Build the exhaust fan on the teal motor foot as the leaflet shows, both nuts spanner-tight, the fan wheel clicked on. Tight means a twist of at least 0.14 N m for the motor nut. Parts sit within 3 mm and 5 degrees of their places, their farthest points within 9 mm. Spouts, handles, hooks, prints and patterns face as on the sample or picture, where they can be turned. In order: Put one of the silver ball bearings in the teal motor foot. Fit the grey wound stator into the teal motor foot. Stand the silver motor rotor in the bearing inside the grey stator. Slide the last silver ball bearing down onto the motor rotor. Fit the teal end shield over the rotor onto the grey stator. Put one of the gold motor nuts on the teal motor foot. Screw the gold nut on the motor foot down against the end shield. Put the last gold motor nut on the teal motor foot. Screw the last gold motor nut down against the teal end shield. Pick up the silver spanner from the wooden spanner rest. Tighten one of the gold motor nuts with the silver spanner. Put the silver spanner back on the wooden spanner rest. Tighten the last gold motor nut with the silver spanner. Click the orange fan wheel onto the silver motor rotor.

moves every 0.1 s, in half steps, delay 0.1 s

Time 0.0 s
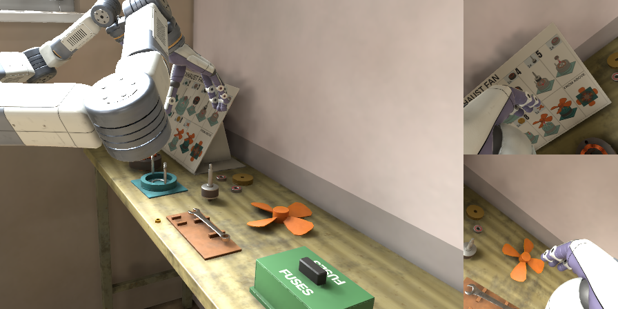C519 R477559489500600500587500549096t515488623i521606624m504606625r487607622l472604602e462543400 L433563595500600500413500451096t515512623i521394624m504394625r487393622l472396602e346559609

hold
B500498505
B500493518
B500486535
B499479550
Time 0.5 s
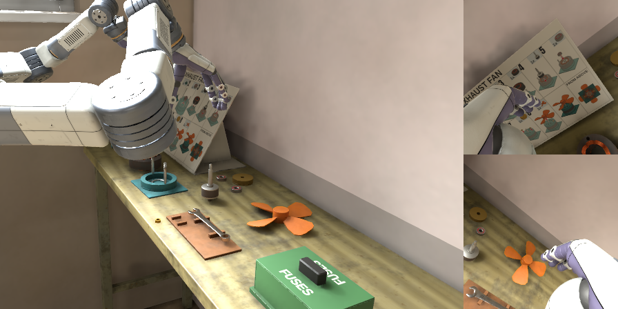C519 R477559493500600500585500552096t515488623i521606624m504606625r487607622l472604602e464543402 L429563597500600500415500448096t515512623i521394624m504394625r487393622l472396602e343559608

B499475561
B498474566
B496475564
B495478557
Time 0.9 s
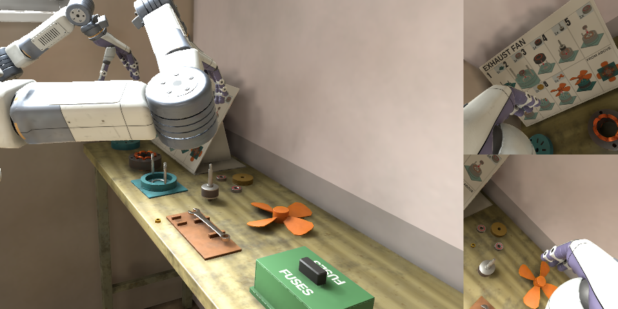C519 R476559508500600500574500567096t515488623i521606624m504606625r487607622l472604602e478543416 L409563601500600500426500433096t515512623i521394624m504394625r487393622l472396602e323559598

B495483546
B497489532
B499495515
hold
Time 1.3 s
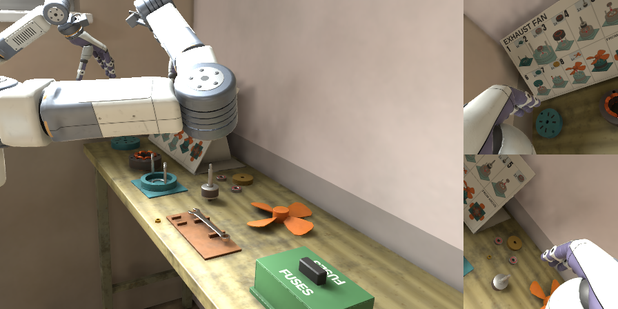C519 R471559518500600500565500576096t515488623i521606624m504606625r487607622l472604602e487543429 L394563602500600500435500424096t515512623i521394624m504394625r487393622l472396602e307559586

hold
hold
hold
hold
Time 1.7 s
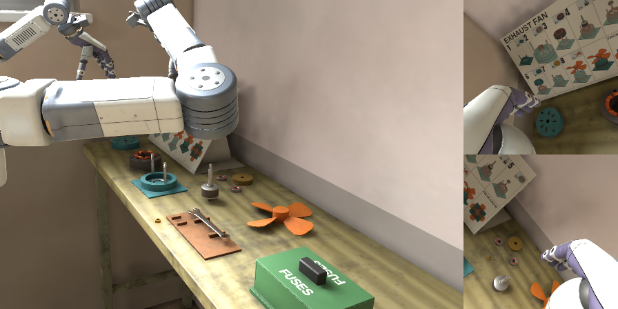C519 R471559518500600500565500576096t515488623i521606624m504606625r487607622l472604602e487543429 L394563602500600500435500424096t515512623i521394624m504394625r487393622l472396602e307559586

hold
hold
Ri499500500m500496500
Ri497500500m500476497r500484501l500495502
Ri496500500m501450480r500456492l502471507
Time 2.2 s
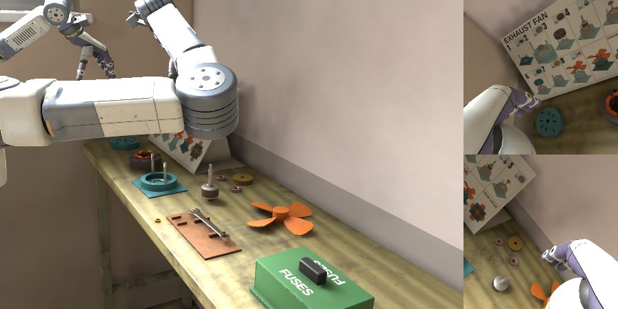C519 R471559518500600500565500576096t515488623i521606624m504605625r487607622l472604602e487543429 L394563602500600500435500424096t515512623i521394624m504394625r487393622l472396602e307559586

Ri496500500m502447456r502439465l506443491
Ri497500500m502468458r503455448l507443463
Rm501489476l504470455
Rl500494469
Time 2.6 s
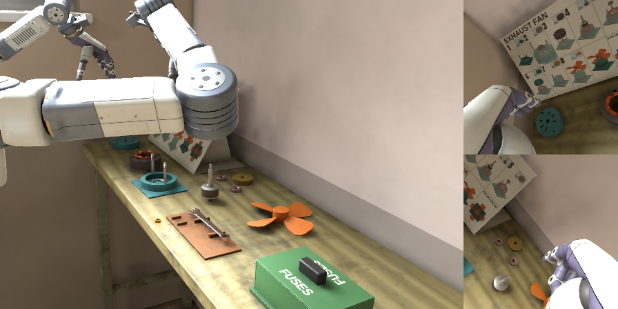C519 R471559518500600500565500576073t515488623i516605624m506546585r489542587l478544592e487543429 L394563602500600500435500424096t515512623i521394624m504394625r487393622l472396602e307559586

Rm500499495l500500491
Rt500503501i500497501r500501496l501501496
R504510511t500512501i500488501 L502510510500502500500
R510522522500498500500t500511501i500488501 L503522521500506500500
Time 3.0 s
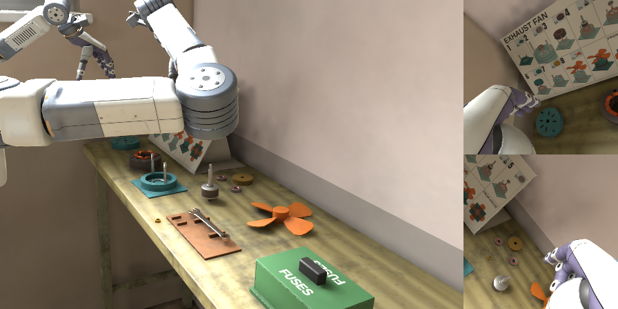C519 R471559518500600500565500576070t515488623i515603625m506543575r490540569l479538562e487543429 L394563602500600500435500424096t515512623i521394624m504394625r487393622l472396602e307559586

R515542540500496500500t500512500i500489500 L508540539500512500500
R520556556500494500500t500511500i500490500 L512554554500516500500
R526570567500494500500t500512500i500489500 L514566566500520500500
R530574573500494500500t500512500i500490500 L516572571500522500500
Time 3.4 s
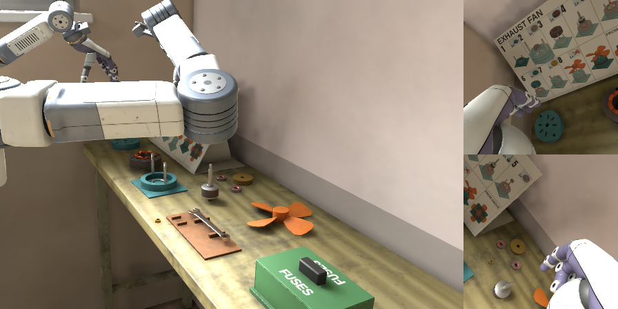C519 R474566525500600500564500577046t515504624i515587626m506543574r490540567l479539560e487547433 L395570609500600500429500429096t515512623i521394624m504394625r487393622l472396602e306562585

R529578575500494500500t500504500i500498500r500500499 L515576573500522500500
R529578575503494499500i500498500 L515574573501522498500
R530578573503494499500t500502500i500497500 L515568568501520498500
R530576573501492498500t500503500 L513562561501518498500
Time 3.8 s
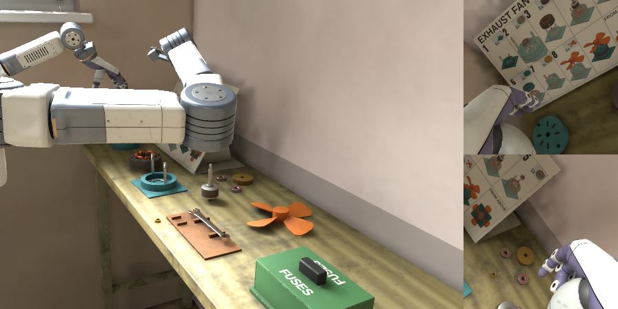C519 R481584542500600500560500580033t515513625i515579626m506543574r490540566l479539560e486555444 L399587625500600499418499443096t515512623i521394624m504394625r487393622l472396602e308569584

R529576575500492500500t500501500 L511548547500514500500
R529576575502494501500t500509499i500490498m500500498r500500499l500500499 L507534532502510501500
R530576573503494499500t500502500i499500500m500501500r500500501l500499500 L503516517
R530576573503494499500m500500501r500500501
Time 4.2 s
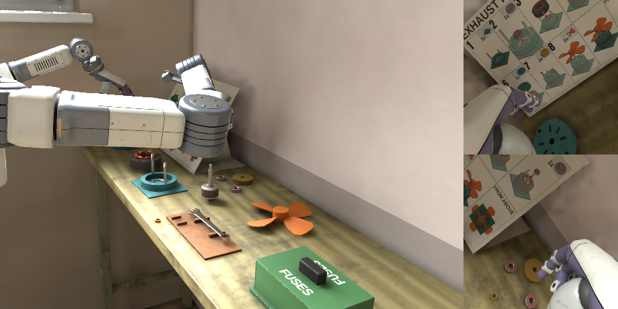C519 R487599557499600499556501583023t515519624i515571625m506543573r490540565l479539559e482562456 L401596634499600500413499451096t515512623i521394624m504394625r487393622l472396602e312571584

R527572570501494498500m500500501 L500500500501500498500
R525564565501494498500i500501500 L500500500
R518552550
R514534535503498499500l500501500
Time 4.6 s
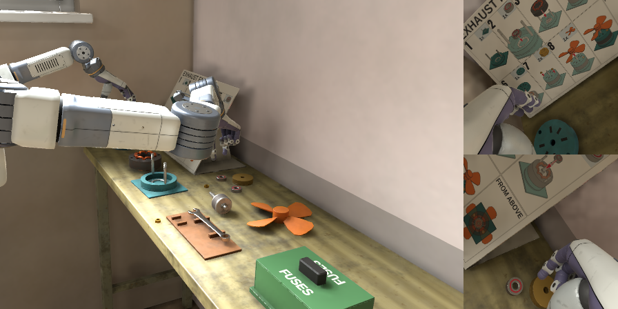C519 R492612569500600499552501585027t515517624i515576626m506543574r490540566l479539560e478566465 L401597635500600500413500451096t515512623i521394624m504394625r487393622l472396602e311571584

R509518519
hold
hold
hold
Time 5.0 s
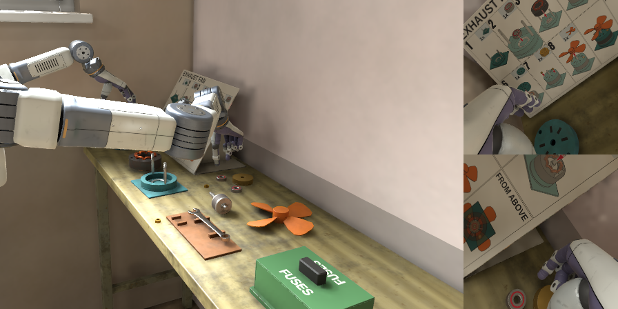C519 R494617574500600500551500586028t515517624i515576626m506543574r490540567l479539560e475568470 L401596635500600500413500451096t515512623i521394624m504394625r487393622l472396602e311571584

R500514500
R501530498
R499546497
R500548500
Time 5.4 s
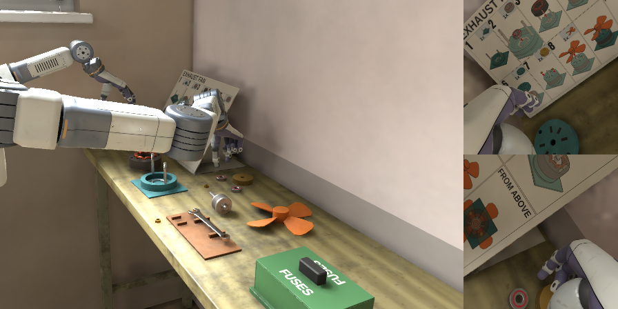C519 R494620574500600500551500586028t515517624i515576626m506543574r490540567l479539560e475569470 L401596635500600500413500451096t515512623i521394624m504394625r487393622l472396602e311571584

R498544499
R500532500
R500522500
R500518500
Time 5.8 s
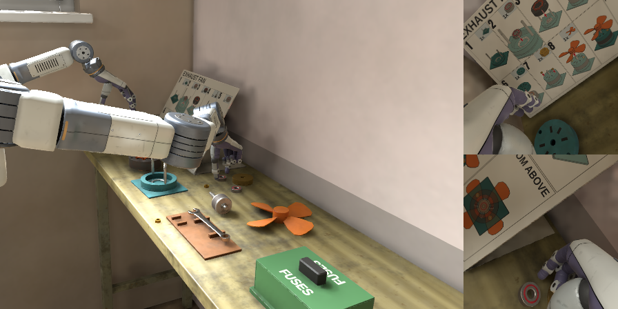C519 R494629574500600500551500586028t515517624i515576626m506543574r490540567l479539560e473573470 L401596635500600500413500451096t515512623i521394624m504394625r487393622l472396602e311571584

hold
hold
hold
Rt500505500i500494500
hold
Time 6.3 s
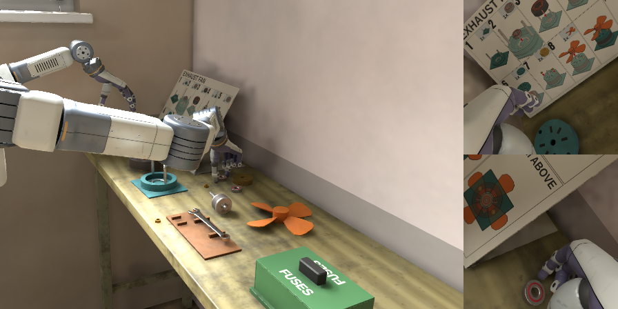C519 R494631574500600500551500586027t515517624i515576626m506543574r490540567l479539560e473574470 L401596635500600500413500451096t515512623i521394624m504394625r487393622l472396602e311571584

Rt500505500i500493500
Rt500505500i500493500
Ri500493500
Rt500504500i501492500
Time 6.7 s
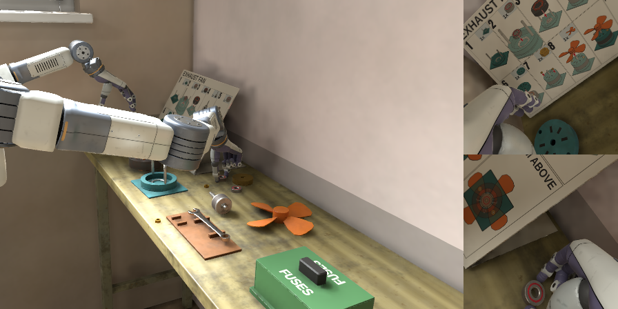C519 R494631574500600500551500586019t515523625i515570626m506543574r490540567l479539560e473574470 L401596635500600500413500451096t515512623i521394624m504394625r487393622l472396602e311571584

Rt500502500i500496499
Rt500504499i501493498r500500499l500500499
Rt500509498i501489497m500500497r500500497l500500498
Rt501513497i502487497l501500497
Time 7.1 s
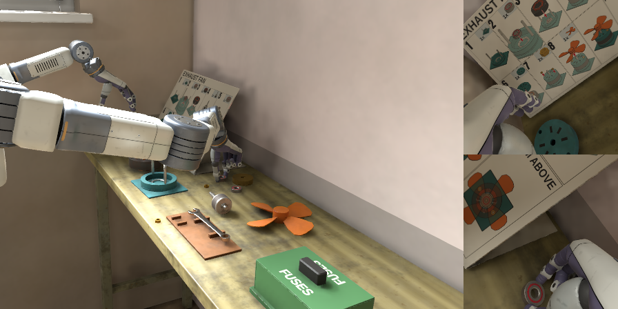C519 R494631574500600500551500586016t515524625i515567626m506543574r490540566l479539560e473574470 L401596635500600500413500451096t515512623i521394624m504394625r487393622l472396602e311571584

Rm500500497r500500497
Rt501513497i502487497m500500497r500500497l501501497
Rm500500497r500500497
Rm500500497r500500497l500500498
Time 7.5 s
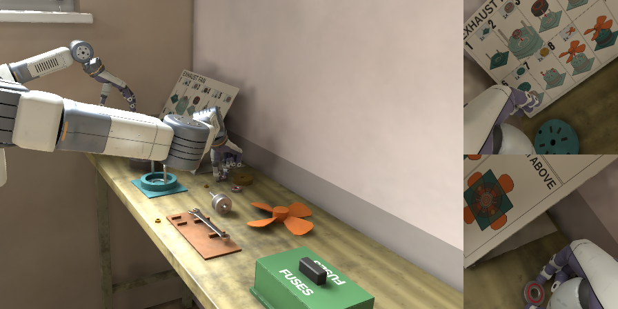C519 R494631574500600500551500586015t515525624i515566626m506544570r490540562l479540556e473573470 L401596635500600500413500451096t515512623i521394624m504394625r487393622l472396602e311571584

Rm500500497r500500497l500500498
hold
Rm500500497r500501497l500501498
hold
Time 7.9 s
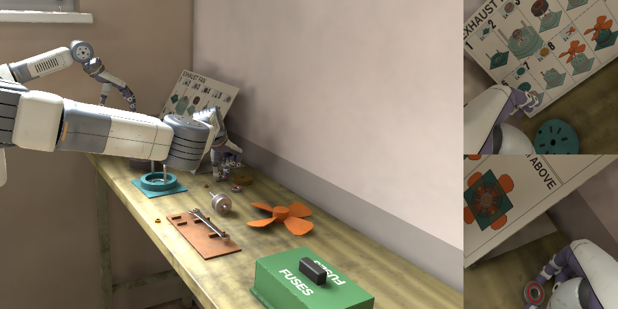C519 R494630574500600500551500586015t515525624i515566626m506544566r491540559l479540553e473573470 L401596635500600500413500451096t515512623i521394624m504394625r487393622l472396602e311571584

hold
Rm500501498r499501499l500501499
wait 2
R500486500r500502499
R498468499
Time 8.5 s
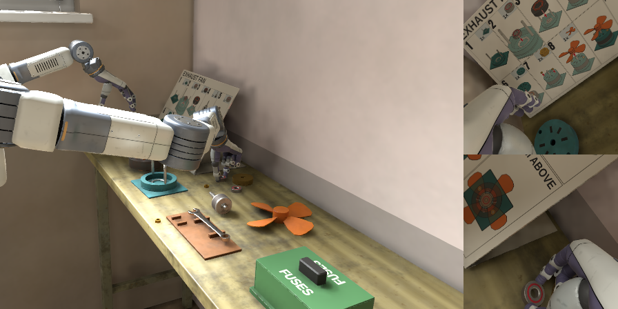C519 R494630574500600500551500586015t515525624i515566626m506545563r490542556l478542551e473573470 L401596635500600500413500451096t515512623i521394624m504394625r487393622l472396602e311571584

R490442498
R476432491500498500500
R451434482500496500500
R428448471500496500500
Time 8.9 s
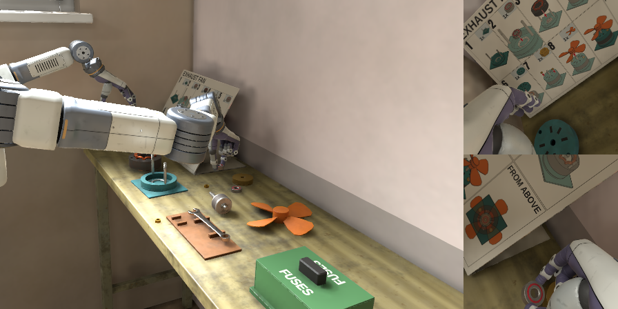C519 R489618572500600500550499586015t515525624i515566626m506545563r490543556l478542551e476568467 L401596635500600500413500451096t515512623i521394624m504394625r487393622l472396602e311571584

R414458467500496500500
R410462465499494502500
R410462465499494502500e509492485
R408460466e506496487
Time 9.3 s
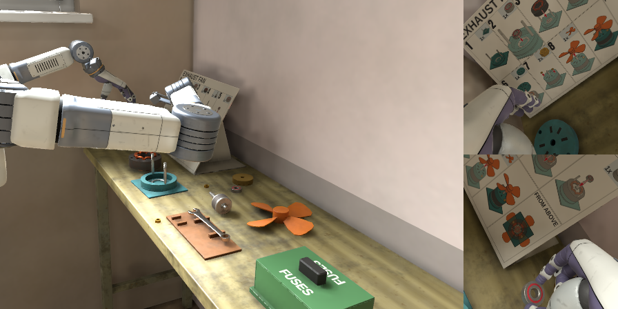C519 R473610566500600501547499588015t515525624i515566626m506545563r490543556l478542551e479566463 L401596635500600500413500451096t515512623i521394624m504394625r487393622l472396602e311571584

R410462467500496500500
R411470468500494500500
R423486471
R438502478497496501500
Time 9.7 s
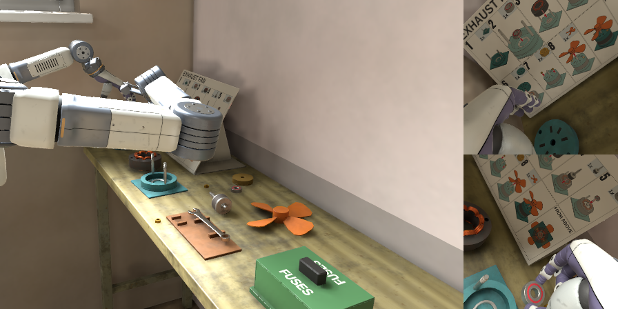C519 R455604559501600501545498589015t515525624i515566626m506545563r490543556l478542551e480565461 L401596635500600500413500451096t515512623i521394624m504394625r487393622l472396602e311571584

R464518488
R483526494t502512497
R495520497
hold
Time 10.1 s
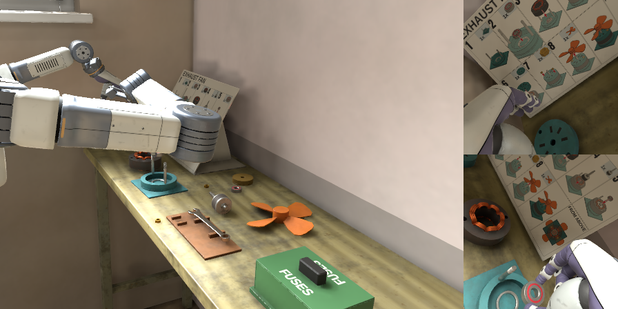C519 R448607556501600500544500590015t516525624i515566626m506545563r490543556l478542551e479566462 L401596635500600500413500451096t515512623i521394624m504394625r487393622l472396602e311571584

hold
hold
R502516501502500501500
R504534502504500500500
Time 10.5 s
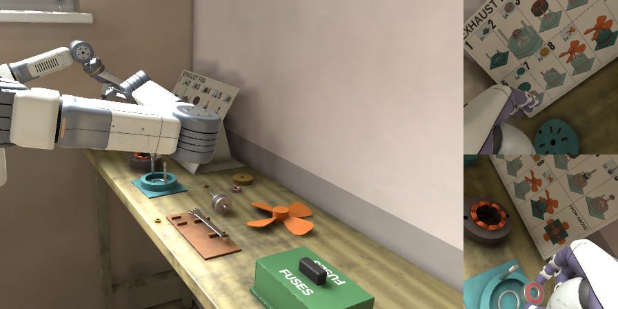C519 R448608556500600501544499590015t516525624i515566626m506545563r490543556l478542551e479567461 L401596635500600500413500451096t515512623i521394624m504394625r487393622l472396602e311571584

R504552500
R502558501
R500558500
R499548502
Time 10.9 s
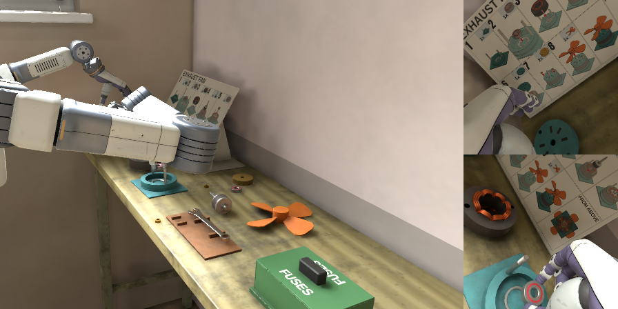C519 R449618557501600502544498590015t516525624i515566626m506545563r490543556l478542551e479571460 L401596635500600500413500451096t515512623i521394624m504394625r487393622l472396602e311571584

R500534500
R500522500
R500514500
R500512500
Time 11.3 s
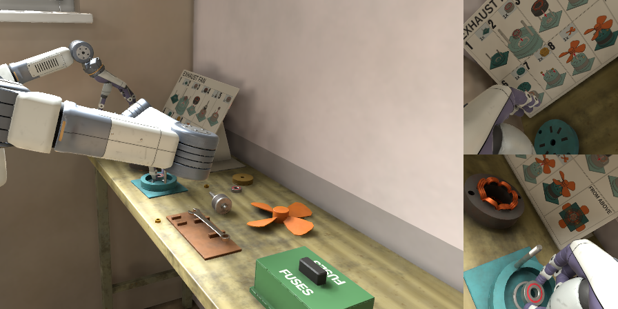C519 R449625557501600502544498590015t516525624i515566626m506545563r490543556l478542551e478575460 L401596635500600500413500451096t515512623i521394624m504394625r487393622l472396602e311571584

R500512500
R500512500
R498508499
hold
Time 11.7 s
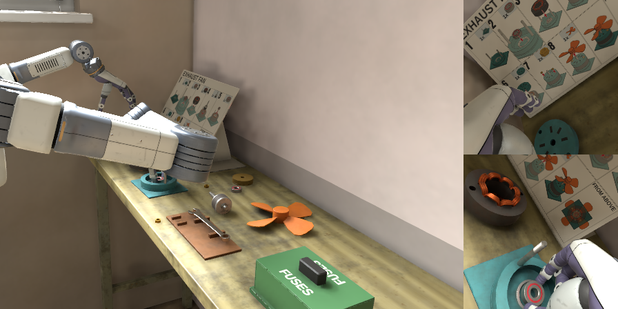C519 R449627557501600502544498590015t516525624i515566626m506545563r490543556l478542551e478576460 L401596635500600500413500451096t515512623i521394624m504394625r487393622l472396602e311571584

hold
R500502500
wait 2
Rt500509498i501490497
Rt500503499i500497499
Rt500499500i500501500
Rt500497500i500503500
Rt500495500i500505500
Rt500492500i501509499m500499505r500498504l501498503
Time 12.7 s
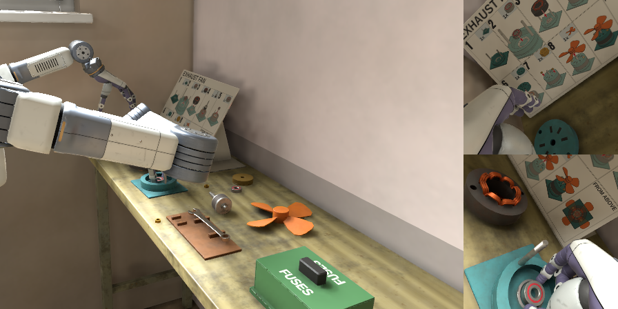C519 R449627557501600502544498590018t516523624i515568626m506545563r490543556l478542551e478576460 L401596635500600500413500451096t515512623i521394624m504394625r487393622l472396602e311571584

Rt499494500i500506500m500498507r500499503l500499503
Rt499499500i500502500m500499507r500498506l500498505
Rt500502500m500500506r500499504l500499503
Rt500502500r500500504l500500503
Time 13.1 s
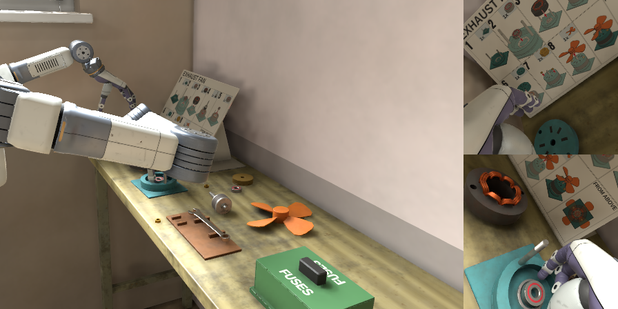C519 R449627557501600502544498590027t515517624i515575626m506543570r490541560l478540555e478576459 L401596635500600500413500451096t515512623i521394624m504394625r487393622l472396602e311571584

R500498500r500500502l500500502
R500492500m500500501r500500502
R500486500r500500502l501500501
R500482500497500501500r500500502l501500501
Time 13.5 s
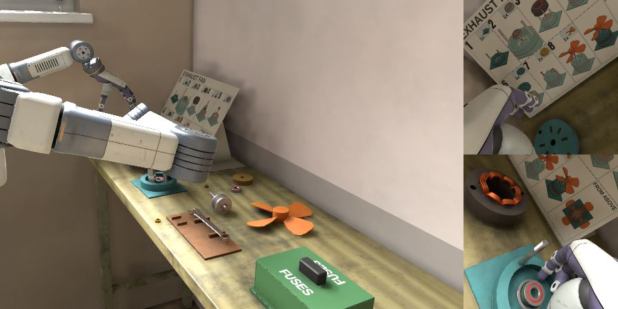C519 R449627557501600502544498590025t515519624i515575626m506543573r490541564l478540558e478576459 L401596635500600500413500451096t515512623i521394624m504394625r487393622l472396602e311571584

R500484500r500499501
R500488500497500501500r500499501l500499501
hold
hold
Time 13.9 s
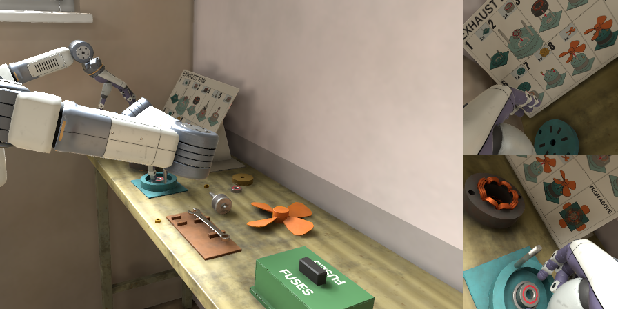C519 R449624557500600501544499590025t515519624i515575626m506543574r490540566l479539559e478574460 L401596635500600500413500451096t515512623i521394624m504394625r487393622l472396602e311571584

hold
Rt500505500i500494500
hold
Ri500494500
Rt500504500i500494500
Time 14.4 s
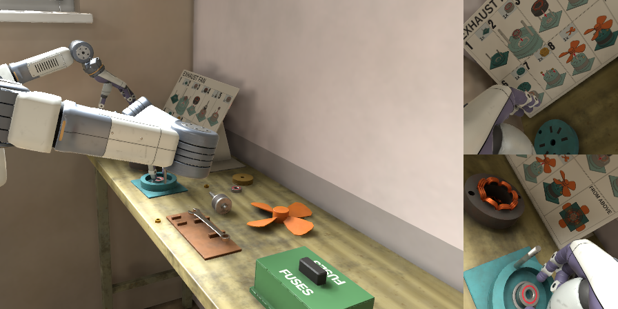C519 R449624556500600500544500590020t515522624i515570626m506543574r490540566l478539560e478574460 L401596635500600500413500451096t515512623i521394624m504394625r487393622l472396602e311571584

R498502499i500494500
Rt499504500i500494500
Rt499504500i500494500
Rt500504500i501493500
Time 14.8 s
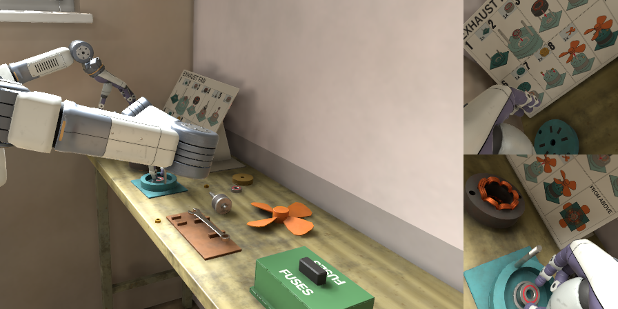C519 R449624556500600500544500590011t515527624i515563626m506543574r490540566l478539560e478574460 L401596635500600500413500451096t515512623i521394624m504394625r487393622l472396602e311571584

Rt500504500
Rt500504500
Rt500505500
R500500500500502500500t500505500
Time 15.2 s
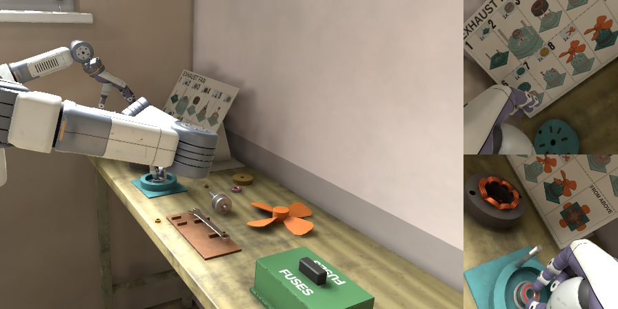C519 R449624556500600500544500590004t515531624i516557626m506543574r490540566l478539560e478574460 L401596635500600500413500451096t515512623i521394624m504394625r487393622l472396602e311571584

Rt500503500
Rt500504499i500495498r500500499l501500499
Rt500502500i500500499r500501500l501500500
Ri500501500
hold
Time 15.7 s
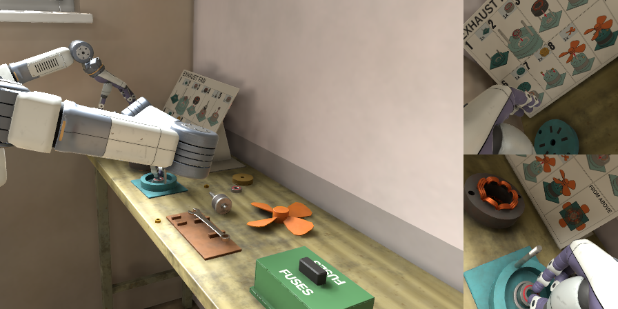C519 R449624556500600500544500590000t515537624i516554625m506543574r490540566l479539559e478574460 L401596635500600500413500451096t515512623i521394624m504394625r487393622l472396602e311571584

R500504500
R500510500
R500514500r500499500
R500516500
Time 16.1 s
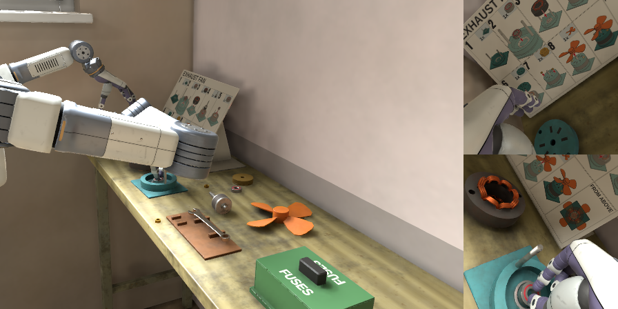C519 R449625556500600500544500590000t515537624i516556625m506543574r490541566l479539560e478575460 L401596635500600500413500451096t515512623i521394624m504394625r487393622l472396602e311571584

R500522500
R500528500
R501530498i500501501
R501530498
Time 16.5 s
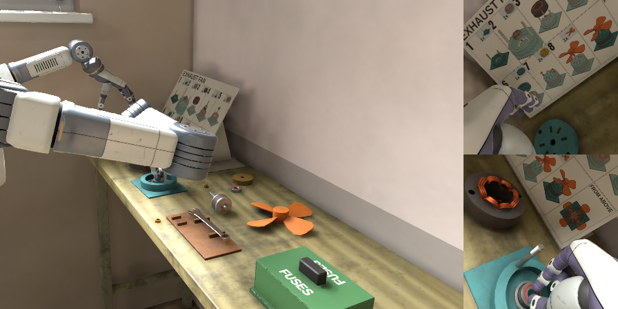C519 R449625557500600502544499590000t515537624i516555625m506543574r490540566l479539560e478575460 L400596634500600500413500451096t515512623i521394624m504394625r487393622l472396602e311571584

R503524499i499502501
hold
Ri499504500
hold
R503530499i499504501
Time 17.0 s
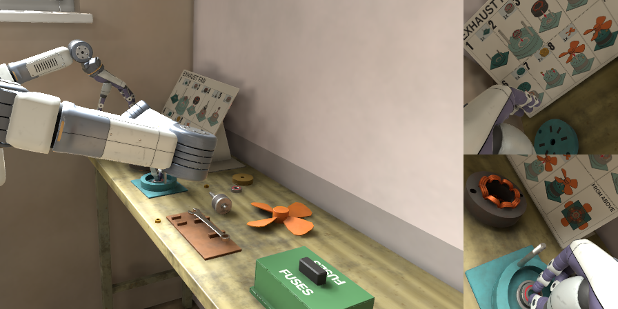C519 R448626557500600501544499590000t514538624i516555625m506543574r490540566l479539560e477575460 L400596634500600500413500451096t515512623i521394624m504394625r487393622l472396602e311571584

R503534499
Rt501502500i500499500
R503536499496500500500t502507498i501494498m500500498r500500498l500500498
Rm500500497r500500497l500500497
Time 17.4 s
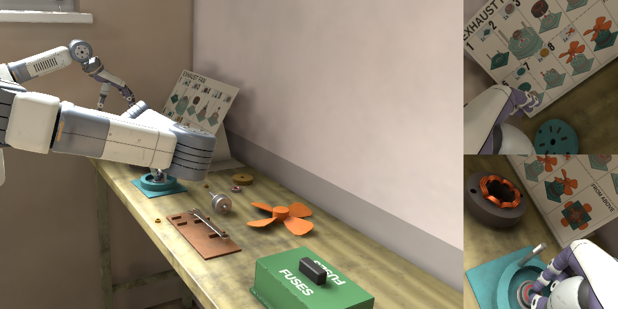C519 R448626557500600502544498590000t514538624i516555625m506543574r490540566l479539560e477576460 L400596634500600500413501451096t515512623i521394624m504394625r487393622l472396602e311571584

Rt501506498i501495498m500500497r500500497
R502534496t501504499m500500497r500500497l501500497
R502536496t501506498i501495498m500500497r500500497
R502540496m500500497r500500497l501501498
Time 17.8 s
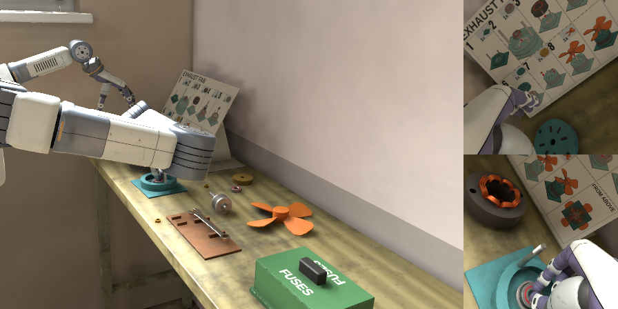C519 R448626557500600501544499590000t515540623i516554624m507543570r491540562l479539556e477576460 L400596634500600500413500451096t515512623i521394624m504394625r487393622l472396602e311571584

R502544496m500500497r500500497l500500498
R502548496m500500497r500500497l500500498
R502550496m500500497l500501498
Rm500500497r499501498
Rm500501498l500501499
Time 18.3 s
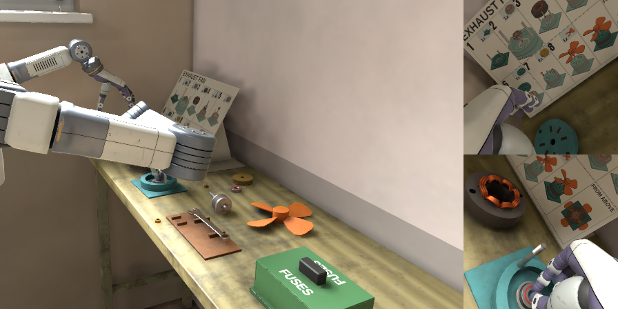C519 R448626557500600502544498590000t514540623i516554624m507544566r491540558l479540553e477576460 L400596634500600501413501451096t515512623i521394624m504394625r487393622l472396602e311571584

hold
L506506507
R502548496m500501499r500502499l500501499
R502538496
R501526498
R501514498
R499500497t501505499r500501499
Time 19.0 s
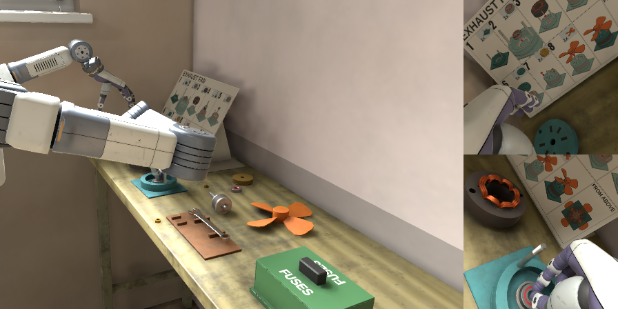C519 R449626557500600501544499590000t515541623i517552623m507545563r490542556l478541551e477576461 L400596634500600500413500451096t515512623i521394624m504394625r487393622l472396602e311571584

R503494495
R507490494
R508492497t500496501i499503501m500498512r500498510l501498509
hold
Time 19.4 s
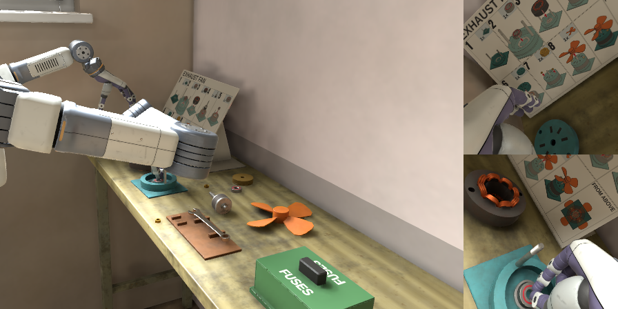C519 R449625556500600500544500590000t515542623i517553624m507545563r490543556l478541551e478574460 L401596635500600500413500451096t515512623i521394624m504394625r487393622l472396602e311571584

Rt500496501
R500500500i500501501l500500502 L500500500
hold
R500500500
hold
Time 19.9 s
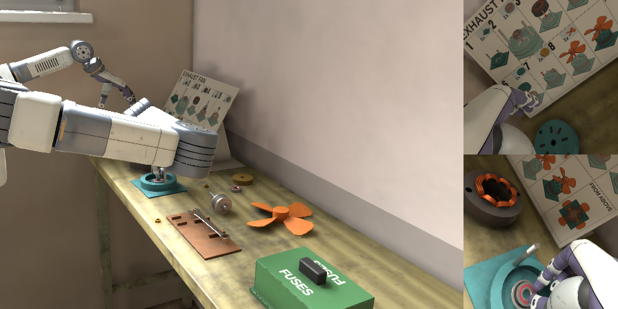C519 R450625556500600500544500590000t515537624i516556626m507543575r490541566l479539560e478574460 L401596635500600500413500451096t515512623i521394624m504394625r487393622l472396602e311571584

hold
R499508502
R500514500
R500518500
R501518498
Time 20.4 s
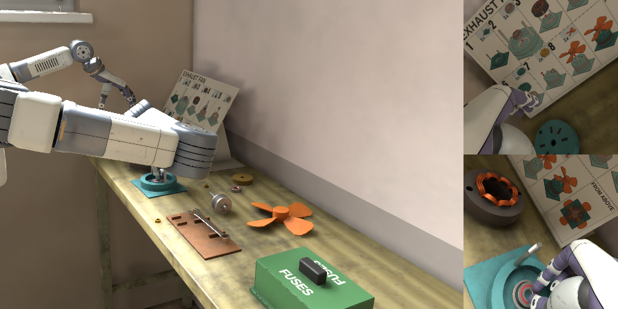C519 R450626557500600500544500590000t515537624i516555625m507543575r490541566l479539560e478575460 L401596634500600500413500451096t515512623i521394624m504394625r487393622l472396602e311571584

R501524498
R501530498i500502500
hold
hold
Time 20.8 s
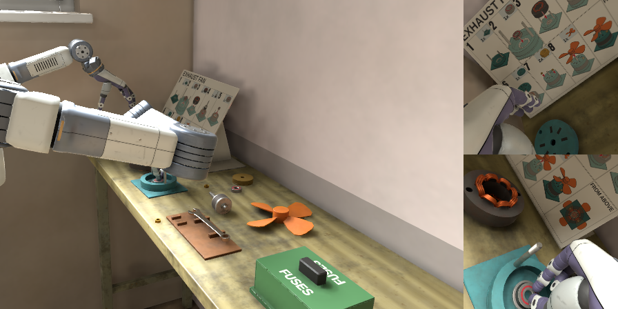C519 R450626557500600501544499590000t514538624i516555625m507543575r490541566l479539560e478575460 L400596634500600500413500451096t515512623i521394624m504394625r487393622l472396602e311571584

R502530496t501499501i499502501
R502530496
Rt502498501i499503501
hold
Rt502497501
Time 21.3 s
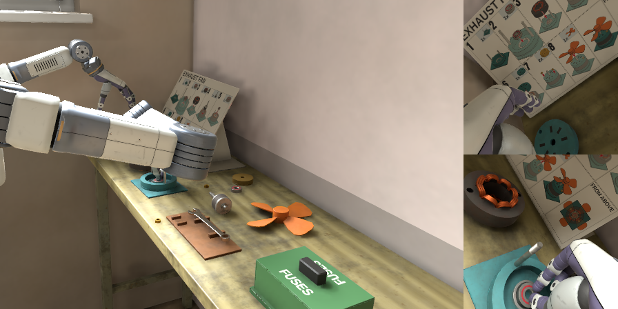C519 R449626557500600501544499590000t514539624i516555625m507543575r490541566l479539560e478575460 L400596634500600500413500451096t515512623i521394624m504394625r487393622l472396602e311571584

hold
R502536496
R502540496t502496501i499504501
R503542495
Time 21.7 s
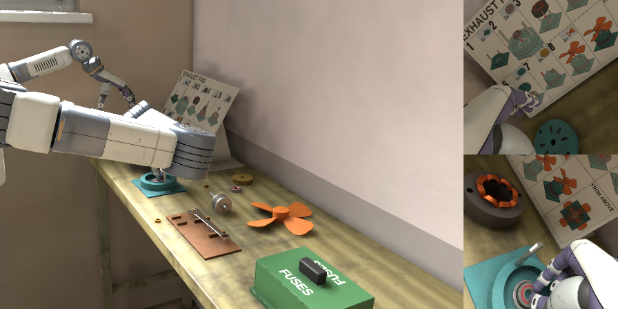C519 R449626557500600502544498590000t514539624i516556625m507543575r490541566l479539560e478575460 L400595634500600500413501451096t515512623i521394624m504394625r487393622l472396602e311571584

Rt503496502
Rt503495502
R504542495
hold
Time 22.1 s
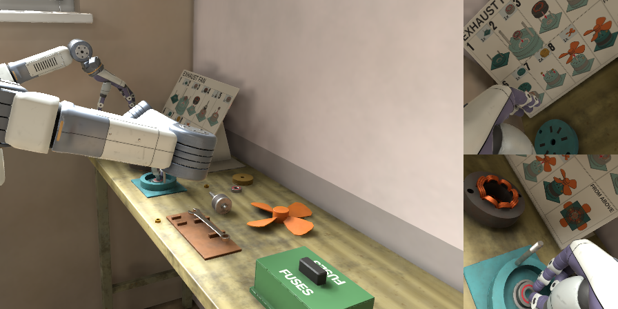C519 R449626557500600502544498590000t515540624i516556625m507543575r490541566l479539560e478575460 L400596634500600500413501451096t515512623i521394624m504394625r487393622l472396602e311571584

Rt503493502
hold
hold
Rt502492502i499504502
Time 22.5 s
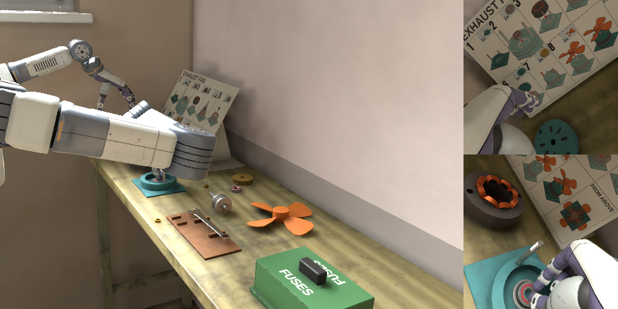C519 R449626557500600502544498590000t515539624i516556625m507543575r490541566l479539560e478575460 L400596634500600500413501451096t515512623i521394624m504394625r487393622l472396602e311571584

hold
Rt502492502
Rt502492502i499506501
Ri498507501
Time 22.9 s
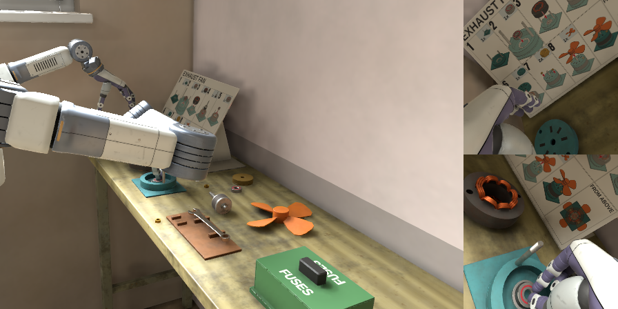C519 R449626557500600502544498590000t516538624i516554626m507543575r490541566l479539560e478575460 L400596634500600500413501451096t515512623i521394624m504394625r487393622l472396602e311571584

Rt501492502
Rt501488502i498510501
R503528495t501485502i498513501
R503510495t501484502i498514501
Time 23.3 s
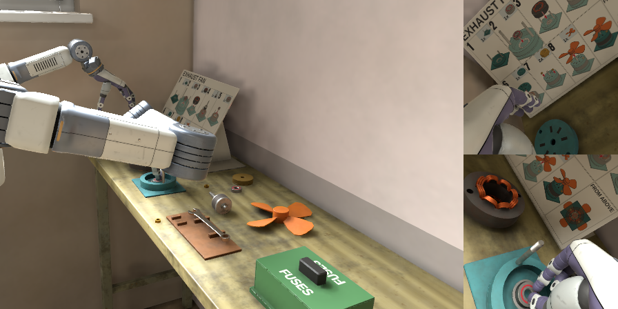C519 R449626557500600502544499590000t516539624i516556625m507543575r490541566l479539560e478575460 L400596634500600500413501451096t515512623i521394624m504394625r487393622l472396602e311571584

R503478495t500483503i497513502
R500444496t499485502i500501500
R501416498t499499500i501494499
R498414499t499508499i501493499
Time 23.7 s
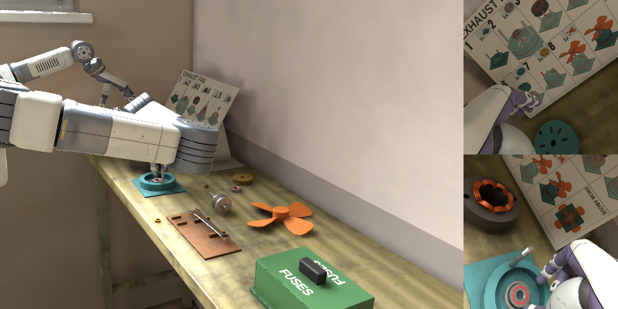C519 R450616556500600500544500590017t516522626i515566626m507543575r490541566l479539560e479570460 L401596635500600500413500451096t515512623i521394624m504394625r487393622l472396602e311571584

R500432500t499509499
R501452503500500500500t499506499
R500474500t500503499
hold
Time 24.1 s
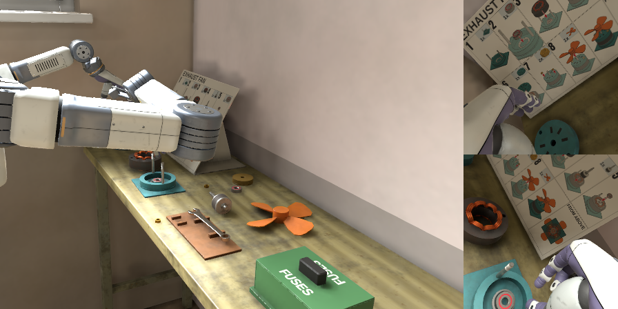C519 R450606557500600500544500590006t515531625i515562625m507543575r490541566l479539560e480565461 L401596635500600500413500451096t515512623i521394624m504394625r487393622l472396602e311571584

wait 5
R500502500
hold
hold
hold
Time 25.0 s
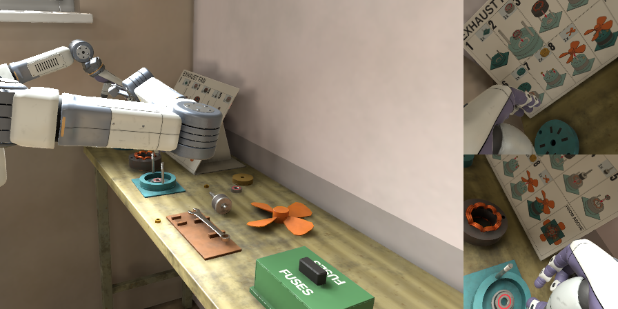C519 R450606556500600500544500590005t515532624i515562625m507543575r490541566l479539560e480564461 L401596635500600500413500451096t515512623i521394624m504394625r487393622l472396602e311571584

Ri500501501
Rt500492502i500510502m499500507
Rt499477503i500523502m498510529
Rt500464500i503534500m498533545
Rt500466496i506530497m498553538
Rt501478496i506520496m502549519
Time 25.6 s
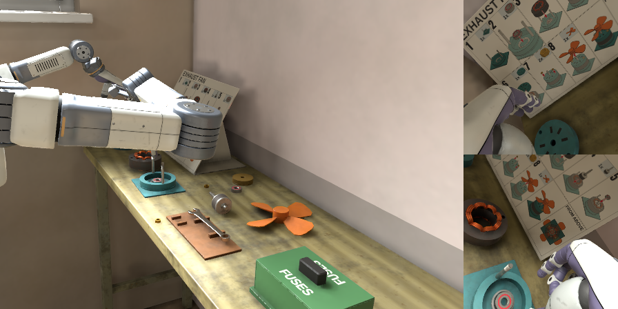C519 R450606556500600500544500590045t514510627i516586628m505554607r490541566l479539560e480564461 L401596635500600500413500451096t515512623i521394624m504394625r487393622l472396602e311571584

Ri505509498m502530504
Rm502513499
Rt500499500
Rm500502500
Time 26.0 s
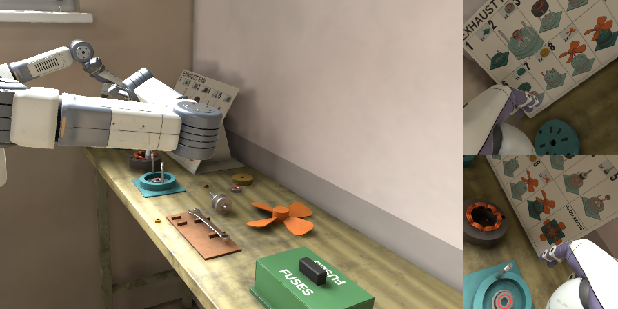C519 R450606556500600500544500590096t515488623i523605625m506604626r490541566l479539560e480564461 L401596635500600500413500451096t515512623i521394624m504394625r487393622l472396602e311571584

hold
R498496504t500509501i500488501m500489500
R496482509t500513501i500485501m500488500
R492474516502496501500t500514501i500487500m500488500
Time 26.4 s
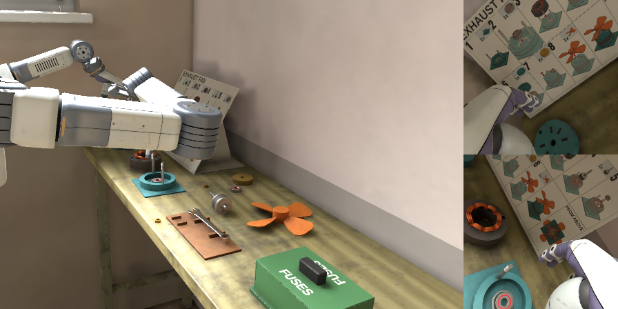C519 R449604557500600500544500590086t515494624i523594626m506597625r490541566l479539560e480564462 L401596635500600500413500451096t515512623i521394624m504394625r487393622l472396602e311571584

R488480521506486501500i500489500m500488500
R486490525513478501500i500488500m500488500
R484498530517472501500t500503498i500488500m500488500
R481504535519468502500t500510500i500490500m500488500
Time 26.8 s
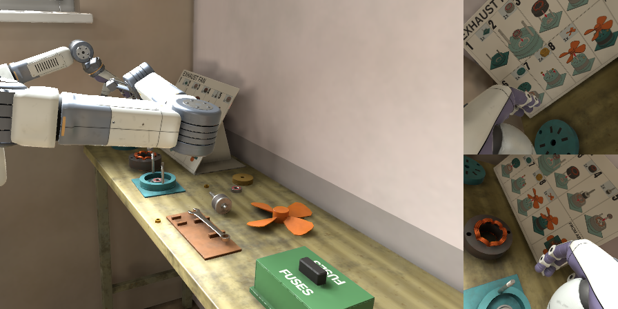C519 R447601562499600506534495594064t515504625i523581625m506584625r490541566l479539560e479563463 L401596635500600500413500451096t515512623i521394624m504394625r487393622l472396602e311571584

R478508543519466502500t500512500i500495500m500495500
R475510544520468500500t500511500i500497500m500495500
R477510540521468499500t499500500i500498500m500498500
R479516536519468498500t500505499i500495499m500493499r500500499l500500499
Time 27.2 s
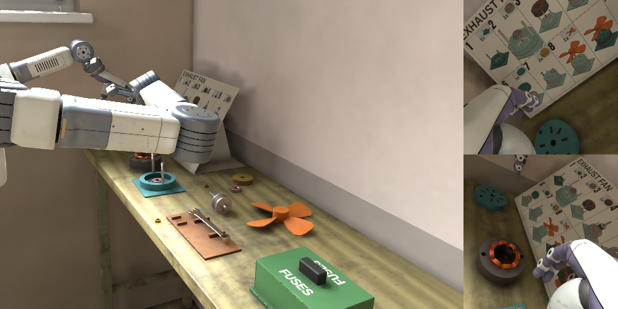C519 R442603572495598520509481598043t515516625i523573625m506575625r490541566l479539560e478568463 L401596635500600500413500451096t515512623i521394624m504394625r487393622l472396602e311571584

R479520541519468498500t500501500i501500500m500499500r500499500l500499500
R474530545520468496500t501509499i500497500m500497499r500500499l500500499
R474542545520472496500t500502500i500502500m500502500r500500501l501500500
R476546542517476497500i500502500
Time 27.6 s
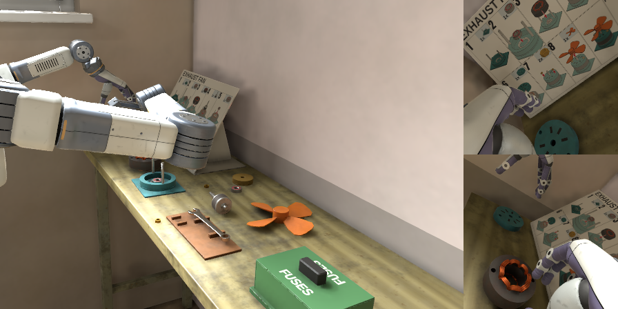C519 R437609581492595531487468594035t516521624i524571625m506571625r490540565l479539559e475572467 L401596635500600500413500451096t515512623i521394624m504394625r487393622l472396602e311571584

R484542530512482497500l500500501e487510518
R492526518508490497500e494494513 L500500500
R497512505505496498500e500492504
R497502501e502494501
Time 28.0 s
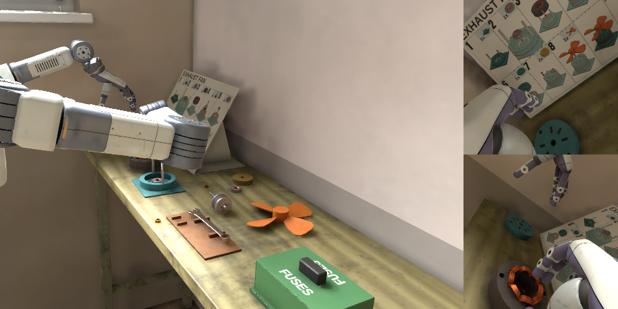C519 R434615586491593536478463590038t515520624i524573625m506573625r490540566l479539560e474573469 L401596635500600500413500451096t515512623i521394624m504394625r487393622l472396602e311571584

hold
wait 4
R500498500
hold
hold
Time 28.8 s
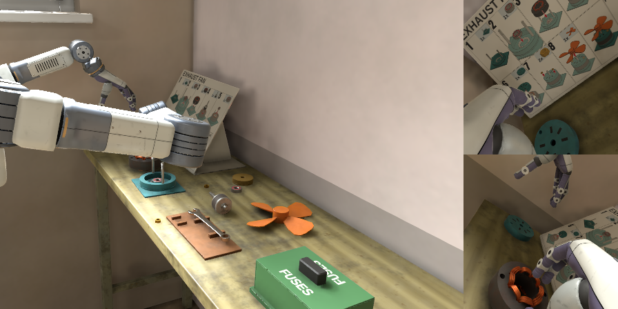C519 R434615585491593537478462590038t515520624i524573625m506573625r490540566l479539560e474572470 L401596635500600500413500451096t515512623i521394624m504394625r487393622l472396602e311571584

hold
R501514498
R501530498e500492504
R501546498497500501500e498490508
R502550501e496494509
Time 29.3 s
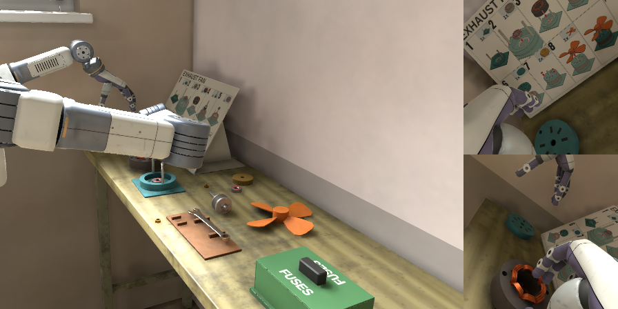C519 R434617585491593537478462590038t515520624i524573625m506573625r490540566l479539560e474572470 L401596635500600500413500451096t515512623i521394624m504394625r487393622l472396602e311571584

R500544500e495504506
R501532498e497504503
R501522498e498500504
R500518500e498498504
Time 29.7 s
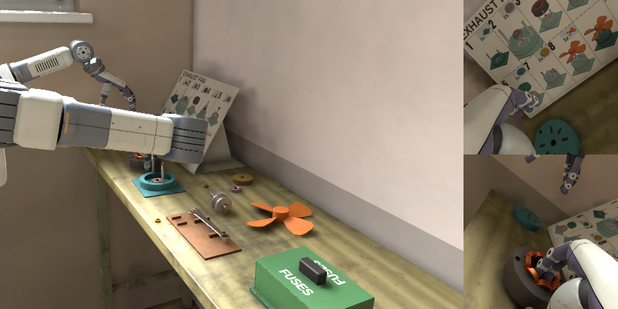C519 R434626585491593536478463590038t515520624i524573625m506573625r490540566l479539560e473572471 L401596635500600500413500451096t515512623i521394624m504394625r487393622l472396602e311571584

R500512500e498498504
Re500498500
hold
Rm500499500
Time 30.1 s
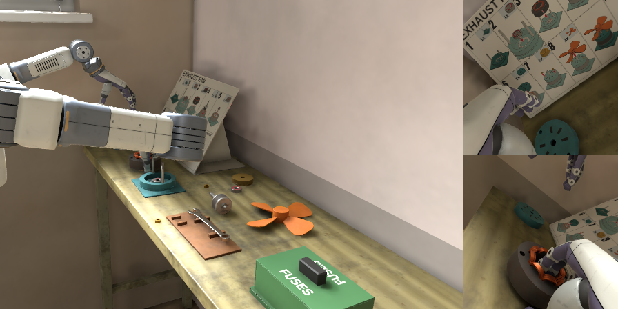C519 R434628585491593536478463590039t515520624i524574625m506574625r490540566l479539560e473571472 L401596635500600500413500451096t515512623i521394624m504394625r487393622l472396602e311571584

hold
Rt500504500i500495500m500500501
Rm500501500
Rt500504500i500501500
Rt500503501
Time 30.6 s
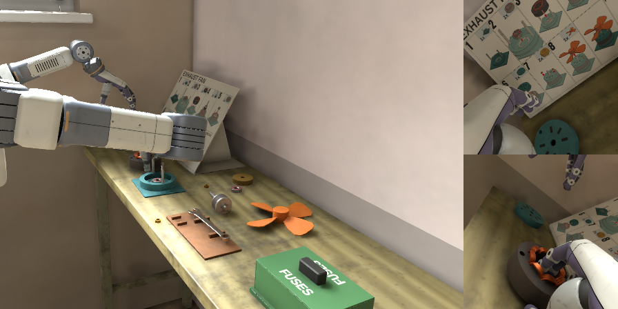C519 R434628585491593536478463590034t515524624i524571626m506575625r490540566l479539560e473571472 L401596635500600500413500451096t515512623i521394624m504394625r487393622l472396602e311571584

Rt500503500i500502500
Rt500504500
Rt499505500
hold
Rt500504499i500497500m500498500l500500499
Rt502517494i499490498m500491498r500500498l500500498
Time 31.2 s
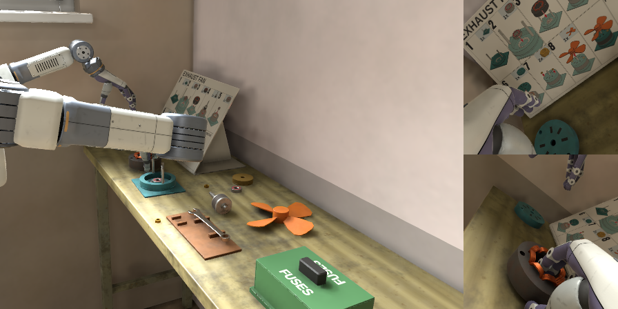C519 R434628585491593536478463590031t515529625i524574626m506575625r490540566l479539560e473571472 L401596635500600500413500451096t515512623i521394624m504394625r487393622l472396602e311571584

Rt504531486i498483495m499484494r500500497l501500497
Rt505539479i498479493m499480492r500500497
Rt505538481r500500497l501501497
Rt505538481i498479494m499480493r500500497
Rr500500497l500500498
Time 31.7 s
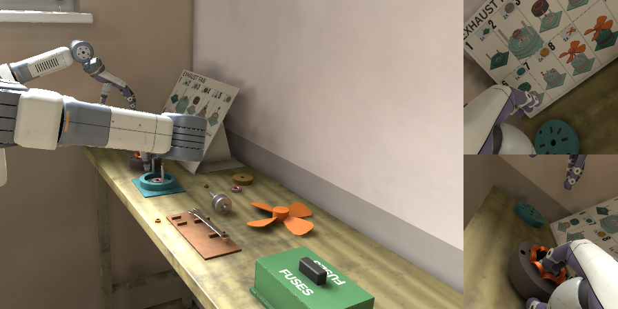C519 R434629585491593535478463590024t515532623i523571625m506572625r490540563l479539556e473571472 L401596635500600500413500451096t515512623i521394624m504394625r487393622l472396602e311571584

Rm499480492r500500497l500500498
hold
Rm499480492r500501497l500501498
hold
hold
R501496498i498479493r499501499l500501499
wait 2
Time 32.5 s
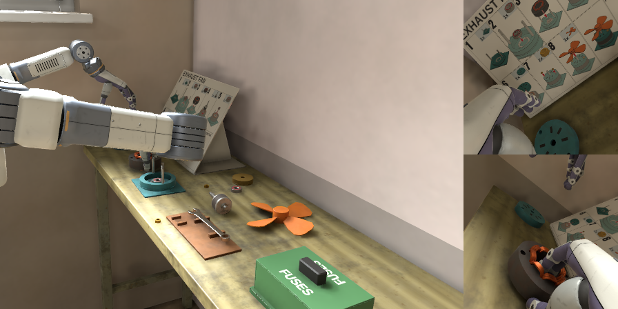C519 R434628585491593535478464591024t515532623i523570625m506572625r490542557l478541552e473571472 L401596635500600500413500451096t515512623i521394624m504394625r487393622l472396602e311571584

R502496501r500501499l500500499
hold
R500494500
R500478500
R501458498502502501500
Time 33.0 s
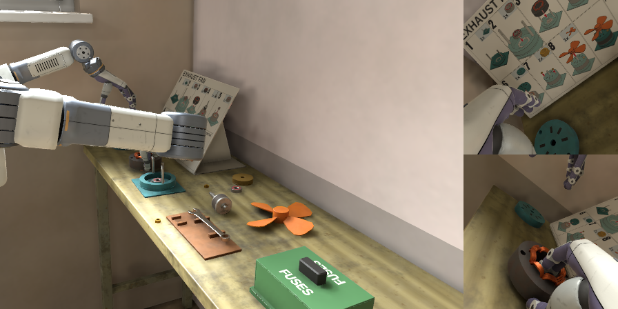C519 R434628585491593535478464591024t515532624i523570625m506572625r490543556l478542551e473571472 L401596635500600500413500451096t515512623i521394624m504394625r487393622l472396602e311571584

R499434493502506501500
R497420483502514501500
R497420474499524502500
R498436471497534503500
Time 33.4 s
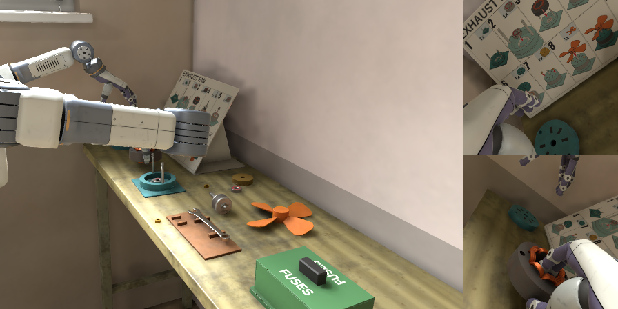C519 R435620584493594534482466592024t515532624i523570625m506572625r490543556l478541551e475568470 L401597635500600500413500451096t515512623i521394624m504394625r487393622l472396602e311571584

R500448471497538503500
R501452470497540501500
R499450469498540499500
R497452468498540499500
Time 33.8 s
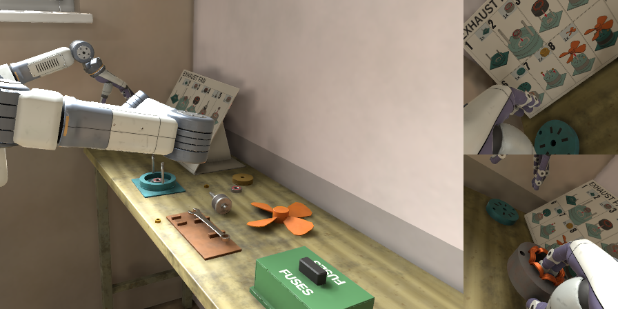C519 R435610578500596530507471595024t515532624i523570625m506572625r490543556l478541551e476569468 L401596635500600500413500451096t515512623i521394624m504394625r487393622l472396602e311571584

R495458467500540500500
R497464468501540498500t504538481m499480491
R498472471501540498500
R500476471500540496500
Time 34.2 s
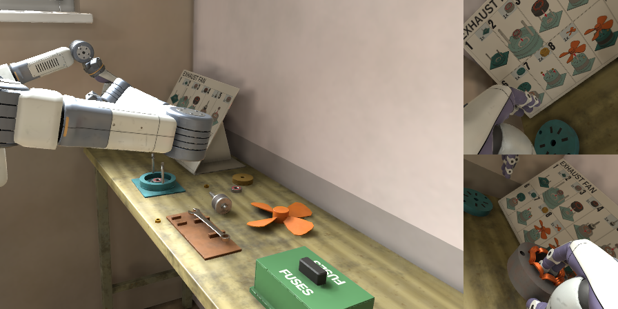C519 R435604571507596526534473590024t515532624i523570625m506572625r490543556l478541551e475569470 L401596635500600500413500451096t515512623i521394624m504394625r487393622l472396602e311571584

R498482471500540496500
R498486471503540495500e485484528
R497490472503540495500e485466533
R500492476503540493500e483452536
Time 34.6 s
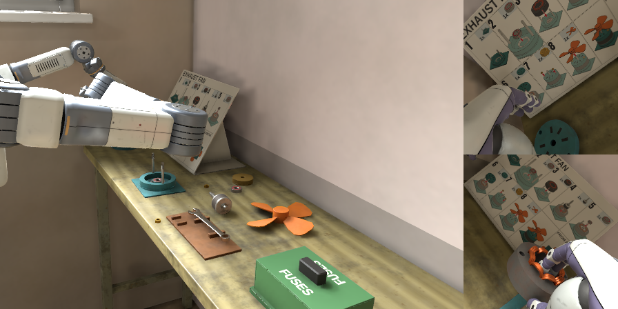C519 R436602566515597521557474578024t514532624i523570625m507572625r490543556l478541551e472567475 L401596635500600500413500451096t515512623i521394624m504394625r487393622l472396602e311571584

R499494478503540493500e481450537
R499496478505540494500e475448539
R503498475506540492500e474452537
R505502471506540492500e473454534
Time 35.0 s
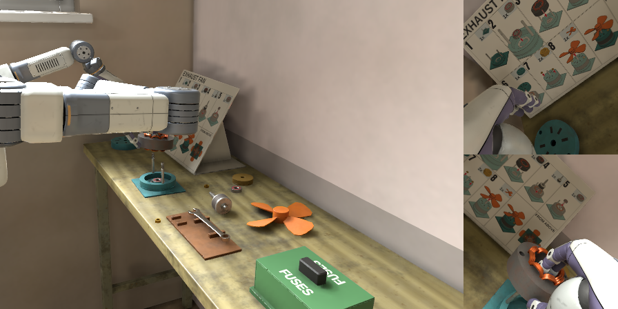C519 R436602560524596516578471555024t514532624i523570625m507572625r490543556l478541551e467556484 L401597635500600500413500451096t515512623i521394624m504394625r487393622l472396602e311571584

R505504471506538492500e472468531
R503504475506534492500e473474529
R500502480504526491500e477484525
R499498488503518493500e483488518
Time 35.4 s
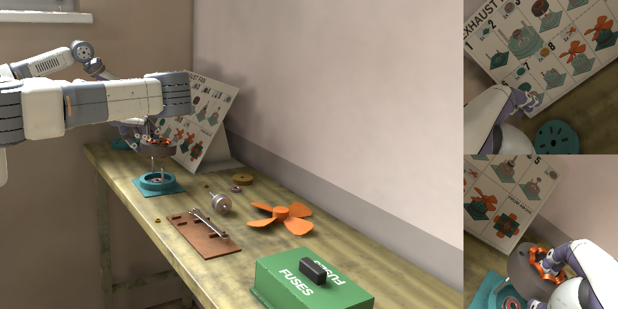C519 R438605555531594512588467533024t514532624i523570625m507572625r490543556l478541551e462551489 L401596635500600500413500451096t515512623i521394624m504394625r487393622l472396602e311571584

R499494493e486492511
Re495492506
Rm499479490
hold
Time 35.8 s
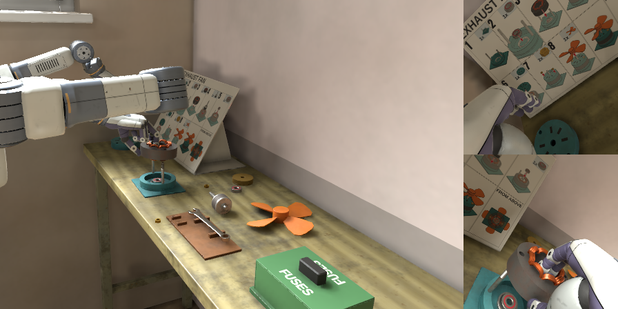C519 R438605554532594510590466528024t514532624i523570625m507572625r490543556l478541551e461550490 L401596635500600500413500451096t515512623i521394624m504394625r487393622l472396602e311571584

hold
hold
R496492498503500495500
R495494497503504493500e488492512 Le499500502
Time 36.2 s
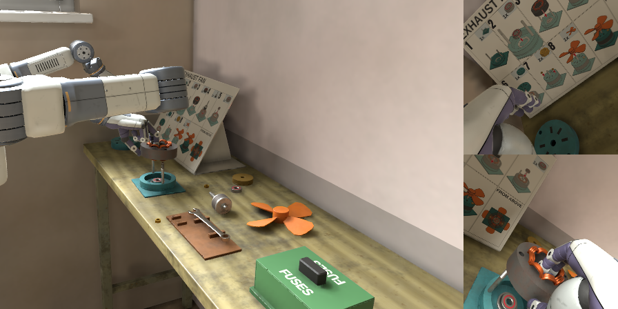C519 R438606554533594510590466528024t514532624i523570625m507572625r490543556l478541551e461551490 L401596635500600500413500451096t515512623i521394624m504394625r487393622l472396602e311571584

R492496498506508492500e481492518
R492498498507510490500e477492520
R492498498508510488500e475490521 Le503504499
R493502497505506489500e476488520
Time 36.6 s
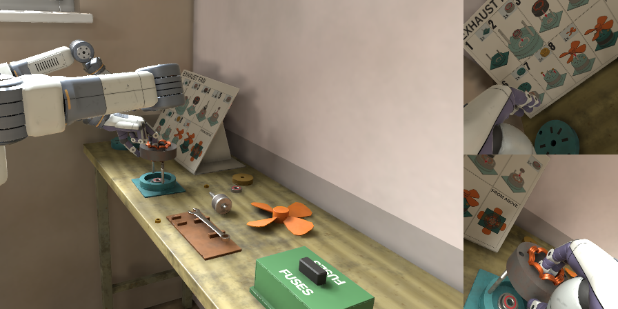C519 R437607554537592511590462522024t514532624i523570625m507572625r490543556l478541551e459550492 L401596635500600500413500451096t515512623i521394624m504394625r487393622l472396602e311570584

R496500498503504493500e486486511
R498498499e490488508
R496498498e490486508
R495502496e487484509
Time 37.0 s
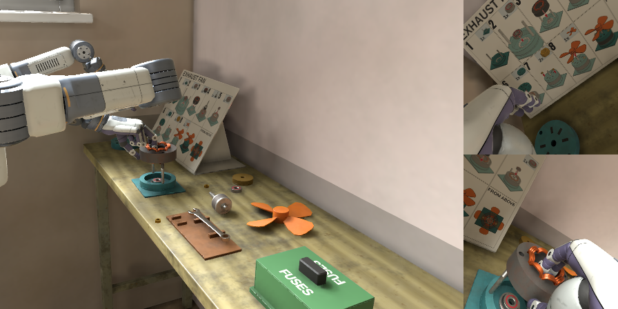C519 R437609554539591512589459519024t514532624i523570625m507572625r490543556l478541551e456548495 L401596635500600500413500451096t515512623i521394624m504394625r487393622l472396602e311571584

R496502498e490484507
R498500499501500494500i499480494m498478490e490484507
R498500499e490484507
Re490490507
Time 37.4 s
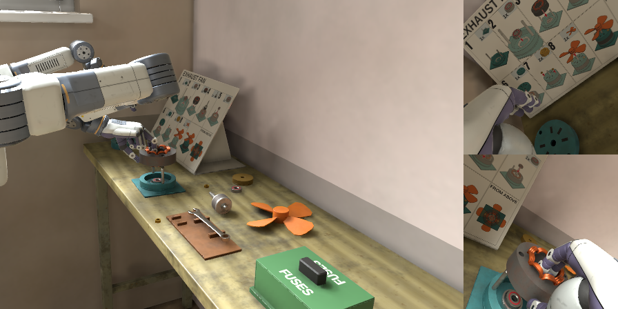C519 R437611554540591512589459520024t514531624i523570625m507572625r490543556l478541551e455546495 L401596635500600500413500451096t515512623i521394624m504394625r487393622l472396602e311571584

R496492498502500496500
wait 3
Rt506537481
R497490497501500494500
hold
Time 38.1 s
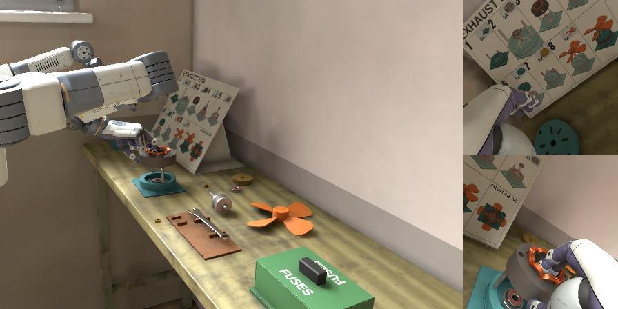C519 R437611554539591512589459520025t514531624i523570625m506572625r490543556l478541551e454545496 L401596635500600500413500451096t515512623i521394624m504394625r487393622l472396602e311571584

R495490496
hold
hold
hold
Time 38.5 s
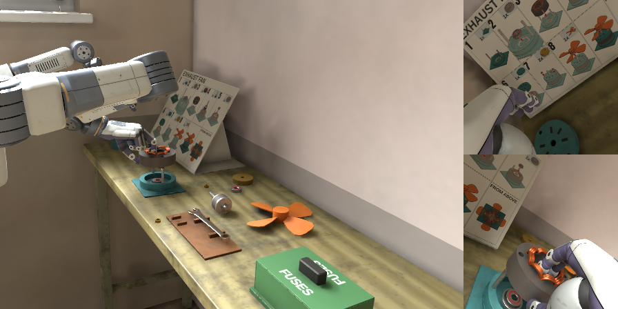C519 R437611554540591512589458520025t514531624i523569625m506571625r490543556l478541551e454545496 L401596635500600500413500451096t515512623i521394624m504394625r487393622l472396602e311571584

R496494500502506496500
R496498505502514496500e490518508
R496502509502522496500
R495506511502530496500e464518525
R496506514502534496500e453504531
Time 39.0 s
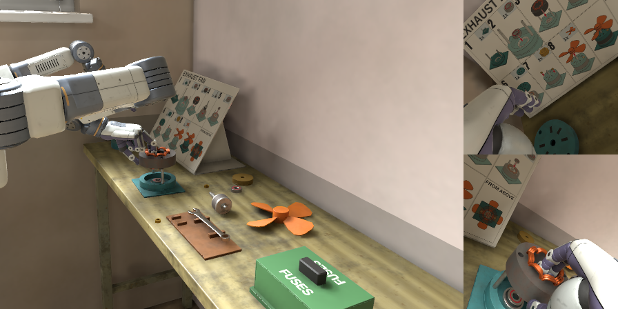C519 R437613555541591508590458512025t513531624i523569625m506571625r490543556l478541551e452549498 L401597635500600500413500451096t515512623i521394624m504394625r487393622l472396602e312572584

R497508516502538496500t509539481i499483494m499478489e445498532
R499512517502540496500e442498530
R500512515502538496500e440498530
R501508516503538495500e443502524
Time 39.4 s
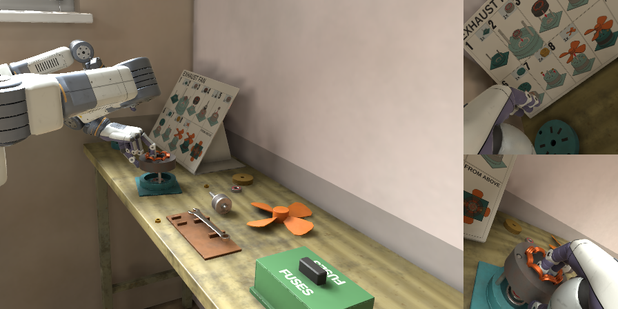C519 R437617558541591497590459485024t512530624i524568625m508572625r490543556l478541551e439550505 L401597635500600500413500451096t515512623i521394624m504394625r487393622l472396602e311572584

R502506514502538496500e442508526
R502506514502538496500e442518521 Le500498500
R501504512502530496500t511539481m497477488e450518517
R501500507500518496500e469510510 Le500498500
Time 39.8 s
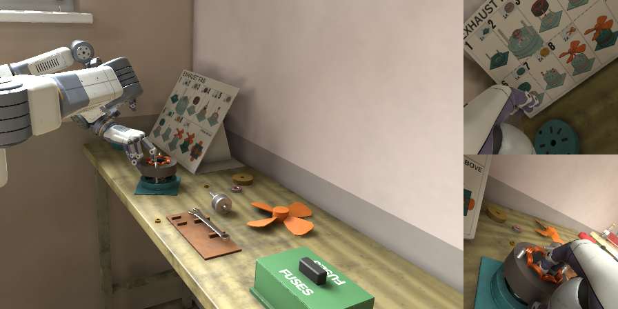C519 R438619561540591488584459465024t512530624i524568625m508572625r490543556l478541551e431552509 L401596635500600500413500451096t515512623i521394624m504394625r487393622l472396602e312572584

R500494500500506496500
hold
Rm499479489
hold
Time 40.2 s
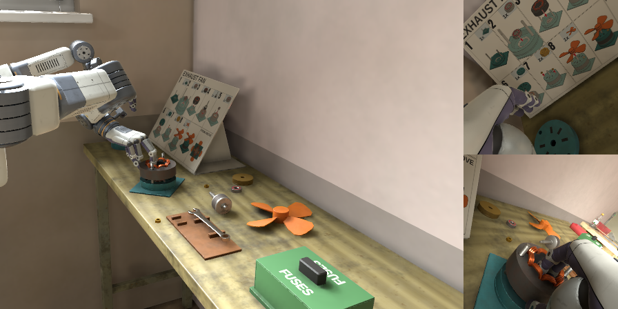C519 R438621562539591486581459458025t516530624i524569625m506571625r490543556l478541551e427554510 L401596635500600500413500451096t515512623i521394624m504394625r487393622l472396602e311571584

hold
hold
R496496498500496496500
R495502496500494496500
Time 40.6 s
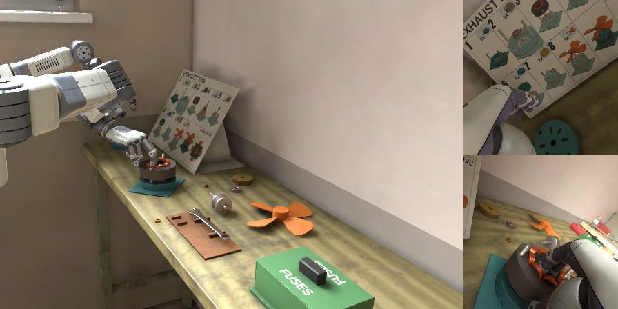C519 R438620562539591486581459458025t517530624i524569625m506570625r490543556l478541551e427554510 L401596635500600500413500451096t515512623i521394624m504394625r487393622l472396602e311571584

R495506496497494497500e508512497 Le500498500
R495506496497494497500t504539481m499480490
R497506497
R496504498
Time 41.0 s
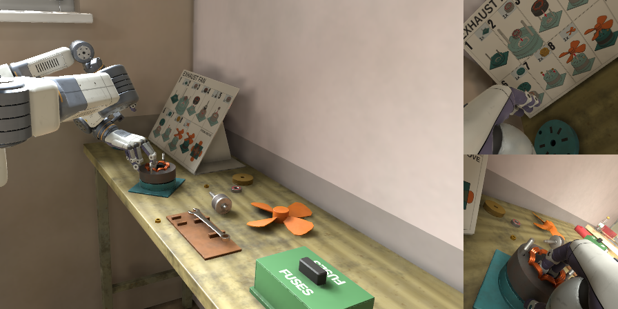C519 R438624561540591488583459463025t517530624i524569625m506570624r490543556l478541551e429556509 L401596635500600500413500451096t515512623i521394624m504394625r487393622l472396602e311571584

hold
R496498498
hold
Rt503538482i498481494
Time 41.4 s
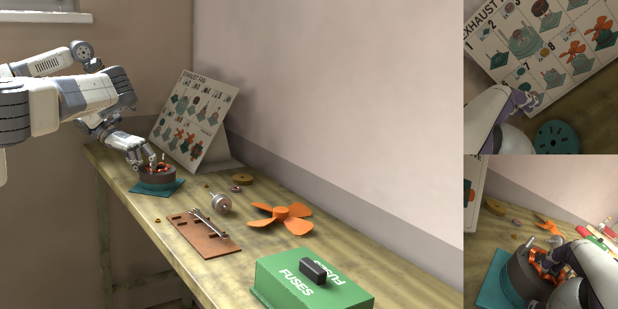C519 R438624561540591488583459462025t517530624i524570625m507570625r490543556l478541551e429556509 L401596635500600500413500451096t515512623i521394624m504394625r487393622l472396602e311571584

hold
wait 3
R497492501500500496500
hold
hold
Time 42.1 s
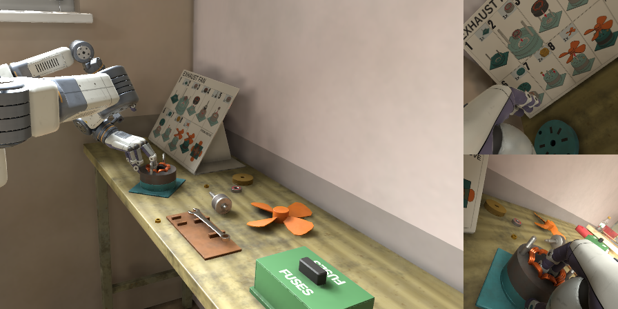C519 R438624561539591488583459462025t517531624i523570625m506570625r490543556l478541551e429556509 L401596635500600500413500451096t515512623i521394624m504394625r487393622l472396602e311571584

Rt502537482
R498492499500500496500
hold
hold
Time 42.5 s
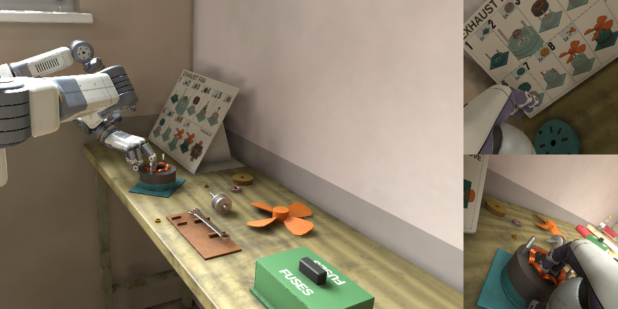C519 R438624561540591489583459462025t516531624i523570625m506571625r490543556l478541551e429556509 L401596635500600500413500451096t515512623i521394624m504394625r487393622l472396602e311571584

hold
R498492499500500496500
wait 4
R498500499498500499500t500522492i500489497m499488495
R497502497496500500500t500502500i500499500m500499500
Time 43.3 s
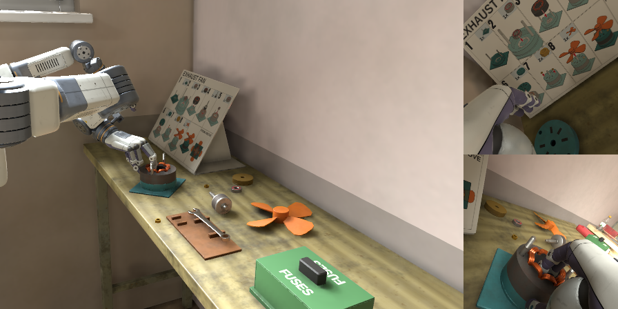C519 R438624561539591489583460462025t516531624i523570625m506571625r490543556l478541551e429556509 L401596635500600500413500451096t515512623i521394624m504394625r487393622l472396602e311571584

R497502497t500498500i500502500m500502500
Rt500496500i500504500m500503500
Rt499491500i500505500m500504500r500499502l500499501
R498502499t499490500i500504500m499504500r500499504l500499504
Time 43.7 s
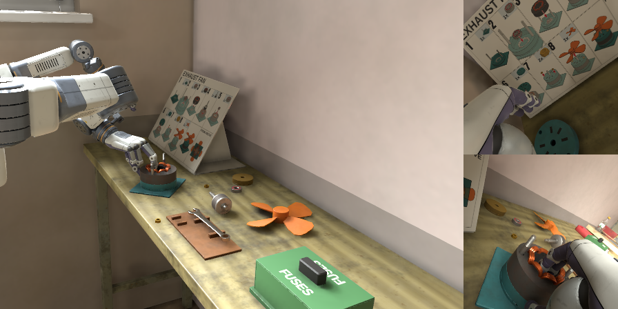C519 R438624561539591487583459463032t516527624i523574626m507575625r490543556l478541551e429557509 L401596635500600500413500451096t515512623i521394624m504394625r487393622l472396602e311571584

Rt499494500i500501500l500499503
Rt500498500i500497500m500499500r500499506l501499505
Rm500496500l501500503
Rr500499505l500501503
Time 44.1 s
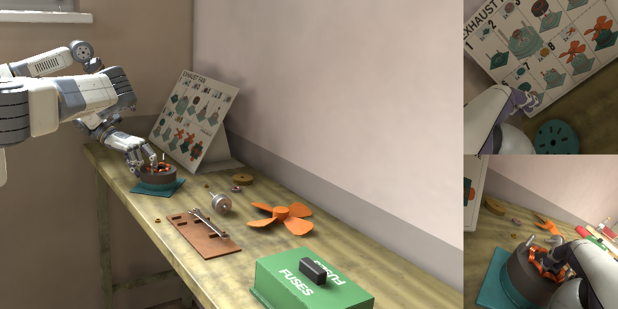C519 R438624561540591487583459463040t515520624i523574626m506576625r490541563l478540557e429557509 L401596635500600500413500451096t515512623i521394624m504394625r487393622l472396602e311571584

R500496500501500503500r500500502l500500502
R500488500501500507500m500498500r500500502e519496493
R502476501504500515500m500497500e534486489
R503464499508500521500i501500500l501499501e550478482
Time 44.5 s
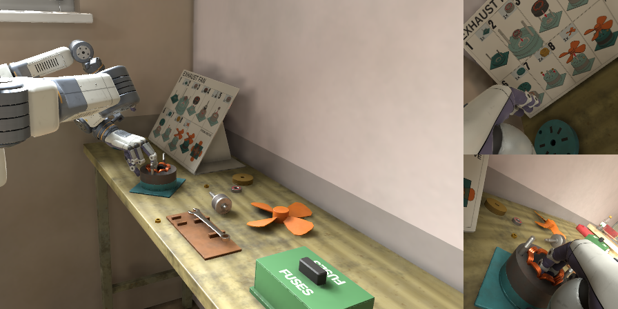C519 R437623561537592488584462462040t515520624i523573626m506575626r490540566l478540558e430556509 L401596635500600500413500451096t515512623i521394624m504394625r487393622l472396602e311571584

R503452497509502528500e560472475
R503446497510502531500e561474473
R507444499510502531500e555472472
R506448501509500528500m500501500e548476472
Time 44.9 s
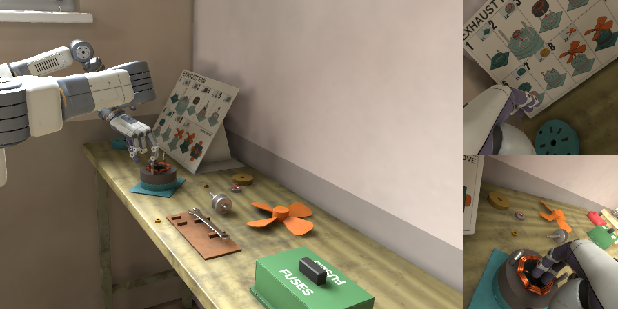C519 R437613561518598494590482460038t515520624i524573626m506572626r490540566l479539559e441551504 L401596635500600500413500451096t515512623i521394624m504394625r487393622l472396602e311571584

R504456500508500526500
R503470499504500520500
R501482498503500512500
R500492500
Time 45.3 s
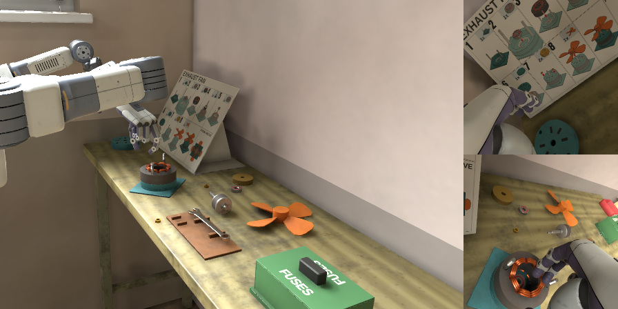C519 R438606561501600499591498459039t515520624i524573626m506573626r490540566l479539559e449547499 L401596635500600500413500451096t515512623i521394624m504394625r487393622l472396602e311571584

hold
hold
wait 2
R502504501
hold
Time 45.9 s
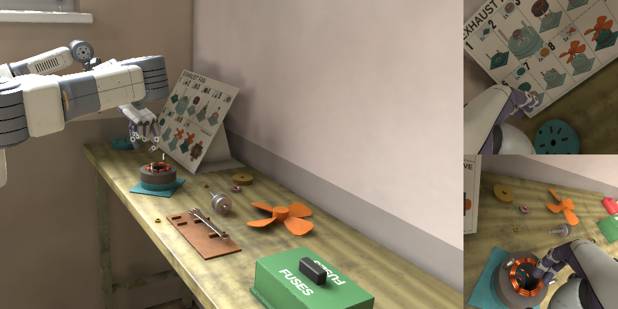C519 R438605561500600499591500459039t515520624i524573626m506573626r490540566l479539559e450547499 L401596635500600500413500451096t515512623i521394624m504394625r487393622l472396602e311571584

hold
hold
R509502495496496498500t500504501i500496500m500496500
R520502490493490497500
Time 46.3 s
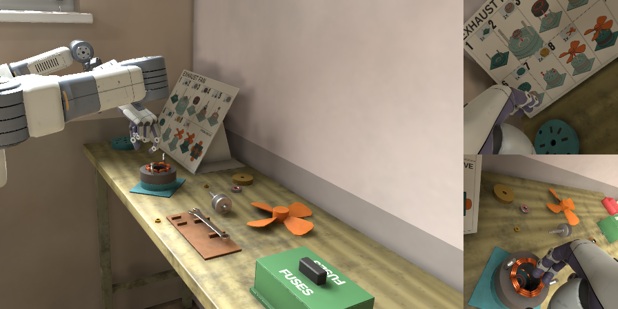C519 R438606561500600499591499459038t515520624i524573626m506573626r490540566l479539559e450547499 L401596635500600500413500451096t515512623i521394624m504394625r487393622l472396602e311571584

R537504482487482494500t500501500i500498500m500499500e518478484
R549506476483474494500t500507499i499496499m500496499r500500499e520458481
R557508471478470494500t500502500i500499500m500499500r500500499e522454477
R559508468478470494500r499500500e525466474
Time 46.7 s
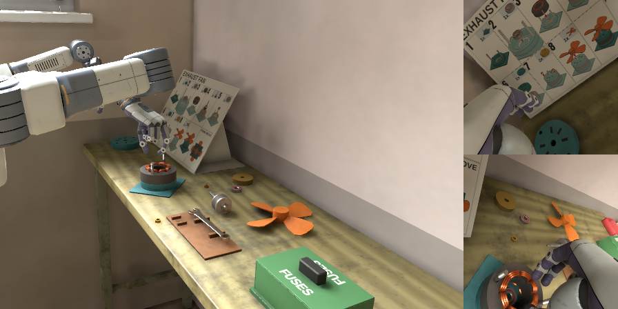C519 R446607557505599490596493474028t515526624i524568625m506569625r490540566l479539559e453543496 L401596635500600500413500451096t515512623i521394624m504394625r487393622l472396602e311571584

R562508467478468496500r500500501
R563508468475468497500i500501500
R563508470475468497500
R560508470477470498500
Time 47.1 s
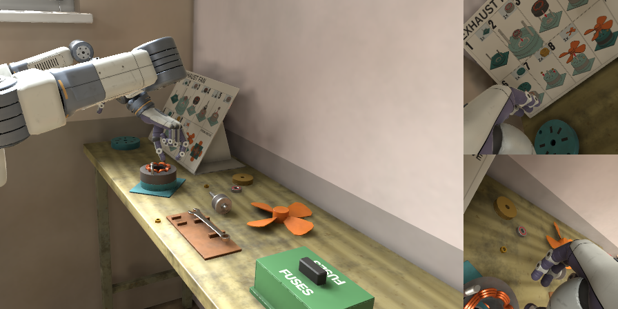C519 R459608549511596475599488497029t515525625i524569626m506569626r490540566l479539559e459538491 L401596635500600500413500451096t515512623i521394624m504394625r487393622l472396602e311571584

R559508468476470500500
R562510467473470501500e531498466
R562510467472470503500e531502466
R561510469474472503500
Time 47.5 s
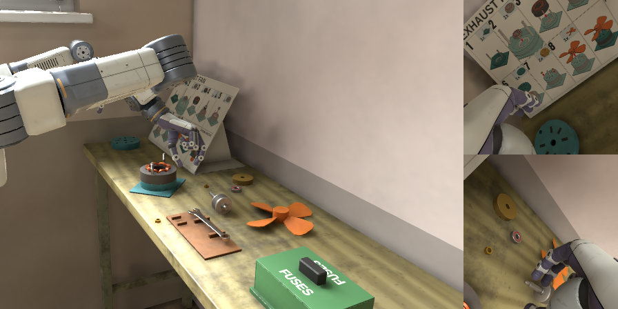C519 R472610542518590461597489521029t515525625i524569626m506569626r490540567l479539559e465536485 L401596635500600500413500451096t515512623i521394624m504394625r487393622l472396602e311571584

R556508471476474504500
R550508473476476504500
R538506480481482502500
R526504488488488501500
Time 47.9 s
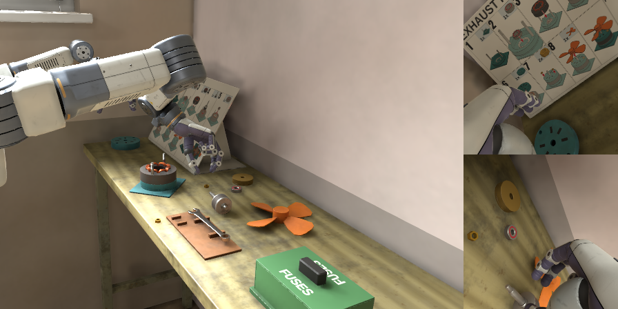C519 R483611536523583450592498539029t515525625i524569626m506569626r490540567l479539559e470536478 L401596635500600500413500451096t515512623i521394624m504394625r487393622l472396602e311571584

R514500493495494502500
R505500498
hold
hold
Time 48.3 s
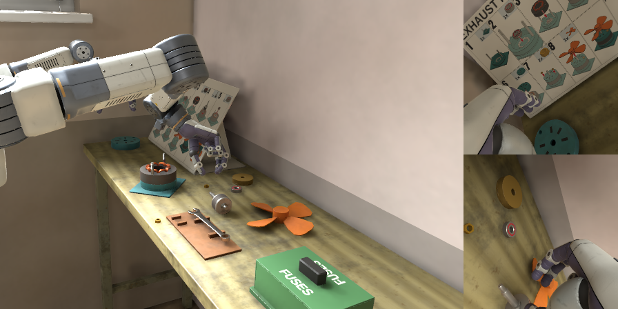C519 R486612535525581448590500543029t515525625i524569626m506569626r490540567l479539559e471535476 L401596635500600500413500451096t515512623i521394624m504394625r487393622l472396602e311571584

hold
R503514495
R505528489
R507540485
R509544485
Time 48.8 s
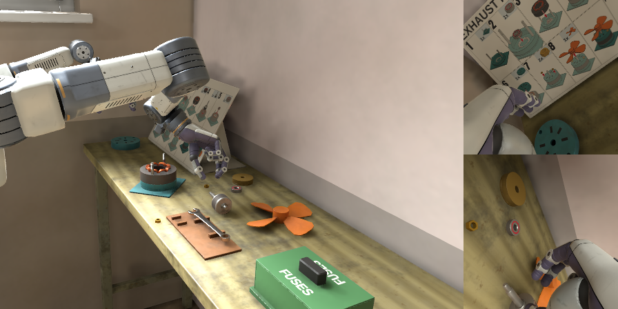C519 R486615533525582448590500543029t515525625i524569626m506569626r490540567l479539559e471537476 L401596635500600500413500451096t515512623i521394624m504394625r487393622l472396602e311571584

R508544484502502501500
R507540485
R505530489
R504522491
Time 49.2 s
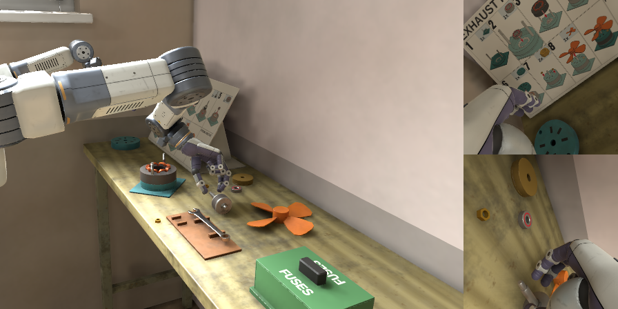C519 R488624530524582448591500542029t515525625i524569626m506569626r490540567l479539559e473542475 L401596635500600500413500451096t515512623i521394624m504394625r487393622l472396602e311571584

R506516492
R504514491
R503508495
hold
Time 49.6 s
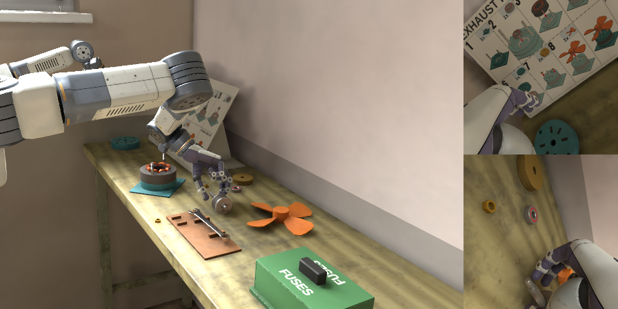C519 R489627529524582448591500542029t515525625i524569626m506569626r490540567l479539559e474543475 L401596635500600500413500451096t515512623i521394624m504394625r487393622l472396602e311571584

hold
R500500500
hold
Rt500506500i500494500m500495500
hold
Rt500506500i500494500m500494500
Rt500505500i500494500m500494500
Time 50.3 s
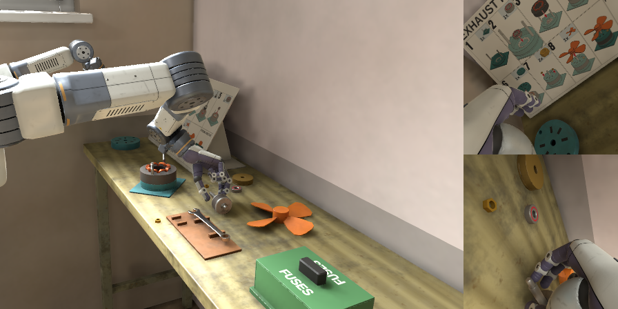C519 R489627529524582448591500542020t515530625i524564626m506565626r490540567l479539559e474543474 L401596635500600500413500451096t515512623i521394624m504394625r487393622l472396602e311571584

Rt500505500i500494500m500494500
Rt500505500i500494500m500494500
Rt500505500i500494500m500494500
Rt500501499i500493499m500499499
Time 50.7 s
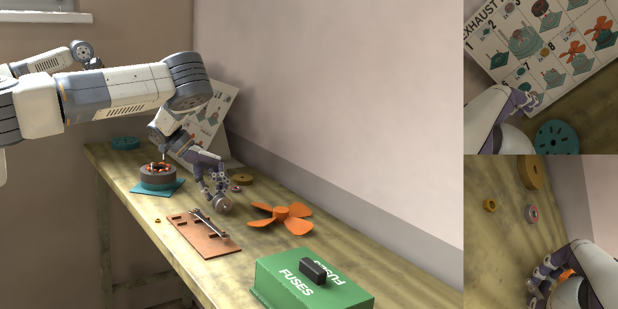C519 R489627529524582448591500542009t515535625i524558626m506558626r490540567l479539559e474543474 L401596635500600500413500451096t515512623i521394624m504394625r487393622l472396602e311571584

Rt500506498i499497499m500497498r500500499
Rt501513496i498496498m500495497r500500497l500500498
Rt502519494i498494497m500493497
Rt501514496i499494498m500495498r500500497l501500497
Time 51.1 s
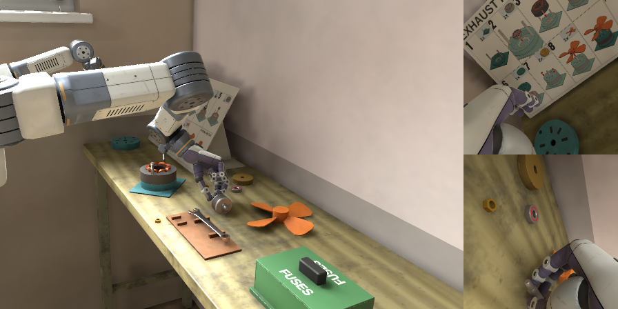C519 R489627529524582448591500542006t515535625i524556626m506557625r490540565l479539559e474543474 L401596635500600500413500451096t515512623i521394624m504394625r487393622l472396602e311571584

Rm499494498r500500497
Rr500500497l501501497
Ri498493497r500500497
hold
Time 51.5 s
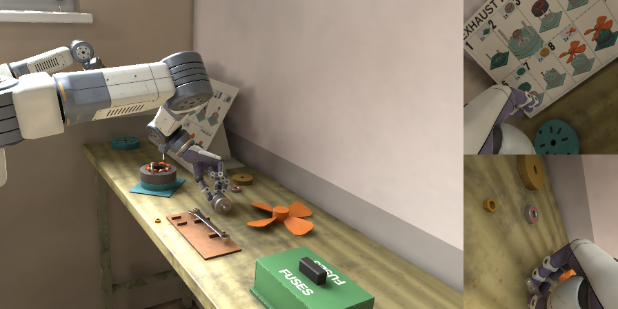C519 R489627529524582448591500542005t515536625i524556626m506556625r490540560l479540554e474543474 L401596635500600500413500451096t515512623i521394624m504394625r487393622l472396602e311571584

Rt501514495r500501497l500500498
hold
R502494496505500503500
R503484493511500505500r499501498l500501499
R506474487518500508500
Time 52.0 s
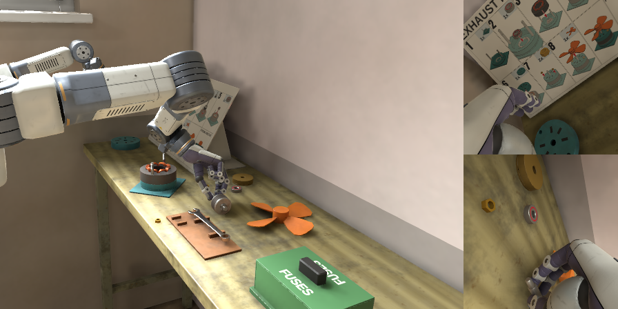C519 R489627528523583450591500542005t515536625i524556626m506556625r490541558l479540552e474543474 L401596635500600500413500451096t515512623i521394624m504394625r487393622l472396602e311571584

R508466484524500511500
R510460478527500513500t501514495i498492497m500494497r500501499l500501499
R510458478529500513500t501516495i498491497m500493497
R511458476529500513500t501517493m500493496r500501499
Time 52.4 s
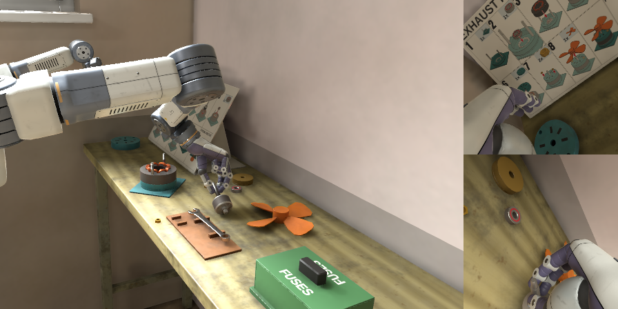C519 R490620525517592465591500542004t515537624i524556625m506556625r490542556l478541551e480538462 L401596635500600500413500451096t515512623i521394624m504394625r487393622l472396602e311571584

R511460476527500513500
R512460475527500513500
R512462475525500512500t503515494i498490496r500501500
R513464473524500511500
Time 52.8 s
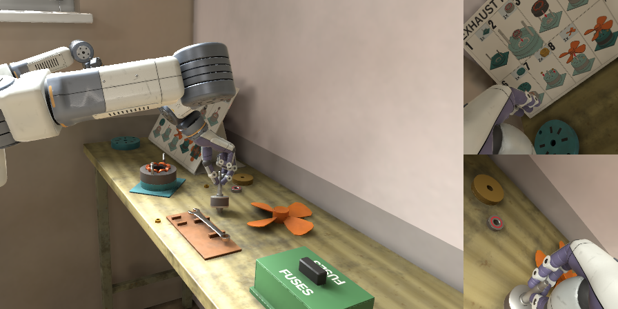C519 R493612520507599486591500542000t514539623i525556626m506553624r490543556l478542551e485535440 L401596635500600500413500451096t515512623i521394624m504394625r487393622l472396602e311571584

R512464475522500510500t504514495i497489496m500497499
R510470478518500508500
R507474485513500506500
R503484495507500503500
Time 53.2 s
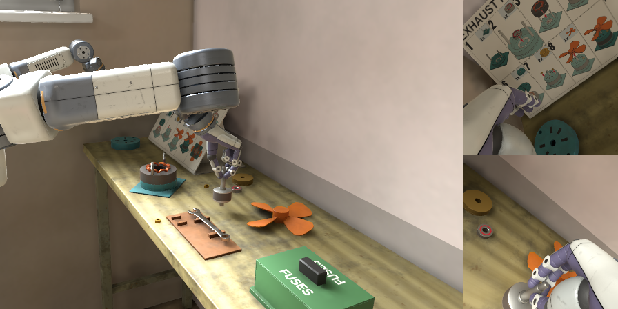C519 R494607517501600498591500542000t514539623i525556626m506553624r490543556l478542551e486535429 L401596635500600500413500451096t515512623i521394624m504394625r487393622l472396602e311571584

R501492498t505515495i497488495
hold
hold
hold
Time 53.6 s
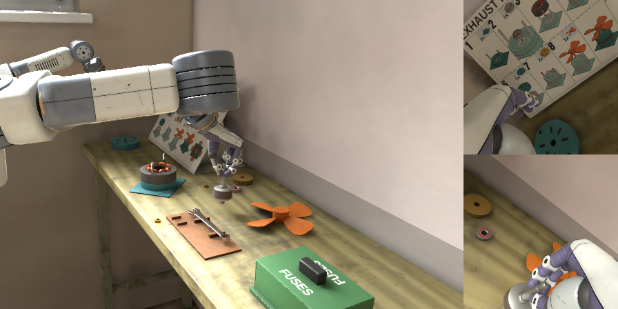C519 R495606516500600500591500542000t514539624i525556626m506553624r490543556l478542551e486536426 L401596635500600500413500451096t515512623i521394624m504394625r487393622l472396602e311571584

R497480501
R494462504
R476450520
R456448539500498500500
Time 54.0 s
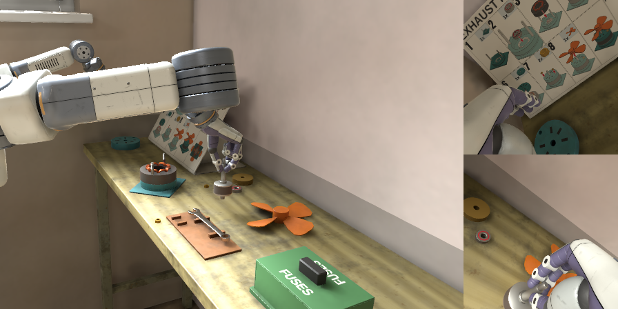C519 R494601517500600500591500542000t514539624i525556626m506553624r490543556l478542551e486534426 L401596635500600500413500451096t515512623i521394624m504394625r487393622l472396602e311571584

R434456557500496500500
R425464567498496499500t506515494i496487495e486466577
R420468569498496499500e481466584
R420468569500496500500e476472586
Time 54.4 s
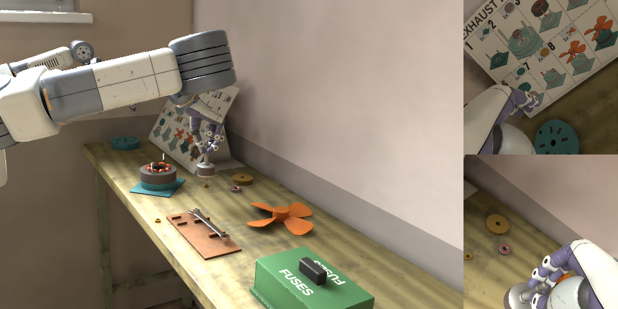C519 R479593530501600500590500544000t515539624i524556626m506553624r490543556l478542551e483527442 L401596635500600500413500451096t515512623i521394624m504394625r487393622l472396602e311571584

R418470568e474480585
R420470569500496500500m500498500e468478584
R420472569e463480584
R420476569500496500500e458482582
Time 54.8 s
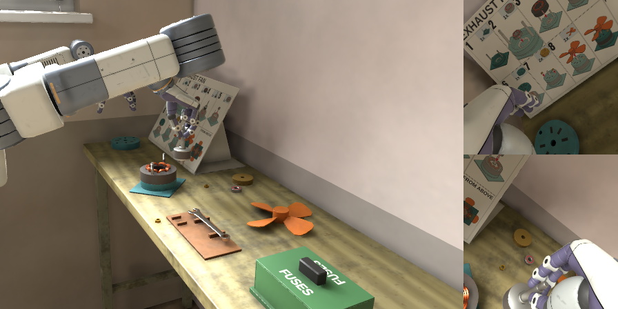C519 R465588543500600500589500546000t515539624i524557626m506552624r490543556l478542551e479524455 L401596635500600500413500451096t515512623i521394624m504394625r487393622l472396602e311571584

R424484564500496500500
R435496556502496501500
R454514538i497485494m500499499
R473532520
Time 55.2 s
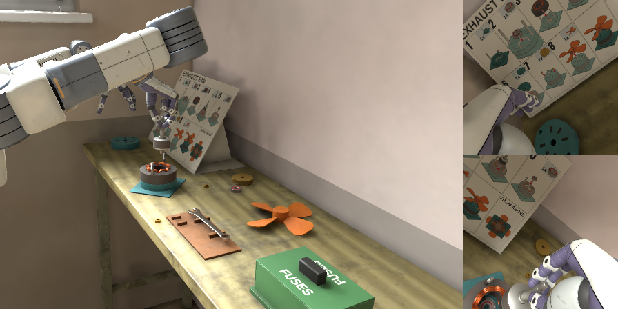C519 R449587556500600500587500549000t515539624i525556626m506552625r490543556l478542551e469523473 L401596635500600500413500451096t515512623i521394624m504394625r487393622l472396602e311571584

R490538508
R498532504500500500500
R500518500
hold
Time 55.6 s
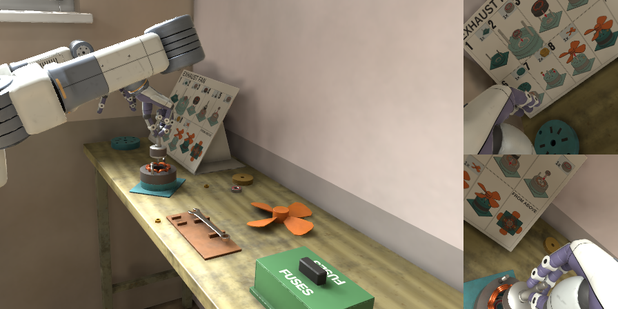C519 R448594557500600500587500549000t515539624i526556626m506553624r490543556l478542551e469526476 L401596635500600500413500451096t515512623i521394624m504394625r487393622l472396602e311571584

hold
hold
hold
hold
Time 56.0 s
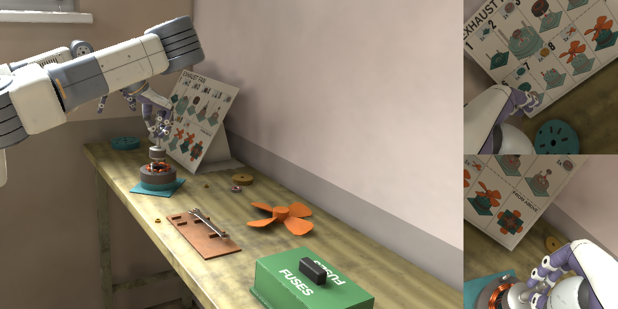C519 R448594557500600500587500549000t515539624i526556626m506553624r490543556l478542551e469526476 L401596635500600500413500451096t515512623i521394624m504394625r487393622l472396602e311571584

Rt506515494i495485493
hold
hold
hold
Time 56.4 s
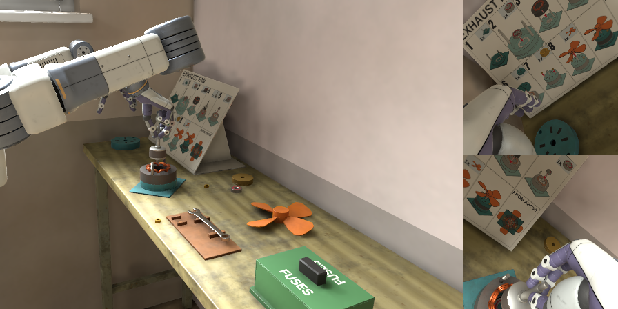C519 R448594557500600500587500549000t515539624i526555625m506553624r490543556l478542551e469526476 L401596635500600500413500451096t515512623i521394624m504394625r487393622l472396602e311571584

R501502498
R501506498
R501508498
R500508500
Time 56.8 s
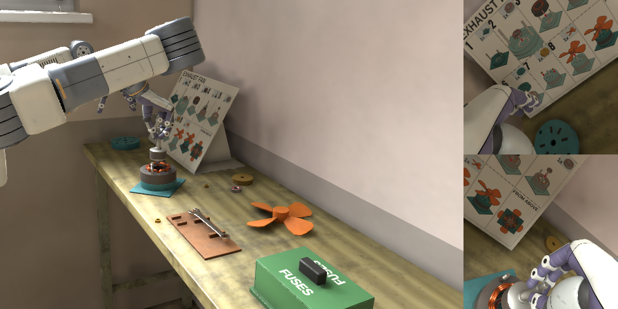C519 R448595557500600500587500549000t515539624i526555625m506553624r490543556l478542551e469527476 L401596635500600500413500451096t515512623i521394624m504394625r487393622l472396602e311571584

R500508500
R498508499t507516494m500499500
R498506499
R498506499
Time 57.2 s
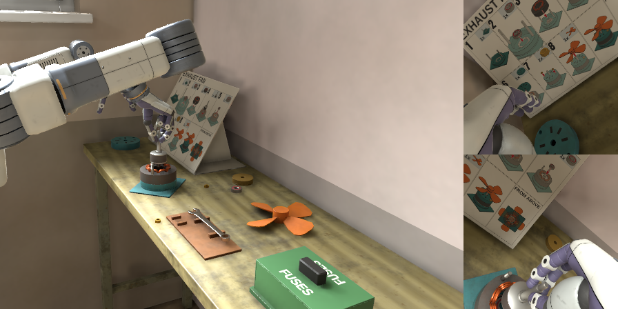C519 R448598557500600500587500549000t516539624i526555625m506553625r490543556l478542551e469528476 L401596635500600500413500451096t515512623i521394624m504394625r487393622l472396602e311571584

R500506500
R500508500
R500508500
R498508499
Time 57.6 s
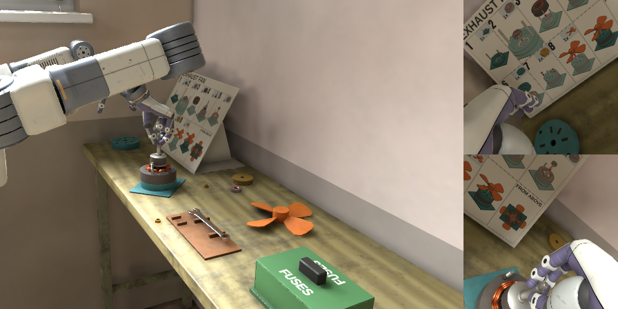C519 R448600557500600500587500549000t516539624i526555625m506553625r490543556l478542551e469529476 L401596635500600500413500451096t515512623i521394624m504394625r487393622l472396602e311571584

R498508499
R498508499
R501506498
R501506498
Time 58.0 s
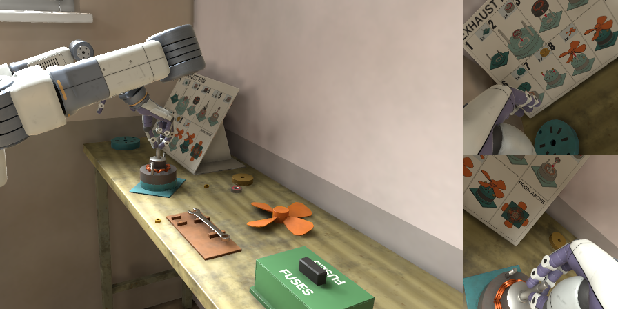C519 R448602557500600500587500549000t516539624i526555625m506553625r490543556l478542551e469530477 L401596635500600500413500451096t515512623i521394624m504394625r487393622l472396602e311571584

R501506498
R500508500
R500508500t507516494m499500500
R500508500
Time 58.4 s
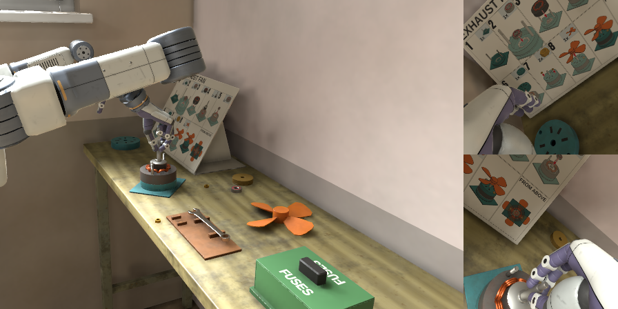C519 R448604557500600500587500549000t516539624i526555625m506553625r490543556l478542551e469531477 L401596635500600500413500451096t515512623i521394624m504394625r487393622l472396602e311571584

R498506499t501516494i496491497m500495497
R498506499
R498508499
R500508500i496488496m499495498
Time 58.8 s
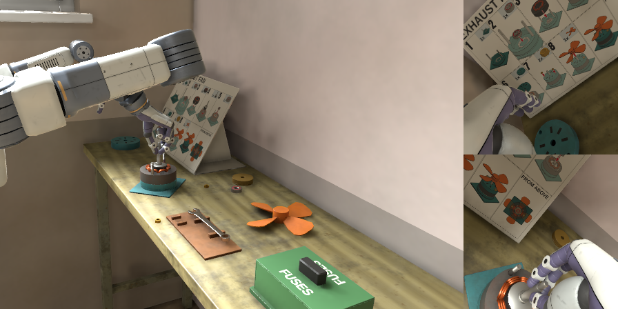C519 R448606557500600500587500549000t514540624i526557626m506551624r490543556l478542551e469532478 L401596635500600500413500451096t515512623i521394624m504394625r487393622l472396602e311571584

R500508500
R500506500
R500508500
R501510498t504516494m500498499
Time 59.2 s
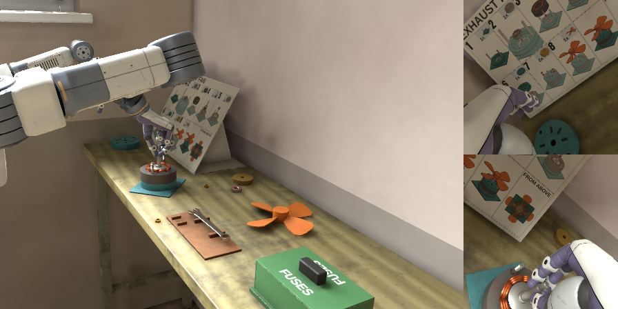C519 R448608557500600500587500549000t513540624i525556626m505550623r490543556l478542551e469534478 L401596635500600500413500451096t515512623i521394624m504394625r487393622l472396602e311571584

R501514498
R501516498
R502498501500500500500
R500492500
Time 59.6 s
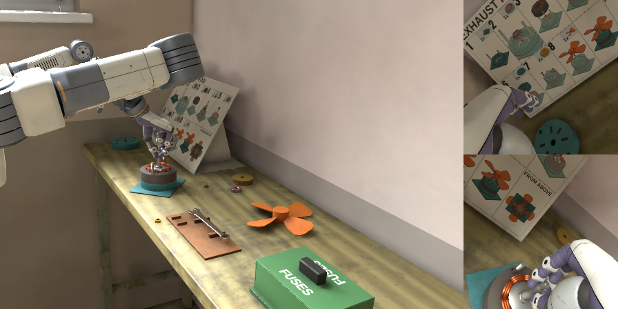C519 R448609557500600501587499549000t513540624i525556626m505550623r490543556l478542551e469534478 L401596635500600500413500451096t515512623i521394624m504394625r487393622l472396602e311571584

hold
hold
hold
hold
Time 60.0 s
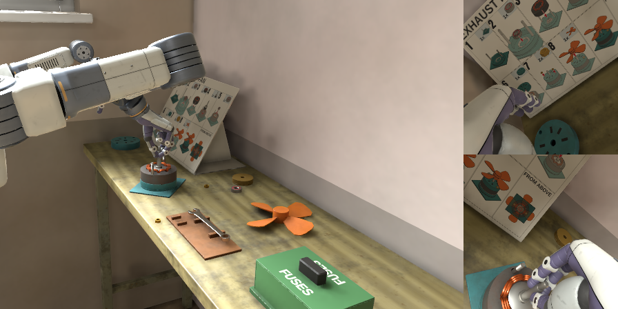C519 R448609557500600501587499549000t513540624i525556626m505550624r490543556l478542551e469534478 L401596635500600500413500451096t515512623i521394624m504394625r487393622l472396602e311571584

Rt505518493i496486494m500497498
R501500498497500501500t506525488i495483492m500494496
R501504498t506526488i495482492m500493496
R499508497
R499512497i496481492
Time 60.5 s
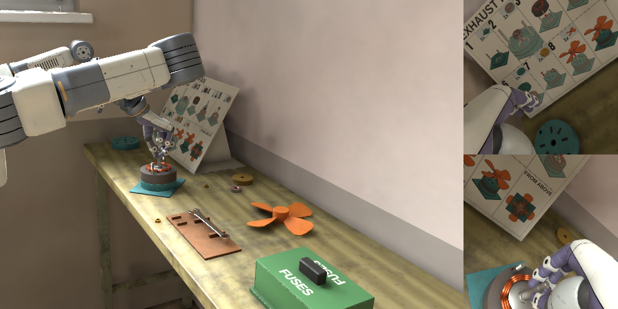C519 R448609557500600500587500549000t513541623i524557626m506549623r490543556l478542551e469534478 L401596635500600500413500451096t515512623i521394624m504394625r487393622l472396602e311571584

R499516497
R501520498
R501522498
R501526498
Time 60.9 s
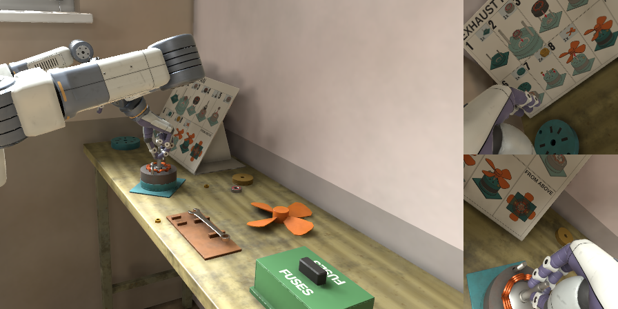C519 R448610557500600501587500549000t514541623i524556626m506549623r490543556l478542551e469535479 L401596634500600500413500451096t515512623i521394624m504394625r487393622l472396602e311571584

R501530498
R503500503500500500500t505526488i496483493m499492496
R502500501497500501500
hold
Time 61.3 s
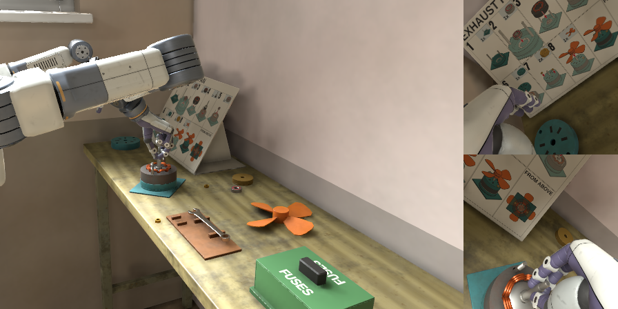C519 R448610557500600501587499549000t513541623i524556626m505549623r490543556l478542551e469535479 L400596634500600500413500451096t515512623i521394624m504394625r487393622l472396602e311571584

hold
hold
hold
hold
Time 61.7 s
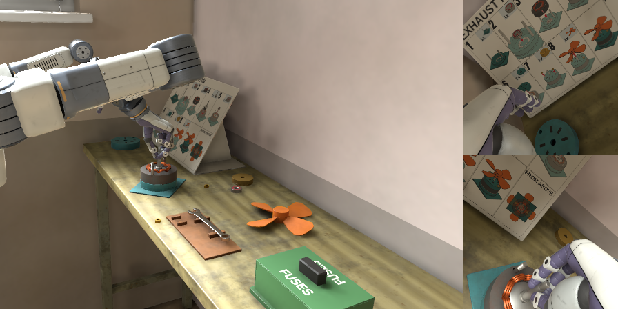C519 R448610557500600500587500549000t513541623i524556626m504548622r490543556l478542551e469535479 L401596635500600500413500451096t515512623i521394624m504394625r487393622l472396602e311571584

R501506498
R502510496
R502514496
R501518498
R501522498
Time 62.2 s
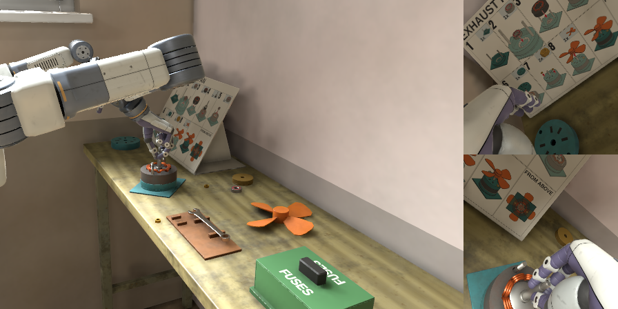C519 R448610557500600501587499549000t513541623i524556626m504548622r490543556l478542551e469535478 L401596634500600500413500451096t515512623i521394624m504394625r487393622l472396602e311571584

R501526498
R503530499
R503532499
R505534498
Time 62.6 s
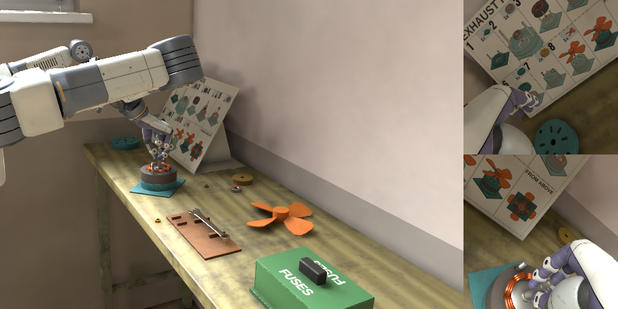C519 R447611557500600501587499549000t513543623i523554626m504548622r490543556l478542551e469536479 L400596634500600500413500451096t515512623i521394624m504394625r487393622l472396602e311571584

R505536498
R505538498
R507534499
R507538499
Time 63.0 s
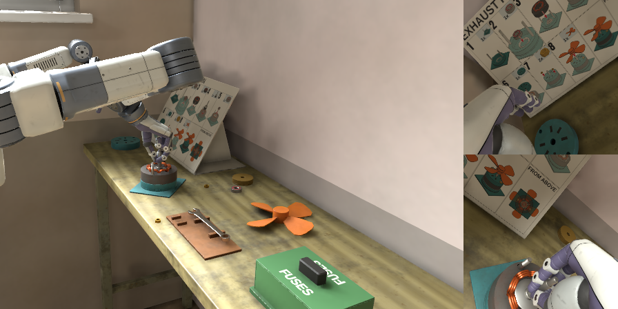C519 R447613557501600501587499549000t514544623i523550624m504547621r490543556l478542551e469537479 L400596634500600500413501451096t515512623i521394624m504394625r487393622l472396602e311571584

R509536500497500501500
R509532500m501495497
R509536500
R509540500
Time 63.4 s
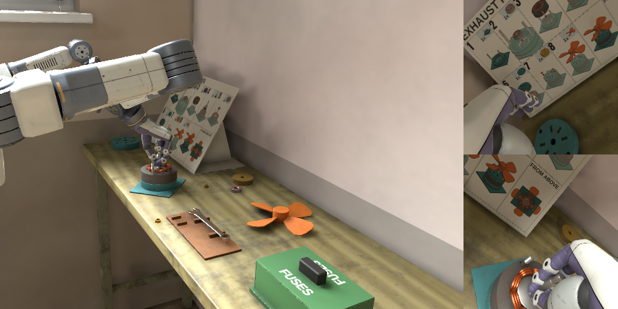C519 R447615557501600501587498549000t515544623i523550624m504546621r490543556l478542551e469538480 L400596634500600500413501451096t515512623i521394624m504394625r487393622l472396602e311571584

R509544500
R509546500m501496498
R509546500
R509550500
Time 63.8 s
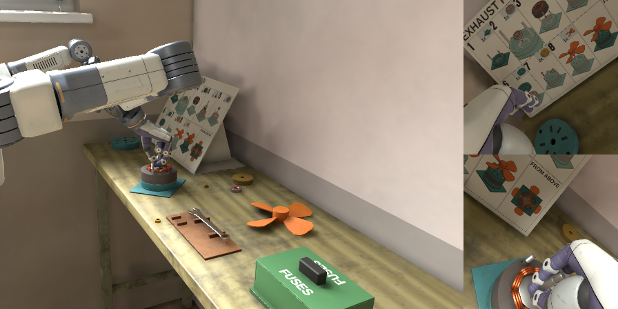C519 R447616557501600502587498549000t515544623i523549624m505546620r490543556l478542551e469539480 L400595634501600500413501451096t515512623i521394624m504394625r487393622l472396602e311571584

R506504505499500502500
hold
hold
R505506504
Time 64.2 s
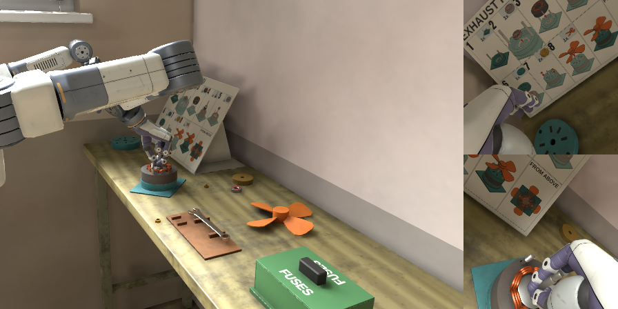C519 R447616557501600502587498549000t516545623i523551624m505547621r490543556l478542551e469538480 L401596634500600500413500451096t515512623i521394624m504394625r487393622l472396602e311571584

Rm500494497
hold
R503500503
hold
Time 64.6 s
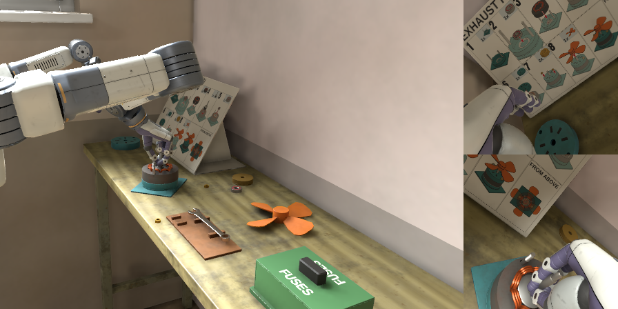C519 R448616557501600502587498549000t516545622i524551625m506547621r490543556l478542551e469538480 L401596634500600500413500451096t515512623i521394624m504394625r487393622l472396602e311571584

hold
hold
hold
R500498500500500500500
hold
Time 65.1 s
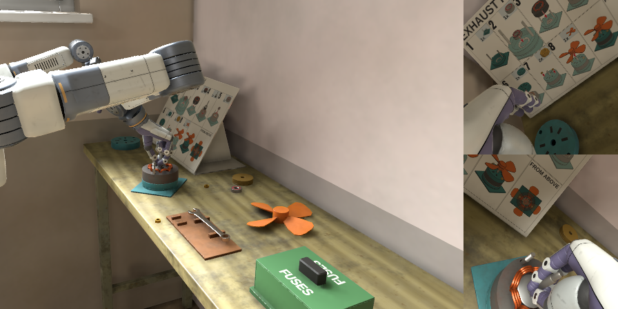C519 R447615557501600501587499549000t516545622i524551625m506548622r490543556l478542551e469538480 L401596635500600500413500451096t515512623i521394624m504394625r487393622l472396602e311571584

Rt502521489
R501498503t502520489i497489495m499493497
R501502503t501513493i498493497m499496498
R501506503t499502498i500499500m499500500
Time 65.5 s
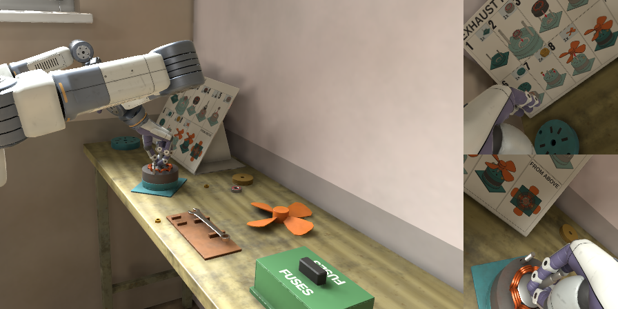C519 R447615557501600501587499549000t516546622i524551625m505548622r490543556l478542551e469538480 L401596635500600500413500451096t515512623i521394624m504394625r487393622l472396602e311571584

R503510503t499497500i501504501m500503501
Rt499495500i501506501m500505501
Rt499492500i501510501m501509502r500499501l500500501
R502508501500500500500t499479501i500524501m500526503r500498503l500498504
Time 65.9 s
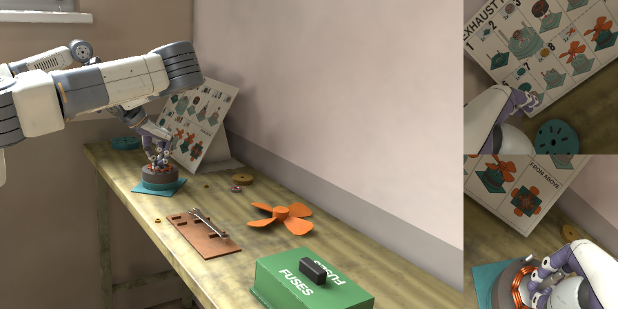C519 R447616557501600502587498549000t515541622i525552624m504548621r490543556l478542551e469538480 L401596634500600500413500451096t515512623i521394624m504394625r487393622l472396602e311571584

R504508502t499478502i501528501m501529504r500499503l500499503
Rt500480502i500529499m502533503r500499506l501498505
Rt499479503i498514499m503519501r500499505l500500503
Rt500479502m501507501r500500504l500500503
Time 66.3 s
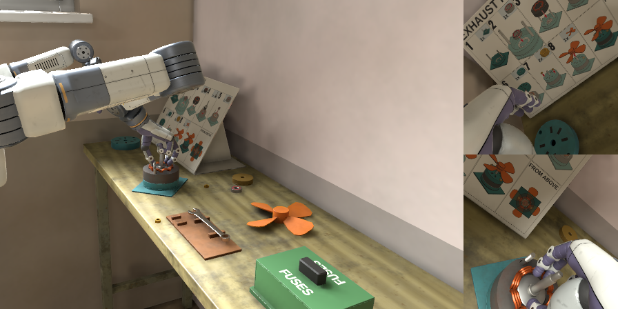C519 R448616558502600502588497548036t515529622i524580624m506580623r490541563l478540557e469538480 L401596635500600500413500451096t515512623i521394624m504394625r487393622l472396602e311571584

Rt499478502i499502501m501501502r500500502
Rt500480502i500498501m500501502r500499503l501499503
Rt500496502i500496501m500500501r500499501l501499501
Rt501507500i500493500m499497500r500500498l501500498
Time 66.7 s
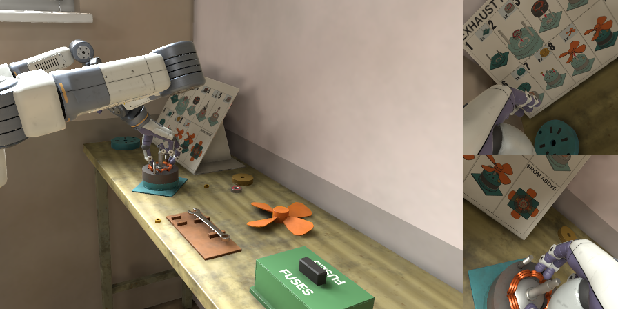C519 R449615558502600502588497548042t515524623i523582625m507581625r490540566l478539559e469538480 L401596635500600500413500451096t515512623i521394624m504394625r487393622l472396602e311571584

Rt501514497i499490499m499492499
Rt501511497r500500497l501500497
Rt499486502i501498501m500498501r500500502l500500502
Ri501499501r500500502l500500502
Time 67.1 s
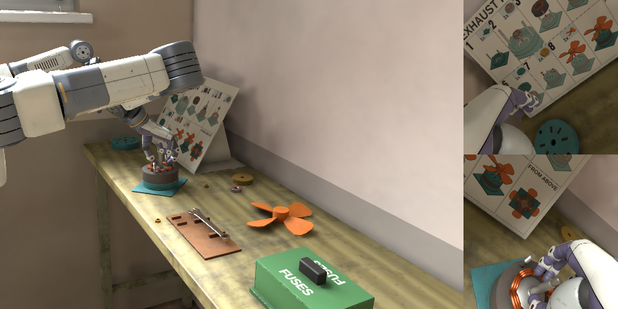C519 R448615558502600503588497548024t516536621i523577625m506574624r490540563l479539556e469538480 L401596635500600500413500451096t515512623i521394624m504394625r487393622l472396602e311571584

Rl500500503
Rt499489502r500500502
R495508497t499487502m500502501
R495492497t499486501m500503501
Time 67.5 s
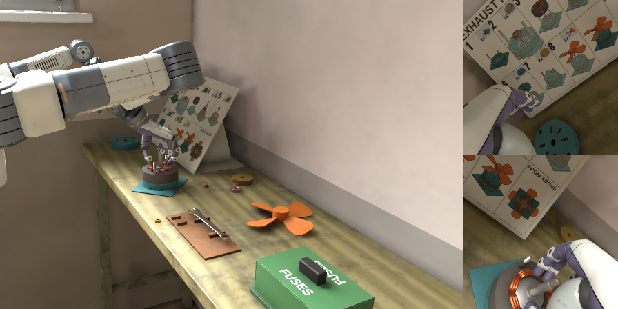C519 R449615558502600503588497548034t516526623i523576625m506575625r490540566l479539559e469538480 L401596634500600500413500451096t515512623i521394624m504394625r487393622l472396602e311571584

R495470497t499484501
R495440497m500501500
R505420498t500501500
R528420497500502500500t500505500m500499500
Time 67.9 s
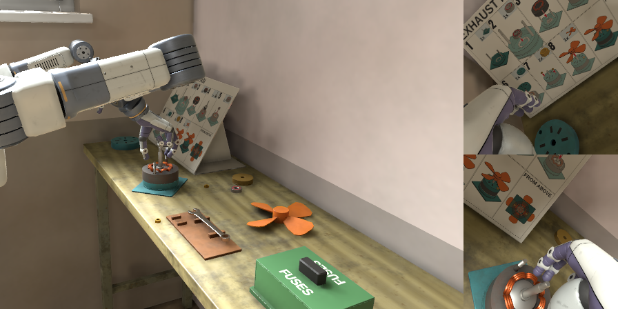C519 R448605557501600502587498549049t515512624i524576626m506577625r490540566l479539560e470532477 L401596635500600500413500451096t515512623i521394624m504394625r487393622l472396602e311571584

R553438496499504502500
R579474495499506502500
R597506494499508502500
R603532493498510499500
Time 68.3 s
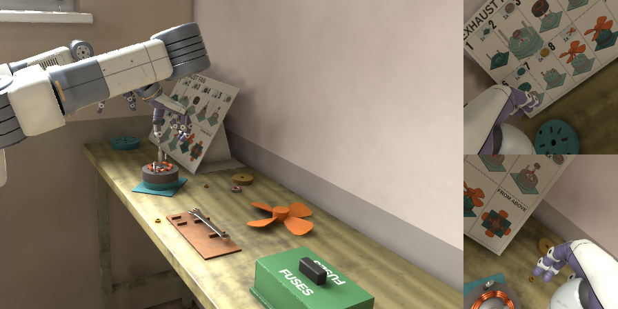C519 R460597557501600501589499546045t515517624i524576626m506576626r490540566l479539560e472529472 L401596635500600500413500451096t515512623i521394624m504394625r487393622l472396602e311571584

R600542493498510499500
R595546495500508500500
R596548494500508500500
R594550493500508500500
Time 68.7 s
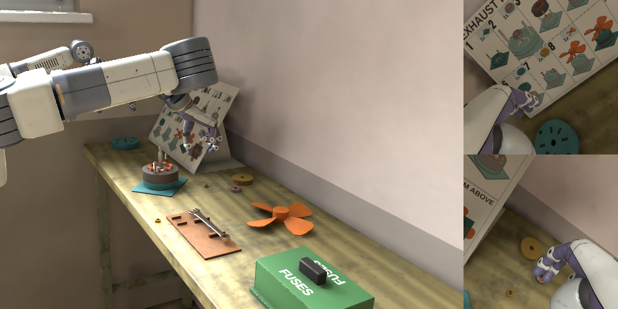C519 R480606555500600500592500540044t515517624i524576626m506576626r490540566l479539560e477535467 L401596635500600500413500451096t515512623i521394624m504394625r487393622l472396602e311571584

R591548494500508500500
R585544493500508500500
R575538495500506500500
R554528497500504500500
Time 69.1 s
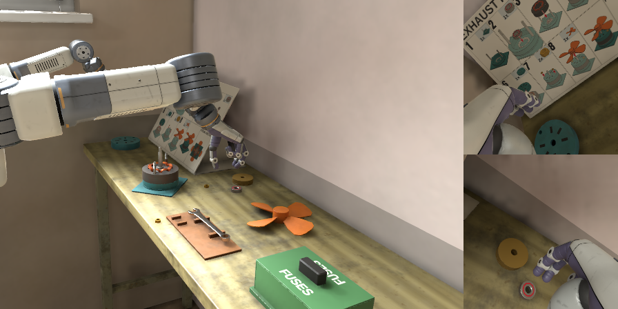C519 R498615554500600500594500535044t515517624i524576626m506576626r490540566l479539560e479542465 L401596635500600500413500451096t515512623i521394624m504394625r487393622l472396602e311571584

R534518498
R514508498501502498500
R504502500
hold
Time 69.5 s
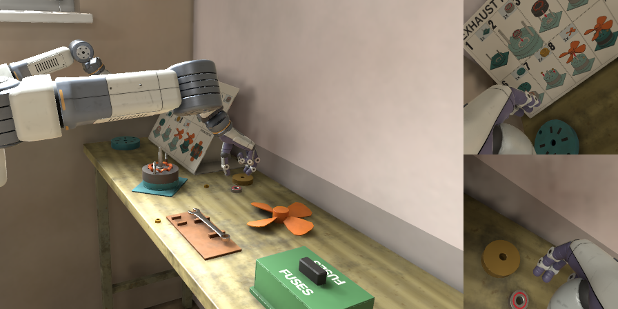C519 R505618553500600500594500533044t515517624i524576626m506576626r490540566l479539560e479545465 L401596635500600500413500451096t515512623i521394624m504394625r487393622l472396602e311571584

hold
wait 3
R497500501
hold
hold
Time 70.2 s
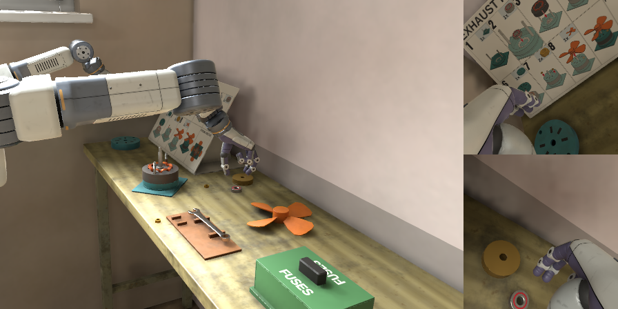C519 R505618554500600500594500533044t515517624i524576626m506576626r490540566l479539560e479545465 L401596635500600500413500451096t515512623i521394624m504394625r487393622l472396602e311571584

hold
R501514498
R500528496
R499542493
R500546496
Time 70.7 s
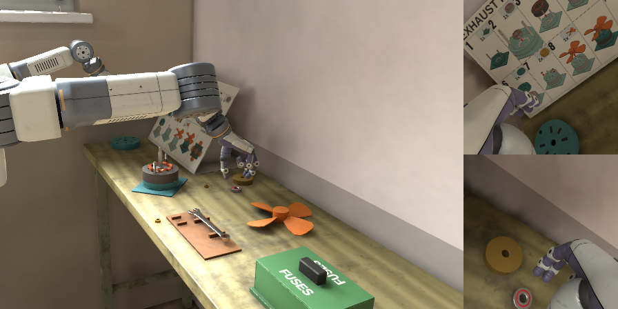C519 R504623553500600500594500533044t515517624i524576626m506576626r490540566l479539560e479547465 L401596635500600500413500451096t515512623i521394624m504394625r487393622l472396602e311571584

R501540498
R500530500
R500520500
R498516499
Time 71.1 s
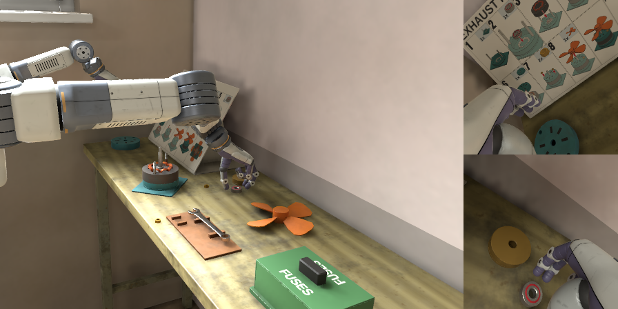C519 R504629553500600500594500533044t515517624i524576626m506576626r490540566l479539560e479550466 L401596635500600500413500451096t515512623i521394624m504394625r487393622l472396602e311571584

R500510500
hold
R500504500499500502500t500501500
hold
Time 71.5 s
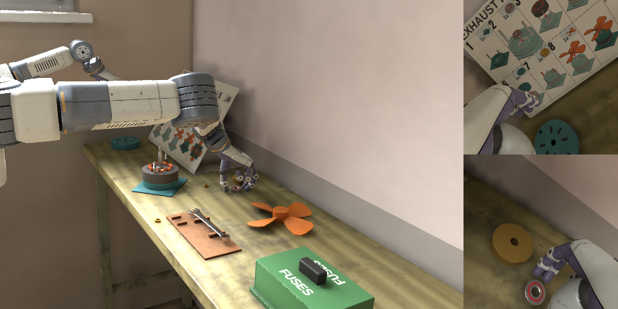C519 R504631553500600500594500533044t515516624i524576626m506576625r490540566l479539560e479551467 L401596635500600500413500451096t515512623i521394624m504394625r487393622l472396602e311571584

hold
Ri500501500
Rt500505500i500495500m500495500
R500502500
Rt500505500i500495500m500495500
Rt500505500i500494500m500495500
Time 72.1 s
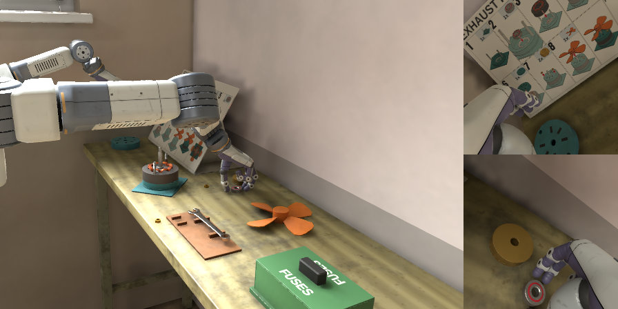C519 R504631553500600500594500533036t515521625i524572626m506572625r490540566l479539560e479551467 L401596635500600500413500451096t515512623i521394624m504394625r487393622l472396602e311571584

Ri500494500m500495500
Rt500505500i500494500m500495500
Rt500505500i500494500m500495500
Rt500500499i500496500m500498500
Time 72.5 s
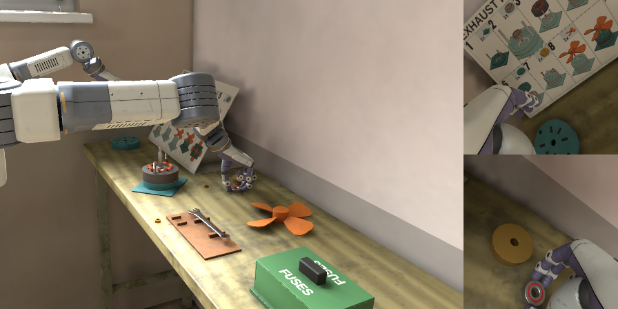C519 R505631553500600500594500533028t515524625i524568626m506567625r490540566l479539560e479551467 L401596635500600500413500451096t515512623i521394624m504394625r487393622l472396602e311571584

Rt500505499i499496499m500498499r500500499
Rt501511497i499495498m500497498r500500497l500500498
Rt501515497i499494498m500495498
Ri499493498m500495498r500500497l501500497
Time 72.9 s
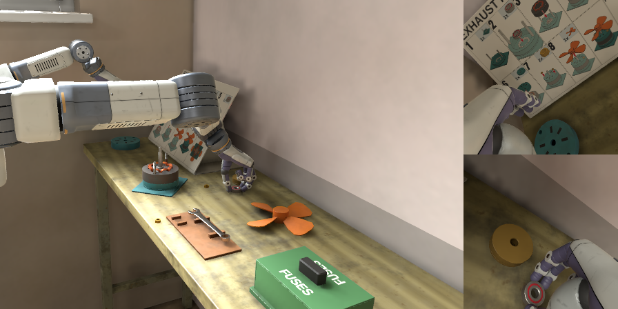C519 R505631553500600500594500533026t515525624i524566626m506565625r490540565l479539559e479551467 L401596635500600500413500451096t515512623i521394624m504394625r487393622l472396602e311571584

Ri499492498m500494498r500500497
Rr500500497l501501498
Rr500500497l500500498
hold
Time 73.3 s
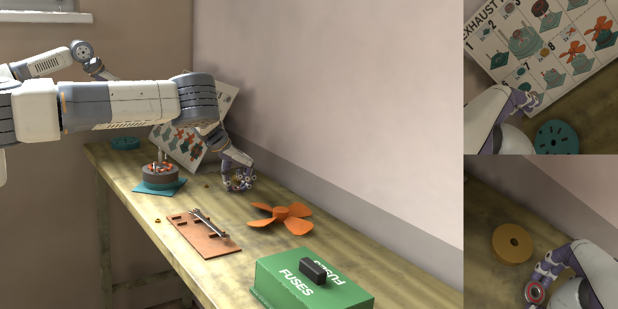C519 R505631553500600500594500533025t515526624i524566626m506565625r490540561l479540555e479551467 L401596635500600500413500451096t515512623i521394624m504394625r487393622l472396602e311571584

Rr500500497l500500498
hold
Rr499501498l500501498
hold
hold
Rr500501499l500501499
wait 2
R498484499r500502499
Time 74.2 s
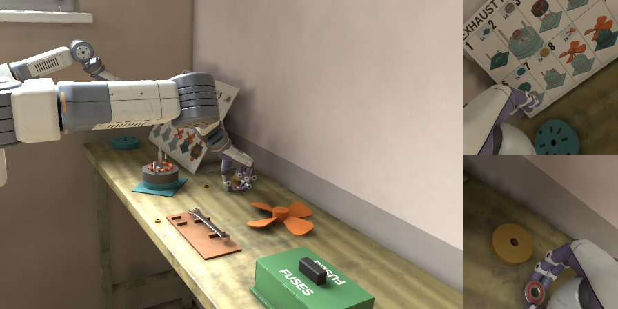C519 R505631553500600500594500533025t515526624i524566626m506565625r490541557l478541552e479551467 L401596635500600500413500451096t515512623i521394624m504394625r487393622l472396602e311571584

R496464500
R488438503t501511497i499493498m500495498
R472426503t501509498i499494499m500496499
R444424507e496448500
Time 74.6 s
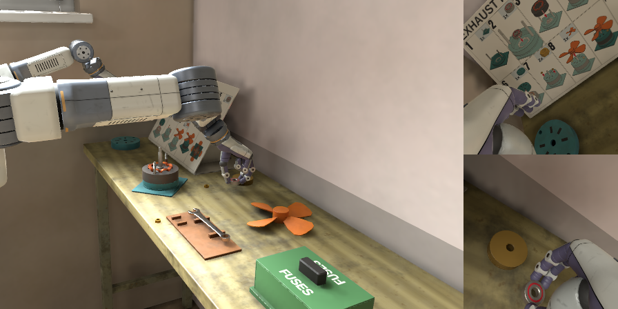C519 R503622553500600500594500533025t515526624i524566626m506565625r490543556l478541551e479548465 L401596635500600500413500451096t515512623i521394624m504394625r487393622l472396602e311571584

R419436509
R405444509t501510498i499494498
R405446509t502511497i499493498m500495498
R405444509t502513497
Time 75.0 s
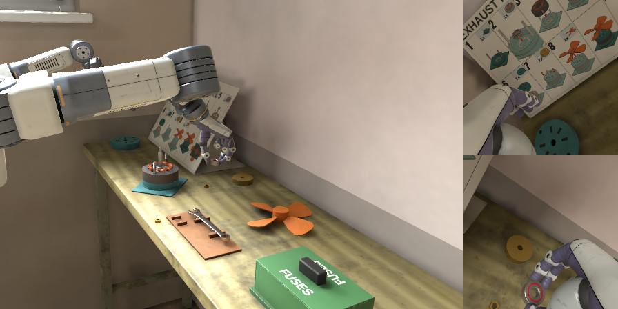C519 R486609554500600500594500533025t515526624i524566626m506565625r490543556l478541551e478538466 L401596635500600500413500451096t515512623i521394624m504394625r487393622l472396602e311571584

R405446509m500494498
R403448510t501512497m500495498
R404452508t501513497i498492498
R408460508t501512497i499493498
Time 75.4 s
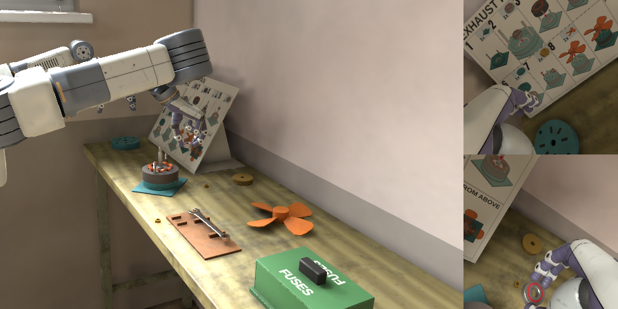C519 R467598556500600500594500533025t515526624i524566626m507565625r490543556l478541551e473531471 L401596635500600500413500451096t515512623i521394624m504394625r487393622l472396602e311571584

R417466508t501511498m499496499
R436478505t501509498i499494499m499497499
R456486504
R479494503t501510498
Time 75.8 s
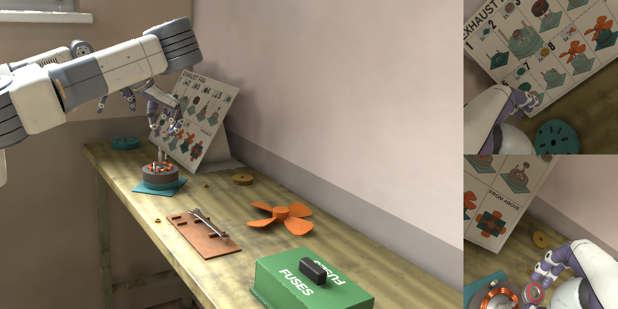C519 R451592558500600500594500533025t515525624i524566626m506565625r490543556l478541551e468527477 L401596635500600500413500451096t515512623i521394624m504394625r487393622l472396602e311571584

R493498501i499494498
hold
hold
hold
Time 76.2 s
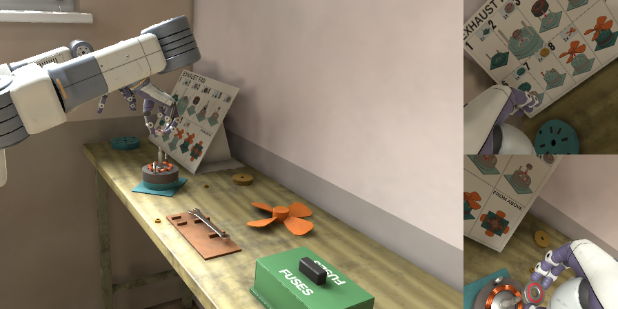C519 R450592558500600500594500533025t515525624i524566626m506565625r490543556l478541551e467526478 L401596635500600500413500451096t515512623i521394624m504394625r487393622l472396602e311571584

R500512500
R500524500
R500532500501500498500
R500530500
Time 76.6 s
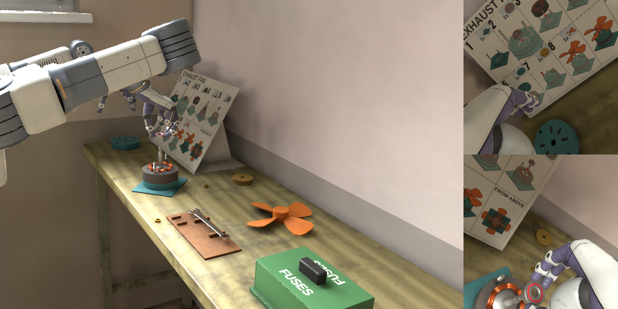C519 R450595558499600500594501533025t515525624i524566626m506565625r490543556l478541551e467528479 L401596635500600500413500451096t515512623i521394624m504394625r487393622l472396602e311571584

R498526499
R500522500
R500512500
hold
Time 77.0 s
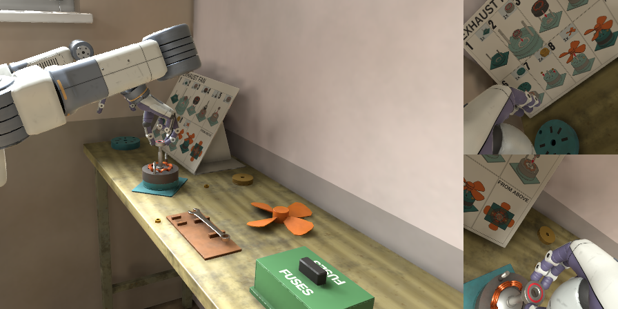C519 R450600558500600500594500533025t515525624i524566626m506565625r490543556l478541551e467530480 L401596635500600500413500451096t515512623i521394624m504394625r487393622l472396602e311571584

hold
R500500500
R500504500
R500508500t500510498
R500512500
R500512500
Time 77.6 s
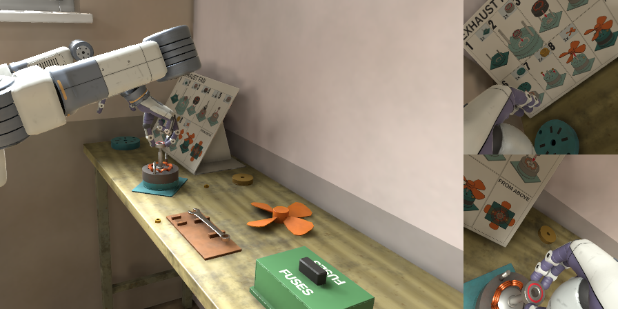C519 R449601558500600500594500533025t515525624i524566626m506565625r490543556l478541551e467531480 L401596635500600500413500451096t515512623i521394624m504394625r487393622l472396602e311571584

R500512500
R500512500
R500512500
R502512501
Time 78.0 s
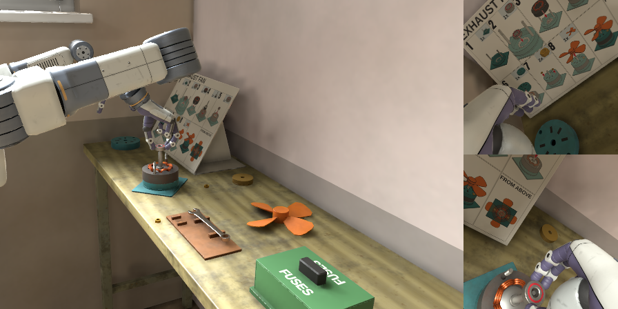C519 R449603558500600500594500533025t515525624i524566626m506565625r490543556l478541551e467532480 L401596635500600500413500451096t515512623i521394624m504394625r487393622l472396602e311571584

R502512501
R500512500
R500512500
R501514498
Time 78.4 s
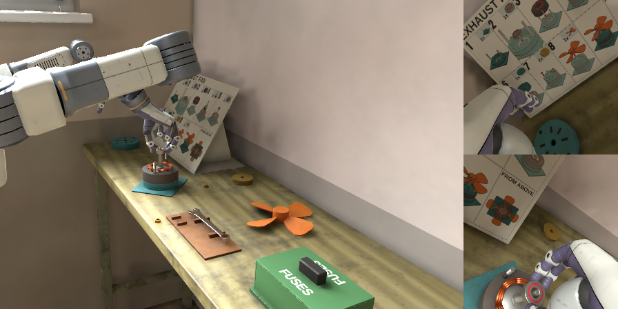C519 R450605558500600500594500533025t515525624i524566625m506565625r490543556l478541551e467533481 L401596635500600500413500451096t515512623i521394624m504394625r487393622l472396602e311571584

R501514498
R500514500
R500512500
R500512500
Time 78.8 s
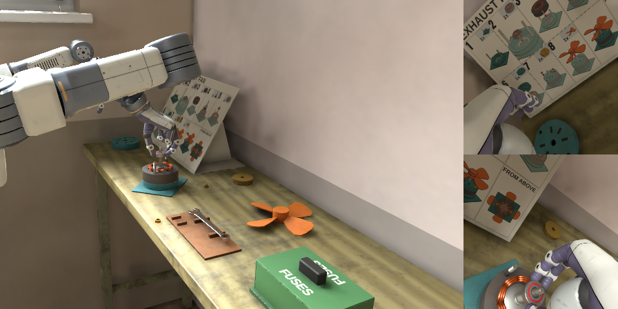C519 R450608558500600500594500533025t515525624i524566625m506565625r490543556l478541551e467535481 L401596635500600500413500451096t515512623i521394624m504394625r487393622l472396602e311571584

R502512501
R502512501
R500512500
R500512500
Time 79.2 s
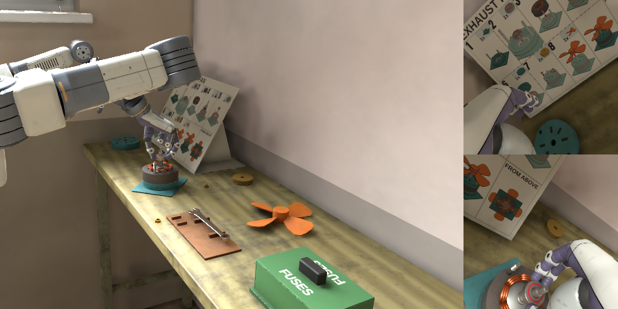C519 R450610558500600500594500533025t515525624i524566625m506565625r490543556l478541551e467536481 L401596635500600500413500451096t515512623i521394624m504394625r487393622l472396602e311571584

R500512500
R500512500
hold
hold
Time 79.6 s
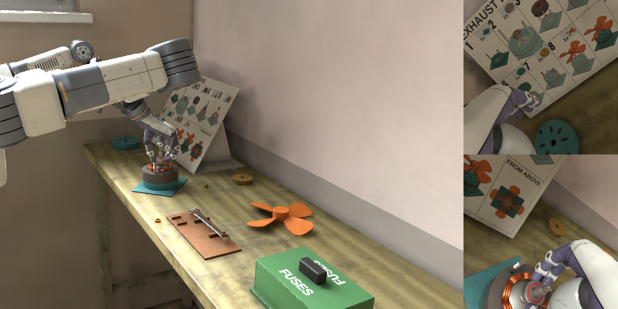C519 R450612558500600500594500533025t515525624i524566625m506565625r490543556l478541551e467537482 L401596635500600500413500451096t515512623i521394624m504394625r487393622l472396602e311571584

Rt501511498m500496499
Rt502512497i499493498m500495498
Rt502514497
Rt501507499i499496499m500497499
Rt499500500i500500501m500500501
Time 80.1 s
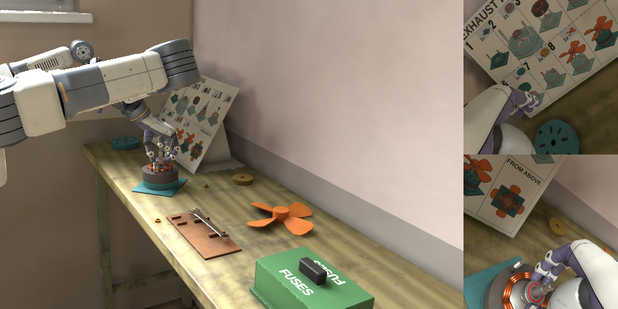C519 R450613558500600500594500533025t515525624i524566625m506565625r490543556l478541551e467537482 L401596635500600500413500451096t515512623i521394624m504394625r487393622l472396602e311571584

Rt500498500i500502500m500503500
Rt500496500i500504500m500505500
Rt500496500i500505500m500505500
Ri500504500m500504500r500499501l500500501
Rt500499500m500503500r500498504
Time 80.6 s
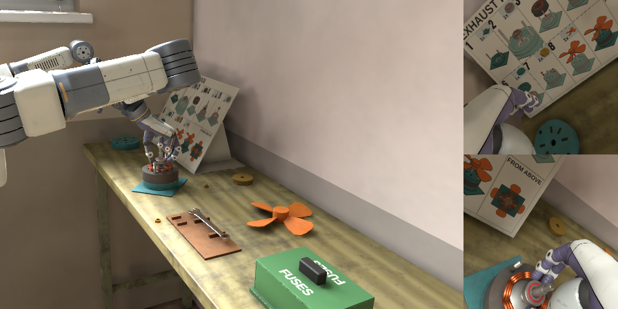C519 R450613558500600500594500533033t514521625i524570626m506569625r490543556l478541551e467537482 L401596635500600500413500451096t515512623i521394624m504394625r487393622l472396602e311571584

Rt501501500r500499503l501498505
R500494500r500499506l500499504
R500486500r500499505l500499502
R500482500502500505500r500500504l500500502
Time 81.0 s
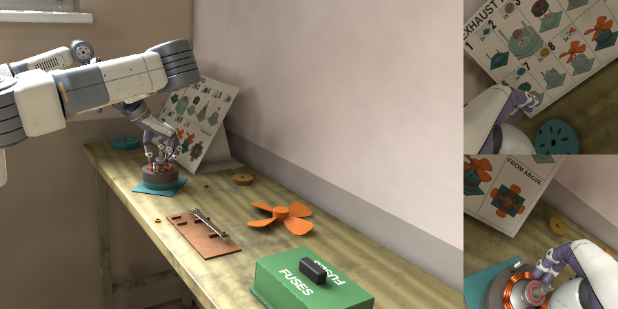C519 R450612558500600500594500533036t515521625i524572626m506572625r490541560l478540555e467537482 L401596635500600500413500451096t515512623i521394624m504394625r487393622l472396602e311571584

R500486500503500512500r500500502
R501492498506500516500r500500502
R503494499506500516500l500500502
R501496498504500511500
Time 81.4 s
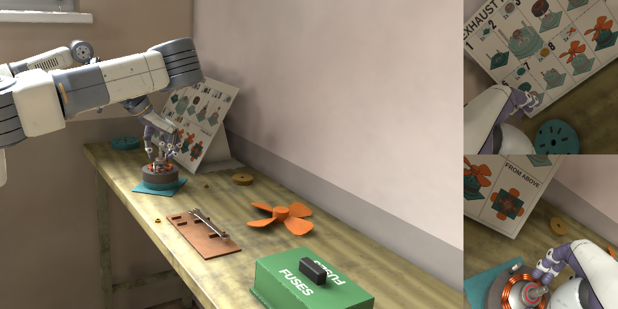C519 R450610558494600502594505533036t515521625i524572626m506572625r490541565l478540557e469537479 L401596635500600500413500451096t515512623i521394624m504394625r487393622l472396602e311571584

R500498500502500505500l501500501
hold
Rl501499501
hold
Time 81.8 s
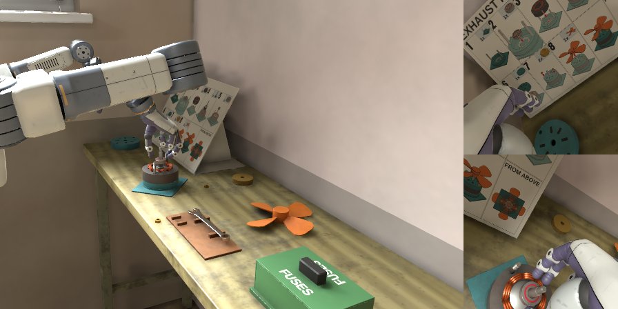C519 R449609558488599504594509533036t515521625i524572626m506572625r490541566l479540559e471537477 L401596635500600500413500451096t515512623i521394624m504394625r487393622l472396602e311571584

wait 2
Rt500512500i500487500m501488500
hold
Rt500511500i500493500m500489500
Rt500505500i500496500
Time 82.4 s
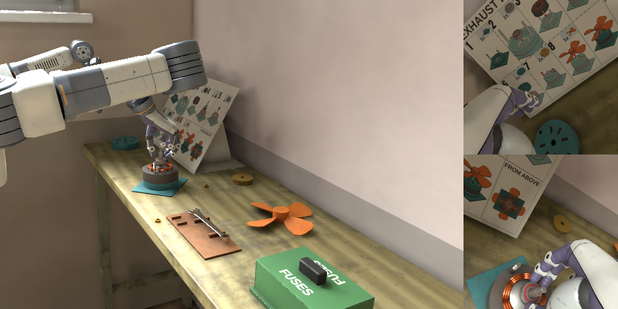C519 R449609558489599504594509533018t515530625i524562626m507563626r490541566l479539560e471537477 L401596635500600500413500451096t515512623i521394624m504394625r487393622l472396602e311571584

Rt500502499i499496499m500498499
Rt500506497i499494498m500496498r500500498l500500498
Rt500501500i500500499m500499500r500500501l500501500
Rt500499500i501500500m500501500r500500501
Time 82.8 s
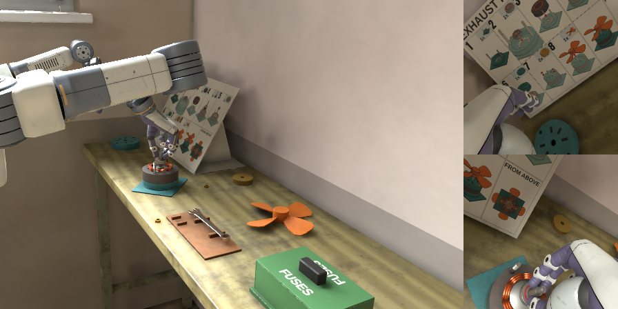C519 R449609558489599504594509533007t515535624i524558625m506557625r490540566l479539559e471537477 L401596635500600500413500451096t515512623i521394624m504394625r487393622l472396602e311571584

Rt500503500i500498500m499500500r499500500l501500500
Rt501507498i499496499m500498499r500500497l500500497
Rt500504499i499498500m500499500
Rt500502499m500499500r500500497
R502504501i500498499r500500497l500500498
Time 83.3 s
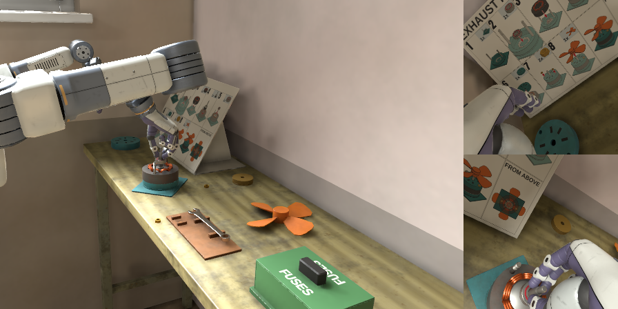C519 R449609558489599504594509533005t515536624i524557625m506557624r490540563l479540557e471537477 L401596635500600500413500451096t515512623i521394624m504394625r487393622l472396602e311571584

R502512501r500501498
R500518500
R500522500t500504499i500499500
R498526499t501507498i500499500m500500501r500500499l500501499
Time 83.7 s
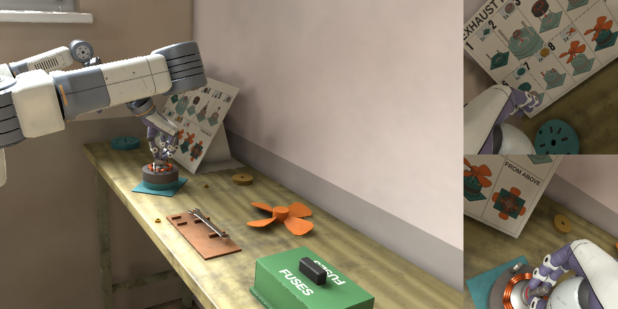C519 R450610558489599505594509533005t515535624i524555624m506555624r490541561l478540555e471538477 L401596634500600500413500451096t515512623i521394624m504394625r487393622l472396602e311571584

R499534497t501510497i499498500m500499500r500501498l500501498
R499540497i499497499m500498499r500500497
R499546497m500499500r500501497l501501498
R499548497t501509498l500501498
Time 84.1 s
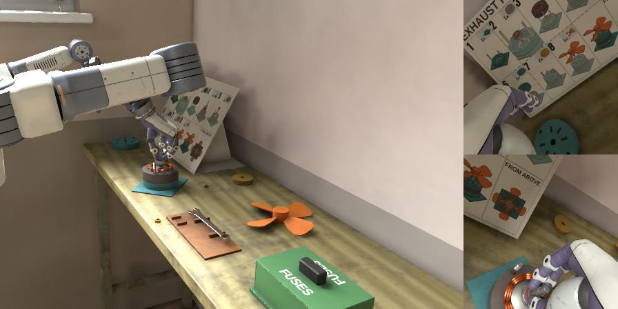C519 R450611558490599506594508533003t515536624i523553623m506554622r490542558l478541553e471538477 L400596634500600500413501451096t515512623i521394624m504394625r487393622l472396602e311571584

R499546497t501511497r499501498
hold
hold
hold
R497546497
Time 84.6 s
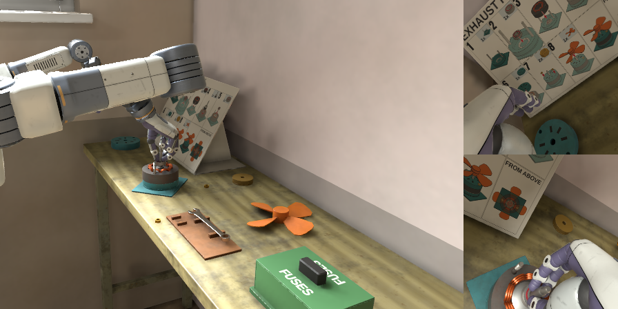C519 R450612558490599506594508533002t515535624i523552623m505553622r490542556l478542551e471539477 L400596634500600500413501451096t515512623i521394624m504394625r487393622l472396602e311571584

R497552497
R497558497
R497558497
R497552497
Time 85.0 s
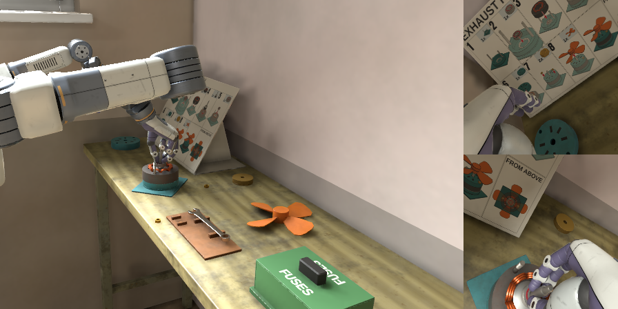C519 R450614558490599506594508533002t515535624i523552623m505553622r490542556l478542551e471540478 L400596634500600500413501451096t515512623i521394624m504394625r487393622l472396602e311571584

hold
hold
R499532497t501509498 L508520515
R499510497t500503499m500500501 L509536524
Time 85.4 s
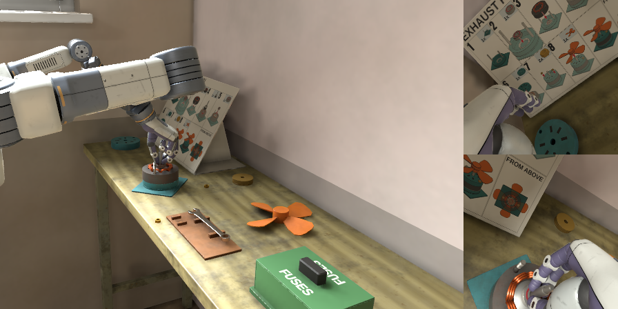C519 R450614558490599507594508533002t515535624i523552623m505553622r490542556l478542551e471540478 L400595634500600500413501451096t515512623i521394624m504394625r487393622l472396602e311571584

R499474497t500499500i500501500m500501500 L511556534
R500434496t500496500i500503500m500503500 L513566539
R508402488t500495500i500504499m500504499 L511568538
R519402473t500493500i500510501m500510501r500499502l501498503e511442461 L508562535
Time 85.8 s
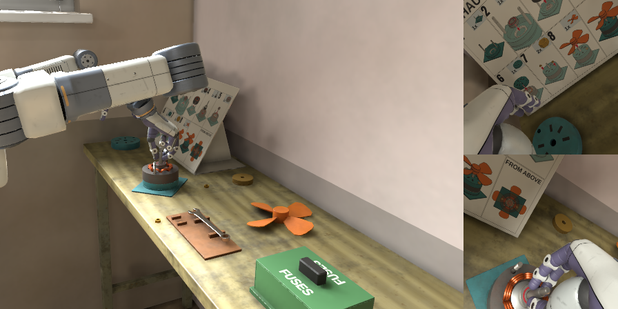C519 R450608558488599504594510533007t515533624i523554623m505555623r490542556l478542551e471537477 L402606640500600500413500451096t515512623i521394624m504394625r487393622l472396602e315574584

R541438449499496497500i501510502m501510502r500498506l500499503 L506552529
R562478427498492495500i500507502m501507502r500500505l501498505 L506538520
R575500414498492495500i500504501r500500503l500500503 L504520511
R576502412498492495500m500502501r500500502l500500503
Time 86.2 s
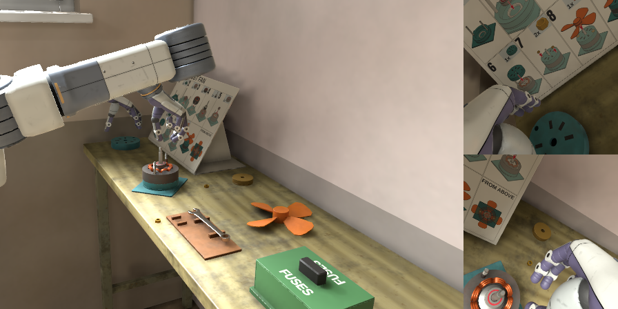C519 R457595549490599504593508536024t515526624i524565625m506565624r490541561l478540555e476529465 L403616646500600500413500451096t515512623i521394624m504394625r487393622l472396602e321577583

R573502413498492495500r500500502l500500502
R571504414498492495500r500500502
R574504415498492495500r500500502l501500501
R575504414498494495500l501500501e513512391
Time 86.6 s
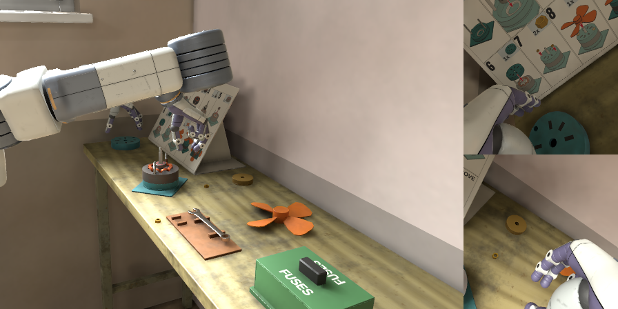C519 R473595531494600502591504541026t515526624i523567625m506567625r490541564l478540558e484530443 L404617647500600500413500451096t515512623i521394624m504394625r487393622l472396602e321577583

R575504414498494495500e506514392
R573504415498492495500r500499501e499518392
R568504419498492495500
R562502427500494496500
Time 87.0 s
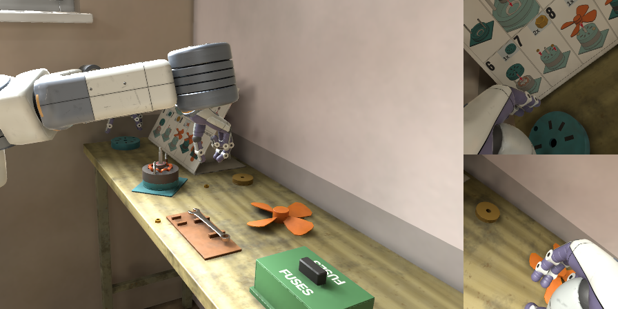C519 R490596511498600501589501546026t515526624i523567625m506567625r490541565l479540559e485534415 L404617647500600500413500451096t515512623i521394624m504394625r487393622l472396602e321577583

R548502445499496497500
R531502462
R516502481498498499500
hold
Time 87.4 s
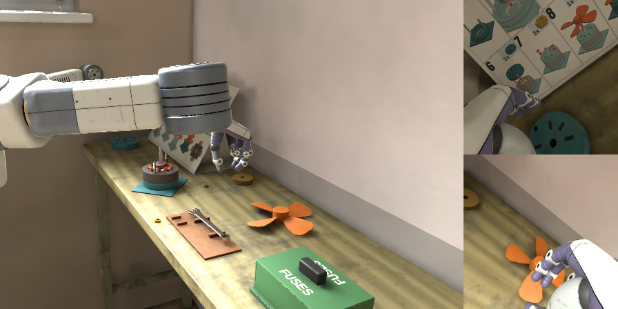C519 R498596501499600501587500548026t515526624i523567625m506567625r490540566l479540559e484537405 L404617646500600500413500451096t515512623i521394624m504394625r487393622l472396602e321577583

R502500501
hold
hold
Lt500501500i500498500
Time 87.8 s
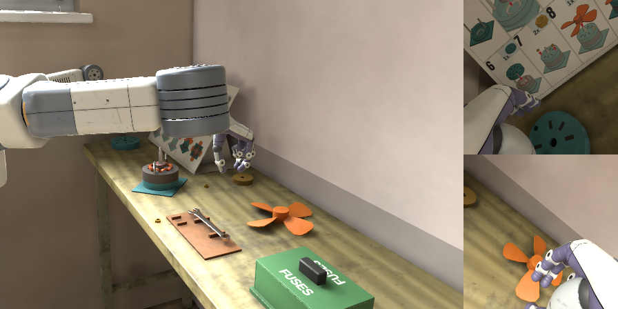C519 R499596500500600500587500549026t515526624i523567625m506567625r490540566l479540559e483538404 L404617647500600500413500451096t515512623i521394624m504394625r487393622l472396602e321577583

Lt500507497i500492496m500495498r500498499
Lt498514492i500486492m500487492r500491495l500495497
Lt500519488i500481487m500484489r500488492l499491494
Lt500516488i500482486m500486489r500481486l498484486
Lt501510491m500491493l498484485
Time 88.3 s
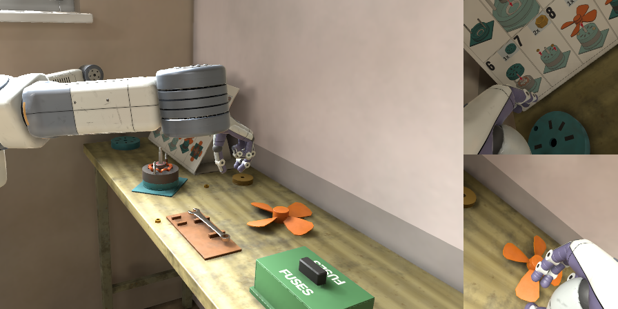C519 R499596500500600500587500549026t515526624i523567625m506567625r490540566l479540559e483538405 L404617647500600500413500451096t514526616i521382618m504382618r487385617l472391599e321577583

Li500494494m500492494r500490492
Lt500502497
Ll499497497
L500508500t500492507i500513510m500512510r500512510l502510510
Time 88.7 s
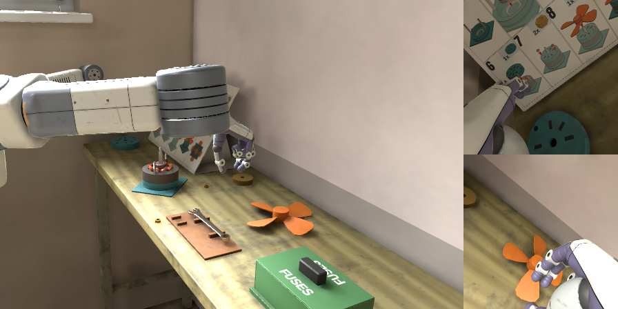C519 R499596500500600500587500549026t515526624i523567625m506567625r490540566l479540559e483538405 L404617647500600500413500451096t515536607i521370607m504370609r487370605l470377585e321577583

L500522500t500488510i500513510m500513510r500512510
L499538502i500509507m500509506r500511508
L499548502t500494505i500501500m500501500
L500548500t500501499i500502501m500501500
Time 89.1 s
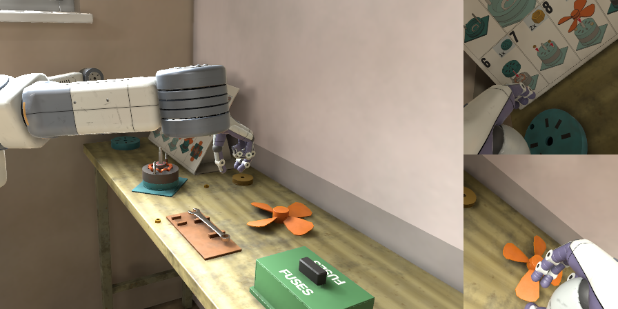C519 R499596500500600500587500549026t515526624i523567625m506567625r490540566l479540559e483538405 L404621647500600500413500451096t515526615i521382617m504381618r487381614l472386595e321579582

L500538500t500506496i500502502m500502502
L500526500t500501499i500502502
L500520500t500497502
L500514500
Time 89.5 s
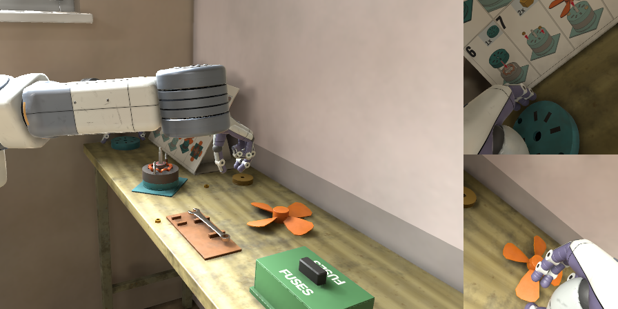C519 R499596500500600500587500549026t515526624i523567625m506567625r490540566l479540559e483538405 L404629647500600500413500451096t515528614i521384618m504383619r487383615l472386595e322582581

L500508500t500496502i500501500m500501500
Lt500493503i500505502m500503501
Lt500499501i500499500m500501500
Lm500499500
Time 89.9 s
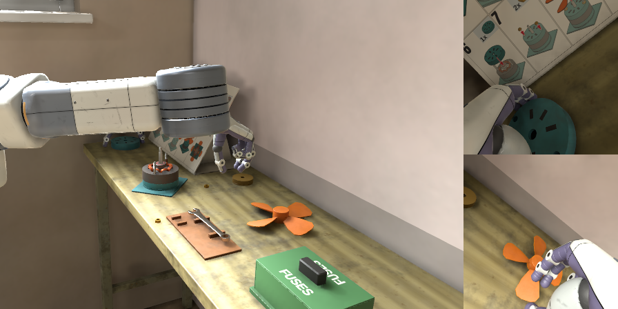C519 R499596500500600500587500549026t515526624i523567625m506567625r490540566l479540559e483538405 L404631647500600500413500451096t515520618i521387619m504385620r487383615l472386595e322583581

Lt494502499i501503502m500503503r500503503
Lt495494503i502497499
Lt497487505m500503503r500503503
Lt500493503i501494497m500503502r500505503
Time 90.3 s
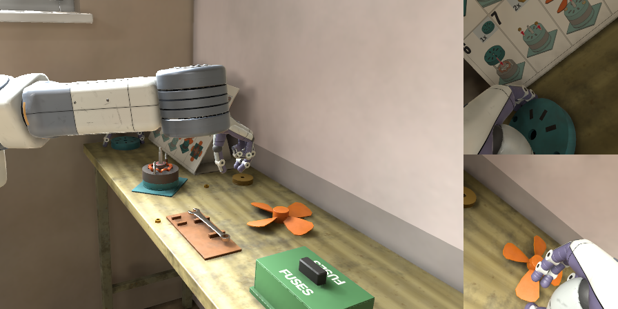C519 R499596500500600500587500549026t515526624i523567625m506567625r490540566l479540559e483538405 L404631647500600500413500451096t510521619i522386620m504387622r487385618l472386595e322583581

Lt502488504i500496498m500501502
Lt502483505i500497499
Lt501482504i500498499m500502501
Lt501482503i500498498m500503501
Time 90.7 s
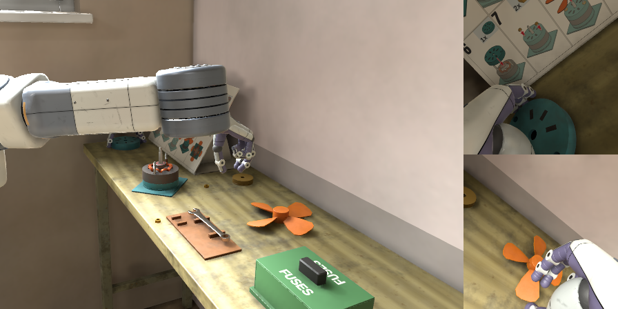C519 R499596500500600500587500549026t515526624i523567625m506567625r490540566l479540559e483538405 L404631647500600500413500451096t511505625i523378616m504387624r488390621l472386595e322583581

Lt501482502i500497498m500505502r500502501
L502500501t500483502i501496498m501508503r500504501
Li501496498r500506502
Lr500507502
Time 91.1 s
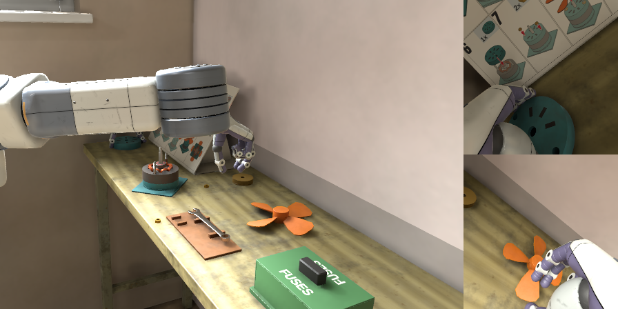C519 R499596500500600500587500549026t515526624i523567625m506567625r490540566l479540559e483538405 L403631647500600500413500451096t513498626i523377616m504384624r487387620l472386595e322583581

Lr501509503
Lr502509503
L500492500
L500476500
L503452493
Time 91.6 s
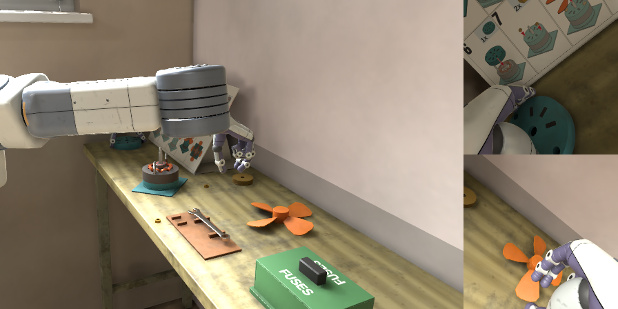C519 R499596500500600500587500549026t515526624i523567625m506567625r490540566l479540559e483538405 L404630647500600500413500451096t513498626i523377616m505384624r486388620l472386595e322583581

L510432478
L522430453500498500500e481478509
L535446428500494500500
L543462412500490500500
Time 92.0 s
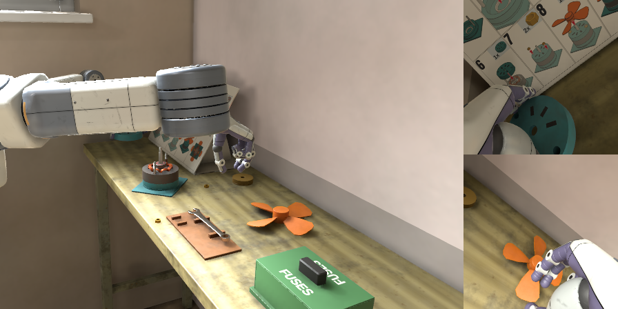C519 R499596500500600500587500549026t515526624i523567625m506567625r490540566l479540559e483538405 L406619642500600500413500450096t513498626i523377616m505384624r486390621l472386595e320579582

L546470405500490500500
L547470403500492500500
L549468404500492500500
L548470406498492499500
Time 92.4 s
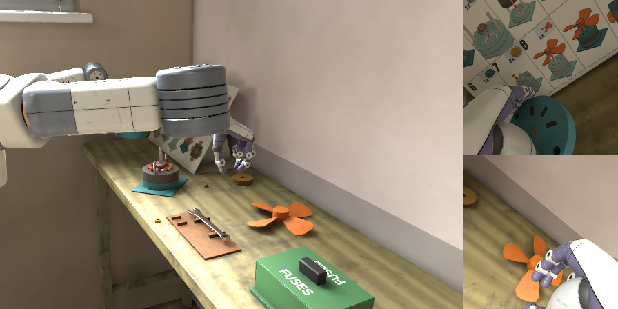C519 R499596500500600500587500549026t515526624i523567625m506567625r490540566l479540559e483538405 L415612624500600501417500445096t513498626i523377616m505384624r486390621l472386595e318580582

L548468406498492499500
L546470405500492500500e538496498
L546470405500492500500e546494497
L546470405500492500500e553494496
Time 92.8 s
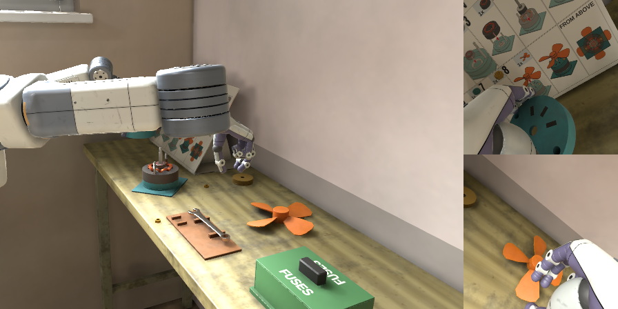C519 R499596500500600500587500549026t515526624i523567625m506567625r490540566l479540559e483538405 L426606602500600500421501439096t513498626i523377616m505384624r486390621l472386595e327580581

L546470406499492502500
L546468405500492500500
L546468405500492500500
L546472405500492500500
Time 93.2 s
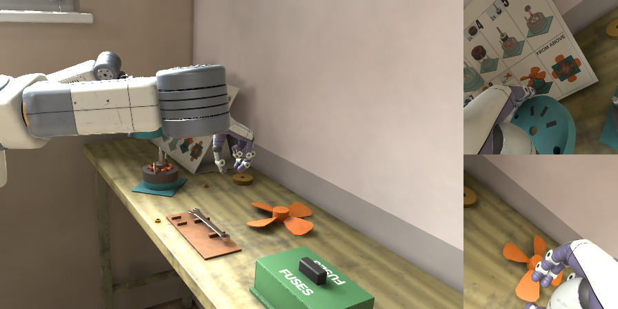C519 R499596500500600500587500549026t515526624i523567625m506567625r490540566l479540559e483538405 L434600585500600500424500435096t513498626i523377616m505384624r486390621l472386595e337579580

L546478405500494500500
L545488408500494500500
L541498416500494500500e565498469
L535506428497494501500e551492475
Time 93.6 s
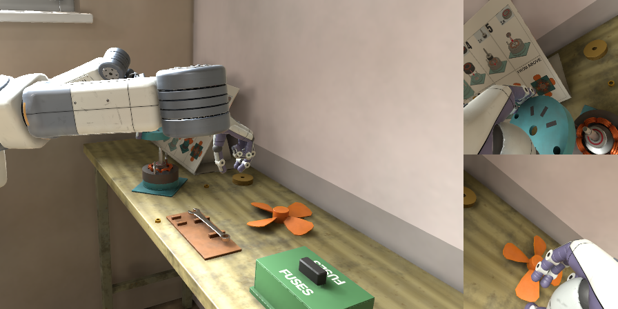C519 R499596500500600500587500549026t515526624i523567625m506567625r490540566l479540559e483538405 L443596566500600501427501431096t513498626i524377616m505384624r486390621l472386595e352579575

L525506450500496500500e535480487
L513504471500498500500e519478498
Le506488501
L501500498
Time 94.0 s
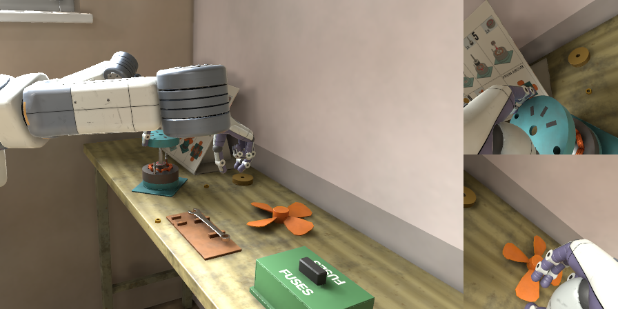C519 R499596500500600500587500549026t515526624i523567625m506567625r490540566l479540559e483538405 L449597554500600500430500429096t513498626i524377616m505384624r486390621l472386595e360575571

hold
hold
L498500499
L498502499500498500500
L496506500
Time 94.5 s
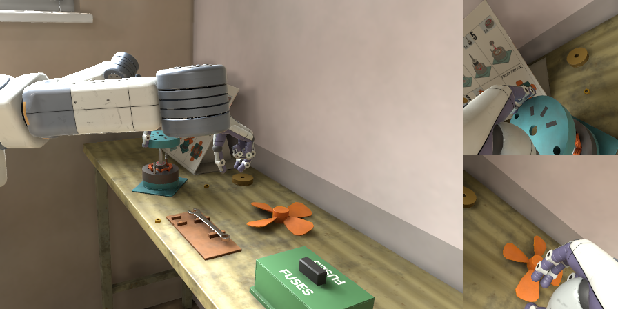C519 R499596500500600500587500549026t515526624i523567625m506567625r490540566l479540559e483538405 L449598554500600500430500429096t513498626i524377616m505384624r486390621l472386595e360575571

L496508500501496498500
L497510503
L497510501
L498510499
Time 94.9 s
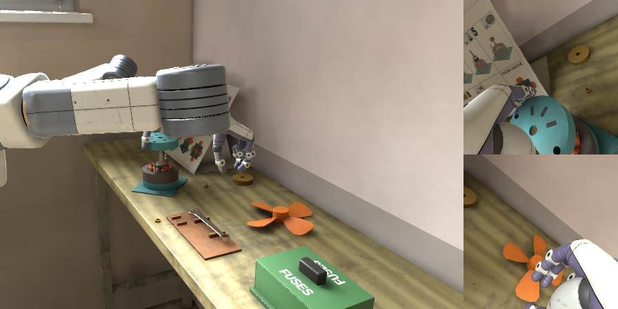C519 R499596500500600500587500549026t515526624i523567625m506567625r490540566l479540559e483538405 L448599554501600500431501427096t513498626i524377616m505384624r486390621l472386595e359577571

L500508500502500501500
L500508500
L500510500
L500510500
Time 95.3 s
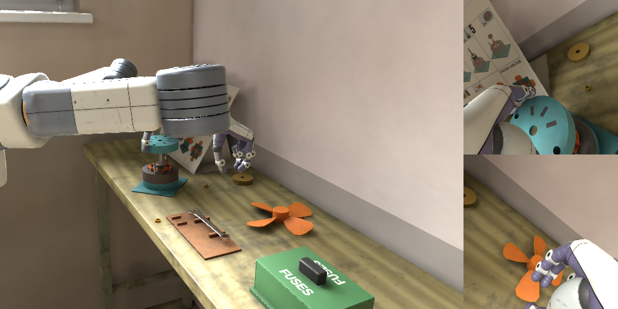C519 R499596500500600500587500549026t515526624i523567625m506567625r490540566l479540559e483538405 L448602554500600501431501427096t513498626i524377616m505384624r486390621l472386595e359578571

L500510500
L500508500
L500510500
L500510500
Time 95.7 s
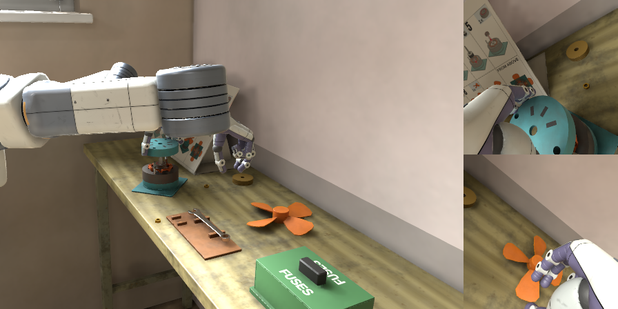C519 R499596500500600500587500549026t515526624i523567625m506567625r490540566l479540559e483538405 L448604554500600501431501427096t513498626i524377616m505384624r486390621l472386595e358579571

L498510499
L500508500
L500508500
L500510500
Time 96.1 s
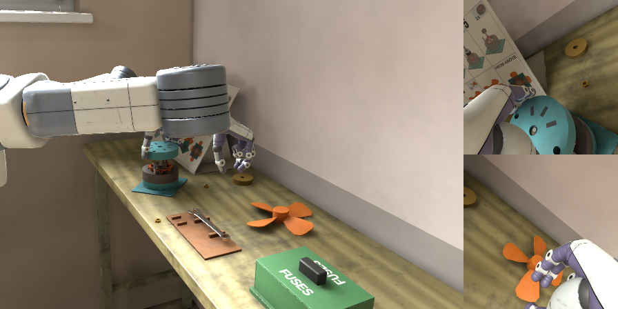C519 R499596500500600500587500549026t515526624i523567625m506567625r490540566l479540559e483538405 L448606554500600501431501427096t513498626i524377616m505384624r486390621l472386595e358580571

L500510500
L500508500
L500508500
L500510500
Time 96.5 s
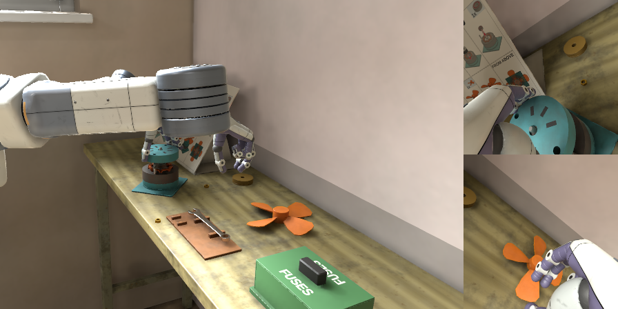C519 R499596500500600500587500549026t515526624i523567625m506567625r490540566l479540559e483538405 L448608554500600501431501427096t513498626i524377616m505384624r486390621l472386595e358581570

L500510500
L500510500
L500510500
L500510500
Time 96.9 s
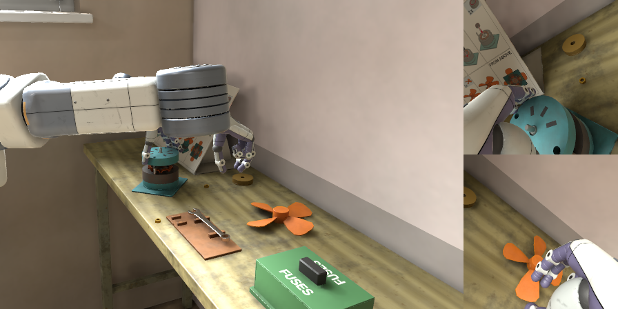C519 R499596500500600500587500549026t515526624i523567625m506567625r490540566l479540559e483538405 L448611554500600501431501427096t513498626i524377616m505384624r486390621l472386595e357582570

L500508500e497498503
L500508500
L500508500
L498510499
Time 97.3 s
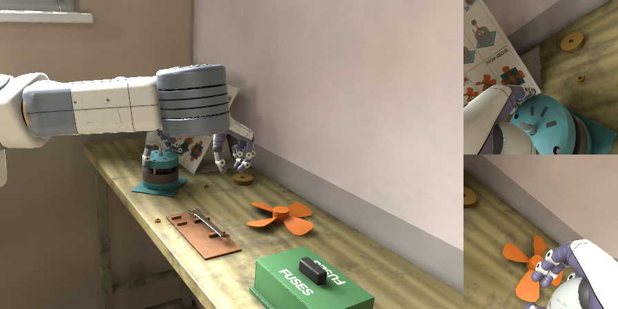C519 R499596500500600500587500549026t515526624i523567625m506567625r490540566l479540559e483538405 L448613554500600501431501427096t513498626i524377616m505384624r486390621l472386595e357583570

L498510499
L500510500
L500510500
L500510500
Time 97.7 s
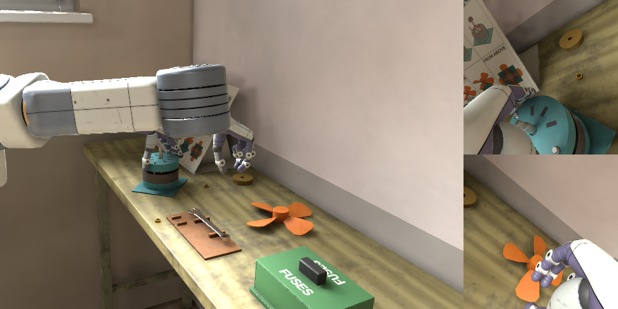C519 R499596500500600500587500549026t515526624i523567625m506567625r490540566l479540559e483538405 L448615554500600501431501427096t513498626i524377616m505384624r486390621l472386595e356584570

L500510500
L500510500
hold
L500498500
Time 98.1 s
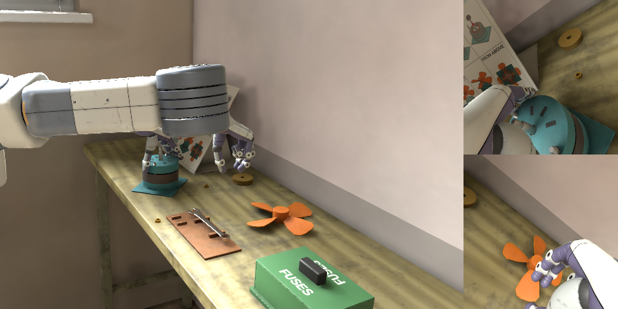C519 R499596500500600500587500549026t515526624i523567625m506567625r490540566l479540559e483538405 L448616554501600501431501427096t513498626i524377616m506383624r486390621l472386595e356585570

hold
hold
hold
hold
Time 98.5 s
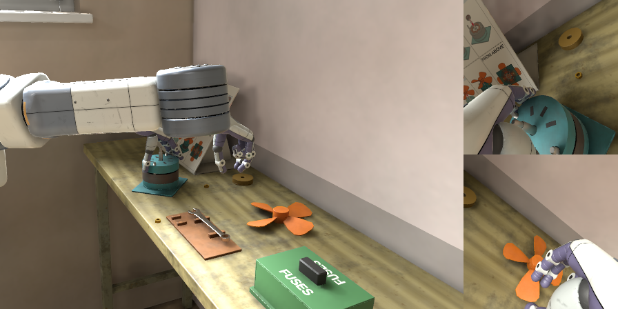C519 R499596500500600500587500549026t515526624i523567625m506567625r490540566l479540559e483538405 L448616555500600501431501427096t513497626i524377616m506384624r486390621l472386595e356585570

hold
L498506499i500499499m497507500r502500499
L498512499m496508500r503500499
L498516499m495510501r504501500
L499520502497500501500i500494496m496516503r505504501
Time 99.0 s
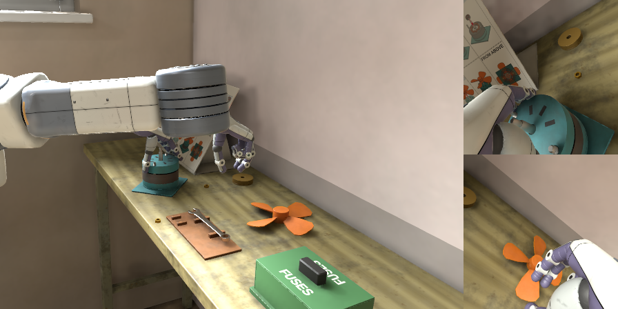C519 R499596500500600500587500549026t515526624i523567625m506567625r490540566l479540559e483538405 L448617554501600501431501427096t513496627i523378616m504382622r486388619l472386595e356585570

L499524502i500493495m497519504r505506502
L499528502i500493495r506509503
hold
hold
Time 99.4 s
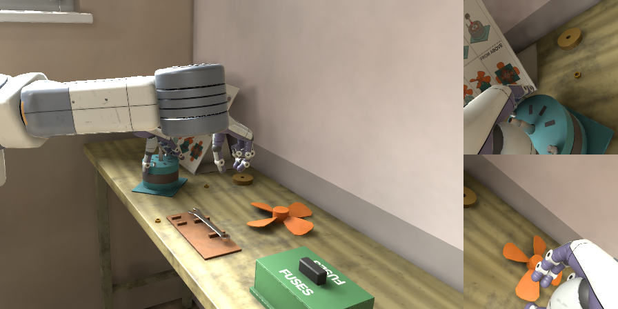C519 R499596500500600500587500549026t515526624i523567625m506567625r490540566l479540559e483538405 L449617554502600501431502427096t512497626i523372612m503384623r487389620l472386595e355586569

L497524501
Li500506504r499502501
Lr499503502
L497528501r499504502
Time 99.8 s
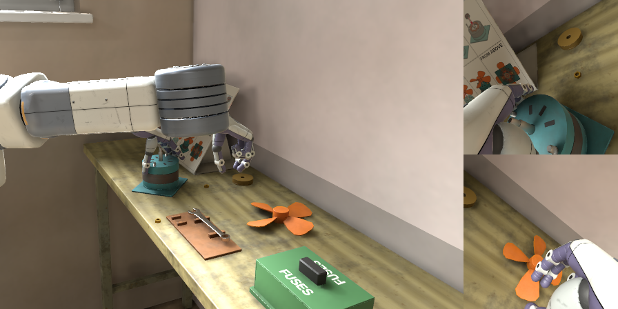C519 R499596500500600500587500549026t515526624i523567625m506567625r490540566l479540559e483538405 L449618554502600501431502428096t512497626i523375614m502384623r486388620l472386595e355586569

L497532501r502506502
L497538501r504508502
L497544501r505510502
L497544501
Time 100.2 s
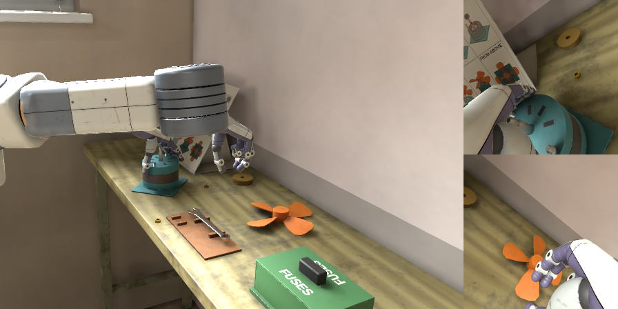C519 R499596500500600500587500549026t515526624i523567625m506567625r490540566l479540559e483538405 L449618554502600501431503428096t512498626i523376615m501384623r486389620l472386595e355586569

hold
L497534501496498505500r502503502
Lr502504503
Lr503507504
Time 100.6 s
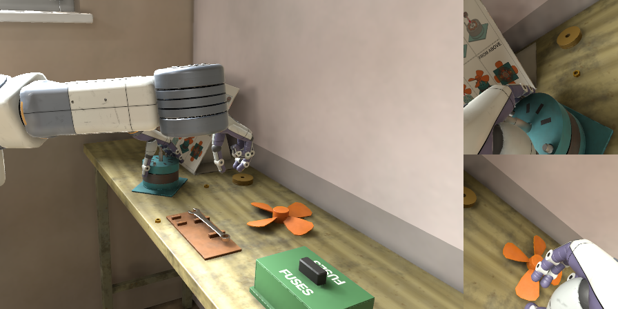C519 R499596500500600500587500549026t515526624i523567625m506567625r490540566l479540559e483538405 L449619554502600502431503427096t512499626i523376615m501384623r486387619l472386595e355587569

Rt500504500i500497500m500497500 Lt500488501m500513503r502505503
Rt501510498i500496499m500495499r500500499 Lt500496501m500504501r501503501
Rt500503500i500498500m500497500r500500501 Lt500502500i500499499m500499499r500500499l500499499
Rt501511497i499494499m500494498r500500499l500500499 Lt500503499i500497497m500497498r500498498l500497497
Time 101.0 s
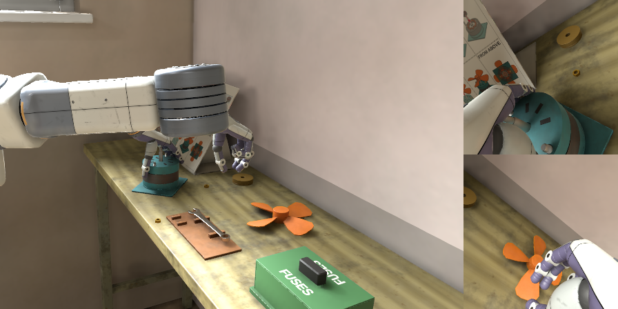C519 R499596500500600500587500549017t516532623i523564625m506564625r490540565l479540559e483538405 L449620554502600502431503427096t512501626i524375614m501383622r486384619l472386595e355587569

Rt499497501i500502501m500501501r500500501l500499501 L497524501t500502499i500496497m500496497r500497497l500495495
Rt501509498i500496499m500495499r500500499l500500499 Lt501516492i498496494m502493492r501495495l498491491
Rt499494502i501502501m500503501r500500501l500500501 Lt506524487i497500497m503494492r501497495l499496496
Lt501520489i497504499m503500498r501496495l500501501
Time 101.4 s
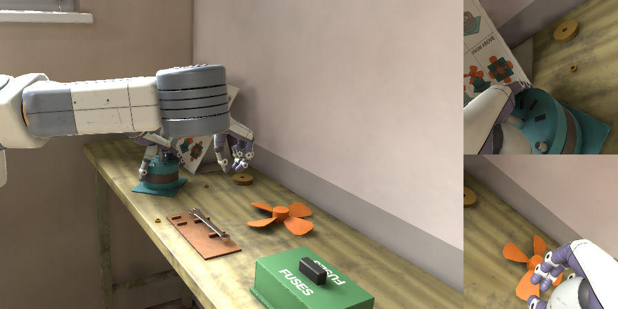C519 R499596500500600500587500549009t516537623i523561625m506560624r490540565l478539559e483538405 L448623554501600501432501427096t513513621i523370609m502377616r487379613l470379588e355588569

Lt500507496i499506505m501504503r501501500l501505506
Ri500501500l501500500 Li500508507m501505504r500502502
Lt501499502i500507507r500503503
Li500508506
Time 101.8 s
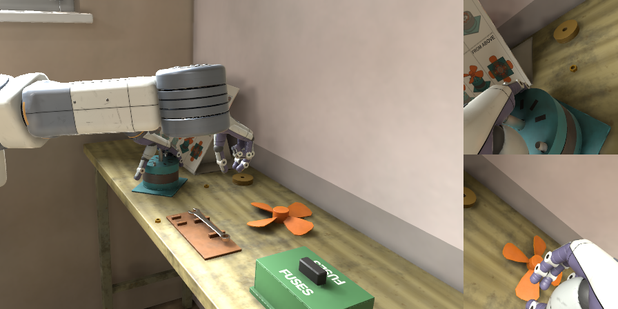C519 R499596500500600500587500549019t515530625i524564626m506564625r490540566l479539560e483538405 L449623554501600500432501427096t515526614i521375612m504380617r487379613l472384593e355588569

L497504501i500509505l500499499
L496490498t500499500i500511506
L496468498
L497436497i499509505
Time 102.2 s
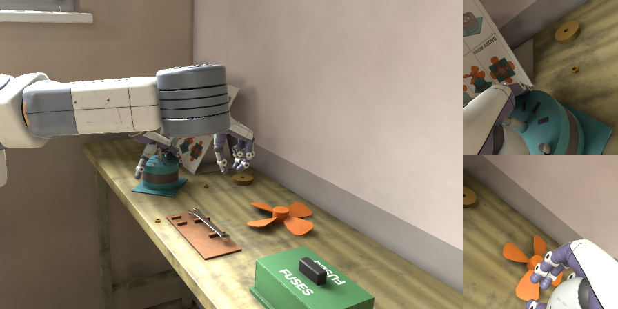C519 R499596500500600500587500549019t515530625i524564625m506564625r490540566l479539560e483538405 L448621555500600500432500427096t515525616i522380615m504380617r487380614l472385594e355588569

R497498501 L497410497e516454514
R487498514 L496392498i499503501
R473500529501502503500 L488394501t500501500i500498498
R454502551501504503500 L454424503i500495497
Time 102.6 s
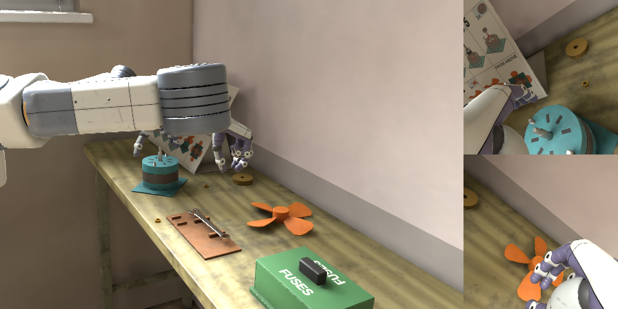C519 R498596502500600500587500549019t515530625i524564625m506564625r490540566l479539560e484537406 L448603554500600500432500427096t515525616i521387619m504380617r487380614l472385594e358580571

R439500569500508504500 L416460505i500495498
R428498584500508504500e508472605 L390488504i500497499
R424498588502508505500e501472611 L384502503
R424500588502508505500 L385506502499502502500e400496535
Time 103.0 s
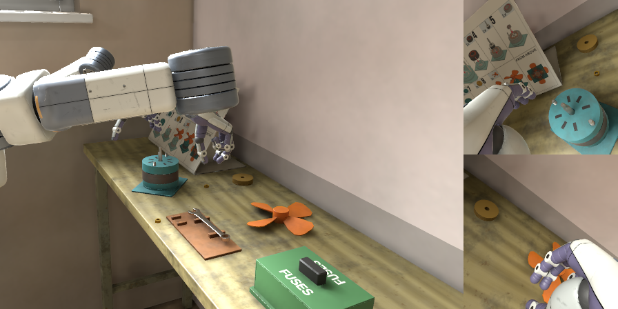C519 R485596516496600501589503545019t515530625i524564625m506564625r490540566l479539560e486534421 L431595555501600500432501427096t515525616i521382617m504380617r487380614l472385594e349577576

R425500586502508505500 L387508501e395480535
R424498588502506505500 L392506501e397482527
R422500587502506505500 L401506500
R425498586502508505500 L427504501
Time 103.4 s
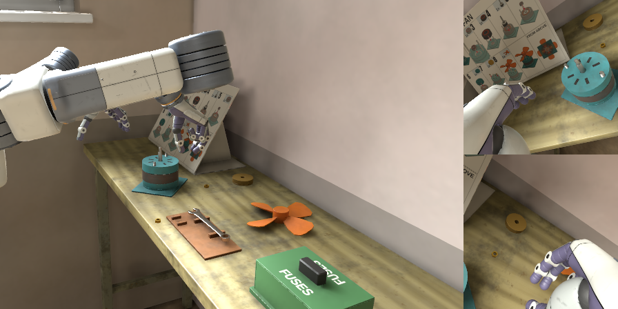C519 R467596536492600503592506539019t515530625i524564625m506564625r490540566l479539560e482529450 L406596555500600500431500428096t515525616i521382616m504380617r487380614l472385594e325576583

R425500586502508505500 L451502501
R432506581500506504500 L476502500
R438512573500506504500
R453514553
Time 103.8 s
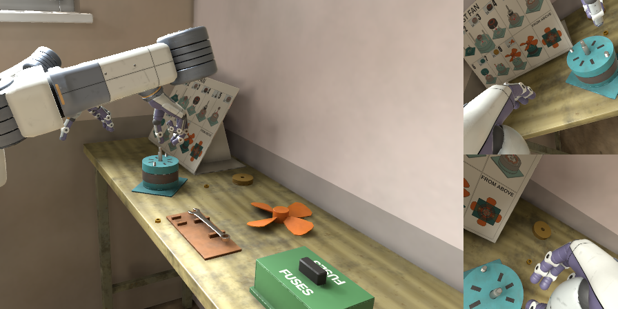C519 R454596551490599503593509535019t515530625i524564625m506564625r490540566l479539560e476530466 L399596555500600500431500428096t515525616i521382616m504380617r487380614l472385594e318576583

R470512537501504503500
R485508517502502501500
hold
L500500500
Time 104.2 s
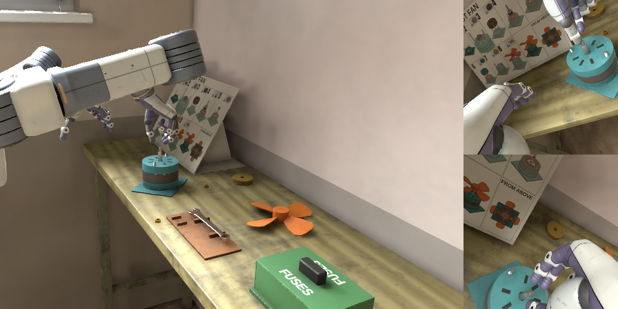C519 R448599558488599504594510533019t515530625i524564625m506564625r490540566l479539560e470532476 L399596555500600500431500428096t515525616i521382616m504380617r487380614l472385594e318576583

hold
hold
hold
R503516499
R503534497
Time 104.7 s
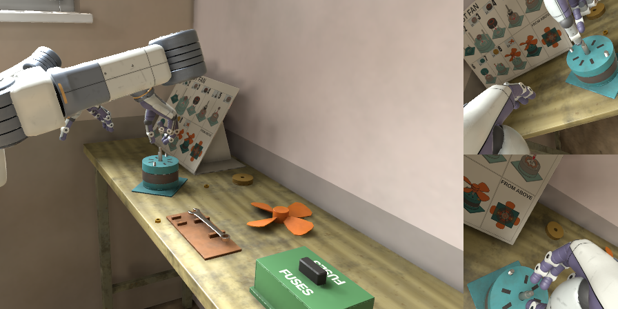C519 R449599558489599504594509533019t515530625i524564625m506564625r490540566l479539560e471532476 L399596555500600500431500428096t515525616i521382616m504380617r487380614l472385594e318576583

R503550497
R501552498
R500546500
R499532502
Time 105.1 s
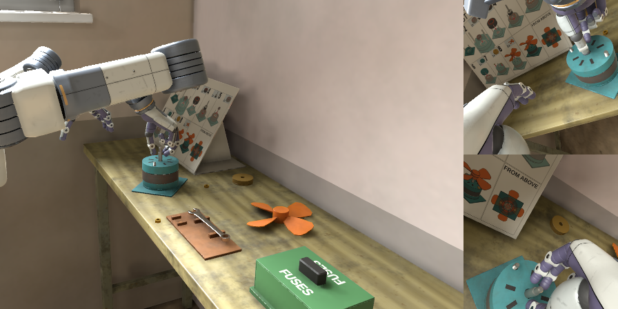C519 R449608558488599504594510533019t515530625i524564625m506564625r490540566l479539560e471536477 L399596555500600500431500428096t515525616i521382616m504380617r487380614l472385594e318576583

R500524500
R500520500
R498524499
R498532499
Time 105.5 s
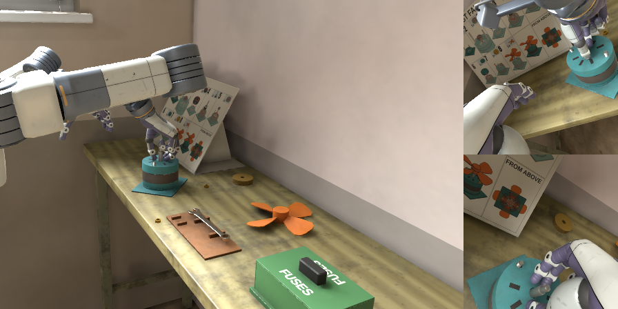C519 R449611558489599505594509533018t515530625i524563625m506562624r490540566l479539560e471539477 L399596555500600500431500428096t515525616i521382616m504380617r487380614l472385594e318576583

R496538498m500502502
R495544497i500503501m501504503
Ri500504502
R495542497496498505500i500506502m501506504
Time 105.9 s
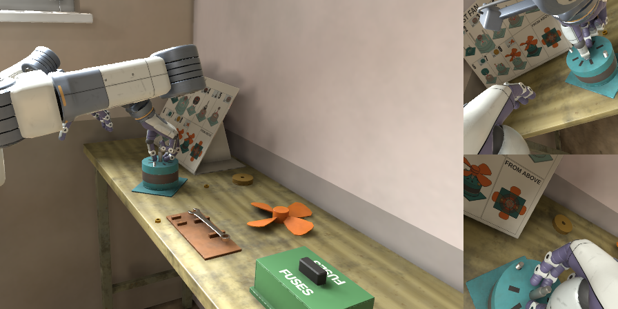C519 R450612558491599507594507533016t514529625i523560624m506560623r490540566l479539560e471540478 L399596555500600500431500428096t515525616i521382616m504380617r487380614l472385594e318576583

Rt501501500i500506503m501507505
Ri501507503m501509505
Ri501508503
R494536495t500498500i501512503m501514506
R494522495493500501500i501513503m501515506
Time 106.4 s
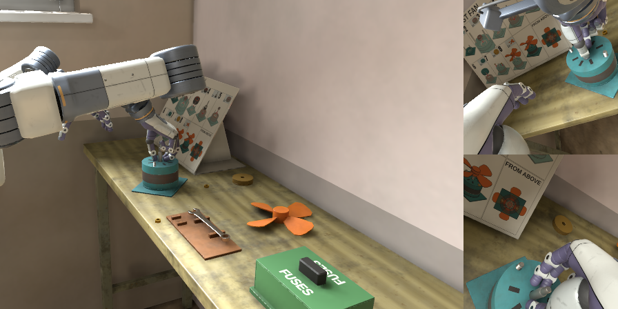C519 R450612558491599507594506533015t515530625i523560624m506560623r490540566l479539560e471540478 L399596555500600500431500428096t515525616i521382616m504380617r487380614l472385594e318576583

R495502497492500498500i501513503m500516506
R498478499494500495500t500499500i501512502m500514505
R502454501494500493500m500512504
R500436500495500491500i500496499m500502500
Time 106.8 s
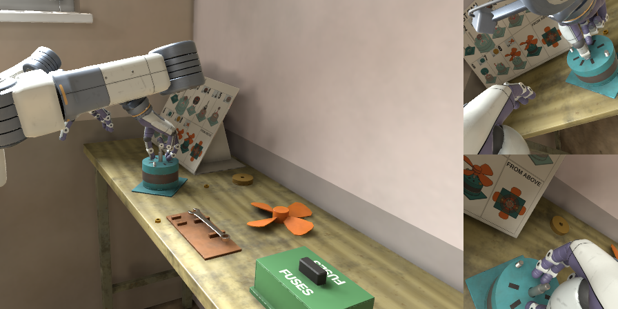C519 R449608558495600503594504533032t515528625i524575627m506576629r490540566l479539560e469536479 L399597555500600500431500428096t515525616i521382616m504380617r487380614l472385594e318576583

R496440498495500491500i500492498m500493497
R497456501497498492500m500491497
R499476502m500493497
R502492501498500499500
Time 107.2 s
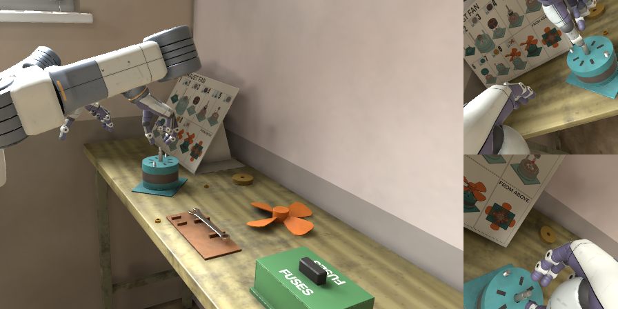C519 R449598558500600501594500534025t515527625i524567625m506567626r490540566l479539560e467530479 L399596555500600500431500428096t515525616i521382616m504380617r487380614l472385594e318576583

hold
hold
hold
Rt500499500i499502501
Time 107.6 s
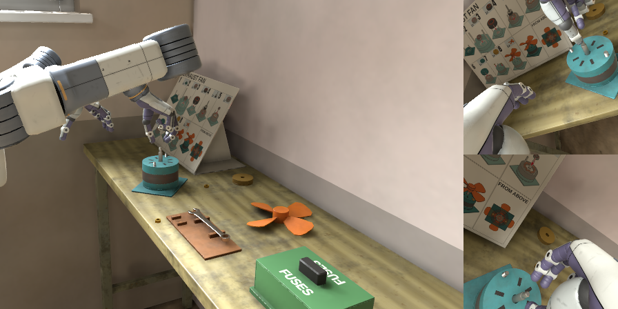C519 R449598558500600500594500534024t515527625i524567625m506566625r490540566l479539560e467530480 L399596555500600500431500428096t515525616i521382616m504380617r487380614l472385594e318576583

R500500500t500491501i498511502m499493496
Rt500477502i497525502m499482478
Rt500467499i496532498m499480463
Rt501471497i495525496m499488460
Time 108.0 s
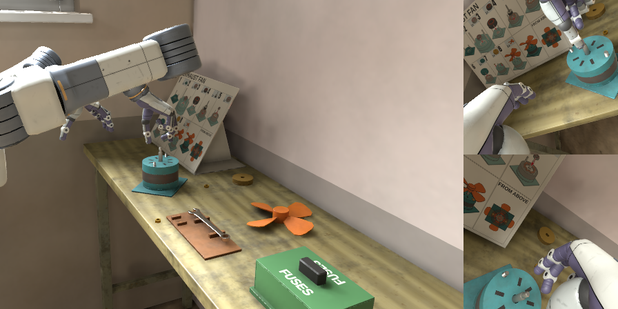C519 R449598558500600500594500534043t515511627i522586628m506551609r490540566l479539560e467530480 L399596555500600500431500428096t515525616i521382616m504380617r487380614l472385594e318576583

hold
Rt500493498i495505498m501499489
Rm501499496
hold
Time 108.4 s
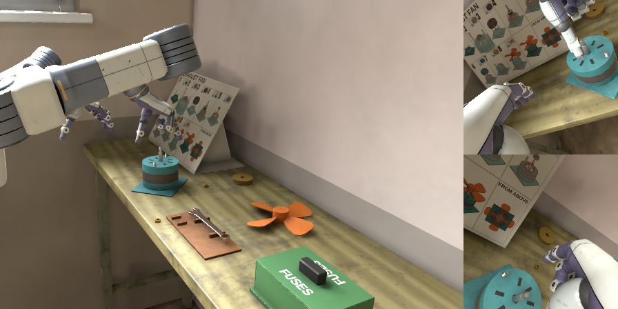C519 R449598558500600500594500534071t515489623i516605624m506544576r490540566l479539560e467530480 L399596555500600500431500428096t515525616i521382616m504380617r487380614l472385594e318576583

Rm500500499
hold
R504500500500498500500t500512501i500488502 L498500504
R517498501500494500500t500516500i500482498 L494500513
R533494500500488500500t500515496i500485495 L486500526
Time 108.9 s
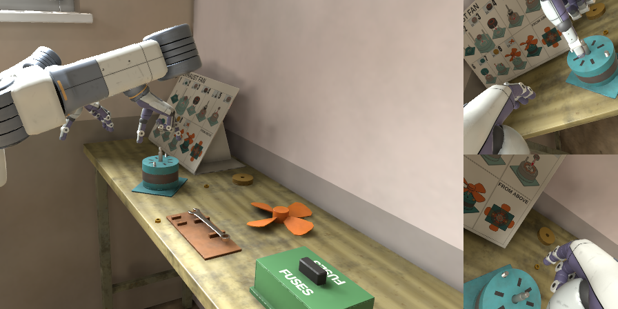C519 R450598558500600500594500535054t515499624i515593625m506543575r490540566l479539560e468530479 L399596556500600500431500428096t515525616i521382616m504380617r487380614l472385594e317575583

R555490501500478500500t500512490i501486484 L478500538
R572494501500472500500t500512484i501489485e533494449 L474500545
R583512501502468501500t501511487i501490490e536508446 L478500538
R586536500502468501500t501512492i501490497 L483502527
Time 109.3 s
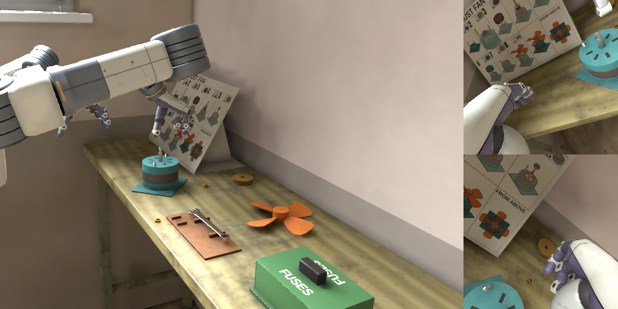C519 R461596558500600500587500549031t516514611i516577608m506543575r490540566l479539560e472530472 L395596563500600500431500428096t515525616i521382616m504380617r487380614l472385594e309574583

R578562499500470500500t501510498i501493500 L493502515
R571574500501474498500t501509499i501495500
R557574500501478498500t500502500i500499500
R550566501500482500500t500498499i501497499m500500499r500500499l500500499
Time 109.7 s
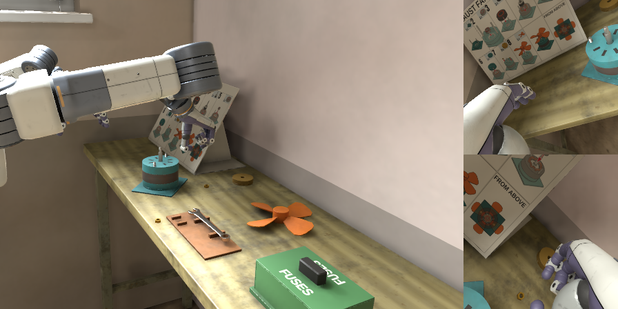C519 R478610558500600500574500567015t517526606i517569607m506543575r490540566l479539560e479539463 L393597566500600500431500428096t515525616i521382616m504380617r487380614l472385594e304573583

R535550501502486501500t501500500i500497500r500500499l500499500
R524532500502490501500t501502500r500501500
R511516501t500501500r500500501
Rt500505498i501494498m500500499r500500498l500501498
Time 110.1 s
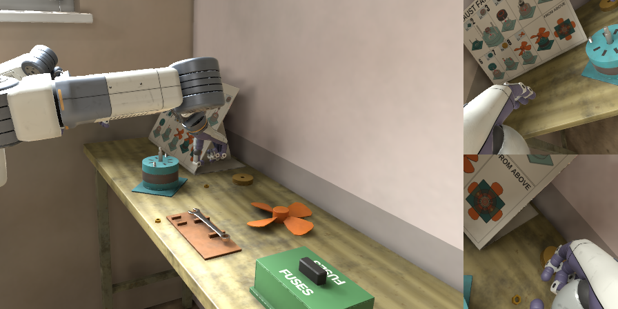C519 R484618558499600500569500572013t518526606i517566608m506543574r490540566l479538560e480543462 L393597566500600500431500428096t515525616i521382616m504380617r487380614l472385594e304573583

Rt499500500i500499500m500500501r500499500l500501500
Rt500504499i500497499m500500499r500500499l500501499
R500500500t500499501i499503501m500500501r500500501l500500501
R501510498
R501528498
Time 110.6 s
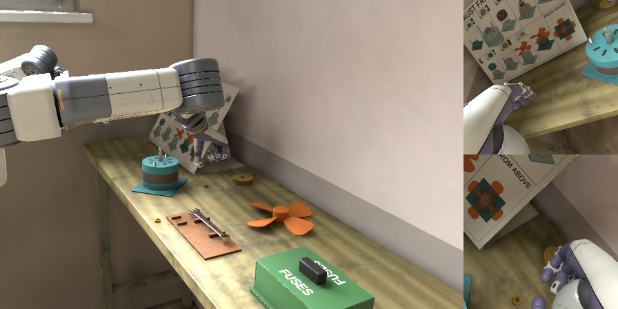C519 R484618558500600500569500572009t517529605i518564607m506543573r490540565l478539559e481543462 L393597566500600500431500428096t515525616i521382616m504380617r487380614l472385594e304573583

R501550498i500501500
R501564498499502497500
R501562498
R501550498
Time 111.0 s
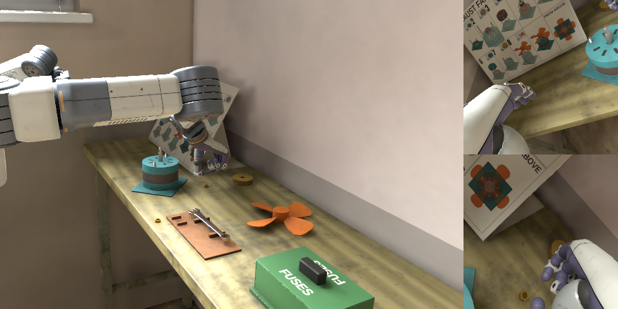C519 R484627558500600500569500572012t517528606i517566608m506543574r490540566l478539559e480548463 L393596566500600500431500428096t515525616i521382616m504380617r487380614l472385594e304573583

R501534498
R498526499
R500516500
hold
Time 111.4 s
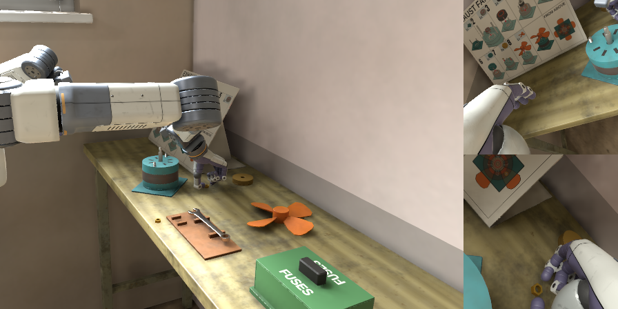C519 R484635558501600500570500572012t517528606i517566608m506543574r490540566l478539559e480553464 L393596566500600500431500428096t515525616i521382616m504380617r487380614l472385594e304573583

hold
Rt500505501i500496501
R500504500
Rt500504500i500496500
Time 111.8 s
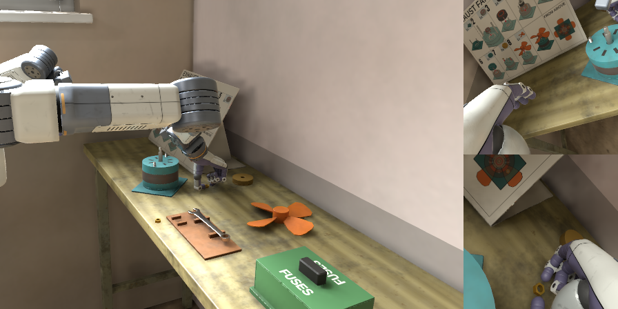C519 R484635558501600500570499572009t517530606i518564607m506543574r490540566l478539559e480553465 L393596566500600500431500428096t515525616i521382616m504380617r487380614l472385594e304573583

R498506499i500495500 L499500502
Rt500501500
R498506499499500502500t500502500i500496500
Rt500503500i500496500
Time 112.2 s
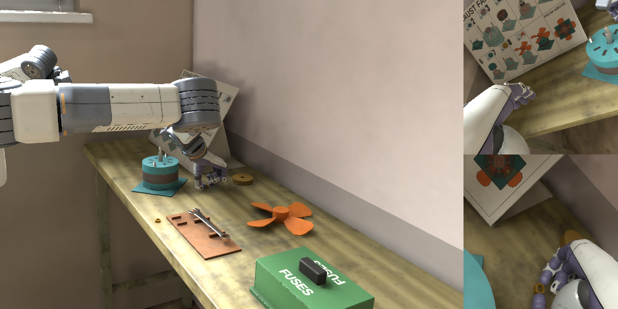C519 R484635558501600500570499572003t517533606i518560607m506543574r490540566l478539559e480553465 L393596566500600500431500428096t515525616i521382616m504380617r487380614l472385594e304573583

Rt500499500i500500501
Rt500501499i500498499m500500499r500500499l501500499
Rt501502498i501497498m500500497r500500497l501500497
Rm500500497
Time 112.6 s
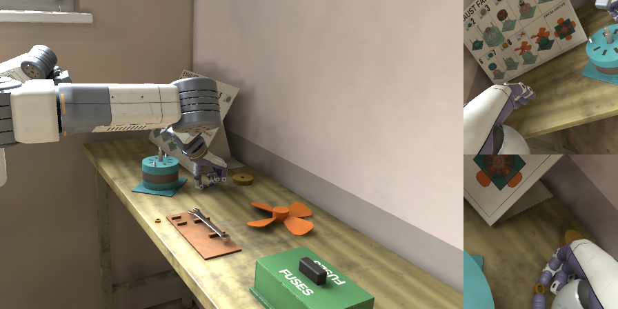C519 R484636558500600500570500572002t517533606i518559607m506543573r490540565l479539559e480553465 L393596566500600500431500428096t515525616i521382616m504380617r487380614l472385594e304573583

Rt501503499m500500497r500500497l501500497
R498506499i500497500m500500497r500500497
Rm500500497r500500497l500500498
Rm500500497r500500497l500500498
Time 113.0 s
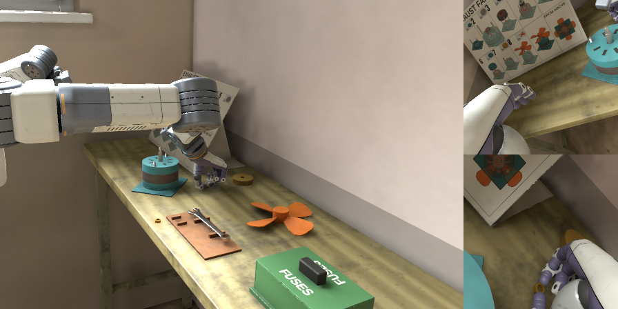C519 R484636558500600500570500572002t518534606i519558607m506543569r490540561l479539555e480553464 L393596566500600500431500428096t515525616i521382616m504380617r487380614l472385594e304573583

hold
R501508498t500503499m500501498r500501498l500501498
hold
hold
Rm500501499r499502499l500501499
R499506497
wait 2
R500500500500500500500
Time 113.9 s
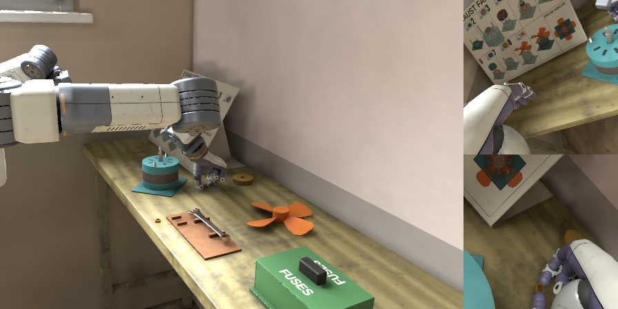C519 R484636558500600500570499572003t518534606i518558607m506545565r490542557l478541552e480553464 L393596566500600500431500428096t515525616i521382616m504380617r487380614l472385594e304573583

R500496500
R501490498
R501480498
R498472499t500504499i501496499
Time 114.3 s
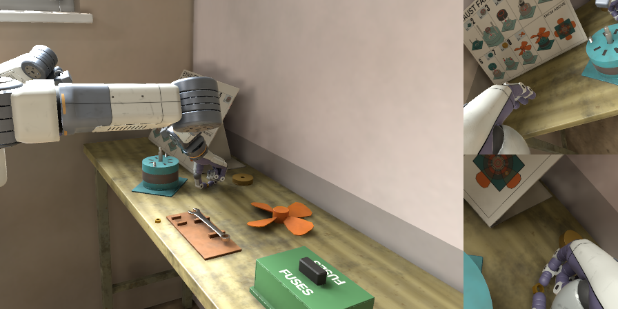C519 R484634558500600500570499572002t518534606i518558607m506545565r490542557l478541552e480553464 L393597566500600500431500428096t515525616i521382616m504380617r487380614l472385594e304573583

R495456502
R489438506500502500500
R465426513497512501500
R441424519497522501500
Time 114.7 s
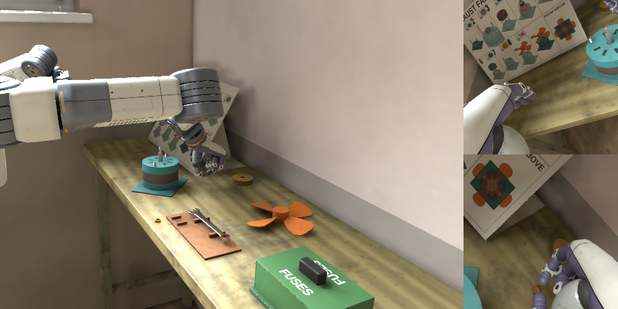C519 R482624558500600500571499571002t517534606i519558608m506545565r490542557l478541552e480548463 L393596566500600500431500428096t515525616i521382616m504380617r487380614l472385594e304573583

R419432527500528500500
R409446530500532500500
R406464531498532499500
R414482528498530499500
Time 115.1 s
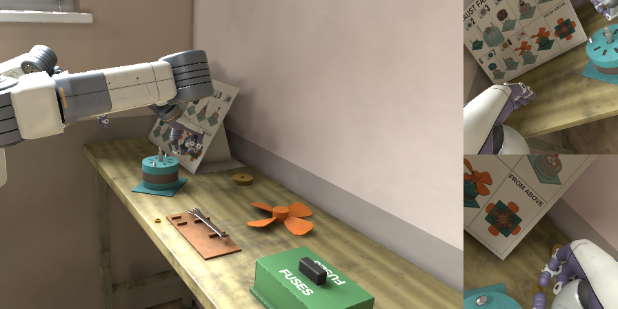C519 R465611563500600500584500555002t517534606i519558608m506545565r490542557l478541552e475541472 L393596566500600500431500428096t515525616i521382616m504380617r487380614l472385594e304573583

R433492522500524500500
R454498514499516502500
R479500508499508502500
R492502503
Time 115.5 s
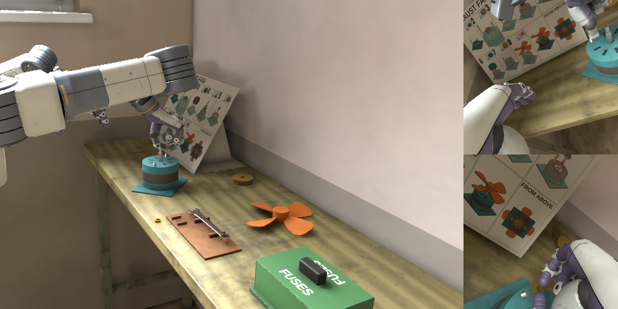C519 R453610568500600500591500542002t517534606i519558608m506545565r490542557l478541552e466540484 L393596566500600500431500428096t515525616i521382616m504380617r487380614l472385594e304573583

R500502500500500500500
R500500500
hold
R500502500
R502506501
R503510499
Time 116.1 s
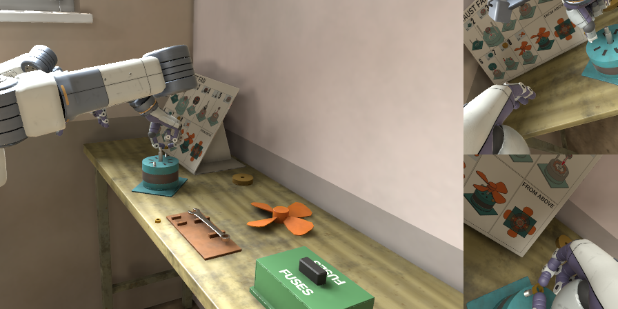C519 R453610568500600499591500541002t517534606i519558608m506545565r490542557l478541552e465540485 L393596566500600500431500428096t515525616i521382616m504380617r487380614l472385594e304573583

R503512499501500498500
R502512501
R500512500
R500512500
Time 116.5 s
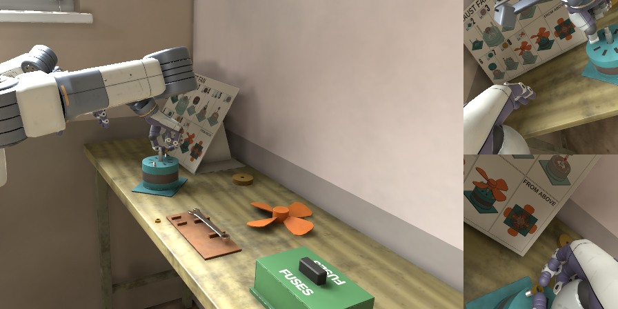C519 R453612568501600500591500541002t517534606i519558608m506545565r490542557l478541552e465542485 L393596566500600500431500428096t515525616i521382616m504380617r487380614l472385594e304573583

R500512500i500496497
R500512500
R500512500
R500508500
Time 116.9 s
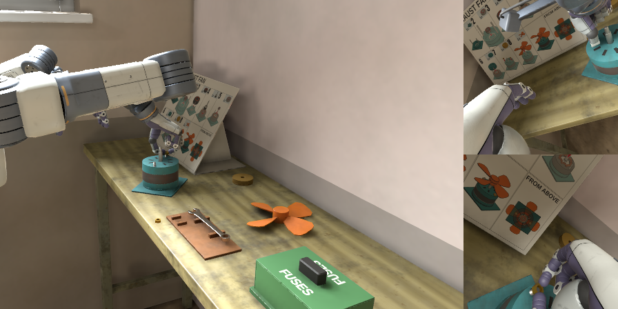C519 R453615568501600500591499541002t517534606i518557607m506545565r490542557l478541552e465543485 L393596566500600500431500428096t515525616i521382616m504380617r487380614l472385594e304573583

R500500500
hold
hold
hold
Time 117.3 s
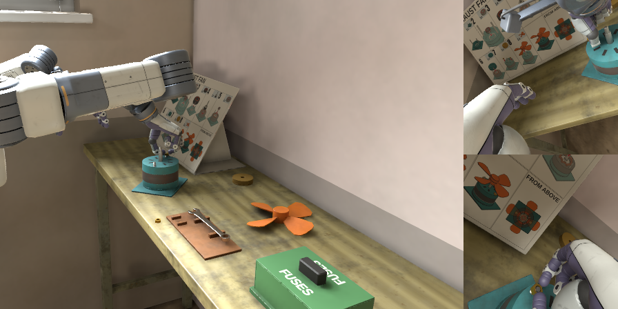C519 R453614568501600500591500541002t517534606i518558607m506545565r490542557l478541552e465543485 L393596566500600500431500428096t515525616i521382616m504380617r487380614l472385594e304573583

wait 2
R502502501
R501506503501500503500t501503499i500496499
R501510503t501502499i500497499r500500501l501500501
R500500500500500500500t501503499m500499501
hold
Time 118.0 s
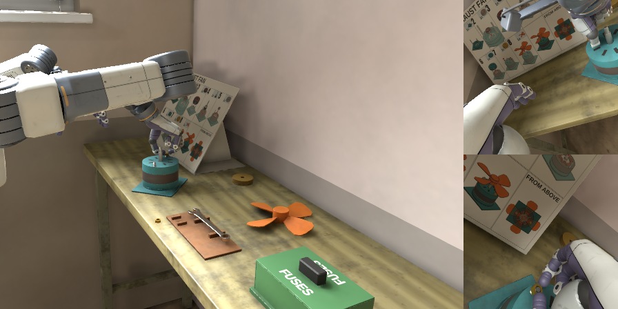C519 R453615568500600501591500541002t517534606i518557607m506545565r490542558l478541552e466543485 L393596566500600500431500428096t515525616i521382616m504380617r487380614l472385594e304573583

hold
Ri501497499
hold
hold
Ri500498499
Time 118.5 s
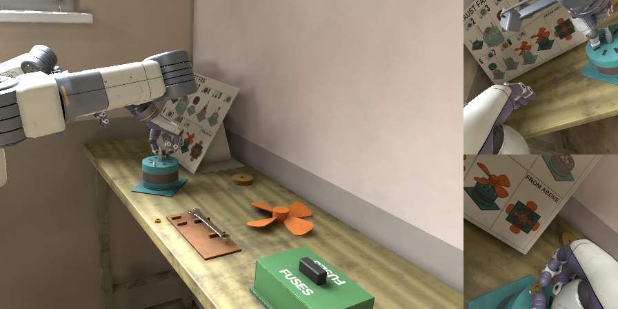C519 R453614568500600500591500541002t517534606i519557608m506544566r490542558l479541553e466543485 L393596566500600500431500428096t515525616i521382616m504380617r487380614l472385594e304573583

Rt500501500i500499500
Rt500499500i500501500
Rt500496501i500504500
Rt500495501i499505500
Rt500497500i499505500m500500501r500500501l500500501
Rm500500504r500500502l500499503
Rm500500506l500499504
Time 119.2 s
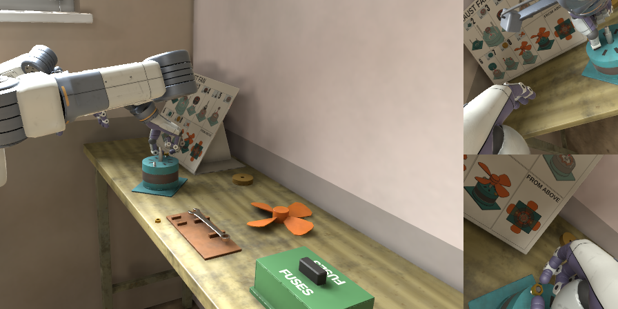C519 R453615568500600500591500542008t517530607i518562608m506544566r490542559l478541553e466543485 L393596566500600500431500428096t515525616i521382616m504380617r487380614l472385594e304573583

Rm500500506r500500502l500500503
Rr500500502l500500502
Rm500500502r500500502l500500502
Rr500500502
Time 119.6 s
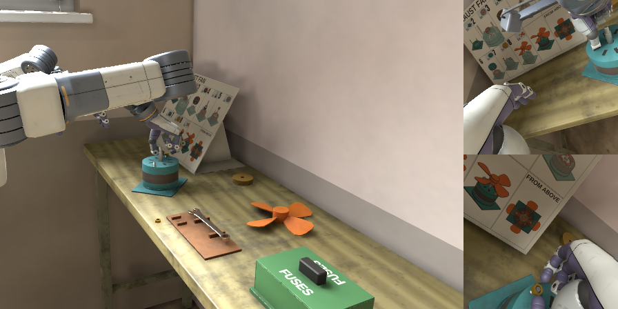C519 R453615568500600500591500541009t517530607i518564608m506544573r490542562l478540557e466543485 L393596566500600500431500428096t515525616i521382616m504380617r487380614l472385594e304573583

Rm500500501r500500502
R499502502l501499501
R499504502r500499501
R497506501r500499501
Rr500499501
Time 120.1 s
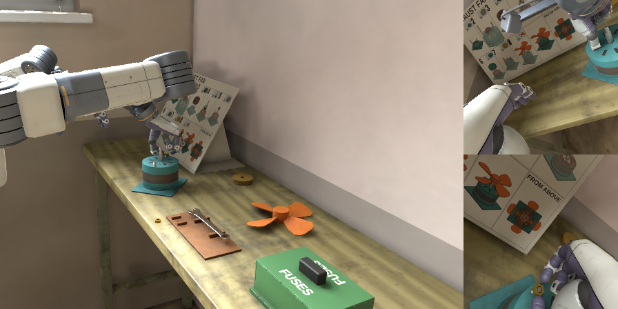C519 R453615568500600500591500541009t517530607i518564608m506544574r490541564l478539559e465543485 L393596566500600500431500428096t515525616i521382616m504380617r487380614l472385594e304573583

R499504502r500499501l500500501
R500502500r500499501
hold
hold
Rt500501500i500499500
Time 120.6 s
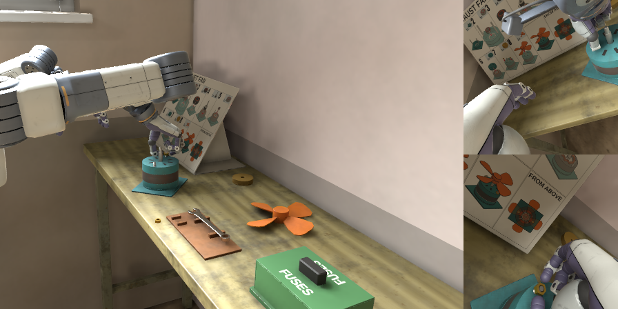C519 R453616568500600500591500541009t517530607i518564608m506544574r490540566l478539560e465543485 L393596566500600500431500428096t515525616i521382616m504380617r487380614l472385594e304573583

Rt500505500i500495500
hold
Ri501495500
Rt500497500i501495500
Rt500498499i500499499
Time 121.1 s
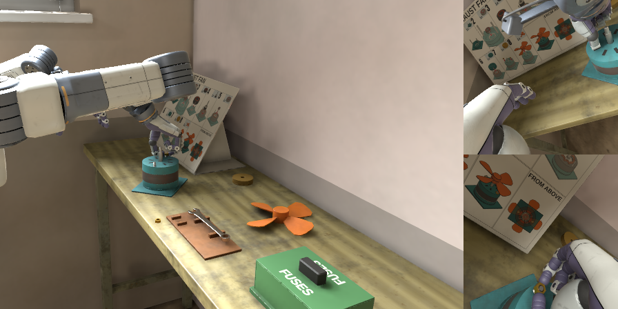C519 R453616568500600500591500541003t517534607i518559608m506544574r490540566l478539560e465543485 L393596566500600500431500428096t515525616i521382616m504380617r487380614l472385594e304573583

Rt500501498i500498498m500500499r500500499l501500498
Rt500503498i500498498m500500497r500500497
Rt501504499i501497499l501500497
Ri501496499m500500497r500500497
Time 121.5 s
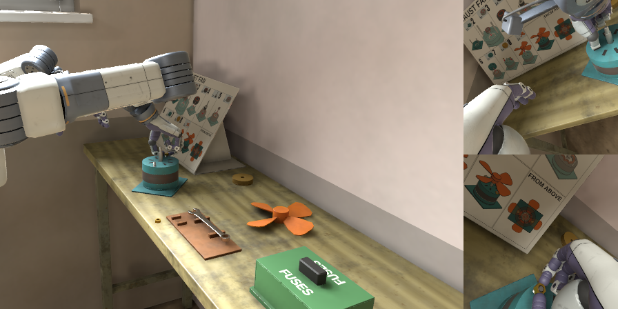C519 R453616568500600500591500541002t517534606i518558607m506544572r490540563l479539558e465543485 L393596566500600500431500428096t515525616i521382616m504380617r487380614l472385594e304573583

Rm500500497r500500497l500500498
Rt500503499i500496498m500500497r500500497l500500498
Rm500500497r500500497l500501498
Rm500500497r500501498l501501498
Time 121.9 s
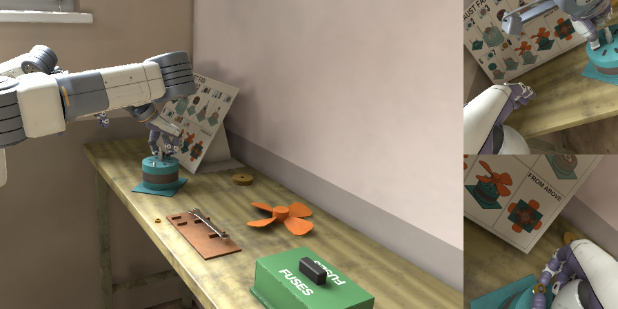C519 R453616568500600500591500541002t517534606i518558608m506544568r490540560l479540555e465543485 L393596566500600500431500428096t515525616i521382616m504380617r487380614l472385594e304573583

Rm500500497l500501498
hold
Rm500501499r500501499l500501498
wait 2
Rr499501499
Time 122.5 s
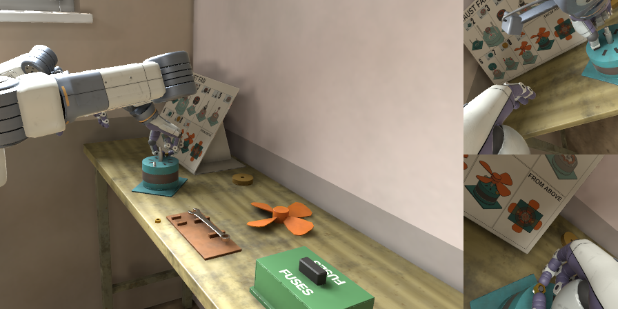C519 R453616568500600500591500541002t517534606i518558608m506545565r490542557l478542552e465543485 L393596566500600500431500428096t515525616i521382616m504380617r487380614l472385594e304573583

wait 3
Rt501504499m500500501r500500501l500500501
Rt500500499i500503500m500500502r500500502
Rt500498500i500505500m500500503r500499502l500499502
Rt497498500i503504500r500499502
Rt494499500i507500500m500500502r500500502l501500502
Rt491501500i509497500m500500502r500500502l501500502
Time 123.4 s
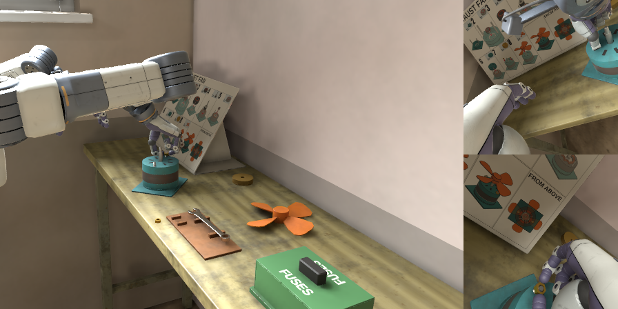C519 R453616568500600500591500542006t516532606i520562608m506545568r490541560l478541554e465543485 L393596566500600500431500428096t515525616i521382616m504380617r487380614l472385594e304573583

Rt492502500i507496500m500500502r500500502
Rt496503500i502496500
Rt501505499i498494499m500500501
Rt505507499i496493498m500500501r500500501l500500501
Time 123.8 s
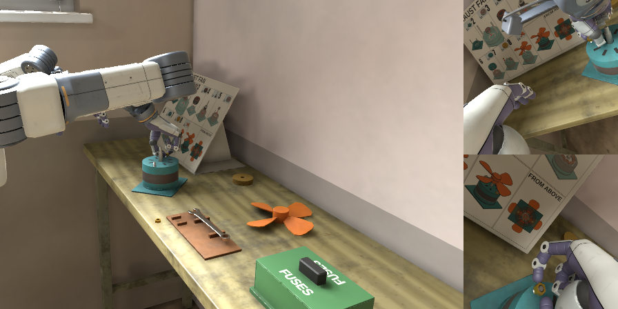C519 R453616568500600500591500541002t507535606i528558608m506545570r490541562l479541556e465543485 L393596566500600500431500428096t515525616i521382616m504380617r487380614l472385594e304573583

Rt506505499i496494498
Rm500500501
Ri496496498
Rt504502498i496496497
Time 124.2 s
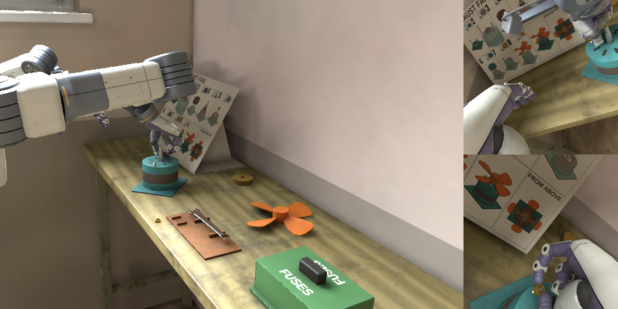C519 R453615568500600500591500541000t511537606i526556608m506544571r490541563l478541557e465543485 L393596566500600500431500428096t515525616i521382616m504380617r487380614l472385594e304573583

Rt505502498i496496497
Rt506502498i497496497r500500501
R497500501t507503498i497496497
hold
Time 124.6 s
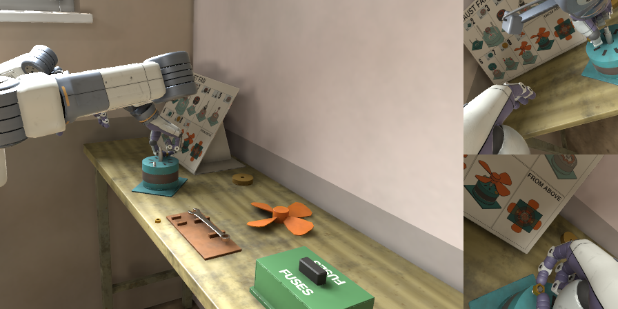C519 R453616568500600500591500541000t513536606i521557608m506545571r490541563l478541557e465543485 L393596566500600500431500428096t515525616i521382616m504380617r487380614l472385594e304573583

Rt505504498
Rt503499500i499500500
Rt503498500i499503500m500500501
Rt503497500i499505500
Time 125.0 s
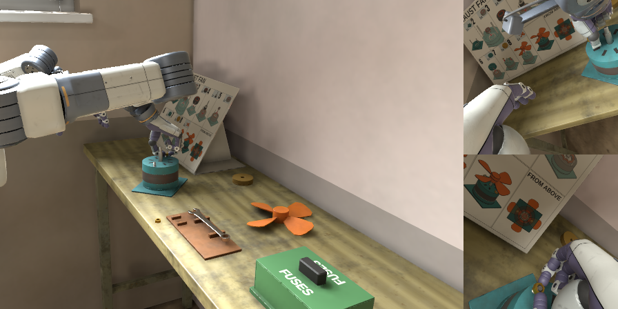C519 R453616568500600500591500541002t517534606i519558608m506545571r490541564l478541557e465543485 L393596566500600500431500428096t515525616i521382616m504380617r487380614l472385594e304573583

Rt500498500i500503500
Rt495499500i504501500
Rt491501500i508498500
Rt490502500i509496499
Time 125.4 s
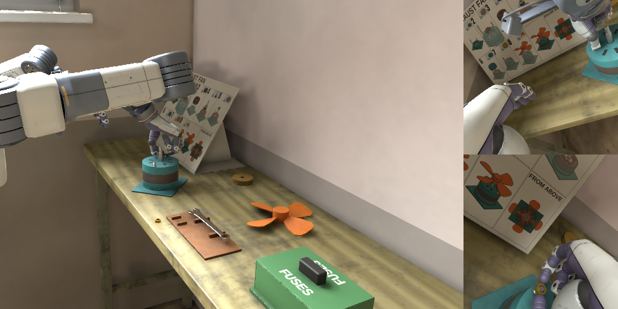C519 R452616568500600500591500542006t515532606i521562608m506544572r490541564l478541557e465543485 L393596566500600500431500428096t515525616i521382616m504380617r487380614l472385594e304573583

Rt494503500
Rt499504500i500495499
Rt504506499i497493499
Rt505507498i496493498
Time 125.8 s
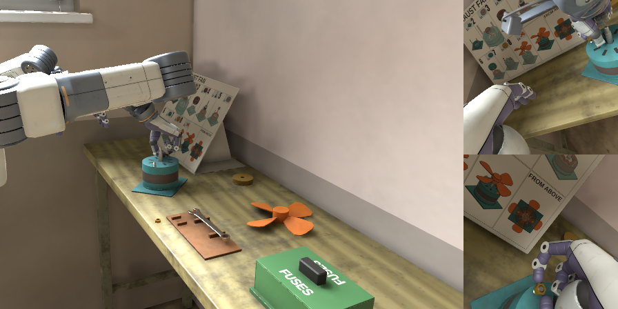C519 R453616568500600500591500541000t508536606i527557607m506544572r490541564l478541557e465543485 L393596566500600500431500428096t515525616i521382616m504380617r487380614l472385594e304573583

Rt504504499
Rt504503499i496496498
Rt505502499
Rt505502498i496497497
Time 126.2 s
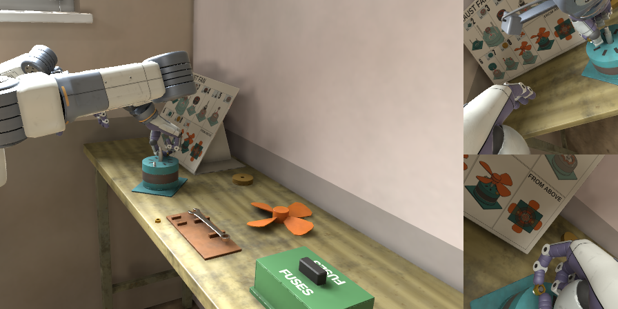C519 R453615568500600500591500541000t510537606i525556608m506544572r490541564l478541557e465543485 L393596566500600500431500428096t515525616i521382616m504380617r487380614l472385594e304573583

Rt506503498i496497498
Rt506503498
Rt506504498i497496498
Rt506504498
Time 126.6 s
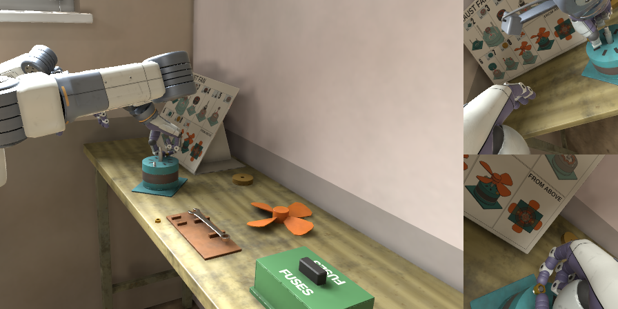C519 R453615568500600500591500542001t514535606i520558608m506545572r490541564l478541557e465543485 L393596566500600500431500428096t515525616i521382616m504380617r487380614l472385594e304573583

hold
Rt503499500i500501500
Rt502498500i500504500
Rt501498499i500504499
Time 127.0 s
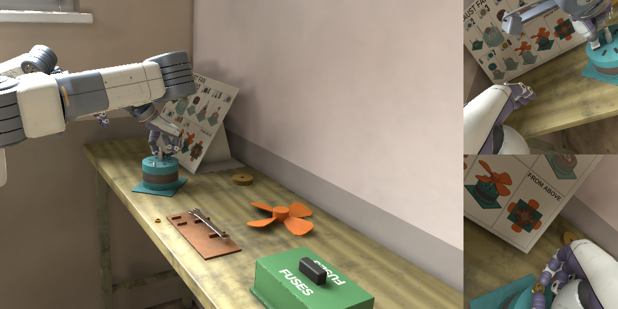C519 R453616568500600500591500541003t518533606i518559608m506545572r490541564l478541557e465543485 L393596566500600500431500428096t515525616i521382616m504380617r487380614l472385594e304573583

Rt497499499i503502499
Rt492500500i507500500
Rt490502500i509497500
Rt492502500i507496500
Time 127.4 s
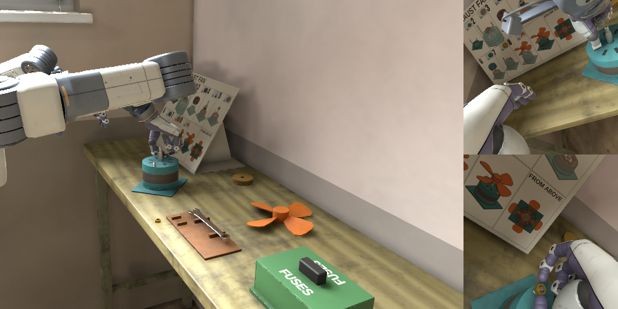C519 R453616568500600500591500542005t511533606i525561608m506545572r490541564l478541557e465543485 L393596566500600500431500428096t515525616i521382616m504380617r487380614l472385594e304573583

Rt497503500i502495500
Rt502505500i498494499
Rt504507499i495493498
Rt505505499
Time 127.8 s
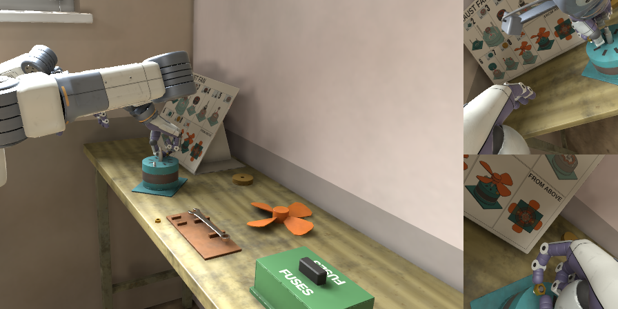C519 R453616568500600500591500541000t509537606i526555607m506545572r490541564l478541557e465543485 L393596566500600500431500428096t515525616i521382616m504380617r487380614l472385594e304573583

hold
Ri497496498
Rt505503498i497497497
Ri496497497
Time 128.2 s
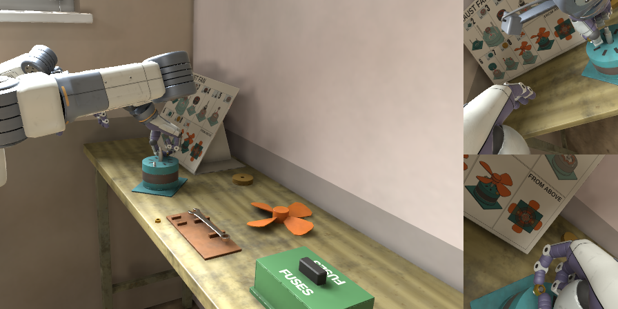C519 R453615568500600500591500541000t511537606i525556608m506545572r490541564l478541557e465543485 L393596566500600500431500428096t515525616i521382616m504380617r487380614l472385594e304573583

Rt506503498
Rt506503498i496496498
Rt506504498
hold
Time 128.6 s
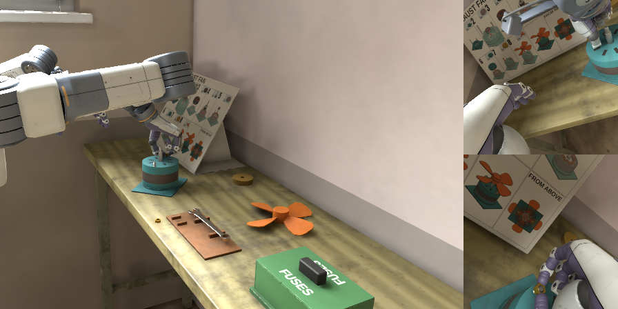C519 R453616568500600500591500542002t515534607i519557608m506545572r490541564l478541557e465543485 L393596566500600500431500428096t515525616i521382616m504380617r487380614l472385594e304573583

Rt503499500i500501500
Rt502499499i499504499
Rt502498499i500505499
Rt499498499i502503499
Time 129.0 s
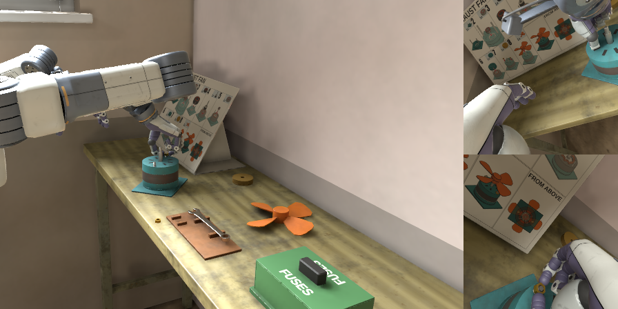C519 R453616568500600500591500542005t518533606i518561607m506545572r490541564l478541557e465543485 L393596566500600500431500428096t515525616i521382616m504380617r487380614l472385594e304573583

Rt494499500i505500500
Rt490501500i508497500
Rt490503500i508496500
Rt495503500i505496500
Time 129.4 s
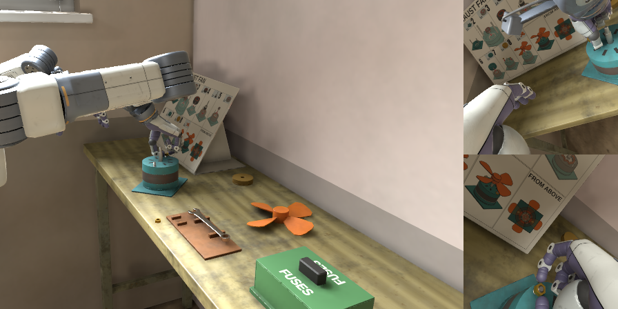C519 R453616568500600500591500541005t511532606i525560607m506545572r490541564l478541557e465543485 L393596566500600500431500428096t515525616i521382616m504380617r487380614l472385594e304573583

Rt500505499i499495499
Rt504507499i496493499
Rt505507499i496493499
Rt504503499i497495498
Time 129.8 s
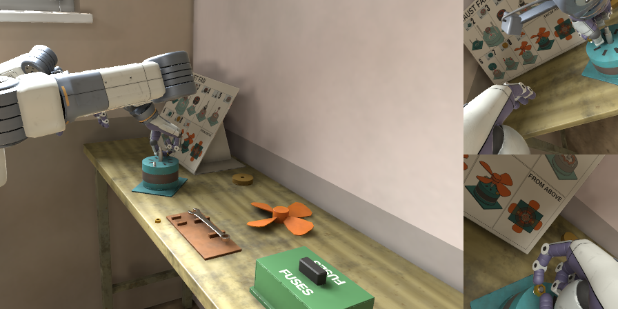C519 R453616568500600500591500541000t509538606i526555608m506545572r490541564l478541557e465543485 L393596566500600500431500428096t515525616i521382616m504380617r487380614l472385594e304573583

Rt504502499i497496498
Rt505502498i496497497
Rt505502498
Rt506503498i496497497
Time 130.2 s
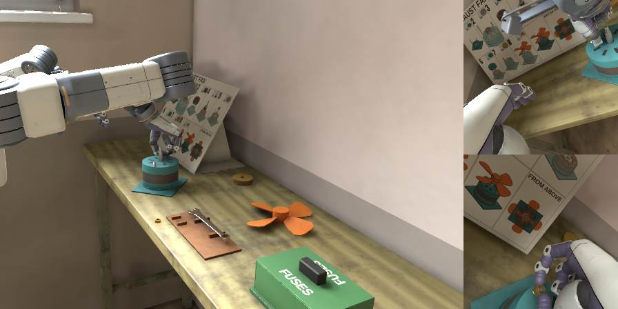C519 R453615568500600500591500541000t511536606i524556608m506545572r490541564l478541557e465543485 L393596566500600500431500428096t515525616i521382616m504380617r487380614l472385594e304573583

Rt506503498
Rt506504498i497496498
Rt505504498
hold
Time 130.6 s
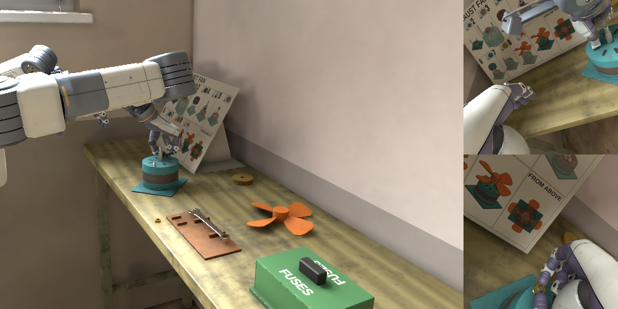C519 R453616568500600500591500541001t516535606i519558608m506545572r490541564l478541557e465543485 L393596566500600500431500428096t515525616i521382616m504380617r487380614l472385594e304573583

Rt502499500i500502500
Rt501497500i499505500
Rt500497500i500504500
Rt496499500i504502500
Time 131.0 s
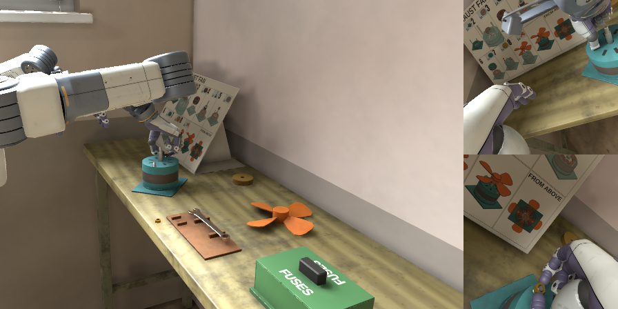C519 R452616568500600500591500542005t518532606i518561608m506545572r490541564l478541557e465543485 L393596566500600500431500428096t515525616i521382616m504380617r487380614l472385594e304573583

R500502500t492501500i508499500
Rt490502500i509497499
Rt493503500i506496499
Rt498504500i501495499
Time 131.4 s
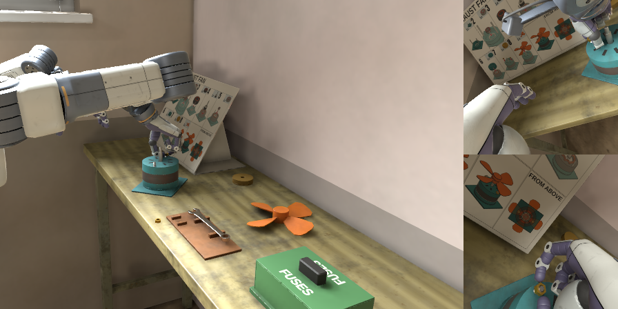C519 R453616568500600500591500541004t509533606i527560608m506545572r490541564l478541557e465543485 L393596566500600500431500428096t515525616i521382616m504380617r487380614l472385594e304573583

Rt503506499i497493499
Rt505507498i496493498
Rt504504499i496495498
Rt504503499
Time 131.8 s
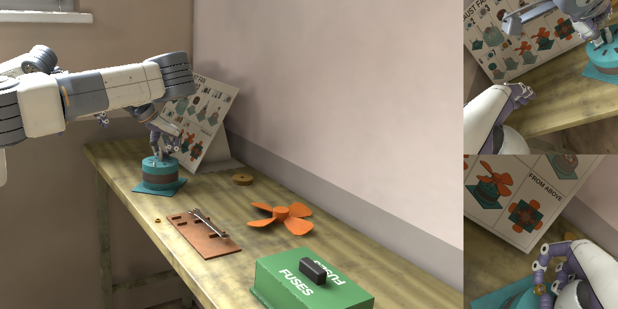C519 R453616568500600500591500541000t510538606i526555607m506545572r490541564l478541557e465543486 L393596566500600500431500428096t515525616i521382616m504380617r487380614l472385594e304573583

Rt504502499
Rt505502498i497496498
Rt505503498i496496498
Rt506503498i496497498
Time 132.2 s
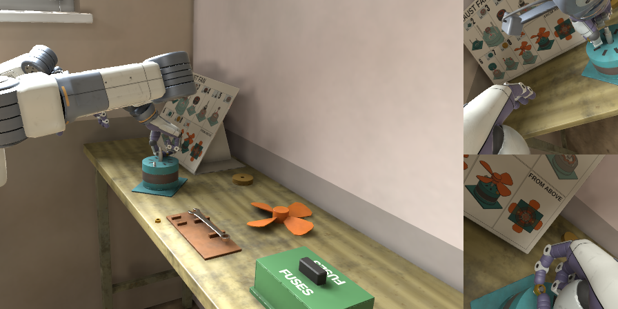C519 R453616568500600500591500541000t512536606i524556608m506545572r490541564l478541557e465543485 L393596566500600500431500428096t515525616i521382616m504380617r487380614l472385594e304573583

Ri496496498
Rt505504497
R500500500
Rt502499499i500501499
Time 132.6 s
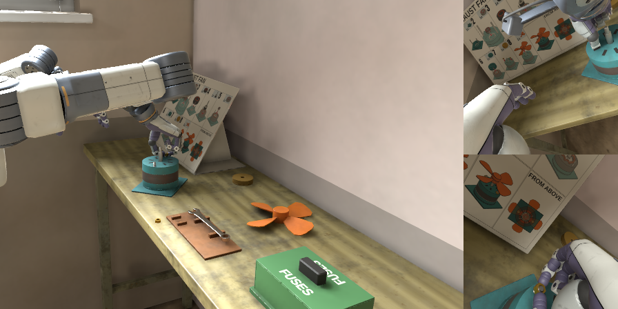C519 R453616568500600500591500541002t517534606i518558608m506545572r490541564l478541557e465543485 L393596566500600500431500428096t515525616i521382616m504380617r487380614l472385594e304573583

Rt502498499i500504499
Rt501498500i499505500
Rt498499500i502503500
Rt493500500i506500500
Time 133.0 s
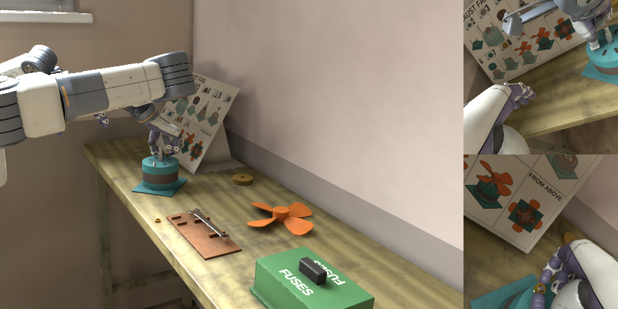C519 R453616568500600500591500542006t519532606i518562608m506545572r490541564l478541557e465543485 L393596566500600500431500428096t515525616i521382616m504380617r487380614l472385594e304573583

Rt490501500i509497500
Rt491502500i508496500
Rt495503500i503495499
Rt501505500i499494499
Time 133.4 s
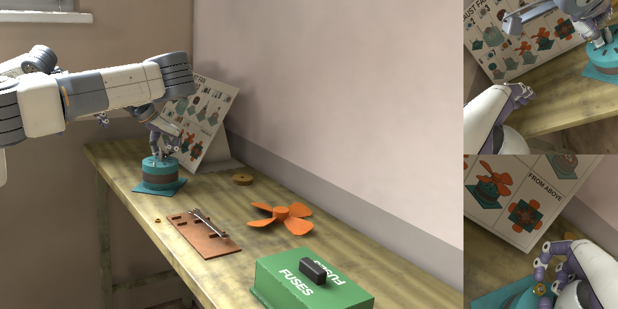C519 R453616568500600500591500541003t508534606i528559608m506545572r490541564l478541557e465543485 L393596566500600500431500428096t515525616i521382616m504380617r487380614l472385594e304573583

Rt505507499i496493498
Ri496494498
Rt504503499
Rt504503499i496496498
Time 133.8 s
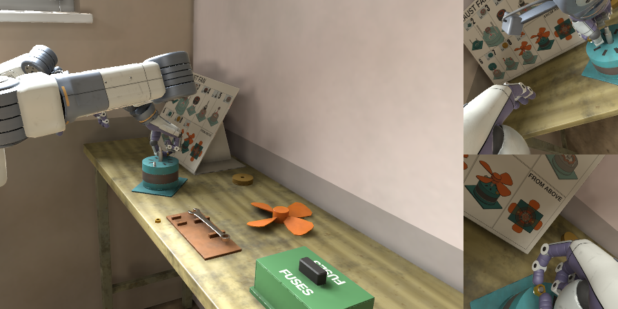C519 R453616568500600500591500541000t510538606i526555608m506545572r490541564l478541557e465543485 L393596566500600500431500428096t515525616i521382616m504380617r487380614l472385594e304573583

Rt505502498
Rt506502498i496496497
Rt506503498i496496497
Rt506504498i496496497
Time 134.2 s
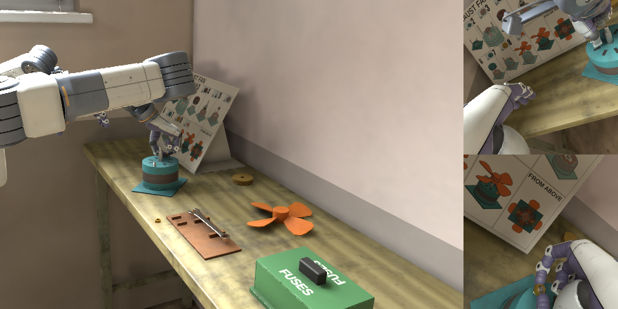C519 R453616568500600500591500541000t513535606i523557608m506545572r490541564l478541557e465543485 L393596566500600500431500428096t515525616i521382616m504380617r487380614l472385594e304573583

hold
Rt504505498
Rt502499500i499500500
Rt502499499i499503500
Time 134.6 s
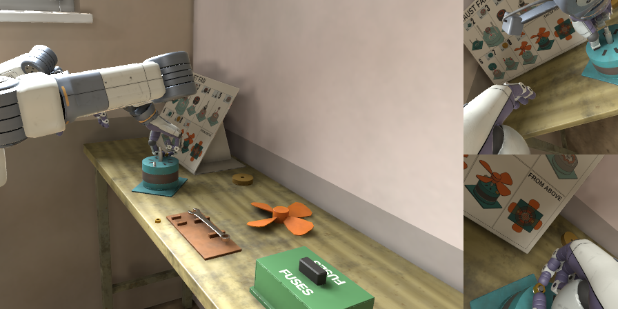C519 R453616568500600500591500541002t517534607i519558608m506545572r490541564l478541557e465543485 L393596566500600500431500428096t515525616i521382616m504380617r487380614l472385594e304573583

Rt502498499i499505500
Rt500498499i501504499
Rt495499500i505501500
Rt490501500i508498500
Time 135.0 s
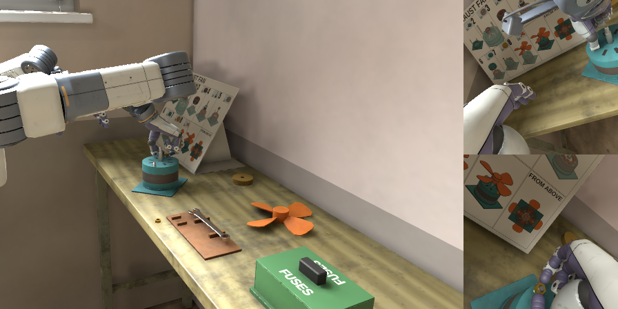C519 R453616568500600500591500542007t518532606i519563607m506545572r490541564l478541557e465543485 L393596566500600500431500428096t515525616i521382616m504380617r487380614l472385594e304573583

Rt490502500i509496500
Rt494503500i505496499
Rt499504500i500495499
Rt503506499i496493498
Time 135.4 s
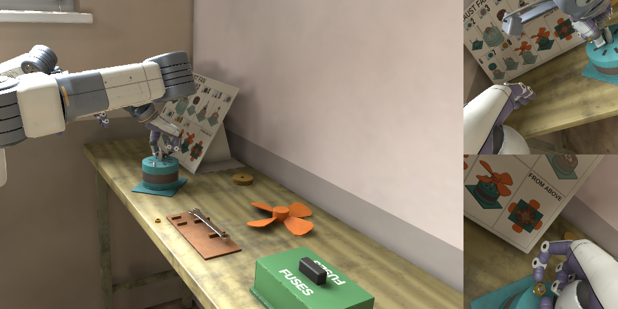C519 R453616568500600500591500541002t508534606i528558607m506545572r490541564l478541557e465543485 L393596566500600500431500428096t515525616i521382616m504380617r487380614l472385594e304573583

Rt505507498i496493498
Rt504504499
Rt505503499i497496498
Ri496496498
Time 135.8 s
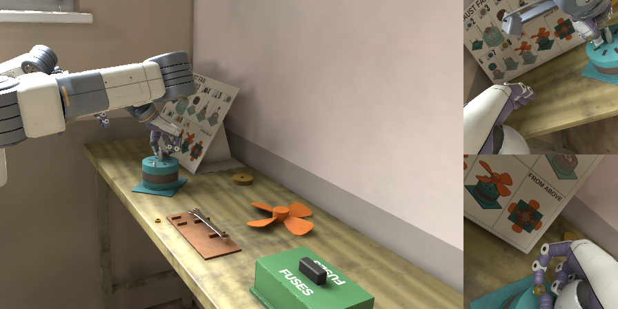C519 R453616568500600500591500541000t510538606i526555608m506545572r490541564l478541557e465543485 L393596566500600500431500428096t515525616i521382616m504380617r487380614l472385594e304573583

Rt505502499i495496498
Rt506502498
Rt506503498i496496497
Rt506503498
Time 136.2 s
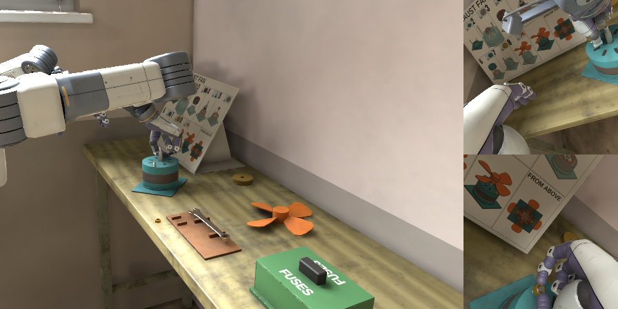C519 R453616568500600500591500541000t513535606i521557608m506545572r490541564l478541557e465543485 L393596566500600500431500428096t515525616i521382616m504380617r487380614l472385594e304573583

Rt506504498
Ri500496498
Rt503499500i500502500
Rt502497500i499505500
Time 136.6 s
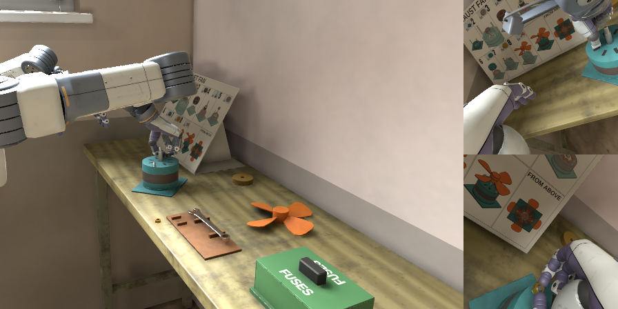C519 R453616568500600500591500541001t517535606i519557608m506545572r490541564l478541557e465543485 L393596566500600500431500428096t515525616i521382616m504380617r487380614l472385594e304573583

hold
Rt498498500i503502500
Rt493500500i507500500
Rt489502500i509497500
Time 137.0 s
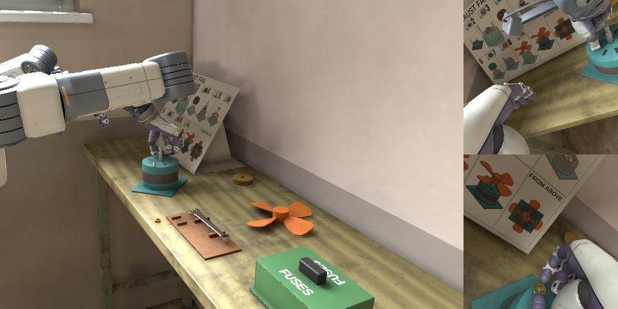C519 R452616568500600500591500542007t515532606i522562608m506545572r490541564l478541557e465543485 L393596566500600500431500428096t515525616i521382616m504380617r487380614l472385594e304573583

Rt492503500i507496500
Rt497504500i503495500
Rt502505499i498494499
Rt504507499i495493498
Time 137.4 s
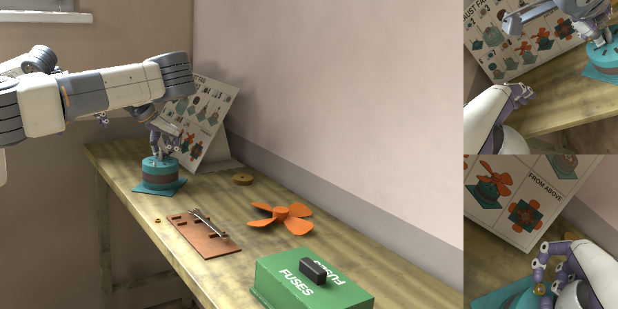C519 R453616568500600500591500541000t508535606i528557608m506545572r490541564l478541557e465543485 L393596566500600500431500428096t515525616i521382616m504380617r487380614l472385594e304573583

Rt505505499
hold
Rt505503498i497496497
R500502500t505502498
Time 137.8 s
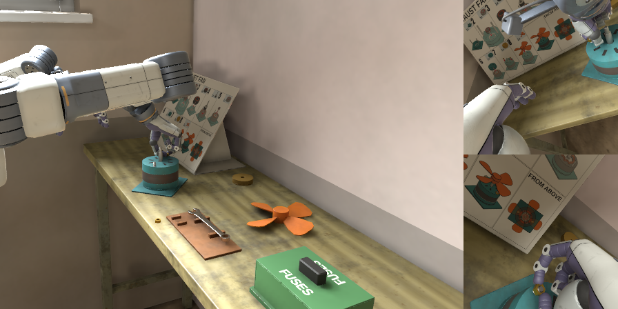C519 R453616568500600500591500541000t510537606i525556608m506545572r490541564l478541557e465543485 L393596566500600500431500428096t515525616i521382616m504380617r487380614l472385594e304573583

Rt505502498i496496497
Rt506503498i496496497
Rt506504498i496496498
Rt506504498i498496498
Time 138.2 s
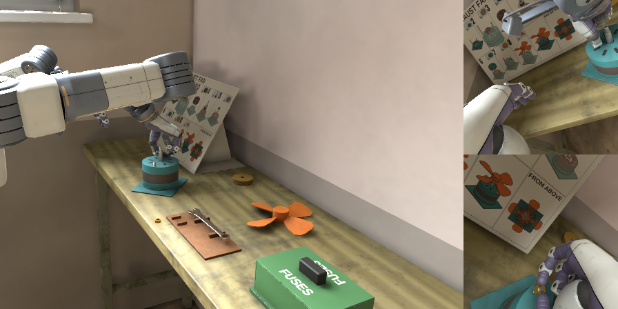C519 R453616568500600500591500541001t514535606i520557608m506545572r490541564l478541557e465543485 L393596566500600500431500428096t515525616i521382616m504380617r487380614l472385594e304573583

Rt506504498
Rt503499500i500501500
Rt502498500i499504500
Rt501498499i499505499
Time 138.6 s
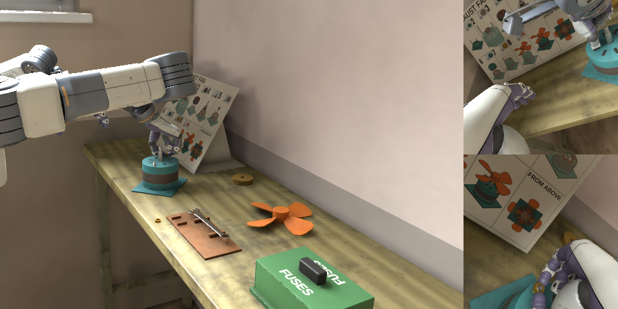C519 R453616568500600500591500541003t518534606i518559608m506545572r490541564l478541557e465544485 L393596566500600500431500428096t515525616i521382616m504380617r487380614l472385594e304573583

Rt499498499i501503499
Rt495500500i506500500
Rt491501500i509497500
Rt490502500i508496500
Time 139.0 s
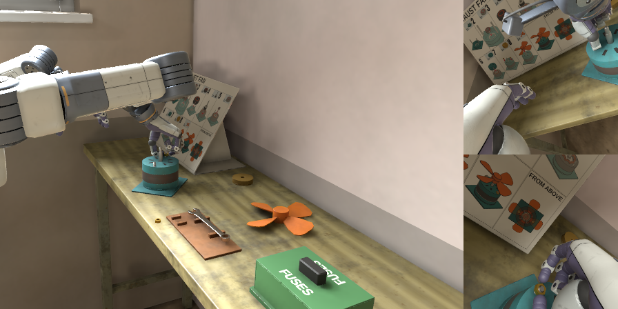C519 R453616568500600500591500542006t514532606i522562608m506545572r490541564l478541557e465544485 L393596566500600500431500428096t515525616i521382616m504380617r487380614l472385594e304573583

Rt495503500i504496499
Rt500505500i499495499
Rt504507499i496493498
Rt505506499i496493499
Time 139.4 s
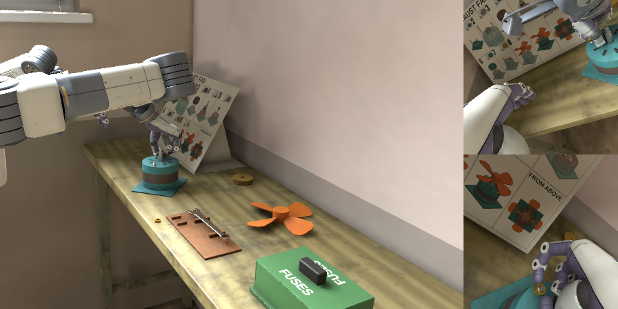C519 R453616568500600500591500541000t508536606i527556607m506545572r490541564l478541557e465544485 L393596566500600500431500428096t515525616i521382616m504380617r487380614l472385594e304573583

Rt504503499i497496499
Rt504503499
Rt505503498i497497497
Rt505503498i496497497
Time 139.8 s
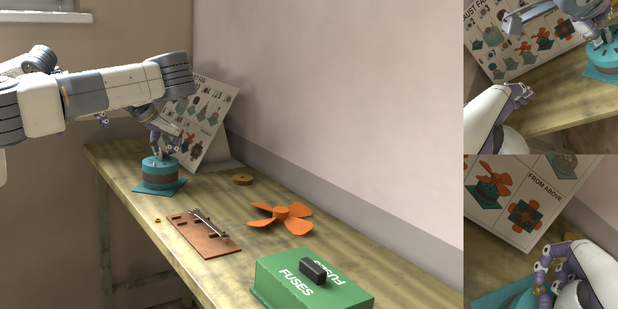C519 R453616568500600500591500541000t511537606i525555608m506545572r490541564l478541557e465543485 L393596566500600500431500428096t515525616i521382616m504380617r487380614l472385594e304573583

Rt506503498
Rt506503498i496496498
Rt506504498
Rt506505498
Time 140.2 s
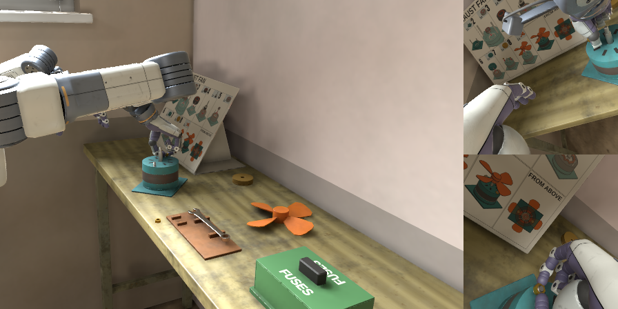C519 R453616568500600500591500542001t515535606i520557608m506545572r490541564l478541557e465544485 L393596566500600500431500428096t515525616i521382616m504380617r487380614l472385594e304573583

Ri500496498
Rt502499499i499502499
Rt502498499i500505500
Rt500498499
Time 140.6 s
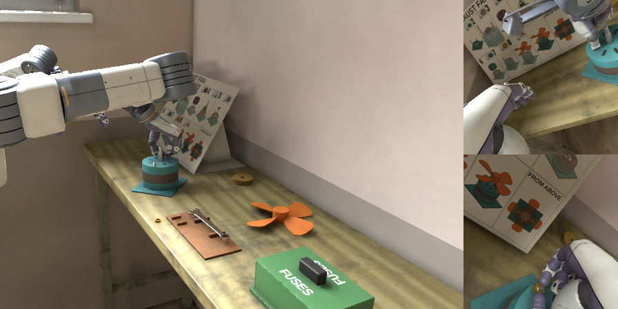C519 R453616568500600500591500542005t518533606i518560608m506545572r490541564l478541557e465544485 L393596566500600500431500428096t515525616i521382616m504380617r487380614l472385594e304573583

Rt497499500i504502500
Rt492501500i508499500
Rt490502500i509497499
Rt492503500i505496500
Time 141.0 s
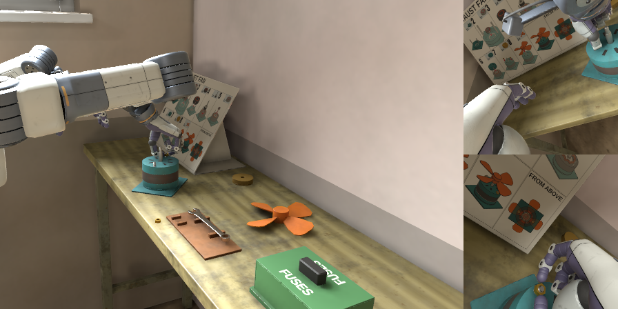C519 R453616568500600500591500542006t512532606i525561608m506545572r490541564l478541557e465544485 L393596566500600500431500428096t515525616i521382616m504380617r487380614l472385594e304573583

Rt498504500i501495499
Rt503506499i497493499
Rt505507499i496493498
Rt504504499
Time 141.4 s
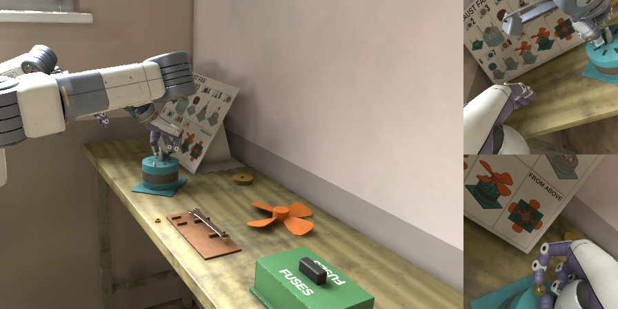C519 R453616568500600500591500541000t509537606i527555607m506545572r490541564l478541557e465544485 L393596566500600500431500428096t515525616i521382616m504380617r487380614l472385594e304573583

Rt504503499i497496498
Ri497497498
Rt505502498i496497497
Rt506502498
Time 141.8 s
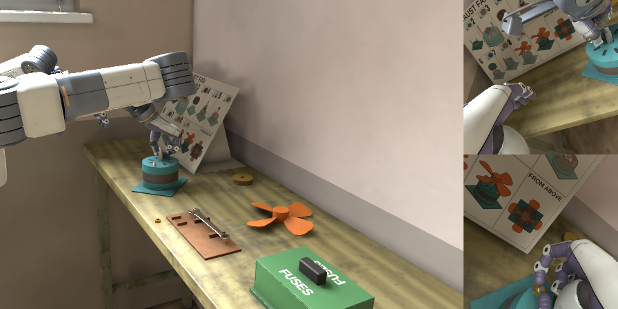C519 R453616568500600500591500541000t511537606i524556608m506545572r490541564l478541557e465543485 L393596566500600500431500428096t515525616i521382616m504380617r487380614l472385594e304573583

Rt506503498i496496498
Rt506504498i497496498
hold
Rt505505498
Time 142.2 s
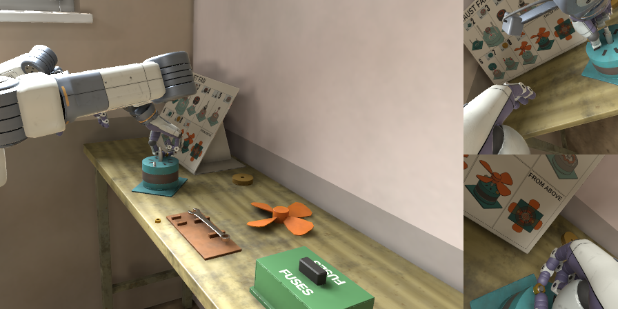C519 R453616568500600500591500542001t516535606i519557608m506545572r490541564l478541557e465544485 L393596566500600500431500428096t515525616i521382616m504380617r487380614l472385594e304573583

Rt503499500i499501500
Rt503498499i499504499
Rt501498499i499505499
Rt498499500i502503500
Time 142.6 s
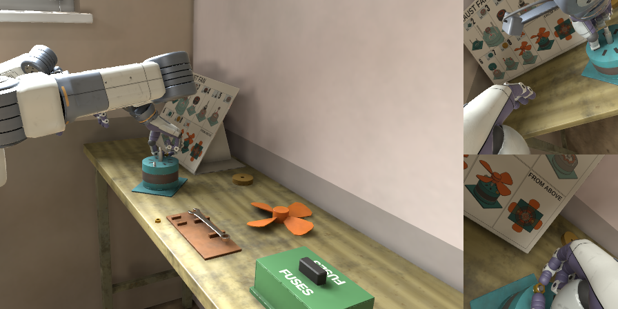C519 R453616568500600500591500542005t519532606i518561607m506545572r490541564l478541557e465544485 L393596566500600500431500428096t515525616i521382616m504380617r487380614l472385594e304573583

Rt493500500i506500500
Rt490501500i509497500
Rt490502500i507496500
Rt495503500i503495500
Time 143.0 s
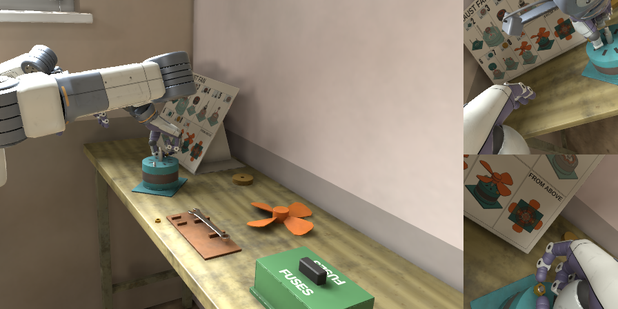C519 R453616568500600500591500541005t510533606i526560607m506545572r490541564l478541557e465544485 L393596566500600500431500428096t515525616i521382616m504380617r487380614l472385594e304573583

Rt501505499i499494499
Rt505507499i496493498
Rt506505499
hold
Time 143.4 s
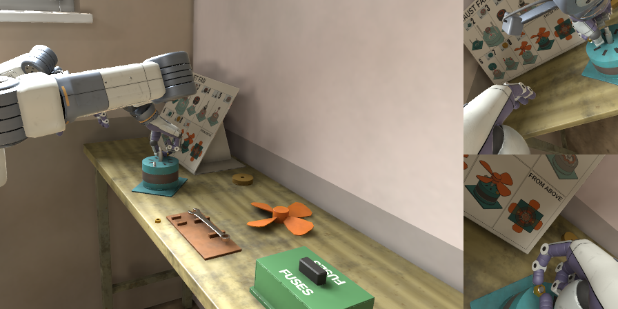C519 R453616568500600500591500541000t509538606i526555608m506545572r490541564l478541557e465544485 L393596566500600500431500428096t515525616i521382616m504380617r487380614l472385594e304573583

Ri497496498
Rt504502499i496496498
Rt505502498i496497497
Rt506503498i496496497
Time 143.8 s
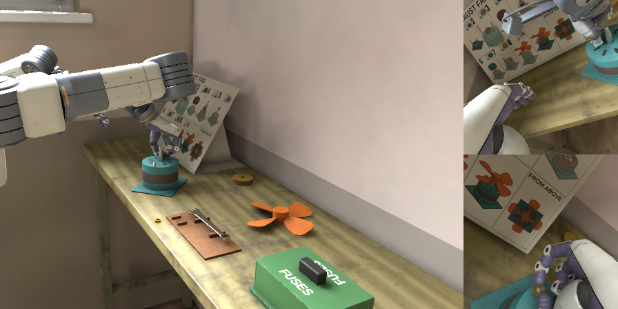C519 R453616568500600500591500541000t512536606i523557608m506545572r490541564l478541557e465543485 L393596566500600500431500428096t515525616i521382616m504380617r487380614l472385594e304573583

Rt506503498i497496497
Rt505504498i497496498
Rt505504498
Rt502499500i499500500
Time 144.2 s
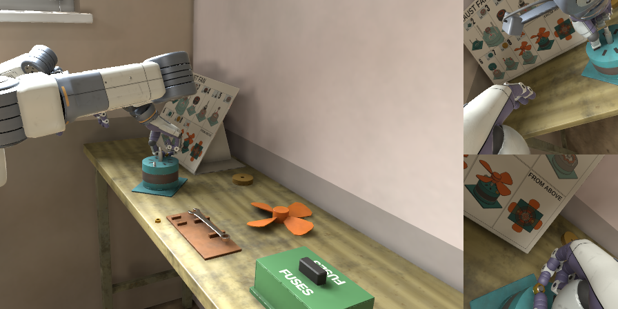C519 R453616568500600500591500542001t516535606i519558608m506545572r490541564l478541557e465544485 L393596566500600500431500428096t515525616i521382616m504380617r487380614l472385594e304573583

Rt502499500i500503500
Rt502498499i500505499
R499502502t500498499i501504499
Rt495499500i504501500
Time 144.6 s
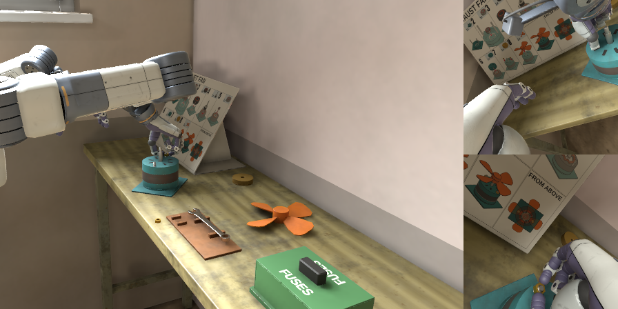C519 R453616568500600500591500542006t519533606i518562607m506545572r490541564l478541557e465544485 L393596566500600500431500428096t515525616i521382616m504380617r487380614l472385594e304573583

Rt491501500i508498500
Rt490502500i509496500
Rt493503500i505496500
Rt499504500i500495499
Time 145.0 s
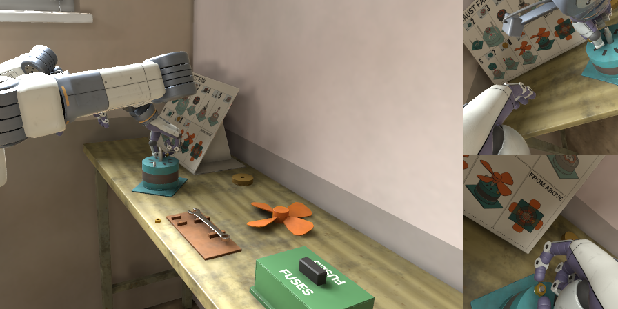C519 R453616568500600500591500541003t508534606i528559608m506545572r490541564l478541557e465544486 L393596566500600500431500428096t515525616i521382616m504380617r487380614l472385594e304573583

Rt503506499i496493498
Rt505507499i496493498
Rt505504499
Ri497496498
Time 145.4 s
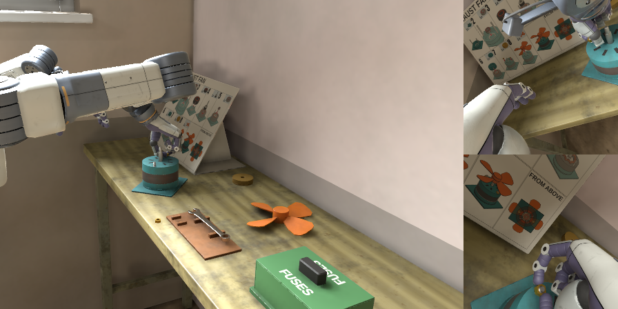C519 R453616568500600500591500541000t509538606i526555608m506545572r490541564l478541557e465544486 L393596566500600500431500428096t515525616i521382616m504380617r487380614l472385594e304573583

hold
Rt505503498i496497497
Rt506503498i496497497
Rt506503498i496496498
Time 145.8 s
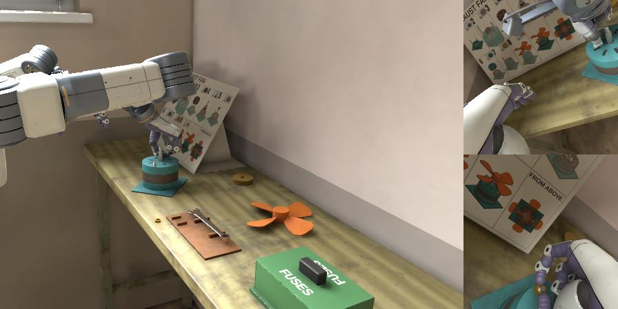C519 R453616568500600500591500542000t512536606i523557608m506545572r490541564l478541557e465544486 L393596566500600500431500428096t515525616i521382616m504380617r487380614l472385594e304573583

Rt506504498i497496498
R500500500
Rt504505498
Rt502499499i499501499
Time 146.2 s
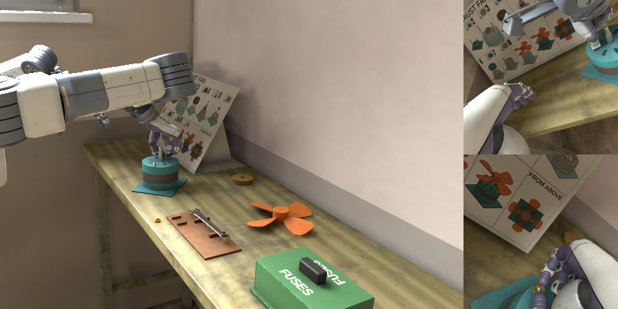C519 R453616568500600500591500541002t517534607i519558608m506545572r490541564l478541557e465544485 L393596566500600500431500428096t515525616i521382616m504380617r487380614l472385594e304573583

Rt502498499i499505500
Rt501498499
Rt497499500i503502500
Rt492500500i507499500
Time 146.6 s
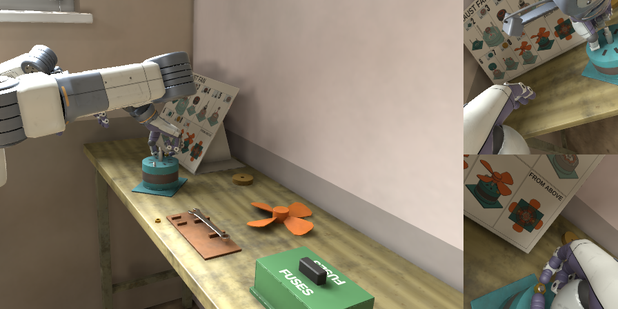C519 R453616568500600500591500542006t519532606i518562608m506545572r490541564l478541557e465544485 L393596566500600500431500428096t515525616i521382616m504380617r487380614l472385594e304573583

Rt489501500i509497500
Rt492502500i507496500
Rt497503500i502495499
Rt502506499i497494498
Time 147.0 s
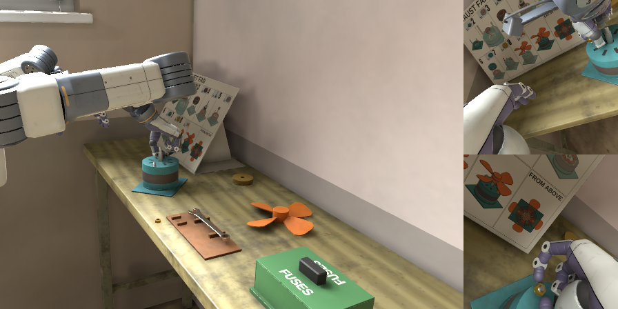C519 R453616568500600500591500541002t507534606i528558608m506545572r490541564l478541557e465544485 L393596566500600500431500428096t515525616i521382616m504380617r487380614l472385594e304573583

Rt504507499i495493498
Rt505505499
hold
Rt505503499i497496498
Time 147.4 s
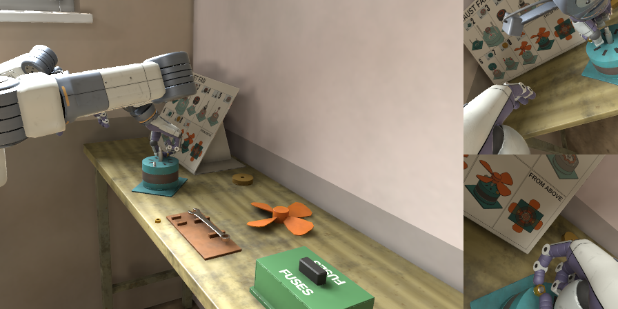C519 R453616568500600500591500541000t510538606i526556608m506545572r490541564l478541557e465544486 L393596566500600500431500428096t515525616i521382616m504380617r487380614l472385594e304573583

Rt505502498
Rt506502498i496496497
Rt506502498i496496497
Rt506503498i496496497
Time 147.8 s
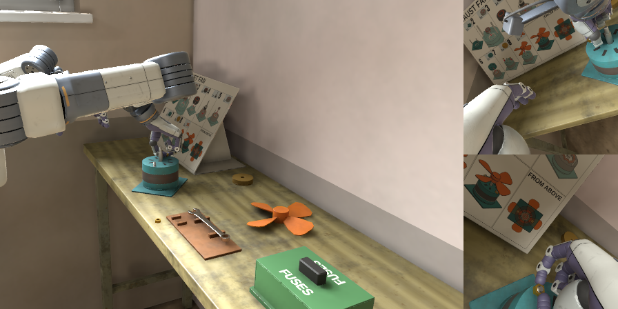C519 R453616568500600500591500541000t512536606i522557608m506545572r490541564l478541557e465544485 L393596566500600500431500428096t515525616i521382616m504380617r487380614l472385594e304573583

Rt506504498
hold
Rt503499500i500501500
Rt503498500i500504500
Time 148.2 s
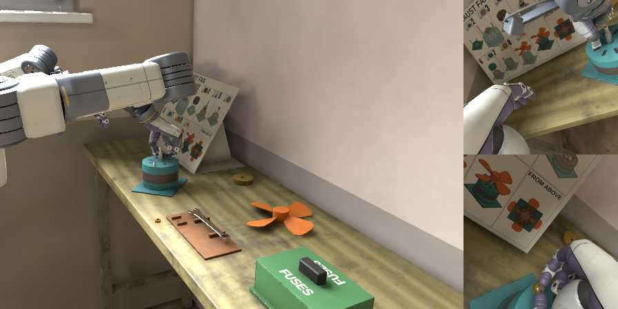C519 R453616568500600500591500541001t516535606i518557608m506545572r490541564l478541557e465544485 L393596566500600500431500428096t515525616i521382616m504380617r487380614l472385594e304573583

Rt502497500i499505500
Rt499498500i501503500
Rt494499500i505500500
Rt491501500i509498500
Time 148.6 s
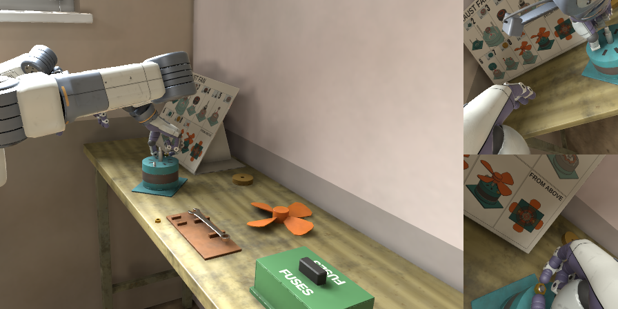C519 R452616568500600500591500542007t517532606i519562608m506545572r490541564l478541557e465544485 L393596566500600500431500428096t515525616i521382616m504380617r487380614l472385594e304573583

Rt491502500i509496500
Rt495503500i504496499
Rt500505499i499494498
Rt504507499i496493498
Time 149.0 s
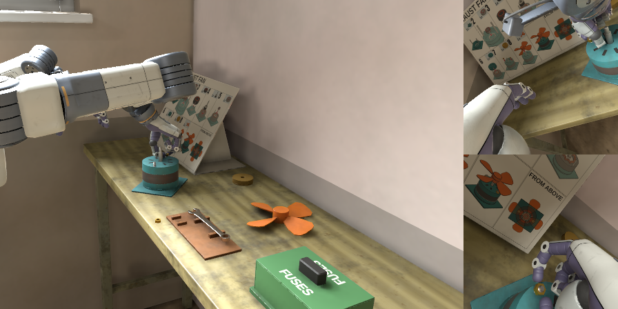C519 R453616568500600500591500541001t508535606i528557607m506545572r490541564l478541557e465544486 L393596566500600500431500428096t515525616i521382616m504380617r487380614l472385594e304573583

Rt505507498i496493498
Rt505504499i497496499
Ri497496498
Rt505502499i497496498
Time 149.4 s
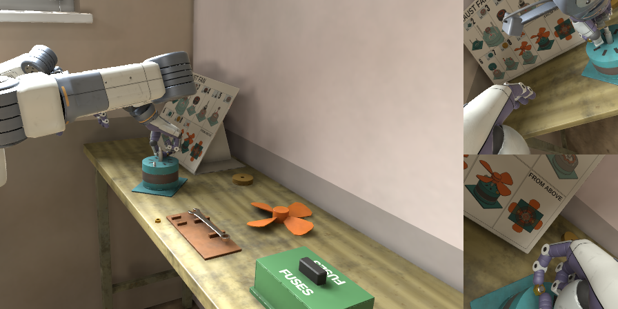C519 R453616568500600500591500541000t510537606i526555608m506545572r490541564l478541557e465544485 L393596566500600500431500428096t515525616i521382616m504380617r487380614l472385594e304573583

Rt505502498i496497497
Rt506503498i496497497
Rt506503498i496497498
Rt506504498i497496498
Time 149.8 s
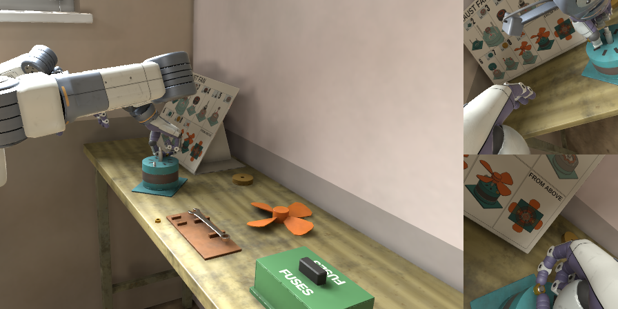C519 R453616568500600500591500542001t513535606i522557608m506545572r490541564l478541557e465544485 L393596566500600500431500428096t515525616i521382616m504380617r487380614l472385594e304573583

Rt506504498
hold
Rt502499500i499502500
Rt502497500i500505500
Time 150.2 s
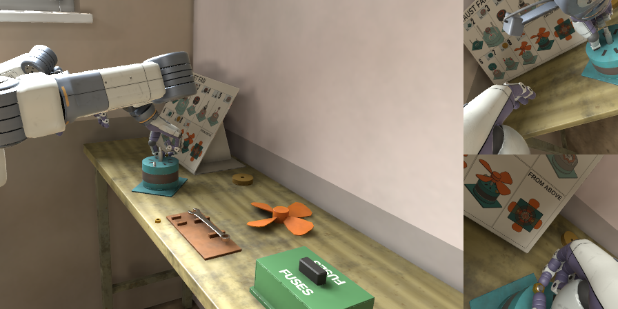C519 R453616568500600500591500541002t518534606i518558608m506545572r490541564l478541557e465544485 L393596566500600500431500428096t515525616i521382616m504380617r487380614l472385594e304573583

Rt500498499
Rt497499499i504502499
Rt492501500i508499500
Rt490502500i509496500
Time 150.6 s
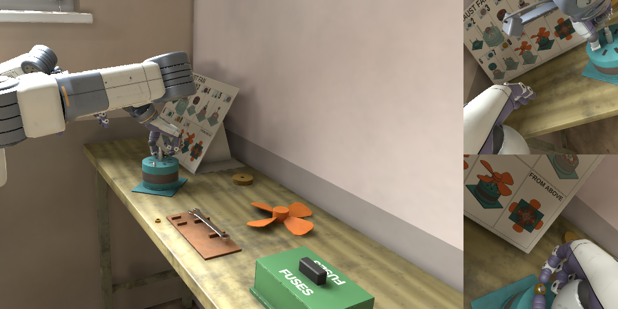C519 R453616568500600500591500542006t514532606i523562608m506545572r490541564l478541557e465544486 L393596566500600500431500428096t515525616i521382616m504380617r487380614l472385594e304573583

Rt492503500
Rt498504500i501495499
Rt503506499i497494498
Rt505507499i496493498
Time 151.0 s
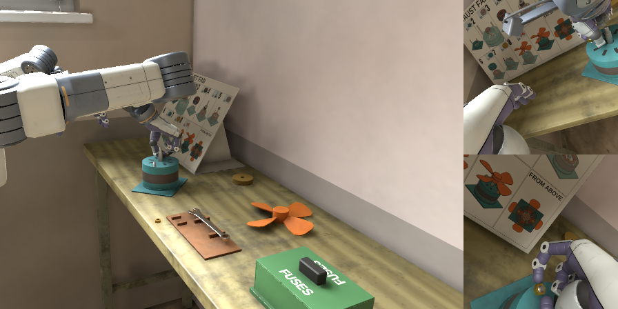C519 R453616568500600500591500541000t509537606i527556607m506545572r490541564l478541557e465544485 L393596566500600500431500428096t515525616i521382616m504380617r487380614l472385594e304573583

Rt504504499
Rt504503499i497496498
Rt504502499i496497498
R500502500t505502499
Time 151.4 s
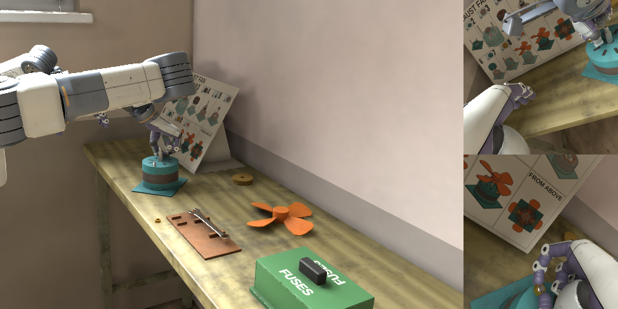C519 R453616568500600500591500541000t510537606i526555608m506545572r490541564l478541557e465544485 L393596566500600500431500428096t515525616i521382616m504380617r487380614l472385594e304573583

Rt506502498i496497497
Rt506503498i496497498
Rt506504498
Rt505504498i498496498
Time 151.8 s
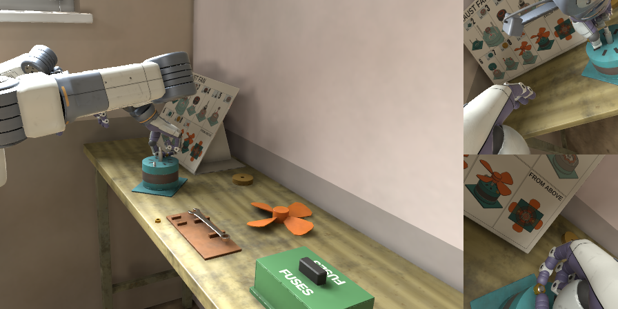C519 R453616568500600500591500542001t514535606i520557608m506545572r490541564l478541557e465544485 L393596566500600500431500428096t515525616i521382616m504380617r487380614l472385594e304573583

Rt505505498
Rt503499500i499501500
Rt502498500i499504500
Rt501498499i499504499
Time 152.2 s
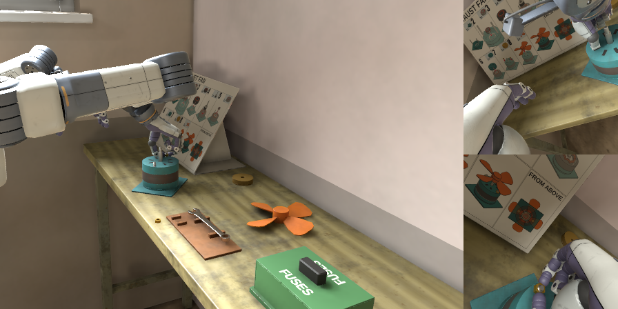C519 R453616568500600500591500542003t518533607i518559608m506545572r490541564l478541557e465544485 L393596566500600500431500428096t515525616i521382616m504380617r487380614l472385594e304573583

Rt498499499i502503499
Rt493500500i506500500
Rt490501500i509497500
Rt491502500i508496500
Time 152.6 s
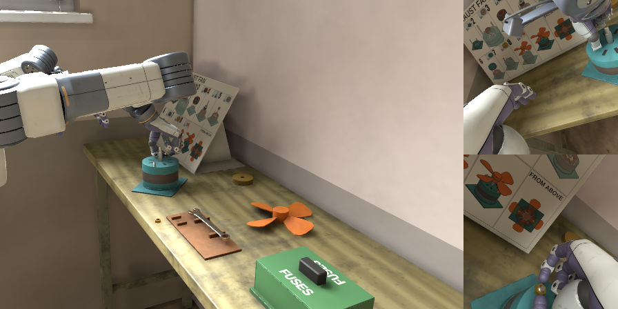C519 R453616568500600500591500542006t513532606i523562607m506545572r490541564l478541557e465544486 L393596566500600500431500428096t515525616i521382616m504380617r487380614l472385594e304573583

Rt496503500i504496500
Rt501505499i498495499
Rt505507499i496493499
Rt505505499i496494498
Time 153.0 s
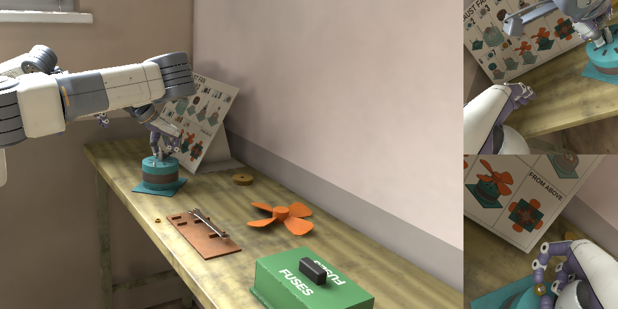C519 R453616568500600500591500541000t509537605i526556607m506545572r490541564l478541557e465544486 L393596566500600500431500428096t515525616i521382616m504380617r487380614l472385594e304573583

hold
Rt504503499i497496498
Rt505502499i497497498
Rt505502498i496497497
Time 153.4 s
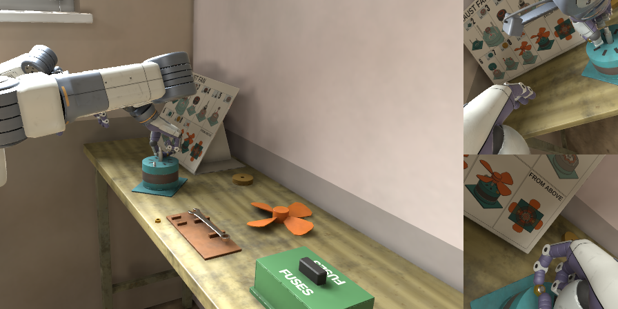C519 R453616568500600500591500541000t511537606i525556608m506545572r490541564l478541557e465544486 L393596566500600500431500428096t515525616i521382616m504380617r487380614l472385594e304573583

Rt506503498i496497497
Rt506503498i496496498
Rt506504498
hold
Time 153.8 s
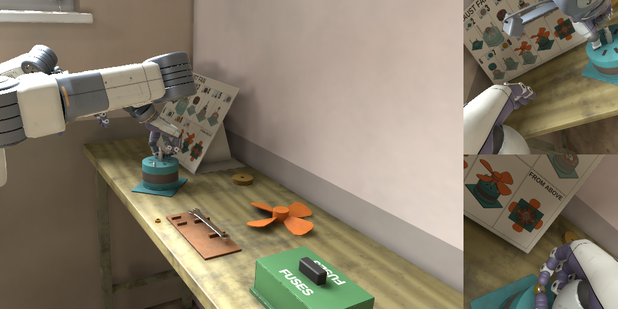C519 R453616568500600500591500542001t516535606i519558608m506545572r490541564l478541557e465544485 L393596566500600500431500428096t515525616i521382616m504380617r487380614l472385594e304573583

Rt502499500i499500500
Ri500503499
Rt502498499i500505499
Rt500498499
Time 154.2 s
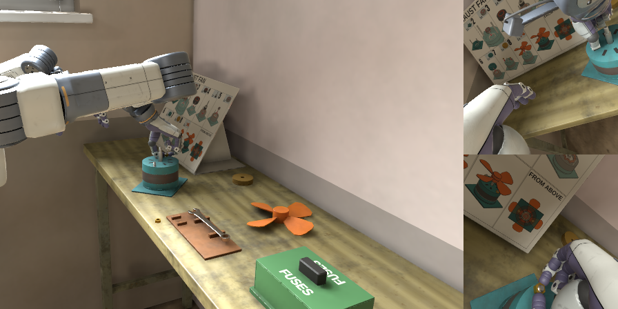C519 R453616568500600500591500542004t518533607i518560608m506545572r490541564l478541557e465544485 L393596566500600500431500428096t515525616i521382616m504380617r487380614l472385594e304573583

Rt495499499i504501500
Rt491501500i508498500
Rt490502500i509496500
Rt493503500i505496500
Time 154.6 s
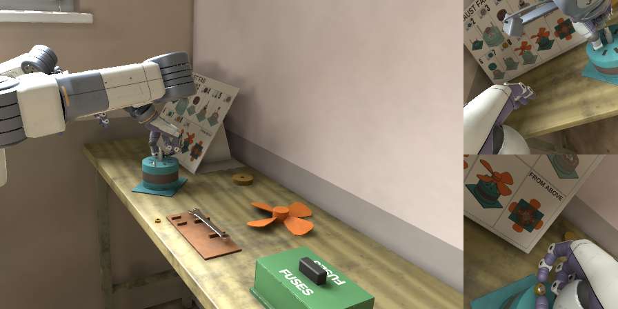C519 R453616568500600500591500541005t511532606i525561607m506545572r490541564l478541557e465544486 L393596566500600500431500428096t515525616i521382616m504380617r487380614l472385594e304573583

Rt499504500i500495500
Rt504506499i497493498
Rt505507499i496493498
Rt504504499
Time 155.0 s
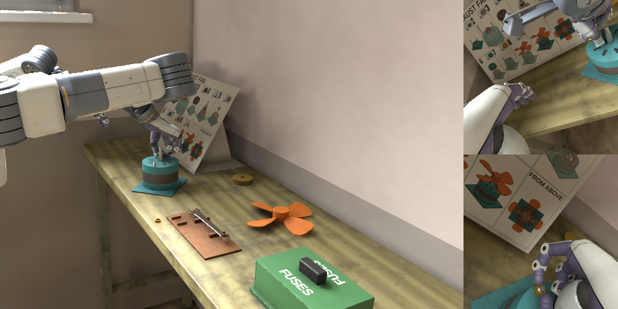C519 R453616568500600500591500541000t509537606i527555607m506545572r490541564l478541557e465544486 L393596566500600500431500428096t515525616i521382616m504380617r487380614l472385594e304573583

Rt504503499i496496498
Rt505502499
Rt505502498i496496497
Rt506503498
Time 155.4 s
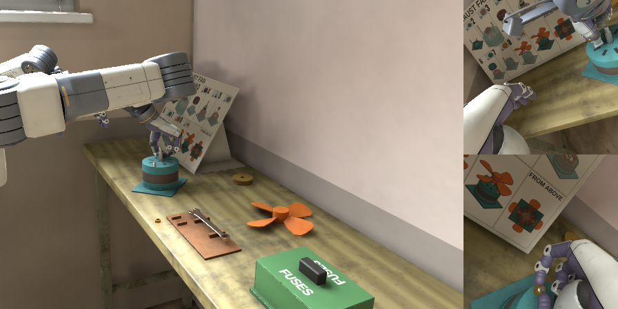C519 R453616568500600500591500541000t511536606i524556608m506545572r490541564l478541557e465544486 L393596566500600500431500428096t515525616i521382616m504380617r487380614l472385594e304573583

Rt506503498i497496497
Rt506504498i497496498
hold
Rt504505498
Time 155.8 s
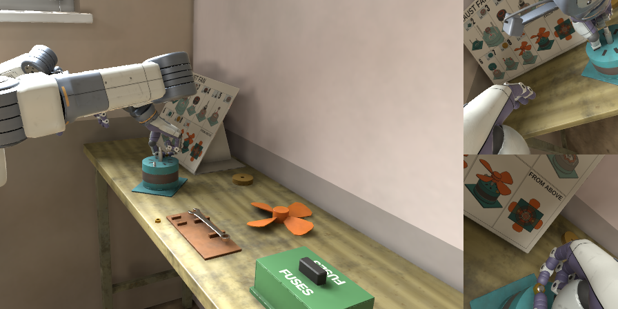C519 R453616568500600500591500541002t517535606i520558608m506545572r490541564l478541557e465544485 L393596566500600500431500428096t515525616i521382616m504380617r487380614l472385594e304573583

Rt502499499i499502499
Rt502498499i499505499
Rt500498499
Rt497499500i503502500
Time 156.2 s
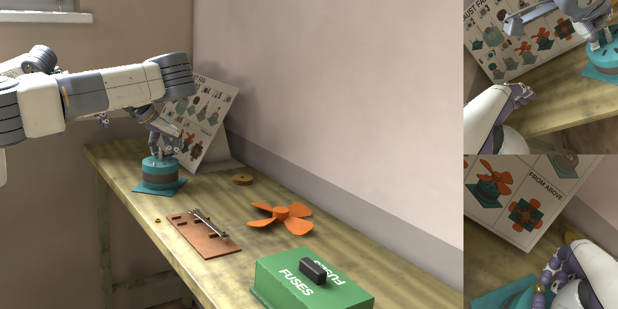C519 R453616568500600500591500542005t519533606i518561607m506545572r490541564l478541557e465544485 L393596566500600500431500428096t515525616i521382616m504380617r487380614l472385594e304573583

Rt492500500i507499500
Rt490501500i509497500
Rt492502500i507496500
Rt497504500i502495499
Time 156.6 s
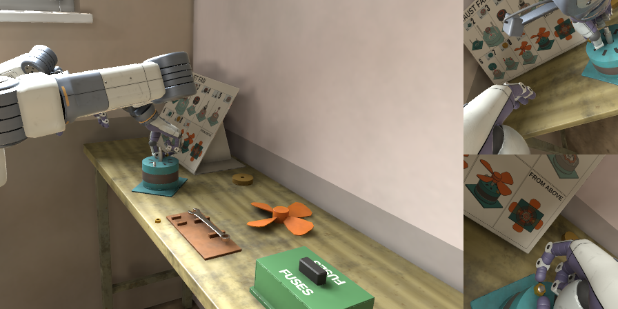C519 R453616568500600500591500541005t509533605i527560607m506545572r490541564l478541557e465544486 L393596566500600500431500428096t515525616i521382616m504380617r487380614l472385594e304573583

Rt502506500i498494499
Rt504507499i495493498
Rt505504499
hold
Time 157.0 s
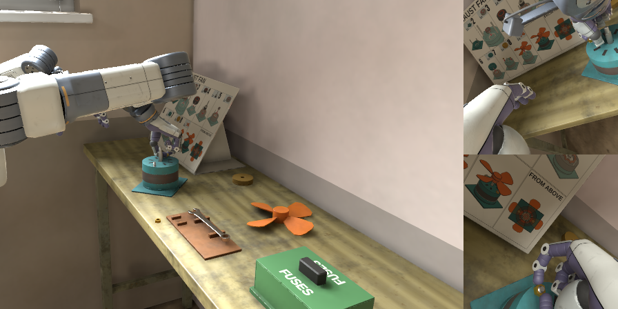C519 R453616568500600500591500541000t509538606i526556608m506545572r490541564l478541557e465544486 L393596566500600500431500428096t515525616i521382616m504380617r487380614l472385594e304573583

Ri497496498
Rt505503499
Rt506502498i497496497
Rt506502498i496496497
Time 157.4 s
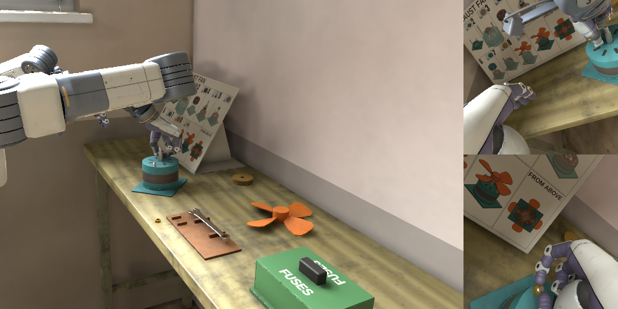C519 R453616568500600500591500541000t511537606i524556608m506545572r490541564l478541557e465544485 L393596566500600500431500428096t515525616i521382616m504380617r487380614l472385594e304573583

Rt506503498
Rt506504498i497496498
hold
Rt503499500i499501500
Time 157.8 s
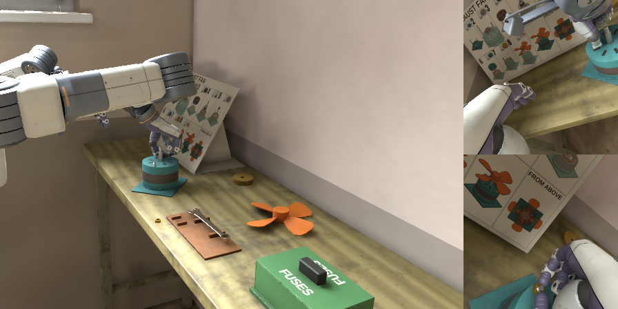C519 R453616568500600500591500541001t516535606i519557608m506545572r490541564l478541557e465544485 L393596566500600500431500428096t515525616i521382616m504380617r487380614l472385594e304573583

Rt503498500i500504500
Rt503497500i500505500
Rt500498500i501503500
Rt494499500i505501500
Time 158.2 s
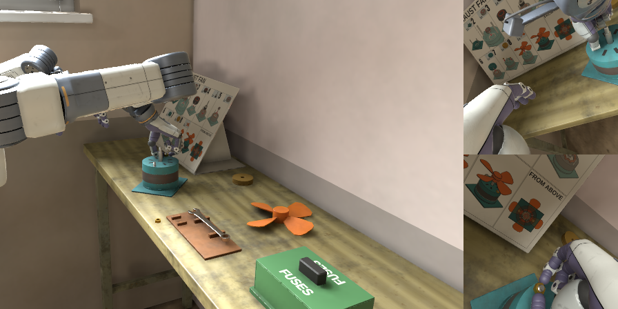C519 R452616568500600500591500542006t518532606i518562608m506545572r490541564l478541557e465544485 L393596566500600500431500428096t515525616i521382616m504380617r487380614l472385594e304573583

Rt490501500i508498500
Rt490502500i508496500
Rt495503500i504495500
Rt501505499i500494499
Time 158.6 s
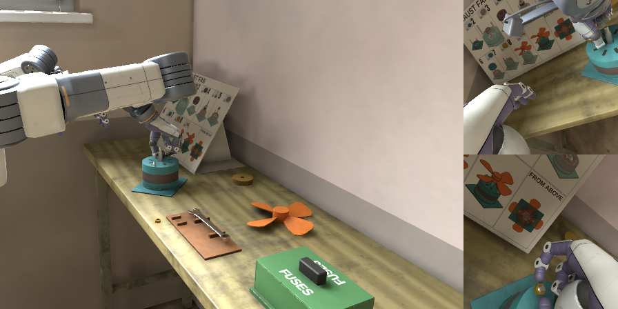C519 R453616568500600500591500542004t508533606i527559608m506545572r490541564l478541557e465544486 L393596566500600500431500428096t515525616i521382616m504380617r487380614l472385594e304573583

Rt504507499i496493498
Rt505507499i496494498
Rt504504499
Rt504503499i497496498
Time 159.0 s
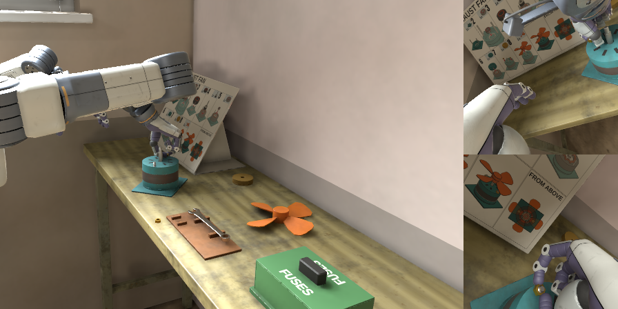C519 R453616568500600500591500541000t510538606i526555608m506545572r490541564l478541557e465544486 L393596566500600500431500428096t515525616i521382616m504380617r487380614l472385594e304573583

R500502500t505502498
Rt505502498i496496497
Rt506503498i496497497
Rt506503498i496497497
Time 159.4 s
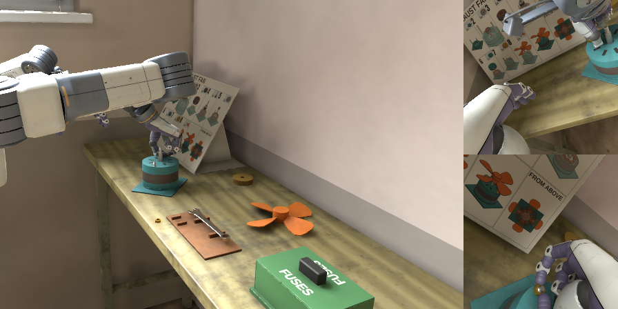C519 R453616568500600500591500541000t512536606i523556608m506545572r490541564l478541557e465544485 L393596566500600500431500428096t515525616i521382616m504380617r487380614l472385594e304573583

Rt506504498
Rt506504498
hold
Rt502499500i499502500
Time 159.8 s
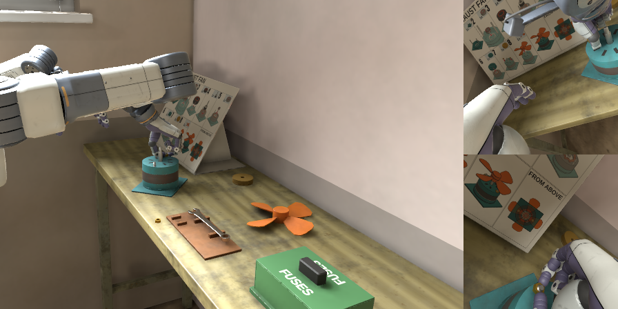C519 R453616568500600500591500541001t517535606i519557608m506545572r490541564l478541557e465544485 L393596566500600500431500428096t515525616i521382616m504380617r487380614l472385594e304573583

Rt502497500i499505500
Rt501497500
Rt497499500i504502500
Rt492501500i508499500
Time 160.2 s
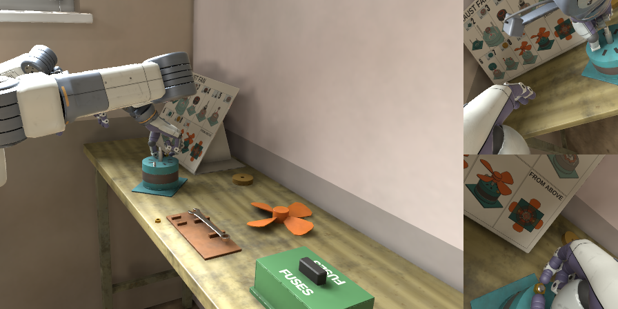C519 R453616568500600500591500542007t518532606i518562608m506545572r490541564l478541557e465544485 L393596566500600500431500428096t515525616i521382616m504380617r487380614l472385594e304573583

Rt489502500i509497500
Rt493503500i506496500
Rt498504499i501495499
Rt503506499i497493498
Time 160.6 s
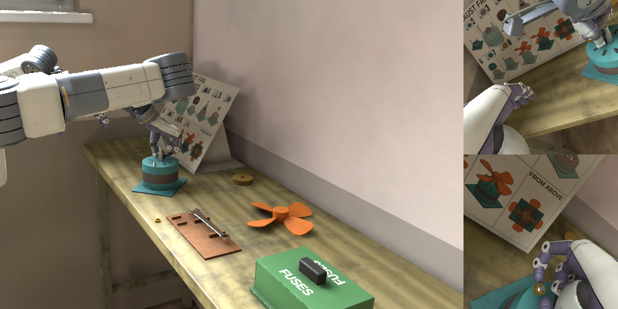C519 R453616568500600500591500541003t507534606i528559608m506545572r490541564l478541557e465544486 L393596566500600500431500428096t515525616i521382616m504380617r487380614l472385594e304573583

Rt505507499i496493498
Rt505504499
Ri497496498
hold
Rt505502499i496497498
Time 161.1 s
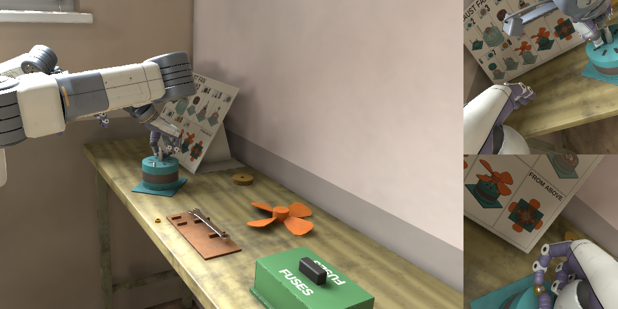C519 R453616568500600500591500541000t511537606i526555608m506545572r490541564l478541557e465544485 L393596566500600500431500428096t515525616i521382616m504380617r487380614l472385594e304573583

Rt506502498
Rt507503498i496497498
Rt506504498i496496498
Rt505504498
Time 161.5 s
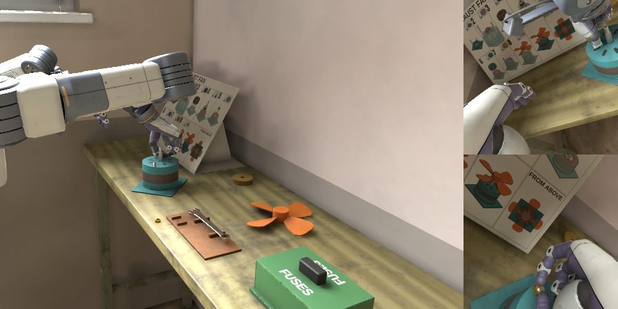C519 R453616568500600500591500541001t514535606i522557608m506545572r490541564l478541557e465544485 L393596566500600500431500428096t515525616i521382616m504380617r487380614l472385594e304573583

Rt505505498
Rt503499499i500501499
Rt502498499i499504499
Rt501498499i499505499
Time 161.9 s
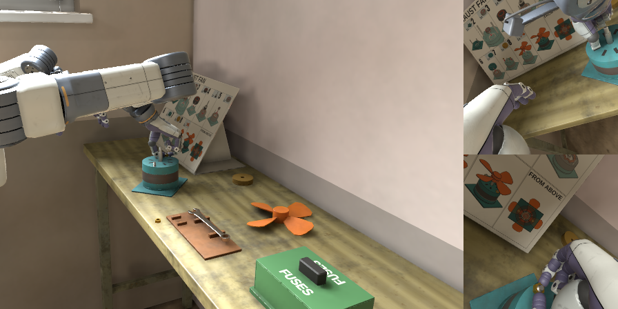C519 R453616568500600500591500542003t518534606i518558608m506545572r490541564l478541557e465544485 L393596566500600500431500428096t515525616i521382616m504380617r487380614l472385594e304573583

Rt498499500i502503500
Rt493500500i506500500
Rt490502500i509497500
Rt491502500i508496500
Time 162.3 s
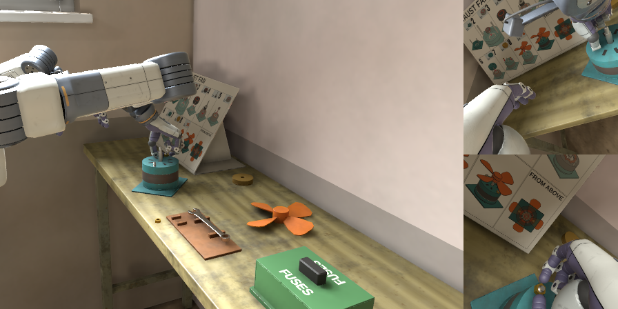C519 R453616568500600500591500542006t515532606i521562608m506545572r490541564l478541557e465544486 L393596566500600500431500428096t515525616i521382616m504380617r487380614l472385594e304573583

Rt496503500i504495499
Rt501505500i498494499
Rt505507499i496493498
Rt505505499i496495498
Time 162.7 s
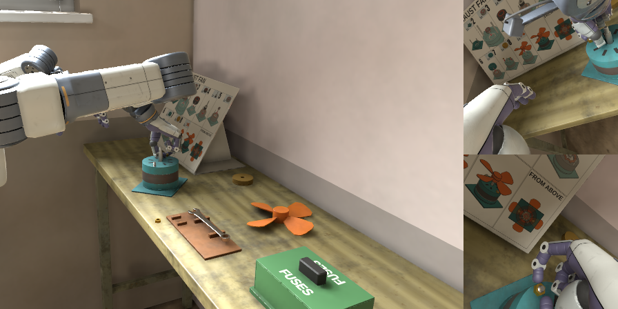C519 R453616568500600500591500541000t508536606i527556607m506545572r490541564l478541557e465544486 L393596566500600500431500428096t515525616i521382616m504380617r487380614l472385594e304573583

Rt504503499
hold
Rt505502498i497497498
Rt505502498i496497498
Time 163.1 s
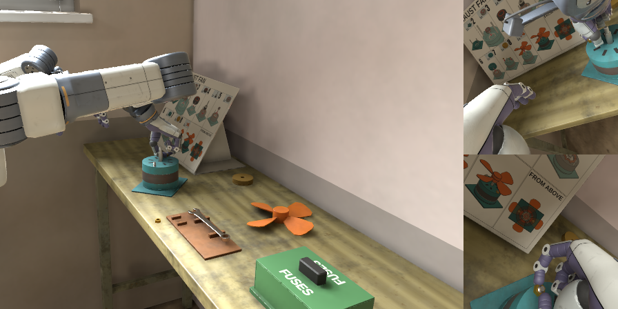C519 R453616568500600500591500541000t510537606i525555607m506545572r490541564l478541557e465544486 L393596566500600500431500428096t515525616i521382616m504380617r487380614l472385594e304573583

Rt506503498i496497498
Rt506503498i496496498
Rt506504498
Ri499496498
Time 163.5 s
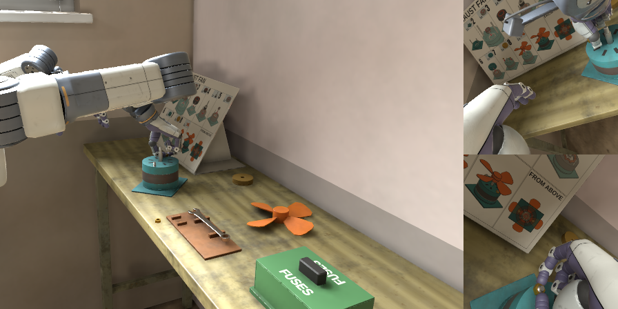C519 R453616568500600500591500542001t515535606i520557608m506545572r490541564l478541557e465544485 L393596566500600500431500428096t515525616i521382616m504380617r487380614l472385594e304573583

Rt502499500i499500500
Rt502499500i499503500
Rt502498499i499505499
Rt500498499i501504499
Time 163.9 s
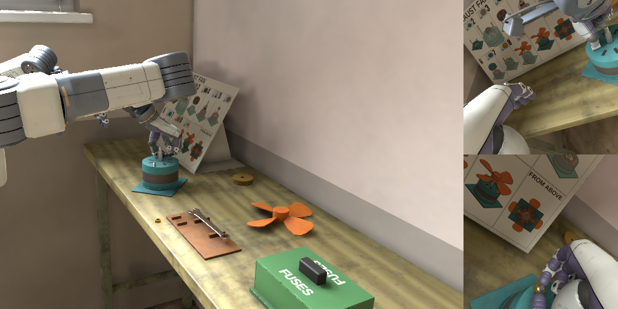C519 R453616568500600500591500542003t517533607i518559608m506545572r490541564l478541557e465544485 L393596566500600500431500428096t515525616i521382616m504380617r487380614l472385594e304573583

R500502500t495499500i505501500
Rt490501500i508498500
Rt490502500i509496500
R500500500t494503500i505496500
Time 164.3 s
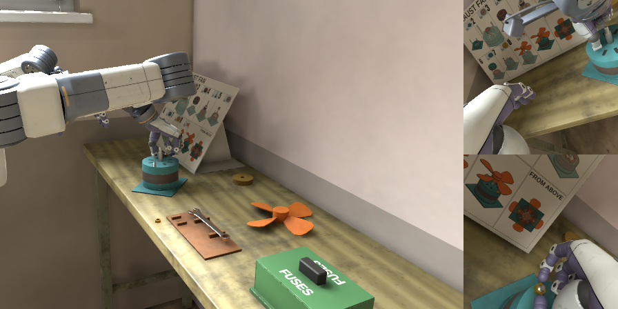C519 R453617568500600500591500541006t513532606i523562608m506545572r490541564l478541557e465544486 L393596566500600500431500428096t515525616i521382616m504380617r487380614l472385594e304573583

Rt499504500i500495500
Rt503506499i496493498
Rt505507499i496493498
Rt505504499
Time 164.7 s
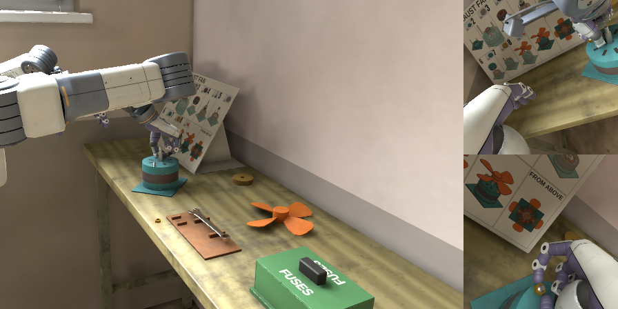C519 R453616568500600500591500541000t509537606i527556608m506545572r490541564l478541557e465544486 L393596566500600500431500428096t515525616i521382616m504380617r487380614l472385594e304573583

Ri497496498
Rt505502499i496496498
Rt505502498i496496497
Rt506502498i496496497
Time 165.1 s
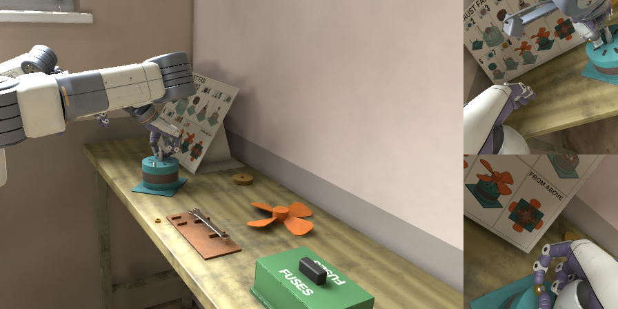C519 R453616568500600500591500541000t512537606i524556608m506545572r490541564l478541557e465544486 L393596566500600500431500428096t515525616i521382616m504380617r487380614l472385594e304573583

Ri496496497
Rt505504498i496496497
Rt505504498
hold
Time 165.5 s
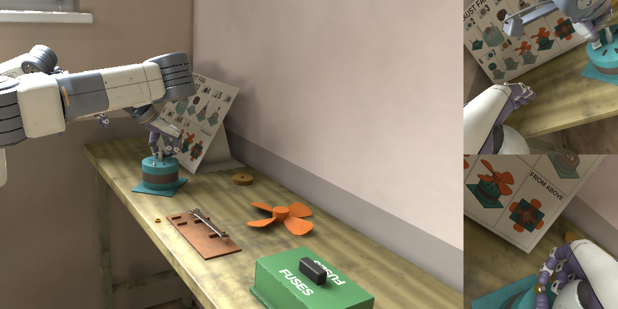C519 R452616568500600500591500542001t514535606i520558608m506545572r490541564l478541557e465544486 L393597566500600500431500428096t515525616i521382616m504380617r487380614l472385594e304573583

Rt504499500i500501499
Rt503497500i500504499
Rt502497500
Rt497498500i503502500
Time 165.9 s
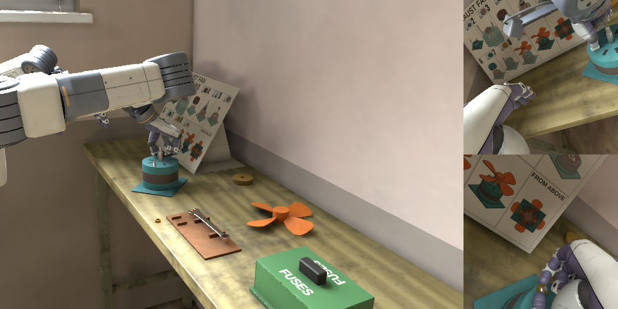C519 R452617568500600500591500542005t519533606i518561607m506545572r490541564l478541557e465544485 L393596566500600500431500428096t515525616i521382616m504380617r487380614l472385594e304573583

Rt492500500i507499500
Rt489502500i509497500
Rt491503500i506496500
Rt497504500i502495500
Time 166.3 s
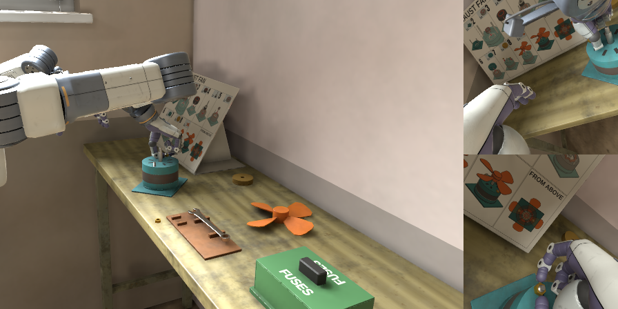C519 R453617568500600500591500541005t511532606i525561608m506545572r490541564l478541557e465544485 L393596566500600500431500428096t515525616i521382616m504380617r487380614l472385594e304573583

Rt502505500i498494499
Rt505507499i496493498
Rt505505499
Rt504503499i496496498
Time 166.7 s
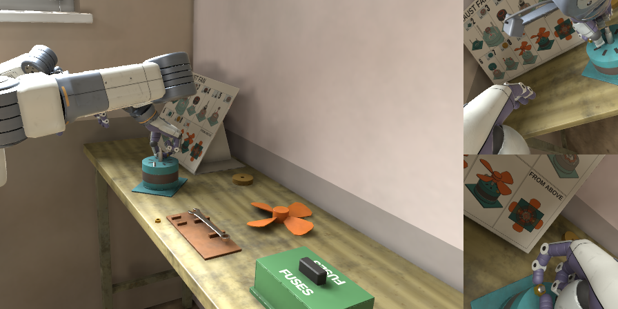C519 R453616568500600500591500541000t509537606i527555608m506545572r490541564l478541557e465544486 L393596566500600500431500428096t515525616i521382616m504380617r487380614l472385594e304573583

Rt504502499
Rt505502498i496496497
Rt506503498i497496497
Rt506503498i497496497
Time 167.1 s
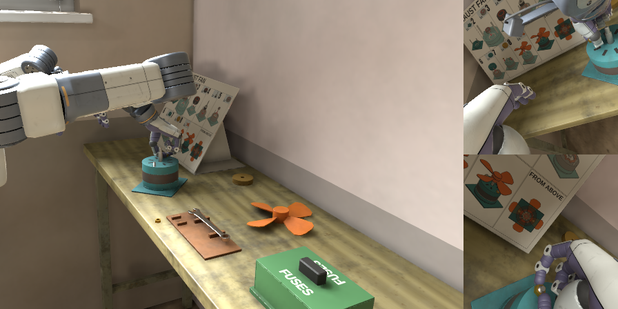C519 R453616568500600500591500541000t511536606i524556608m506545572r490541564l478541557e465544486 L393596566500600500431500428096t515525616i521382616m504380617r487380614l472385594e304573583

Rt506504498i497496498
Rt505504498
Rt505505498
Rt503499499i498500499
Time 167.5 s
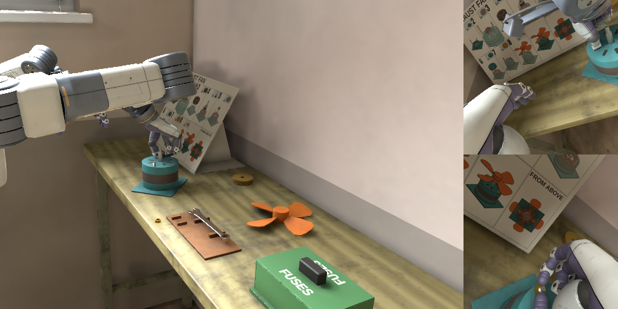C519 R452616568500600500591500542002t515534606i520558608m506545572r490541564l478541557e465544486 L393597566500600500431500428096t515525616i521382616m504380617r487380614l472385594e304573583

Rt503498499i498503499
Rt503498499i499505499
Rt499498500i501504500
Rt494500500i505501500
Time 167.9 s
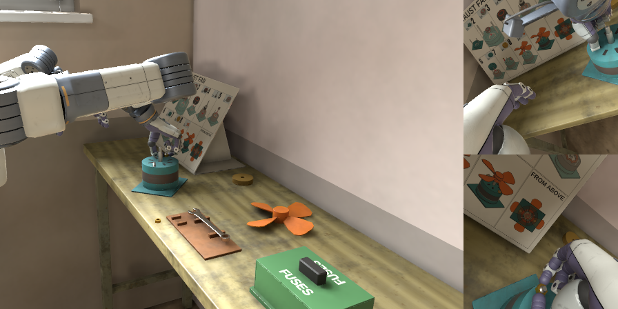C519 R452617568500600500591500542005t518532605i518560607m506545572r490541564l478541557e465544486 L393597566500600500431500428096t515525616i521382616m504380617r487380614l472385594e304573583

Rt490501500i508498500
Rt490502501i508496500
Rt495503501i505495500
Rt500505500i500494499
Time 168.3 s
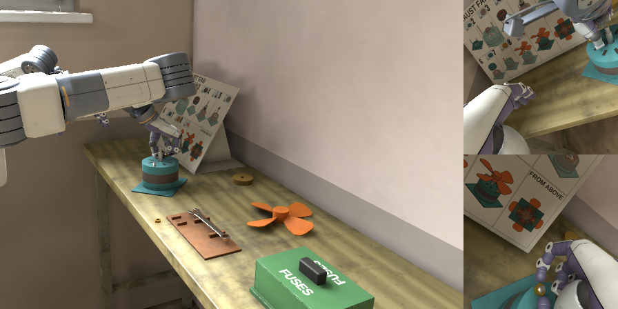C519 R453617568500600500591500541005t509533606i526560608m506545572r490541564l478541557e465544485 L393596566500600500431500428096t515525616i521382616m504380617r487380614l472385594e304573583

Rt504507499i496493498
Rt505506498i496494498
hold
Rt505503499i497496498
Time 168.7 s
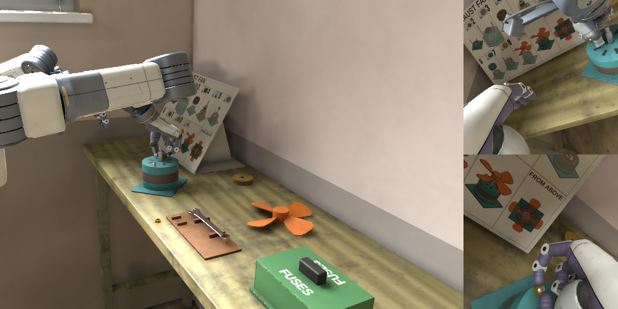C519 R453616568500600500591500541000t509538606i526555608m506545572r490541564l478541557e465544485 L393596566500600500431500428096t515525616i521382616m504380617r487380614l472385594e304573583

Rt505502499i496496498
Rt506502498i496496497
Rt506502498i496496497
Rt507503498i496496497
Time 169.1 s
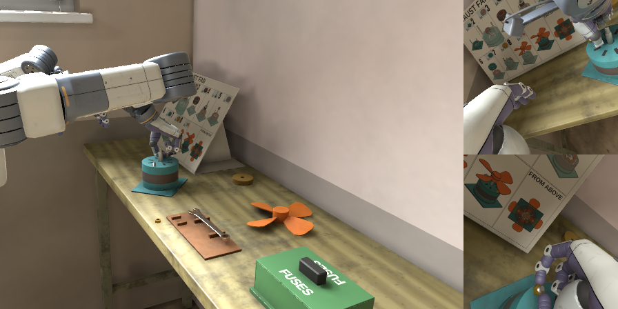C519 R453616568500600500591500541000t512536606i523556608m506545572r490541564l478541557e465544485 L393596566500600500431500428096t515525616i521382616m504380617r487380614l472385594e304573583

Rt507504498i497496498
hold
Ri500496498
Rt502499500i499503500
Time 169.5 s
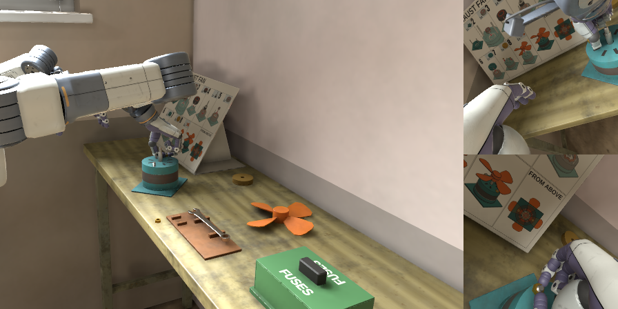C519 R453616568500600500591500541001t516535606i519557608m506545572r490541564l478541557e465544485 L393596566500600500431500428096t515525616i521382616m504380617r487380614l472385594e304573583

Rt503497499i499506500
Rt501497499i500505500
Rt497499500i504502500
Rt492501500i508499500
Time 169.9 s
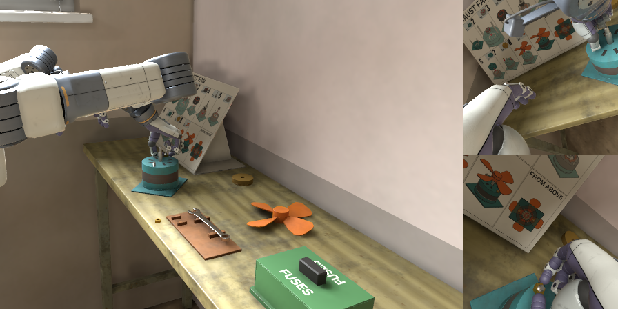C519 R452616568500600500591500542006t518532605i518562607m506545572r490541564l478541557e465544485 L393596566500600500431500428096t515525616i521382616m504380617r487380614l472385594e304573583

Rt490502500i509496500
Rt493503500i506496500
Rt498504500i501495499
Rt503506499i497494498
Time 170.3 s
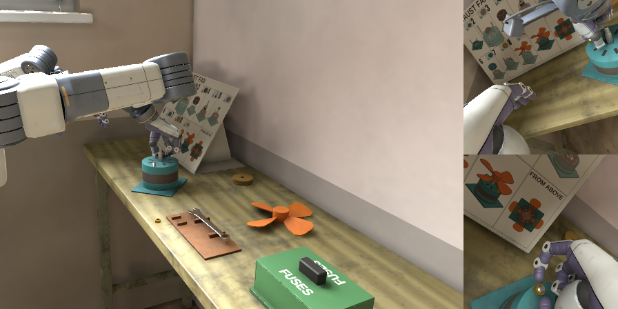C519 R453616568500600500591500541002t508534606i528558608m506545572r490541564l478541557e465544486 L393596566500600500431500428096t515525616i521382616m504380617r487380614l472385594e304573583

Rt505507499i496493498
Rt504504499i496495499
Rt504503499
R500502500t505503499i497496498
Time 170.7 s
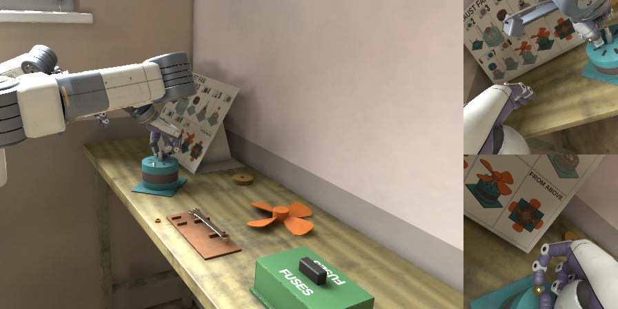C519 R453616568500600500591500541000t510538606i526555608m506545572r490541564l478541557e465544486 L393596566500600500431500428096t515525616i521382616m504380617r487380614l472385594e304573583

Rt505502498i497497497
Rt506503498i496497497
Rt506503498
Rt506504498i497496498
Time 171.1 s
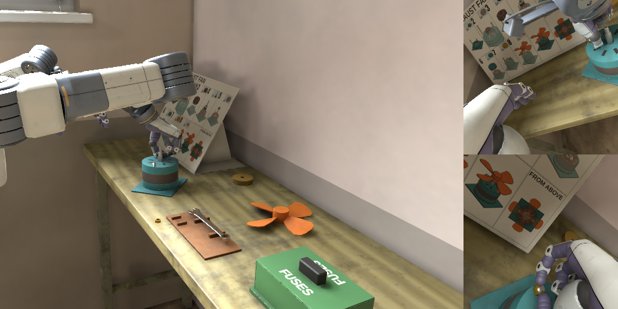C519 R453616568500600500591500542000t512536606i522557608m506545572r490541564l478541557e465544485 L393596566500600500431500428096t515525616i521382616m504380617r487380614l472385594e304573583

Rt506504498
Ri499496498
Rt503499500i499501500
Rt503498499i499505500
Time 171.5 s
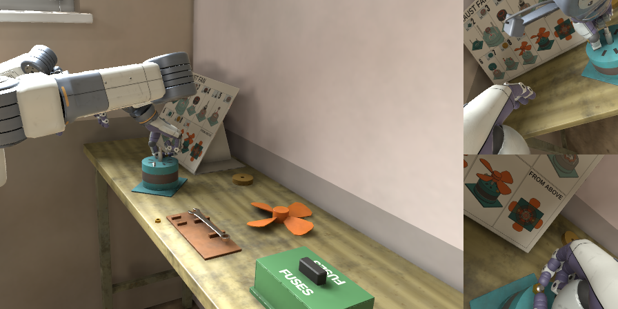C519 R453616568500600500591500541001t516534606i519557608m506545572r490541564l478541557e465544485 L393596566500600500431500428096t515525616i521382616m504380617r487380614l472385594e304573583

Rt502497499
Rt499498500i502503500
Rt493500500i506500500
Rt490502500i509498500
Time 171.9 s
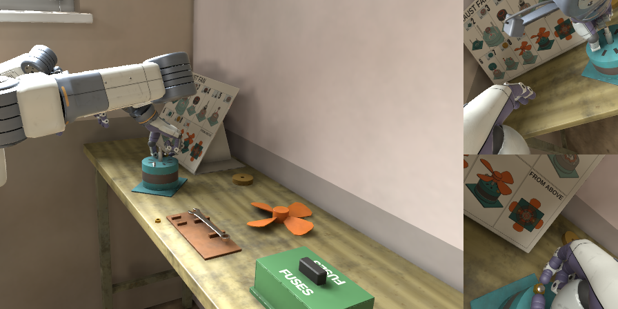C519 R453617568500600500591500542007t518531606i519562608m506545572r490541564l478541557e465544486 L393596566500600500431500428096t515525616i521382616m504380617r487380614l472385594e304573583

Rt491503500i508497500
Rt496503500i504496500
Rt501505500i499494499
Rt504507499i495493498
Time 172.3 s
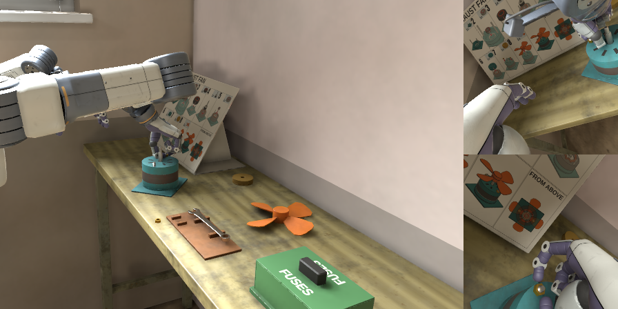C519 R453617568500600500591500541002t508534606i528559608m506545572r490541564l478541557e465544486 L393596566500600500431500428096t515525616i521382616m504380617r487380614l472385594e304573583

Rt505505499i495494498
hold
Rt504503499i497496498
Rt505502499
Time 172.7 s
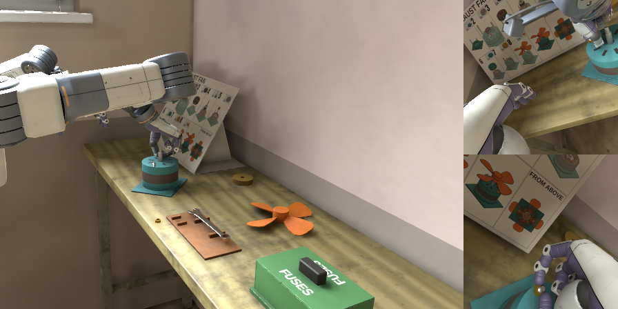C519 R453616568500600500591500541000t510537606i525556608m506545572r490541564l478541557e465544486 L393596566500600500431500428096t515525616i521382616m504380617r487380614l472385594e304573583

Rt506502498i497497497
Rt507503498i497497497
Ri497497498
Rt506504498
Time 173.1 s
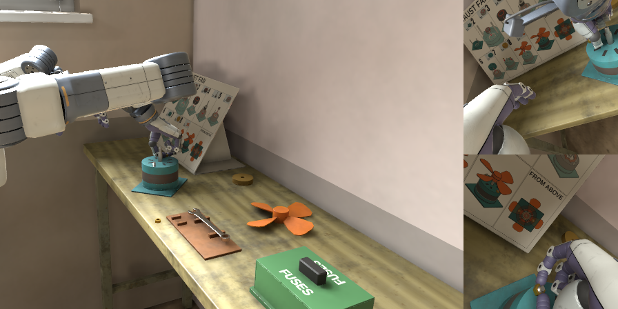C519 R453617568500600500591500542001t514535606i521557608m506545572r490541564l478541557e465544485 L393596566500600500431500428096t515525616i521382616m504380617r487380614l472385594e304573583

Ri499496498
Rt503499500i498500500
Rt503498500i499503500
Rt503497500i499505500
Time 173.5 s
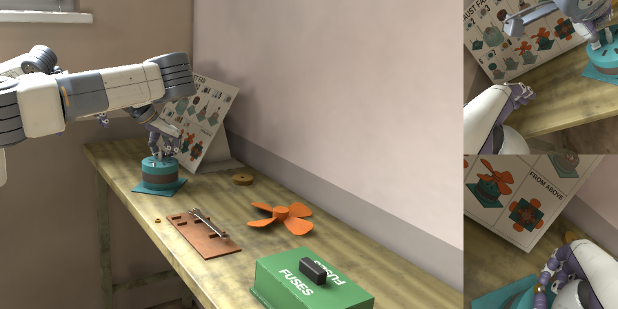C519 R452616568500600500591500542002t516534606i519558608m506545572r490541564l478541557e465544485 L393596566500600500431500428096t515525616i521382616m504380617r487380614l472385594e304573583

Rt500498500i500504500
Rt495500500i504502500
Rt490501500i508498500
Rt489502500i509496500
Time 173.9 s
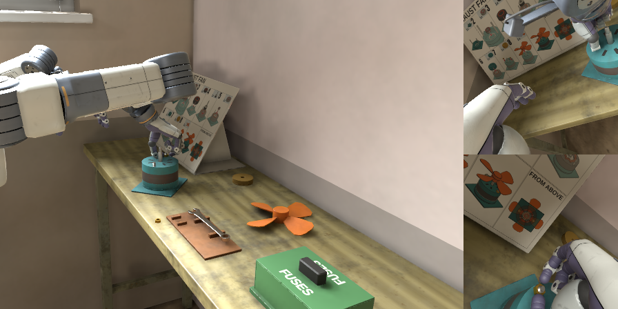C519 R453617568500600500591500541007t517532606i520562608m506545572r490541564l478541557e465544486 L393596566500600500431500428096t515525616i521382616m504380617r487380614l472385594e304573583

Rt493503500i505496500
Rt499504500i500495499
R500502500t504506499i497494498
Rt505507499i496493498
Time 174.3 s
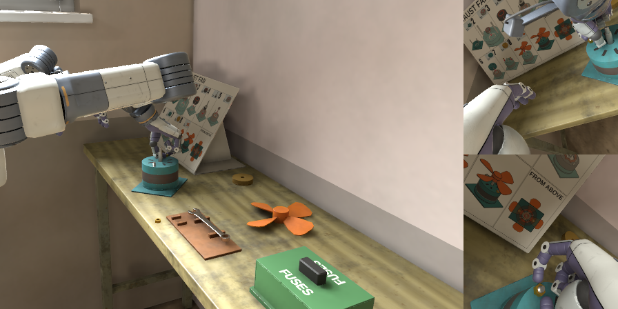C519 R453616568500600500591500541001t507535606i528557608m506545572r490541564l478541557e465544486 L393596566500600500431500428096t515525616i521382616m504380617r487380614l472385594e304573583

Rt505504499i497495498
Ri497496498
Rt505502499i497496498
Rt505502499i496496498
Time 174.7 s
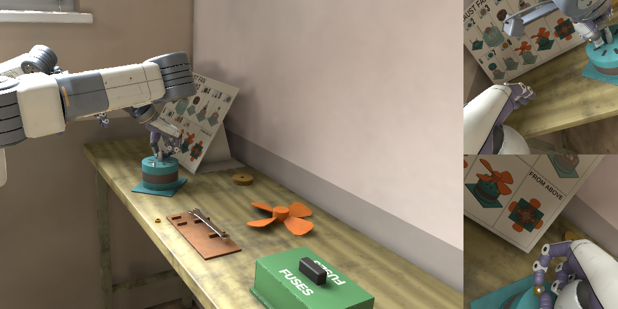C519 R453617568500600500591500541000t510538606i526556608m506545572r490541564l478541557e465544486 L393596566500600500431500428096t515525616i521382616m504380617r487380614l472385594e304573583

Rt506502498i496497497
Rt507502498i496497497
hold
Rt507503499i498496498
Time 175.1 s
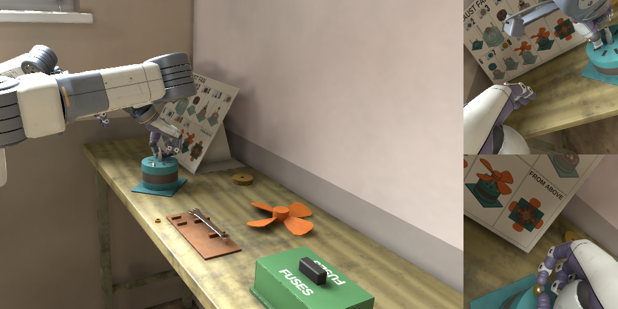C519 R452617568500600500591500542000t512536605i521558608m506545572r490541564l478541557e465544486 L393596566500600500431500428096t515525616i521382616m504380617r487380614l472385594e304573583

hold
Rt505498500i499501500
Rt504497500i499504500
Rt502497500i499504499
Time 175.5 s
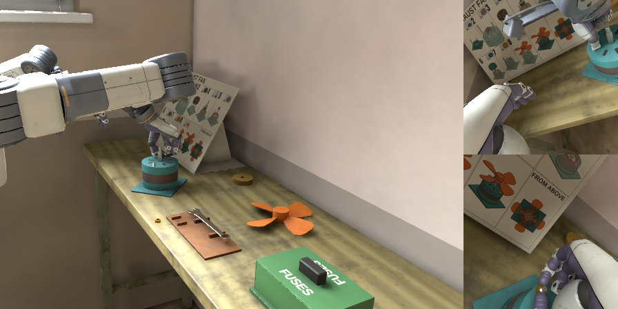C519 R452617568500600500591500542002t516534606i519558608m506545572r490541564l478541557e465544486 L393596566500600500431500428096t515525616i521382616m504380617r487380614l472385594e304573583

Rt497498500i502503500
Rt492500500i506500500
Rt490502500i509497500
Rt492503500i507496500
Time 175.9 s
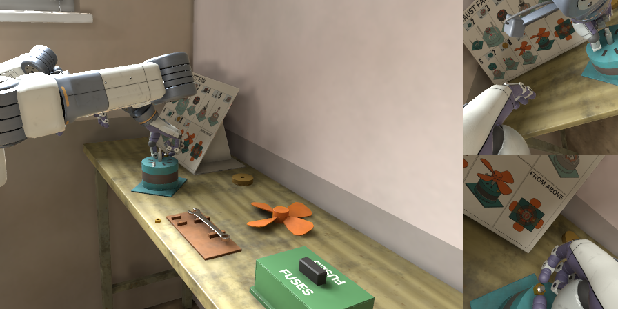C519 R453617568500600500591500542006t514532605i521562607m506545572r490541564l478541557e465544485 L393596566500600500431500428096t515525616i521382616m504380617r487380614l472385594e304573583

Rt497504500i503496500
Rt502505500i498494499
Rt505506499i496493498
Ri496495498
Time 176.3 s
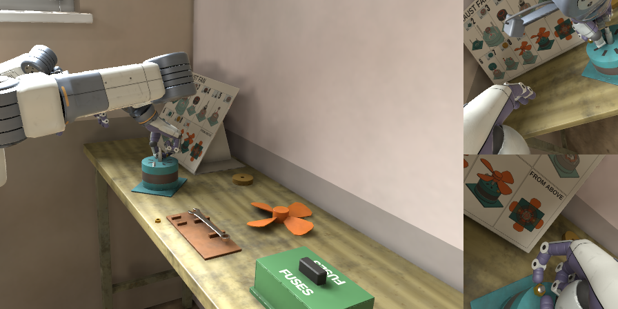C519 R453617568500600500591500541000t508536605i527556607m506545572r490541564l478541557e465544486 L393596566500600500431500428096t515525616i521382616m504380617r487380614l472385594e304573583

Rt504503499
hold
Rt504502499
Ri497496498
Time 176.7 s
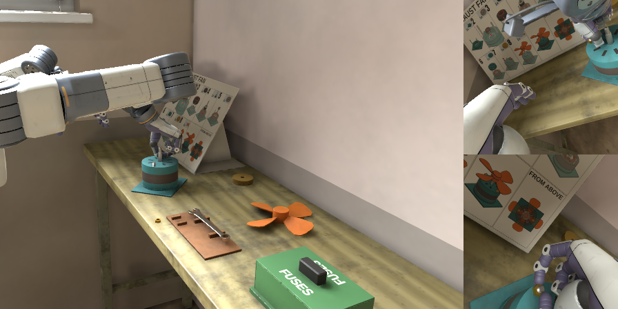C519 R453617568500600500591500541000t510538605i525556608m506545572r490541564l478541557e465544485 L393596566500600500431500428096t515525616i521382616m504380617r487380614l472385594e304573583

Rt505502499
Ri497497498
hold
Rt504503499
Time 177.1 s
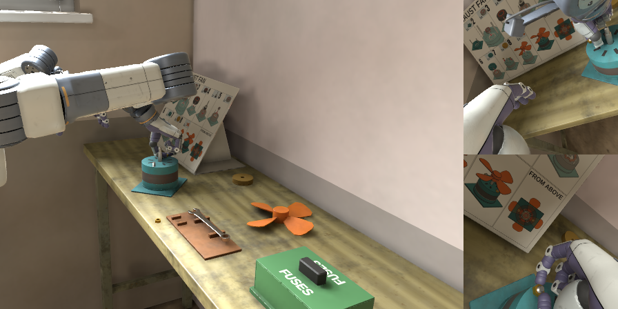C519 R453617568500600500591500541000t512536606i522556608m506545572r490541564l478541557e465544485 L393596566500600500431500428096t515525616i521382616m504380617r487380614l472385594e304573583

Rt501498501i500501500
Rt501497500i502504500
Rt500496500i502504499
Rt499497500i502503499
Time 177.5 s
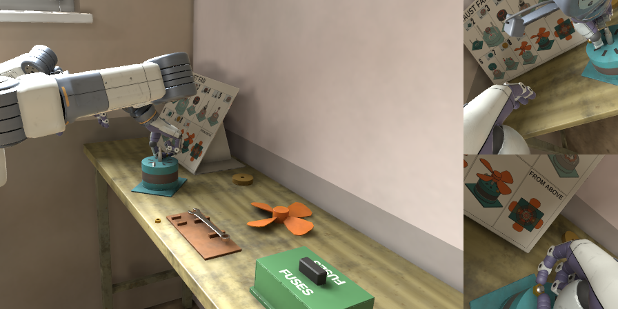C519 R453617568500600500591500542001t512535606i523558608m506545572r490541564l478541557e465544485 L393596566500600500431500428096t515525616i521382616m504380617r487380614l472385594e304573583

Rt497499501i503500500
Rt496501501i504498501
Rt496501501
Rt498502500i501497500
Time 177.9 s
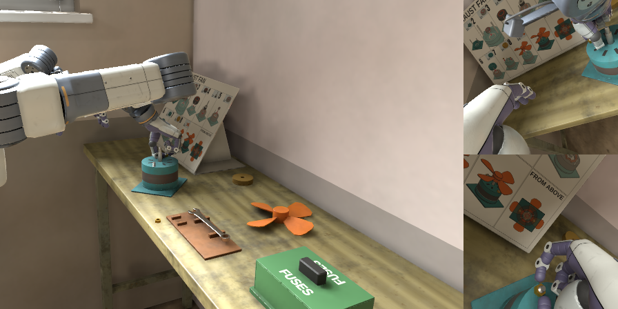C519 R452617568500600500591500542004t509534606i527560608m506545572r490541564l478541557e465544486 L393596566500600500431500428096t515525616i521382616m504380617r487380614l472385594e304573583

Rt501504500i498495499
Rt504506499i496493498
Rt505506499i496494498
Rt504503499
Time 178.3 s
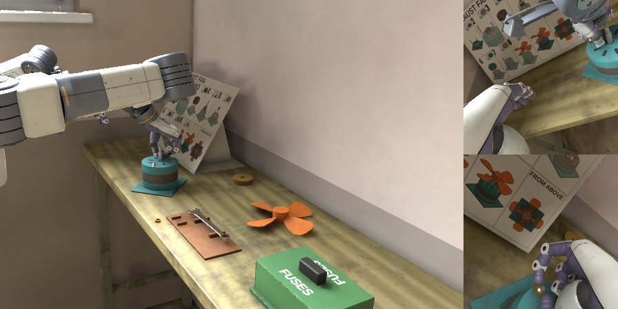C519 R453617568500600500591500541000t509538605i526555608m506545572r490541564l478541557e465544486 L393596566500600500431500428096t515525616i521382616m504380617r487380614l472385594e304573583

hold
Ri498496498
hold
Rt504503499
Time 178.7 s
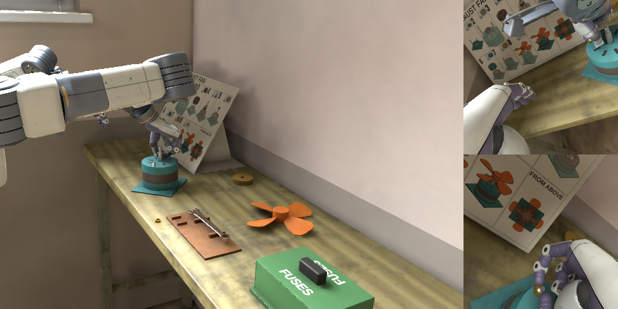C519 R453617568500600500591500541000t510538606i525555608m506545572r490541564l478541557e465544486 L393596566500600500431500428096t515525616i521382616m504380617r487380614l472385594e304573583

hold
hold
hold
hold
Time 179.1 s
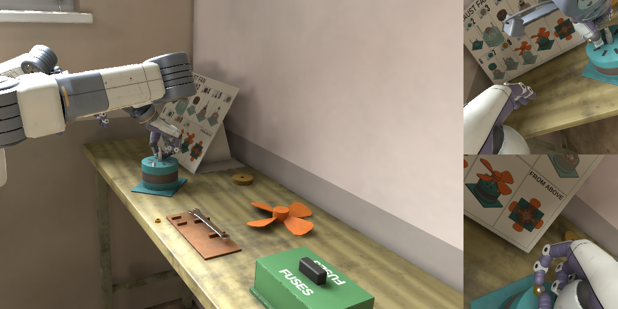C519 R453617568500600500591500541000t511537606i525555608m506545572r490541564l478541557e465544486 L393596566500600500431500428096t515525616i521382616m504380617r487380614l472385594e304573583

Rt501502499i499498498
Rt498498500i501501499
Rt497497500i502504499
Rt499496500i501504500
Rt503497500i498504500
Rt506497500i494503500
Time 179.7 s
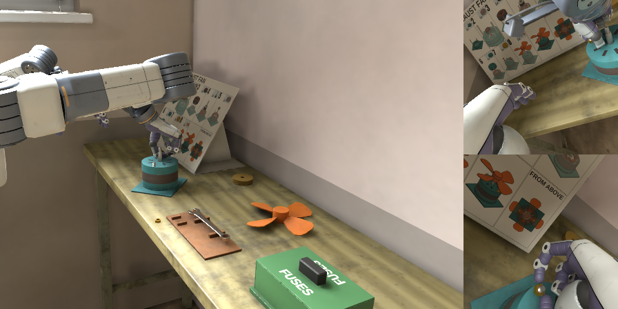C519 R453617568500600500591500542002t509535605i527559607m506545572r490541564l478541557e465544486 L393596566500600500431500428096t515525616i521382616m504380617r487380614l472385594e304573583

Rt508498500i493502500
Rt499500500i501500500
Rt501499501i499501500m500499501r500500501l500500501
Rt503498501i497502500m500499502r500500502
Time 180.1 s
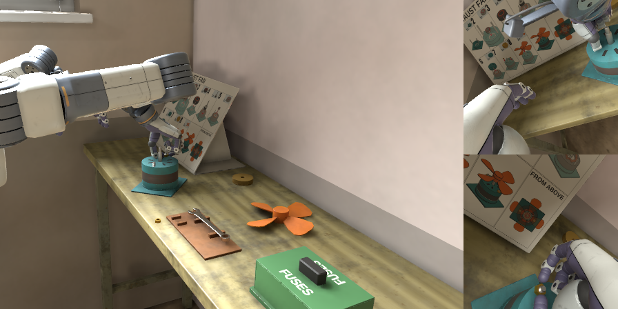C519 R452617568500600500591500542006t515532605i521562608m506545572r490541564l478541557e465544486 L393596566500600500431500428096t515525616i521382616m504380617r487380614l472385594e304573583

Rt503497501i495502500l500500501
R503490499t504495501i497503500r500499501l500499501
R503474497t503495501i498504500r500499501
R501446498t501497500i499502500
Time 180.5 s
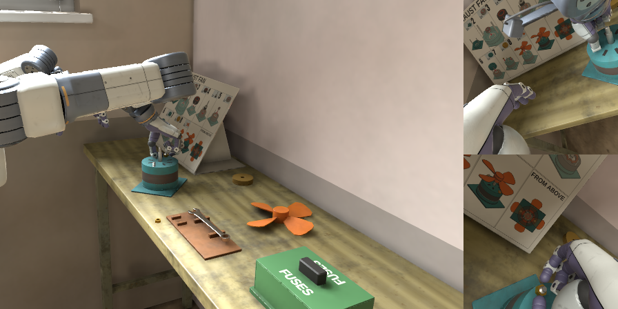C519 R452616568500600500591500542010t517529606i518564608m506544574r490541566l478540558e465544486 L393597566500600500431500428096t515525616i521382616m504380617r487380614l472385594e304573583

R498420499t499500500l501500501
R499412493500504500500
R499422479500510500500t499501500l501499501
R502444463500520500500
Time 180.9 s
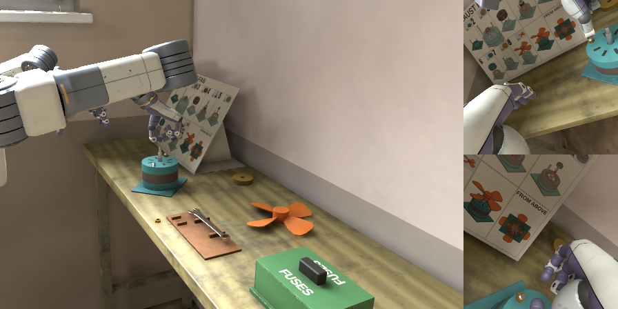C519 R453602567500600500591500541013t518527606i517567608m506544574r490540566l479540559e466536483 L393596566500600500431500428096t515525616i521382616m504380617r487380614l472385594e304573583

R504472449500532500500
R503494437500538500500
R502504433498540499500
R504508429497540501500
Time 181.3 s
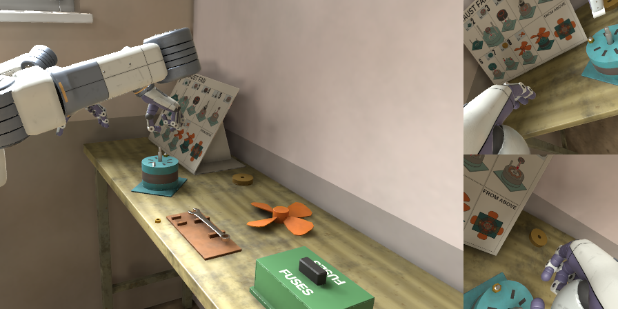C519 R453595558500600501598500522013t517527606i517567608m506544574r490540566l479539560e468531480 L393596566500600500431500428096t515525616i521382616m504380617r487380614l472385594e304573583

R503512427499540502500
R503516427500540500500e508484482
R502520430498540499500e497464488
R502522435498540499500e496466489
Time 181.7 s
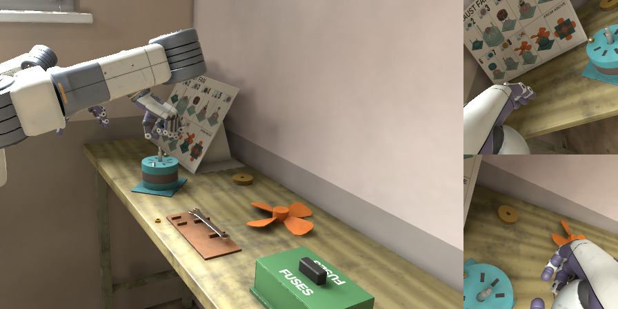C519 R454598541500600501600500490013t517527606i517567608m506544574r490540566l479539560e470528475 L393596566500600500431500428096t515525616i521382616m504380617r487380614l472385594e304573583

R502528435499542502500e498476490
R504532434499540502500e501482487
R504536434499540502500
R502538433497540501500
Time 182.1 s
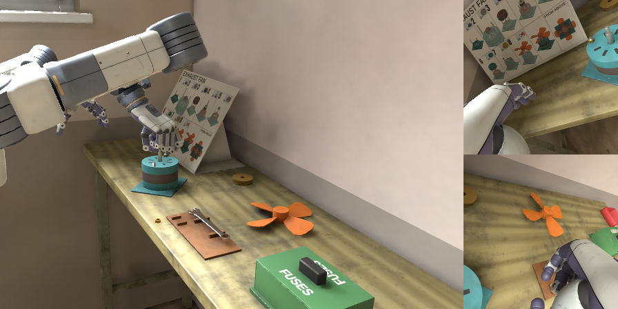C519 R454602529500600501594500466013t517527606i517567608m506544574r490540566l479539560e470525473 L393596566500600500431500428096t515525616i521382616m504380617r487380614l472385594e304573583

R502538433498540499500
R503536431498540499500
R503536431500540500500
R502536433499538502500
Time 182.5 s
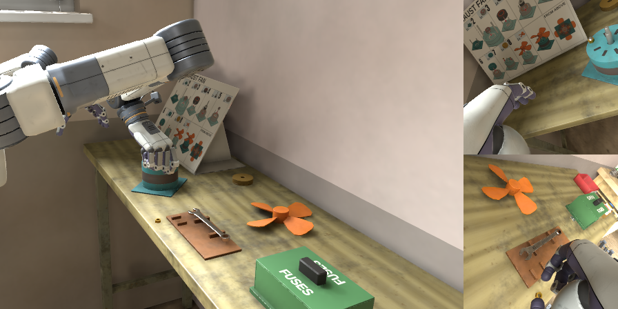C519 R455610515501600500580500441013t517527606i517567608m506544574r490540566l479539560e474528469 L393596566500600500431500428096t515525616i521382616m504380617r487380614l472385594e304573583

R503532437499536502500
R503526451500530500500
R502520463500522500500
R501512478500512500500
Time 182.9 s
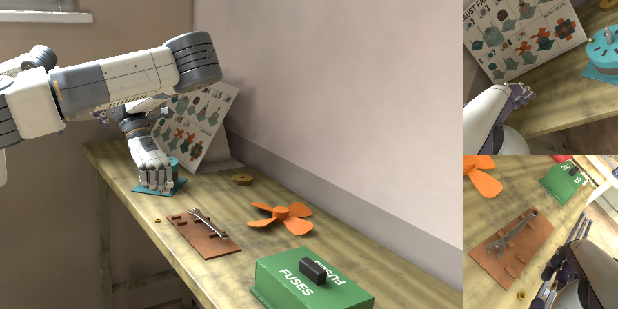C519 R455617503500600500563500422013t517527606i517567608m506544574r490540566l479539560e478533462 L393596566500600500431500428096t515525616i521382616m504380617r487380614l472385594e304573583

hold
hold
hold
R498518499
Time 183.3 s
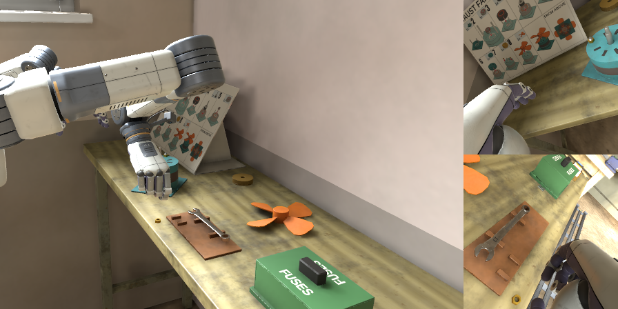C519 R455618500500600501559500419013t517527606i517567608m506544574r490540566l479539560e479534461 L393596566500600500431500428096t515525616i521382616m504380617r487380614l472385594e304573583

R498538499
R498558499497500501500
R499564502
R499556502500498500500e497528516
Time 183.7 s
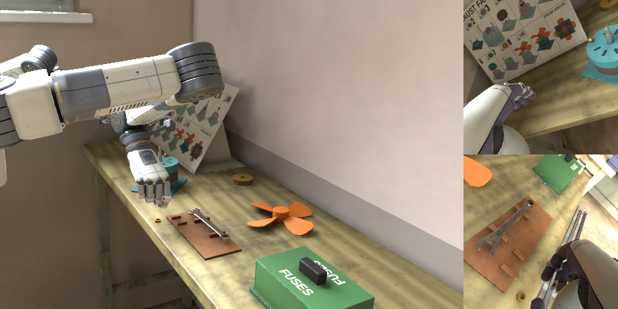C519 R455625500500600500559500419013t517527606i517567608m506544574r490540566l479539560e479538463 L393596566500600500431500428096t515525616i521382616m504380617r487380614l472385594e304573583

R500542500e497518512
R500530500
R500522500
hold
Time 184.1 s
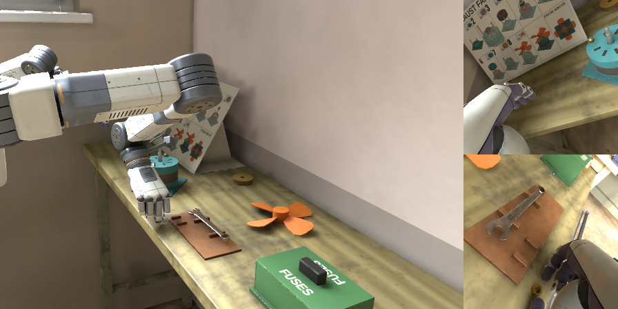C519 R455634500500600500560500420013t517527606i517567608m506544574r490540566l479539560e479543466 L393596566500600500431500428096t515525616i521382616m504380617r487380614l472385594e304573583

R500504500
hold
Ri500500501
hold
Rt500505500i500496501
hold
R500504500i500496501
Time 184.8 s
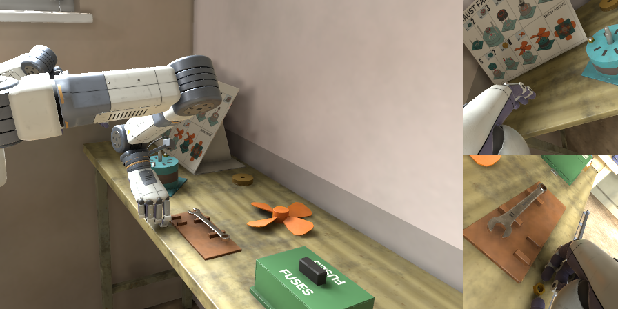C519 R455635500500600500560500420011t517528606i518566607m506544574r490540566l479539560e479544466 L393596566500600500431500428096t515525616i521382616m504380617r487380614l472385594e304573583

Ri500496501
Ri500496501
Rt500502500i500496500
Rt500503500i500496500
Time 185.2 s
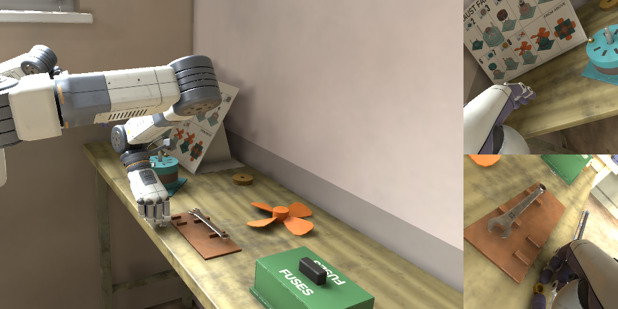C519 R455635500500600500559499420005t517533606i518561607m506544574r490540566l479539560e479544466 L393596566500600500431500428096t515525616i521382616m504380617r487380614l472385594e304573583

Rt500503500i500496500
R499502502t501499500i500499500
Rt501501499i501498499m500500498r500500498l500501498
R499504502t501502499m500500497r500500497l501500497
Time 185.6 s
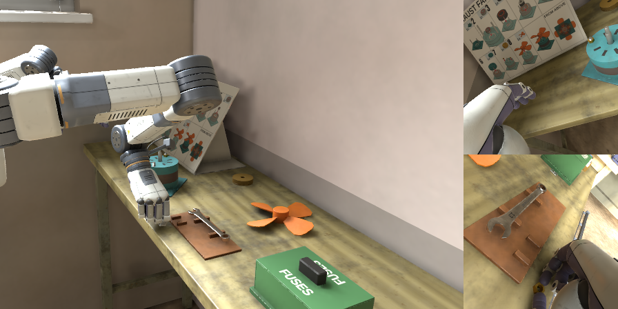C519 R455635500500600500559499420002t517534606i518559607m506544574r490540566l479539560e479544466 L393596566500600500431500428096t515525616i521382616m504380617r487380614l472385594e304573583

Rt500504498i500497499m500500497r500500497l501500497
Rt500503499m500500497r500500497l500500498
R500504500m500500497r500500497l500500498
Rm500500497r500500497l500500498
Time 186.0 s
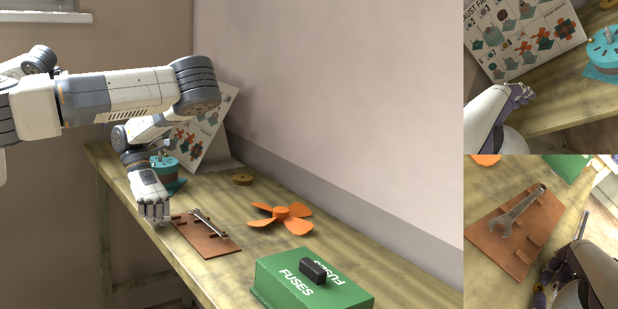C519 R455636500500600500560500420002t518534606i518559607m507544570r490540563l479539556e479544466 L393596566500600500431500428096t515525616i521382616m504380617r487380614l472385594e304573583

Rm500500497r500500497l501501498
hold
Rm500500497r500501498l500501498
hold
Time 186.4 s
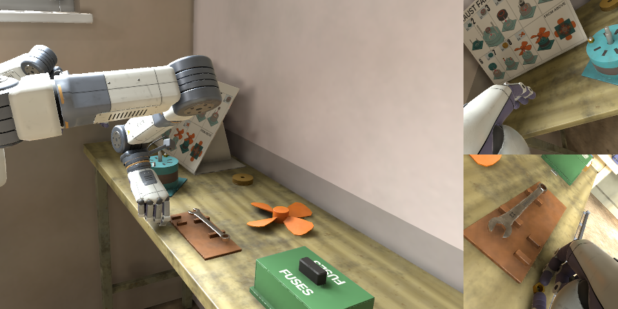C519 R455636500500600500560500420002t518534606i518559607m507544566r490540559l479540553e479544466 L393596566500600500431500428096t515525616i521382616m504380617r487380614l472385594e304573583

hold
Rm500501500r500501499
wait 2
R500494500r499501499l500501500
R500486500
R500478500
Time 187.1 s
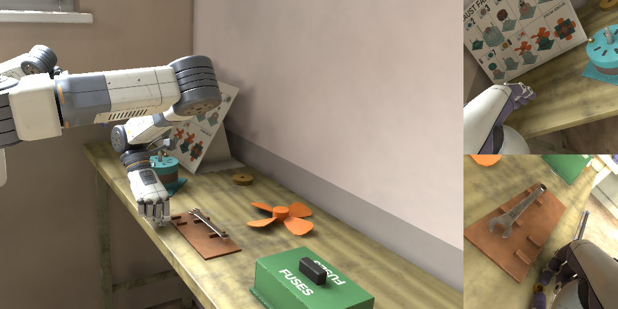C519 R455635500500600500560500420002t518534606i518559607m507545565r490541557l478541552e479544466 L393596566500600500431500428096t515525616i521382616m504380617r487380614l472385594e304573583

R500472500
R498456504
R497442516
R492440547500494500500
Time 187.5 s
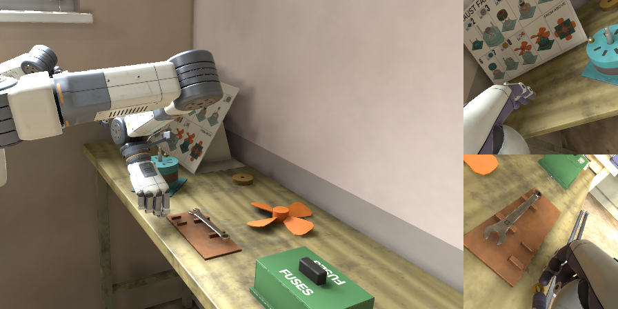C519 R455628500500600500560500420002t518534606i518559607m507545565r489542557l478542552e479539464 L393596566500600500431500428096t515525616i521382616m504380617r487380614l472385594e304573583

R485448579500488500500
R482456602500486500500
R479462607500486500500
R480464605500484500500
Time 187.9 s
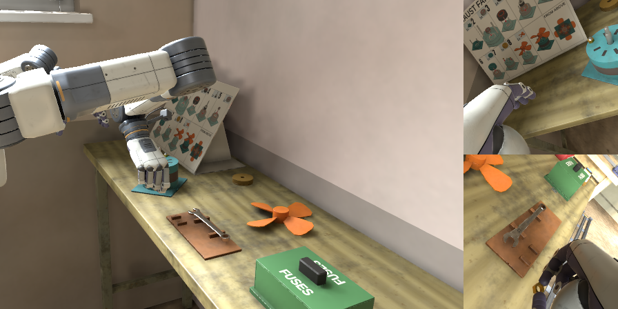C519 R452618514500600500565500424002t518534606i518559607m507545565r489542557l478542552e474535472 L393596566500600500431500428096t515525616i521382616m504380617r487380614l472385594e304573583

R481468603500482500500
R482472600502484501500
R483480589502488501500
R488486569503492499500
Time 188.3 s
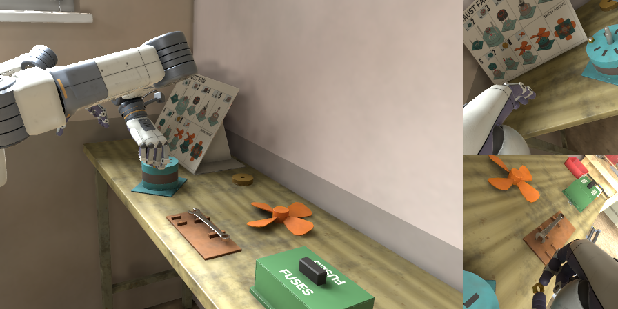C519 R448611535499600499573500431002t518534606i518559607m507545565r489542557l478542552e464534485 L393596566500600500431500428096t515525616i521382616m504380617r487380614l472385594e304573583

R492494547501494498500
R495498524
hold
R500500500502500501500
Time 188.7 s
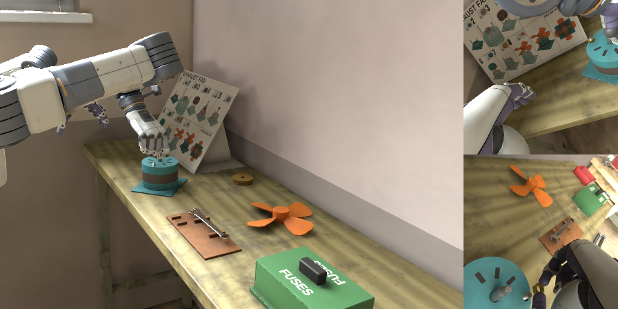C519 R446610546500600499576500435002t518534606i518559607m507545565r489542557l478542552e457535492 L393596566500600500431500428096t515525616i521382616m504380617r487380614l472385594e304573583

hold
hold
R500502500
R500506500
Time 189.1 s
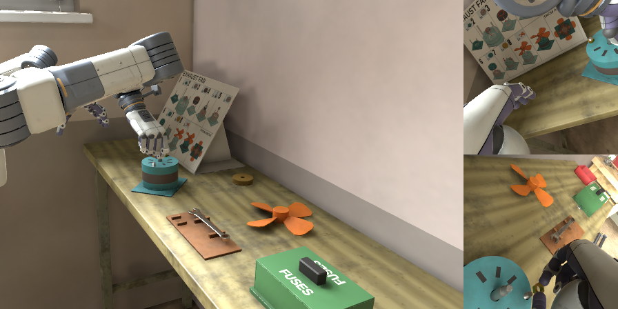C519 R446610546499600500576500435002t518534606i518559607m507545565r489542557l478542552e457535492 L393596566500600500431500428096t515525616i521382616m504380617r487380614l472385594e304573583

R499508502
R497510501
R497510501501500498500
R498510499
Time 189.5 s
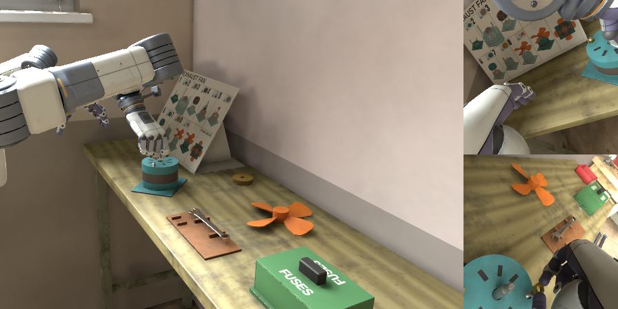C519 R446611546499600500576500435002t518534606i518559607m507545565r489542557l478542552e457536492 L393596566500600500431500428096t515525616i521382616m504380617r487380614l472385594e304573583

R500510500
R500510500t500503499i501496499
R500510500
R500510500
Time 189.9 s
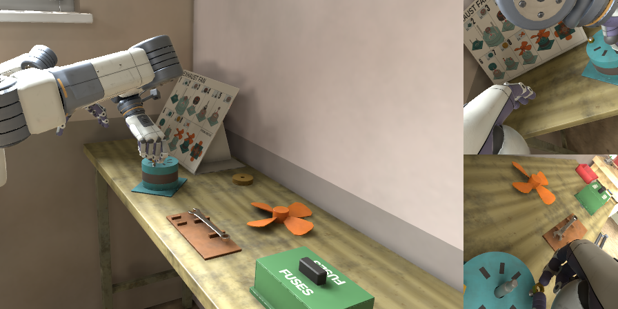C519 R446613546500600500576500435002t518534606i518558607m507545565r489542557l478542552e457537492 L393596566500600500431500428096t515525616i521382616m504380617r487380614l472385594e304573583

R500510500
R500510500
R500508500
R500500500
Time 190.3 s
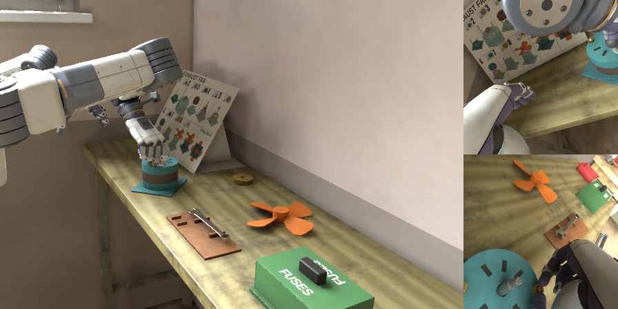C519 R446615546500600500576500435002t517534606i519558608m507545565r489542557l478542552e457538493 L393596566500600500431500428096t515525616i521382616m504380617r487380614l472385594e304573583

hold
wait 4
Rt501505498i501496498
Rt500500499i500502499m500500502r500500501l500500501
Rt500498500i500505500m500500503r500499502l500499502
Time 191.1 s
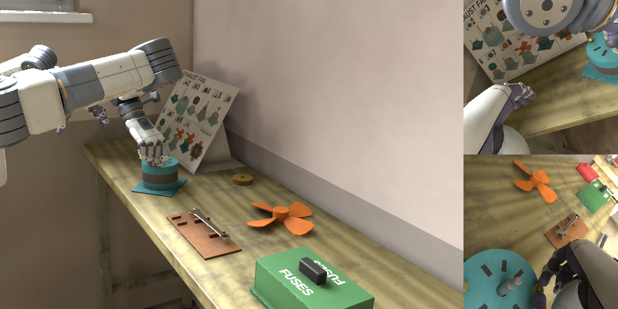C519 R446615546500600500576500435002t517534606i519558608m507545565r489542557l478542552e457538493 L393596566500600500431500428096t515525616i521382616m504380617r487380614l472385594e304573583

Rt498498500i502504500m500500503r500499503l500499502
Rt494499500i505501500m500500502l501500502
Rt491501500i508498500m500500502r500500502l501500502
Rt491502500i507496500m500500502
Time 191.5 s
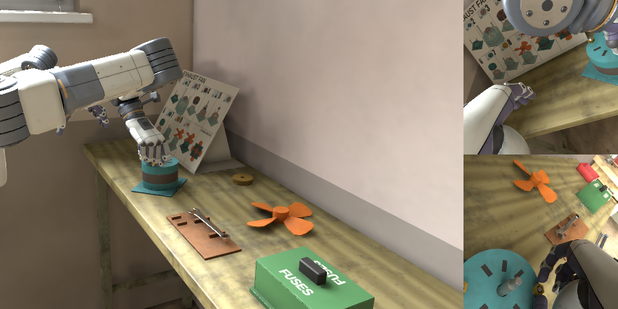C519 R446615546500600500576500435006t513532606i523561607m507545568r490541560l478541555e457538493 L393596566500600500431500428096t515525616i521382616m504380617r487380614l472385594e304573583

Rt496503500i504496500r500500501
Rt501505499i499495499m500500501r500500501l500500501
Rt505507499i496493499m500500501r500500501
Rt505506499i496493498r500500501
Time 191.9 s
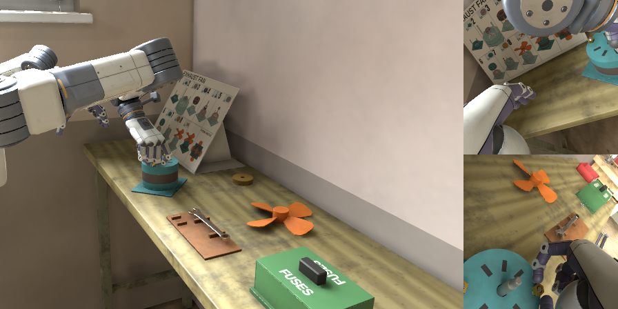C519 R446615546500600500576500435000t509538605i527556607m507544570r490541562l478541556e457538493 L393596566500600500431500428096t515525616i521382616m504380617r487380614l472385594e304573583

Rt504503499i497495498m500500501
Ri496496498
Rt505502498l501500501
Rt506502498i496496497r500500501
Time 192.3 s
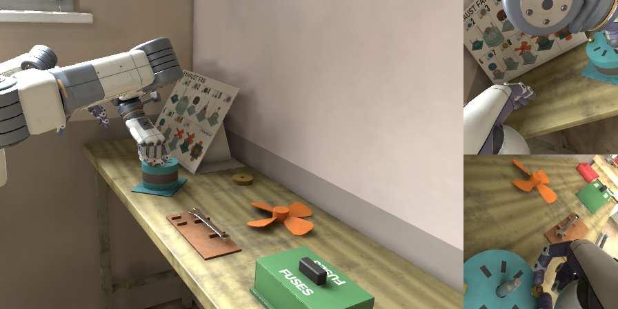C519 R446615546500600500576500435000t510538606i525556608m507544571r490541563l478541557e457538493 L393596566500600500431500428096t515525616i521382616m504380617r487380614l472385594e304573583

Rt507502498i496496497
Rt507503498i496496497
Rt507504498i497496497
Rt506504498
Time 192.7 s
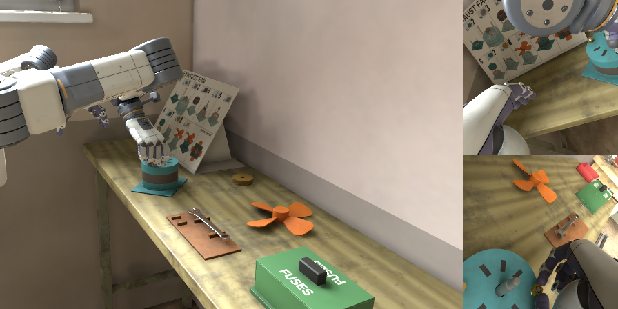C519 R446615546500600500576500435001t514535606i520558608m507544571r490541564l479541557e457538493 L393596566500600500431500428096t515525616i521382616m504380617r487380614l472385594e304573583

hold
Rt502499500i499502500m500500501
Rt502497500i499505500
Rt500497500i500505500
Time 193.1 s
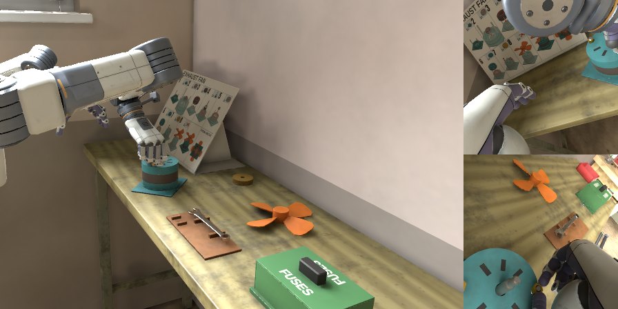C519 R446615546500600501576500435004t518533606i518560608m507544572r490541564l479541557e457538493 L393596566500600500431500428096t515525616i521382616m504380617r487380614l472385594e304573583

Rt496499500i504502500
Rt491501500i508498500
Rt490502500i509496500
Rt493503500i505496500
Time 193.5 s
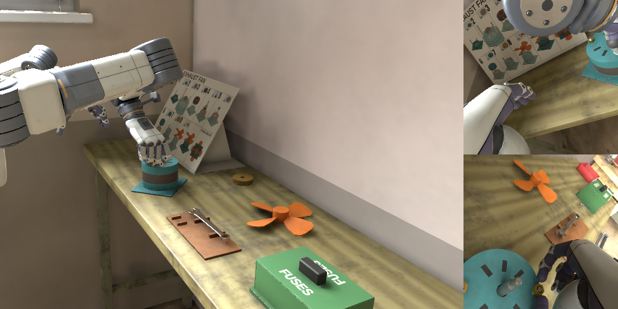C519 R446615546500600500576500435005t511533606i525561608m507544572r490541564l479541557e457538493 L393596566500600500431500428096t515525616i521382616m504380617r487380614l472385594e304573583

Rt499504500i501495499
Rt503506499i497494498
Rt505507499i496493498
Rt505504499
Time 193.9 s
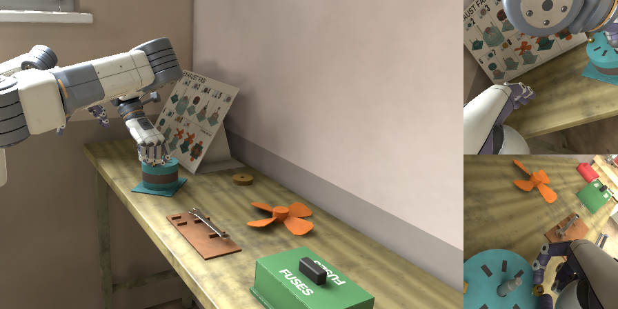C519 R446615546500600500576500435000t509538606i527556607m507544572r490541564l479541557e457538493 L393596566500600500431500428096t515525616i521382616m504380617r487380614l472385594e304573583

Ri497496498
Rt505502498
Rt505502498i496496497
Rt506502498i496496497
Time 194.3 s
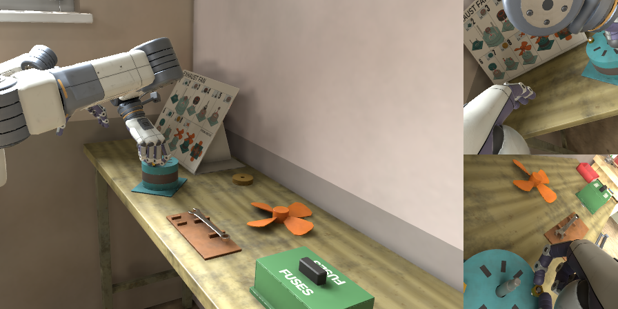C519 R446615546500600500576500435000t510538606i525556608m507544572r490541564l479541557e457538493 L393596566500600500431500428096t515525616i521382616m504380617r487380614l472385594e304573583

Rt507502498i496496497
Rt507503498i497496497
Rt507503498
Ri499496498
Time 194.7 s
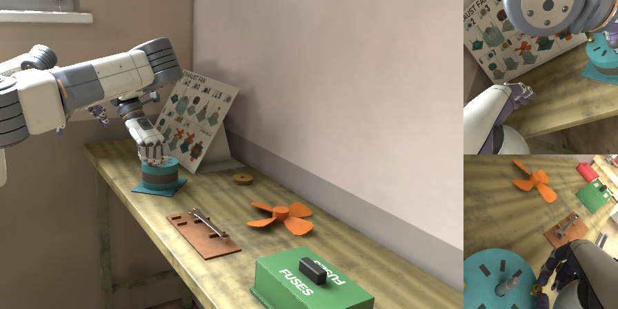C519 R446615546500600500576500435001t514535606i519557608m507544572r490541564l479541557e457538493 L393596566500600500431500428096t515525616i521382616m504380617r487380614l472385594e304573583

Rt504499500i499501500
Rt503498499i499504499
Rt502497499i500505499
Rt498498500i502503500
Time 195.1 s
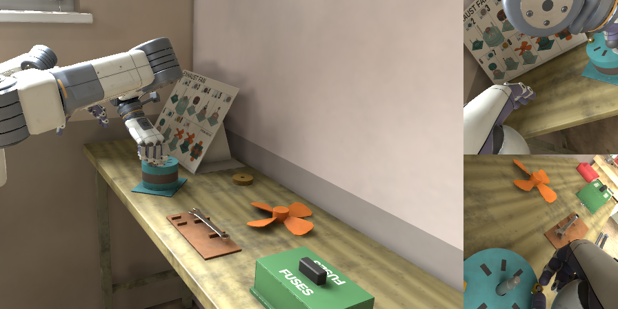C519 R446615546500600500576500435005t518533606i518561607m507544572r490541564l479541557e457538493 L393596566500600500431500428096t515525616i521382616m504380617r487380614l472385594e304573583

Rt493500500i506500500
Rt490502500i509497500
Rt491502500i508496500
Rt496503500i503495500
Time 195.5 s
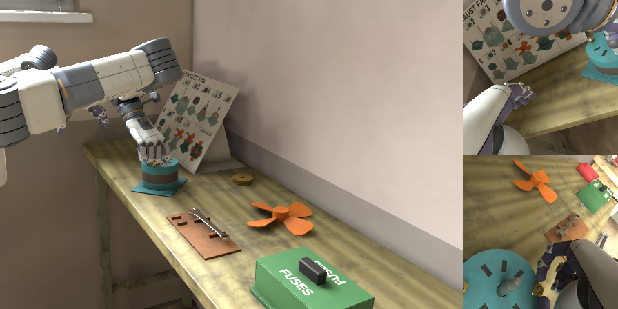C519 R446615546500600500576500435004t509533606i526560607m507544572r490541564l479541557e457538493 L393596566500600500431500428096t515525616i521382616m504380617r487380614l472385594e304573583

Rt501505499i498494499
Rt505507499i496493498
Rt505505499i496495498
hold
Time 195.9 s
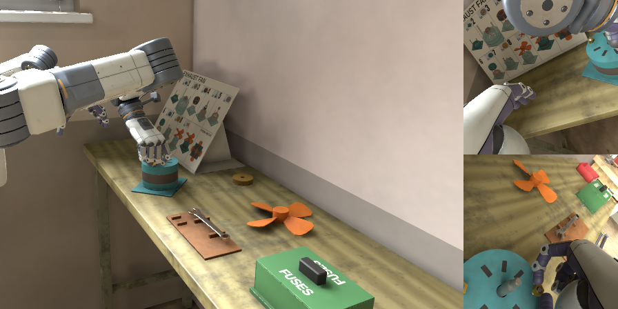C519 R446615546500600500576500435000t509538605i527555607m507544572r490541564l479541557e457538493 L393596566500600500431500428096t515525616i521382616m504380617r487380614l472385594e304573583

Rt505502499
Rt505502499i496496498
Rt506502499i496497498
Rt507502498i496497497
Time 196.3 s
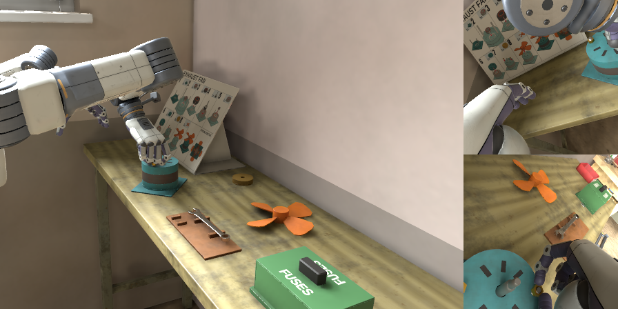C519 R446615546500600500576500435000t510537606i524556608m507544572r490541564l479541557e457538493 L393596566500600500431500428096t515525616i521382616m504380617r487380614l472385594e304573583

Rt507503498i497496497
Rt507504498
Ri499496498
Rt504499500i499500500
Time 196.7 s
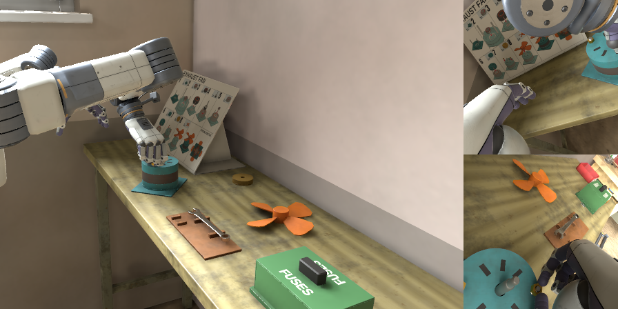C519 R446615546500600500576500435001t515535606i519557608m507544572r490541564l479541557e457538493 L393596566500600500431500428096t515525616i521382616m504380617r487380614l472385594e304573583

Rt503498499i499503500
Rt503497499i499505500
Rt500498500i501504500
Rt495499500i505501500
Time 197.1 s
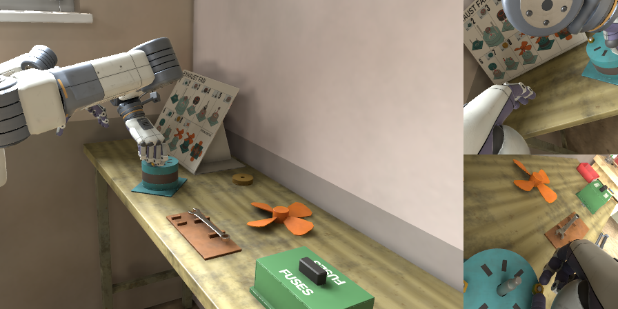C519 R446615546500600500576500435006t518532606i518561608m507544572r490541564l479541557e457538493 L393597566500600500431500428096t515525616i521382616m504380617r487380614l472385594e304573583

Rt491501500i509498500
Rt490502500i508496500
Rt494503500i504496500
Rt499505500i500495499
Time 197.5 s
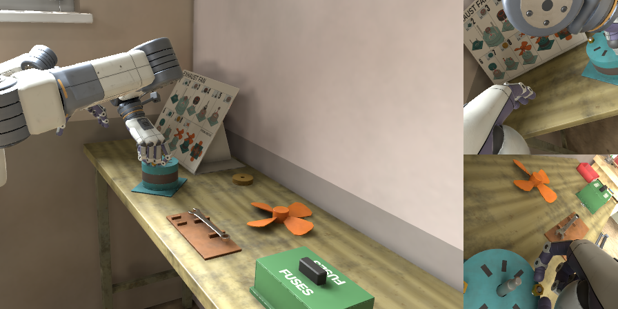C519 R446615546500600500576500435004t508533606i528559608m507544572r490541564l479541557e457538493 L393596566500600500431500428096t515525616i521382616m504380617r487380614l472385594e304573583

Rt504507499i497493498
Rt505507499i496493498
Rt504503499i496496498
Rt504503499
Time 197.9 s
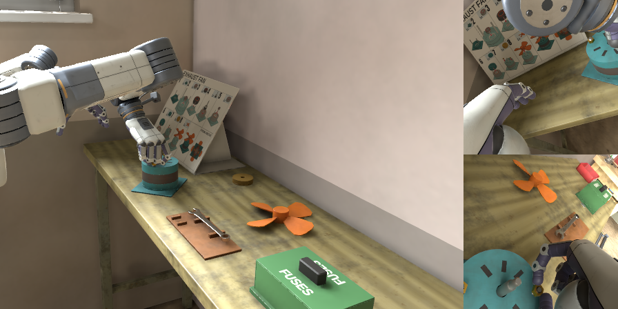C519 R446615546500600500576500435000t509538606i526555608m507544572r490541564l479541557e457538493 L393596566500600500431500428096t515525616i521382616m504380617r487380614l472385594e304573583

Rt505503498
Rt506503498i497496497
Rt506503498i496496497
Rt506503497i496496497
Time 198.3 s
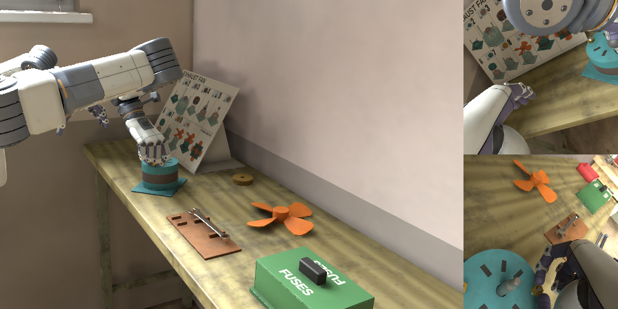C519 R446615546500600500576500435000t512536607i524557608m507544572r490541564l479541557e457538493 L393596566500600500431500428096t515525616i521382616m504380617r487380614l472385594e304573583

Rt506504497i497496497
Rt506505497
Ri499496498
Rt503499500i499502500
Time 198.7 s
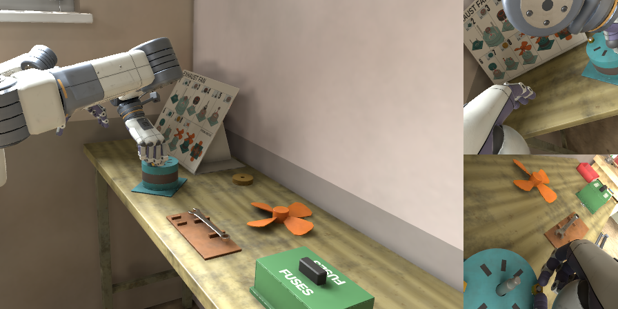C519 R446615546500600500576500435002t516534606i520558608m507544572r490541564l479541557e457538493 L393596566500600500431500428096t515525616i521382616m504380617r487380614l472385594e304573583

Rt502498499i498505500
Rt501498499i500505500
R502502501t497498500i503503500
Rt492500500i507499500
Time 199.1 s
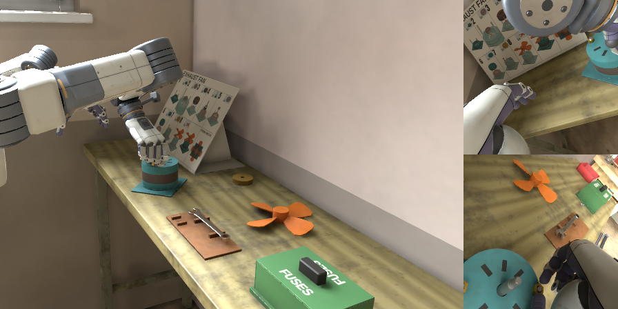C519 R446615546500600500576500435006t518532606i519562608m507544572r490541564l479541557e457538493 L393596566500600500431500428096t515525616i521382616m504380617r487380614l472385594e304573583

Rt490502501i509496500
Rt492503500i506495500
Rt497504500i502495499
Rt502506499i498494498
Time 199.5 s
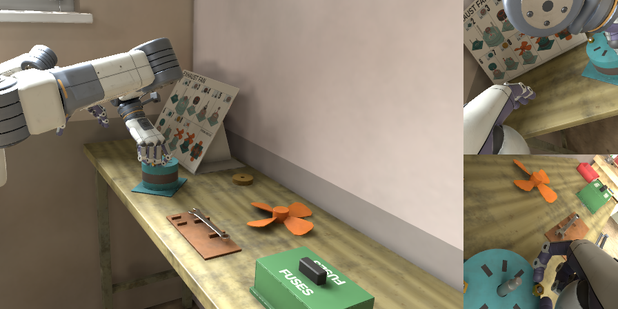C519 R446615546500600500576500435002t507534606i528558608m507544572r490541564l479541557e457539493 L393596566500600500431500428096t515525616i521382616m504380617r487380614l472385594e304573583

Rt505507499i496493498
Rt505504499
Rt505503499
Ri496496497
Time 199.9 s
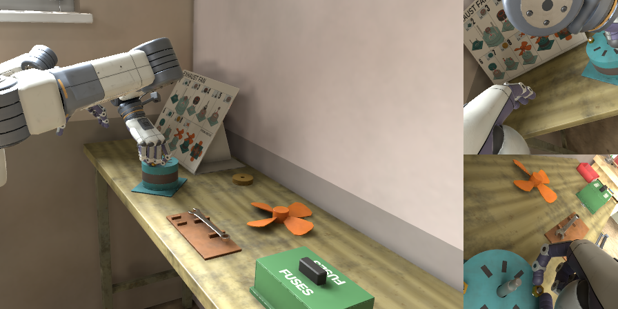C519 R446615546500600500576500435000t509538606i527555608m507544572r490541564l479541557e457538493 L393596566500600500431500428096t515525616i521382616m504380617r487380614l472385594e304573583

Rt505503498
Rt506503498i495496497
Rt507503497i496496497
Ri496496497
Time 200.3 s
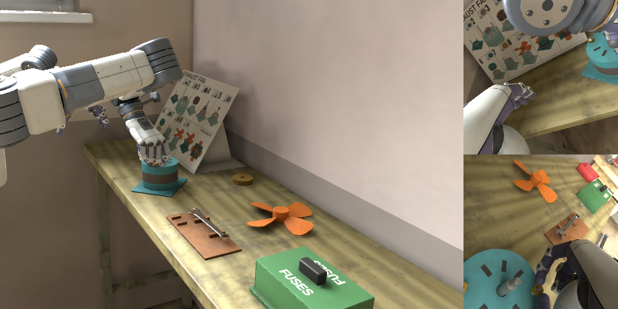C519 R446615546500600500576500435000t513535607i523557608m507544572r490541564l479541557e457538493 L393596566500600500431500428096t515525616i521382616m504380617r487380614l472385594e304573583

Rt505504497
Rt505505498
Rt503499500i499501500
Ri499504500
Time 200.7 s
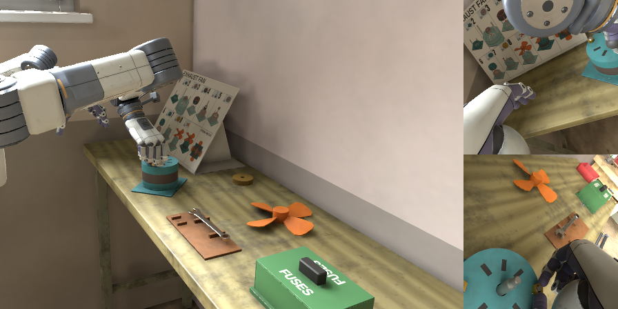C519 R446615546500600500576500435002t516534606i519557608m507544572r490541564l479541557e457539493 L393596566500600500431500428096t515525616i521382616m504380617r487380614l472385594e304573583

Rt502498499i499505500
Rt499498500i502503500
Rt495499500i506501500
Rt491501500i509498500
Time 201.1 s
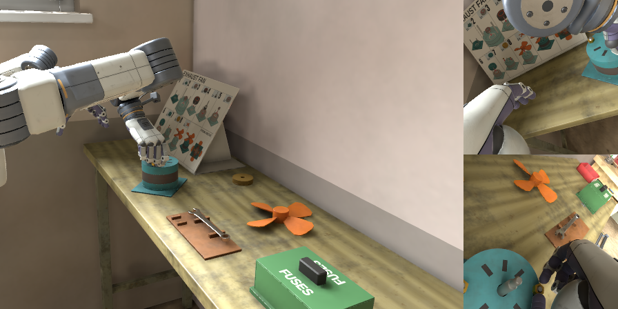C519 R446615546500600500576500435006t517532606i520562608m507544572r490541564l479541557e457539493 L393596566500600500431500428096t515525616i521382616m504380617r487380614l472385594e304573583

Rt490502500i508496500
Rt494503500i503495500
Rt500505500i499494499
Rt504507499i496493498
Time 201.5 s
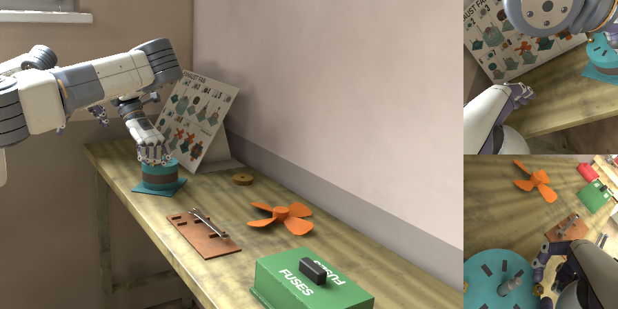C519 R446615546500600500576500435000t507535606i528556608m507544572r490541564l479541557e457539493 L393596566500600500431500428096t515525616i521382616m504380617r487380614l472385594e304573583

Rt505507498i496494497
Rt505503499i497496498
Ri497496498
Rt505502498i496496497
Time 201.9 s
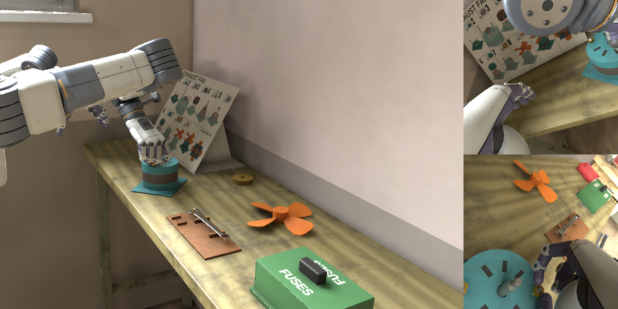C519 R446615546500600500576500435000t510537607i526556608m507544572r490541564l479541557e457539493 L393596566500600500431500428096t515525616i521382616m504380617r487380614l472385594e304573583

Rt506503498i496496497
Ri496496497
Rt506504498i496496497
Rt506504497
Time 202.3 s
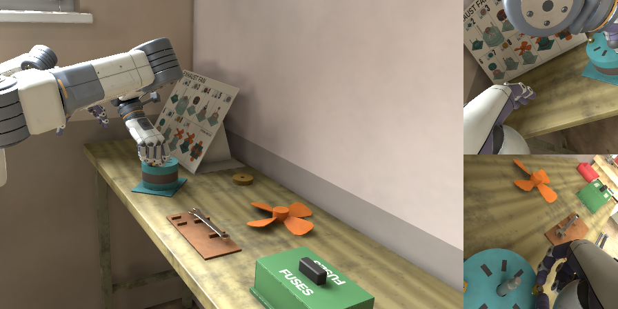C519 R446615546500600500576500435000t513535607i522557608m507544572r490541564l479541557e457539493 L393596566500600500431500428096t515525616i521382616m504380617r487380614l472385594e304573583

hold
Rt504505497
Rt502499499i499502499
Rt502498499i499505499
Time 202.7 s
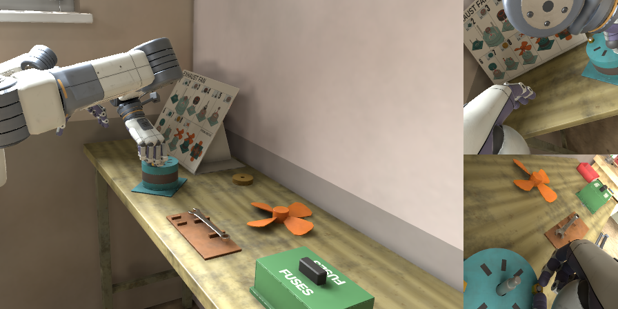C519 R446615546500600500576500435002t517534606i519558608m507544572r490541564l479541557e457539493 L393596566500600500431500428096t515525616i521382616m504380617r487380614l472385594e304573583

Rt501498500i500505500
Rt496499500i504502500
Rt492500500i508499500
Rt490502500i509496500
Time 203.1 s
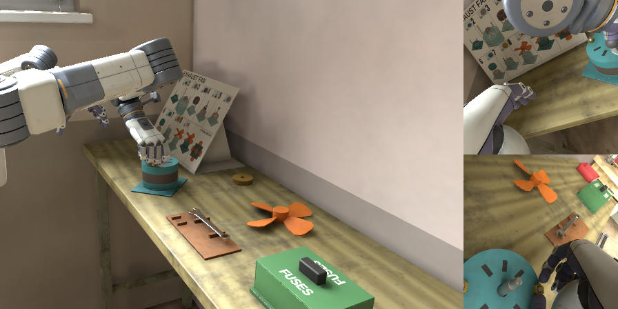C519 R446615546500600500576500435006t515532606i521562607m507544572r490541564l479541557e457539493 L393596566500600500431500428096t515525616i521382616m504380617r487380614l472385594e304573583

Rt493503500i505496500
Rt498504500i501495500
Rt503506499i497494499
Rt505507499i496493498
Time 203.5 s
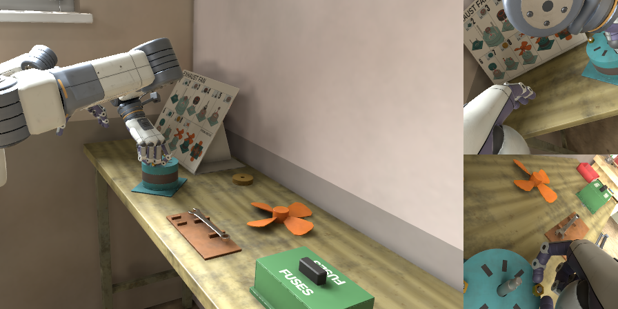C519 R446615546500600500576500435000t508537606i527556608m507544572r490541564l479541557e457539493 L393596566500600500431500428096t515525616i521382616m504380617r487380614l472385594e304573583

Rt505504499
Ri496496498
Rt505502498
Rt505502498i496496497
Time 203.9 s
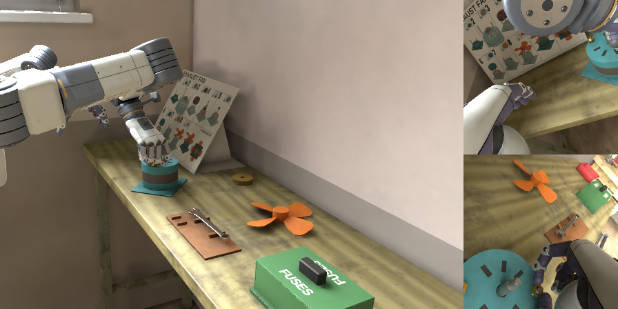C519 R446615546500600500576500435000t510537606i526556609m507544572r490541564l479541557e457538493 L393596566500600500431500428096t515525616i521382616m504380617r487380614l472385594e304573583

Rt506503498i496496497
R499502502t506503498i496496497
Rt506504498i497496497
Rt505504498i498495497
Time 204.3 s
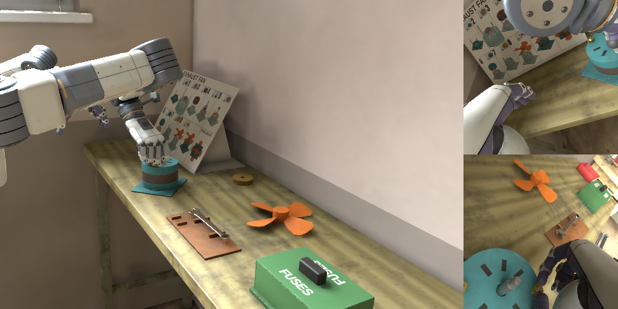C519 R446615546500600500576500435001t514535606i521558608m507544572r490541564l479541557e457539493 L393596566500600500431500428096t515525616i521382616m504380617r487380614l472385594e304573583

Rt505505498
Rt503499500i499501500
Rt502498499i499504499
Rt501497500i500505500
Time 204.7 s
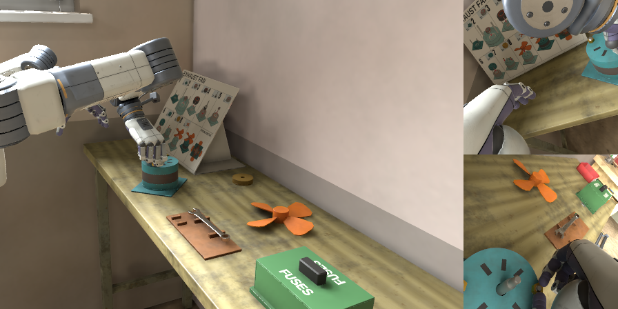C519 R446615546500600501576500435002t517534606i518558608m507544572r490541564l479541557e457539493 L393596566500600500431500428096t515525616i521382616m504380617r487380614l472385594e304573583

Rt498498500i503503500
Rt493500500i507500500
Rt490502500i509497500
Rt491503500i507496500
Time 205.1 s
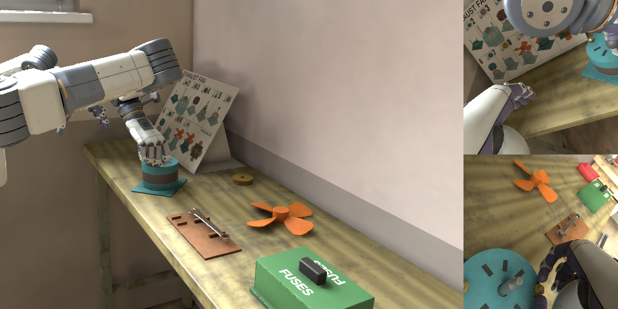C519 R446615546500600500576500435006t513532606i524562608m507544572r490541564l479541557e457539493 L393596566500600500431500428096t515525616i521382616m504380617r487380614l472385594e304573583

Rt496503500i502496499
Rt501505500i498494499
Rt505507499i496493498
Rt505505499
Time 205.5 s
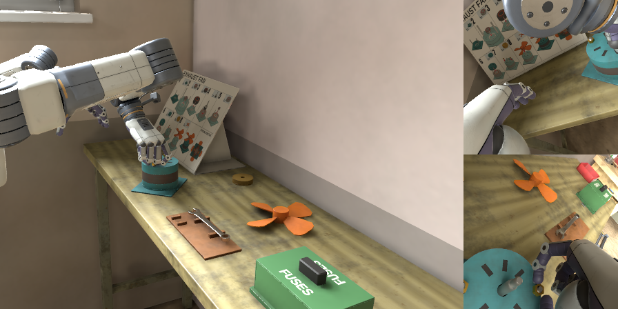C519 R446615546500600500576500435000t508537606i527556608m507544572r490541564l479541557e457539493 L393596566500600500431500428096t515525616i521382616m504380617r487380614l472385594e304573583

Rt504503499i496495498
Rt504503499i496496498
Rt505502498i496496497
Rt506503498
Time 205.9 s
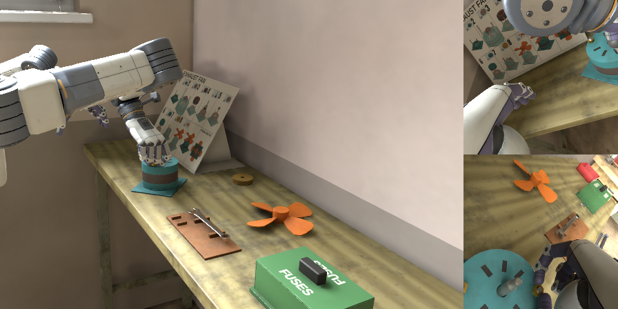C519 R446615546500600500576500435000t510537607i525557609m507544572r490541564l479541557e457539493 L393596566500600500431500428096t515525616i521382616m504380617r487380614l472385594e304573583

Rt506503498i496496497
Rt506504498
Rt506504497i497495497
hold
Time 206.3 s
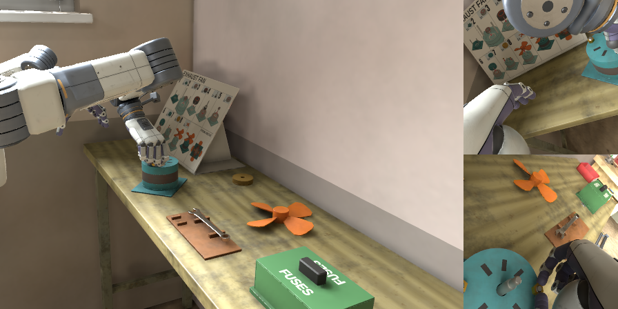C519 R446615546500600500576500435001t515535607i520558608m507544572r490541564l479541557e457539493 L393596566500600500431500428096t515525616i521382616m504380617r487380614l472385594e304573583

Rt502499499i498500499
Rt502499499i499503499
Rt502497500i499505500
Rt500498500i501504500
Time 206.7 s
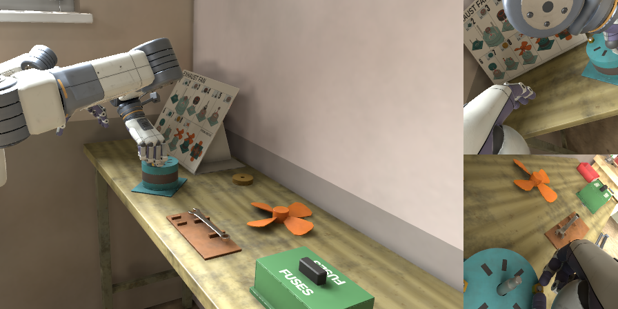C519 R446615546500600501576500435003t518534606i518559607m507544572r490541564l479541557e457539493 L393596566500600500431500428096t515525616i521382616m504380617r487380614l472385594e304573583

Rt495499500i505501500
Rt491501500i509498500
Rt490502500i509496500
Rt494503500i505496500
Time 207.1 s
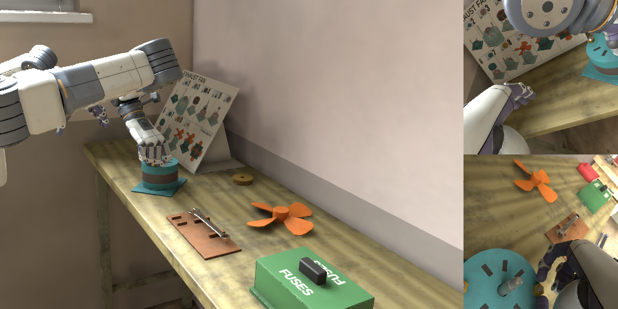C519 R446615546500600500576500435005t511533606i525561608m507544572r490541564l479541557e457539493 L393596566500600500431500428096t515525616i521382616m504380617r487380614l472385594e304573583

Rt499505500i500495499
Rt503507499i496493498
Rt505507499i496493498
Rt504503499i496495498
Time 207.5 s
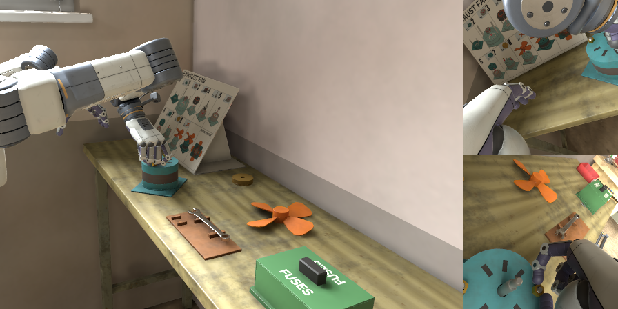C519 R446615546500600500576500435000t509538606i527555608m507544572r490541564l479541557e457539493 L393596566500600500431500428096t515525616i521382616m504380617r487380614l472385594e304573583

R498502499t505502499
Ri496496497
Rt506502498i496496497
Rt506503498i496496497
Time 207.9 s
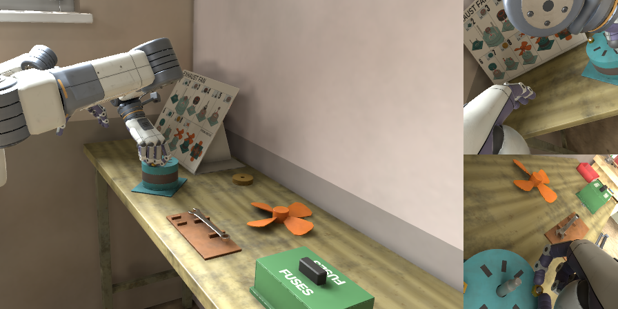C519 R446615546500600500576500435000t511536606i525557608m507544572r490541564l479541557e457539493 L393596566500600500431500428096t515525616i521382616m504380617r487380614l472385594e304573583

Rt506503498i496496497
Rt506504498
Ri498496498
Rt504505498
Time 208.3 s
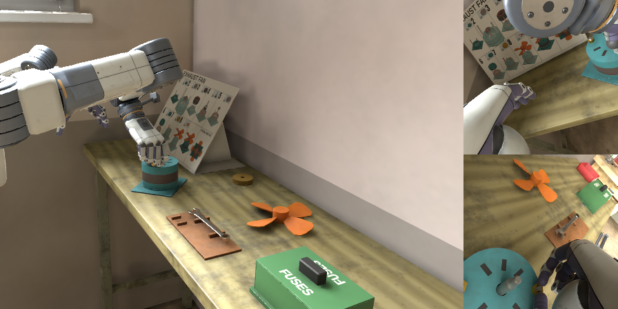C519 R446615546500600500576500435001t516535606i520557608m507544572r490541564l479541557e457539493 L393596566500600500431500428096t515525616i521382616m504380617r487380614l472385594e304573583

Rt502499500i499502500
Rt502498499i499505499
Rt501497500
Rt497498500i503503500
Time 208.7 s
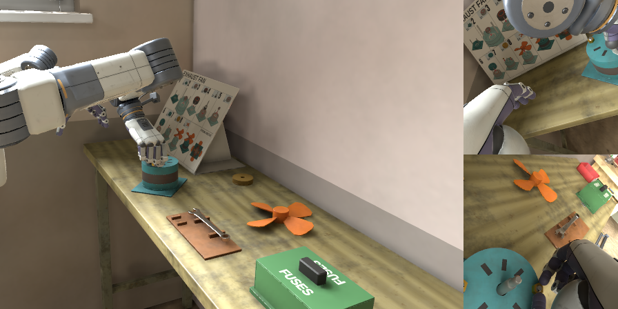C519 R446615546500600501576500435006t518532606i518561607m507544572r490541564l479541557e457539493 L393596566500600500431500428096t515525616i521382616m504380617r487380614l472385594e304573583

Rt492500500i507499500
R500500500t490502500i510496500
Rt492503500i506496500
Rt498504500i502495500
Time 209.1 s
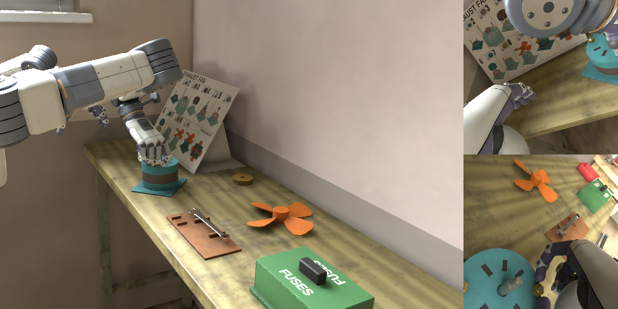C519 R446615546500600500576500435003t508533606i528559607m507544572r490541564l479541557e457539493 L393596566500600500431500428096t515525616i521382616m504380617r487380614l472385594e304573583

Rt502506499i497494499
Rt505507498i496493498
Rt505504499
hold
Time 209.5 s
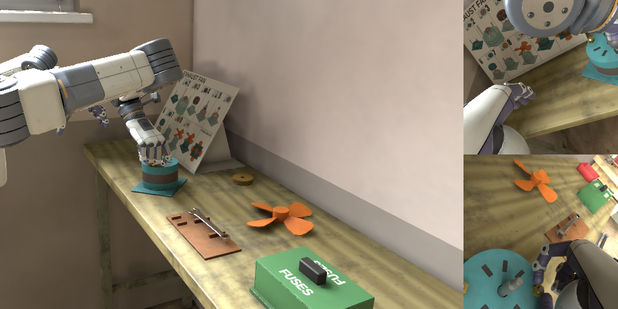C519 R446615546500600500576500435000t509538606i527556608m507544572r490541564l479541557e457539493 L393596566500600500431500428096t515525616i521382616m504380617r487380614l472385594e304573583

Rt505503499i496496498
Rt505502498
Rt506502498i495496497
Rt506503498i496496497
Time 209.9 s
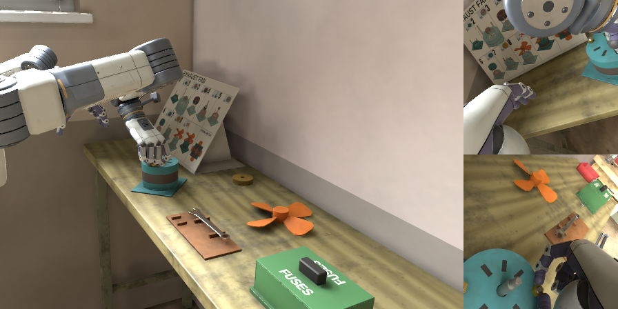C519 R446615546500600500576500435000t512536606i524557609m507544572r490541564l479541557e457539493 L393596566500600500431500428096t515525616i521382616m504380617r487380614l472385594e304573583

Rt506504498i496496497
Rt505504498
Rt505505498
Rt502499500i499501500
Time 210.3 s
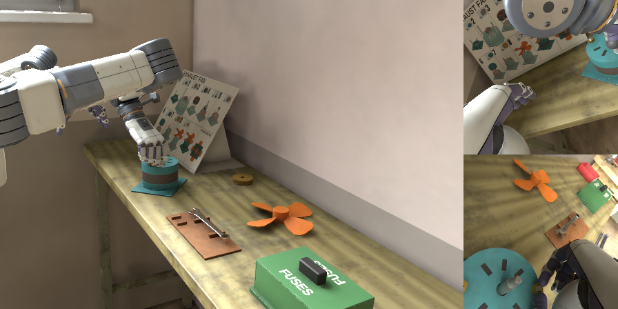C519 R446615546500600500576500435001t516535606i519557608m507544572r490541564l479541557e457539493 L393596566500600500431500428096t515525616i521382616m504380617r487380614l472385594e304573583

Rt502498499i499504499
Rt501497499i499505499
Rt499498500i502503500
Rt494500500i506501500
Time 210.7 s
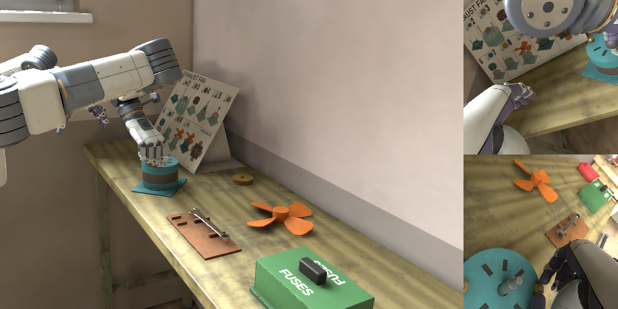C519 R446615546500600500576500435006t518532605i518562607m507544572r490541564l479541557e457539493 L393596566500600500431500428096t515525616i521382616m504380617r487380614l472385594e304573583

Rt491502500i509497500
Rt491503500i508496500
Rt495503500i504496500
Rt500505500i499495499
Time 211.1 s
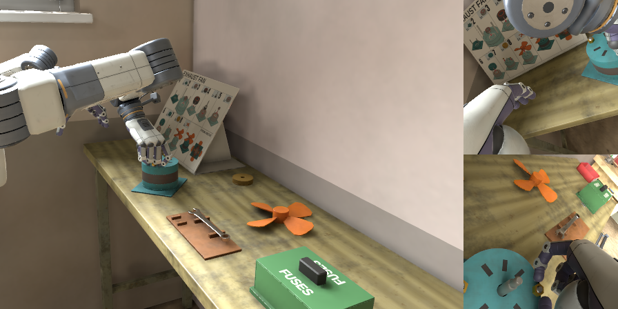C519 R446615546500600500576500435003t508534606i528559608m507544572r490541564l479541557e457539493 L393596566500600500431500428096t515525616i521382616m504380617r487380614l472385594e304573583

Rt504506499i496493498
Rt505506499i496493498
Rt504503499i496495498
Rt504503499i496496498
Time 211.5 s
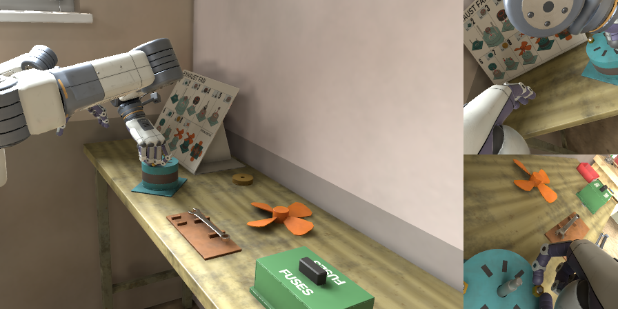C519 R446615546500600500576500435000t509538606i527555608m507544572r490541564l479541557e457539493 L393596566500600500431500428096t515525616i521382616m504380617r487380614l472385594e304573583

Rt505502498
Rt506503498i496496497
Rt506503498i496496497
Rt506504498i496496497
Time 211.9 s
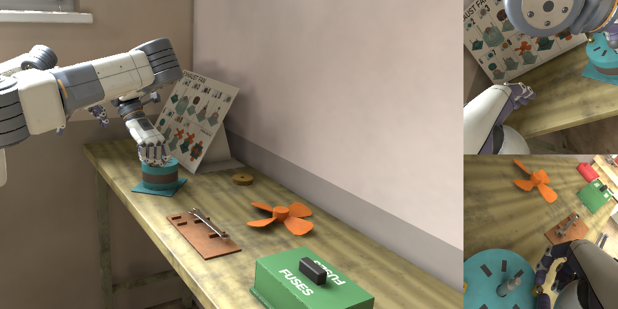C519 R446615546500600500576500435000t512536607i523557609m507544572r490541564l479541557e457539493 L393596566500600500431500428096t515525616i521382616m504380617r487380614l472385594e304573583

Rt506504497
Ri498495497
Rt504505498
Rt502499500i499502500
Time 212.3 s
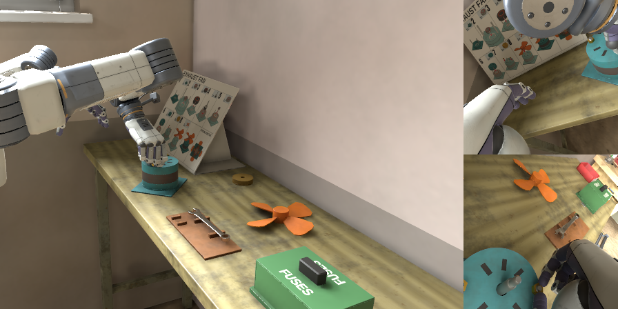C519 R446615546500600500576500435001t517534606i518557608m507544572r490541564l479541557e457539493 L393596566500600500431500428096t515525616i521382616m504380617r487380614l472385594e304573583

Rt502497500i500505500
Rt501497500i501505500
R502502501t496499500i504502500
Rt492501500i508499500
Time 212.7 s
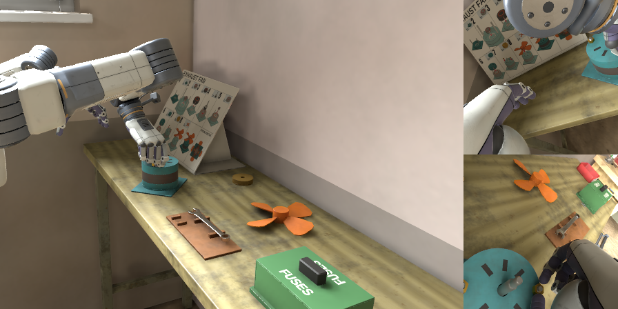C519 R446615546500600500576500435007t518532606i519562608m507544572r490541564l479541557e457539493 L393596566500600500431500428096t515525616i521382616m504380617r487380614l472385594e304573583

Rt490502500i509496500
Rt493503500i505496500
Rt498504499i501495499
Rt503506499i497494498
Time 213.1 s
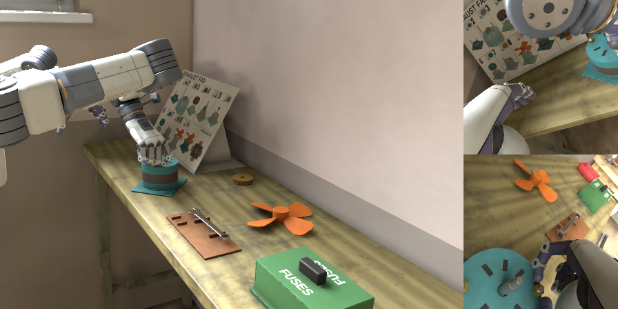C519 R446616546500600500576500435001t507535606i528557608m507544572r490541564l479541557e457539493 L393596566500600500431500428096t515525616i521382616m504380617r487380614l472385594e304573583

Rt505507499i496493498
Rt504504499
Rt504503499i496496498
Rt505503498
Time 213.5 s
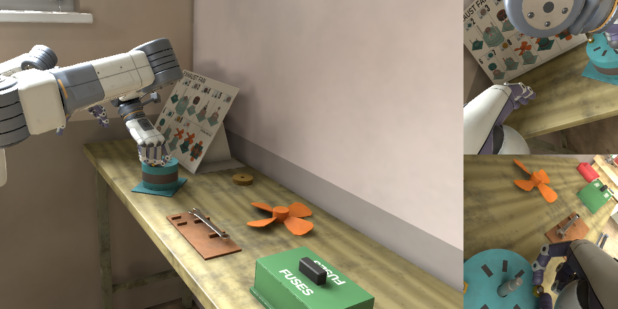C519 R446615546500600500576500435000t510538606i527555608m507544572r490541564l479541557e457539493 L393596566500600500431500428096t515525616i521382616m504380617r487380614l472385594e304573583

Ri496496497
Rt506503498i496496497
Rt506503498i496496497
Rt507504498i497495497
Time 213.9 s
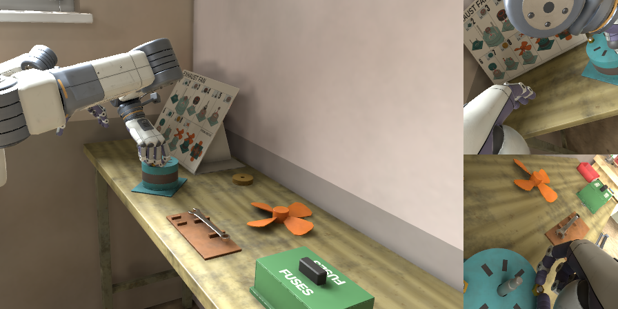C519 R446616546500600500576500435000t513536606i522557609m507544572r490541564l479541557e457539493 L393596566500600500431500428096t515525616i521382616m504380617r487380614l472385594e304573583

Ri498495497
Rt505504498
Rt502499499i499501499
Rt502498499i499504499
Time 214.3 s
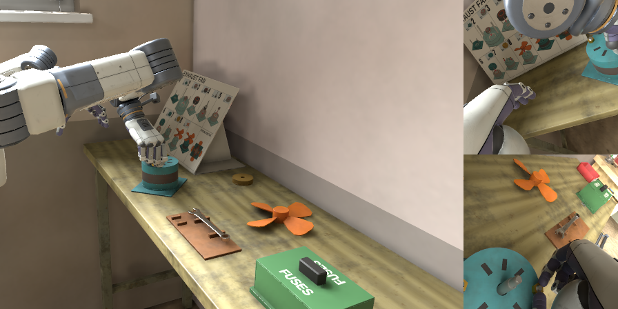C519 R446615546500600500576500435002t517534606i519557608m507544572r490541564l479541557e457539493 L393596566500600500431500428096t515525616i521382616m504380617r487380614l472385594e304573583

Rt501497499i499505499
Rt498498500i502503500
Rt493500500i507500500
Rt490502500i510497500
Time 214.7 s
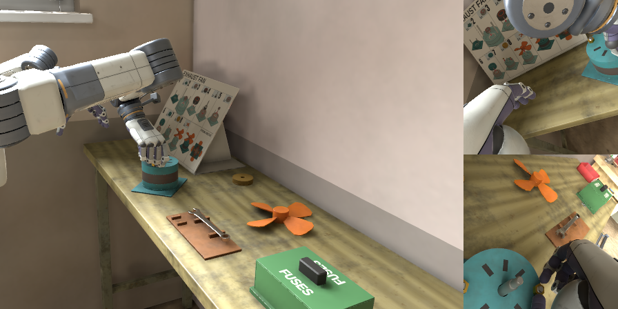C519 R446616546500600500576500435007t515532606i521562608m507544572r490541564l479541557e457539493 L393596566500600500431500428096t515525616i521382616m504380617r487380614l472385594e304573583

Rt491503500i507496500
Rt496504500i502495500
Rt501505500i498494499
Rt505507499i496493498
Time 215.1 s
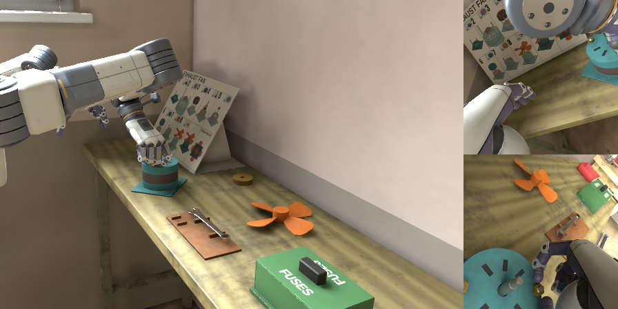C519 R446616546500600500576500435001t507535606i528557608m507544572r490541564l479541557e457539493 L393596566500600500431500428096t515525616i521382616m504380617r487380614l472385594e304573583

Rt505505499
hold
Rt505503499i497496498
Rt505502498i496496497
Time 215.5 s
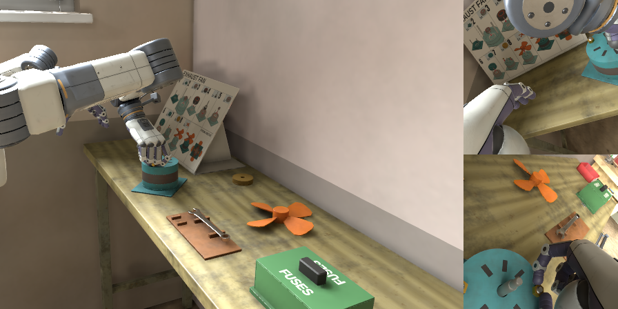C519 R446615546500600500576500435000t510538606i526556608m507544572r490541564l479541557e457539493 L393596566500600500431500428096t515525616i521382616m504380617r487380614l472385594e304573583

Rt506502498i495496497
Rt507503498
Ri496496497
Rt506504498
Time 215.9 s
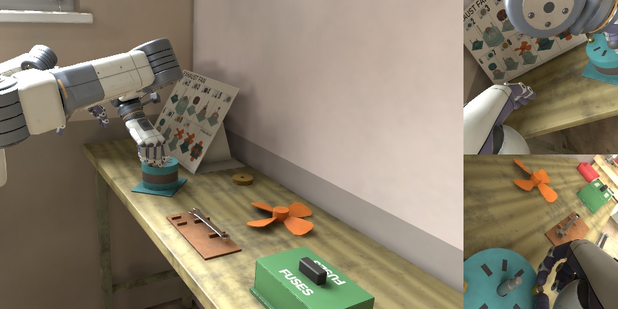C519 R446615546500600500576500435001t514535607i522557609m507544572r490541564l479541557e457539493 L393596566500600500431500428096t515525616i521382616m504380617r487380614l472385594e304573583

hold
Rt503499499i499500499
Rt502498499i499503499
Rt502497500i499505500
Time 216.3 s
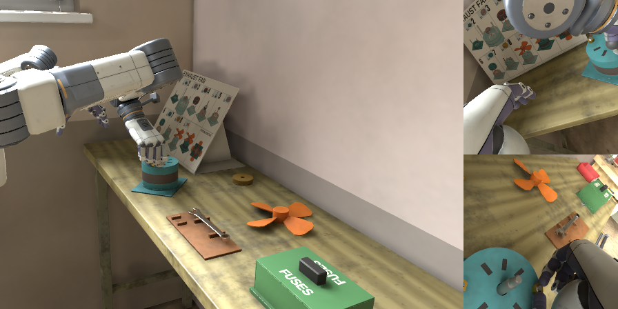C519 R446616546500600501576500435003t517534606i519558608m507544572r490541564l479541557e457539493 L393596566500600500431500428096t515525616i521382616m504380617r487380614l472385594e304573583

Rt499498500i501504500
Rt495500500i505501500
Rt491501500i509498500
Rt490502500i508496500
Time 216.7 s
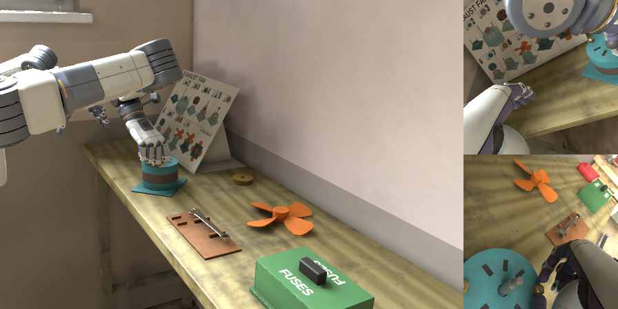C519 R446616546500600500576500435006t515532606i522562608m507544572r490541564l479541557e457539493 L393596566500600500431500428096t515525616i521382616m504380617r487380614l472385594e304573583

Rt494503500i505496500
Rt499505500i500495499
Rt504507499i497493498
Rt505507499i495493498
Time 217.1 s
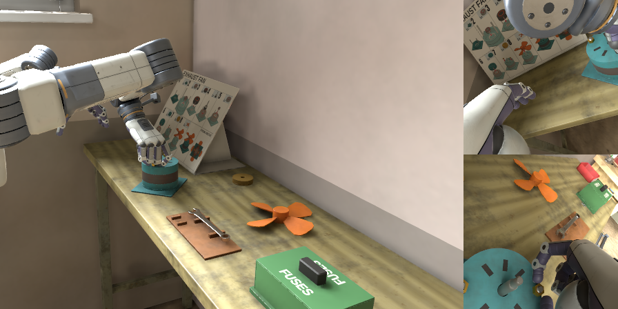C519 R446616546500600500576500435000t508536606i528556607m507544572r490541564l479541557e457539493 L393596566500600500431500428096t515525616i521382616m504380617r487380614l472385594e304573583

Rt504503499
Rt505502499i497496498
Rt505502498i497496497
Rt506502498i497496497
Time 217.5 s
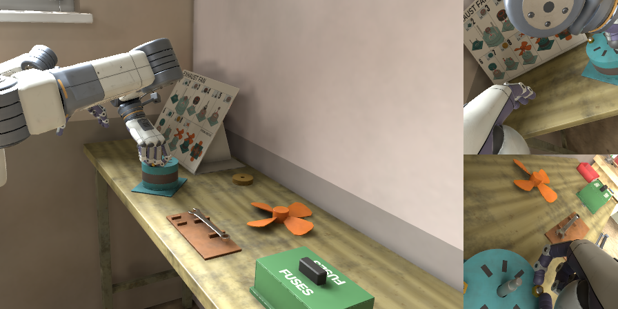C519 R446615546500600500576500435000t510537606i526556608m507544572r490541564l479541557e457539493 L393596566500600500431500428096t515525616i521382616m504380617r487380614l472385594e304573583

R499502502t506503498i496496497
Rt507503498i496496497
Ri496496497
Rt506504497
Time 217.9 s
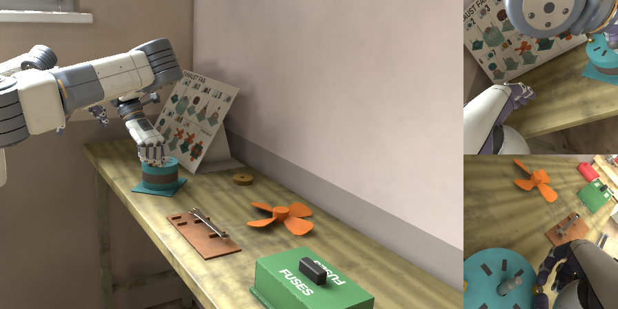C519 R446616546500600500576500435001t515535606i521558608m507544572r490541564l479541557e457539493 L393596566500600500431500428096t515525616i521382616m504380617r487380614l472385594e304573583

hold
Rt502499500i499501500
Rt501498500i499505500
Rt500497500i500505500
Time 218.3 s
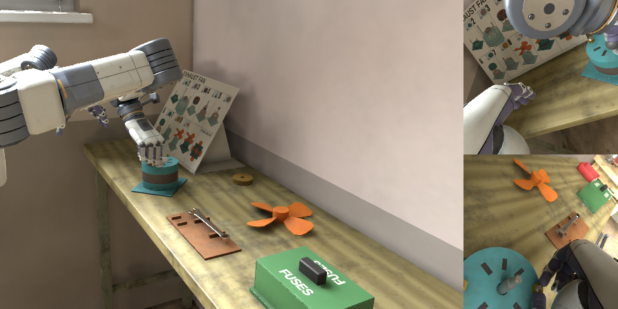C519 R446616546500600501576500435004t518533606i518559608m507544572r490541564l479541557e457539493 L393596566500600500431500428096t515525616i521382616m504380617r487380614l472385594e304573583

Rt497498500i503503500
Rt493500500i508499500
Rt490502500i509496500
Rt492503500i506495500
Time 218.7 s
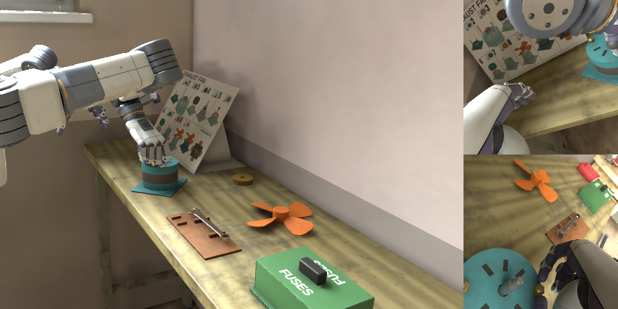C519 R446616546500600500576500435006t513532606i524562608m507544572r490541564l479541557e457539493 L393596566500600500431500428096t515525616i521382616m504380617r487380614l472385594e304573583

Rt497504500i502495499
Rt502506499i498494498
Rt505507499i496493498
Rt505504499
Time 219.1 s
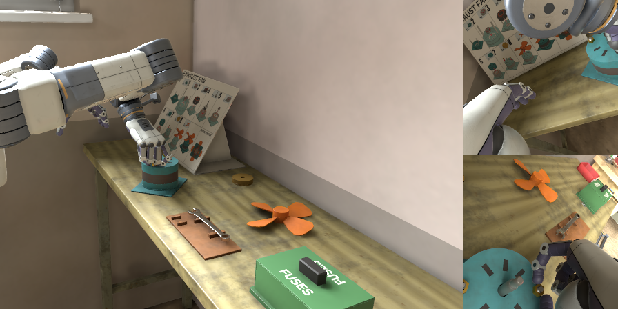C519 R446616546500600500576500435000t509538606i527555608m507544572r490541564l479541557e457539493 L393596566500600500431500428096t515525616i521382616m504380617r487380614l472385594e304573583

Ri496496498
Rt505503498
Rt505503498i496496497
Rt506503498i496496497
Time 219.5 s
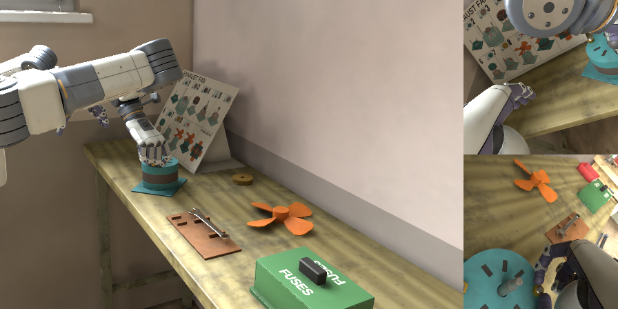C519 R446616546500600500576500435000t510537606i525556609m507544572r490541564l479541557e457539493 L393596566500600500431500428096t515525616i521382616m504380617r487380614l472385594e304573583

Rt506503498i496496497
Rt506504498i496496497
Rt505504497
Rt505505497
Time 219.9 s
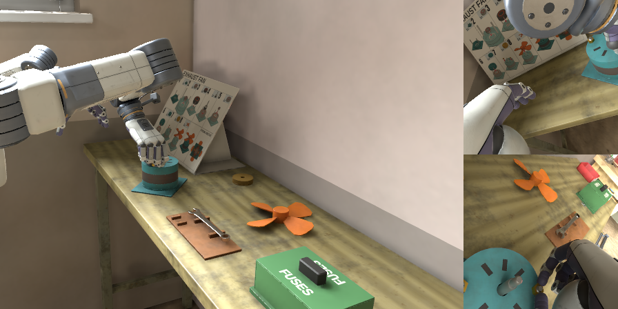C519 R446616546500600500576500435001t515535607i520558608m507544572r490541564l479541557e457539493 L393596566500600500431500428096t515525616i521382616m504380617r487380614l472385594e304573583

Rt502499499i499500499
Rt502498499i499504499
Rt502497500i500505500
Rt499498500i502504500
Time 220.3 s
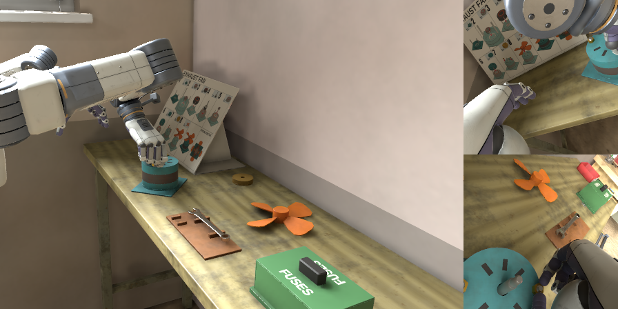C519 R446616546500600501576500435004t518533605i518560607m507544572r490541564l479541557e457539493 L393596566500600500431500428096t515525616i521382616m504380617r487380614l472385594e304573583

Rt494500500i506501500
Rt490502500i509497500
Rt490502500i507496500
Rt495503500i503495500
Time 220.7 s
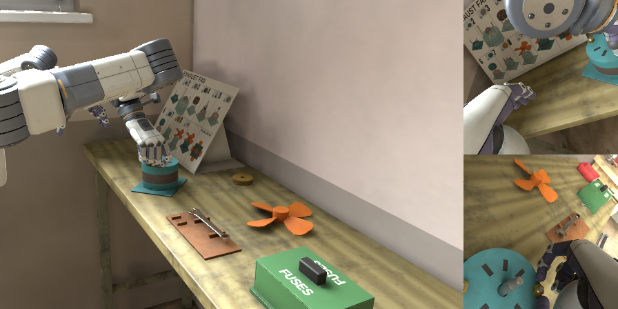C519 R446616546500600500576500435005t510533606i526561608m507544572r490541564l479541557e457539493 L393596566500600500431500428096t515525616i521382616m504380617r487380614l472385594e304573583

Rt500505500i499494499
Rt505507499i497493498
Rt505507499i496494498
Rt504503499
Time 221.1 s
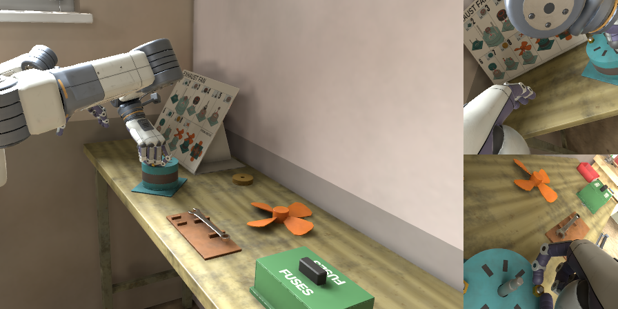C519 R446616546500600500576500435000t509538606i527555608m507544572r490541564l479541557e457539493 L393596566500600500431500428096t515525616i521382616m504380617r487380614l472385594e304573583

Rt504503499i496496498
Rt505502498
Rt506502498i496496497
Rt507503498i496496497
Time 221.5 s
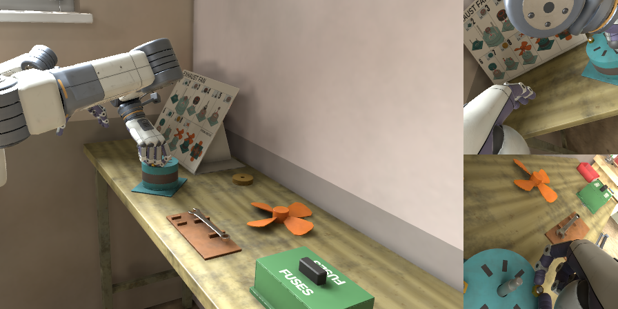C519 R446616546500600500576500435000t511536606i524557609m507544572r490541564l479541557e457539493 L393596566500600500431500428096t515525616i521382616m504380617r487380614l472385594e304573583

R499502502i496496497
Rt506504498
hold
Rt505504497i500495497
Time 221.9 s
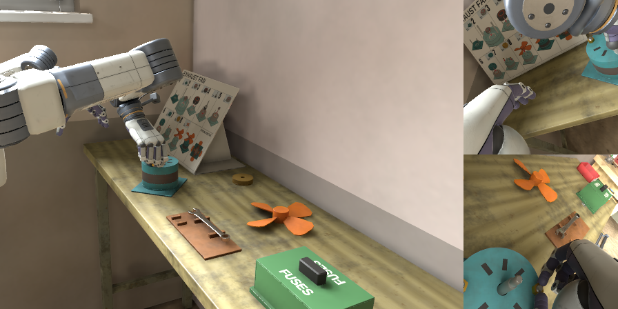C519 R446616546500600500576500435001t516535606i520558608m507544572r490541564l479541557e457539493 L393596566500600500431500428096t515525616i521382616m504380617r487380614l472385594e304573583

Rt503499499i499502499
Rt502497499i499505499
Rt500497500i500505500
Rt496499500i504502500
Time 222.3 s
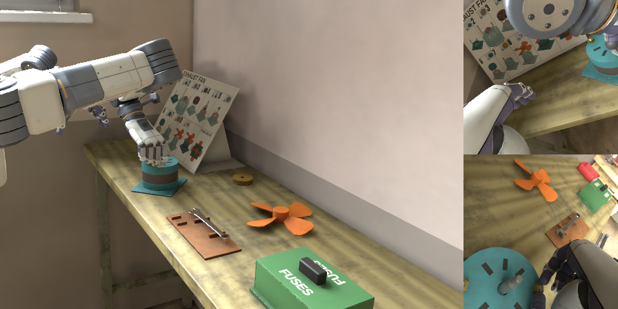C519 R446616546500600501576500435005t518533605i518561607m507544572r490541564l479541557e457539493 L393596566500600500431500428096t515525616i521382616m504380617r487380614l472385594e304573583

Rt492501500i508498500
Rt490502500i509496500
Rt493503500i505496500
Rt498504500i501495499
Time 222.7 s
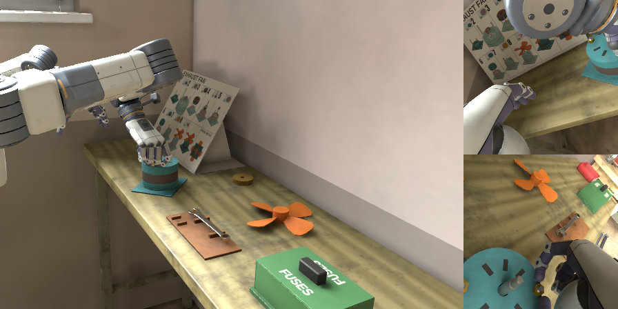C519 R446616546500600500576500435004t509533606i528559608m507544572r490541564l479541557e457539493 L393596566500600500431500428096t515525616i521382616m504380617r487380614l472385594e304573583

Rt503506500i497494499
Rt505507499i496493498
Rt504504499
Rt504503499i496496498
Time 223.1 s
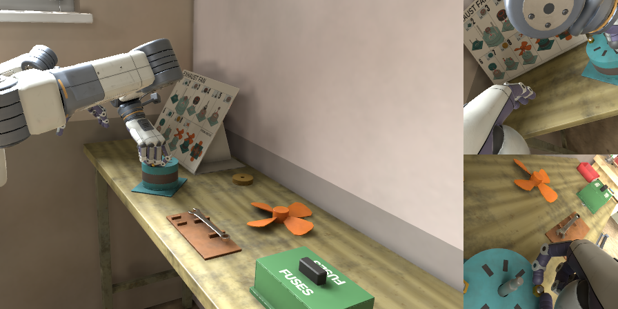C519 R446616546500600500576500435000t510538606i527555608m507544572r490541564l479541557e457539493 L393596566500600500431500428096t515525616i521382616m504380617r487380614l472385594e304573583

Rt505502498
Rt505502498i495496497
Rt506503498
Rt506504498i497496497
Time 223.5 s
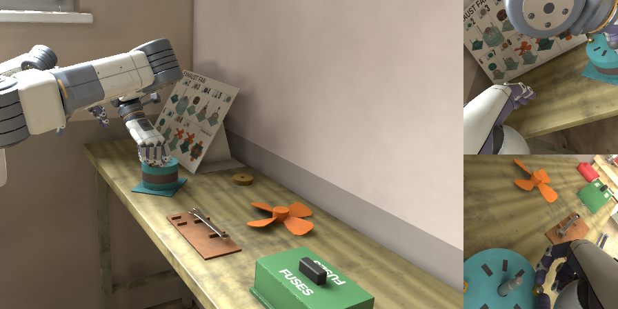C519 R446616546500600500576500435000t512536607i523557609m507544572r490541564l479541557e457539493 L393596566500600500431500428096t515525616i521382616m504380617r487380614l472385594e304573583

Rt506504498i497496497
hold
Rt504505497
Rt502499499i499501499
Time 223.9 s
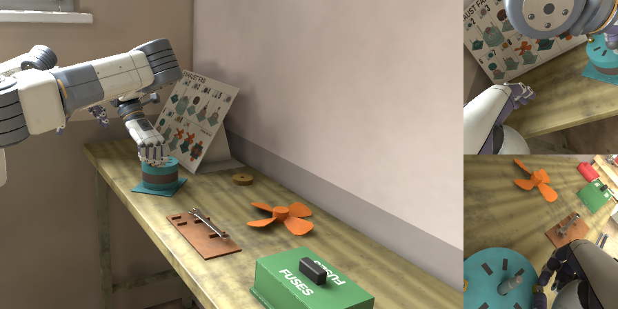C519 R446616546500600500576500435001t517535606i519558608m507544572r490541564l479541557e457539493 L393596566500600500431500428096t515525616i521382616m504380617r487380614l472385594e304573583

Rt502498499i499504499
R502502501t501497500i499505500
Rt498498500i503503500
Rt493500500i507500500
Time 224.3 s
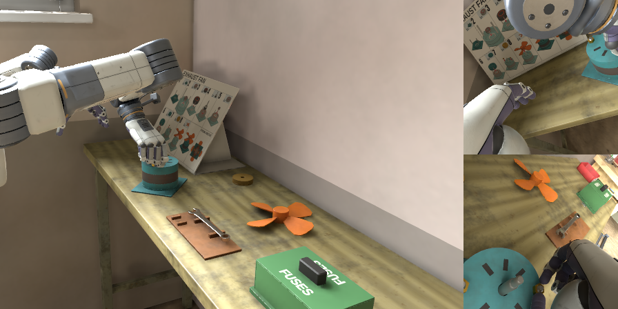C519 R446616546500600500576500435006t518532606i518562608m507544572r490541564l479541557e457539493 L393596566500600500431500428096t515525616i521382616m504380617r487380614l472385594e304573583

Rt490502500i509497500
Rt491502500i507496500
Rt496503500i503495500
Rt501505500i498494499
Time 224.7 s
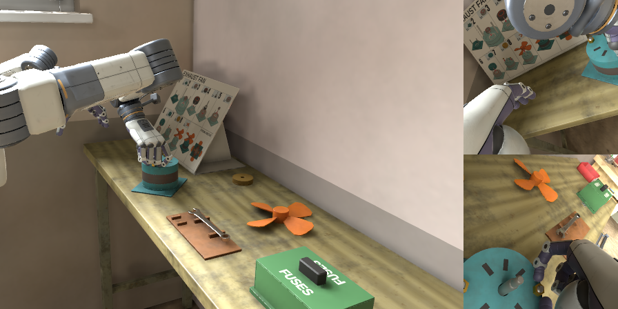C519 R446616546500600500576500435003t507534606i528559608m507544572r490541564l479541557e457539493 L393596566500600500431500428096t515525616i521382616m504380617r487380614l472385594e304573583

Rt505507499i496493498
Rt505505499i496494498
Rt504503499
Rt504503499
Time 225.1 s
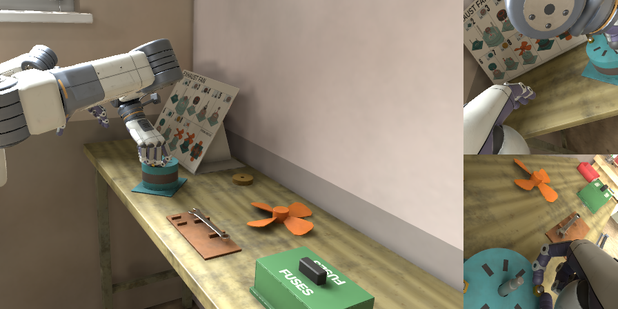C519 R446616546500600500576500435000t510538606i527556608m507544572r490541564l479541557e457539493 L393596566500600500431500428096t515525616i521382616m504380617r487380614l472385594e304573583

Rt505502498i496496497
Rt506502498i495496497
Rt506503498i495496497
Rt506503498i496496497
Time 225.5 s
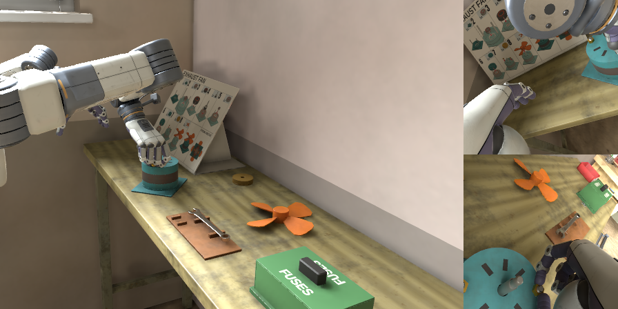C519 R446616546500600500576500435000t513535606i522557609m507544572r490541564l479541557e457539493 L393596566500600500431500428096t515525616i521382616m504380617r487380614l472385594e304573583

Rt506504498i497496497
hold
Rt502499500i499500499
Rt502498500i500503499
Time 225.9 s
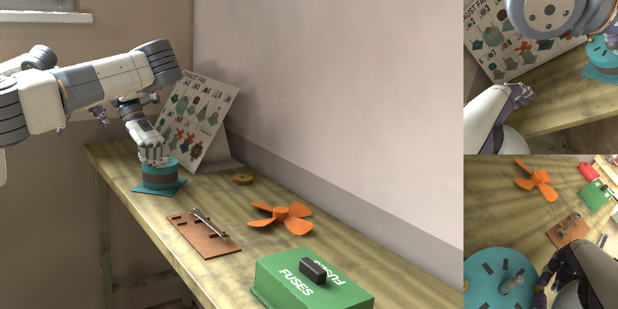C519 R446616546500600500576500435001t517535606i518558608m507544572r490541564l479541557e457539493 L393596566500600500431500428096t515525616i521382616m504380617r487380614l472385594e304573583

Rt502497500i500504500
Rt500498500i501503500
Rt495499500i505501500
Rt490501500i508498500
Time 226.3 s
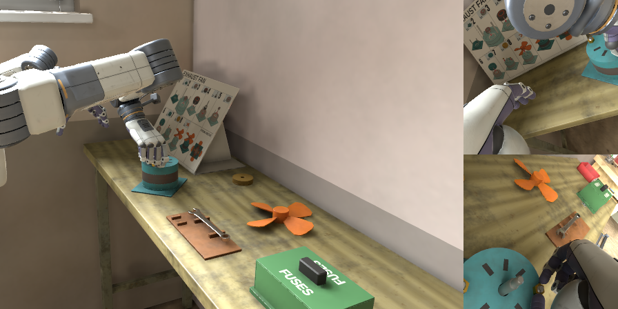C519 R446616546500600500576500435006t518532606i519562608m507544572r490541564l479541557e457539493 L393596566500600500431500428096t515525616i521382616m504380617r487380614l472385594e304573583

Rt490502500i509496500
Rt494503500i505496500
Rt500505500i500495499
Rt504507499i496494498
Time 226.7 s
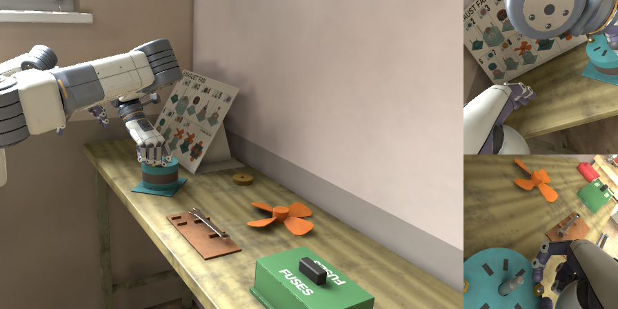C519 R446616546500600500576500435002t507534606i529558608m507544572r490541564l479541557e457539493 L393596566500600500431500428096t515525616i521382616m504380617r487380614l472385594e304573583

Rt505507498i496493497
Rt504504499i496495498
Rt504503499
Rt505502498
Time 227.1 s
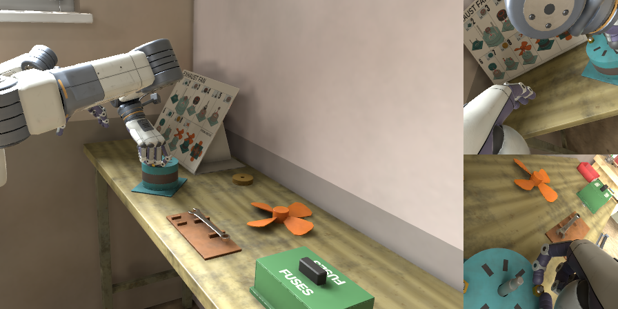C519 R446616546500600500576500435000t510538606i526556608m507544572r490541564l479541557e457539493 L393596566500600500431500428096t515525616i521382616m504380617r487380614l472385594e304573583

Ri496496497
Rt507502498i496496497
Ri496496497
Rt507504497i497495497
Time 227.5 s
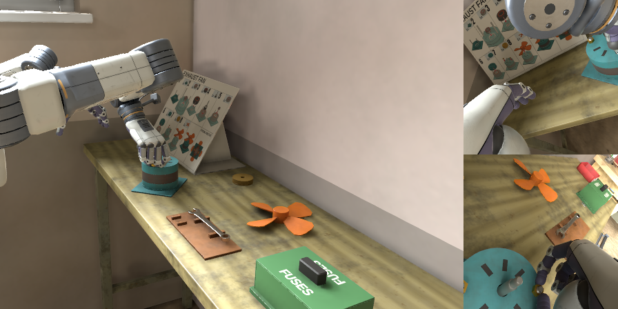C519 R446616546500600500576500435001t514535607i522558608m507544572r490541564l479541557e457539493 L393596566500600500431500428096t515525616i521382616m504380617r487380614l472385594e304573583

Ri498495497
hold
Rt502499500i499501500
Rt502498500i499504500
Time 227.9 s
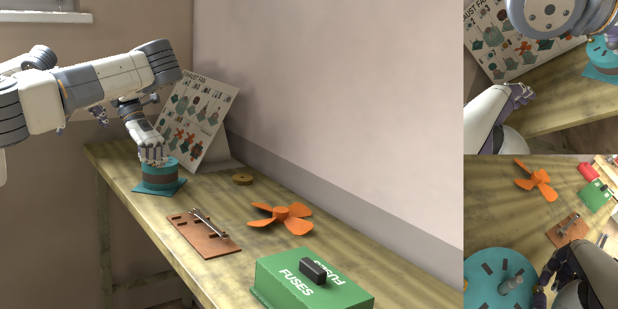C519 R446616546500600500576500435002t517535606i519558608m507544572r490541564l479541557e457539493 L393596566500600500431500428096t515525616i521382616m504380617r487380614l472385594e304573583

Rt501497500i500504499
Rt497498500i503503499
Rt492500500i507500500
Rt489502500i509497500
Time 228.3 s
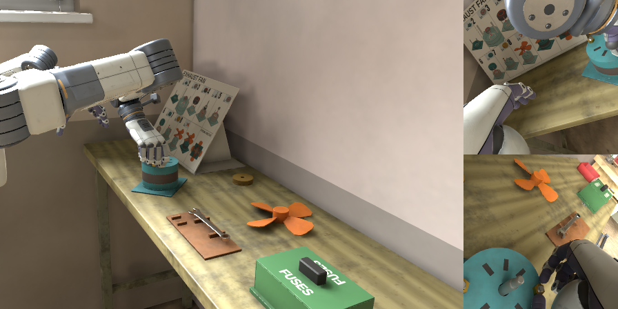C519 R446616546500600500576500435006t514532606i522562608m507544572r490541564l479541557e457539493 L393596566500600500431500428096t515525616i521382616m504380617r487380614l472385594e304573583

Rt492503500i506495500
Rt497504500i502495500
Rt503506499i498494499
Rt505507499i496493498
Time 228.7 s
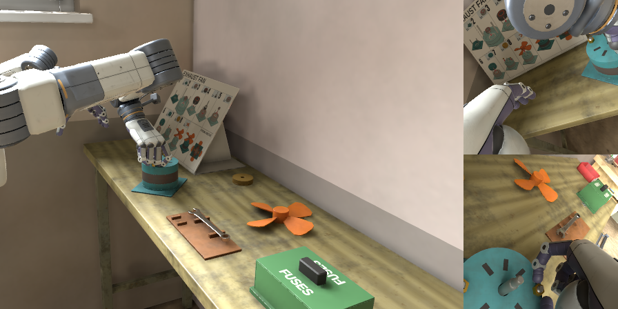C519 R446616546500600500576500435000t508537606i528556608m507544572r490541564l479541557e457539493 L393596566500600500431500428096t515525616i521382616m504380617r487380614l472385594e304573583

Rt505504499
hold
Rt505502498i496496497
Rt505502498
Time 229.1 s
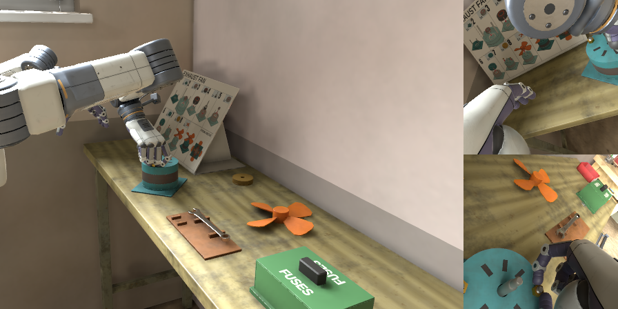C519 R446616546500600500576500435000t510538606i527555608m507544572r490541564l479541557e457539493 L393596566500600500431500428096t515525616i521382616m504380617r487380614l472385594e304573583

Rt506502498i495496497
Rt507503498i496496497
Rt507503498i496496497
Rt507504498
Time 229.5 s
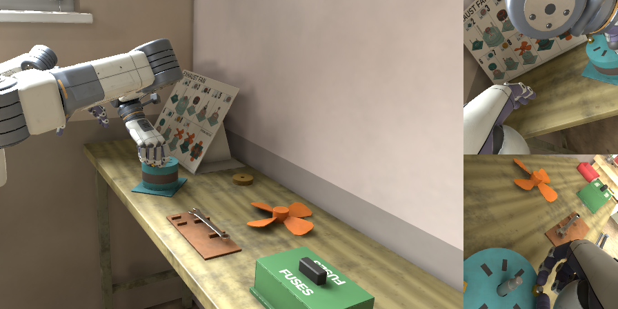C519 R446616546500600500576500435001t514535606i520558608m507544572r490541564l479541557e457539493 L393596566500600500431500428096t515525616i521382616m504380617r487380614l472385594e304573583

hold
Rt502499500i499500500
Rt502498499i499503499
Rt502497499i500505499
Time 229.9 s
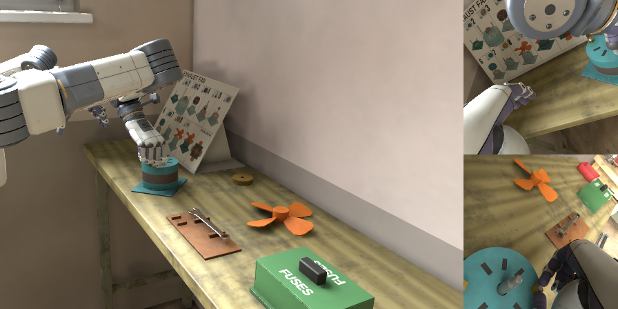C519 R446616546500600500576500435002t517534606i518558608m507544572r490541564l479541557e457539493 L393596566500600500431500428096t515525616i521382616m504380617r487380614l472385594e304573583

Rt499498500i502503500
R500502500t494500500i506501500
Rt490502500i509497500
Rt491502500i508496500
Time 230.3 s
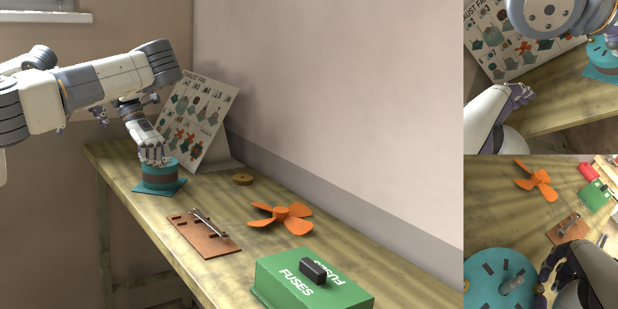C519 R446616546500600500576500435006t514532606i523562608m507544572r490541564l479541557e457539493 L393596566500600500431500428096t515525616i521382616m504380617r487380614l472385594e304573583

Rt495503500i503496500
Rt500505500i499495499
Rt504507499i496493498
Rt505506499i496493498
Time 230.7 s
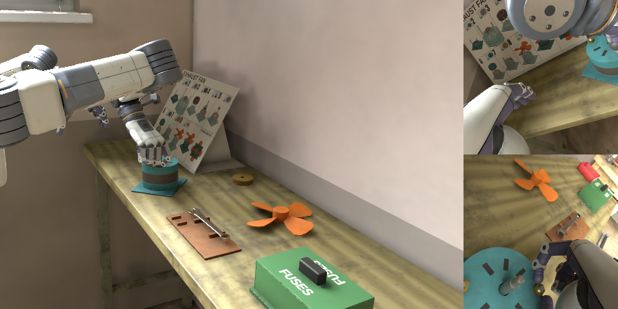C519 R446616546500600500576500435000t508537606i527556607m507544572r490541564l479541557e457539493 L393596566500600500431500428096t515525616i521382616m504380617r487380614l472385594e304573583

Ri497495498
Rt505502499i497496498
Ri496496497
Rt506502498i496496497
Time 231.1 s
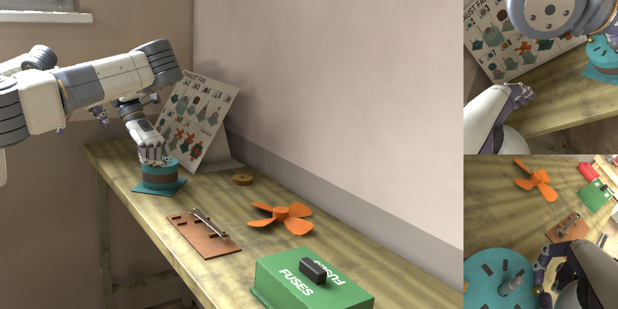C519 R446616546500600500576500435000t510538606i526556608m507544572r490541564l479541557e457539493 L393596566500600500431500428096t515525616i521382616m504380617r487380614l472385594e304573583

Rt507502498i496496497
Rt507502498i496496497
Rt507503498i496496497
R501500503t507504498
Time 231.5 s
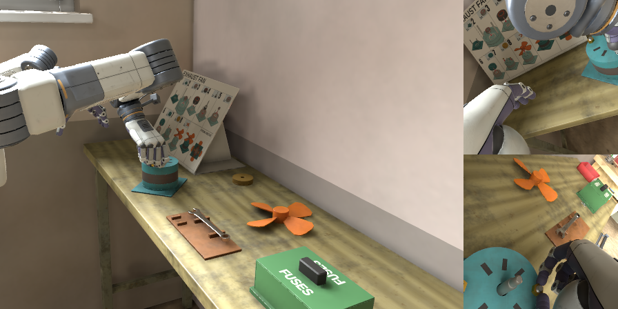C519 R446616546500600500576500435001t514535606i520558608m507544572r490541564l479541557e457539493 L393596566500600500431500428096t515525616i521382616m504380617r487380614l472385594e304573583

hold
Rt503499500i500502500
Rt502497500i500505500
Rt500497500i501504500
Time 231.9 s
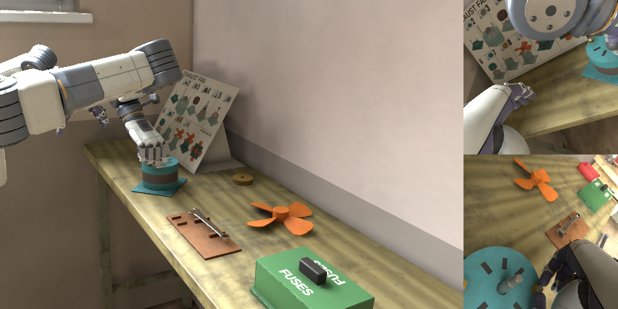C519 R446616546500600501576500435004t518533606i518560608m507544572r490541564l479541557e457539493 L393596566500600500431500428096t515525616i521382616m504380617r487380614l472385594e304573583

Rt496499500i504502500
Rt492501500i508499500
Rt490502500i509496500
Rt492503500i505496500
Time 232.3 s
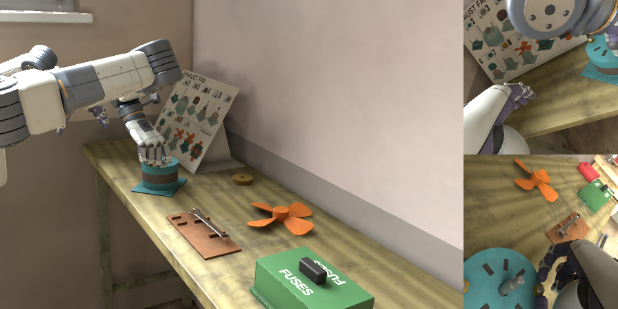C519 R446616546500600500576500435005t512533606i525561608m507544572r490541564l479541557e457539493 L393596566500600500431500428096t515525616i521382616m504380617r487380614l472385594e304573583

Rt498504499i501495499
Rt503506499i497494498
Rt505507499i495493498
Rt505504499
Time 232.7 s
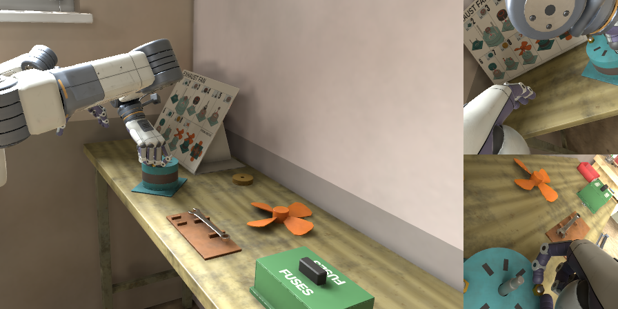C519 R446616546500600500576500435000t509538606i527555607m507544572r490541564l479541557e457539493 L393596566500600500431500428096t515525616i521382616m504380617r487380614l472385594e304573583

Ri497496498
Rt505502498
Rt505502498i497496497
Rt506502498i496497497
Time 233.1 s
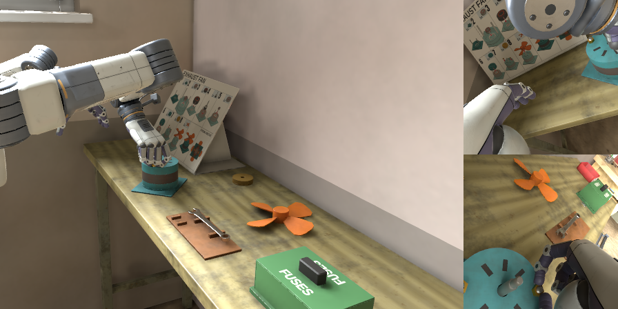C519 R446616546500600500576500435000t510537606i524556608m507544572r490541564l479541557e457539493 L393596566500600500431500428096t515525616i521382616m504380617r487380614l472385594e304573583

Rt507503498
Rt508503498i497496498
Ri498496498
Rt506504498
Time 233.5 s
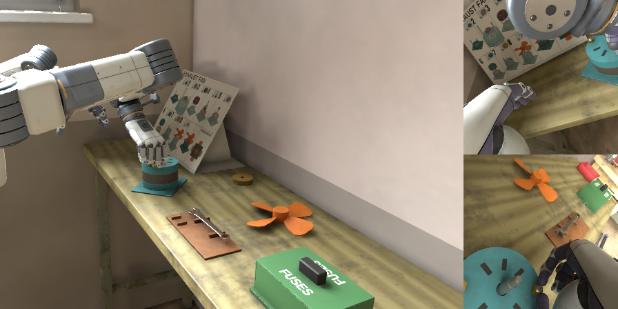C519 R446616546500600500576500435001t514535606i520557608m507544572r490541564l479541557e457539493 L393596566500600500431500428096t515525616i521382616m504380617r487380614l472385594e304573583

Rt503499500i499501500
Rt503498499i499504500
Rt502497499i500505500
Rt498498500i502503500
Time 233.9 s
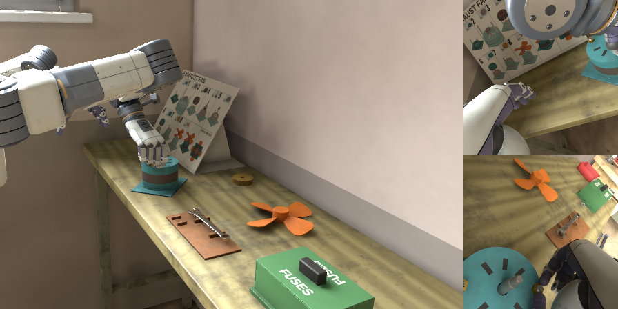C519 R446616546500600500576500435005t518532606i518561608m507544572r490541564l479541557e457539493 L393596566500600500431500428096t515525616i521382616m504380617r487380614l472385594e304573583

Rt493500500i506500500
Rt490502500i509497500
Rt491503500i508496500
Rt496504500i503495499
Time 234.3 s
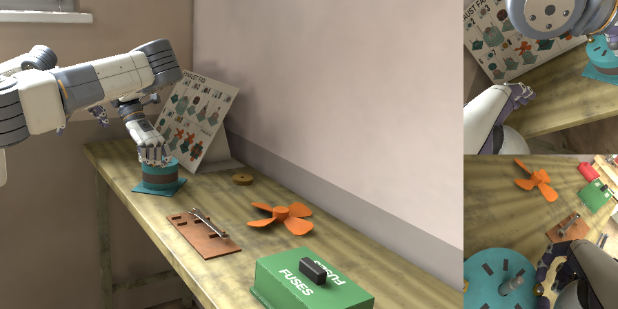C519 R446616546500600500576500435004t509533606i526560608m507544572r490541564l479541557e457539493 L393596566500600500431500428096t515525616i521382616m504380617r487380614l472385594e304573583

Rt501505499i498494498
Rt505507499i496493498
Rt505505499i496495498
Rt505503499
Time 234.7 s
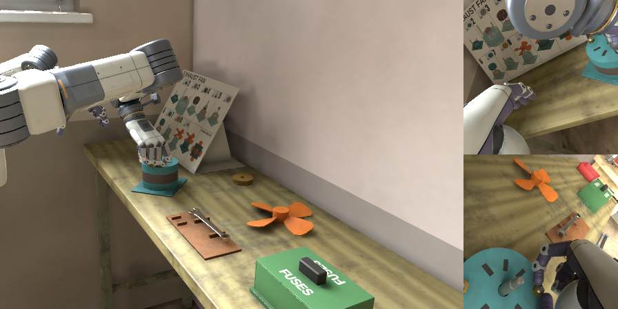C519 R446616546500600500576500435000t509538606i527555607m507544572r490541564l479541557e457539493 L393596566500600500431500428096t515525616i521382616m504380617r487380614l472385594e304573583

hold
Rt506502499i497496498
Rt506502498i496497497
R499502502t507502498i496497497
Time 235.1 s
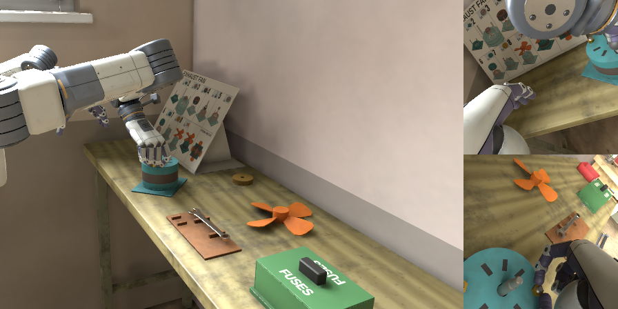C519 R446616546500600500576500435000t510537606i525556608m507544572r490541564l479541557e457539493 L393596566500600500431500428096t515525616i521382616m504380617r487380614l472385594e304573583

Rt507503498i496496498
Rt507504498i497496498
hold
Rt504499500i499500500
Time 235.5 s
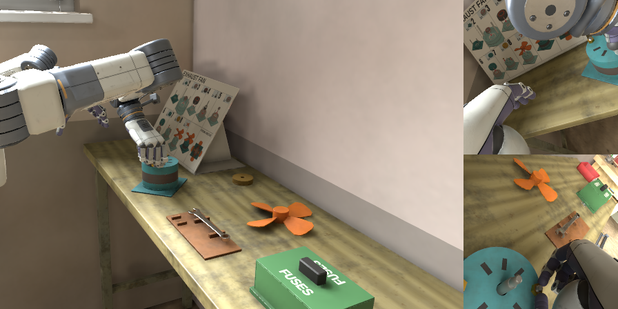C519 R446616546500600500576500435002t516535607i519558608m507544572r490541564l479541557e457539493 L393596566500600500431500428096t515525616i521382616m504380617r487380614l472385594e304573583

Rt503499499i500503500
Rt502497499i499505500
Rt500498500i501504500
Rt495499500i505501500
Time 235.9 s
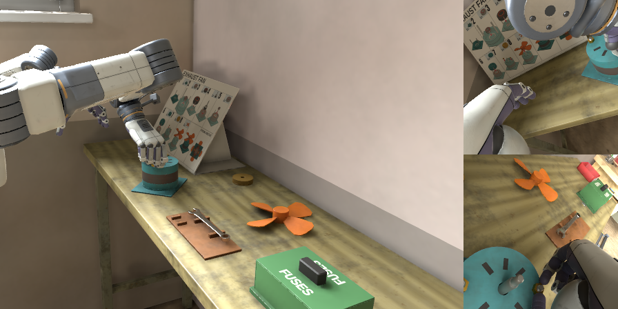C519 R446616546500600501576500435006t518532606i518561608m507544572r490541564l479541557e457539493 L393596566500600500431500428096t515525616i521382616m504380617r487380614l472385594e304573583

Rt491501500i509498500
Rt490502500i509496500
Rt494503500i504496499
Rt500505500i500495499
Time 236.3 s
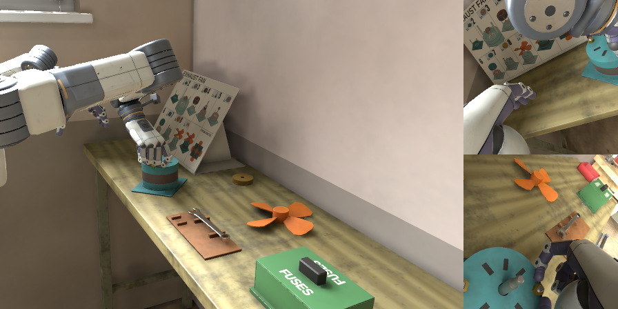C519 R446616546500600500576500435004t508533606i528559608m507544572r490541564l479541557e457539493 L393596566500600500431500428096t515525616i521382616m504380617r487380614l472385594e304573583

Rt504507499i497493498
Rt505507498i496493498
Rt504503499
Rt504503499i496496498
Rt505503498
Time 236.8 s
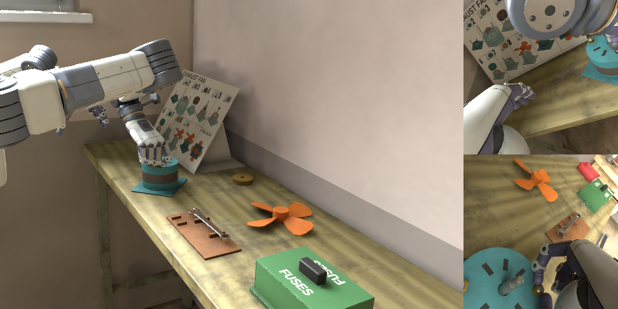C519 R446616546500600500576500435000t510538606i527555608m507544572r490541564l479541557e457539493 L393596566500600500431500428096t515525616i521382616m504380617r487380614l472385594e304573583

Rt506503498i496496497
Rt506503498i496496497
Rt506503497i496496497
Rt506504497i496496497
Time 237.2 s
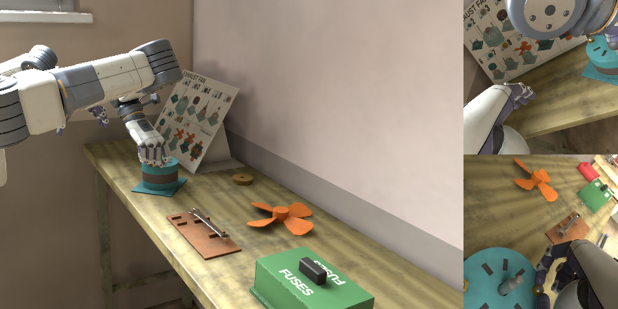C519 R446616546500600500576500435000t513536607i523557608m507544572r490541564l479541557e457539493 L393596566500600500431500428096t515525616i521382616m504380617r487380614l472385594e304573583

hold
Rt505505498
Rt503499500i500501500
Rt502498499i499504500
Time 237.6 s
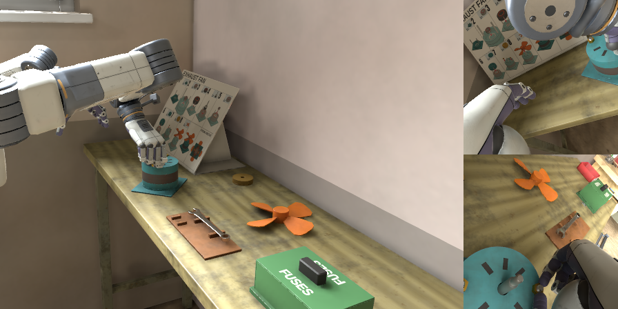C519 R446616546500600500576500435002t516534606i518558608m507544572r490541564l479541557e457539493 L393596566500600500431500428096t515525616i521382616m504380617r487380614l472385594e304573583

Rt501498499i500505500
Rt497499500i503503500
Rt493500500i508500500
Rt490502500i510496500
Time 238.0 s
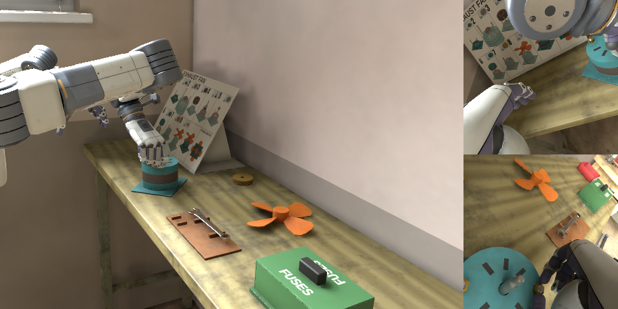C519 R446616546500600500576500435006t517532606i519562608m507544572r490541564l479541557e457539493 L393596566500600500431500428096t515525616i521382616m504380617r487380614l472385594e304573583

Rt492503500i506495500
Rt497504500i501495499
Rt502505499i497494498
Rt505506499i496493498
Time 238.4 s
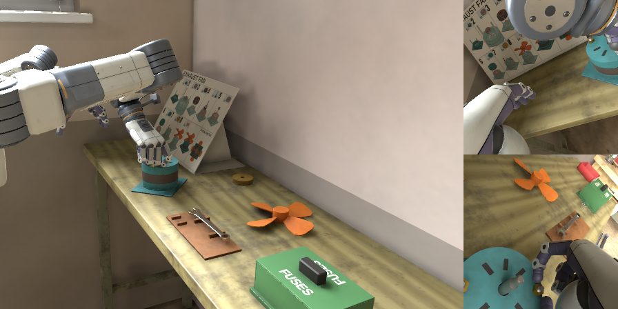C519 R446616546500600500576500435001t507535606i528557608m507544572r490541564l479541557e457539493 L393596566500600500431500428096t515525616i521382616m504380617r487380614l472385594e304573583

Rt505504499
hold
Rt504503499i496496498
Rt505503498
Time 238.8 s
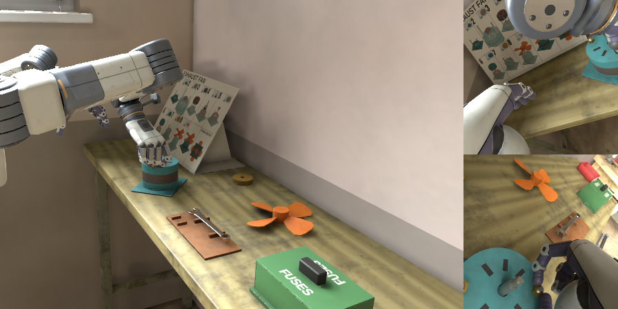C519 R446616546500600500576500435000t510537606i527555608m507544572r490541564l479541557e457539493 L393596566500600500431500428096t515525616i521382616m504380617r487380614l472385594e304573583

Rt506503498i495496497
Rt507503498i496496497
Ri496496497
Rt505504497
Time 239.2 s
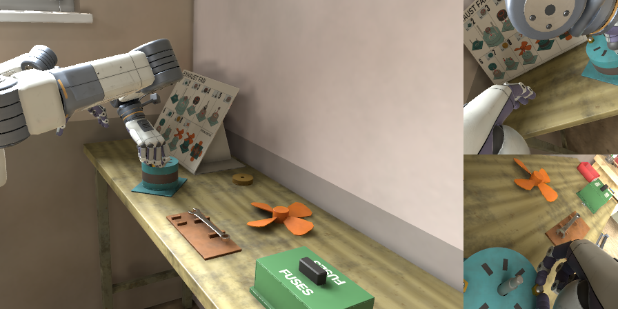C519 R446616546500600500576500435001t514535607i522557609m507544572r490541564l479541557e457539493 L393596566500600500431500428096t515525616i521382616m504380617r487380614l472385594e304573583

Rt505505497
R502502501t503499499i499501499
Rt502498499i499504499
Ri499505500
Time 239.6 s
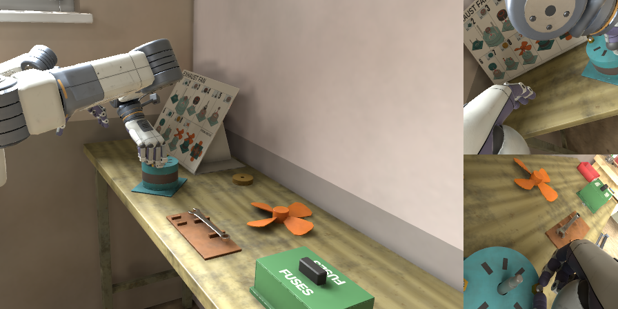C519 R446616546500600500576500435002t517534606i519558608m507544572r490541564l479541557e457539493 L393596566500600500431500428096t515525616i521382616m504380617r487380614l472385594e304573583

Rt499498500i502503500
Rt495500500i506500500
Rt491501501i509497500
Rt490502501i508496500
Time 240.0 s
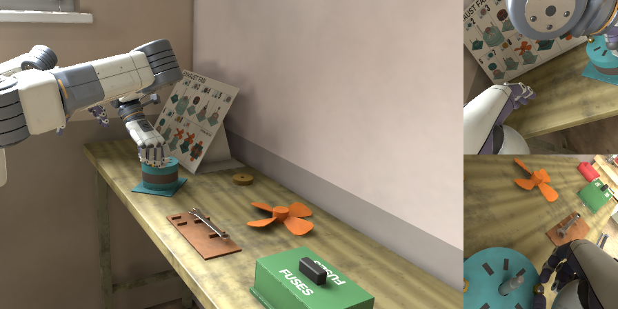C519 R446616546500600500576500435006t516532605i521562608m507544572r490541564l479541557e457539493 L393596566500600500431500428096t515525616i521382616m504380617r487380614l472385594e304573583

Rt495503500i504496500
Rt500505499i499495499
Rt504507498i496493498
Rt505507499i496494498
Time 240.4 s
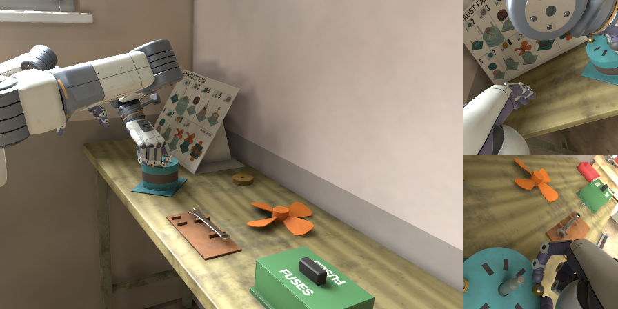C519 R446616546500600500576500435000t508535606i528557607m507544572r490541564l479541557e457539493 L393596566500600500431500428096t515525616i521382616m504380617r487380614l472385594e304573583

Rt504503499
Rt505503499
Ri496496497
Rt506502498i495496497
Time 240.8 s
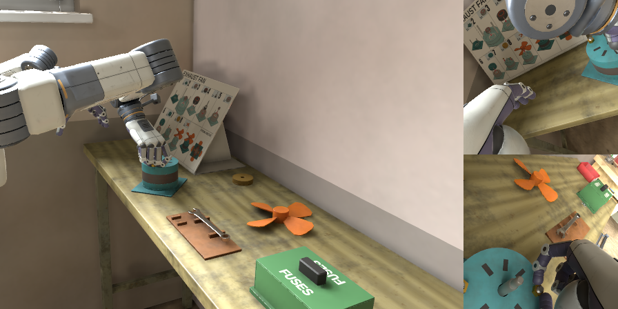C519 R446616546500600500576500435000t510538606i526556608m507544572r490541564l479541557e457539493 L393596566500600500431500428096t515525616i521382616m504380617r487380614l472385594e304573583

Rt506503498i495496497
Rt506503498i496496497
Rt506504497i497496497
hold
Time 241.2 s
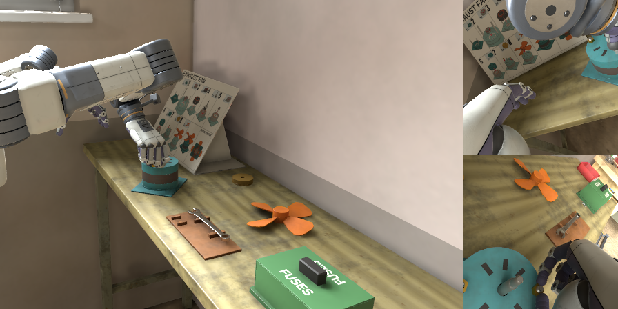C519 R446616546500600500576500435001t514535606i521557608m507544572r490541564l479541557e457539493 L393596566500600500431500428096t515525616i521382616m504380617r487380614l472385594e304573583

Rt505505498i500496498
Rt503499500i500502500
Rt502497500i499505500
Rt500498500i500505500
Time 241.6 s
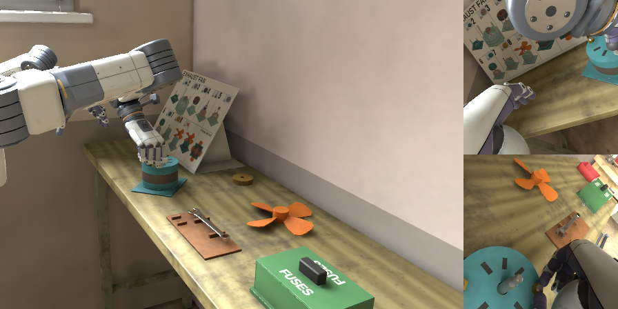C519 R446616546500600500576500435002t517534606i519558608m507544572r490541564l479541557e457539493 L393596566500600500431500428096t515525616i521382616m504380617r487380614l472385594e304573583

R502502501t496499500i504502500
Rt492501500i508499500
Rt490502500i509496500
Rt493503500i505496500
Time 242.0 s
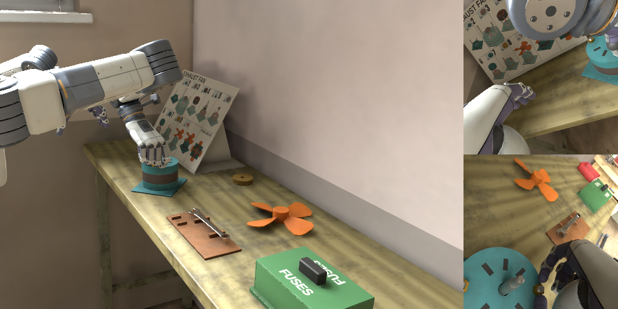C519 R446616546500600500576500435006t513532606i523562608m507544572r490541564l479541557e457539493 L393596566500600500431500428096t515525616i521382616m504380617r487380614l472385594e304573583

Rt498504499i501495499
Rt503506499i497494499
Rt505507498i496493498
Rt505504499
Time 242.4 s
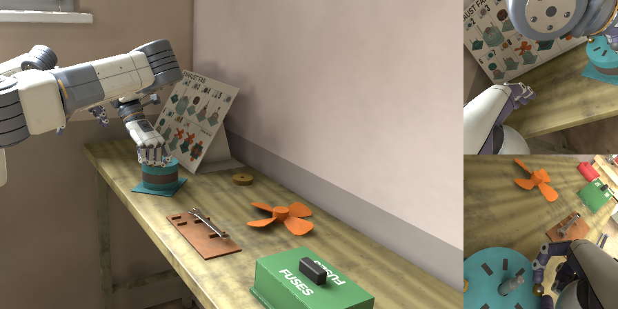C519 R446616546500600500576500435000t508537606i527556607m507544572r490541564l479541557e457539493 L393596566500600500431500428096t515525616i521382616m504380617r487380614l472385594e304573583

Ri497496498
Rt505502499i496496498
Rt506502498
Rt507502498i496496497
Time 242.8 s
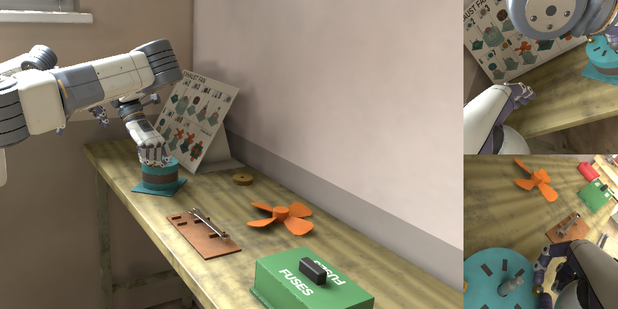C519 R446616546500600500576500435000t510537606i525556608m507544572r490541564l479541557e457539493 L393596566500600500431500428096t515525616i521382616m504380617r487380614l472385594e304573583

Rt507503498i496496497
Rt507504498i496496497
hold
Rt505505498
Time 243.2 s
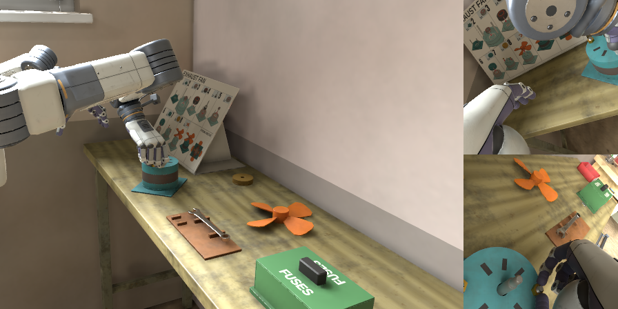C519 R446616546500600500576500435001t514535606i520557608m507544572r490541564l479541557e457539493 L393596566500600500431500428096t515525616i521382616m504380617r487380614l472385594e304573583

Rt503499500i499501500
Rt503498499i499504500
Rt503497499i500505500
Rt499498500i503503500
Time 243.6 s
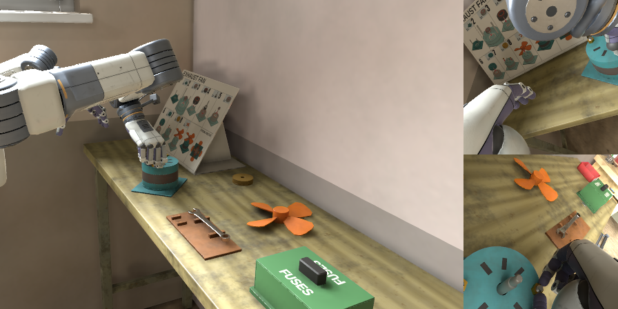C519 R446616546500600501576500435003t517534606i518559608m507544572r490541564l479541557e457539493 L393596566500600500431500428096t515525616i521382616m504380617r487380614l472385594e304573583

Rt494500500i507500500
Rt490502500i509497500
R500500500t491503500
Rt495504500i502496500
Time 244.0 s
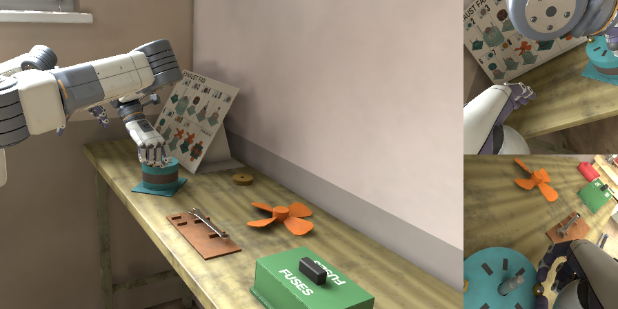C519 R446616546500600500576500435005t512532606i525560608m507544572r490541564l479541557e457539493 L393596566500600500431500428096t515525616i521382616m504380617r487380614l472385594e304573583

Rt501505499i498494499
Rt505507499i497493499
Rt506505499i497494498
Ri497496498
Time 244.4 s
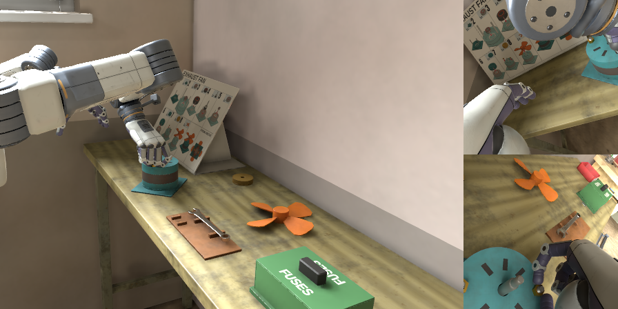C519 R446616546500600500576500435000t509538605i527555607m507544572r490541564l479541557e457539493 L393596566500600500431500428096t515525616i521382616m504380617r487380614l472385594e304573583

hold
Rt504502499
Ri497496498
hold
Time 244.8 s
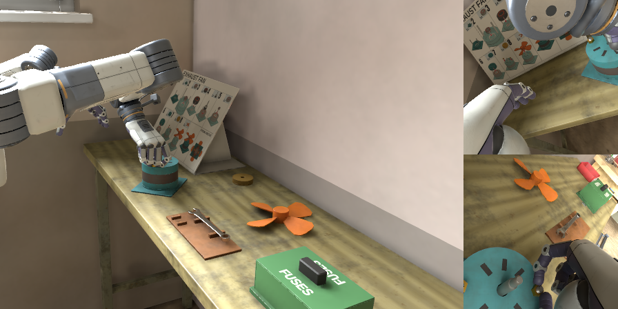C519 R446616546500600500576500435000t510538606i526555608m507544572r490541564l479541557e457539493 L393596566500600500431500428096t515525616i521382616m504380617r487380614l472385594e304573583

Rt505502499
Ri498496498
hold
Rt502498500i499501499
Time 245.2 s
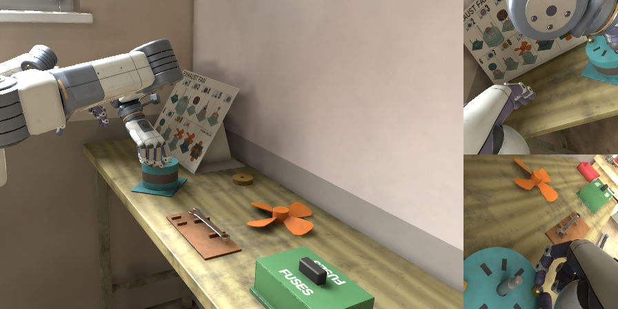C519 R446616546500600500576500435000t510538606i524556608m507544572r490541564l479541557e457539493 L393596566500600500431500428096t515525616i521382616m504380617r487380614l472385594e304573583

Rt501496500i501503499
Rt500496500i502504499
R499498502t499497500
R500498500t498499500i503501500
Rt496500500i503499500
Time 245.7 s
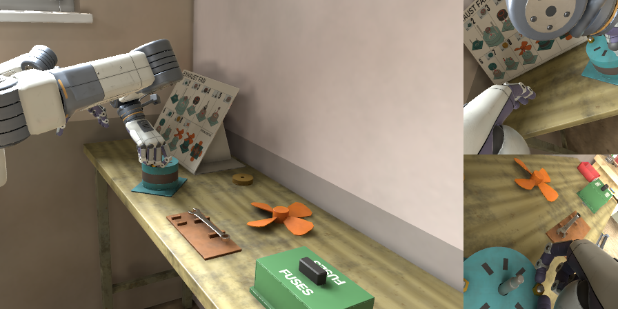C519 R446616546500600500576500435004t510533606i526560607m507544572r490541564l479541557e457539493 L393596566500600500431500428096t515525616i521382616m504380617r487380614l472385594e304573583

Ri502498501
Rt498502500i500498500
Rt501504500i498496499
Rt504506499i496494498
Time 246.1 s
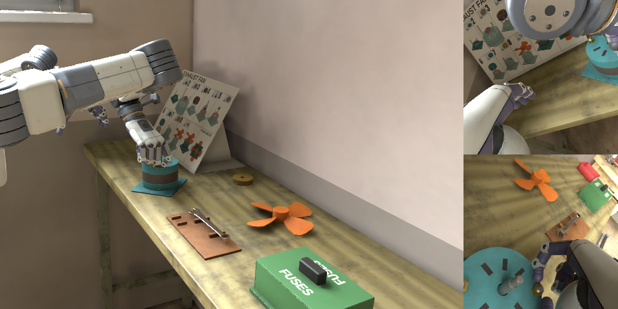C519 R446616546500600500576500435002t507534606i528558608m507544572r490541564l479541557e457539493 L393596566500600500431500428096t515525616i521382616m504380617r487380614l472385594e304573583

Rt505506499i496493499
Rt504503500i497495499
Rt504503499
hold
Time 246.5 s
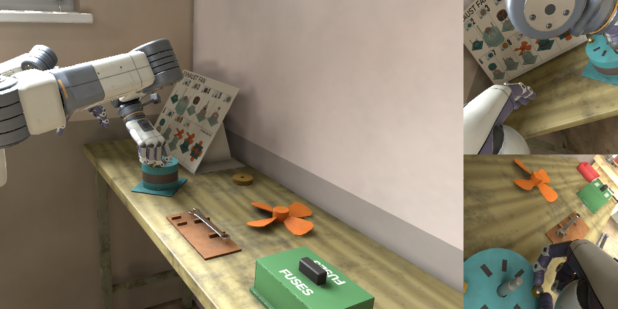C519 R446616546500600500576500435000t510538606i526555608m507544572r490541564l479541557e457539493 L393596566500600500431500428096t515525616i521382616m504380617r487380614l472385594e304573583

hold
Rt504502499
Ri497496497
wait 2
Ri499496498
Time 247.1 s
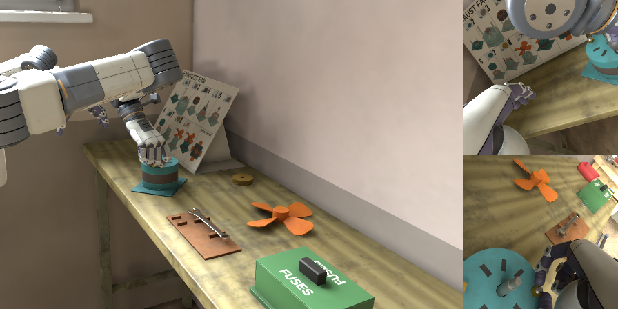C519 R446616546500600500576500435000t510538606i524556608m507544572r490541564l479541557e457539493 L393596566500600500431500428096t515525616i521382616m504380617r487380614l472385594e304573583

Rt500497500i501501499
Rt499496500i503504499
Ri503504500
Rt498498500i503502500
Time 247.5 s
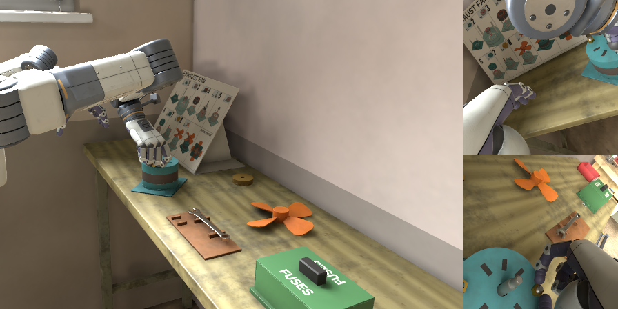C519 R446616546500600500576500435002t509535606i527559607m507544572r490541564l479541557e457539493 L393596566500600500431500428096t515525616i521382616m504380617r487380614l472385594e304573583

Rt497499500i502500500
Ri501499500
Rt498501500i500498500
Rt501503500i499497500
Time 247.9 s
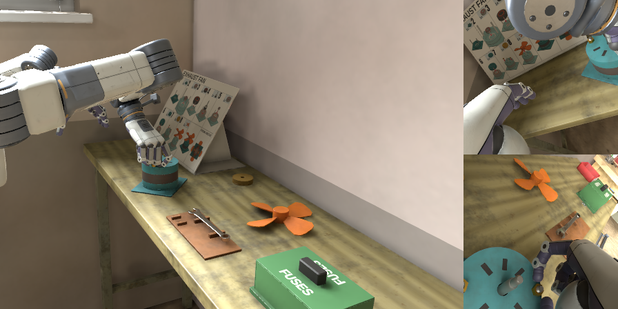C519 R446616546500600500576500435002t507534606i528559607m507544572r490541564l479541557e457539493 L393596566500600500431500428096t515525616i521382616m504380617r487380614l472385594e304573583

Rt503505500i497495499
Rt506506499i496494498
Rt505504499
hold
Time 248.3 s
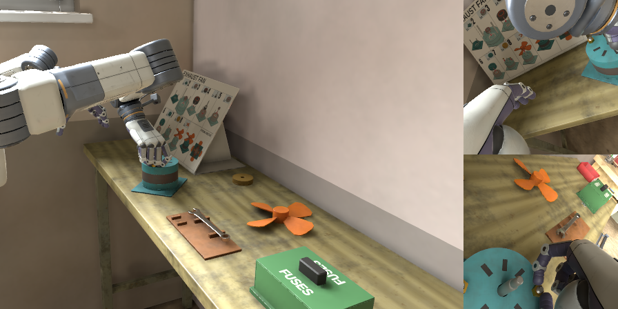C519 R446616546500600500576500435000t509538606i526555607m507544572r490541564l479541557e457539493 L393596566500600500431500428096t515525616i521382616m504380617r487380614l472385594e304573583

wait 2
Ri497496498
hold
Rt504502499
hold
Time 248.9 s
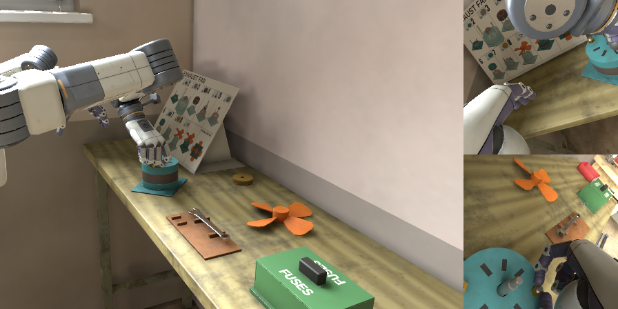C519 R446616546500600500576500435000t510538606i525556608m507544572r490541564l479541557e457539493 L393596566500600500431500428096t515525616i521382616m504380617r487380614l472385594e304573583

hold
Rt503503499
Rt500500499i500499499
Rt498497500i503502500
Rt497496500i503503500
Rt500496501i501504500
Rt504497500i496504500
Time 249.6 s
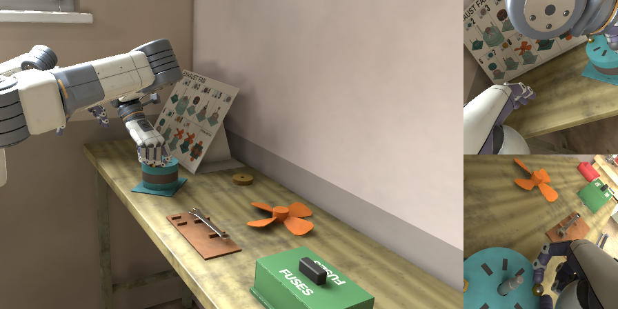C519 R446616546500600500576500435002t508535606i527559608m507544572r490541564l479541557e457539493 L393596566500600500431500428096t515525616i521382616m504380617r487380614l472385594e304573583

Rt507497500i493504500
Rt507498500i493502500
Rt499500500i501500500
Rt502498501i498501500m500499502r500500502l500499501
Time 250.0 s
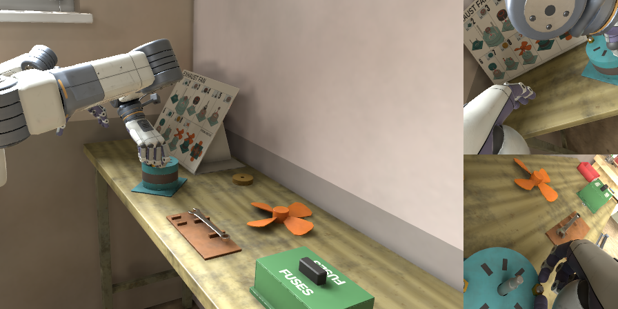C519 R446616546500600500576500435006t515532606i520562608m507544572r490541564l479541557e457539493 L393596566500600500431500428096t515525616i521382616m504380617r487380614l472385594e304573583

Rt503498501i497502500l500498502
R500498500t503495501i495504500
R500482500t501496500r500499501
R500462500i499502500
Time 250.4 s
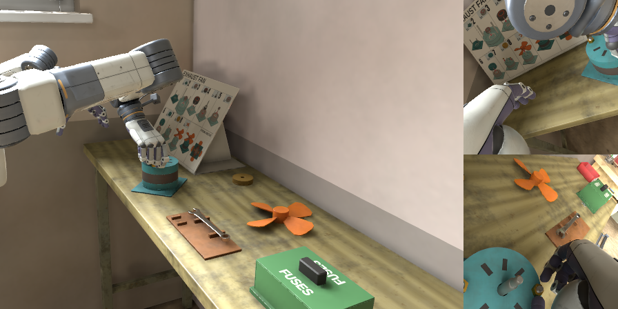C519 R446616546500600500576500435011t517529607i518565608m507543574r490541565l478539559e457539493 L393596566500600500431500428096t515525616i521382616m504380617r487380614l472385594e304573583

R500438500
R500424500
R502430501e493450492
R500448500e487450494
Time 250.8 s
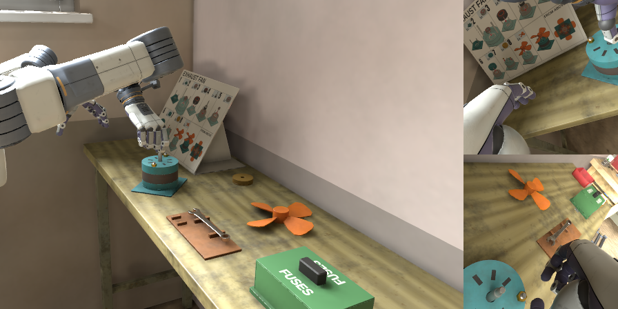C519 R446603546500600501576500435013t517527607i517566608m507543574r490540566l478539559e457533491 L393596566500600500431500428096t515525616i521382616m504380617r487380614l472385594e304573583

R500472500e491468496
R500490500e496488500
hold
hold
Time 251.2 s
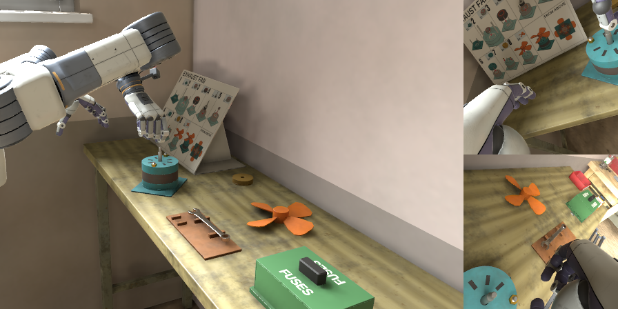C519 R446598546500600500576500435013t517527607i517566608m507543574r490540566l478539559e455526490 L393596566500600500431500428096t515525616i521382616m504380617r487380614l472385594e304573583

hold
Ri500501501
Rt501495508i500508510m499501510
Rt501481516i500522517m498511532
Rt499472516i502532513m499540546
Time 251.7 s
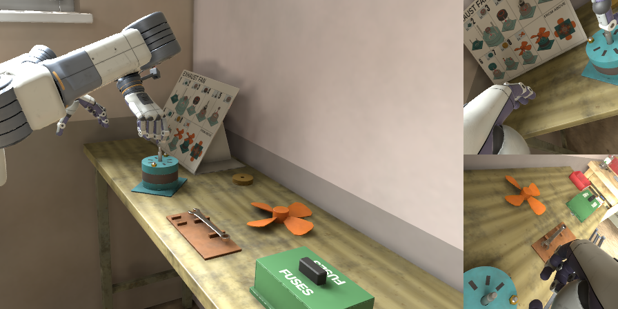C519 R446598546500600500576500435026t518520616i517578620m506545589r490540566l478539559e455526490 L393596566500600500431500428096t515525616i521382616m504380617r487380614l472385594e304573583

Rt498469507i506527504m500553537
Rt498479500i506514499m502543517
Rt498490498i504506499m501525502
Rt499496499m501513499
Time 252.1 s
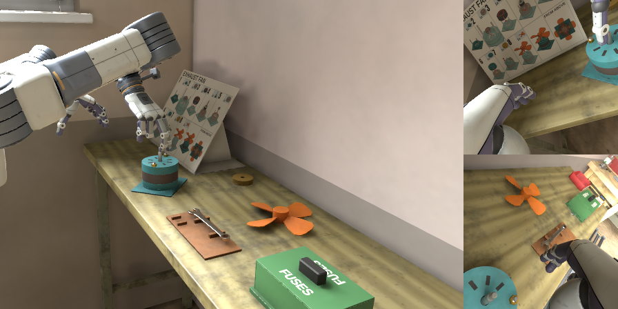C519 R446598546500600500576500435096t516490623i523604624m506597626r490540566l478539559e455526490 L393596566500600500431500428096t515525616i521382616m504380617r487380614l472385594e304573583

Rm500507499
hold
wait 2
Lt500499501i499501501m500508502r500502501
Lt500495503i497505504m499532501r499519504l500507505
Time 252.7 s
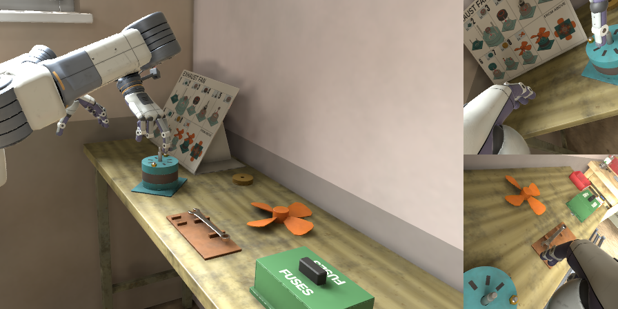C519 R446598546500600500576500435096t515487623i523606624m506606625r490540566l478539559e455526490 L393596566500600500431500428096t515525616i521382617m504381618r487380614l472385594e304573583

Lt502491505i495510506m501564481r500562493l502535512
Lt503490506i496511506m502562460r502572466l506567495
Lt500492504m501536463r503549451l506564463
Lm501511477r502517463l504534455
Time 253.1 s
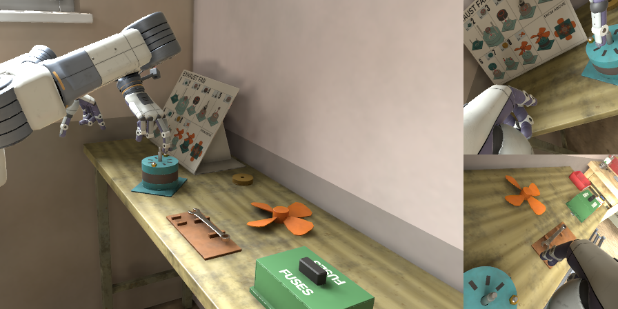C519 R446598546500600500576500435096t515487623i523606624m506606625r490540566l478539559e455526490 L393596566500600500431500428079t517516622i516392623m505451589r489453593l476443600e304573583

Lm501503491r501503484l501506473
Ll501500491
Lr500500498l500499497
Lm500500499l501500498
hold
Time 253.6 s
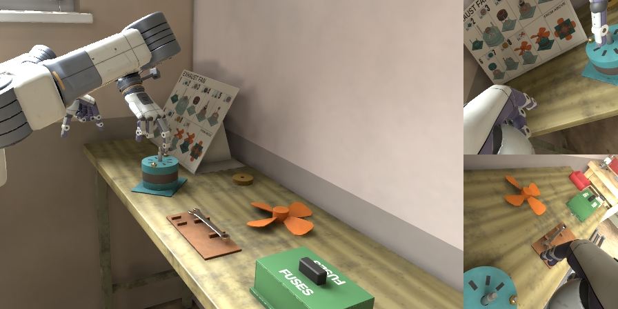C519 R446598546500600500576500435096t515487623i523606624m506606625r490540566l478539559e455526490 L393596566500600500431500428071t516513623i516396624m506457575r490460567l478461560e304573583

R504502495499498502500t500518502i500488501m500488500 L508500502498502499500t499496502i499503501
R510504487499492502500 L520502505494508499500
R521508474500482500500t500514501i500488500m500488500 L537504511487516499500
R529512461500474500500t500511500i500489500m500488500 L555506514481522498500
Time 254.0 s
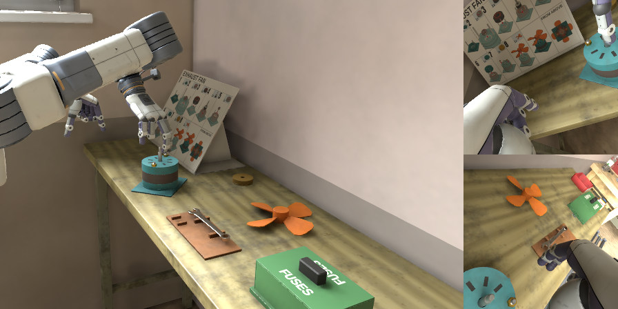C519 R448599544500600500580500439074t515504625i523593625m506594625r490540566l478539559e458525488 L397597567500600495427497432066t515509624i515398625m506457574r490460566l479461560e305574583

R536514451500468500500t500512500i500488500m500488500 L568508516478526496500
R540516446500466500500t500513500i500488500m500488500 L576510517477530494500
R541518444500464500500t500510500i500488500m500488500 L577510520476530491500
R542518442500462500500t500509500i500488500m500488500 L578510521476530491500
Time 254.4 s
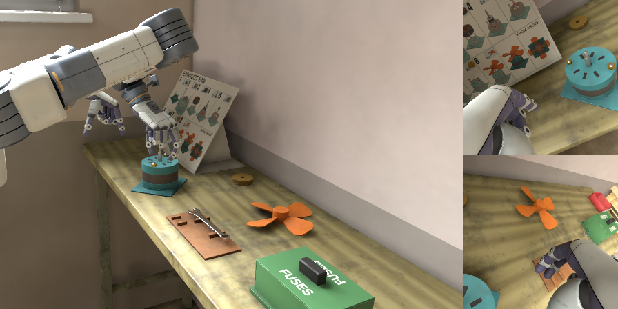C519 R455601535500600500590500457048t515517625i523579625m506580625r490540566l478539559e465523479 L410598570501598481416490446066t515508624i515398625m506457574r490460566l479461560e310576583

R544516443500462500500t500509500i500488500m500488500 L578510521476530489500
R544516443500462500500t500502499i500498500m500498500 L578510521475530486500
R544518443500462500500t501510498i500495499m500495499r500501498l501501499 L577510520475530486500
R544518443500462500500t500503499i500498499m500498499r500501500l501500500e532496416 L578510521475528486500
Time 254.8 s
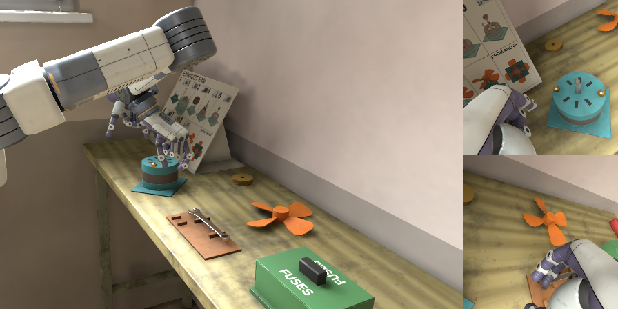C519 R465606521500600500599500487027t515527624i523568625m506569625r490540565l479539559e477522459 L428600574502592461405489471066t515508624i515399625m506457574r490460566l479461560e325580581

R542518442500464500500t500509498i500494499m500494499r500500499l500500499e530500412 L579510519476528485500
R542518442500462500500t499498501i500499501m500498501r500500501l500500501e533522401 L578512521475526482500
R541516444500462500500t500503500i500499500m500498500r500499500l500501500e537548387 L572514520477526483500
R542518442500462500500t500496501i500502500m500501500r500500501l500500501e530558377 L564516519478524481500
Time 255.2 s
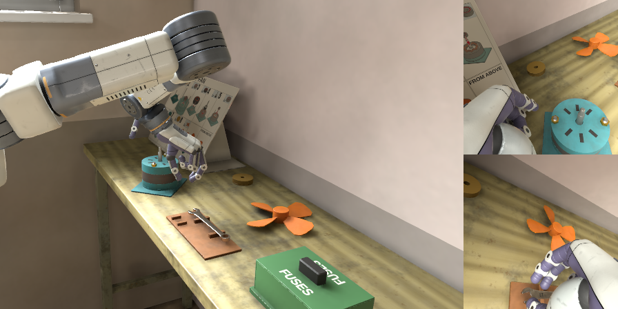C519 R472609511499600500599501510019t515531624i523565625m506565625r490540565l479539559e481524445 L442602577503585447401496489066t515508624i515399625m506457574r490460566l479461560e339582578

R542518442500464500500i500501500m500501500e519558379 L550536512483518483500
R542518442501464498500e507556375 L531570505491508491500
R540514446501464498500e495550377 L516586494
R536514451500466500500e487548386 L506584483
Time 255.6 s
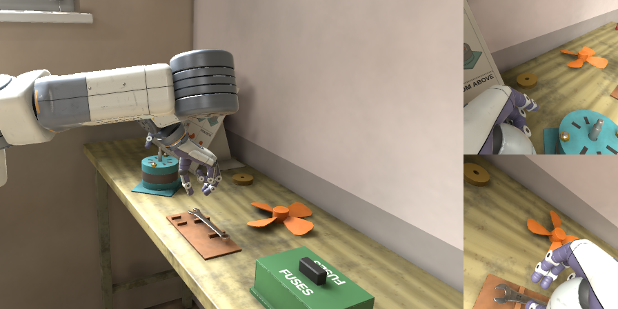C519 R481612500500600500593500536022t515528624i523566625m506566625r490540566l478539560e486535420 L451611578503578438400504499066t515508624i515399625m506457574r490460566l479461560e354582572

R530512459500472500500e483536408 L502568477
R523510469500480500500e484522440 L499558473
R515506483500488500500e489512466 L498546475
L499534484
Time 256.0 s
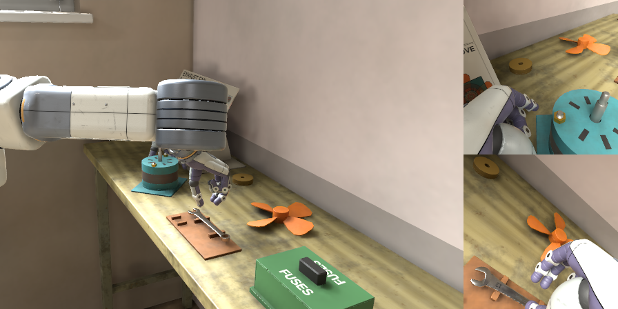C519 R487615492500600500585500552022t515528624i523566625m506566625r490540566l478539560e483543401 L452625573504578438400504499066t515508624i515399625m506457574r490460566l479461560e353589568

L499526493
L500524496
L499518497
L501510498
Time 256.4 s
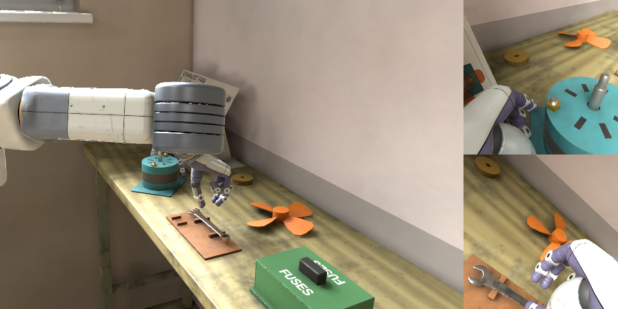C519 R487615492500600500585500553022t515528624i523566625m506566625r490540566l478539560e482543399 L452630571504578438400504499066t516509624i515399625m506457574r490460566l479461560e353593567

hold
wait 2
R500500500 Lt497498500
hold
L499512497
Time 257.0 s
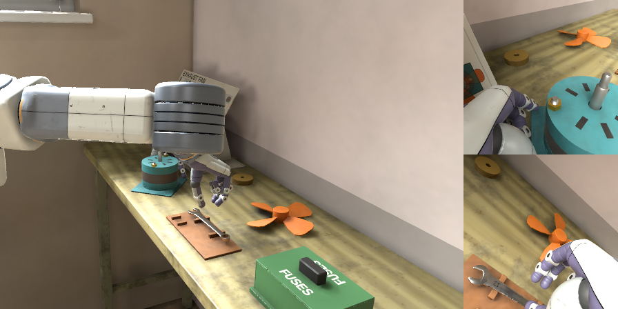C519 R487615491500600500585500553022t515528624i523566625m506566625r490540566l478539560e482543399 L452630571503579438400503499067t517509624i515399625m506457574r490460566l479461560e353592567

L499518497
L499522497t496497501
L499524497
Lt494496501
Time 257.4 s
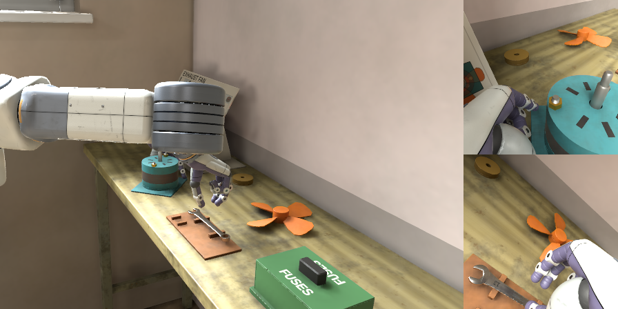C519 R487615491500600500585500553022t515528624i523566625m506566625r490540566l478539560e482543399 L452631572503579438400503499067t518510624i515398625m506457574r490460566l479461560e354592566

L498524495501500498500t493496501
Lt491496501i499499500
hold
Lt490495501
R504510502 Lt489495500
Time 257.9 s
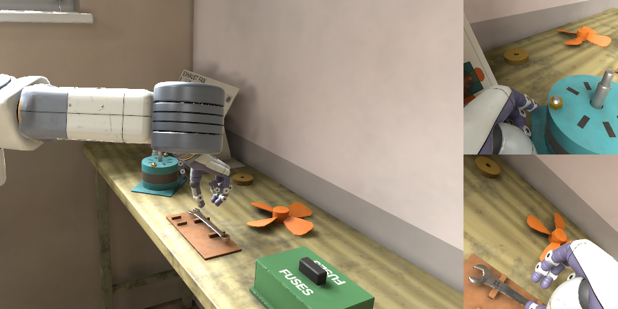C519 R487615491500600500585500553022t515528624i523566625m506566625r490540566l478539560e482543399 L452631572503579438400503500067t519510624i516399625m506457574r490460566l479461560e355592566

R504522502 L497528497
R504538502500498500500 L497530497t489494500
R505550503
R505552503 L497530497t491496501i499500500
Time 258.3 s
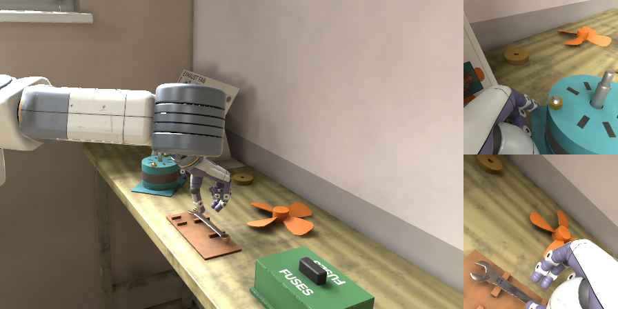C519 R487621491500600500584500554022t515528624i523566625m506566625r490540566l478539560e483545401 L452631572503579438400503500067t519510624i516399625m506457574r490460566l479461560e355592566

R503540503e504522506 L497532497t495490503i499508502m500500498r500500499l500500499
R503528503 Lt496486503i499512502m500500497r500500497l500500497
R504522502 Lt495489503i499509502m500500497l501500497
R504514502 Lt494492502i498506501m500500497r500500497
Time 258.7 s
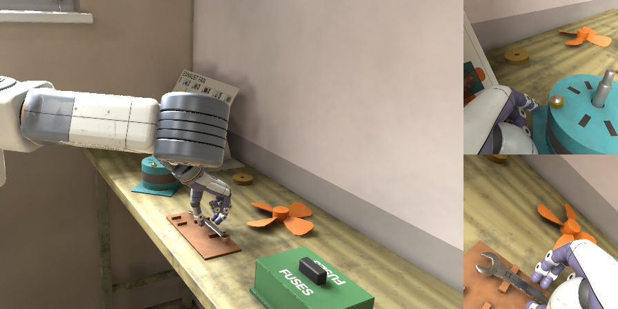C519 R487627491500600500584500554022t515528624i523566625m506566625r490540566l478539560e484548402 L452631572503579438400504500066t521509624i517399626m506456572r490460564l479461558e355592566

Lt494494502i498505501m500500497r500500497l501500497
L497532492t494495502i498503501m500500497
R503502503 Lt494496501r500499498l500499499
Li498502500m500499500r500499500
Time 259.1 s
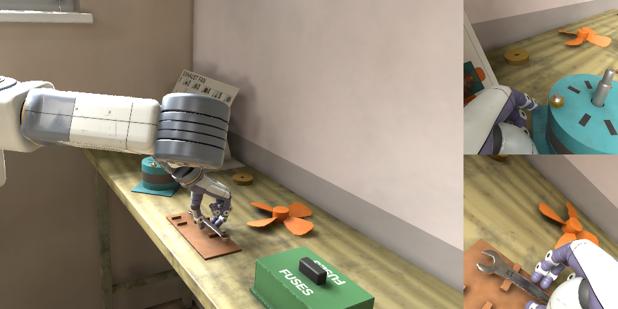C519 R487628491500600500584500554022t515528624i523566625m506566625r490540566l478539560e484549402 L452631572503579438400504500067t521510624i517399626m506456568r490460561l479461555e355592566

Rt500504500i500496500m500496500 Lt494495501i498503500m500500501
Lt494494501
Rt500504500i500496500m500495500 Lt494490502i498505501r500499500
Rt500503500i500496500m500495500 Lt494491502m500500498r500499498l500500499
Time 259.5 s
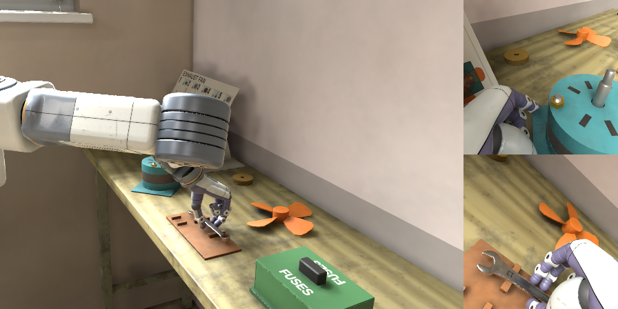C519 R487628491500600500584500554015t515532624i523562625m506562625r490540566l478539560e484549402 L452631572503579438400504500067t521510624i517400626m506456569r490459561l479460555e355592566

Rt500503500i500496500m500495500 L496532494t494493502i498503501
Rt500504500i500495500m500495500 Lt494494501i498502500m500500499r500500499
Rt500502499i500499499m500499499 L497534492t494495501i498501500m500500501r500500501l500500501
Rt500508498i499498499m500498498r500500498l501500498 Li498500500m500500502r500500502
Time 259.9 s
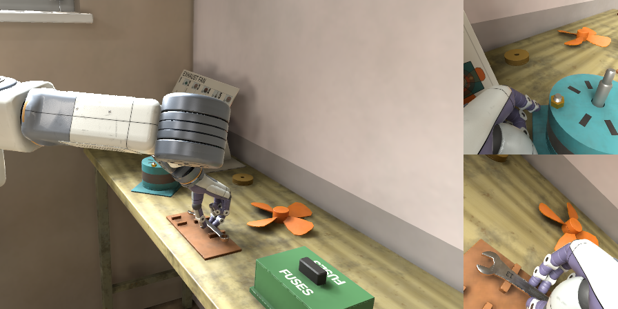C519 R487628491500600500584500554011t515533625i524559626m506558626r490540566l478539560e484549402 L452631572503579438400504500067t522510624i517401626m506456567r490459560l479460554e355592566

Rt501513495i499496498m500495497r500500497 Lt494496501m500500502r500500502l500500502
Rt501514495i499494498m500494497r500500497l501500497 Li498500500m500500502r500500502
Rt501513496i499493498m500493497r500500497 Lt493496501m500500502r500501502l501501502
Rr500500497l501500497 Li497500500m500500502
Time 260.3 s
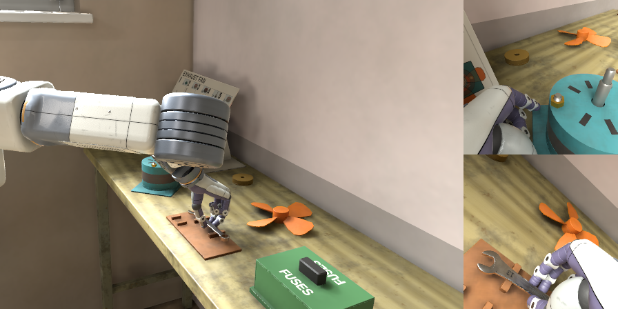C519 R487628491500600500584500554009t515535624i523559625m507559625r490540563l479539557e484549402 L452631572503579438400504500067t522510624i518399626m506456570r490459562l478460556e355592566

Rr500500497 Lt493497501r500500501
Rm499493497r500500497l500500498 Lm500500501
Rr500501497l500500498 Lm500500501r500500501l500500501
Lt493495501i497502500
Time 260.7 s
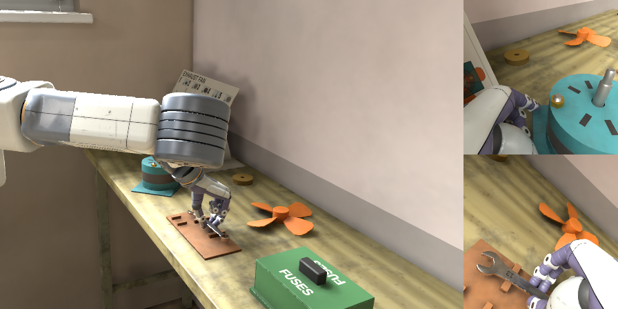C519 R487628491500600500584500554009t515535624i523559625m507558625r490540559l479539554e484549402 L452631572503578438400504500067t522510624i517400626m506456572r490459564l479461558e355592566

Rr500501498l500501498 Lt494490502i498506501l500500499
Lt494484503i498512502m500500497r499500497l500500498
Lt494487503i498509502l501500497
Rr499501499l500501499 Lt494490502i498505501m500500497r500500497
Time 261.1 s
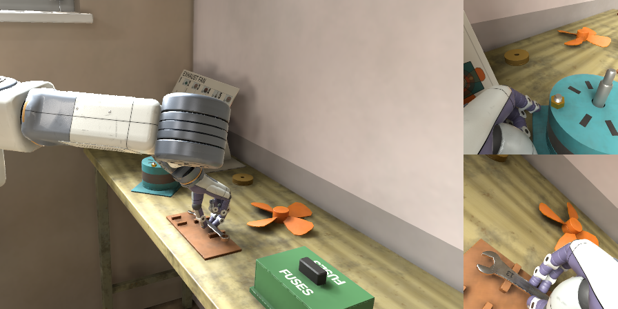C519 R487628491500600500584500554009t515535624i523559625m506558625r490541557l479540552e484549402 L452631572503579438400504500066t522510624i518402626m506456570r490460562l479461557e355592566

R505504504 Lt493492502i497502500m500500497r500500497l501499498
Lt493494502i497501500r500499498
R505504503r500501499l500501499 Li497500500m500500499l500499499
Lt493495501m500500501r500499501l500500501
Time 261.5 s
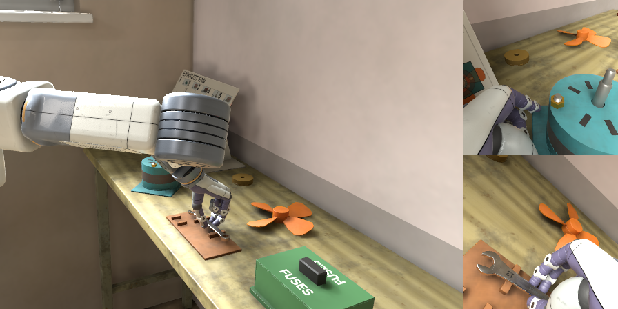C519 R487628492500600500584500554009t515535624i523559625m506558625r490542556l478541551e484549403 L452631572503579438400504500066t522510624i518402626m506456567r490459560l479460554e355592566

Li497500500m500500502r500500502
Lt493496501i497500500m500500503r500500502l500500502
Lt493497501i497499500r500500502l500500502
Lm500500502r500500502
Lm500500502l500501502
Lt493493502i497503501m500500501
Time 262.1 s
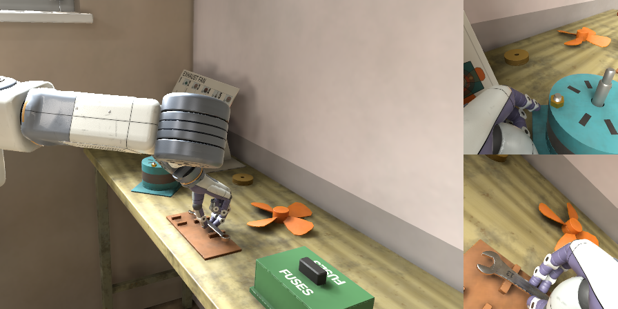C519 R488628492500600500584500554009t515535624i523559625m506558625r490543556l478542550e484549403 L452631572503578438400504500067t522510624i518400626m506456572r490459563l478461558e355592566

Lt494488503i498508502m500500498r500500498l501500498
Lt494484503i498512502m500500497r500500497
Lt494488503i498509502m500500497
Lt493490502i497507501m500500497r500500497l500499498
Lt493492502i497505501m500500497l500500498
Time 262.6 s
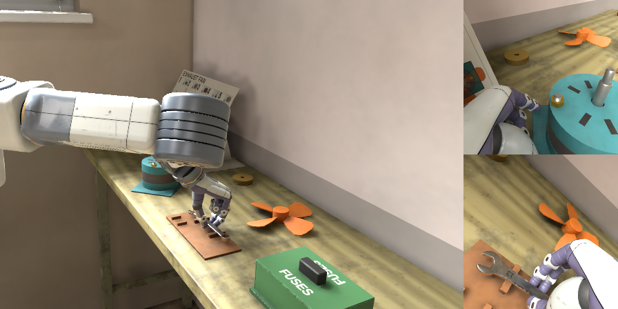C519 R488628492500600500584500554009t515535624i523559625m506558625r490543556l478542550e484549403 L452631572503578438400504500066t522509624i518401626m506456568r490459561l479460555e355592566

Lt493493502i497503501r500499498l500499498
R504506502 Lt494490502i498506501m500499498
Li498505501r499499499l500499499
Lt493489502i497506501m500499498r499499498l500499499
Lt493491502i497504501m500500499r500499499
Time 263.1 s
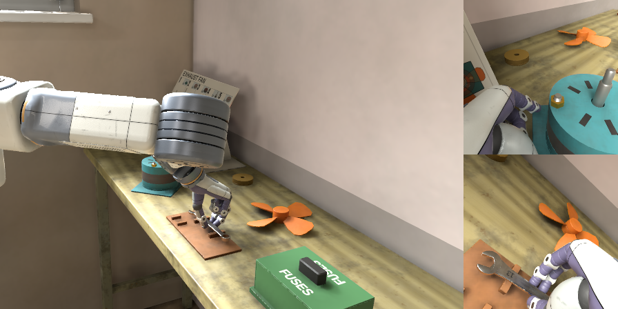C519 R488628492500600500584500554009t515535624i523559625m506558625r490543556l478542550e484549403 L452631572503579438400504500066t522510624i518402626m506455564r490458557l478459552e355592566

Lt493493502i497502500m500500501
R504502502 Lt493495501i497500500m500501503r500501502l501501502
R504488502 Lt493496501m500501504r500501503
R503470503 Lt493494501i497502500r500501503l500501503
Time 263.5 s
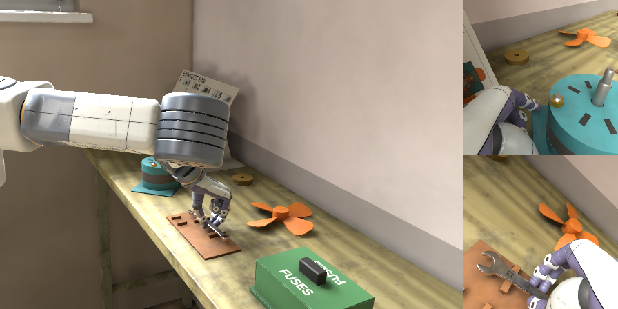C519 R488628492500600500584500554009t515534624i523559625m506558625r490543556l478542550e484549403 L452631572504578438400505500066t522510624i518401626m506456566r490458558l479459553e355592566

R503456503 Lt493495501i497501500m500500502l500501502
R503448503 Lt493496501i497500500r500500502
R504444502 Lm500500502l501500501
R503446503 Li497500500r500501502l501500501
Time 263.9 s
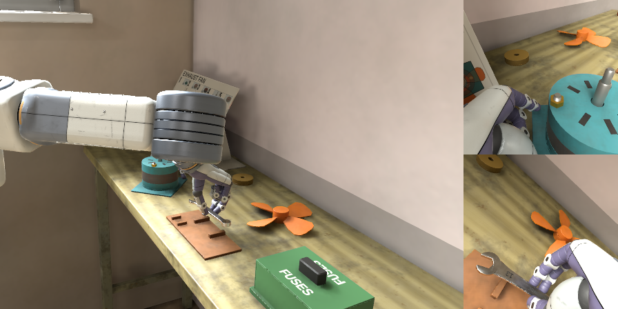C519 R488617492500600500584500554009t515534624i523559625m506558625r490543556l478542550e482546399 L452631572503578438400504500067t522510624i518401626m506456569r490459562l479460556e355592566

R499454517500498500500 Lm500500502l500500502
R495466535498494499500 Lt494492502i498503501
R490482564498490499500 Lt494488503i498509502m500500499r500499499l500500499
R485496590499486497500e521474592 Lt494486503i498510502m500500497r500500497l501499498
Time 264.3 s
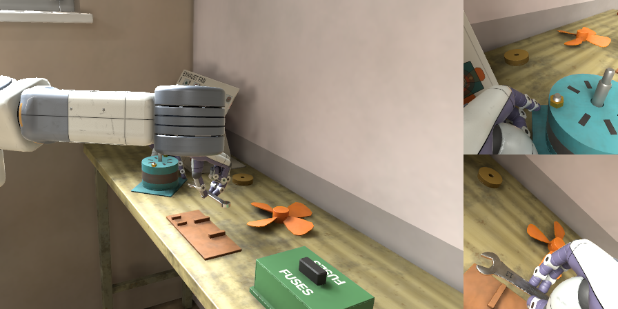C519 R487610496501600500583500556009t515534624i523559625m506558625r490543556l478542550e483544401 L452631572503579438400504500066t522510624i518400626m506456571r490460563l478460557e355592566

R479502607499482497500 Lt494488502i498508501r500500497l501499498
R476502613497482497500 Lt493490502i497506501m500500497r500500497l500499498
R476504613497482497500 Lt493491502i497505501m500500497r500499497l500500498
R478502613499482497500 Lt493493502i497504501l500500498
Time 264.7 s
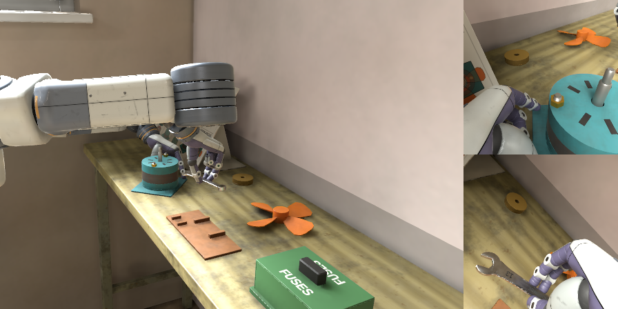C519 R482609517503600498576499565009t515534624i523559625m506558625r490543556l478542550e487540421 L452631572503578438400504500066t522509624i518400626m506456567r490459559l479459554e355592566

R478502613499480497500 Lt493494501i497503500m500499500r499499500
R477502611499482497500 Lt493495501i497501500m500500502r499500502l500501501
R476504608499482497500e480496601 Li497501500
R480502601499484497500e477494588 Lt493494502i497501500r500500502
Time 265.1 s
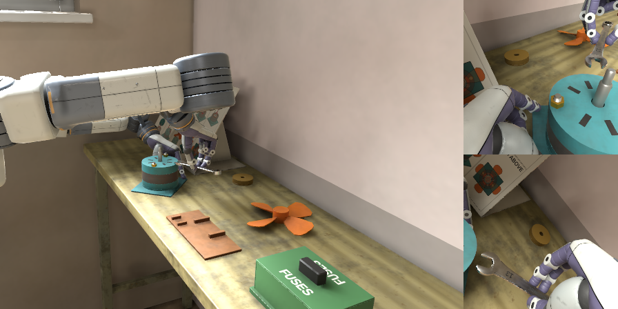C519 R476610542506600497565498576009t515535624i523559625m506558625r490543556l478542550e484539449 L452631572504578438400505500066t522510624i518401626m506456567r490459560l478460554e355592566

R486502582499484497500 Lm500500501l501500501
R491504558499488497500
R496508538
R498512523
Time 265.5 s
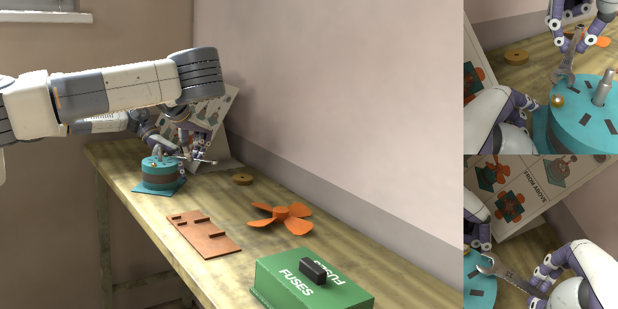C519 R473610555508600497559498581009t515535624i523559625m506558625r490543556l478542550e481539460 L452631572503578438400504500066t522510624i518400626m506456568r490459561l479460555e355592566

R501512512
Lt493493502i497503501
Lt493492502i497504501m500500499r500500499l500500499
hold
Lt493493502i497503501
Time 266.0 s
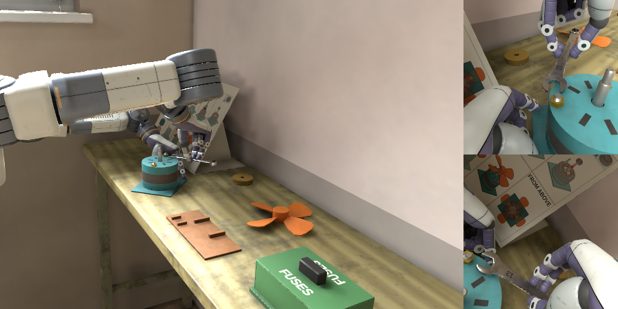C519 R473611556508600497559498581009t515535624i523559625m506558625r490543556l478542550e480539462 L452631572504578438400504500066t522510624i518401626m506456568r490459560l479460554e355592566

R501504503500498500500 Lt493494501
R497504505499496502500
R495504506499496502500t502513496m499494498 Li497502500m500500501l501500501
R492502507 Lt493496501i497501500r500500501
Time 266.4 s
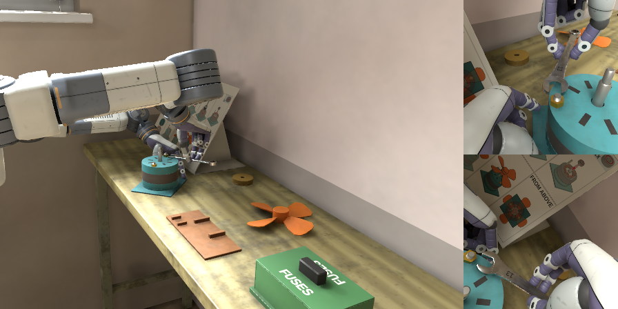C519 R472611557507600497558498582009t515535624i523559625m506558625r490543556l478542550e480539462 L452631572504578438400505500066t522509623i518400626m506456567r490459560l478460554e355592566

R492502507 Lm500500502r500500502
R493502506 Li497500500m500500502l500500502
R492504507 Lt493497501m500500502r500501502
R504502502 Lt493496502m500500502
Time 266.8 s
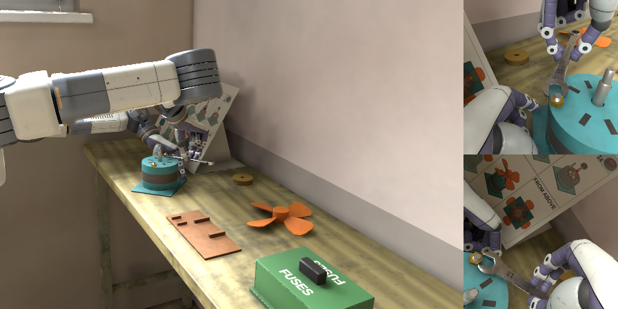C519 R470611557508600497557498582009t515535624i523559625m506558625r490543556l478542550e480539463 L452631572504578438400505500067t522510623i518400626m506456570r490459562l479460556e355592566

R511502501
hold
Li497501500
hold
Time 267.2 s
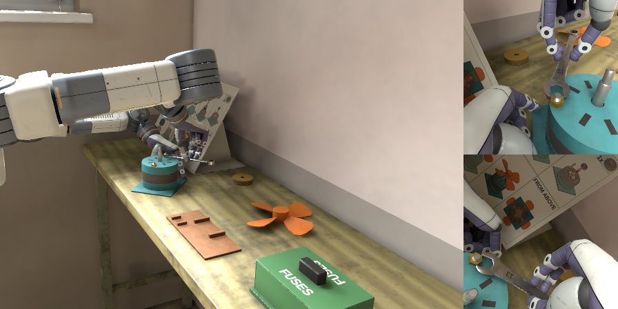C519 R471611557507600497557498582009t515535624i523559625m506558625r490543556l478542550e480539462 L452631572503578438400504500067t522510624i518400626m506456571r490460563l478460557e355592566

hold
R509504500 Lt493496501
R512502497 Li497500500
R512502499 Lr500500501l500501501
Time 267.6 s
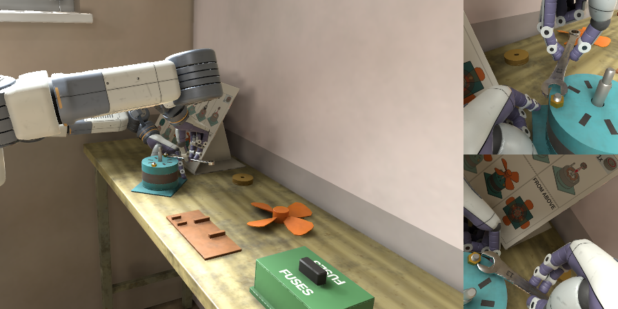C519 R471611557507600497557498582009t516535624i523559625m506558625r490543556l478542550e480540462 L452631572503578438400504500067t522510624i518400626m506456571r490460563l478460557e355592566

Lt493497501
Lm500500501
Lt493494501i497501500
Lt493490502i497506501m500500499r500500499l501499499
R502502501 Lt493488503i497508502m500500497r500500497l501499497
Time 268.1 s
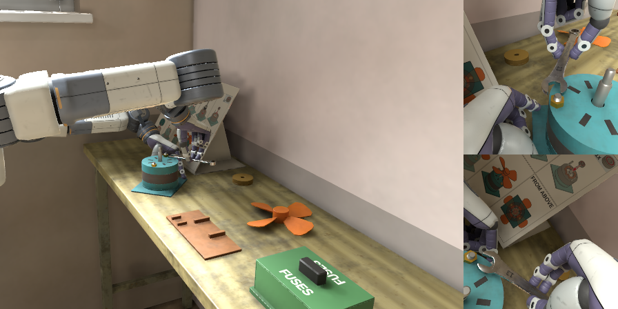C519 R472611557507600497557498582009t516535624i523559625m506558625r490543556l478542550e480540462 L452631572503578438400504500067t522510624i518400626m506456572r490460564l478461558e355592566

R498502499500504500500 Lt493491502i497506501m500500497
R494502499500506500500 Lt493493502i497504501m500500497r500500497l500500498
R490502502500506500500 Lt493494501i497501500r500499498
R489502504 Lt493495501r500499500
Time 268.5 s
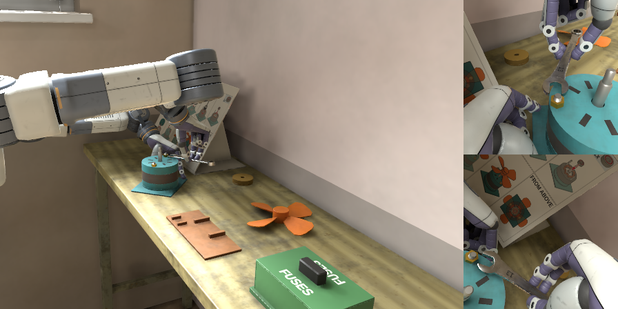C519 R471611556508600497559498581009t516535624i523559625m506558625r490543556l478542550e480539462 L452631572503578438400504500066t522510624i518402626m506456568r490460561l479460555e355592566

R493502506 Li497500500m500500501l500500501
R493502506 Lt493496501i497500500m500500502r500500502
R495502506 Li497500500m500500503r500500502l501500502
R492504507 Li497500500r500500502
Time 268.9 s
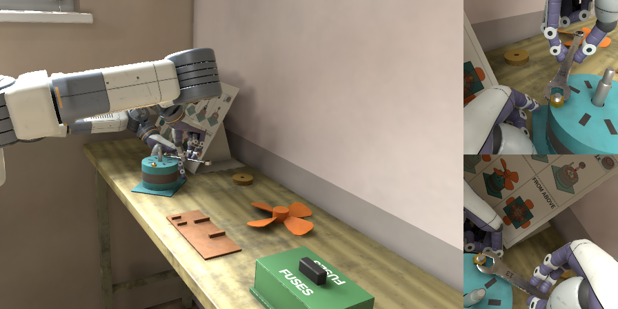C519 R469611557508600497560497580009t516535624i523559625m506558625r490543556l478542550e479539463 L452631572504578438400505500067t522510624i518400626m506456569r490459561l478460555e355592566

R492504507t501512496i499493497 Lm500500502r500500502l500500502
R495502506 Lt493497501i497499500
Lm500500501
R501502503 Lm500500501
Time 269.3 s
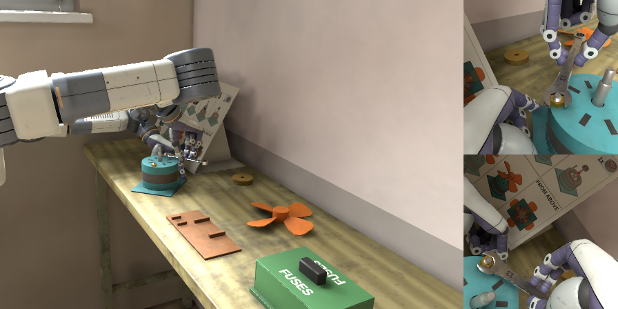C519 R467611557508600497560498580009t515534624i523559625m506558625r490543556l478542550e479539465 L452631572503578438400504500067t522510624i518400626m506456571r490459563l478460557e355592566

Lt493493502i497504501
Lt493492502m500500498r500500498l501500499
Lt493494501i497503500m500500497l501500498
R500502500499506502500 Li497502500
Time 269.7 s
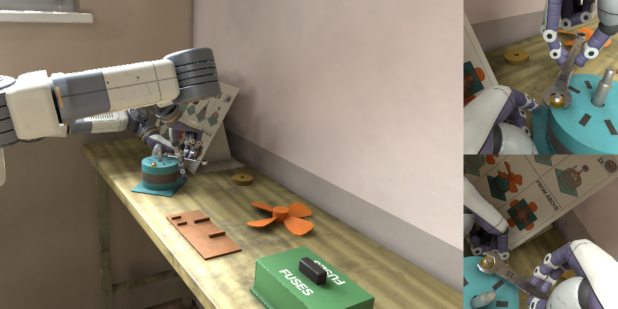C519 R467611557508600497560498580009t515534624i523559625m506558625r490543556l478542550e479539465 L452631572503578438400504500067t522510624i518400626m506456572r490459563l479460557e355592566

R497502497500514500500
R493502492500524500500 L496532494t493489503i497506501
R487502490500532500500 Lt493489503i497505501m500500497r499499498l500499498
R484502488499536502500 L496534494t493492502i497503500
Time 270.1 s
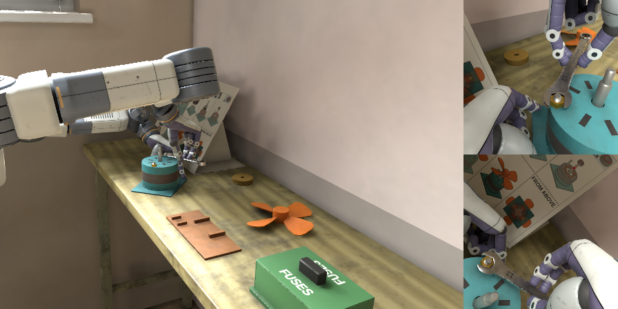C519 R466611556507600497567497574009t515534624i523559625m506558625r490543556l478542550e478539466 L452631572503578438400504500067t522511624i518401626m506456569r490459562l479460556e355592566

R482502487499538502500 Lt493493502i497501500m500500499
R481502489500540500500 Lt493489502i497505501
R480504491498540499500 Lt494486503i498509502m500499499r500499498l500500499
R483504494497536501500 Lt493488503i497508502m500500497l500500498
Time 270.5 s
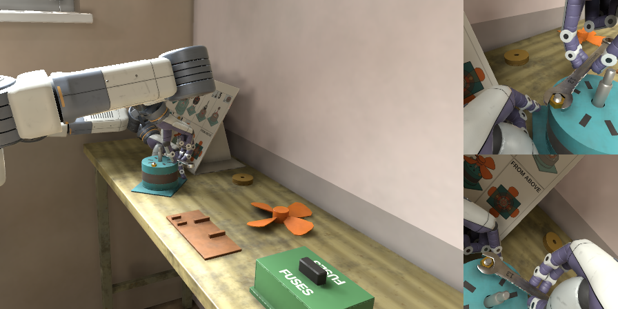C519 R462611553506600496584498554009t515534624i523559625m506558625r490543556l478542550e475539471 L452631572504578438400504500066t522510624i518401626m506456567r490458560l478459554e355592566

R485504495499532502500 Lt493490503i497506501m500500497r500499497l500499498
R487502499500524500500 Lt493491503i497505501m500500498
R491502500500520500500 Lt493492502i497503500m500499500r500500499l501500500
R491502500500520500500 Lt493492502m500500501r500501501
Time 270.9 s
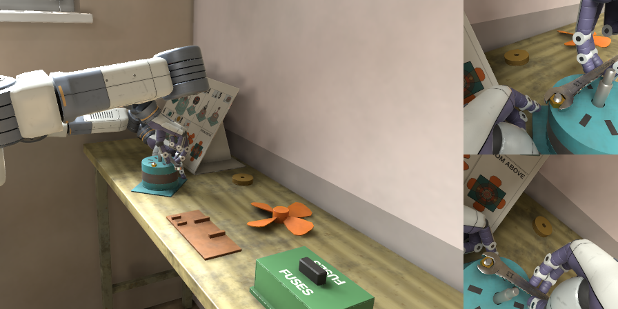C519 R458611551505600494595497533009t515534624i523558625m506558625r490543556l478542550e472540477 L452631572504578438400505500066t522510624i518402626m506456564r490457557l478458552e355592566

R489502499499522502500 Lt493493502m500500502r500501502l501501501
R490502502499520502500 Lt493488502i497506501
R492502503498516499500 Lt493485503i497509502m500500499r500499500
R497502503498510499500 Lt493487503i497507501r500499498l500499499
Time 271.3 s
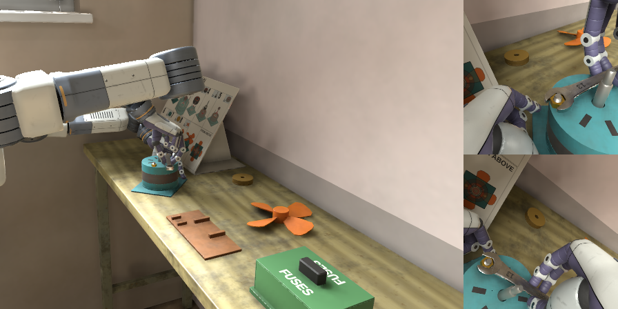C519 R456611550503600493598498520009t515534624i523558625m506558625r490543556l478542550e470540479 L452631572504578438400505500066t522510624i518402626m506456566r490458558l479459553e355592566

Lt493490503i497505501
Lt493492503i498505501
Lt493493502i498504501
Lt493493502m500500501r500500501l500501501
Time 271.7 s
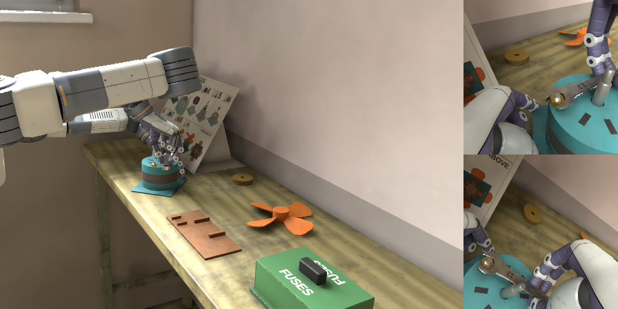C519 R455611550504600493599498516009t515534624i523559625m506558625r490543556l478542550e469541481 L452631572504578438400505500066t522509624i518401626m506456564r490457557l478458552e355592566

R505504504500498500500 Li497502500m500500502r500501502l501501502
R508504502500492500500 Lt492494501r500501502
R512502497 Lm500500502r500501502
R513502491499494502500m500493497 Ll500500501
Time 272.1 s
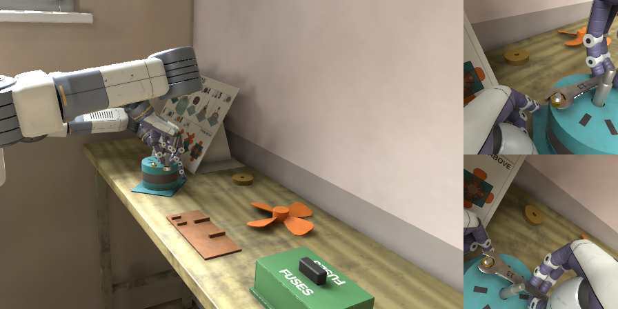C519 R455611550504600493598497519009t515534624i523559625m506558625r490543556l478542550e469541480 L452631572503578438400504500067t523510624i518401626m506456566r490458559l479459553e355592566

R514502484 Li497501500m500500502
R516502479 Lt492495502i497500500r500500501l500501501
R518502484500496500500 Lm500501502r500500502l501501502
R519502493500490500500 Lt492496501i497499499m500501502
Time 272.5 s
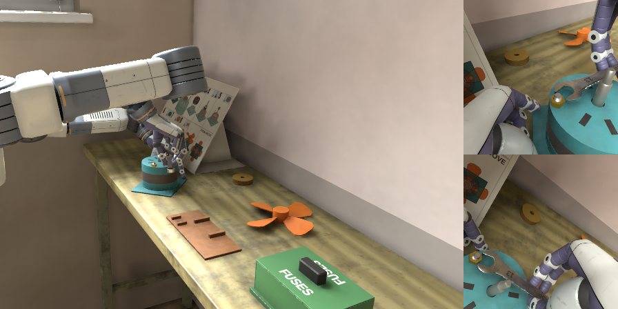C519 R458611546504600493598498521009t515534624i523558625m506558625r490543556l478542550e472540477 L452631572504578438400505500067t523510624i518401626m506456568r490459560l478460555e355592566

R521502503500480500500 Lt493492502i497504501r500500502
R524504509500472500500 Lt493490502i497506501m500499499r500500499l500499499
R529504513500466500500 Lt493491502i497505501m500500497r500500497l500499498
R530504516500464500500 Lt493490502i497507501m500500497
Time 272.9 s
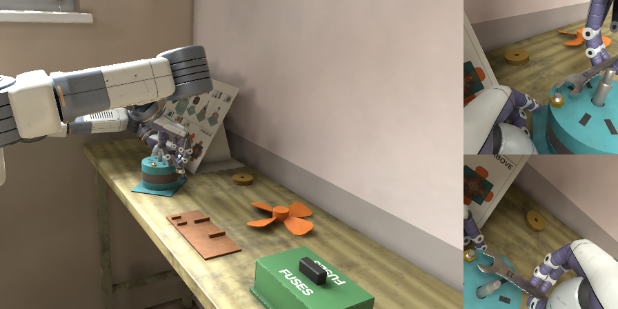C519 R462611547505600494592498539009t515534624i523558625m506558625r490543556l478542550e476539470 L452631572504578438400505500066t523510624i518400626m506456568r490459561l479460555e355592566

R529502518500462500500 Lt492492502i497505501m500500497r500499498l500499498
R530502521500462500500 Lt492493502i497503501m500499499l500500499
R529502522501462503500 Lt492494501i497502500m500500501r499500500
R527502523501462503500 Lt492493502i497503501m500500502r500501502l501501502
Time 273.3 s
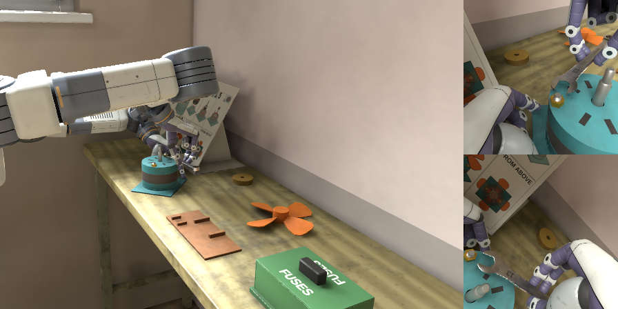C519 R467611550507600495581498559009t515534624i523558625m506558625r490543556l478542550e478539466 L452631572504578438400504500067t523510624i518401626m506456566r490458559l478459553e355592566

R525504523500464500500 Lt492488502i497508501m500500501r500500501l501500501
R522506524500466500500 Lt493490502i497506501m500499498r500499499l500499499
R519508522500472500500 Lt492492502i497504501
R514508517502480501500 Lt492494502i497503501m500500499r500500499
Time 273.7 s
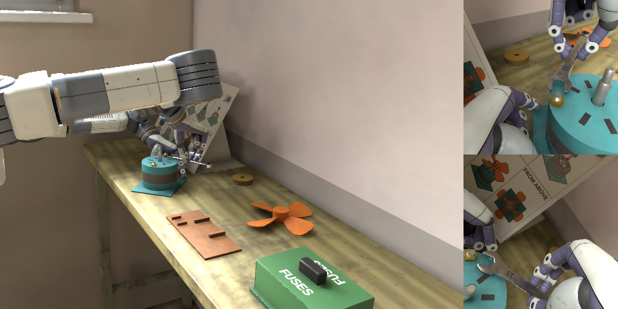C519 R471611555507600496563498577009t515534624i523558625m506558625r490543556l478542550e480540462 L452631572504578438400505500067t523510624i518400626m506455566r490458559l478459553e355592566

R510506511502488501500 Lt492495501i497502500m500501502r500501501l501501501
Li497501500m500501503r500501502l501501502
Lt492491502i497505501
Lt492492502i497503501
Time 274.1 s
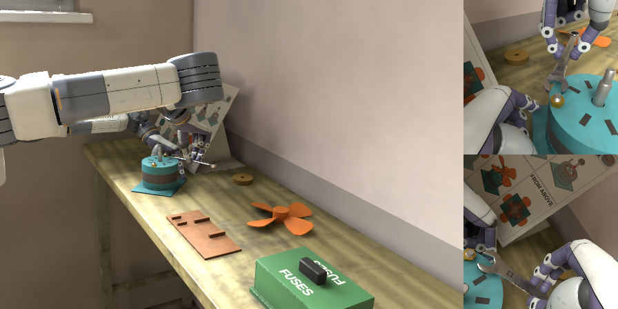C519 R473612556508600498557497582009t515534624i523558625m506558625r490543556l478542550e481541461 L452631572504578438400505500067t523510624i518401626m506456568r490459560l479460554e355592566

Lt492494501i497502500
Lt492495501i497501500
R504504506500496500500 Li497500500m500500501r500500501l500500501
R504504511500490500500 Lt492495501m500500502
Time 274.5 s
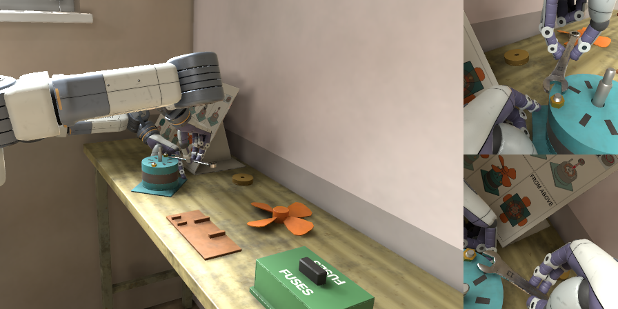C519 R473612556508600498557497582009t515534624i523558625m506558625r490543556l478542550e481541461 L452631572504578438400505500067t523510624i518401626m506456568r490459561l479460555e355592566

R508504512499486502500 Lt492496501i497500500r500501502l500501502
R508504512499486502500 Lm500500502
R508502512500486500500 Li497500500r500500502
R505502513500486500500t500513496i499494498m500493496 Lt492497501r500500501
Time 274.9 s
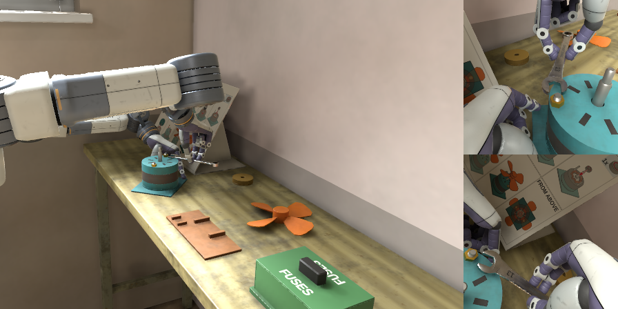C519 R473612558507600498549498587009t515534624i523558625m506558625r490543556l478542550e481541461 L452631572504578438400505500067t523510624i518400626m506456571r490460563l478461557e355592566

R507502514500486500500 Lm500500501r500500501l501500501
R507504514500486500500 Li497500500
R508504512499486502500 Lt492493502i497504501
R506504511499486502500 Lt492490502i497506501m500500498r500500498l500499498
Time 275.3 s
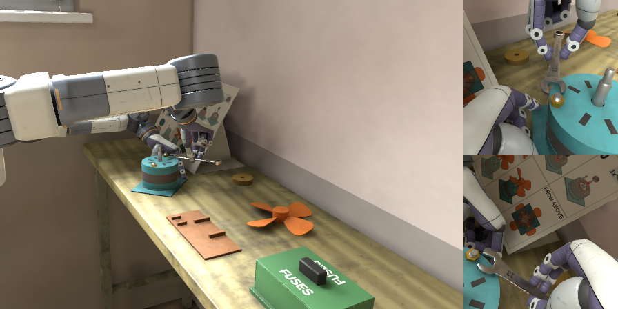C519 R474612560508600499540498592009t515534624i523558625m506558625r490543556l478542550e481541461 L452631572504578438400504500067t523510624i518400626m506456572r490459564l479461558e355592566

R504502511500490500500 Lm500500497r500500497
R500504509500492500500 Lm500500497l500500498
R497504507 Lt492493502i497504501m500500497r500500497l500500498
R495504506 Lt492495502i497503501r500499498l500499498
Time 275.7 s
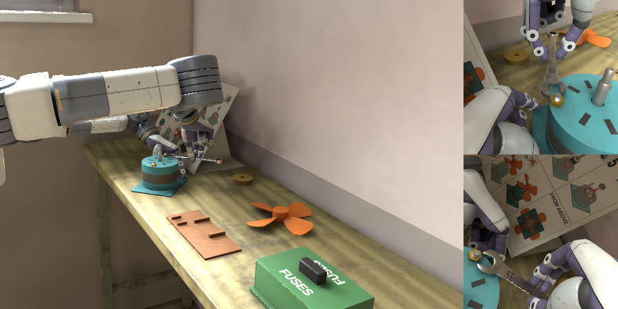C519 R474612562508600499534498594009t515534624i523558625m506558625r490543556l478542550e481542461 L452631572504578438400505500066t523509624i518400626m506456569r490459561l479460555e355592566

R491502505 Lt492495501i497502500r500499500l500499500
R492502503 Lm500500501
R492502503 Li497502500
R492502503 Lt492494502
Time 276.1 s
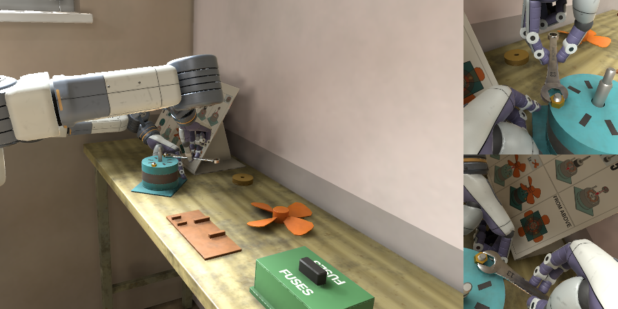C519 R472612562508600500534498594009t515534624i523558625m506558625r490543556l478542550e480542462 L452631572504578438400505500066t523510623i518401626m506456568r490459561l478459555e355592566

R491504505 Ll501501500
R492504503
hold
R499502502
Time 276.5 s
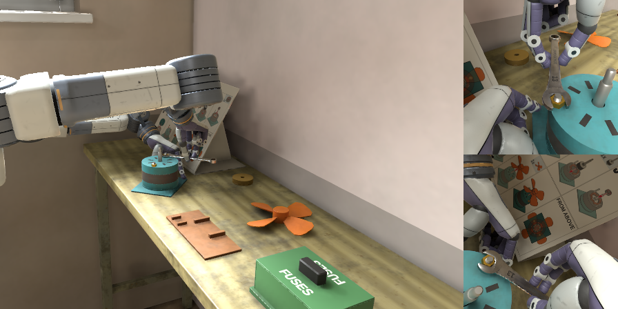C519 R469612562508600500534498594009t515534624i523558625m506558625r490543556l478542550e480542463 L452631572504578438400504500067t523511624i518401626m506456568r490459561l479460555e355592566

Lt492490502i497505501
Lt492487503i497507502m500499498r499499498l500499498
Lt493484503i498510502m500500497r499500497
R501502503500502500500 Lm500500497r500499497l500499498
R498502499500508500500 Lt492487503i497510502m500500497r500499498l500499498
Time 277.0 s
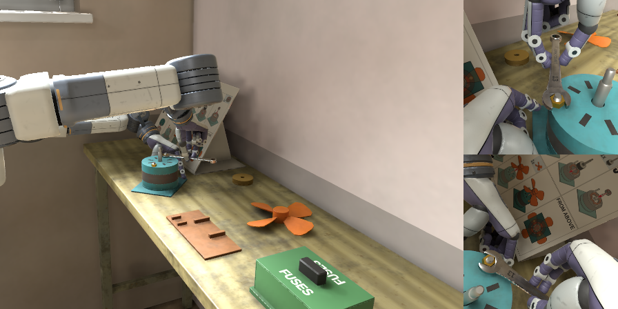C519 R469612562508600500534498594009t515534624i523558625m506558625r490543556l478542550e480542463 L452631572504578438400505500067t523510624i518400626m506456566r490458559l479459553e355592566

R496502494500518500500e497488503 Lt492490502i497507501r500499498
R494502489499526502500 Lt492492502i497504501
R492502485499532502500t502513496 Li497504501m500500501r500500501
R488504483498536499500 Lt492487503i497508502r500500501l500500501
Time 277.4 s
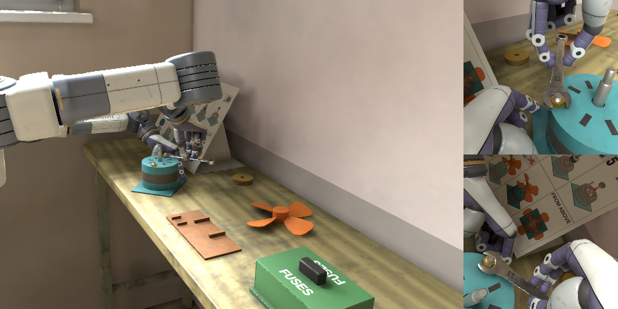C519 R468612560507600499547498588009t514534624i523558625m506558625r490543556l478542550e479540464 L452631572504578438400505500067t523510624i518402626m506456564r490457557l478458551e355592566

R486504483498538499500 Lt492485503i497510502m500499500r499500500
R485502484500540500500 Lt492488503i497508502r500500499l500500499
R486502487500538500500 Lt492489502i497506501m500500499
R487502490498532499500 Lt492491502i497504501
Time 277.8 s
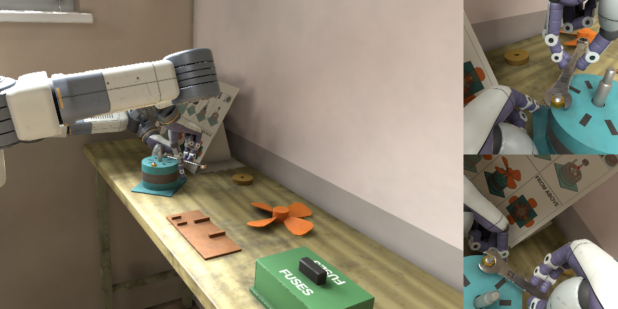C519 R466612556507600497568498573009t515534624i523558625m506558625r490543556l478542550e478540467 L452631572504578438400505500066t523510624i518402626m506455564r490458557l478458551e355592566

R488502492497526501500 Ll501500501
R491502496499520502500 Lt492493502i497502500m500500501r500500501
R492502498500518500500 Lt492494501i497502500m500500503r500501502l501501502
R488504497500520500500 Lt492495501i497501500m500501504r500501503l501501503
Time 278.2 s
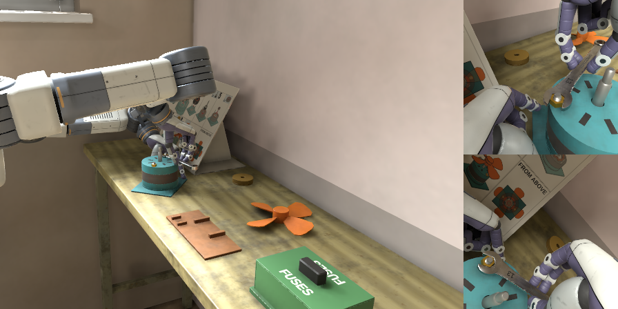C519 R464612554506600495579498561009t514535624i523559625m506558625r490543556l478542550e476539469 L452631572504578438400505500067t523510624i518401626m506455564r490458557l478458552e355593566

R489504495499522502500 Lm500501504r500501503
R490504498499518502500 Lt492496501i497500500r500501503l500501503
R496504500498512499500 Li497501500m500500502
Lt492494501i497502500
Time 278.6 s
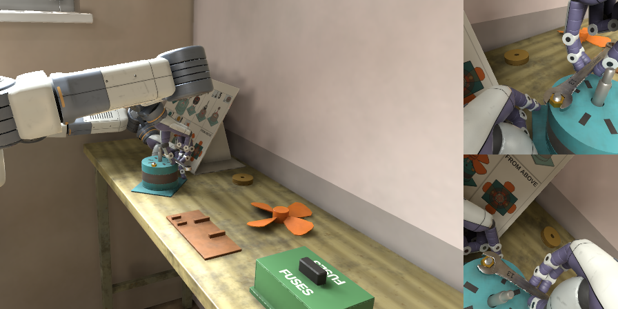C519 R461612553505600494587498550009t515535624i523559625m506558625r490543556l478542550e475539472 L452631572504578438400505500067t523510624i518400626m506456568r490459561l479460555e355593566

Rt503512496 Lt492495501i497501500
Lm500500501
Lt492496501i497501500r500500501
Lt492497501i497500500m500500501l501500501
R498504504499506502500 Lm500500501r500500501
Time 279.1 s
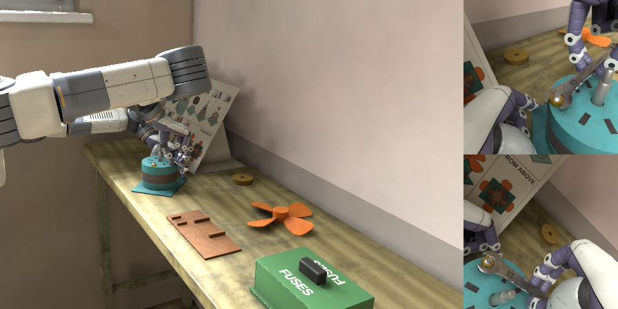C519 R461612552506600494588498548009t515535624i523559625m506558625r490543556l478542550e474539473 L452631572504578438400505500067t523510624i518400626m506456570r490459562l478460556e355593566

R493504501499514502500 Lm500500502r500500501l500500501
R489504499500520500500 Lr500500501
R487504499500522500500 Lt492495501i497502500l500500501
R489504499500522500500 Lt492490502i497506501m500500499l501500500
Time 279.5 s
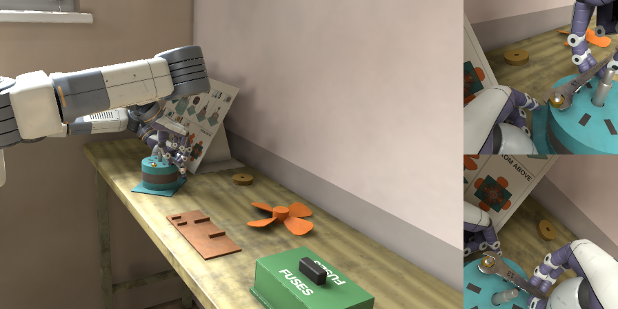C519 R459612551505600493592498539009t515535624i523559625m506558625r490543556l478542550e472540476 L452631572504578438400505500067t523510624i518400626m506456572r490459564l478460557e355593566

R491504500500518500500 Lt493488503i497509502m500500497r500500497l501500498
R490504502500520500500 Lt493491502i497506501m500500497
R488504501499524502500 Lt492493502i497504501m500500497l500500498
R488504501499522502500 Lt492492502i497504501m500500497r500499498l500499498
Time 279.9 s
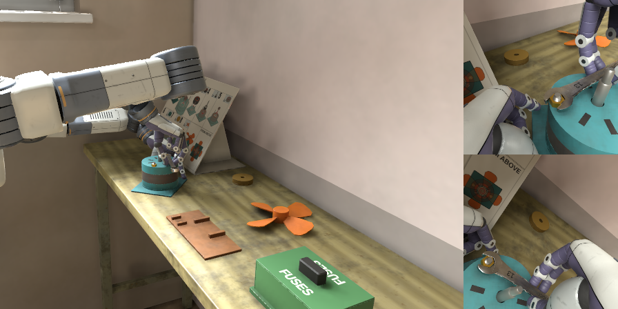C519 R457612551505600493596498527009t515535624i523559625m506558625r490543556l478542550e471540478 L452631572503578438400504500066t523510624i518401626m506456570r490459561l479460556e355592566

R492504503500516500500
R496504505500510500500 Lt492490502i497506501m500499498r499499498l500499498
R500504504 Lt492492502i497505501
Li497504501
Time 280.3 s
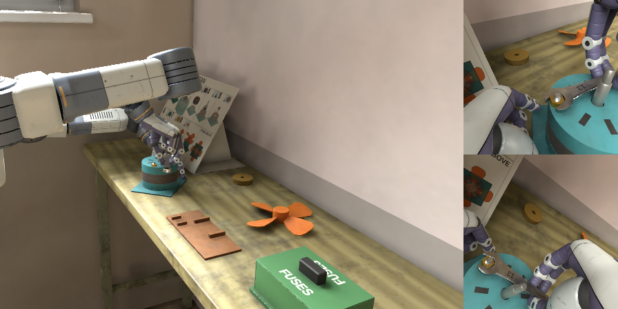C519 R455612550503600493599498515009t515535624i523559625m506558625r490543556l478542550e469541481 L452631572504578438400505500066t523510624i518400626m506456566r490458559l479459554e355592566

Li497505501
Lt492490502i497507501m500500499r500499499
R505504504500498500500 Lt492491502i497505501
R507504503500492500500 Lt492492502i497505501
R512504499500492500500 Li497505501
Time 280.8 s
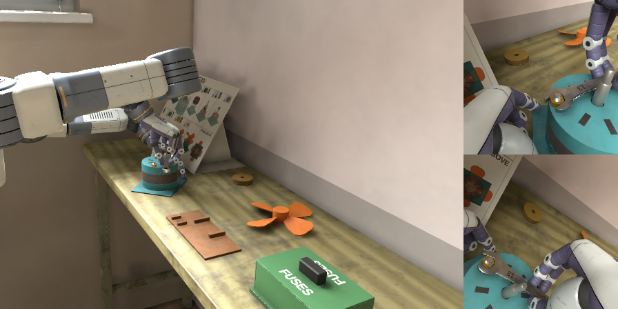C519 R455612550503600493599498515009t515535624i523559625m506558625r490543556l478542550e469541481 L452631572504578438400505500067t523510624i518400626m506455565r490458558l478459553e355593566

R515504492 Lt492494501i497503500m500500501r500500501
R516504485 Lt492492502i497505501
R516504479 Li497504501
R517504483499494502500 Lt492493501i497502500m500501501l500500501
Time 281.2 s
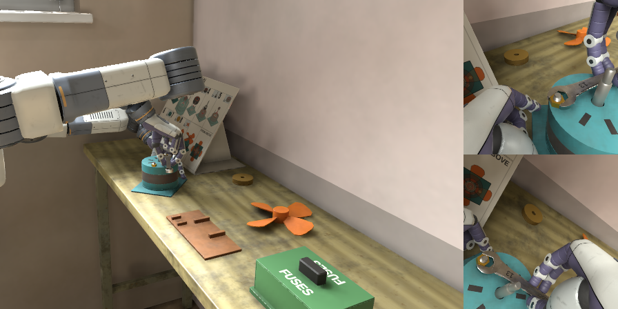C519 R456612548504600493598498519009t516534624i523558625m506558625r490543556l478542550e471540478 L452631572503578438400504500067t523510624i518401626m506455566r490458559l478459553e355592566

R517504492497488501500 Lt492492502i497504501m500501502r500501501
R522504501498480499500 Lt492490502i497506501m500500501
R524504509500472500500 Lt492492502i497504501m500500499r500500499l501500500
R529504513500466500500 Lt492494501i497503500m500500499r500500499
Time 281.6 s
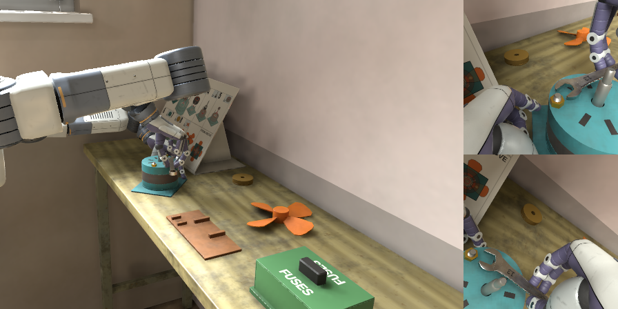C519 R459612546504600493596498527009t516534624i523559625m506557625r490543556l478542550e473540474 L452631572504578438400505500067t523510624i518400626m506456567r490459560l478459554e355593566

R532504517500464500500 Lt492495501i497502500m500500501r500500501l501501501
R531502519500462500500 Lt492496501i497501500m500500502
R530502521502462501500 Lm500500503r500501502l500501502
R530502521502462501500 Lt492496501i497501500r500501502l500500502
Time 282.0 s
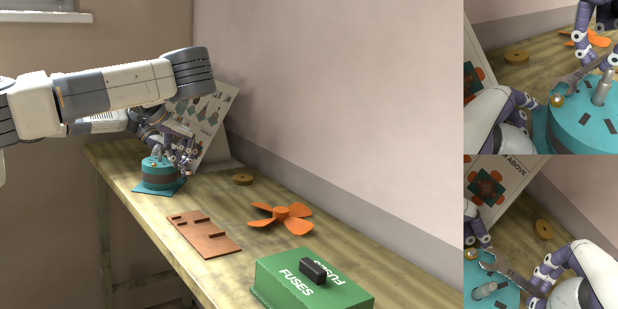C519 R465612549506600494587498550009t516534624i523559625m506557625r490543556l478542550e477539468 L452631572504578438400505500067t523510624i518400626m506456568r490459560l479460554e355593566

R527502522500462500500 Lt492497501i497500500m500500502r500500502l500500502
R526502525500462500500 Lt492493502i497504501
R523504526499462502500t500514496m499494498 Lt492490502i497507501m500500499r500499499l500500499
R522504528499462502500 Lt492491502i497506501m500500497r500500497l501499498
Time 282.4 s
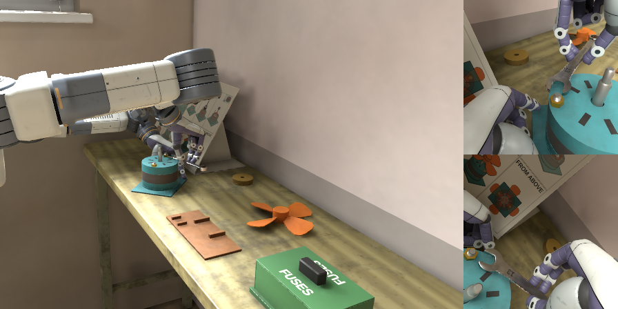C519 R470612553507600496570498571009t516534624i523559625m506557625r490543556l478542550e479540463 L452631572504578438400505500067t523510624i518400626m506456570r490459562l478460557e355593566

R520504529502462501500 Lt492490502i497507501r500500497l501499498
R518504528502464501500 Lt492492502i497505501m500500497r500499497l500499498
R516504527500466500500 Lt492494502i497503501m500500499r500499499l500500499
R513504524500472500500 Lt492495501m500500501r500500501l500501500
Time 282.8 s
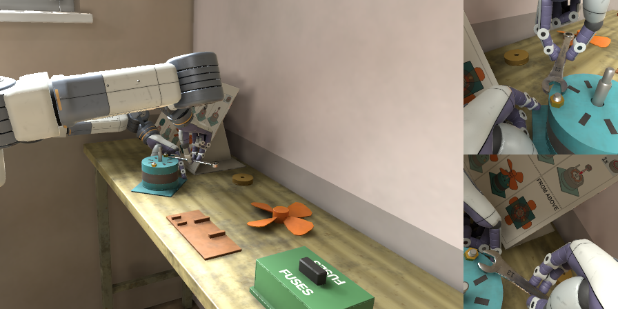C519 R473612558508600498549498587009t515535624i523559625m506558625r490543556l478542550e481541461 L452631572504578438400505500067t523510624i518399626m506456567r490458559l479459554e355593566

R509506519500480500500 Lm500500502l501501501
R508506512500490500500 Li497502500m500500502r500501502l500501502
Lt492495501i497501500m500500502
R503502503 Lt492496501i497500500m500500502r500500502
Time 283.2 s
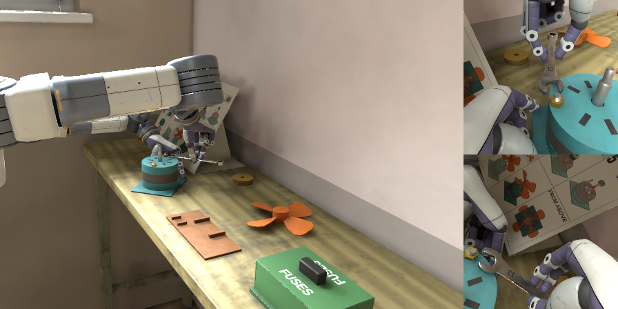C519 R475612562508600499535498594009t515535624i523559625m506558625r490543556l478542550e480542461 L452631572504578438400505500067t523511624i518401626m506456569r490459561l478460555e355593566

Lm500500502l501500501
Li497500500r500500502l501500501
R503502503501498503500 Lm500500502l501500502
R500504504501494503500 Lt492497501
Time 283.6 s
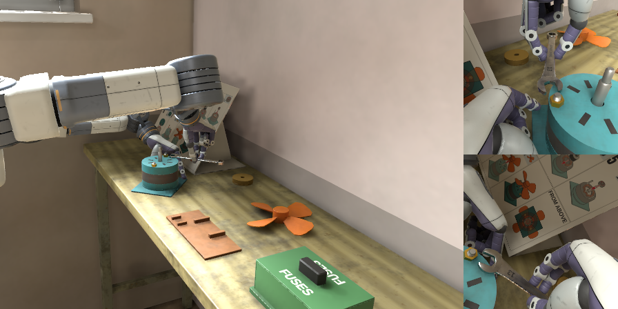C519 R475612562508600499535498594009t515535624i523559625m506558625r490543556l478542550e480542461 L452631572504578438400505500067t523510624i518400626m506456571r490459563l479461556e355593566

R498504504499492502500 Lr500501501l500500501
R496504505500494500500
R496502505500496500500 Lt492494501i497502500
R494502504 Lt492490502i497506501m500500499r500500499l500500499
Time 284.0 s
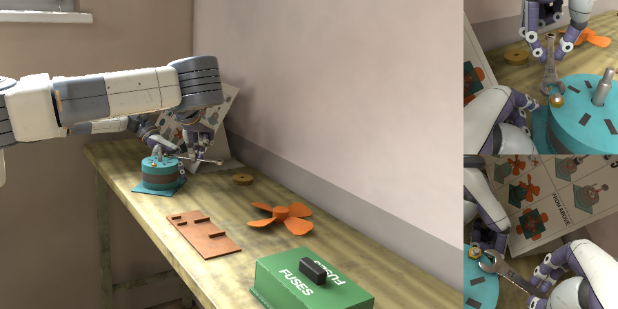C519 R474612562508600500531498595009t515535624i523559625m506558625r490543556l478542550e481542461 L452631572504578438400505500067t523510624i518400626m506456572r490460564l479461558e355593566

R494502504 Lt492485503i497511502m500500497r500500497l500500498
R491502505 Lt492488503i497507502l501500498
R492504503 Lt492491502i497504501m500500497r500500497l501499498
R492504503 Lt492493502i497502500m500500497l500499498
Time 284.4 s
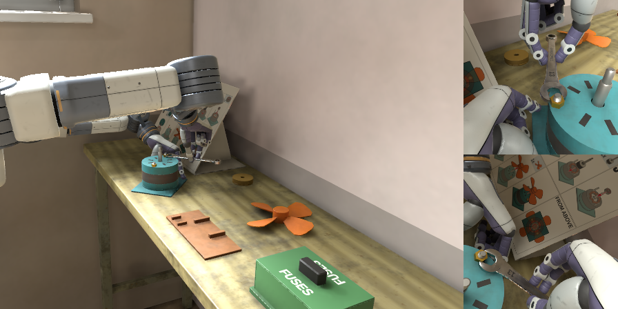C519 R472612563508600500530498595009t515535624i523559625m506558625r490543556l478542550e480542462 L452631572504578438400505500066t523510624i518401626m506456569r491460562l479461556e355593566

R494504504 Lt492492502i497505501r499499498
R494504504 Lt492493502i497504501l500500499
R492502503 Lt492493501i497502500r500499499
Lt492490502i497505501
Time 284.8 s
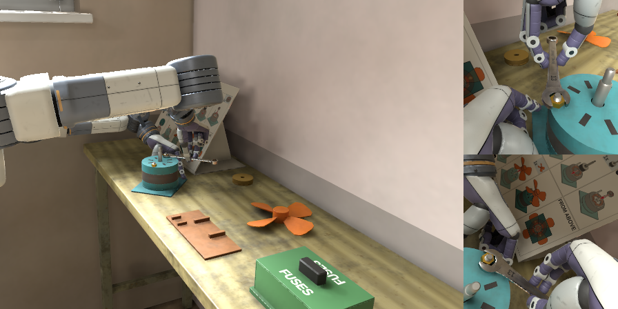C519 R470612563508600500530498595009t515535624i523559625m506558625r490543556l478542550e480542462 L452631572504578438400505500066t523510624i518401626m506456567r490459559l478460554e355593566

Lt492488502i497507501m500499499r500499499l500499499
R503502503 Lt492491502i497504501m500499498
hold
hold
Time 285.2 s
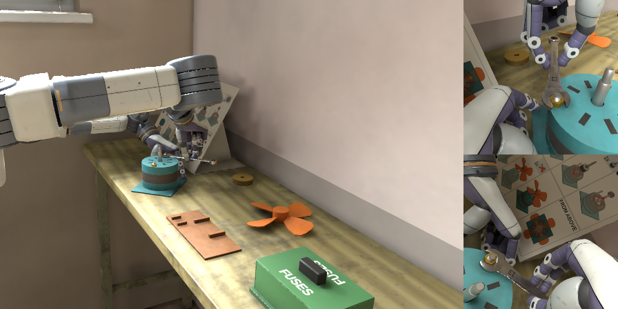C519 R470612563508600500530498595009t515535624i523559625m505558625r490543556l478542550e480542462 L452631572504578438400505500067t523510624i518400626m506455565r490458558l478459553e355593566

R503504503
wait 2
R501502498499506502500 Lt492493502i497503501m500501501
R500502496500512500500 Lt492494501i497502500m500501502r500500501l501501501
R498502490500522500500 Lt492495501i497501500m500501503r500500502
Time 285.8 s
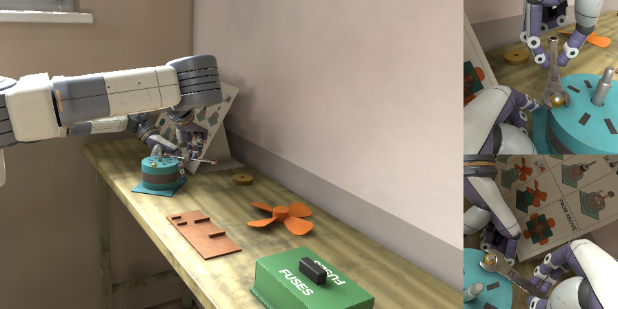C519 R469612562507600500531498595009t515535624i523559625m505558625r490543556l478542550e480542462 L452631572504578438400505500067t523510624i518401626m506456565r490458558l478459553e355593566

R493502486500530500500 Lt492495501i497500500m500500503r500501503l501501502
R491502482500536500500 Lt492496501i497499499m500500503l500501502
R491502482500538500500 Lm500500503r500501502l500501502
R488502483499538502500 Lr500500502l500500502
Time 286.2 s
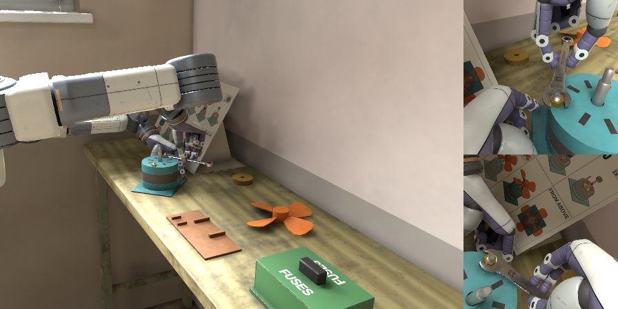C519 R468612559507600499549497587009t515535624i523559625m505558625r490543556l478542550e480541463 L452631572504578438400505500067t523510624i518400626m506456569r490459561l479460555e355593566

R487502485497538501500 Lm500500502
R486504487498534499500 Lt492497501r500500502
R489504490498530499500 Li497500500
R492504494499522502500 Lm500500501l500500501
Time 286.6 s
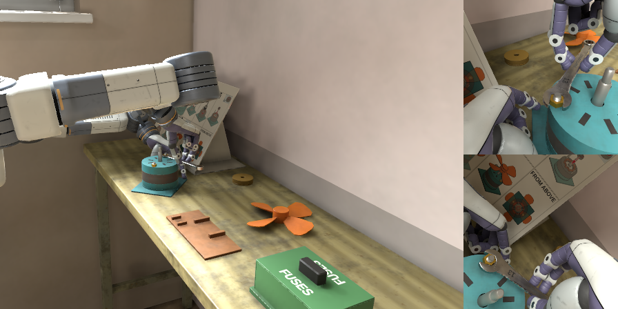C519 R465612555507600497570498571009t515535624i523559625m505558625r490543556l478542550e478541466 L452631572504578438400505500067t523510624i518399625m506456572r490459563l479460557e355593566

R493502497499518502500
R492504494499518502500i499494498m500492496
R490504493498520499500
R489504495497520501500 Lt492495501i497502500
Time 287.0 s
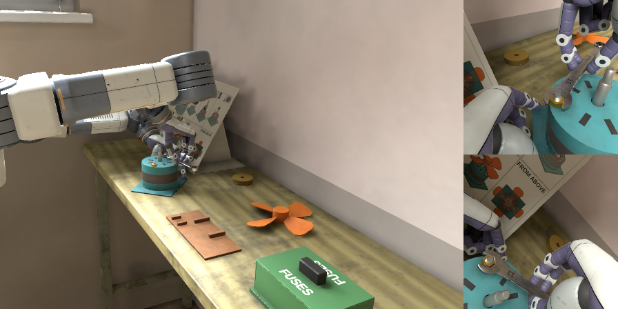C519 R463612554506600496580498560008t514536624i524560625m506560626r490543556l478542550e477541469 L452631572504578438400505500067t524510624i519399626m506456572r490459564l478460558e355593566

R489506495497516501500t504509497i499491498m500488495 Lt491494502i496503501m500500499r500500499l501500499
Lt491492502i496505501m500500497r500500498l501500498
R494506499499502502500 Lt491493502i496503501r500500497
Lm500500498l500500498
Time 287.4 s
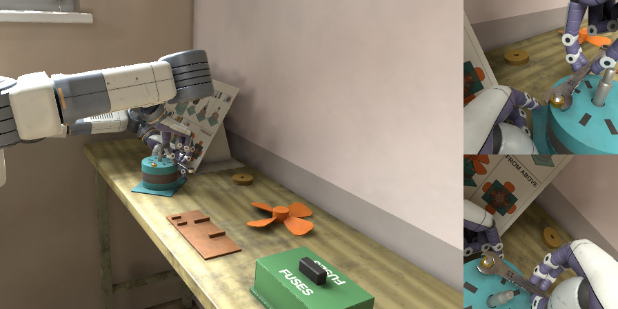C519 R462612552506600495586498551008t513538623i524561626m507561626r490543556l478542550e475541471 L452631572504578438400505500067t524510624i518399626m506456571r490460563l479460557e355593566

Lt492495501i497503500r500499499
Lt492492502i497505501m500500499
R497508501500504500500 Lt492487503i497509502m500500498r500499498l500499499
R494508499500510500500t505510497m499489494 Lt492488503i497507502m500500497r499500497l500499498
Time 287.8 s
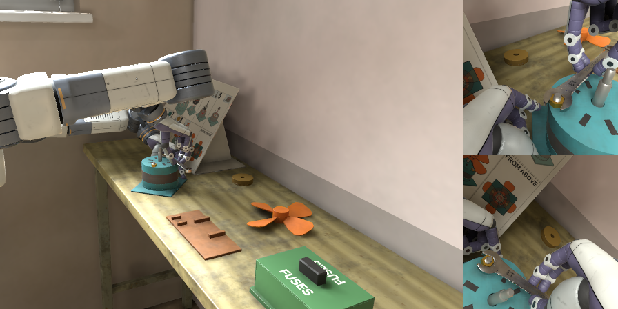C519 R461612552505600495586498551008t514537623i524560626m507560626r490543556l478542550e475541471 L452631572504578438400505500067t523511624i518401626m506456569r490459561l479460555e355592566

R488508497497518501500 Lt492483503i497513502m500500497r499500497
R484508497497526501500 Lt492485503i497511502m500500497r500499497l500499498
R479508497499532502500 Lt492488502i497507501m500499498l500499498
R476508495499534502500 Lt492489503i497504501m500499498
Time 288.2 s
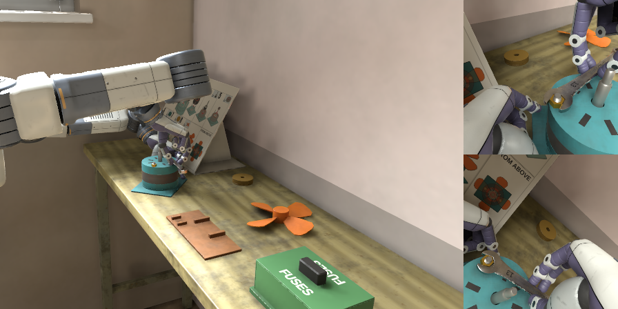C519 R460612551505600494592498540008t514537623i524560626m507560626r490543556l478542550e474541474 L452631572504578438400505500065t523510624i518403627m506456565r490458558l478459553e355593566

R475508497499530502500t505508497i498489496 Lt492491502i497502500m500499499
R478508499497522501500 Lt492492502i497500500m500500501r500500501l501501501
R482508501497514501500 Lt492488503i497504501m500501502
Lt492487503i496505501m500500501
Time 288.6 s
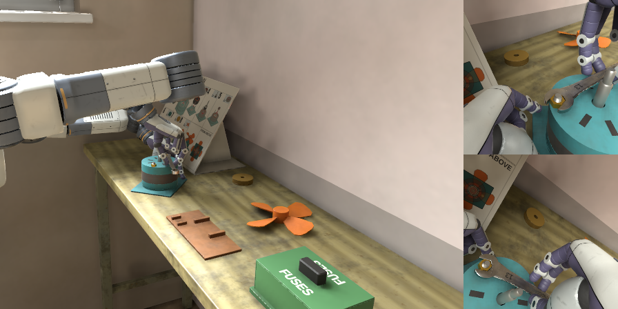C519 R457612550504600494598497520012t515537623i525567628m507561626r490543556l478542550e470542479 L452631572504578438400505500066t523511623i519403627m506455564r490458557l478459552e355593566

Lt492489503i496504501m500500499r499499499l500500499
Lt492490502i496503500
Rt506508498m498489495
R492508503 Lt492492502i496502500m500500501r500501501l500500501
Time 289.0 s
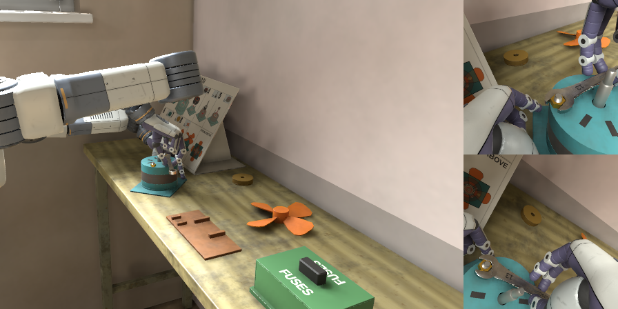C519 R456612550505600494599496517012t515537623i526568628m507561626r490543556l478542550e470542480 L452631572504578438400505500066t523510624i519403627m506456564r490457557l478459552e355593566

R497508503498492504500 Lt492494502i496501500m500500502r500501502
R500508504498484504500 Li496500500m500500503r500501503l501501502
R505508504498480504500 Lt492495501i496499499m500500503r500501503l501501503
R508508506498478504500 Lm500501503
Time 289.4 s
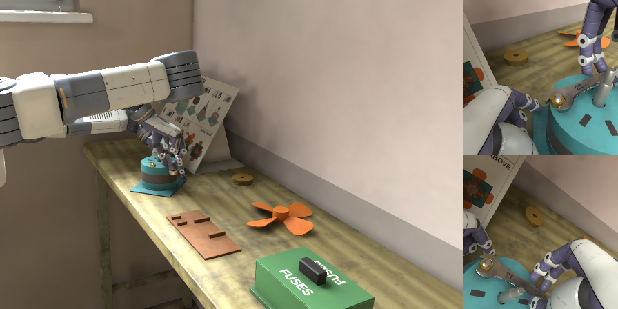C519 R457612550504600494597497523012t516537623i525567627m505560626r490543556l478542550e471542478 L452631572504578438400505500067t523511624i519402626m506456567r490458560l478460554e355593566

R510508507499478502500t500509497i498486496m501494498 Lm500501503r500500502l500500502
R509508504499482502500m501496498 Li496498499r500500502
R510508498499488502500 Lt492495502m500500502l501500501
R513508491 Li496497499l501500501
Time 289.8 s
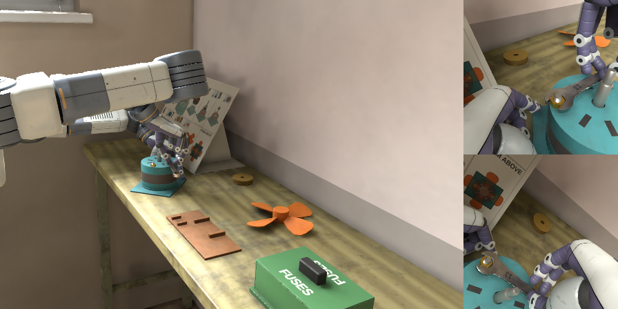C519 R458612550504600494594498534004t518540623i524562626m506556624r490543556l478542550e473541475 L452631571504578438400505500067t523511623i519402626m506457570r490459562l478460556e355593566

R517506482 L497534497r500501501l501500501
R519502478 Lt492496501m500500501
R517486486 Lr500500501l500500501
R511466496 Lm500500501r500500501
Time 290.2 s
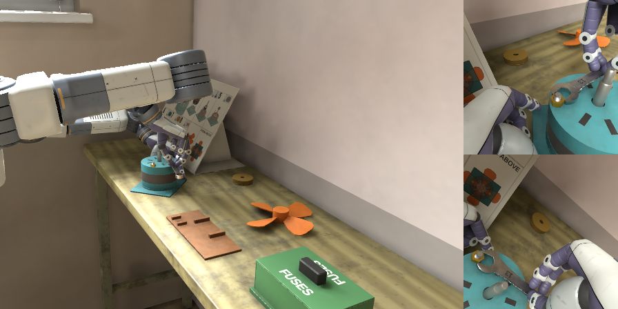C519 R460612547504600494593498536000t518540623i523555624m507556624r490543556l478542550e475541471 L452631572503578438400505500067t523510624i519400626m506457571r490460563l479460557e355593566

R505452503
R504450502t500506498i500497499m499496499r500501500 Lm500500501
R507452503498496499500
R508466502t499497503i501500502m500500503r500497511l501497509
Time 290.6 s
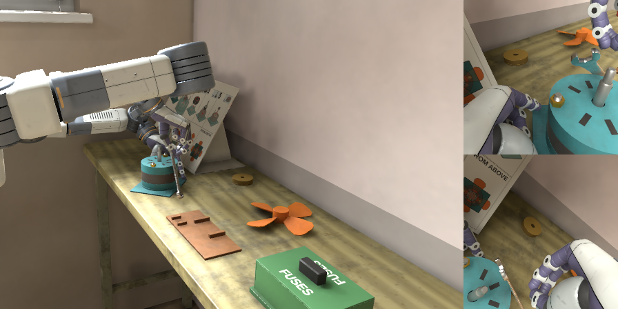C519 R461601546504600494593498536000t516544622i523554624m506552623r490543556l478542550e476535468 L452632572503578438400505500067t523511624i519400626m506457572r490460564l479460558e355593566

R507486503i500500502m501500503
Rt499499502i500497501m501499502 Ll500501501
R505504504t500501499i500498499m500499499r500500502
Rt500507497i499495498m499496498r500501499l500500499
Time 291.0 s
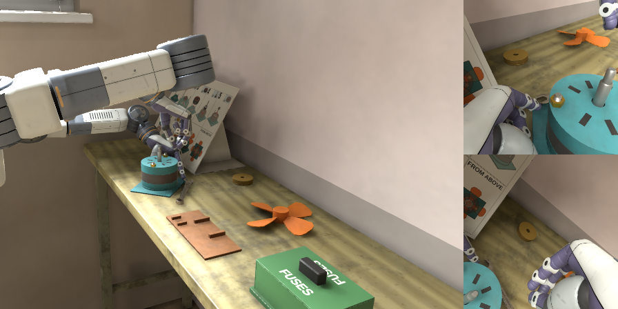C519 R462598546505600494593498538000t516541624i524553626m506552626r490540566l479539559e476534468 L452632572503578438400505500067t523511624i519400626m506457573r490460564l478461558e355593566

Rt500504499i500501500l500500499
Rt499489503i501516504m499490489
Rt499469504i498535504m499487470
Rt498456500i495544499m500493458r500500501l501500501
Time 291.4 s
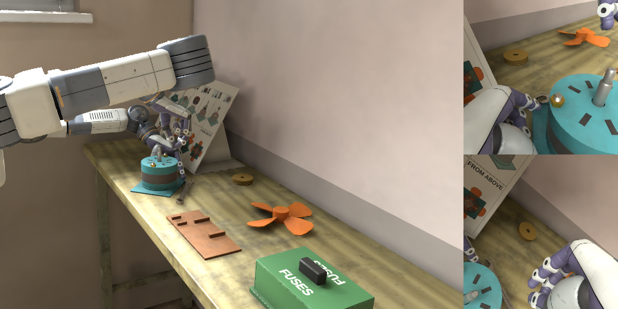C519 R462598546505600494593498538003t515535626i525562628m505544617r490541565l478539558e476534468 L452632572503578438400505500067t524511624i519400626m506457573r490460564l478461559e355593566

Rt501463498i493533496m501502467
Rt501474496i495520495l500500501
Ri496508497
Rm500502497
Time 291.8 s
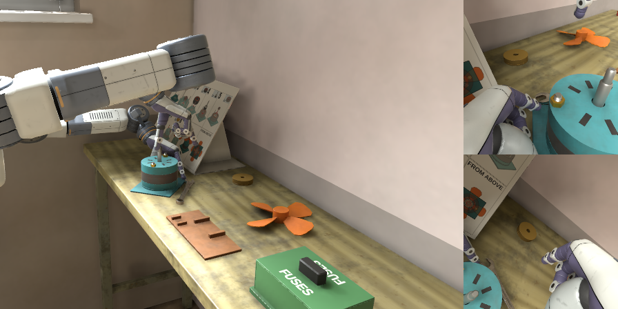C519 R462598546505600494593498538069t515490624i517605624m506542577r490541566l479539560e476534468 L452632572504578438400505500067t524511624i519400626m506457573r490460564l478461559e355593566

Rt500503501i498498501m500502497
R506512501500504500500t500511501i499486501
R509524495502510501500t500515501i500484500
R511540490504518502500t500511498i500489497
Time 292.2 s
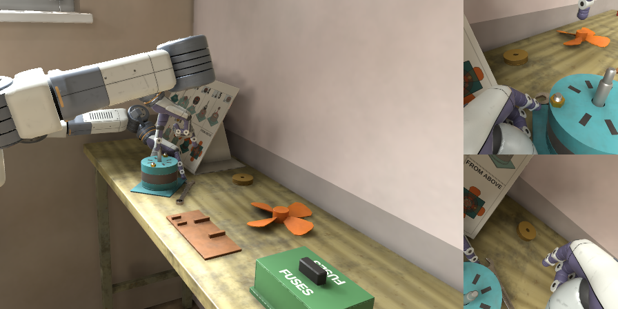C519 R462599546505600494593498536058t515497625i515595626m506544574r490541566l478539560e476534468 L452632572504578438400505500067t524511624i519400626m506457573r490460564l478461559e355593566

R516556485504526502500t500508494i500488484
R518568480505532504500t500510487i500489484
R521576479505534504500t500510485i501491488
R522574477505534503500t501511488i502491496
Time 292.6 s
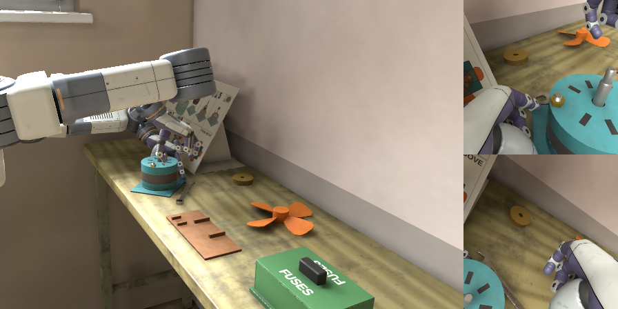C519 R465612541502600497599499515032t516513612i516577609m506544574r490541566l478539560e477542468 L452632572504578438400505500067t524511624i519400626m506457573r490460564l478461559e355593566

R518568480504530502500t501512494i501490499
R514554484503524503500i501495500
R511540490501518503500t500503499i500497500
R509522495502510501500
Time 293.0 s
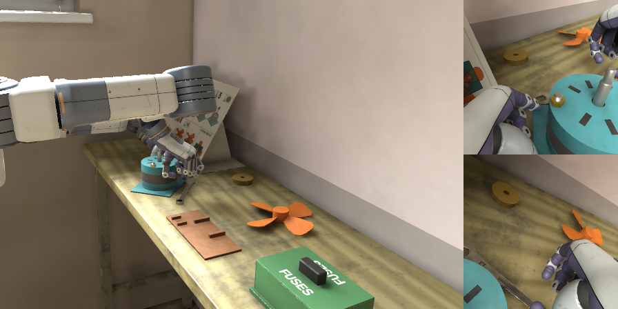C519 R467623537500600500600500497017t517524606i517569608m506544574r490541566l478539560e478549468 L452632572504578438400505500067t524511624i519400626m506457573r490460564l478461559e355593566

R504510500t500499500
Rt501503500i500499500
Rt500499500
Rt500502500i501496499m500500499r500500499l501500499
R505508504499502502500t500500501i500499500m501500500r500499500l501500500
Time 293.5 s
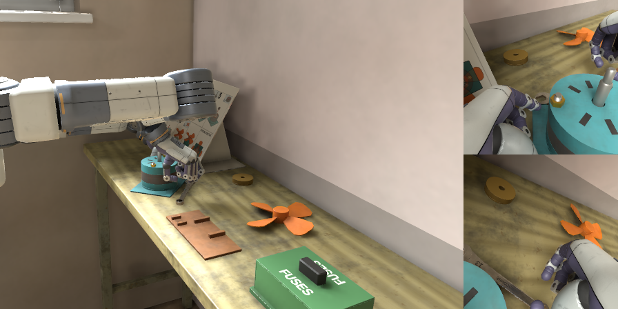C519 R467624537500600500600500495016t517524606i517567608m506544574r490541566l478539560e478549468 L452632572504578438400505500067t524511624i519400626m506457573r490460564l478461559e355593566

R503522503499504502500t500504499i500497499m500500499r500500499l500500499
R501536503499506502500t500502500i499501500m500500501r500500501l500500501
R501546503498506499500
R503546503498506499500
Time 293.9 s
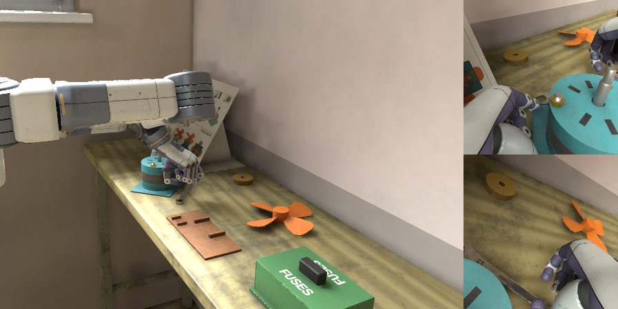C519 R467627537499600500600501493012t517527606i518565607m506544574r490540566l479539559e477551469 L452632571504578438400505500067t524511624i519400626m506457573r490460564l478461559e355593566

R503538503i500501500
R504528502
R504522502
R503520503
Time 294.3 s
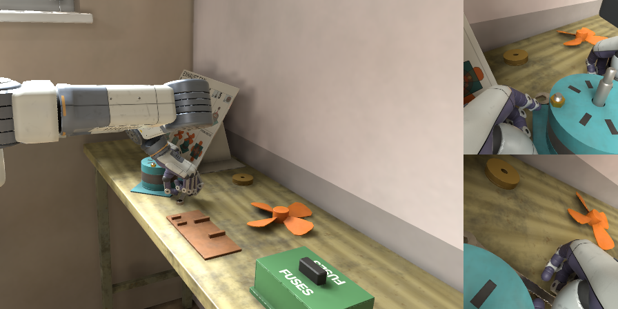C519 R467634537500600499599500490013t517527607i517567607m506544575r490540567l479539560e476556471 L452632571504578438400505500067t524511624i519400626m506457573r490460564l478461559e355593566

R503512503500502500500
Rt501499500
R504512502
Rt502498501
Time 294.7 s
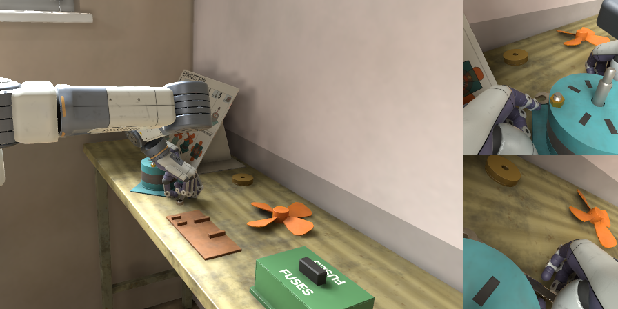C519 R467635537500600500599500489013t516528605i517567607m506544575r490540567l479539560e476556471 L452632571504578438400505500067t524510624i519400626m506457573r490460564l478461559e355593566

Rt502501501i500498500
R503510503t501504501i500495500
R503508503
Ri501495500
R505506503t501503500i501495500
Ri501495500
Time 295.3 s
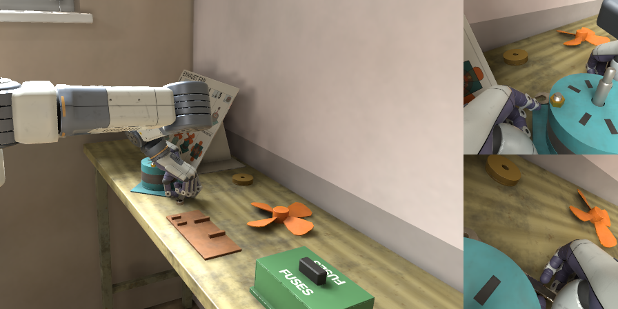C519 R467635537500600500599500489007t517530606i518562608m506544575r490540567l479539560e476556471 L452632571504578438400505500067t524510624i519400626m506457573r490460564l478461559e355593566

Rt500497500i500495500
Ri500495500
Rt501500501i500500499r500500499
Rt501503500i501499498m500500498r500500498l500501498
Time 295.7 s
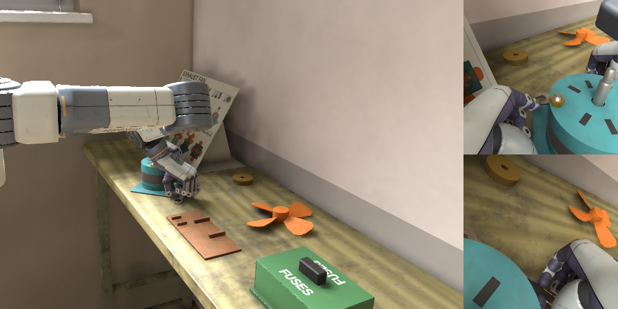C519 R467635537500600500599500489004t517531605i519556608m506544575r490540567l479539560e476556471 L452632571504578438400505500067t524510624i519400626m506457573r490460564l478461559e355593566

Rt501504499i501498498m500500497r500500497l501500497
Rt500504499i500497499m500500497r500500497l501500497
R504506502499500502500m500500497r500500497l501500497
Rt500502499i500496499m500500497r500500497
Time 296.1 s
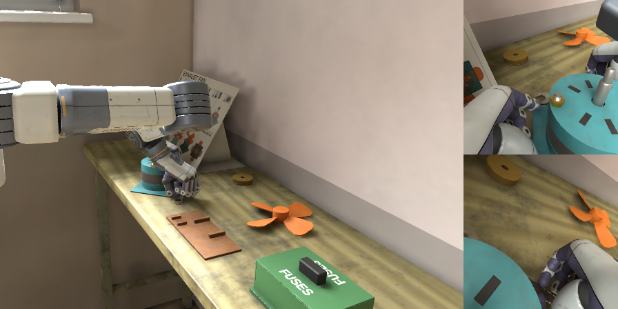C519 R467635537500600500599500489002t518533606i519557607m506544572r490540564l479539557e476556471 L452632571504578438400505500067t524510624i519400626m506457573r490460564l478461559e355593566

Rm500500497r500500497l500500498
Rm500500497r500500497l500500498
hold
Rm500500497r500501498l500501498
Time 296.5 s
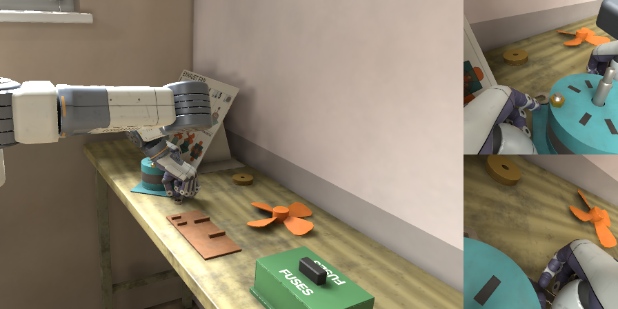C519 R467635537500600500599500489002t518534606i518557608m506544567r490540560l479539554e476556471 L452632571504578438400505500067t524510624i519400626m506457573r490460564l478461559e355593566

hold
hold
Rm500501499r499501499l500501499
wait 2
R505506494500500500500
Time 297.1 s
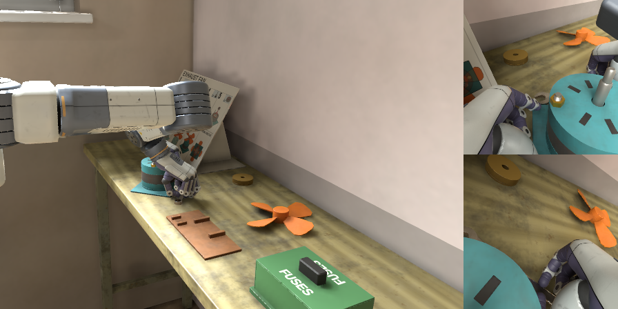C519 R467635537500600500599500489002t518534606i518557608m506545564r490542557l478541552e476556471 L452632571504578438400505500067t524510624i519400626m506457573r490460564l478461559e355593566

R507504485
R509504476
R509504471500500500500
R508506468
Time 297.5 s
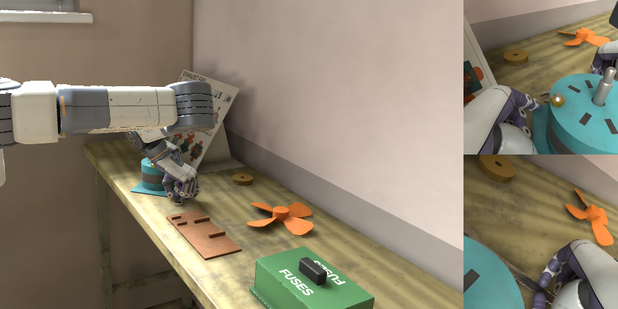C519 R468635533500600500599500489002t518534606i518557608m506545564r490542557l478541552e477556469 L452632571504578438400505500067t524510624i519400626m506457573r490460564l478461559e355593566

R510506469
R509506471
R507506475
R505506485
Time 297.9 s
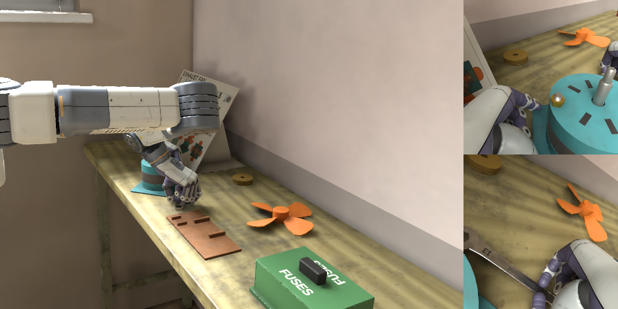C519 R469635527500600500599500489002t518534606i518557608m506545564r490542557l478541552e480555463 L452632571504578438400505500067t524510624i519400626m506457573r490460564l478461559e355593566

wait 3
Rt500501500i501498499
Rt500501500i500499500
Rt500498500i500502500
Rt500495500i499504500
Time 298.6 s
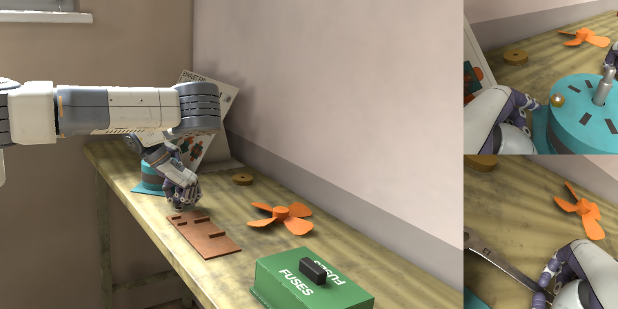C519 R469635525500600500599500489002t518534606i519557608m506545564r490542557l478541552e481555462 L452632571504578438400505500067t524510624i519400626m506457573r490460564l478461559e355593566

Rt500491501i499510500m500499502r500500502l500500502
R505504504t499494501m500499505r501498503
Rt499499500i499506500m500499507r500499506l501498505
Ri499503500m500500506
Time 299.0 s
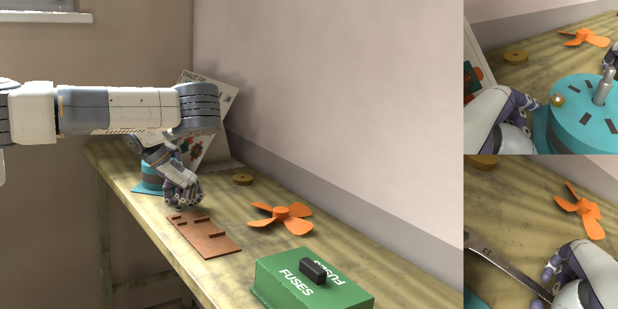C519 R469635525500600500599500489014t518526607i518566608m506544568r490540560l478541554e481555462 L452632571504578438400505500067t524510624i519400626m506457573r490460564l478461559e355593566

Rm500500504r500500504l500500503
Rl500500502
Rm500500502r500500502l500500502
R503502503
R504500506i500499500
R503494508499506502500
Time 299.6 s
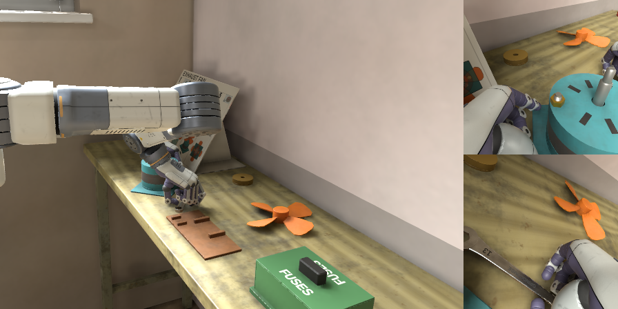C519 R469635525500600500599500489014t517527606i517568608m506543574r490540566l478539559e481555462 L452632571504578438400505500067t524510624i519400626m506457573r490460564l478461559e355593566

R504492520499508502500i500498500
R507496536i500499500
R508502545
R508506545
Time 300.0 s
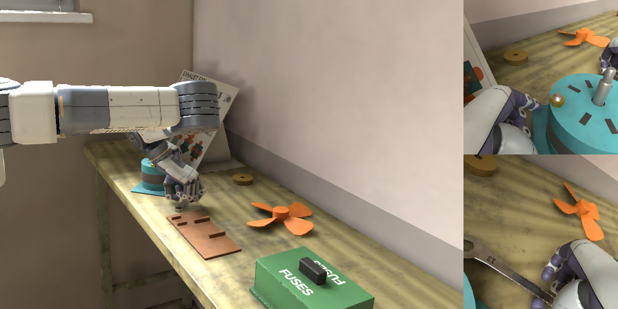C519 R469633529500600500599500486013t517527606i517567608m506544574r490540566l478539559e480555465 L452632571504578438400505500067t524510624i519400626m506457573r490460564l478461559e355593566

R507512536
R506518520
R505518509
hold
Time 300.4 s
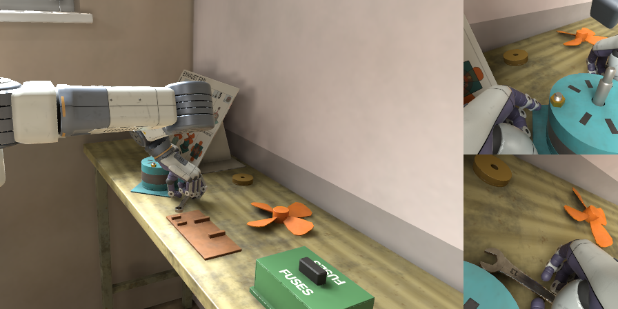C519 R470635536499600500599500486013t517527606i517567608m506544574r490540566l478539559e477556470 L452632571504578438400505500067t524510624i519400626m506457573r490460564l478461559e355593566

R503508503
Rt501500500
hold
Rt501505500i500495500
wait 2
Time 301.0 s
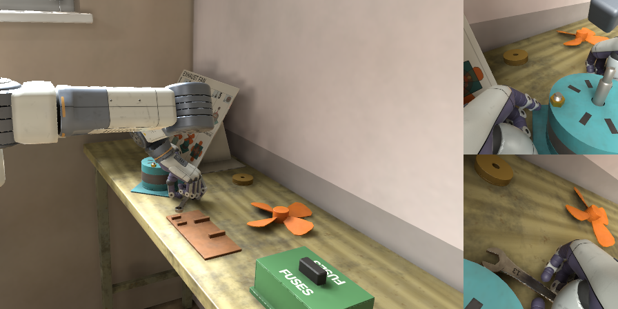C519 R470635536499600500599501486008t517531606i518563607m506544574r490540566l478539559e477556470 L452632571504578438400505500067t524510624i519400626m506457573r490460564l478461559e355593566

R504506502i500496500
Rt500501500i500496501
Rt500502500i500496501
Rt500503500i501496500
Rt500502500i501495500
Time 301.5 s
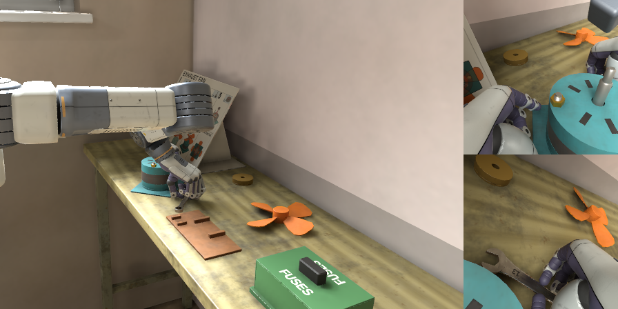C519 R470635536500600500599500486003t517534607i518559608m507544574r490540566l478539559e477556470 L452632571504578438400505500067t524510624i519400626m506457573r490460564l478461559e355593566

Rt500500499i500498499m500500499
Rt500502498i500497498m500500497r500500497l501500498
hold
Rt501504498i501497499m500500497r500500497l501500497
Rm500500497r500500497
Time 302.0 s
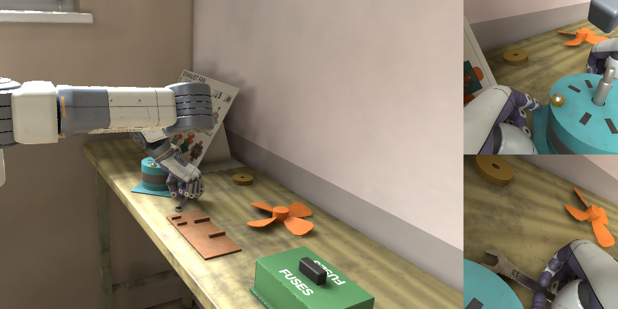C519 R470635536500600500599500486002t517534606i518558607m507544572r490540563l479539557e477556470 L452632571504578438400505500067t524510624i519400626m506457573r490460564l478461559e355593566

Rm500500497l500500498
Rt500503499m500500497r500500497l500500498
hold
Rm500500497r500501498l500501498
hold
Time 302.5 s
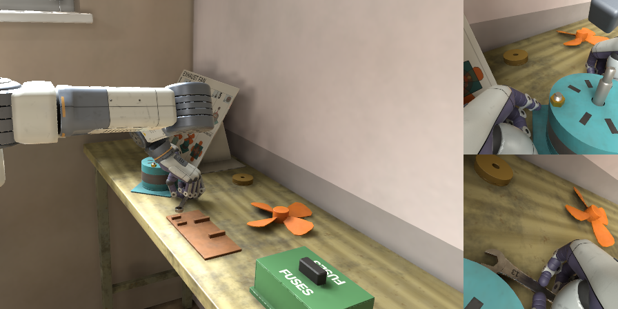C519 R470635536500600500599500486002t518534606i519558607m507544567r490540560l479540554e477556470 L452632571504578438400505500067t524510624i519400626m506457573r490460564l478461559e355593566

hold
Rm500501499r500501499l500501499
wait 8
R503498503
R503492503
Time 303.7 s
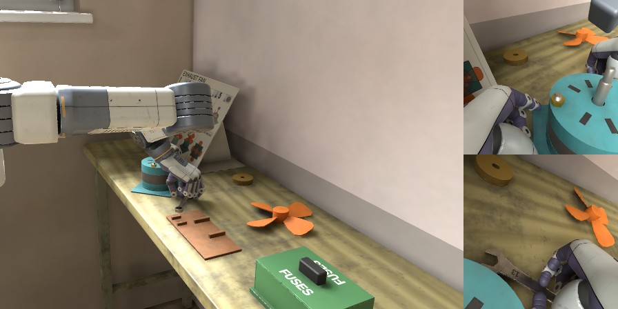C519 R470635536500600500599500486002t518534606i519558607m507545565r490542558l478541552e477556470 L452632571504578438400505500067t524510624i519400626m506457573r490460564l478461559e355593566

R504488502
R504486502
R503478503
R503470503
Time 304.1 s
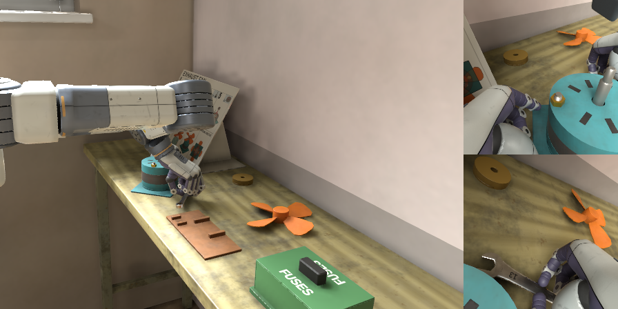C519 R470633536500600500599500486002t518534606i519557608m507545565r490542558l478541552e477555469 L452632571504578438400505500067t524510624i519400626m506457573r490460564l478461559e355593566

R503468503
R505474503t501504498i500496498r500501499
R505488503
hold
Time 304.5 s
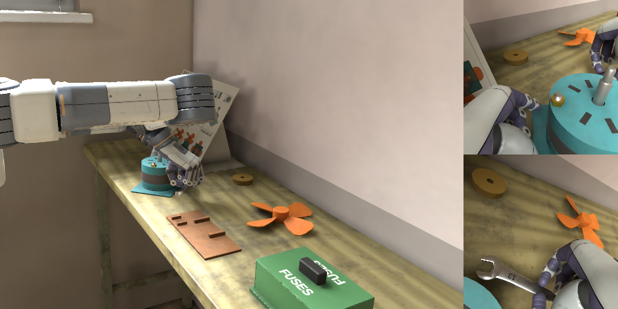C519 R470626536500600500599500486002t518534606i519557607m507545565r490542558l478541552e478551468 L452632571504578438400505500067t524510624i519400626m506457573r490460564l478461559e355593566

R503502503
hold
hold
hold
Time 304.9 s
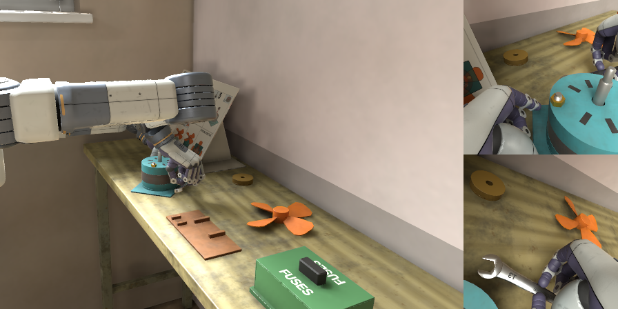C519 R470626536500600500599500486002t518534607i519556607m507545565r490542557l478541552e478551468 L452632571504578438400505500067t524510624i519400626m506457573r490460564l478461559e355593566

R511504485500494500500
R518504466502486501500
R524504449502480501500
R528504440504478502500t501505498i500498500
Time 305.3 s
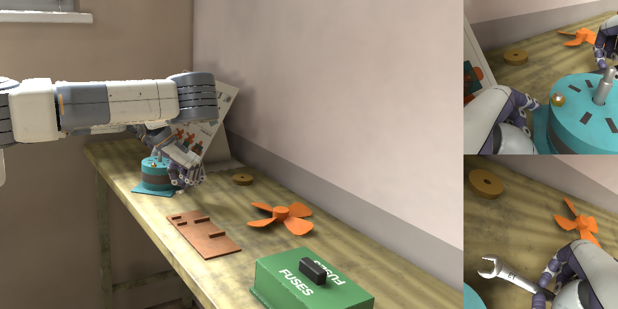C519 R471626533500600500600500490002t518534607i519556607m507545565r490542557l478541552e480550464 L452632571504578438400505500067t525510624i519400626m506457573r490460564l478461559e355593566

R529504436504476502500
R529504436502476501500
R529504436503474499500
R529506436504476500500
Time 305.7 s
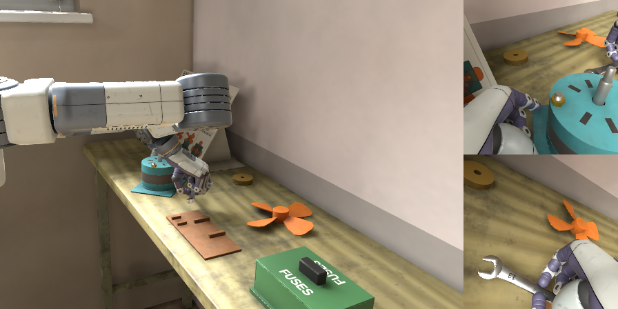C519 R476626519499600503600501507002t518534607i518557608m507545565r490542557l478541552e486548447 L452632571504578438400505500067t525510624i519400626m506457573r490460564l478461559e355593566

R529504436504476502500
R529504436502476501500
R531504437503474499500
R529506436504474500500
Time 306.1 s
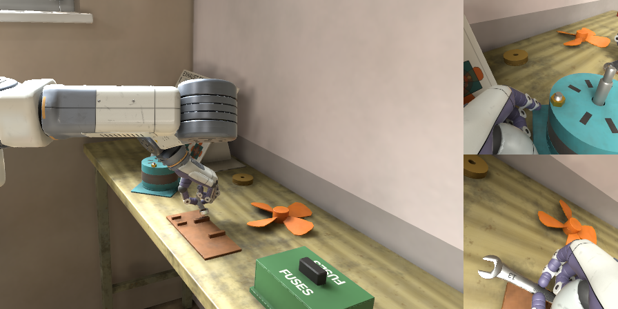C519 R482626506499600505597500524002t518534607i518557608m507545565r490542557l478541552e488548426 L452632571504578438400505500067t525510624i519400626m506457573r490460564l478461559e355593566

R527504446504478500500
R521506459503482499500
R514508475500488500500
R510514487
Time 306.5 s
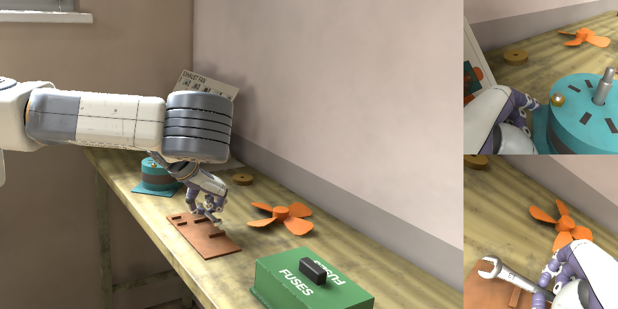C519 R486626494499600508592498540002t518534607i518557608m507545565r490542557l478541552e485549406 L452632571504578438400505500067t525510624i519400626m506457573r490460564l478461559e355593566

R507518494
R505520498
R504520500
R505520503
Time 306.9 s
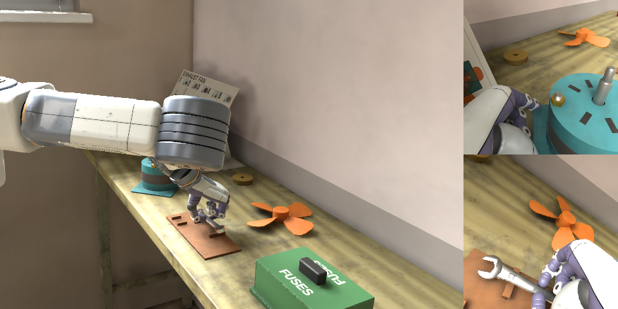C519 R487629492498600507591499542002t518534607i518557608m507545565r490542557l478541552e484550403 L452632571504578438400505500067t525510624i519400626m506457573r490460564l478461559e355593566

R503516503
R503508503500500500500e500496504
Re501494503
hold
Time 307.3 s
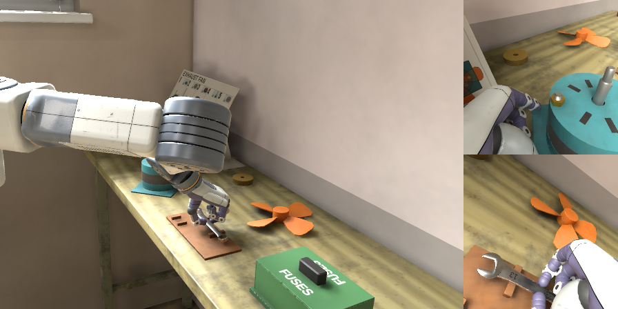C519 R487631492498600508591498541002t518534606i518557608m507545565r490542557l478541552e484550404 L452632571504578438400505500067t525510624i519400626m506457573r490460564l478461559e355593566

hold
hold
R503504503
hold
hold
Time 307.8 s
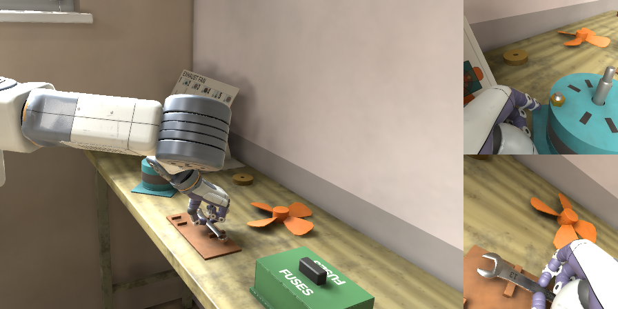C519 R487631492498600507591498541002t518534606i518557608m507545565r490542557l478541552e484550404 L452632571504578438400505500067t525510624i519400626m506457573r490460564l478461559e355593566

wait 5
Rt500503498
Rt500501500i500499500
R503506503t500499500i500501500
Rt500496500i499504500
Rt500494500i499507499
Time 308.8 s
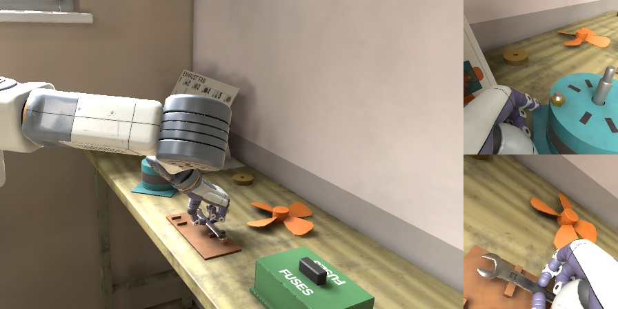C519 R487631492498600507591498542002t518534606i518558608m507545565r490542557l478541552e484550404 L452632571504578438400505500067t525510624i519400626m506457573r490460564l478461559e355593566

R505504503t500492500i499509499m500499505r500499502l500499503
Rt499495500i499506500m500500506r500497504
Rt500498500m500500506r500498506l500500503
Rm500500505l500500503
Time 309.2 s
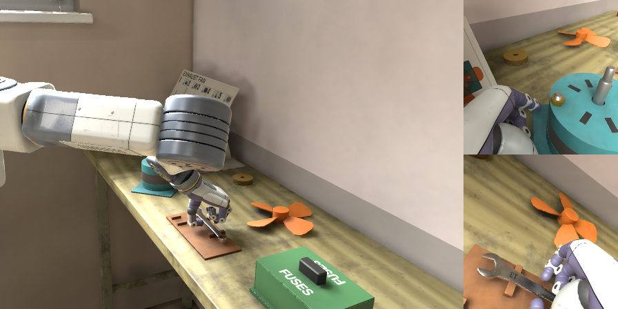C519 R487632492498600507591498542014t517526606i517567608m507544569r490541559l478540554e484550404 L452632571504578438400505500067t525510624i519400626m506457573r490460564l478461559e355593566

Rr500501503l500500502
Rr500500502l500500502
Rr500500502l501499503
R503500503
R503490503497500501500l500499501
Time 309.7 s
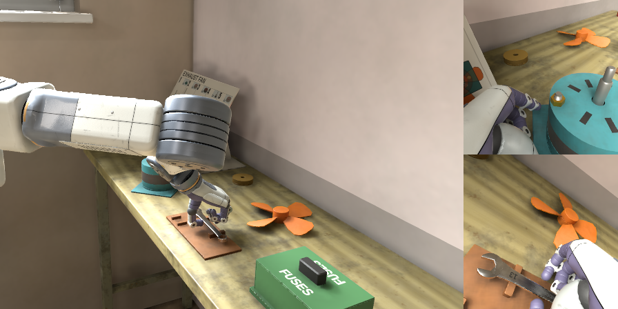C519 R487632492498600507591498541015t518526606i517568608m507544574r490540565l478540558e484550404 L452632571504578438400505500067t525510624i519400626m506457573r490460564l478461559e355593566

R503480503494500499500l500499500
R503468503492500498500
R502462505490500498500
R504466506492500498500
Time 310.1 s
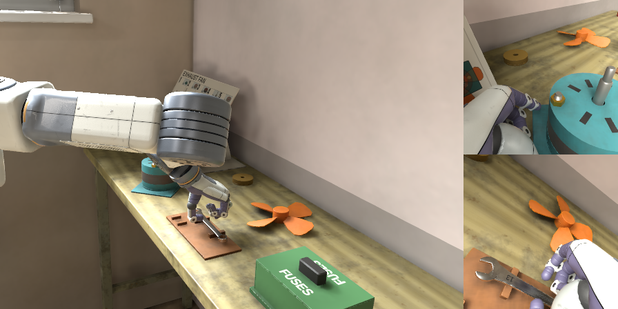C519 R487627492499600504591499541015t518526606i517568608m507544574r490540566l478539560e484548404 L452632571504578438400505500067t525510624i519400626m506457573r490460564l478461559e355593566

R502476505494500499500
R503490503496500500500
hold
R505504503
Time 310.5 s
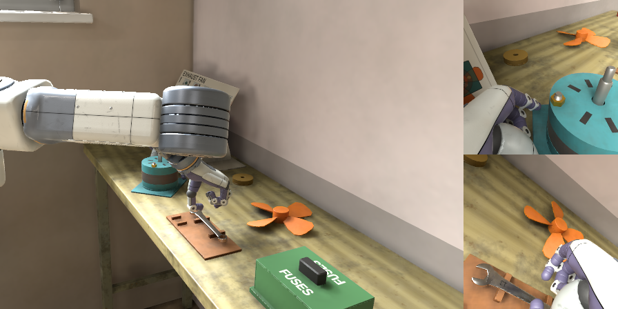C519 R487621492500600500591500542015t518526606i517568608m507544574r490540566l479539559e484546405 L452632571504578438400505500067t525510624i519400626m506457573r490460564l478461559e355593566

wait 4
R505504504
hold
hold
hold
Rt500499502i500502503m499500502
Rt500493510i500510512m499501514
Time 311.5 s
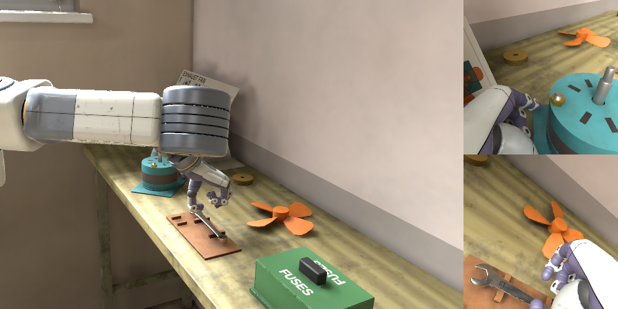C519 R487621492500600500591500541015t518526606i517568608m507544574r490540566l479539559e484546405 L452632571504578438400505500067t525510624i519400626m506457573r490460564l478461559e355593566

Rt502479517i502524517m498512535
Rt501470514i503531511m499542545
Rt500472506i505524503m501552533
Rt497484500i505511499m502541513
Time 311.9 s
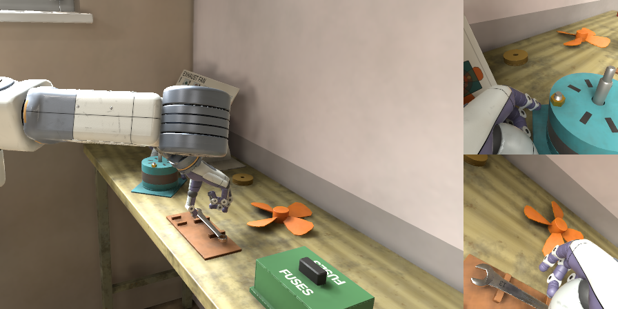C519 R487621492500600500591500542056t519505623i518594626m504559612r490540566l479539559e484546405 L452632571504578438400505500067t525510624i519400626m506457573r490460564l478461559e355593566

Rt496492498i504504499m502525501
Rm500513500
hold
Rm500502500
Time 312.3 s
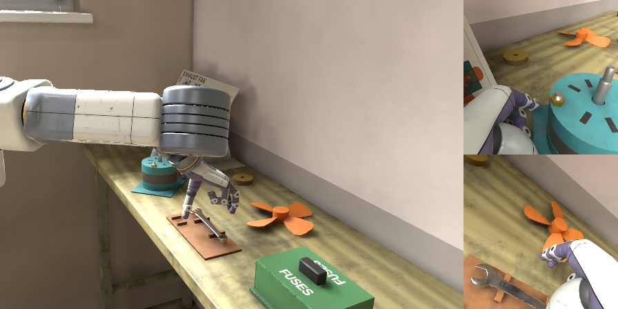C519 R487621492500600500591500542096t515488623i524606624m506605625r490540566l479539559e484546405 L452632571504578438400505500067t525510624i519400626m506457573r490460564l478461559e355593566

hold
R505498504t500513502i500490502m500493500
R504484502t500518502i500484501m500488500
R503470499500498500500t500516501i500486500m500488500
R500470496500492500500t500511500i500490500m500488500
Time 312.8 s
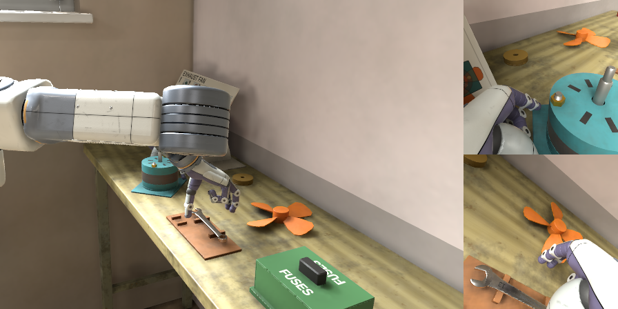C519 R487619492500600500591500542078t515502625i524592626m506597625r490540566l479539559e484545404 L452632571504578438400505500067t525510624i519400626m506457573r490460564l478461559e354593566

R499478497500490500500t500512500i500488500m500488500
R501490498t500514500i500488500m500488500
Rt500512500i500489500m500488500
R505504504499498502500t500510500i500488500m500488500
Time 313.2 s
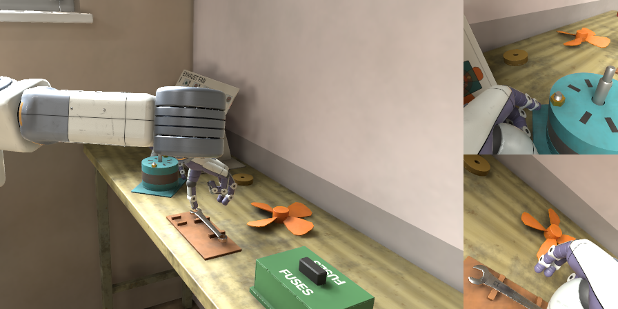C519 R487615491501600500589499546052t515515625i524580625m506584625r490540566l479539559e483545401 L452632571504578438400505500067t525510624i519399626m506457573r490460564l478461559e355593566

R505504504t500509500i500489500m500488500
Rt500503500i500494500m500489500
Rt500504500i500497500m500495500
Rt501502499i500498499m500500499
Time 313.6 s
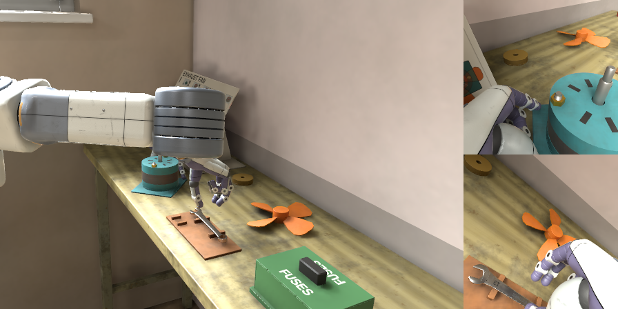C519 R487614491500600500588500547027t515526625i524567626m506568625r490540566l479539559e483545400 L452632571504578438400505500067t525510624i519399626m506457573r490460564l478461559e355593566

R505512504t501510498i499494499m500497499r500500499l500501499
R505526503t500504499i500498500r499500500l501500500
R505542503t501509498i499496499m500494499r500500498l501500498
R505554504t500496501i500503501m500501501r500500501l500500501e506508516
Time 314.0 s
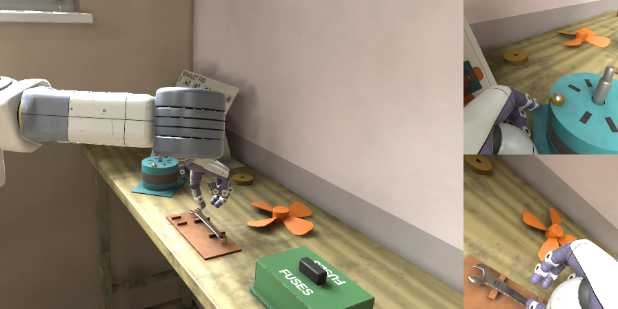C519 R487616491500600500588500547016t515533623i523563625m506565624r490540565l479539559e483546401 L452632571504578438400505500067t525510624i519399626m506457573r490460564l478461559e355593566

R505550504l500500501e506504516
R505540504
R504528502
R504524502 L498534499
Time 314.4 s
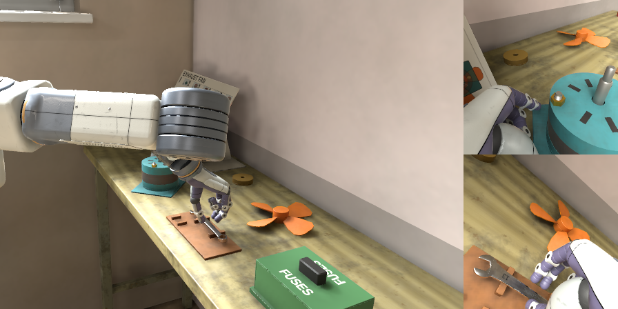C519 R487625491500600500588500547021t515529624i523565626m506565625r490540566l479539560e484547404 L452632571504578438400505500067t525510624i519399626m506457573r490460564l478461559e354593566

R504518502
hold
hold
Rt500501500i500498500m500499500
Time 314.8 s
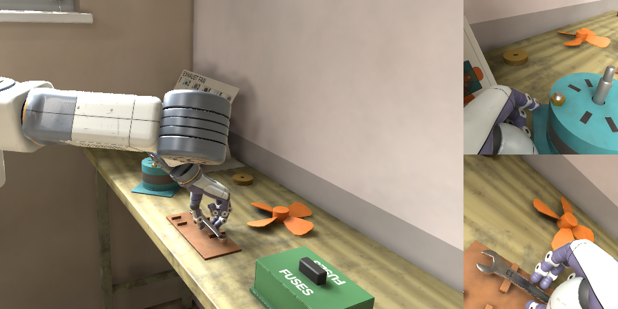C519 R487628491500600500588500547021t515529624i523565626m506565625r490540566l479539560e484548405 L452632571504578438400505500067t525510624i519399626m506457573r490460564l478461559e355593566

R502504505t500505500i500494500m500495500
Ri500493500
Rt500504500i500493499m500495500
Rt500504500i500493499m500495500
Rt500499500i500498500m500495500
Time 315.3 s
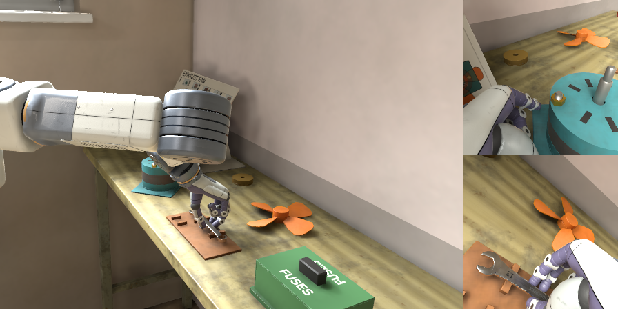C519 R487628491500600500588500547012t515533624i524559626m506560625r490540566l479539560e484548405 L452632571504578438400505500067t525510624i519399626m506457573r490460564l478461559e355593566

Rt500501500i500498500m500499500
Rt500508498i499496499m500498499r500500499l500500499
Rt501514496i499494498m500496498r500500497l500500497
Rt502517495i498492497m500494497l501500497
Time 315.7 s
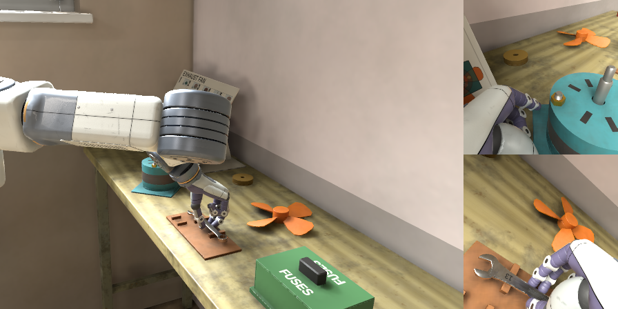C519 R487628491500600500588500547010t515533625i524557626m506558626r490540565l479539559e484548405 L452632571504578438400505500067t525510624i519399626m506457573r490460564l478461559e355593566

Rr500500497
Rt502516495i498491497m499492497r500500497l501501497
Rr500500497
Rr500500497l500500498
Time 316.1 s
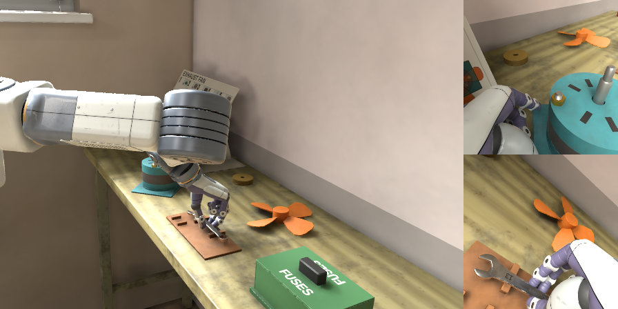C519 R487628491500600500588500547009t515534625i523557626m506558626r490540561l479540555e484548405 L452632571504578438400505500067t525510624i519399626m506457573r490460564l478461559e355593566

Rr500500497l500500498
hold
hold
R503486503m500493496r500501498l500501498
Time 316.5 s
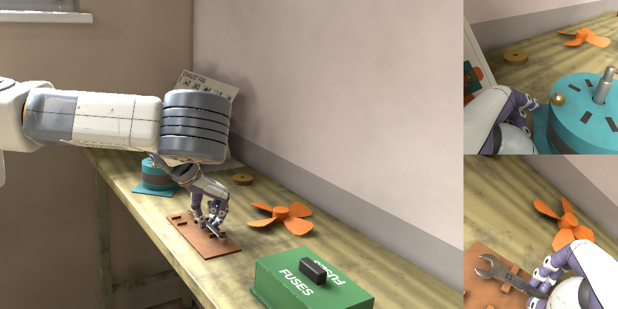C519 R487628491500600500588500547009t515534625i523557626m506557626r490540558l479540553e484548405 L452632571504578438400505500067t525510624i519399626m506457573r490460564l478461559e355593566

R503468503
R503454503
R503448503r499502499l500501499
R505446504
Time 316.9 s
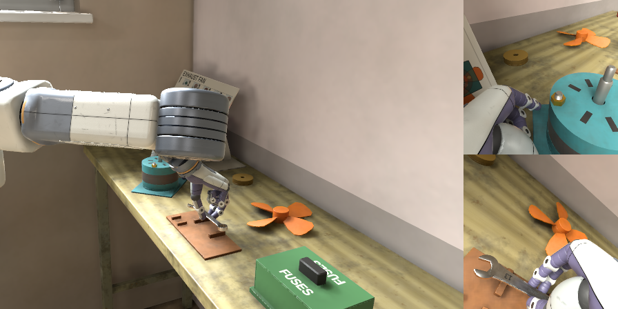C519 R487621491500600500588500547009t515534625i523557626m506557625r491541557l478541551e484547403 L452632571504578438400505500067t525510624i519399626m506457573r490460564l478461559e355593566

R504448506
R501456512498496499500
R499466522498492499500
R491482542498482499500
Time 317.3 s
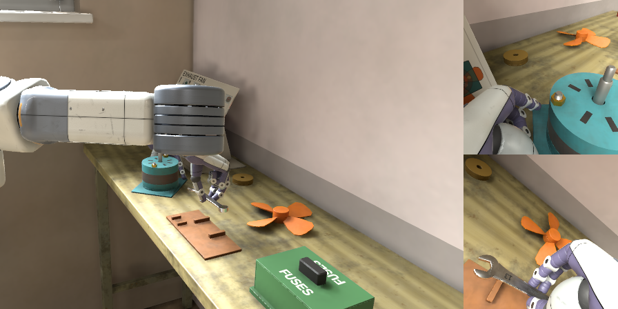C519 R486611492501600500588500548009t515534625i523557626m506557625r490542556l478542551e483544401 L452632571504578438400505500067t525510624i519399626m506457573r490460564l478461559e355593566

R486496564501470498500e511482543
R480504577501464498500
R479504583499462497500
R477504584499462497500
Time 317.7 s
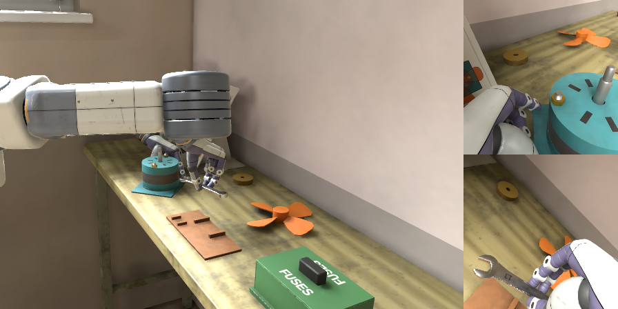C519 R482609506502600500574498568009t515534625i523557626m506557625r490542556l478542551e485540412 L452632571504578438400505500067t525510624i519399626m506457573r490460564l478461559e355593566

R478504585499460497500
R478502585499460497500
R479502583499462497500e501486569
R477504584499462497500e499486568
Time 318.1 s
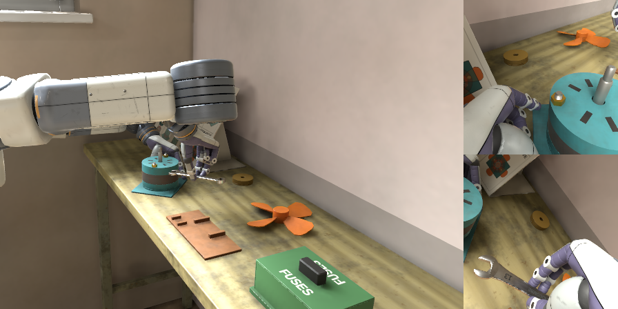C519 R477609521505600500555498584009t515534625i523557626m506557625r490542556l478542551e487539422 L452632571504578438400505500067t526510624i519399626m506457573r490460564l478461559e355593566

R477504582499462497500e496490571
R479504578499462497500e494492566
R483502574499466497500
R489504552499474497500
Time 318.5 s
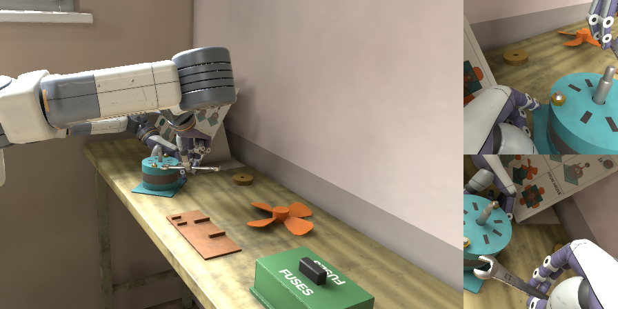C519 R472609539507600500528498596009t515534625i523557626m506557625r490542556l478542551e486536440 L452632571504578438400505500067t526510624i519399626m506457573r490460564l478461559e355593566

R494504532500482500500
R500510520500490500500
R501516516
R501514512
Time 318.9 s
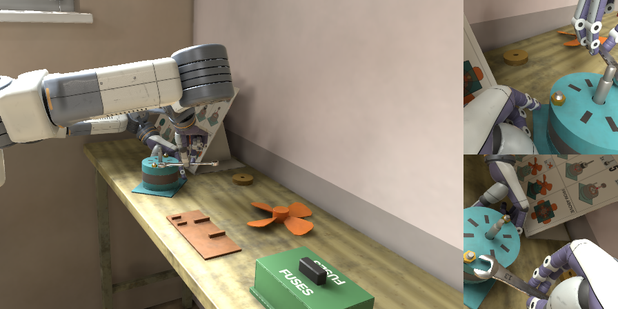C519 R470610544508600500519498598009t515534625i523557626m506557625r490542556l478542551e485536444 L452632571504578438400505500067t526510624i519399626m506457573r490460564l478461559e355593566

hold
hold
hold
R503504503
R499506506499502502500
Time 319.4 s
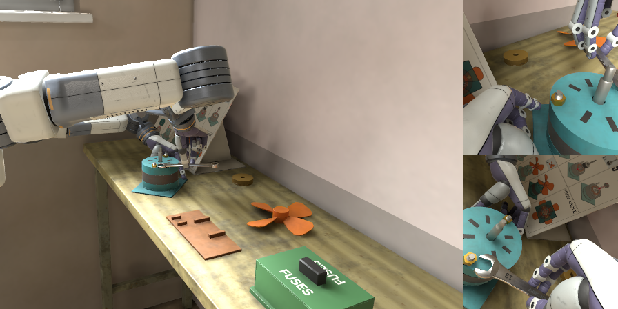C519 R470611544508600501520498598009t515534625i523557626m506557625r490542556l478542551e485537445 L452632571504578438400505500067t526510624i519399626m506457573r490460564l478461559e355593566

R497506507
R496504505
R495504502
R492504503
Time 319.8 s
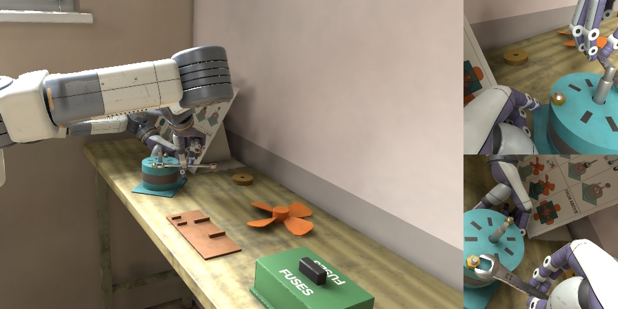C519 R469611544508600500520498598009t515534625i523557626m506557625r490542556l478542551e485537446 L452632571504578438400505500067t526510624i519399626m506457573r490460564l478461559e355593566

R492504503
R492504503
R493504501m499494498r500501500
R492502503
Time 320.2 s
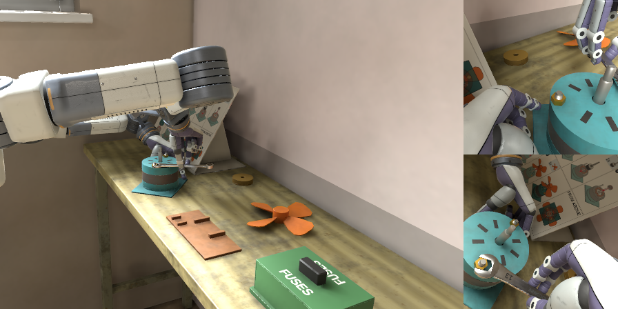C519 R467611544508600500520498598009t515534625i523557626m506557625r490542556l478542551e485537446 L452632571504578438400505500067t526510624i519399626m506457573r490460564l478461559e355593566

R494502504
R505504504
hold
hold
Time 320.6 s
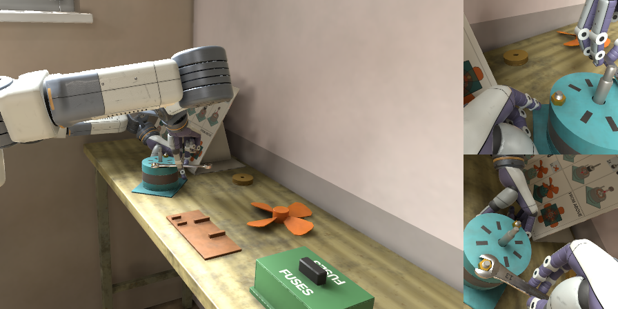C519 R466611544508600500520498598009t515534625i523557626m506558626r490543556l478542550e485537446 L452632571504578438400505500067t526510624i519399626m506457573r490460564l478461559e355593566

R505502504
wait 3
R500502504
R497502503
hold
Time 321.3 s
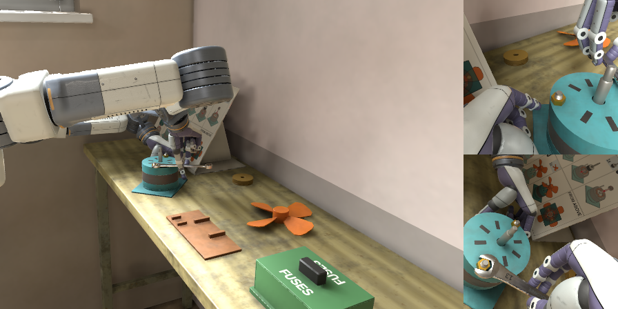C519 R466611544508600500520498598009t515534625i523557626m506558626r490543556l478542550e485537446 L452632571504578438400505500067t526510624i519399626m506457573r490460564l478461559e355593566

R501504503
hold
hold
R502504501500506500500
R500504496500512500500
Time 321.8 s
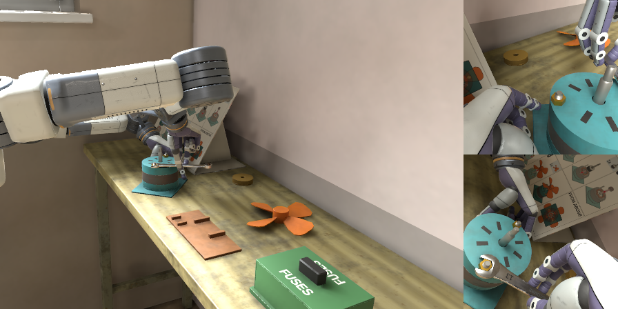C519 R465611544508600500520498598009t515534625i523557626m506558626r490543556l478542550e485537446 L452632571504578438400505500067t526510624i519399626m506457573r490460564l478461559e355593566

R500504491499520502500
R497504488499526502500
R496504485500532500500
R494504484498534499500
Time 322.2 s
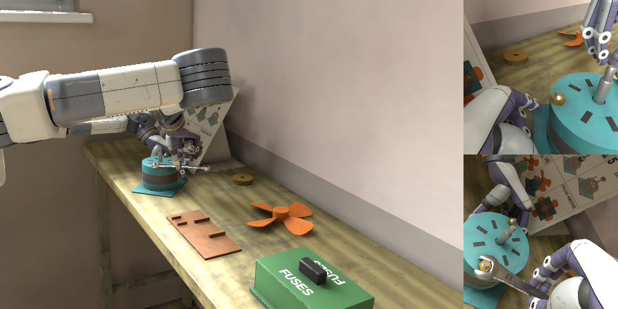C519 R465611542508600500533498594009t514534625i523557626m506558626r490543556l478542550e485537446 L452632571504578438400505500067t526510624i520399626m506457573r490460564l478461559e355593566

R493504486497530501500
R494504489499524502500
R495504491499518502500
R496504494499516502500
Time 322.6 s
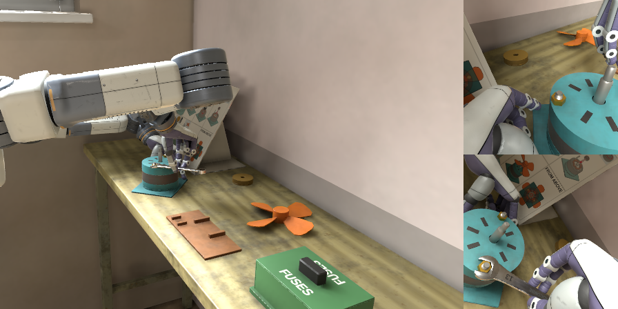C519 R464611538508600498552498586009t514534624i523557626m506558626r490543556l478542550e484538448 L452632571504578438400505500067t526510624i520399626m506457573r490460564l478461559e355593566

R496504494497518501500
R494504493498520499500t503515495i499490496m500492496
R494504493498518499500
R495504496499514502500
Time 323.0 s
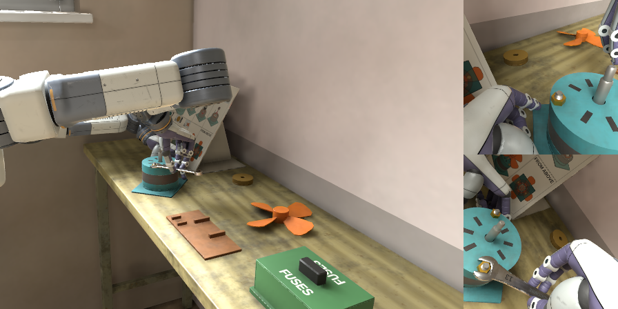C519 R463611536508600497563498577008t514534624i524557626m506558626r490543556l478542550e484538450 L452632571504578438400505500067t526510624i520399626m506457573r490460564l478461559e355593566

R496504498
hold
hold
hold
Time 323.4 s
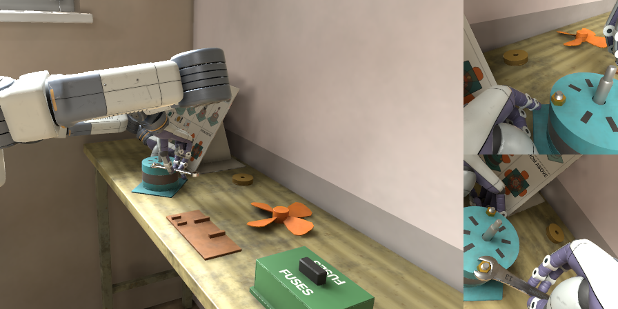C519 R462611535507600497567498574008t515534624i525557626m506558626r490543556l478542550e484538450 L452632571504578438400505500067t526510624i520400626m506457573r490460564l478461559e355593566

R499504502500504500500
R496504498500510500500
R495504497499514502500t504515495
R493504497497516501500
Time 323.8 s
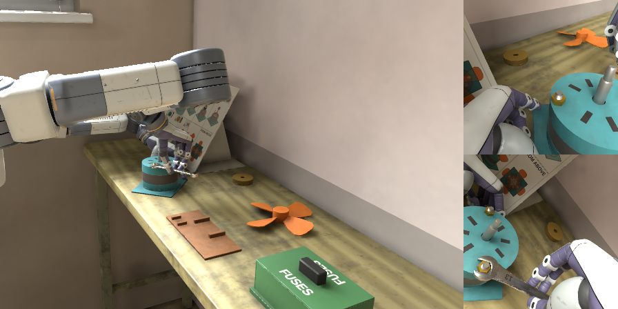C519 R462611535507600497569497572008t515534624i525557626m506558626r490543556l478542550e484538451 L452632571504578438400505500067t526510624i520399626m506457573r490460564l478461559e355593566

R493504497497516501500
R493504497499512502500
hold
hold
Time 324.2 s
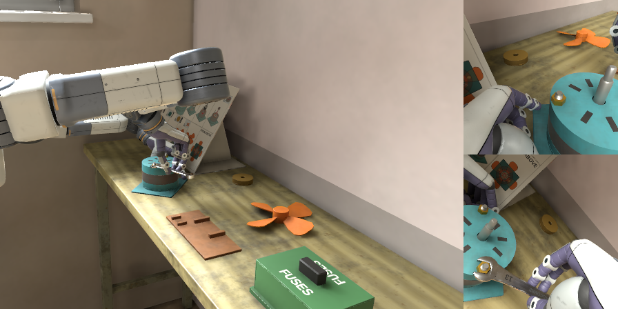C519 R461611533506600496576498564008t515534624i525557626m506559626r490543556l478542550e483538453 L452632571504578438400505500067t526510624i520400626m506457573r490460564l478461559e355593566

hold
R495502502498506499500
R492502498500514500500
R490504498499516502500
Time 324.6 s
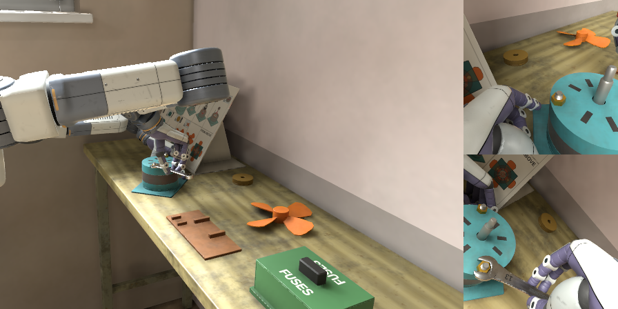C519 R460611533507600495578498563008t515534624i525557626m506559626r490543556l478542550e483538454 L452632571504578438400505500067t526510624i520400626m506457573r490460564l478461559e355593566

R493504497499514502500
R494504499
Re497494505
hold
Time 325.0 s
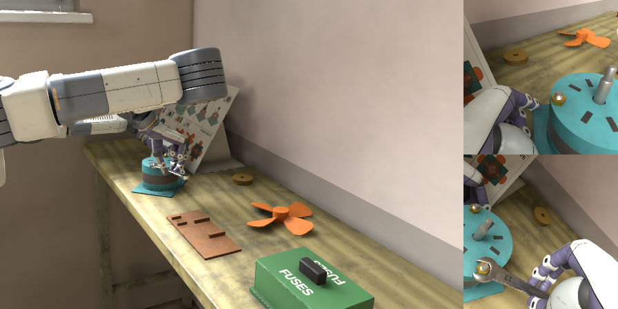C519 R459611532506600495583497555009t515535624i525557626m506559626r490543556l478542550e482538456 L452632571504578438400505500067t526510624i520400626m506457573r490460564l478461559e355593566

Rt505514496i497489496m499490496
hold
R498502504499504502500
R497502503499510502500i498490496m500493496
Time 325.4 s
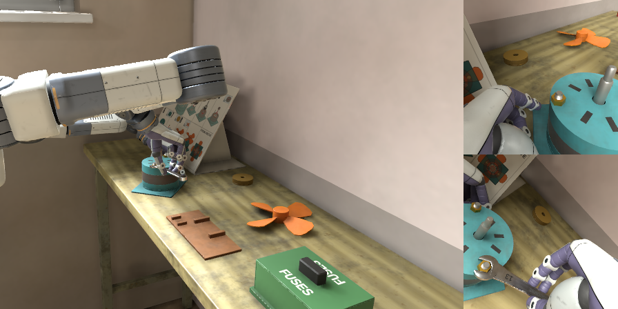C519 R459611532506600495583498555009t515534625i524557626m506558626r490543556l478542550e482537456 L452632571504578438400505500067t526510624i520400626m506457573r490460564l478461559e355593566

R493504501500516500500
R489504499500520500500
R487504499499520502500
R489504499499518502500
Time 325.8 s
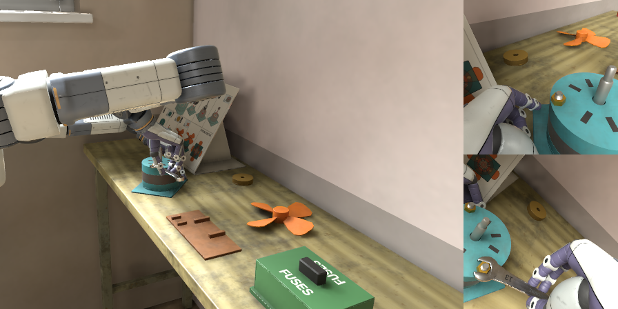C519 R457611531505600495589498545009t515534625i524557626m506558625r490543556l478542550e480538460 L452632571504578438400505500067t526510624i520400626m506457573r490460564l478461559e355593566

R493504501497512501500
hold
hold
hold
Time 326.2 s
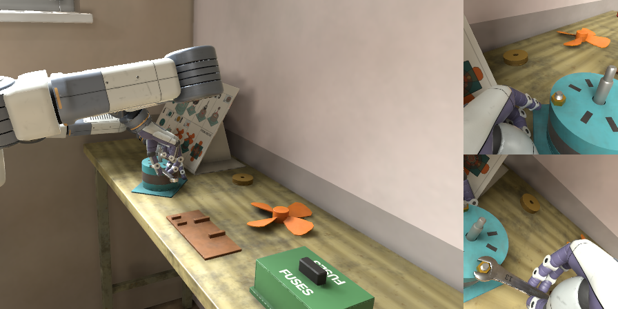C519 R456611530505600493592498538009t515534625i524557626m506559625r490543556l478542550e480538462 L452632571504578438400505500067t526510624i520400626m506457573r490460564l478461559e355593566

R496504505500506500500
R492502503500514500500
R487504500499520502500
R483504499499524502500
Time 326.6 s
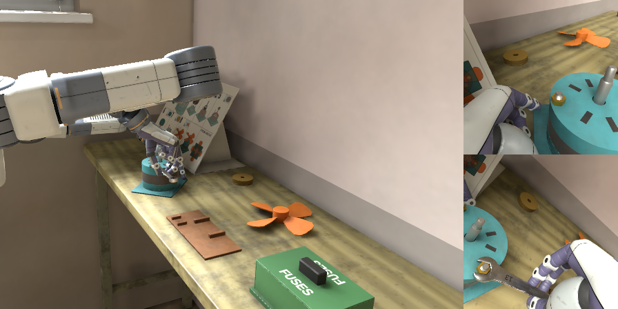C519 R455611530505600494594497534009t515535625i524557626m506559626r490543556l478542550e479538463 L452632571504578438400505500067t526510624i520400626m506457573r490460564l478461559e355593566

R485504500499522502500
R488504503500516500500
R492504503500510500500i497489496m499490496
hold
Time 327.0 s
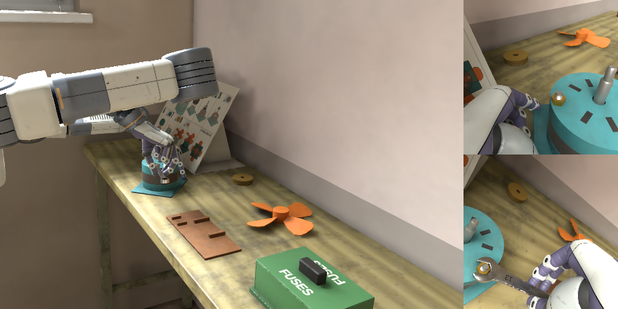C519 R453611529504600493598497519009t515535625i524558626m506559626r490543556l478542550e477539467 L452632571504578438400505500067t526510624i520400626m506457573r490460564l478461559e355593566

R497502505
hold
hold
R504504506499494502500 Lt491498501i498499500
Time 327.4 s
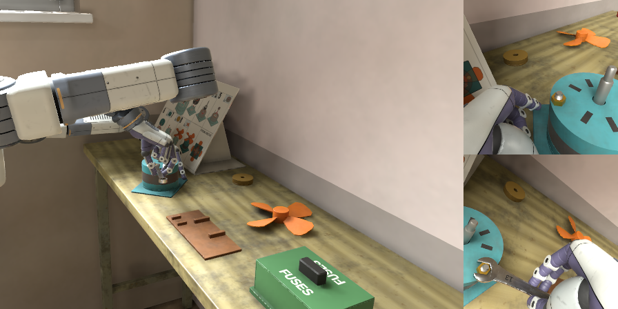C519 R452611529504600493598497518009t515535624i523558626m506560626r490543556l478542550e477539467 L452632571504578438400505500067t526510624i520400626m506457573r490460564l478461559e355593566

R506504507499488502500 Lt491500500i498497499m500500501r500500501
R508502506499486502500 Lt491502499i498495498l501500501
R510502502499488502500 Lt491503499i497495498m500500501r500500501
R514502493 Lt489503499i496494498r500500501
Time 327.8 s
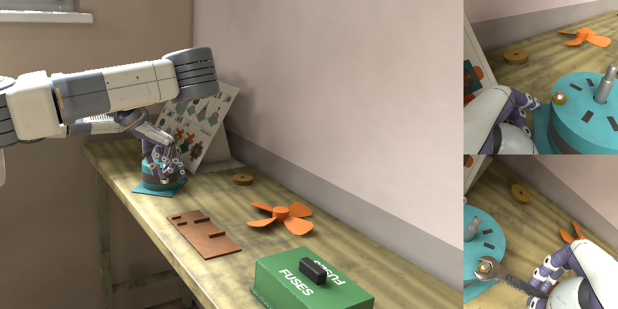C519 R453611529504600493596498526009t516534625i523557626m506558626r490543556l478542550e478539465 L452632571504578438400505500067t527510623i521399626m506457574r490460565l479461559e355593566

R517502486500498500500 Lt487503499i494494497
R519498482 Lt486503499i494494497
R520492481m500493497 Lt484503499i494495498
R524486478500498500500 Lt482503498i493495498
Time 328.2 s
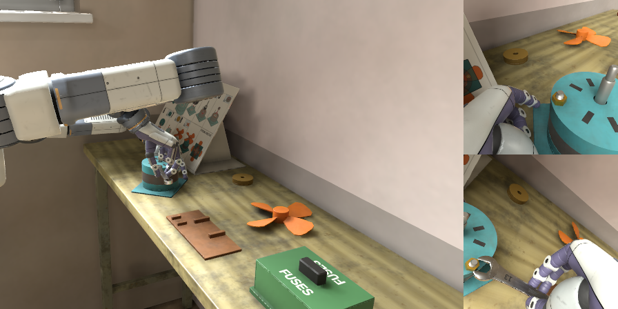C519 R456611526504600493596498527009t516533625i523557626m506557625r490543556l478542550e480538461 L452632571503578438400504500070t526511623i519396624m506457574r490460566l479461560e355593566

R531486470501498503500t502516495m500495498 Lt480503498i493495498
R548492454503496503500 Lt479503497i492496497
R564500437503494503500 Lt480504497i492496497
R574504426503494503500 Lt478503496
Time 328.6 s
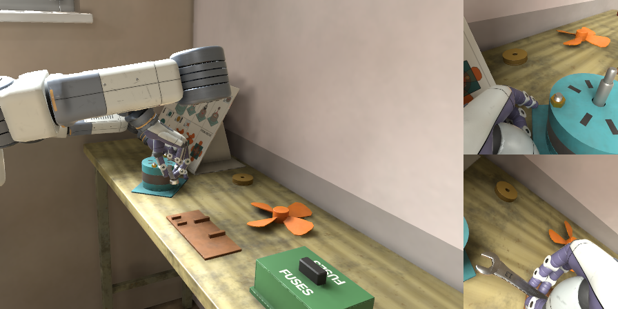C519 R463608517503600495596499529008t517533625i523557626m506557625r490543556l478542550e484537450 L452632571503578438400504500071t523512623i516395624m506457574r490460566l479461560e355593566

R578506422503494503500t501516495 L494532504t478503496
R577504423503494503500e502512362 L494518504t478503496
R577506425503494503500e491512362 L493500506t474502495
R565512435503494503500 L495468506t477503495i497497498
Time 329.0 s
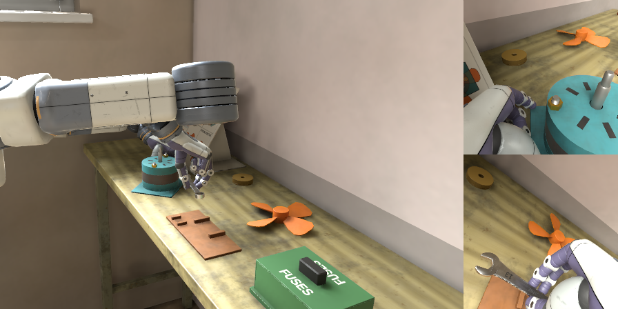C519 R481609499500600498594501534008t516533625i523557626m506557625r490543556l478542550e486540416 L452631570503578438400503499073t516512623i511392622m506457574r490460566l479461560e354593566

R550524448 L497436507i500501500
R527542471502498501500 L499406502t496500499i504503502
R510556487t500516495 L500396500t513499503i505502502
R502556496 L499394502t516498504
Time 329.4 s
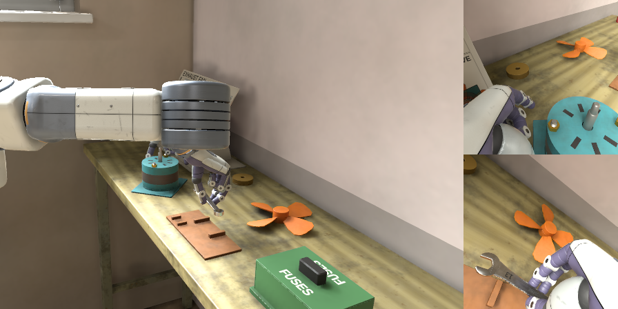C519 R487616492499600499593501536008t516533625i523557626m506557625r490543556l478542550e484545405 L452614571504579439400504499074t503514620i514393623m506457574r490460566l479461560e352588570

R500544500 L496400509502500501500e498452523
R499524502 L486428525513500501500
L476460537525500503500
L467486548534500503500t501500500
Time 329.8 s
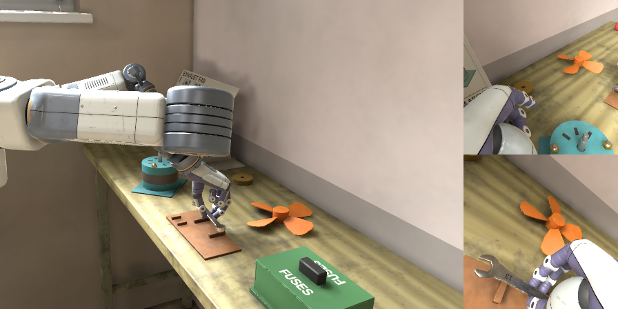C519 R487622492499600499593501536009t515534625i523557626m506557626r490543556l478542550e485546406 L450600574503582443400503499072t514513623i515394623m506457574r490460566l479461560e351581574

R500500500 L464496554537500502500
L463502556537500502500
L463502556538500504500
L463502556538498504500
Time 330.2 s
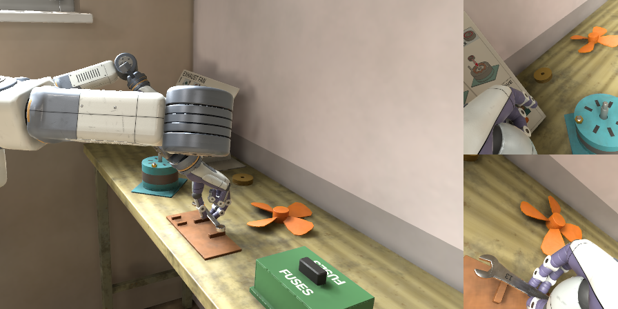C519 R487622492499600499593501536009t515534625i523557626m506557626r490543556l478542550e485546406 L442599588501595469400501500073t515513623i515394623m506457574r490460566l479461560e343577579

L463502556536498503500
L466502550534500503500
L470502546530500503500
L478500534523500502500
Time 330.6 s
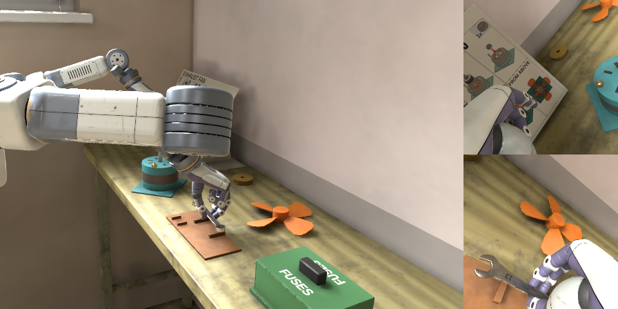C519 R487622492499600499593501536009t515534625i523557626m506557626r490543556l478542550e485546406 L435600599499600493400499499072t515513623i515394623m506457574r490460566l479461560e336574581

L485500522515500500500
L492502512508500502500
hold
hold
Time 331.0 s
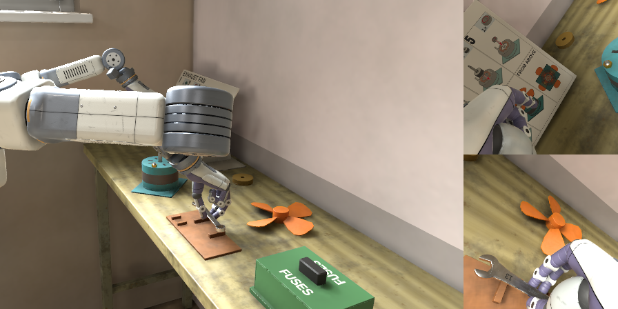C519 R487622492499600499593501536009t515534625i523557626m506557626r490543556l478542550e485546407 L433600603499600501400499499072t515513623i515394623m506457574r490460566l479461560e334574582

hold
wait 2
R496498498
R496496498
Ri499491497
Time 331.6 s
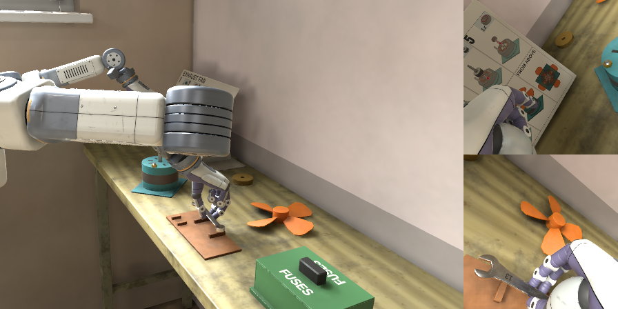C519 R487622492499600499593501536009t515534625i523557626m506557626r490543556l478542550e485546406 L433600603498600500400498499072t515513623i515394623m506457574r490460566l479461560e334574582

R498498499
hold
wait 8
R500502500500498500500
R503506499500496500500
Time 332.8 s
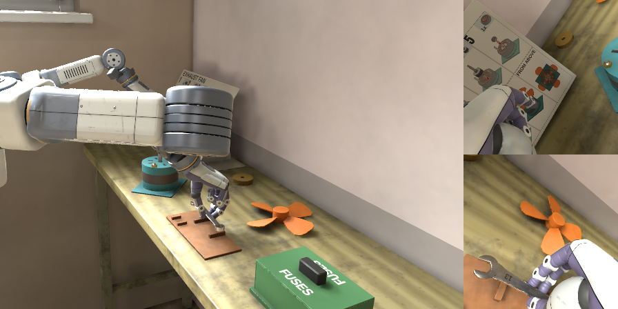C519 R487622491499600499593501536009t515534625i524557626m506558626r490543556l478542550e485546406 L433600603499600500400499499072t515513623i515394623m506457574r490460566l479461560e334574582

R503510499500494500500
R503510499500492500500
R503510499500492500500
R503510499500494500500
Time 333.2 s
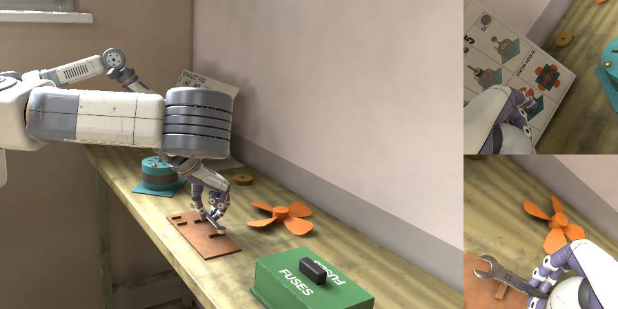C519 R487624491499600499592501540009t515534625i524557626m506558626r490543556l478542550e485547405 L433600603499600500400499499072t515513623i515394623m506457574r490460566l479461560e334574582

R502510501
R502510501501498498500
R502510501
R500510500
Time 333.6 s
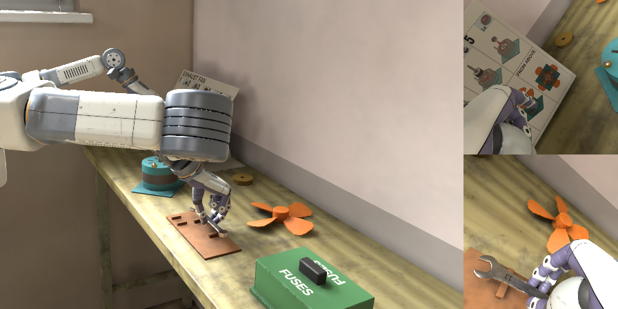C519 R488626491500600499590501543009t515534625i524557626m506558626r490543556l478542550e485548405 L433600603499600500400499499072t515513623i515394623m506457574r490460566l479461560e334574582

R500510500
R500510500
R500508500
hold
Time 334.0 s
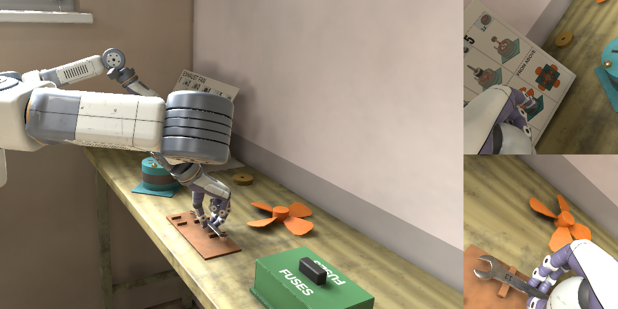C519 R488628491500600499590500543009t515534625i524557626m506558626r490543556l478542550e485548406 L433600603499600500400499499072t515513623i515394623m506457574r490460566l479461560e334574582

hold
R500500500
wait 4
R500500500
hold
Rt503516495m500493497
hold
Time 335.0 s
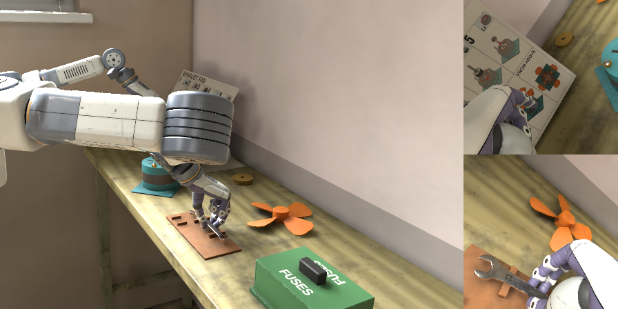C519 R488628491500600499590500543009t515534625i524557626m506558626r490543556l478542550e485549406 L433600603499600500400499499072t515513623i515394623m506457574r490460566l479461560e334574582

hold
hold
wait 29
Rt501509497i499495498m500496498
Rt500501500i500499500m500499500
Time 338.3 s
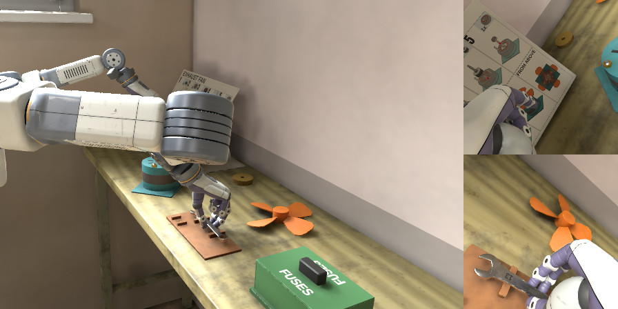C519 R488628491500600499590500543009t516533625i524557626m506558626r490543556l478542550e485549406 L433600603499600500400499499072t515513623i515394623m506457574r490460566l479461560e334574582

Rt500498500i500502500m500502500
Rt500497500i500504500m500504500
Rt500492499i500510499m500509499r500499502l500499501
Rt500481499i499521499m500520499r500497503l500499503
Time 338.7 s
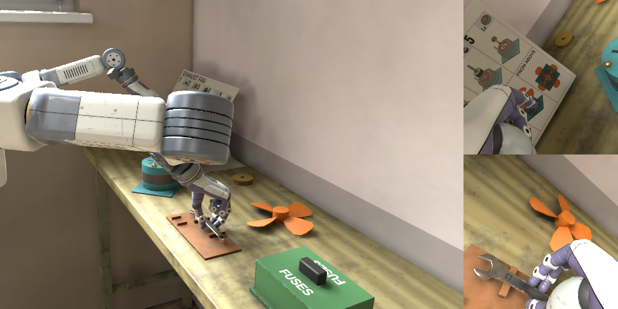C519 R488628491500600499590500543015t515530625i524560626m507561626r490543556l478542551e485549406 L433600603499600500400499499072t515513623i515394623m506457574r490460566l479461560e334574582

Ri499520500m500519500r500497505l501498506
Rr500499506
Ri500504500l500500502
Rr500501503l500500502
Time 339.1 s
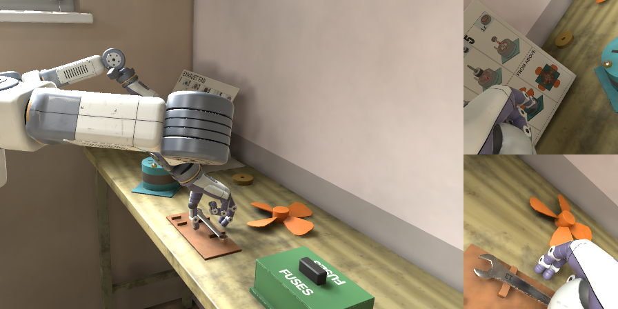C519 R488628491500600499590500543053t515513624i523581626m507581625r490540562l479539556e485549406 L433600603499600500400499499072t515513623i515394623m506457574r490460566l479461560e334574582

Rr500500502l501499502
Rr500500502l501499503
hold
Rr500500501
R500492500
R500478500
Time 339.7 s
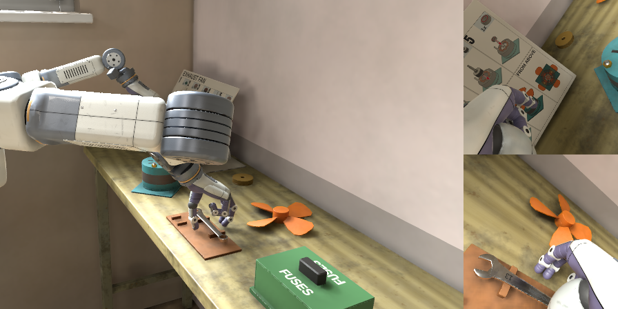C519 R488628491500600499590501543054t515512624i524581625m507581625r490540566l479539559e485548406 L433600603499600500400499499072t515513623i515394623m506457574r490460566l479461560e334574582

R507462503
R523448508500502500500
R545450517500508500500
R571466528500516500500
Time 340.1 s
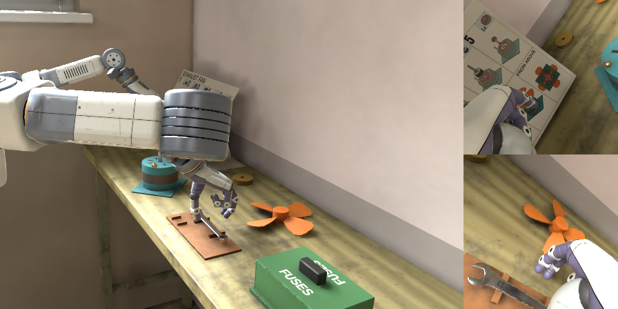C519 R490621492500600499591500542054t515512624i524581625m507581625r490540566l479539559e484547404 L433600603499600500400499499072t515513623i515394623m506457574r490460566l479461560e334574582

R587480536500520500500
R594488539500520500500
R594490539500520500500e510486551
R594490539500520500500e509488557
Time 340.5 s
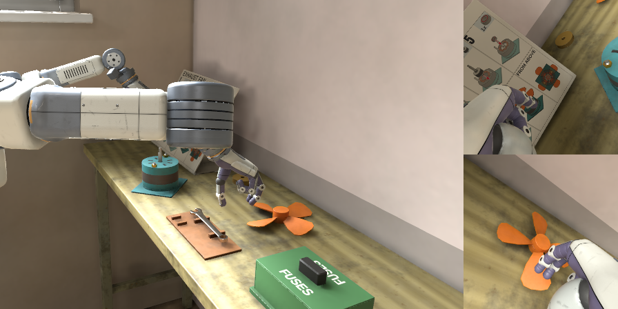C519 R506616499499600499595501531054t515512624i524581625m507581625r490540566l479539559e486544411 L433600603498600500400498499072t515513623i515394623m506457574r490460566l479461560e334574582

R591488538501520498500e507494556
R582492532501518498500e504494553
R567492527501514498500e502498543
R551494519501510498500e501500531
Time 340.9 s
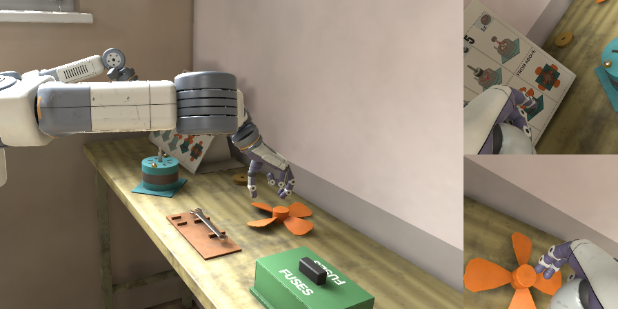C519 R524614506499600499598501517054t515512624i524581625m507581625r490540566l479539559e487543422 L433600603498600500400498499072t515513623i515394623m506457574r490460566l479461560e334574582

R530496512501506498500
hold
R502500501500502500500
R500500500
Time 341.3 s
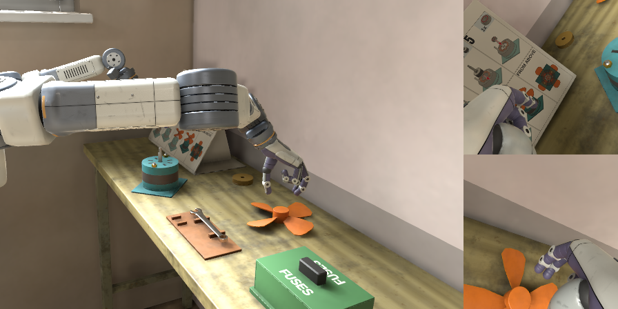C519 R532613509500600500599500512054t515512624i524581625m507581625r490540566l479539559e487543427 L433600603499600500400499499072t515513623i515394623m506457574r490460566l479461560e334574582

hold
hold
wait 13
R500502500
R501514498
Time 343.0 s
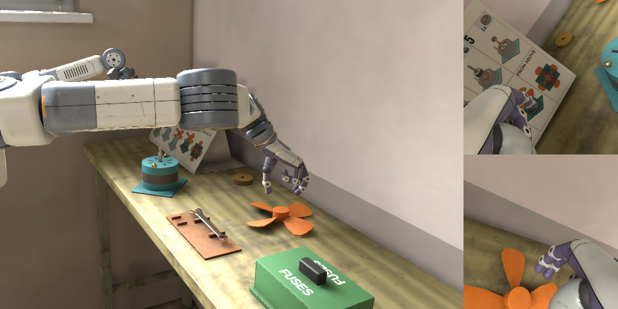C519 R532613509499600500599501512054t515512624i524581625m507581625r490540566l479539559e487543427 L433600603499600500400499499072t515513623i515394623m506457574r490460566l479461560e334574582

R501530498501500498500
R501544498
R500550500
R500542500
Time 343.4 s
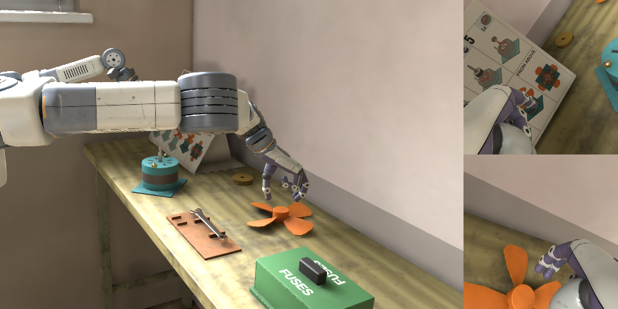C519 R532618509500600500599500512054t515512624i524581625m507581625r490540566l479539559e488545428 L433600603499600500400499499072t515513623i515394623m506457574r490460566l479461560e334574582

R500532500
R500522500
R501518498
hold
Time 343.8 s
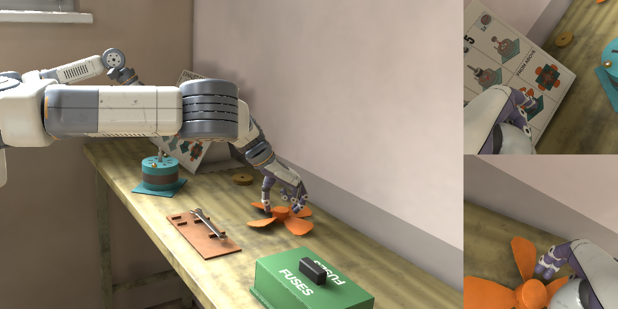C519 R532626509500600500599500512054t515512624i524581625m507581625r490540566l479539559e488548429 L433600603499600500400499499072t515513623i515394623m506457574r490460566l479461560e334574582

R500504500
hold
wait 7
Rt500506500i500495500m500495500
hold
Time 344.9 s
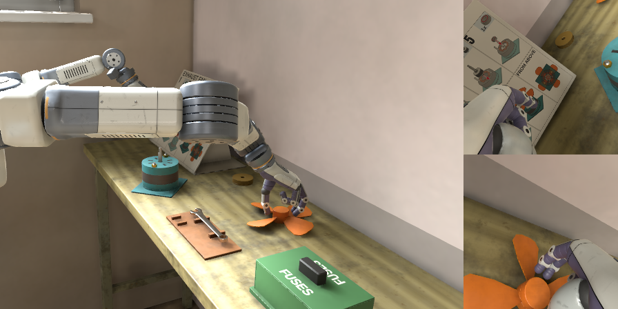C519 R532627509500600500599500512054t515512624i524581625m507581625r490540566l479539559e488548430 L433600603499600500400499499072t515513623i515394623m506457574r490460566l479461560e334574582

Ri500495500m500495500
Rt500504500i500495500m500495500
Ri500495500m500495500
Rt500503500i500495500m500495500
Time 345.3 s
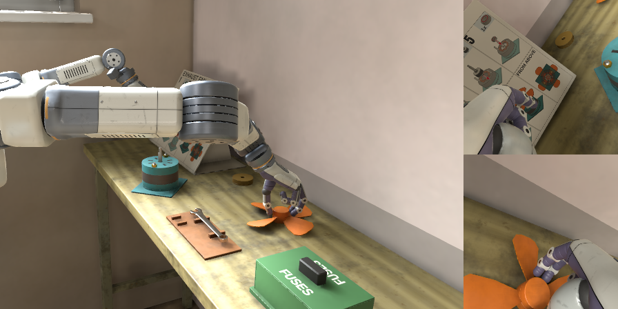C519 R532627509500600500599500512042t515518624i524575625m507575625r490540566l479539559e488548430 L433600603499600500400499499072t515513623i515394623m506457574r490460566l479461560e334574582

Rt500504500i500495500m500495500
Ri500495500m500495500
Rt500502500i500498500m500498500
Rt500511498i499496499m500496498r500500498l500501498
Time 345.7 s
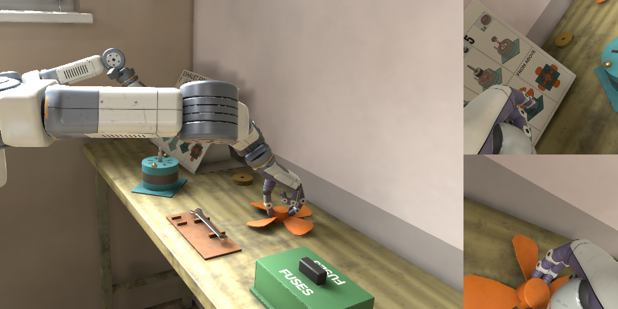C519 R532627509500600500599500512035t515519624i524569626m507569626r490540566l479539559e488548430 L433600603499600500400499499072t515513623i515394623m506457574r490460566l479461560e334574582

Rt501520496i499492498m499492497r500500497l500500497
Rt502522494i499490497m499491496r500500497l501500497
Rt502523494i499488497m499489496r500500497l501501497
Rr500500497l501501498
Rr500500497l500500498
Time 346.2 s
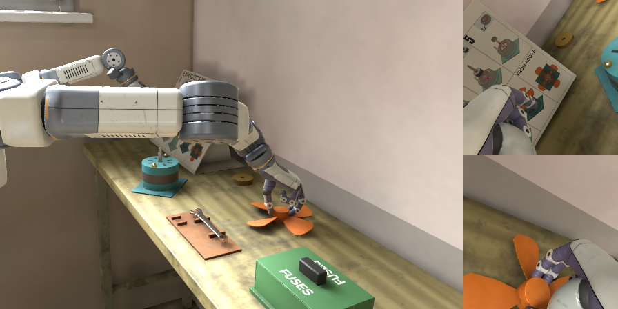C519 R532627509500600500599500512032t515522624i524569625m506569625r490540562l479539556e488548430 L433600603499600500400499499072t515513623i515394623m506457574r490460566l479461560e334574582

Rr500500497l500500498
hold
Rr500501497l500501498
hold
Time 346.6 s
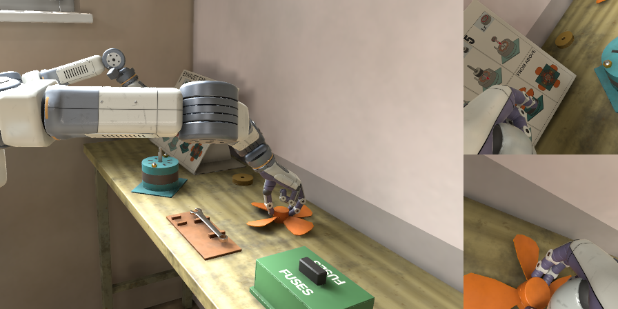C519 R532627509500600500599500512032t515522624i524569625m506569625r490540559l479540553e488548430 L433600603499600500400499499072t515513623i515394623m506457574r490460566l479461560e334574582

hold
R500480500r499501499l500501499
R497460501
R484440510500498500500
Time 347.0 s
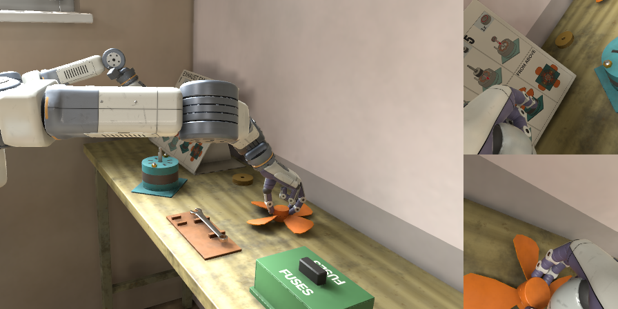C519 R532625509500600500599500512032t515522624i524569625m506569625r490542557l478541551e488548429 L433600603498600500400498499072t515513623i515394623m506457574r490460566l479461560e334574582

R465434519500494500500r500501499
R439440536500486500500
R421454547500480500500e497470516
R409462555500476500500
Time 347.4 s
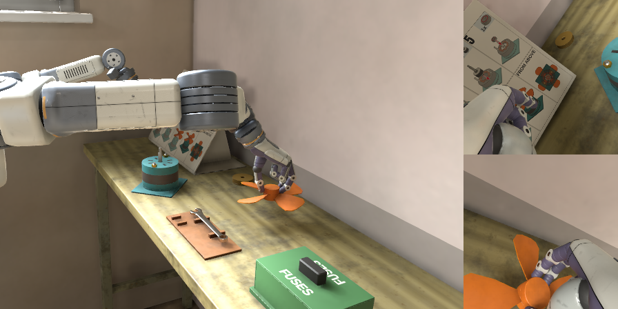C519 R523612514500600501598499518032t515522624i524569625m506569625r490542556l478542551e487543428 L433600603499600500400499499072t515513623i515394623m506457574r490460566l479461560e334574582

R407464554500476500500
R409464555499478502500
R409462555499478502500
R408464556500476500500
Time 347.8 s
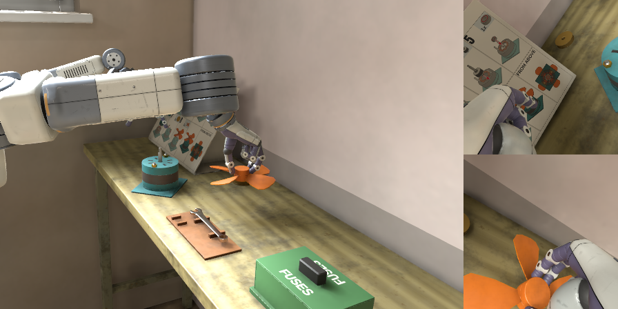C519 R504605525500600501594499534032t515522624i524569625m506569625r490543556l478542551e487538433 L433600603498600500400498499072t515513623i515394623m506457574r490460566l479461560e334574582

R407466554500476500500
R407464554500478500500
R407464554500478500500
R406466556500476500500e483476556
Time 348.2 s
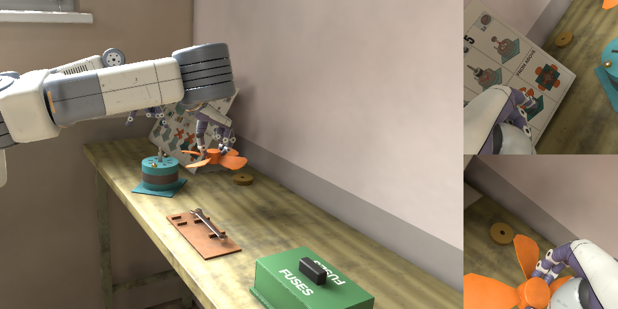C519 R483597537501600501586499551032t515522624i524569625m506569625r490543556l478542551e484533445 L433600603498600500400498499072t515513623i515394623m506457574r490460566l479461560e334574582

R408472556500474500500e480476557
R406480556499476502500e476480562
R403490557499478502500
R409500553500480500500
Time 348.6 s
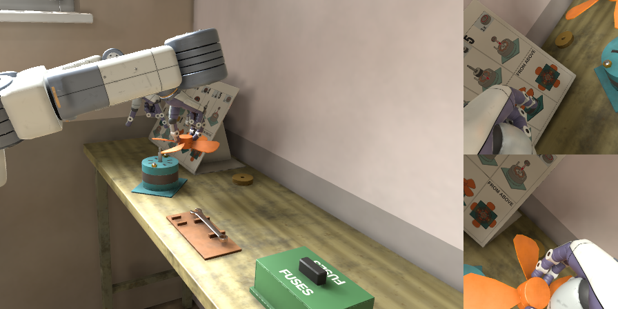C519 R463592549500600500576500565032t515522624i524569625m506569625r490543556l478542551e479529458 L433600603498600500400498499072t515513623i515394623m506457574r490460566l479461560e334574582

R420506549502480501500
R438508538502484501500
R459506523500490500500
R480504510
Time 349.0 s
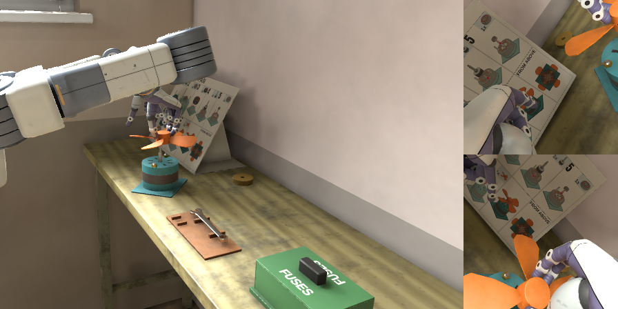C519 R451593557501600500569499572032t515522624i524569625m506569625r490543556l478542551e476530466 L433600603498600500400498499072t515513623i515394623m506457574r490460566l479461560e334574582

hold
R500500500502500501500
hold
hold
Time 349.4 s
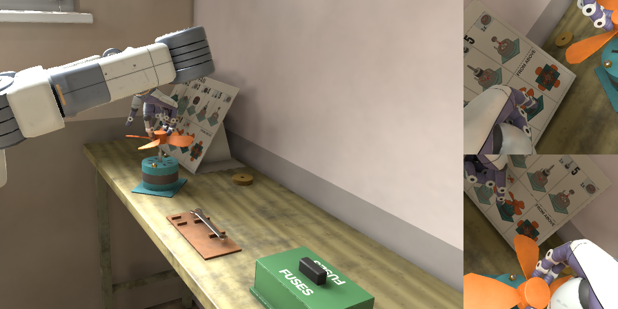C519 R449594557500600501568499573032t515522624i524569625m506569625r490543556l478542551e475530468 L433600603499600500400499499072t515513623i515394623m506457574r490460566l479461560e334574582

hold
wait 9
Rt501522495i498487497m501489497
hold
R503504499499500502500
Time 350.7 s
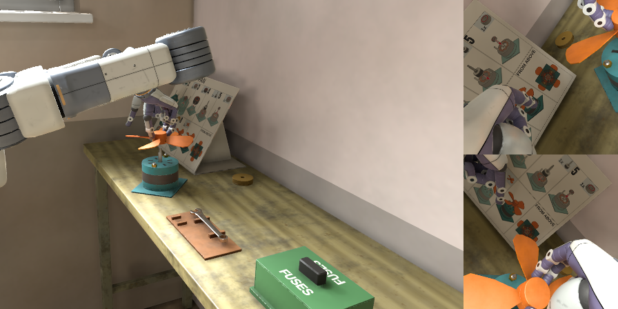C519 R449594557500600501568499573032t515521624i524569626m507569625r490543556l478542551e475530468 L433600603499600500400499499072t515513623i515394623m506457574r490460566l479461560e334574582

R503508499498498504500
R504510500499498506500
R503510499
R501510498
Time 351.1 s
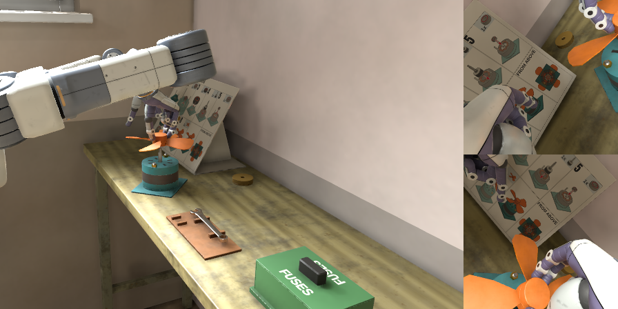C519 R450596557497600500568502574032t515521624i524568626m507569626r490543556l478542551e476532467 L433600603499600500400499499072t515513623i515394623m506457574r490460566l479461560e334574582

R500510500
R500510500
R500510500
R500510500t503523494i498488497m499490497
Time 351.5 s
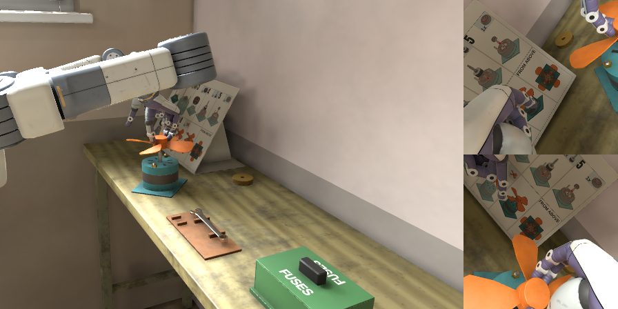C519 R450597557497600500568502574032t515521624i524568626m507569626r490543556l478542551e476532467 L433600603499600500400499499072t515513623i515394623m506457574r490460566l479461560e334574582

R500510500
R500510500
R500510500
R500510500
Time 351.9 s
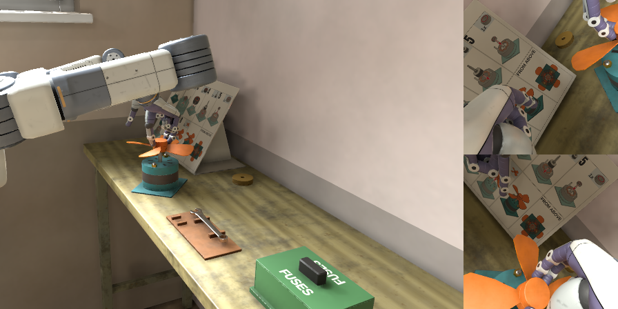C519 R450599557497600500568502574032t515521624i523569626m506568626r490543556l478542551e476533468 L433600603499600500400499499072t515513623i515394623m506457574r490460566l479461560e334574582

R500510500
hold
hold
hold
hold
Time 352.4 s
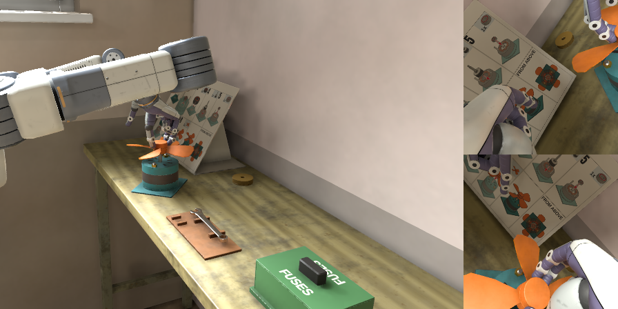C519 R450601557497600501568501574032t515521624i523568626m507568625r490543556l478542551e476534468 L433600603499600500400499499072t515513623i515394623m506457574r490460566l479461560e334574582

hold
Rt502527492i499486496m500489496
Rt502531490i499484495m500486495
Rt502532490i498483495
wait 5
R500510500
R500516500
R500522500
R500528500
R500528500
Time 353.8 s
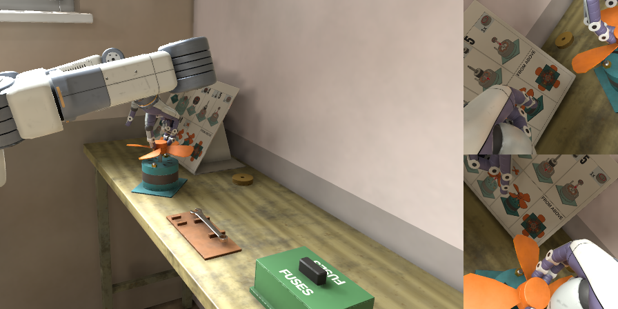C519 R450601557498600502568500574032t515521624i523568625m507568625r490543556l478542551e476535468 L432600602499600501400499499072t515513623i515394623m506457574r490460566l479461560e334574582

Ri499484495m498485494
hold
hold
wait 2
R501532498
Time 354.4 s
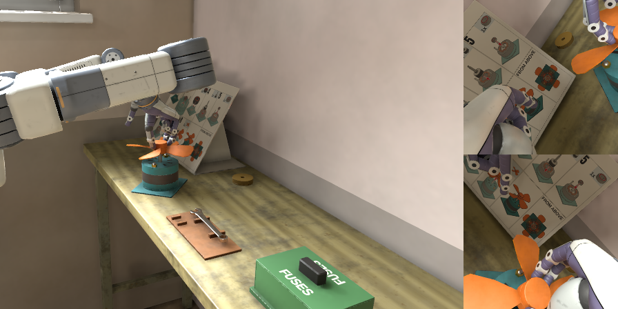C519 R450601557498600502568500574031t515521624i524568625m506567625r490543556l478542551e476535468 L432600602499600501400499499072t515513623i515394623m506457574r490460566l479461560e334574582

R501534498
R501538498
R501542498
hold
hold
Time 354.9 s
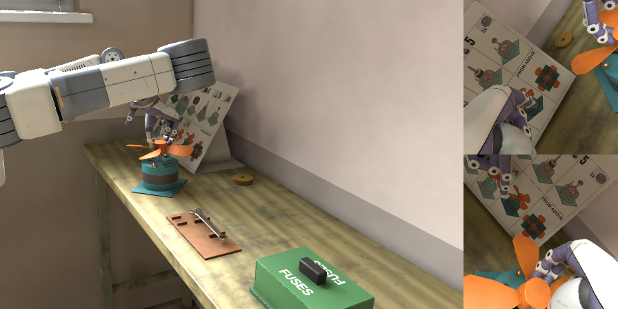C519 R450601557498600503568500574031t515521624i524567625m506567624r490543556l478542551e476535468 L432599602499600501400499499072t515513623i515394623m506457574r490460566l479461560e334574582

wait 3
R501532498
R499524497
R501516498
R501506498
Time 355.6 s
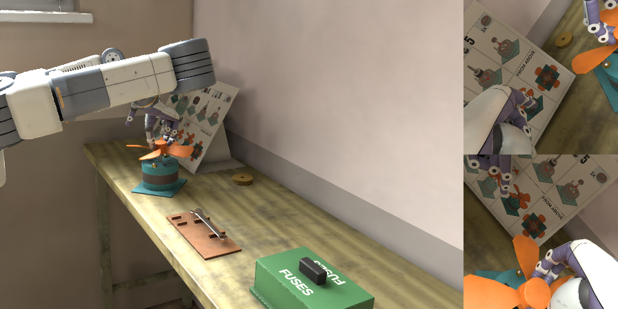C519 R450601557498600502568500574031t514521624i524567625m506567624r490543556l478542551e476535468 L432600602499600501400499499072t515513623i515394623m506457574r490460566l479461560e334574582

R501500498
R500494500
R500492500
Rt502525493i498488497m500489496r500501499
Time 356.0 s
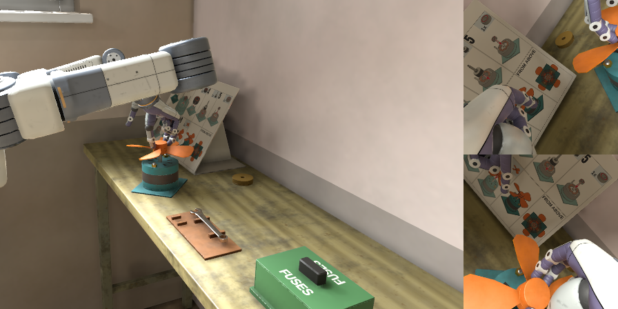C519 R450601557497600500568502574032t515521624i524568625m506567625r490543556l478542551e476534468 L433600603498600500400498499072t515513623i515394623m506457574r490460566l479461560e334574582

Rt503526493m500488496
Rt503529491i498486496m500487495
Rt503532490i498484495m500485494
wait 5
R498498499
hold
hold
hold
hold
R500500500
hold
hold
hold
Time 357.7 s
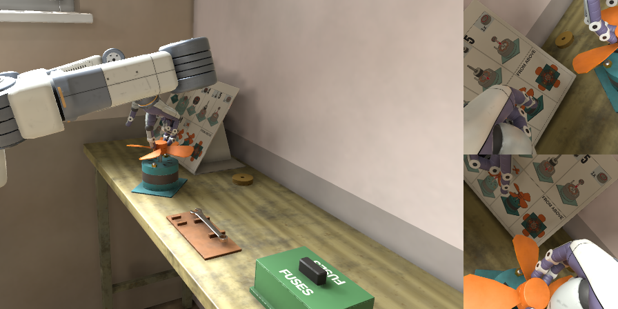C519 R450601557497600501568501574032t515521624i524568625m507568625r490543555l478542551e476534468 L433600603499600500400499499072t515513623i515394623m506457574r490460566l479461560e334574582

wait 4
Rt503525493i498488496m499488495
R500496500t501509499i499496499m500496499
R498494499t500499500i500501500m500501500
Rt500497500i500503500m500503500
Rt500496500i500505500m500505500
Rt500488499i500515499m500515499r500498504l500500503
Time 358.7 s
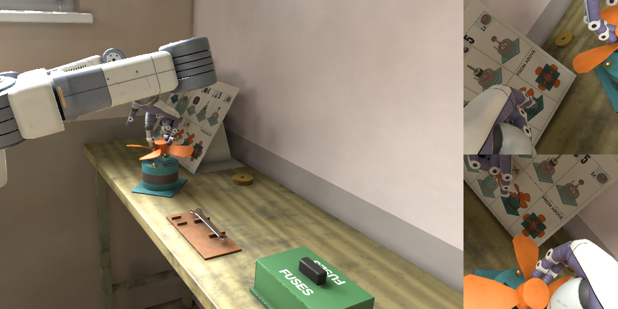C519 R450600557497600500568502574037t515519625i524570625m506570626r490543555l478542551e476534468 L433600603498600500400498499072t515513623i515394623m506457574r490460566l479461560e334574582

Rt500491500i500512500m500513500l500499503
Rt500495500m500508500r500498507l501498506
Rm500501500r500500504l500499503
Rt500501500r500500502l500500503
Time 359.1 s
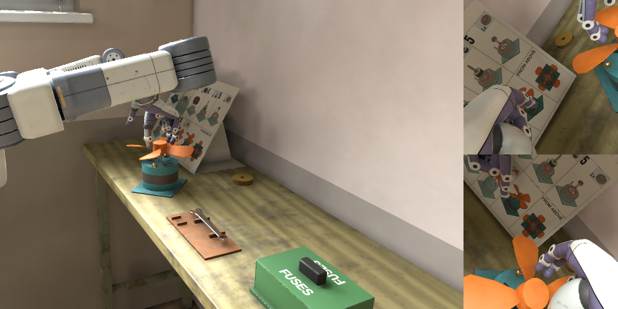C519 R449600557497600500568501574060t515509624i524583625m507584625r490541560l478540555e476534468 L433600603499600500400499499072t515513623i515394623m506457574r490460566l479461560e334574582

Rr500500502l500500502
hold
Rr500500502
Rr500500502l501500501
R500496500
R500480500r500499501
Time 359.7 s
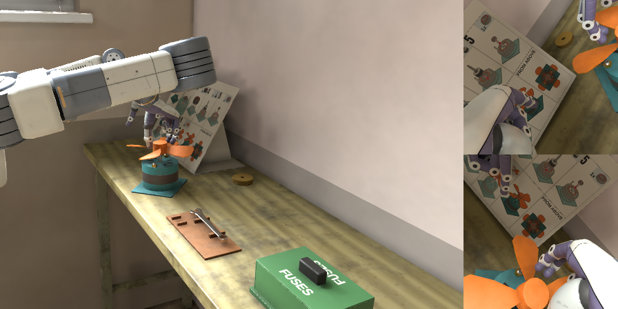C519 R450600557497600500568502574059t515510624i524584625m506583625r490541565l479540559e476534468 L433600603499600500400499499072t515513623i515394623m506457574r490460566l479461560e334574582

R501462498l500499501
R501446487
R500442471
R501444445
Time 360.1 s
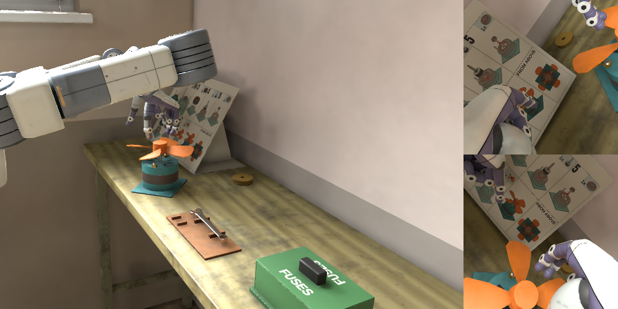C519 R450592556497600500568501574059t515510624i524584625m506583625r490540566l479539560e476531466 L433600603499600500400499499072t515513623i515394623m506457574r490460566l479461560e334574582

R500450423499500497500
R502456410
R501464412497500497500
R500474429
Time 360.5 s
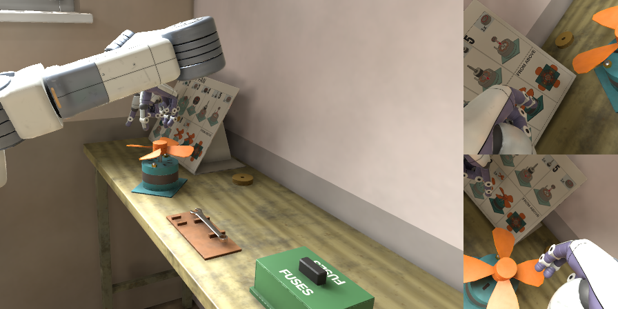C519 R450581538499600500568500574059t515510624i524584625m506583625r490540566l479539560e480524450 L433600602499600500400499499072t515513623i515394623m506457574r490460566l479461560e334574582

R500482453
R499492478
R501498494
R500500500
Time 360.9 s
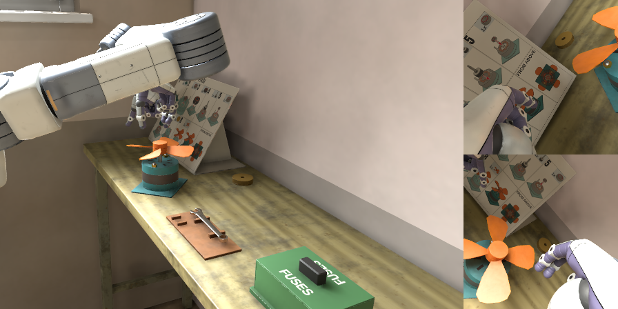C519 R450579531500600500568500574059t515510624i524584625m506583625r490540566l479539560e481523445 L433600603499600500400499499072t515513623i515394623m506457574r490460566l479461560e334574582

hold
hold
hold
hold
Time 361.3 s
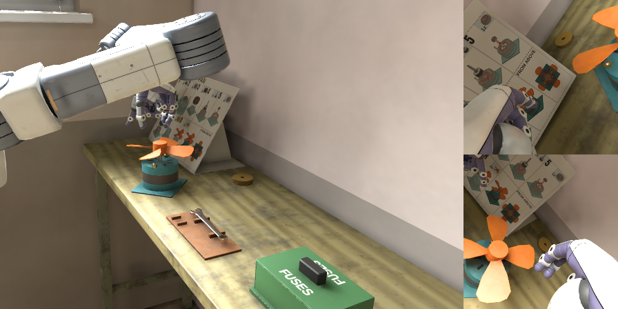C519 R450579531500600500568501574059t515510624i524584625m506583625r490540566l479539560e481523445 L433600603499600500400499499072t515513623i515394623m506457574r490460566l479461560e334574582

hold
hold
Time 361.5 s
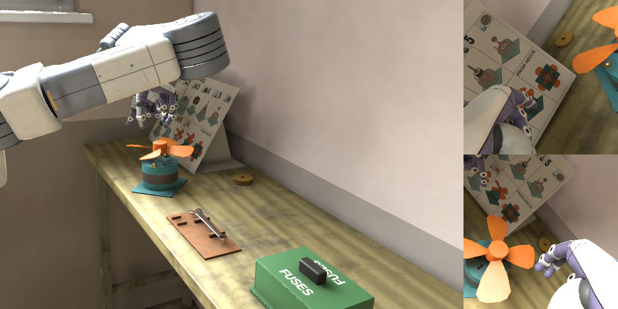C519 R450579531500600499568501574059t515510624i524584625m506583625r490540566l479539560e481523445 L433600603499600500400499499072t515513623i515394623m506457574r490460566l479461560e334574582

hold
hold
hold
hold
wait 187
done
